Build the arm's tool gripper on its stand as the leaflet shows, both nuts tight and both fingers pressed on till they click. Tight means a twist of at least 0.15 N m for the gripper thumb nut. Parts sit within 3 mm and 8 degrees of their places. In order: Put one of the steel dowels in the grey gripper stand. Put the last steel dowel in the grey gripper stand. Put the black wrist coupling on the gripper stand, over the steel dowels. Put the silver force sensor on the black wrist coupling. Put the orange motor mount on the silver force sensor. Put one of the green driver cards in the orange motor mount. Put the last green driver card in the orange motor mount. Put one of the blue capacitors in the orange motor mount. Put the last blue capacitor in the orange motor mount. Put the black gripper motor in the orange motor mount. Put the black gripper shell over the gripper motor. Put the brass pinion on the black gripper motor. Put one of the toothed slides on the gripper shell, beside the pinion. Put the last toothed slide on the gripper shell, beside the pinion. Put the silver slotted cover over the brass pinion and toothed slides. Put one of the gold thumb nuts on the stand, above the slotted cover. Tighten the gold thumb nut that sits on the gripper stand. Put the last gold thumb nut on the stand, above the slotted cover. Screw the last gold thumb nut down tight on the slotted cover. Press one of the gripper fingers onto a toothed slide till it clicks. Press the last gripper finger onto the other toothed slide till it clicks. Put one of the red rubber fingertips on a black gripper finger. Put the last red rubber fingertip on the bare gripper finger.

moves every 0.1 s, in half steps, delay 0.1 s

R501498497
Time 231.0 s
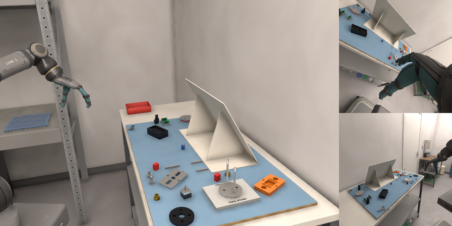C520 R410573490500600500600500491081t513490603i518589604m503590605e356548419

R501494497
R501484497e500484500
R503468496e500468500
R503448496e500452500
R503434496e502446504
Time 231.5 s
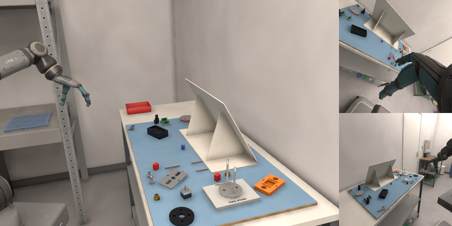C520 R410571490500600500600500491081t513490603i518589604m503590605e356544419

R502432499e502444504
R502438499e501444502
R504440498e501444502
R503442496e500444500
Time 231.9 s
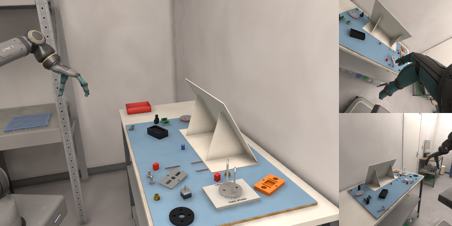C520 R410560490500600500600500491081t513490603i518589604m503590605e356535419

R503444496e500444500
R501444497e499444498
R501444497e500444500
R501444497e500444500
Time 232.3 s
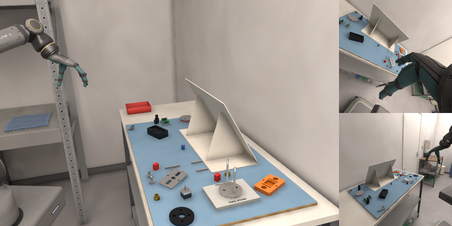C520 R410552490500600500600500491081t513490603i518589604m503590605e356527419

R503452496e499444498
R503466496e498454496
hold
hold
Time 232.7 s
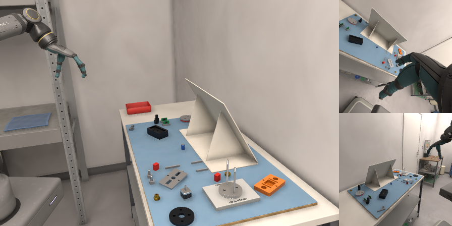C520 R410545490500600500600500491081t513490603i518589604m503590605e356519419

R502498499
hold
hold
hold
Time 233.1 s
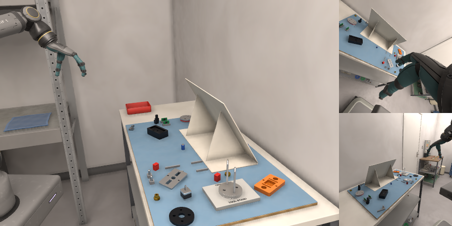C520 R410544490500600500600500491081t513490603i518589604m503590605e356519419

B501501501
B506505507
R503498496 B516512517
B528521529
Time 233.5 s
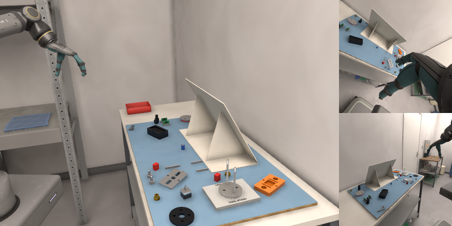C520 R409544491500600500600500492081t513490603i518589604m503590605e358519421

B538529540
B546536548
B551541554
B553543557
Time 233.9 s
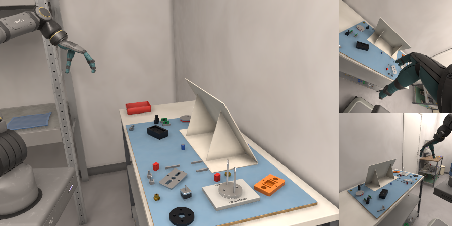C520 R416544508500600500600500503081t513490603i518589604m503590605e374519433

B553543557
B550540554
B544535547
B536528539
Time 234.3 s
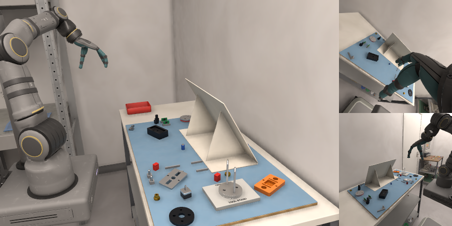C520 R422544531500600500598500518081t513490603i518589604m503590605e391519450

B527521528
B516512516
hold
hold
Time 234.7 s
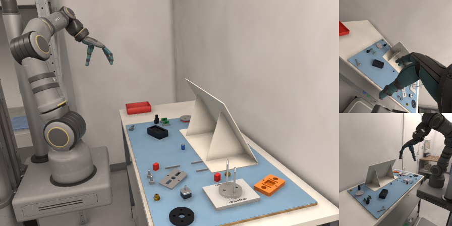C520 R423544542500600500597500525081t513490603i518589604m503590605e396519457

hold
hold
hold
R526500494504502500500
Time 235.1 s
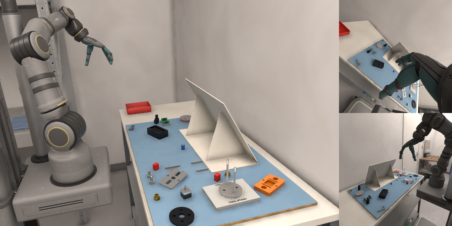C520 R422544542500600500597500525081t513490603i518589604m503590605e396519457

R553500491508506503500
R591502486515510504500
R618506482518512505500
R636506480522514505500
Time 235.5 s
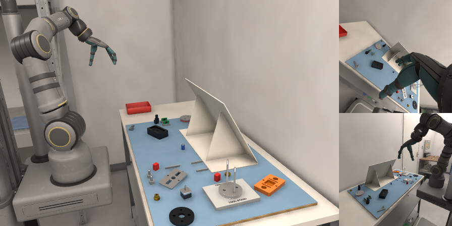C520 R430544541499600505598500522081t513490603i518589604m503590605e399518454

R646508478524516504500
R653506477524518504500
R654506476526518503500
R654506476525518502500
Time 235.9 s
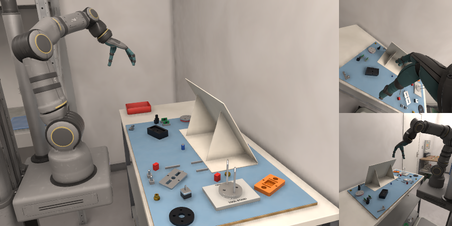C520 R453546538497598517599500514081t513490603i518589604m503590605e402517452

R654508476527516501500
R653508477527516501500
R653508477527516501500
R653508477526518499500
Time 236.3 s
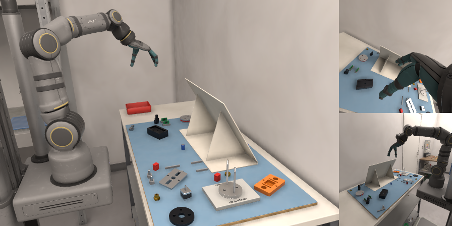C520 R477547535498595531600500505081t513490603i518589604m503590605e409516453

R653508477526518499500
R654508479526518499500
R654508479526518499500
R654508479525518497500
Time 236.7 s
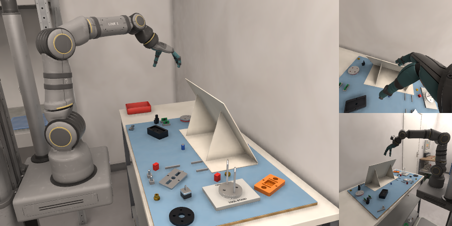C520 R500548532502590544600501495081t513490603i518589604m503590605e422516453

R651508478527518496500
R652508480527516496500
R649508479526516494500
R647508480526516494500
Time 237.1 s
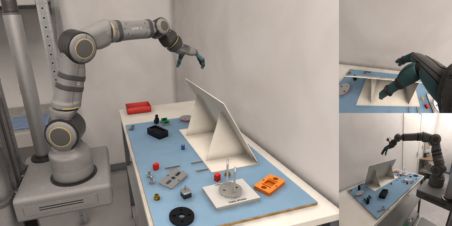C520 R524549529507583555599501486081t513490603i518589604m503590605e438520453

R641508480523516493500
R627508483522516494500
R610506486520514495500
R588504490515512495500e562544509
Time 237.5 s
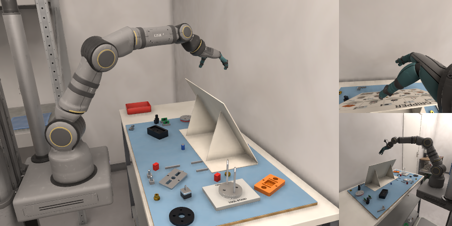C520 R546551526514576564598500478081t513490603i518589604m503590605e452527455

R566502491512508497500e547538507
R541500494
hold
hold
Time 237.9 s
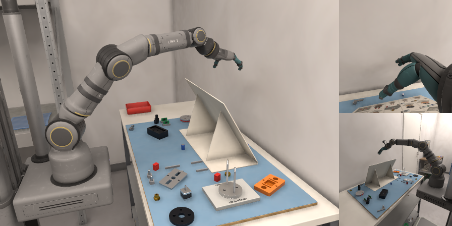C520 R557551525518571568597501474081t513490603i518589604m503590605e458532456

hold
R499498498502500499500
hold
hold
hold
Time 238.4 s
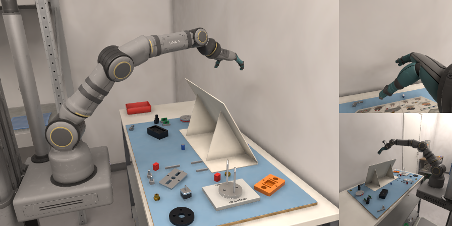C520 R557551525518571568597500474081t513490603i518589604m503590605e458532456

R502500499m500499500
Ri498500500m500487500
Ri497500500m500460488
Ri496500500m501454471
Ri497500500m502465461
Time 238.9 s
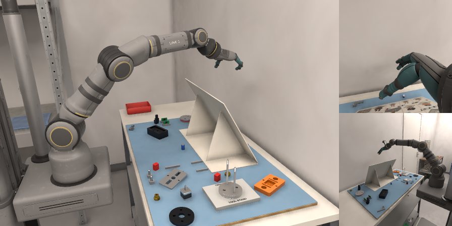C520 R557551525518571568597500474068t513490603i515589604m503552593e458532456

Rm502485469
Ri499500500
hold
hold
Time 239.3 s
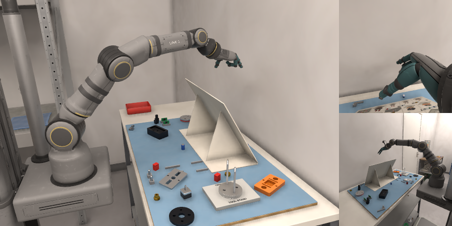C520 R557551525518571568597500474061t513490603i513589604m505537563e458532456

B497503500
B487510501
B474520501
B464527501
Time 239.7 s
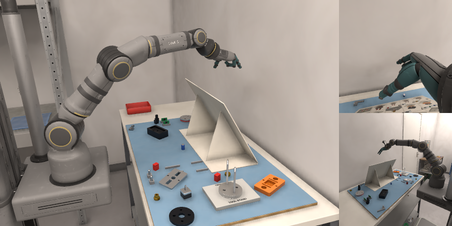C520 R553552527518571568597501474061t513490603i513589604m505537563e453532458

B462529501
B468524501
B481515500
hold
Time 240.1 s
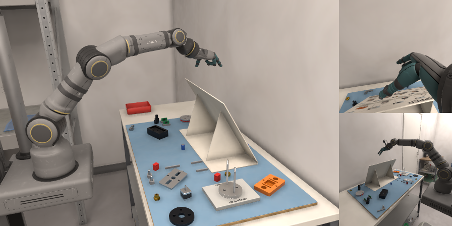C520 R536551535518571568597500474061t513490603i513589604m505537562e438532464

hold
hold
hold
hold
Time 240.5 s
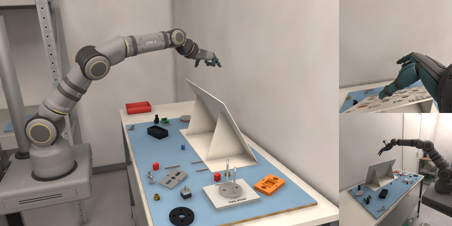C520 R537551534518571568597500474061t513490603i513589604m505537562e438532464

hold
R502496499
R502476499496494502500t500506501i500494501
R498452496494486501500t500511501i500489501
R484434476487476501500t500513501i500489501
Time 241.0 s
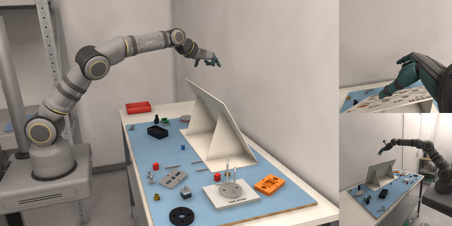C520 R537549534517571568597500475055t513493604i513585605m505537562e439533465

R469434453486468502500t500512500i500488500
R450460422481462502500t500512500i500487500
R434494401481458502500t500513500i500488500
R425528392478456501500t500512500i500488500
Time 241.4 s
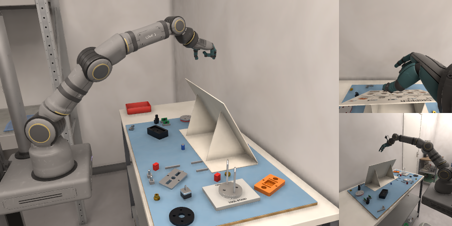C520 R532541527506577564600500492032t513508605i513569605m505537562e437531458

R420548390478456499500t500510500i500488500
R420560392478456499500t500508500i500495500
R420564392477456498500t500502500i500495500e434474420
R422566391479456497500t500503500
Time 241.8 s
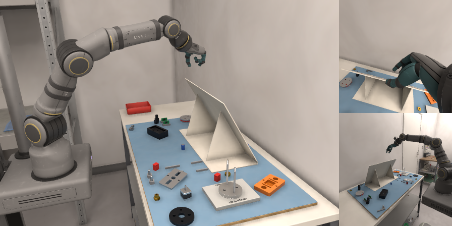C520 R519548510492584554599499515015t513520605i513558605m506537562e426524444

R422566391479456497500t500504499i500495499
R420566392480456494500t501518495i502483494m500500498
R419564392480456494500t500503499i500497499m499500500
R419566392479456492500t501511497i502491497m500500498
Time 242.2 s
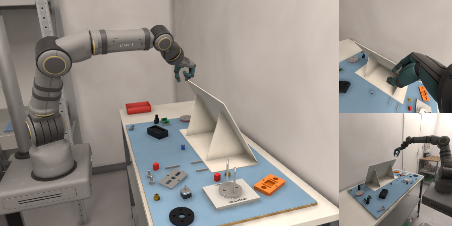C520 R507558493484590541593499538000t513530603i514546602m505537561e416522434

R420566392481456491500t499493502i498510503m500500501
R420568392481456491500
R421568393481456489500t499492502e445528424
R420574396483456488500i500503501e445536424
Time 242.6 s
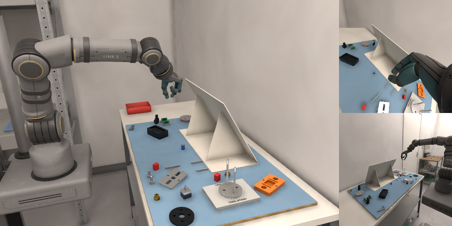C520 R494569475481594527581499558007t513526604i513553605m505537562e406524424

R425582401483456488500
R432596411485456487500
R444610427484456485500
R460626452486456484500
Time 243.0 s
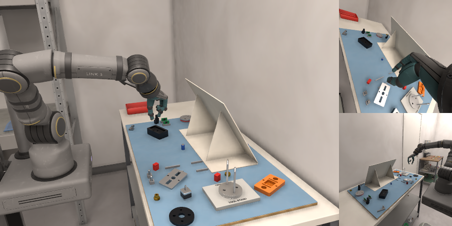C520 R482582460484598515565499576010t512523604i513555606m505537562e399531413

R477638475487456482500
R490642493490458483500
R496638500490460483500
R498624501491464485500
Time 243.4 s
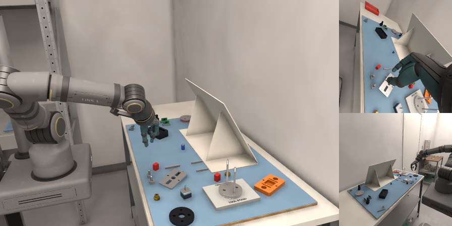C520 R479603455491599506546499589010t512523604i513555606m505537562e402538406

R498608501493468486500
R499586503494474487500
R499564503496482491500
R501538502497490495500
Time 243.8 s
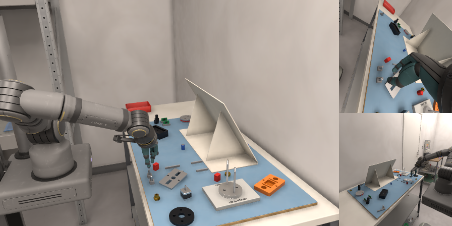C520 R479620455498600501530500595010t512523604i513555606m505537562e408545402

R500518500
R500506500499498498500
hold
hold
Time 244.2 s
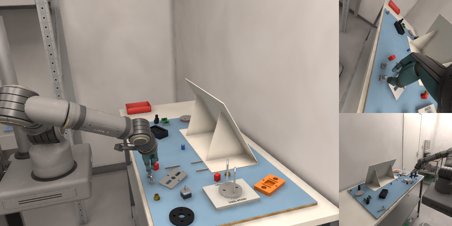C520 R478624455500600500527500596010t512523604i513555606m505537562e408546402

hold
R500516500
R499532503
R499542503
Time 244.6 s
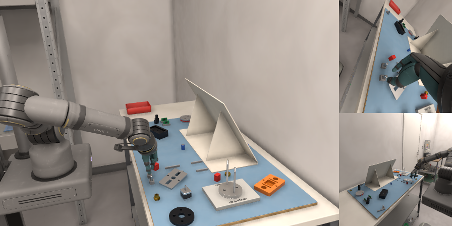C520 R478625455500600500526500596010t512523604i513555606m505537562e409546401

R499538503
R500526500
hold
hold
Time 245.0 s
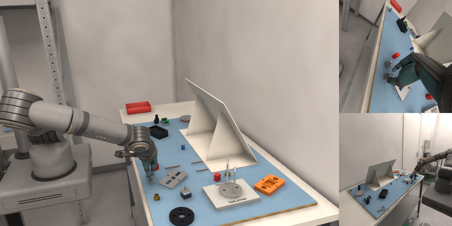C520 R478630455500600500526500596010t512523604i513555606m505537562e411548401

hold
hold
Rt500505500i500494500
hold
Ri500494500
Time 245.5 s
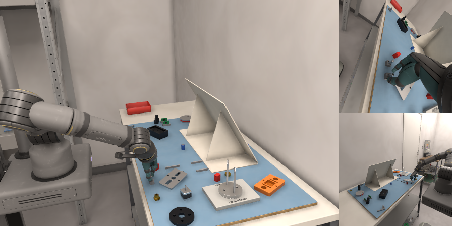C520 R478631455500600500526500596005t513527604i513551606m505537562e411548401

Rt500504500i501493500
Rt500504500i501494500
Rt500504500i501494499
Rt501502499i501494498
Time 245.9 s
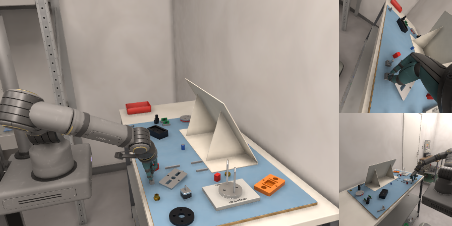C520 R478631455500600500526500596000t513529605i514546606m505537562e411548401

Rt501506498i501491497m500500498
Rt501509497i501491497m500500497
Rt501510497i502491497
Rm500500497
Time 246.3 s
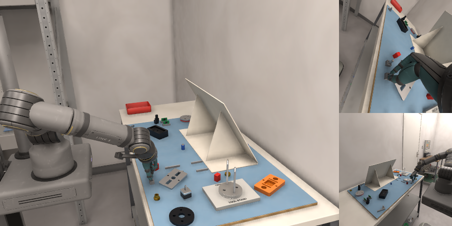C520 R478631455500600500526500596000t513529604i514545606m505537560e411548401

hold
Rm500500497
hold
hold
R501478502m500500498
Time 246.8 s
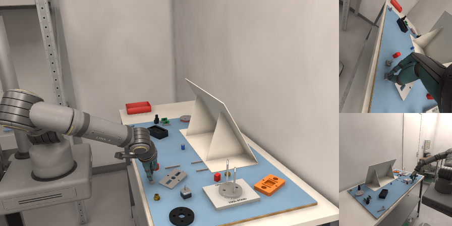C520 R478631455500600500526500596000t513530604i515545606m505537556e411548401

R501454502500502500500
R500420500500510500500
R504396498500520500500m500500498
R517382494500532500500
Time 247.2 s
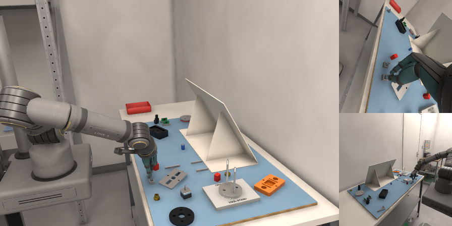C520 R478623455500600500529500596000t513530604i515545606m505537555e406543403

R536380487500540500500
R567394478501546502500
R595410467503548501500
R616432459502548499500
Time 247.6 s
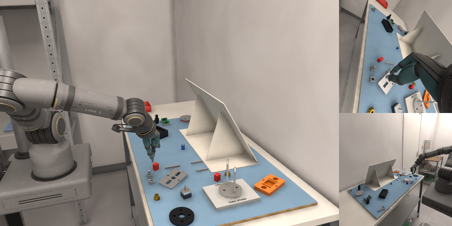C520 R484605453500600499548501587000t513530604i515545606m505537553e403535409

R625446455502550499500
R630458452499550498500t502509497m500501499
R632464451499550498500
R634468451497550499500
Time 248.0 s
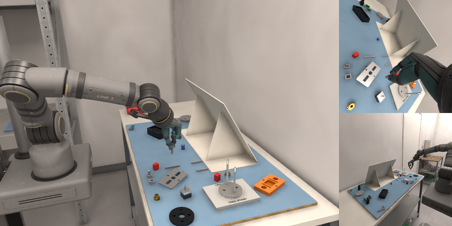C520 R503597446499600501570500572000t513530604i515545606m505538553e413533414

R635474448499550498500
R635484450499550498500
R631502450499550498500
R611538459497548499500t502508498
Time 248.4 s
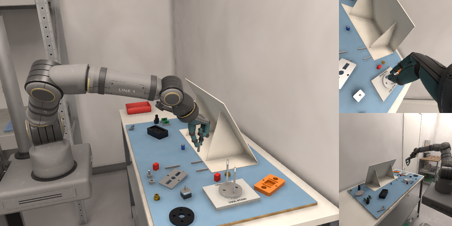C520 R524593438499600501586500551000t513530604i515545606m505538552e428537419

R585576469497546499500e565542520
R551606481497534499500
R524620491
R509616496
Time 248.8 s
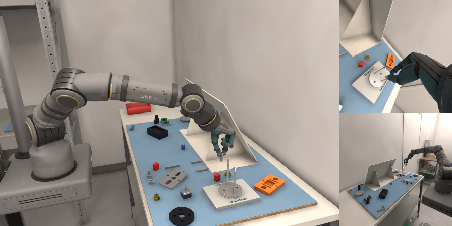C520 R537603433499600500596501530000t514530604i515545606m505538552e437543421

R502604499
R500582500
R498562501
R498538501
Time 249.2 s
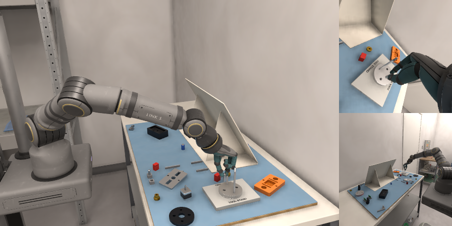C520 R538619432499600500596501528000t514530604i515545606m505538552e439548420

hold
hold
R500502500
hold
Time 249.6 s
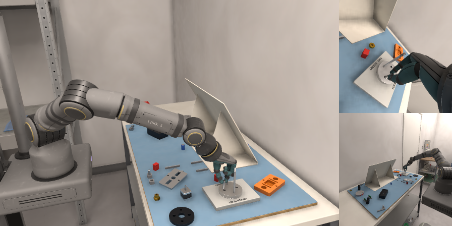C520 R537623432499600500596501528000t514530604i515545606m505538552e440549420

hold
R500500500500500496500
R501502502499500489500
R501502502498500486500
R499504503t502509497i500491497
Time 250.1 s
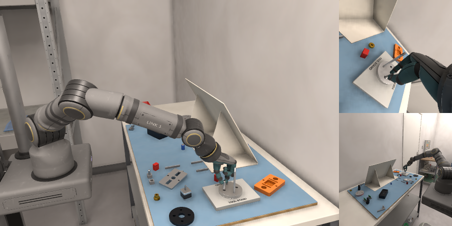C520 R538623433504600500596497528000t514530604i515545606m505538552e439548419

R500504500
R500506500
R500508500
R500508500
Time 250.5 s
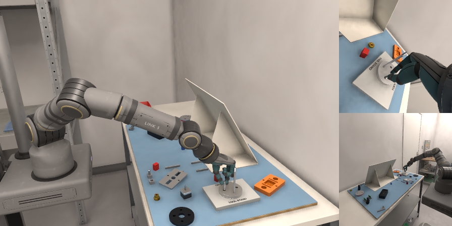C520 R538624433506600499596495528000t515530604i514546606m505538552e439548419

R500506500
R500506500
R501508502
R501510502
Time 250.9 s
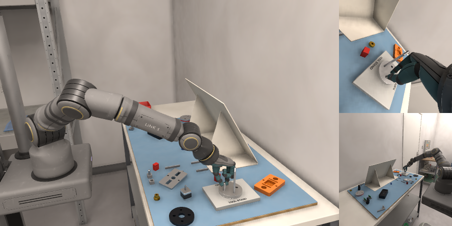C520 R538625433506600499596495528000t515530604i513546606m505538552e439548419

R501512502
R500510500
R500508500
hold
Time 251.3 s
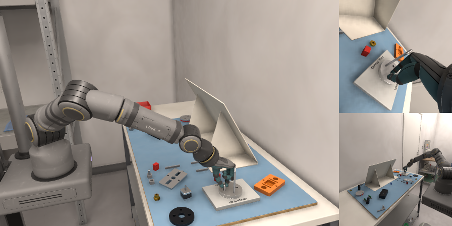C520 R538627433506600499596494528000t515530604i514546606m505538552e439549419

Rt500508497
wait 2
Rt500504499i501495498
Rt501500500i500501500
Rt500499500
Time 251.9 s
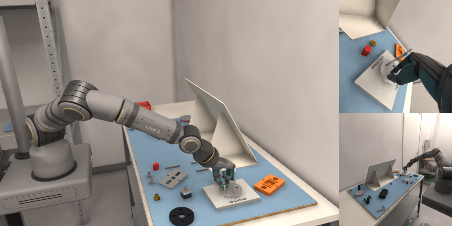C520 R538627433506600499596494528000t514530604i514546606m505538552e439549419

Rt500498500i500501500
Rt500498500i500502500
Rt500497500i499503500
Rt499493500i499509499m500499504
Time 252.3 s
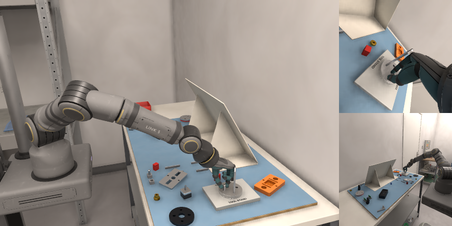C520 R538627433506600499596495528003t515528604i513548606m505538552e439549419

Rt499495500i499507499
Rt499498500m500499506
Rt499501500i500501500m500500504
Rm500501503
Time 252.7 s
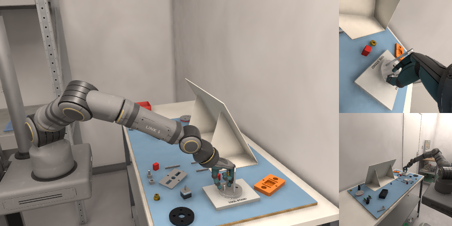C520 R538627433506600499596495528010t514523604i513555605m505537558e439549419

Rm500501503
Rm500500502
hold
Rm500500501
Rm500500501
R500496500t500499500
R500478500m500500501
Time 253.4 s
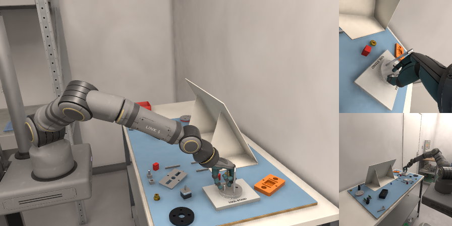C520 R538627433506600499596495528009t513524604i513555605m506537561e439549419

R500452500
R500420500
R500394500
R498380501501492502500
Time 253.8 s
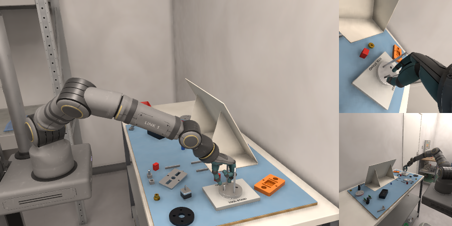C520 R538620433506600499596494528010t513523604i513555605m506537562e437545420

R494378505501482502500i500501500
R472402515501468502500
R447432527501458502500
R425470537501454502500e449488462
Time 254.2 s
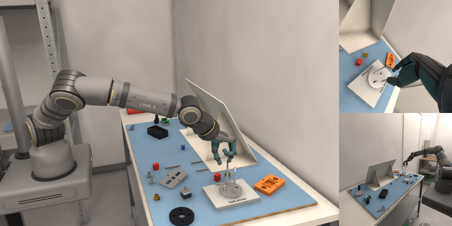C520 R536602434506600500593495537011t513523604i513556605m506537562e432541419

R412498543501450502500e447496458
R409520547499450503500e451504457
R409532547500450504500e457510460
R409540547500450504500e462514462
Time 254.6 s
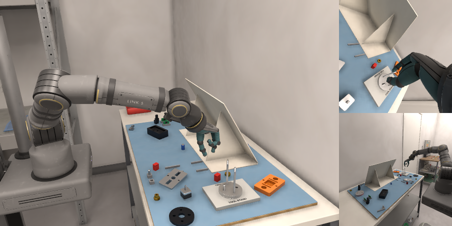C520 R522601441505600501580496560011t513523604i513556605m506537562e424540413

R411542546500450504500
R411546546500448504500
R411544546499448503500
R411546546499448503500
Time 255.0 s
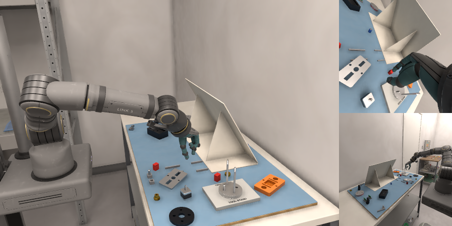C520 R508607448503600501561498580011t513523604i513556605m506537562e419543408

R411544546499450503500
R411544546500450504500
R413542545499450503500
R415542544499452503500
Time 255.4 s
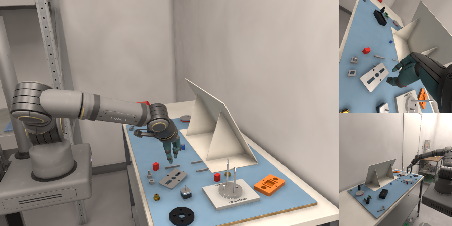C520 R494614455502600501537499593011t513523604i513556605m506537562e416546404

R420540542499454503500
R427536538499458503500
R438530533499464503500
R450524526499472503500
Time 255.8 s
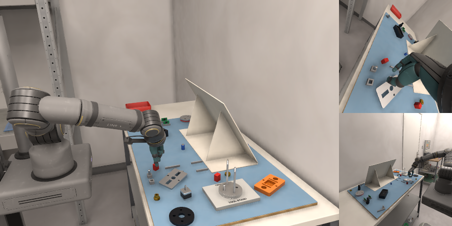C520 R482621462501600500513500599011t513523604i513556605m506537562e415548402

R465518519501480502500
R479510512500486500500
hold
hold
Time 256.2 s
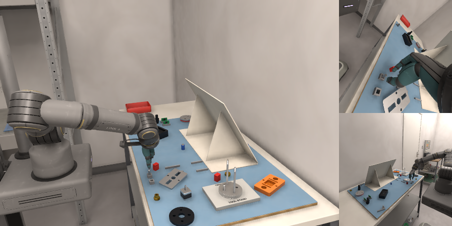C520 R476624465500600500501500600011t513523604i513556605m506537562e415549402

hold
R500500500
hold
R500510500
R499524503501502502500
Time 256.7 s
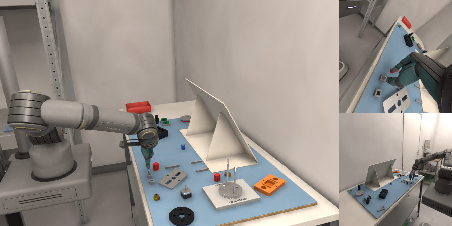C520 R476624465500600500500500600011t513523604i513556605m506537562e416549402

R499538503
R499542503
R500534500
R500520500
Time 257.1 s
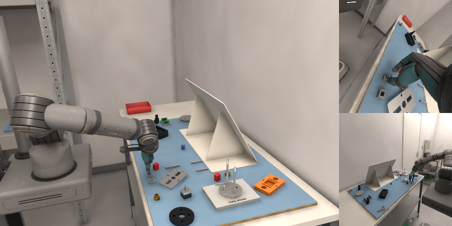C520 R475630465499600501501499600011t513523604i513556605m506537562e418551401

hold
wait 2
Rt500502500i500497500
Rt499505500i500495500
Ri500495500
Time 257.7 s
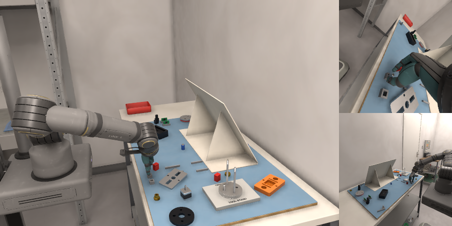C520 R475631465500600500501500600009t513524604i513554605m506537562e418552401

Rt500504500i501494500
Rt501504500i501494500
Rt500504500i500494500
Rt500504500i501494499
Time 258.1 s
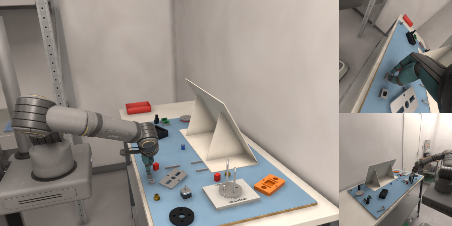C520 R475631465500600500501500600001t513529604i514548606m506537562e418552401

Rt500502499i501496498
Rt501506498i501493497m500500498
Rt501508497i501493497m500500497
Rt501509497
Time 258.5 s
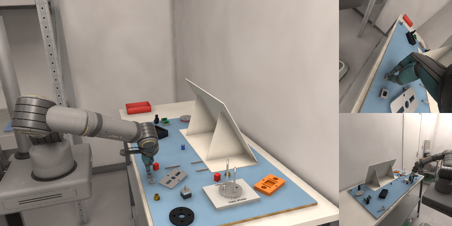C520 R475631465500600500501500600000t513529604i514546605m506537561e418552401

Rt501507498i501494498m500500497
Rt501504499i501496499
Rt501503499m500500497
hold
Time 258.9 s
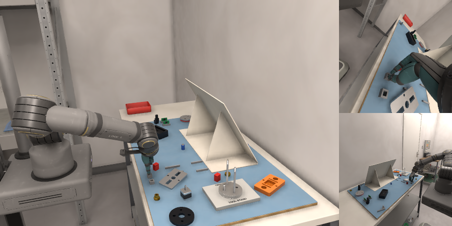C520 R475631465500600500501500600000t513530604i514546605m506537558e418552401

Rm500500499
hold
R500488500
R500466500
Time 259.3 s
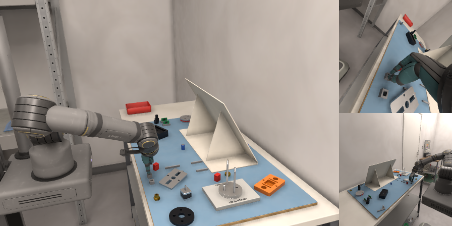C520 R475631465500600500501500600000t513530604i514546605m506537556e418552401

R502436499500506500500
R503406501500518500500
R514386496500530500500
R532380489500540500500e452448520
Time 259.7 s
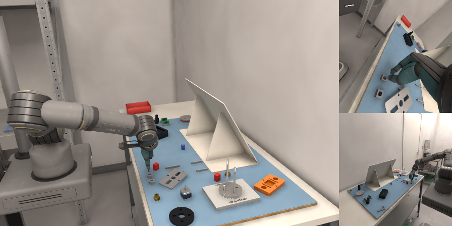C520 R476621465500600500506500600000t513530604i514546605m506537556e412545403

R560390476500546500500t501505499
R589408465501550502500t501506498i500495498
R610430457501550502500t501507498i501494498m500500499
R626448452500550500500t501508498i501493498m500500498
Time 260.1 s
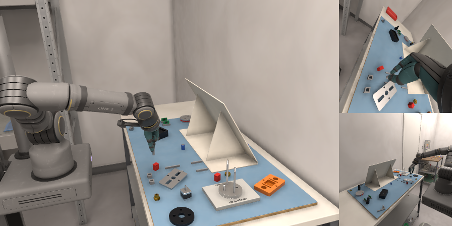C520 R485604461500600500530500595000t513530604i514546605m506537556e410539407

R631460450500550500500
R635466448499552498500i501492497m500500498
R635468448499552498500i501491497
R636470447499552498500
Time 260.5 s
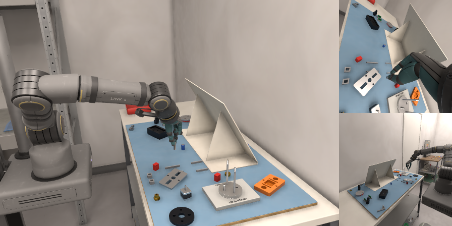C520 R505597453499600501555500584000t513531604i514545606m506537554e420539412

R636472447499552498500
R636476445499552498500
R636484445499550498500
R636494445499550498500
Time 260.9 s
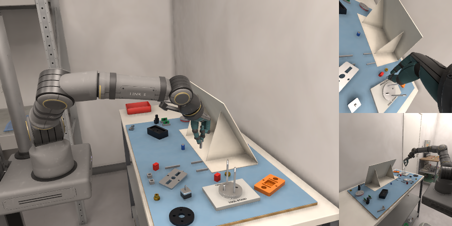C520 R526593445499600501576500565000t513530604i514545606m506537554e433542418

R626520452499550498500
R603558461497552499500
R573592472496544497500
R541616483
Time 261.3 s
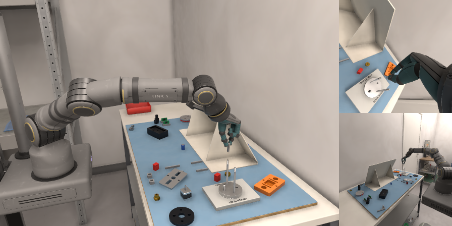C520 R545596437499600502590500543000t513530604i514545606m506537554e445551425

R518622492e514540487
R505616497
R500596500
R500574500t501506498i501495498
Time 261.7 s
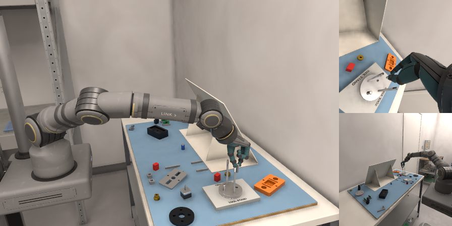C520 R548615436500600501594500535000t513530604i514545606m506537554e447557424

R498550501t501504499i501497499m500500501
R500528500m500500502
hold
Rm500500502
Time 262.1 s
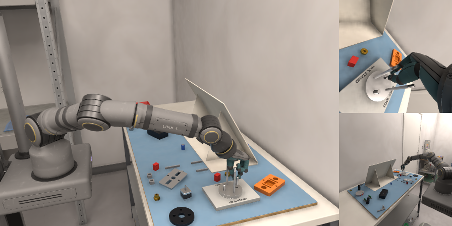C520 R548623436500600500594500535000t513530604i514546606m506537555e448559423

hold
hold
R498500501501500497500
R496502502502502490500
R496504502503502488500
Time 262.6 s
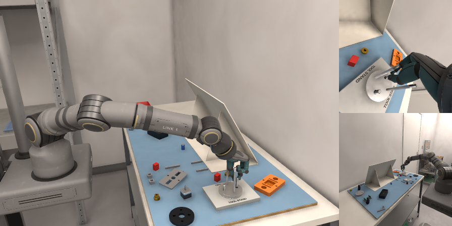C520 R548623436501600501594499535000t513530604i514546606m506537556e447559422

R496504502
R498506501
R501506502
R500508500
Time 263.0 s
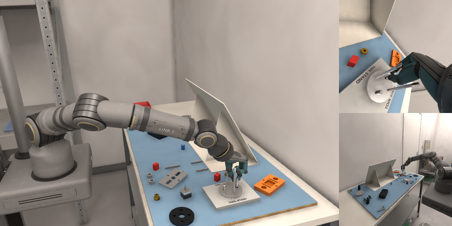C520 R548624436506600502594494534000t513530604i514546606m506537556e446558421

R500506500
R500506500
R500506500
R500508500
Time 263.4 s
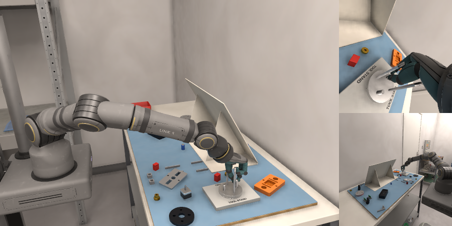C520 R548625436506600502594494534000t513530604i514546606m506537556e446558421

R500510500
R500510500
R500510500
hold
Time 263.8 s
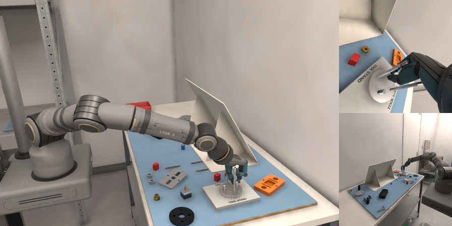C520 R548627436506600502594494534000t513530604i514546606m506537556e446559421

R500504500
hold
hold
Rt500502499i500498499
Rt500499500i500499500
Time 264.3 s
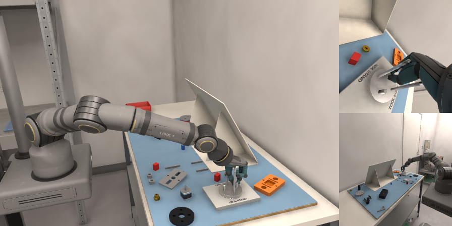C520 R548627436506600502594494534000t513530604i514546606m506537556e446559421

Ri500501500
Rt500498500i500502500
Rt500498500i500503500
Rt500497500i500503500
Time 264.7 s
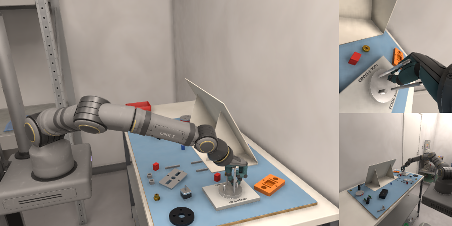C520 R548627436506600502594494534002t513528604i514548606m506537556e447560421

Rt500495500i499507500m500500502
Rt500497500m500499504
Rm500500502
Ri499501500m500500502
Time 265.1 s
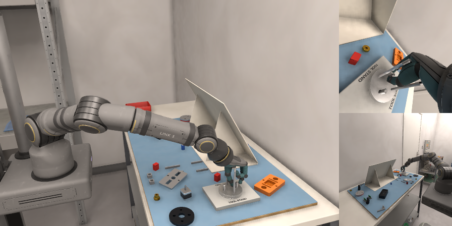C520 R548627436506600502594494534009t513524604i513555606m506537560e447560421

Rm500500502
hold
Rm499500502
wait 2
R500478500
R500452500
R500418500
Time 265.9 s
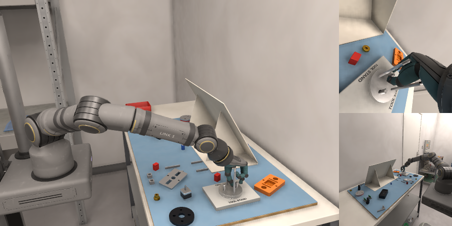C520 R548626436506600502594494534009t513524604i513554606m505537562e446558421

R500398500
R500392500
R500398500
R500416500
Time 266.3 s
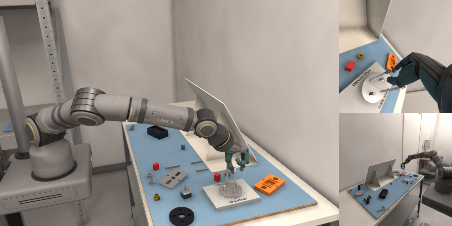C520 R548611436506600502594494534009t513524604i513554606m505537562e444552423

R500436500
R500462500
R501480502
R501492502
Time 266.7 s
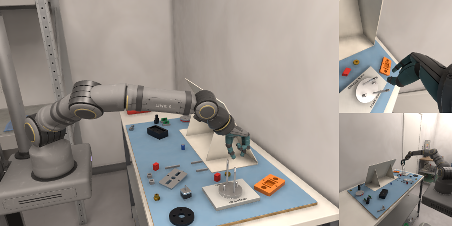C520 R548601436506600502594494534009t513524604i513554606m505537562e443550424

hold
hold
hold
Rt500499500i500502500m500500501
Rt500492501i500510501m500501510
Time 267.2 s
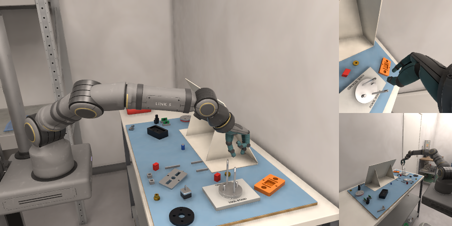C520 R548601436506600502594494534009t513524604i513555606m505537562e443550424

Rt499480502i503522501m499509527
Rt500471500i505526500m499533539
Rt500473497i504522497m500549531
Ri505514497m501539515
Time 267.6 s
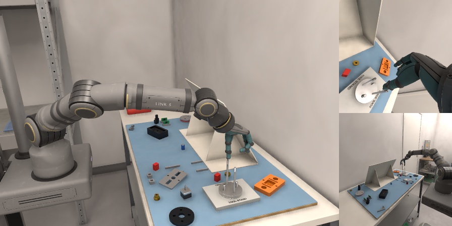C520 R548601436506600502594494534063t513498605i517582606m504565603e443550424

Rt500492498m502524502
Rm501510499
Rm501505500
hold
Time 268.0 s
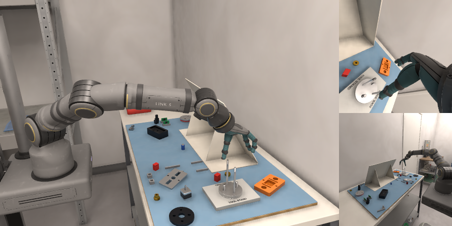C520 R548601436506600502594494534081t512490603i520586605m506589605e443550424

Rm500501500
R500490500
R500468500500502500500
R489444494500506500500
R467426482498510501500e463456493
R437432465499514503500
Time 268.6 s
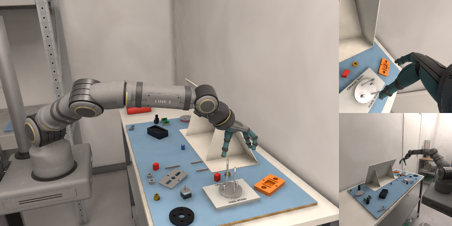C520 R547596436506600502594494532081t512490603i520587605m505590605e442546424

R407460447499514503500
R386496436500514504500
R376526432500514504500
R375544431500516504500
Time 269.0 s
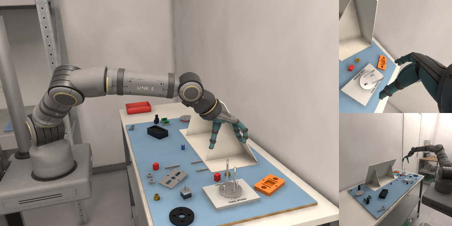C520 R533590428505600500597495525081t513490603i520587605m505590605e426535420

R377554432500516504500
R381566434500516504500
R389578437501516506500
R405594447501516506500
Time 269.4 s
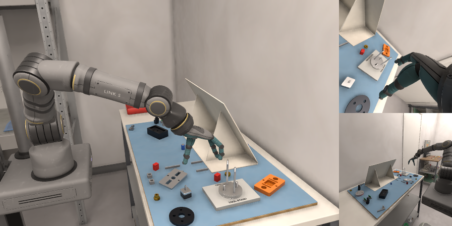C520 R514598417504600500599496517081t513490603i520587605m505590605e411529418

R434610463501514506500
R461618478500514504500
R482614491500512504500
R494598496499510503500
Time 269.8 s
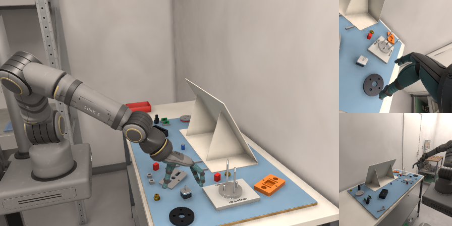C520 R503615411501600500600499508081t513490603i520587605m505590605e410531416

R497576499499508503500
R500554500
hold
R501514502500502500500
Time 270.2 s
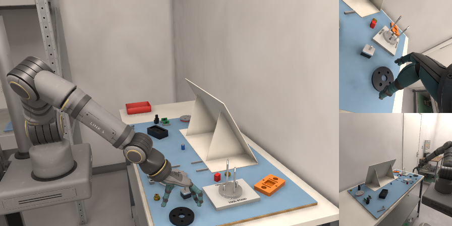C520 R503627411500600500600500504081t513490603i520587605m505590605e415533415

hold
hold
hold
R502516499
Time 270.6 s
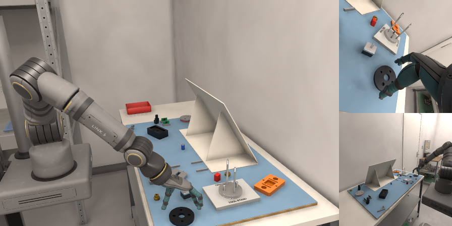C520 R503628411500600500600500504081t513490603i520587605m505590605e416533415

R501530502
R501540502
R501538502
R500526500
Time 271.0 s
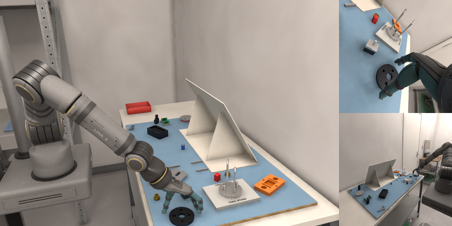C520 R503633411500600500600500504081t513490603i520587605m505590605e418535414

hold
hold
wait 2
Rt500505501i500495500m500494500
Rt500511501i500490500m500488500
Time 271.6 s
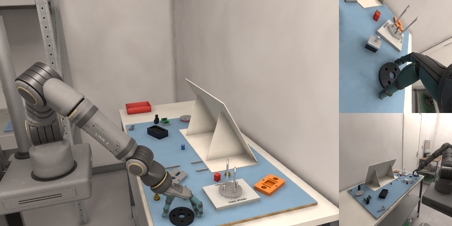C520 R503635411500600500600500504081t513490603i520586605m505589605e419536414

Rt500512501i500491500m500488500
Rt500505500i500496499m500495500
Ri500504499
Rt500513502i500498501m500495500
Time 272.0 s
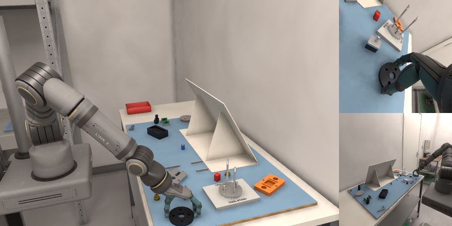C520 R503635411500600500600500504070t513497604i520579606m505580605e419536414

Rt501524501i500491502m500489500
Rt501530499i499487502m500484499
Ri499488501
hold
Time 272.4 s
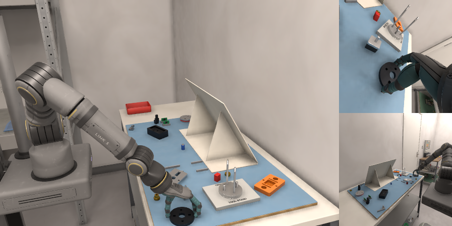C520 R503635411500600500600500504067t513500605i520579606m505580605e419536414

hold
R500476500
R502450499
R502412499500496500500
R505386502500492500500
R521372512500488500500e458474513
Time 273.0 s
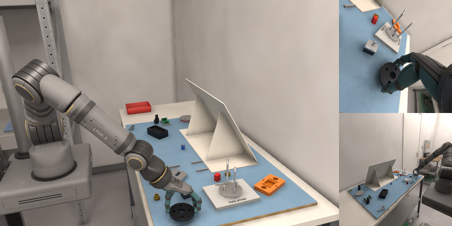C520 R503627411500600500600500504067t513500605i520579606m505580605e414532415

R541372525500486500500e481482516
R571386544500484500500e518496514
R595406557500484500500e549508515
R611426567500484500500e576522515
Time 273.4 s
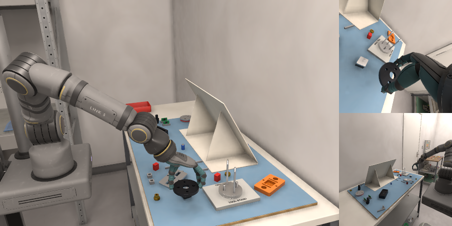C520 R509608415500600500599500512067t513500605i520579606m505580605e414530418

R620442572500486500500e592534517
R623456573500486500500
R620472572500486500500
R606496565500488500500
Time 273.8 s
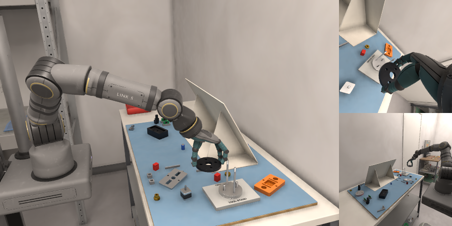C520 R528598426499600500598501520067t513500605i520579606m505580605e429537420

R586518552499490498500
R558536535499492498500
R534542520499494498500
R515532508
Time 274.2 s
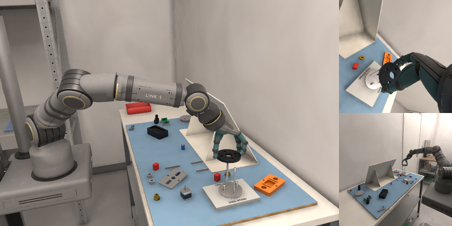C520 R541601434499600500597501526067t513500605i520579606m505580605e440545424

hold
hold
hold
hold
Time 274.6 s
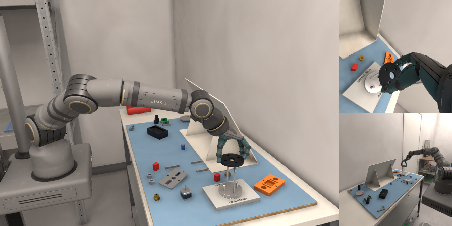C520 R543604435499600500596501527067t513500605i520579606m505580605e441546424

R499500498
R499504498502500499500
R497508499
R497510499
R498510501502500499500
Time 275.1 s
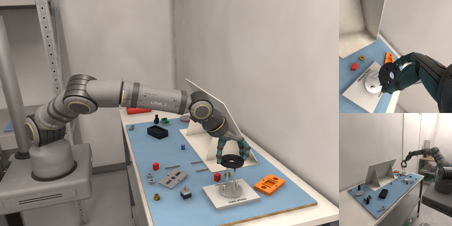C520 R542605435500600501596500527067t513500605i520579606m505580605e441546423

R500508500
R500508500
R500506500
R500508500
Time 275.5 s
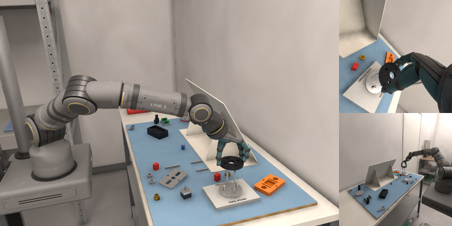C520 R542607435500600501596500527067t513500605i520579606m505580605e440547423

R500508500
R500512500
R500512500
R500514500
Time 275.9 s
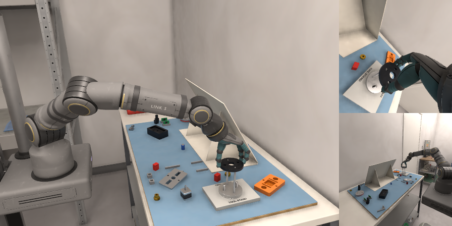C520 R542608435500600501596500527067t513500605i520579606m505580605e441547423

R500514500
R500514500
R500516500
R500516500
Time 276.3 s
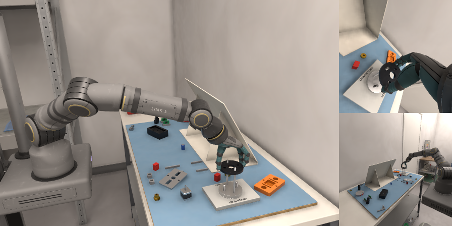C520 R542611435500600501596500527067t513500605i520579606m505580605e441548422

R500516500
R500514500
R500514500
R500514500
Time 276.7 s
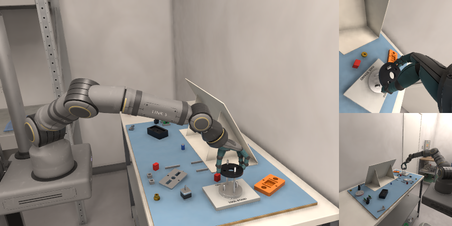C520 R542613435500600501596500527067t513500605i520579606m505580605e442549422

R500514500
R500514500
R500514500
R500514500
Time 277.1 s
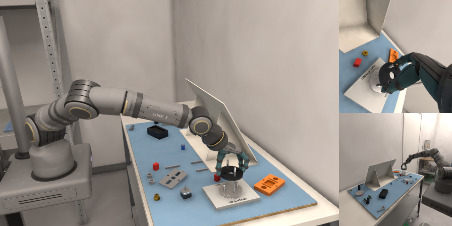C520 R542616435500600501596500527067t513500605i520579606m505580605e442549422

R500514500
R500516500
R500516500
R500516500
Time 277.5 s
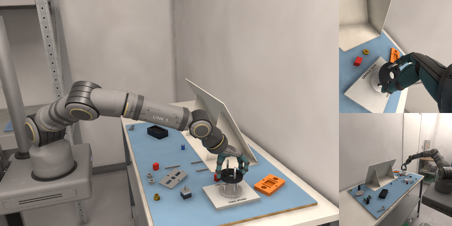C520 R542618435500600501596500527067t513500605i520579606m505580605e442550422

R500514500
R500514500
R500514500
R500514500
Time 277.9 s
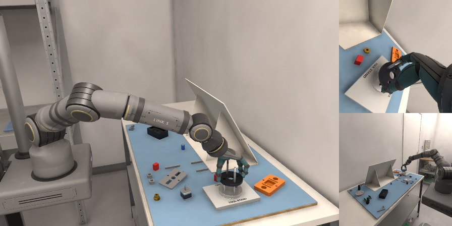C520 R542621435500600501596500527067t513500605i520579606m505580605e443551421

R500514500
R500514500
R500516500t499528499m500484499
R500516500
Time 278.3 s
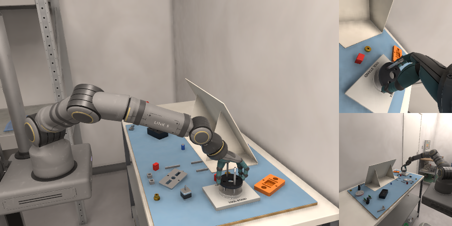C520 R542623435500600501596500527067t513500605i520579606m505580605e443552421

R500516500
R500514500
R500514500
R500514500
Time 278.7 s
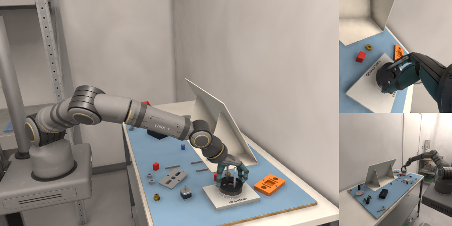C520 R542626435500600501596500527067t512500605i520579606m505580605e444553421

R500514500
R500514500
R500514500t501528498
R500512500
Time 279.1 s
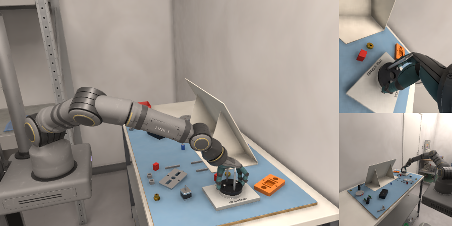C520 R542628435500600501596500527067t512500605i520579606m505580605e444554421

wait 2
Rt501526499i499490501
Rt501513501i499495501m500492500
Rt500499500i500501500m500500501
Rm500501500
Rt500499500i500501500m500502500
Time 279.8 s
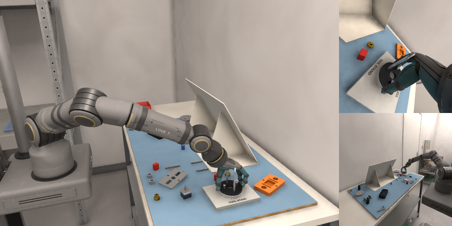C520 R542629435500600501596500527071t512498605i520581606m505581606e445555421

R499502498t500499500i500502500
Rt500498500i500503500m500503500
Rt500494499i500505499m500506500
Ri500505499
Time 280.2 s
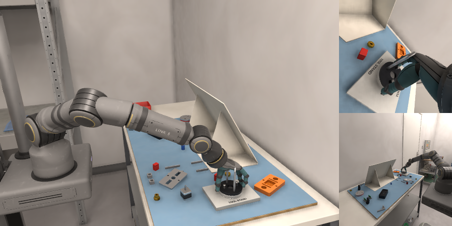C520 R542629435500600501596500527077t512495604i520585606m506585606e444555421

Rt501496499
hold
Rt501498500
Rt500499500
hold
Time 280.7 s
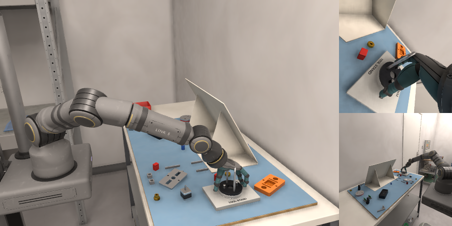C520 R542629435500600501596500527081t513490603i520587605m506588606e444555421

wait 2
R500476500t500499500i500503499m500501500
R500450500
R500414500
R501390502e480462505
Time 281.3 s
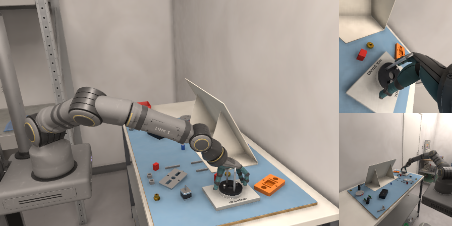C520 R542625434500600501596500527081t513490603i520589604m506589606e443552421

R499368503
R495362509
R480374532
R462398564
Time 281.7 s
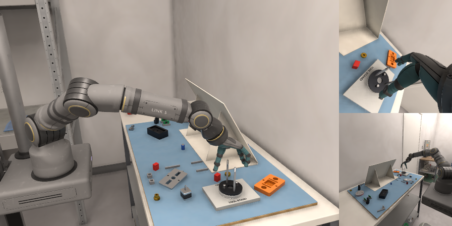C520 R542605435500600501596499527081t513489603i520589604m506589606e440545423

R441434596
R430464615
R423490622
R422506625
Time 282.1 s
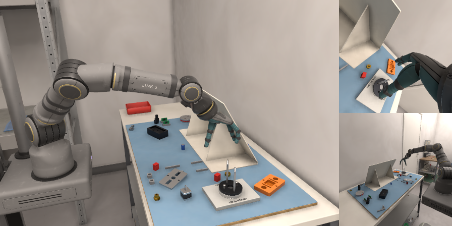C520 R534595449501600501596499527081t513489603i520589604m506589606e431532430

R422514625e457448553
R423516627
R423516627
R422516625
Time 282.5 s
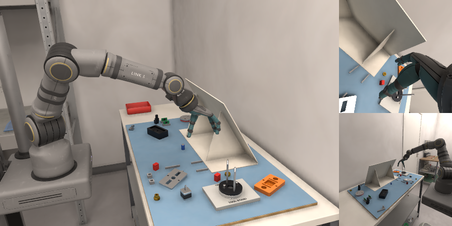C520 R521596469501600501596499526081t513489603i520589604m506589606e424524439

R424516622
R426516616
R436514603
R445512590
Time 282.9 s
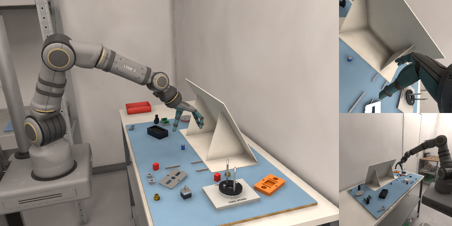C520 R509599489500600501596499527081t513489603i520589604m506589606e419520450

R456510571
R466508556
R480504534
hold
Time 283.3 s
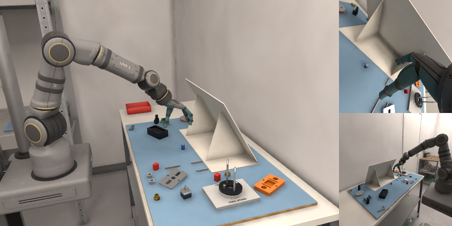C520 R502601500500600501596499527081t513489603i520589604m506589606e417519455

hold
hold
hold
B503503500
B511513500
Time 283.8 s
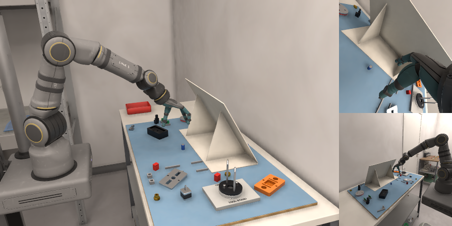C520 R502601502500600501596500527081t513489603i520589604m506589606e417519455

B522525499
B531536498
B535539498
B532537499
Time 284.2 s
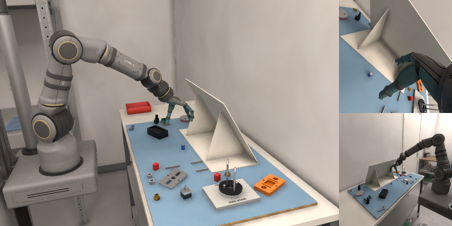C520 R508601513500600501596500526081t513489603i520589604m506589606e425519469

B524528499
B513516500
hold
hold
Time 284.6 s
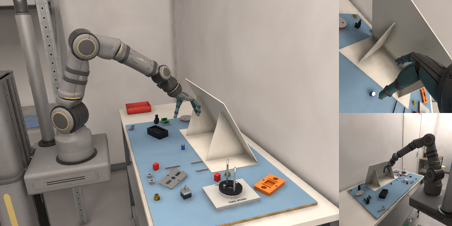C520 R514601526500600501596500526081t513489603i520589604m506589606e429519478

hold
hold
hold
hold
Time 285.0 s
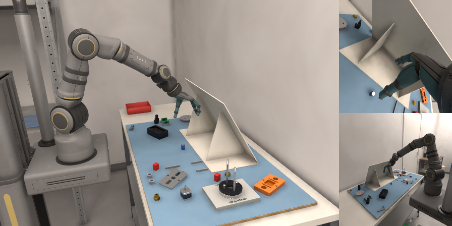C520 R513601525500600501596500526081t513489603i520589604m506589606e429519478

R491498519500496500500
R481498544500490500500
R469498581500484500500
R462500608500480500500
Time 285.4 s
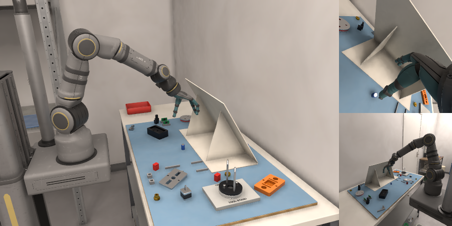C520 R511601530500600501595500530081t513489603i520589604m506589606e429519479

R463506628500476500500
R466514640500474500500
R475524644500472500500
R484534645500472500500
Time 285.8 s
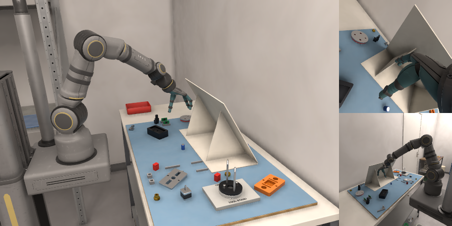C520 R506602551500600500591500542081t513489603i520589604m506589606e435522485

R496542643500472500500
R506552641500472500500e582572567
R520558636502472499500e582588572
R529566632502472499500
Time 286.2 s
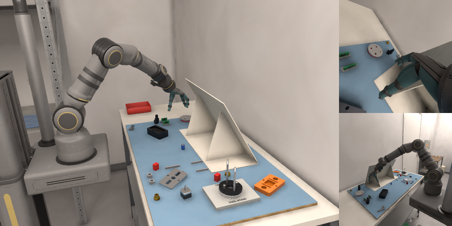C520 R506610574499600500583501556081t513489603i520590604m506589606e448532495

R538570624502472499500
R541570616502474499500
R540566600501476497500
R538558586501480497500
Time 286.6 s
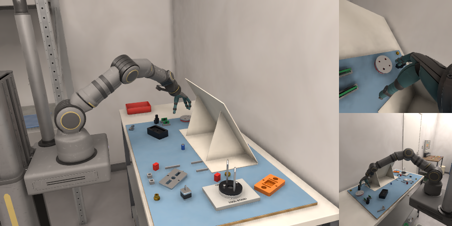C520 R512620593499600499574501567081t513489603i520590604m506589606e458551508

R531546565501484497500
R525536548502488499500
R515520528
R510510513
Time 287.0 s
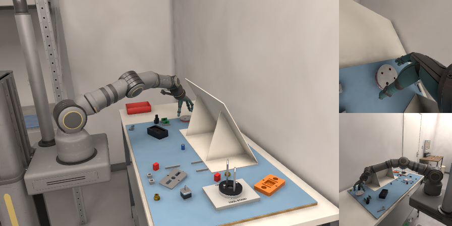C520 R516627602499600499569501573081t513489603i520590604m506589606e458565516

hold
hold
hold
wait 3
R500496496
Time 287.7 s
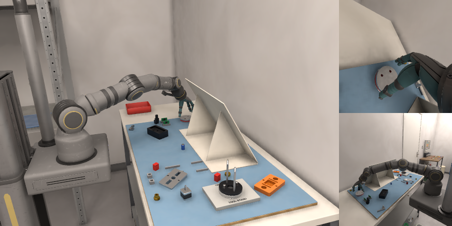C520 R516628603500600500568500573081t513489603i520590604m506589606e458567517

hold
hold
hold
hold
R501516497
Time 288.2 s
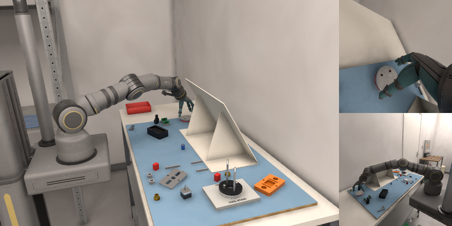C520 R516627603500600500568500573081t513489603i520590604m506589606e458566517

R501532497
R499542498
R499540498
R499526498
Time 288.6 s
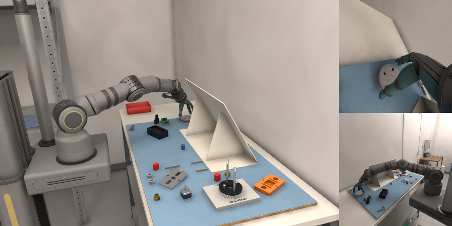C520 R516633603500600500568500573081t513489603i520590604m506589606e459569517

R501514497
hold
hold
hold
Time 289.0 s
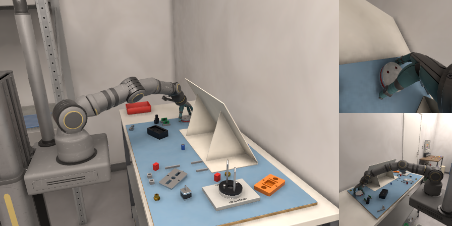C520 R516635603500600500568500573081t513489603i520590604m506589606e459570517

Rt500507501i500497501m500498499
Rt500513501i500492501m500492499
Rt500513501i500489501m500489500
Rt500506500i500489500m500488500
Rt500505501i500500501m500499501
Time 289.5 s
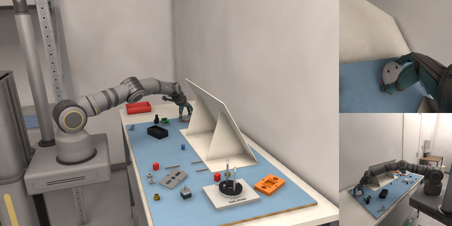C520 R516635603500600500568500573068t513499604i520579605m506581605e459570517

Rt500516501i499498501m500495500
Rt501528500i499492502m500490500
Rt501528499i499488502m500488500
Rt501527498i499486501m500485499
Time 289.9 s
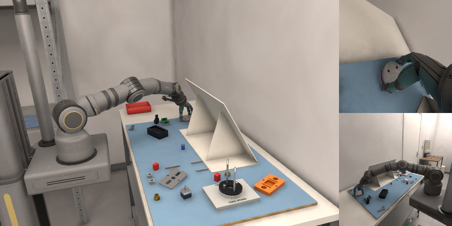C520 R516635603500600500568500573066t514503605i520581606m505582605e459569517

hold
hold
Rt500527497
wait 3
R501474497
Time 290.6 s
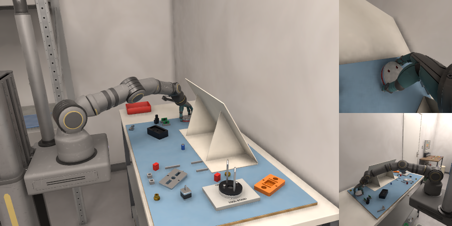C520 R516635603500600500568500573065t513503605i520580606m505581605e459569517

R501446497
R501408497502504499500
R498380496500510500500
R498364490500514500500
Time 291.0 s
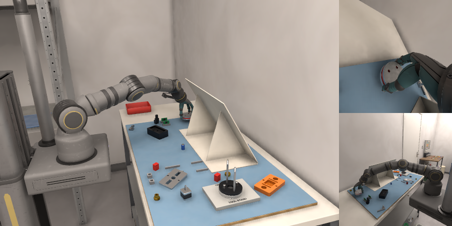C520 R516627603500600500569500572065t513503605i520579606m505581605e458564516

R493358477500516500500e487428477
R488374442500516500500
R480398406500518500500
R475430375500518500500
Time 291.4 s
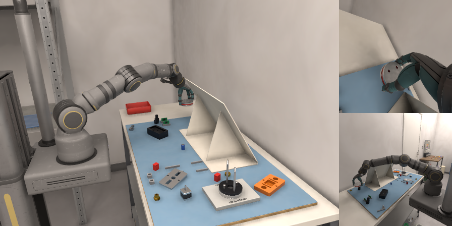C520 R515606598500600500575500566065t513503605i520579606m505581605e456550509

R469454358500518500500
R467472350498518501500
R466482348499518503500
R465486346499518503500e424418408
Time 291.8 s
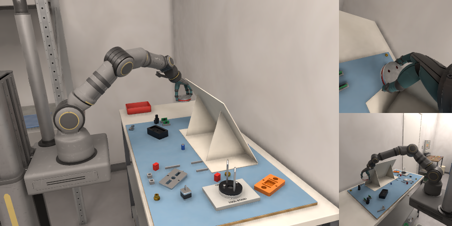C520 R511598577501600501581499559065t513503605i520579606m505581605e448532492

R465488346499518503500
R465488346498518501500
R468488347498516501500
R472488350498516501500
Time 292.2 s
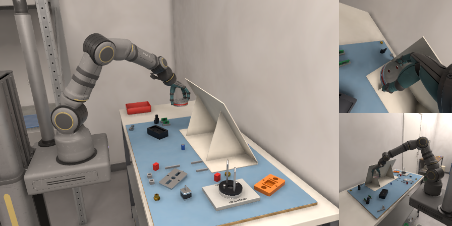C520 R505596553501600501586499551065t513503605i520579606m505581605e433521481

R477488352499516503500
R485492359497516504500
R494494366497516504500
R503492370498516501500
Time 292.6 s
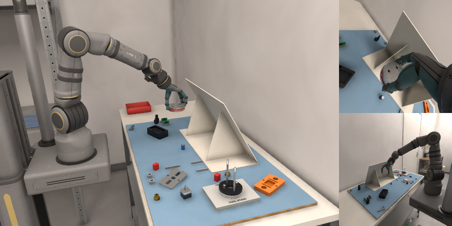C520 R501594531500600501590500543065t513503605i520579606m505581605e415516482

R513486363500516500500
R522480357501516497500
R532480352502518499500
R541482353500518500500
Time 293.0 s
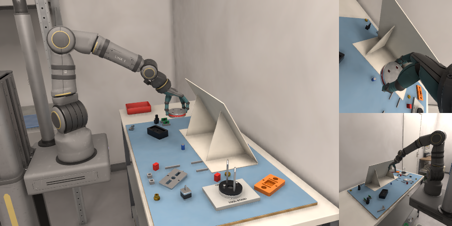C520 R503592509500600501594500535065t513503605i520579606m505581605e408515486

R551486355498518501500
R560486359498518501500
R568486362498518501500
R574486366500518500500
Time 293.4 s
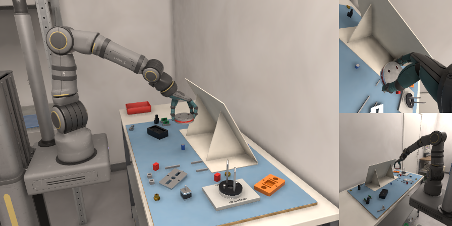C520 R511590487500600501597500526065t513503605i520579606m505581605e415515479

R579484368499518498500
R580486370499518498500
R582486369499518498500
R583490371500518500500
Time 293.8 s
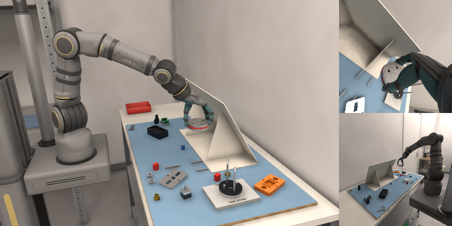C520 R523588466500600501599500516065t513503605i520579606m505581605e425519467

R583494371500518500500
R581508376500518500500
R575528383499518498500
R561552405497516499500
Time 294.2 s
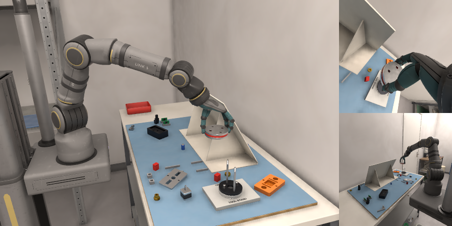C520 R536588446499600501600501507065t513503605i520579606m505581605e437526457

R541572437497514499500
R522578467499512498500
R508570489499508498500
R504552498499506498500
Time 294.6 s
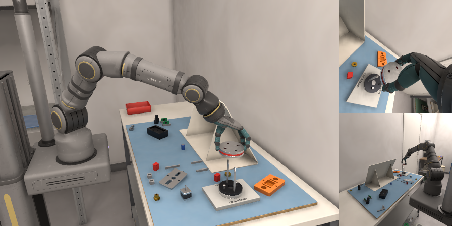C520 R542599435499600501600501499065t513503605i520579606m505581605e443533453

R501530502
hold
hold
hold
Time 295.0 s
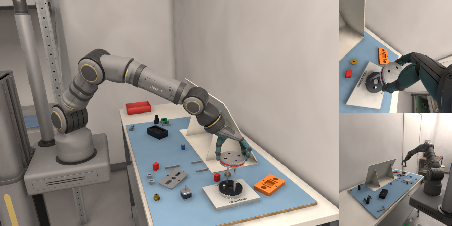C520 R542604435500600500600500497065t513503605i520579606m505581605e444533453

hold
hold
hold
R499498503
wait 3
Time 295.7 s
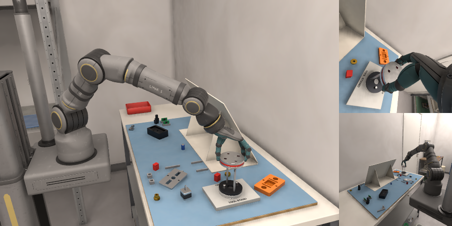C520 R542604435500600500600500497065t513503605i520579606m505581605e444533453

hold
R501500502
R500502504497502499500
R498504505
R498506505
R499506503
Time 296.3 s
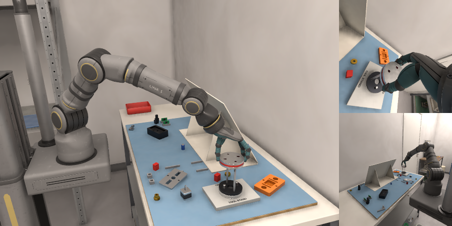C520 R542605436500600499600500496065t513503605i520579606m505581605e444533454

R501506502498500501500
R500506500
R501504502
R500506500t502526498i498486501
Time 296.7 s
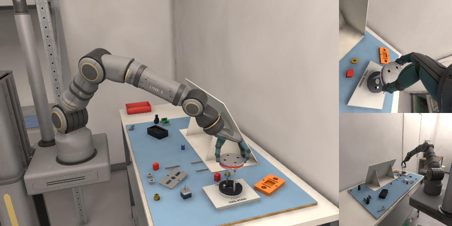C520 R542606436500600499600500496065t513503605i520579606m505581605e444533454

R500508500
R500512500
R500514500
R500514500
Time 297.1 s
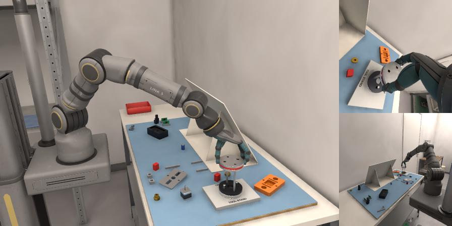C520 R542608436500600499600500496065t513503605i520579606m505581605e445533454

R500514500
R500514500
R500514500
R500514500
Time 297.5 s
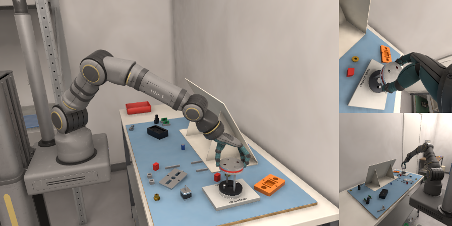C520 R542610436500600499600500496065t513503605i520579606m505581605e446534453

R498514501
R498514501
R500514500
R500514500
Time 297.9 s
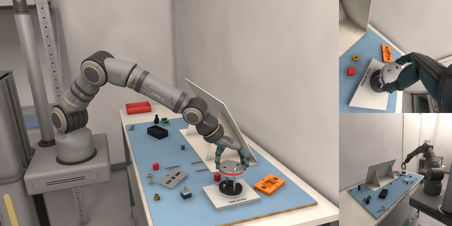C520 R542613436500600499600500496065t513503605i520579606m505581605e446535453

R500514500
R498514501
R498514501
R500514500
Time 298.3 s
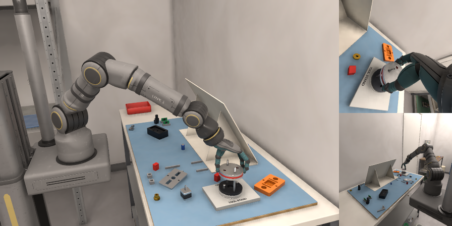C520 R542615436500600499600500496065t513503605i520579606m505581605e447536452

R500514500
R500514500
R501514502
R501514502
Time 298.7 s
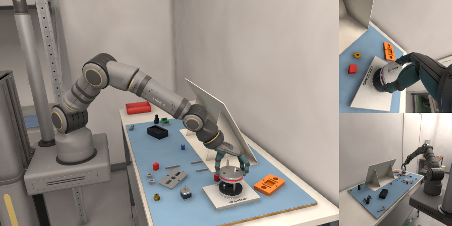C520 R542618436500600499600500496065t513503605i520579606m505581605e447537452

R500514500t500526498m501485499
R500514500
R498514501
R500514500
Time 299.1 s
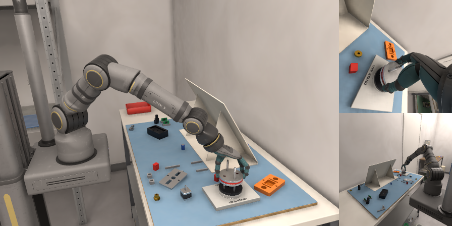C520 R542620436500600499600500496065t513503605i520579606m505581605e448538451

R500514500
R500514500
R501512502
R501512502
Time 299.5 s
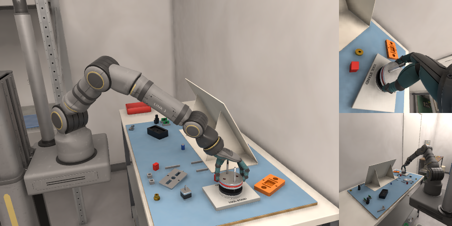C520 R542623436500600499600500496065t512502605i520579606m505581605e449539451

R501514502
R500514500
R500514500
R500510500
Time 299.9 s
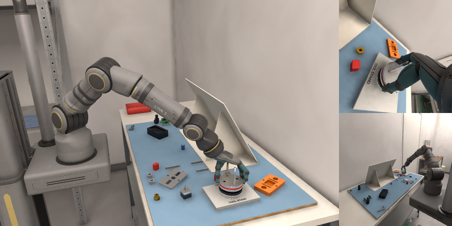C520 R542625436500600499600500496065t512502605i520579606m505581605e450540451

R500508500
Rt502527498
hold
hold
Rt501518500i499491501m500490500
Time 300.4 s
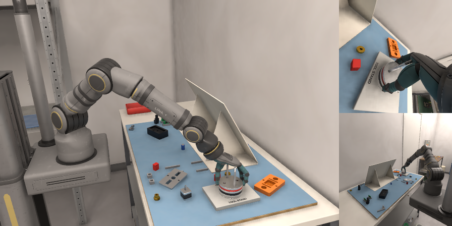C520 R542626436500600499600500496067t512501605i520580606m505582605e450540450

Rt500504500i500498500m500498500
Rt500499500i500501500m500501500
R498502501t500499500i500501500m500502500
Rt500499500i500502500m500502500
Rt500498500i500502500m500502500
R500500500t500492499i500505499m500506500
Rt500492499i499506498m500506500
Rt501493499m500503500
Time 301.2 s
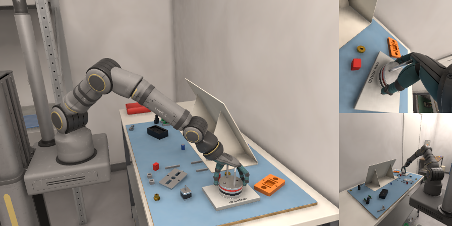C520 R542627436500600499600500496081t512494604i520586605m505589605e450540450

hold
Ri500501500
Ri500500501
hold
hold
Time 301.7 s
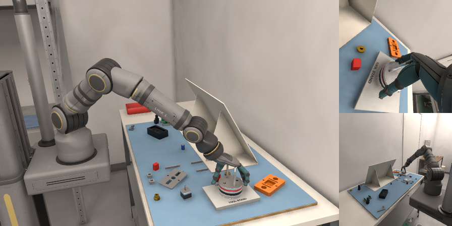C520 R542627436500600499600500496081t513490603i520589604m505589605e450540450

hold
hold
R500478500
R500452500i501502499
R500420500
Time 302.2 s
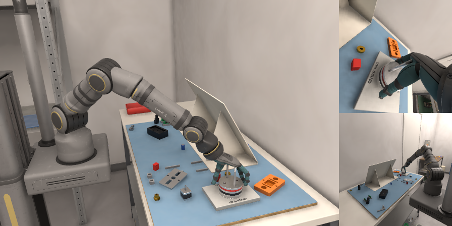C520 R542625436500600499600500496081t513490603i519587605m505589605e449539451

R500402500e469466510
R500396500
R500402500i500503499
R500420500
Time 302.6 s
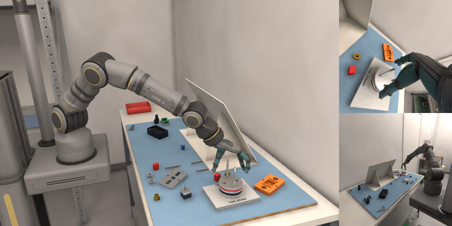C520 R542611436500600498600500496081t513490603i520586605m505589605e445534453

R500438500
R500462500
hold
hold
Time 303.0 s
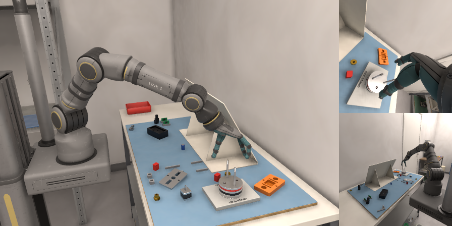C520 R542601436500600499600500496081t513490603i520587605m505589605e443532454

R502498499
hold
hold
R500478500504508498500t500504501i500496500m500495500
R504454500508516498500i500496500
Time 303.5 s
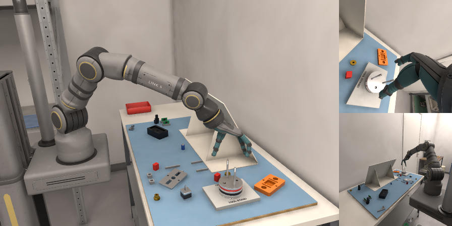C520 R542600436500600499600500496081t513491604i520586605m505588605e443532454

R523430502513528499500t500505501i500497500m500495500
R548426508517536499500t500504500i500501499m500496500
R582456515519542498500i500502498
R607496521520546495500i500504498
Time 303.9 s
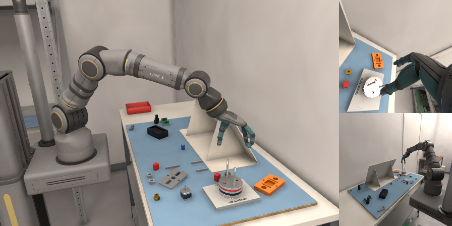C520 R548590437501600507598500479071t513497605i519579607m505582605e446533457

R621536523521548492500t500506501i500504499m500497500
R622562525520548491500t499500500i501506498m501500500
R612582523519548489500i501503498m500501500
R598600520516548488500i501502499m500501500
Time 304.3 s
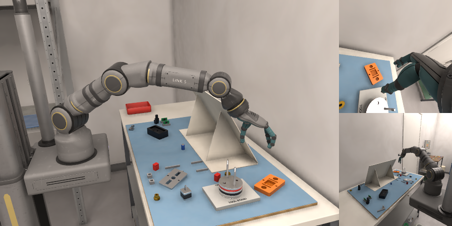C520 R567597440508598517589501454070t513499605i520581607m506581605e462550461

R569616516516546488500i500502499
R543624511516546486500t500499500i500503498
R520618504514540487500i500503498
R506606499512536488500t500503501i500506499m500498500
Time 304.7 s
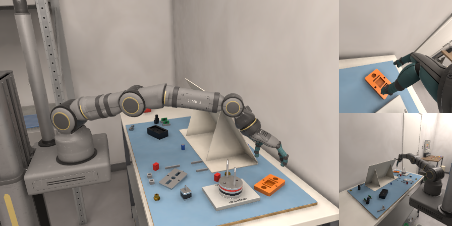C520 R576615443519596522575501434071t512497605i520579607m505582605e469565465

R501584497508528489500t501514501i500502500m500494500
R497566499507522492500t501523501i500495501m500489500
R497538499t501526499i499490502m500488499
R498520501t499488499i500502499m500506500
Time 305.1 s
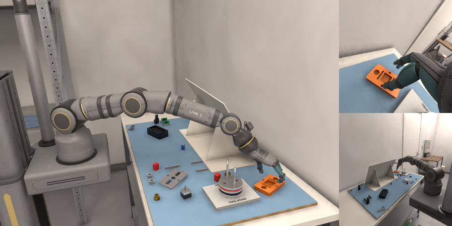C520 R576627443527593524565500424044t513517606i519576608m505571605e470567467

Rt499480499i501506498
Ri501506497
hold
hold
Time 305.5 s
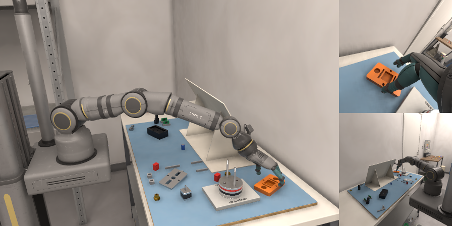C520 R576628443527593524565500424070t512498605i520580606m505581605e470567467

R500514500i500502499
R500530500
R500540500497502499500
R500538500
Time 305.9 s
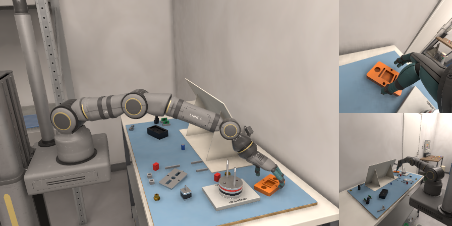C520 R576632443527593523565500424072t512498605i520582605m505581605e470569467

R500524500
R500514500500500500500
hold
hold
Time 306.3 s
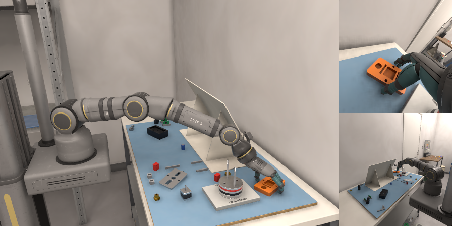C520 R576635443528593523564499423072t512497605i520582605m505581605e471571467

hold
Rt500501500i500496500m500497500
Rt500507500i500490500m500492500
Rt500510500i500487500m500488500
Rt500510499i500493500m500488500
Rt500509499i500499500m500495500
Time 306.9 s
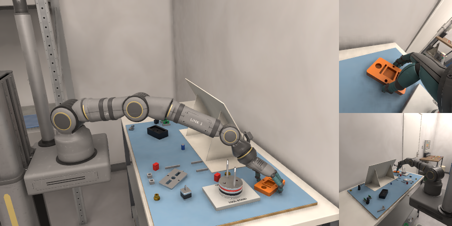C520 R576635443528593523564499423056t513504605i520572605m506573605e471571467

Rt500502500i500497500
Rt501513500i499491500m499493499
Rt502523498i499486499m499488498
Rt502528496i499485498m499486497
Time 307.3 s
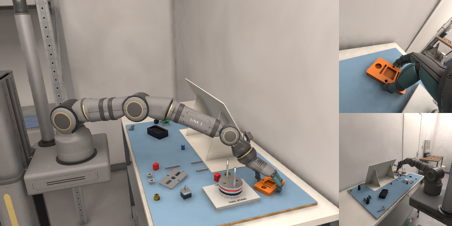C520 R576635443528593523564499423053t512506605i520571605m505571605e471571467

Rt502529495i499484498m500485497
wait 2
R500478500
R500456500500502500500
R500424500500508500500
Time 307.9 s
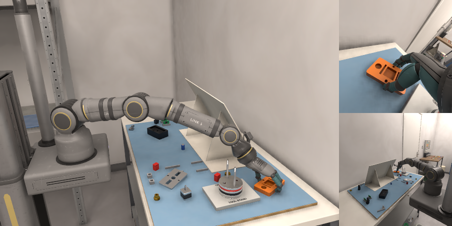C520 R576634443527593523564500423052t512506605i520570605m506571605e470570467

R496402500500516500500
R483384497500522500500
R463380491500526500500
R437388483500526500500
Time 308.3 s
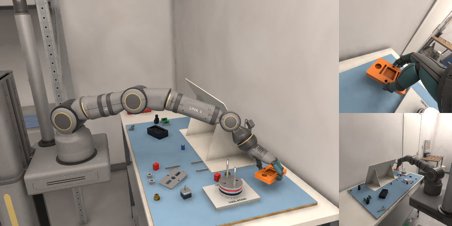C520 R575619442529593520558500418052t512506605i520570605m506571605e468559470

R415400478500528500500
R397416473500528500500
R387430471501528502500
R384446468501526502500
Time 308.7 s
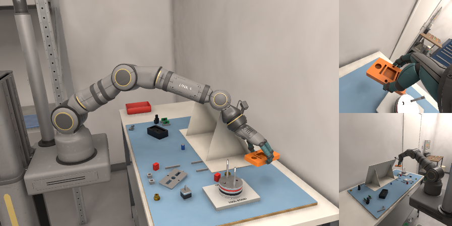C520 R563603439533593516545499411052t512506605i520570605m506571605e458540476

R386464469501524502500
R404492474499522503500e441446516
R422516479499518503500e460466514
R452534487499514503500
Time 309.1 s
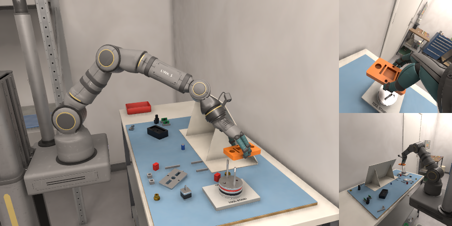C520 R546598435535593512533500406052t512506605i520570605m506571605e448530479

R472538493501510502500
R490530498500506500500
hold
hold
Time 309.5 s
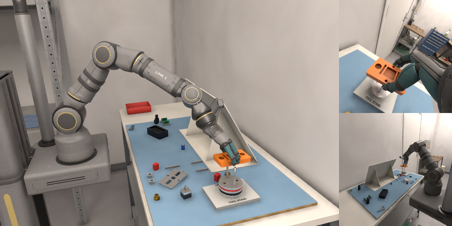C520 R541604433535593510528500404052t512506605i520570605m506571605e448530481

hold
hold
R500500500500502500500
R500504500502504499500
R500506500
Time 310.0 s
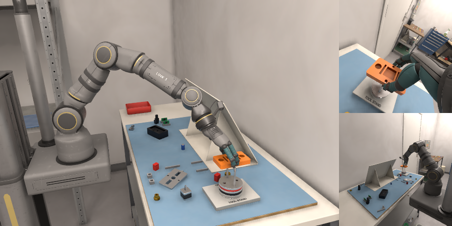C520 R541604433535593509527499404052t512506605i520570605m506571605e449530481

R499508498
R499508498t503529495m499486497
R499508498
R500508500
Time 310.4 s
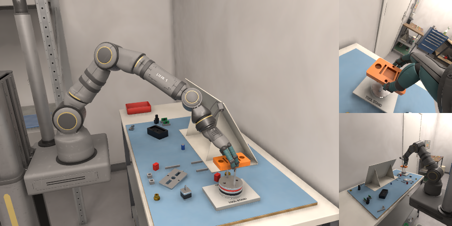C520 R541605433535593510526500403052t513506605i520570605m506571605e449531482

R500506500
R500508500
R500510500
R500512500
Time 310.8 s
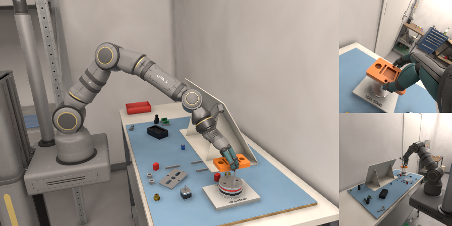C520 R541607433535593509526500403052t513506605i520570605m505571605e450531482

R500514500
R500514500
R500516500
R500516500
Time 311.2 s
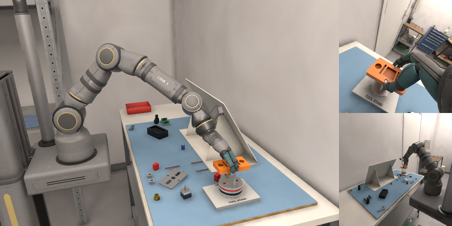C520 R541609433535593510526500403052t513506605i520570605m505571605e451532482

R500516500
R500514500
R500514500
R500514500
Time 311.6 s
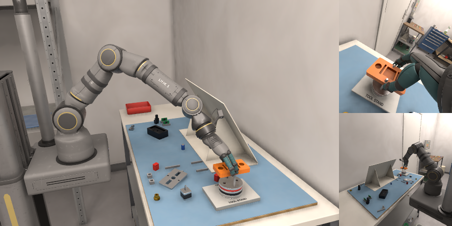C520 R541612433535593510526500403052t513506605i520570605m505571605e452533482

R500516500
R500516500
R500514500
R500514500
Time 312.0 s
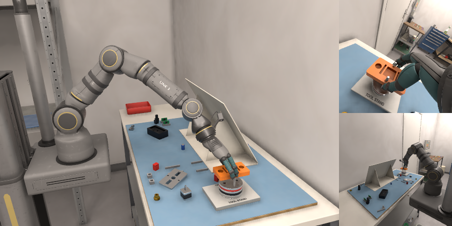C520 R541614433535593510526500403052t513506605i520570605m505571605e453534483

R500514500
R500516500
R500516500
R500514500
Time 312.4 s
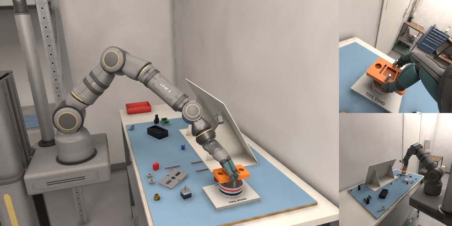C520 R541617433535593509526500403052t513506605i520570605m505571605e454535483

R500514500
R500514500
R500516500
R500516500
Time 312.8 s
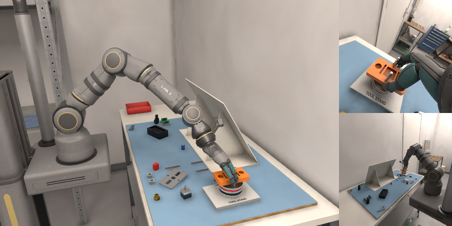C520 R541619433535593509526500403052t513506605i520570605m505571605e455536484

R500514500
R500512500
R500510500
R500508500
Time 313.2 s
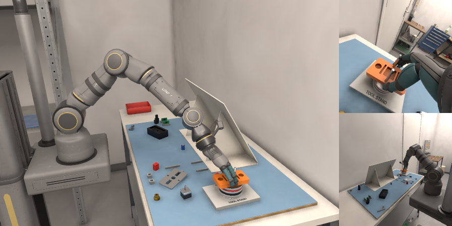C520 R541621433535593509526500403052t513506605i520570605m505571605e456537484

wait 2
Rt501522498i499488499m500490499
Rt500507500i500496500m500496500
Rt500499500i500501500m500501500
Rt500499500i500501500
Rt500499500i500502500m500502500
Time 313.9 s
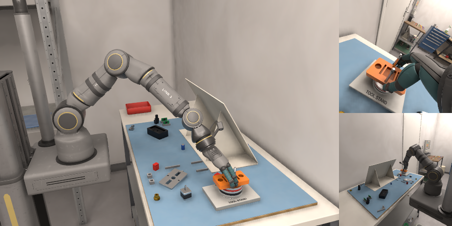C520 R541622433535593509526500403057t513503605i520572605m506572605e456538484

Rt500498500i500502500m500503500
Rt500495500i500506500m500506500
Rt500494500i500508500m499510500
Rt500496500m499507500
Rm500503500
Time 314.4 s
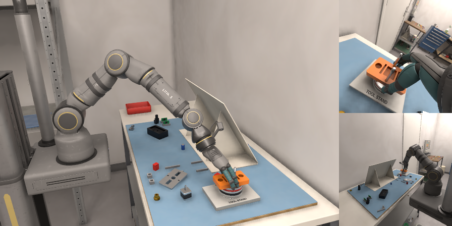C520 R541622433535593509526500403070t513498605i520580605m505581605e456538484

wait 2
R500476500t500505500i500494500m500494500
R500450500t500511500i500488500m500488500
R500412500t500511500i500488500m500488500
R500388500500498500500t500511500i500488500m500488500
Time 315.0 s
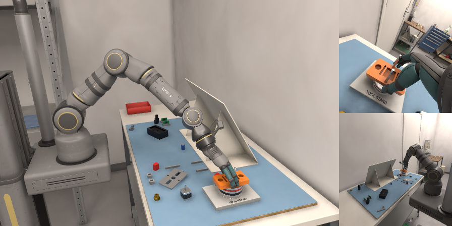C520 R541618433535593509526500403056t513504605i520572605m506573605e453535483

R496382511498486501500t500511500i500488500m500488500
R492392526499470503500t500502500i499501500m500488500
R484420550498456505500t501503500i499498500m500498500
R478448570498450505500t501514497i499493498m499494498
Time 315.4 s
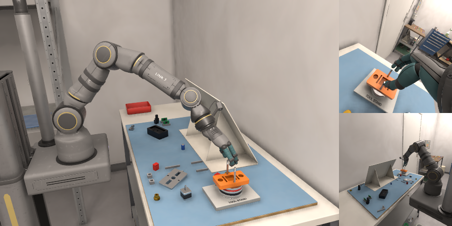C520 R540601436534593512534500406037t512513605i520565606m506559605e444527480

R472472586496448506500t500501500i500497500m500498500
R470488596496448506500t500503500i500495500m500496500
R470500596496448506500t500502501i500497501m500498501
R470508596498448505500t500504500i500495500
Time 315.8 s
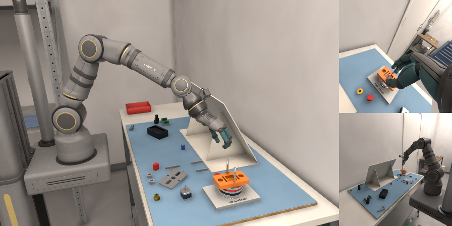C520 R536596449527595519559499419027t513518604i520560605m505556605e435521479

R471512598497446504500t500504500i500495500
R469514599495446504500t500506499i500497499m500497499
R469516599495446504500t501516496i499492498m500492497
R470516596495448504500t500501500i500499500m500499500
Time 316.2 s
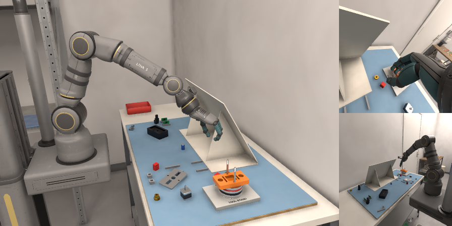C520 R531598464518596523580499439017t513524604i520555605m505553605e429519478

R470518596495448504500t501507498i500496499m500497499
R471516598495448503500t499493502i501503501m500505502
R469516599495448503500
R469516599495448503500
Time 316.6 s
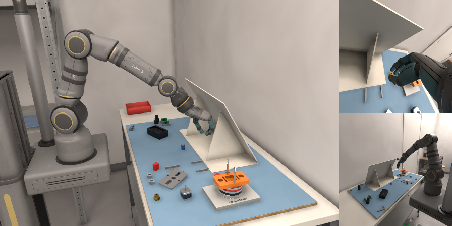C520 R526600480510597524593499464012t513528604i520552605m505552605e427518477

R469516599495448503500m500501500
R471516598495448503500
R471516598496446500500
R469516599496446500500
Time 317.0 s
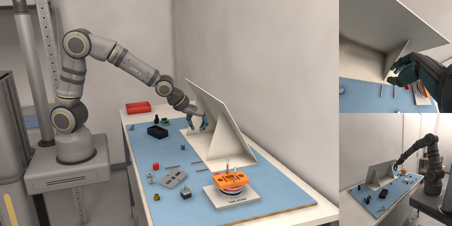C520 R520603495502597522600500492018t512524605i520554605m505554605e426518477

R469516599496446500500
R469516599494448501500
R470516600494448501500
R472516599495448498500
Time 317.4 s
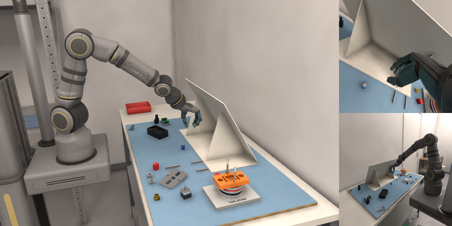C520 R515606511496598519598500521018t512524605i520554605m505554605e428519477

R470516600495448498500e532512489
R469516599496448497500e535516490
R468516597496448497500
R469514599496448497500
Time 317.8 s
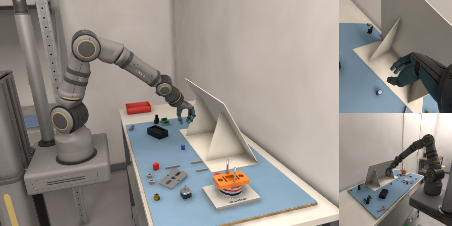C520 R510608526493599514588500547018t512524605i520554605m505554605e433521476

R469516599496448495500
R469516599496448495500
R466516598496448495500
R466516598496446495500
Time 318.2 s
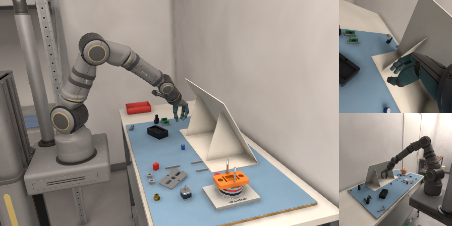C520 R505611542492599509571500570018t512524605i520554605m505554605e440524477

R467516599497448495500
R469516599497448495500
R469516599497448495500
R468516597497448495500
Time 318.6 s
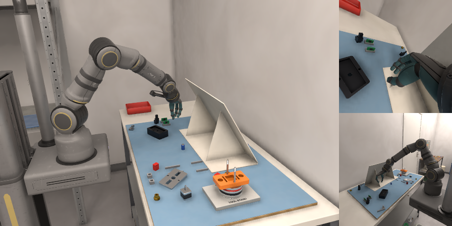C520 R500614557492600504548500588018t512524605i520554605m505554605e448530482

R466516598499448494500
R466516598500448496500
R466516598500448496500
R467516595499448494500
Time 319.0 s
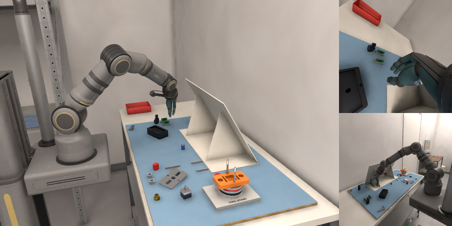C520 R495616573494600501521500598018t512524605i520554605m505554605e455537489

R466514593501450493500
R467514590501452493500
R472512582502456495500
R476510571502462495500
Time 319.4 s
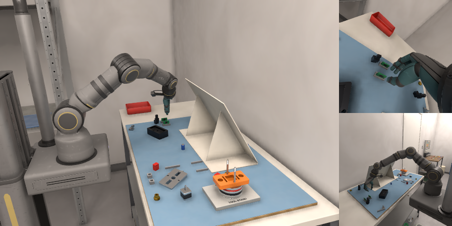C520 R490619588498600499494500600018t512524605i520554605m505554605e459547499

R482508555503470496500
R486506540501478497500
R491504524501486497500
hold
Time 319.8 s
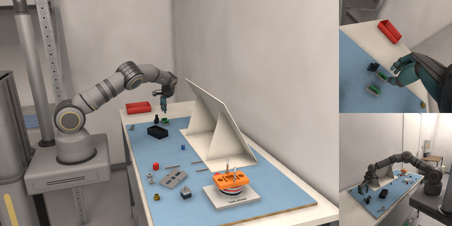C520 R487620597499600500477500597018t512524605i520554605m505554605e460554506

hold
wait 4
R501498497
R500498496
hold
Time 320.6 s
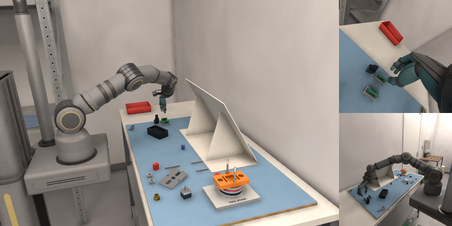C520 R487621598500600500475500597018t512524605i520554605m505554605e460554507

R501498497
R501498497
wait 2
R499514498
R499530498501500502500
R497548499
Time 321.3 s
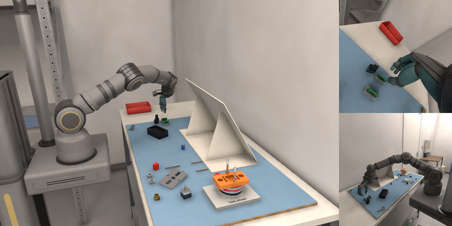C520 R487621598500600500475500597018t512524605i520554605m505554605e460554507

R499554498
R499550498
R499540498500498500500
R499524498
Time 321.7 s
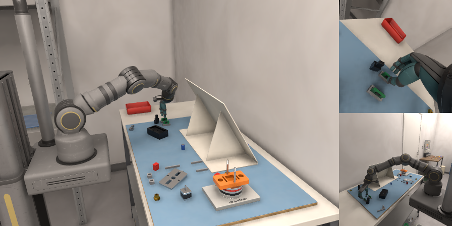C520 R486629598499600500475500597018t512524605i520554605m505554605e461558507

hold
hold
hold
hold
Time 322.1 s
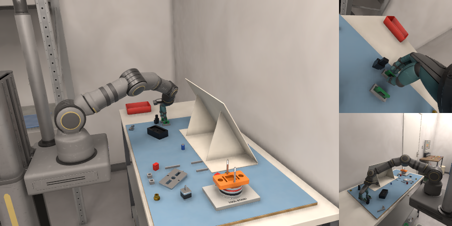C520 R486632598500600500474500597018t512524605i520554605m505554605e462559508

Rt500506500i500495500m500496500
hold
Rt500506500i500495500m500495500
Rt500505500i500495500m500495500
Rt500505500i500495500m500495500
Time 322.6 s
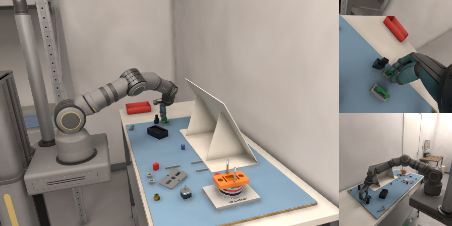C520 R486632598500600500474500597006t512530605i520549605m505549605e462559507

Rt500505500i500494500m500495500
Rt500503499i499499499m500499499
Rt501508497i499498498m500498498
Rt501512495i498496497m500497497
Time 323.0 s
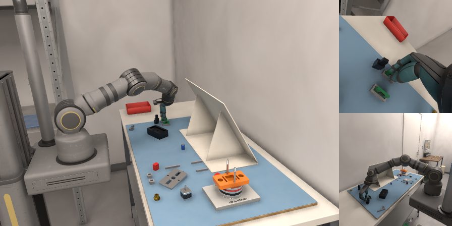C520 R486632598500600500474500597003t512531605i520547605m505547605e462559507

Rt501512495m500495498
Rt501511496i499494498
hold
Rt501510497
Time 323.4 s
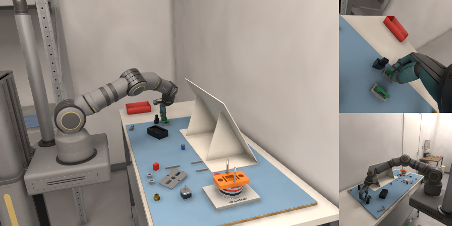C520 R486632598500600500474500597002t512533604i520547605m506547605e462559507

hold
hold
R501474497
R501448497
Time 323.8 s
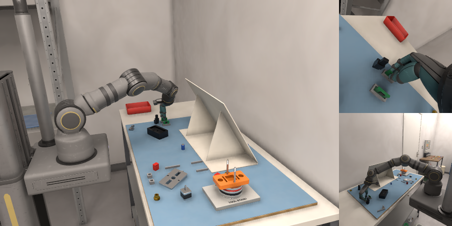C520 R486631598500600500474500597002t512532604i521547605m506547605e462559507

R501410497500504500500
R500386496500508500500
R501370484501516502500
R505368464501524502500
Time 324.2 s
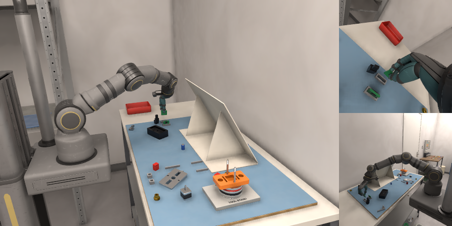C520 R486616597500600500478500597002t512532604i521547605m506547605e459551505

R513386430501530502500
R518412397501532502500
R522442368501534502500
R522464355502534504500
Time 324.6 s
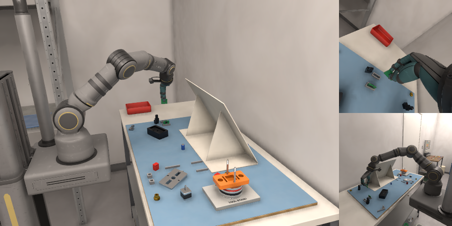C520 R489600584499600501494499600002t512532604i521547605m506547605e453536493

R524480348502534504500
R524488348500534504500
R525492347499534503500
R525492347499534503500
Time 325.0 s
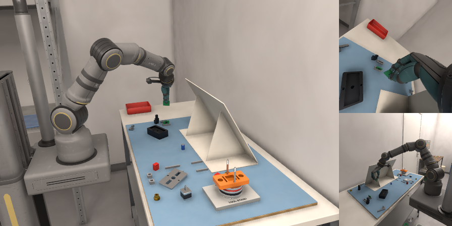C520 R492597561498600503513498599002t512532604i521547605m506547605e443526478

R528492348501534502500t502511496m499494497
R530492347501534502500e431470446
R535492349502534504500
R538492350502534504500
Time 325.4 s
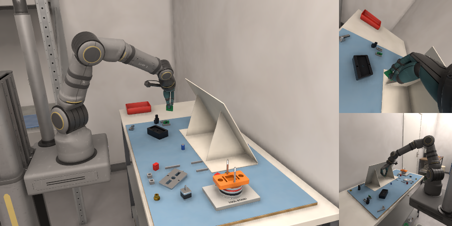C520 R497596537498600504532497595002t513533604i521547605m505547605e432521469

R543490352502534504500
R546490353501534502500
R551490355501534502500
R555490357501534502500
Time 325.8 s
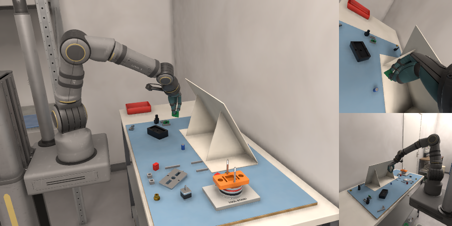C520 R503594514498600506549496587002t513533604i521547605m505547605e425519464

R560490359501534502500
R565490361501534502500
R571490363500534500500
R574492366502534499500
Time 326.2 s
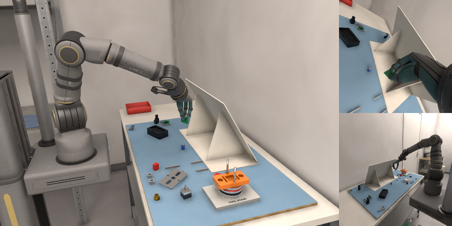C520 R513593492498600507564496577002t513533604i521547605m505547605e426521459

R577492367502534499500
R579492368502534499500
R580492370502534499500
R581492371502536499500
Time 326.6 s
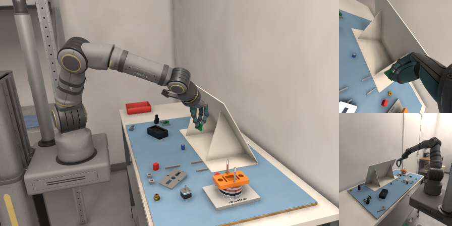C520 R525591471499600509577495564002t513533604i521547605m505547605e432526452

R581494371502536499500
R581496371500536500500
R581506371500534500500
R577520376500534500500
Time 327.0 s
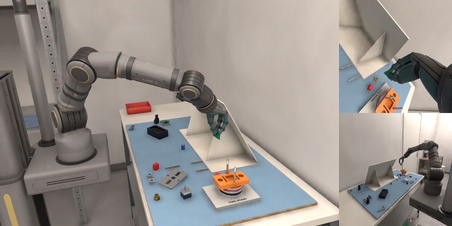C520 R538591451501600510588495548002t513533604i521547605m505547605e440534447

R565550394502532499500
R550578419501530497500
R533596452501522497500
R518596476
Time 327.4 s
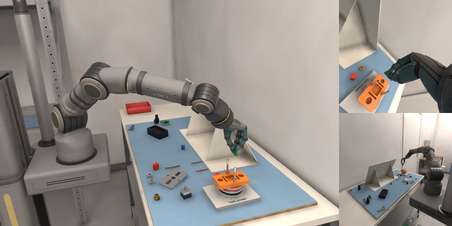C520 R547601436502599510594494533002t513533604i521547605m505547605e448544443

R506584495
R500566500
R501540502
hold
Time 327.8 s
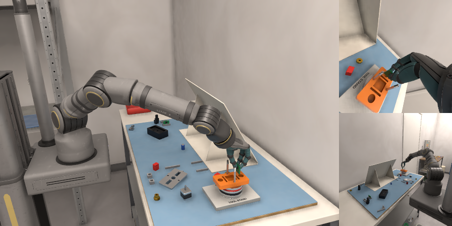C520 R547612435503599511595494531002t513533604i521547605m505547605e449548441

hold
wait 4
R499500503
hold
hold
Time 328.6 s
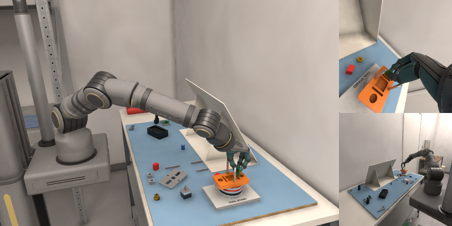C520 R548613435503599510595494531002t513533604i521547605m505547605e449548441

hold
hold
R501504502499498503500
R501508502500496504500
R501510502
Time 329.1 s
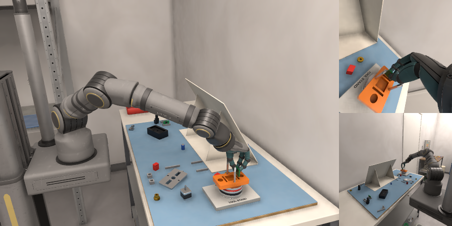C520 R547614435502599510595495531002t513533604i521547605m505547605e450549441

R501508502501496502500
R499508503
R501506502
R500504500
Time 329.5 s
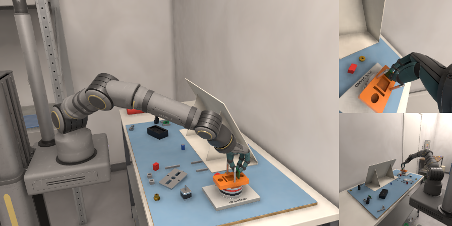C520 R547615436501599511594495533002t513533604i521547605m505547605e451550441

R501502497
R501502497
R502502495
R501502497498500501500
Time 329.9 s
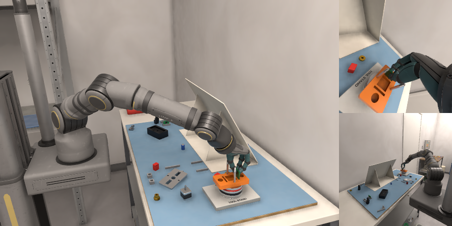C520 R548615435502599511594495533002t513533604i521547605m505547605e451550441

R501502497496500500500
R499504503493500499500
R499506503489500496500
R498508505485500496500
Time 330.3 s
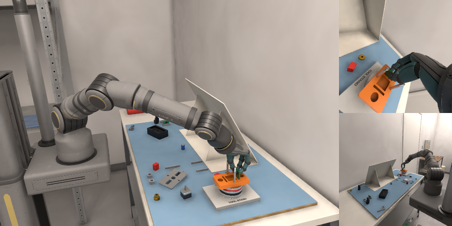C520 R548616435502600508594496533002t513533604i521547605m505547605e450549441

R499510507484500494500
R498512505488500497500
R500512504
R500512500
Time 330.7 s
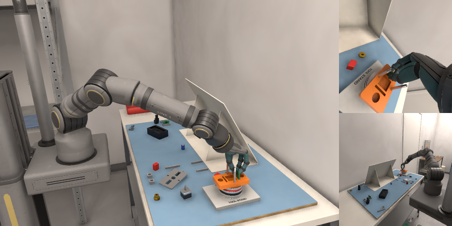C520 R547617436504600500594496534002t513533604i521547605m505547604e450547443

hold
R501506497
hold
Rt500510496m500496498
hold
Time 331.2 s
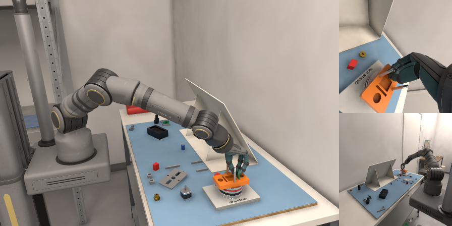C520 R547617436504600500594496534002t514533604i521547605m506547604e450547443

R501502497
R501498497
R501492497
R501488497
R502486499
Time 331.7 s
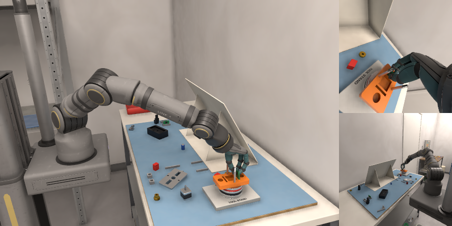C520 R547617436504600500594496534002t513533604i521547605m506547604e450546443

R500484500
R504486500499500503500
R511490499500500504500
R515496499499500507500
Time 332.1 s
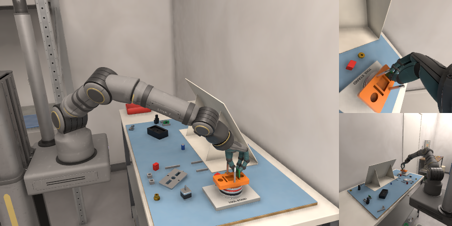C520 R548615436503600500594497533002t513533604i521547605m506547605e450546443

R513500499499500507500
R507504501
R502508499
R500510500
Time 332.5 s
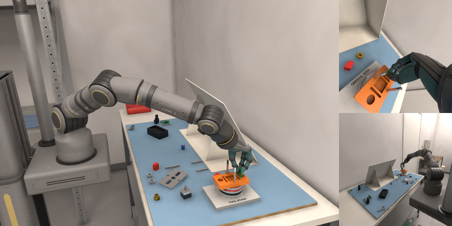C520 R549615436500600500594500534002t513533604i521547605m506547605e452548445

R500510500
R500508500
hold
hold
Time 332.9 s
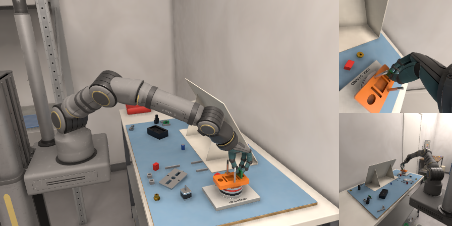C520 R549616435500600499594500533002t513533604i521547605m506547604e453549444

R501498502
R501492502
R501490502
hold
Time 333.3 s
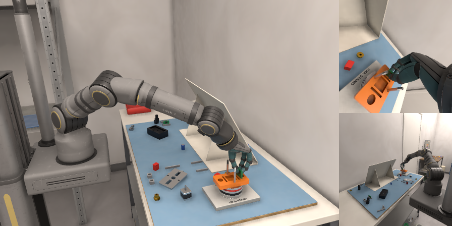C520 R549615436500600499594500534002t513533604i521547605m506547605e453548445

hold
hold
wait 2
R496498502499504498500
R492498502498506496500
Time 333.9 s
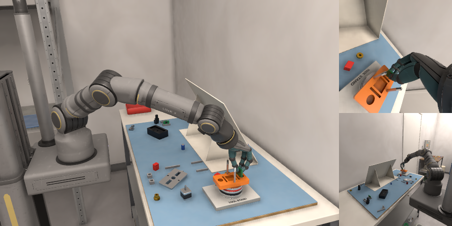C520 R549615436500600499594500533002t513533604i521547605m506547605e452548445

R489498501
R489500501
R493502499
R496504500
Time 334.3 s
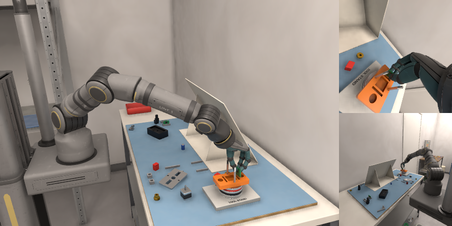C520 R548614436502600499595499531002t513533604i521547605m506547605e450545445

R499506498
R500506500
R500506500
hold
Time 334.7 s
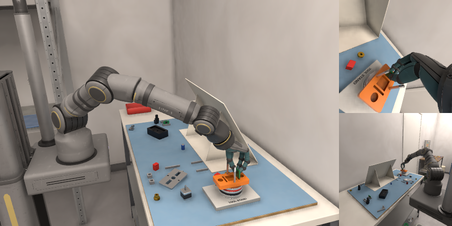C520 R547615436502600499595499531002t513533604i521547605m506547605e450546444

R500502504
R498500505
R500500504502500499500
R499500503504500500500
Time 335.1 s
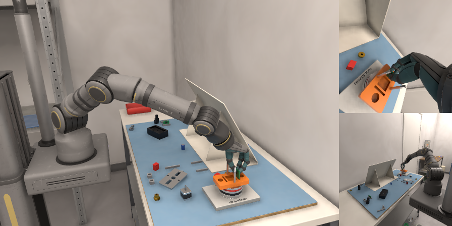C520 R547616436502600499595499531002t513533604i521547605m506547605e450545444

R501502497508500503500
R501506497512500503500
R502506495515500504500
R502508495517500503500
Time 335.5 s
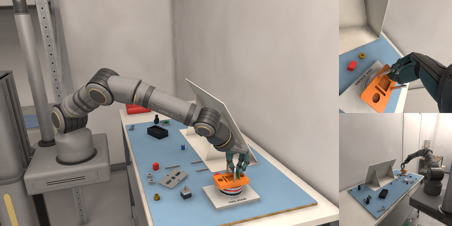C520 R547616436500600504595498531002t513533604i521547605m506547605e451548443

R502508495512500503500
R503510496
R501508497
hold
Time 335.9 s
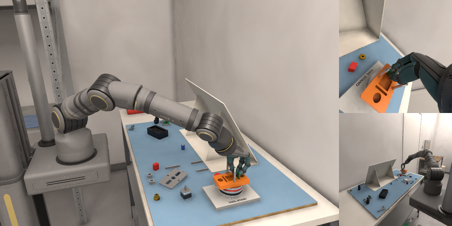C520 R548618435499600510595498531002t513533604i521547605m506547605e452551442

R500502500
hold
Rt502510497m499495498
hold
Rt501505499i499497499m500497499
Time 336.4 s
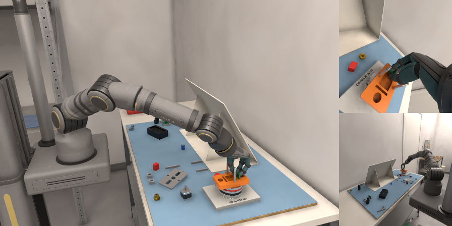C520 R548618435499600510595498531002t513533604i521547605m506547605e452551442

Rt499500500i500499500m501500500
Rt500499500i500501500m500501500
Rt500499500i500502500m500502500
Rt500498500i500503500m500503500
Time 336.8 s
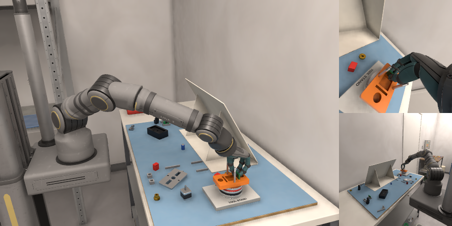C520 R548618435499600510595498531005t513531605i521548605m506548605e452551442

Rt500498500i500503500m500503500
Rt500497500i500503500
Rt500497500
Ri499502500m500501500
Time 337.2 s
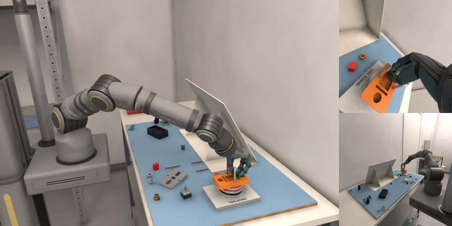C520 R548618435499600510595498531010t512528605i521551605m506551605e452551442

hold
Rt500499500
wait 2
R500476500t500498500i500502500m500502500
R500450500
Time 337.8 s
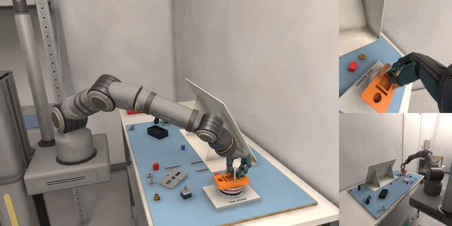C520 R548618435499600510595498531014t512526605i520553605m506553605e452551442

R499412503500496500500i500501500
R496392511500492500500
R485394543498482501500
R470412578498472501500
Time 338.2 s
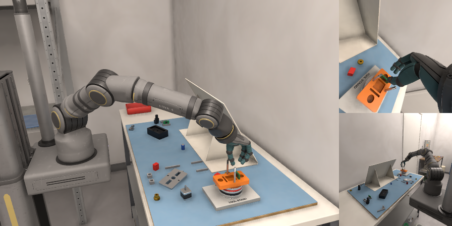C520 R547603437499600509594498534017t512525605i520554605m506554605e450546444

R458446613498464501500e463444520
R448476630498462501500
R445502638497460499500
R446516640497460499500
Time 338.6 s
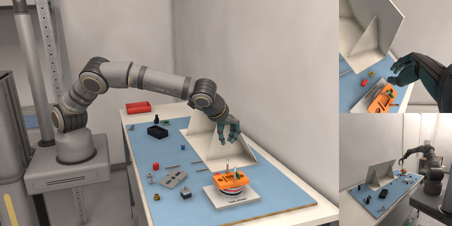C520 R540597455497600507586498552017t512525605i520554605m506554605e444537448

R446522640497460499500
R446524640500460500500
R446524640500460500500
R446526640500462500500
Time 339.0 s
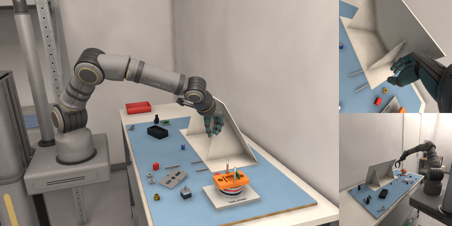C520 R532601477497600506572498569017t512525605i520554605m506554605e441532451

R445526641498462501500
R445526638497462499500
R444524639499460498500
R445526638499460498500
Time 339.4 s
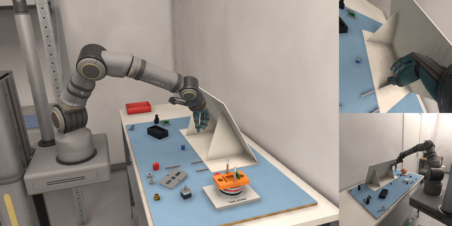C520 R523605499496600503556499583017t512525605i520554605m506554605e442530456

R445524638499460498500
R446526640499460498500
R445524638499462498500
R445526638499462498500
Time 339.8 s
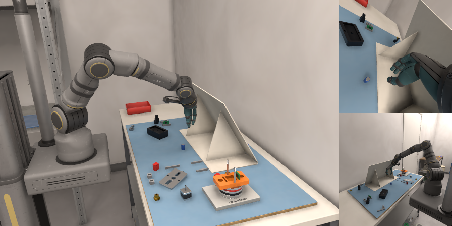C520 R515609521497600502537499593017t512525605i520554605m506554605e446531461

R445524638499462498500
R445524638499462498500
R445524638501462497500
R445524638501462497500
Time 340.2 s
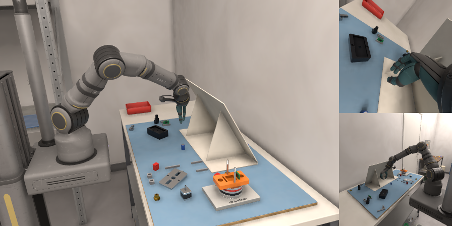C520 R506613543497600501517500599017t512525605i520554605m506554605e452534470

R445524638501460497500
R445524638501460497500
R448526635501462497500
R450524629501464497500
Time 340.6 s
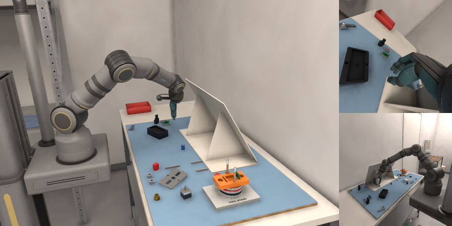C520 R498617565498600500496500600017t512525605i520554605m506554605e458540482

R455522616501468497500
R461518600501472497500
R468514577501478497500
R476510558501484497500
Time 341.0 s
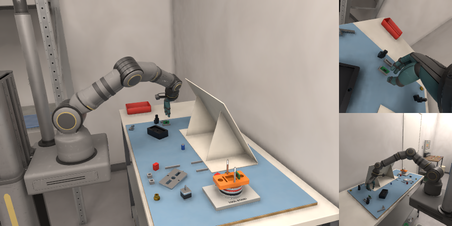C520 R491620583499600500479500598017t512525605i520554605m506554605e461547494

R485504534
R492502517
R498498505500498500500
hold
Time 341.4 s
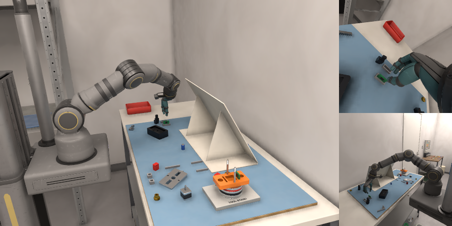C520 R489621587500600500475500597017t512525605i520554605m506554605e461549498

hold
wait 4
R500500496
hold
hold
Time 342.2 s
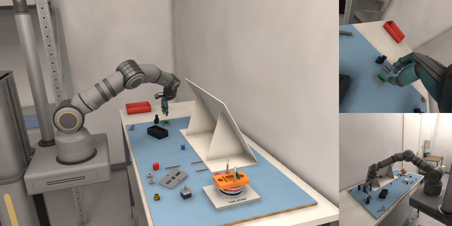C520 R489621587500600500475500597017t512525605i520554605m506554605e461550498

R501498497
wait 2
R499512498
R497528499
R497546499
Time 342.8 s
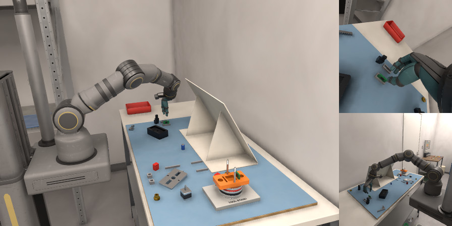C520 R489622587500600500475500597017t512525605i520554605m506554605e462550498

R499552498
R500548500
R499538498
R500522500
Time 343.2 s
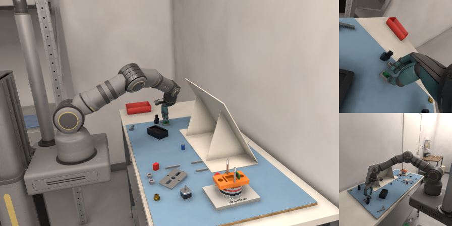C520 R489630587500600500475500597017t512525605i520554605m506554605e463554499

hold
R501502497
hold
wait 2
Rt501506500i500495500m500495500
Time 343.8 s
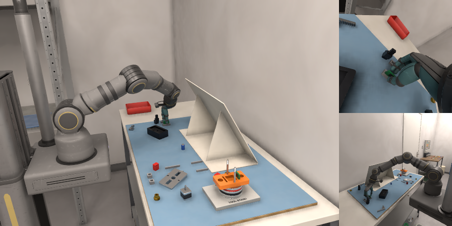C520 R489632587500600500475500597017t512525605i520554605m506554605e463554499

hold
Rt500506500i500495500m500495500
Rt500505500i500495500m499495500
Rt500505500i500495500m500495500
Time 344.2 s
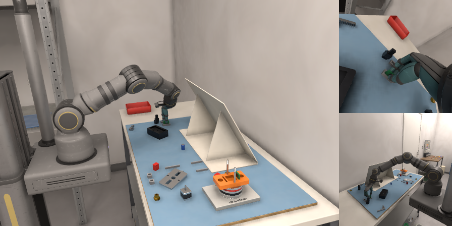C520 R489632587500600500475500597005t513531605i520549606m506548605e463554499

Rt500501500i500494500m500497500
Rt500505498i500498499m500499499
Rt501509496i499497498m499498498
Rt501514495i498497498m499496498
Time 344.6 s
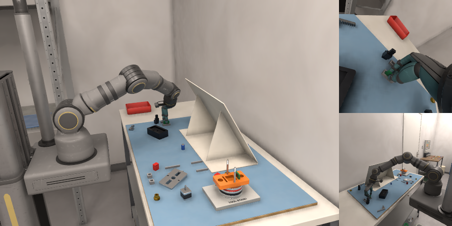C520 R489632587500600500475500597003t513531605i521547606m506547605e463554499

Rt501512496i498496498m499495498
Ri499494498
Rm500494497
hold
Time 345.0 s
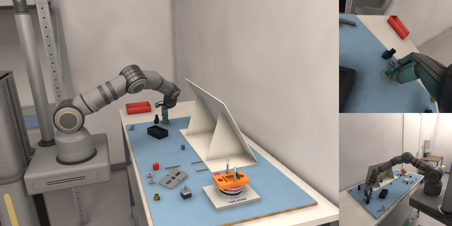C520 R489632587500600500475500597002t512533604i520547606m505547605e463554499

hold
R500476500
R500450500
R500412500501502502500
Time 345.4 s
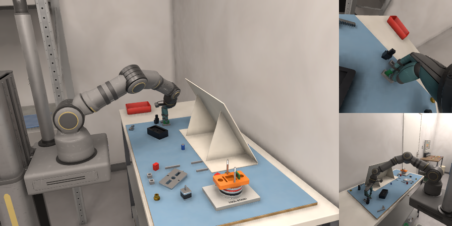C520 R489629587500600500475500597002t512533604i521547606m505547605e463553499

R500388496501506502500
R506370484501516502500
R510368464501526502500
R521388431501532502500
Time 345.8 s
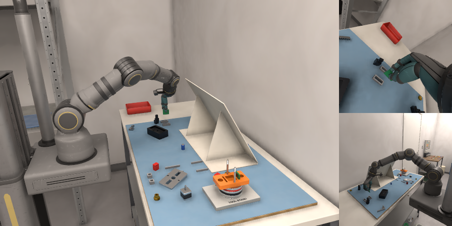C520 R490611585500600500481500598002t512533604i521547606m505547605e458543495

R530414400502534504500
R539444376502536504500
R544464362502536504500e459450407
R546478357502536504500
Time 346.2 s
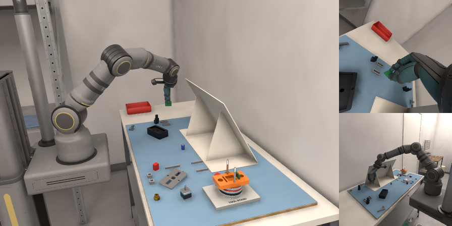C520 R495599569499600502501498600002t512533604i521547606m505547605e451532483

R547486354502534504500
R547488354502534504500
R545490355501534502500
R545490355501536502500
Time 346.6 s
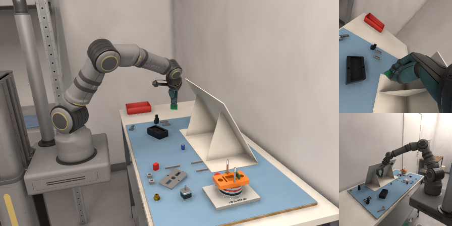C520 R502597546498600504520497598002t512533604i521547606m505547605e444527470

R545490355503536501500
R545490355503536501500
R547490354503536501500
R547490354501536502500
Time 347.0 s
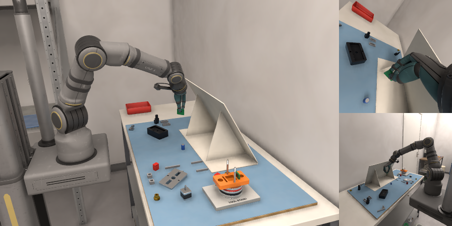C520 R509596523498600506539495592002t512533604i521547606m505547605e436524463

R547488354502536504500t502510496
R545490355501534502500
R545490355503534501500
R545490355503534501500
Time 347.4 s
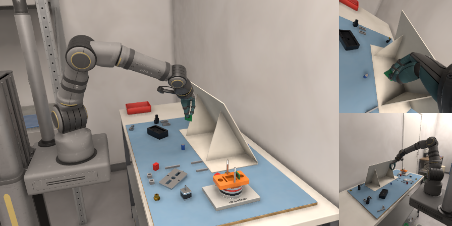C520 R516594500499600507555495583002t513533604i521547606m505547605e432524458

R546490357503536501500
R547490356503536501500
R545490355503536501500
R545490355502536499500
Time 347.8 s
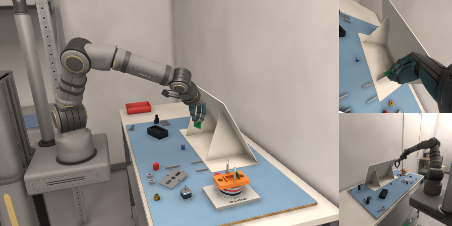C520 R523592478500600509570494571002t513532604i521547606m505547605e432526453

R545490355502536499500
R546492357502536499500
R546494357502536499500
R546506357502536499500
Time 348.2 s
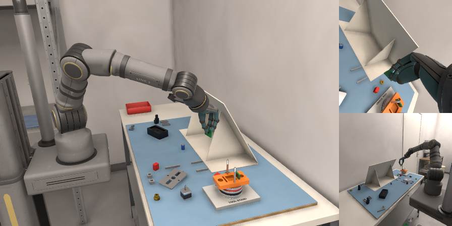C520 R530591455502599511583493556002t513533604i521547606m505547605e434530447

R544522362502536499500
R536552384502534499500
R527578412502530499500t502510497i498494497
R517594448500522500500
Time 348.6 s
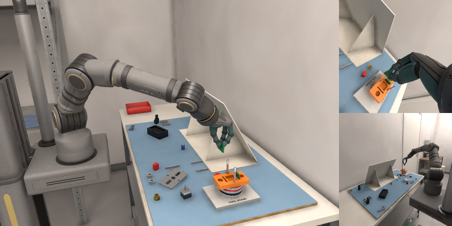C520 R536597435504599512592492539002t513532604i520547605m505547605e439537442

R509596476
R503582492
R500564500499502498500
R500538500
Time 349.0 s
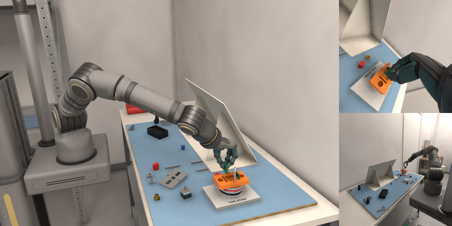C520 R537611432504599512594492534002t513532604i520547605m505546605e441542438

R501520502
hold
hold
hold
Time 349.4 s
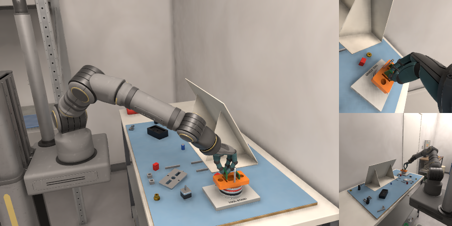C520 R537613432505599512594491534002t513532604i520547605m505546605e441543438

hold
hold
hold
R499500503
Rt500511496i499494498m500496498
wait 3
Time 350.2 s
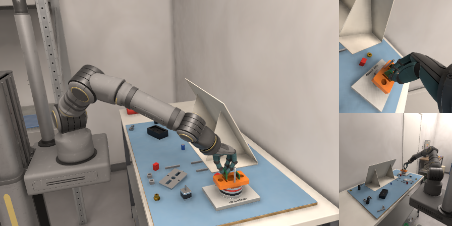C520 R537613432505599512594491534002t512532604i520547605m506547605e441543438

R504500503498496505500
R505502502496492511500
R506504504494492511500
R503508501
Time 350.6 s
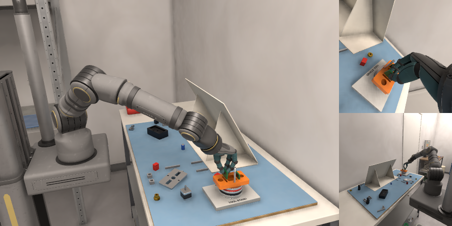C520 R538614433501599510593495537002t512532604i520547605m506547605e443544439

R501508502
R498508501
R500506500
R500506500
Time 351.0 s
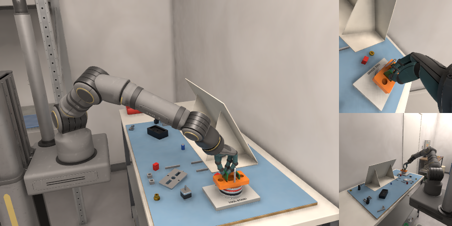C520 R537615433499600509593497537002t512532604i520546605m506547605e444544439

hold
R502504499
R501502497
R502502495
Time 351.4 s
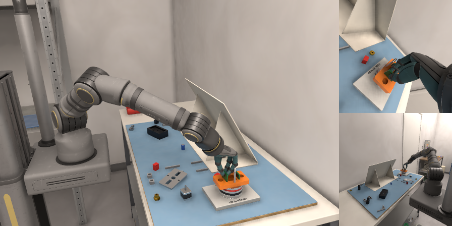C520 R538615433500600509593497537002t512532604i520547605m506547605e444545439

hold
R501504497497500499500
R501504502493500499500t502510497
R500506504488500497500
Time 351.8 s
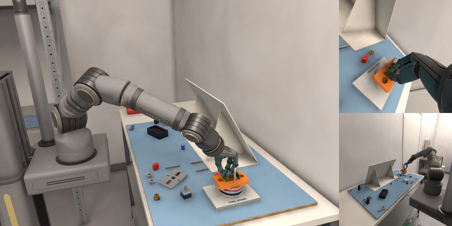C520 R538616432500600508593497537002t513532604i520547605m506547605e444545439

R499508507485500496500
R499510507484500494500
R498512505488500497500
R499512503
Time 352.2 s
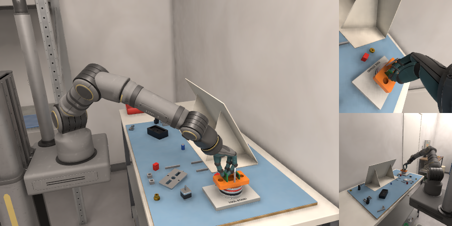C520 R538616433502600500593498538002t513532604i520547605m506546604e443542441

R500512500
hold
R502500499500500500500
hold
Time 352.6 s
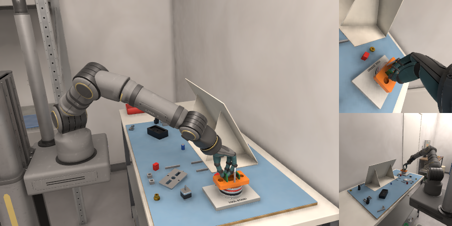C520 R537617433502600499593498537002t514533604i520547605m506547604e443542441

hold
hold
hold
hold
R500498500
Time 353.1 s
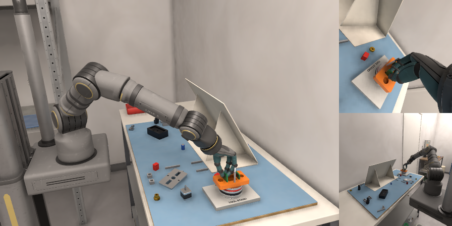C520 R537617433502600499593498537002t514532604i520547605m506547604e443541441

R501494502t500510497
R501490502
R501486502
R500484500
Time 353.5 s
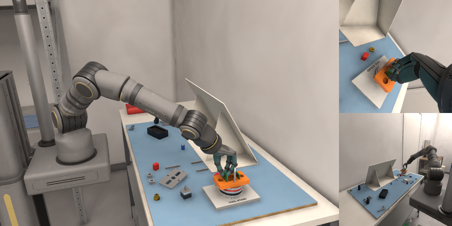C520 R537616433502600499593498537002t513532605i520547605m506547605e443541441

R495488498502500504500
R493494494503500505500
R493500494
R496504497
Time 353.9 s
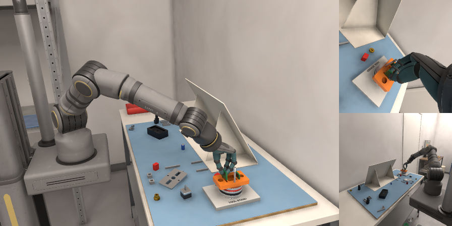C520 R537614432501600500593500537002t513532605i520547605m506547605e443541441

R497508499
R500512500
R500510500
hold
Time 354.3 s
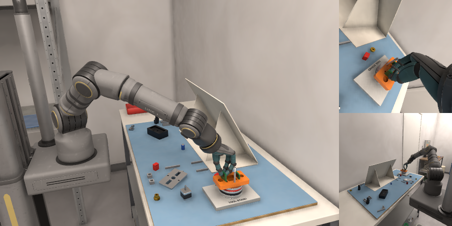C520 R536615432500600500593500537002t513532605i520547605m506547605e443541441

hold
R501496502
R501488502
hold
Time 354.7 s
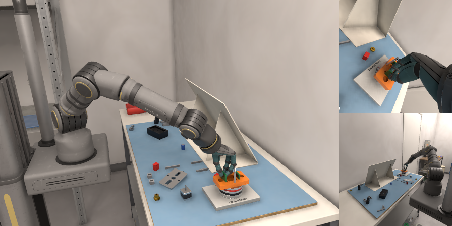C520 R536615432500600500593500537002t513532605i520547605m506547605e443541441

R500490500
hold
hold
hold
hold
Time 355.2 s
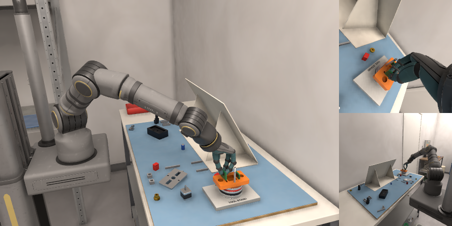C520 R536614432500600500593500538002t513532605i520547605m506547605e443540441

R504502503495504503500
R505502506491508504500
R505502506
hold
R505500502
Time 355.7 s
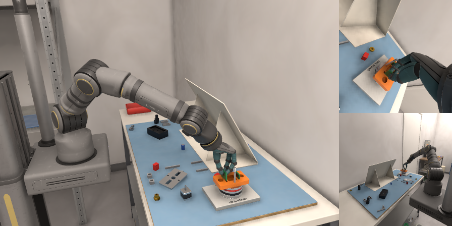C520 R537614433498600496594503534002t513532605i520547605m506547605e444539444

R506500499
R506502499
R502504499
R500506500
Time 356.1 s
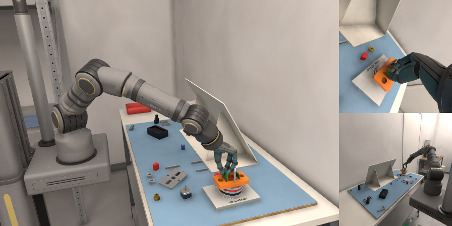C520 R538615433498600496594503534002t513532605i520547605m506547605e444540444

R500506500
R501506502
Rt501511496
R500502504
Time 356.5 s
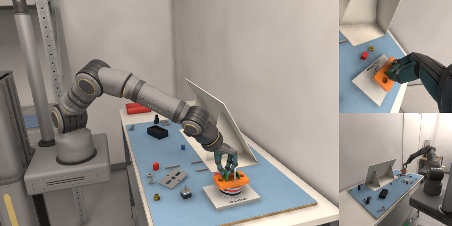C520 R538615433498600496594503534002t513532605i520546605m506547605e445540444

R499502507
R498502505501500502500
R499502503504500503500
R500504500508500503500
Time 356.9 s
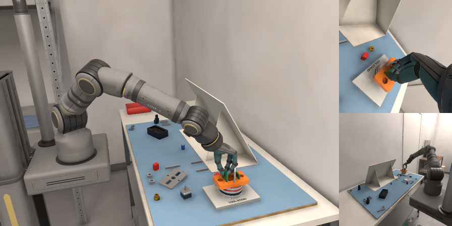C520 R537615433498600496594503534002t512532605i520546605m506547605e445540444

R501506497512500503500
R503510496515500504500
R502512495516500506500
R502510495512500503500
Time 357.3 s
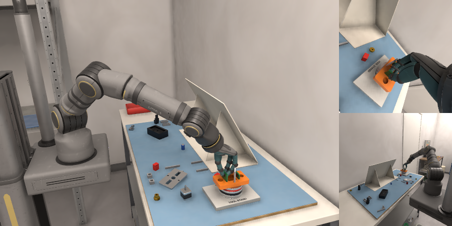C520 R537616433496600502594503534002t513532605i520546605m506547605e446543442

R501510497
hold
hold
hold
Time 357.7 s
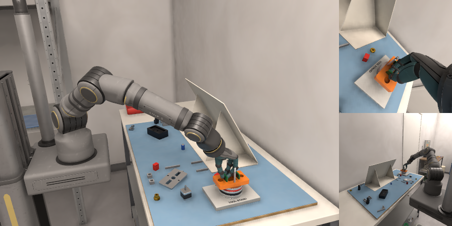C520 R538618433495600507594502534002t513532605i520546605m506547605e446545441

Rt501508497i499496499m499497499
Rt500503499i500499499m500499499
Rt500499500i500501500m500501500
Rt500499500i500501500
Rt500498500i500502500m500502500
Rt500498500i500502500m500503500
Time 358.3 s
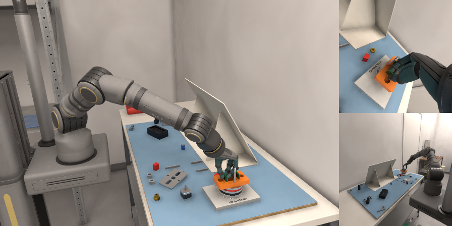C520 R538618433495600507594502534005t512531605i520548605m506548605e446545441

Rt500495500i500504500m500504500
hold
Rt500497500
hold
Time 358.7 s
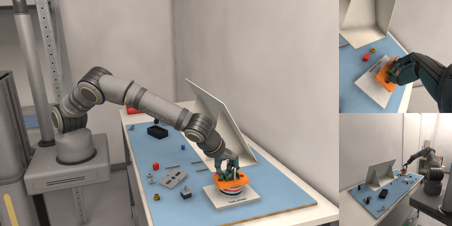C520 R538618433495600507594502534013t512526605i520552605m506552605e446545441

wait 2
R500476500t500495500i500505500m500505500
R500450500t500493500i500507500m500507500
R501412502500504500500
R497394512500508500500
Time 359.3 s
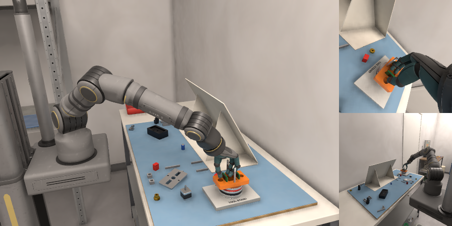C520 R538614433495600507594502534024t512521605i520557605m506558605e445542442

R485400544498520501500
R471428584497528499500
R459472616497536499500
R453506630497538499500
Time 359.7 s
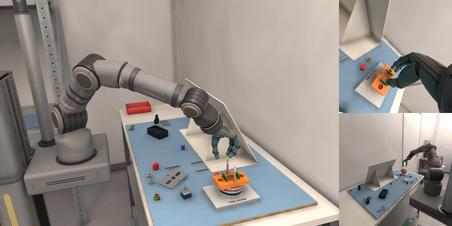C520 R535600440496600506597502524028t512519605i521559605m506559605e439530451

R451532636497538499500
R450544634496538500500
R451550636496538500500
R452552633496540500500
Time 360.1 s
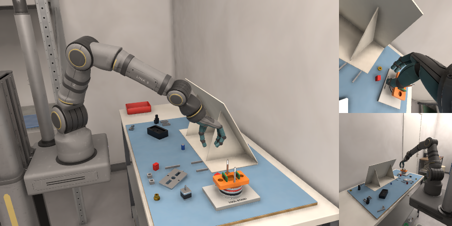C520 R528604461498600505600502503028t512519605i521559605m506560605e433522466

R453550630497538499500e485484595
R454548628497538499500e488490587
R455546629497536499500
R456546633497538499500
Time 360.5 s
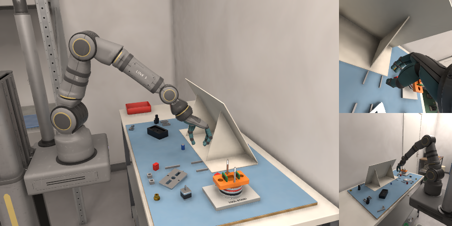C520 R520612481499600503598502483028t512519605i521559605m506560605e431520481

R458546632496538497500
R459546630496538497500
R462544617496534497500
R464538603497530499500
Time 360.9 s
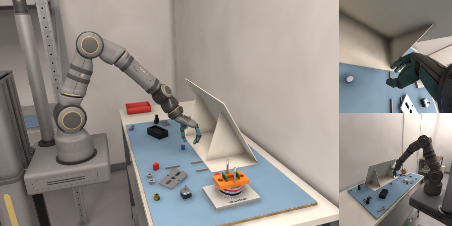C520 R513620502500600501593501463028t512519605i521559605m506560605e432522494

R472530582497524499500
R477524564498518501500
R486516540500512500500
R492508521
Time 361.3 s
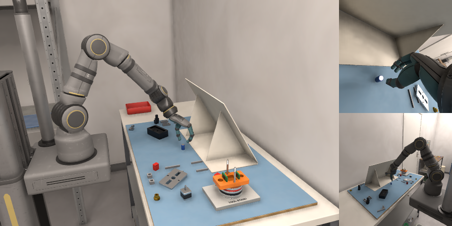C520 R509625515500600499587500451028t512519605i521559605m506560605e433525501

hold
hold
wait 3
R501500497
hold
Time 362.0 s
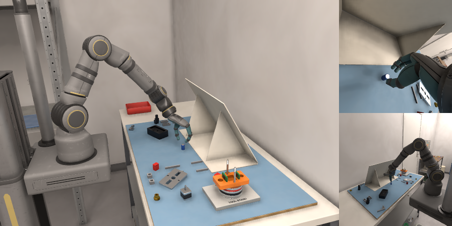C520 R508626517500600500586500450028t512519605i521559605m506560605e433525502

R502500495
hold
R501500497
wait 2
R502514499
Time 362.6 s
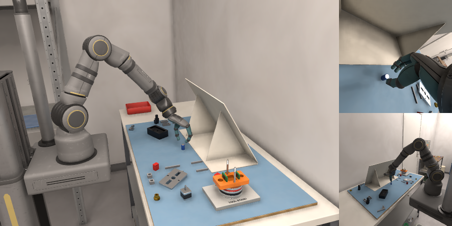C520 R508626516500600500586500450028t512519605i521559605m506560605e433525502

R502528499
R502538499
R500536500
R500526500
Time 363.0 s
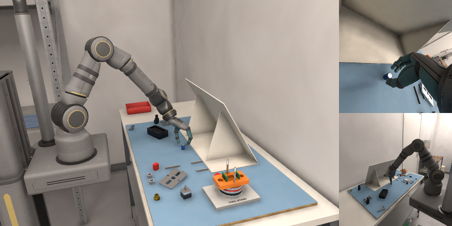C520 R509630517500600500586500450028t512519605i521559605m506560605e435527504

R499514498
hold
hold
hold
Rt501507500i499494500m500495500
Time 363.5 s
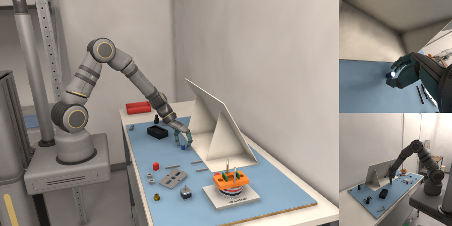C520 R508632516500600500586500450028t512519605i521559605m506560605e436528505

Rt501512500i499489500m500489500
Rt501505499i499499500m500499500
Rt500508498i500497499m499497499
Rt499500500i500495500m500496500
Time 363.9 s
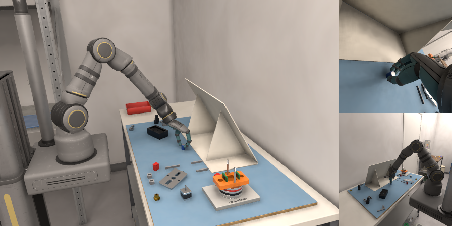C520 R508632516500600500586500450014t513528604i520554605m506554605e436528505

Rt500501500i500497500m500498500
Rt501505499i500497499m500497499
Rt501508498
Rt501509497i500497499m500497499
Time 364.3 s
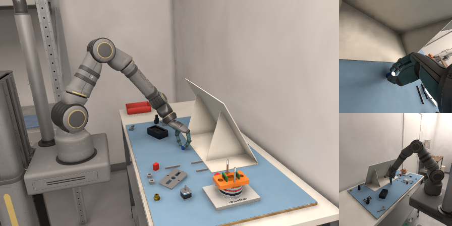C520 R508632516500600500586500450010t513529604i520551605m506552605e436528505

hold
Rt500507498m500496499
Ri499496499
hold
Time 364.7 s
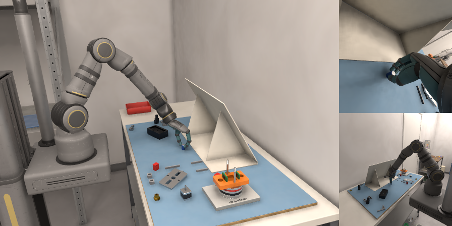C520 R508632516500600500586500450009t513529604i520551605m506552605e436528505

hold
R502476499500504500500
R502450499498510501500
R502412499498518501500
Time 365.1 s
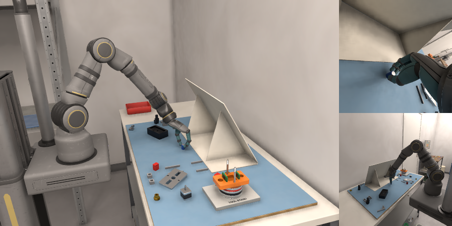C520 R509630517500600500586500448009t513529604i520550605m506552605e435527504

R500388496497526499500
R506374480497530499500
R513374456497534499500
R524390425497536499500
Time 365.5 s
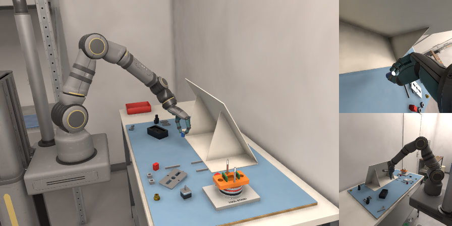C520 R509611514501600498577498436009t513529604i520550605m506552605e429522498

R533410396497536499500
R539432376496536500500
R543448365496536500500
R545458360496536500500
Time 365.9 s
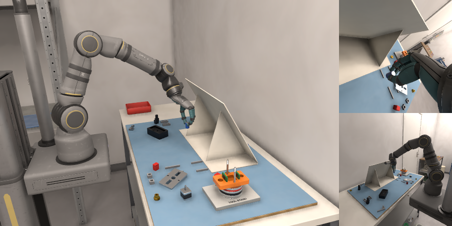C520 R515599497501600497563497422009t513529604i520550605m506552605e428520492

R544464358496536500500t502507498i499497499
R544468358496536500500
R544468358497536499500
R544468358496536500500
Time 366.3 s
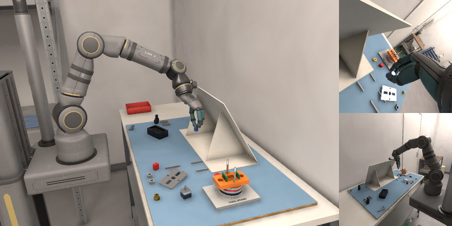C520 R521593475500600495546496411009t514529604i520551605m506551605e433522490

R544468358497536499500
R543470356496536500500
R546476357495534498500
R546492357495534498500
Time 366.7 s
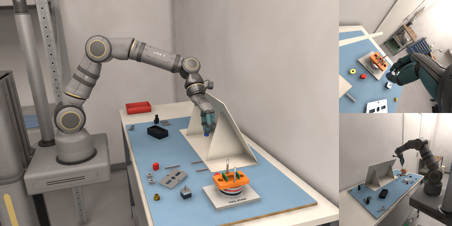C520 R528588452498600493528494404009t514529604i520551605m506551605e443526487

R543516365496534500500
R534554393496534500500
R522588430496532500500t499507498
R511606466497524499500
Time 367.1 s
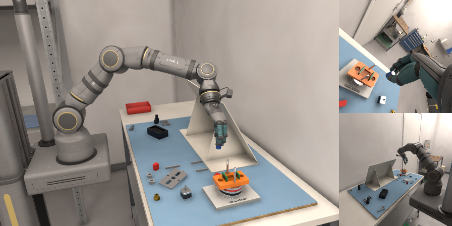C520 R534594434496600492510492401009t514529604i520551605m506551605e455536483

R505602487497516499500
R500584496
R499564498
R500540500
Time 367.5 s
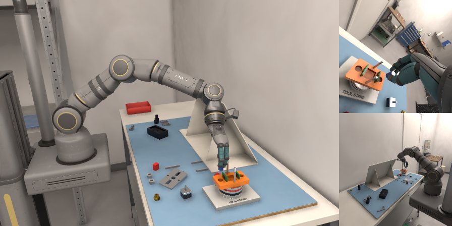C520 R534609432496600491503491400009t513529604i520551605m506551605e460543483

hold
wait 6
R498498501
hold
hold
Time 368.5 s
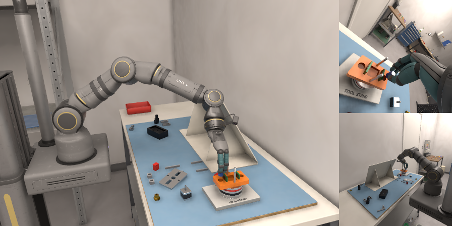C520 R534611432496600491503491400009t513529604i520551605m506551605e460543484

R500500500
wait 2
R501500497503502501500
R501502497505502502500
R501506497
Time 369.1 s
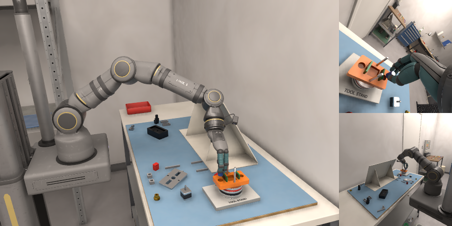C520 R534611432496600491502491400009t513529604i520551605m506551605e461544483

R501510497504500500500
R499514498
R499514498
R500516500
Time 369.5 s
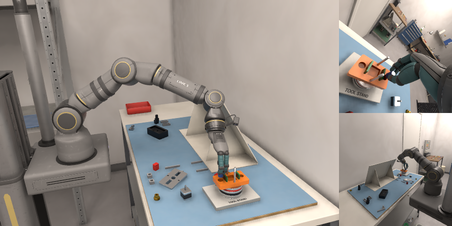C520 R534613432496600494502494400009t513529604i520551605m506551605e461544482

R500516500
R500514500
R500510500
R500508500
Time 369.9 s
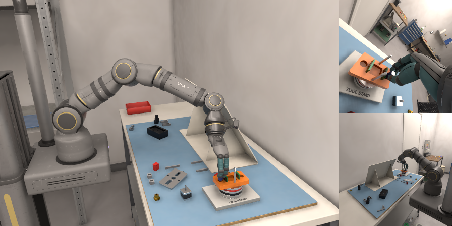C520 R534616432496600494502494400009t513529604i520551605m506551605e462545483

R502506499
R502506499
R502506499
R500508500
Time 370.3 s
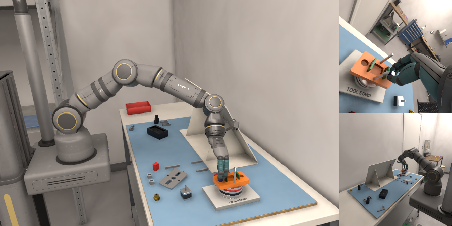C520 R534617432496600494502494400009t513529604i520551605m506551605e462545483

R499510498
R499512498
R499510498
hold
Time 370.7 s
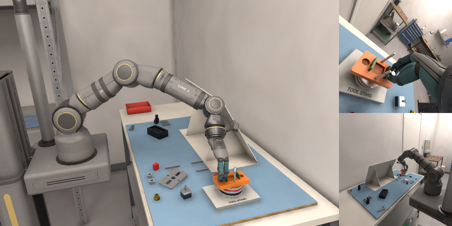C520 R534618432496600494502494400009t513529604i520551605m506551605e462546483

R500500500
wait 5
Ri500498499
Rt500503499i500499500m500498499
Rt500499500i499500500m500501500
Ri500501500
Rt500498500i500502500m500502500
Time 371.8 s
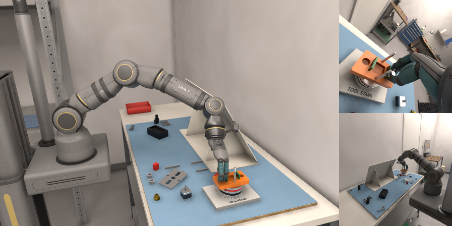C520 R534618432496600494502494400011t513528604i520551605m506552605e462546483

Rt500498500i500503500m500502500
Rt500497500i500503500m500504500
Rt500495500i500504500m500504500
hold
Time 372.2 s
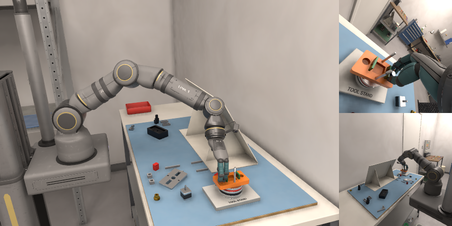C520 R534619432496600494502494400017t513525604i520554605m506556605e462546483

hold
Ri500501500
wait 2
R500476500t500497500i500503500m500502500
R500452500
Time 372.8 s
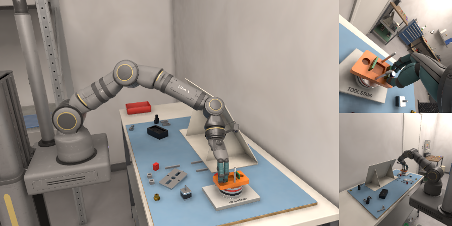C520 R534618432496600494502494400023t513522604i520557605m506558605e462546483

R500422500500494500500i500502500
R500410500500488500500
R499416498501474502500
R498428501503462501500
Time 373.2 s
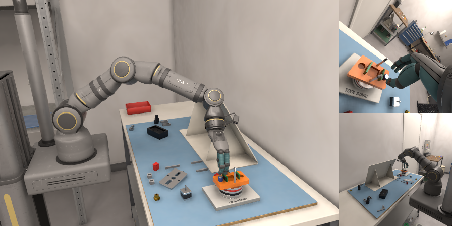C520 R534607432496600494506494400028t513519604i520560605m506559605e459540482

R497442504502454499500
R495450509502450499500
R491456518502448499500
R486462526502448499500
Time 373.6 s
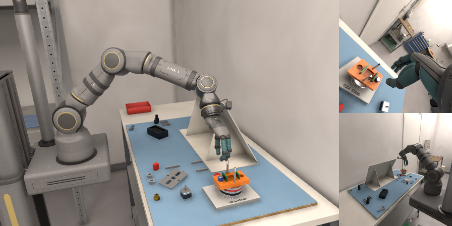C520 R534598433498600494529495405028t513519604i520560605m506559605e451532481

R483470534504448500500
R481476540504448500500
R480484542504448500500
R478488543503448501500
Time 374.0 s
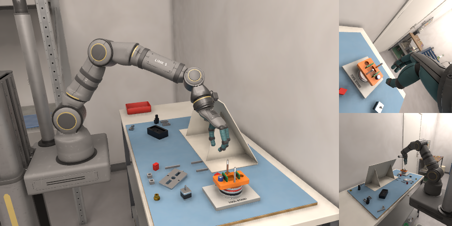C520 R531593438499600495555496417028t513519604i520560605m506559605e441525480

R479492545503450501500
R479496545503450501500
R479498545503450501500
R479500545504448500500
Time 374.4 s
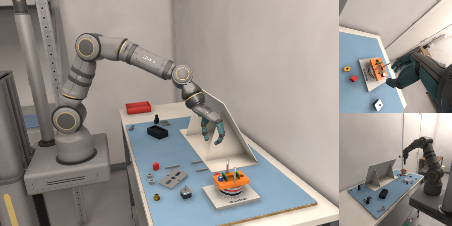C520 R528592445500600496576497435028t513519604i520560605m506559605e433520478

R479502545503448501500
R479502545503448501500
R479504545503448501500
R479504545504448503500
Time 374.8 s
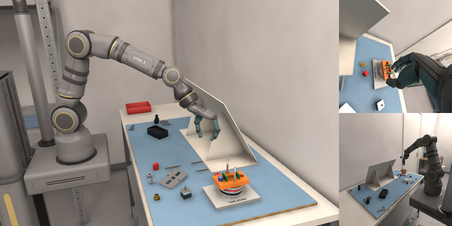C520 R525592452501600498591498459028t513519604i520560605m506559605e427518477

R481504544504450503500
R482504542503452501500
R483504539503456501500
R485504534503462501500
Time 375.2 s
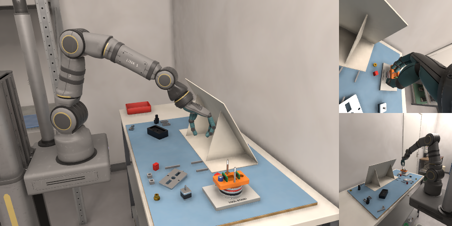C520 R522593460500600499599499485028t513519604i520560605m506559605e423517475

R489504527501470502500
R494502520501476502500
R496502511
hold
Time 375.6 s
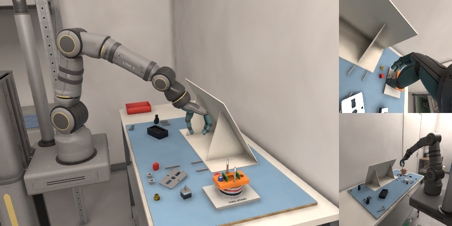C520 R520594464500600500600500502028t513519604i520560605m506559605e423517475

hold
R500500500
hold
hold
B500498500
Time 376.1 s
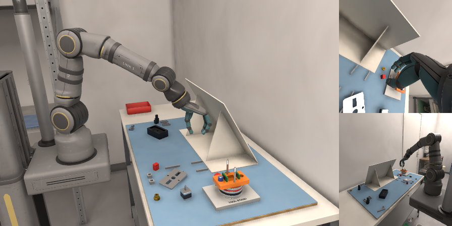C520 R519594464500600500600500504028t513519604i520560605m506559605e423517475

B499492500
B499483500
B498473500
B498463500
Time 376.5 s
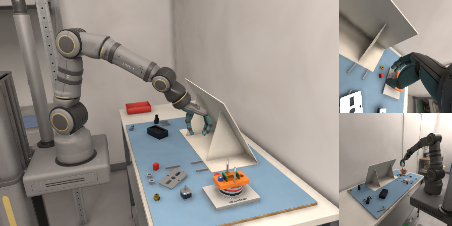C520 R520594459500600500600500504028t513519604i520560605m506559605e424517469

B497455500
B497447500
B496441500
B495435501
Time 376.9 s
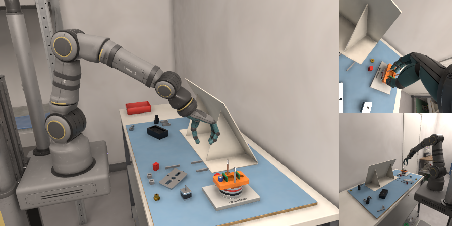C520 R524594439500600500600500504028t513519604i520560605m506559605e427517450

B495430501
B495426500
B495424500
B495423500
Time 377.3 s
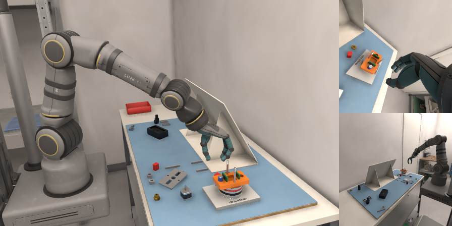C520 R529594411500600500600500504028t513519604i520560605m506559605e433517422

B495423501
B495425500
B495428500
B495433500
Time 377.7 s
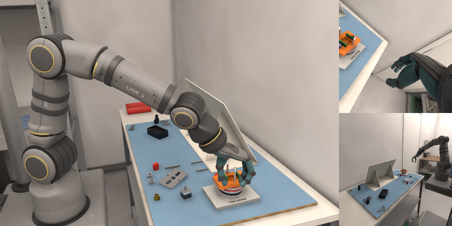C520 R535594381500600500600500504028t513519604i520560605m506559605e438517392

B496438501
B496444500
B497451500
B497459500
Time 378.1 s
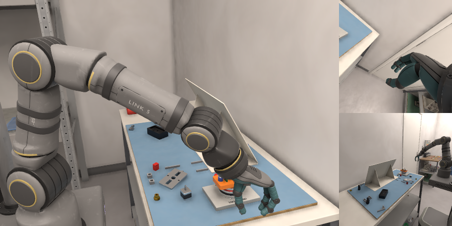C520 R539594359499600500600501504028t513519604i520560605m506559605e442517370

B498469500
B499478500
B499488500
hold
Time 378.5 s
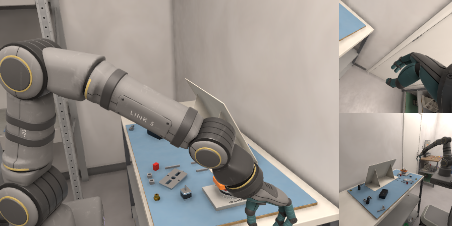C520 R541594349499600500600501504028t513519604i520560605m506559605e444517360

hold
hold
hold
hold
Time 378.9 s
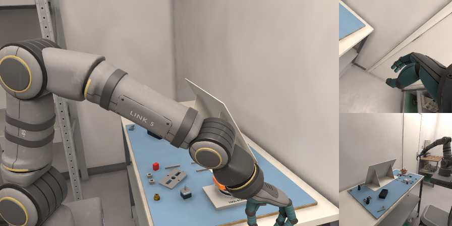C520 R541594350500600500600500504028t513519604i520560605m506559605e444517360

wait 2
B500498503
B500495510
B500491517
B500487525
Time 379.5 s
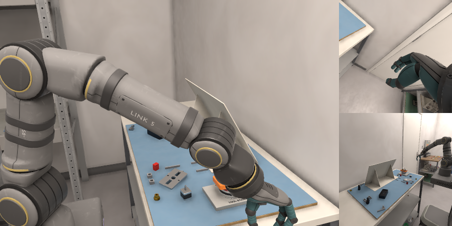C520 R541594351500600500600500506028t513519604i520560605m506559605e445517359

B501483532
B501479539
B501475546
B501471553
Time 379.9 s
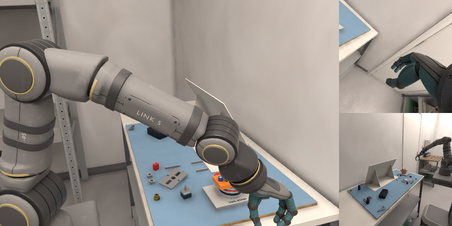C520 R544594356500600500599500515028t513519604i520560605m506559605e447517355

B502468559
B502466565
B502463570
B502461575
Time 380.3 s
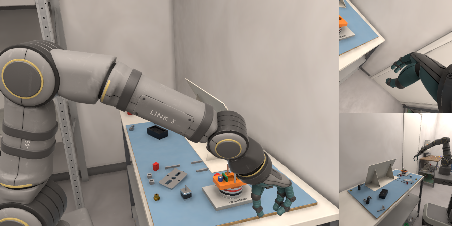C520 R547594365500600500595500531028t513519604i520560605m506559605e452517348

B503458579
B503456583
B504454586
B504453589
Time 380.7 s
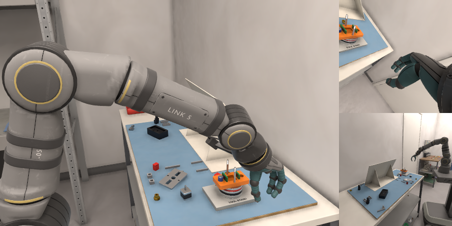C520 R548594379500600500586500551028t513519604i520560605m506559605e460517341

B504452591
B504451592
B504451593
B504451593
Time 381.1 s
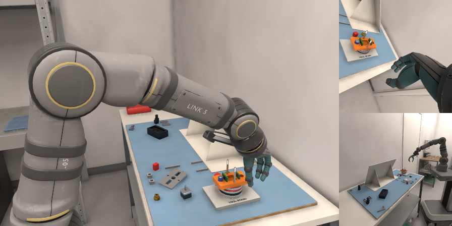C520 R547594394500600500571500571028t513519604i520560605m506559605e470517335

B504451593
B504451591
B504452590
B504454587
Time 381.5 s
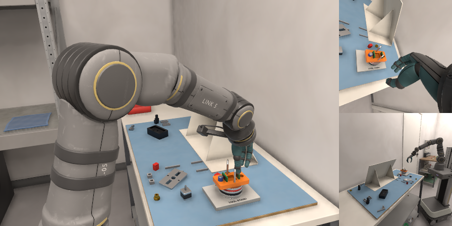C520 R541594408500600500551500586028t513519604i520560605m506559605e482517332

B503455585
B503457581
B503459577
B503462572
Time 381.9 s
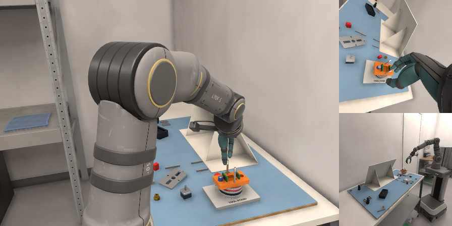C520 R533594420500600500529500596028t513519604i520560605m506559605e492517332

B502464567
B502467562
B501471556
B501474549
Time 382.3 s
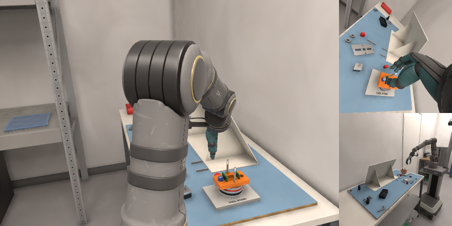C520 R525594427500600500512500599028t513519604i520560605m506559605e501517334

B501478542
B501481535
B501485528
B500489521
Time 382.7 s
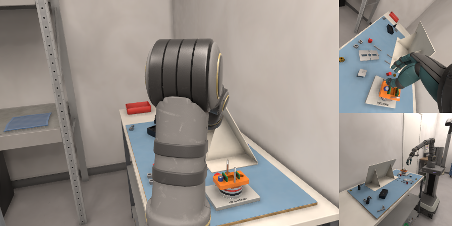C520 R519594431500600499500501600028t513519604i520560605m506559605e505517335

B500493514
B500496506
B501493501
B502483499
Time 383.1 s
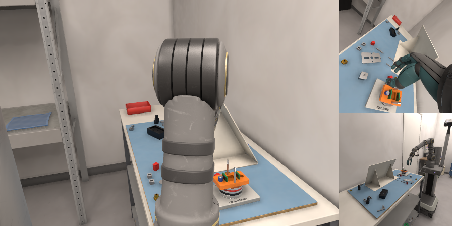C520 R518594433500600500497500600028t513519604i520560605m506559605e507517336

B504468500
B506455500
B507445500
B508438500
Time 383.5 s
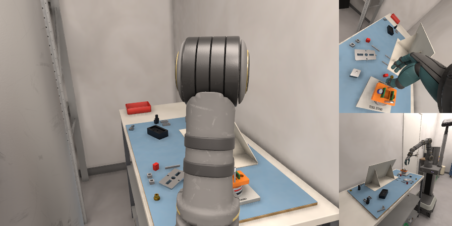C520 R530594437500600500497500600028t513519604i520560605m506559605e522517342

B508433501
B509430501
B508431500
B508436500
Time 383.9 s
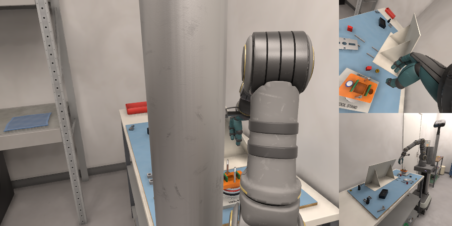C520 R555594447500600500497500600028t513519604i520560605m506559605e547517352

B507443500
B506453500
B504464500
B503478500
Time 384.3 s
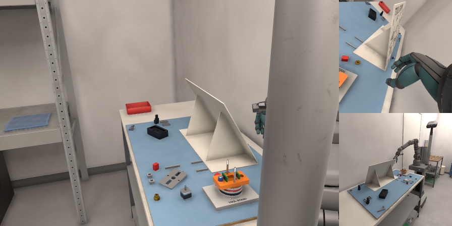C520 R576594455500600499497501600028t513519604i520560605m506559605e565517359

hold
hold
hold
hold
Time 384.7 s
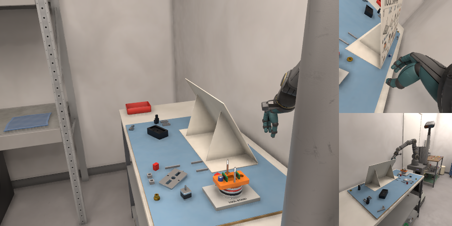C520 R578594456500600500497500600028t513519604i520560605m506559605e568517360

hold
hold
hold
R499512522501500502500
R499524545502502504500
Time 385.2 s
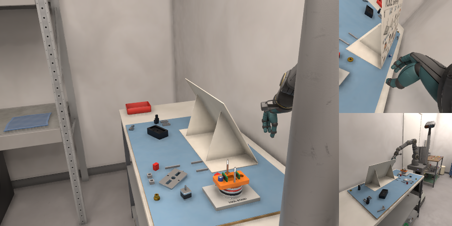C520 R579594456500600500497500600028t513519604i520560605m506559605e568517360

R498542576502502508500
R498556600503502512500
R498566618504504514500
R496574628507504514500
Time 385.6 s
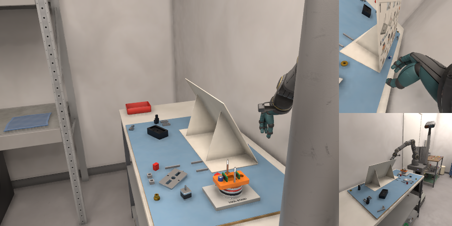C520 R578600468496600500498500600028t513519604i520560605m506560605e571523374

R495576630507504514500
R494576633507504514500
R495574630507504514500
R495572626507504514500
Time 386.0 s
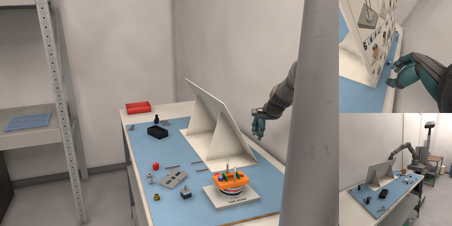C520 R578612488488599503500497600028t513519604i520560605m506560605e575537392

R495564613508504512500
R498556598507504510500
R496544577506502508500
R499534558505502506500
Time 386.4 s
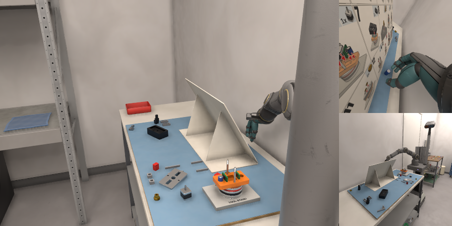C520 R577622506482598505502495600028t513519604i520560605m506560605e576557404

R499520536
hold
hold
hold
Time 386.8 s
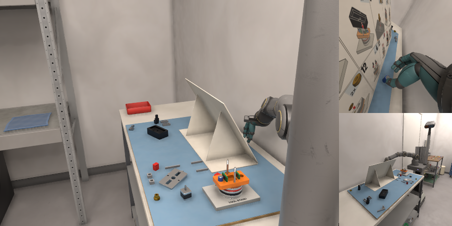C520 R577625512480598507503494600028t513519604i520560605m506560605e576566407

hold
hold
R500516500
R498530501
R498542501
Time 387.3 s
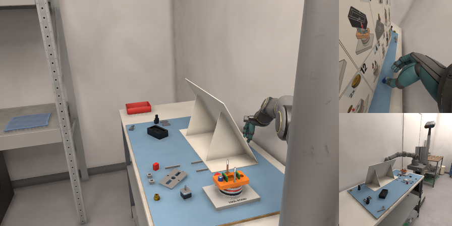C520 R576626512480598507503493600028t513519604i520560605m506560605e576567407

R498538501
R500526500
R500512500
hold
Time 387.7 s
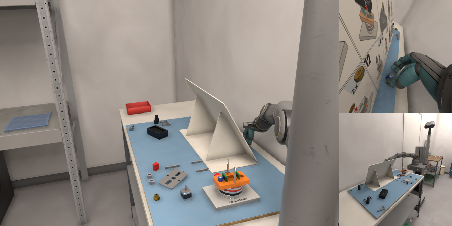C520 R576632512480598507503493600028t513519604i520560605m506560605e576570407

hold
hold
Rt500502500i500497500m500497500
Rt500508500i500492500m500491500
Rm500493500
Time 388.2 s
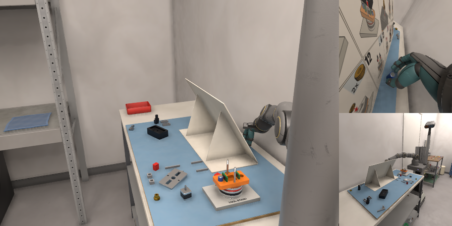C520 R576632512480598507503493600025t513520604i520558605m506558605e576570407

Rt500505499i500498499m499498499
Rt500499500i500498500m500498500
Rt500502500i500496500m500495500
Ri500496500m500496500
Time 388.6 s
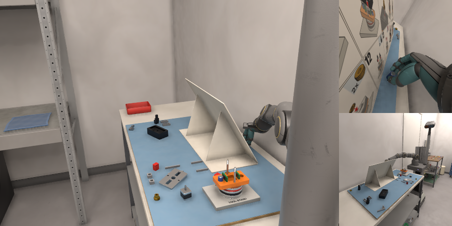C520 R576632512480598507503493600015t513525604i520553605m506552605e576570407

Ri500496500m500497500
Ri500499500m500498499
Rt500506498i499498499m500497498
hold
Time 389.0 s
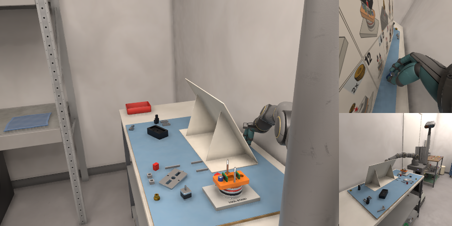C520 R576632512480598507503493600011t513526604i520549605m506550605e576570407

Ri500498499m499496499
Rt500505499
hold
hold
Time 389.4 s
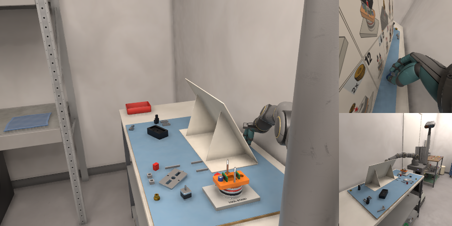C520 R576632512480598507503493600010t513527604i520549605m505549606e576570407

hold
R500478500
R500454500
R500418500502498499500
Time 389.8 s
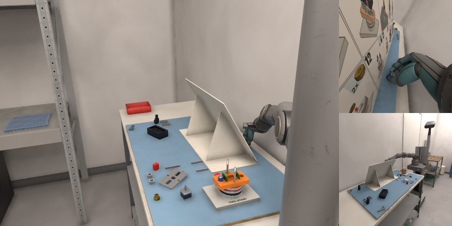C520 R576631512480598507503493600010t513527604i520549605m505549606e576568407

R501394493
R503384470502496499500
R506388442502496499500
R509406410502496499500
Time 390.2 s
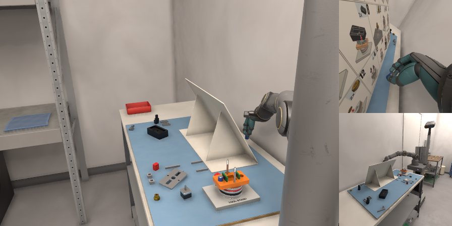C520 R576616510480598508502492600010t513527604i520549605m505549606e576555403

R510426385502496499500t500506498
R511446369501496497500t500507498i499497499m500496498
R512458360501496497500m500495498
R512468355501496497500
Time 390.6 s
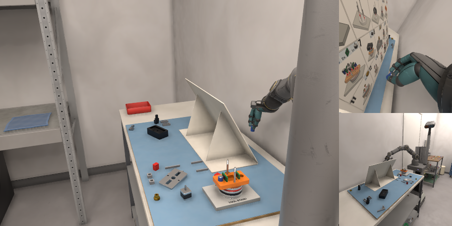C520 R578604493480598510500490600009t513527604i520549605m505549606e578534387

R512472355501496497500
R512476360
R511478369499496498500
R510482385499496498500
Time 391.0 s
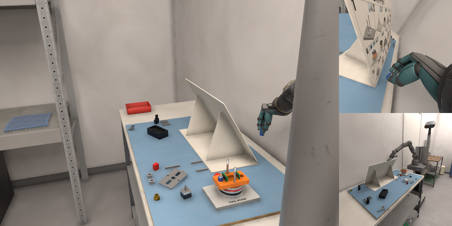C520 R580599471482598511498488599009t513527604i520549605m505549606e578521368

R509484401
R507488421500496500500
R505490440
R505494463
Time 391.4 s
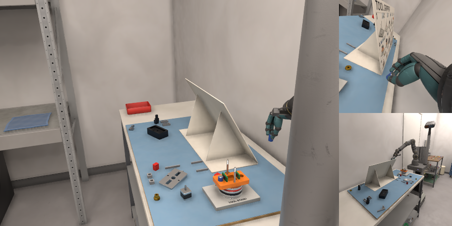C520 R581596455482598511496488599009t513527604i520549605m505549606e572517357

Rt499506498m500496498
Rt499505499i500499500
hold
Rm500497499
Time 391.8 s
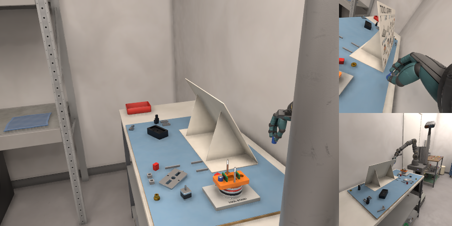C520 R581596452482598511496488599010t513527604i520549605m505549605e571516356

hold
hold
hold
R501500502
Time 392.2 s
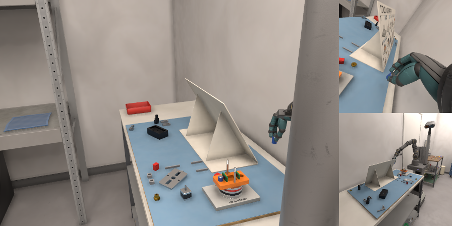C520 R581596452482598511496488599010t513527604i520549605m505550606e571516356

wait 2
R501500502 B500503500
B499511500
B497524500
B495538501
B494550501
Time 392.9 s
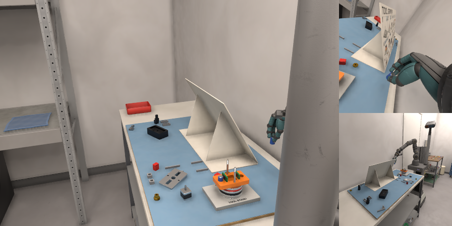C520 R576596450482598511496488599010t513527604i520549605m505550606e563517353

B493559501
B493565501
R498500501 B492569502
B492569502
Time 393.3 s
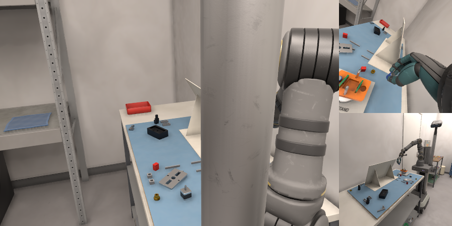C520 R553596441482598511495488599010t513527604i520549605m505550606e540517344

B492567501
B493561501
B494553501
B495541501
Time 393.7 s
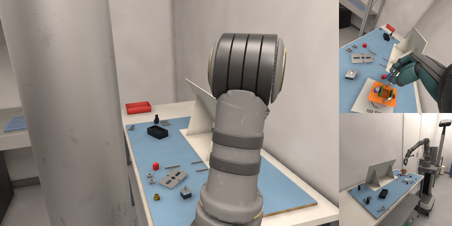C520 R528596432482598511495488599010t513527604i520549605m505550606e517517335

B497529500
B498515500
hold
hold
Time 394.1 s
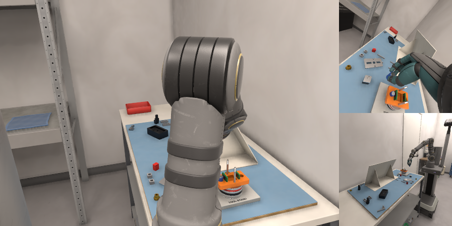C520 R518596428482598511495488599010t513527604i520549605m505550606e510517332

hold
hold
hold
hold
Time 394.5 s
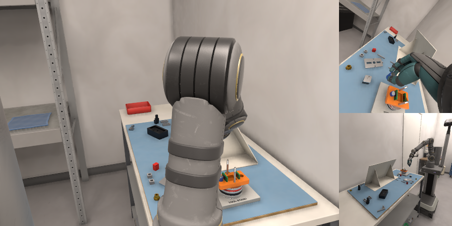C520 R519596428482598511495488599010t513527604i520549605m505550606e510517332

R523494507
R545488512
R581482522
R603480527
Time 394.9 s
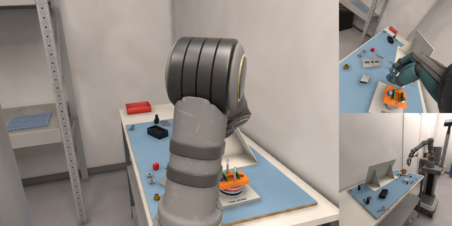C520 R524594430482598511495488599010t513527604i520549605m505550606e512517334

R625484532
R632494533500502500500
R620526530t500507498i499498499m500495498
R597558523i499497499
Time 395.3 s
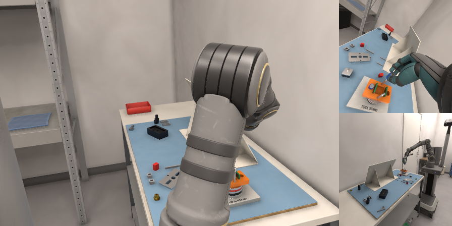C520 R544593435481598510495488599010t513527604i520549605m505549606e522521340

R560582516t500508498
R530588508
R509578505
R500562500t500506498i500498500
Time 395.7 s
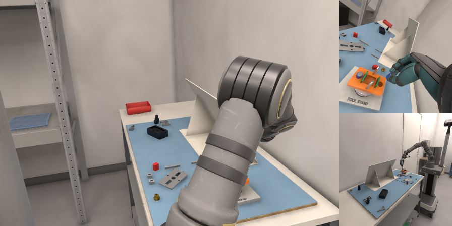C520 R552606436481598511495488599009t513527604i520549605m505549606e530527346

R498540501t500505499i500499500m500496498
hold
hold
Rt500506498
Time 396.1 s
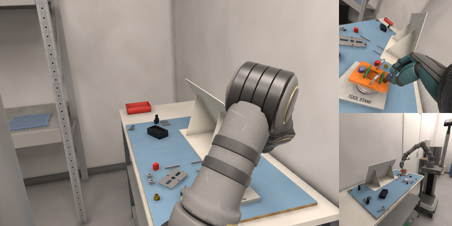C520 R551611437482598511496488599010t513527605i520549605m506549605e532529347

hold
hold
R498500501497500499500
R498502501495500498500
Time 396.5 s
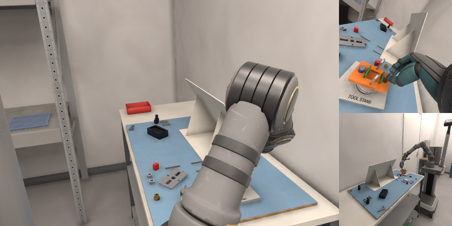C520 R551611436482598511496488599010t513527604i520549605m506549606e532529347

R496504502
R496508502
R498512501497500499500
R500516500
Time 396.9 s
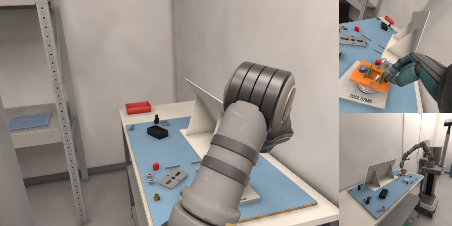C520 R551612436482598508496491599010t513527604i520549605m506549606e532529348

R500516500
R500516500
R500512500
R500510500
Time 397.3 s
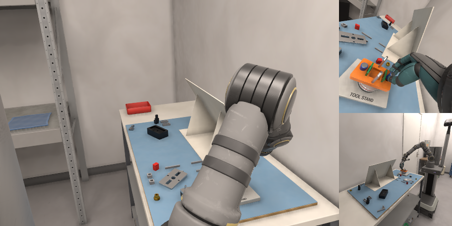C520 R551615436483598508496491600010t513527604i520549605m506549606e533530348

R499508503
R499508503
R499506503
R500508500
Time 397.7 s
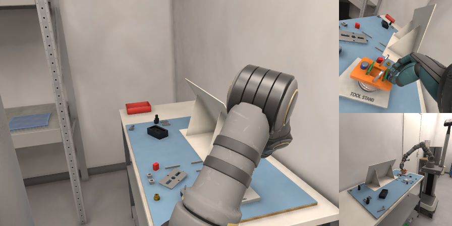C520 R551616437483598508496491600010t513527604i520549605m506549606e533530349

R500508500
R500512500
R500510500
R500510500
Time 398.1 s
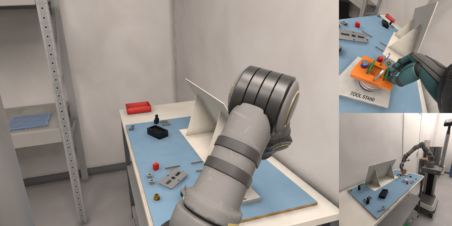C520 R551618437483598508496491600010t513527604i520549605m506549606e534531349

hold
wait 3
Rt500505499
Rt500502500i500499500m500498500
Rt500499500i500501500m500501500
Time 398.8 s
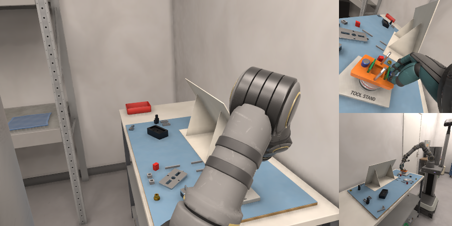C520 R551618436483598508496491600012t513526604i520549605m506550606e534531349

hold
Rt500498500i500502500m500502500
Rt500498500i500503500m500502500
Rt500496500i500504500m500504500
Rt500496500i500506500m500506500
Rt500498500i500505500
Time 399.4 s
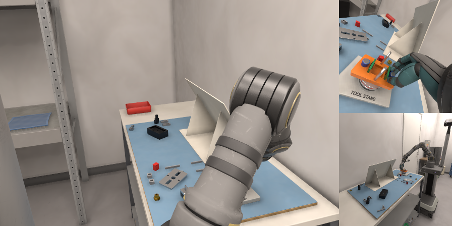C520 R551618436483598508496491600020t513522604i520554605m506555606e534531349

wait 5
R498500501
hold
hold
R498478501
R498452501
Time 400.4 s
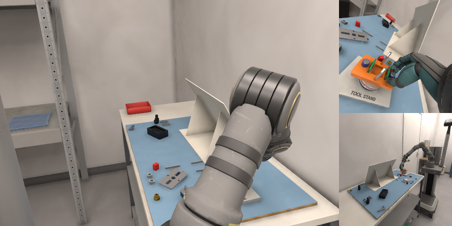C520 R551618436483598508496491600023t513521604i520557605m506558606e534531349

R498416501499498498500
R496394500498494496500
R473388495497486493500
R442396490495478489500
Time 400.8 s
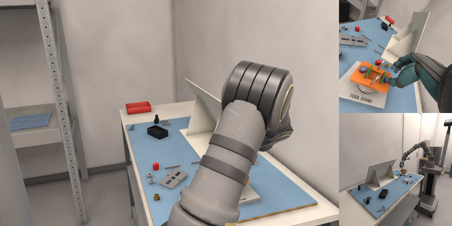C520 R551606436484598507494492599023t513521604i520557605m506558606e528526346

R406426482494472487500
R380458479495470485500
R369490475495470485500
R371506474495472485500
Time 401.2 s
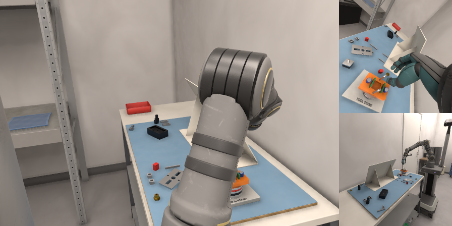C520 R537595434490599503479495598023t513521604i520557605m506558606e518520341

R383514477496474486500
R398516481497478488500
R421514486498482492500
R439512489499486494500
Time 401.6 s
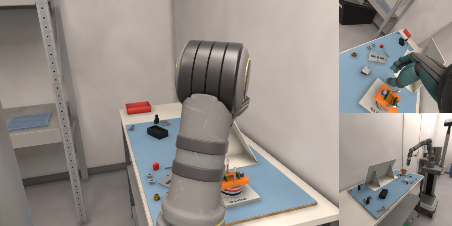C520 R519597430498600500466499594023t513521604i520557605m506558606e512518337

R463506493
hold
hold
hold
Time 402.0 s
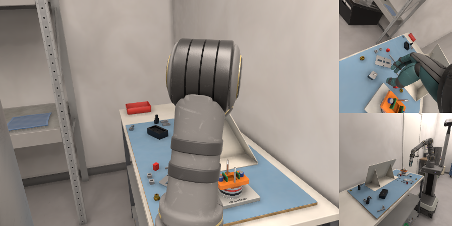C520 R513598429500600500461500592023t513521604i520557605m506558606e510518337

hold
Rt500499500i500502500m500499499
Rt500492502i499510502m499492494
Rt500481502i497521502m498484481
Rt500473500i494526499m499483469
Rt500476497i494521496m501490468
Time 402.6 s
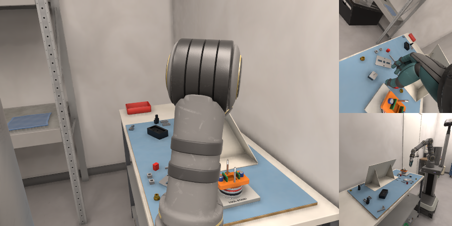C520 R513598429500600500461500592038t512509607i518573608m503544592e510518337

Rm501496480
Rm500498491
Rm500498494
hold
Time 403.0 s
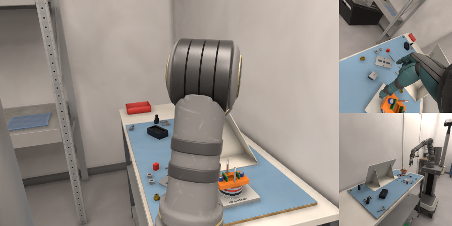C520 R513598429500600500461500592060t512490603i513588604m505537566e510518337

B500501498
B500503494
B500507487
B500511480
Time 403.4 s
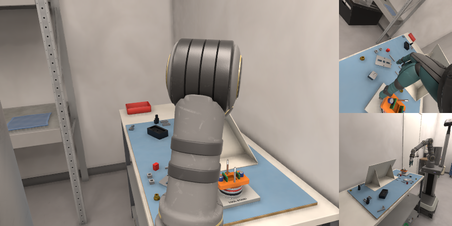C520 R513598429500600500462500593060t512489603i513588604m505536562e510518336

B500515472
B501519465
B501523457
B501526451
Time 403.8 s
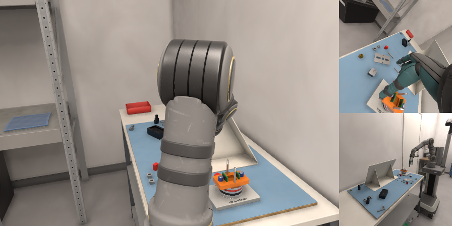C520 R517598426500600500470500595060t512489603i513588604m505536562e506518334

B501529445
B502532439
B502535433
B502538428
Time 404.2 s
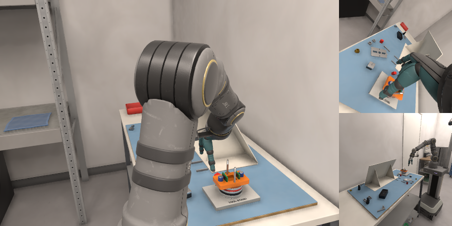C520 R524598421500600500485500599060t512489603i513588604m505536562e498518332

B502540424
B503543419
B503544416
B504546413
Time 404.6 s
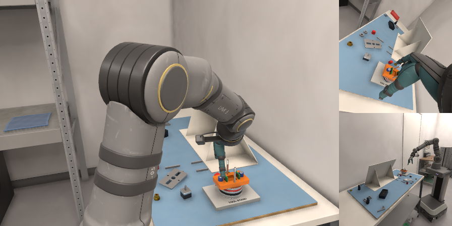C520 R532598412500600500507500600060t512489603i513588604m505536562e488518330

B504547411
B504548408
B503549407
B504549407
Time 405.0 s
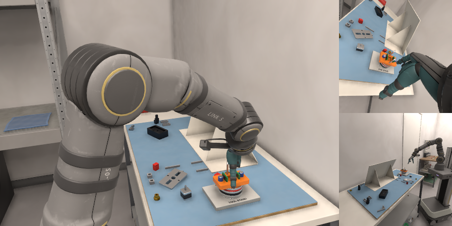C520 R539598400500600500531500595060t512489603i513588604m505536562e476518332

B504549407
B504548408
B503548409
B504547411
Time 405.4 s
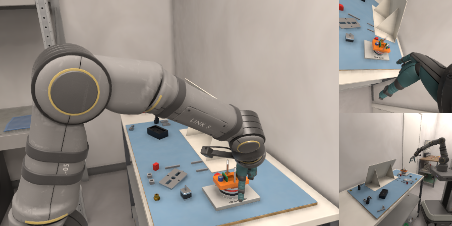C520 R543598386500600500554500584060t512489603i513588604m505536562e464518336

B504546413
B503544416
B502542420
B502540424
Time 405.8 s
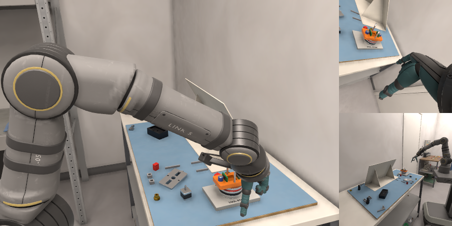C520 R543598372500600500572500569060t512489603i513588604m505536562e455518342

B503538429
B502535434
B502532440
B501528446
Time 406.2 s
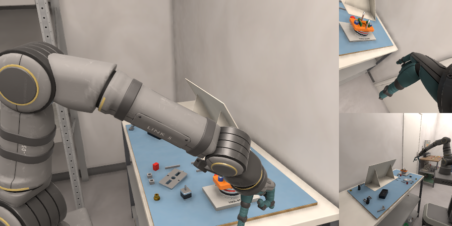C520 R540598362500600500584500554060t512489603i513588604m505536562e448518349

B501525452
B501522458
B501518465
B500514473
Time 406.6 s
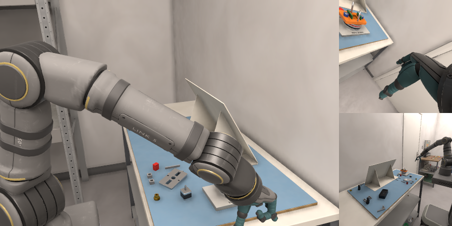C520 R538598355500600500590500543060t512489603i513588604m505536562e445518354

B500510481
R501500497 B500507488
B500504494
B499508498
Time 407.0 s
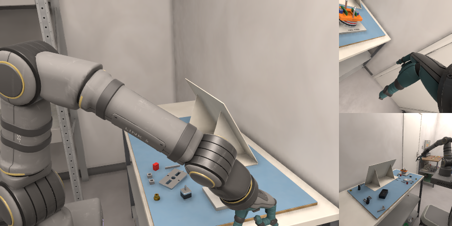C520 R536598353500600500592500538060t512489603i513588604m505536562e444518355

B498518500
B496531501
B494543500
B493554500
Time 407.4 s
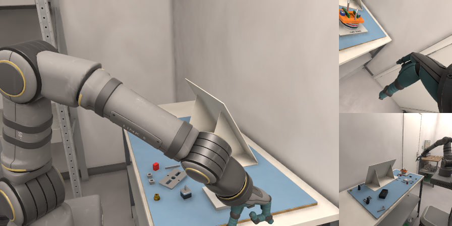C520 R534598360500600500593500538060t512489603i513588604m505536562e440518365

B492562499
B492567500
B491570499
B491571500
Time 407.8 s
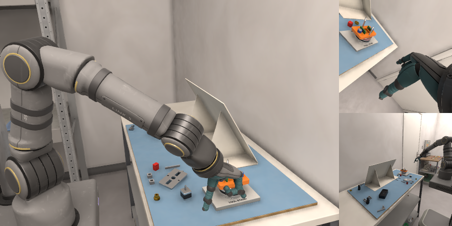C520 R524598383500600500593500538060t512489603i513588604m505536562e431518389

B491568499
B492563500
B493555499
B495546500
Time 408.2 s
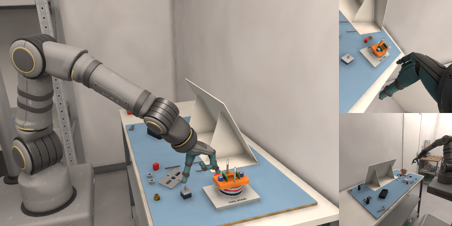C520 R515598408500600500593500538060t512489603i513588604m505536562e422518413

B496534500
B497521500
hold
hold
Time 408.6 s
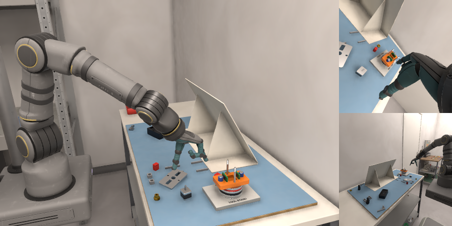C520 R510598419500600500593500538060t512489603i513588604m505536562e418518422

hold
hold
hold
hold
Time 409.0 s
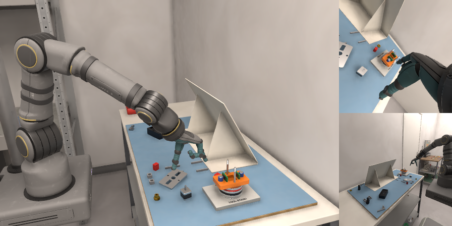C520 R510598419500600500593500538060t512489603i513588604m505536562e418518422

hold
R499520512500498500500t500504501i499496501
R495540527500496500500t500509501i499491501
R491568546500494500500t500513501i499488501
R489586556500492500500t500513500i500491499
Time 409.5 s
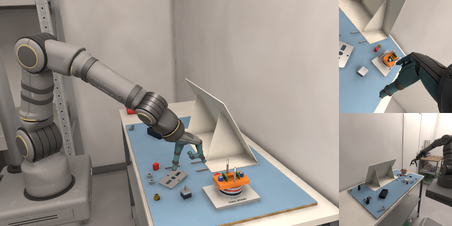C520 R510601421500600500592500539050t512496604i512580606m505536562e419518421

R488590559t500512500
R488586554500494500500t500512500i500494499
R490570544500494500500t500513500i500490500
R492554535t500511500i500487500
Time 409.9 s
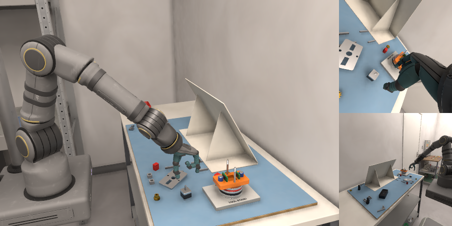C520 R508615430500600500591500542030t512511605i512571605m505536562e424520419

R495532522t500509500i500488500
Rt500503500i500494500
Rt501503499i501495499m500500499
Rt500501500i500498500m500501500
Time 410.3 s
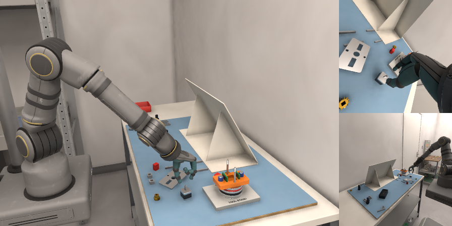C520 R507620434500600500590500543015t513520605i513559605m505536562e426521417

Rt500503500i500496500
Rt500503500
Rt500504499i500497499
Rt500502500i500499500
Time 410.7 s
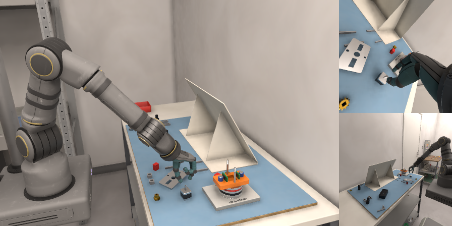C520 R507620434500600500590500543009t513524604i513554605m505537562e426521417

Rt500502500i500497500
Rt501506499i501493499m500500498
Rt500499500i499500500m500500501
Ri499503501
Rt499497501i499504501
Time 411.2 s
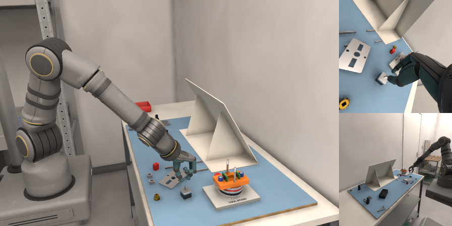C520 R507620434500600500590500543007t513526604i513553605m505537562e426521417

hold
hold
R500516500
R500532500498498501500
R500542500
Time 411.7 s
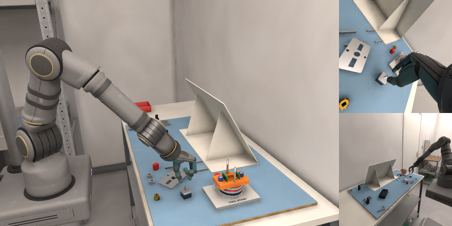C520 R507622434500600500590500544009t513524605i513554606m505537563e427522416

R502540499
R502526499500500500500
hold
hold
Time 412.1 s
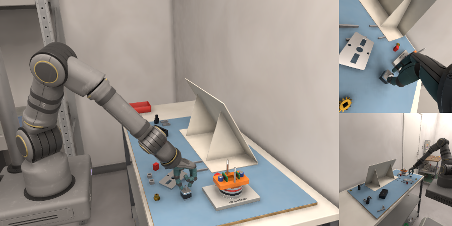C520 R507627434500600500590500544009t513524605i513554606m505537563e430524413

hold
R500500500
hold
Rt500506500i501494500
hold
Rt500506500i501494500
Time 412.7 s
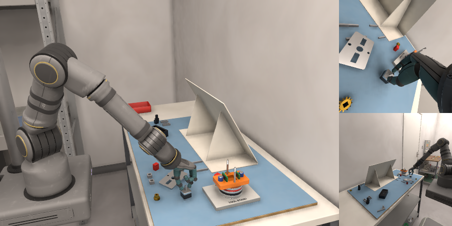C520 R507627434500600500590500544003t513528605i513550606m505537563e430524412

Rt500505500i500494500
Rt500505500i500494500
Rt500505500i501494499
Rt500503499
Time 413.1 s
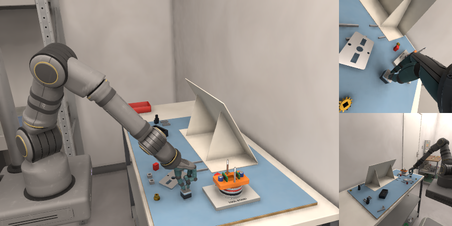C520 R507627434500600500590500544000t513532605i513546606m505537563e430524412

Rt501507497i502492497m500500498
Rt501511495i502488495m500500497
Rt501513495
Ri501491496m500500497
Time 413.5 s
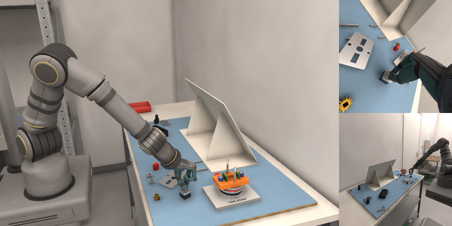C520 R507627434500600500590500544000t512530605i514542605m505537560e430524412

Ri501493497
R502496499t503514495m500500497
R502478499500502500500
R502452499500506500500
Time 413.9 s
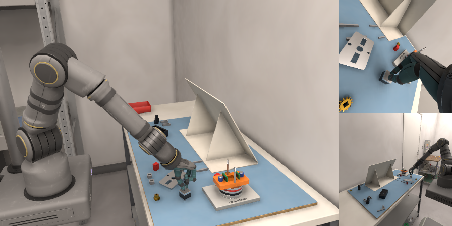C520 R507627433500600500590500544000t512530605i514542605m505537557e430524413

R503416501500510500500m500500498
R509390500500516500500
R531376501500520500500
R560378501500522500500m500500498
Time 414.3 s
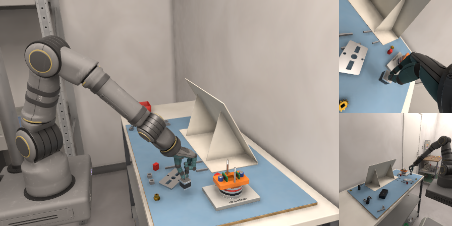C520 R508612434500600500593500537000t512530605i514542605m505537555e422519423

R589388500498522501500
R611404501498522501500
R624420501498524501500t503514495m500501499
R631438501500524500500
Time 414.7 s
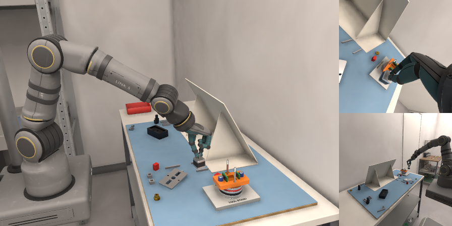C520 R524596434499600499596501527000t512530605i514542605m505537554e427520426

R626474501500524500500
R611512501500522500500
R578552501499516498500
R542572500499512498500
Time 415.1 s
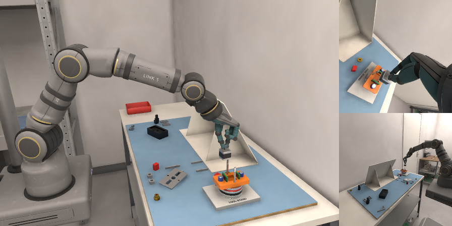C520 R542595434498600499599502515000t512530605i514542605m505538553e441528428

R515574499
R503562501
R500540500t504514495i501494497
hold
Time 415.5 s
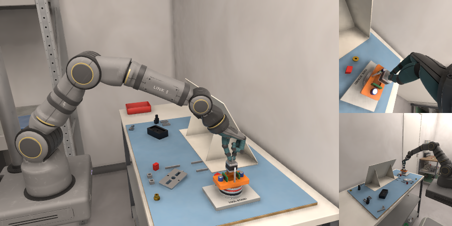C520 R544605434499600499599501512000t512530605i514542605m505538553e445531428

hold
hold
hold
R500500500502496499500
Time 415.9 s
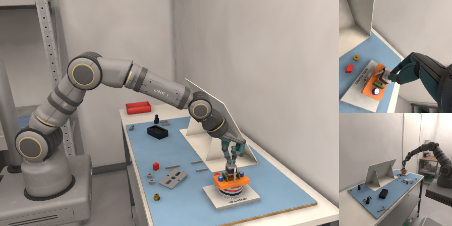C520 R544606434499600499599501512000t514530605i514542605m505538553e445531428

R500500500502490499500
R500502500502488499500
hold
R500504500
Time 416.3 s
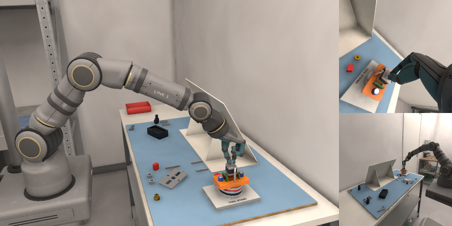C520 R544606434499600499599501517000t514530605i514542605m505538553e445532426

R499506498
R499510498
R499514498
R500516500
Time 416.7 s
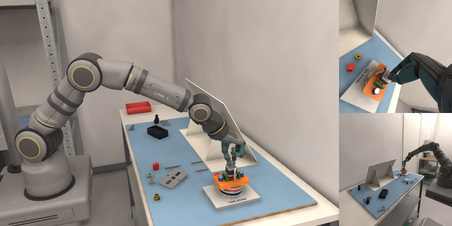C520 R544608434500600499598501517000t514530605i514542605m505538553e445532426

R500516500
R500514500
R500510500
R500508500
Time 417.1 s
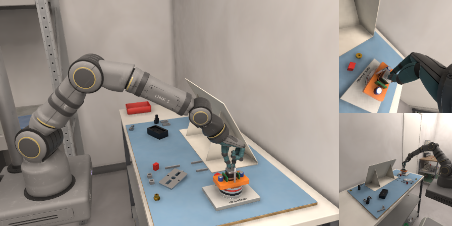C520 R544610434499600499598501517000t514530605i514543605m505538553e446533426

R500506500
R500506500
R500506500
R500508500
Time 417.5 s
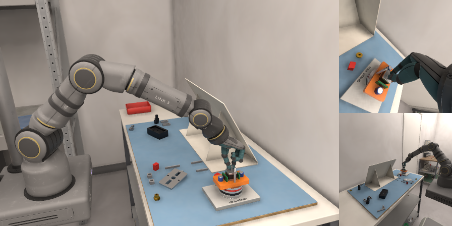C520 R543611434500600499598501517000t514530605i514543605m505538553e447533425

R502510499
R502510499
R501510497
R500510500
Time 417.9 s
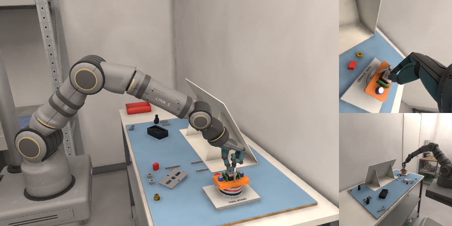C520 R544613434500600499598501517000t514530605i514543605m505538553e447534425

hold
hold
hold
Rt501509498i500496499
Rt500502500i500499500
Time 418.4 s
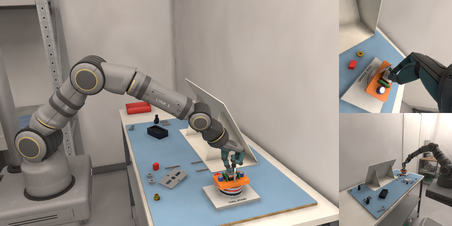C520 R543614434500600499598500517000t514530605i514543605m505538553e447534425

Rt500499500i500501500
Rt501499499i500501500
Rt501498499i500502500
Rt500498500i499504501
Rt500493500i498513500m500499503
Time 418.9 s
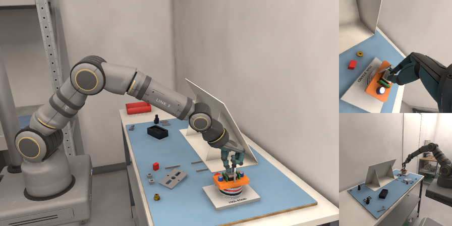C520 R544614434500600499598501517001t514527605i514543605m505538553e447534425

Ri498515499m500500505
Rt499497500i499509499
Rt499501500i500503500m500501503
Rt499503500i500499501m500500502
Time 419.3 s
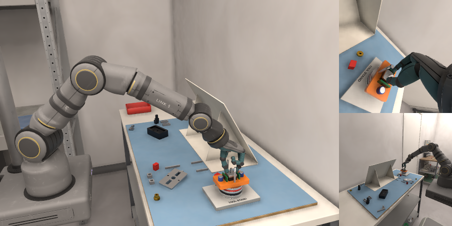C520 R544614434499600499598501517012t513522605i513556605m505538558e447534425

Ri500498500m500500502
Rm500500502
hold
Rm500500501
Rm500500501
hold
R500486500
R500468500m500499501
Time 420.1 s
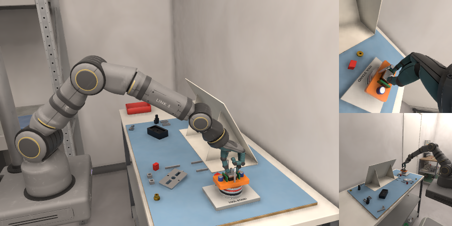C520 R544614434499600499598501517009t512525605i513554605m505538561e447534425

R500448500
R499438498
R499438498m500500501
R499448498
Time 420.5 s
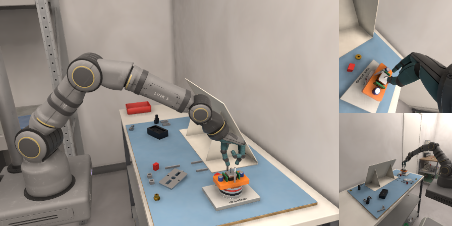C520 R543605434500600500598501517008t512525605i513554605m505537562e445531426

R502464499
hold
hold
hold
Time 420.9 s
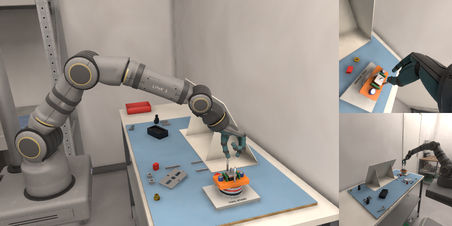C520 R544601434500600499598501517008t512525605i513554605m505537562e444530426

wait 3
Rt500498500i500503501m500500502
Rt500489502i501514502m499502515
Rt500476501i503524501m498514532
Rt500470498i505529498m498539538
Rt500475497i505522497m501549526
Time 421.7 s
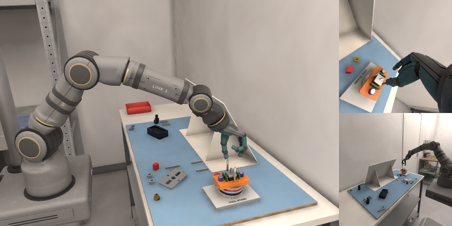C520 R544601434500600499598501517036t512509607i514572607m504543587e444530426

Ri505512497m502534510
Rm502520501
hold
hold
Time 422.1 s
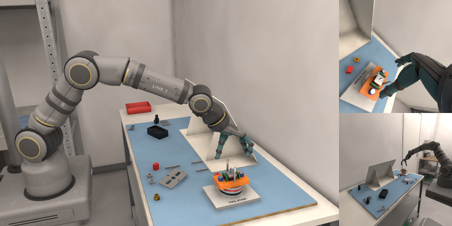C520 R544601434500600499598501517081t512490603i520586605m505587606e444530426

hold
hold
R489504519500498500500t500507501i500497500m500495500
R477508541500496500500i500497500
R461514571500492500500i500498500
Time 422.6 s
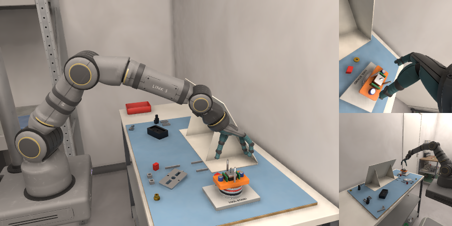C520 R543601435499600499598501518079t512493604i520582606m505587606e443530427

R451516594500488500500i500502499m500496500
R441520609500486500500i500503498
R437522620500484500500i500504498
R433524626500484500500t500504501i500506499
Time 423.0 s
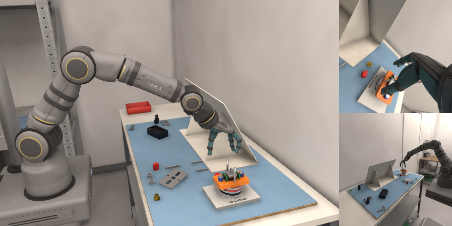C520 R536604449500600499597500524072t512496604i519579607m505582605e438526432

R433524626500484500500t500500501i501503498
R431526627500484500500t500499500i501500499
R431524627500484500500i500500499
R431524627501484502500
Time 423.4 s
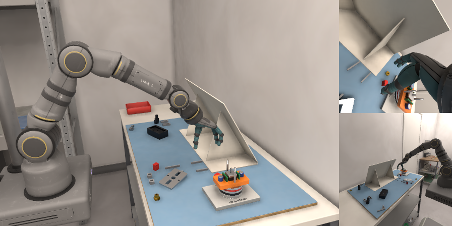C520 R525608469500600499595500532072t512497605i520581606m505582605e434524439

R433524626501484502500
R433524626501484502500
R432526624500484500500
R433524626502484499500
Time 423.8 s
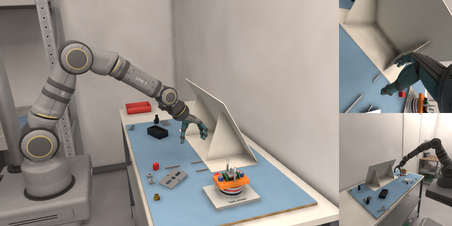C520 R514612490500600499592501540073t512496604i520582605m505582605e431525447

R433524626502484499500
R433524626502484499500
R433524626500482500500
R431524627500482500500
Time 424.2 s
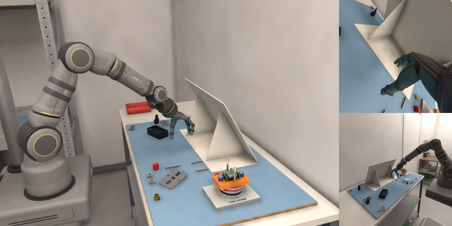C520 R504616510500600499588500548073t512496604i520582605m505582605e428527457

R433524626501484502500
R433524626503484501500
R432524624502484499500
R433522622502484499500
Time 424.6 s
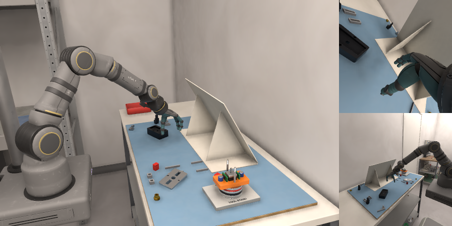C520 R493620530500600499583501556073t512496604i520582605m505582605e426532467

R437522616500484500500
R445520603500486500500
R453518588502488499500
R462512569502492499500
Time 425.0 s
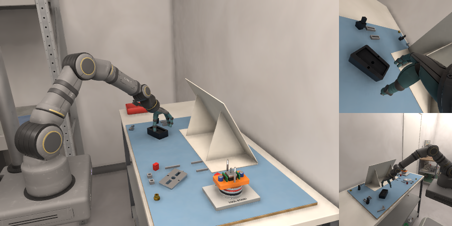C520 R484623548500600499578501562073t512496604i520582605m505582605e424539476

R473508550502494499500
R483506530
R492502515
hold
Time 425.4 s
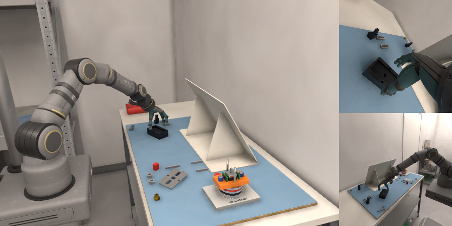C520 R479625557500600500576500565073t512496604i520582605m505582605e423542479

hold
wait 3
R503498496
hold
hold
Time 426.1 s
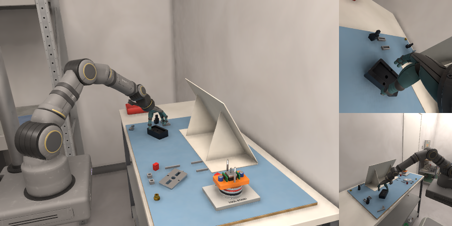C520 R479625557500600500576500565073t512496604i520582605m505582605e423542479

hold
hold
R499516498501500502500
R499530498
R499542498
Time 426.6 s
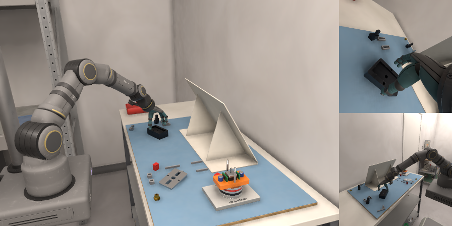C520 R479627557500600500576500565073t512496604i520582605m505582605e423543479

R499538498
R501526497500498500500
hold
hold
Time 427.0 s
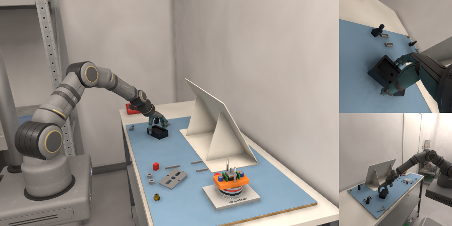C520 R479632557500600500576500566073t512496604i520582605m505582605e424545481

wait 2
Rt500506500i500494500m500495500
Rt500512500i500489500m500489500
Rt500512500i500488500m500488500
Rt500504500i500499500m500496500
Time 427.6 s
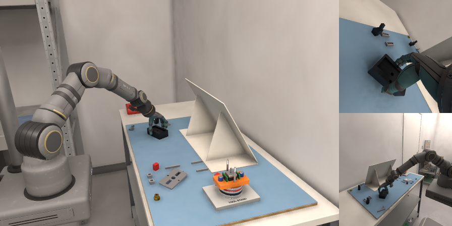C520 R479632557500600500575500566058t512504605i520574605m505575606e424545481

Rt501506500i500498500m500498499
Rt501517499i500493500m500494499
Rt502527496i499486499m500488498
hold
Rt502528495i499484499m500485498
Rm500485497
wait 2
R500476500500506500500
R500452500500514500500
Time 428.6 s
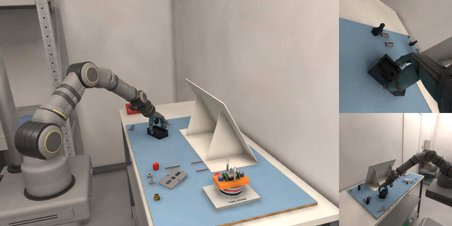C520 R479632557500600500576500565052t513507605i520572606m506572605e424545481

R503416496500526500500
R505394487500536500500
R520386462500544500500
R533394434500548500500
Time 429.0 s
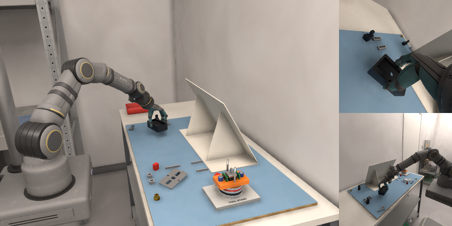C520 R480618556500600500585500552052t513507605i520572606m506572605e419540479

R550416404500550500500
R559436386500552500500
R564456377500552500500
R567468374500552500500
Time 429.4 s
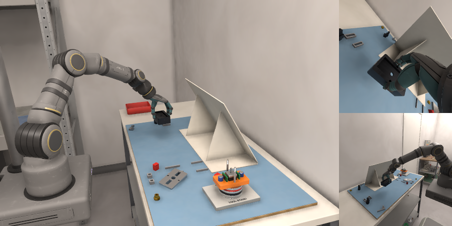C520 R488606540500600501596500527052t513507605i520572606m506572605e416533473

R568474371498552501500
R568476371498552501500
R567478369498552501500
R568478371499552498500
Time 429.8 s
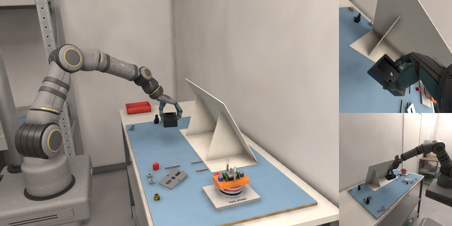C520 R498603520499600501600501499052t513507605i520572606m506572605e416529469

R567478369499552498500
R568478371499552498500
R567478369498552501500
R568478371498552501500
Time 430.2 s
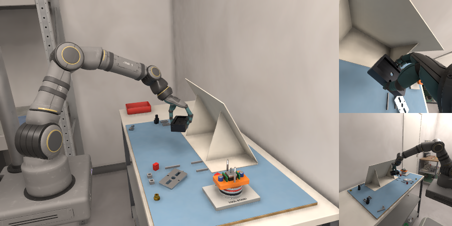C520 R509600500500600500596500471052t513507605i520572606m506572605e419528466

R566478372500552500500
R566480372500552500500
R566478372500552500500
R568478371500552500500
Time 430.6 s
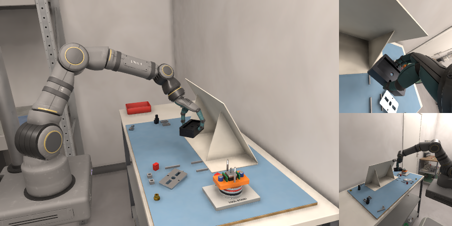C520 R519597480500600501583501445052t513507605i520572606m506572605e424530465

R568478371500552500500
R568480371500552500500
R566482372500552500500
R566484372498550501500
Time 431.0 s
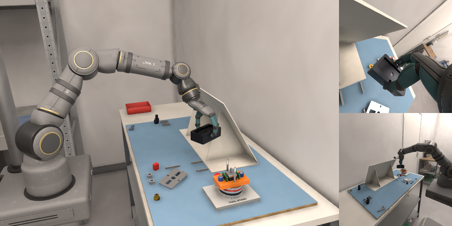C520 R529594460500600501564501423052t513507605i520572606m506572605e434534463

R565492375497550499500
R561504381499548498500
R551520397499542498500
R541534417500536500500
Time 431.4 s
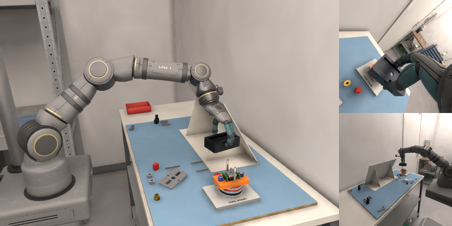C520 R539594441500600500542500409052t513507605i520572606m506572605e447543458

R527542445500528500500
R517542470500522500500
R507530488
R502516495
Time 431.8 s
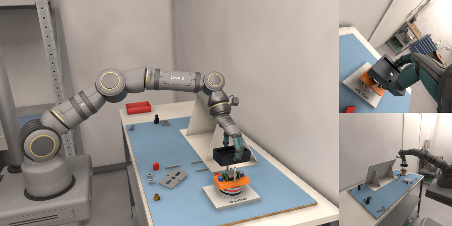C520 R543600434499600500529500404052t513507605i520572606m506572605e454550455

hold
hold
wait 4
R498498501
hold
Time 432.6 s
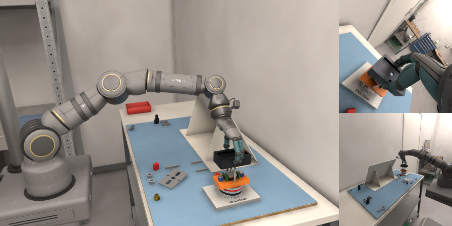C520 R543601434500600500528500404052t513507605i520572606m506572605e454551455

hold
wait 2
R497500499501502497500
R496502502502502495500
R496504502
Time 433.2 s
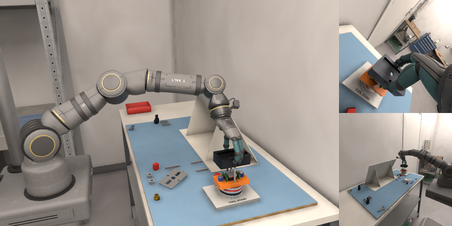C520 R542601434500600500528500404052t513507605i520572606m506572605e454550456

R498504501
R499504498
R501504497
R499506498
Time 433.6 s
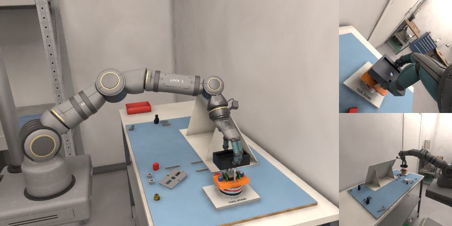C520 R542602434502600501528500404052t513507605i520572606m506572605e453550457

R499506498
R499508498
R500510500
R500512500
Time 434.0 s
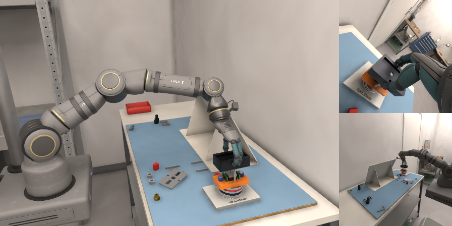C520 R542604434502600501528500404052t513507605i520572606m506572605e453550457

R500514500
R499514498
R499514498t501529494m499486498
R499514498
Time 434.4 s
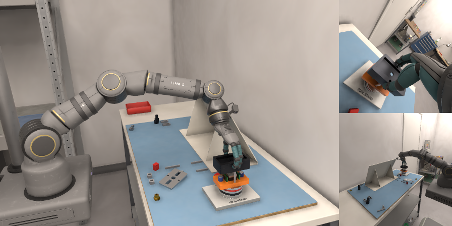C520 R542606434502600501528500404052t513507605i520572606m506572605e453551457

R499514498
R499512498
R499512498
R500512500
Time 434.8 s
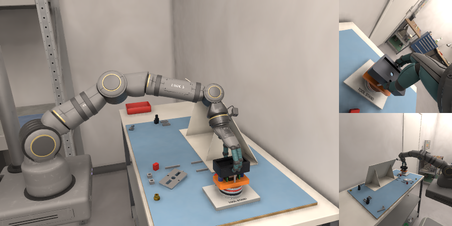C520 R542609434502600501528500404052t512508605i520572606m505572606e454551457

R500514500
R499514498
R499514498
R499514498
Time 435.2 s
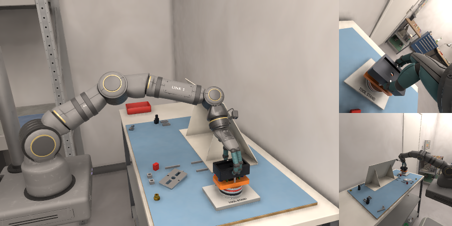C520 R542611434502600501528500404052t512508605i520572606m505572606e454552458

R499514498
R499514498
R499512498
R499512498
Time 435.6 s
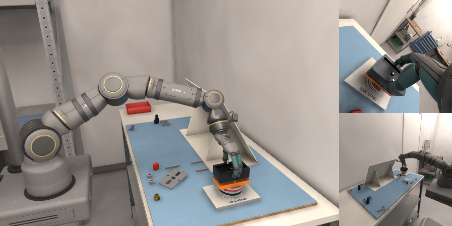C520 R542614434502600501528500404052t512508605i520572606m505572606e454553458

R499508498
R497506499
hold
hold
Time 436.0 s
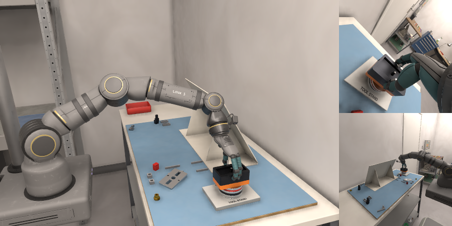C520 R542615434502600501528500404052t512508605i520572606m505572606e454553458

hold
R500500500t501519498i499490499m500490499
Rt500504500i500498500m500498500
Rt500499500i500501500m500501500
Rt500499500i500501500m500501500
Rt500499500i500502500m500502500
Rt500498500i500502500m500502500
Rt500492500i500507500m500507500
Rt500491500i500509500m500508500
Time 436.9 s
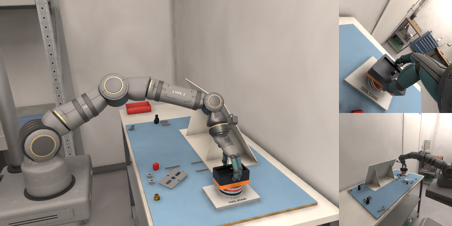C520 R542616434502600501528500404059t512504605i520576606m506576606e454553458

Rt500494500i500505500m500505500
Rt500499500i499500500m500500499
Ri500498500
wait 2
R499476498m500498500
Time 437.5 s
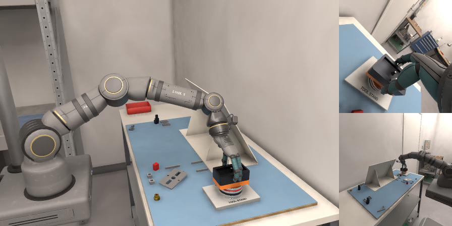C520 R542616434502600501528500404070t512498605i520581606m506580605e454553458

R497448499t500506500i500494500m500493501
R490412498500502500500t500511500i500489500m500488501
R475394498500506500500t500511500i500489500m500488500
R437408497501508502500t500510500i500490500m500488500
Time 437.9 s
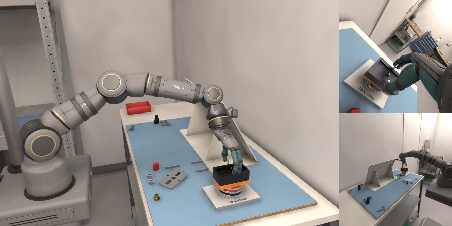C520 R541605434502600501527500404051t512507605i520571606m506570606e452549457

R396438496499512503500t500510500i500489500m500489500
R365476495499512503500t500509500i500490500m500494500
R349506493499514503500t500508500i500494500m500496500
R346526493499514503500t500504500i500497500e386426511
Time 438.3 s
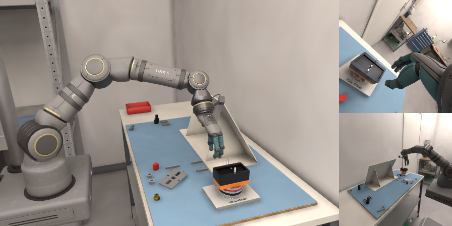C520 R524598434502600501521500402030t512517605i520560606m506560606e438535461

R346538493499514503500t500502499i500497499m500497499e393438502
R349546493499514503500t500501500i500499500m500499500
R353556494499514503500
R367570494500514504500i500501500m500501500
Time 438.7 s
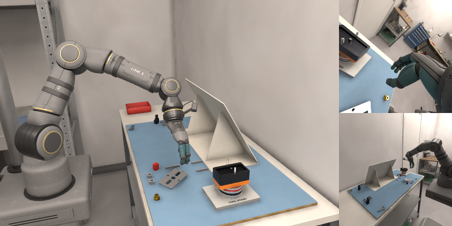C520 R500604433502600500513500401026t512519605i520558606m506558606e421525460

R385584494500512504500
R419592496499512503500
R450594497499510503500
R479582497499508503500
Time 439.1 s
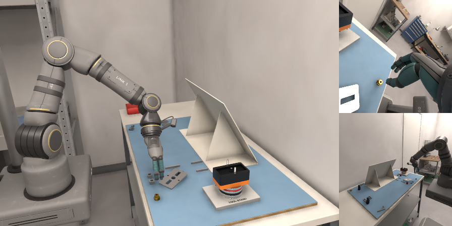C520 R484618433501600500507500400027t512520605i520559605m506559605e416525461

R492566497501506502500
R499540498
R499520498
R500506500500502500500
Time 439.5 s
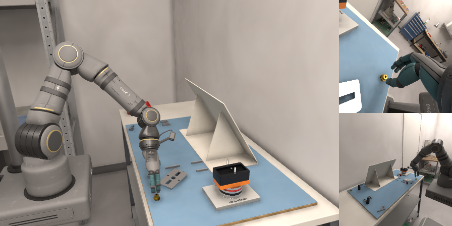C520 R483626433500600500505500400027t512520605i520559605m506559605e420529466

hold
R502500499
hold
R501508497
R504524498
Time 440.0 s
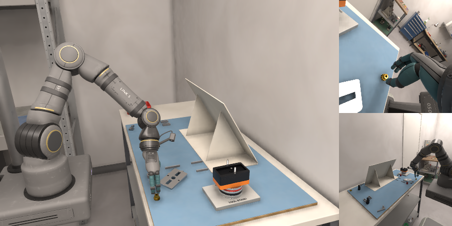C520 R483626433500600500504500400027t512520605i520559605m506559605e420529466

R504538498
R504542498
R502534499
hold
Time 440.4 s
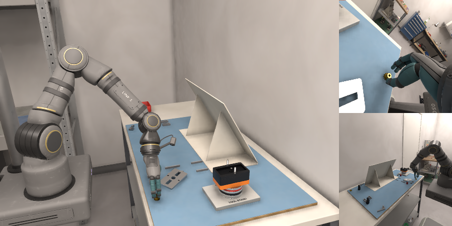C520 R484632432500600500504500400027t512520605i520559605m506559605e423532469

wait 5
R502500499
hold
hold
Rt500507500i500495500m500494500
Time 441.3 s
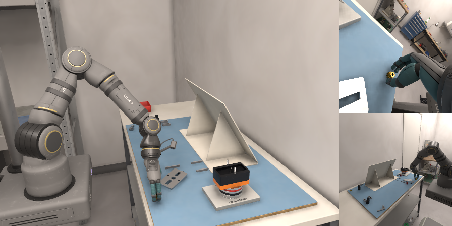C520 R484634433500600500504500400027t512520605i520559605m506559605e424533469

Ri500489500m500489500
Rm500492500
Rt500506500i500494500m500494500
Rt500504499i499499499m500499499
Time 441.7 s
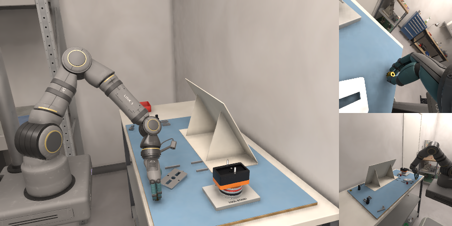C520 R484634433500600500504500400011t513526605i520549605m506550606e424533469

Rt501507498i499498499m499497498
Rt501509497m499496498
Rt500507498i500497499
Rt500505498m500495498
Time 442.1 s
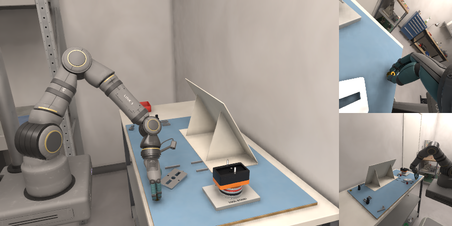C520 R484634433500600500504500400008t513529604i520549605m505551605e424533469

Rt499504499
hold
Ri499498500
R502500499i499499500
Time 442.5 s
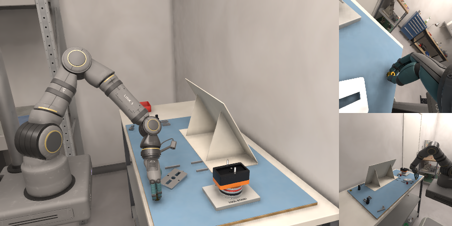C520 R484634433500600500504500400008t513528604i520548605m505550605e424533469

hold
R502498499500498500500
R501484497500494500500
R501464497500486500500
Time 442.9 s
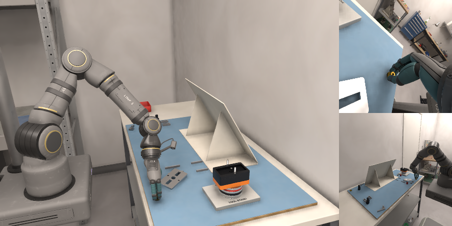C520 R484633433500600500505500400008t513528604i519548605m505550605e424533469

R502444499500476500500
R502432499498464501500
R504426500498454501500
R508424498498450501500t499506498i500498499
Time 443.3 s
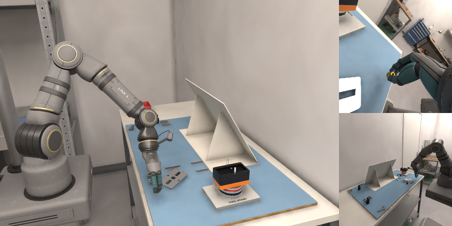C520 R484624433500600499521499402008t513528604i519548605m505550605e417526463

R520428500498448501500t499507498i500497499
R533432500498448501500
R549440501496446502500m500495498
R560446501496446502500
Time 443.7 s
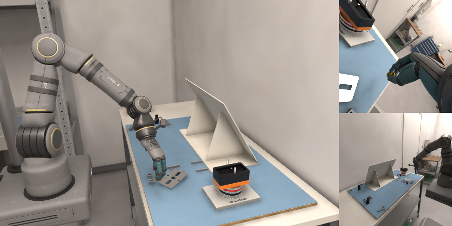C520 R488612433500600498548499412008t512529604i520548605m505550605e410519452

R567454502498446501500
R571458500497448499500
R573464501497448499500
R576466502497446499500
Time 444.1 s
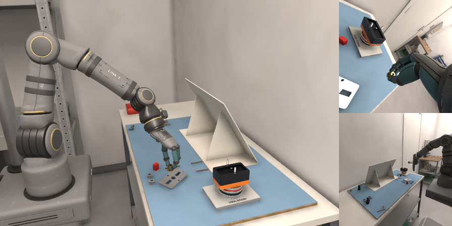C520 R499605433500600497571498430008t512528604i520548605m505550605e412518446

R578470501499446498500
R578470501499446498500
R578472501499448498500
R580472502499446498500
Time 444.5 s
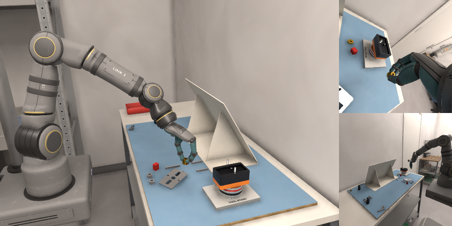C520 R511601433501600496588497453008t512528604i520548605m505550605e416518444

R580474502499446498500
R580476500498446496500
R580480500498446496500
R580482500498446496500
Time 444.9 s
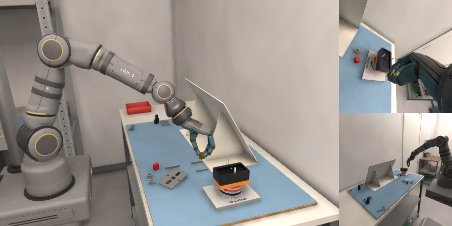C520 R523597434503600495598496481008t512529604i520548605m505550605e424520441

R580488502499446498500
R580494502501446497500
R576508502501448497500
R567522502501448497500
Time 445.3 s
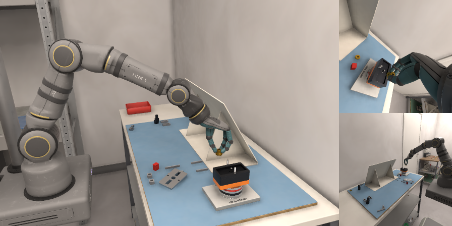C520 R536596434505600495599495510008t512528604i520548605m505550605e434524435

R549536501501454497500
R531546501501460497500
R513550500502474499500
R504548500
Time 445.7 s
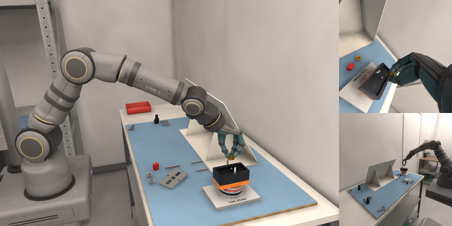C520 R542602434507600497595495532008t512528604i520548605m505550605e442529428

R501536502
hold
hold
hold
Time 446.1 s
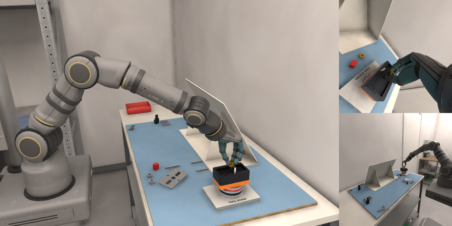C520 R543607434507600497594495534008t512528604i520548605m505550605e444530427

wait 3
R500500500500496500500
R500502500504490500500
R500504500505488502500
hold
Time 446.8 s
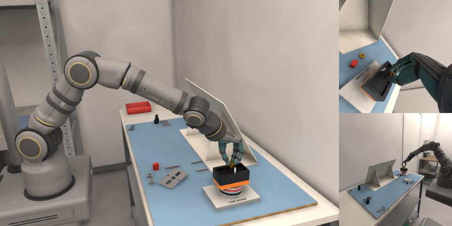C520 R542607434507600498593494536008t512528604i520548605m505550605e444531425

R500504500503496501500
R500506500
R500506500
R500508500
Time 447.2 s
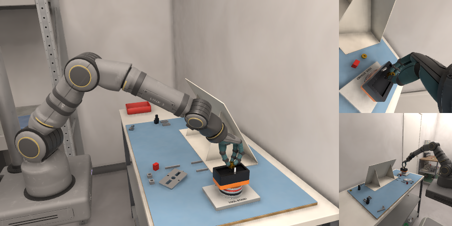C520 R542608434506600500592494539008t512528604i520548605m505550605e445531424

R500506500
R500506500
R500508500
R500510500
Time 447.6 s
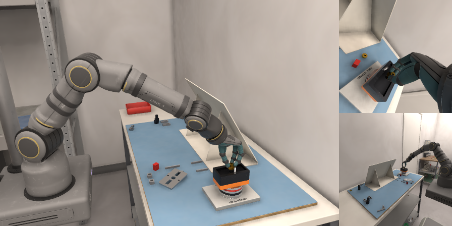C520 R542609434506600500592494539008t512528604i520548605m505550605e445532424

R500514500
R500514500
R500512500
R500508500
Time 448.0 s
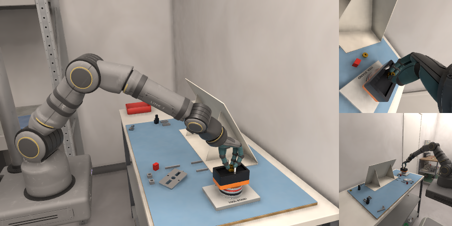C520 R542611434506600500592494539008t512528604i520548605m505550605e446532424

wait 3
Rt501507498m500494497
Rt500504499i500499500m500497499
Rt500501500i500499500m500499500
R500502500t500499500i500501500m500501500
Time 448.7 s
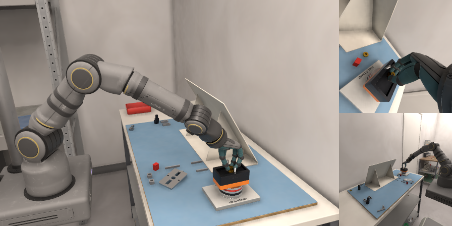C520 R542612434506600500592494539008t512528604i520548605m506550605e446533424

Rt500498500i500502500m500502500
Rt500498500i500503500m500503500
Rt500497500i500503500m500503500
Rt500494500i500506500m500505500
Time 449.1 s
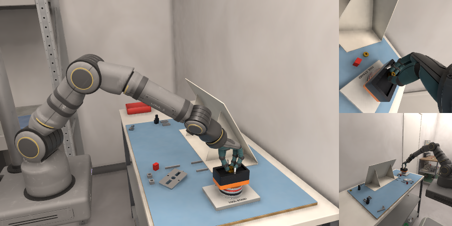C520 R542612434506600500592494539012t512526604i520550605m506553606e446533424

Rt500494500
Rt500497500i500504500
hold
Rt501501500
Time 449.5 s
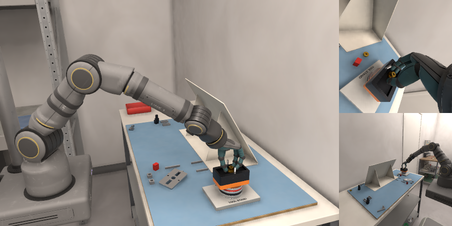C520 R542612434506600500592494539022t513522604i520556605m506557606e446533424

Ri500501500
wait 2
R499478498
R499454498
R489422496
R474410492
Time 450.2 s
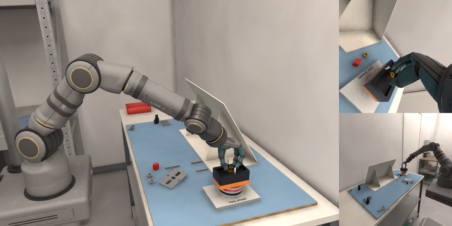C520 R542608434506600500592494539022t513522604i520557605m506557606e444531424

R442426485
R416458477
R404492474
R409510476
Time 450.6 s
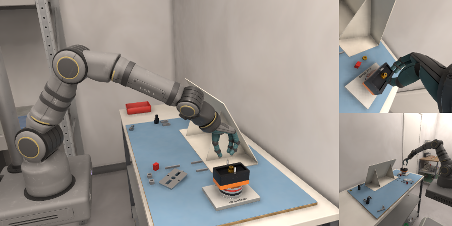C520 R534598432507600500592494539022t513522604i520557605m506557606e433523424

R426520479
R446518483
R466514489
hold
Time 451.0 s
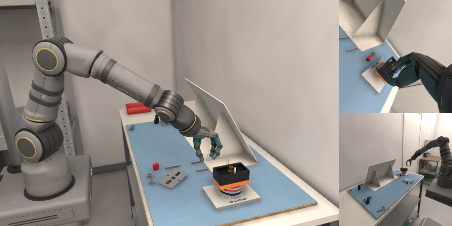C520 R522600429507600500592494539022t513522604i520557605m506557606e426520424

hold
hold
hold
Rt500499500i500502501m500499499
Rt500492501i499510502m499493495
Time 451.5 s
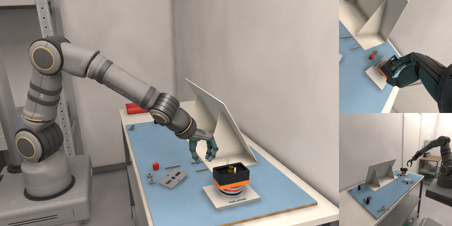C520 R520601429506600500592494539022t513522604i520557605m506557605e425520424

Rt499481502i497521502m499484481
Rt500473500i496526499m499483469
Rt500476497i496521496m499488466
Rm500495479
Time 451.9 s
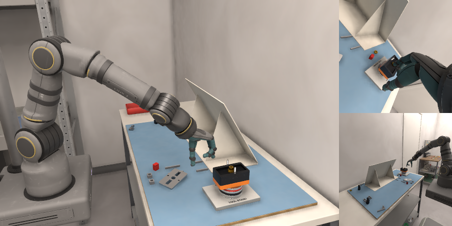C520 R520601429506600500592494539051t513497605i517583606m504538574e425520424

Rt500492498i496506498m501498491
Rm501500495
hold
hold
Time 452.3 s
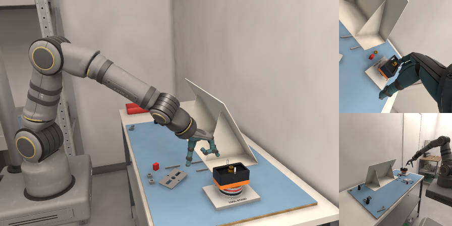C520 R520601429506600500592494539061t512489603i513590604m505537563e425520424

B500502500
B501508500
B502517500
B504527500
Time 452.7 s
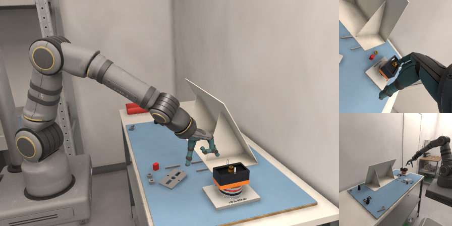C520 R520601431506600500592494539061t512489603i513589604m505537562e425520427

B505536501
B506544501
B507551501
B509558501
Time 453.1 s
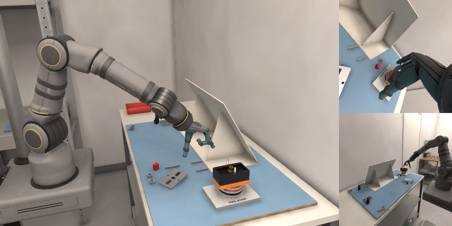C520 R518601448506600500592494539061t512489603i513589604m505537562e423520443

B509565501
B510570501
B510573501
B511575501
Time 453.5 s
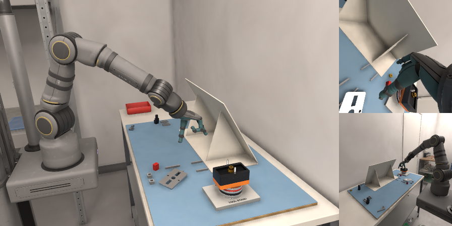C520 R515601476506600500592494539061t512489603i513589604m505537562e420520470

B510576501
B510576501
B510575501
B511572501
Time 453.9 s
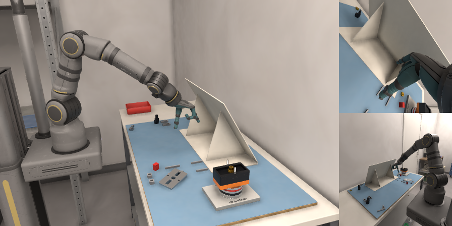C520 R512601506506600500592494539061t512489603i513589604m505537562e417520501

B510569501
B509564501
B508558501
B507550501
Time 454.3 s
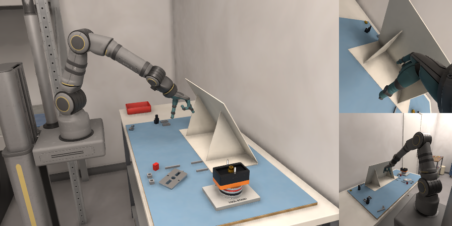C520 R509601533506600500592494540061t512489603i513589604m505537562e414520527

B506543501
B505534501
B503525500
B502516500
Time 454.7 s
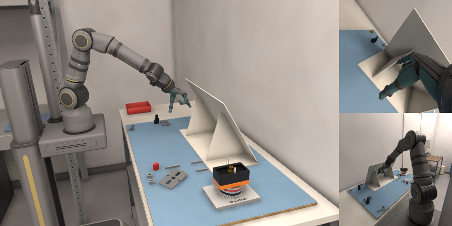C520 R507601548506600500592494540061t512489603i513589604m505537562e412520541

hold
hold
hold
hold
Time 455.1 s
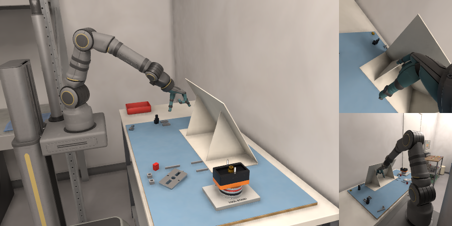C520 R507601549506600500592494540061t512489603i513589604m505537562e412520543

hold
R490498522499502498500t500503501i500497501
R482496546496502497500t500509501i500491501
R468494583493504494500t500511501i500489501
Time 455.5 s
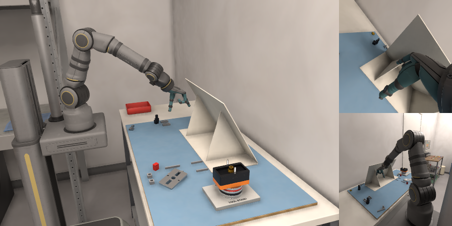C520 R506600551507600500592494539056t513492604i513585605m505537562e411519544

R460494607492506493500t500512500i500488500
R459496625490508493500t500511500i500488500
R465498633489508492500t500512500i500487500
R489508638491508491500t500514500i500487500
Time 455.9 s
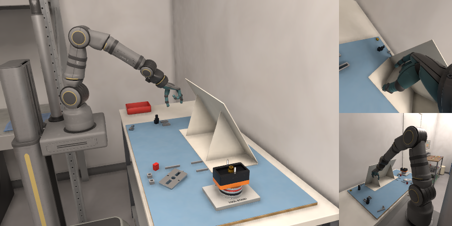C520 R500600569510599494593493536033t513507604i513569605m505537562e404517550

R516518638491508491500t500512500i500488500
R555532622490508489500t500510500i500490500
R589544600490508489500t500508500i500496500
R616552565488508488500t500503500i499497500
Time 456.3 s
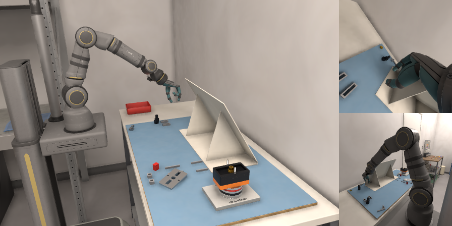C520 R506604588515598488594490533014t513520605i513557605m505537562e411520562

R632556536489508490500i499500500
R639558514489508490500t500503499i500495499
R642560502489508490500t500501500i500499500
R641560496490508489500t500502500i500498500
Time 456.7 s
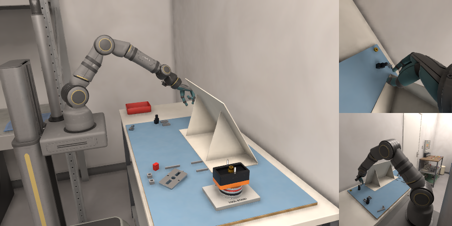C520 R527613593519596481595488529010t513523604i513554605m505537562e427533573

R637560491490508489500t501506499i501495499m500500498
R624554491491508491500t500501500i500501500m499500500
R608548491492506493500t500499500m500500501
R587538492495506494500
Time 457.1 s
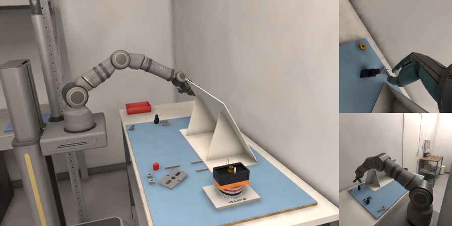C520 R547621592522594474595485526008t513525604i513554605m505537562e442552575

R569528492496504495500
R543518493
R523510493
hold
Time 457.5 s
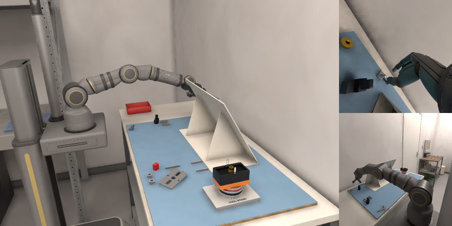C520 R556625591523593472595484525010t513524604i513555605m506537563e447566573

hold
hold
hold
R501514497501502497500
R501530497
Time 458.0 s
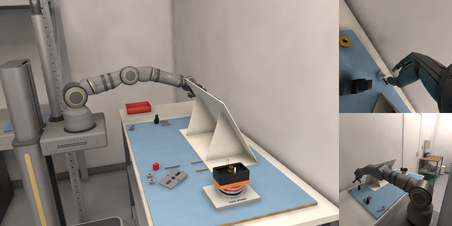C520 R556625591524593472595483525010t513524604i513555605m506537563e448566573

R501540497
R501538497
R501526497
hold
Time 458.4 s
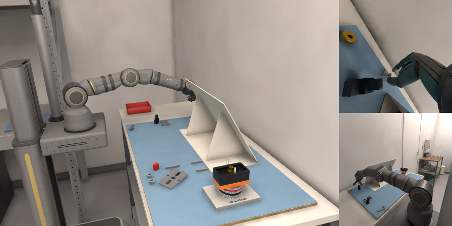C520 R556631591524593472595482524010t513524604i513555605m506537563e448570574

hold
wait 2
Rt500504500i500496500
hold
Rt500504500i501496500
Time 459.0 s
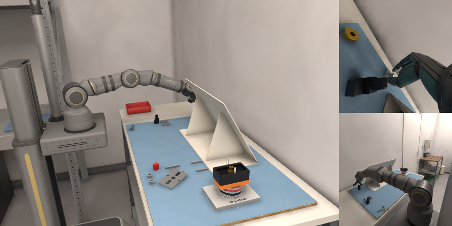C520 R556632591524593472595482524007t513525604i513554605m506537563e448570574

Rt500504500i501496500
Ri501496500
Rt500504500i500496500
Rt500499500i500496500
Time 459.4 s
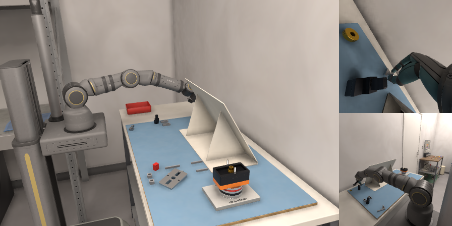C520 R556632591524593472595482524001t513529604i514549605m506537563e448570574

Ri500496500
Rt500502499i500498499
Rt500507498i501495498m500500499
Rt501511497i502492496m500500497
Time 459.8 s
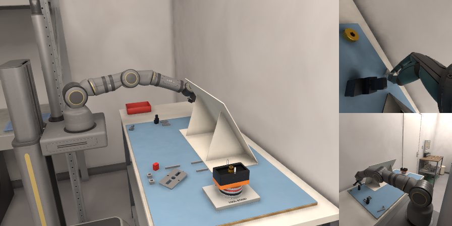C520 R556632591524593472595482524000t513529604i514546605m506537563e448570574

Rt501511497i502491496
Rm500500497
Rm500500497
hold
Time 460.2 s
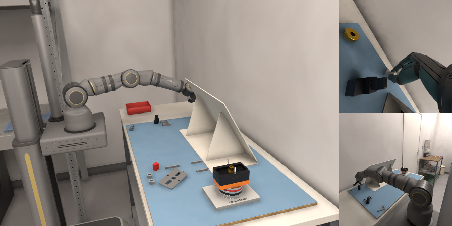C520 R556632591524593472595482524000t513531604i514546605m506537559e448570574

Rt501509497m500500497
hold
hold
R499478498m500500498
R499454498
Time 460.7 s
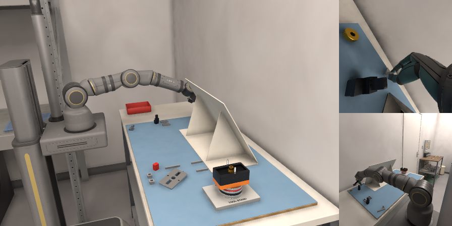C520 R556632591524593472595483524000t513531604i515546605m506537555e448570574

R499420498500498500500
R499398498500496500500m500501498
R499386498498482501500
R497384499496470502500
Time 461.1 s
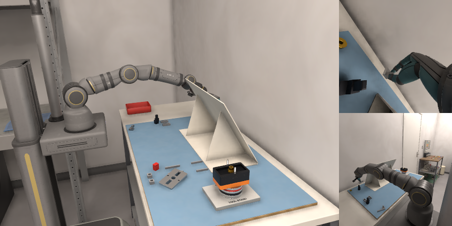C520 R556618591525593473595482526000t513531604i515546605m506538553e447562572

R496384497496458502500
R494384496496452502500
R481386491496450500500
R465390487496450500500
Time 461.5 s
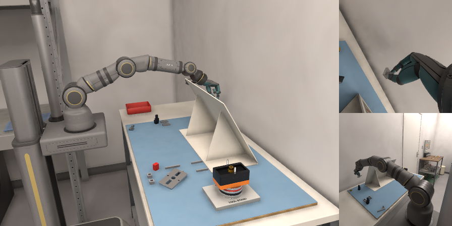C520 R556600590530593477586484548000t513531604i515546605m506538553e446552563

R449398484496450500500
R437406483496452500500
R431416479496452500500
R427424481497456499500
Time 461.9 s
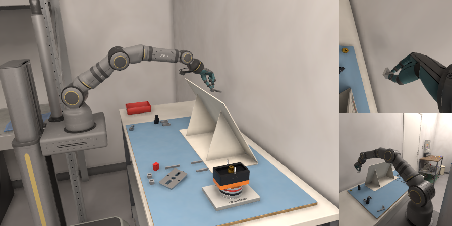C520 R547585588536592483570485570000t513531604i515546605m506538553e439540552

R432436481498460501500
R440448484498466501500
R451462485498472501500
R464472488498478501500
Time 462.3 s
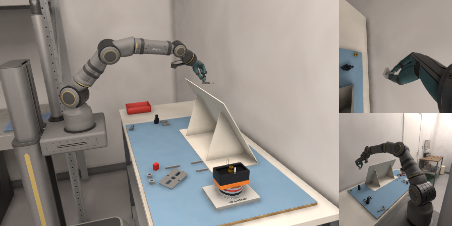C520 R537576586540591489555486582000t513531604i515546605m506538553e433532543

R476484491t502510497
hold
hold
hold
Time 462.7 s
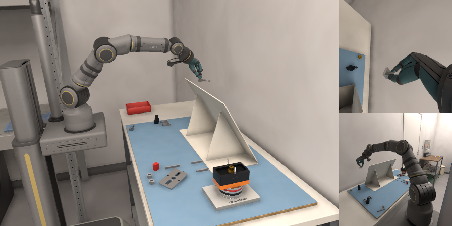C520 R534574585540591491550487586000t513531604i515546605m506538553e431531541

hold
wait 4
B500498500
B500492500
B499482500
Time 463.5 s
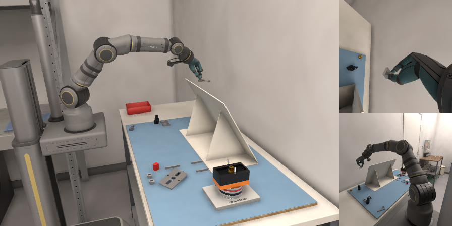C520 R535574584540591491550487586000t513531604i515546605m506538553e431531540

B498471500
B498460500
B498452499
B497444499
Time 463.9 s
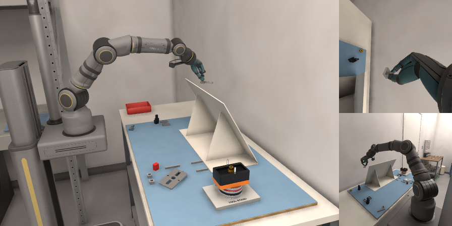C520 R538574570540591491550487585000t513531604i515546605m506538553e434531526

R501500497 B497438499
B497432500
B497428500
B496425500
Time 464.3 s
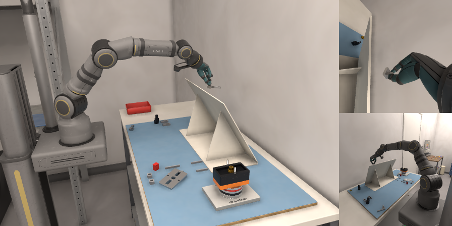C520 R543574544540591491550487585000t513531604i515546605m506538553e439531500

B496424499
B496424499
Rt503510496i501492497 B496426499
B497430500
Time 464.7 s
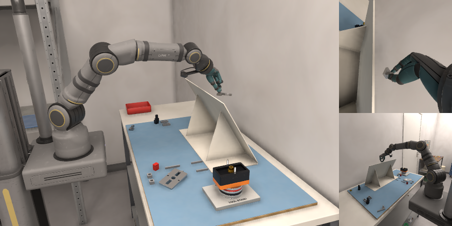C520 R549574514540591491550487585000t514531604i515546605m506538553e445531471

B497436500
B497442500
B497449499
R498498501t500509497 B498457499
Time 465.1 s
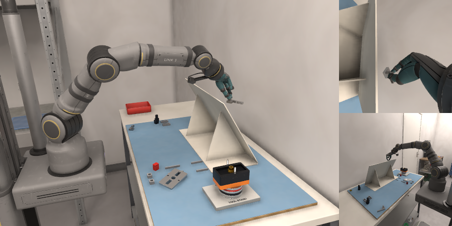C520 R554574491540591491550487585000t515532604i515547605m506538553e450531447

B499467499
B499478500
B499488500
hold
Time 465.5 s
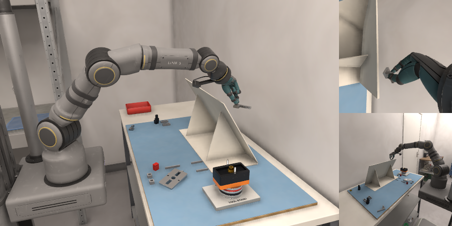C520 R556574480539591491551487585000t514532604i515547605m506538553e452531437

hold
hold
hold
hold
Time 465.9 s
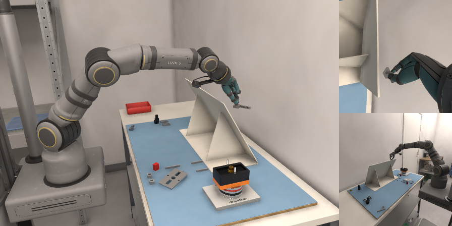C520 R556574481540591491551487585000t514532604i515547605m506538553e452531437

R499478498500494500500
R498456496500488500500
R492432477499480498500
R481424456497474499500
R465444421497468499500
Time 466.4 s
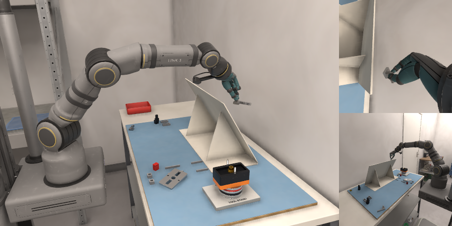C520 R556567479540591493545487588000t514532604i515547605m506538553e452531436

R453472396497466499500
R445504378497464499500
R442524372497462499500
R443538374497462499500
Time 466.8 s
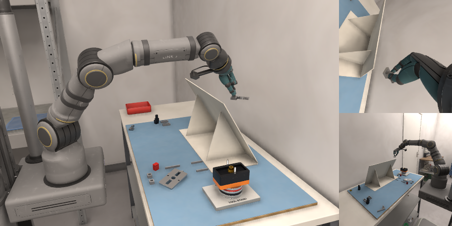C520 R549563464542591499528488595000t514532604i515547605m506538553e447530425

R444548376499462498500
R446558380499462498500
R447568383499462498500
R454586398497462499500
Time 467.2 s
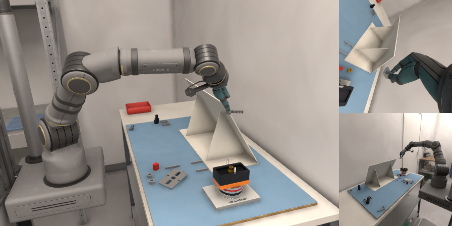C520 R540570445543590507508489599000t514532604i515547605m506538553e442533414

R464602418497464499500
R477616447497464499500
R489620472497466499500
R498612490499470498500
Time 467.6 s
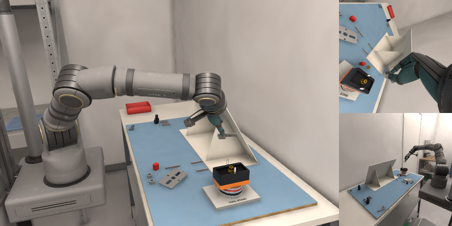C520 R534586433542590514488490599000t514532604i515547605m506538553e444541406

R499600498499476498500
R500578500499484498500
R498558501
R500536500
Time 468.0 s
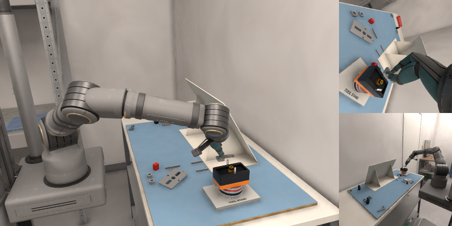C520 R534601432541589519475491596000t514532604i515547605m506538553e448547404

hold
hold
hold
hold
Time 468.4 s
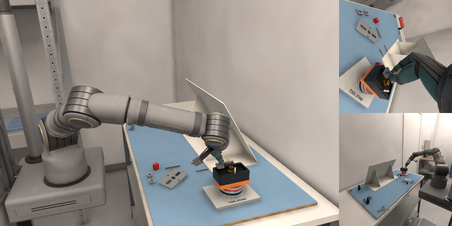C520 R534605432541589519474491596000t514532604i515547605m506538553e448548403

hold
hold
R501498502
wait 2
R498498501499498498500
R498500501498496496500
R498500501498492492500
R500500500498490490500
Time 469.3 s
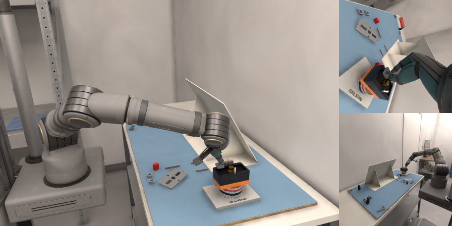C520 R534605432542589519472492596000t514532604i515547605m506538553e448548403

R500500500499490487500
R499502498499490487500
R498502501499492489500
R498504501499494494500
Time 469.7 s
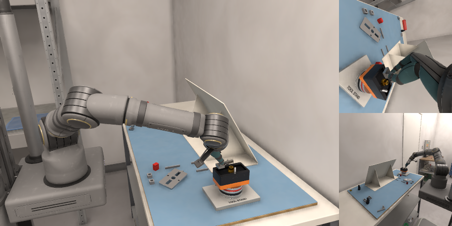C520 R534605432546586521467495594000t514532604i515547605m506538553e447548402

hold
R500502500
R500502500t499509497
R502506499
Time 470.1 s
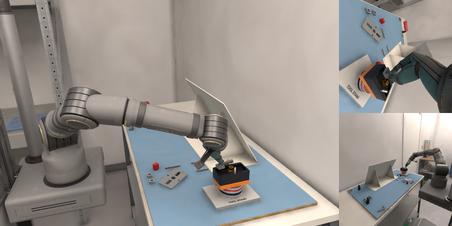C520 R534605432547585522466495594000t514532604i515547605m506538553e447549402

R502508499
R501508497
R501506497
R501506497
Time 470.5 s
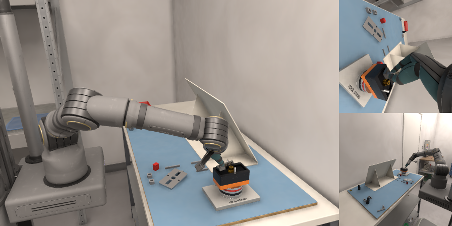C520 R534607432547585522466495594000t513532604i515547605m506538553e447549402

R499506498
R496504502503498501500
R496502502506498504500
R498502501509498509500
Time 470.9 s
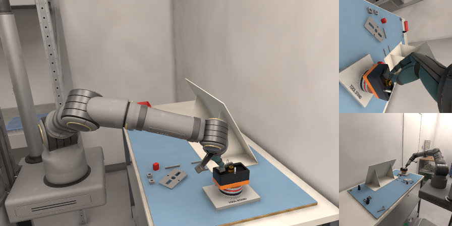C520 R534608432547585523465494594000t513532604i515547605m506538553e447550402

R502502499510498513500
R504504498508498516500
R504502500504498514500t502509497
R504502500501500513500
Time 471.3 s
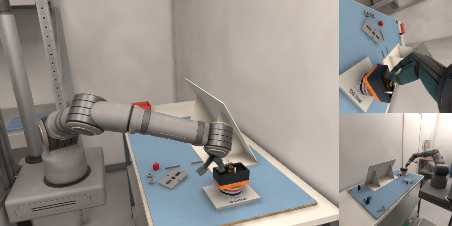C520 R534608432540588527465487593000t513532604i515547605m506538553e451553402

R505502502500502509500
R504502500499502507500
R504506500
R502508499
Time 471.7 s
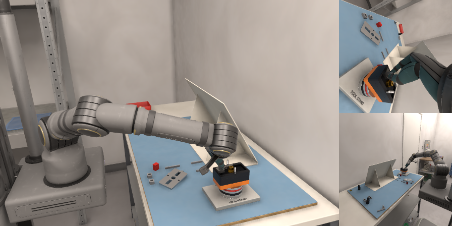C520 R534609432536589527466486593000t514532604i515547605m506538553e453554403

R502510499
hold
hold
hold
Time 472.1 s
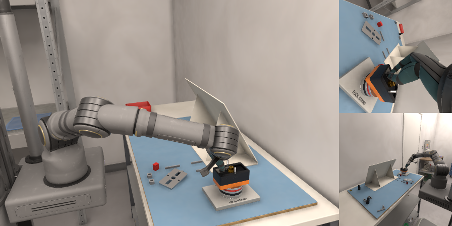C520 R534610432536589527466486593000t514532604i515547605m506538553e453555403

hold
Rt500505499i500496499
Rt499500500i500499500
Rt500499500i500501500
Rt500498500i500501500
Rt500498500i500502500
Rt500497500i500503500
Rt500495500i500505500m500498503
Ri499505500m500499503
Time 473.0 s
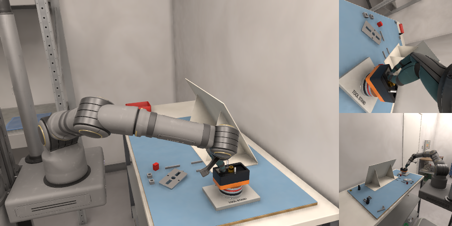C520 R534610432536589527466486593004t514527604i514551605m506537553e453555403

Ri499504500m500500506
Rt499498500m500500505
Ri499501500m500500504
Rm500499503
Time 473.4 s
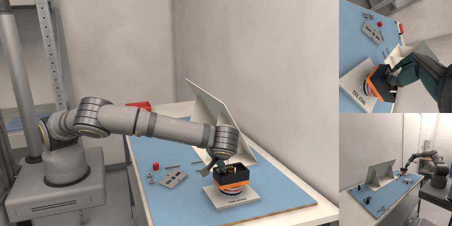C520 R534610432536589527466486593009t513524604i513555605m506536561e453555403

Rm500500502
Rm500500502
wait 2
R500476500500502500500
R497452504498504501500
R486424522497516504500
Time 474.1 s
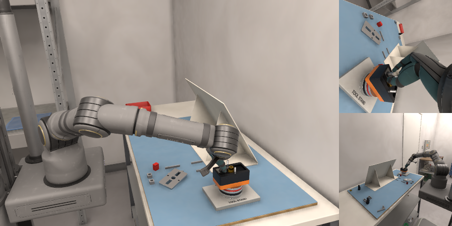C520 R535607432536589526467486593009t513524604i513555605m506536562e452554404

R472414548496528506500
R451426580497540508500
R435448606497546508500
R424476622496548511500e406396544
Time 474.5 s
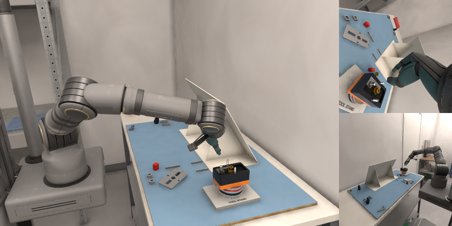C520 R529595441538591518484487598009t513524604i513555605m506536562e442539407

R422496630496548511500
R420506630497548512500
R420512630499548512500
R419514629499548512500
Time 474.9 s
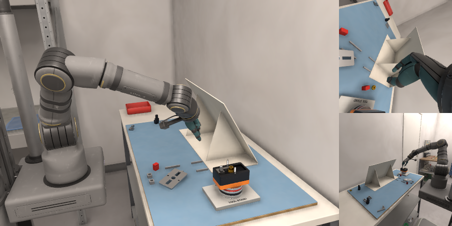C520 R517594462536593506512489599009t513524604i513555605m506536562e428525417

R419514629499548512500
R421516628499548512500
R422518625501548513500
R428518615501544511500
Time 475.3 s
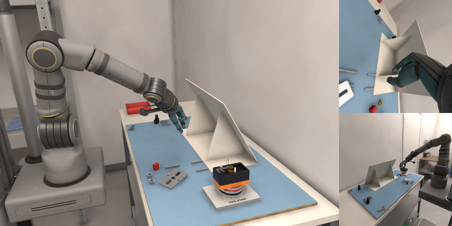C520 R504597482530595497538491592009t513524604i513555605m506536562e418517433

R435514606502540510500
R440510594502534508500
R449508584503530507500
R456506571504526505500
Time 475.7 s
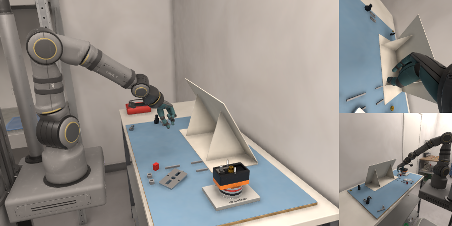C520 R494599497524597491557493582009t513524604i513555605m506536562e413515442

R462504564504524505500
R464502561504522505500
R458504575504528505500
R447506593505536506500
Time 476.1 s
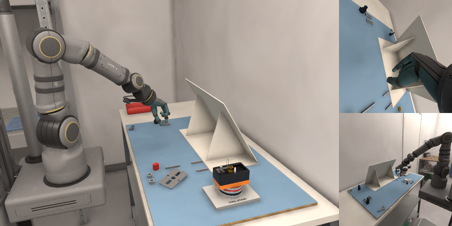C520 R488600507520597490567494574009t513524604i513555605m506536562e414515444

R434508613505544506500
R428508624508550507500
R425508628508550507500e477516610
R424510626508550507500e458526621
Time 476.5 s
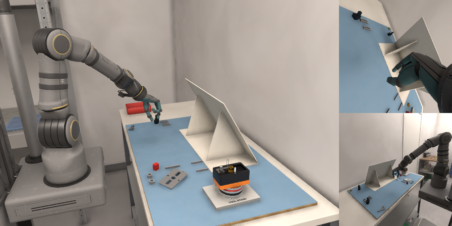C520 R477601526513598488583495555009t513524604i513555605m506536562e414516457

R423510627508550507500e438540626
R422508625510550507500e424554626
R422510625510550507500e419570624
R422510625511548504500e421584619
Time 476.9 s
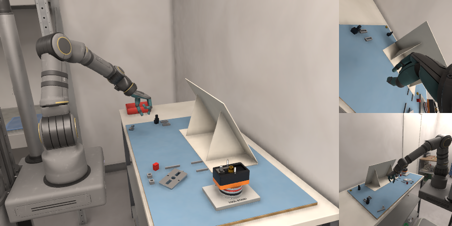C520 R464603546507599490595497530009t513524604i513555605m506536562e404523477

R422516625511548504500e428602615
R422524625511548504500e439620610
R426540616511546504500e456634604
R432558605511544504500e480638593
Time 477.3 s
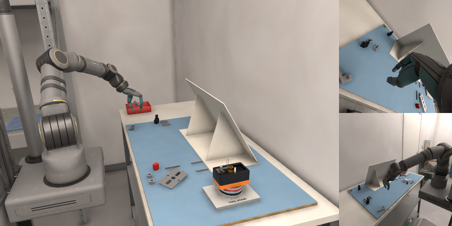C520 R452606566503600494600498503009t513524604i513555605m506536562e394541495

R448576577511540504500e501620572
R467586548510536502500
R486582522508530503500
R496568506507522501500
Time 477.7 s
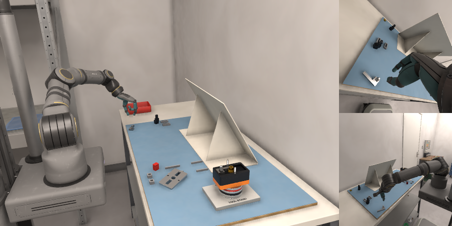C520 R445619576501600498598499482009t513524604i513555605m506536562e394558505

R500546500505514502500
R504524498503508501500
hold
hold
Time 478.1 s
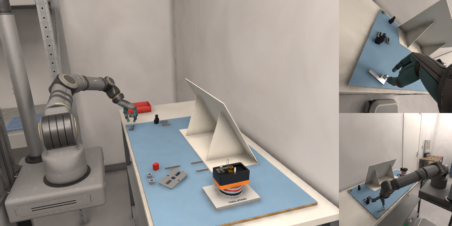C520 R445624576500600500597500475009t513524604i513555605m506536562e395562507

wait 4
R503498496
hold
hold
hold
R501516497
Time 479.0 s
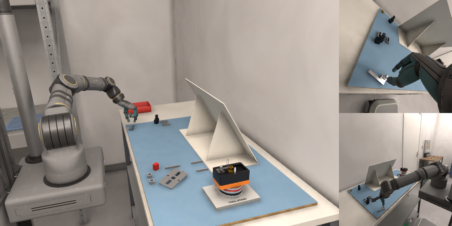C520 R445624576500600500597500475009t513524604i513555605m506536562e395562507

R503532496
R503544496
R504540498
R502528499
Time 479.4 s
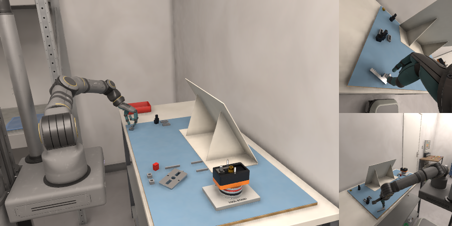C520 R445630576500600500597500475009t513524604i513555605m506536562e395564508

hold
hold
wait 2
Rt500504500i500495500
hold
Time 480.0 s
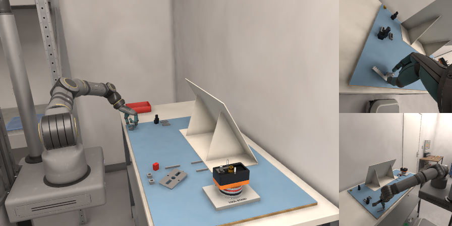C520 R445632576500600500597500475009t513524604i513555605m506536562e395565508

Rt500504500i501495500
Rt500504500i501495500
Ri501495500
Rt500504500i501495500
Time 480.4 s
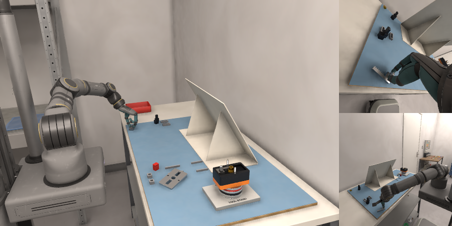C520 R445632576500600500597500475001t513529604i514549606m506536562e395565508

Rt500504500i500500499
Rt500501500i500497499
Rt500504499i500493498m500500499
Rt501507497i502488496m500500497
Rt501510496i502487495
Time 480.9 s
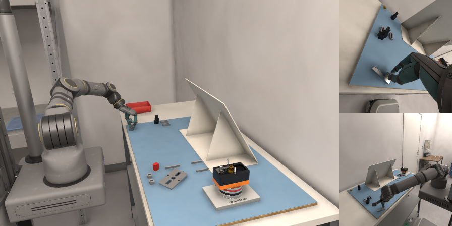C520 R445632576500600500597500475000t513530605i513546606m506536562e395565508

Ri502489496m500500497
Rt501511496m500500497
hold
Ri502489496m500500497
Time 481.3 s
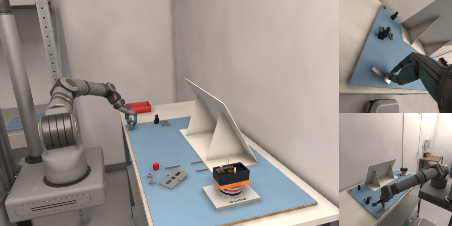C520 R445632576500600500597500475000t513531604i514545605m506536558e395565508

hold
hold
R501476497502494499500m500500498
R501452497502486499500
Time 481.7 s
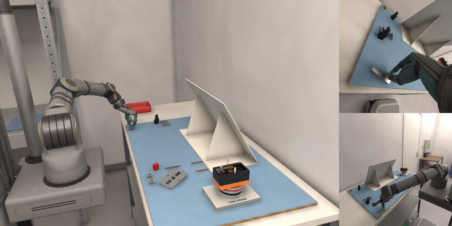C520 R445632576500600500597500475000t513531604i514545606m506536555e394565508

R501418497501474497500
R506396495501464497500m500501499e483418464
R522386481503456496500
R542390463503450496500
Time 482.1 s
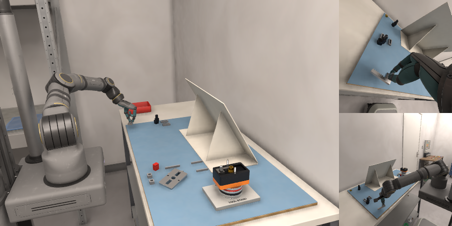C520 R446620576501600501599499489000t513531604i514545606m506537553e391553503

R564410439503448496500
R580428425503448496500
R591448416502448499500
R595460411504448498500
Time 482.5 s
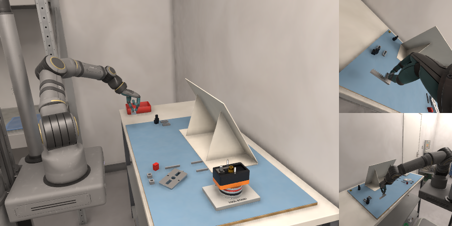C520 R455606567502600503598497517000t513531604i514545606m506537553e392536491

R598468408504448498500
R598474408504448498500
R597476410504448498500
R594478414502450499500
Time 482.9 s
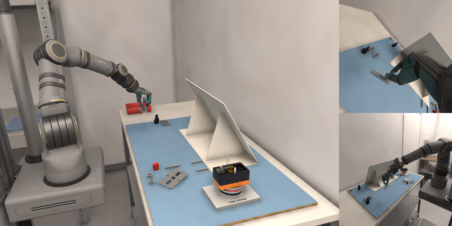C520 R470601553502600506590496544000t513531604i514545606m506537553e404524478

R585476423504456500500e582466426
R574478432504462498500e562478440
R559480446504470498500e542488458
R545484459502476499500e529494473
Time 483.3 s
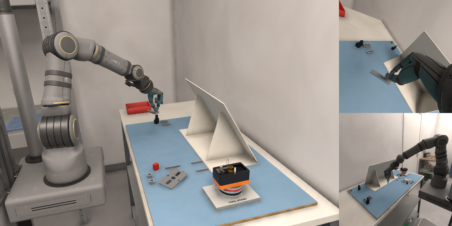C520 R483598542500600508577495564000t513531604i514545606m506537553e415519468

R529490473502484499500e517498485
hold
R506498495500496500500
hold
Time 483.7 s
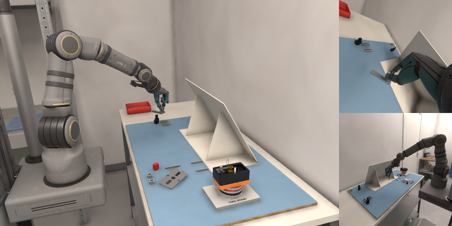C520 R488596537500600509571494570000t513531604i514545606m506537553e418519466

hold
Rt502511497
hold
hold
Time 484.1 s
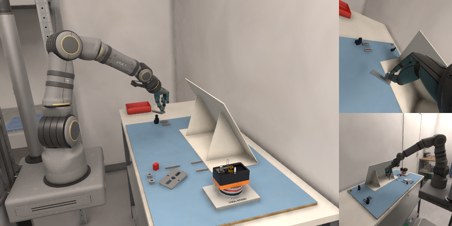C520 R488596537500600508571494571000t513531604i514545606m506537553e418519466

R499500498
hold
hold
R501500497
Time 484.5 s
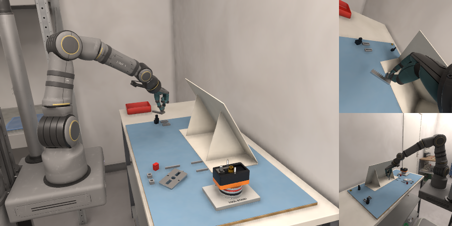C520 R487596537500600508571494571000t513531604i514545606m506537553e418519466

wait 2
B500499500
B501493500
Rt503511496 B501482500
B502469500
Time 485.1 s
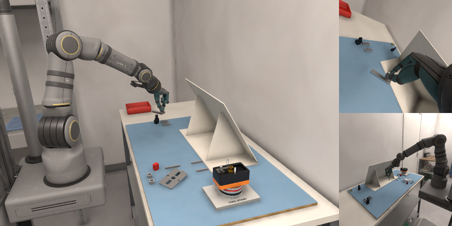C520 R488596536500600508571494571000t513531604i514545606m506537553e419519463

B503456500
B505446500
B505437501
B505432501
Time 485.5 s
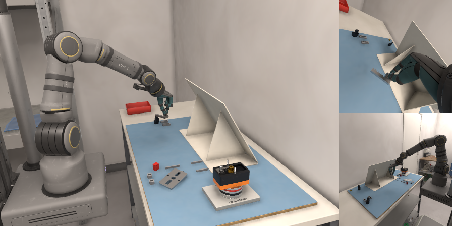C520 R494596519500600508571494571000t514531604i514546606m506537553e425519444

B505430500
B506432500
B505435500
B505441500
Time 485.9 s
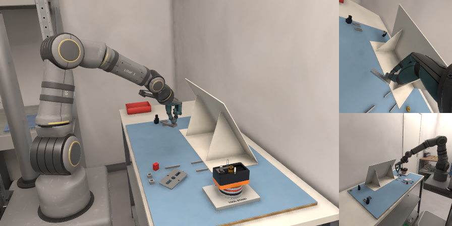C520 R503596493500600508570494571000t514531604i514546606m506537553e434519419

B504450500
B503462500
B502476500
B501489500
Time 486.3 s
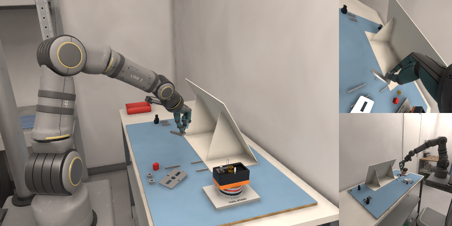C520 R509596475500600509570494571000t514531604i514546606m506537553e439519403

hold
hold
hold
hold
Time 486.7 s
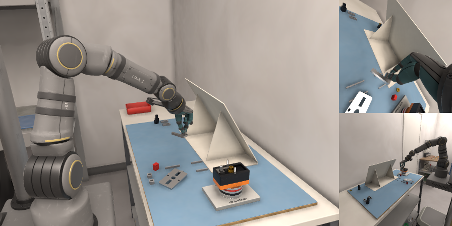C520 R509596474500600508570494571000t514531604i514546606m506537553e439519403

R501476497500496500500
R501448497500490500500
R501412497502482499500e490492474
R498388492503476501500e487490467
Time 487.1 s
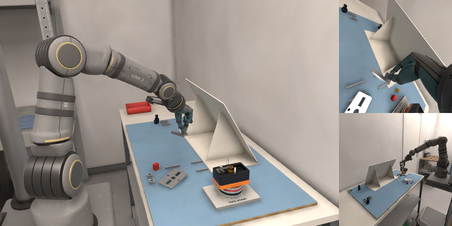C520 R509592474500600508568494573000t514531604i514546606m506537553e439518400

R477382475503472501500e488484433
R454392449504470503500
R430424420504468503500
R414454401504468503500
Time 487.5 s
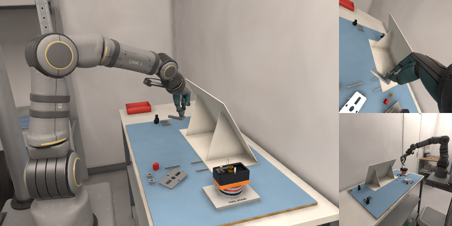C520 R505575470499599510557493582000t514531604i514546606m506537553e438515385

R410480388503468501500
R421492383500468500500
R469500382500468500500
R527502392501468502500
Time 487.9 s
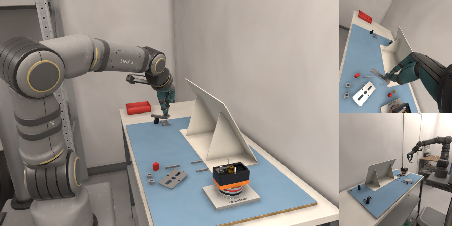C520 R491571453496599511542491590000t514531604i514546606m506537553e440521357

R586504415501468502500e556532460
R622504440502468504500
R644504463501468502500
R650504476501468502500
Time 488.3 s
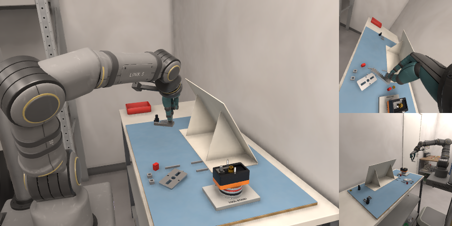C520 R503571440493599511526491596000t514531604i514546606m506537553e451526353

R653504483502468499500
R655506487502470499500
R654514490502470499500
R652526490500470500500
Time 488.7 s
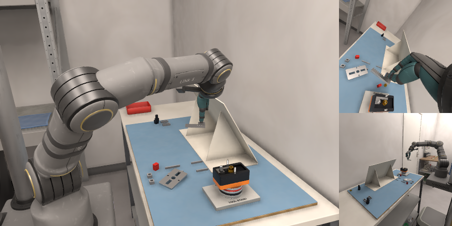C520 R527572437491599511508489599000t514531604i514546606m506537553e473535360

R640550492500470500500
R620576492501470502500
R579606494501472502500
R542622496501472502500
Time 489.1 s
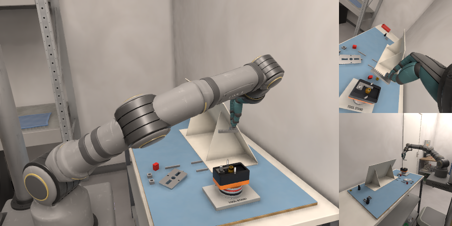C520 R548579436488599510491488599000t514531604i514546606m506537553e490553376

R516622497500476500500
R505606497500478500500
R502586499
R500564500500492500500
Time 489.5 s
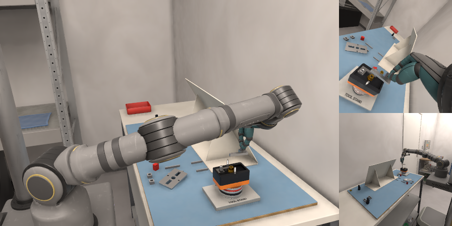C520 R552598436486599509478488597000t514531604i514546606m506537553e494562380

R500538500
hold
hold
hold
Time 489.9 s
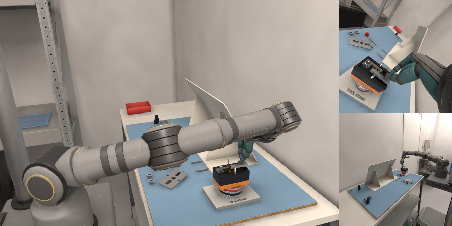C520 R552605436486599508475488596000t514531604i514546606m506537553e495564379

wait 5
R500498500499500503500
R498500501500500509500
R498502501501500511500t500511496
R498506501
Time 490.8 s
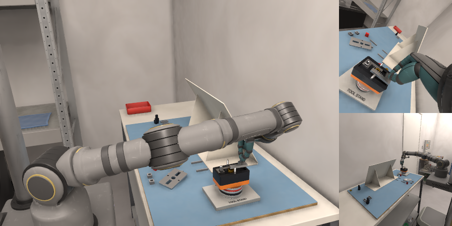C520 R551605436483598508476488596000t514531604i514546606m506537553e495566381

R500508500500500504500
R499510498
R498510501
hold
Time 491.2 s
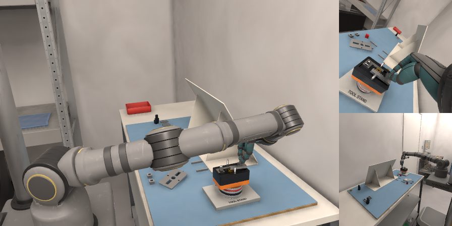C520 R551606436481598508476487596000t513531604i514546606m506537553e496567382

R499506503
R499506503
R501506502500498500500t502510497
R502504499497498499500
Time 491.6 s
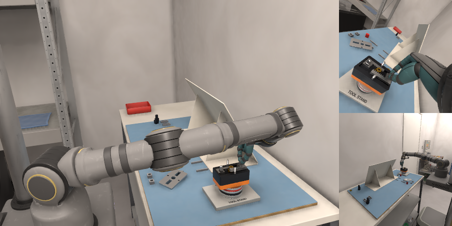C520 R551608437481598508476487596000t513531604i514546606m506537553e496567382

R504502498494498496500
R502500499489498492500
R500500500490498487500
R496502500491498486500
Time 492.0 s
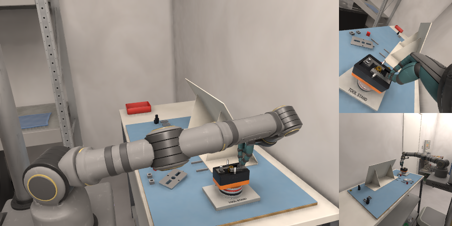C520 R551608437484599504474492596000t513531604i514545606m506537553e496567383

R496502500496500486500
R495502498499500487500
R495500498502502490500
R495502498503502492500
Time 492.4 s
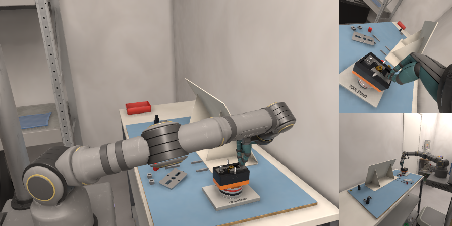C520 R551609436491600502474496596000t513531604i514545606m506537553e494562378

R496504500
R498508501
R498508501
R500506500
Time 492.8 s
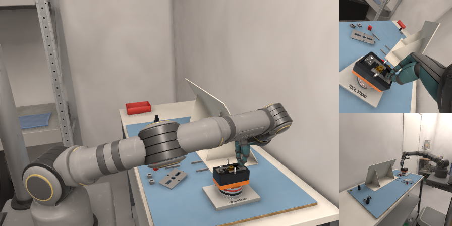C520 R551610437493600503475495597000t513531604i514545606m506537553e494561376

Rt502511496
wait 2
Rt501506498i501495498
Rt500499500i500499500
Ri500501500
Rt500498500i500501500
Rt500498500i500502500
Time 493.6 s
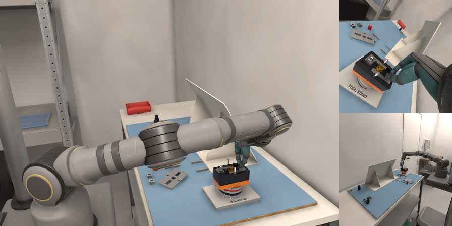C520 R551610437493600503475495597001t513529604i514547606m506537553e494562376

Rt500497500i500503500
Rt500494500i499508499m500499503
Rt500496500m500500505
Rm500500505
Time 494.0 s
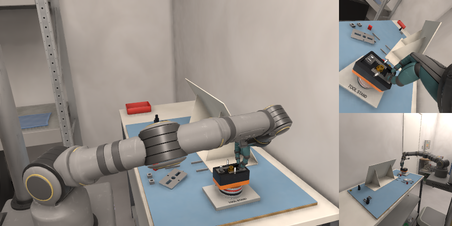C520 R551610437493600503475495597008t513524604i514553605m506537556e494562376

Ri499502500m499500505
Rm499500504
Rm500499503
Rm500500502
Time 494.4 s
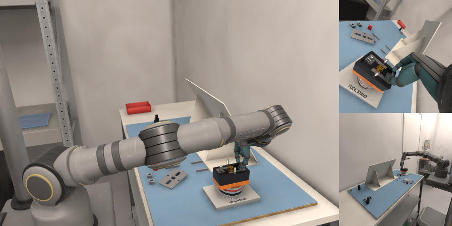C520 R551610437493600503475495597010t513524604i513556605m505536562e494562376

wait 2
R500478500
R500456500
R500442500
R499446498
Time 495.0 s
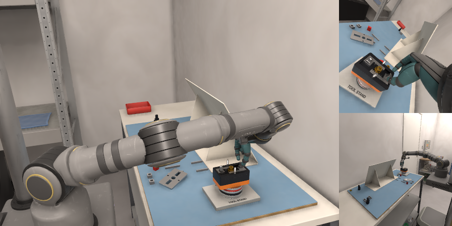C520 R551605437493600503475495597010t513524604i513556605m505537562e493560377

R499462498
hold
R500492500
hold
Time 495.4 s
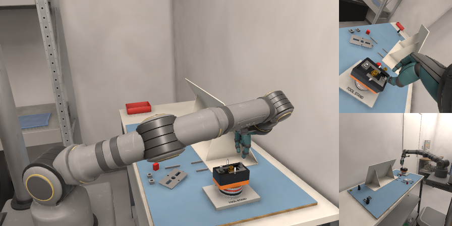C520 R551601437493600503475495597010t513524604i513556605m505537562e493558377

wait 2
Rt500499500i500501500m500500501
Rt499492502i500510502m500501510
Rt499480502i501521502m499509527
Rt500471499i504527499m499533539
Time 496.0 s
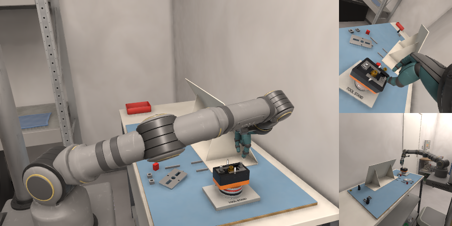C520 R551601437493600503475495597017t513519606i513562607m505536568e493559378

Rt500474497i507523497m500549531
Rm501539515
Rt500492498m501524502
Rm501510499
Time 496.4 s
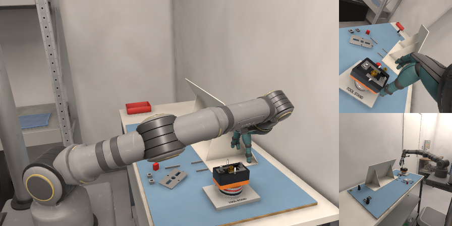C520 R551601437493600503475495597081t512491604i519589604m505582606e493559378

Rm501506500
R499494498500506500500t500504501i500495501m500495500
R499484498500512500500m500494500
R499468498497524499500t500505501i500494501
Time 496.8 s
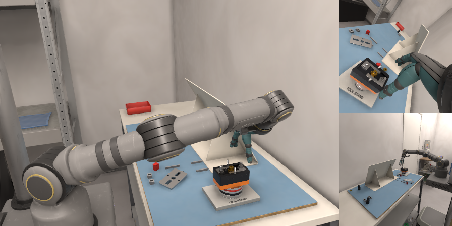C520 R551600437493600503476495597081t513492604i520586605m505586605e493558377

R500456500497534499500t500504501i500499500m500499500
R495446503497542499500t500507501i500498500m500498500e471448463
R486444509498548501500t500501500i500501500m500499500
R474450515498550501500t500503500i500498500m500497500
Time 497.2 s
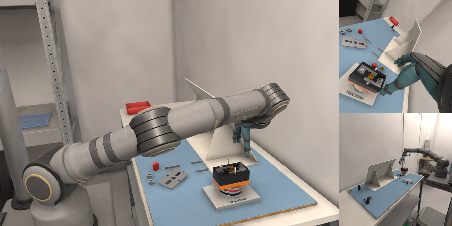C520 R550594437494600503493497600072t513498605i520582606m505582605e489550372

R460462523498552501500t500499499m500499500
R451478527498552501500t500501500i500499500m500498500
R446490530498552501500t500499500i501500500m500500501
R444500531498552501500m500500501
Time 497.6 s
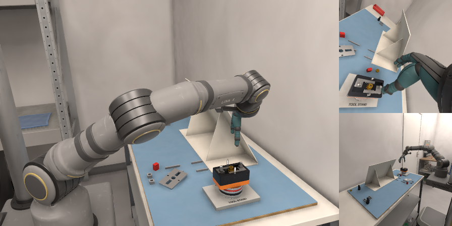C520 R544588440494600503522498598070t513498605i520581606m505581605e479538368

R444506531498552501500i500499500m500501500
R444512531498552501500
R444514531498552501500
R446516530498552501500
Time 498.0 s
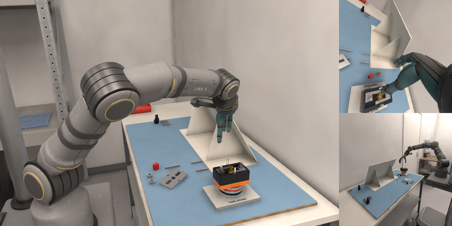C520 R536589446495600504548499587071t513498605i520580606m505581605e467527371

R446516530498550501500m500499500
R446518530498550501500
R446518532498550501500
R446518532498552501500
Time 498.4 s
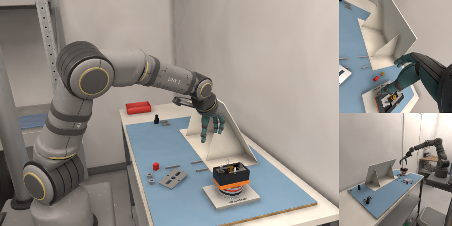C520 R527592451495600504571501571070t513498605i520580606m505581605e455519380

R447518529498552501500
R447520529499552503500
R447522529499552503500
R450524530499552503500
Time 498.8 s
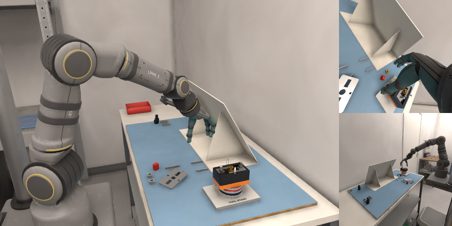C520 R518595456495600504587502548070t513498605i520580606m505581605e447517388

R452526529498554501500
R454528528500554500500
R455534526501554502500
R458538524501552502500
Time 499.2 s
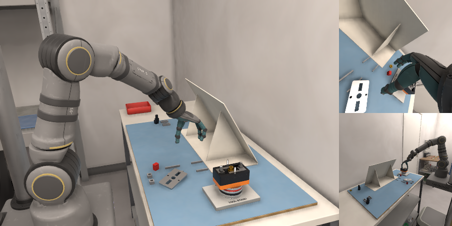C520 R510600460496600505598503522070t513498605i520580606m505581605e447518392

R462544522501552502500
R469550519501552502500
R475554514501552502500
R484560508501552502500
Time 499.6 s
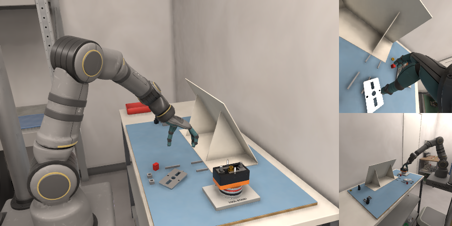C520 R504607464496600506600504493070t513498605i520580606m505581605e453521398

R493562503501552502500
R497564499499552503500e548540546
R501562497501550502500
R501558497501546502500
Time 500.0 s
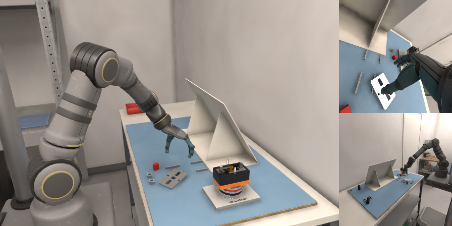C520 R503616465497600507594506466070t513498605i520580606m505581605e460526406

R501552497501542502500
R499542498501534502500
R501534497501528502500
R499522498501518502500
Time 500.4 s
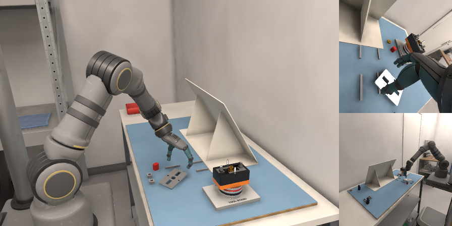C520 R503625465497600508584507446070t513498605i520580606m505581605e464532411

R501512497
hold
hold
hold
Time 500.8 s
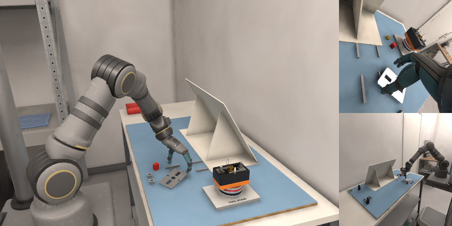C520 R503627465497600509580507440070t513498605i520580606m505581605e465533412

R499518498
R497534499
R497546499
R497542499
R499528498
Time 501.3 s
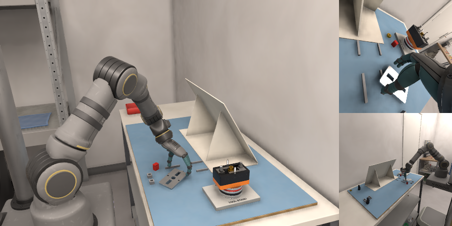C520 R502632465497600509580507441070t513498605i520580606m505581605e466535415

R501514497
hold
hold
hold
Rm500501500
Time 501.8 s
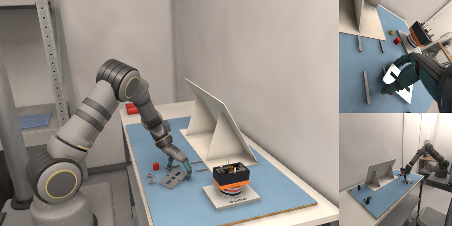C520 R502635465497600509580507441070t513498605i520580606m505580605e467536415

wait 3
Rt500504500i500496500m500494500
Rt500510500i500490500m500489500
R502502499t500510500i500489500m500488500
R502500499t500509500i500491500m500495500
Rt500501500i500501500
Rt501511500i500497500m500494499
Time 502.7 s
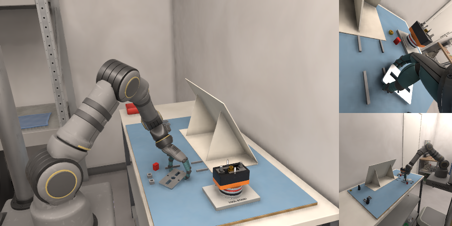C520 R502635465497600509580507441054t513505605i520572606m505572605e467536415

Rt501521498i499491499m500490498
Rt501525497i499489499m500488498
Rt501525497i499487499m500486498
Rt502525496
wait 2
R501482497502496499500
R501466497500490500500
R501452497499478498500
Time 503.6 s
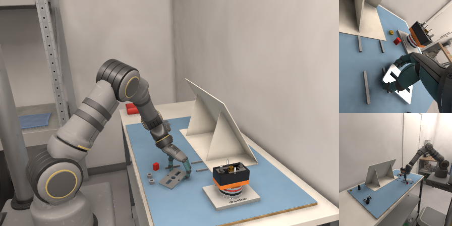C520 R502633465497600509581507442052t513506605i520571605m506571605e466535414

R501450497499466498500
R502448499499456498500
R502448499498450501500
R504446498497448499500
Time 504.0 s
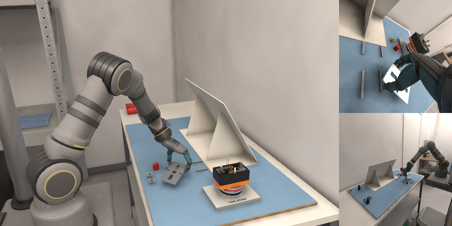C520 R502625465496600508591506460052t513506605i520571605m506571605e462529409

R505446496497446499500
R509448491499446498500
R511450486500446500500
R517454481499448498500
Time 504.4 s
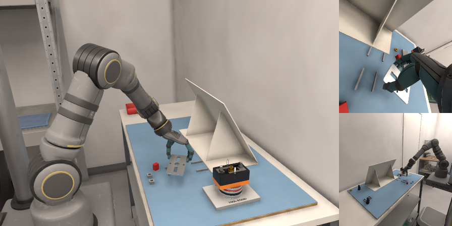C520 R503617464495600505599505488052t513506605i520571605m506571605e457523402

R522458476497448499500
R526462475497448499500
R528464471499446498500
R530466470499446498500
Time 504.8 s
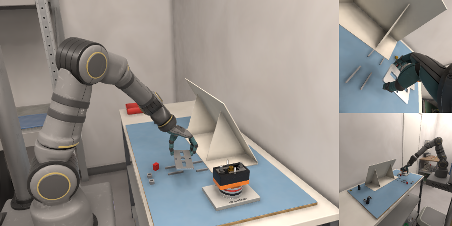C520 R507611460494600503598505517052t513506605i520571605m506571605e452519395

R531468468499446498500
R533472467499448498500e489492463
R533474467499446498500
R535476466499446498500
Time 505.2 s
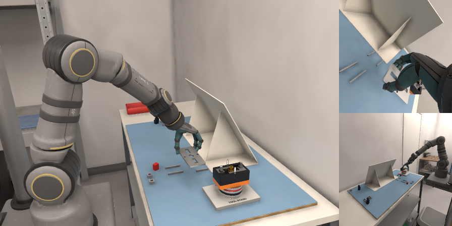C520 R511606456495600501590504544052t513506605i520571605m506571605e449518389

R535476466499446498500
R535478466499446498500
R537478465501446497500
R536480463501446497500
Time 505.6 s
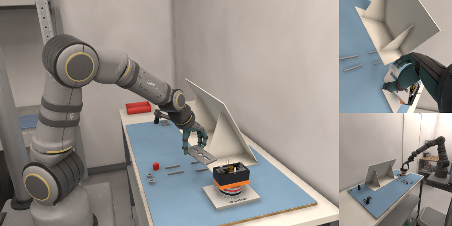C520 R516603450496600499573504568052t513506605i520571605m506571605e453519381

R536480463501446497500e567540407
R536480463501446497500e569550406
R538480462502446499500e568558410
R538482462502446499500
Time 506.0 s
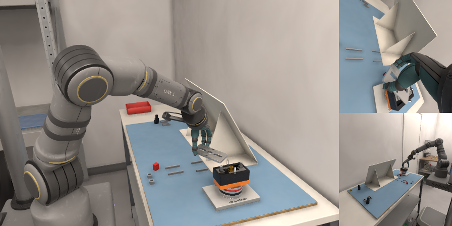C520 R522600445497600499550503587052t513506605i520571605m506571606e463525367

R538486462502446499500
R538490462501446497500
R537494461501446497500
R537498461501446497500
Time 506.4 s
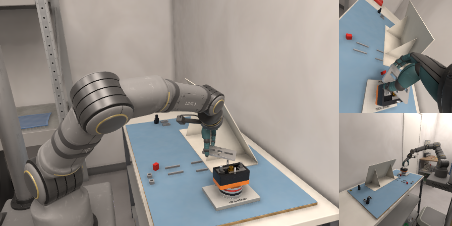C520 R528598439499600499523501597052t513506605i520571605m506571606e472536358

R536504463502446499500
R533512467502448499500
R528520471502450499500
R521526479502456499500
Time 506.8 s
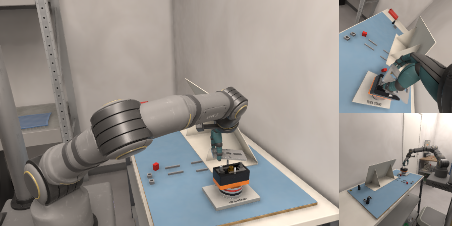C520 R533599433500600500494500600052t513506605i520571605m506571606e480546355

R513530485500462500500
R507530492500470500500
R503526496499478498500
hold
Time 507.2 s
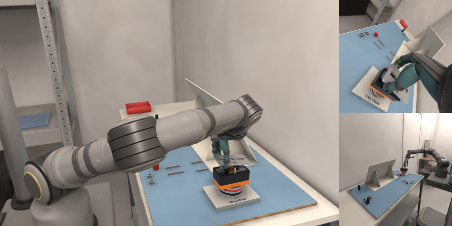C520 R535604432500600500475500597052t513506605i520571605m506571606e485552357

R500508500
R500502500500498500500
hold
hold
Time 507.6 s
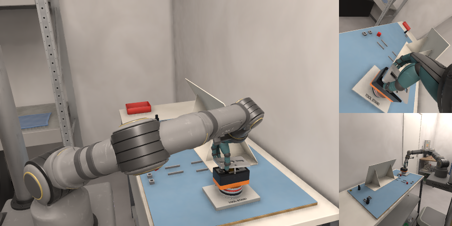C520 R535605432500600500473500596052t513506605i520571605m506571606e485553357

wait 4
Rt500525497m499486497
hold
R500498500
hold
hold
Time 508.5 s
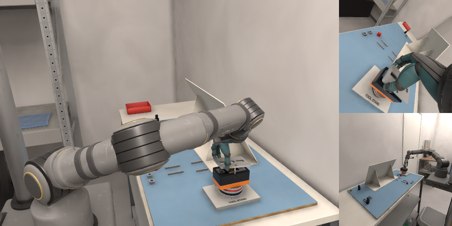C520 R535605432500600500473500596052t512506605i520571605m505571606e485553357

R499498498503500496500
R497498499504500489500
R496500500506500484500
R494500501507500481500
R496502500506500484500
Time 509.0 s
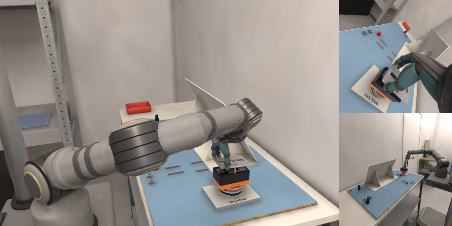C520 R535605432505600502473500596052t512506605i520571605m505571606e483552355

R497502499
R499504498
R500506500
R502508499
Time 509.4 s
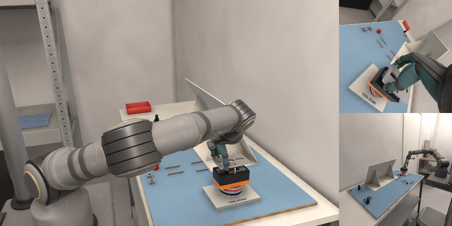C520 R534606432511599504472499596052t512506605i520571605m505571606e482551353

R502508499
R500506500
R500506500t502526496
R500506500
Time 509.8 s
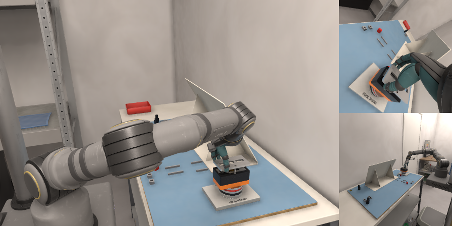C520 R534607432511599504472499596052t512506605i520571605m505571605e482552353

R500510500
R500512500
R499514498
R499514498
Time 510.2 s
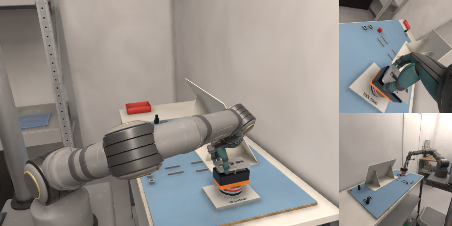C520 R534609432511599504473499596052t512506605i520571605m505571605e483552353

R499516498
R500514500
R500512500
hold
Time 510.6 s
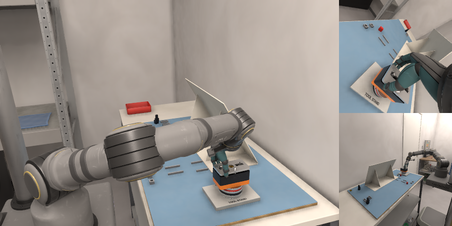C520 R534611432511599504473499596052t513506605i520571605m505571605e483553353

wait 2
Rt501518499i500492500m500490498
Rt500505500i500498500m500497500
Rt500499500i500501500m500501500
Rt500499500i500501500m500501500
Rt500499500i500502500m500502500
Rt500498500i500502500m500502500
Rt500494500i500507500m500507500
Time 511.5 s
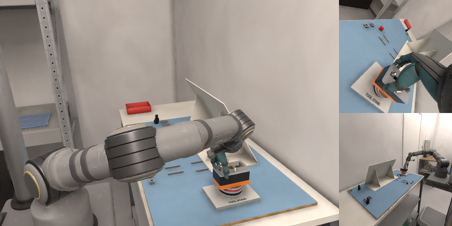C520 R534612432511599504473499596058t512503605i520574605m505574606e483553353

Rt500493500i500508500m500508500
Rt500495500
hold
hold
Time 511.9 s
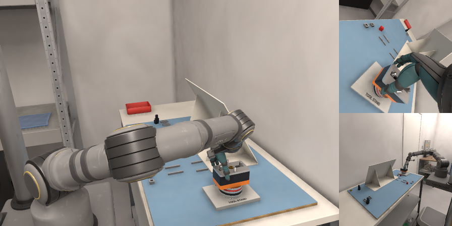C520 R534612432511599504472499596073t512496605i520581606m505582606e483553353

hold
R500484500
R500468500
R500450500
R500444500
R500448500e494488501
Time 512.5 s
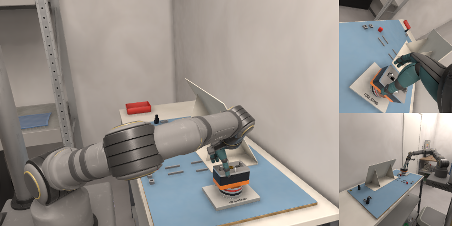C520 R534607432511599504472499596073t512496605i520581606m505582606e482551353

R502456499
hold
hold
hold
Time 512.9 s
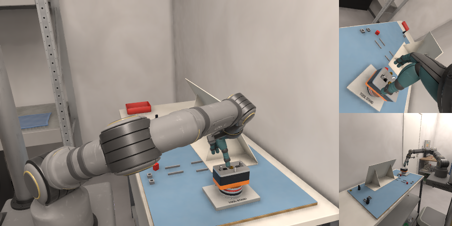C520 R534601432511599504472499596073t512496605i520581606m505582606e481550353

R500498500
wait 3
Rt500499500i499503500m500501500
Rt500496499i499505499m499504499
Rt500494499i498506499m499507500
Rt501494499i498505499m498507500
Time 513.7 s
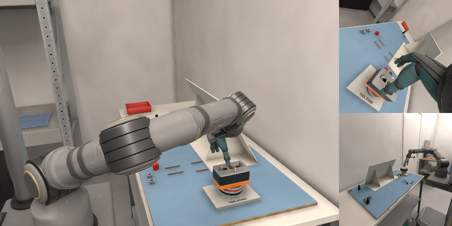C520 R534601432511599504472499596078t512494604i519585605m505584605e481550353

hold
hold
hold
hold
R500490500500508500500t500510501i500495501m500494499
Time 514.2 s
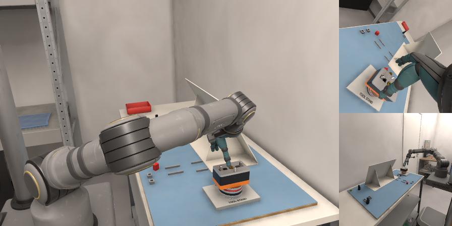C520 R534601432511599504472499596081t513489603i517589604m503590606e481550353

R500478500500518500500t500516501i500489501m500489499
R500464500501530502500t499515501i500488501m500488500
R500452500499540503500t499512500i500488500m500487500
R503446505499546503500t500513500i500489500m500488500
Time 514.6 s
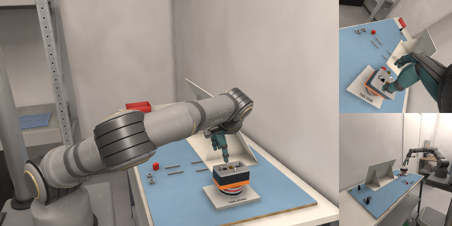C520 R534596432511599502485499599057t513506605i517576606m503576605e478545353

R507446514499550503500t500512500i500489500m500488500
R511456528501552502500t500505500i500489500m500489500
R517470541502552504500t500503500i500495500m500495500
R519488551502552504500t500503500i500495500m500496500
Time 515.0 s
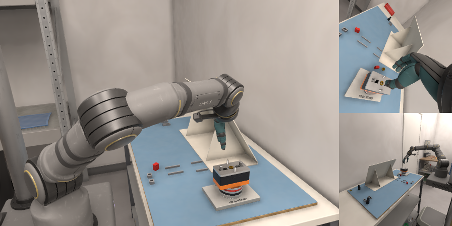C520 R536589435509600499513500599035t513516605i517563606m503563605e473537357

R524502555501552502500t500505499i500496499m500499500
R524514555501552502500t500501500i500498500m500498500
R523520553501552502500t500505499i500496499m500498500
R520526552501552502500t500499500i500501500m500499500
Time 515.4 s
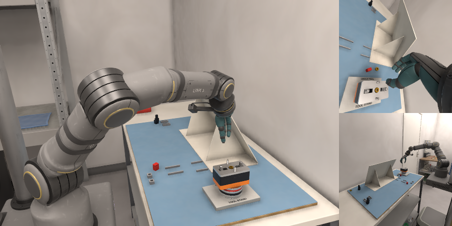C520 R539590444507600497540500592029t513519604i517560605m503561605e472531367

R519528551501554502500
R520530548503554501500
R520532548503554501500
R519534544503552501500
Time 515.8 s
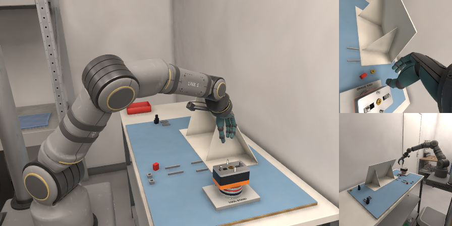C520 R542595452504600496565500576030t513518604i517561605m503560605e471528379

R519536544503552501500
R516540539502552499500
R515546537502552499500
R514550529502552499500
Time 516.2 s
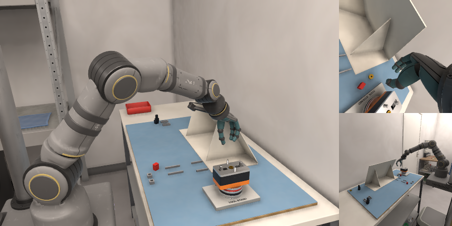C520 R545601458502600497584500555030t513518604i517561605m503560605e470528391

R511554524503552501500e507522563
R508558516503552501500
R505560511503554501500
R503562505502554499500
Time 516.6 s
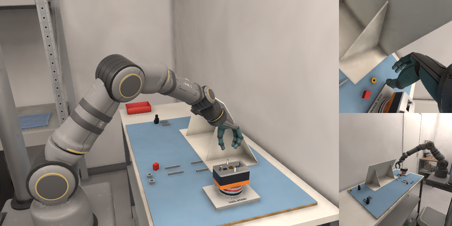C520 R546610462500600498596500529030t513518604i517561605m503560605e471532401

R503562501502554499500
R502560499502552499500
R501558497502550499500
R499552498502544499500
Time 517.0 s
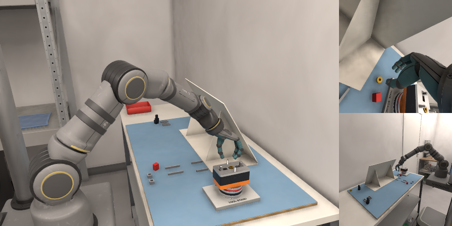C520 R546620462500600499600500500030t513518604i517561605m503560605e472537409

R499544498502538499500
R499534498502530499500
R501526497502524499500
hold
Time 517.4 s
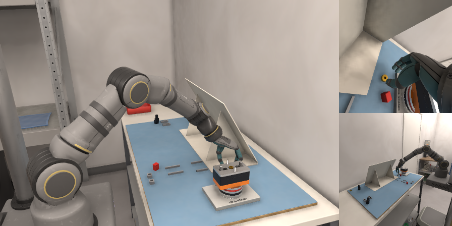C520 R546626462500600500598500482030t513518604i517561605m503560605e473541414

R501508497
hold
hold
hold
R499516498
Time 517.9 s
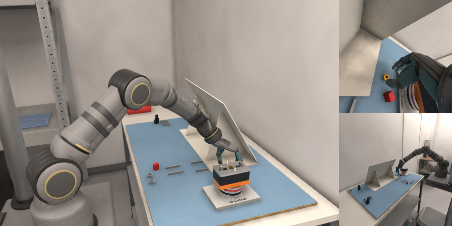C520 R546627462500600500598500479030t513518604i517561605m503560605e473542415

R499532498
R499542498
R500540500
R500528500
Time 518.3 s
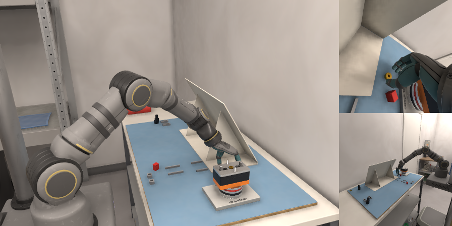C520 R546632462500600500598500479030t513518604i517561605m503560605e474544416

R501514497
hold
hold
hold
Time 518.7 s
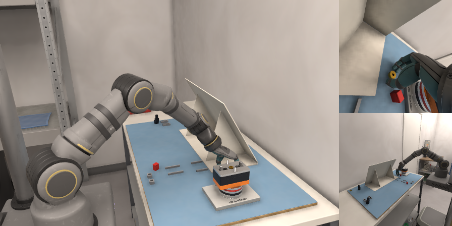C520 R546635462500600500598500479030t513518604i517561605m503560605e475545417

Rt500502500i500498500m500498500
Rt500507500i500493500m500492500
Rt500511500i500489500m500489500
Rt500502500i500499500m501500500
Rt501506499i500497499m500499499
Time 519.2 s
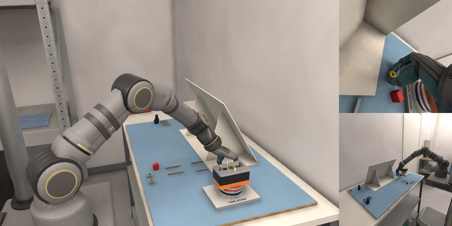C520 R546635462500600500598500479016t513525605i517554605m503553605e475545417

Rt501510497i500495498m500498499
Rt501513496i500492498m500495499
Rt500507498i500495499m500497499
Ri500495499
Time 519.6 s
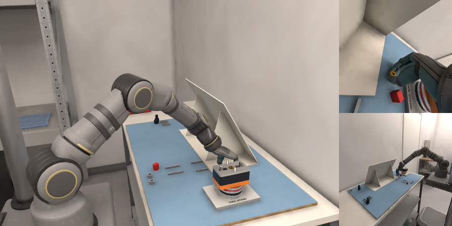C520 R546635462500600500598500479013t513528604i518554605m503553605e475545417

hold
hold
R502476499t500507498i499494498m500497499
R502454499501498502500
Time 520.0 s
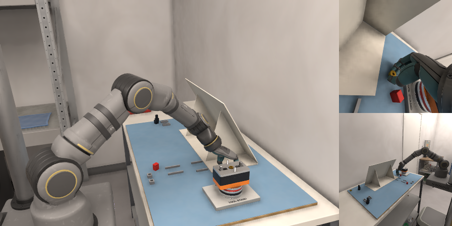C520 R546634462500600500598500479013t513527604i518553605m503553605e475545417

R501440497501488502500t501508498
R501442497500476500500
R499450498500462500500
R499456498500454500500
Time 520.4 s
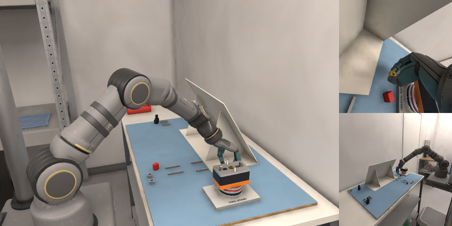C520 R546626462500600500599500489013t513527604i517553605m503553605e473540413

R501458497500450500500
R501460497502450499500
R501460497502448499500
R501462497500448500500
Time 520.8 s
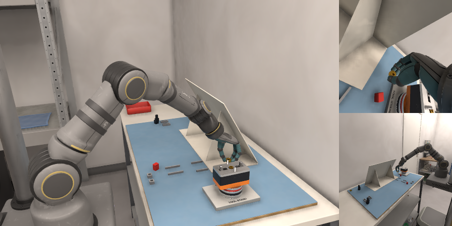C520 R546619462500600500599500516013t513527604i517553605m503553605e472535406

R500462496501448502500
R499460494500450500500t500510497i500493498m501496499e517492437
R499462489501450502500e520496433
R499462487500448500500e522500430
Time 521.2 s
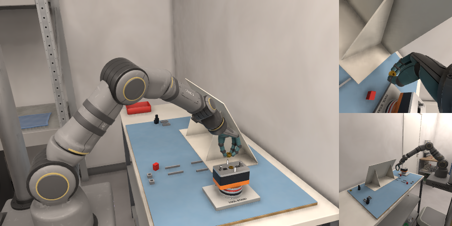C520 R546614462500600500590500543013t513527604i517553605m504553605e474533397

R498464486501448502500
R497466484500448500500t501512497i500492498
R498466481500448500500
R497466479502448499500
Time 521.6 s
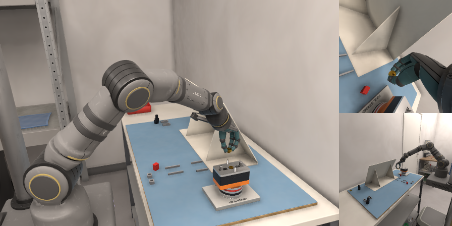C520 R545608459500600499575501566013t513527604i518553605m504553605e477534386

R497468475501448502500
R496468473503448501500
R495470471500448500500
R495472471502448499500
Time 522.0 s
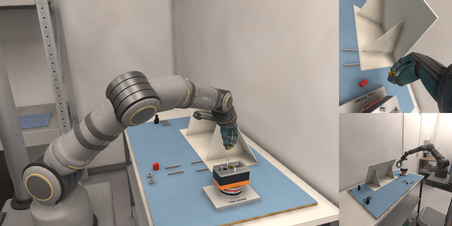C520 R545603456500600500553500584013t513527604i518553605m504553605e481538376

R495474471500448500500
R495478469501448502500
R495478469500448500500
R495480467500448500500
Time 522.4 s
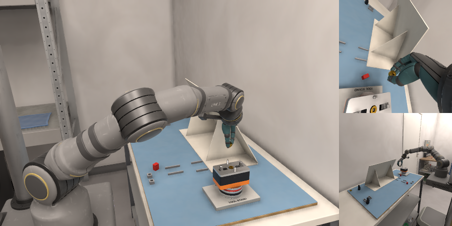C520 R544600451500600500528500596013t513527604i518553605m504553605e485545369

R495482467500448500500
R495484465501448502500
R493488466501450502500
R492492464500450500500e519538498
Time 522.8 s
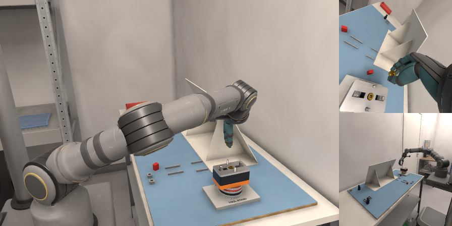C520 R543597446500600500500500600013t513527604i518553605m504553605e488550367

R492502464500450500500e519538502
R494510468500448500500
R494518474500450500500
R496524482498452501500
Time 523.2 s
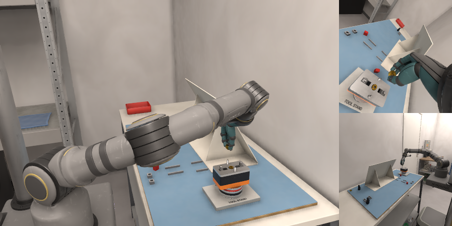C520 R542598441500600501472499596013t513527604i518553605m504553605e490556368

R499526487498458501500t502511496m500495498
R499526494498464501500
R501524497500472500500
R499522498500478500500
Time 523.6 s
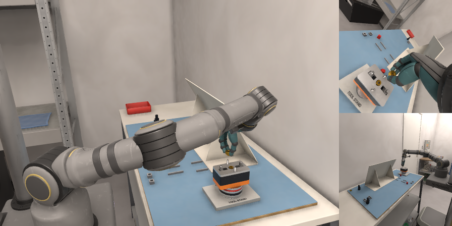C520 R541602439500600500452500588013t513527604i518553605m504552605e493560373

hold
hold
hold
hold
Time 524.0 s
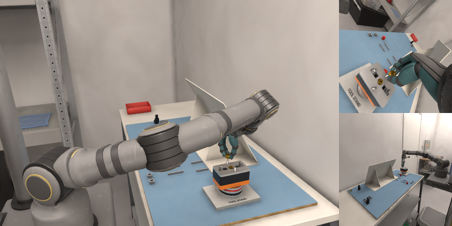C520 R541604439500600500448500585013t513527604i518553605m504552605e494562374

R500500500
R500504500
R498506501
R497508499
R497508499
R499508498
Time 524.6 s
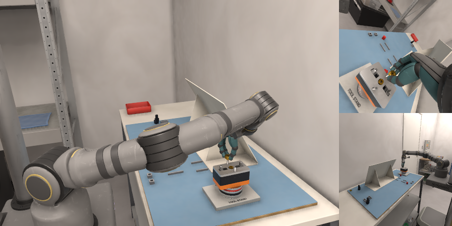C520 R541605439500600500448500585013t513527604i518553605m504552605e494562374

R500508500
R500506500
R500506500
R500508500
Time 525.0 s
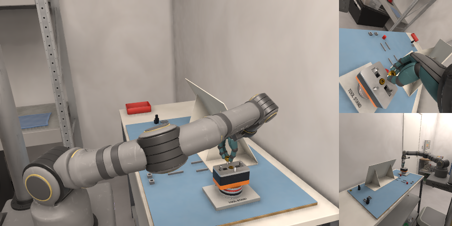C520 R541606439500600500448500585013t513527604i518553605m504552605e494562374

R499510498
R499510498
R499508498
R500506500
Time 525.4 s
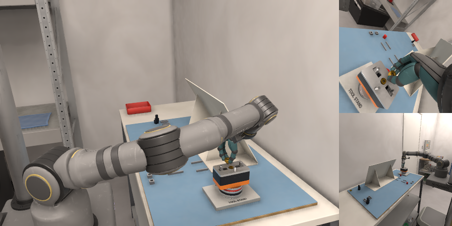C520 R541608439500600500448500585013t514527604i518553605m504552605e494563373

hold
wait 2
R500502500500508500500
R501502502500524500500
R501502502500560500500
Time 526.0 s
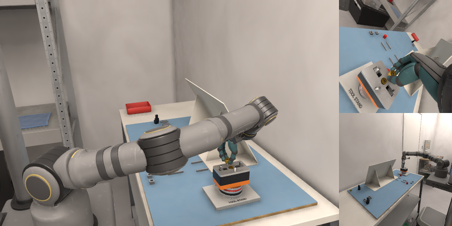C520 R541608439500600500449500586013t514527604i518552605m504552605e494563372

R501500502500596500500e459446418
R500500500500624500500
R500502500500636500500
R500502500502638499500
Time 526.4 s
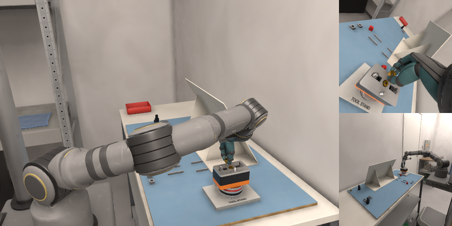C520 R541608440500600499496501600013t514526604i518552605m504551604e486552361

R498504501502638499500
R500506500502636499500t500513496m500498499
R499506498502632499500
R501502497502630499500
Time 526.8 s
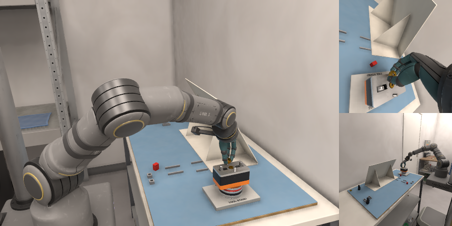C520 R541609440499600499565502576013t512527604i518551605m504552604e471529373

R503496496502628499500e423448638
R504490498501632497500t503510497m500495499
R505490497500636496500
R505492497497640495500
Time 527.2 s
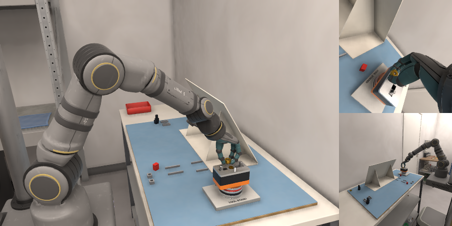C520 R540609440497600500599503516012t513528604i519553605m504554605e462523393

R504494498497640495500
R502494499496632497500
R501494497496616497500
R499496498497586499500
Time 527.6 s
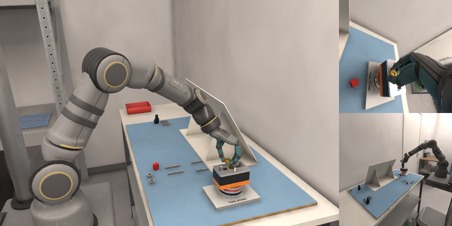C520 R541609440499600501584501445013t514527604i518552605m503552605e466529404

Rt499511497m500497499
R498496496500522500500t499510497i499494498
hold
Rt500509498i499495498m501498499
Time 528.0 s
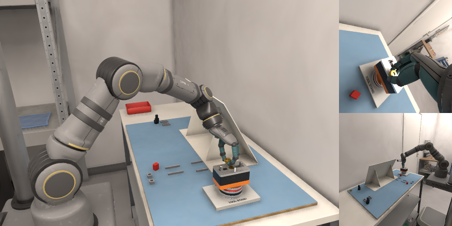C520 R541609440500600500564500423013t513527604i518552605m503552605e469533408

Rt500508498
R498494496500496500500t500505499i499497499
R498492496500490500500t500502500i500499500m499499500
R498488496500474500500t500500499i500501500m499500500
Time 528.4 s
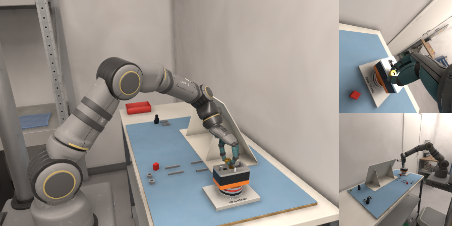C520 R541609440500600500564500424015t514525605i518553605m504552605e469533408

R500490496500436500500t500499499m499502500
R500494496500396500500t500499500i500502500m500503500e461448436
R501496497502366499500t500498500i500502500m500503500
R498498496501354502500t499498500i500503500m500503500
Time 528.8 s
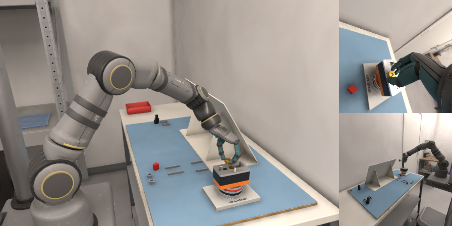C520 R541608439500600500591500458019t514523605i518555605m503555605e464526400

R497500499501356502500
R497500499501362502500m500502500
R500502500502368499500
R502500499504372498500e559534371
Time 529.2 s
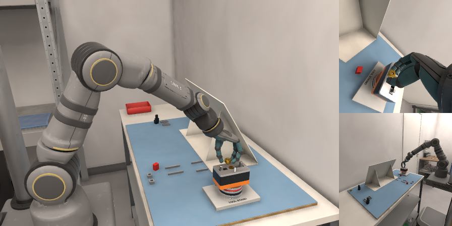C520 R540608439498600498595503532023t513522604i518557605m503557605e462523388

R503498501504370498500
R504492500506362499500
R506484499508354498500
R507486497508350498500
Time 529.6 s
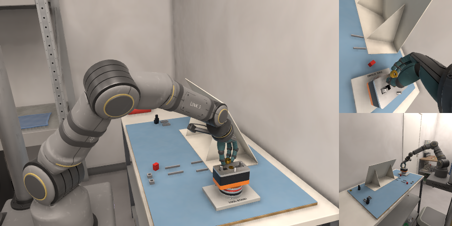C520 R540609440499600497549503587023t513522604i518557605m503557605e476536366

R506490495506348499500
R503496496504348500500
R502500499504350503500
R500502500502360504500
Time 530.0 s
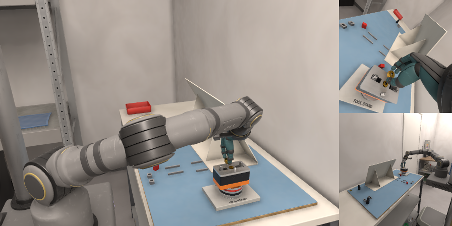C520 R541607439501600499470501596023t513522604i518557605m503557605e491557367

R497502499502384504500
R496502500501424502500
hold
hold
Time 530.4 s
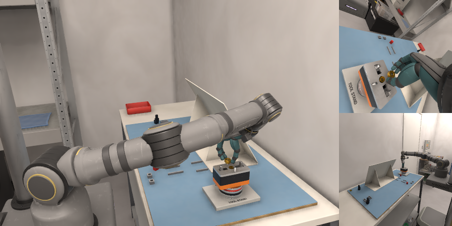C520 R541607439500600501428500569023t513522604i518557605m503557605e495565383

hold
hold
R500502500500504500500t499502500i500499500m500498500
R503504501500510500500t499505500i500495500m500495500
R503504501500520500500
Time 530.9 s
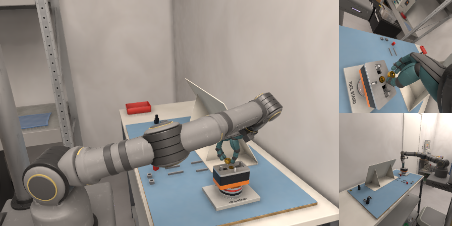C520 R541608440500600500427500568021t513523604i518557605m503556605e495565383

R502502499500534500500t500505499i500497499m500499499
R500500500500568500500t502516495i499491497m500496498e484472410
R500498500500604500500t503525490i499485494m501493497
R500498500500632500500t504527488i499482493m501492497
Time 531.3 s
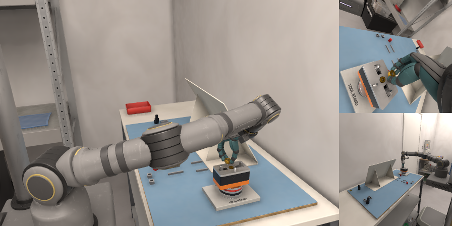C520 R541608440500600499444501583013t513527604i518553605m503552604e493561373

R498498501502646499500t503526488
R498500501503650501500t504528487i498480492m500492497
R498500501503652501500t503525489i498484494m500494498
R499504503503648501500t504521491i498487495m500495498
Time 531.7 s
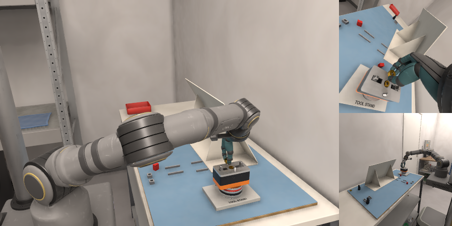C520 R541608439500600499519501598011t512528604i519552605m503551604e481543362

R498504501502646499500t504515495i498491497m500498499
R500502500501638497500t504509498i498495499m500499500e394394656
R502498499501632497500t505507498i499497499m501500500
R504494498501630497500t504505499m500499500
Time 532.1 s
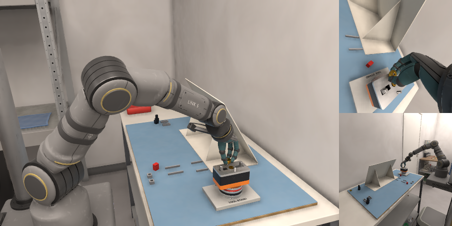C520 R541609440498600499582502556013t511527604i518553605m503552604e465524383

R504494500501636497500i499496499
R504494500500644496500t502508498i499492498m500497499
R504494500497650495500t502514495i499489496m501496498
R504496500496644495500t501516494i499489496
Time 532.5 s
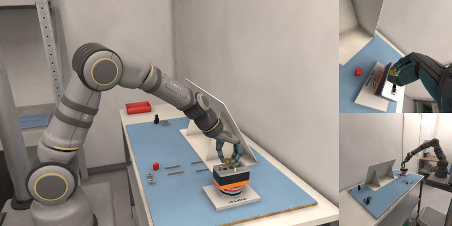C520 R541609440498600501599502486013t514527604i518553605m503552604e462525398

R502496499496626497500t501516495m500496499
R500496500497596499500t502518494
R499496498497560499500t503519493i500490497
Rt502517494i500491497
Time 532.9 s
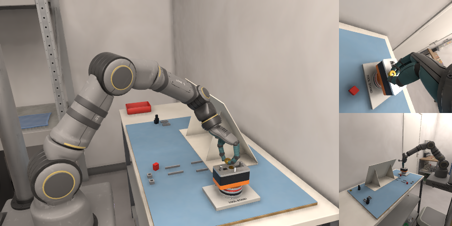C520 R541608440500600501570501428012t513527604i517552605m503551604e467532408

Rt502514496i500492498m500497499
R501498497t502511497i499494498m500498499
Rt502509498i499495499
R502498499498498501500t501506498i499497499m500499499
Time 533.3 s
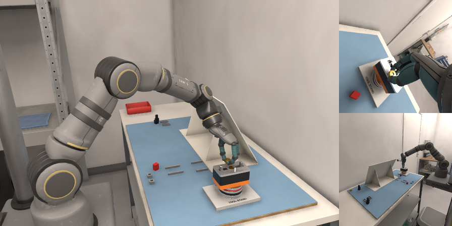C520 R541608440500600500564500423013t513526605i518552605m503551605e468533409

R501496497498492501500t500503499i500499500m501500500
R501496497498480501500t500501500i501500500m500501500
R501496497500444500500t500499500i501501500m500501500
R501498497501404502500i500502500m500502500
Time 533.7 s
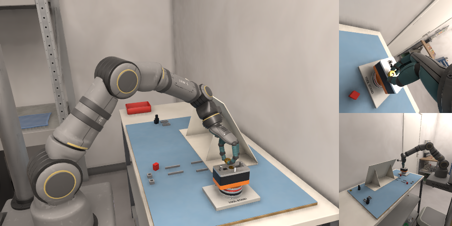C520 R541608440500600500568500426016t512524605i518553605m503552605e467531407

R501498497501370502500t500499499i500503500m500503500
R498498496501356502500t500498499i500504500m500504500
R499498498500356500500t499498499i500502500e476466416
R497500499502362499500
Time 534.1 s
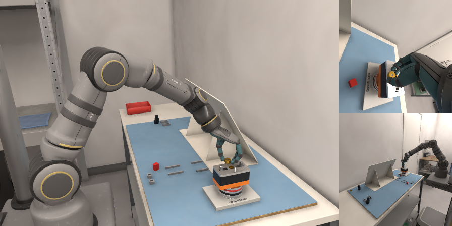C520 R541608440499600500599501483021t513522604i518556605m503555604e461524396

R500502500502368499500t500499500
R502502499502370499500m500501501
R504498498502370499500
R504492500504364500500i499501500
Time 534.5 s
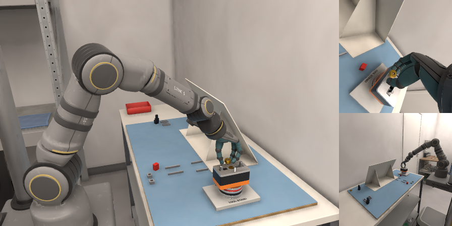C520 R540609440498600498585503553024t513521604i518557605m503557605e467526380

R504486500506358499500m500501500e610636353
R506486499509352500500e611656397
R507490497507348501500e600656460
R506494495505348502500e591640528
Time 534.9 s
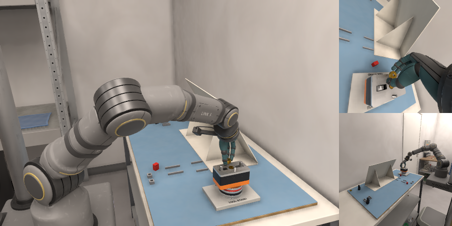C520 R541608440500600498525502597024t513521604i517558605m503558605e483546362

R501500497504348503500
R499502498502358504500
R497504499502378504500
R496502500501416502500
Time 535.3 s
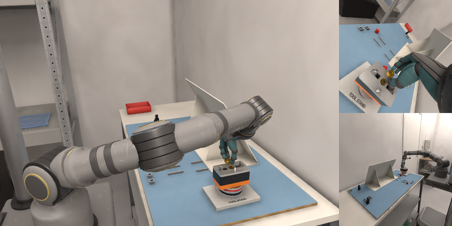C520 R542608439501600500448501585024t513521604i517558605m503558605e494563377

hold
hold
hold
hold
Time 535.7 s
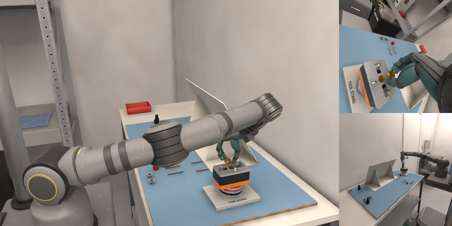C520 R541608440500600500427500568024t513521604i517558605m503558605e495565384

Ri500499500
R500502500500504500500t500504500i500495500m500495500
R500504500500508500500
R499502498500518500500
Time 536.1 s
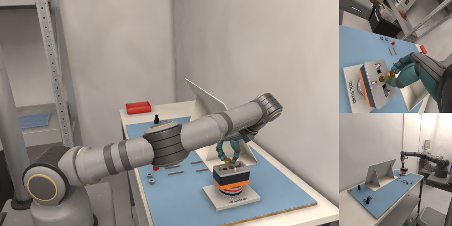C520 R541608440500600500428500569019t513523604i517554605m503554605e495565384

R501500497500534500500i500499500m501500500
R501500497500568500500t501510497i500492497m500497498
R502500499500606500500t502518494i500487495m500494497e467448383
R499500498500634500500t502520492i499485494m500493497
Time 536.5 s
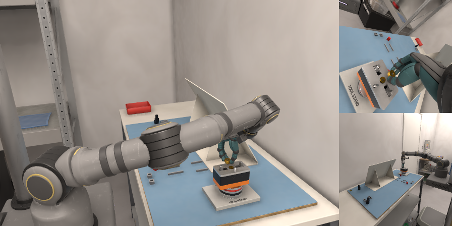C520 R541609440501600499451501587013t512527603i518553605m503551604e493561373

R499498498503648501500t503522491i499483493m500494498
R497498499503650501500t505525489i499480492
R498500501503652501500t506528487i499479491m501495498
R496502500500648500500
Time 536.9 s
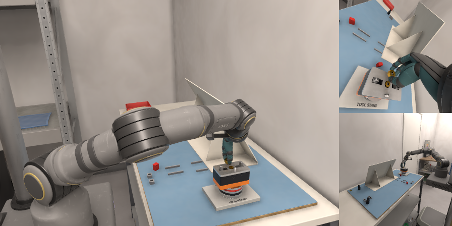C520 R541609440499600499529501596009t509528603i522550604m503549603e481543362

R496504500500646500500t509525489i495482493m501494498
R499502498501640497500t509519493i501486495m500496499
R501498497501632497500t508513496i501490497m500498500
R500494500503630496500t508509498i499492498m500499500
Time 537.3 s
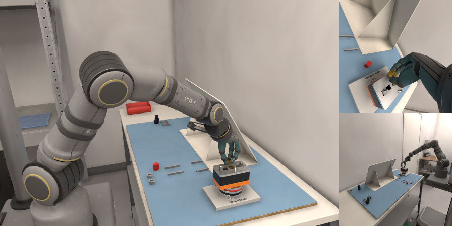C520 R541609439498600499587502549011t510528603i518552605m503550604e465524384

R502494499501636497500t507506499i499493498m500499500
R503494501498644496500t505504499i499494498m500500501e495516588
R503496501496650495500t503503500
R503496501496644495500t502504499
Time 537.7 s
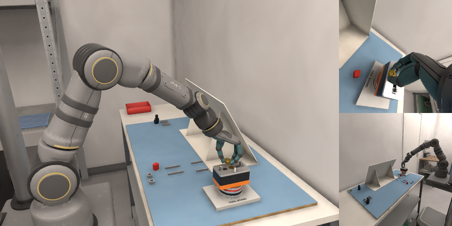C520 R541609439498600501597503476014t513525604i518553605m503550605e462525399

R501496502496626495500t502507499
R499498503496596497500t503507498i500495499m500499499
R499498503497558499500
Rt503506498i500496499m500500499
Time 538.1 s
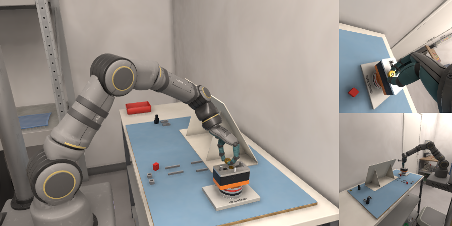C520 R541609439500600501567501426014t512525604i518552605m503550605e467532408

R500498500498510501500t503506499
Rt503508498i499494498m500499500
Rt504512497i499491497m500497499
Rt503511497i500492497
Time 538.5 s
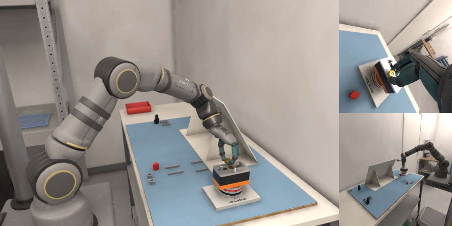C520 R541609440500600500564500423013t513525604i517552605m503550605e468533409

R503496501500492500500t501504499i500497499m500500499
R503496501500480500500t500499500i500501500m500501500
R504496500500444500500t500498500i500501500m500502500
R503496501500404500500t500498500i500502500m500503500
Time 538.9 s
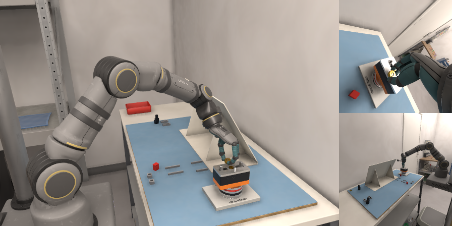C520 R541608440500600500571500429016t512524604i518554605m503551604e467531408

R502498499500372500500t501497500i500503500m500503500
R499498498500356500500t501497500i500503500m500503500
R496500497501356502500
R496500497503362501500t500499500i500502500m500502500
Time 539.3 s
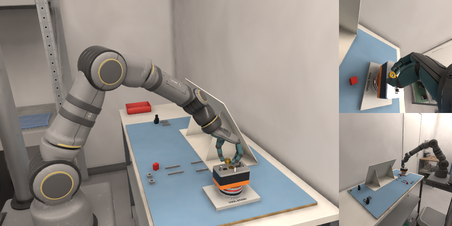C520 R541608440499600499600501493022t513521604i518557605m503555604e461524397

R499500498502370499500t500501500i500501500m500502501
R503500496502374499500t500501500m500502501e557524376
R504500498502376499500
R504494500504368500500
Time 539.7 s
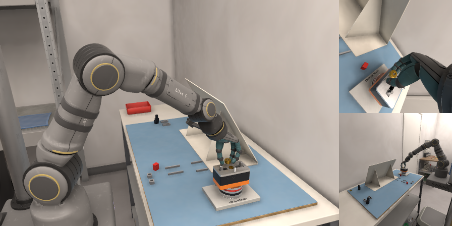C520 R541610440499600497581503559023t513521604i518558605m503556605e467525381

R504488500506360499500
R506486499507352501500m501502500
R506488495507350501500
R505494496505348502500
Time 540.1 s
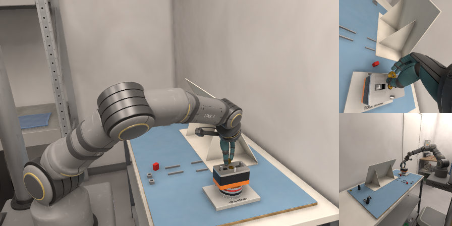C520 R541608440500600498517502599024t513521604i518558605m504558605e483545363

R501500497504348503500
R499502498502358504500
R497504499502374504500
R495502498502412504500
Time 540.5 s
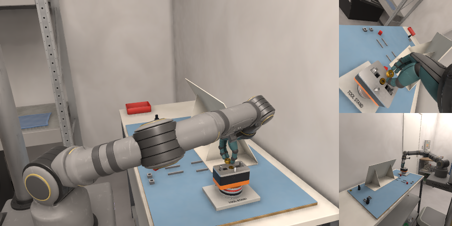C520 R542608440501600500443500582024t513521604i518558605m504558605e494561377

hold
hold
hold
R499500498498498501500
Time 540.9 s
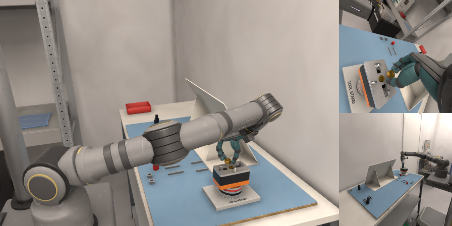C520 R541608440500600501427499568024t513521604i518558605m504558605e495565385

hold
hold
hold
R501500497500504500500t500505500i500495500m499496500
R501502497500510500500
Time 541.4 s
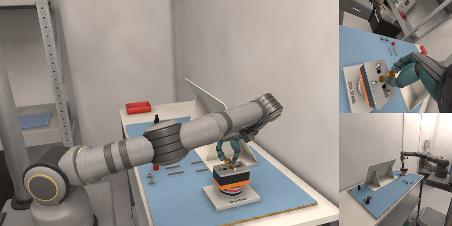C520 R541608440500600500426500568024t513521604i518557605m504558605e495565385

R501502497500520500500m500496500
R499500498500534500500t500506498i500495498m500499499e494486445
R501500497500568500500t502518493i499487495m500496498
R499500498500604500500t503527488i499481492m500493497
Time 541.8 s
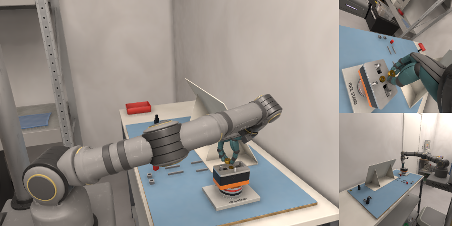C520 R541608440500600500435500576015t512526604i518554605m503554604e494563378

R499498498500632500500t504527488i499481492
R498498501502646499500t505528487i499478491m501495498
R498498501502650499500t506529485i499477490m501495498
R498500501502652499500t507531484i498476489m500493497
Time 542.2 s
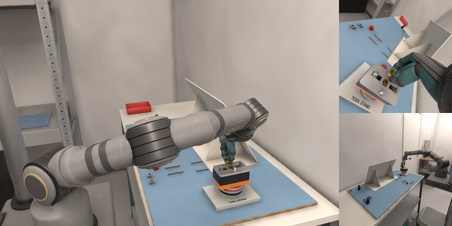C520 R541608440500600499498501600010t510528603i519552605m504550603e485548363

R498502501502648499500t508526488i497481492m500495498
R500504500502644499500t509520492i497486495m500497499
R502502499502634499500t510513496i498490497m500499500
R502498499502626499500t509509498i501493498m500501501e411438645
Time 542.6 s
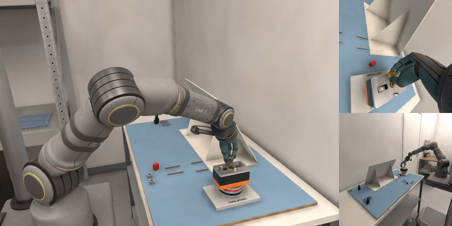C520 R541609440499600499570502571011t509528603i517552605m503550603e468527378

R502496499501624497500t507506499i501494499m500502502
R503494501501632497500t504504499i500495498m500502501
R504494503498642496500t503504499
R504494503497648495500i499494498
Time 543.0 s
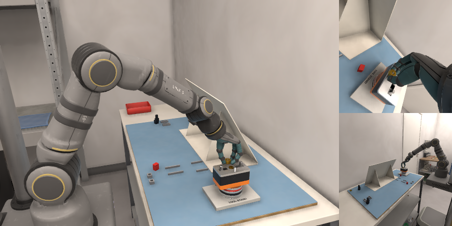C520 R541609439497600501599503510014t513527604i518554605m503552604e460523396

R504496503496646495500t502508498i499492498m500499500
R503496501496630495500t503516495i499489497m500497499
R501496502495604498500t504524491i499486495m501495498e542552556
R501498502496566500500t505522492i500487496
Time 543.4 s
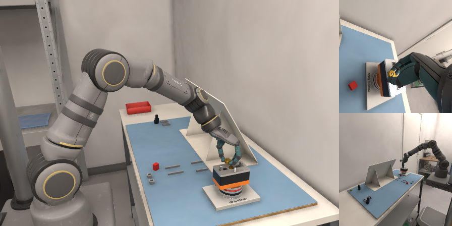C520 R541609439500600502579501438013t512525604i517552605m503550604e465530408

Rt505519493i500489496m500498499
Rt505516495i500490497m500499500
Rt505512496i500492497m500501500
Rt505509498i500494499m500501501
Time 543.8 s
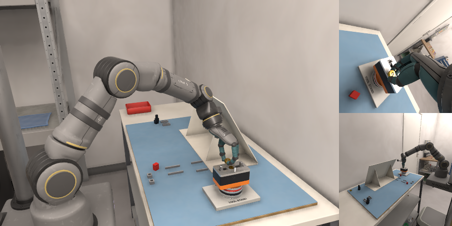C520 R541609440500600500564500423013t512526604i518552605m504550604e467533410

Rt504507499i500496499m500501501
R503496501500494500500t501503499i499498499m499500500
R504496503500484500500t499501500i500500499m500499500
R505496502500452500500t500500499i500501500m500500499
R503496501500410500500t500499499i500502500m501502499
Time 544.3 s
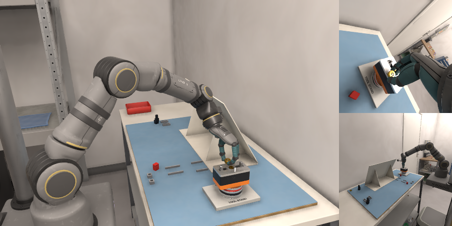C520 R541608440500600500567500426015t511524605i518553605m503551605e466532409

R502496499500376500500t501499499i500502500m500503499
R499498498500356500500t501497500i500504500m500504500
R497500499500356500500m500502500
R497500499500364500500t500498500
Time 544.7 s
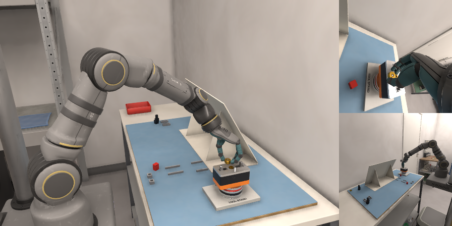C520 R542608440499600500598501480021t512521604i518556605m504554604e460524398

R499500498500372500500t500499500m500501501
R502500499502376499500t500501500m500502501
R504500498502378499500m500502501e575542363
R504496500504372498500m500502501
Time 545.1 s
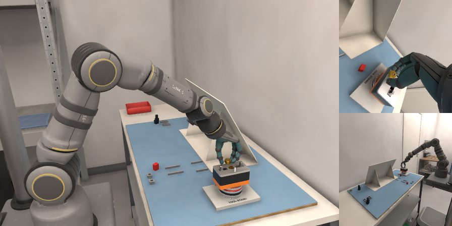C520 R541609440498600498588502548024t512520604i518557605m504556604e465524384

R506488499506362499500
R506486499506354499500
R507488497507348501500
R505492496505348502500
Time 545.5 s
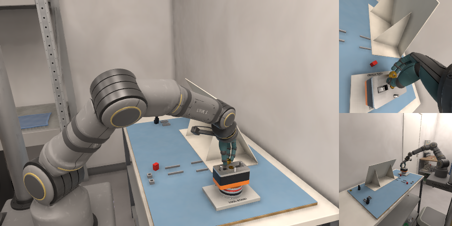C520 R541608440500600498533502594024t512521604i518557605m504557605e481543364

R503498496504348503500
R501502497502354504500
R499504498502366504500
R496504497502400504500
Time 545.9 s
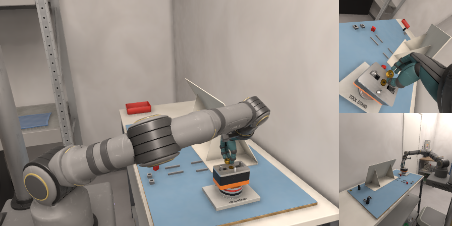C520 R542608440501600500454501589024t512521604i518557605m504557605e493560375

R495502498500440504500
hold
hold
hold
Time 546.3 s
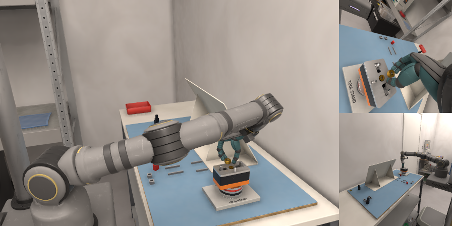C520 R542608440500600500427500568024t512521604i518558605m504557605e495565386

hold
R497502499500504500500t500504500i500496500m500496500
R497502499500508500500t500505500i500495500m500495500
R497502499500518500500t500502500i500497500m500498500
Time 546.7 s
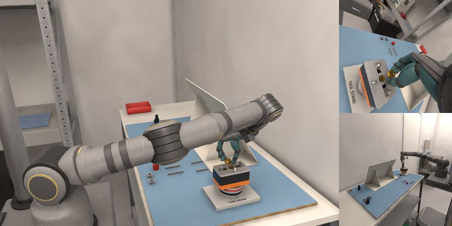C520 R541608440500600500428500569018t512524604i518555606m504554605e495565385

R499500498500532500500t501510498i500493498m500497499
R499500498500568500500t503523491i499485494m500493496
R499500498500606500500t505532484i499479490m500489495e465442379
R499498498500634500500t505529486i499481492m500493497
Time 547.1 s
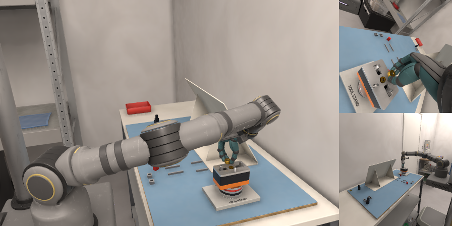C520 R541609440500600499451501587011t511528603i518553605m503550603e493560374

R497498499502646499500t505527488i499480492
R498498501502650499500t506524489i498482493
R496500502502650499500t507519492i497486495m500497499
R496502502502646499500t508514496i497491497m500500501
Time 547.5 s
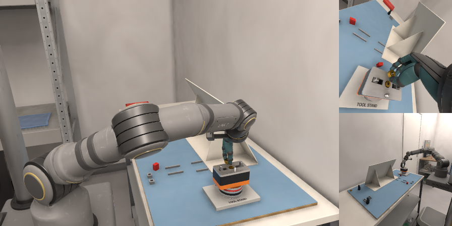C520 R541609440500600499528501596010t508528603i519552605m503549603e481542363

R497504499500640500500t508509498i498494498m500502501
R498502501502632499500t508506499i498496499m501502501
R500498500501624497500t507504499i499497499
R500492500501618497500t505503499m500501500
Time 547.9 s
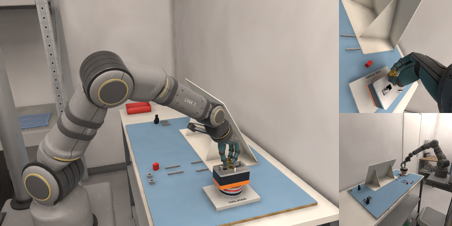C520 R541610439498600499585502552013t511527604i518554605m504552604e465524384

R503492501500626496500t505506499i499493498m500499500
R504490498498636496500t503512497i499489497m500496499e481510591
R506492495497648495500t502519492i498484494m501491496
R505492496497650495500t500520492i499484494m501489496
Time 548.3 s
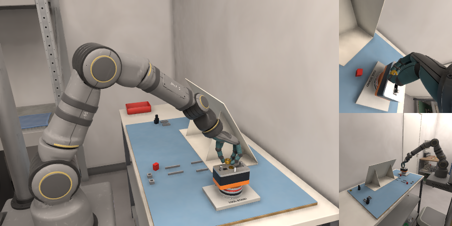C520 R541609440498600501599503485011t517529604i518552605m503553605e460524400

R502492495496634495500t498516494i499487495m500492497
R500492496496612497500t497514495i499490496m500494498
R498494496497572499500t496511496i498494497m500497498
R498494496t495507498i499496499m501498499
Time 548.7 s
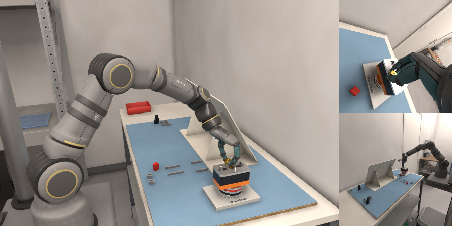C520 R541609440500600501569501427011t517528604i518551605m503552605e466532410

Rt495505498i499498499m500498499
Rt495503499
Rt495503499i500498499m500499499
Rt496505498m501498499
R497494495500496500500t498503499i500499500m500499500
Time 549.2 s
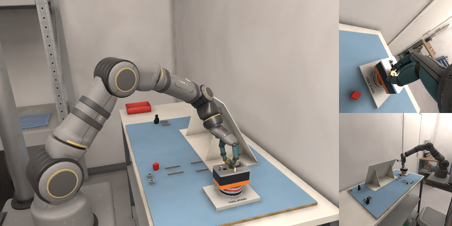C520 R541609440500600500564500423014t515526604i518552605m504552605e466533411

R496490495500488500500t500501500i499500500m499500500
R497490493500460500500t500499500i500501500m499501500
R497492495500418500500t500499500i500502500m500502500
R498494496500380500500t500499500i500502500m500503500
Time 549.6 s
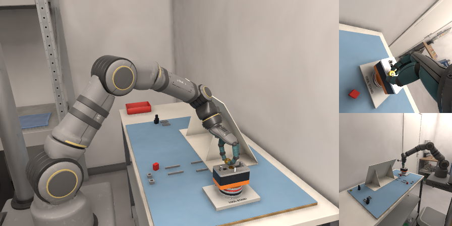C520 R541608439500600500575500434017t516523605i518554605m503553605e464530408

R499496498500358500500t500498500i500503500m500503500
R497498499500354500500i500502500
R497498499500362500500
R498498501502372499500t498499500m500501500
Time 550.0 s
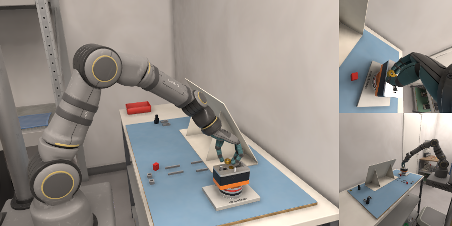C520 R541608439498600500600502503022t516522605i518557605m503556605e459523397

R500498500502378499500
R503498501501380497500e565528375
R503496501504376498500
R505490502505368497500
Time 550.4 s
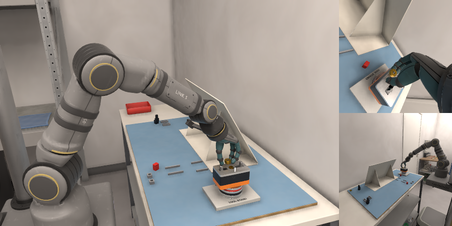C520 R540610439498600497578503563023t514521605i518558605m503557605e467525380

R506486499508358498500
R506484499508350498500
R505488497506346499500
R505494497504346500500t499500500
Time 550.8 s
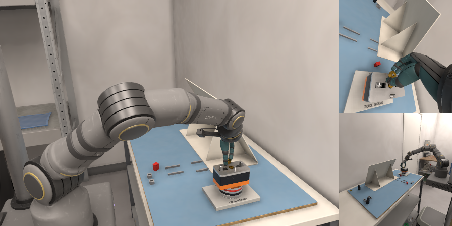C520 R541608439500600499511501599023t514521605i518557605m503557605e483545364

R504500498504350500500i500501500
R502502499503360501500m501501500
R497502499503384501500
R496500500501424502500
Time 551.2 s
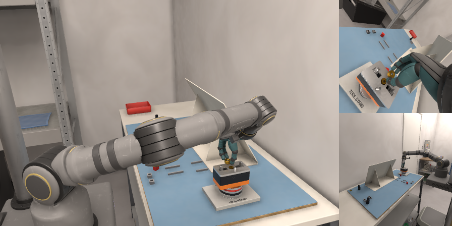C520 R541608439500600500439500580024t513521605i518557605m504558605e494561378

R496500500500460500500
hold
hold
hold
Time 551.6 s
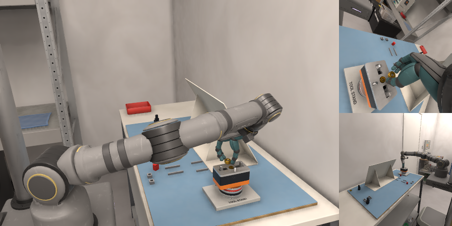C520 R541608439500600500427500568024t513521605i518558605m504558605e495564384

R503502501500504500500t500503499i500499500m500499500
R505504502500510500500t500505499i500495500m500496500
R505504502500520500500t500505500
R503502501500534500500i500496500m500496500
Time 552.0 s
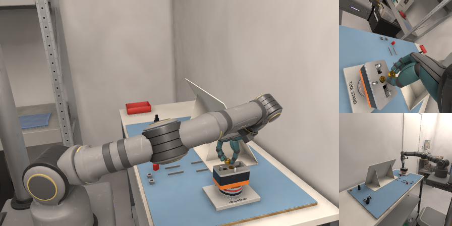C520 R541609440500600500429500571017t513525604i518554605m504555605e495564384

R502500499500568500500t500508498i500494498m500498499
R500500500500604500500t502519493i499487495m500495498e465438388
R499500498500632500500t503525488i499483493m500494497
R497498499502646499500t503525489
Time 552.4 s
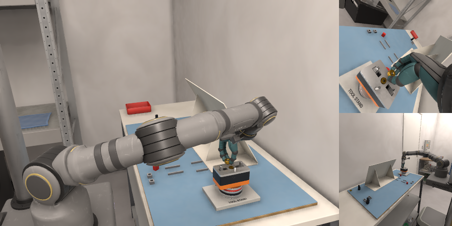C520 R542609440500600499468501595012t512528604i518553605m504551603e491555369

R498498501502650499500t504521491m500496499
R497500504502650499500t505523490i498482493m500495499
R499502503502644499500t506524490
R498504501502636499500t506521492i499486495m500497499
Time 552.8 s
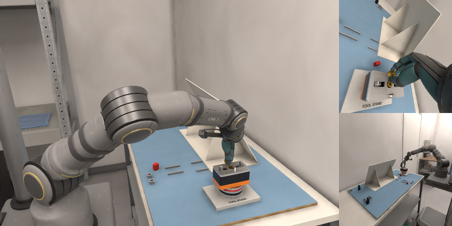C520 R541609440499600498547502588011t510527604i517552605m504550604e476535368

R500502500502628499500t506517494i500489497m500499500
R500498500501618497500t506513496i500491498m500501500
R501496502501614497500t506508498i499494499
R504494503501620497500t505506498i499494498m500501500
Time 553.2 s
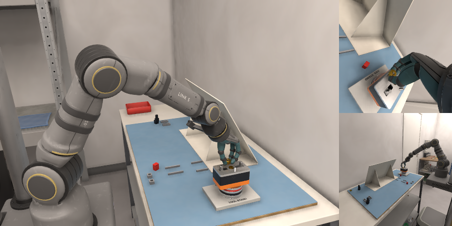C520 R541609439498600500592502540012t512528604i518554606m503551604e462523389

R504494503499632498500t504506499e476510595
R505494502498644496500t503508498i500491497
R505496502496648495500t503514495i500488496m500498499
R504496503496638495500t504520493i499486495m500496499
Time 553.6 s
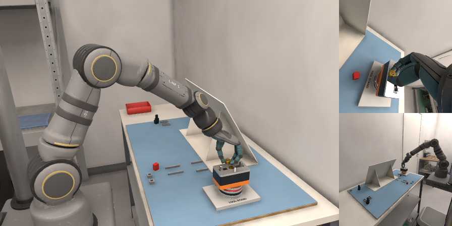C520 R541609439498600502595502468013t513526604i518552605m503551604e460525403

R504496503495618498500
R501496502495580498500i499488496
R503498501497544499500t506518494i500489497m500499500
Rt506515495i500492497
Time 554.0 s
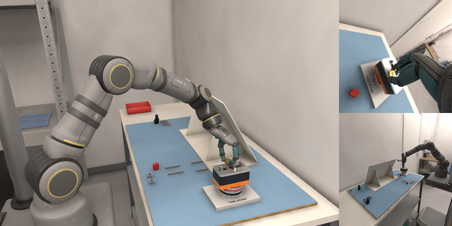C520 R541609440500600501566501425012t512526604i518552605m503550604e465532412

Rt505511497i500493498m500501500
Rt505508498i499495498
R503498501498500501500t504506499i500496499m500502501
Rt503505499i500497499
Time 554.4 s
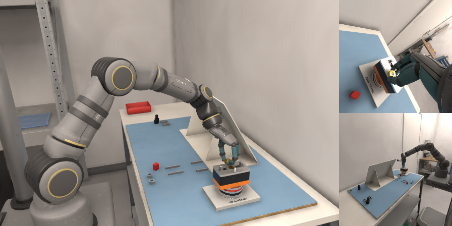C520 R541609440500600501564501423014t512525605i517553605m503551604e465532412

hold
Rt503505499i500498499
R503498501498496501500t502503500i500499500
R503498501498488501500t500501500
R503496501498468501500t500499500i500501500m500501500
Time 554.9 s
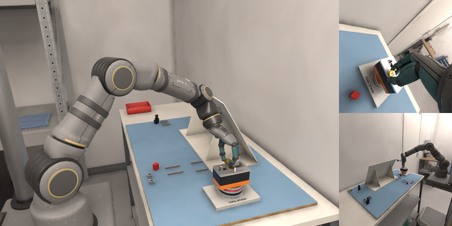C520 R541609440500600501565500424016t512524605i518553606m503552605e465532412

R503498501500428500500t500499500m500502500
R502498499500388500500t501498500i500503500m500503500
R499498498500362500500t501498500i500503500m500503500
R496498497500356500500t501497499i500503500m500503500
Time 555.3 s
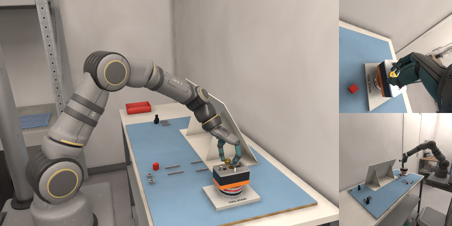C520 R542609440499600500593501462021t513522605i518556605m503555605e460526405

R497500499500362500500t500497499
R500500500502372499500t500499500
R502500499502378499500m500501500
R504500498502384499500t500501500e562522378
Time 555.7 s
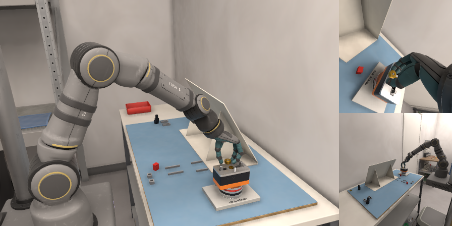C520 R541609440498600499594502533025t513520605i518557605m503557605e460522392

R504498498502384499500
R504494500504374498500t500501500
R504490500504362500500
R506490499507354501500m501501501
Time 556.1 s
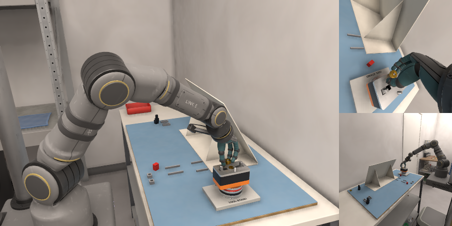C520 R541610440499600497554503584024t513521605i518557605m503557605e474531372

R505490497507350501500
R505494496505348502500
R503498496504348503500
R501502497502358504500
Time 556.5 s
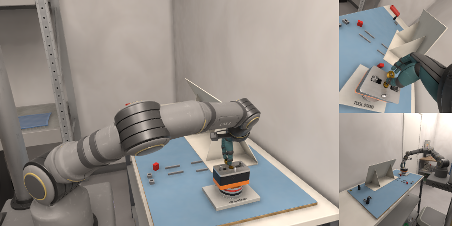C520 R542608440501600499476501597024t513521605i518557605m504558606e489552368

R499504498502374504500
R495502498501412502500
R495502498
R495500498499480503500
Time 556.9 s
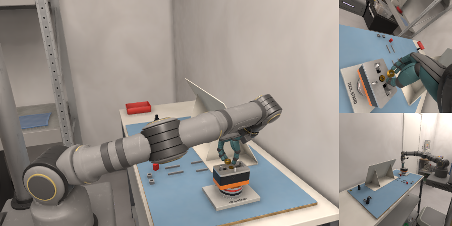C520 R541608440501600501428500570024t513521605i518557605m504558606e495563384

hold
hold
hold
hold
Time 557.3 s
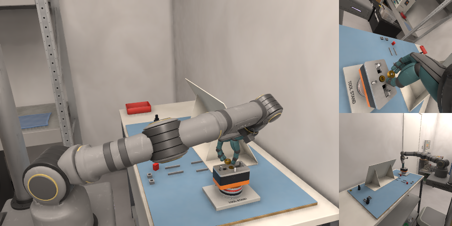C520 R541608440500600500427500568024t513521605i518557605m504558606e495564386

R501500497500504500500t500505500i500495500m499495500
R501502497500508500500t501511497i500493498m500496498
R501502497500518500500t500503500i500498500m500498500
R501500497500534500500t500506498i499496499m500498499
R500498500500568500500t502520493i499485495m500493498
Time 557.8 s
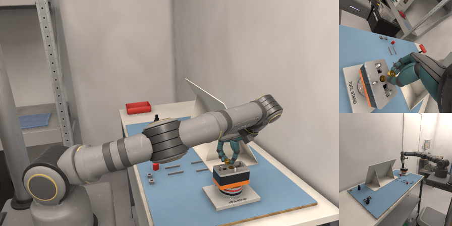C520 R541609440500600500430500572016t513525604i518555605m504554605e495562383

R500498500499606498500t505534483i499476490m500488495e462434385
R500498500500634500500t506535480i499474487m500489495
R497498499502646499500t505530485i499477490m500493497
R498498501502650499500t504528487i500480492m501495498
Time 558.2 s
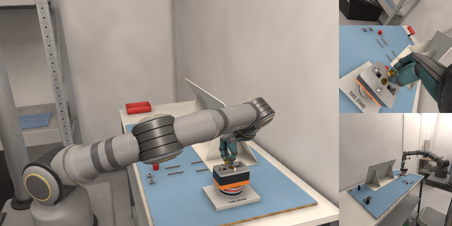C520 R542609440500600499478501598010t512528604i517553605m503549603e487551366

R496500502502650499500t504522490i499483493m501497499
R498502501500644500500t505516494i499489496m501500500
R498504501502636499500t505512496i500492497m500501500
R500502500502626499500t505509498i500494499m500501501
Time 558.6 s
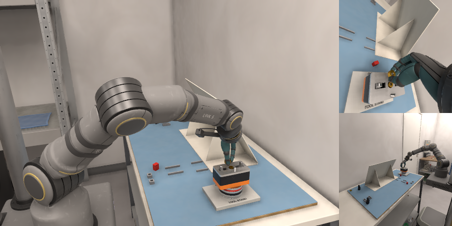C520 R541609439499600499555502583011t510527604i518552605m504550604e472530373

R500498500501616497500t505506499i499496499m500501501
R503494501501610497500i499494498
R503494501501616497500t505504499i499496499
R504494500499630498500t504505499i499495499
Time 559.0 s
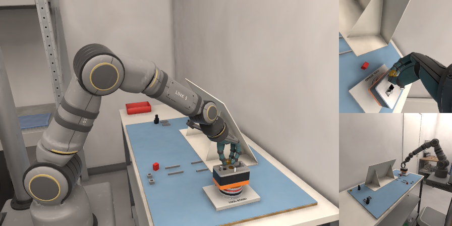C520 R541610440498600500594502534013t512527604i518553605m503553605e460523393

R504494500498642496500t503509498i499492498m500497499
R504494500496650495500t502511497i499490497
R504494500496640495500t501510497i499492497
R502494499495620498500t501510497i499493498e540554567
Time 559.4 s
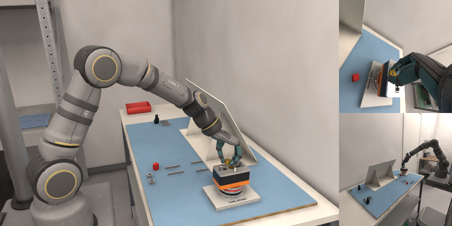C520 R541609440498600502592502461013t514526605i518552605m503551605e460527407

R502496499496584497500t501508498i500496499
R500496500497548499500t502507498i500497499m501500500
Rt502506498i500497499
Rt502505499i500498500m500501500
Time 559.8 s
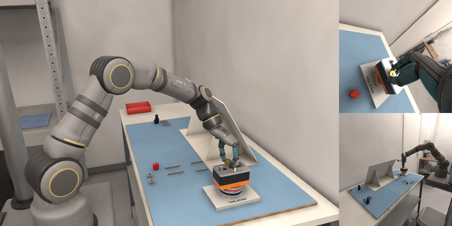C520 R541609440500600501565501424014t513525605i518552605m504551605e464532413

Rt501506499m499500500
Rt502510498i499495499m499498500
Rt502508498m500498499
Rt502506499i499496499
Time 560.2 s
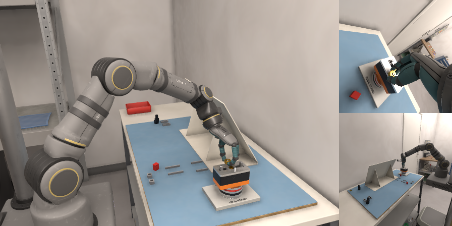C520 R541609440500600500564500423014t513526605i518552606m503552605e465533413

R503496496t501504499i500497499m500499500
Ri500498499
Rt501503499m501500500
Rm500500499
Ri500499500
hold
R501498497t501507498i500498499m500499500
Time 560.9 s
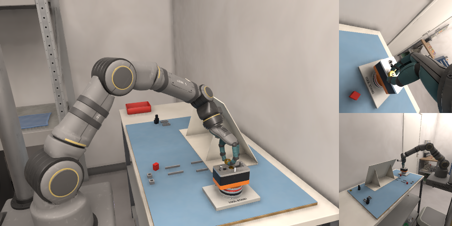C520 R541609440500600500564500423015t513525605i518552605m503552605e465533413

R501498497500498500500t500505499i500498499
R500496496500490500500t500501500i500499500m500499500
R500496496500472500500t500499500i500501500m500501500
R500496496500434500500t500498500i500502500m500502500
R499498498500396500500t500498500i500503500m500503500
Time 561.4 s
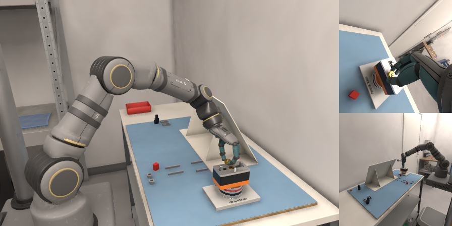C520 R541608440500600500573500432018t513522605i518553605m503552605e463530411

R499498498500368500500t500498500i500504500m500504500
R497500499501358502500t500497500
R497500499501362502500t500498500i500503500
R497500499502370499500t500500499i500501500m500501500
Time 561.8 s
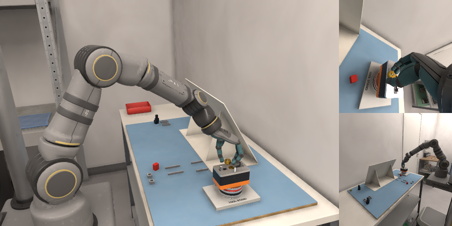C520 R541609440498600500600502497024t513520605i518557605m503556605e458523400

R499500498502380499500m500501500
R503500496501386497500
R504498498502386499500
R504496500504378500500e592568353
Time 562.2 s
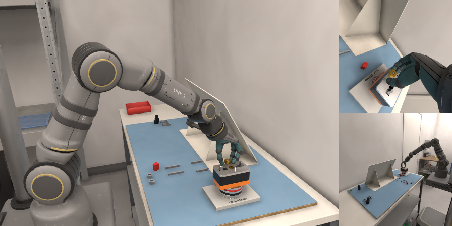C520 R541610439499600497582502557024t513521604i518557605m503557605e464524385

R503490501506366499500
R504488500507358501500m500501501
R505488497507352501500m500502501
R505492497505352502500
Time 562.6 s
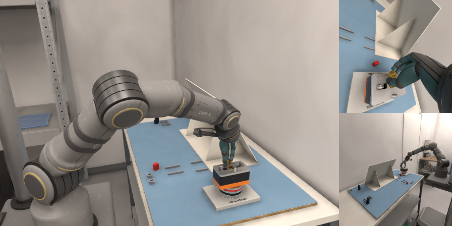C520 R541608440500600498522502598024t513521604i518557605m503557605e480540366

R503498496504352503500
R501500497504362503500
R499502498501376502500
R497502499501414502500
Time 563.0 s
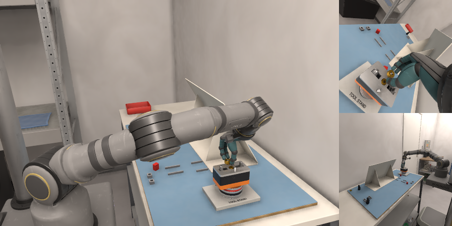C520 R542608439501600500449500586025t513521604i518557605m503558605e492557375

R497502499501450502500
hold
hold
hold
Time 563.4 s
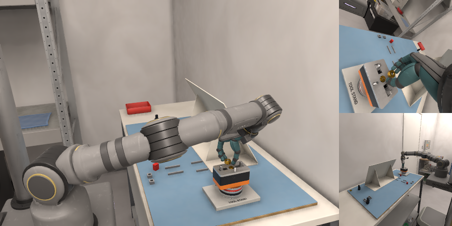C520 R541608439500600501431500573025t513521604i518557605m503558605e494562382

hold
R498500501500504500500t499504500i500495500m500495500
R498500501500510500500
R498500501500520500500i500495500m500495500
R500500500500534500500t500503500i500499500m500497500
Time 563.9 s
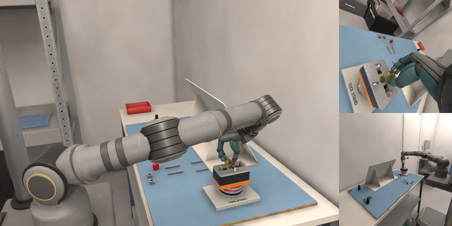C520 R541609440500600500433500574018t513524604i518554605m503554605e494561381

R500500500500570500500t500503500i500501500
R500500500500606500500t501505499i500495499m500498499
R499498498500634500500t502515495i499487496m501495498e434404405
R496500497501648502500t503524490i499482493m501492496
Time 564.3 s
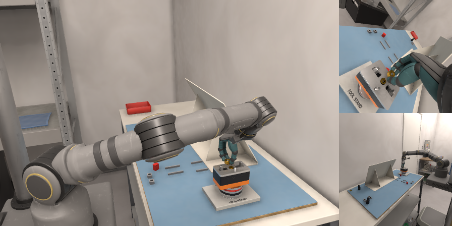C520 R541609440501600499466501594014t512525604i518553605m503551605e489551369

R497500499501652502500t504526489i499482492
R496502500502652499500t506528488i499479491m500492497
R497502499502640499500t508528487
R497502499501626497500t509527488i499481492
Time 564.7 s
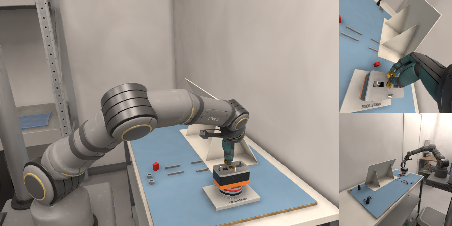C520 R541609440499600499545502589011t509526604i516551605m504549604e474532371

R499500498502614499500t508523491i502484494m500495498
R497498499502606499500t505518494i504486496m500497499
R498498501502604499500t503513496i503489497m501499500
R498498501499606498500t503509497i501491497m501500500
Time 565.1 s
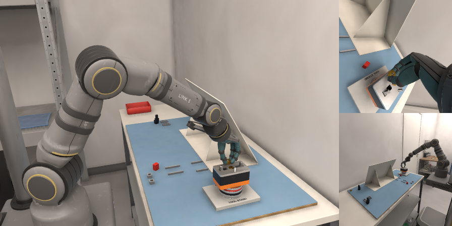C520 R541609439499600500589501546011t512527604i517553606m503548604e461523391

R499498503499620498500t503506499i500492498
R501496502498636496500t503503499i500493498m500499500
R501496502498648496500t504507498i499490497m500498499e517540587
R501498502496646497500t504511497i499489496m500497499
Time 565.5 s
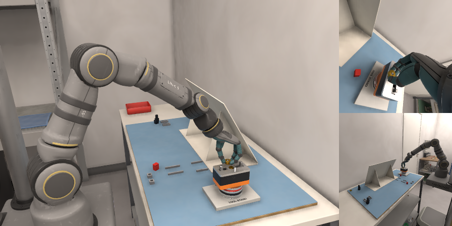C520 R541609439498600501598502482013t511526604i518553606m504550605e458525405

R501498502496620497500t504514496i499488496
R499498503497586499500t505517494i499487495m500496498
R499498503497550499500t505518494
Rm500497499
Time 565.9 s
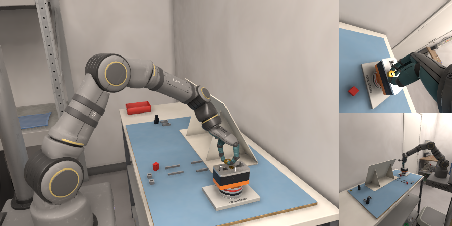C520 R541609439500600501569501428012t511526604i518552605m503548604e463532413

Rt505517495
hold
Rt505515495i499488496
Rt505511497i500490497m500498499
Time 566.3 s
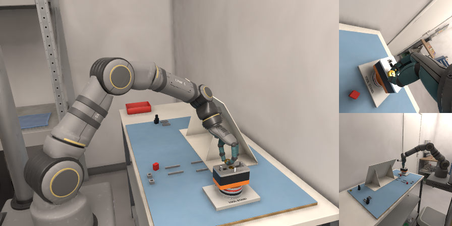C520 R541609440500600500564500423011t511527604i518552605m503549605e464533414

R503498501500494500500t502506499i500495499m500499500
R505498502500486500500t499500500i500499500m501500500
R505498502500460500500t500499500i499501500m500501500
R505498502500424500500t500499500i500501500m500502500
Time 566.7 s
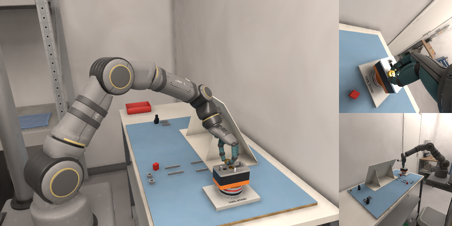C520 R541609440500600500567500426014t511525604i518553606m503550605e463532413

R503498501500392500500t501499500i500502500m500502500
R502500499500374500500t501498500i500503500m500503500
R499500498500370500500t501497499i500504499m500504499
R499500498500370500500t500497499
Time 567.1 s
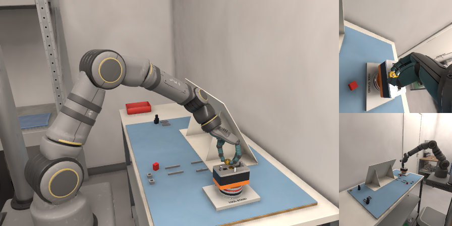C520 R541609440499600500596501471019t512522605i518556606m503553605e458525404

R499500498502374499500t500498500m500503500
R501500497502380499500t501500500
R504498498502386499500m500502501
R504498498502382499500t501501500
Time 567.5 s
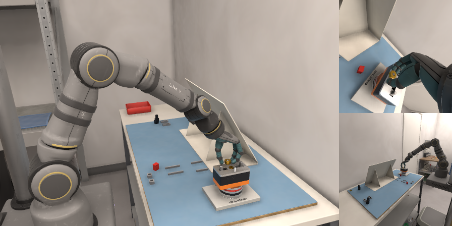C520 R541610440499600499592502538024t512520604i518558605m503556605e462523390

R504494500504380500500i500499500e591564356
R504490500506390499500
R505490497506412499500t500505499i500498499m501500500
R505490497504444500500t500500501i500500501m500501500
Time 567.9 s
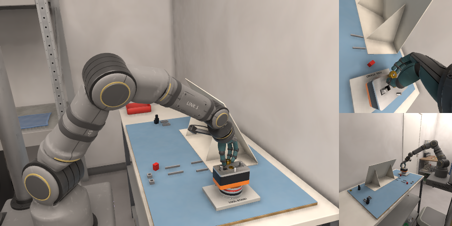C520 R541609440500600498553501585023t513521604i518557605m503557605e474532371

R501496497503470501500m500501500
R502498499i500501501
hold
hold
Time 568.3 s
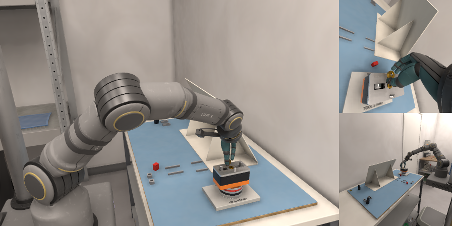C520 R541609440500600500537500593024t513521605i518558606m503557605e477536368

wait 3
R498500501
hold
hold
R500500500
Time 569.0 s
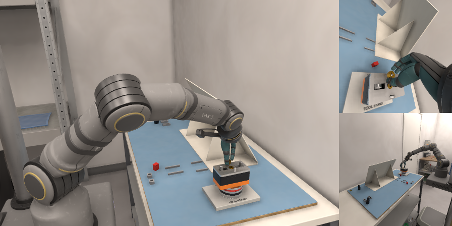C520 R541609440500600500537500593024t513521605i518558606m503558605e477536368

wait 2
R498502496t500507499i500493499m500496500
R497504495
Rt500502500i500494500m500496501
Ri500501500m500496500
R499502498500504500500m500495500
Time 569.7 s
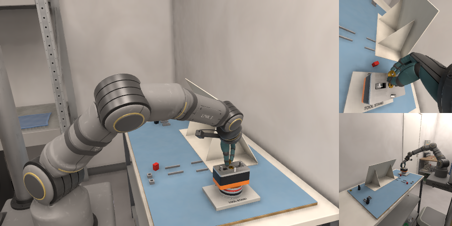C520 R541609440500600500537500593017t512524605i518553606m503554606e477536367

R499502498500510500500t501509498i500493498m500498499
R499500498500520500500t503524491i499483494m500494497
R499500498500528500500t504531486i499478491m501491495
R502498499500534500500t503528486
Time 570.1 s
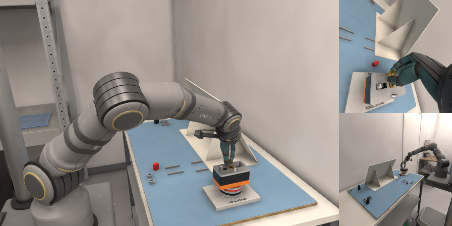C520 R541609440500600500542500591012t513527604i518552605m503551605e475534369

R502498499500536500500t503528487m501490496
R501498497500534500500t503530485i503477490
R501498497500530500500t501529486
R501500497500520500500t501528487i502478491m500491496
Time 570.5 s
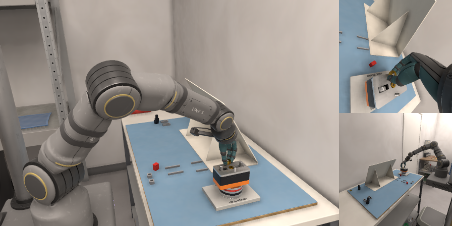C520 R541609440500600500559500581011t514527604i515552605m504551605e471529374

hold
hold
Ri497481492
Rt504529486i496481491m501490495
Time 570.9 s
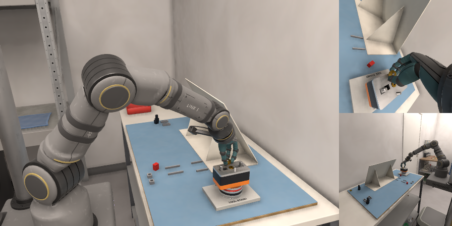C520 R541609440500600500564500577010t511528604i520549605m503551605e470528375

Rt505531484i496481490m501489494
R503498496500504500500t506535480i496478488m501487493
R504498498500508500500t506534481i495479489
R504498498500514500500t507535479i495478488m501486493
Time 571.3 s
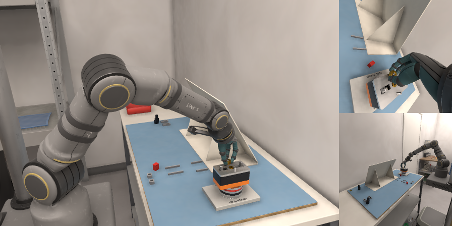C520 R540610440500600500564500576009t511529604i521549605m503552605e470528376

R504498498500518500500i496477488
R504498498500516500500t507535480i496478488
Rt507534481
hold
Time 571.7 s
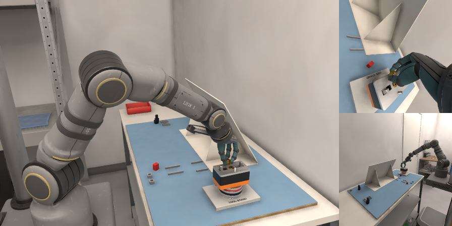C520 R540609440500600500571500571009t511529604i520549605m502552605e468526378

Rt506532482i497479489m502487494
Rt506532483
Rt506531484i497479490
hold
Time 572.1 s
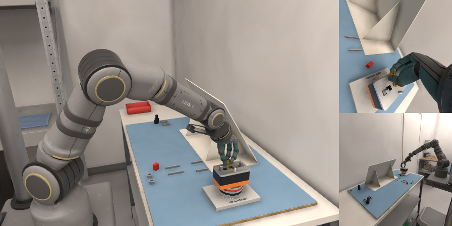C520 R540609440500600500571500570010t512528604i518550605m504552605e468526379

R503500496500506500500t506532483
R503500496500512500500t505531484i498478489
R503500496500516500500
R503498496500518500500
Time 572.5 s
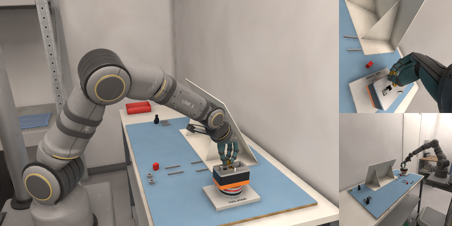C520 R540609440500600500574500568010t513528604i519550605m504552605e467525380

hold
hold
hold
hold
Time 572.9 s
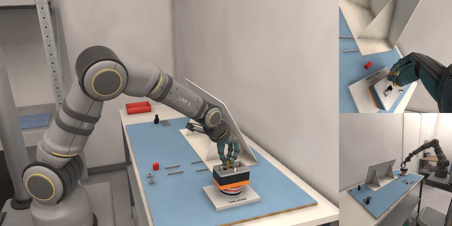C520 R541609440500600501578500562010t513528604i518550605m504552605e465524382

R503500496498508501500
R503500496498518501500
R501500497498528501500
R501500497500536500500
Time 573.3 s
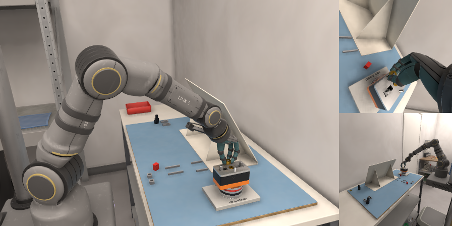C520 R541609440500600500581500558010t513528604i518550605m504551605e464524385

R501500497500536500500
R501498497500532500500
R501498497500522500500
hold
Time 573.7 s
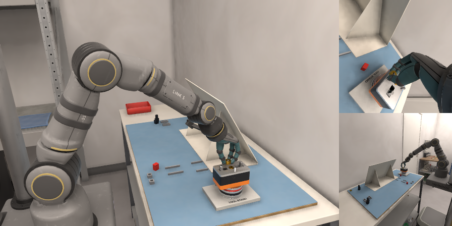C520 R541609440500600500590500543010t513528604i518550605m504551605e461522391

hold
hold
hold
R501500497500506500500
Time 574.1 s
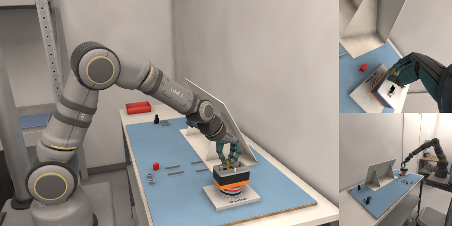C520 R541609440500600500592500539010t513528604i518550605m504551605e460522392

R501500497500516500500
R501500497500528500500
R501498497498536501500
R501498497498536501500
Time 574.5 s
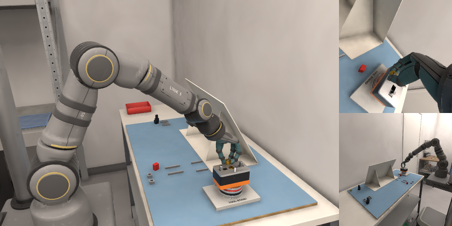C520 R541610440500600500596500528010t513528604i518550605m504551605e459522395

R501498497500530500500
R500498496500520500500
hold
hold
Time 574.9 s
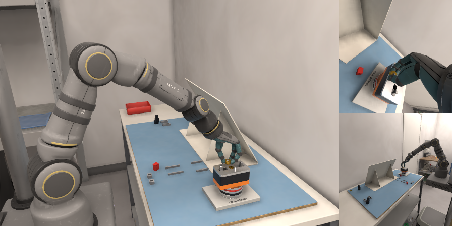C520 R541609440500600500599500515010t513528604i518550605m504551605e457522399

hold
hold
R500500496500508500500
R500498496500516500500
R501498497500528500500
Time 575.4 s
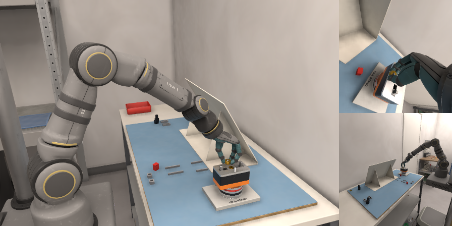C520 R541609440500600500599500513010t514528604i518550605m504551605e457522399

R501498497500536500500
R501498497500536500500
R499498498500532500500
Rt503530484i498477488m500488494
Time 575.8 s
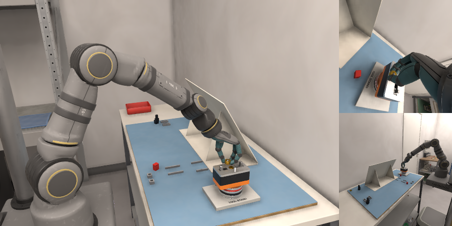C520 R541609440500600500600500495010t514528604i518550605m504551605e457523403

hold
R500498496
R500498496
hold
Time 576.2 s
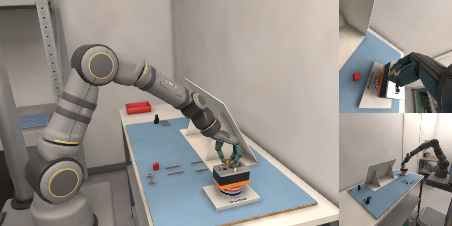C520 R541609440500600501599500489009t513528604i519550605m502551605e456524404

hold
R500498496498508501500
R500498496498516501500
R500498496500526500500
R500498496500530500500
R500498496500524500500
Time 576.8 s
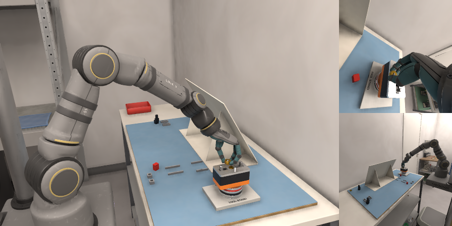C520 R541609440500600500598500478009t513528604i519550605m502551605e457524406

hold
hold
hold
hold
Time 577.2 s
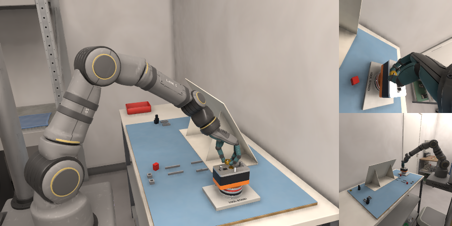C520 R541610440500600500596500472010t513528604i519550605m502551605e457525407

R498496496t502516494i498488495m501494497
R498494496t500501500i500499500m500499500
Rt500499500i500501500m500501500
Rt500499500i500501500m500502500
Rt500499499i500501499m500502499
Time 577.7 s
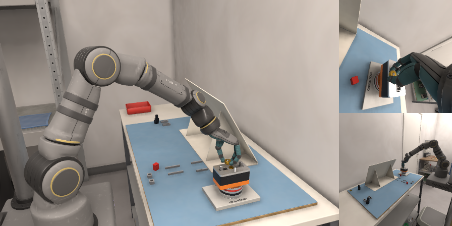C520 R541609440500600500596500472015t513526604i519553606m502553605e457525407

Rt500498499i500501499m500503499
Rt500494500i499504499m500505500
Rt500496501i499505500m501503501
R501498497500496500500i498504500
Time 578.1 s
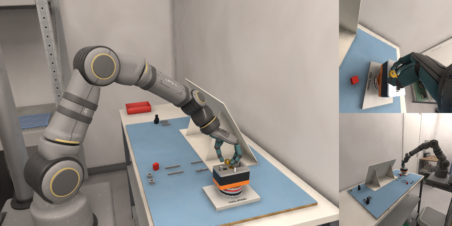C520 R541609440500600500596500472023t512522604i519557605m502557605e457525407

R503498496500490500500i499501500
R505498496500464500500m501500500
R503500496501424502500
R502500495501396502500
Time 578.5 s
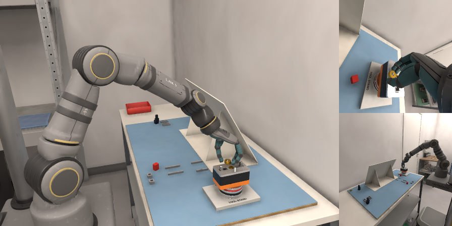C520 R541609440499600500599500487024t512521605i518558605m503557605e457524404

R501498497501386502500
R503498496502388499500
R504498498501392497500
R504498498504392498500e571532374
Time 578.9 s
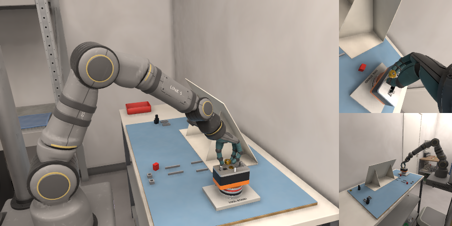C520 R541610440498600498589502546024t512521605i518558605m504557605e461523391

R503494501504396498500
R503492501504406500500
R504490498506426499500
R504492498504452500500
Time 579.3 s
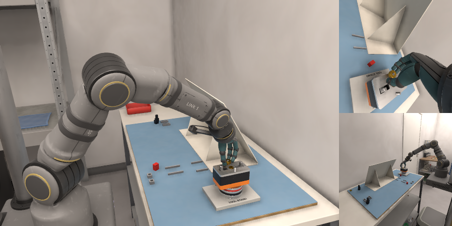C520 R541609440500600499554501584024t513521605i518558605m504557605e472530374

hold
hold
hold
hold
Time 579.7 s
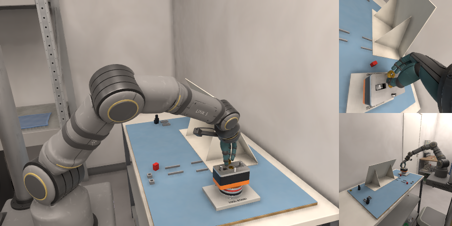C520 R541608440500600500545500589024t513521605i518558605m504557605e474532371

R497502499t500504500i500498500m500496500
R497504499t500505500i500492500m500495500
R497504499t500505500i500491501m500495500
Rt500505500i500496500m500495500
R499502498500504500500t500501500i500499500m500499500
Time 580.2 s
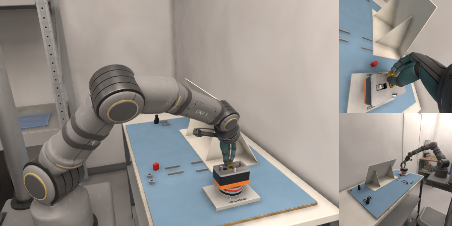C520 R541609440500600500545500589015t513525605i518553606m504553605e474532371

R499502498500508500500t502517494i499489496m500496498
R499502498500518500500t504531485i499479491m500491495
R500500500500528500500t506539476i499472485m501486493
R500500500500534500500t505532483i497478489m501489495
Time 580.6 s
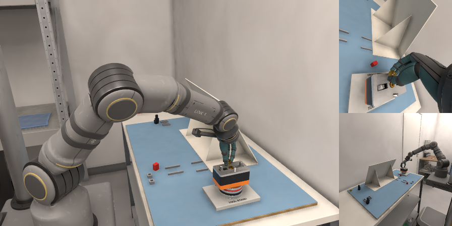C520 R541609439500600500550500587010t513528604i521551605m503552605e473531372

R501500502500536500500t504526488i495483492m501490496
R502500499500534500500t505526487
R502500499500530500500
R501500497500520500500
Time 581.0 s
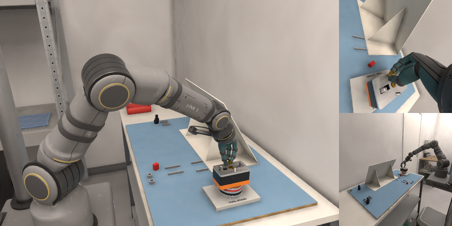C520 R541609440500600500565500576011t512528604i518551605m504552605e469527378

R501500497500512500500
hold
hold
Rt506530484i499479490m500489495
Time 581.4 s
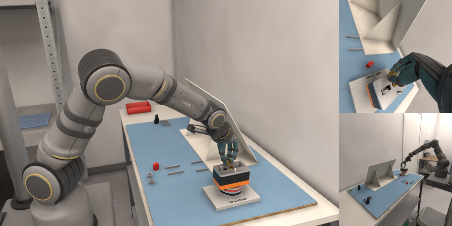C520 R541609440500600500570500571011t512528604i518552605m504552605e467526379

Rt507534481i499476488m500487494
R502500499500502500500t507537478i499474486m500486493
R502500499500508500500t506531483i498478489m500488494
R502500499500514500500t505530485i498479490m501489495
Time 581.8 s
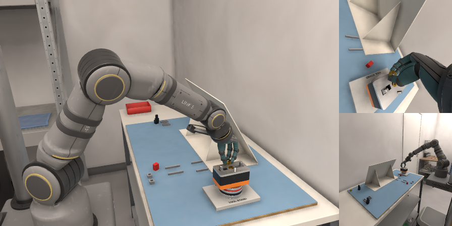C520 R541609440500600500571500571010t513528604i518551605m503551605e467526380

R502498499500518500500t506533481i499477488
R502498499500516500500t504528486i497481491m501491496
Rt504526487i497482492
hold
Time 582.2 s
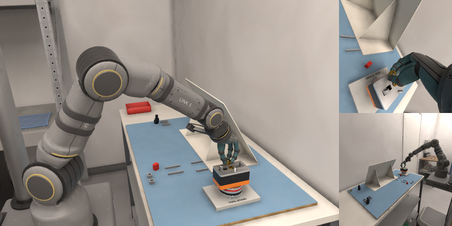C520 R541609440500600500576500564011t513528604i518551605m503551605e465524383

hold
hold
R502500499500506500500
R502500499500512500500
R500500500500518500500
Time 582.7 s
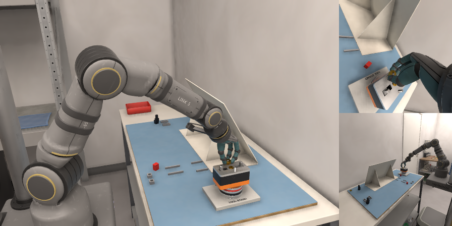C520 R541609440500600500578500563010t513528604i520551605m503551604e465524384

R500498500500518500500t504529486i496480491
Rt504528487i496481491
R500498500500508500500t505530485i496479490m501490496
Rt506528486i494484491m501490495
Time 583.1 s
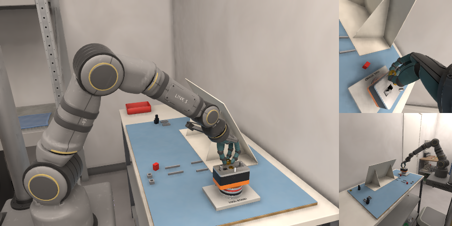C520 R540609440500600500583500556007t512529603i524546604m502551605e463523387

Rt507530484i494482491m502487494
Rt507534480i499478488m502485492
Rt504535479i502477488m502485492
R501500488498504501500t498523485i501478488m501486493
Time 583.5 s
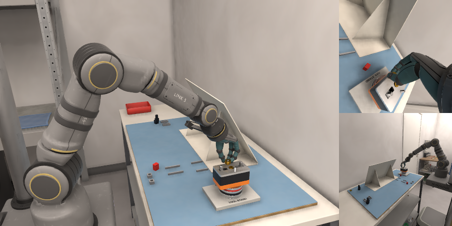C520 R541609441500600501584499555000t521544598i516546603m503549604e463523387

R497498488498508501500m500488495
R497498488498514501500t497520487
R497498488500518500500t496517489i500480490
R497498488500516500500t495513492i500483492m502490496
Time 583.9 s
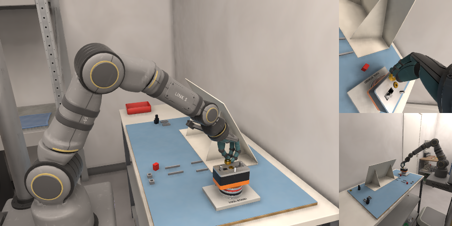C520 R541609441500600500586500551000t522545598i517546603m502548604e462523389

Rt491485506i501502502m502501501
Ri501502502m502501501
Rt491485506
Rt489483506i501500500
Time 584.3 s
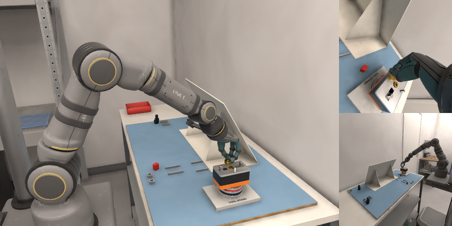C520 R541609441501600501588499547000t522544600i517549606m504550606e461522391

R498498496500500500500t487480506
Rt485478505
R500500496t483477505m500497500
Rt482479503m500497499
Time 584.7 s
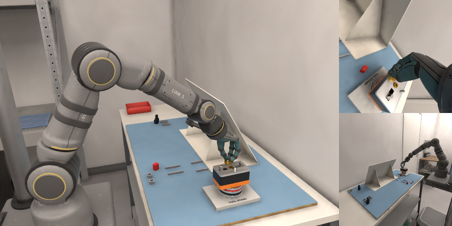C520 R541608442501600501588499547001t519536603i518549605m504550606e461522391

Rt483483501
Rt487492499m500496498
Rt502505500
R499496498t509511500m500496498
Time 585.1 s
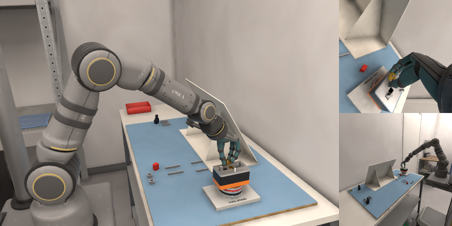C520 R541609441501600501589499546020t501517605i518548605m504550606e461522391

R499490498t510512499m500495498
R499482498t507509499
R500478500t506509499i499499500
R500478500t505510498m500494497
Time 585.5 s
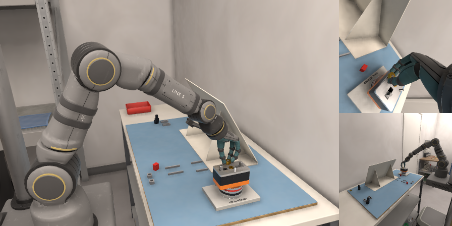C520 R541608441500600500589499546014t510523606i518549606m504550606e460522390

Rt504511497
Rt501503499m499500500
Rt499499500m500503501
Rt498497501
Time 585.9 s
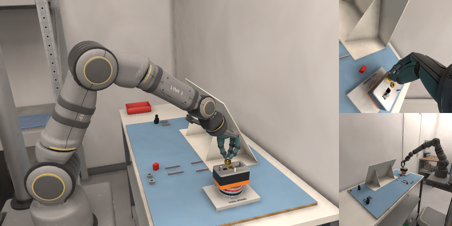C520 R541605441501600501589499547001t514533604i517548605m503545604e460522390

Ri501500500m500502501
Rt499494501i501505500m500506501
Rt500490500i500510500m500510501
R502500499499500503500
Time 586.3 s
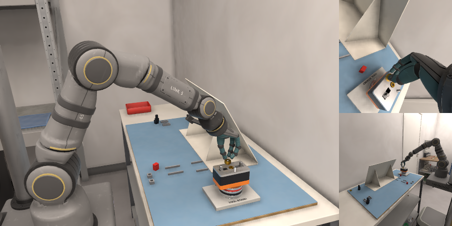C520 R541605441501600501589499547013t512527605i518552605m503553605e460522390

Ri500505500m500505500
hold
hold
hold
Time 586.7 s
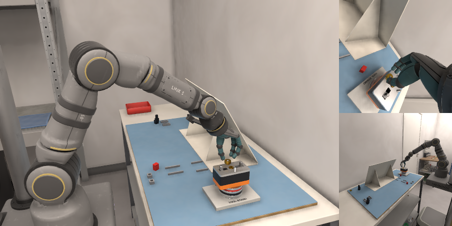C520 R541605441500600500589500547024t513521604i518557605m503557605e460522390

hold
R501500497
R501502493
R499504489
R500508491
R499512494
R501514497
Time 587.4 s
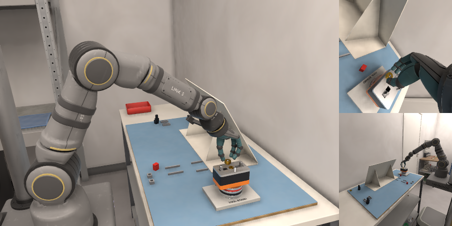C520 R541606440500600500589500547024t513521604i518557605m503557605e460522390

R502514499
R502510499
hold
hold
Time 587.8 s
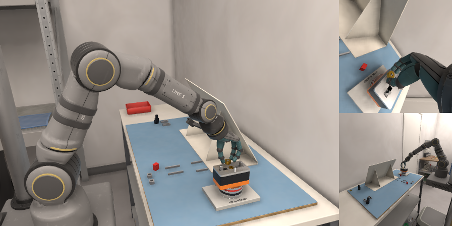C520 R541608440500600500589500546024t513521604i518557605m503557605e461522390

hold
R500502500500492500500
R500502500500482500500
R499502498500460500500
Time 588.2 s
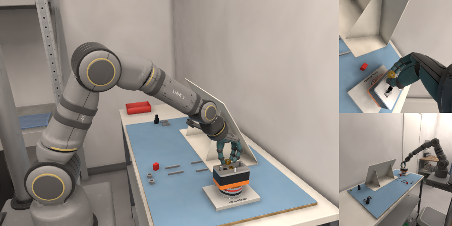C520 R541609440500600500587500549024t513521604i518557605m503558605e462523389

R499502498500440500500
R499500498500424500500
R502496499502418499500
R502494499503422501500
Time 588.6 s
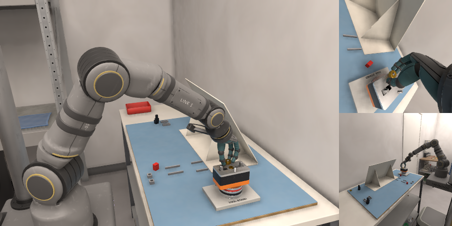C520 R541609440500600499565501576024t513521604i518557605m503557605e469527378

R504494498503432501500
R504496498503452501500
R502498499
hold
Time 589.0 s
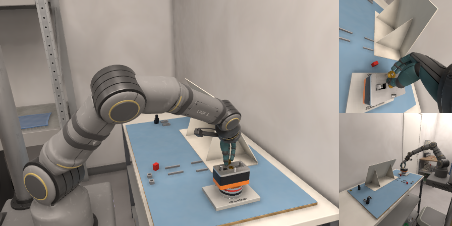C520 R541609440500600500538500592024t513521604i518557605m503557605e476534370

hold
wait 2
R499502498t500505500i500495500m500495500
R498504496
Rt500505500i500494500m500494500
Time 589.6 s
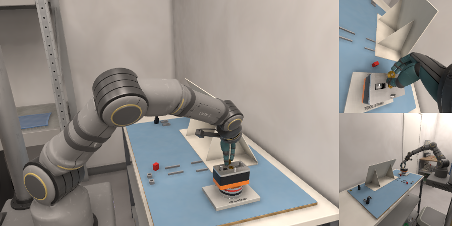C520 R541609440500600500537500593019t513523604i518555606m503555606e476534370

Rt500504500m500494500
R501502497500504500500t501507498i499493498m500497499
R501502497500508500500t502523491i499483493m500493496
R501502497500518500500t505535481i499475487m501488493
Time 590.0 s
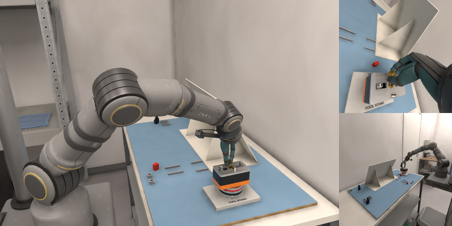C520 R541609440500600500538500592013t513526604i518553606m503551606e476534370

R502500499500528500500t505537478i498473485m501487493
R502500499500534500500t505537477i498472485m501486493
R502500499500538500500
R502500499500534500500
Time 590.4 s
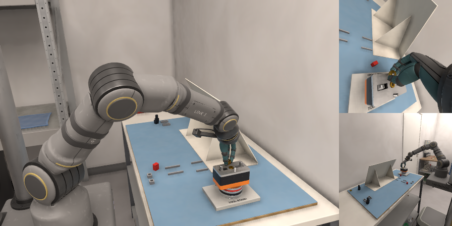C520 R541609440499600500551500586010t513528604i519551605m504551605e472530373

R502500499499530498500t505535480i497475487m500487494
R502500499499520498500t505531484i498477489m500488495
hold
Rt506533482i498476488m502488494
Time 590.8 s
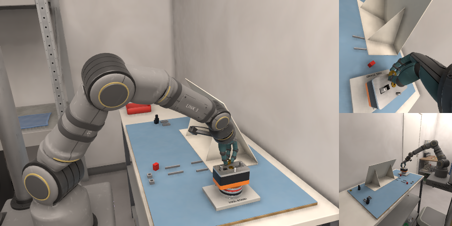C520 R541609440500600500563500577010t512528604i518551605m502551605e469527377

R503500496t506534481
Rt505533482
hold
R501500497499502503500
R501500497501508502500
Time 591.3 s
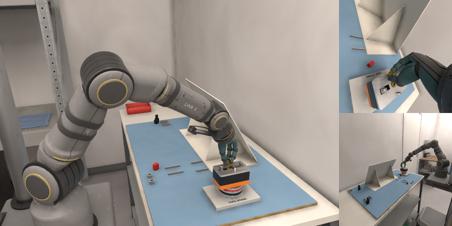C520 R541609440500600500564500577011t513528604i517551605m504551605e469527377

R501500497500514500500
R501500497500518500500
R501500497500516500500
Rt503530485i499478490m500489495
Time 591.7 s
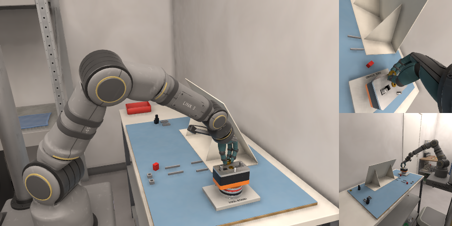C520 R541609440500600500569500572011t513528604i517551605m504551605e467526380

R501500497t503528487i499480491m499490496
Rt503529486i499479490m499490495
Rt503527487i495481491
Ri495485493m501489495
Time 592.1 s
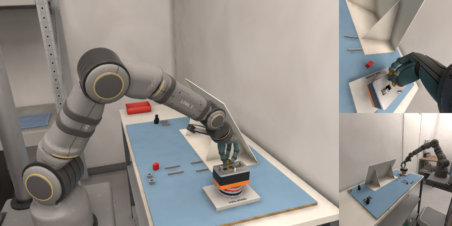C520 R540609440500600500572500570009t512528604i520549605m502551605e467525380

R503500496500502500500t505532483i496480490m502487494
R504500498500506500500t505532482m502486493
R504500498498512501500i495480489
R505500496498516501500t506533482i497479489
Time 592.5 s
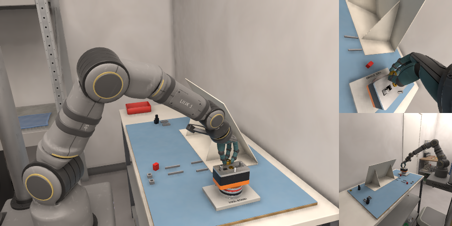C520 R540609440500600500573500569009t513529603i520549605m502551605e466525381

R505500496500518500500
hold
R504500494500508500500
Rt504532483i499479490
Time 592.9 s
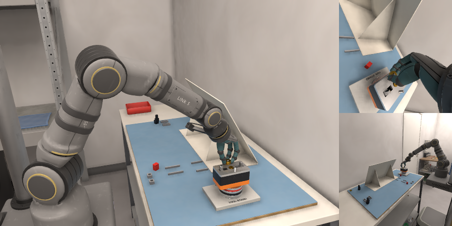C520 R540609440500600500578500563009t514528604i518549605m502551605e465524384

hold
hold
R504500494500506500500t503531484m502487494
R504500494500512500500
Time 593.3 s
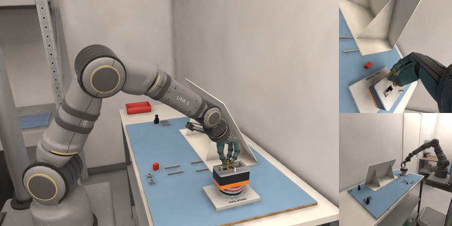C520 R540609440500600500578500562010t514528604i517550605m502551605e464524384

R504500494500518500500
R502500495500518500500t503530485i499479490
R502500495500514500500
hold
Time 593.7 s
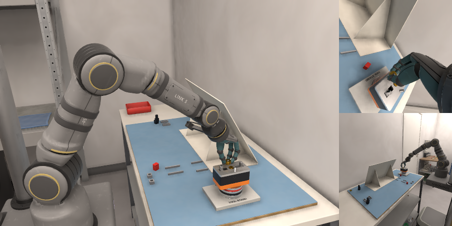C520 R540609440500600500583500555010t514528604i518549605m504552606e463523387

hold
Rt502529486i498481491
hold
hold
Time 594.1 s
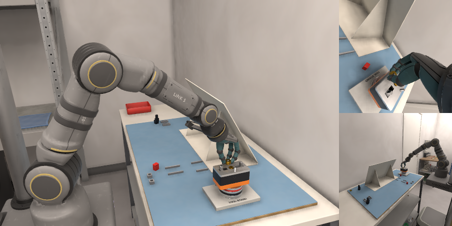C520 R540609440500600501585500553010t514528604i517549605m504552606e462523388

R503498492t501516494i500490496m500493497
R503496492t501500500i502499500m500500501
R503494492t500499500i502501500m500501500
Rt500499500i501501500m500501500
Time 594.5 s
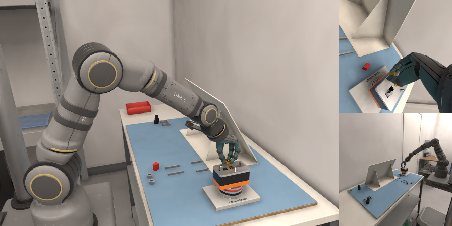C520 R540609440500600500585500553013t514527604i518551605m503553606e462523388

Rt500499499i500501499m500502499
Rt500498499i500501499m500502499
Rt499494500i499504499m500505499
Rt499495501i499505500m500503500
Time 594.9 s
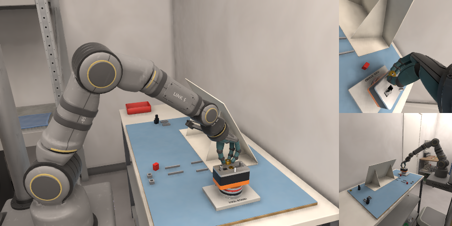C520 R541609440500600500585500553018t514525603i519554605m504556605e462523388

R502500499500496500500t499497501m500501500
R504500498500488500500i500501501
R504502498498468501500
R504502498498440501500i500499500
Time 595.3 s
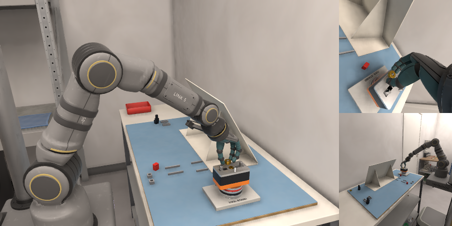C520 R541609440500600500583500556025t513520604i518558605m503558605e463523386

R502500499500422500500
R504496498502418499500
R504492498504436500500
R502494499504460500500
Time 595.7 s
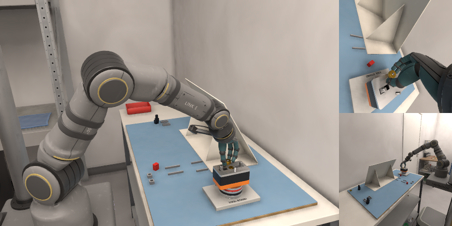C520 R541609439500600499556501583024t513521605i518557605m503558605e472530374

R502496499503482501500
hold
hold
hold
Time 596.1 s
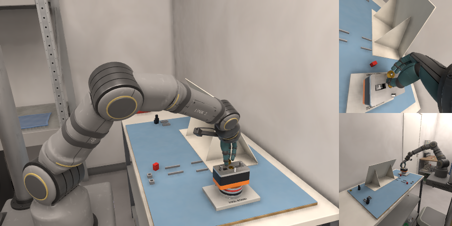C520 R541608439500600500545500589024t513521605i518557605m503558605e474532372

R499504498t500503500i500497500m500497500
R497508499t500505500i500495500m500495500
Rt500505500m500495500
Rt500505500i500495500m500495500
R499502498500504500500t500502500i500500499m500495500
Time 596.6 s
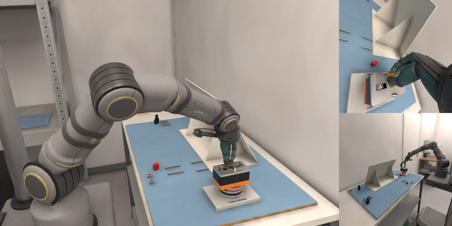C520 R541609439500600500545500589016t513525605i518554606m504553605e474532372

R499500498500510500500t501515495i499490496m500496498
R499500498500518500500t504529486i499480491m500491495
R499500498500528500500t506538477i499472487m501487493
R500498500500534500500t505531484i498476490m501490495
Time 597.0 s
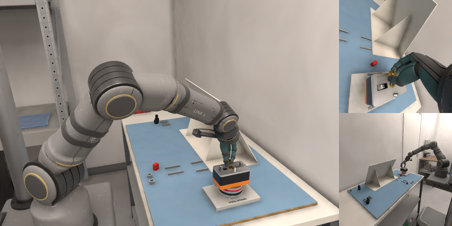C520 R541610439500600500550500586011t512528604i519553605m503550604e472530373

R498498501500536500500t505527487i498478491m501492496
R498500501500534500500t507530483i498476488m500490495
R500500500500530500500t509534480i499474487m500489494
Rt509531483i501476489m500490495
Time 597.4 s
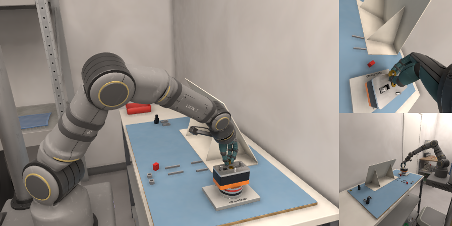C520 R541610439500600500566500576011t510528603i517552605m503550604e468526379

Rt510534480i499474487m501489495
Rt510536478i499473486m501489494
hold
R500498500t510533481i498475487m500489495
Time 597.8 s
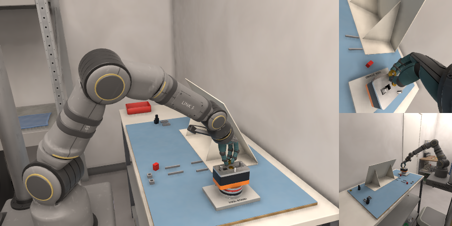C520 R541610439500600500570500571010t510529603i519552605m504550604e467526380

Rt509527487i498479491m500492497
R500498500498504501500t509526488i498480491m500493497
R500498500498510501500t510528486i499479490m501492496
R500500500500516500500t509532483i500476489m501491496
R499500498500518500500t509535479i500474486m501490495
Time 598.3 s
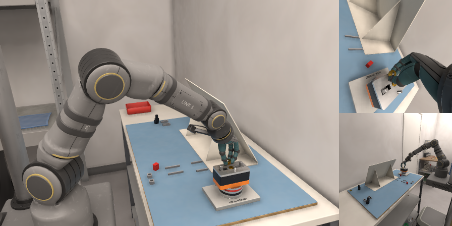C520 R541610439499600500572501569011t512528604i517553605m503550604e466525382

R500498500500516500500t509536478i499473486
R498498501
hold
hold
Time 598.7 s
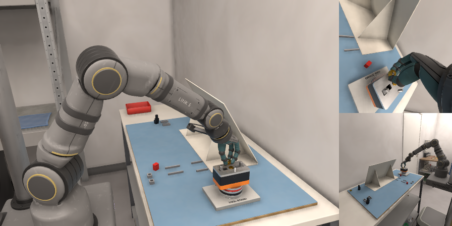C520 R541610439499600500577500564010t511529603i518552605m503550604e465524384

hold
R500500500500506500500
R500498500500512500500
R500498500500518500500
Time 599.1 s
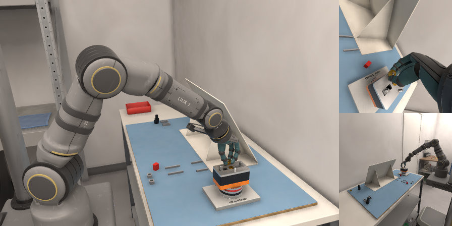C520 R541610439500600500579500562010t511528603i518552605m503550604e465524385

R500498500500518500500
R500498500499514498500
hold
hold
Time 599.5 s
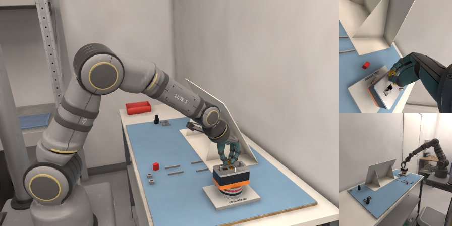C520 R541610439500600500583500555010t511528603i518552605m503550604e463523387

hold
Rt511536478i498473485
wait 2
R500498500501506502500
R500498500501512502500
R498498501500518500500
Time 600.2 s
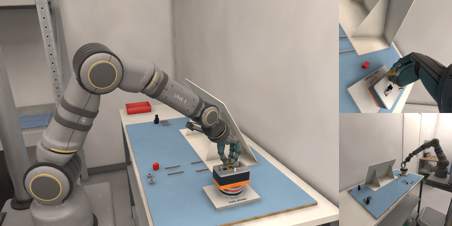C520 R541610439500600500584500554010t511528603i519552605m503550604e462523388

R498498501500518500500
R498498501500514500500t512536477i498473485
hold
hold
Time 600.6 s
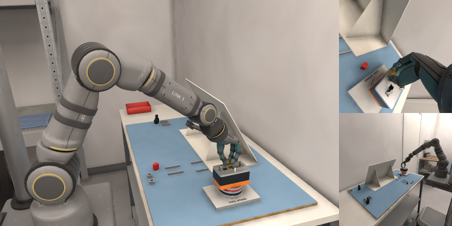C520 R541610439500600500589500546010t512528603i518552605m503550604e461522391

hold
hold
R500500500498506501500
R501498502498512501500
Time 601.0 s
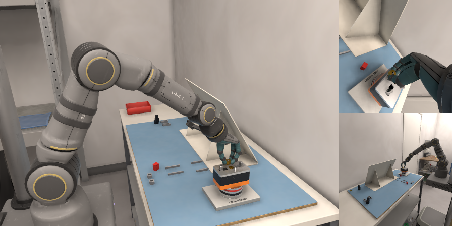C520 R541610439500600500589500546010t513528603i517553605m503549604e460522391

R499498503498518501500
R499498503500518500500
R499498503500514500500
hold
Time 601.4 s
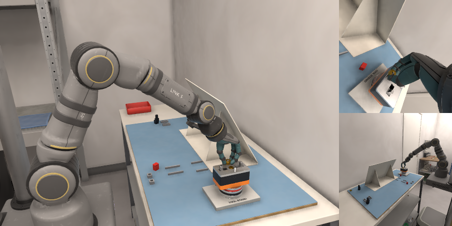C520 R541610439499600500592501538010t515528604i517553605m503549604e459522394

Rt505535478i499472485
Rt503534479
hold
hold
R500498500500506500500
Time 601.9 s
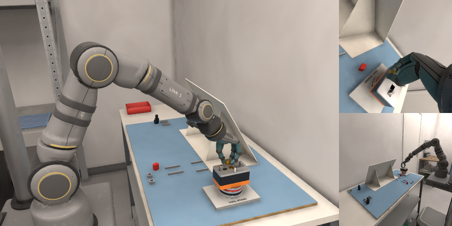C520 R541610439499600500593501536009t518529603i518552605m503550604e459522395

R500498500500512500500t502534479
R500498500500518500500
R500498500500518500500
R500498500500514500500
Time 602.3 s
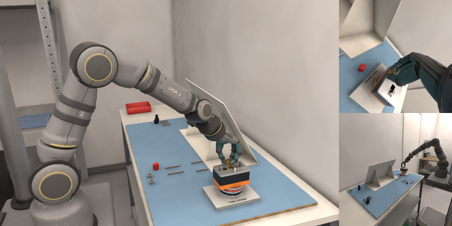C520 R541610440500600500595500531009t517529603i518552605m503550604e458522397

Rt502534480
hold
hold
hold
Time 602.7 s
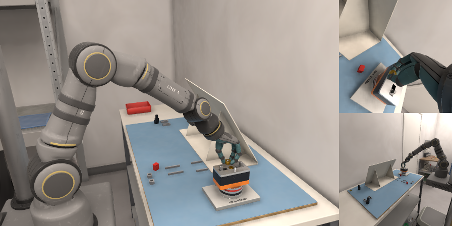C520 R541610440500600500596500526010t515529603i518552605m503551604e457522398

hold
hold
R501498497
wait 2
R501498497500506500500
R501498497500512500500
R501498497500518500500t502534480m501489495
R501498497500518500500
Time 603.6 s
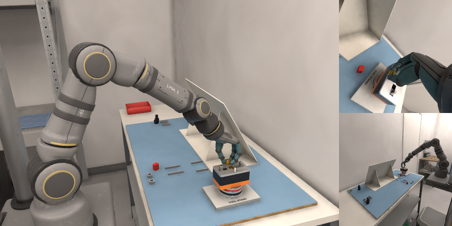C520 R541610440500600500598500522010t515529603i519552605m503551605e457522399

R501498497500514500500
hold
hold
hold
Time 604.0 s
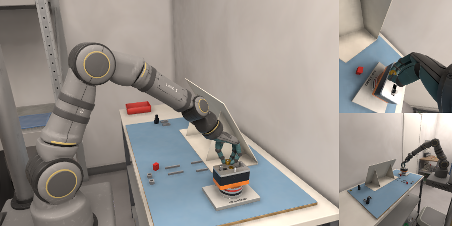C520 R541610440500600500599500516010t513529603i519552605m504551605e456522400

hold
R503498496500506500500
R503498496500512500500m500487494
R503498496500516500500
R503498496500518500500
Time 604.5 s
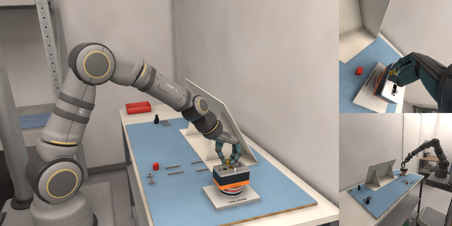C520 R541609440500600500599500512010t512529603i519551605m502551605e456523401

R502498495500514500500
hold
hold
hold
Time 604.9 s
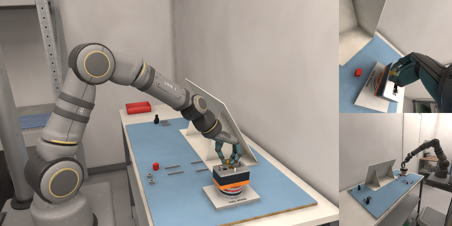C520 R541609440500600500600500506010t511529603i519551605m502551605e455523403

hold
R502498495500506500500
R502498495500512500500
R502498495500518500500
R502498495500518500500
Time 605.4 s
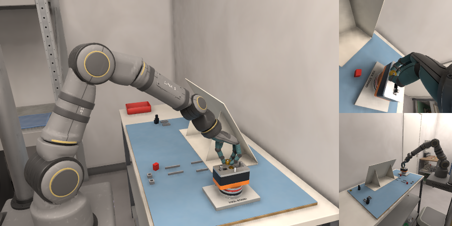C520 R541610440500600500600500501009t510529603i519551605m502551605e455523404

Rt508534480m503487494
R502498495500508500500
hold
hold
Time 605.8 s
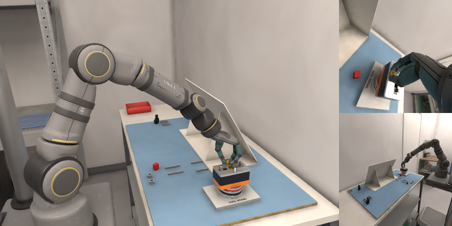C520 R541609440500600500600500495010t510528603i519551604m505552605e455523405

hold
R500498496501506502500t509535480m499486493
R500498496501512502500
R500498496498516501500
R500498496498518501500t510535479
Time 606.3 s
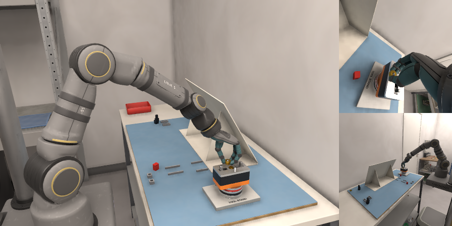C520 R541609440500600500600500492010t510528603i519550604m504552605e455524406

R500498496498514501500
hold
hold
hold
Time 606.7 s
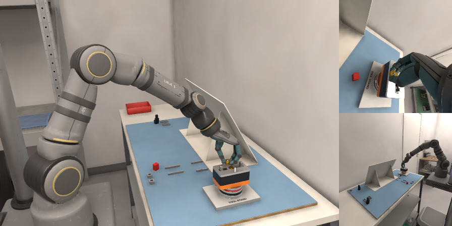C520 R541609440500600500599500485010t510528603i519550604m504552605e455524407

R500498496500506500500t512535479m500486493
R500498496500512500500
R500498496500518500500
R500498496500520500500
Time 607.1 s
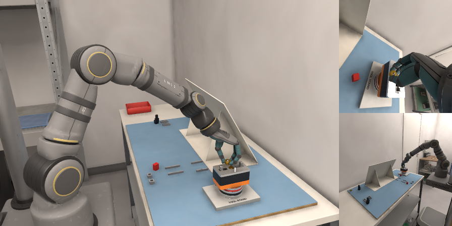C520 R541610440500600500598500481009t511528603i519550604m502551605e455525408

hold
hold
hold
hold
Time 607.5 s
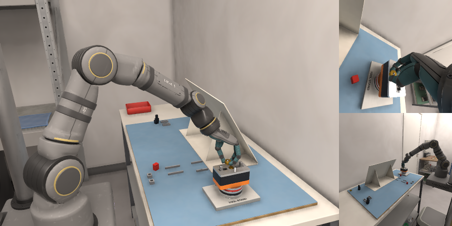C520 R541610440500600500597500475009t511528603i519550604m502550605e455525409

R500496496t509527487i497480490m502490495
R500494496t503510497i499493498m501497499
Rt500499500i500501500m500501500
Rt500499500i499501500m499501500
Rt500499500i499502500m499501500
R501496497t500499500i499502500m500502500
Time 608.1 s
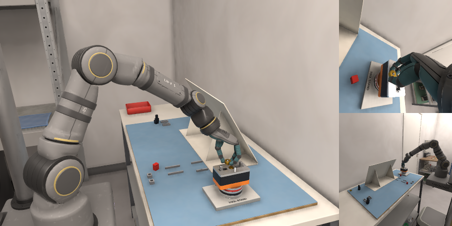C520 R541609440500600500597500475014t510526604i520553605m502552605e455525409

R501498497t501495500i500504500m500505500
Rt502494500i499505500m501504500
Rt502496500m501503500
R502500499501496502500i498501500
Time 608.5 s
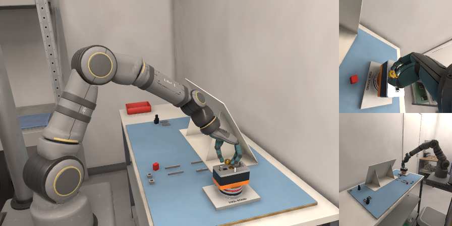C520 R541609440500600500597500474023t512521604i519558605m502556605e455525409

R504498498500488500500t501500501i499499500m501501500
R504498498501464502500
R501500497501428502500
R501500497501400502500
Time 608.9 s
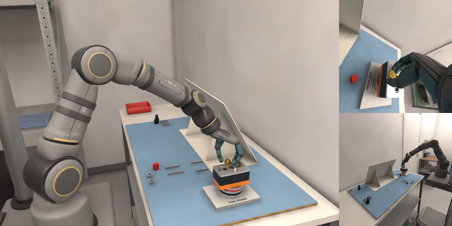C520 R541609440499600500599500484025t513520605i518558605m503558605e455524406

R501500497502390499500
R503498496502392499500
R503498496502396499500
R504496498502392499500
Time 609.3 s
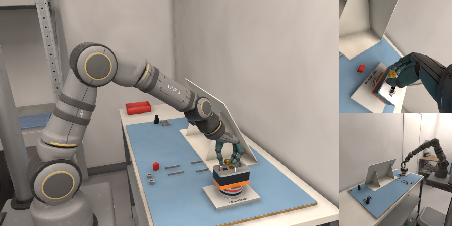C520 R541610440498600499592502540024t513521605i518557605m503558605e461523392

R503494501504388498500e580546374
R504490500506396499500
R504490500506412499500
R505492497506440499500
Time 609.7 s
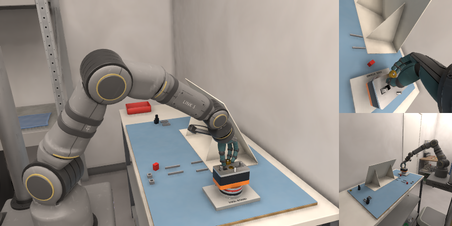C520 R541609440500600498555502583024t513521605i518557605m503557605e472530375

R502496499
hold
hold
hold
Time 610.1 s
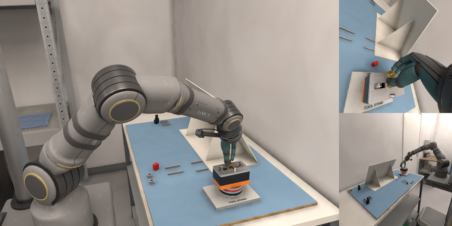C520 R541609439500600500537500593024t513521605i518557605m503557605e475533371

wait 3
R498500501
hold
hold
R500500500
hold
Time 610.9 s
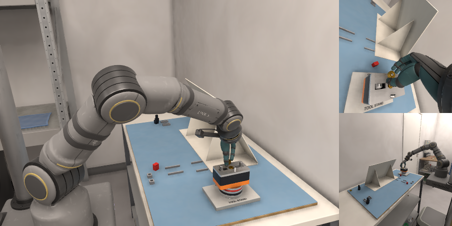C520 R541609440500600500537500593024t513521605i518557605m503557605e475533371

hold
R501502497t500505500i500496500m500496500
R500504496t500506500
Rt500506500i500495500m500495500
Rt500506500i500495500m500495500
R500502500498504501500t500500499i499500500m500495500
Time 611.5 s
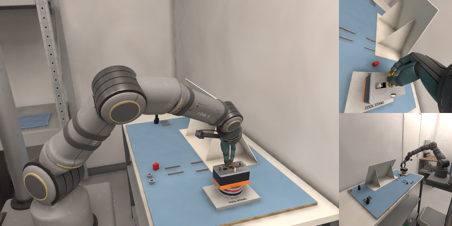C520 R541609439500600500538500593015t513526605i518554606m503552605e475533371

R502500499498508501500t500509497i499494498m500498499
R502500499500518500500t502525490i499484494m501494497
R501500497500528500500t504532485i499480491m501492495
R501500497500534500500t503530486
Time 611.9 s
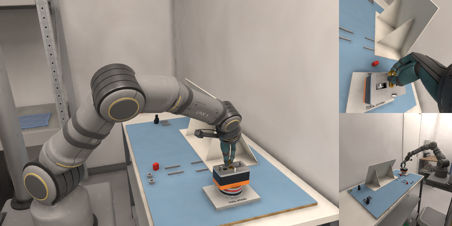C520 R541609439500600500544500590012t513528604i517553605m504551605e474531373

R502500499500536500500i500480492m500491496
R503500496500534500500t505533483i501477490m500489495
R502500499500530500500t507536479i499476488m500488494
R500500500500520500500t506532483i495480491m501490496
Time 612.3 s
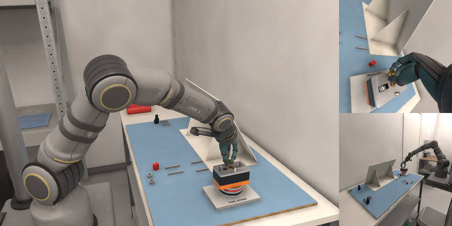C520 R541609439499600500560500580009t511529604i520552605m503550604e470528377

Rt508535480i497476488m501490495
Rt509538476i496474486m501488494
Rt509537477i495475487
Rt509536478i497475487m502489494
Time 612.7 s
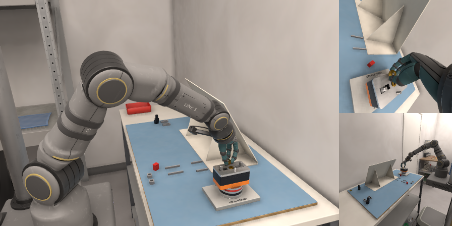C520 R541609439499600500564500577009t510529604i519552605m502550604e469527378

Rt510535479i498476488m502489495
R504500498500504500500t510534481m502490495
R502500499500510500500t509533481i498477489
R504500498500514500500t509533482
R502500499500518500500i499478490m501490496
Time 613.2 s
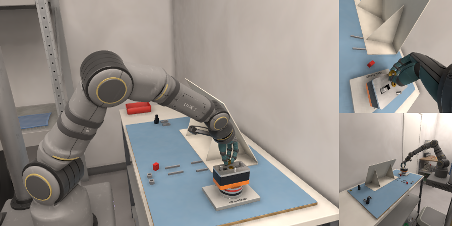C520 R541609439499600500566500575010t510529604i518552605m503550604e468526379

R502500499500516500500
Rt510532483
hold
hold
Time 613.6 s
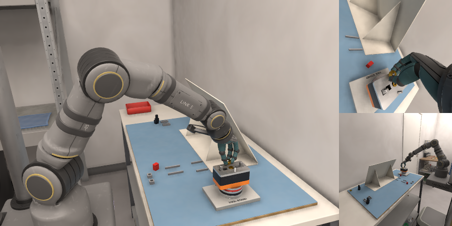C520 R541609439500600500571500570010t511528604i516553605m503550605e467525381

Rt510531484i501478490m501493496
hold
R500500500500502500500t509530485
R500500500500506500500
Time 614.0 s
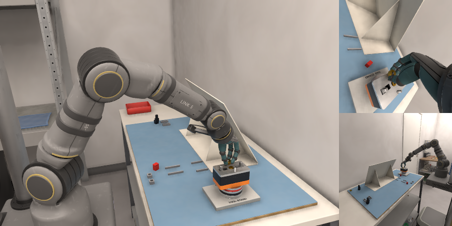C520 R541609439500600500572500570009t512529604i521552605m503549604e467525381

R501500502500512500500t509531483i495478489m501492496
R501500502498516501500t509533482i494477489
R501498502500518500500i496476488
R500498500500514500500t510535480i497475488m500491496
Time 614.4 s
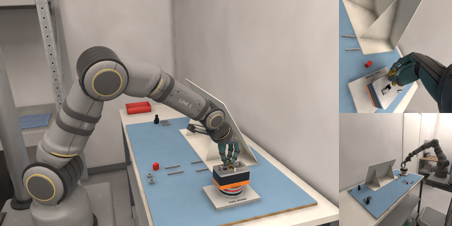C520 R541609439499600500576500566010t511529604i520552605m504550604e465524384

Ri497474487
hold
hold
hold
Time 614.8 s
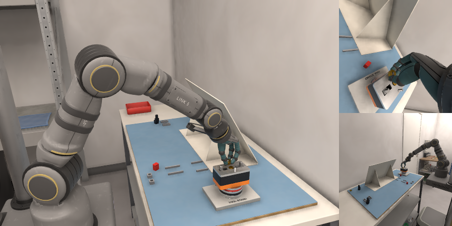C520 R541609439500600500579500562009t511529604i519553605m502549604e464524385

R500500500500506500500t512534481i498475488
R500500500500512500500
R500500500500518500500
R500500500500518500500t512533482m501493497
R500498500500514500500
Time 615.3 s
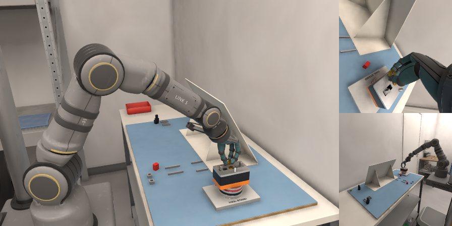C520 R541609439500600500583500556010t511529604i518553605m502549604e463523387

hold
hold
hold
hold
R500500500498506501500t513532482i498476488
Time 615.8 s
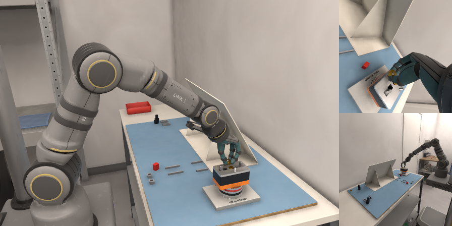C520 R541609439500600500584500554010t511529604i518553605m503550604e462523388

R500500500498512501500
R500500500498518501500
R501500502500520500500
hold
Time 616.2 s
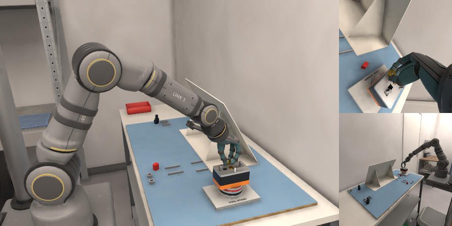C520 R541609439499600500587501549009t511529604i520552605m503548604e461522391

hold
Rt514531483i496476488m501495498
hold
hold
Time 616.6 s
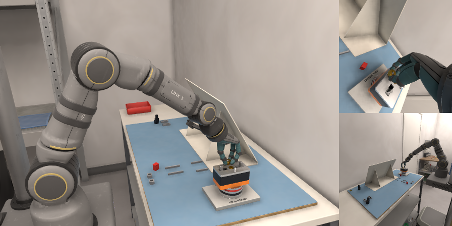C520 R541609439500600500590500544009t511529604i520552605m503548604e460522392

R499500503500506500500
R499500503500512500500
R499500503500518500500t515531483
R499498503500520500500
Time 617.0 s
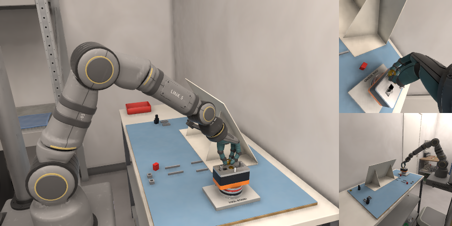C520 R541609439500600500591500542009t511529604i519552605m503549604e459522393

Rt516531483
hold
hold
hold
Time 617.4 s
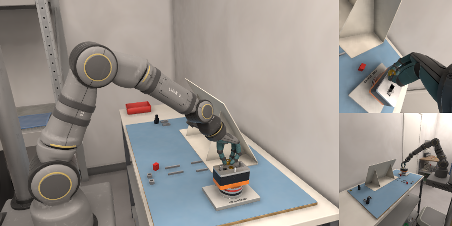C520 R541609439500600500594500535009t512529604i519553605m503549604e458522395

hold
R501496502t509517494i498487495m500497499
Rt499500500i500499500m500499500
R501494502t500499500i500501500m500501500
Rt501499500i500502500m500502500
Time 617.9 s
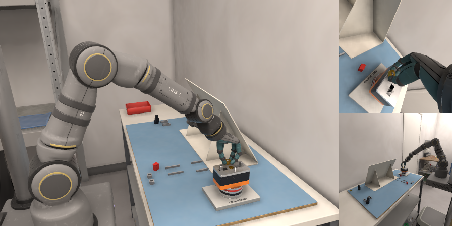C520 R541609439500600500594500535013t510527604i520554606m503550605e458522395

Rt502499500i500502500m500502500
R500498500t502498500i500503500m500502500
Rt502494500i499504500m501506500
Ri499502500m501507500
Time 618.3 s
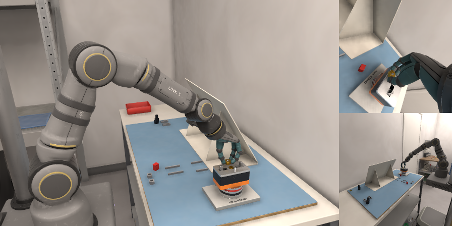C520 R541609440500600500594500535019t512524604i519557606m503554605e458522395

Rt501497500i499500500m501505500
Ri499499500m500501500
R501500497
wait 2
Rt500499500i500501500m500501500
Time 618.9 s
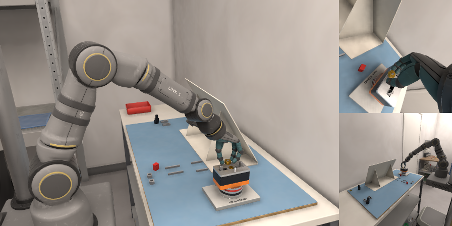C520 R541609439500600500594500535025t513520604i518558606m503558605e458522395

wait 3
R501476497t500498500i500502500m500502500
R502450499
R502414499
R504390500
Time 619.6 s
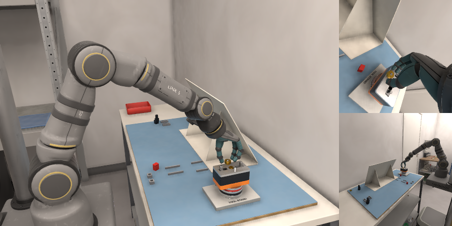C520 R541605439500600500594500535029t513518604i518560606m503560605e456521394

R521376503
R544374510
R572386517
R592404521
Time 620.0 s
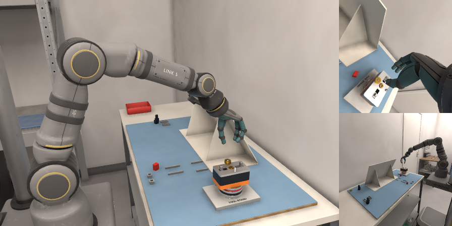C520 R545586440500600500594500535030t513518604i518560606m503560605e455520393

R596426521
R588444518
R573460514
R556472511
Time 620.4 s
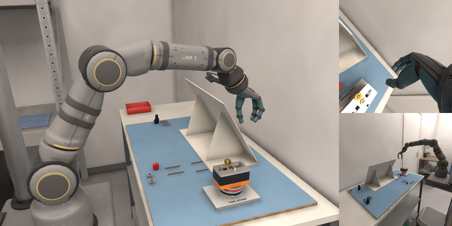C520 R559574444499600500594501535030t513518604i518560606m503560605e467527396

R535482508
hold
R507496501
hold
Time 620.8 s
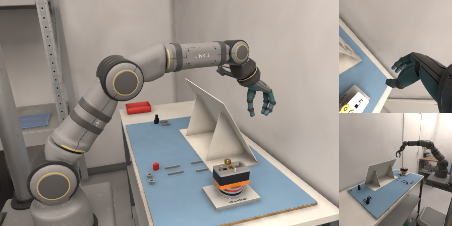C520 R565571445499600500594501535030t513518604i518560606m503560605e471531398

hold
hold
B500501500
B500506500
B500513500
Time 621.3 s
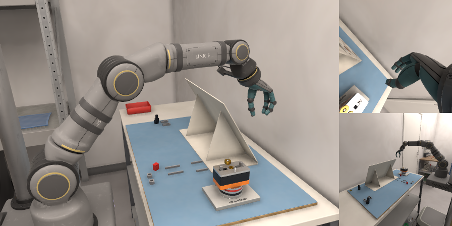C520 R565571445500600500594500535030t513518604i518560606m503560605e471531399

B500521500
B500527500
B500534500
B500541500
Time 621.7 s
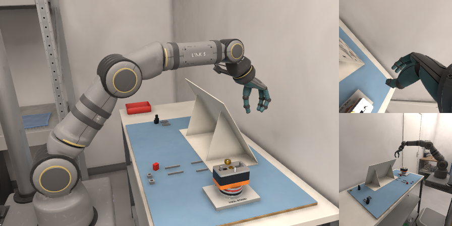C520 R562571455500600500594500535030t513518604i518560606m503560605e469531409

B500547500
B500553501
B500558501
B500563500
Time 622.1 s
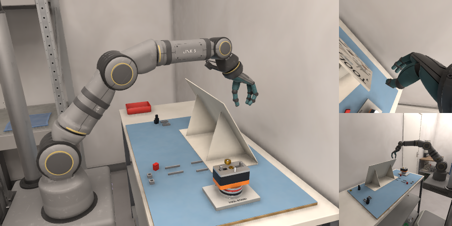C520 R557571475500600500594500535030t513518604i518560606m503560605e464531428

B501567500
B501571500
B500574501
B500577501
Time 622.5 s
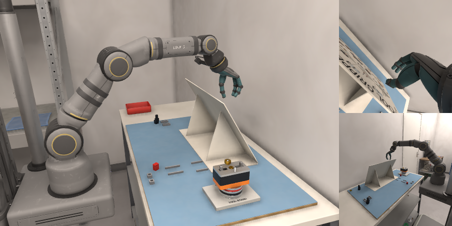C520 R550571502500600500594500535030t513518604i518560606m503560605e457531455

B500579501
B500580500
B500580500
B500580500
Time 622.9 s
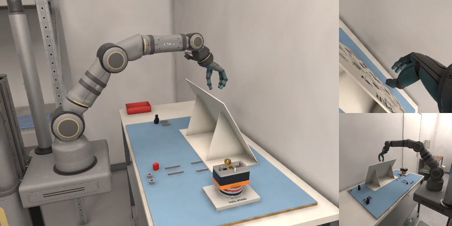C520 R542571533500600500594500535030t513518604i518560606m503560605e449531486

B500579500
B500578500
B501576501
B501573501
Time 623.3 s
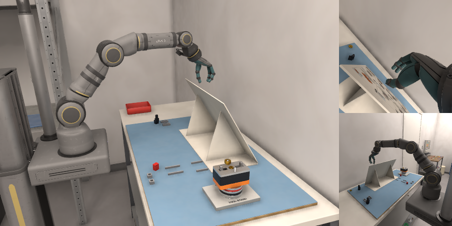C520 R534571563500600500594500535030t513518604i518560606m503560605e441531516

B500569500
B500565500
B500561500
B500556501
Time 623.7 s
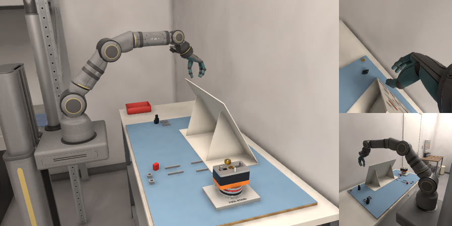C520 R528571588500600500594500535030t513518604i518560606m503560605e434531541

B500550500
B500544500
B500538500
B500532500
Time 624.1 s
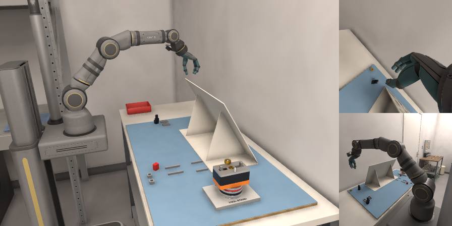C520 R523571606500600500594500535030t513518604i518560606m503560605e430531559

B500524500
B500517500
B500509500
hold
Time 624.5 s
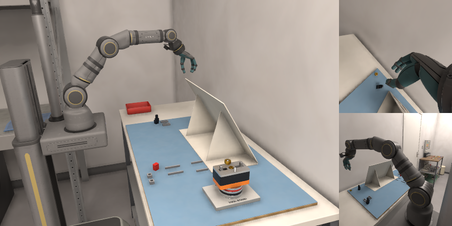C520 R521571613500600500594500535030t513518604i518560606m503560605e428531566

hold
hold
hold
R509520500
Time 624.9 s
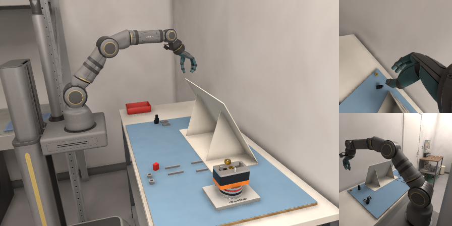C520 R521571613500600500594500535030t513518604i518560606m503560605e428531566

R519544502
R533578504501498497500
R543600506
R550618508502498495500
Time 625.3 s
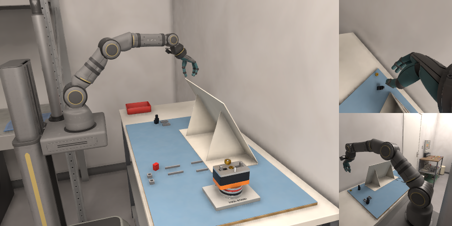C520 R525581614500600500593500536030t513518604i518560606m503560605e431534567

R554628508502498495500
R557634509501498493500
R558634510
R555632509502498495500
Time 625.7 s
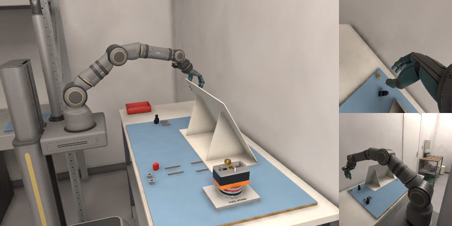C520 R534601616503600501593497537030t513518604i518560606m503560605e439544570

R553626510502498495500
R547614507502498495500
R541598507
R533578504502500495500
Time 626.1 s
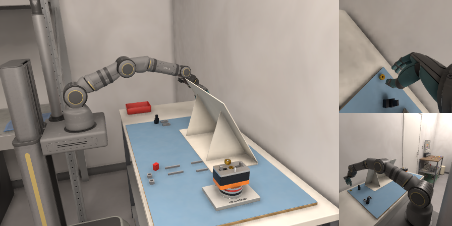C520 R542620617505600501593495538030t513518604i518560606m503560605e446559572

R524558504
R516536501
hold
hold
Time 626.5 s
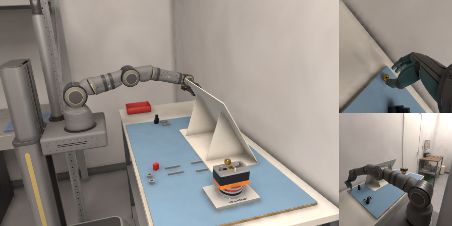C520 R545628618506600502593493537030t513518604i518560606m503560605e448568573

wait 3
R499498498
R499506498
R499522498
R499536498498498501500
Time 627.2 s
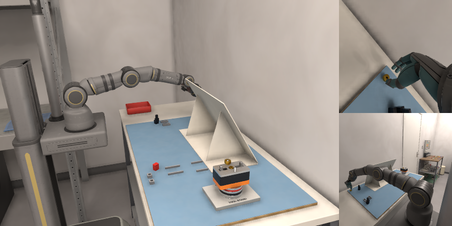C520 R545628618507600502592493537030t513518604i518560606m503560605e448568573

R499540498
R499532498
hold
hold
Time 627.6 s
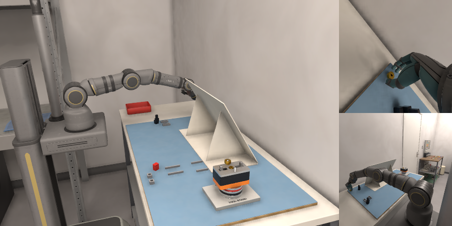C520 R545634618506600501592494538030t513518604i518560606m503560605e449571573

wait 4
R500498500
hold
R498498501
hold
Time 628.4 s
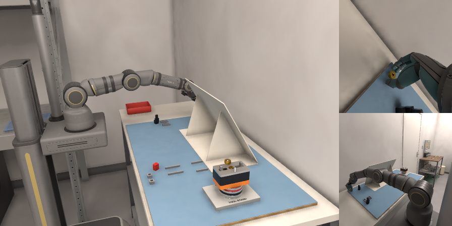C520 R545635618506600501592494538030t513518604i518560606m503560605e449572574

hold
hold
Rt500503500i500496500m500498500
Rt500509500i500491500m500492500
Rt500505500i500497500m500496500
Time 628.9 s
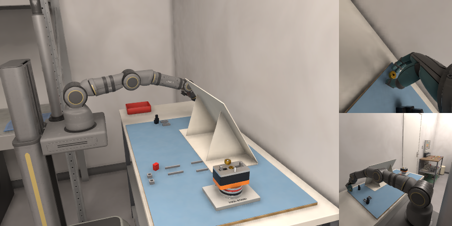C520 R545635618506600501592494538027t513519604i518558606m503559605e449571574

Rt500506499i499496499
Rt500501500i500496500m500498500
Rt500503500i500495500m500495500
Rt500498500i500501500
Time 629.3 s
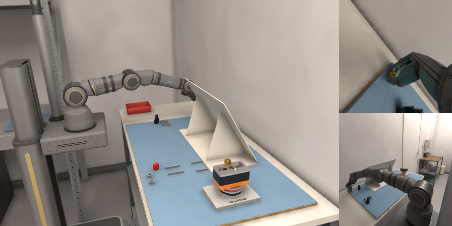C520 R545635618506600501592494538016t513525604i518553606m503555605e449571574

Rt500501500i500498499m500499500
Rt501506498i500495498m500500499
Rt501511497i500492498m500499499
Rt501509498i499494499
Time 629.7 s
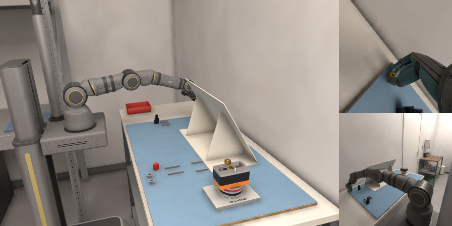C520 R545635618506600501592494538014t513525604i518551605m503553605e449571574

Rt501509498i499494498m500498499
hold
Ri500493498
hold
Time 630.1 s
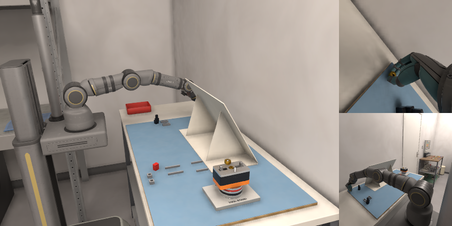C520 R545635618506600501592494538013t513526604i518551605m503553605e449571574

hold
R502476499502496499500t501509497
R501450497502490499500
R501414497502478499500m501497499
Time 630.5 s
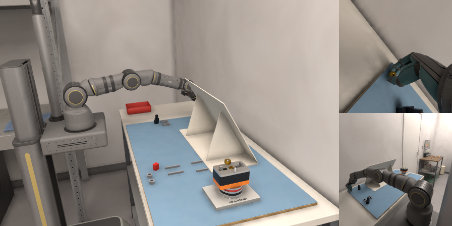C520 R545634618506600502592493539013t513526604i518551605m503553605e449570573

R496390495500468500500t500508498m501498499
R482378484500460500500
R460378470500454500500
R432394450500452500500t502510497i499493497m500497499
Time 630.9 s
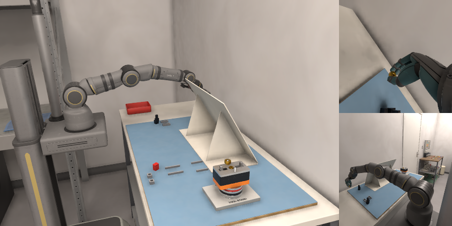C520 R544617617506600503584493553013t512526604i518550605m504553605e448560567

R410414434500450500500t502512497i499492497
R392436425500450500500t502513496i499492497m500496499
R383452420501450502500
R378462418501450502500m500495498
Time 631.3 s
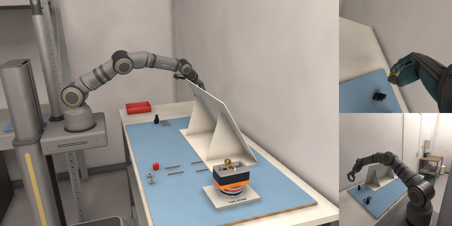C520 R530604607506600504567492574012t512527604i518549605m504553605e441541550

R379468416499452503500
R379470416499452503500
R379472416499450503500
R379478416499450503500e425466425
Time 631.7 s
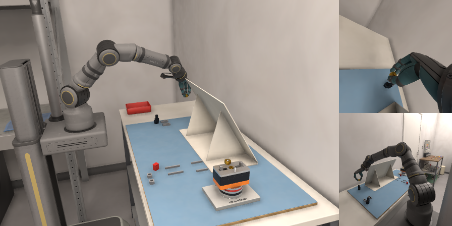C520 R511599595505600506546493589011t513527604i518549605m503553605e429532535

R379486416499450503500
R384504417500452504500
R395524426502454504500
R421550444502458504500
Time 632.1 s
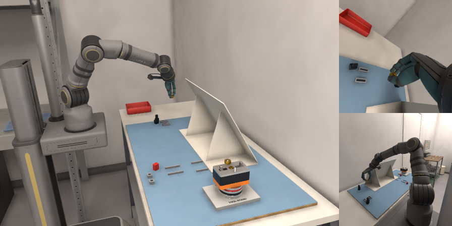C520 R493597582504600506521493598011t513527604i518549605m503553605e418528526

R451566466501464502500
R476568482499472503500
R492560493499480503500t502509497i499494498
R497538499499488503500t501507498i499495499m500496499
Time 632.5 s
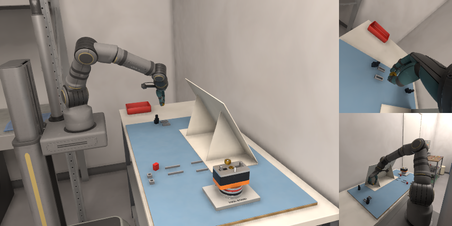C520 R484606576502600507502493600011t513527604i518549605m503553605e420531520

R500520500
R500506500
hold
hold
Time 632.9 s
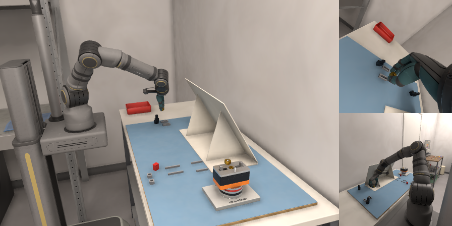C520 R484610576500600507498493600012t513527604i517549605m503553605e421533520

hold
B500496500
B500489500
B500480500
B500471500
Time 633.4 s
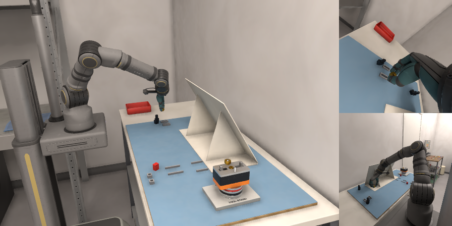C520 R485610573500600507498493600012t513527604i517549605m503553605e422533516

B500463500
B500455500
B499448500
B499441500
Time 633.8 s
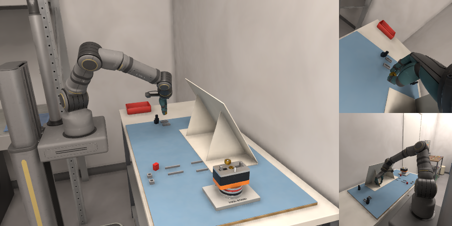C520 R489610556500600507498493600012t513527604i517549605m503553605e426533500

B499436500
B500431500
B500427500
B500424500
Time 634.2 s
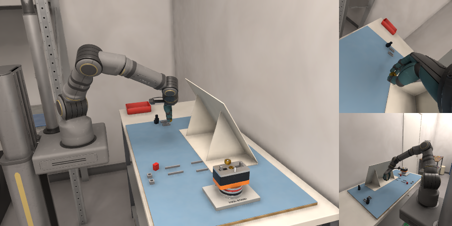C520 R496610530500600507498493600012t513527604i517549605m503553605e433533474

B499422499
B499422499
B499422500
B500424500
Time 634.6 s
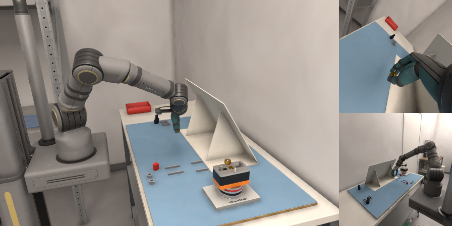C520 R504610500500600507499493600012t513527604i517549605m503553605e441533444

Rt499507498 B500426500
B500429500
B499433500
B499439500
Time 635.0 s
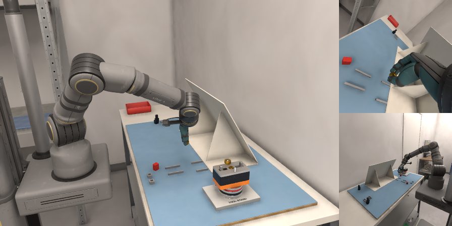C520 R511610472500600507498493600012t512526604i517549605m503553605e448533417

B500445500
B500452500
B500459500
B500467500
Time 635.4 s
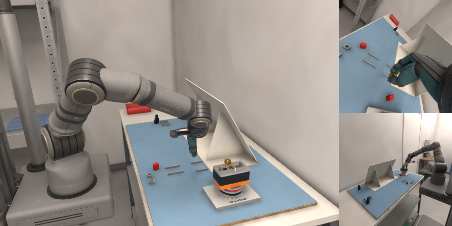C520 R516610453500600507499493600012t512526604i517549605m503553605e453533397

B500476500
B500485500
B500493500
hold
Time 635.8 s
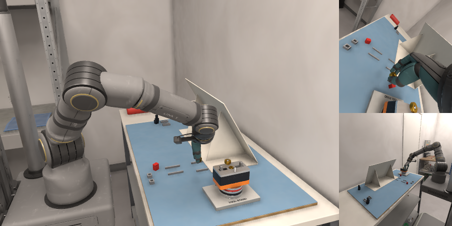C520 R517610446500600507498493600012t512526604i517549605m503553605e454533391

hold
R517488490t502508498i500495498
R535474475
R562458458
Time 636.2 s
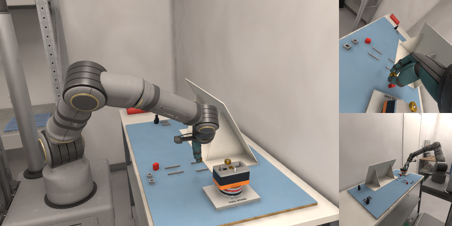C520 R519608445501600507498493600012t512526604i518549605m503553605e455533391

R580446445
R596444435
R600450431
R594474436t501510497i499494498
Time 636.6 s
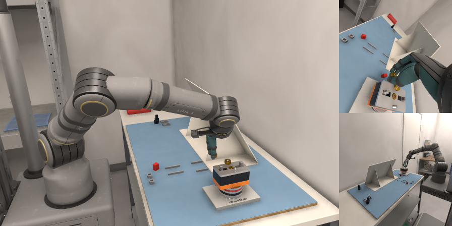C520 R533600436500600507498493600012t513526604i518549605m503553605e461538391

R580500445t501511497m500496498
R554524464t501512496i500493497
R532534478499500498500i500492497m501495498
R514528491
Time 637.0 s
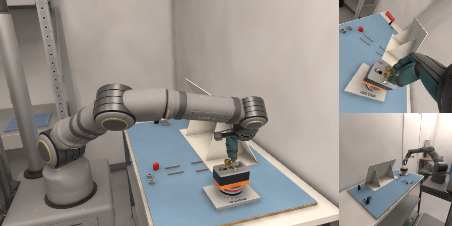C520 R543602429500600507498493600011t513527604i518548605m503553605e469547392

Rt501508498i499496499m501496499
R500506500
hold
hold
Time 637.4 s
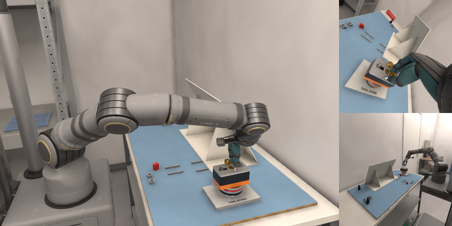C520 R544604428501600507498493600012t513526604i518549605m504553605e470548392

hold
R500500500
R497504499
R496508497
R496508497
R497508499
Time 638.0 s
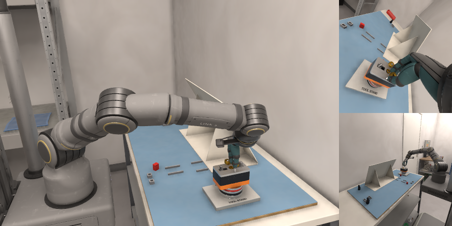C520 R543605428501600507498493600012t513526604i517549605m504553605e469548391

R498508501
R500508500
R500506500
R502508499
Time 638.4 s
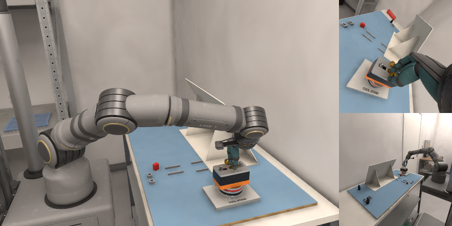C520 R543606428501600507498493600012t513526604i517549605m504553605e470548391

R500510500
R500512500
R500510500
R500508500
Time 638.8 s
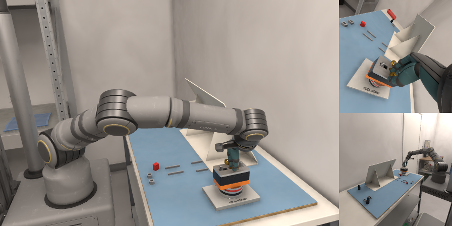C520 R543608428501600507498493600012t513526604i517549605m504553605e470549391

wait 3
Rt500504499i500497499m500498499
Rt500501500i500500501m500500501
Rt500499500i500501500m500501500
Rt500498500i500502500m500502500
Ri500502499m500502499
Rt500497500i500503500m500503500
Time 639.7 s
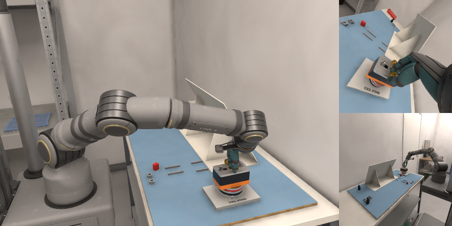C520 R543608428501600507498493600016t512524604i518550605m504555605e470549391

Rt500495500i500508500m500504500
Rt500496500
hold
hold
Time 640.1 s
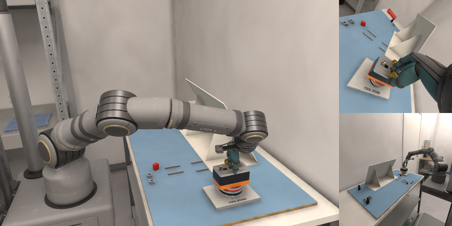C520 R543608428501600507498493600025t512520604i518558605m504559605e470549391

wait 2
R505496502494498501500
R510494502486498502500
hold
R505496502489500501500
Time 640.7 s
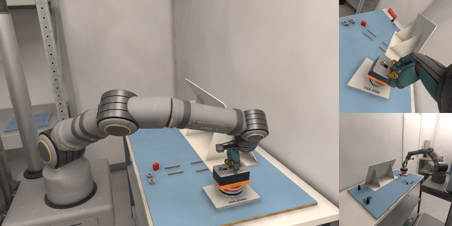C520 R544608428500600503497497600026t512520604i518559605m504559605e471549393

R503498501
hold
hold
hold
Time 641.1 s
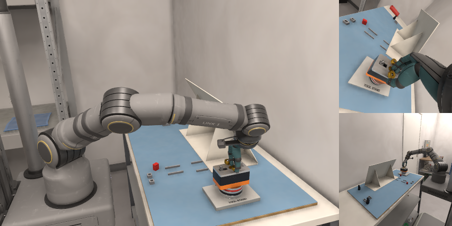C520 R544608428500600500498500600026t512520604i518559605m504559605e471548394

hold
R500500500500492500500t501502500i500498500m500499500
R500502500500486500500t501507499i500495499m500497499
R500502500500484500500t501502500i500498500m500499500
R500502500500480500500t500499500i500501500
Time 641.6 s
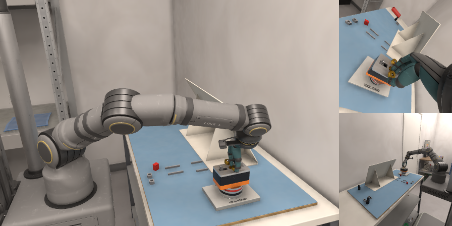C520 R544608428500600500492500600020t513524604i518555605m504557605e472550394

R500500500500456500500
R500500500500432500500
R500500500501436502500
hold
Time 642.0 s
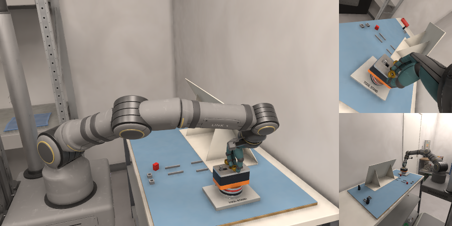C520 R544608428500600500465500594024t513521604i518558605m504558605e478557399

hold
hold
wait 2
R500498500499504498500t500504500i500495500m500495500
R502498499499508498500
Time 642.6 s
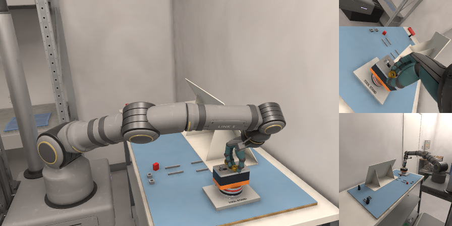C520 R544608428500600500458500591024t513521604i518557605m504558605e480559402

R502498499500518500500t500504500
R502498499500532500500m500499499
R500498500500564500500t502516495i499489496m500495498
R500498500500598500500t502521492i499486495m500494497
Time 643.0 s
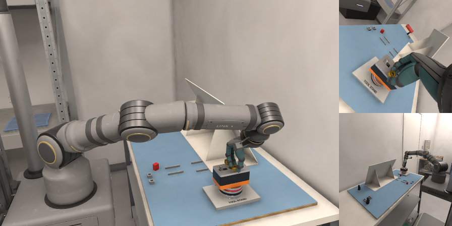C520 R544608428500600500469500595016t513525604i518553605m504553605e477555398

R500498500500624500500t501515495i499490497m500496499
R498498501502636499500t501516494i500489496m500497499
R501500502502640499500t502518493i499487495
R500500500499640498500t502519492
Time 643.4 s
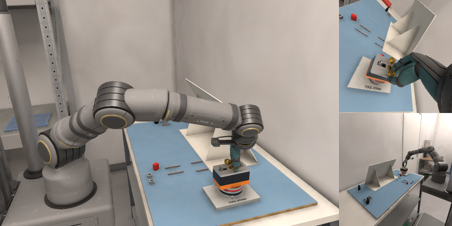C520 R544608428500600499532501595012t512526604i518552605m503550604e463538393

R500502500500640500500t503522492i499486495m500494498
R500502500499638498500t504522492
R502500499499626498500t504521492
R502498499499614498500t504518494i499488496
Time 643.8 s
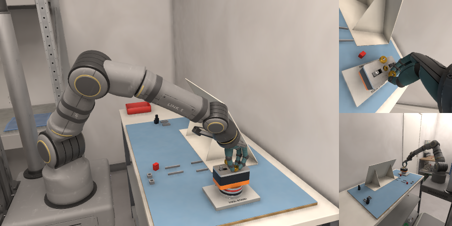C520 R544608428499600499588501547011t511527604i518551605m503551604e453525408

R502498499499602498500t504514496i499490497m501496499
R500498500499598498500t503511497i499492497m501497499
R500498500499598498500t503508498i499493498m501498499
R502498499497604499500t502504499i499495499m500499500
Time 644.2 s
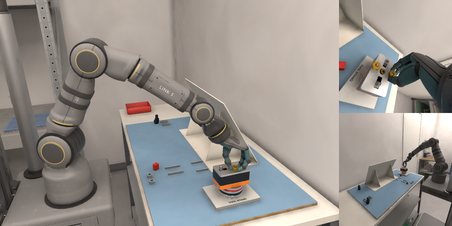C520 R544608428499600501600501491012t512527604i518553605m503551605e450522426

R502498499497616499500m500498499
R502498499496628500500t502507498i500492497m500497499
R502498499496636500500t501507498
R502498499494638501500t501509497e563570572
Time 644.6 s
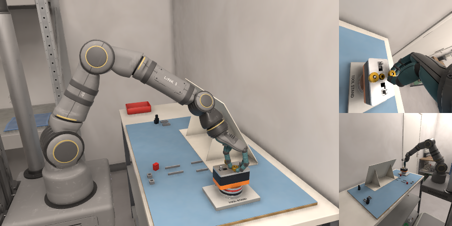C520 R544608428499600502575502434013t513526604i518552605m503551604e454527440

R503498501494640501500t501512496i499491497m500497499
R501498502496640500500t502516495i499490497m500496499
R500498500498640501500t503517494m500496498
R500500500498632501500t503517495
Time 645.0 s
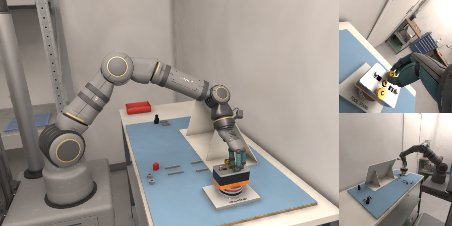C520 R544608428500600500509500400012t512526604i518551605m503550605e466541448

R500500500499618503500t503514496i499491497
R500500500499594503500t503512497i499492498m501497499
R498500501501558502500t503509497i499494498
Rt503507498i499495498m500498499
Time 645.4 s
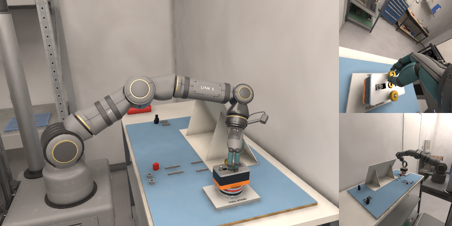C520 R545608428500600500449500414013t512526604i518552605m504551605e479557443

Rt503505499i499496499m500498499
R499500498500502500500t502503499i499497499
Rt502505499i499495499
hold
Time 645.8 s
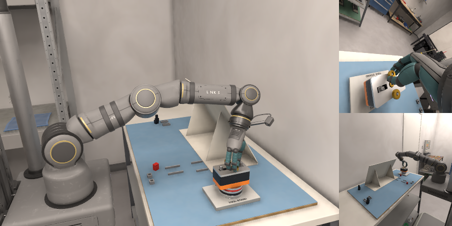C520 R544608428500600500442500418014t513525604i518553605m504551605e479559442

R500498500t501506499
R502498499500494500500t500502499i500498499m500499500
R501498497500484500500t500499500i500501500m500501500
R501498497500452500500i500502500
R501498497500414500500t500498500i500502500m500502500
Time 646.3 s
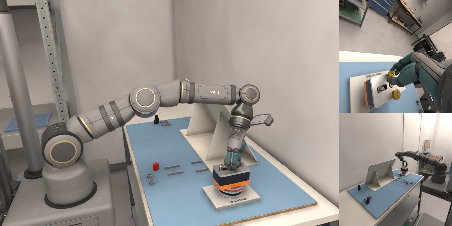C520 R544608428500600500446500416016t513524604i518553606m503551605e478556443

R499498498500382500500t500498500i500503500m500503500
R499498498500366500500t500497500i500503500m500503500
R497498499500362500500
R498500501500360500500
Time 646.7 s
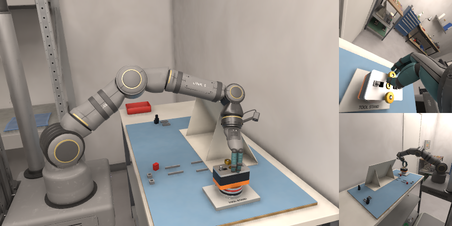C520 R545608428500600500503500400022t513521604i518557606m503555605e464538448

R498500501500360500500i500501500m500501500
R498500501500360500500m500501500
R498500501500362500500t500501500m500502500
R498500501502364499500
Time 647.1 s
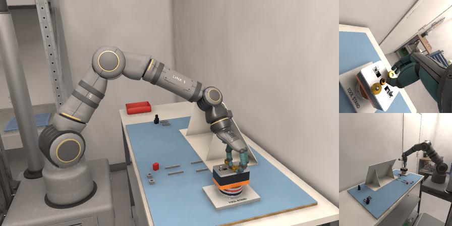C520 R544608428499600500571501429024t513521604i518558606m503556605e453526439

R500498500502372499500
R501496497501384497500
R503494496501396497500
R503496496501398497500
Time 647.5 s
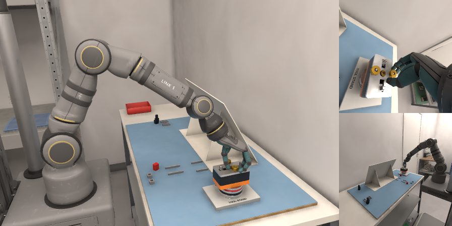C520 R544609429498600500600502491023t513522604i518558606m503557605e451522423

R505494497502396499500
R505494497504388498500e528540367
R505492497505378497500
R504490498506368499500
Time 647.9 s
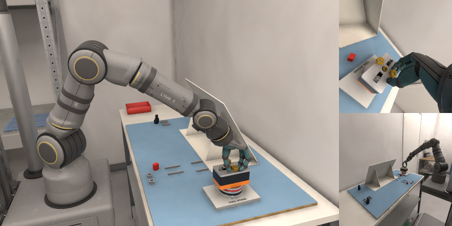C520 R544609428499600497589502546023t513522604i518558606m503557605e454526404

R505490497506364499500
R503494496504362500500t500499500
R502498495503360501500
R500500496503362501500
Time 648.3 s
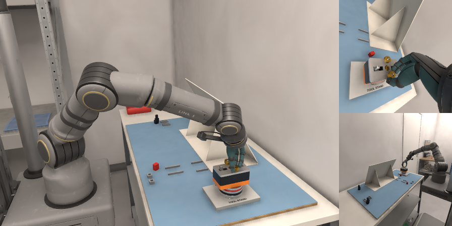C520 R544608429501600499535501594024t513521604i518558606m503557605e465541393

R500500496502370504500
R498502496502392504500
R498502496500428504500
hold
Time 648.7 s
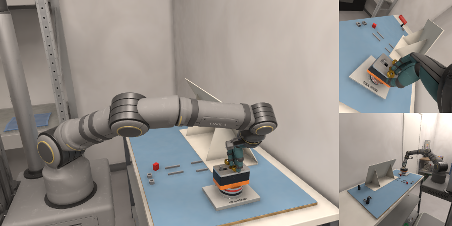C520 R545608428501600500468500595024t513521604i518558606m503557605e479557400

hold
hold
R499500498500500500500
hold
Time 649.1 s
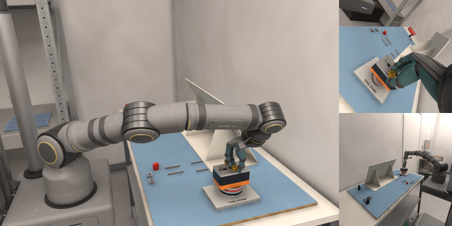C520 R544608428500600500458500591024t513521604i518558606m503557605e480559402

hold
R500498500
Rt500501500i500497499m500499500
R501498502500504500500t500505500i500494499m500496500
R501500502500508500500i500495500
R501500502500516500500t500502500i500499500m500498500
R500500500500528500500t500507498i500497499
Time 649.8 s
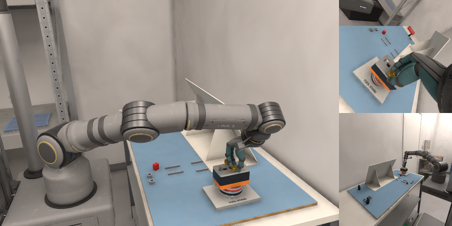C520 R544608428500600500461500592017t513524604i518554605m503554605e480558401

R501498502500558500500t502518493i499489496m500496498
R501498502500592500500t502517494i499490496
R501498502500620500500t502517494i499488496m500495498
R498498501502634499500
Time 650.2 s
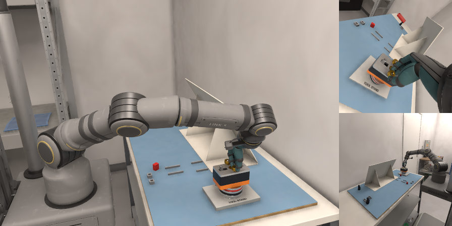C520 R545608428500600499501501600012t512527604i517553605m503551603e471548394

R498498501502638499500t503521492i500486495
R498500501501640497500t504523490i499485494m500497499
R499500503499640498500t505525490i499484494
R501502502497638499500t506526489i499483494m501495499
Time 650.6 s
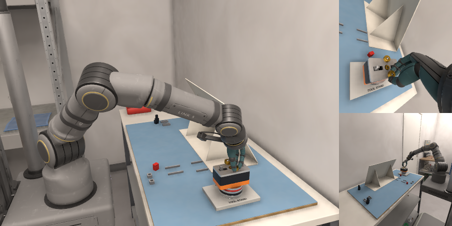C520 R544608428499600500569501572011t510527604i517552604m503550603e457531398

R501500502499628498500i499483493
R501500502499616498500t507524490i499484494
R501500502501604497500t508518494i499488496m500497499
R501500502501600497500t508513496i500491497m500498499
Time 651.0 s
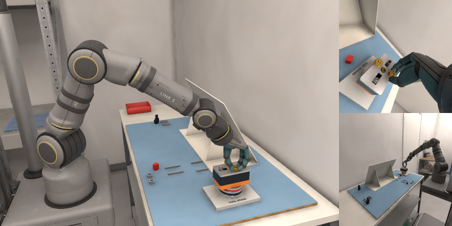C520 R544608428499600500599501514011t510528604i519552605m504550604e451522417

R501498502499598498500t507509498i499494498m499500500
R504498503497602499500t506506498i499495498m500501500
R504498503496612500500t505505499i499495499
R505498502496624500500t504507498i499492498m500499500
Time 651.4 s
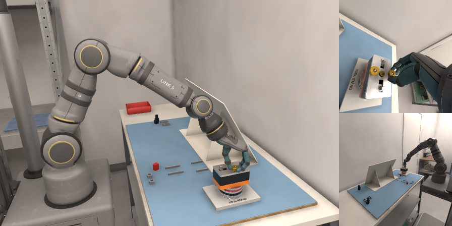C520 R544608428499600502591502460013t513527604i518554605m503552604e451523433

R504498500496634500500t504513496i499488496m500497499
R504498500496638500500t504520492i499485494m500495498e557568575
R503498501496640500500t504520493i499486495m500496499
R504498503496640500500m500498499
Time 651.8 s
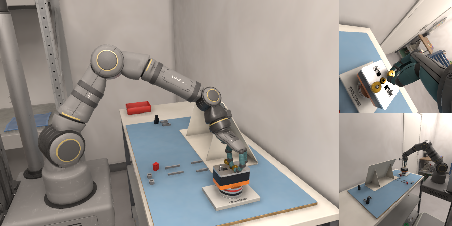C520 R544608428500600502541502409012t512526604i518552605m503549604e458532445

R503498501496640502500t505519494i499488496
R503498501496636502500t505516495i499490497m500499500
R503500501497622504500t506513496i499492498m501500500
R500500500499600503500t506509497i499494498
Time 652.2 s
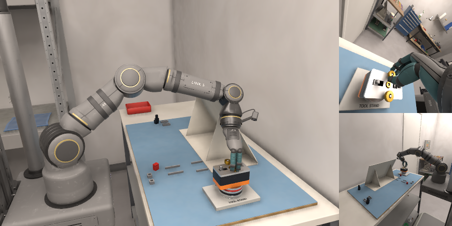C520 R544608429501600500468501405013t512526604i518552605m503551604e473549447

R500500500499564503500t505507499i499495499m501500500
R499500498499534503500t503504499i499496499
Ri499496499
R500500500t502504499i499497499m499500500
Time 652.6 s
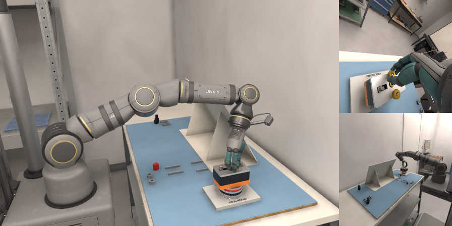C520 R544608428501600500442500418014t512525605i518553606m504552605e479559442

Rt502503499m499501500
Rt502504499i500497499
hold
R500500500500494500500t501502500i500498500
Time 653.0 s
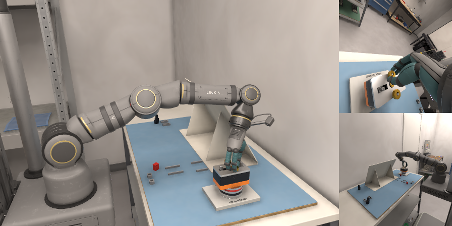C520 R544608428500600500442500419015t512525604i518553605m503552605e480559442

R501500497500486500500t500500501i499500500
R501500497500458500500t500499500i500501500
R501500497500422500500t500498500i500502500m500502500
R500498500500388500500t500498499i500503500m500503500
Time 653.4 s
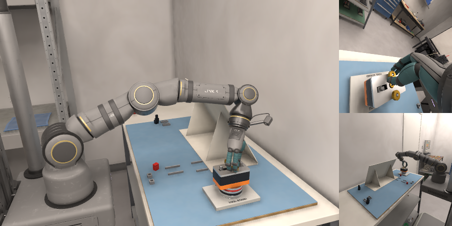C520 R545608428500600500457500410018t512524605i517554606m503553605e476554445

R497498499500370500500t500497500i500504500m500504500
R496498500500362500500
R498500501500360500500i500501500
R498500501500358500500
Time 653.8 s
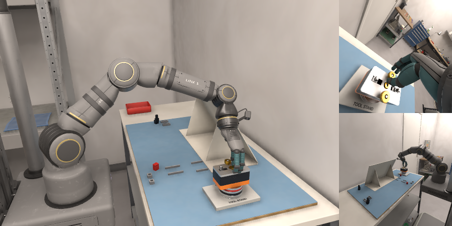C520 R545608428500600500526500404024t512521605i517558606m503557605e461536448

R499500503500358500500
R498500501500360500500
R498500501500362500500t501500500
R500498500500370500500
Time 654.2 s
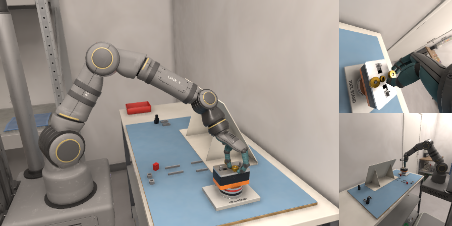C520 R544609428498600500586501449024t512521605i517558606m503557605e452525437

R502496499501382497500
R503496496501394497500
R503496496501398497500
R503494496501396497500
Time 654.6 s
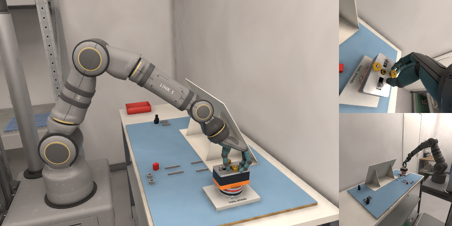C520 R544609428498600499600502508024t513521605i517558606m503557605e451522420

R504494498504390498500
R504492498504380498500e536554370
R504490500506370499500
R505490497506364499500
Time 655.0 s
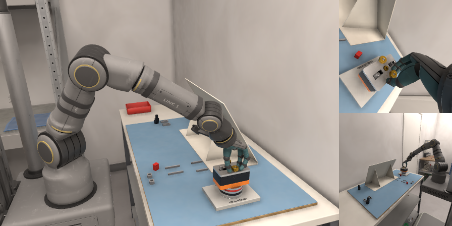C520 R544609429499600498576502565024t513521605i517558606m503557605e456529401

R505492496504360500500
R502496495504360500500
R500500496503362501500
R500502496503368501500
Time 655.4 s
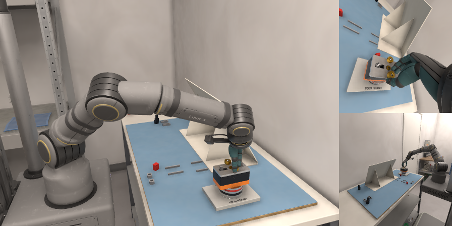C520 R545608429501600499510501599024t513521605i517558606m503557605e469544393

R498502496501384502500
R499502498500420504500
hold
R497500499499484503500
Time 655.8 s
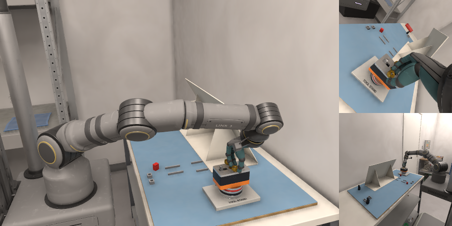C520 R545608428500600500460500592024t513521605i517558606m503557605e480558402

hold
hold
Rt500502500i500498500
R499500498500504500500t500506500i500494500m501496501
R499502498500510500500
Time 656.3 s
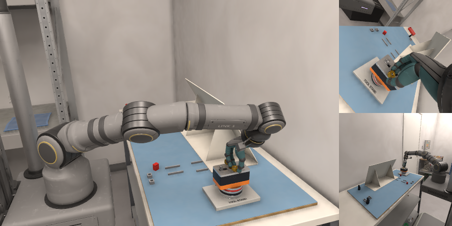C520 R544608428500600500458500591022t513522605i517557606m503557605e480559402

R499502498500520500500t500502499i500498499m501500500
R500500500500534500500t500502499i500498499m500498499
R500498500500564500500
R502498499500598500500t501507498i500495499
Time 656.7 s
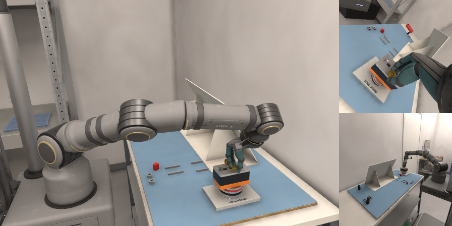C520 R544609428500600500469500595017t513525604i517554605m504554605e477554398

R500498500500622500500t502517495i500489497m500495499
R500500500502636499500t503526490i499483494m500492497
R500500500502638499500t504529487i499481491m500492496
R500500500502640499500t504525490i499483493m500494497
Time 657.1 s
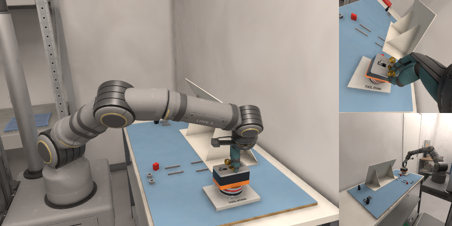C520 R544608428500600499532501595012t512527604i518552605m503550604e463538394

R500502500500640500500t504519493i498488496m500497499
R500502500497638499500t505515496i497492498m500499500
R500500500499626498500t506511497i497493498
R502500499499612498500t505508498i499494498m501500500
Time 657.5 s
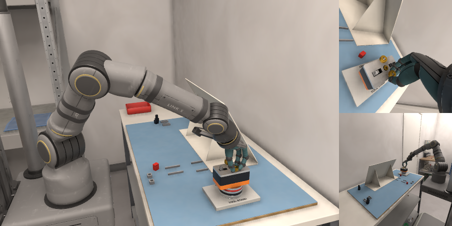C520 R544609428498600499588502547012t511527604i518552606m503551604e453525408

R502500499501600497500t504505499i499495498
R503500501499596498500t502504499m500501500
R501500502499596498500t501503499i499496499
R503498501497602499500
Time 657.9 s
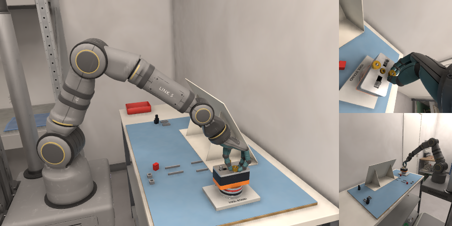C520 R544609428499600501600501492014t513526604i518553605m503552605e450522426

R502498499497614499500t502507498i499493498m500498500
R504496498496626500500t502512497i499489497m501496499
R504496498494634501500t502515495i499487496m501495498
R502498499494638501500m500497499
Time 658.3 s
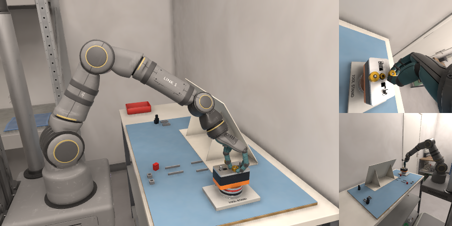C520 R544609428499600502577502436013t514526604i517553605m504551604e453527441

R502498499496640500500t501513496i500491497m500499499
R502498499496640500500t501510497i500494498
R500498500498640501500t501508498i500495499m500501500
R500500500498634501500t502507498i500496499
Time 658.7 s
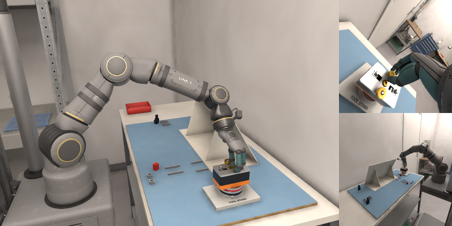C520 R545608428501600501511500401013t512525604i518552605m504551604e465541450

R500500500498620501500
R499500498499598503500t503506499i500496499
R497500499501562502500
R497500499501532502500t503506499
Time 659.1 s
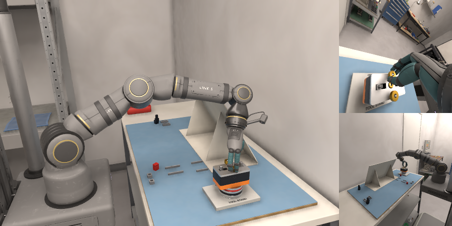C520 R545608428501600499449500414014t512526604i518552606m503552605e478558444

hold
Rt502505499i499497499
Rt501504499
Rt501503499i500498499m500500501
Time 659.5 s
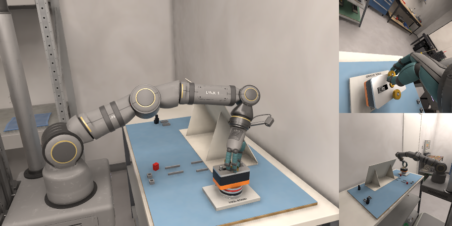C520 R544608428500600499442500418014t513525605i518553606m503552604e479559443

R499498498500494500500t500501500i500499500m500500501
R501498497500486500500t500501500i501500500m500501500
R501498497500456500500t500499500i500501500
R501498497500418500500t500499500i500502500m500502499
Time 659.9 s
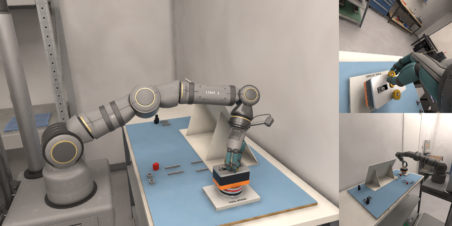C520 R544608428500600500445500416016t513524605i518553606m503552605e478557444

R500498500500386500500t500498500i500503500m500503500
R497498499500368500500t500496500i500504500m500504500
R497498499500360500500t500497500m500502500e402384493
R497500499500358500500i500503500m500501500
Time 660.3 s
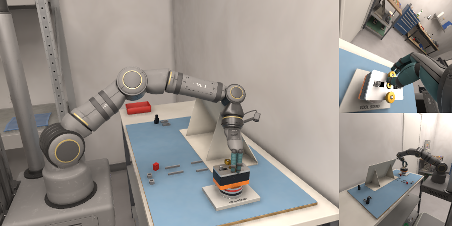C520 R545608428500600500500500400022t513521605i518557606m503556605e464540450

R498500501500358500500i500501500
R499500503500358500500t500501500m500501501
R499500503500360500500
R498500501500364500500
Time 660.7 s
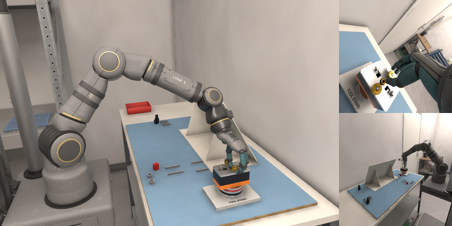C520 R544608428499600500570501428024t513521605i518558606m503557605e453527440

R500498500502372499500
R501496497501384497500
R503494496501396497500i500499500
R503494496501398497500
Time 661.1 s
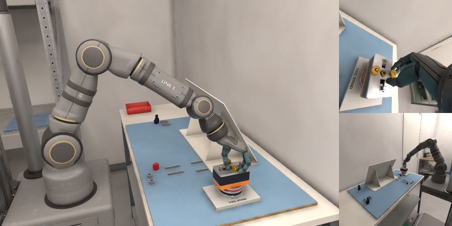C520 R544609429498600500599502489024t513521605i518558606m503557606e451522424

R504494498502396499500
R504494498504388498500
R506492499505378497500
R504492500506370499500
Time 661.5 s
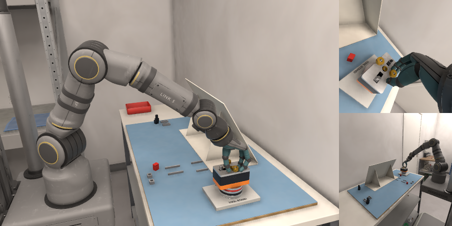C520 R544609428499600497590502545024t513521605i518557606m503557606e454526406

R505492497506364499500
R503494496504360500500
R502496495504360500500
R500500496503362501500
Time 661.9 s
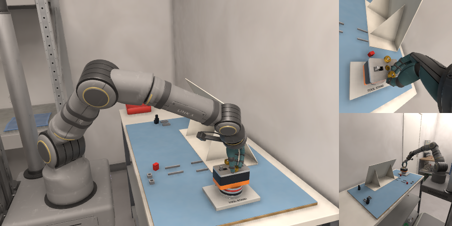C520 R544608429500600499536501593023t513521605i518557606m503557606e465540395

R500502496501370502500
R498502496501388502500
R498502496500424504500
hold
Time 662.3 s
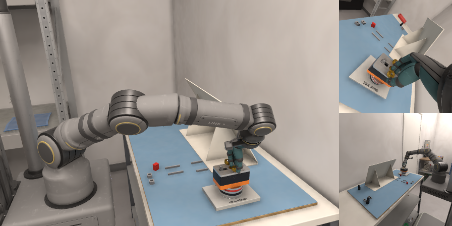C520 R545608428501600500469500595023t513521605i518557606m503557606e479556401

hold
hold
R498498501500500500500
hold
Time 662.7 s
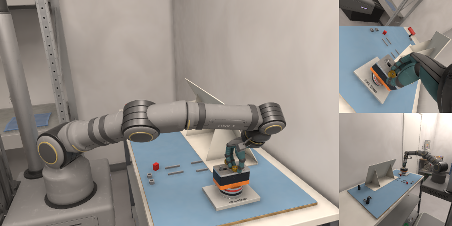C520 R544608428500600500458500591023t513521605i518557606m503557606e480559403

R500498500
Rt500503500i500498500m500498500
R500500500500502500500t500503499i500498499m500499499
R501500502500506500500t501515496i499490497m500495498
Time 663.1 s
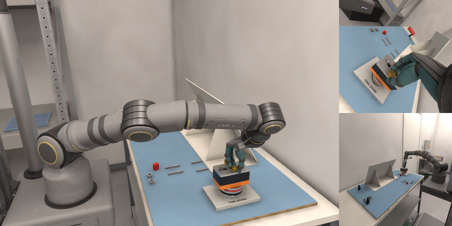C520 R544608428500600500459500591020t513523605i518556605m503556605e480558403

R501500502500516500500t500503500i500496500m500496500
R501500502500526500500t501512496i499492498m500496499
R501500502500554500500t503527488i499483493m500493497
R503500501500588500500t505536480i499478489m500490495
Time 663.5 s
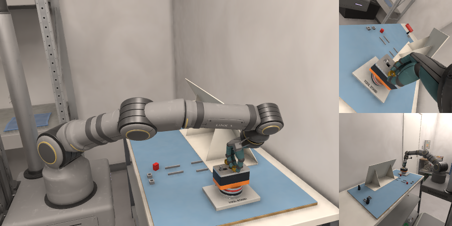C520 R544608428500600499470500595012t513527604i518552605m503551604e478555400

R501498502502618499500t504530485i499481491m501493497e414400448
R501498502502634499500t503529486
R501498502500638500500t502526488i500482493m501495498
R501500502500640500500t500523490i501485495m500496499
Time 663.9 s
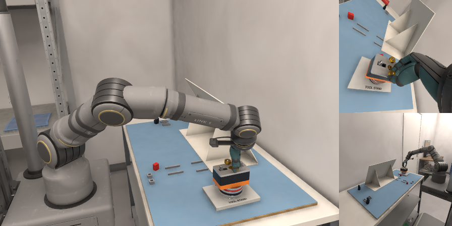C520 R544608428500600500535500594012t514527604i516552604m504550604e464539394

R501500502500640500500t499519493i501488497m500498500
R500502500499640498500t499515495i500492497m500499500
R502502499499630498500t501510497i499495498m500500499
R502500499499616498500t503507498i499497499m500501500
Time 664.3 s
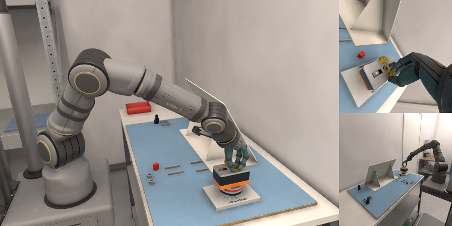C520 R544609429499600499590501544013t510527604i518552605m503552604e454525407

R502500499501604497500
R502498499499598498500t503510497i499494498m500498500
R502498499499598498500t503517494i499488496m500495498
R504498498497600499500t504523491i499484494m500492497
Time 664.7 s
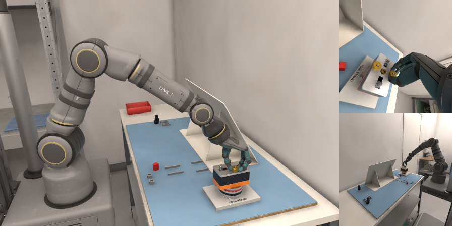C520 R544609429499600501600501490013t512528604i518553605m503553605e451522425

R504498498497610499500t504524490i499483493
R505496497496624500500
R505496496496634500500t504522491i499484494m501494498
R503496496495640498500t504520492i499486495m501495498
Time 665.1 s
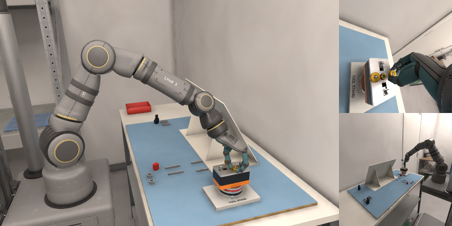C520 R544609429499600502575502433011t512528604i518552605m503551604e453527441

R503496496495640498500t504517494i499489497m501497499
R501498497496640500500t504514495i499492497m500498499
R501498497496640502500t503511497i499494498m500499500
R501498497498638501500t503508498i499496499m501500500
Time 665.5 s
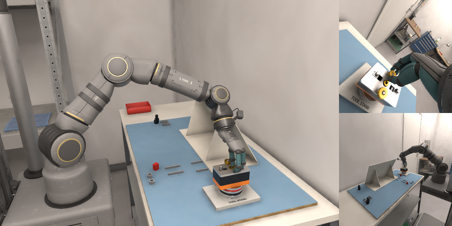C520 R545609429501600501508501400013t512527604i518552605m503552605e464540450

R499498498499626503500t502507498i499497499
R499498498499608503500t503506498i499498499
R497500499499574503500m500499499
Rt503509497i500494498
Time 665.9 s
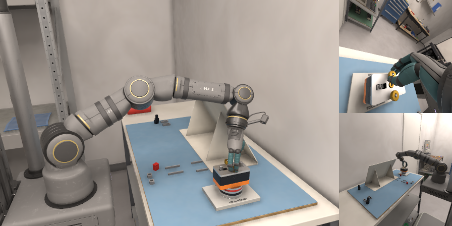C520 R545609428501600500448500415014t512526604i518553605m504553605e478557445

Rt503515495i500491497m500496498
Rt504523491i499485495m500494498
Rt504525490i499484494m500493498
Rt504527488i499483493m500493497
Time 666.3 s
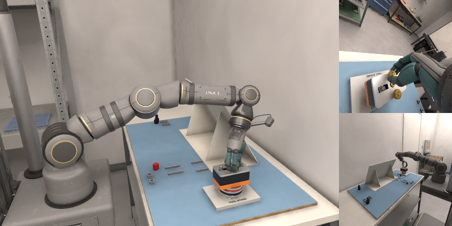C520 R545609428500600500442500418012t513527604i518552605m504552604e479559443

R499498498501498502500t502515495i499490497m500496499
R498496496501490502500t500501500i499500500m500500499
R498496496500466500500t500499500i499501500m500501500
R498496496500428500500t500499500i500502500m500502500
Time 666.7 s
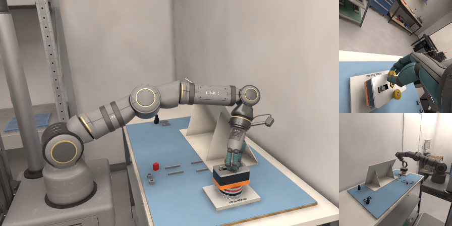C520 R545608428500600500446500416015t513525605i518553605m503552604e478558444

R499498498500394500500t500499499i500502500m500503500
R497498499500372500500t500499499i500503500
R497498499498362501500i500501500
R496498500500360500500
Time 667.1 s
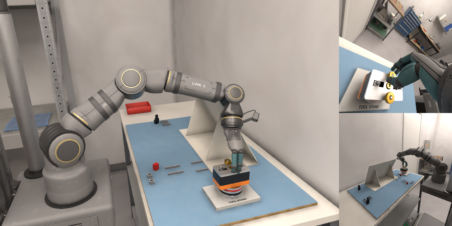C520 R545608428500600500504500400020t514523604i518555605m503555604e465541450

R496500502500358500500
R496500502500358500500
R498500501500360500500t499502500
R498500501500362500500
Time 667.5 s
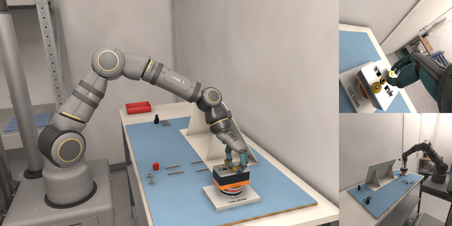C520 R544608428499600500572501431020t513523604i518555605m503555604e453527443

R500500500502368499500t499500500i500501500m500501500
R502498499501380497500t500499500
R504494498500394496500
R504494498500400496500
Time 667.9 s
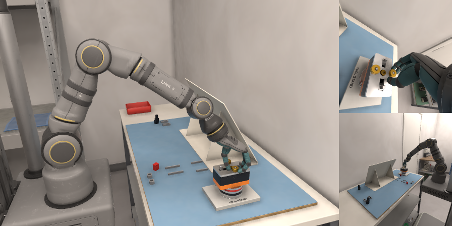C520 R544609428498600499600502491021t513523604i518557605m503556604e451522426

R504494498501398497500
R504494498504392498500
R504492500504382500500
R504490500506372499500e546564381
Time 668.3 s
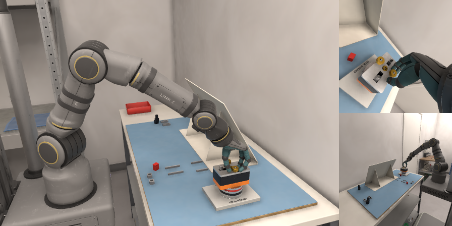C520 R544609428499600498589502546021t513523604i518557605m503556604e454525408

R504490500506366499500e560582397
R505492496506362499500t500499501m500501501
R504494494504360498500i500501500
R502498495502360499500
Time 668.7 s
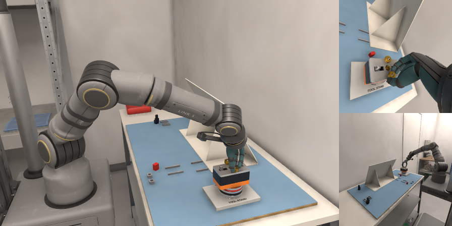C520 R544608429500600499535501594022t513522605i518556605m503557605e464538395

R500500496503366501500m500501500
R499502498501376502500
R498502496502408504500
hold
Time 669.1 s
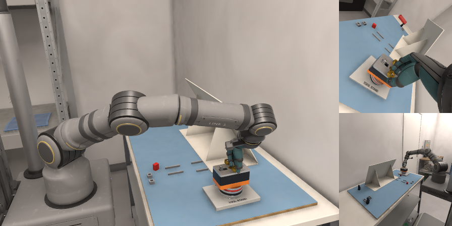C520 R545608428501600500467500595023t513522605i518557605m503558605e478555400

hold
hold
hold
hold
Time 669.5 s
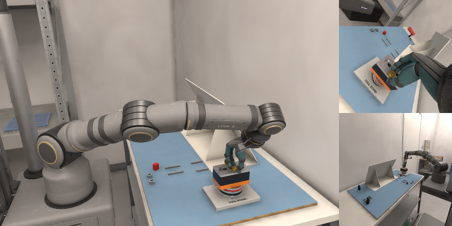C520 R544608428500600500459500591023t513522605i518557605m503558605e480558402

R501500502500504500500t500505499i500496500m500496500
R502502504499508498500m500495500
R502502504499518498500t500504500i500496500
R501500502500532500500t501509498i499495499m500498499
R501500502500564500500t502524491i499486495m500494497
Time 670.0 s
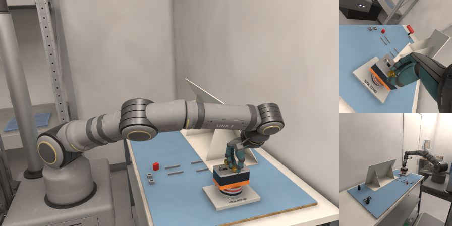C520 R544609428500600500466500594015t513525605i518553605m503553605e479556400

R501498502500598500500t505536481i499478490m500490495
R499498503500624500500t504532484i499480491m500493497
R499498503502636499500t505528487i500481492
R499498503502638499500t504525489i501484494m501497499
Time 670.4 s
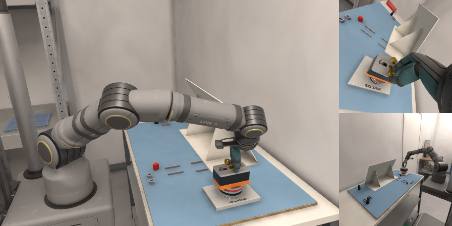C520 R545609428500600499523501597011t511527604i517552605m503549603e467542394

R499500503500640500500t504521492i500487496m501499500
R499500503500640500500t504516495i500492498m500501501
R501502502500638500500t504512496i500494498
R501500502499626498500t505509498i499496499m500501501
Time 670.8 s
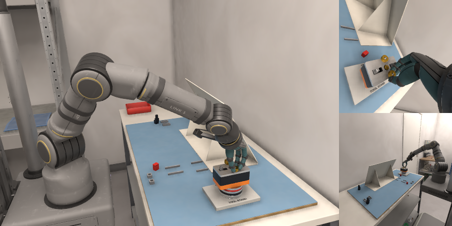C520 R544609428499600499584501555012t510527604i518553605m503551604e455527404

R501500502499612498500t505506499i499497499
R502498504499600498500t505504499i499497499m500501500
R504498503499596498500
R504498503499594498500i500497499
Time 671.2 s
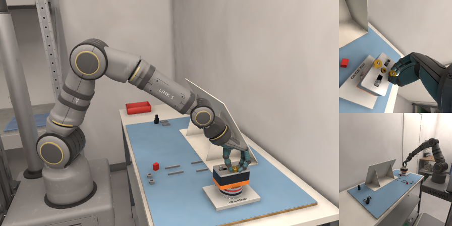C520 R544609428498600501600502499014t512527604i518554605m503553605e451522422

R503498501497598499500t504508498i500493498m500499499
R504496500496610497500t504515496i500489497m501496499
R504496500495624498500t505522491i499484494m501493497
R504496500495634498500t505523490i499483493
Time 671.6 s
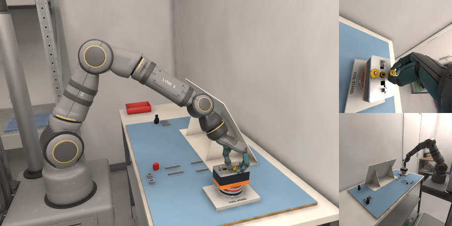C520 R544609428499600502584502445012t512528604i518553605m504551604e452525438

R505496502495640498500t504522491i499485494m500495498
R504496500496640500500t504519493i499488496m500497499
R504496500496640500500t505518494i498490497m500498500
R503496501496640502500t506515495i498492498m500499500
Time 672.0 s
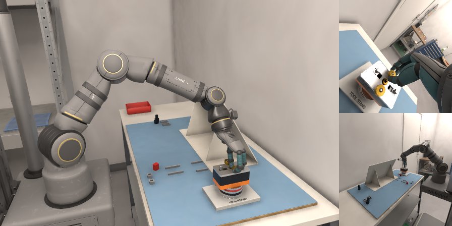C520 R544609429500600501523501403012t511527604i519552605m504551604e461537450

R503498501498636501500t506512497i499494499
R502498499499624503500t505509498i499495499m500500499
R502498499499602503500t504506499i500496499
R499498498499566503500t503505499i500497499m500500499
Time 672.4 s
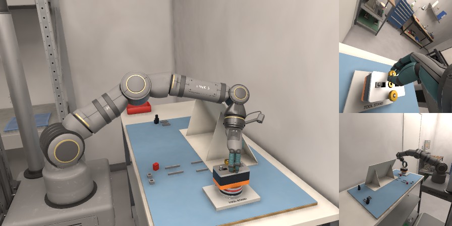C520 R545609429501600500455501411013t513527605i518553606m503553605e476555447

Rt502503499i500498499
Rt501503499m500499500
R498498501t501503499i500499499
Rt501506498i499497499
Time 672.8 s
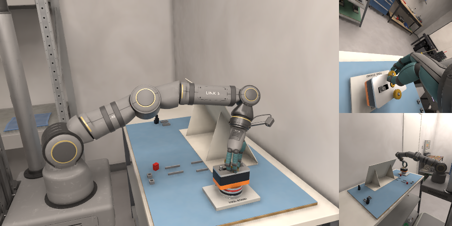C520 R545609428500600500442500418015t513526605i518553605m503553605e479560443

Rt501510497i499494498m500497499
Rt501513496i499492498m500496499
R497498499500496500500t500506498i500496499m500498499
R496498497500488500500t500499500i500501500m500501500
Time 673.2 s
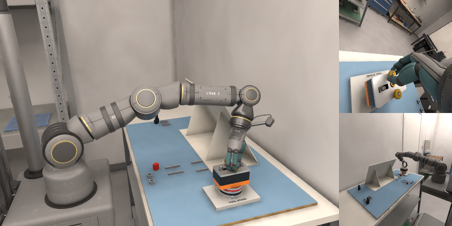C520 R545609429500600500443500418013t513527604i518553605m503552605e479560443

R496498497500460500500t500498500i500502500m500502500
R497498499500422500500t500498500i500502500m500503500
R497498499500388500500t500498500i500503500m500503500
R497498499500368500500t500498500m500503500
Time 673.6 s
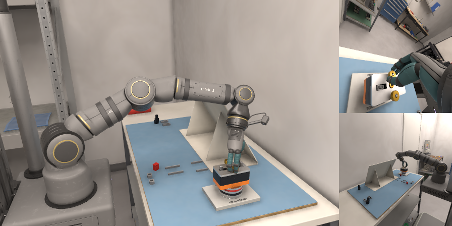C520 R545609428500600500471500404019t514524605i518556605m503555605e472550449

R497498499500360500500t500498500i500501500
R498500501500358500500t500499500
R498500501500358500500
R498500501500360500500t500499500
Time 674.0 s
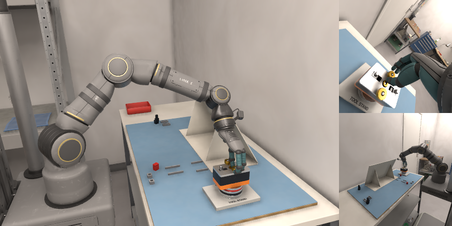C520 R544609428500600500545501411022t514522605i518557605m503557605e457533448

R498500501500360500500
R498500501500362500500t499499500
R500498500501370497500i500501500
R502496499501384497500
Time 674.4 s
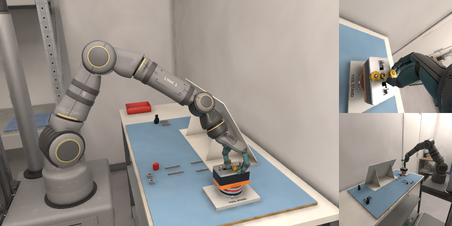C520 R544610429498600500594502465023t513521605i518557605m503557605e451524434

R504494498501396497500
R504494498501402497500
R504494498501400497500
R504494498504394498500
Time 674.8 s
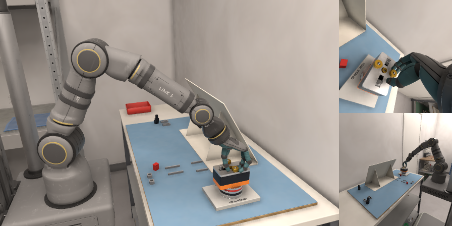C520 R544610428498600498598502520023t513521605i518558605m503557605e452523417

R504492500504384498500
R504492500506374499500
R504492498506366499500
R503494496504360500500
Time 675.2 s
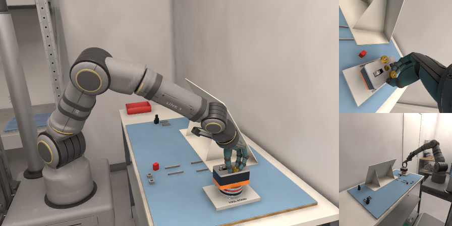C520 R544609429499600498566502575023t513521605i518557605m503557605e458530400

R503496496504360500500
R501498497503360501500
R501500497503368501500
R498502496501378502500
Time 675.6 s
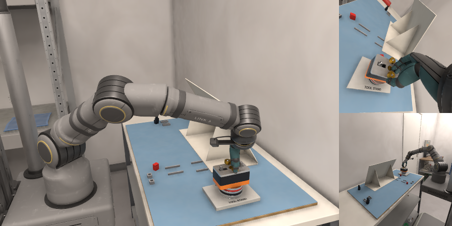C520 R544608429501600499496501600024t513521605i518557605m503557605e472547396

R498502496501412502500
hold
hold
hold
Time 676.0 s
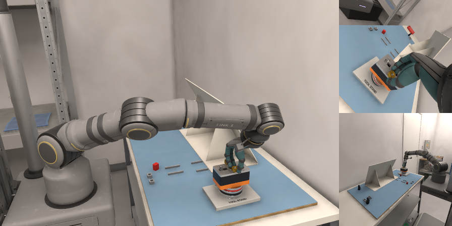C520 R544609428500600500459500591024t513521605i518557605m503557605e480557402

hold
hold
R503500501500504500500t500505500i500496500m500496500
R503500501500508500500
R503500501500518500500i500496500
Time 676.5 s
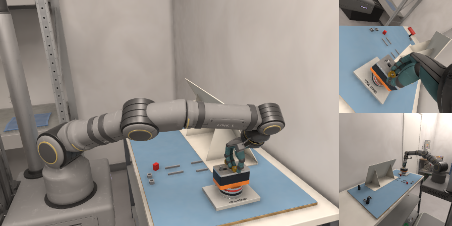C520 R544609428500600500460500592018t513524605i518555605m503554605e480557402

R501500502500532500500t500504499m501500500
R501498502500564500500t501518494i500490497m501496499
R501498502500598500500t503527489i499484494m501493497
R500498500500624500500t503524490i499486494e409396457
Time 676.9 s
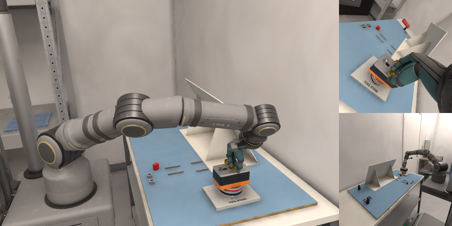C520 R545609428500600499487501599012t512527604i518553605m504550604e474550398

R498498501500636500500t503519493i499488496m500497499
R499498503502640499500t504519493
R499498503502640499500
R499500503499640498500t505518493i499490496
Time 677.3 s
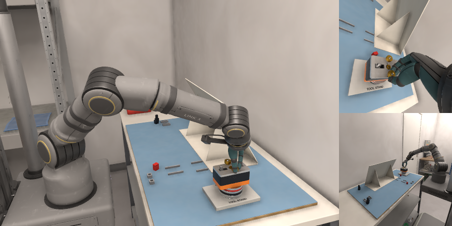C520 R544609428499600500557501582012t510527604i518552605m504550604e460533397

R499502503499636498500t506516495i499492497m500499500
R499500503499624498500t506512496i499494498m499500500
R501500502501610497500t506510497i499495498
R501498502501600497500t506509498i500495499
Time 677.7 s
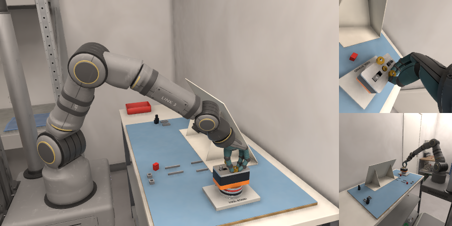C520 R544609428499600500597501525012t511527604i518554605m503551604e452523414

R502498504499596498500t505511497i500492498m501499500
R504498503499596498500t505517494i499487496m501497499
R504498503497598499500
R505498502497610499500t504515495i499488496
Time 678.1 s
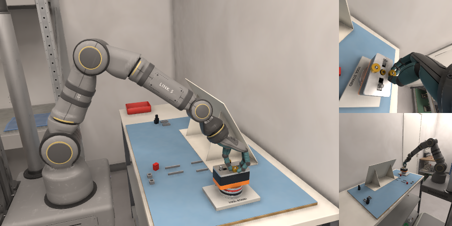C520 R544609428499600502596501473012t512528604i517554605m504551604e450523431

R505496502496624500500t504514495i500489496
R505496502496634500500t504513495
R505496502494638501500t504513496i499490497m500498499
R503496501496640500500
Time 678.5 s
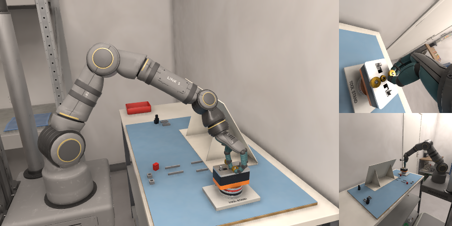C520 R544609428500600502557502418012t512527604i518553605m504550604e455530446

R503496501496640500500t505517494i499490497
R503498501496640502500
R503498501496636502500t505516495i500491497
R503498501499622503500t505514495
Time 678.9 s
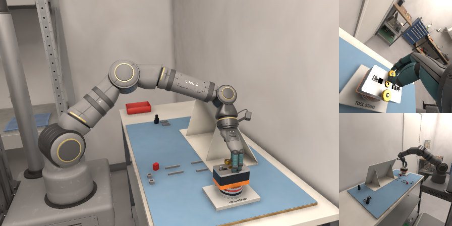C520 R544609429501600501485501401012t512527604i517553605m503551604e468546451

R502498499499602503500t505513496m500499500
R500498500499566503500i499492497
Ri499491497m500498499
hold
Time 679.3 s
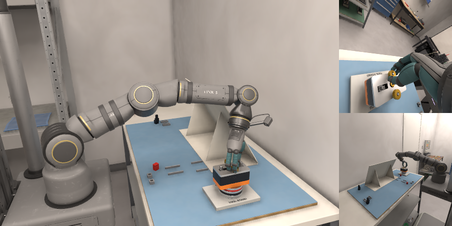C520 R544609429500600500443500418013t512527604i517553605m503551604e479560444

hold
hold
Rt504513496
R501496497500492500500t502506499i500495499m500499500
R500496496500478500500t500499500i500501500m500501500
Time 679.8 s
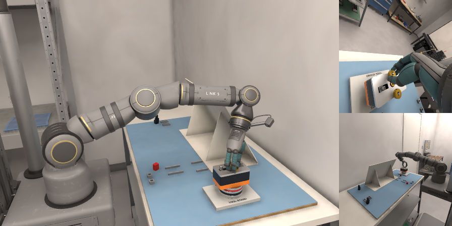C520 R544609429500600500442500419013t513527604i517553605m503551604e479560444

R500496496500440500500
R501496497498402501500t501499500i500502500m500502500
R499496498498372501500t501499500i500503500m500502500
R497498499498358501500t501498500m500503500
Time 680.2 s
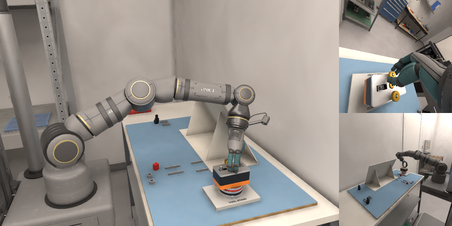C520 R545609428501600501471501404018t512524605i517555605m503553604e470548450

R496498500498352501500t500499499i500501500
R496500502498350501500
R496500502498352501500i500499500
R498500501500354500500
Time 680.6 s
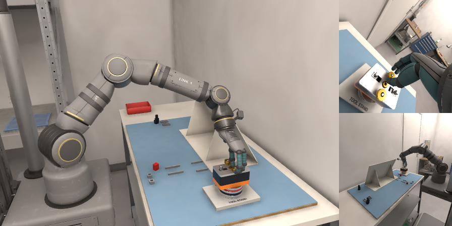C520 R545608428500600500547500412022t513522604i517557605m503555604e455531447

R499500503500364500500t499501500
R500500500500374500500t499500500
R500498500499386498500i500501500m500501500
R502496499499394498500t500499500
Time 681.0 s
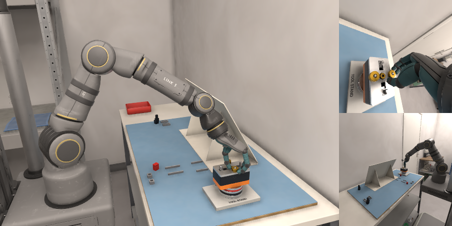C520 R544609428498600500594502466021t512522604i517556605m503555604e451523432

R504494498501400497500
R504494498501398497500
R504494498502388499500
R504492500504374498500
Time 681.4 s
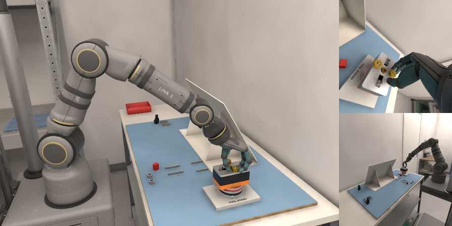C520 R544610428499600499598502520023t512522604i517557605m503556604e452523415

R504492500504362498500e549564373
R506490499506354499500
R505492497506352499500m500501500
R504494494504354500500t500500501m500501501
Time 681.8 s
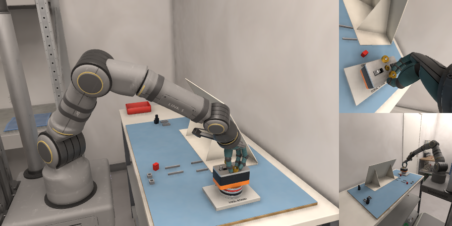C520 R544609429499600498559502580023t512521604i517557605m503556604e461534397

R502500495504364500500
R500502496503380501500
R498502496501418502500
hold
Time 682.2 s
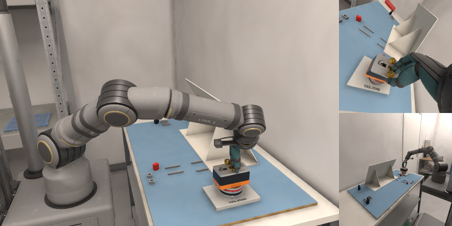C520 R545608428501600500491500600023t512521605i517557605m503557605e474550397

hold
hold
hold
Rt501502500m501499500
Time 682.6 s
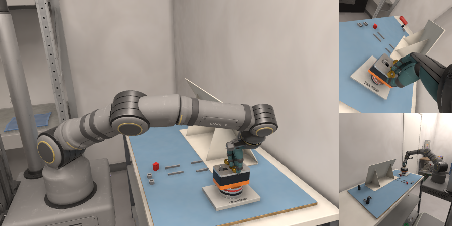C520 R544608428500600500479500598023t512521605i517557605m503557605e476552398

R500500500500504500500t501506500i501496500m501495500
R501502502500508500500m500495500
R501502502500518500500i500496501m500495500
R501500502500532500500t500507498i500497499m500498499
R501500502500568500500t502520492i499490496m500495497
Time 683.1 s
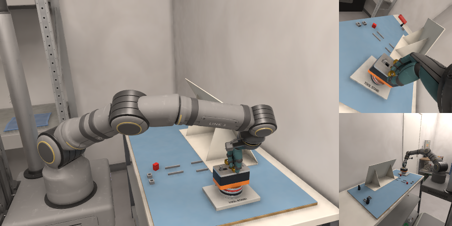C520 R544609428500600500484500599015t513525605i518554606m503552605e474550397

R501500502500604500500t503526489i499486494m500493497
R501498502502634499500t502522491i499488496m500495498
R499498503502646499500t503527488i499484494m501494498
R501500502500650500500t503526488i499485494
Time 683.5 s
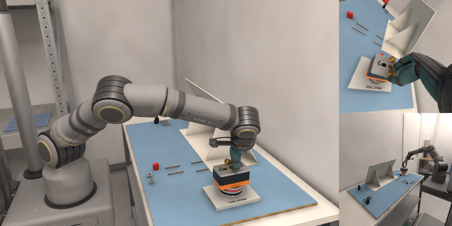C520 R544609428500600499537501593012t513527604i518552605m503550604e462536396

R501502502499648498500t503524490i499487495m500495498
R500500500499636498500t503521492i499490496m500496498
R500500500501620497500t503519493i499491497
R502498499501606497500t503516495i500493498m500497499
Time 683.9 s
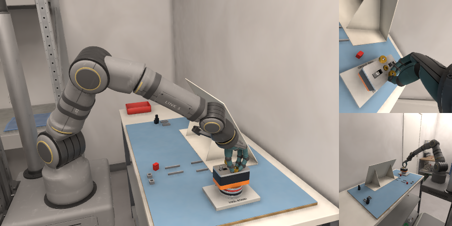C520 R544609428499600499592502540012t512528604i518553605m503551605e453524412

R503498501501600497500i500492497e482486608
R503498501499598498500t503516494i499490496m500496498
R504498500499600498500
R504498500497612499500t504517493i499489496m501495498
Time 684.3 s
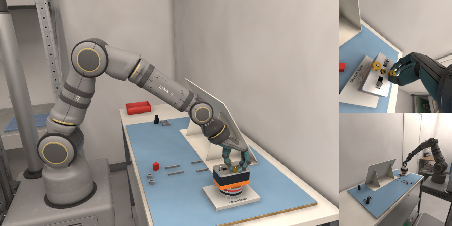C520 R544609429499600501599501486012t512528604i518553605m503552604e451522428

R504498498497628499500t504522490i499485494m501493497e522536598
R504496498495642498500t505528486i499481492m501491496
R504496498495648498500t505530485i499480492m500490496
R504496498495652498500t505531484
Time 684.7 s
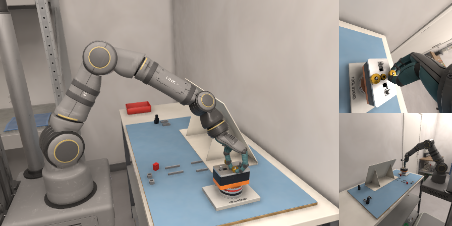C520 R544609429499600502568502427011t512528604i518553604m504551604e455529442

R503496496496652500500t506530485i498482493m501492497
R503496496498652501500t508527487i496486494m501494497
R501498497498650501500t510522491i497490496m501496498
R499498498498626501500t511517494i499492497m500497499
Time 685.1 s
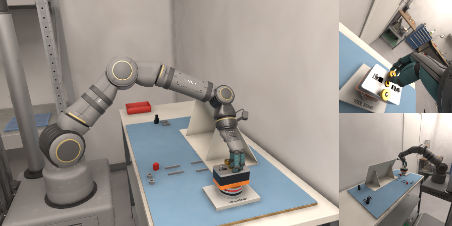C520 R545609429501600501493501400011t507528604i518551604m503551604e470546448

R497498499499596503500t512513496i500495498m500498499
R497498499499558503500t512511497i499496499
R499498498501530502500t511510498
Rt507513496i499493498m500495498
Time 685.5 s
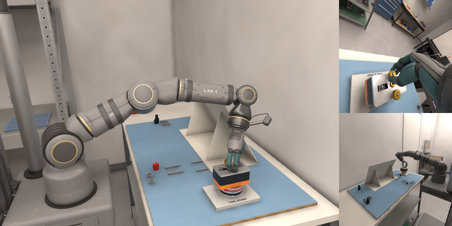C520 R545609429500600500445500417013t512527604i518553605m503553605e479559442

Rt505520492i499489496m500493497
Rt501519492
Rt500520492i499489496m501491497
R495498503500498500500t500512496i499493498m501495498
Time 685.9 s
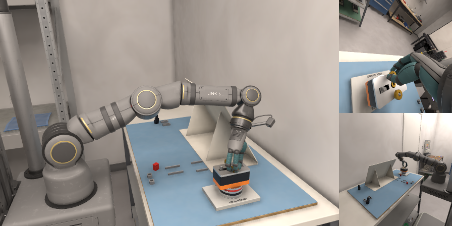C520 R545609428500600500442500418010t517529604i518551604m503553605e480560442

R493496503500490500500t500502500i500499500m500499500
R491496504500470500500t500499500i500501500m500501500
R493496503499434503500t500499500i500502500m500502500
R493498503498400501500t500499500i500502500m500503500
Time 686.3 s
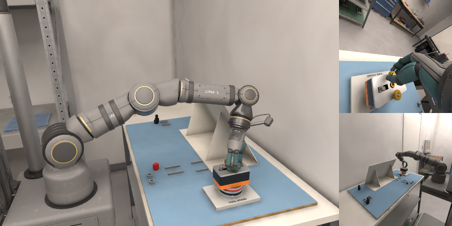C520 R545609428501600500453501412014t518526605i518553605m503553605e476554445

R494498501498376501500t499498500i500502500m500503500
R494498501498366501500i500502500
R496498500498362501500t499498499i500502500
R498498501498362501500t499499499i500500499
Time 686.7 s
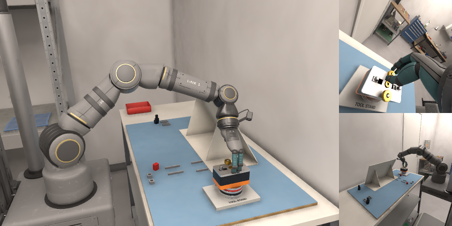C520 R544609428500600500518500402020t517524605i518555605m503556605e462537448

R499500503498362501500i500499500
R499500503500362500500t499499500
R499500503500362500500t499499500i500500501
R498500501500368500500
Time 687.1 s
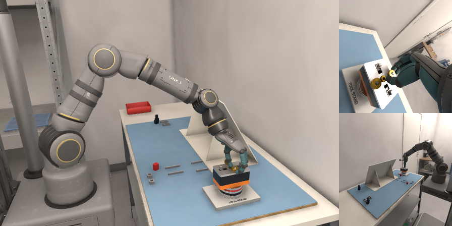C520 R544609429499600500580501440021t516523604i518556605m503556605e452526439

R498498501500380500500
R500496500499392498500i500499499
R502496499499400498500i500498499
R502494499501404497500
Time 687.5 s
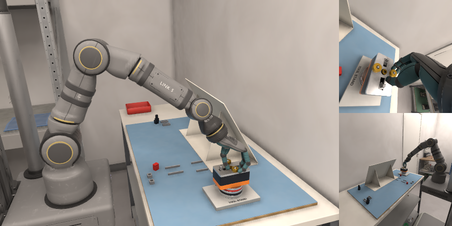C520 R543609429499600499600501498021t516523604i518557605m503557605e450522423

R502494499502404499500
R504494498504410498500i499498499
R504492500504418498500
R504492498504438498500e518530425
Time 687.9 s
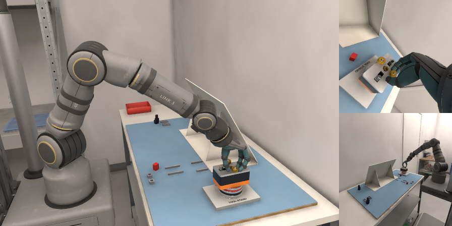C520 R544609429500600498589501545021t516523604i517555604m503557605e453525407

R502494499i500498500
Ri500500501
R500498500503494501500
hold
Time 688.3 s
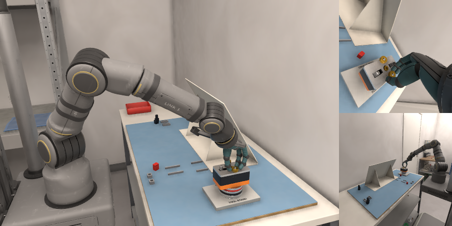C520 R544608429500600499581500559021t516523604i517555605m503557605e454528401

hold
hold
R502504499t497501500i500497500m500497500
R504506498t497503500i500496500m500495500
R504508498i500495500
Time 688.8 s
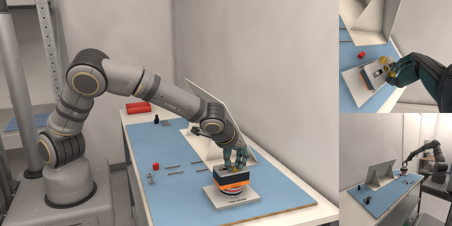C520 R544609429500600500580500560019t515523604i517554605m503555605e455528401

Rt499503501i500501500m500495500
R502502499500504500500t499500501m501496500
R501502497500510500500t501513496i500489496m501496498
R500500500500518500500t503526489i499479492m501493496
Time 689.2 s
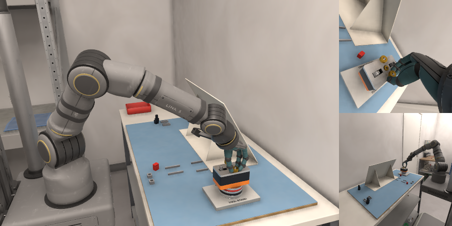C520 R544609428500600500581500559015t513525605i518554605m503551606e455528401

R500500500500528500500t503524489i499482493m500493496
R500498500500534500500t503527487i499481492m500491496
R501500497500538500500t505530484i500479490m500490495
R501500497498534501500t506533482i499477489m501488495
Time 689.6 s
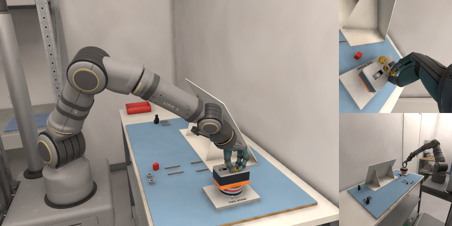C520 R544609429500600500588500547012t511527604i517551605m503551605e453526405

R501500497498530501500t508536478i500474487m501487493
R501498497500520500500i499475487
Rt509533482i497477489m501487494
Rt510533481i497477488
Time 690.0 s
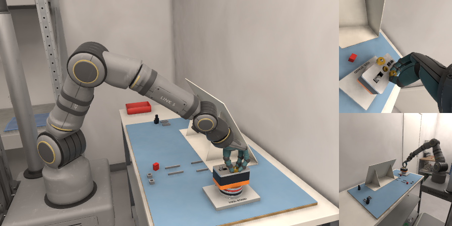C520 R544610429500600500594500533010t509528603i519550605m503551604e452524410

Rt510535479i497475487m501487494
hold
Rt510535479
R502500499498504501500
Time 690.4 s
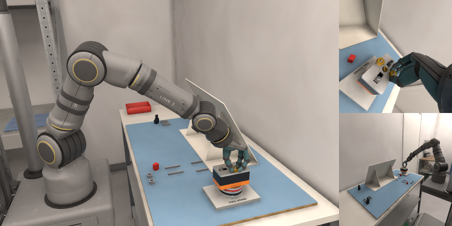C520 R544610429500600500595500532010t510528603i519550605m502551604e452524410

R501500497498510501500
R501498497500516500500t512535478
R501498497500518500500
R501498497500516500500
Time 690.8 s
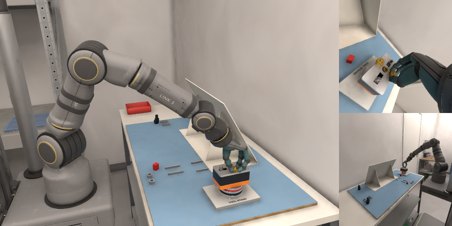C520 R544609429500600500596500527010t510528603i519551605m502551604e452523412

hold
R502498499500506500500
hold
Rt503532480m502487493
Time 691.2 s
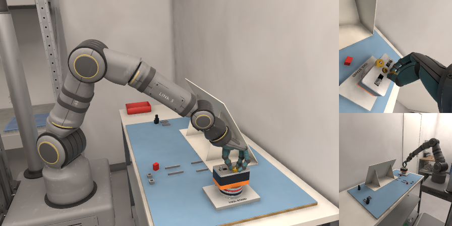C520 R545609429500600500597500522000t523545596i518547604m502549604e452523414

Rt495517490i498476487m502487494
R492498493t496510495i499477488
R492496493t494502501i499485493m501494497
Rt493486507i500500499m500503500
R490494493t491474509i500511501m500510501
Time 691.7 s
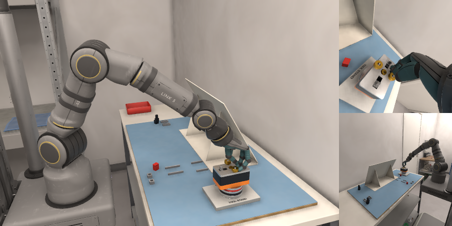C520 R545609429500600500598500522000t526548596i520545604m504547604e452523414

Rt489474509i499511501m500510501
Rt491477507i499510501m500508501
Rt489480504i499504500m500503500
Rt490490501i499501500
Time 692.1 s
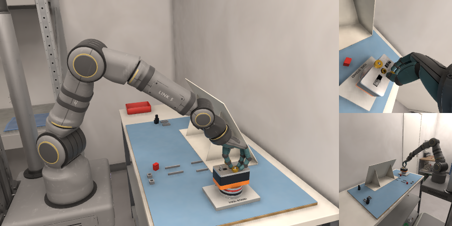C520 R544609428500600500598500522022t517523605i518558605m503558605e451523414

Rt496499500m500499500
Rt500503499
hold
R503500501500492500500
R504500500500484500500t501501500
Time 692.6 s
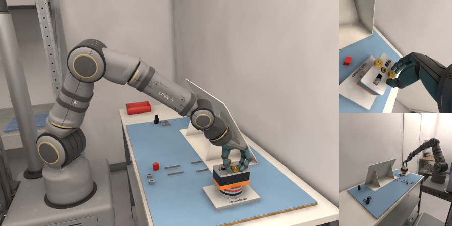C520 R544609428500600500598500522025t512521604i518558605m503558605e451523414

R504500500500476500500
R503498501500470500500
R502500499500460500500
R500500500500452500500
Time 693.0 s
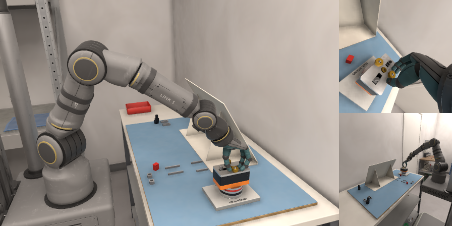C520 R544609429500600500594500534024t513521604i518558605m503558605e453524409

R502500499500460500500
R502498499
hold
hold
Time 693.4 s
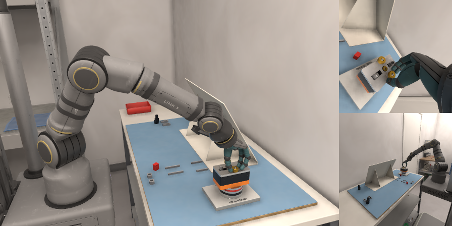C520 R545609429500600499585500552024t513521604i518558605m503558605e454527403

hold
R499500498t500502500i500498500m500497500
R498502496t500507500i500493500m500495500
Rt500504500i500493500m500495500
R499502498t500504500m500495500
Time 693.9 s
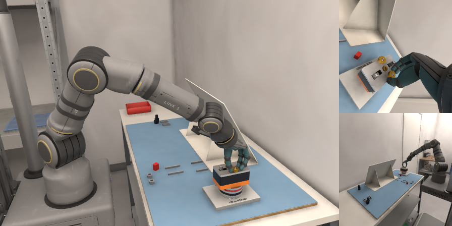C520 R544609428500600500585500552017t513525604i518554605m504554605e454527403

R499502498500504500500t500498500i500501500m500495500
R499502498500510500500t501515495i500489496m500496498
R499500498500518500500t503530486i499479491m500492495
R500500500500528500500t505539478i498472486m501488493
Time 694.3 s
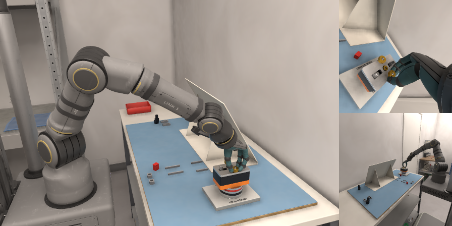C520 R544609428500600500587500550012t513527604i518553605m503551605e454526404

R500500500500534500500t505531484i498477489m501490495
R500500500500538500500t504526488i498481492m501492496
R500500500500534500500t505526488
R500500500500530500500
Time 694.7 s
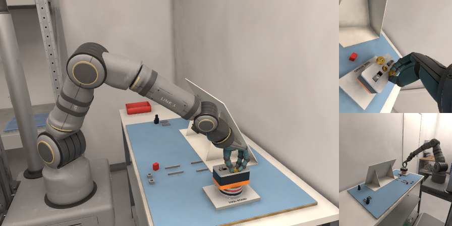C520 R544609428500600500594500534011t510528604i519552605m504551605e452524410

R501498497500520500500t508528486i499480491m500490495
Rt509531483i499477489m500488494
Rt510535480i501474487m500487494
Rt511537478i503473486
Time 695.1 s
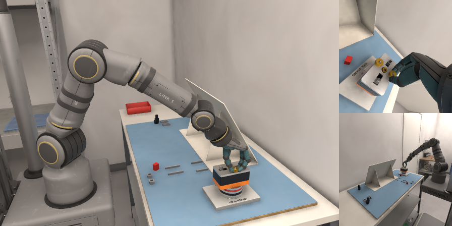C520 R544609428500600500597500524011t509528603i515552605m503551604e452523413

hold
hold
R500500500500506500500
R500500500500512500500
R500500500500516500500
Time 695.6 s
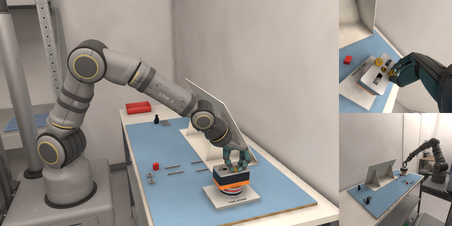C520 R544609428500600500597500522010t510528603i517552605m503549604e452523414

R500500500500518500500
hold
Rt511536478i499472485m501491496
hold
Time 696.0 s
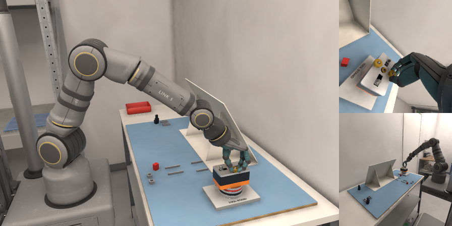C520 R544609428500600500599500514010t509529603i518552605m503549604e451522417

hold
hold
R500500500500508500500t513536478
R500500500500514500500
R500500500498518501500
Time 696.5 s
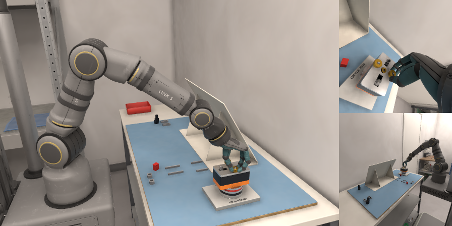C520 R544609428500600500599500512010t509529603i518552605m503550604e451522418

R500500500498518501500
hold
R500498500500508500500
hold
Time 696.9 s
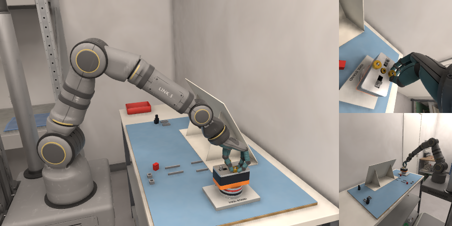C520 R544609428500600500600500504009t509529603i518552605m503550604e451522421

Rt515536478
hold
hold
R500500500501506502500
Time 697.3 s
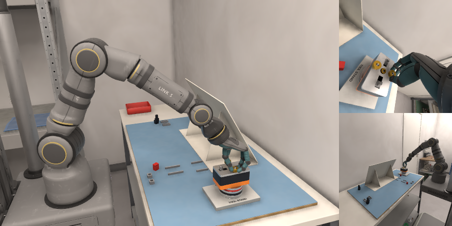C520 R544609428500600500600500503009t509529603i518552605m503550604e451522421

R501500502501512502500
R501500502500518500500
R501500502500518500500
R501500502500514500500
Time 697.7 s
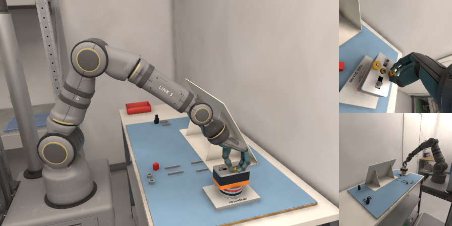C520 R544609428500600500600500497009t509529603i518552605m503549604e451522423

Rt516536477
hold
hold
hold
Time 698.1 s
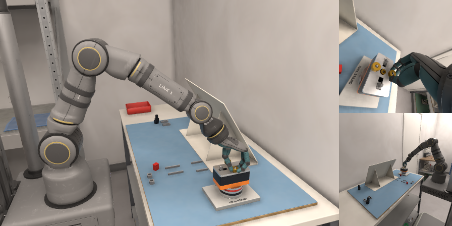C520 R544609428500600500600500493009t510529603i519552605m503549604e450522424

R501500502500508500500
R501500502500514500500
R501500502500518500500
R501500502500518500500t516536478m501493497
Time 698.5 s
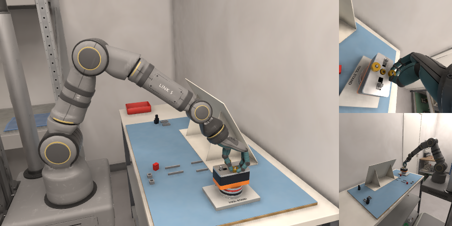C520 R544609428500600500599500489009t510529603i519552605m503549604e450522426

R501500502498514501500
hold
hold
R501500502500502500500
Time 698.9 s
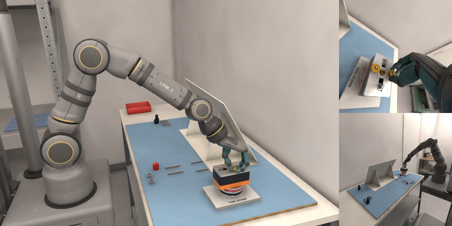C520 R544609428500600500598500483009t510529603i519552605m503549604e450522428

hold
hold
R501500502500508500500
R501500502500514500500
R502500504501518502500
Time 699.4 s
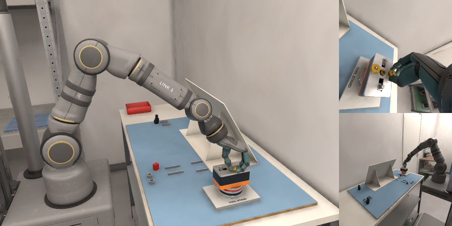C520 R544609428500600500598500480009t511529603i519552605m503549604e450522429

R502500504501518502500
R502500504500514500500t516535478m501494497
hold
hold
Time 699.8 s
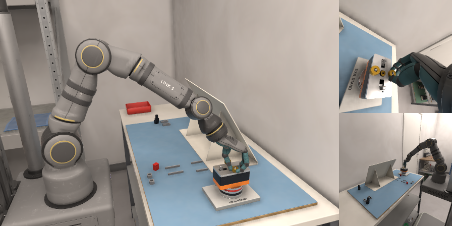C520 R544609429501600500596499473007t521532602i518551605m503550604e450523431

R499500498t505530481i499472484m501490495
Rt492508497i499477488m501488495
Rt490502502i499479489m501490496
R488496499t493499503i500482491m501493497
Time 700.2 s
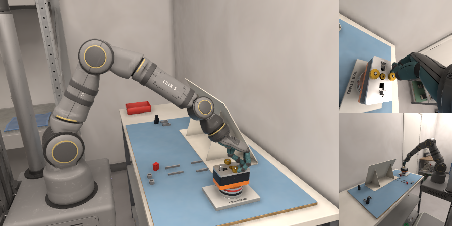C520 R546609428501600500596499472000t526556590i517545603m504546603e451523432

R489494501t491486509i500493497m500500499
R489494501t489471512i501507501m499509501
R489494501t488467513i501511502m499511502
Rt490472509i501511501m500510501
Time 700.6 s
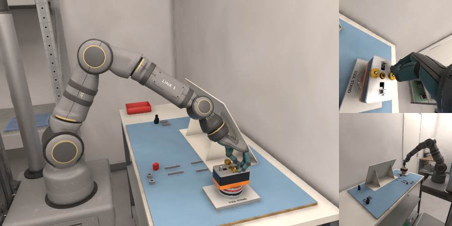C520 R545608429501600500596499472000t522542598i517552605m503553604e450523432

Rt489475507i500506501m500506501
Rt488472506i500502500m500502500
Rt486469506m500499500
R490504493t485466506
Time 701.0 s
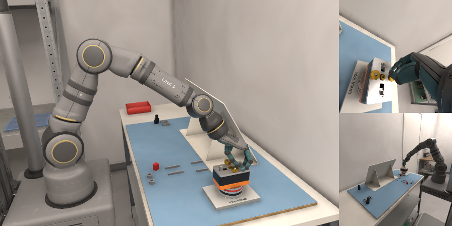C520 R546608430501600500596499472007t520538599i518558605m503558605e450523432

R488500493t484463505
R487494491t483460503
R485488492t482459502
R490490493t489472499
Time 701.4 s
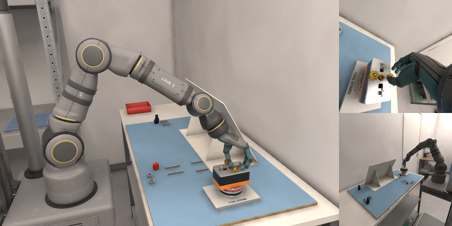C520 R544607429501600500596499472038t505507604i518558605m503557605e449522431

R502486499t505508501
Rt510519502
Rt509519501
hold
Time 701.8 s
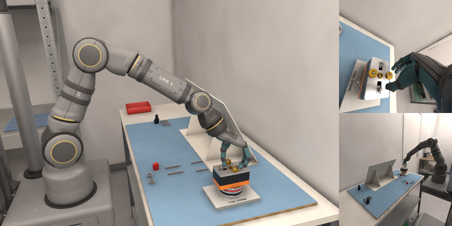C520 R544605429500600500596500472029t511516605i518558605m503557605e449522431

hold
Rt501502500
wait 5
R501502497
R501504497
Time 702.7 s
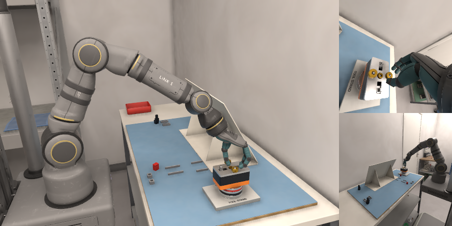C520 R544605429500600500596500472024t512521605i518558605m503557605e449522431

R502508495
R501510497
R501514497
R502514499
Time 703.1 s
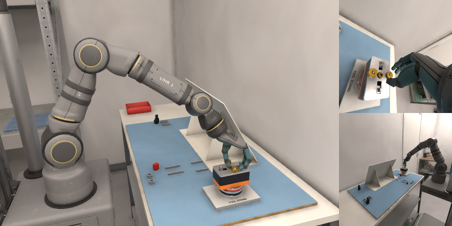C520 R544607428500600500596500472024t512521605i518558605m503557605e449522431

R502514499
R502510499
hold
hold
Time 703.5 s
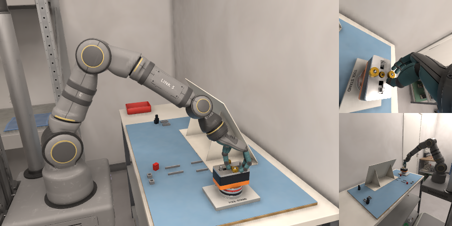C520 R544609428500600500596500472024t512521605i518558605m503557605e450523432

hold
R499500498501492502500
R500500500501482502500
R499500498501458502500
R499500498500436500500
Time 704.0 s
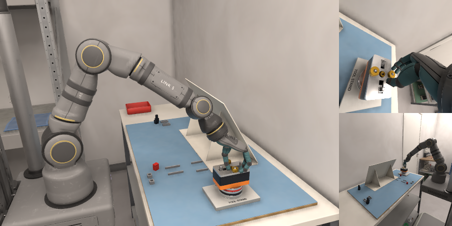C520 R544609428500600500597500477024t512521605i518558605m503557605e450522429

R499500498500416500500
R501498497500406500500
R502496499502400499500
R504494500504408498500
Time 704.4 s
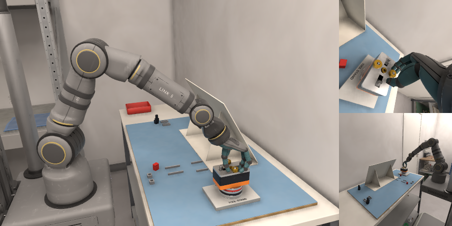C520 R544610428498600499598502519024t513521605i518558605m503557605e452523414

R503492501504420498500
R503492501503444496500
hold
hold
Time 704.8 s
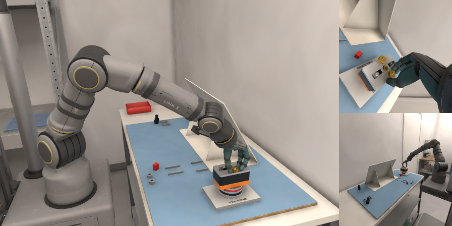C520 R544609428500600499582501557024t513521605i518558605m503557605e455527403

R502500499
hold
hold
R500504500t500506500i500495500m500495500
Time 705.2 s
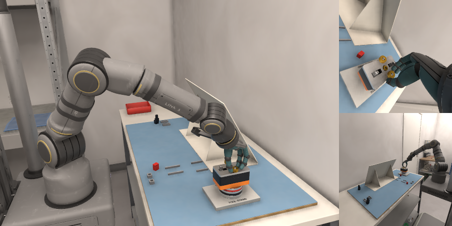C520 R544609428500600500580500560024t513521605i518558605m503557605e455528402

R497506499
Rt500506500i500495500m500495500
R499504498i500499500m500495500
R500502500501504502500t500502499i500498499m501500500
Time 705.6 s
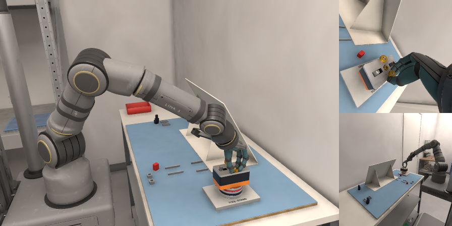C520 R544609428501600500580500560015t512526605i518554606m503552605e455528402

R500502500501510502500t502517494i499488496m500496498
R500502500500518500500t504531485i499478491m501491495
R500500500500528500500t506539476i499472486m500486493
R500500500500534500500t507538477
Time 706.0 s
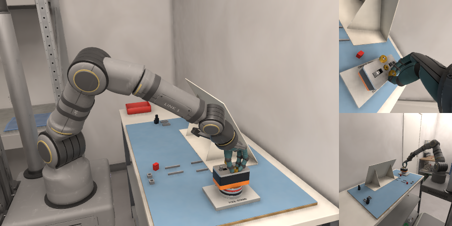C520 R544610428500600500585500553010t512529604i518553605m503550604e454527404

R501500502500536500500i499472486
R501500502500534500500m502490495
R501500502500530500500
R503500501500520500500
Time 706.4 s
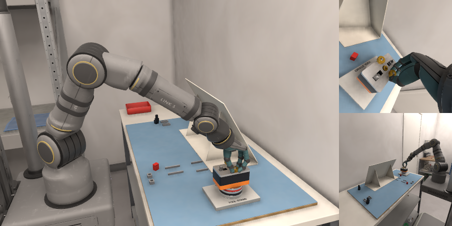C520 R544610428500600500593500536009t509529603i518552605m503550604e453524409

Rt510535480i499475487m501490495
Rt511535480
R500500500t512536479i499475487m500489495
Rt511531484i499479490m500491496
Rt511527487i499481492m501493497
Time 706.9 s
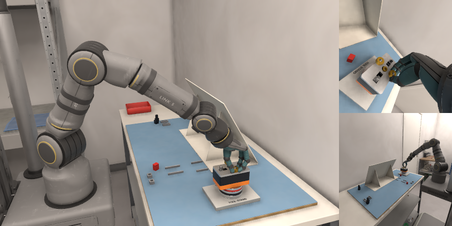C520 R544610428500600500595500532010t508529604i518552605m503550604e452524411

R502500499498504501500t512532483i499478490m501491496
R502500499500510500500t512535480i499475488m501490495
R500500500500514500500
R500500500500518500500
R500500500500516500500t513535479
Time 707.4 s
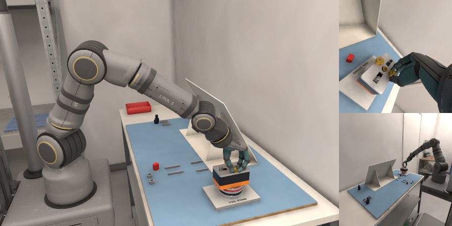C520 R544610428500600500596500528010t508529604i518552605m503550604e452523413

hold
hold
hold
hold
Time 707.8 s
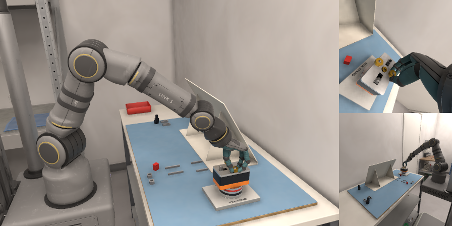C520 R544610428500600500597500522010t508529603i518552605m503551604e452523414

R502500499498508501500t515535479i498474487m501489495
R502500499498514501500
R501500502500518500500
R501500502500518500500
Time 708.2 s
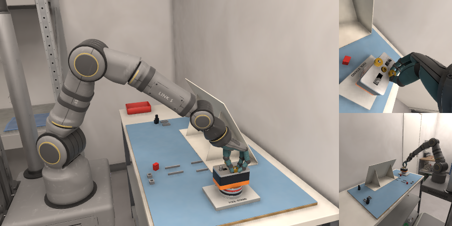C520 R544610428500600500598500518009t509529603i520552605m504550604e451523416

R501500502500514500500
hold
Rt516534479i497475487
hold
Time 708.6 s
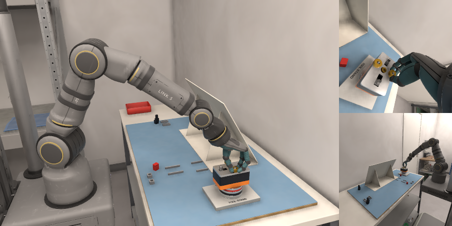C520 R544610428500600500599500512009t508529603i520552605m504550604e451522418

hold
R501498502t514527488i498481492m500493497
R501496502t505510497i499493498m500497499
R501494502t500499500i499501500m500501500
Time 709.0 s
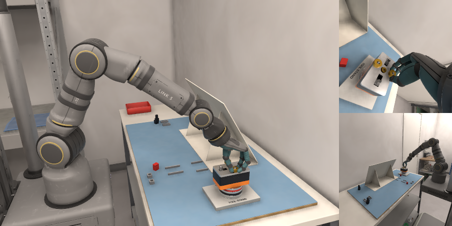C520 R544609428500600500599500512009t509529604i522551605m504550604e451522418

Rt500499500i498502500
Rt501499500i499502500m500502500
R500498500t501499500i499502500m500502500
Rt502494500i499505500m500505500
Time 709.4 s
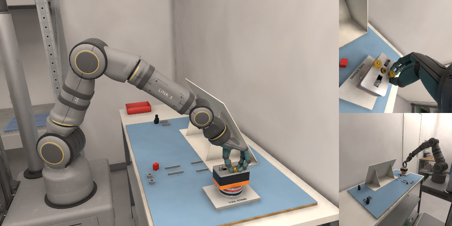C520 R544609428500600500599500512015t508526604i520554605m503553605e451522419

Rt504494500i499505500m500506500
Rt504497500i499501500m500502500
Rt503497500i499502500m500502500
Ri499500500
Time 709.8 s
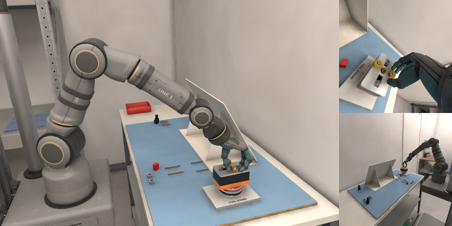C520 R544609428500600500599500511025t512520604i518558605m503558605e451522419

Rt501499501
hold
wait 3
R500480500
R499458503
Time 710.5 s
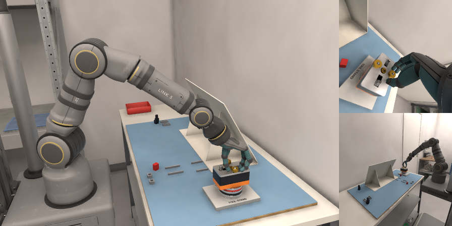C520 R544609428500600500599500511026t512520605i518558605m503558605e451522419

R492434515
R480426532
R464444555
R450472572
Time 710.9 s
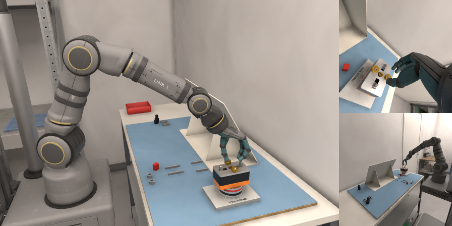C520 R541598432500600500599500511026t512520605i518558605m503558605e444519421

R448500577
R452514571
R463518557
R472516544
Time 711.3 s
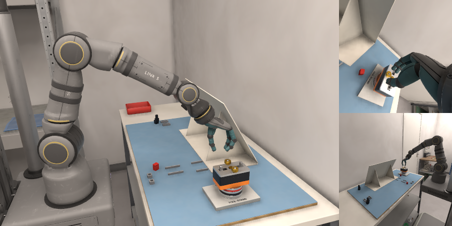C520 R534599444500600499599500511026t512520605i518558605m503558605e439518424

R483512526
hold
R497504504
hold
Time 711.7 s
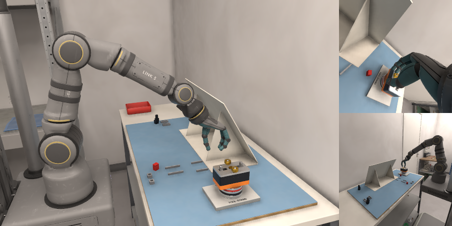C520 R531601447500600500599500511026t512520605i518558605m503558605e438517424

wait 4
R502500499
hold
hold
Rt500499500i500502501m500501501
Rt500493501i501509502m500505502
Rt500482501i501519501m501515502
Rt500475499i502523499m501524500
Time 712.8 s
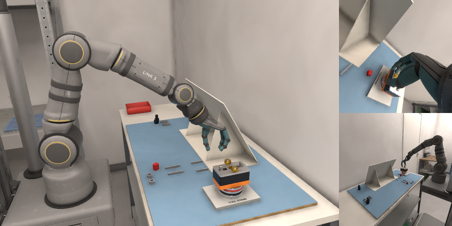C520 R531601447500600500599500511034t512516605i518564607m503562606e438517424

Rt500477497i502521497m502525498
Rm501517498
Rm501508499
hold
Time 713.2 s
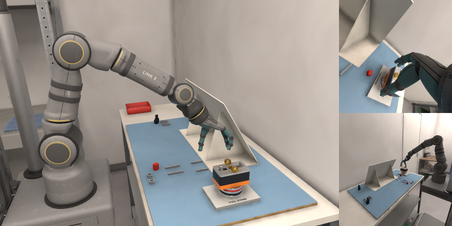C520 R531601447500600500599500511081t512491603i520588605m505588605e438517424

hold
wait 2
B500505500
B500513500
B500522500
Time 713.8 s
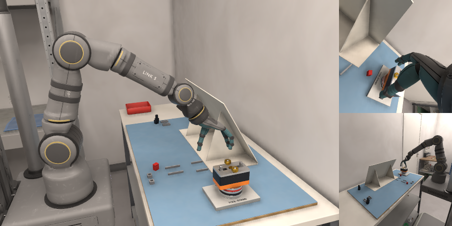C520 R531601448500600500599500511081t512490603i520589604m505589605e438517426

B500530500
B500537500
B500545500
B500551500
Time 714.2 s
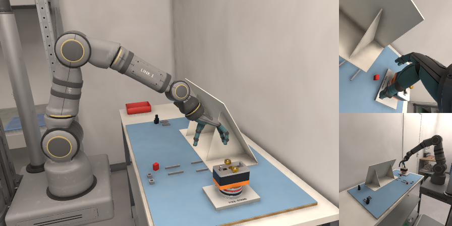C520 R528601460500600500599500511081t512490603i520589604m505589605e434517440

B500558499
B500563499
B500568500
B500572500
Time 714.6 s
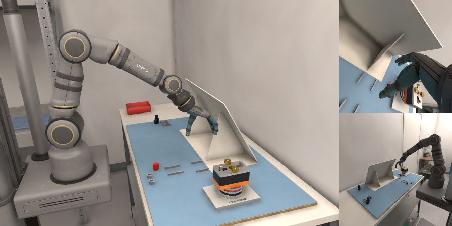C520 R522601482500600500599500511081t512490603i520589604m505589605e428517463

B501575500
B501577499
B500578499
B500579499
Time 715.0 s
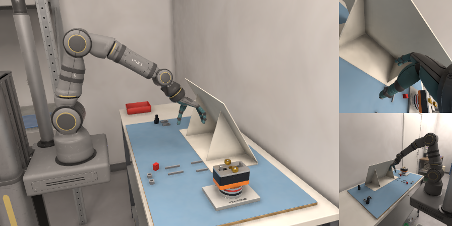C520 R515601511500600500599500511081t512490603i520589604m505589605e421517492

B500579500
B500578500
B500575500
B500572500
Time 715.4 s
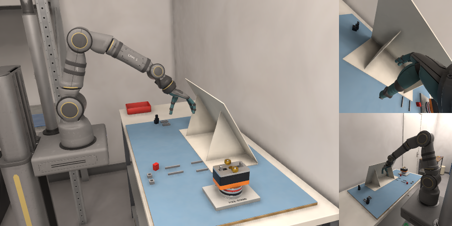C520 R507601541500600500599500511081t512490603i520589604m505589605e413517522

B500568500
B500563499
B500558499
B500552500
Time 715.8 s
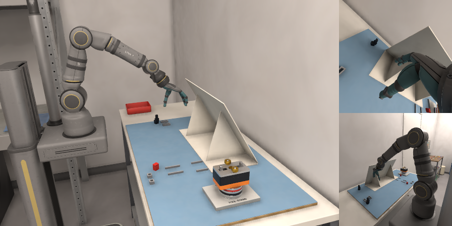C520 R500601567500600499599500511081t512490603i520589604m505589605e407517547

B500545500
B501537500
B500530500
B500522500
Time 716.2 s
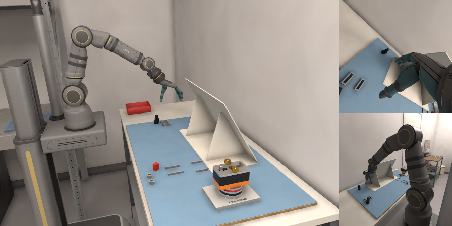C520 R496601583500600499599500511081t512490603i520589604m505589605e403517562

B500514500
hold
hold
hold
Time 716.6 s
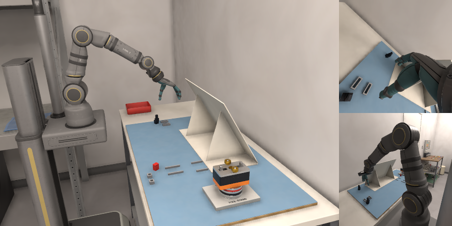C520 R495601588500600499599500511081t512490603i520589604m505589605e402517566

hold
hold
hold
hold
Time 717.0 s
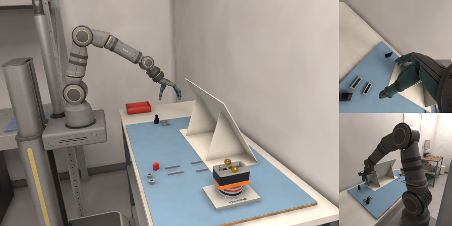C520 R495601588500600500599500511081t512490603i520589604m505589605e402517566

R517506503500508500500t500509502i500493501m500497500
R535514508500516500500t500515502i500488501m500491500
R560526514500528500500t500516501i500486501m500488500
R579534518500536500500t500512500i500488500m500488500
R592540523500544500500t500510500i500489500m500488500
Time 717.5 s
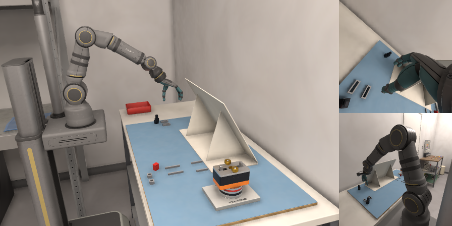C520 R501603589500600500600500502060t512505605i520575606m505579605e409520569

R600544524499546498500i500489500m500488500
R603544527499550498500t500507500i500495500m500488500
R605544526499550498500i500496500m500495500
R602544525501548497500t500504500i500498500m500496500
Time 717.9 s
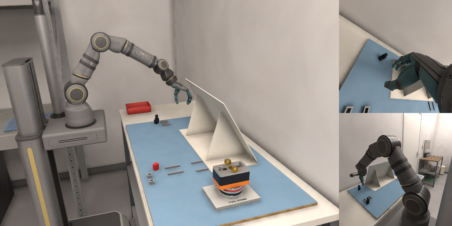C520 R516610593499600500597501477039t512513605i520565606m505565605e424531579

R597542523501546497500t501509499i499494499m500496499
R587538521501540497500t500501500i500499500m500498500
R575532518499536498500t500499500
R560526514499528498500
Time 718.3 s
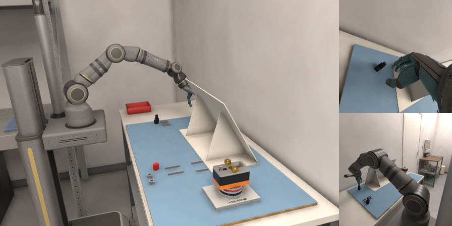C520 R531616597499600500589501454030t513519604i520561605m505562605e436547586

R543520511499522498500
R525512506
R512506503
hold
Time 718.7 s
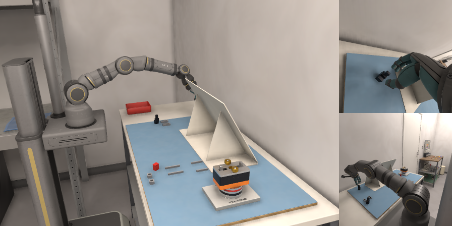C520 R538620599500600500583500444033t512516605i520562606m505562605e441558587

hold
hold
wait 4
R497498499
hold
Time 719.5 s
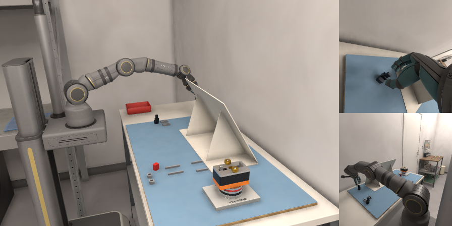C520 R538620599500600500583500444033t512516605i520562606m505562605e441558587

hold
hold
hold
R501516497500502500500
R501534497502504499500
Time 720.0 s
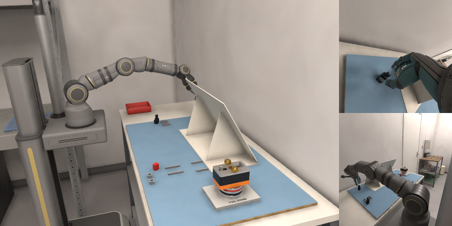C520 R538620599500600500583500444033t512516605i520562606m505562605e441558587

R503554496
R501562497
R501560497500502500500
R499548498
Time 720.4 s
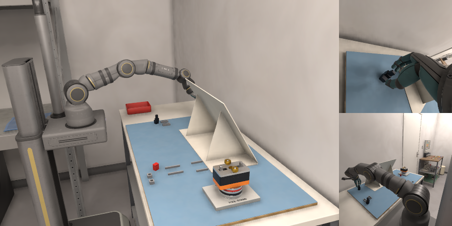C520 R538628599500600500582500442033t512516605i520562606m505562605e442562588

hold
hold
hold
R501500497
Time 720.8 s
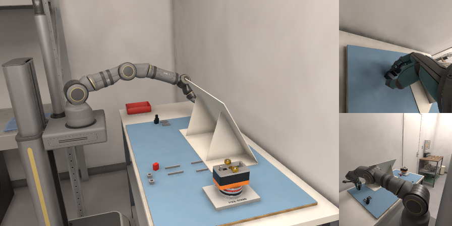C520 R538633599500600500581500442033t512516605i520562606m505562605e443564588

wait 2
Rt500506500i500494500m500494500
Rt500511500i500488500m500489500
Rt500512500i500488500m500488500
Rt501507499i499496499m500496499
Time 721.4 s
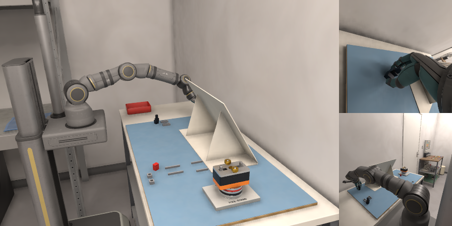C520 R538633598500600500581500442021t512522605i520555606m505556606e443564588

Rt502519493i498493496m499493495
Rt504530487i498488495m499488493
Rt504530486i498486494m499487493
Rt503530486i498483494m500485493
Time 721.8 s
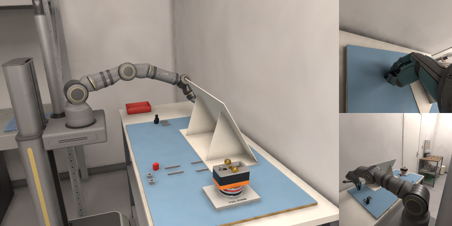C520 R538633598500600500581500442018t513525604i520555605m505555605e443564588

Rt503529487
hold
hold
hold
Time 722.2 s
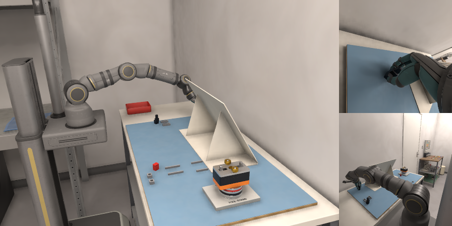C520 R538633598500600500581500442018t513524604i521555605m507555605e443564588

R500476500500498500500
R500448500500496500500
R500410500500490500500
R499386498500484500500
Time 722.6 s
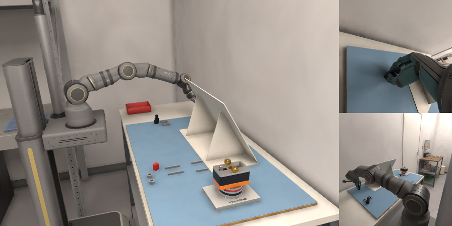C520 R538629599500600500582500443018t513524604i521554605m507555605e442561588

R499364498500480500500
R499354498500478500500
R499348498500478500500
R499348498500478500500
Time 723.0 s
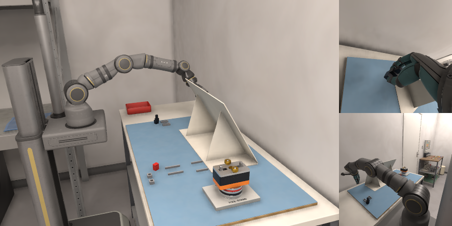C520 R538608599500600500588499452018t512524604i521554605m507555605e439551584

R498348490500478500500t504530486
R492352479500476500500
R485368450500476500500
R475386419500476500500
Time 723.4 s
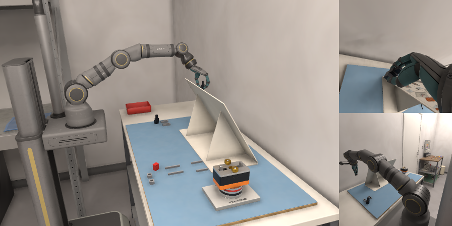C520 R538584597501600500593499463018t512524604i521554605m507555605e437545580

R466410390500478500500
R460428373500478500500
R457442366500478500500
R457452361500476500500
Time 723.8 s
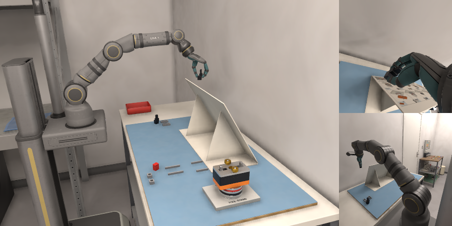C520 R533570581501600500597499475018t512524604i521554605m507555605e428532569

R456456359498476501500
R456458359498478501500
R456460359500478500500
R458460358500478500500t505530486
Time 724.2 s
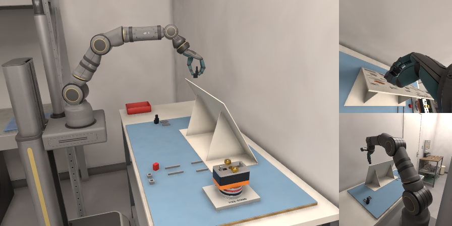C520 R526563559501600499599499487018t512524604i521554605m507555605e420525559

R457466357501476502500
R458474358500476500500
R458500363500476500500
R462532376500478500500
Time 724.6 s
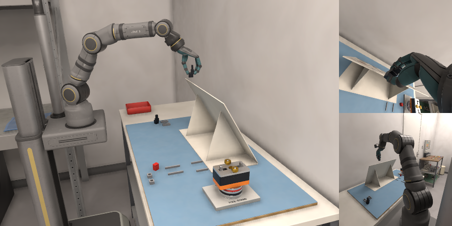C520 R519558537501600500600499500018t513524604i521555605m507555605e417524551

R472578412498478501500
R485612450498478501500
R495636480500478500500
R499640494500478500500
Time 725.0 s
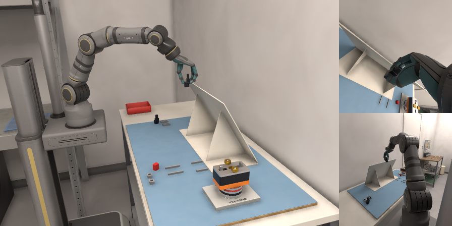C520 R514570523501600500599499513018t513524604i521555605m507555605e416525545

R500628500500480500500
R500610500500484500500e512518468
R501586502500488500500
R500566500500490500500
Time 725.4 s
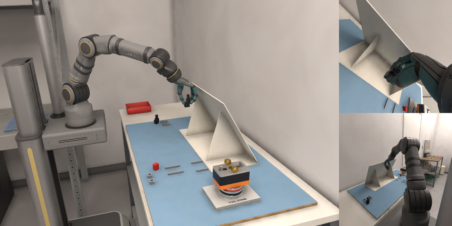C520 R514590522501600500597499523018t513524604i521555605m507555605e418528541

R500540500
R500520500
hold
hold
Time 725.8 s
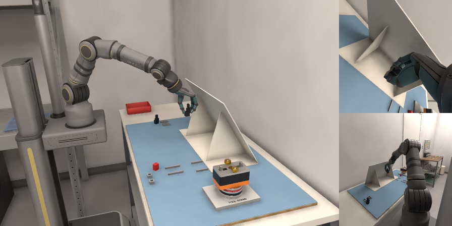C520 R514596522501600500596499526018t513524604i521555605m507555605e419529539

hold
hold
B500495500
B499486500
B499474500
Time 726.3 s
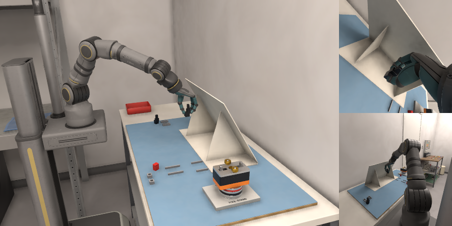C520 R515596521501600500596499526018t513524604i521555605m507555605e419529537

B499463500
B499453500
B498444500
B497437501
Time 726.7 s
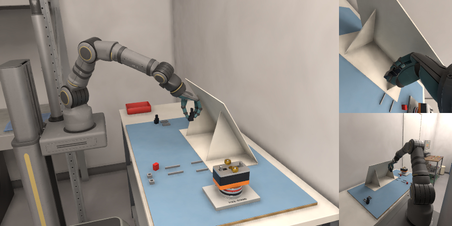C520 R519596504501600500596499526018t513524604i521555605m507555605e423529520

B497432501
B497428500
B497426500
B497425500
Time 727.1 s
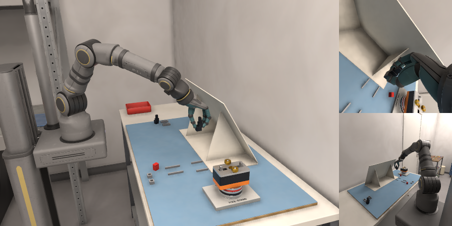C520 R524596476501600500596499526018t513524604i521555605m507555605e429529493

B498427501
B498430501
B498436500
B498443500
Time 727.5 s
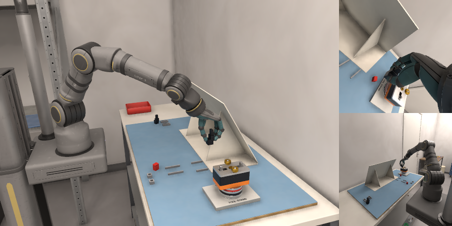C520 R531597449501600500596499527018t513524604i521555605m507555605e435529466

R499498503 B498451500
B498460500
B499471500
B500482500
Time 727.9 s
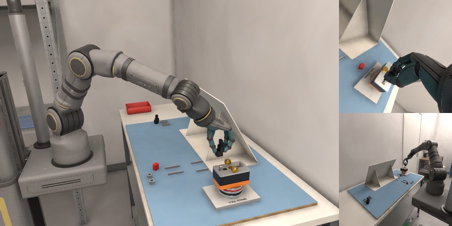C520 R534596432501600500596499527018t513524604i521555605m507555605e438529449

hold
hold
hold
hold
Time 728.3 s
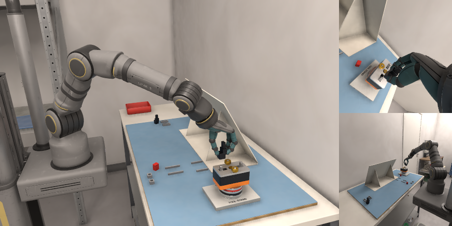C520 R535596431501600500596499527018t513524604i521555605m507555605e439529448

Rt505531486i497485495m498485494
hold
hold
R501512502
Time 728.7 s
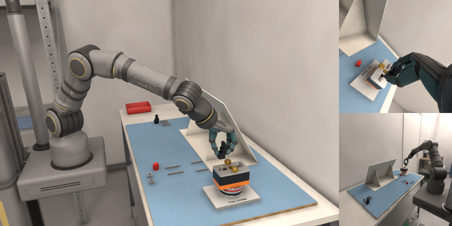C520 R535596431501600500596499527018t515524604i520555605m506555605e439529448

R501526502
R501534502
R501532502
R501522502
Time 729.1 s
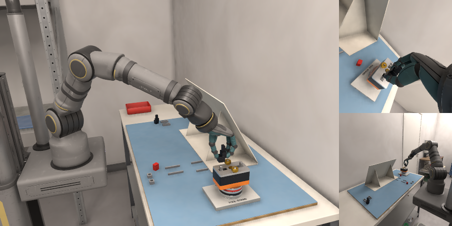C520 R535601432501600500596499527018t515524604i520555605m506554605e440530447

Rt502530486i498484494
hold
hold
hold
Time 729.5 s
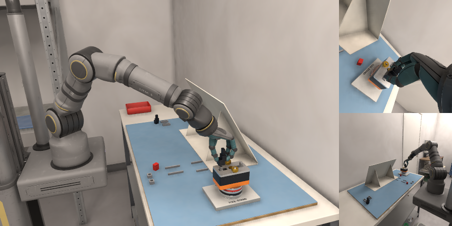C520 R535602432501600500596499527018t515524604i521555605m506555605e440530447

R502500499500496500500
R501502497500490500500
R503504496500488500500
R501506497
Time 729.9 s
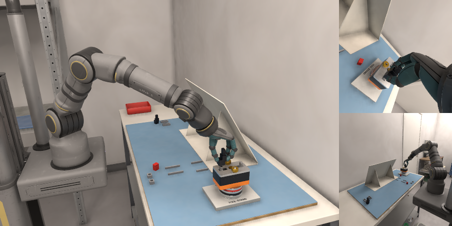C520 R535603432501600500595499530018t514524604i521555605m506555605e440531446

R502506499
R501508502
R501508502
R500508500t501530486i497485495
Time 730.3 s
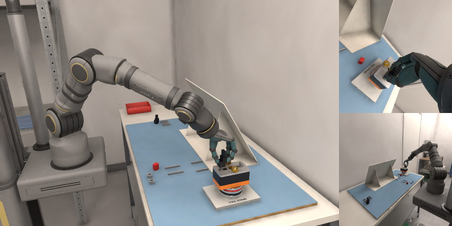C520 R535604431501600500595499532018t514524604i521555605m506555605e441532445

R500506500
R500506500
R502508499
R502512499
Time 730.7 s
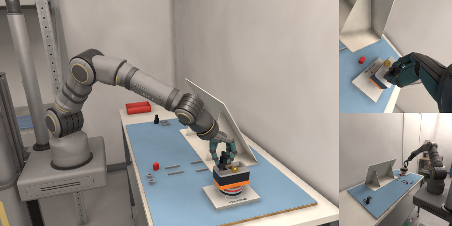C520 R535605431501600500595499532018t513525604i520555605m506555605e441532445

R502512499
R500510500
R500506500
R500504500
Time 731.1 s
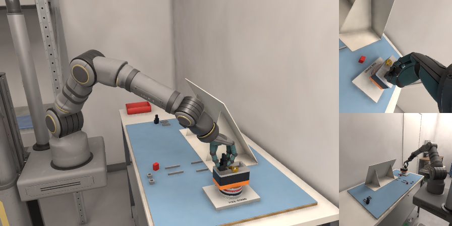C520 R535607431501600500595499532018t513525604i520555605m506555605e441533444

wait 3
R500506500
R500508500
R500510500
R500510500
R500512500
hold
hold
R500514500
hold
R500516500
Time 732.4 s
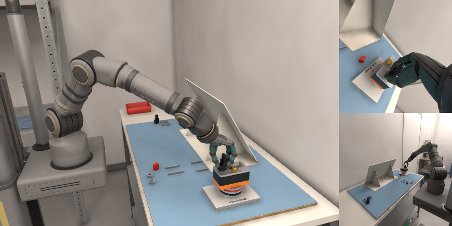C520 R535607431502600500595498532018t512525604i520555605m506555605e441533444

hold
hold
R500516500
R500518500
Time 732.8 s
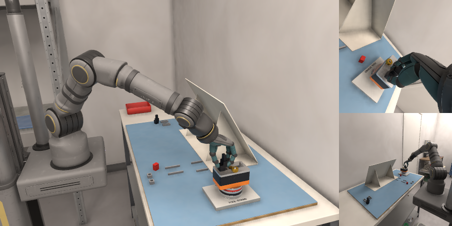C520 R535607431502600500595498532018t512525604i520555605m506555605e442533444

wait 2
R502510499
R502506499
R502504499
hold
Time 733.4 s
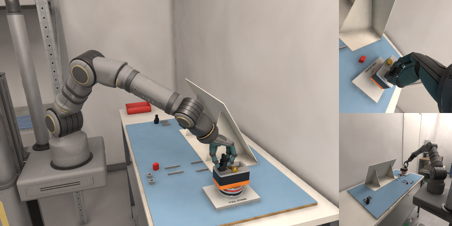C520 R535607431502600500595499532018t512525604i520555605m506555605e441533444

hold
hold
R500502500
R500498500t504530486
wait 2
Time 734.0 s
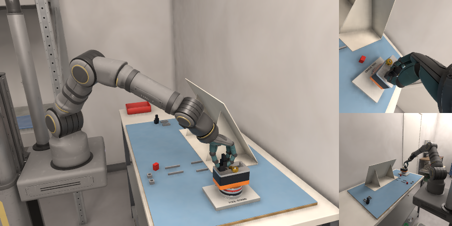C520 R535607431501600500595499532018t513525604i520555605m506555605e441533444

hold
Rt502516495i499492498m499492497
Rt499500500i500499500m500499500
Rt500499500i500501500m500501500
Rt500499500i500502500m500501500
Rt500499500i500502500m500502500
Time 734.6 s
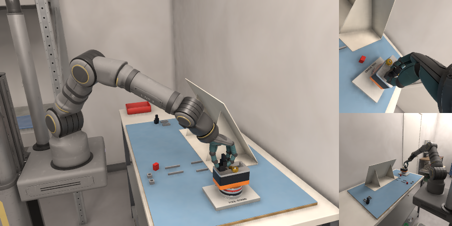C520 R535607431501600500595499532023t513522604i521557606m506557606e441533444

Rt500498500i500503500m500503500
Rt500495500i500504500m500505500
Rm500503500
Rt500497500i499501500
hold
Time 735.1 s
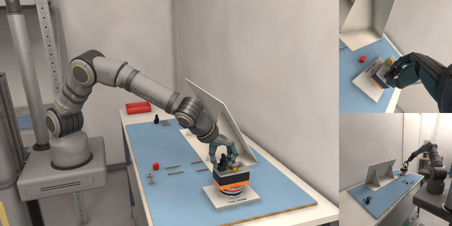C520 R535607431501600500595499532031t512518604i520561606m506561606e441533444

hold
hold
R501476502t500499500i500502500m499501500
R501450502
R499414507500494500500i500501500
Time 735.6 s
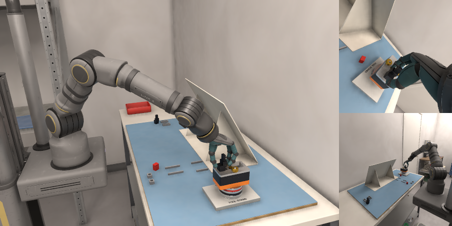C520 R535604431501600500595499532033t512517604i520562606m505562606e441532445

R494394516500488500500
R483398548500476500500
R469418585501468502500
R458450617501462502500
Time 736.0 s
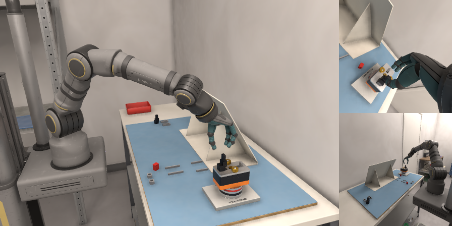C520 R533589437501600500591499541033t512517604i520562606m505562606e437528449

R452476633501460502500
R448496639500458500500
R449506641500458500500
R447512642501458502500
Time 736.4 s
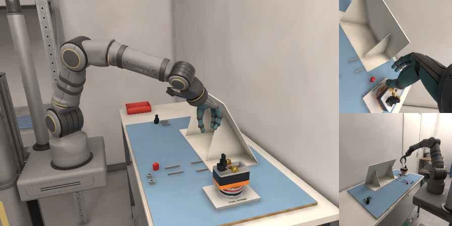C520 R525586458501600500580499560033t512517604i520562606m505562606e431522455

R449514641501458502500
R447514642501458502500
R449514641501458502500
R447514642501460502500
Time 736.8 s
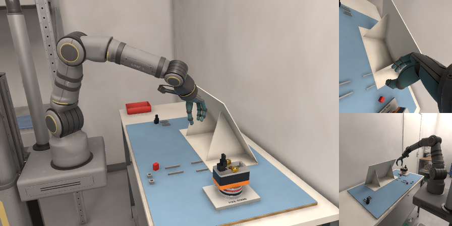C520 R517588481501600500564499577033t512517604i520562606m505562606e427520461

R449514641501460502500
R447514642500458500500
R448512639500458500500
R448514639500458500500
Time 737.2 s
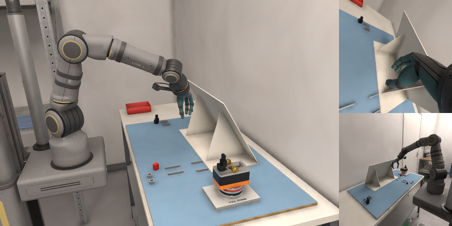C520 R509591503501600500545500589033t512517604i520562606m505562606e427519465

R448514639501460502500
R449514641501460502500
R449512641500458500500
R449512641502458499500
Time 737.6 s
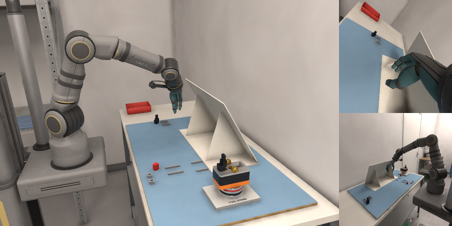C520 R501593526500600500525500597033t512517604i520562606m505562606e431520468

R449512641502458499500
R449512641502460499500
R448514639500460500500
R446514640500460500500
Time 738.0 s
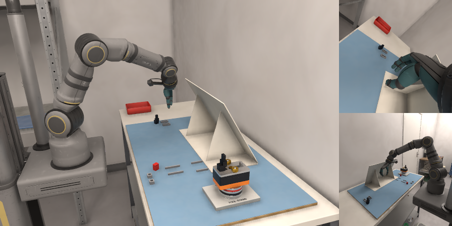C520 R493595548500600500502500600033t512517604i520562606m505562606e439524473

R448514639501460502500
R448514639503458501500
R448516639502458499500
R448522639502458499500
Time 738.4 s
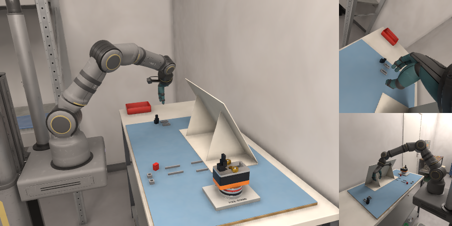C520 R485597570500600500479500598033t512517604i520562606m505562606e447532485

R449532636502460499500
R454552623502462499500
R462570604502462499500
R475584569500466500500
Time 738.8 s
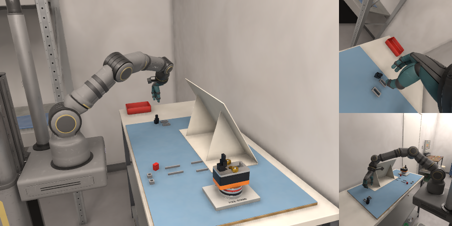C520 R477604591500600500458500591033t512517604i520562606m505562606e452546501

R487588537500470500500
R495578513500478500500
R499562503502482499500
R500538500
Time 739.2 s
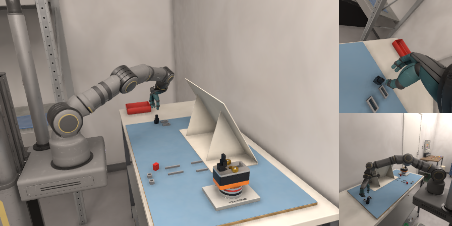C520 R475617596500600499446500584033t512517604i520562606m505562606e454558509

hold
R501506497
hold
hold
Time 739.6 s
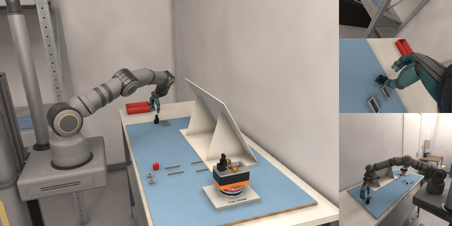C520 R475620596500600500444500583033t512517604i520562606m505562606e454560509

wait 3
R501498497
hold
hold
R500514496
R500532496
R500552496
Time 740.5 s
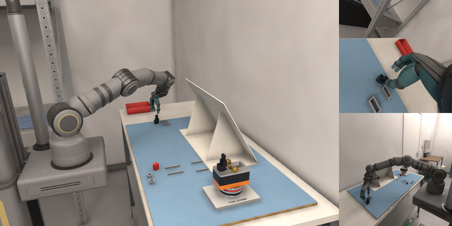C520 R475622596500600500444500583033t512517604i520562606m505562606e454560509

R500560496500502500500
R501556497
R501546497
R501528497
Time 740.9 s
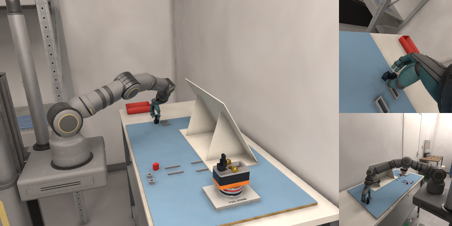C520 R476631595500600500444500583033t512517604i520562606m505562606e455564510

hold
hold
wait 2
Rt500506500i500493499m500493499
Rt500511500i500488499m500488499
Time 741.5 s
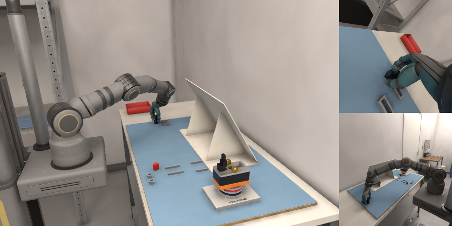C520 R476633595500600500444500583033t512517604i520562606m505562606e456564510

Rt500512500i500488500m500488500
Rt501506499i500498500m500498499
Rt502518494i499494498m500494496
Rt504529487i498489495m500489493
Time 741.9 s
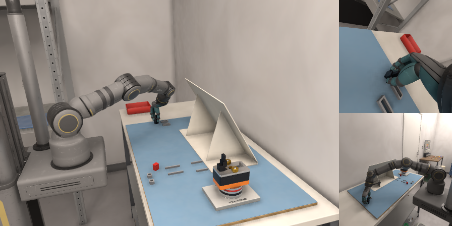C520 R476632595500600500444500583020t512522605i520555606m505555606e456564510

Rt504529486i498486494m499487493
Rt504530487i497483494m499483493
Rt503529487
hold
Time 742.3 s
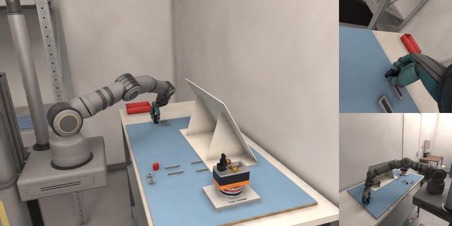C520 R476633595500600500444500583018t513524604i519555605m505555605e456564510

hold
R499476498
R501450497500504500500
R502414495500516500500
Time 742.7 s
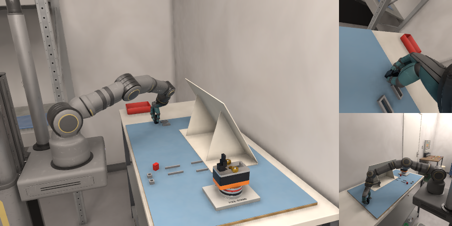C520 R476631595500600500444500583018t513524604i519555605m505554605e455563509

R507394488500530500500
R522390463500540500500
R544402433500546500500
R562426407501548502500
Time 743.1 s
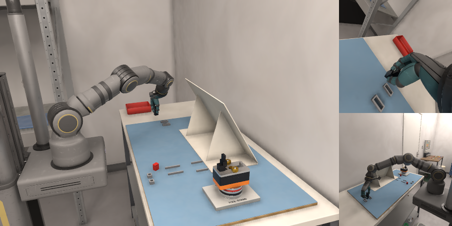C520 R477616593500600500458500591018t513524604i519555605m505554605e454549502

R574450390501550502500
R579470381501550502500
R582482378500548500500
R583488375500548500500
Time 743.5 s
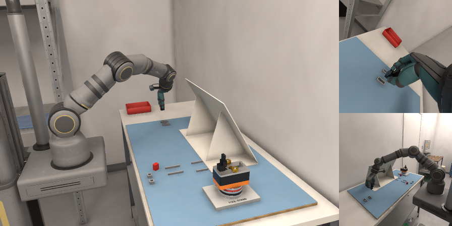C520 R488608576500600501484499599018t513524604i519555605m505554605e452538488

R583490375500548500500
R580492379501548502500
R576492385500546500500
R569494397500540500500
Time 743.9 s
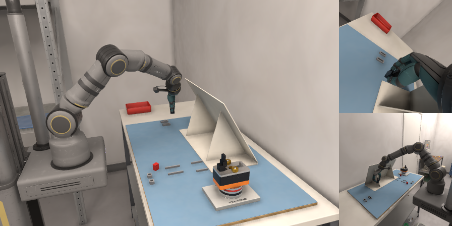C520 R501606557500600501510499600018t513524604i519555605m505554605e449532478

R560494412500534500500
R548494429500528500500
R536496445498520501500
R522496467498514501500
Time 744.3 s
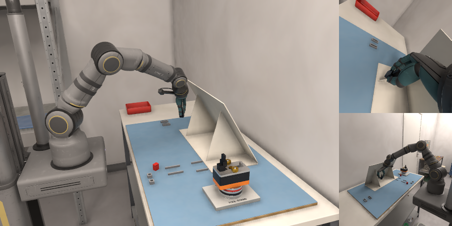C520 R510606543500600502528499596018t513524604i519555605m505554605e447530473

hold
hold
R501500497
Rt502530487i499484494m499485493
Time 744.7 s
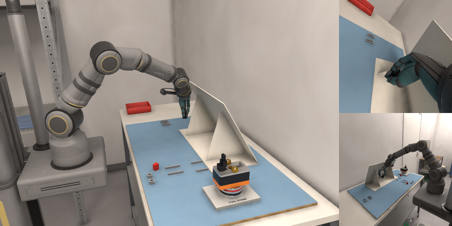C520 R512605540500600501533499595018t513524604i519555605m505554605e447530473

hold
B499497500
B497487500
B493472501
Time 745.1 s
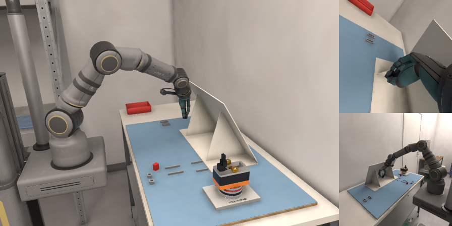C520 R512606540500600501533500595018t512524604i520554605m504555605e447530471

B490458501
B487447501
B486440501
B485436501
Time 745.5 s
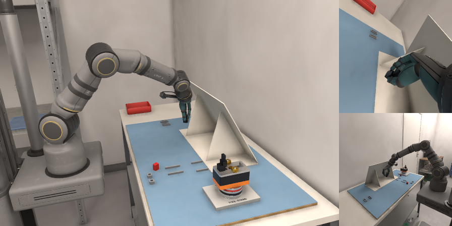C520 R513605522499600501532500595018t512524604i520554605m504555605e447530451

B485438501
B486444501
B488453501
B492466500
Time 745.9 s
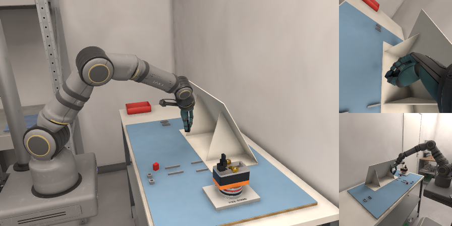C520 R513605498500600501532499595018t512524604i520554605m504555605e448530428

B496481500
hold
hold
hold
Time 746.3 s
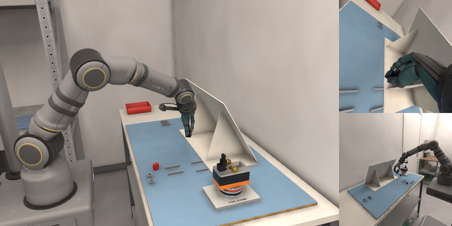C520 R513605491500600501532499595018t512524604i520554605m504555605e448530424

hold
R502498495500502500500
R511492481500508500500
R524482462500516500500
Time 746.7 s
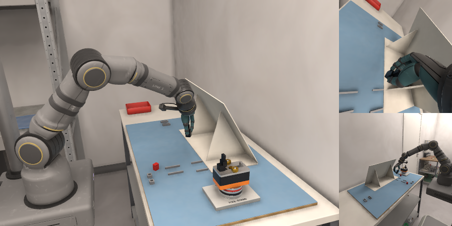C520 R513605491500600501532500595018t512524604i520554605m504555605e448530424

R543470436500528500500
R557460414502538499500
R568454400502546499500
R574450390502550499500
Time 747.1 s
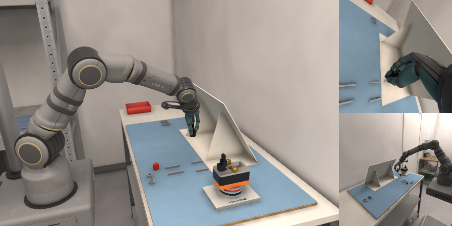C520 R519601482500600501546499589018t512524604i520554605m504555605e445528421

R575448387500552500500
R576446385500552500500
R576448385500552500500
R578450384502552499500
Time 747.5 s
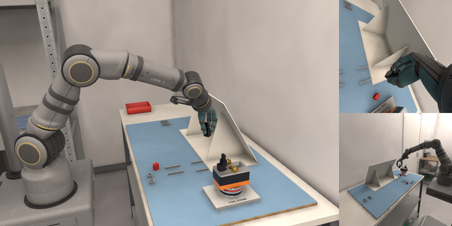C520 R531593464500600502569499572018t512524604i520554605m504555605e443526419

R577456382502552499500
R578468384502552499500
R571498392500552500500
R561532408499548498500
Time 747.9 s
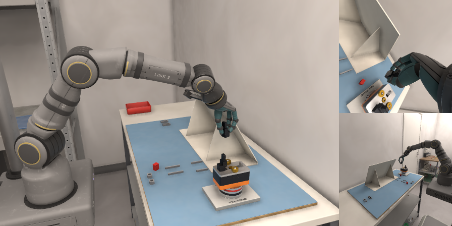C520 R543586446501600503587498550018t512524604i520554605m504555605e446528418

R540564439499536498500
R522578467499522498500
R508576489
R501564497
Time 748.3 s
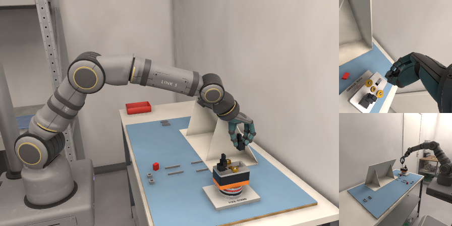C520 R550595436501600502595498533018t512524604i520554605m504555605e450532418

R500540500
hold
hold
hold
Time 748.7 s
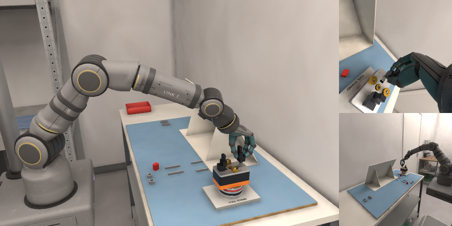C520 R550602436502600502595498532018t512524604i520554605m504555605e451533417

Rt505530487i498483494
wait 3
R500500500
hold
hold
R500500500500506500500
R501502502500512500500
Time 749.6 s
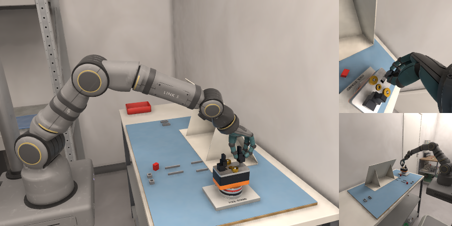C520 R550602436502600502595498531018t512524604i522554605m505554605e451533418

R501502502499514498500
R501504502
R500506500500506500500
R502506499
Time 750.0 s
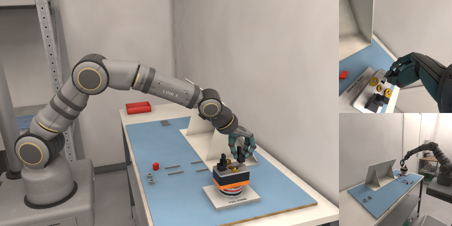C520 R550603436502600502597497526018t512524604i522554605m505554605e450532420

R502508499
R500506500
R500506500
R500506500
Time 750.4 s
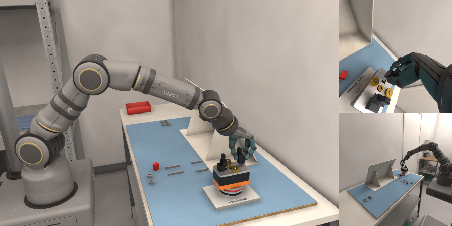C520 R550604436502600502597498525018t512524604i522554605m505554605e451532420

R500508500
R500512500
R500512500i496483493
R502510499
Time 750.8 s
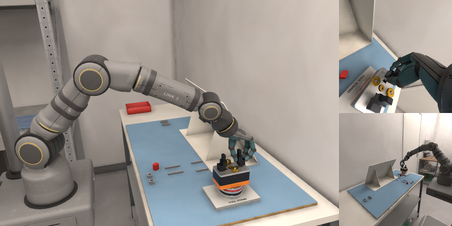C520 R550606436502600502597498525018t512524604i521554605m505554605e451533420

R502508499
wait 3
R500506500
R500508500
R500510500
hold
R502512499
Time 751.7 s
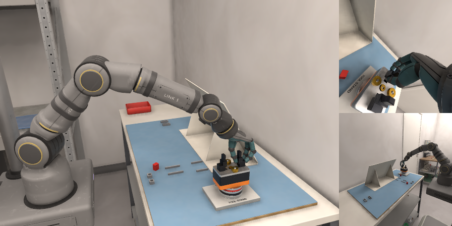C520 R550607436502600502597497525018t512524604i521554605m505554605e452533420

hold
hold
R500512500
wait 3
R502514499
hold
R502516499
hold
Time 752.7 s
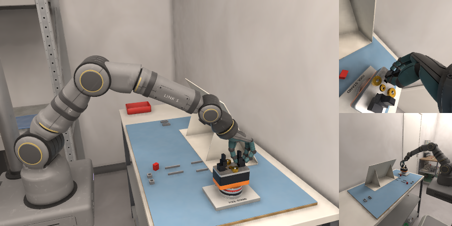C520 R550607436503600502597497525018t512523604i521553605m505554605e452533419

hold
R500516500t505531487m500486495
R500518500
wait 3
R500512500
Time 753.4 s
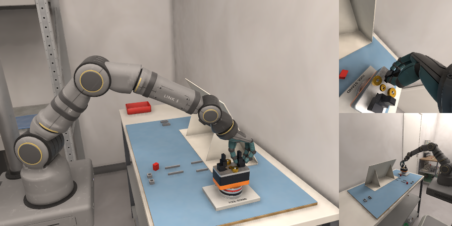C520 R550607436503600502597497525018t512523604i521553605m505554605e452533419

R500508500
R500506500
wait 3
R500504500
R500500500
hold
hold
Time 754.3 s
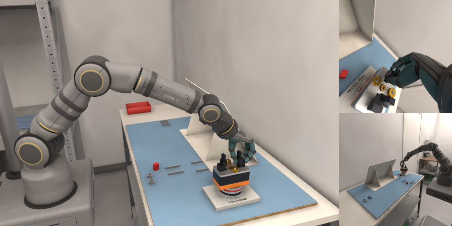C520 R550607436502600502597498525018t513523604i521553605m505554605e452533420

hold
Rt502517495i498491497m500493497
Rt500499500i500499500m500499500
Ri500501500m500501500
Rt500499500i500501500m500501500
Rt500499500i500502500m500502500
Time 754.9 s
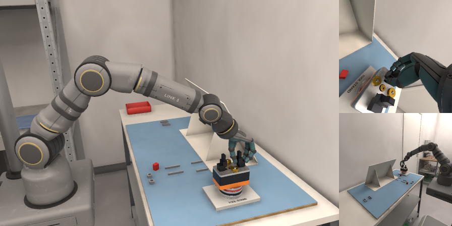C520 R550607436502600502597498525022t512521605i521556605m506556606e452533420

Rt500498500i500503500m500503500
Rt501495500i500506500m500506500
Rt501496500i500504500m500504500
Rt500498500i499502500
hold
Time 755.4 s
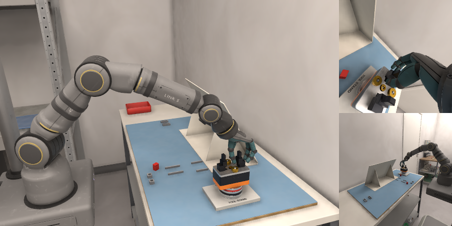C520 R550607436502600502597498525031t513517605i520561605m506561606e452533420

hold
Rt500501500
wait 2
R500478500
R500456500
R502432499
R500424500
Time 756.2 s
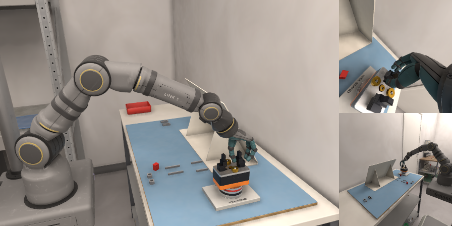C520 R550603436502600502597498525031t513518605i520561605m506561606e450532420

R500430500
R500442500
R500464500
hold
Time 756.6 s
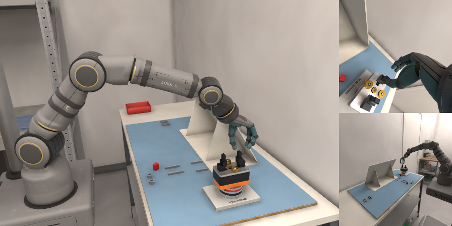C520 R550593436502600502597498525031t513518605i520561605m506561606e448530420

hold
hold
hold
R482508508500508500500t500503500i500499500m500498499
R460520523500516500500t501512498i500495499m500493498
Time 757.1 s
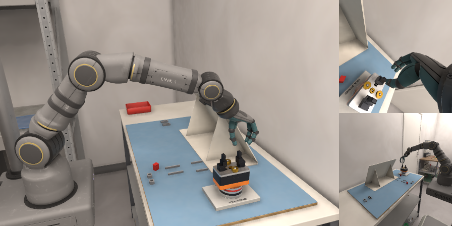C520 R550591436502600502597498525030t513518605i520561605m506561606e448530421

R430534539498528501500t500504499i500498500m500497499
R408544554498536501500t500498500m500500501
R392552562498542501500m500502501
R384556568501546502500
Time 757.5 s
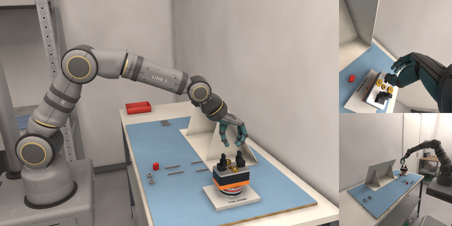C520 R540597443502600501599498511023t513522604i520558605m506558605e438524428

R380558569501546502500
R378560570499548503500
R378560570499548503500
R378558570498548501500
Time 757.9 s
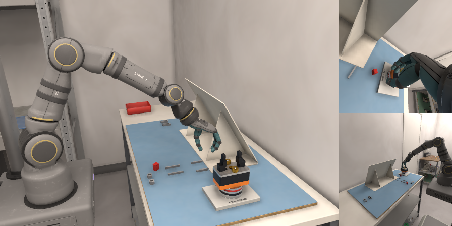C520 R521606454501600501599499486026t513520604i520558605m506558605e427521438

R380558569498548501500
R382558569498548501500
R384558568498548501500
R389556565501546502500
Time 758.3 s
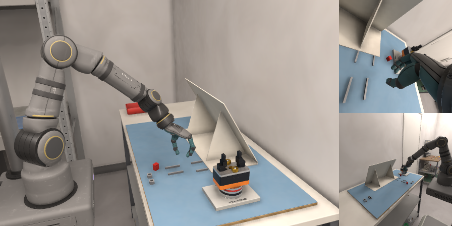C520 R502615465501600500592499461026t513520604i520558605m506558605e420521446

R399550558501542502500
R411542551501536502500
R430534539501528502500
R447526529498522501500
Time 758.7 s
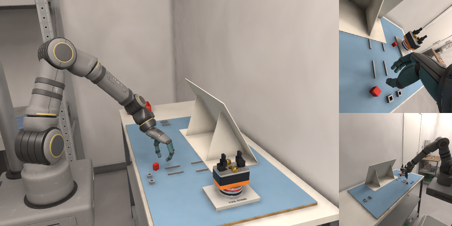C520 R486623474501600500581500441026t513520604i520558605m506558605e416524453

R468516517
hold
R496502502501502502500
hold
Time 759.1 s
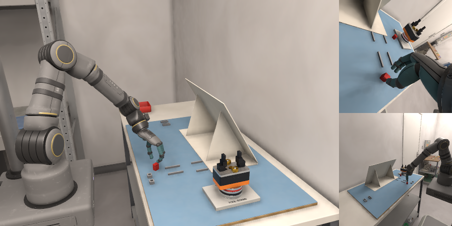C520 R481626478501600499576499435026t513520604i520558605m506558605e415525456

hold
hold
hold
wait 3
R503516496500502500500
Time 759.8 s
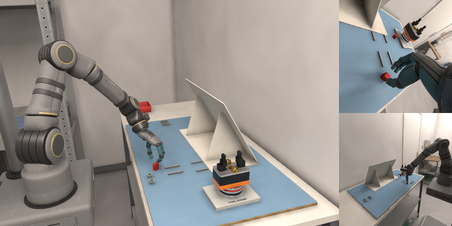C520 R481626478500600500576500435026t513520604i520558605m506558605e415525455

R503532496
R503542496
R503538496
R501526497
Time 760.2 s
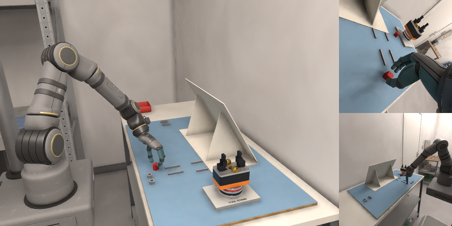C520 R481631477500600500576500435026t513520604i520558605m506558605e416528459

R501514497
hold
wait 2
Rt500502500i500498500m500497500
Rt500508500i500495500m500495500
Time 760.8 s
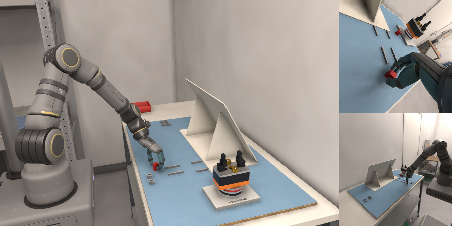C520 R481633477500600500576500435026t513520604i520558605m506558605e416529460

Rt500510500m500495500
Rt500504500i500495500m500495500
Rt500504500i500495500m500495500
Rt500501500i500499500m500499500
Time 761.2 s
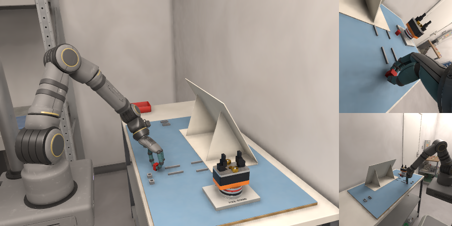C520 R481633477500600500576500435014t513527604i520553605m506553606e416529460

Rt501507498i500498499m500498499
Rt501513495i499497498m499496497
Rt501513495i499495498m499495497
Rt501512496i499493498m500493497
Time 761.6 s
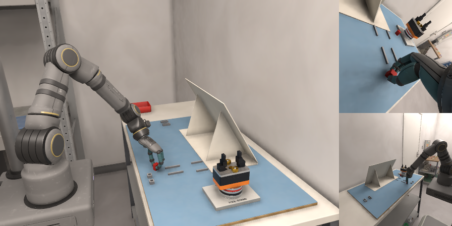C520 R481633477500600500576500435011t513529604i520553605m505552605e416529460

hold
hold
R502478499i499494498m499494498
R502454499500496500500
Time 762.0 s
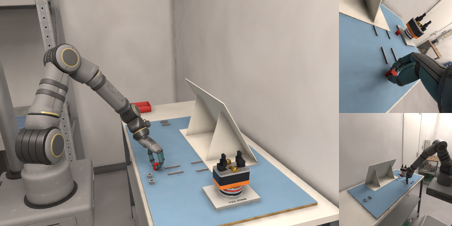C520 R481633477500600500576500435010t513529604i520552605m506551605e416528460

R502420499499486498500
R503396496499474498500
R512380488499464498500
R525376477497458499500
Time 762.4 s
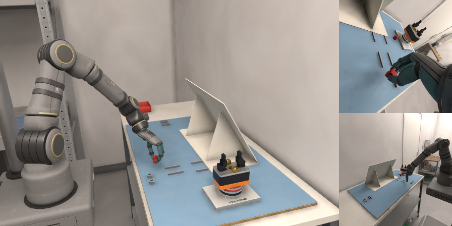C520 R481621478501600500581499441010t513529604i520552605m505551605e414521449

R549386457496456497500
R569402441496454497500
R587420426496454497500
R595434420498454496500
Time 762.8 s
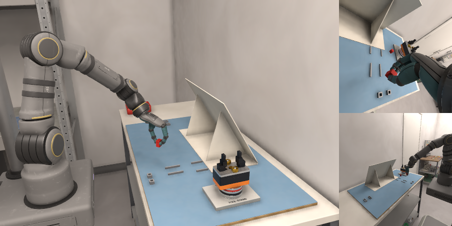C520 R488603471502600499593498462010t513529604i520552605m505551605e413516431

R601444415497454495500
R603450414497454495500
R605454413498454496500
R605456413498456496500
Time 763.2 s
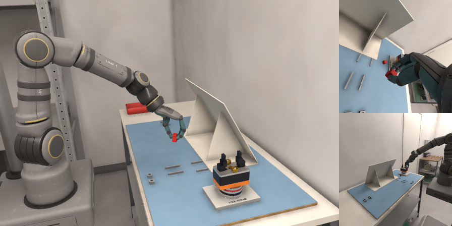C520 R504594458504600498599496487010t513529604i520552605m505551605e414515425

R604456411499456494500
R604458411498456492500
R605466413498456492500
R602480417499458494500e578520510
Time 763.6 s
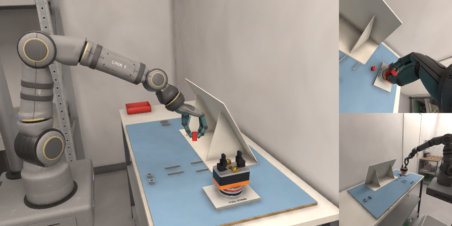C520 R520588445506600499599494510010t513529604i520552605m505551605e420517429

R589502430499460494500e583524499
R570522443502466495500
R547536463503472496500
R526540479501480497500
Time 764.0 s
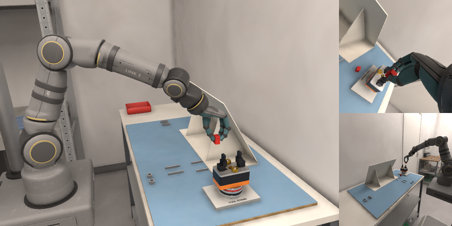C520 R533588433508600500595492530010t513529604i520552605m505551605e432521428

R511532490
hold
R500508500
hold
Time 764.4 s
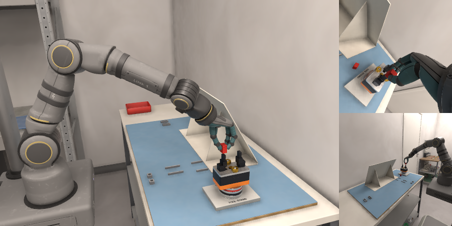C520 R536593432509600501593491536010t513529604i520552605m505551605e435522428

R500500500502500499500
hold
hold
hold
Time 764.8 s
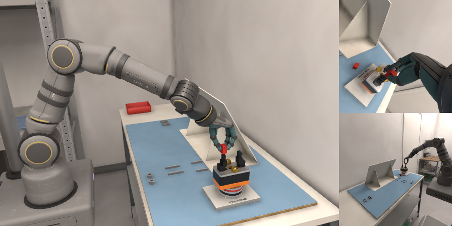C520 R535593432510600501593491536010t513529604i520552605m505551605e435522427

R502502499501500502500t500512496
R503504501504502503500
R504508500504502505500
R504508500
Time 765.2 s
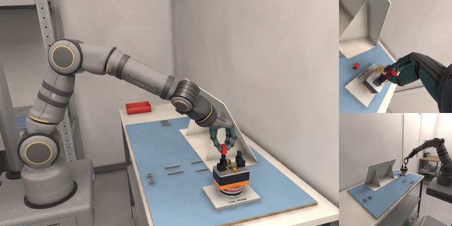C520 R536593432508600502593491535010t512529604i520552605m505552605e435522427

R502508499
R502508499501500502500
R499508498
R501508497
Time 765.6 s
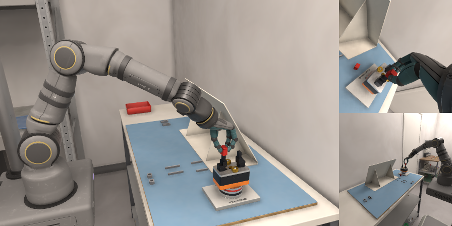C520 R536595432507600503593492535010t512529604i520552605m505552605e436523427

R499508498
R500510500
R500512500
R502514499
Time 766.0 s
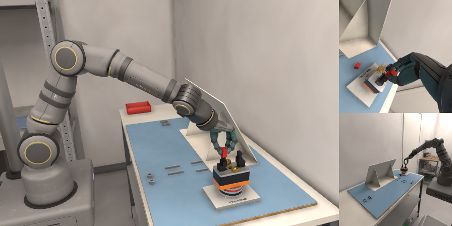C520 R536596432507600503593492535010t512529604i520552605m505552605e437523427

R502516499
R502516499
R500514500
R500512500
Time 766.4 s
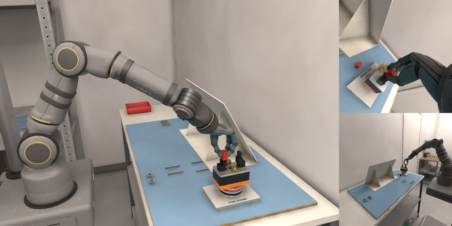C520 R536599432507600503593492535010t512529604i520552605m505552605e438523427

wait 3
Rt501508498i499496499m500496498
Rt500502500i500499500m500499500
Rt500499500i500501500m500501500
Rt500499500i500501500m500501500
Rt500498500i500502500m500502500
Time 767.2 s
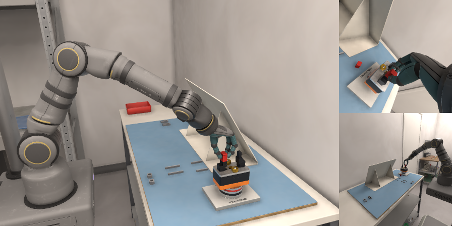C520 R536600432507600503593492535013t512527604i520553605m505553605e438523427

Rt500498500i500503500m500502500
Rt500496500i500504500m500504500
Rt500496500i500502500
Rt500496500i500502500m500503500
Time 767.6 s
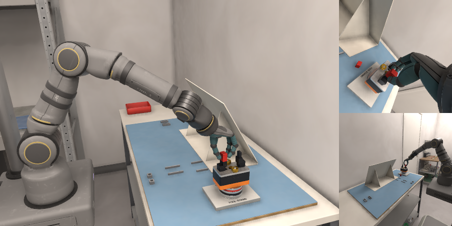C520 R536600432507600503593492535020t512524604i520557605m505557605e438523427

hold
Rt501498500
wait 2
R502496499t500499500i500501500
R502478499m500501500
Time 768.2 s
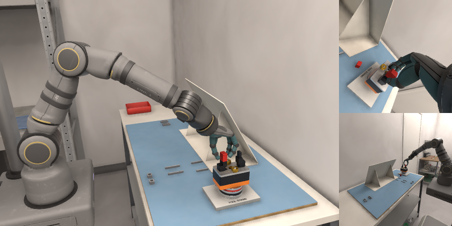C520 R536600432507600503593492535025t513521604i520558605m505558605e438523427

R500456500500504500500
R500436504500516500500
R500432513499532503500
R500448533499544503500
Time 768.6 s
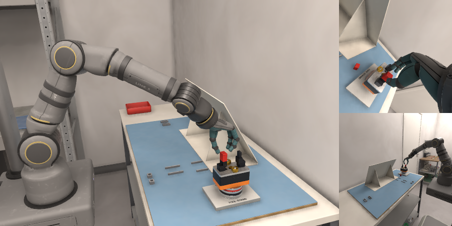C520 R536592432507600503595492529026t513520604i520559605m505559605e435522429

R500474553499550503500
R501502568499552503500
R503526572501554502500
R502540570501554502500
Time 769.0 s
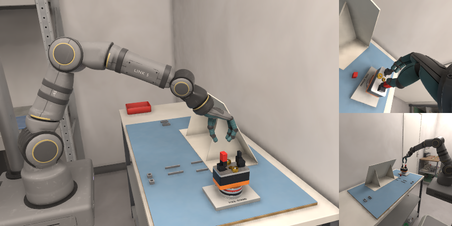C520 R536590441505600501600495502026t513520604i520559605m505559605e432522438

R502550565500554500500e501548610
R501556559498554501500
R500562553498554501500
R501568544501554502500
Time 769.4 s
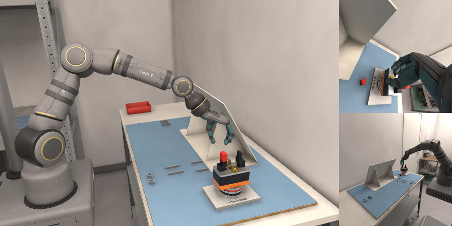C520 R536599451504600499596495473026t513520604i520559605m505559605e433531455

R500574533501554502500
R501578522501552502500
R501578511501550502500
R500572504501544502500
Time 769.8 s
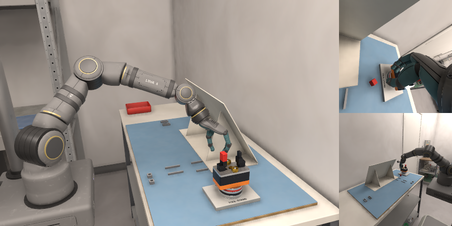C520 R536610456503600498585497447026t513520604i520559605m505559605e435543467

R500562500501538502500
R501550497500530500500
R501538497500524500500
hold
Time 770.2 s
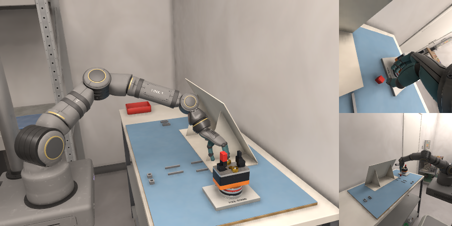C520 R536619456502600498573497432026t513520604i520559605m505559605e438552471

hold
R499502498
hold
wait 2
R501516497501502502500
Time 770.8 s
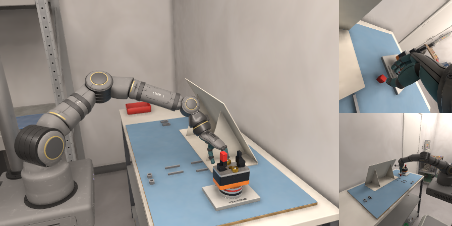C520 R536621456502600498571497430026t513520604i520559605m505559605e439553471

R501534497
R501552497
R499560498500502500500
R499554498
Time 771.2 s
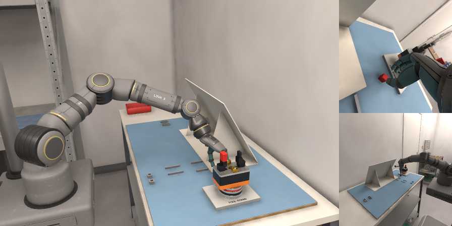C520 R536626456501600498570498429026t513520604i520559605m505559605e440556472

R499544498
R501526497
R502512499
hold
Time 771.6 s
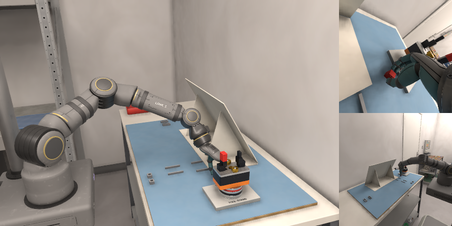C520 R536633456501600498570497429026t513520604i520559605m505559605e441559473

hold
hold
Rt500502500i500498500m500497500
Rt500508500i500492500m500495500
Rt500504500i500496500m500495500
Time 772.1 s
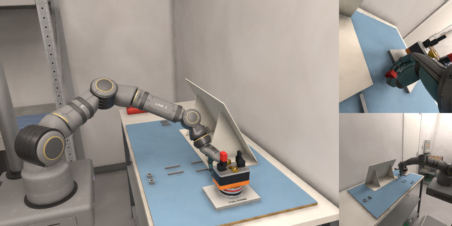C520 R536633456502600498570497429021t513523604i520556605m505557605e441559473

Rt500504500i500495500m500495500
Rt500503500i500496500m500495500
Ri500496500m500496500
Rt500499500i500499500m500499500
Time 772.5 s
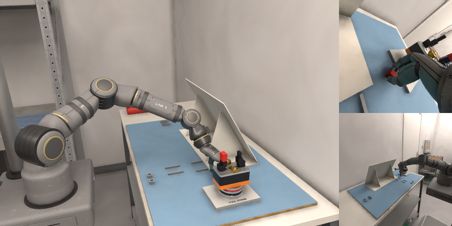C520 R536633456502600498570497429013t513526604i520551606m505551606e441559473

Rt500505499i499498499m500498499
Rt501510497i499496498m500495497
Rt501514496i499494498m500494497
Rt501512496
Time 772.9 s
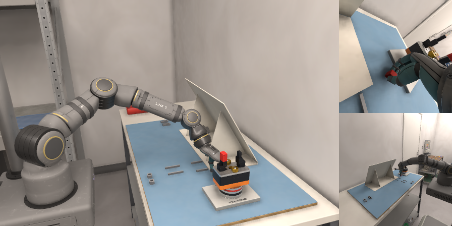C520 R536633456502600498570497429011t513527604i520551605m506550605e441559473

Rt501513496i499494498m499494498
Rt501512496
hold
hold
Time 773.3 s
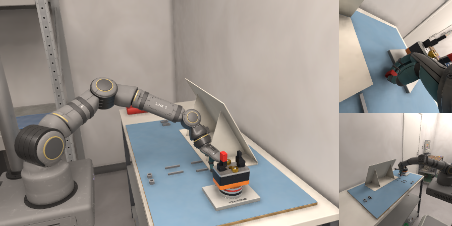C520 R536633456502600498570497429010t513528604i520550605m505550605e441559473

R499476498
R499452498
R501420497502496499500
R501402497502490499500
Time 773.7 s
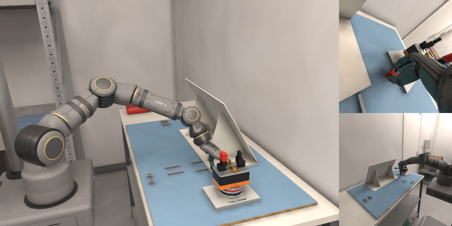C520 R536627456502600498570497429010t513528604i520550605m505550605e440556472

R499398498500478500500
R499402498500464500500e475432474
R501410497500454500500
R502414495500450500500
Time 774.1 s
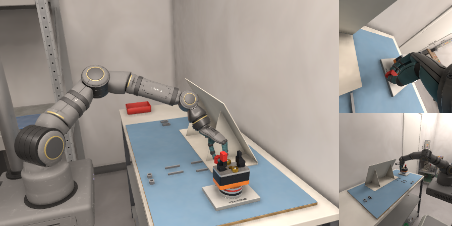C520 R536612456502600499581497441010t513528604i520550605m505550605e436546468

R507416488500450500500
R513418481500450500500
R520422471502450499500
R524428462503450501500
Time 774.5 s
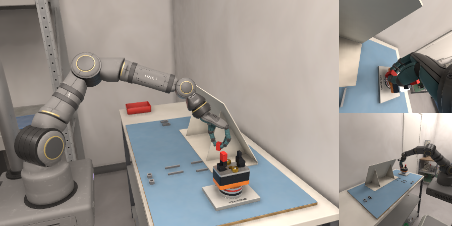C520 R537599454502600499594497465010t513528604i520550605m505550605e434535459

R529434453503450501500
R532438450502448499500
R535442444502448499500
R538450440502448499500
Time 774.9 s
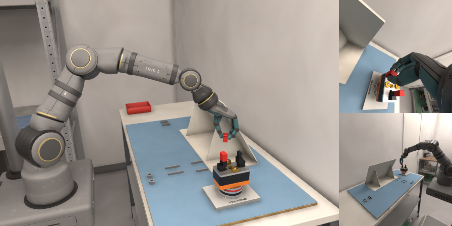C520 R542589447502600501600498492010t513528604i520550605m505550605e438528445

R540468439502450499500
R539488442502452499500
R530514455501458497500
R519530469501464497500
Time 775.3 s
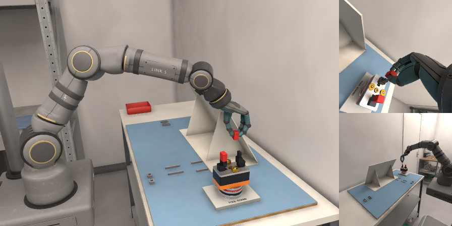C520 R548586438502600502598498518010t513528604i520550605m505550605e444529434

R510540484502474499500
R503538492500482500500
R501528497500490500500
hold
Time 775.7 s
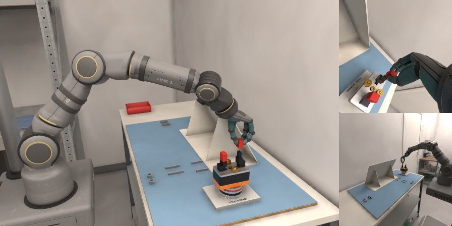C520 R549592436502600502595498530010t513528604i520550605m505550605e447530431

R500506500
Rt500512496
hold
hold
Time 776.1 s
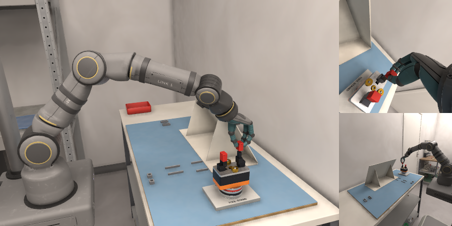C520 R549593436502600502595497531010t512528604i520550605m505550605e448531431

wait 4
R500502500
R500506500
R500508500
R500508500
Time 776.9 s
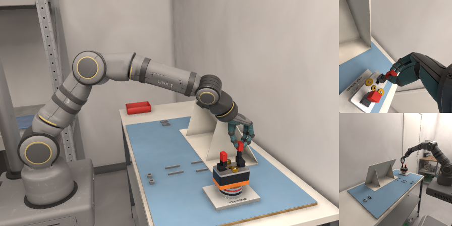C520 R549593436502600502595497531010t512528604i520550605m505550605e448531431

R500508500
R500508500
R500508500
R500506500
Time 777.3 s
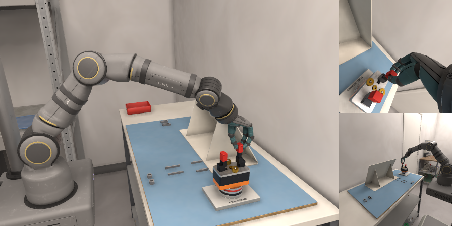C520 R549595436502600502595497531010t512528604i520550605m505550605e448531431

R500508500
R502512499
R502514499
R499514498
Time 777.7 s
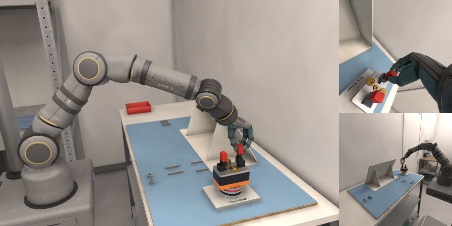C520 R549596436502600502595497531010t512528604i520550605m505550605e448531431

R499516498
R500514500
R500514500
R502510499
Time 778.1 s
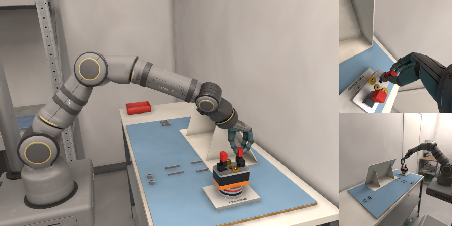C520 R549599436502600502595497531010t512528604i520550605m505550605e449531431

R502508499
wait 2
Rt501511497i500495499
Rt500505499i500498500m500497499
Rt500499500i499500500m500501500
Ri499501500
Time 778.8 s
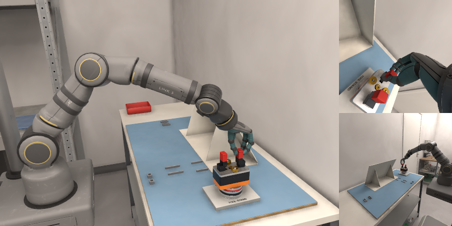C520 R549599436502600502595497531013t512526604i519551605m505551605e449532431

Rt500499500i500502500m500502500
R500502500t500498500i500503500m500502500
Rt500496500i500504500m500504500
Rt500495500i500505500m500505500
Rt501497500
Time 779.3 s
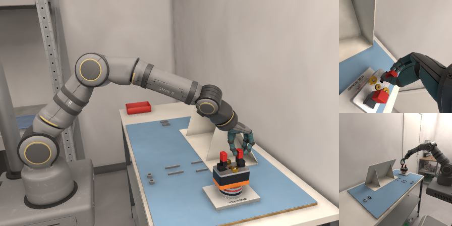C520 R549600436502600502595497531019t512523604i519555605m505554605e449532431

Ri501502500
hold
hold
R500478500
R500454500
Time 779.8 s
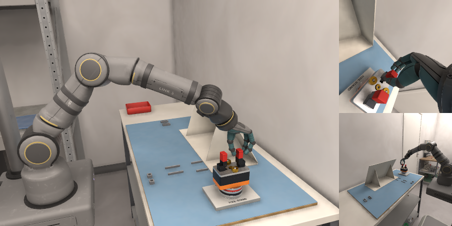C520 R549600436502600502595497531024t513521604i520557605m505557605e449532431

R499420498
R496398497
R479388492
R458394486
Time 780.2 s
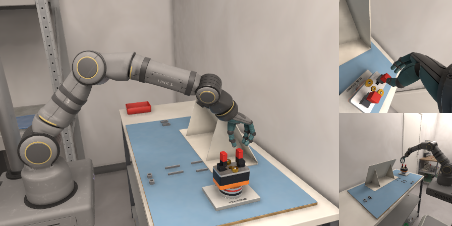C520 R549588436502600502595497531024t513521604i520557605m505557605e446529431

R439414482
R432436481
R439460482
R449474486498498501500
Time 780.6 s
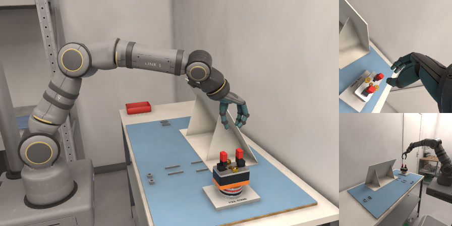C520 R540574434503600502595497531024t513521604i520557605m505557605e436522428

R469486490
R484494494
hold
hold
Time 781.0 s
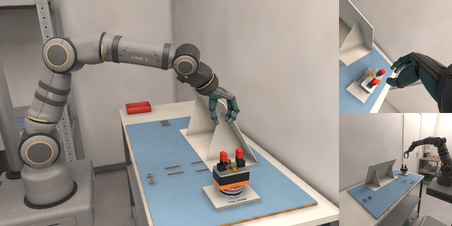C520 R535572432502600502595497532024t513521604i520557605m505557605e432520427

hold
hold
hold
hold
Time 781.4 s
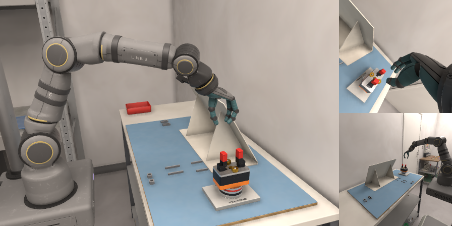C520 R534572432502600501595497532024t513521604i520557605m505557605e432520427

hold
hold
hold
hold
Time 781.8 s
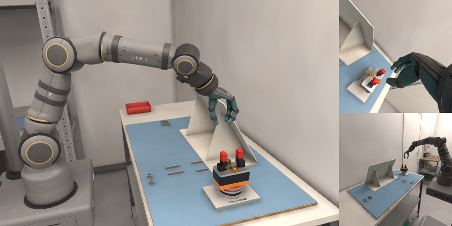C520 R534572432502600501595497532024t513521604i520557605m505557605e432520427

done
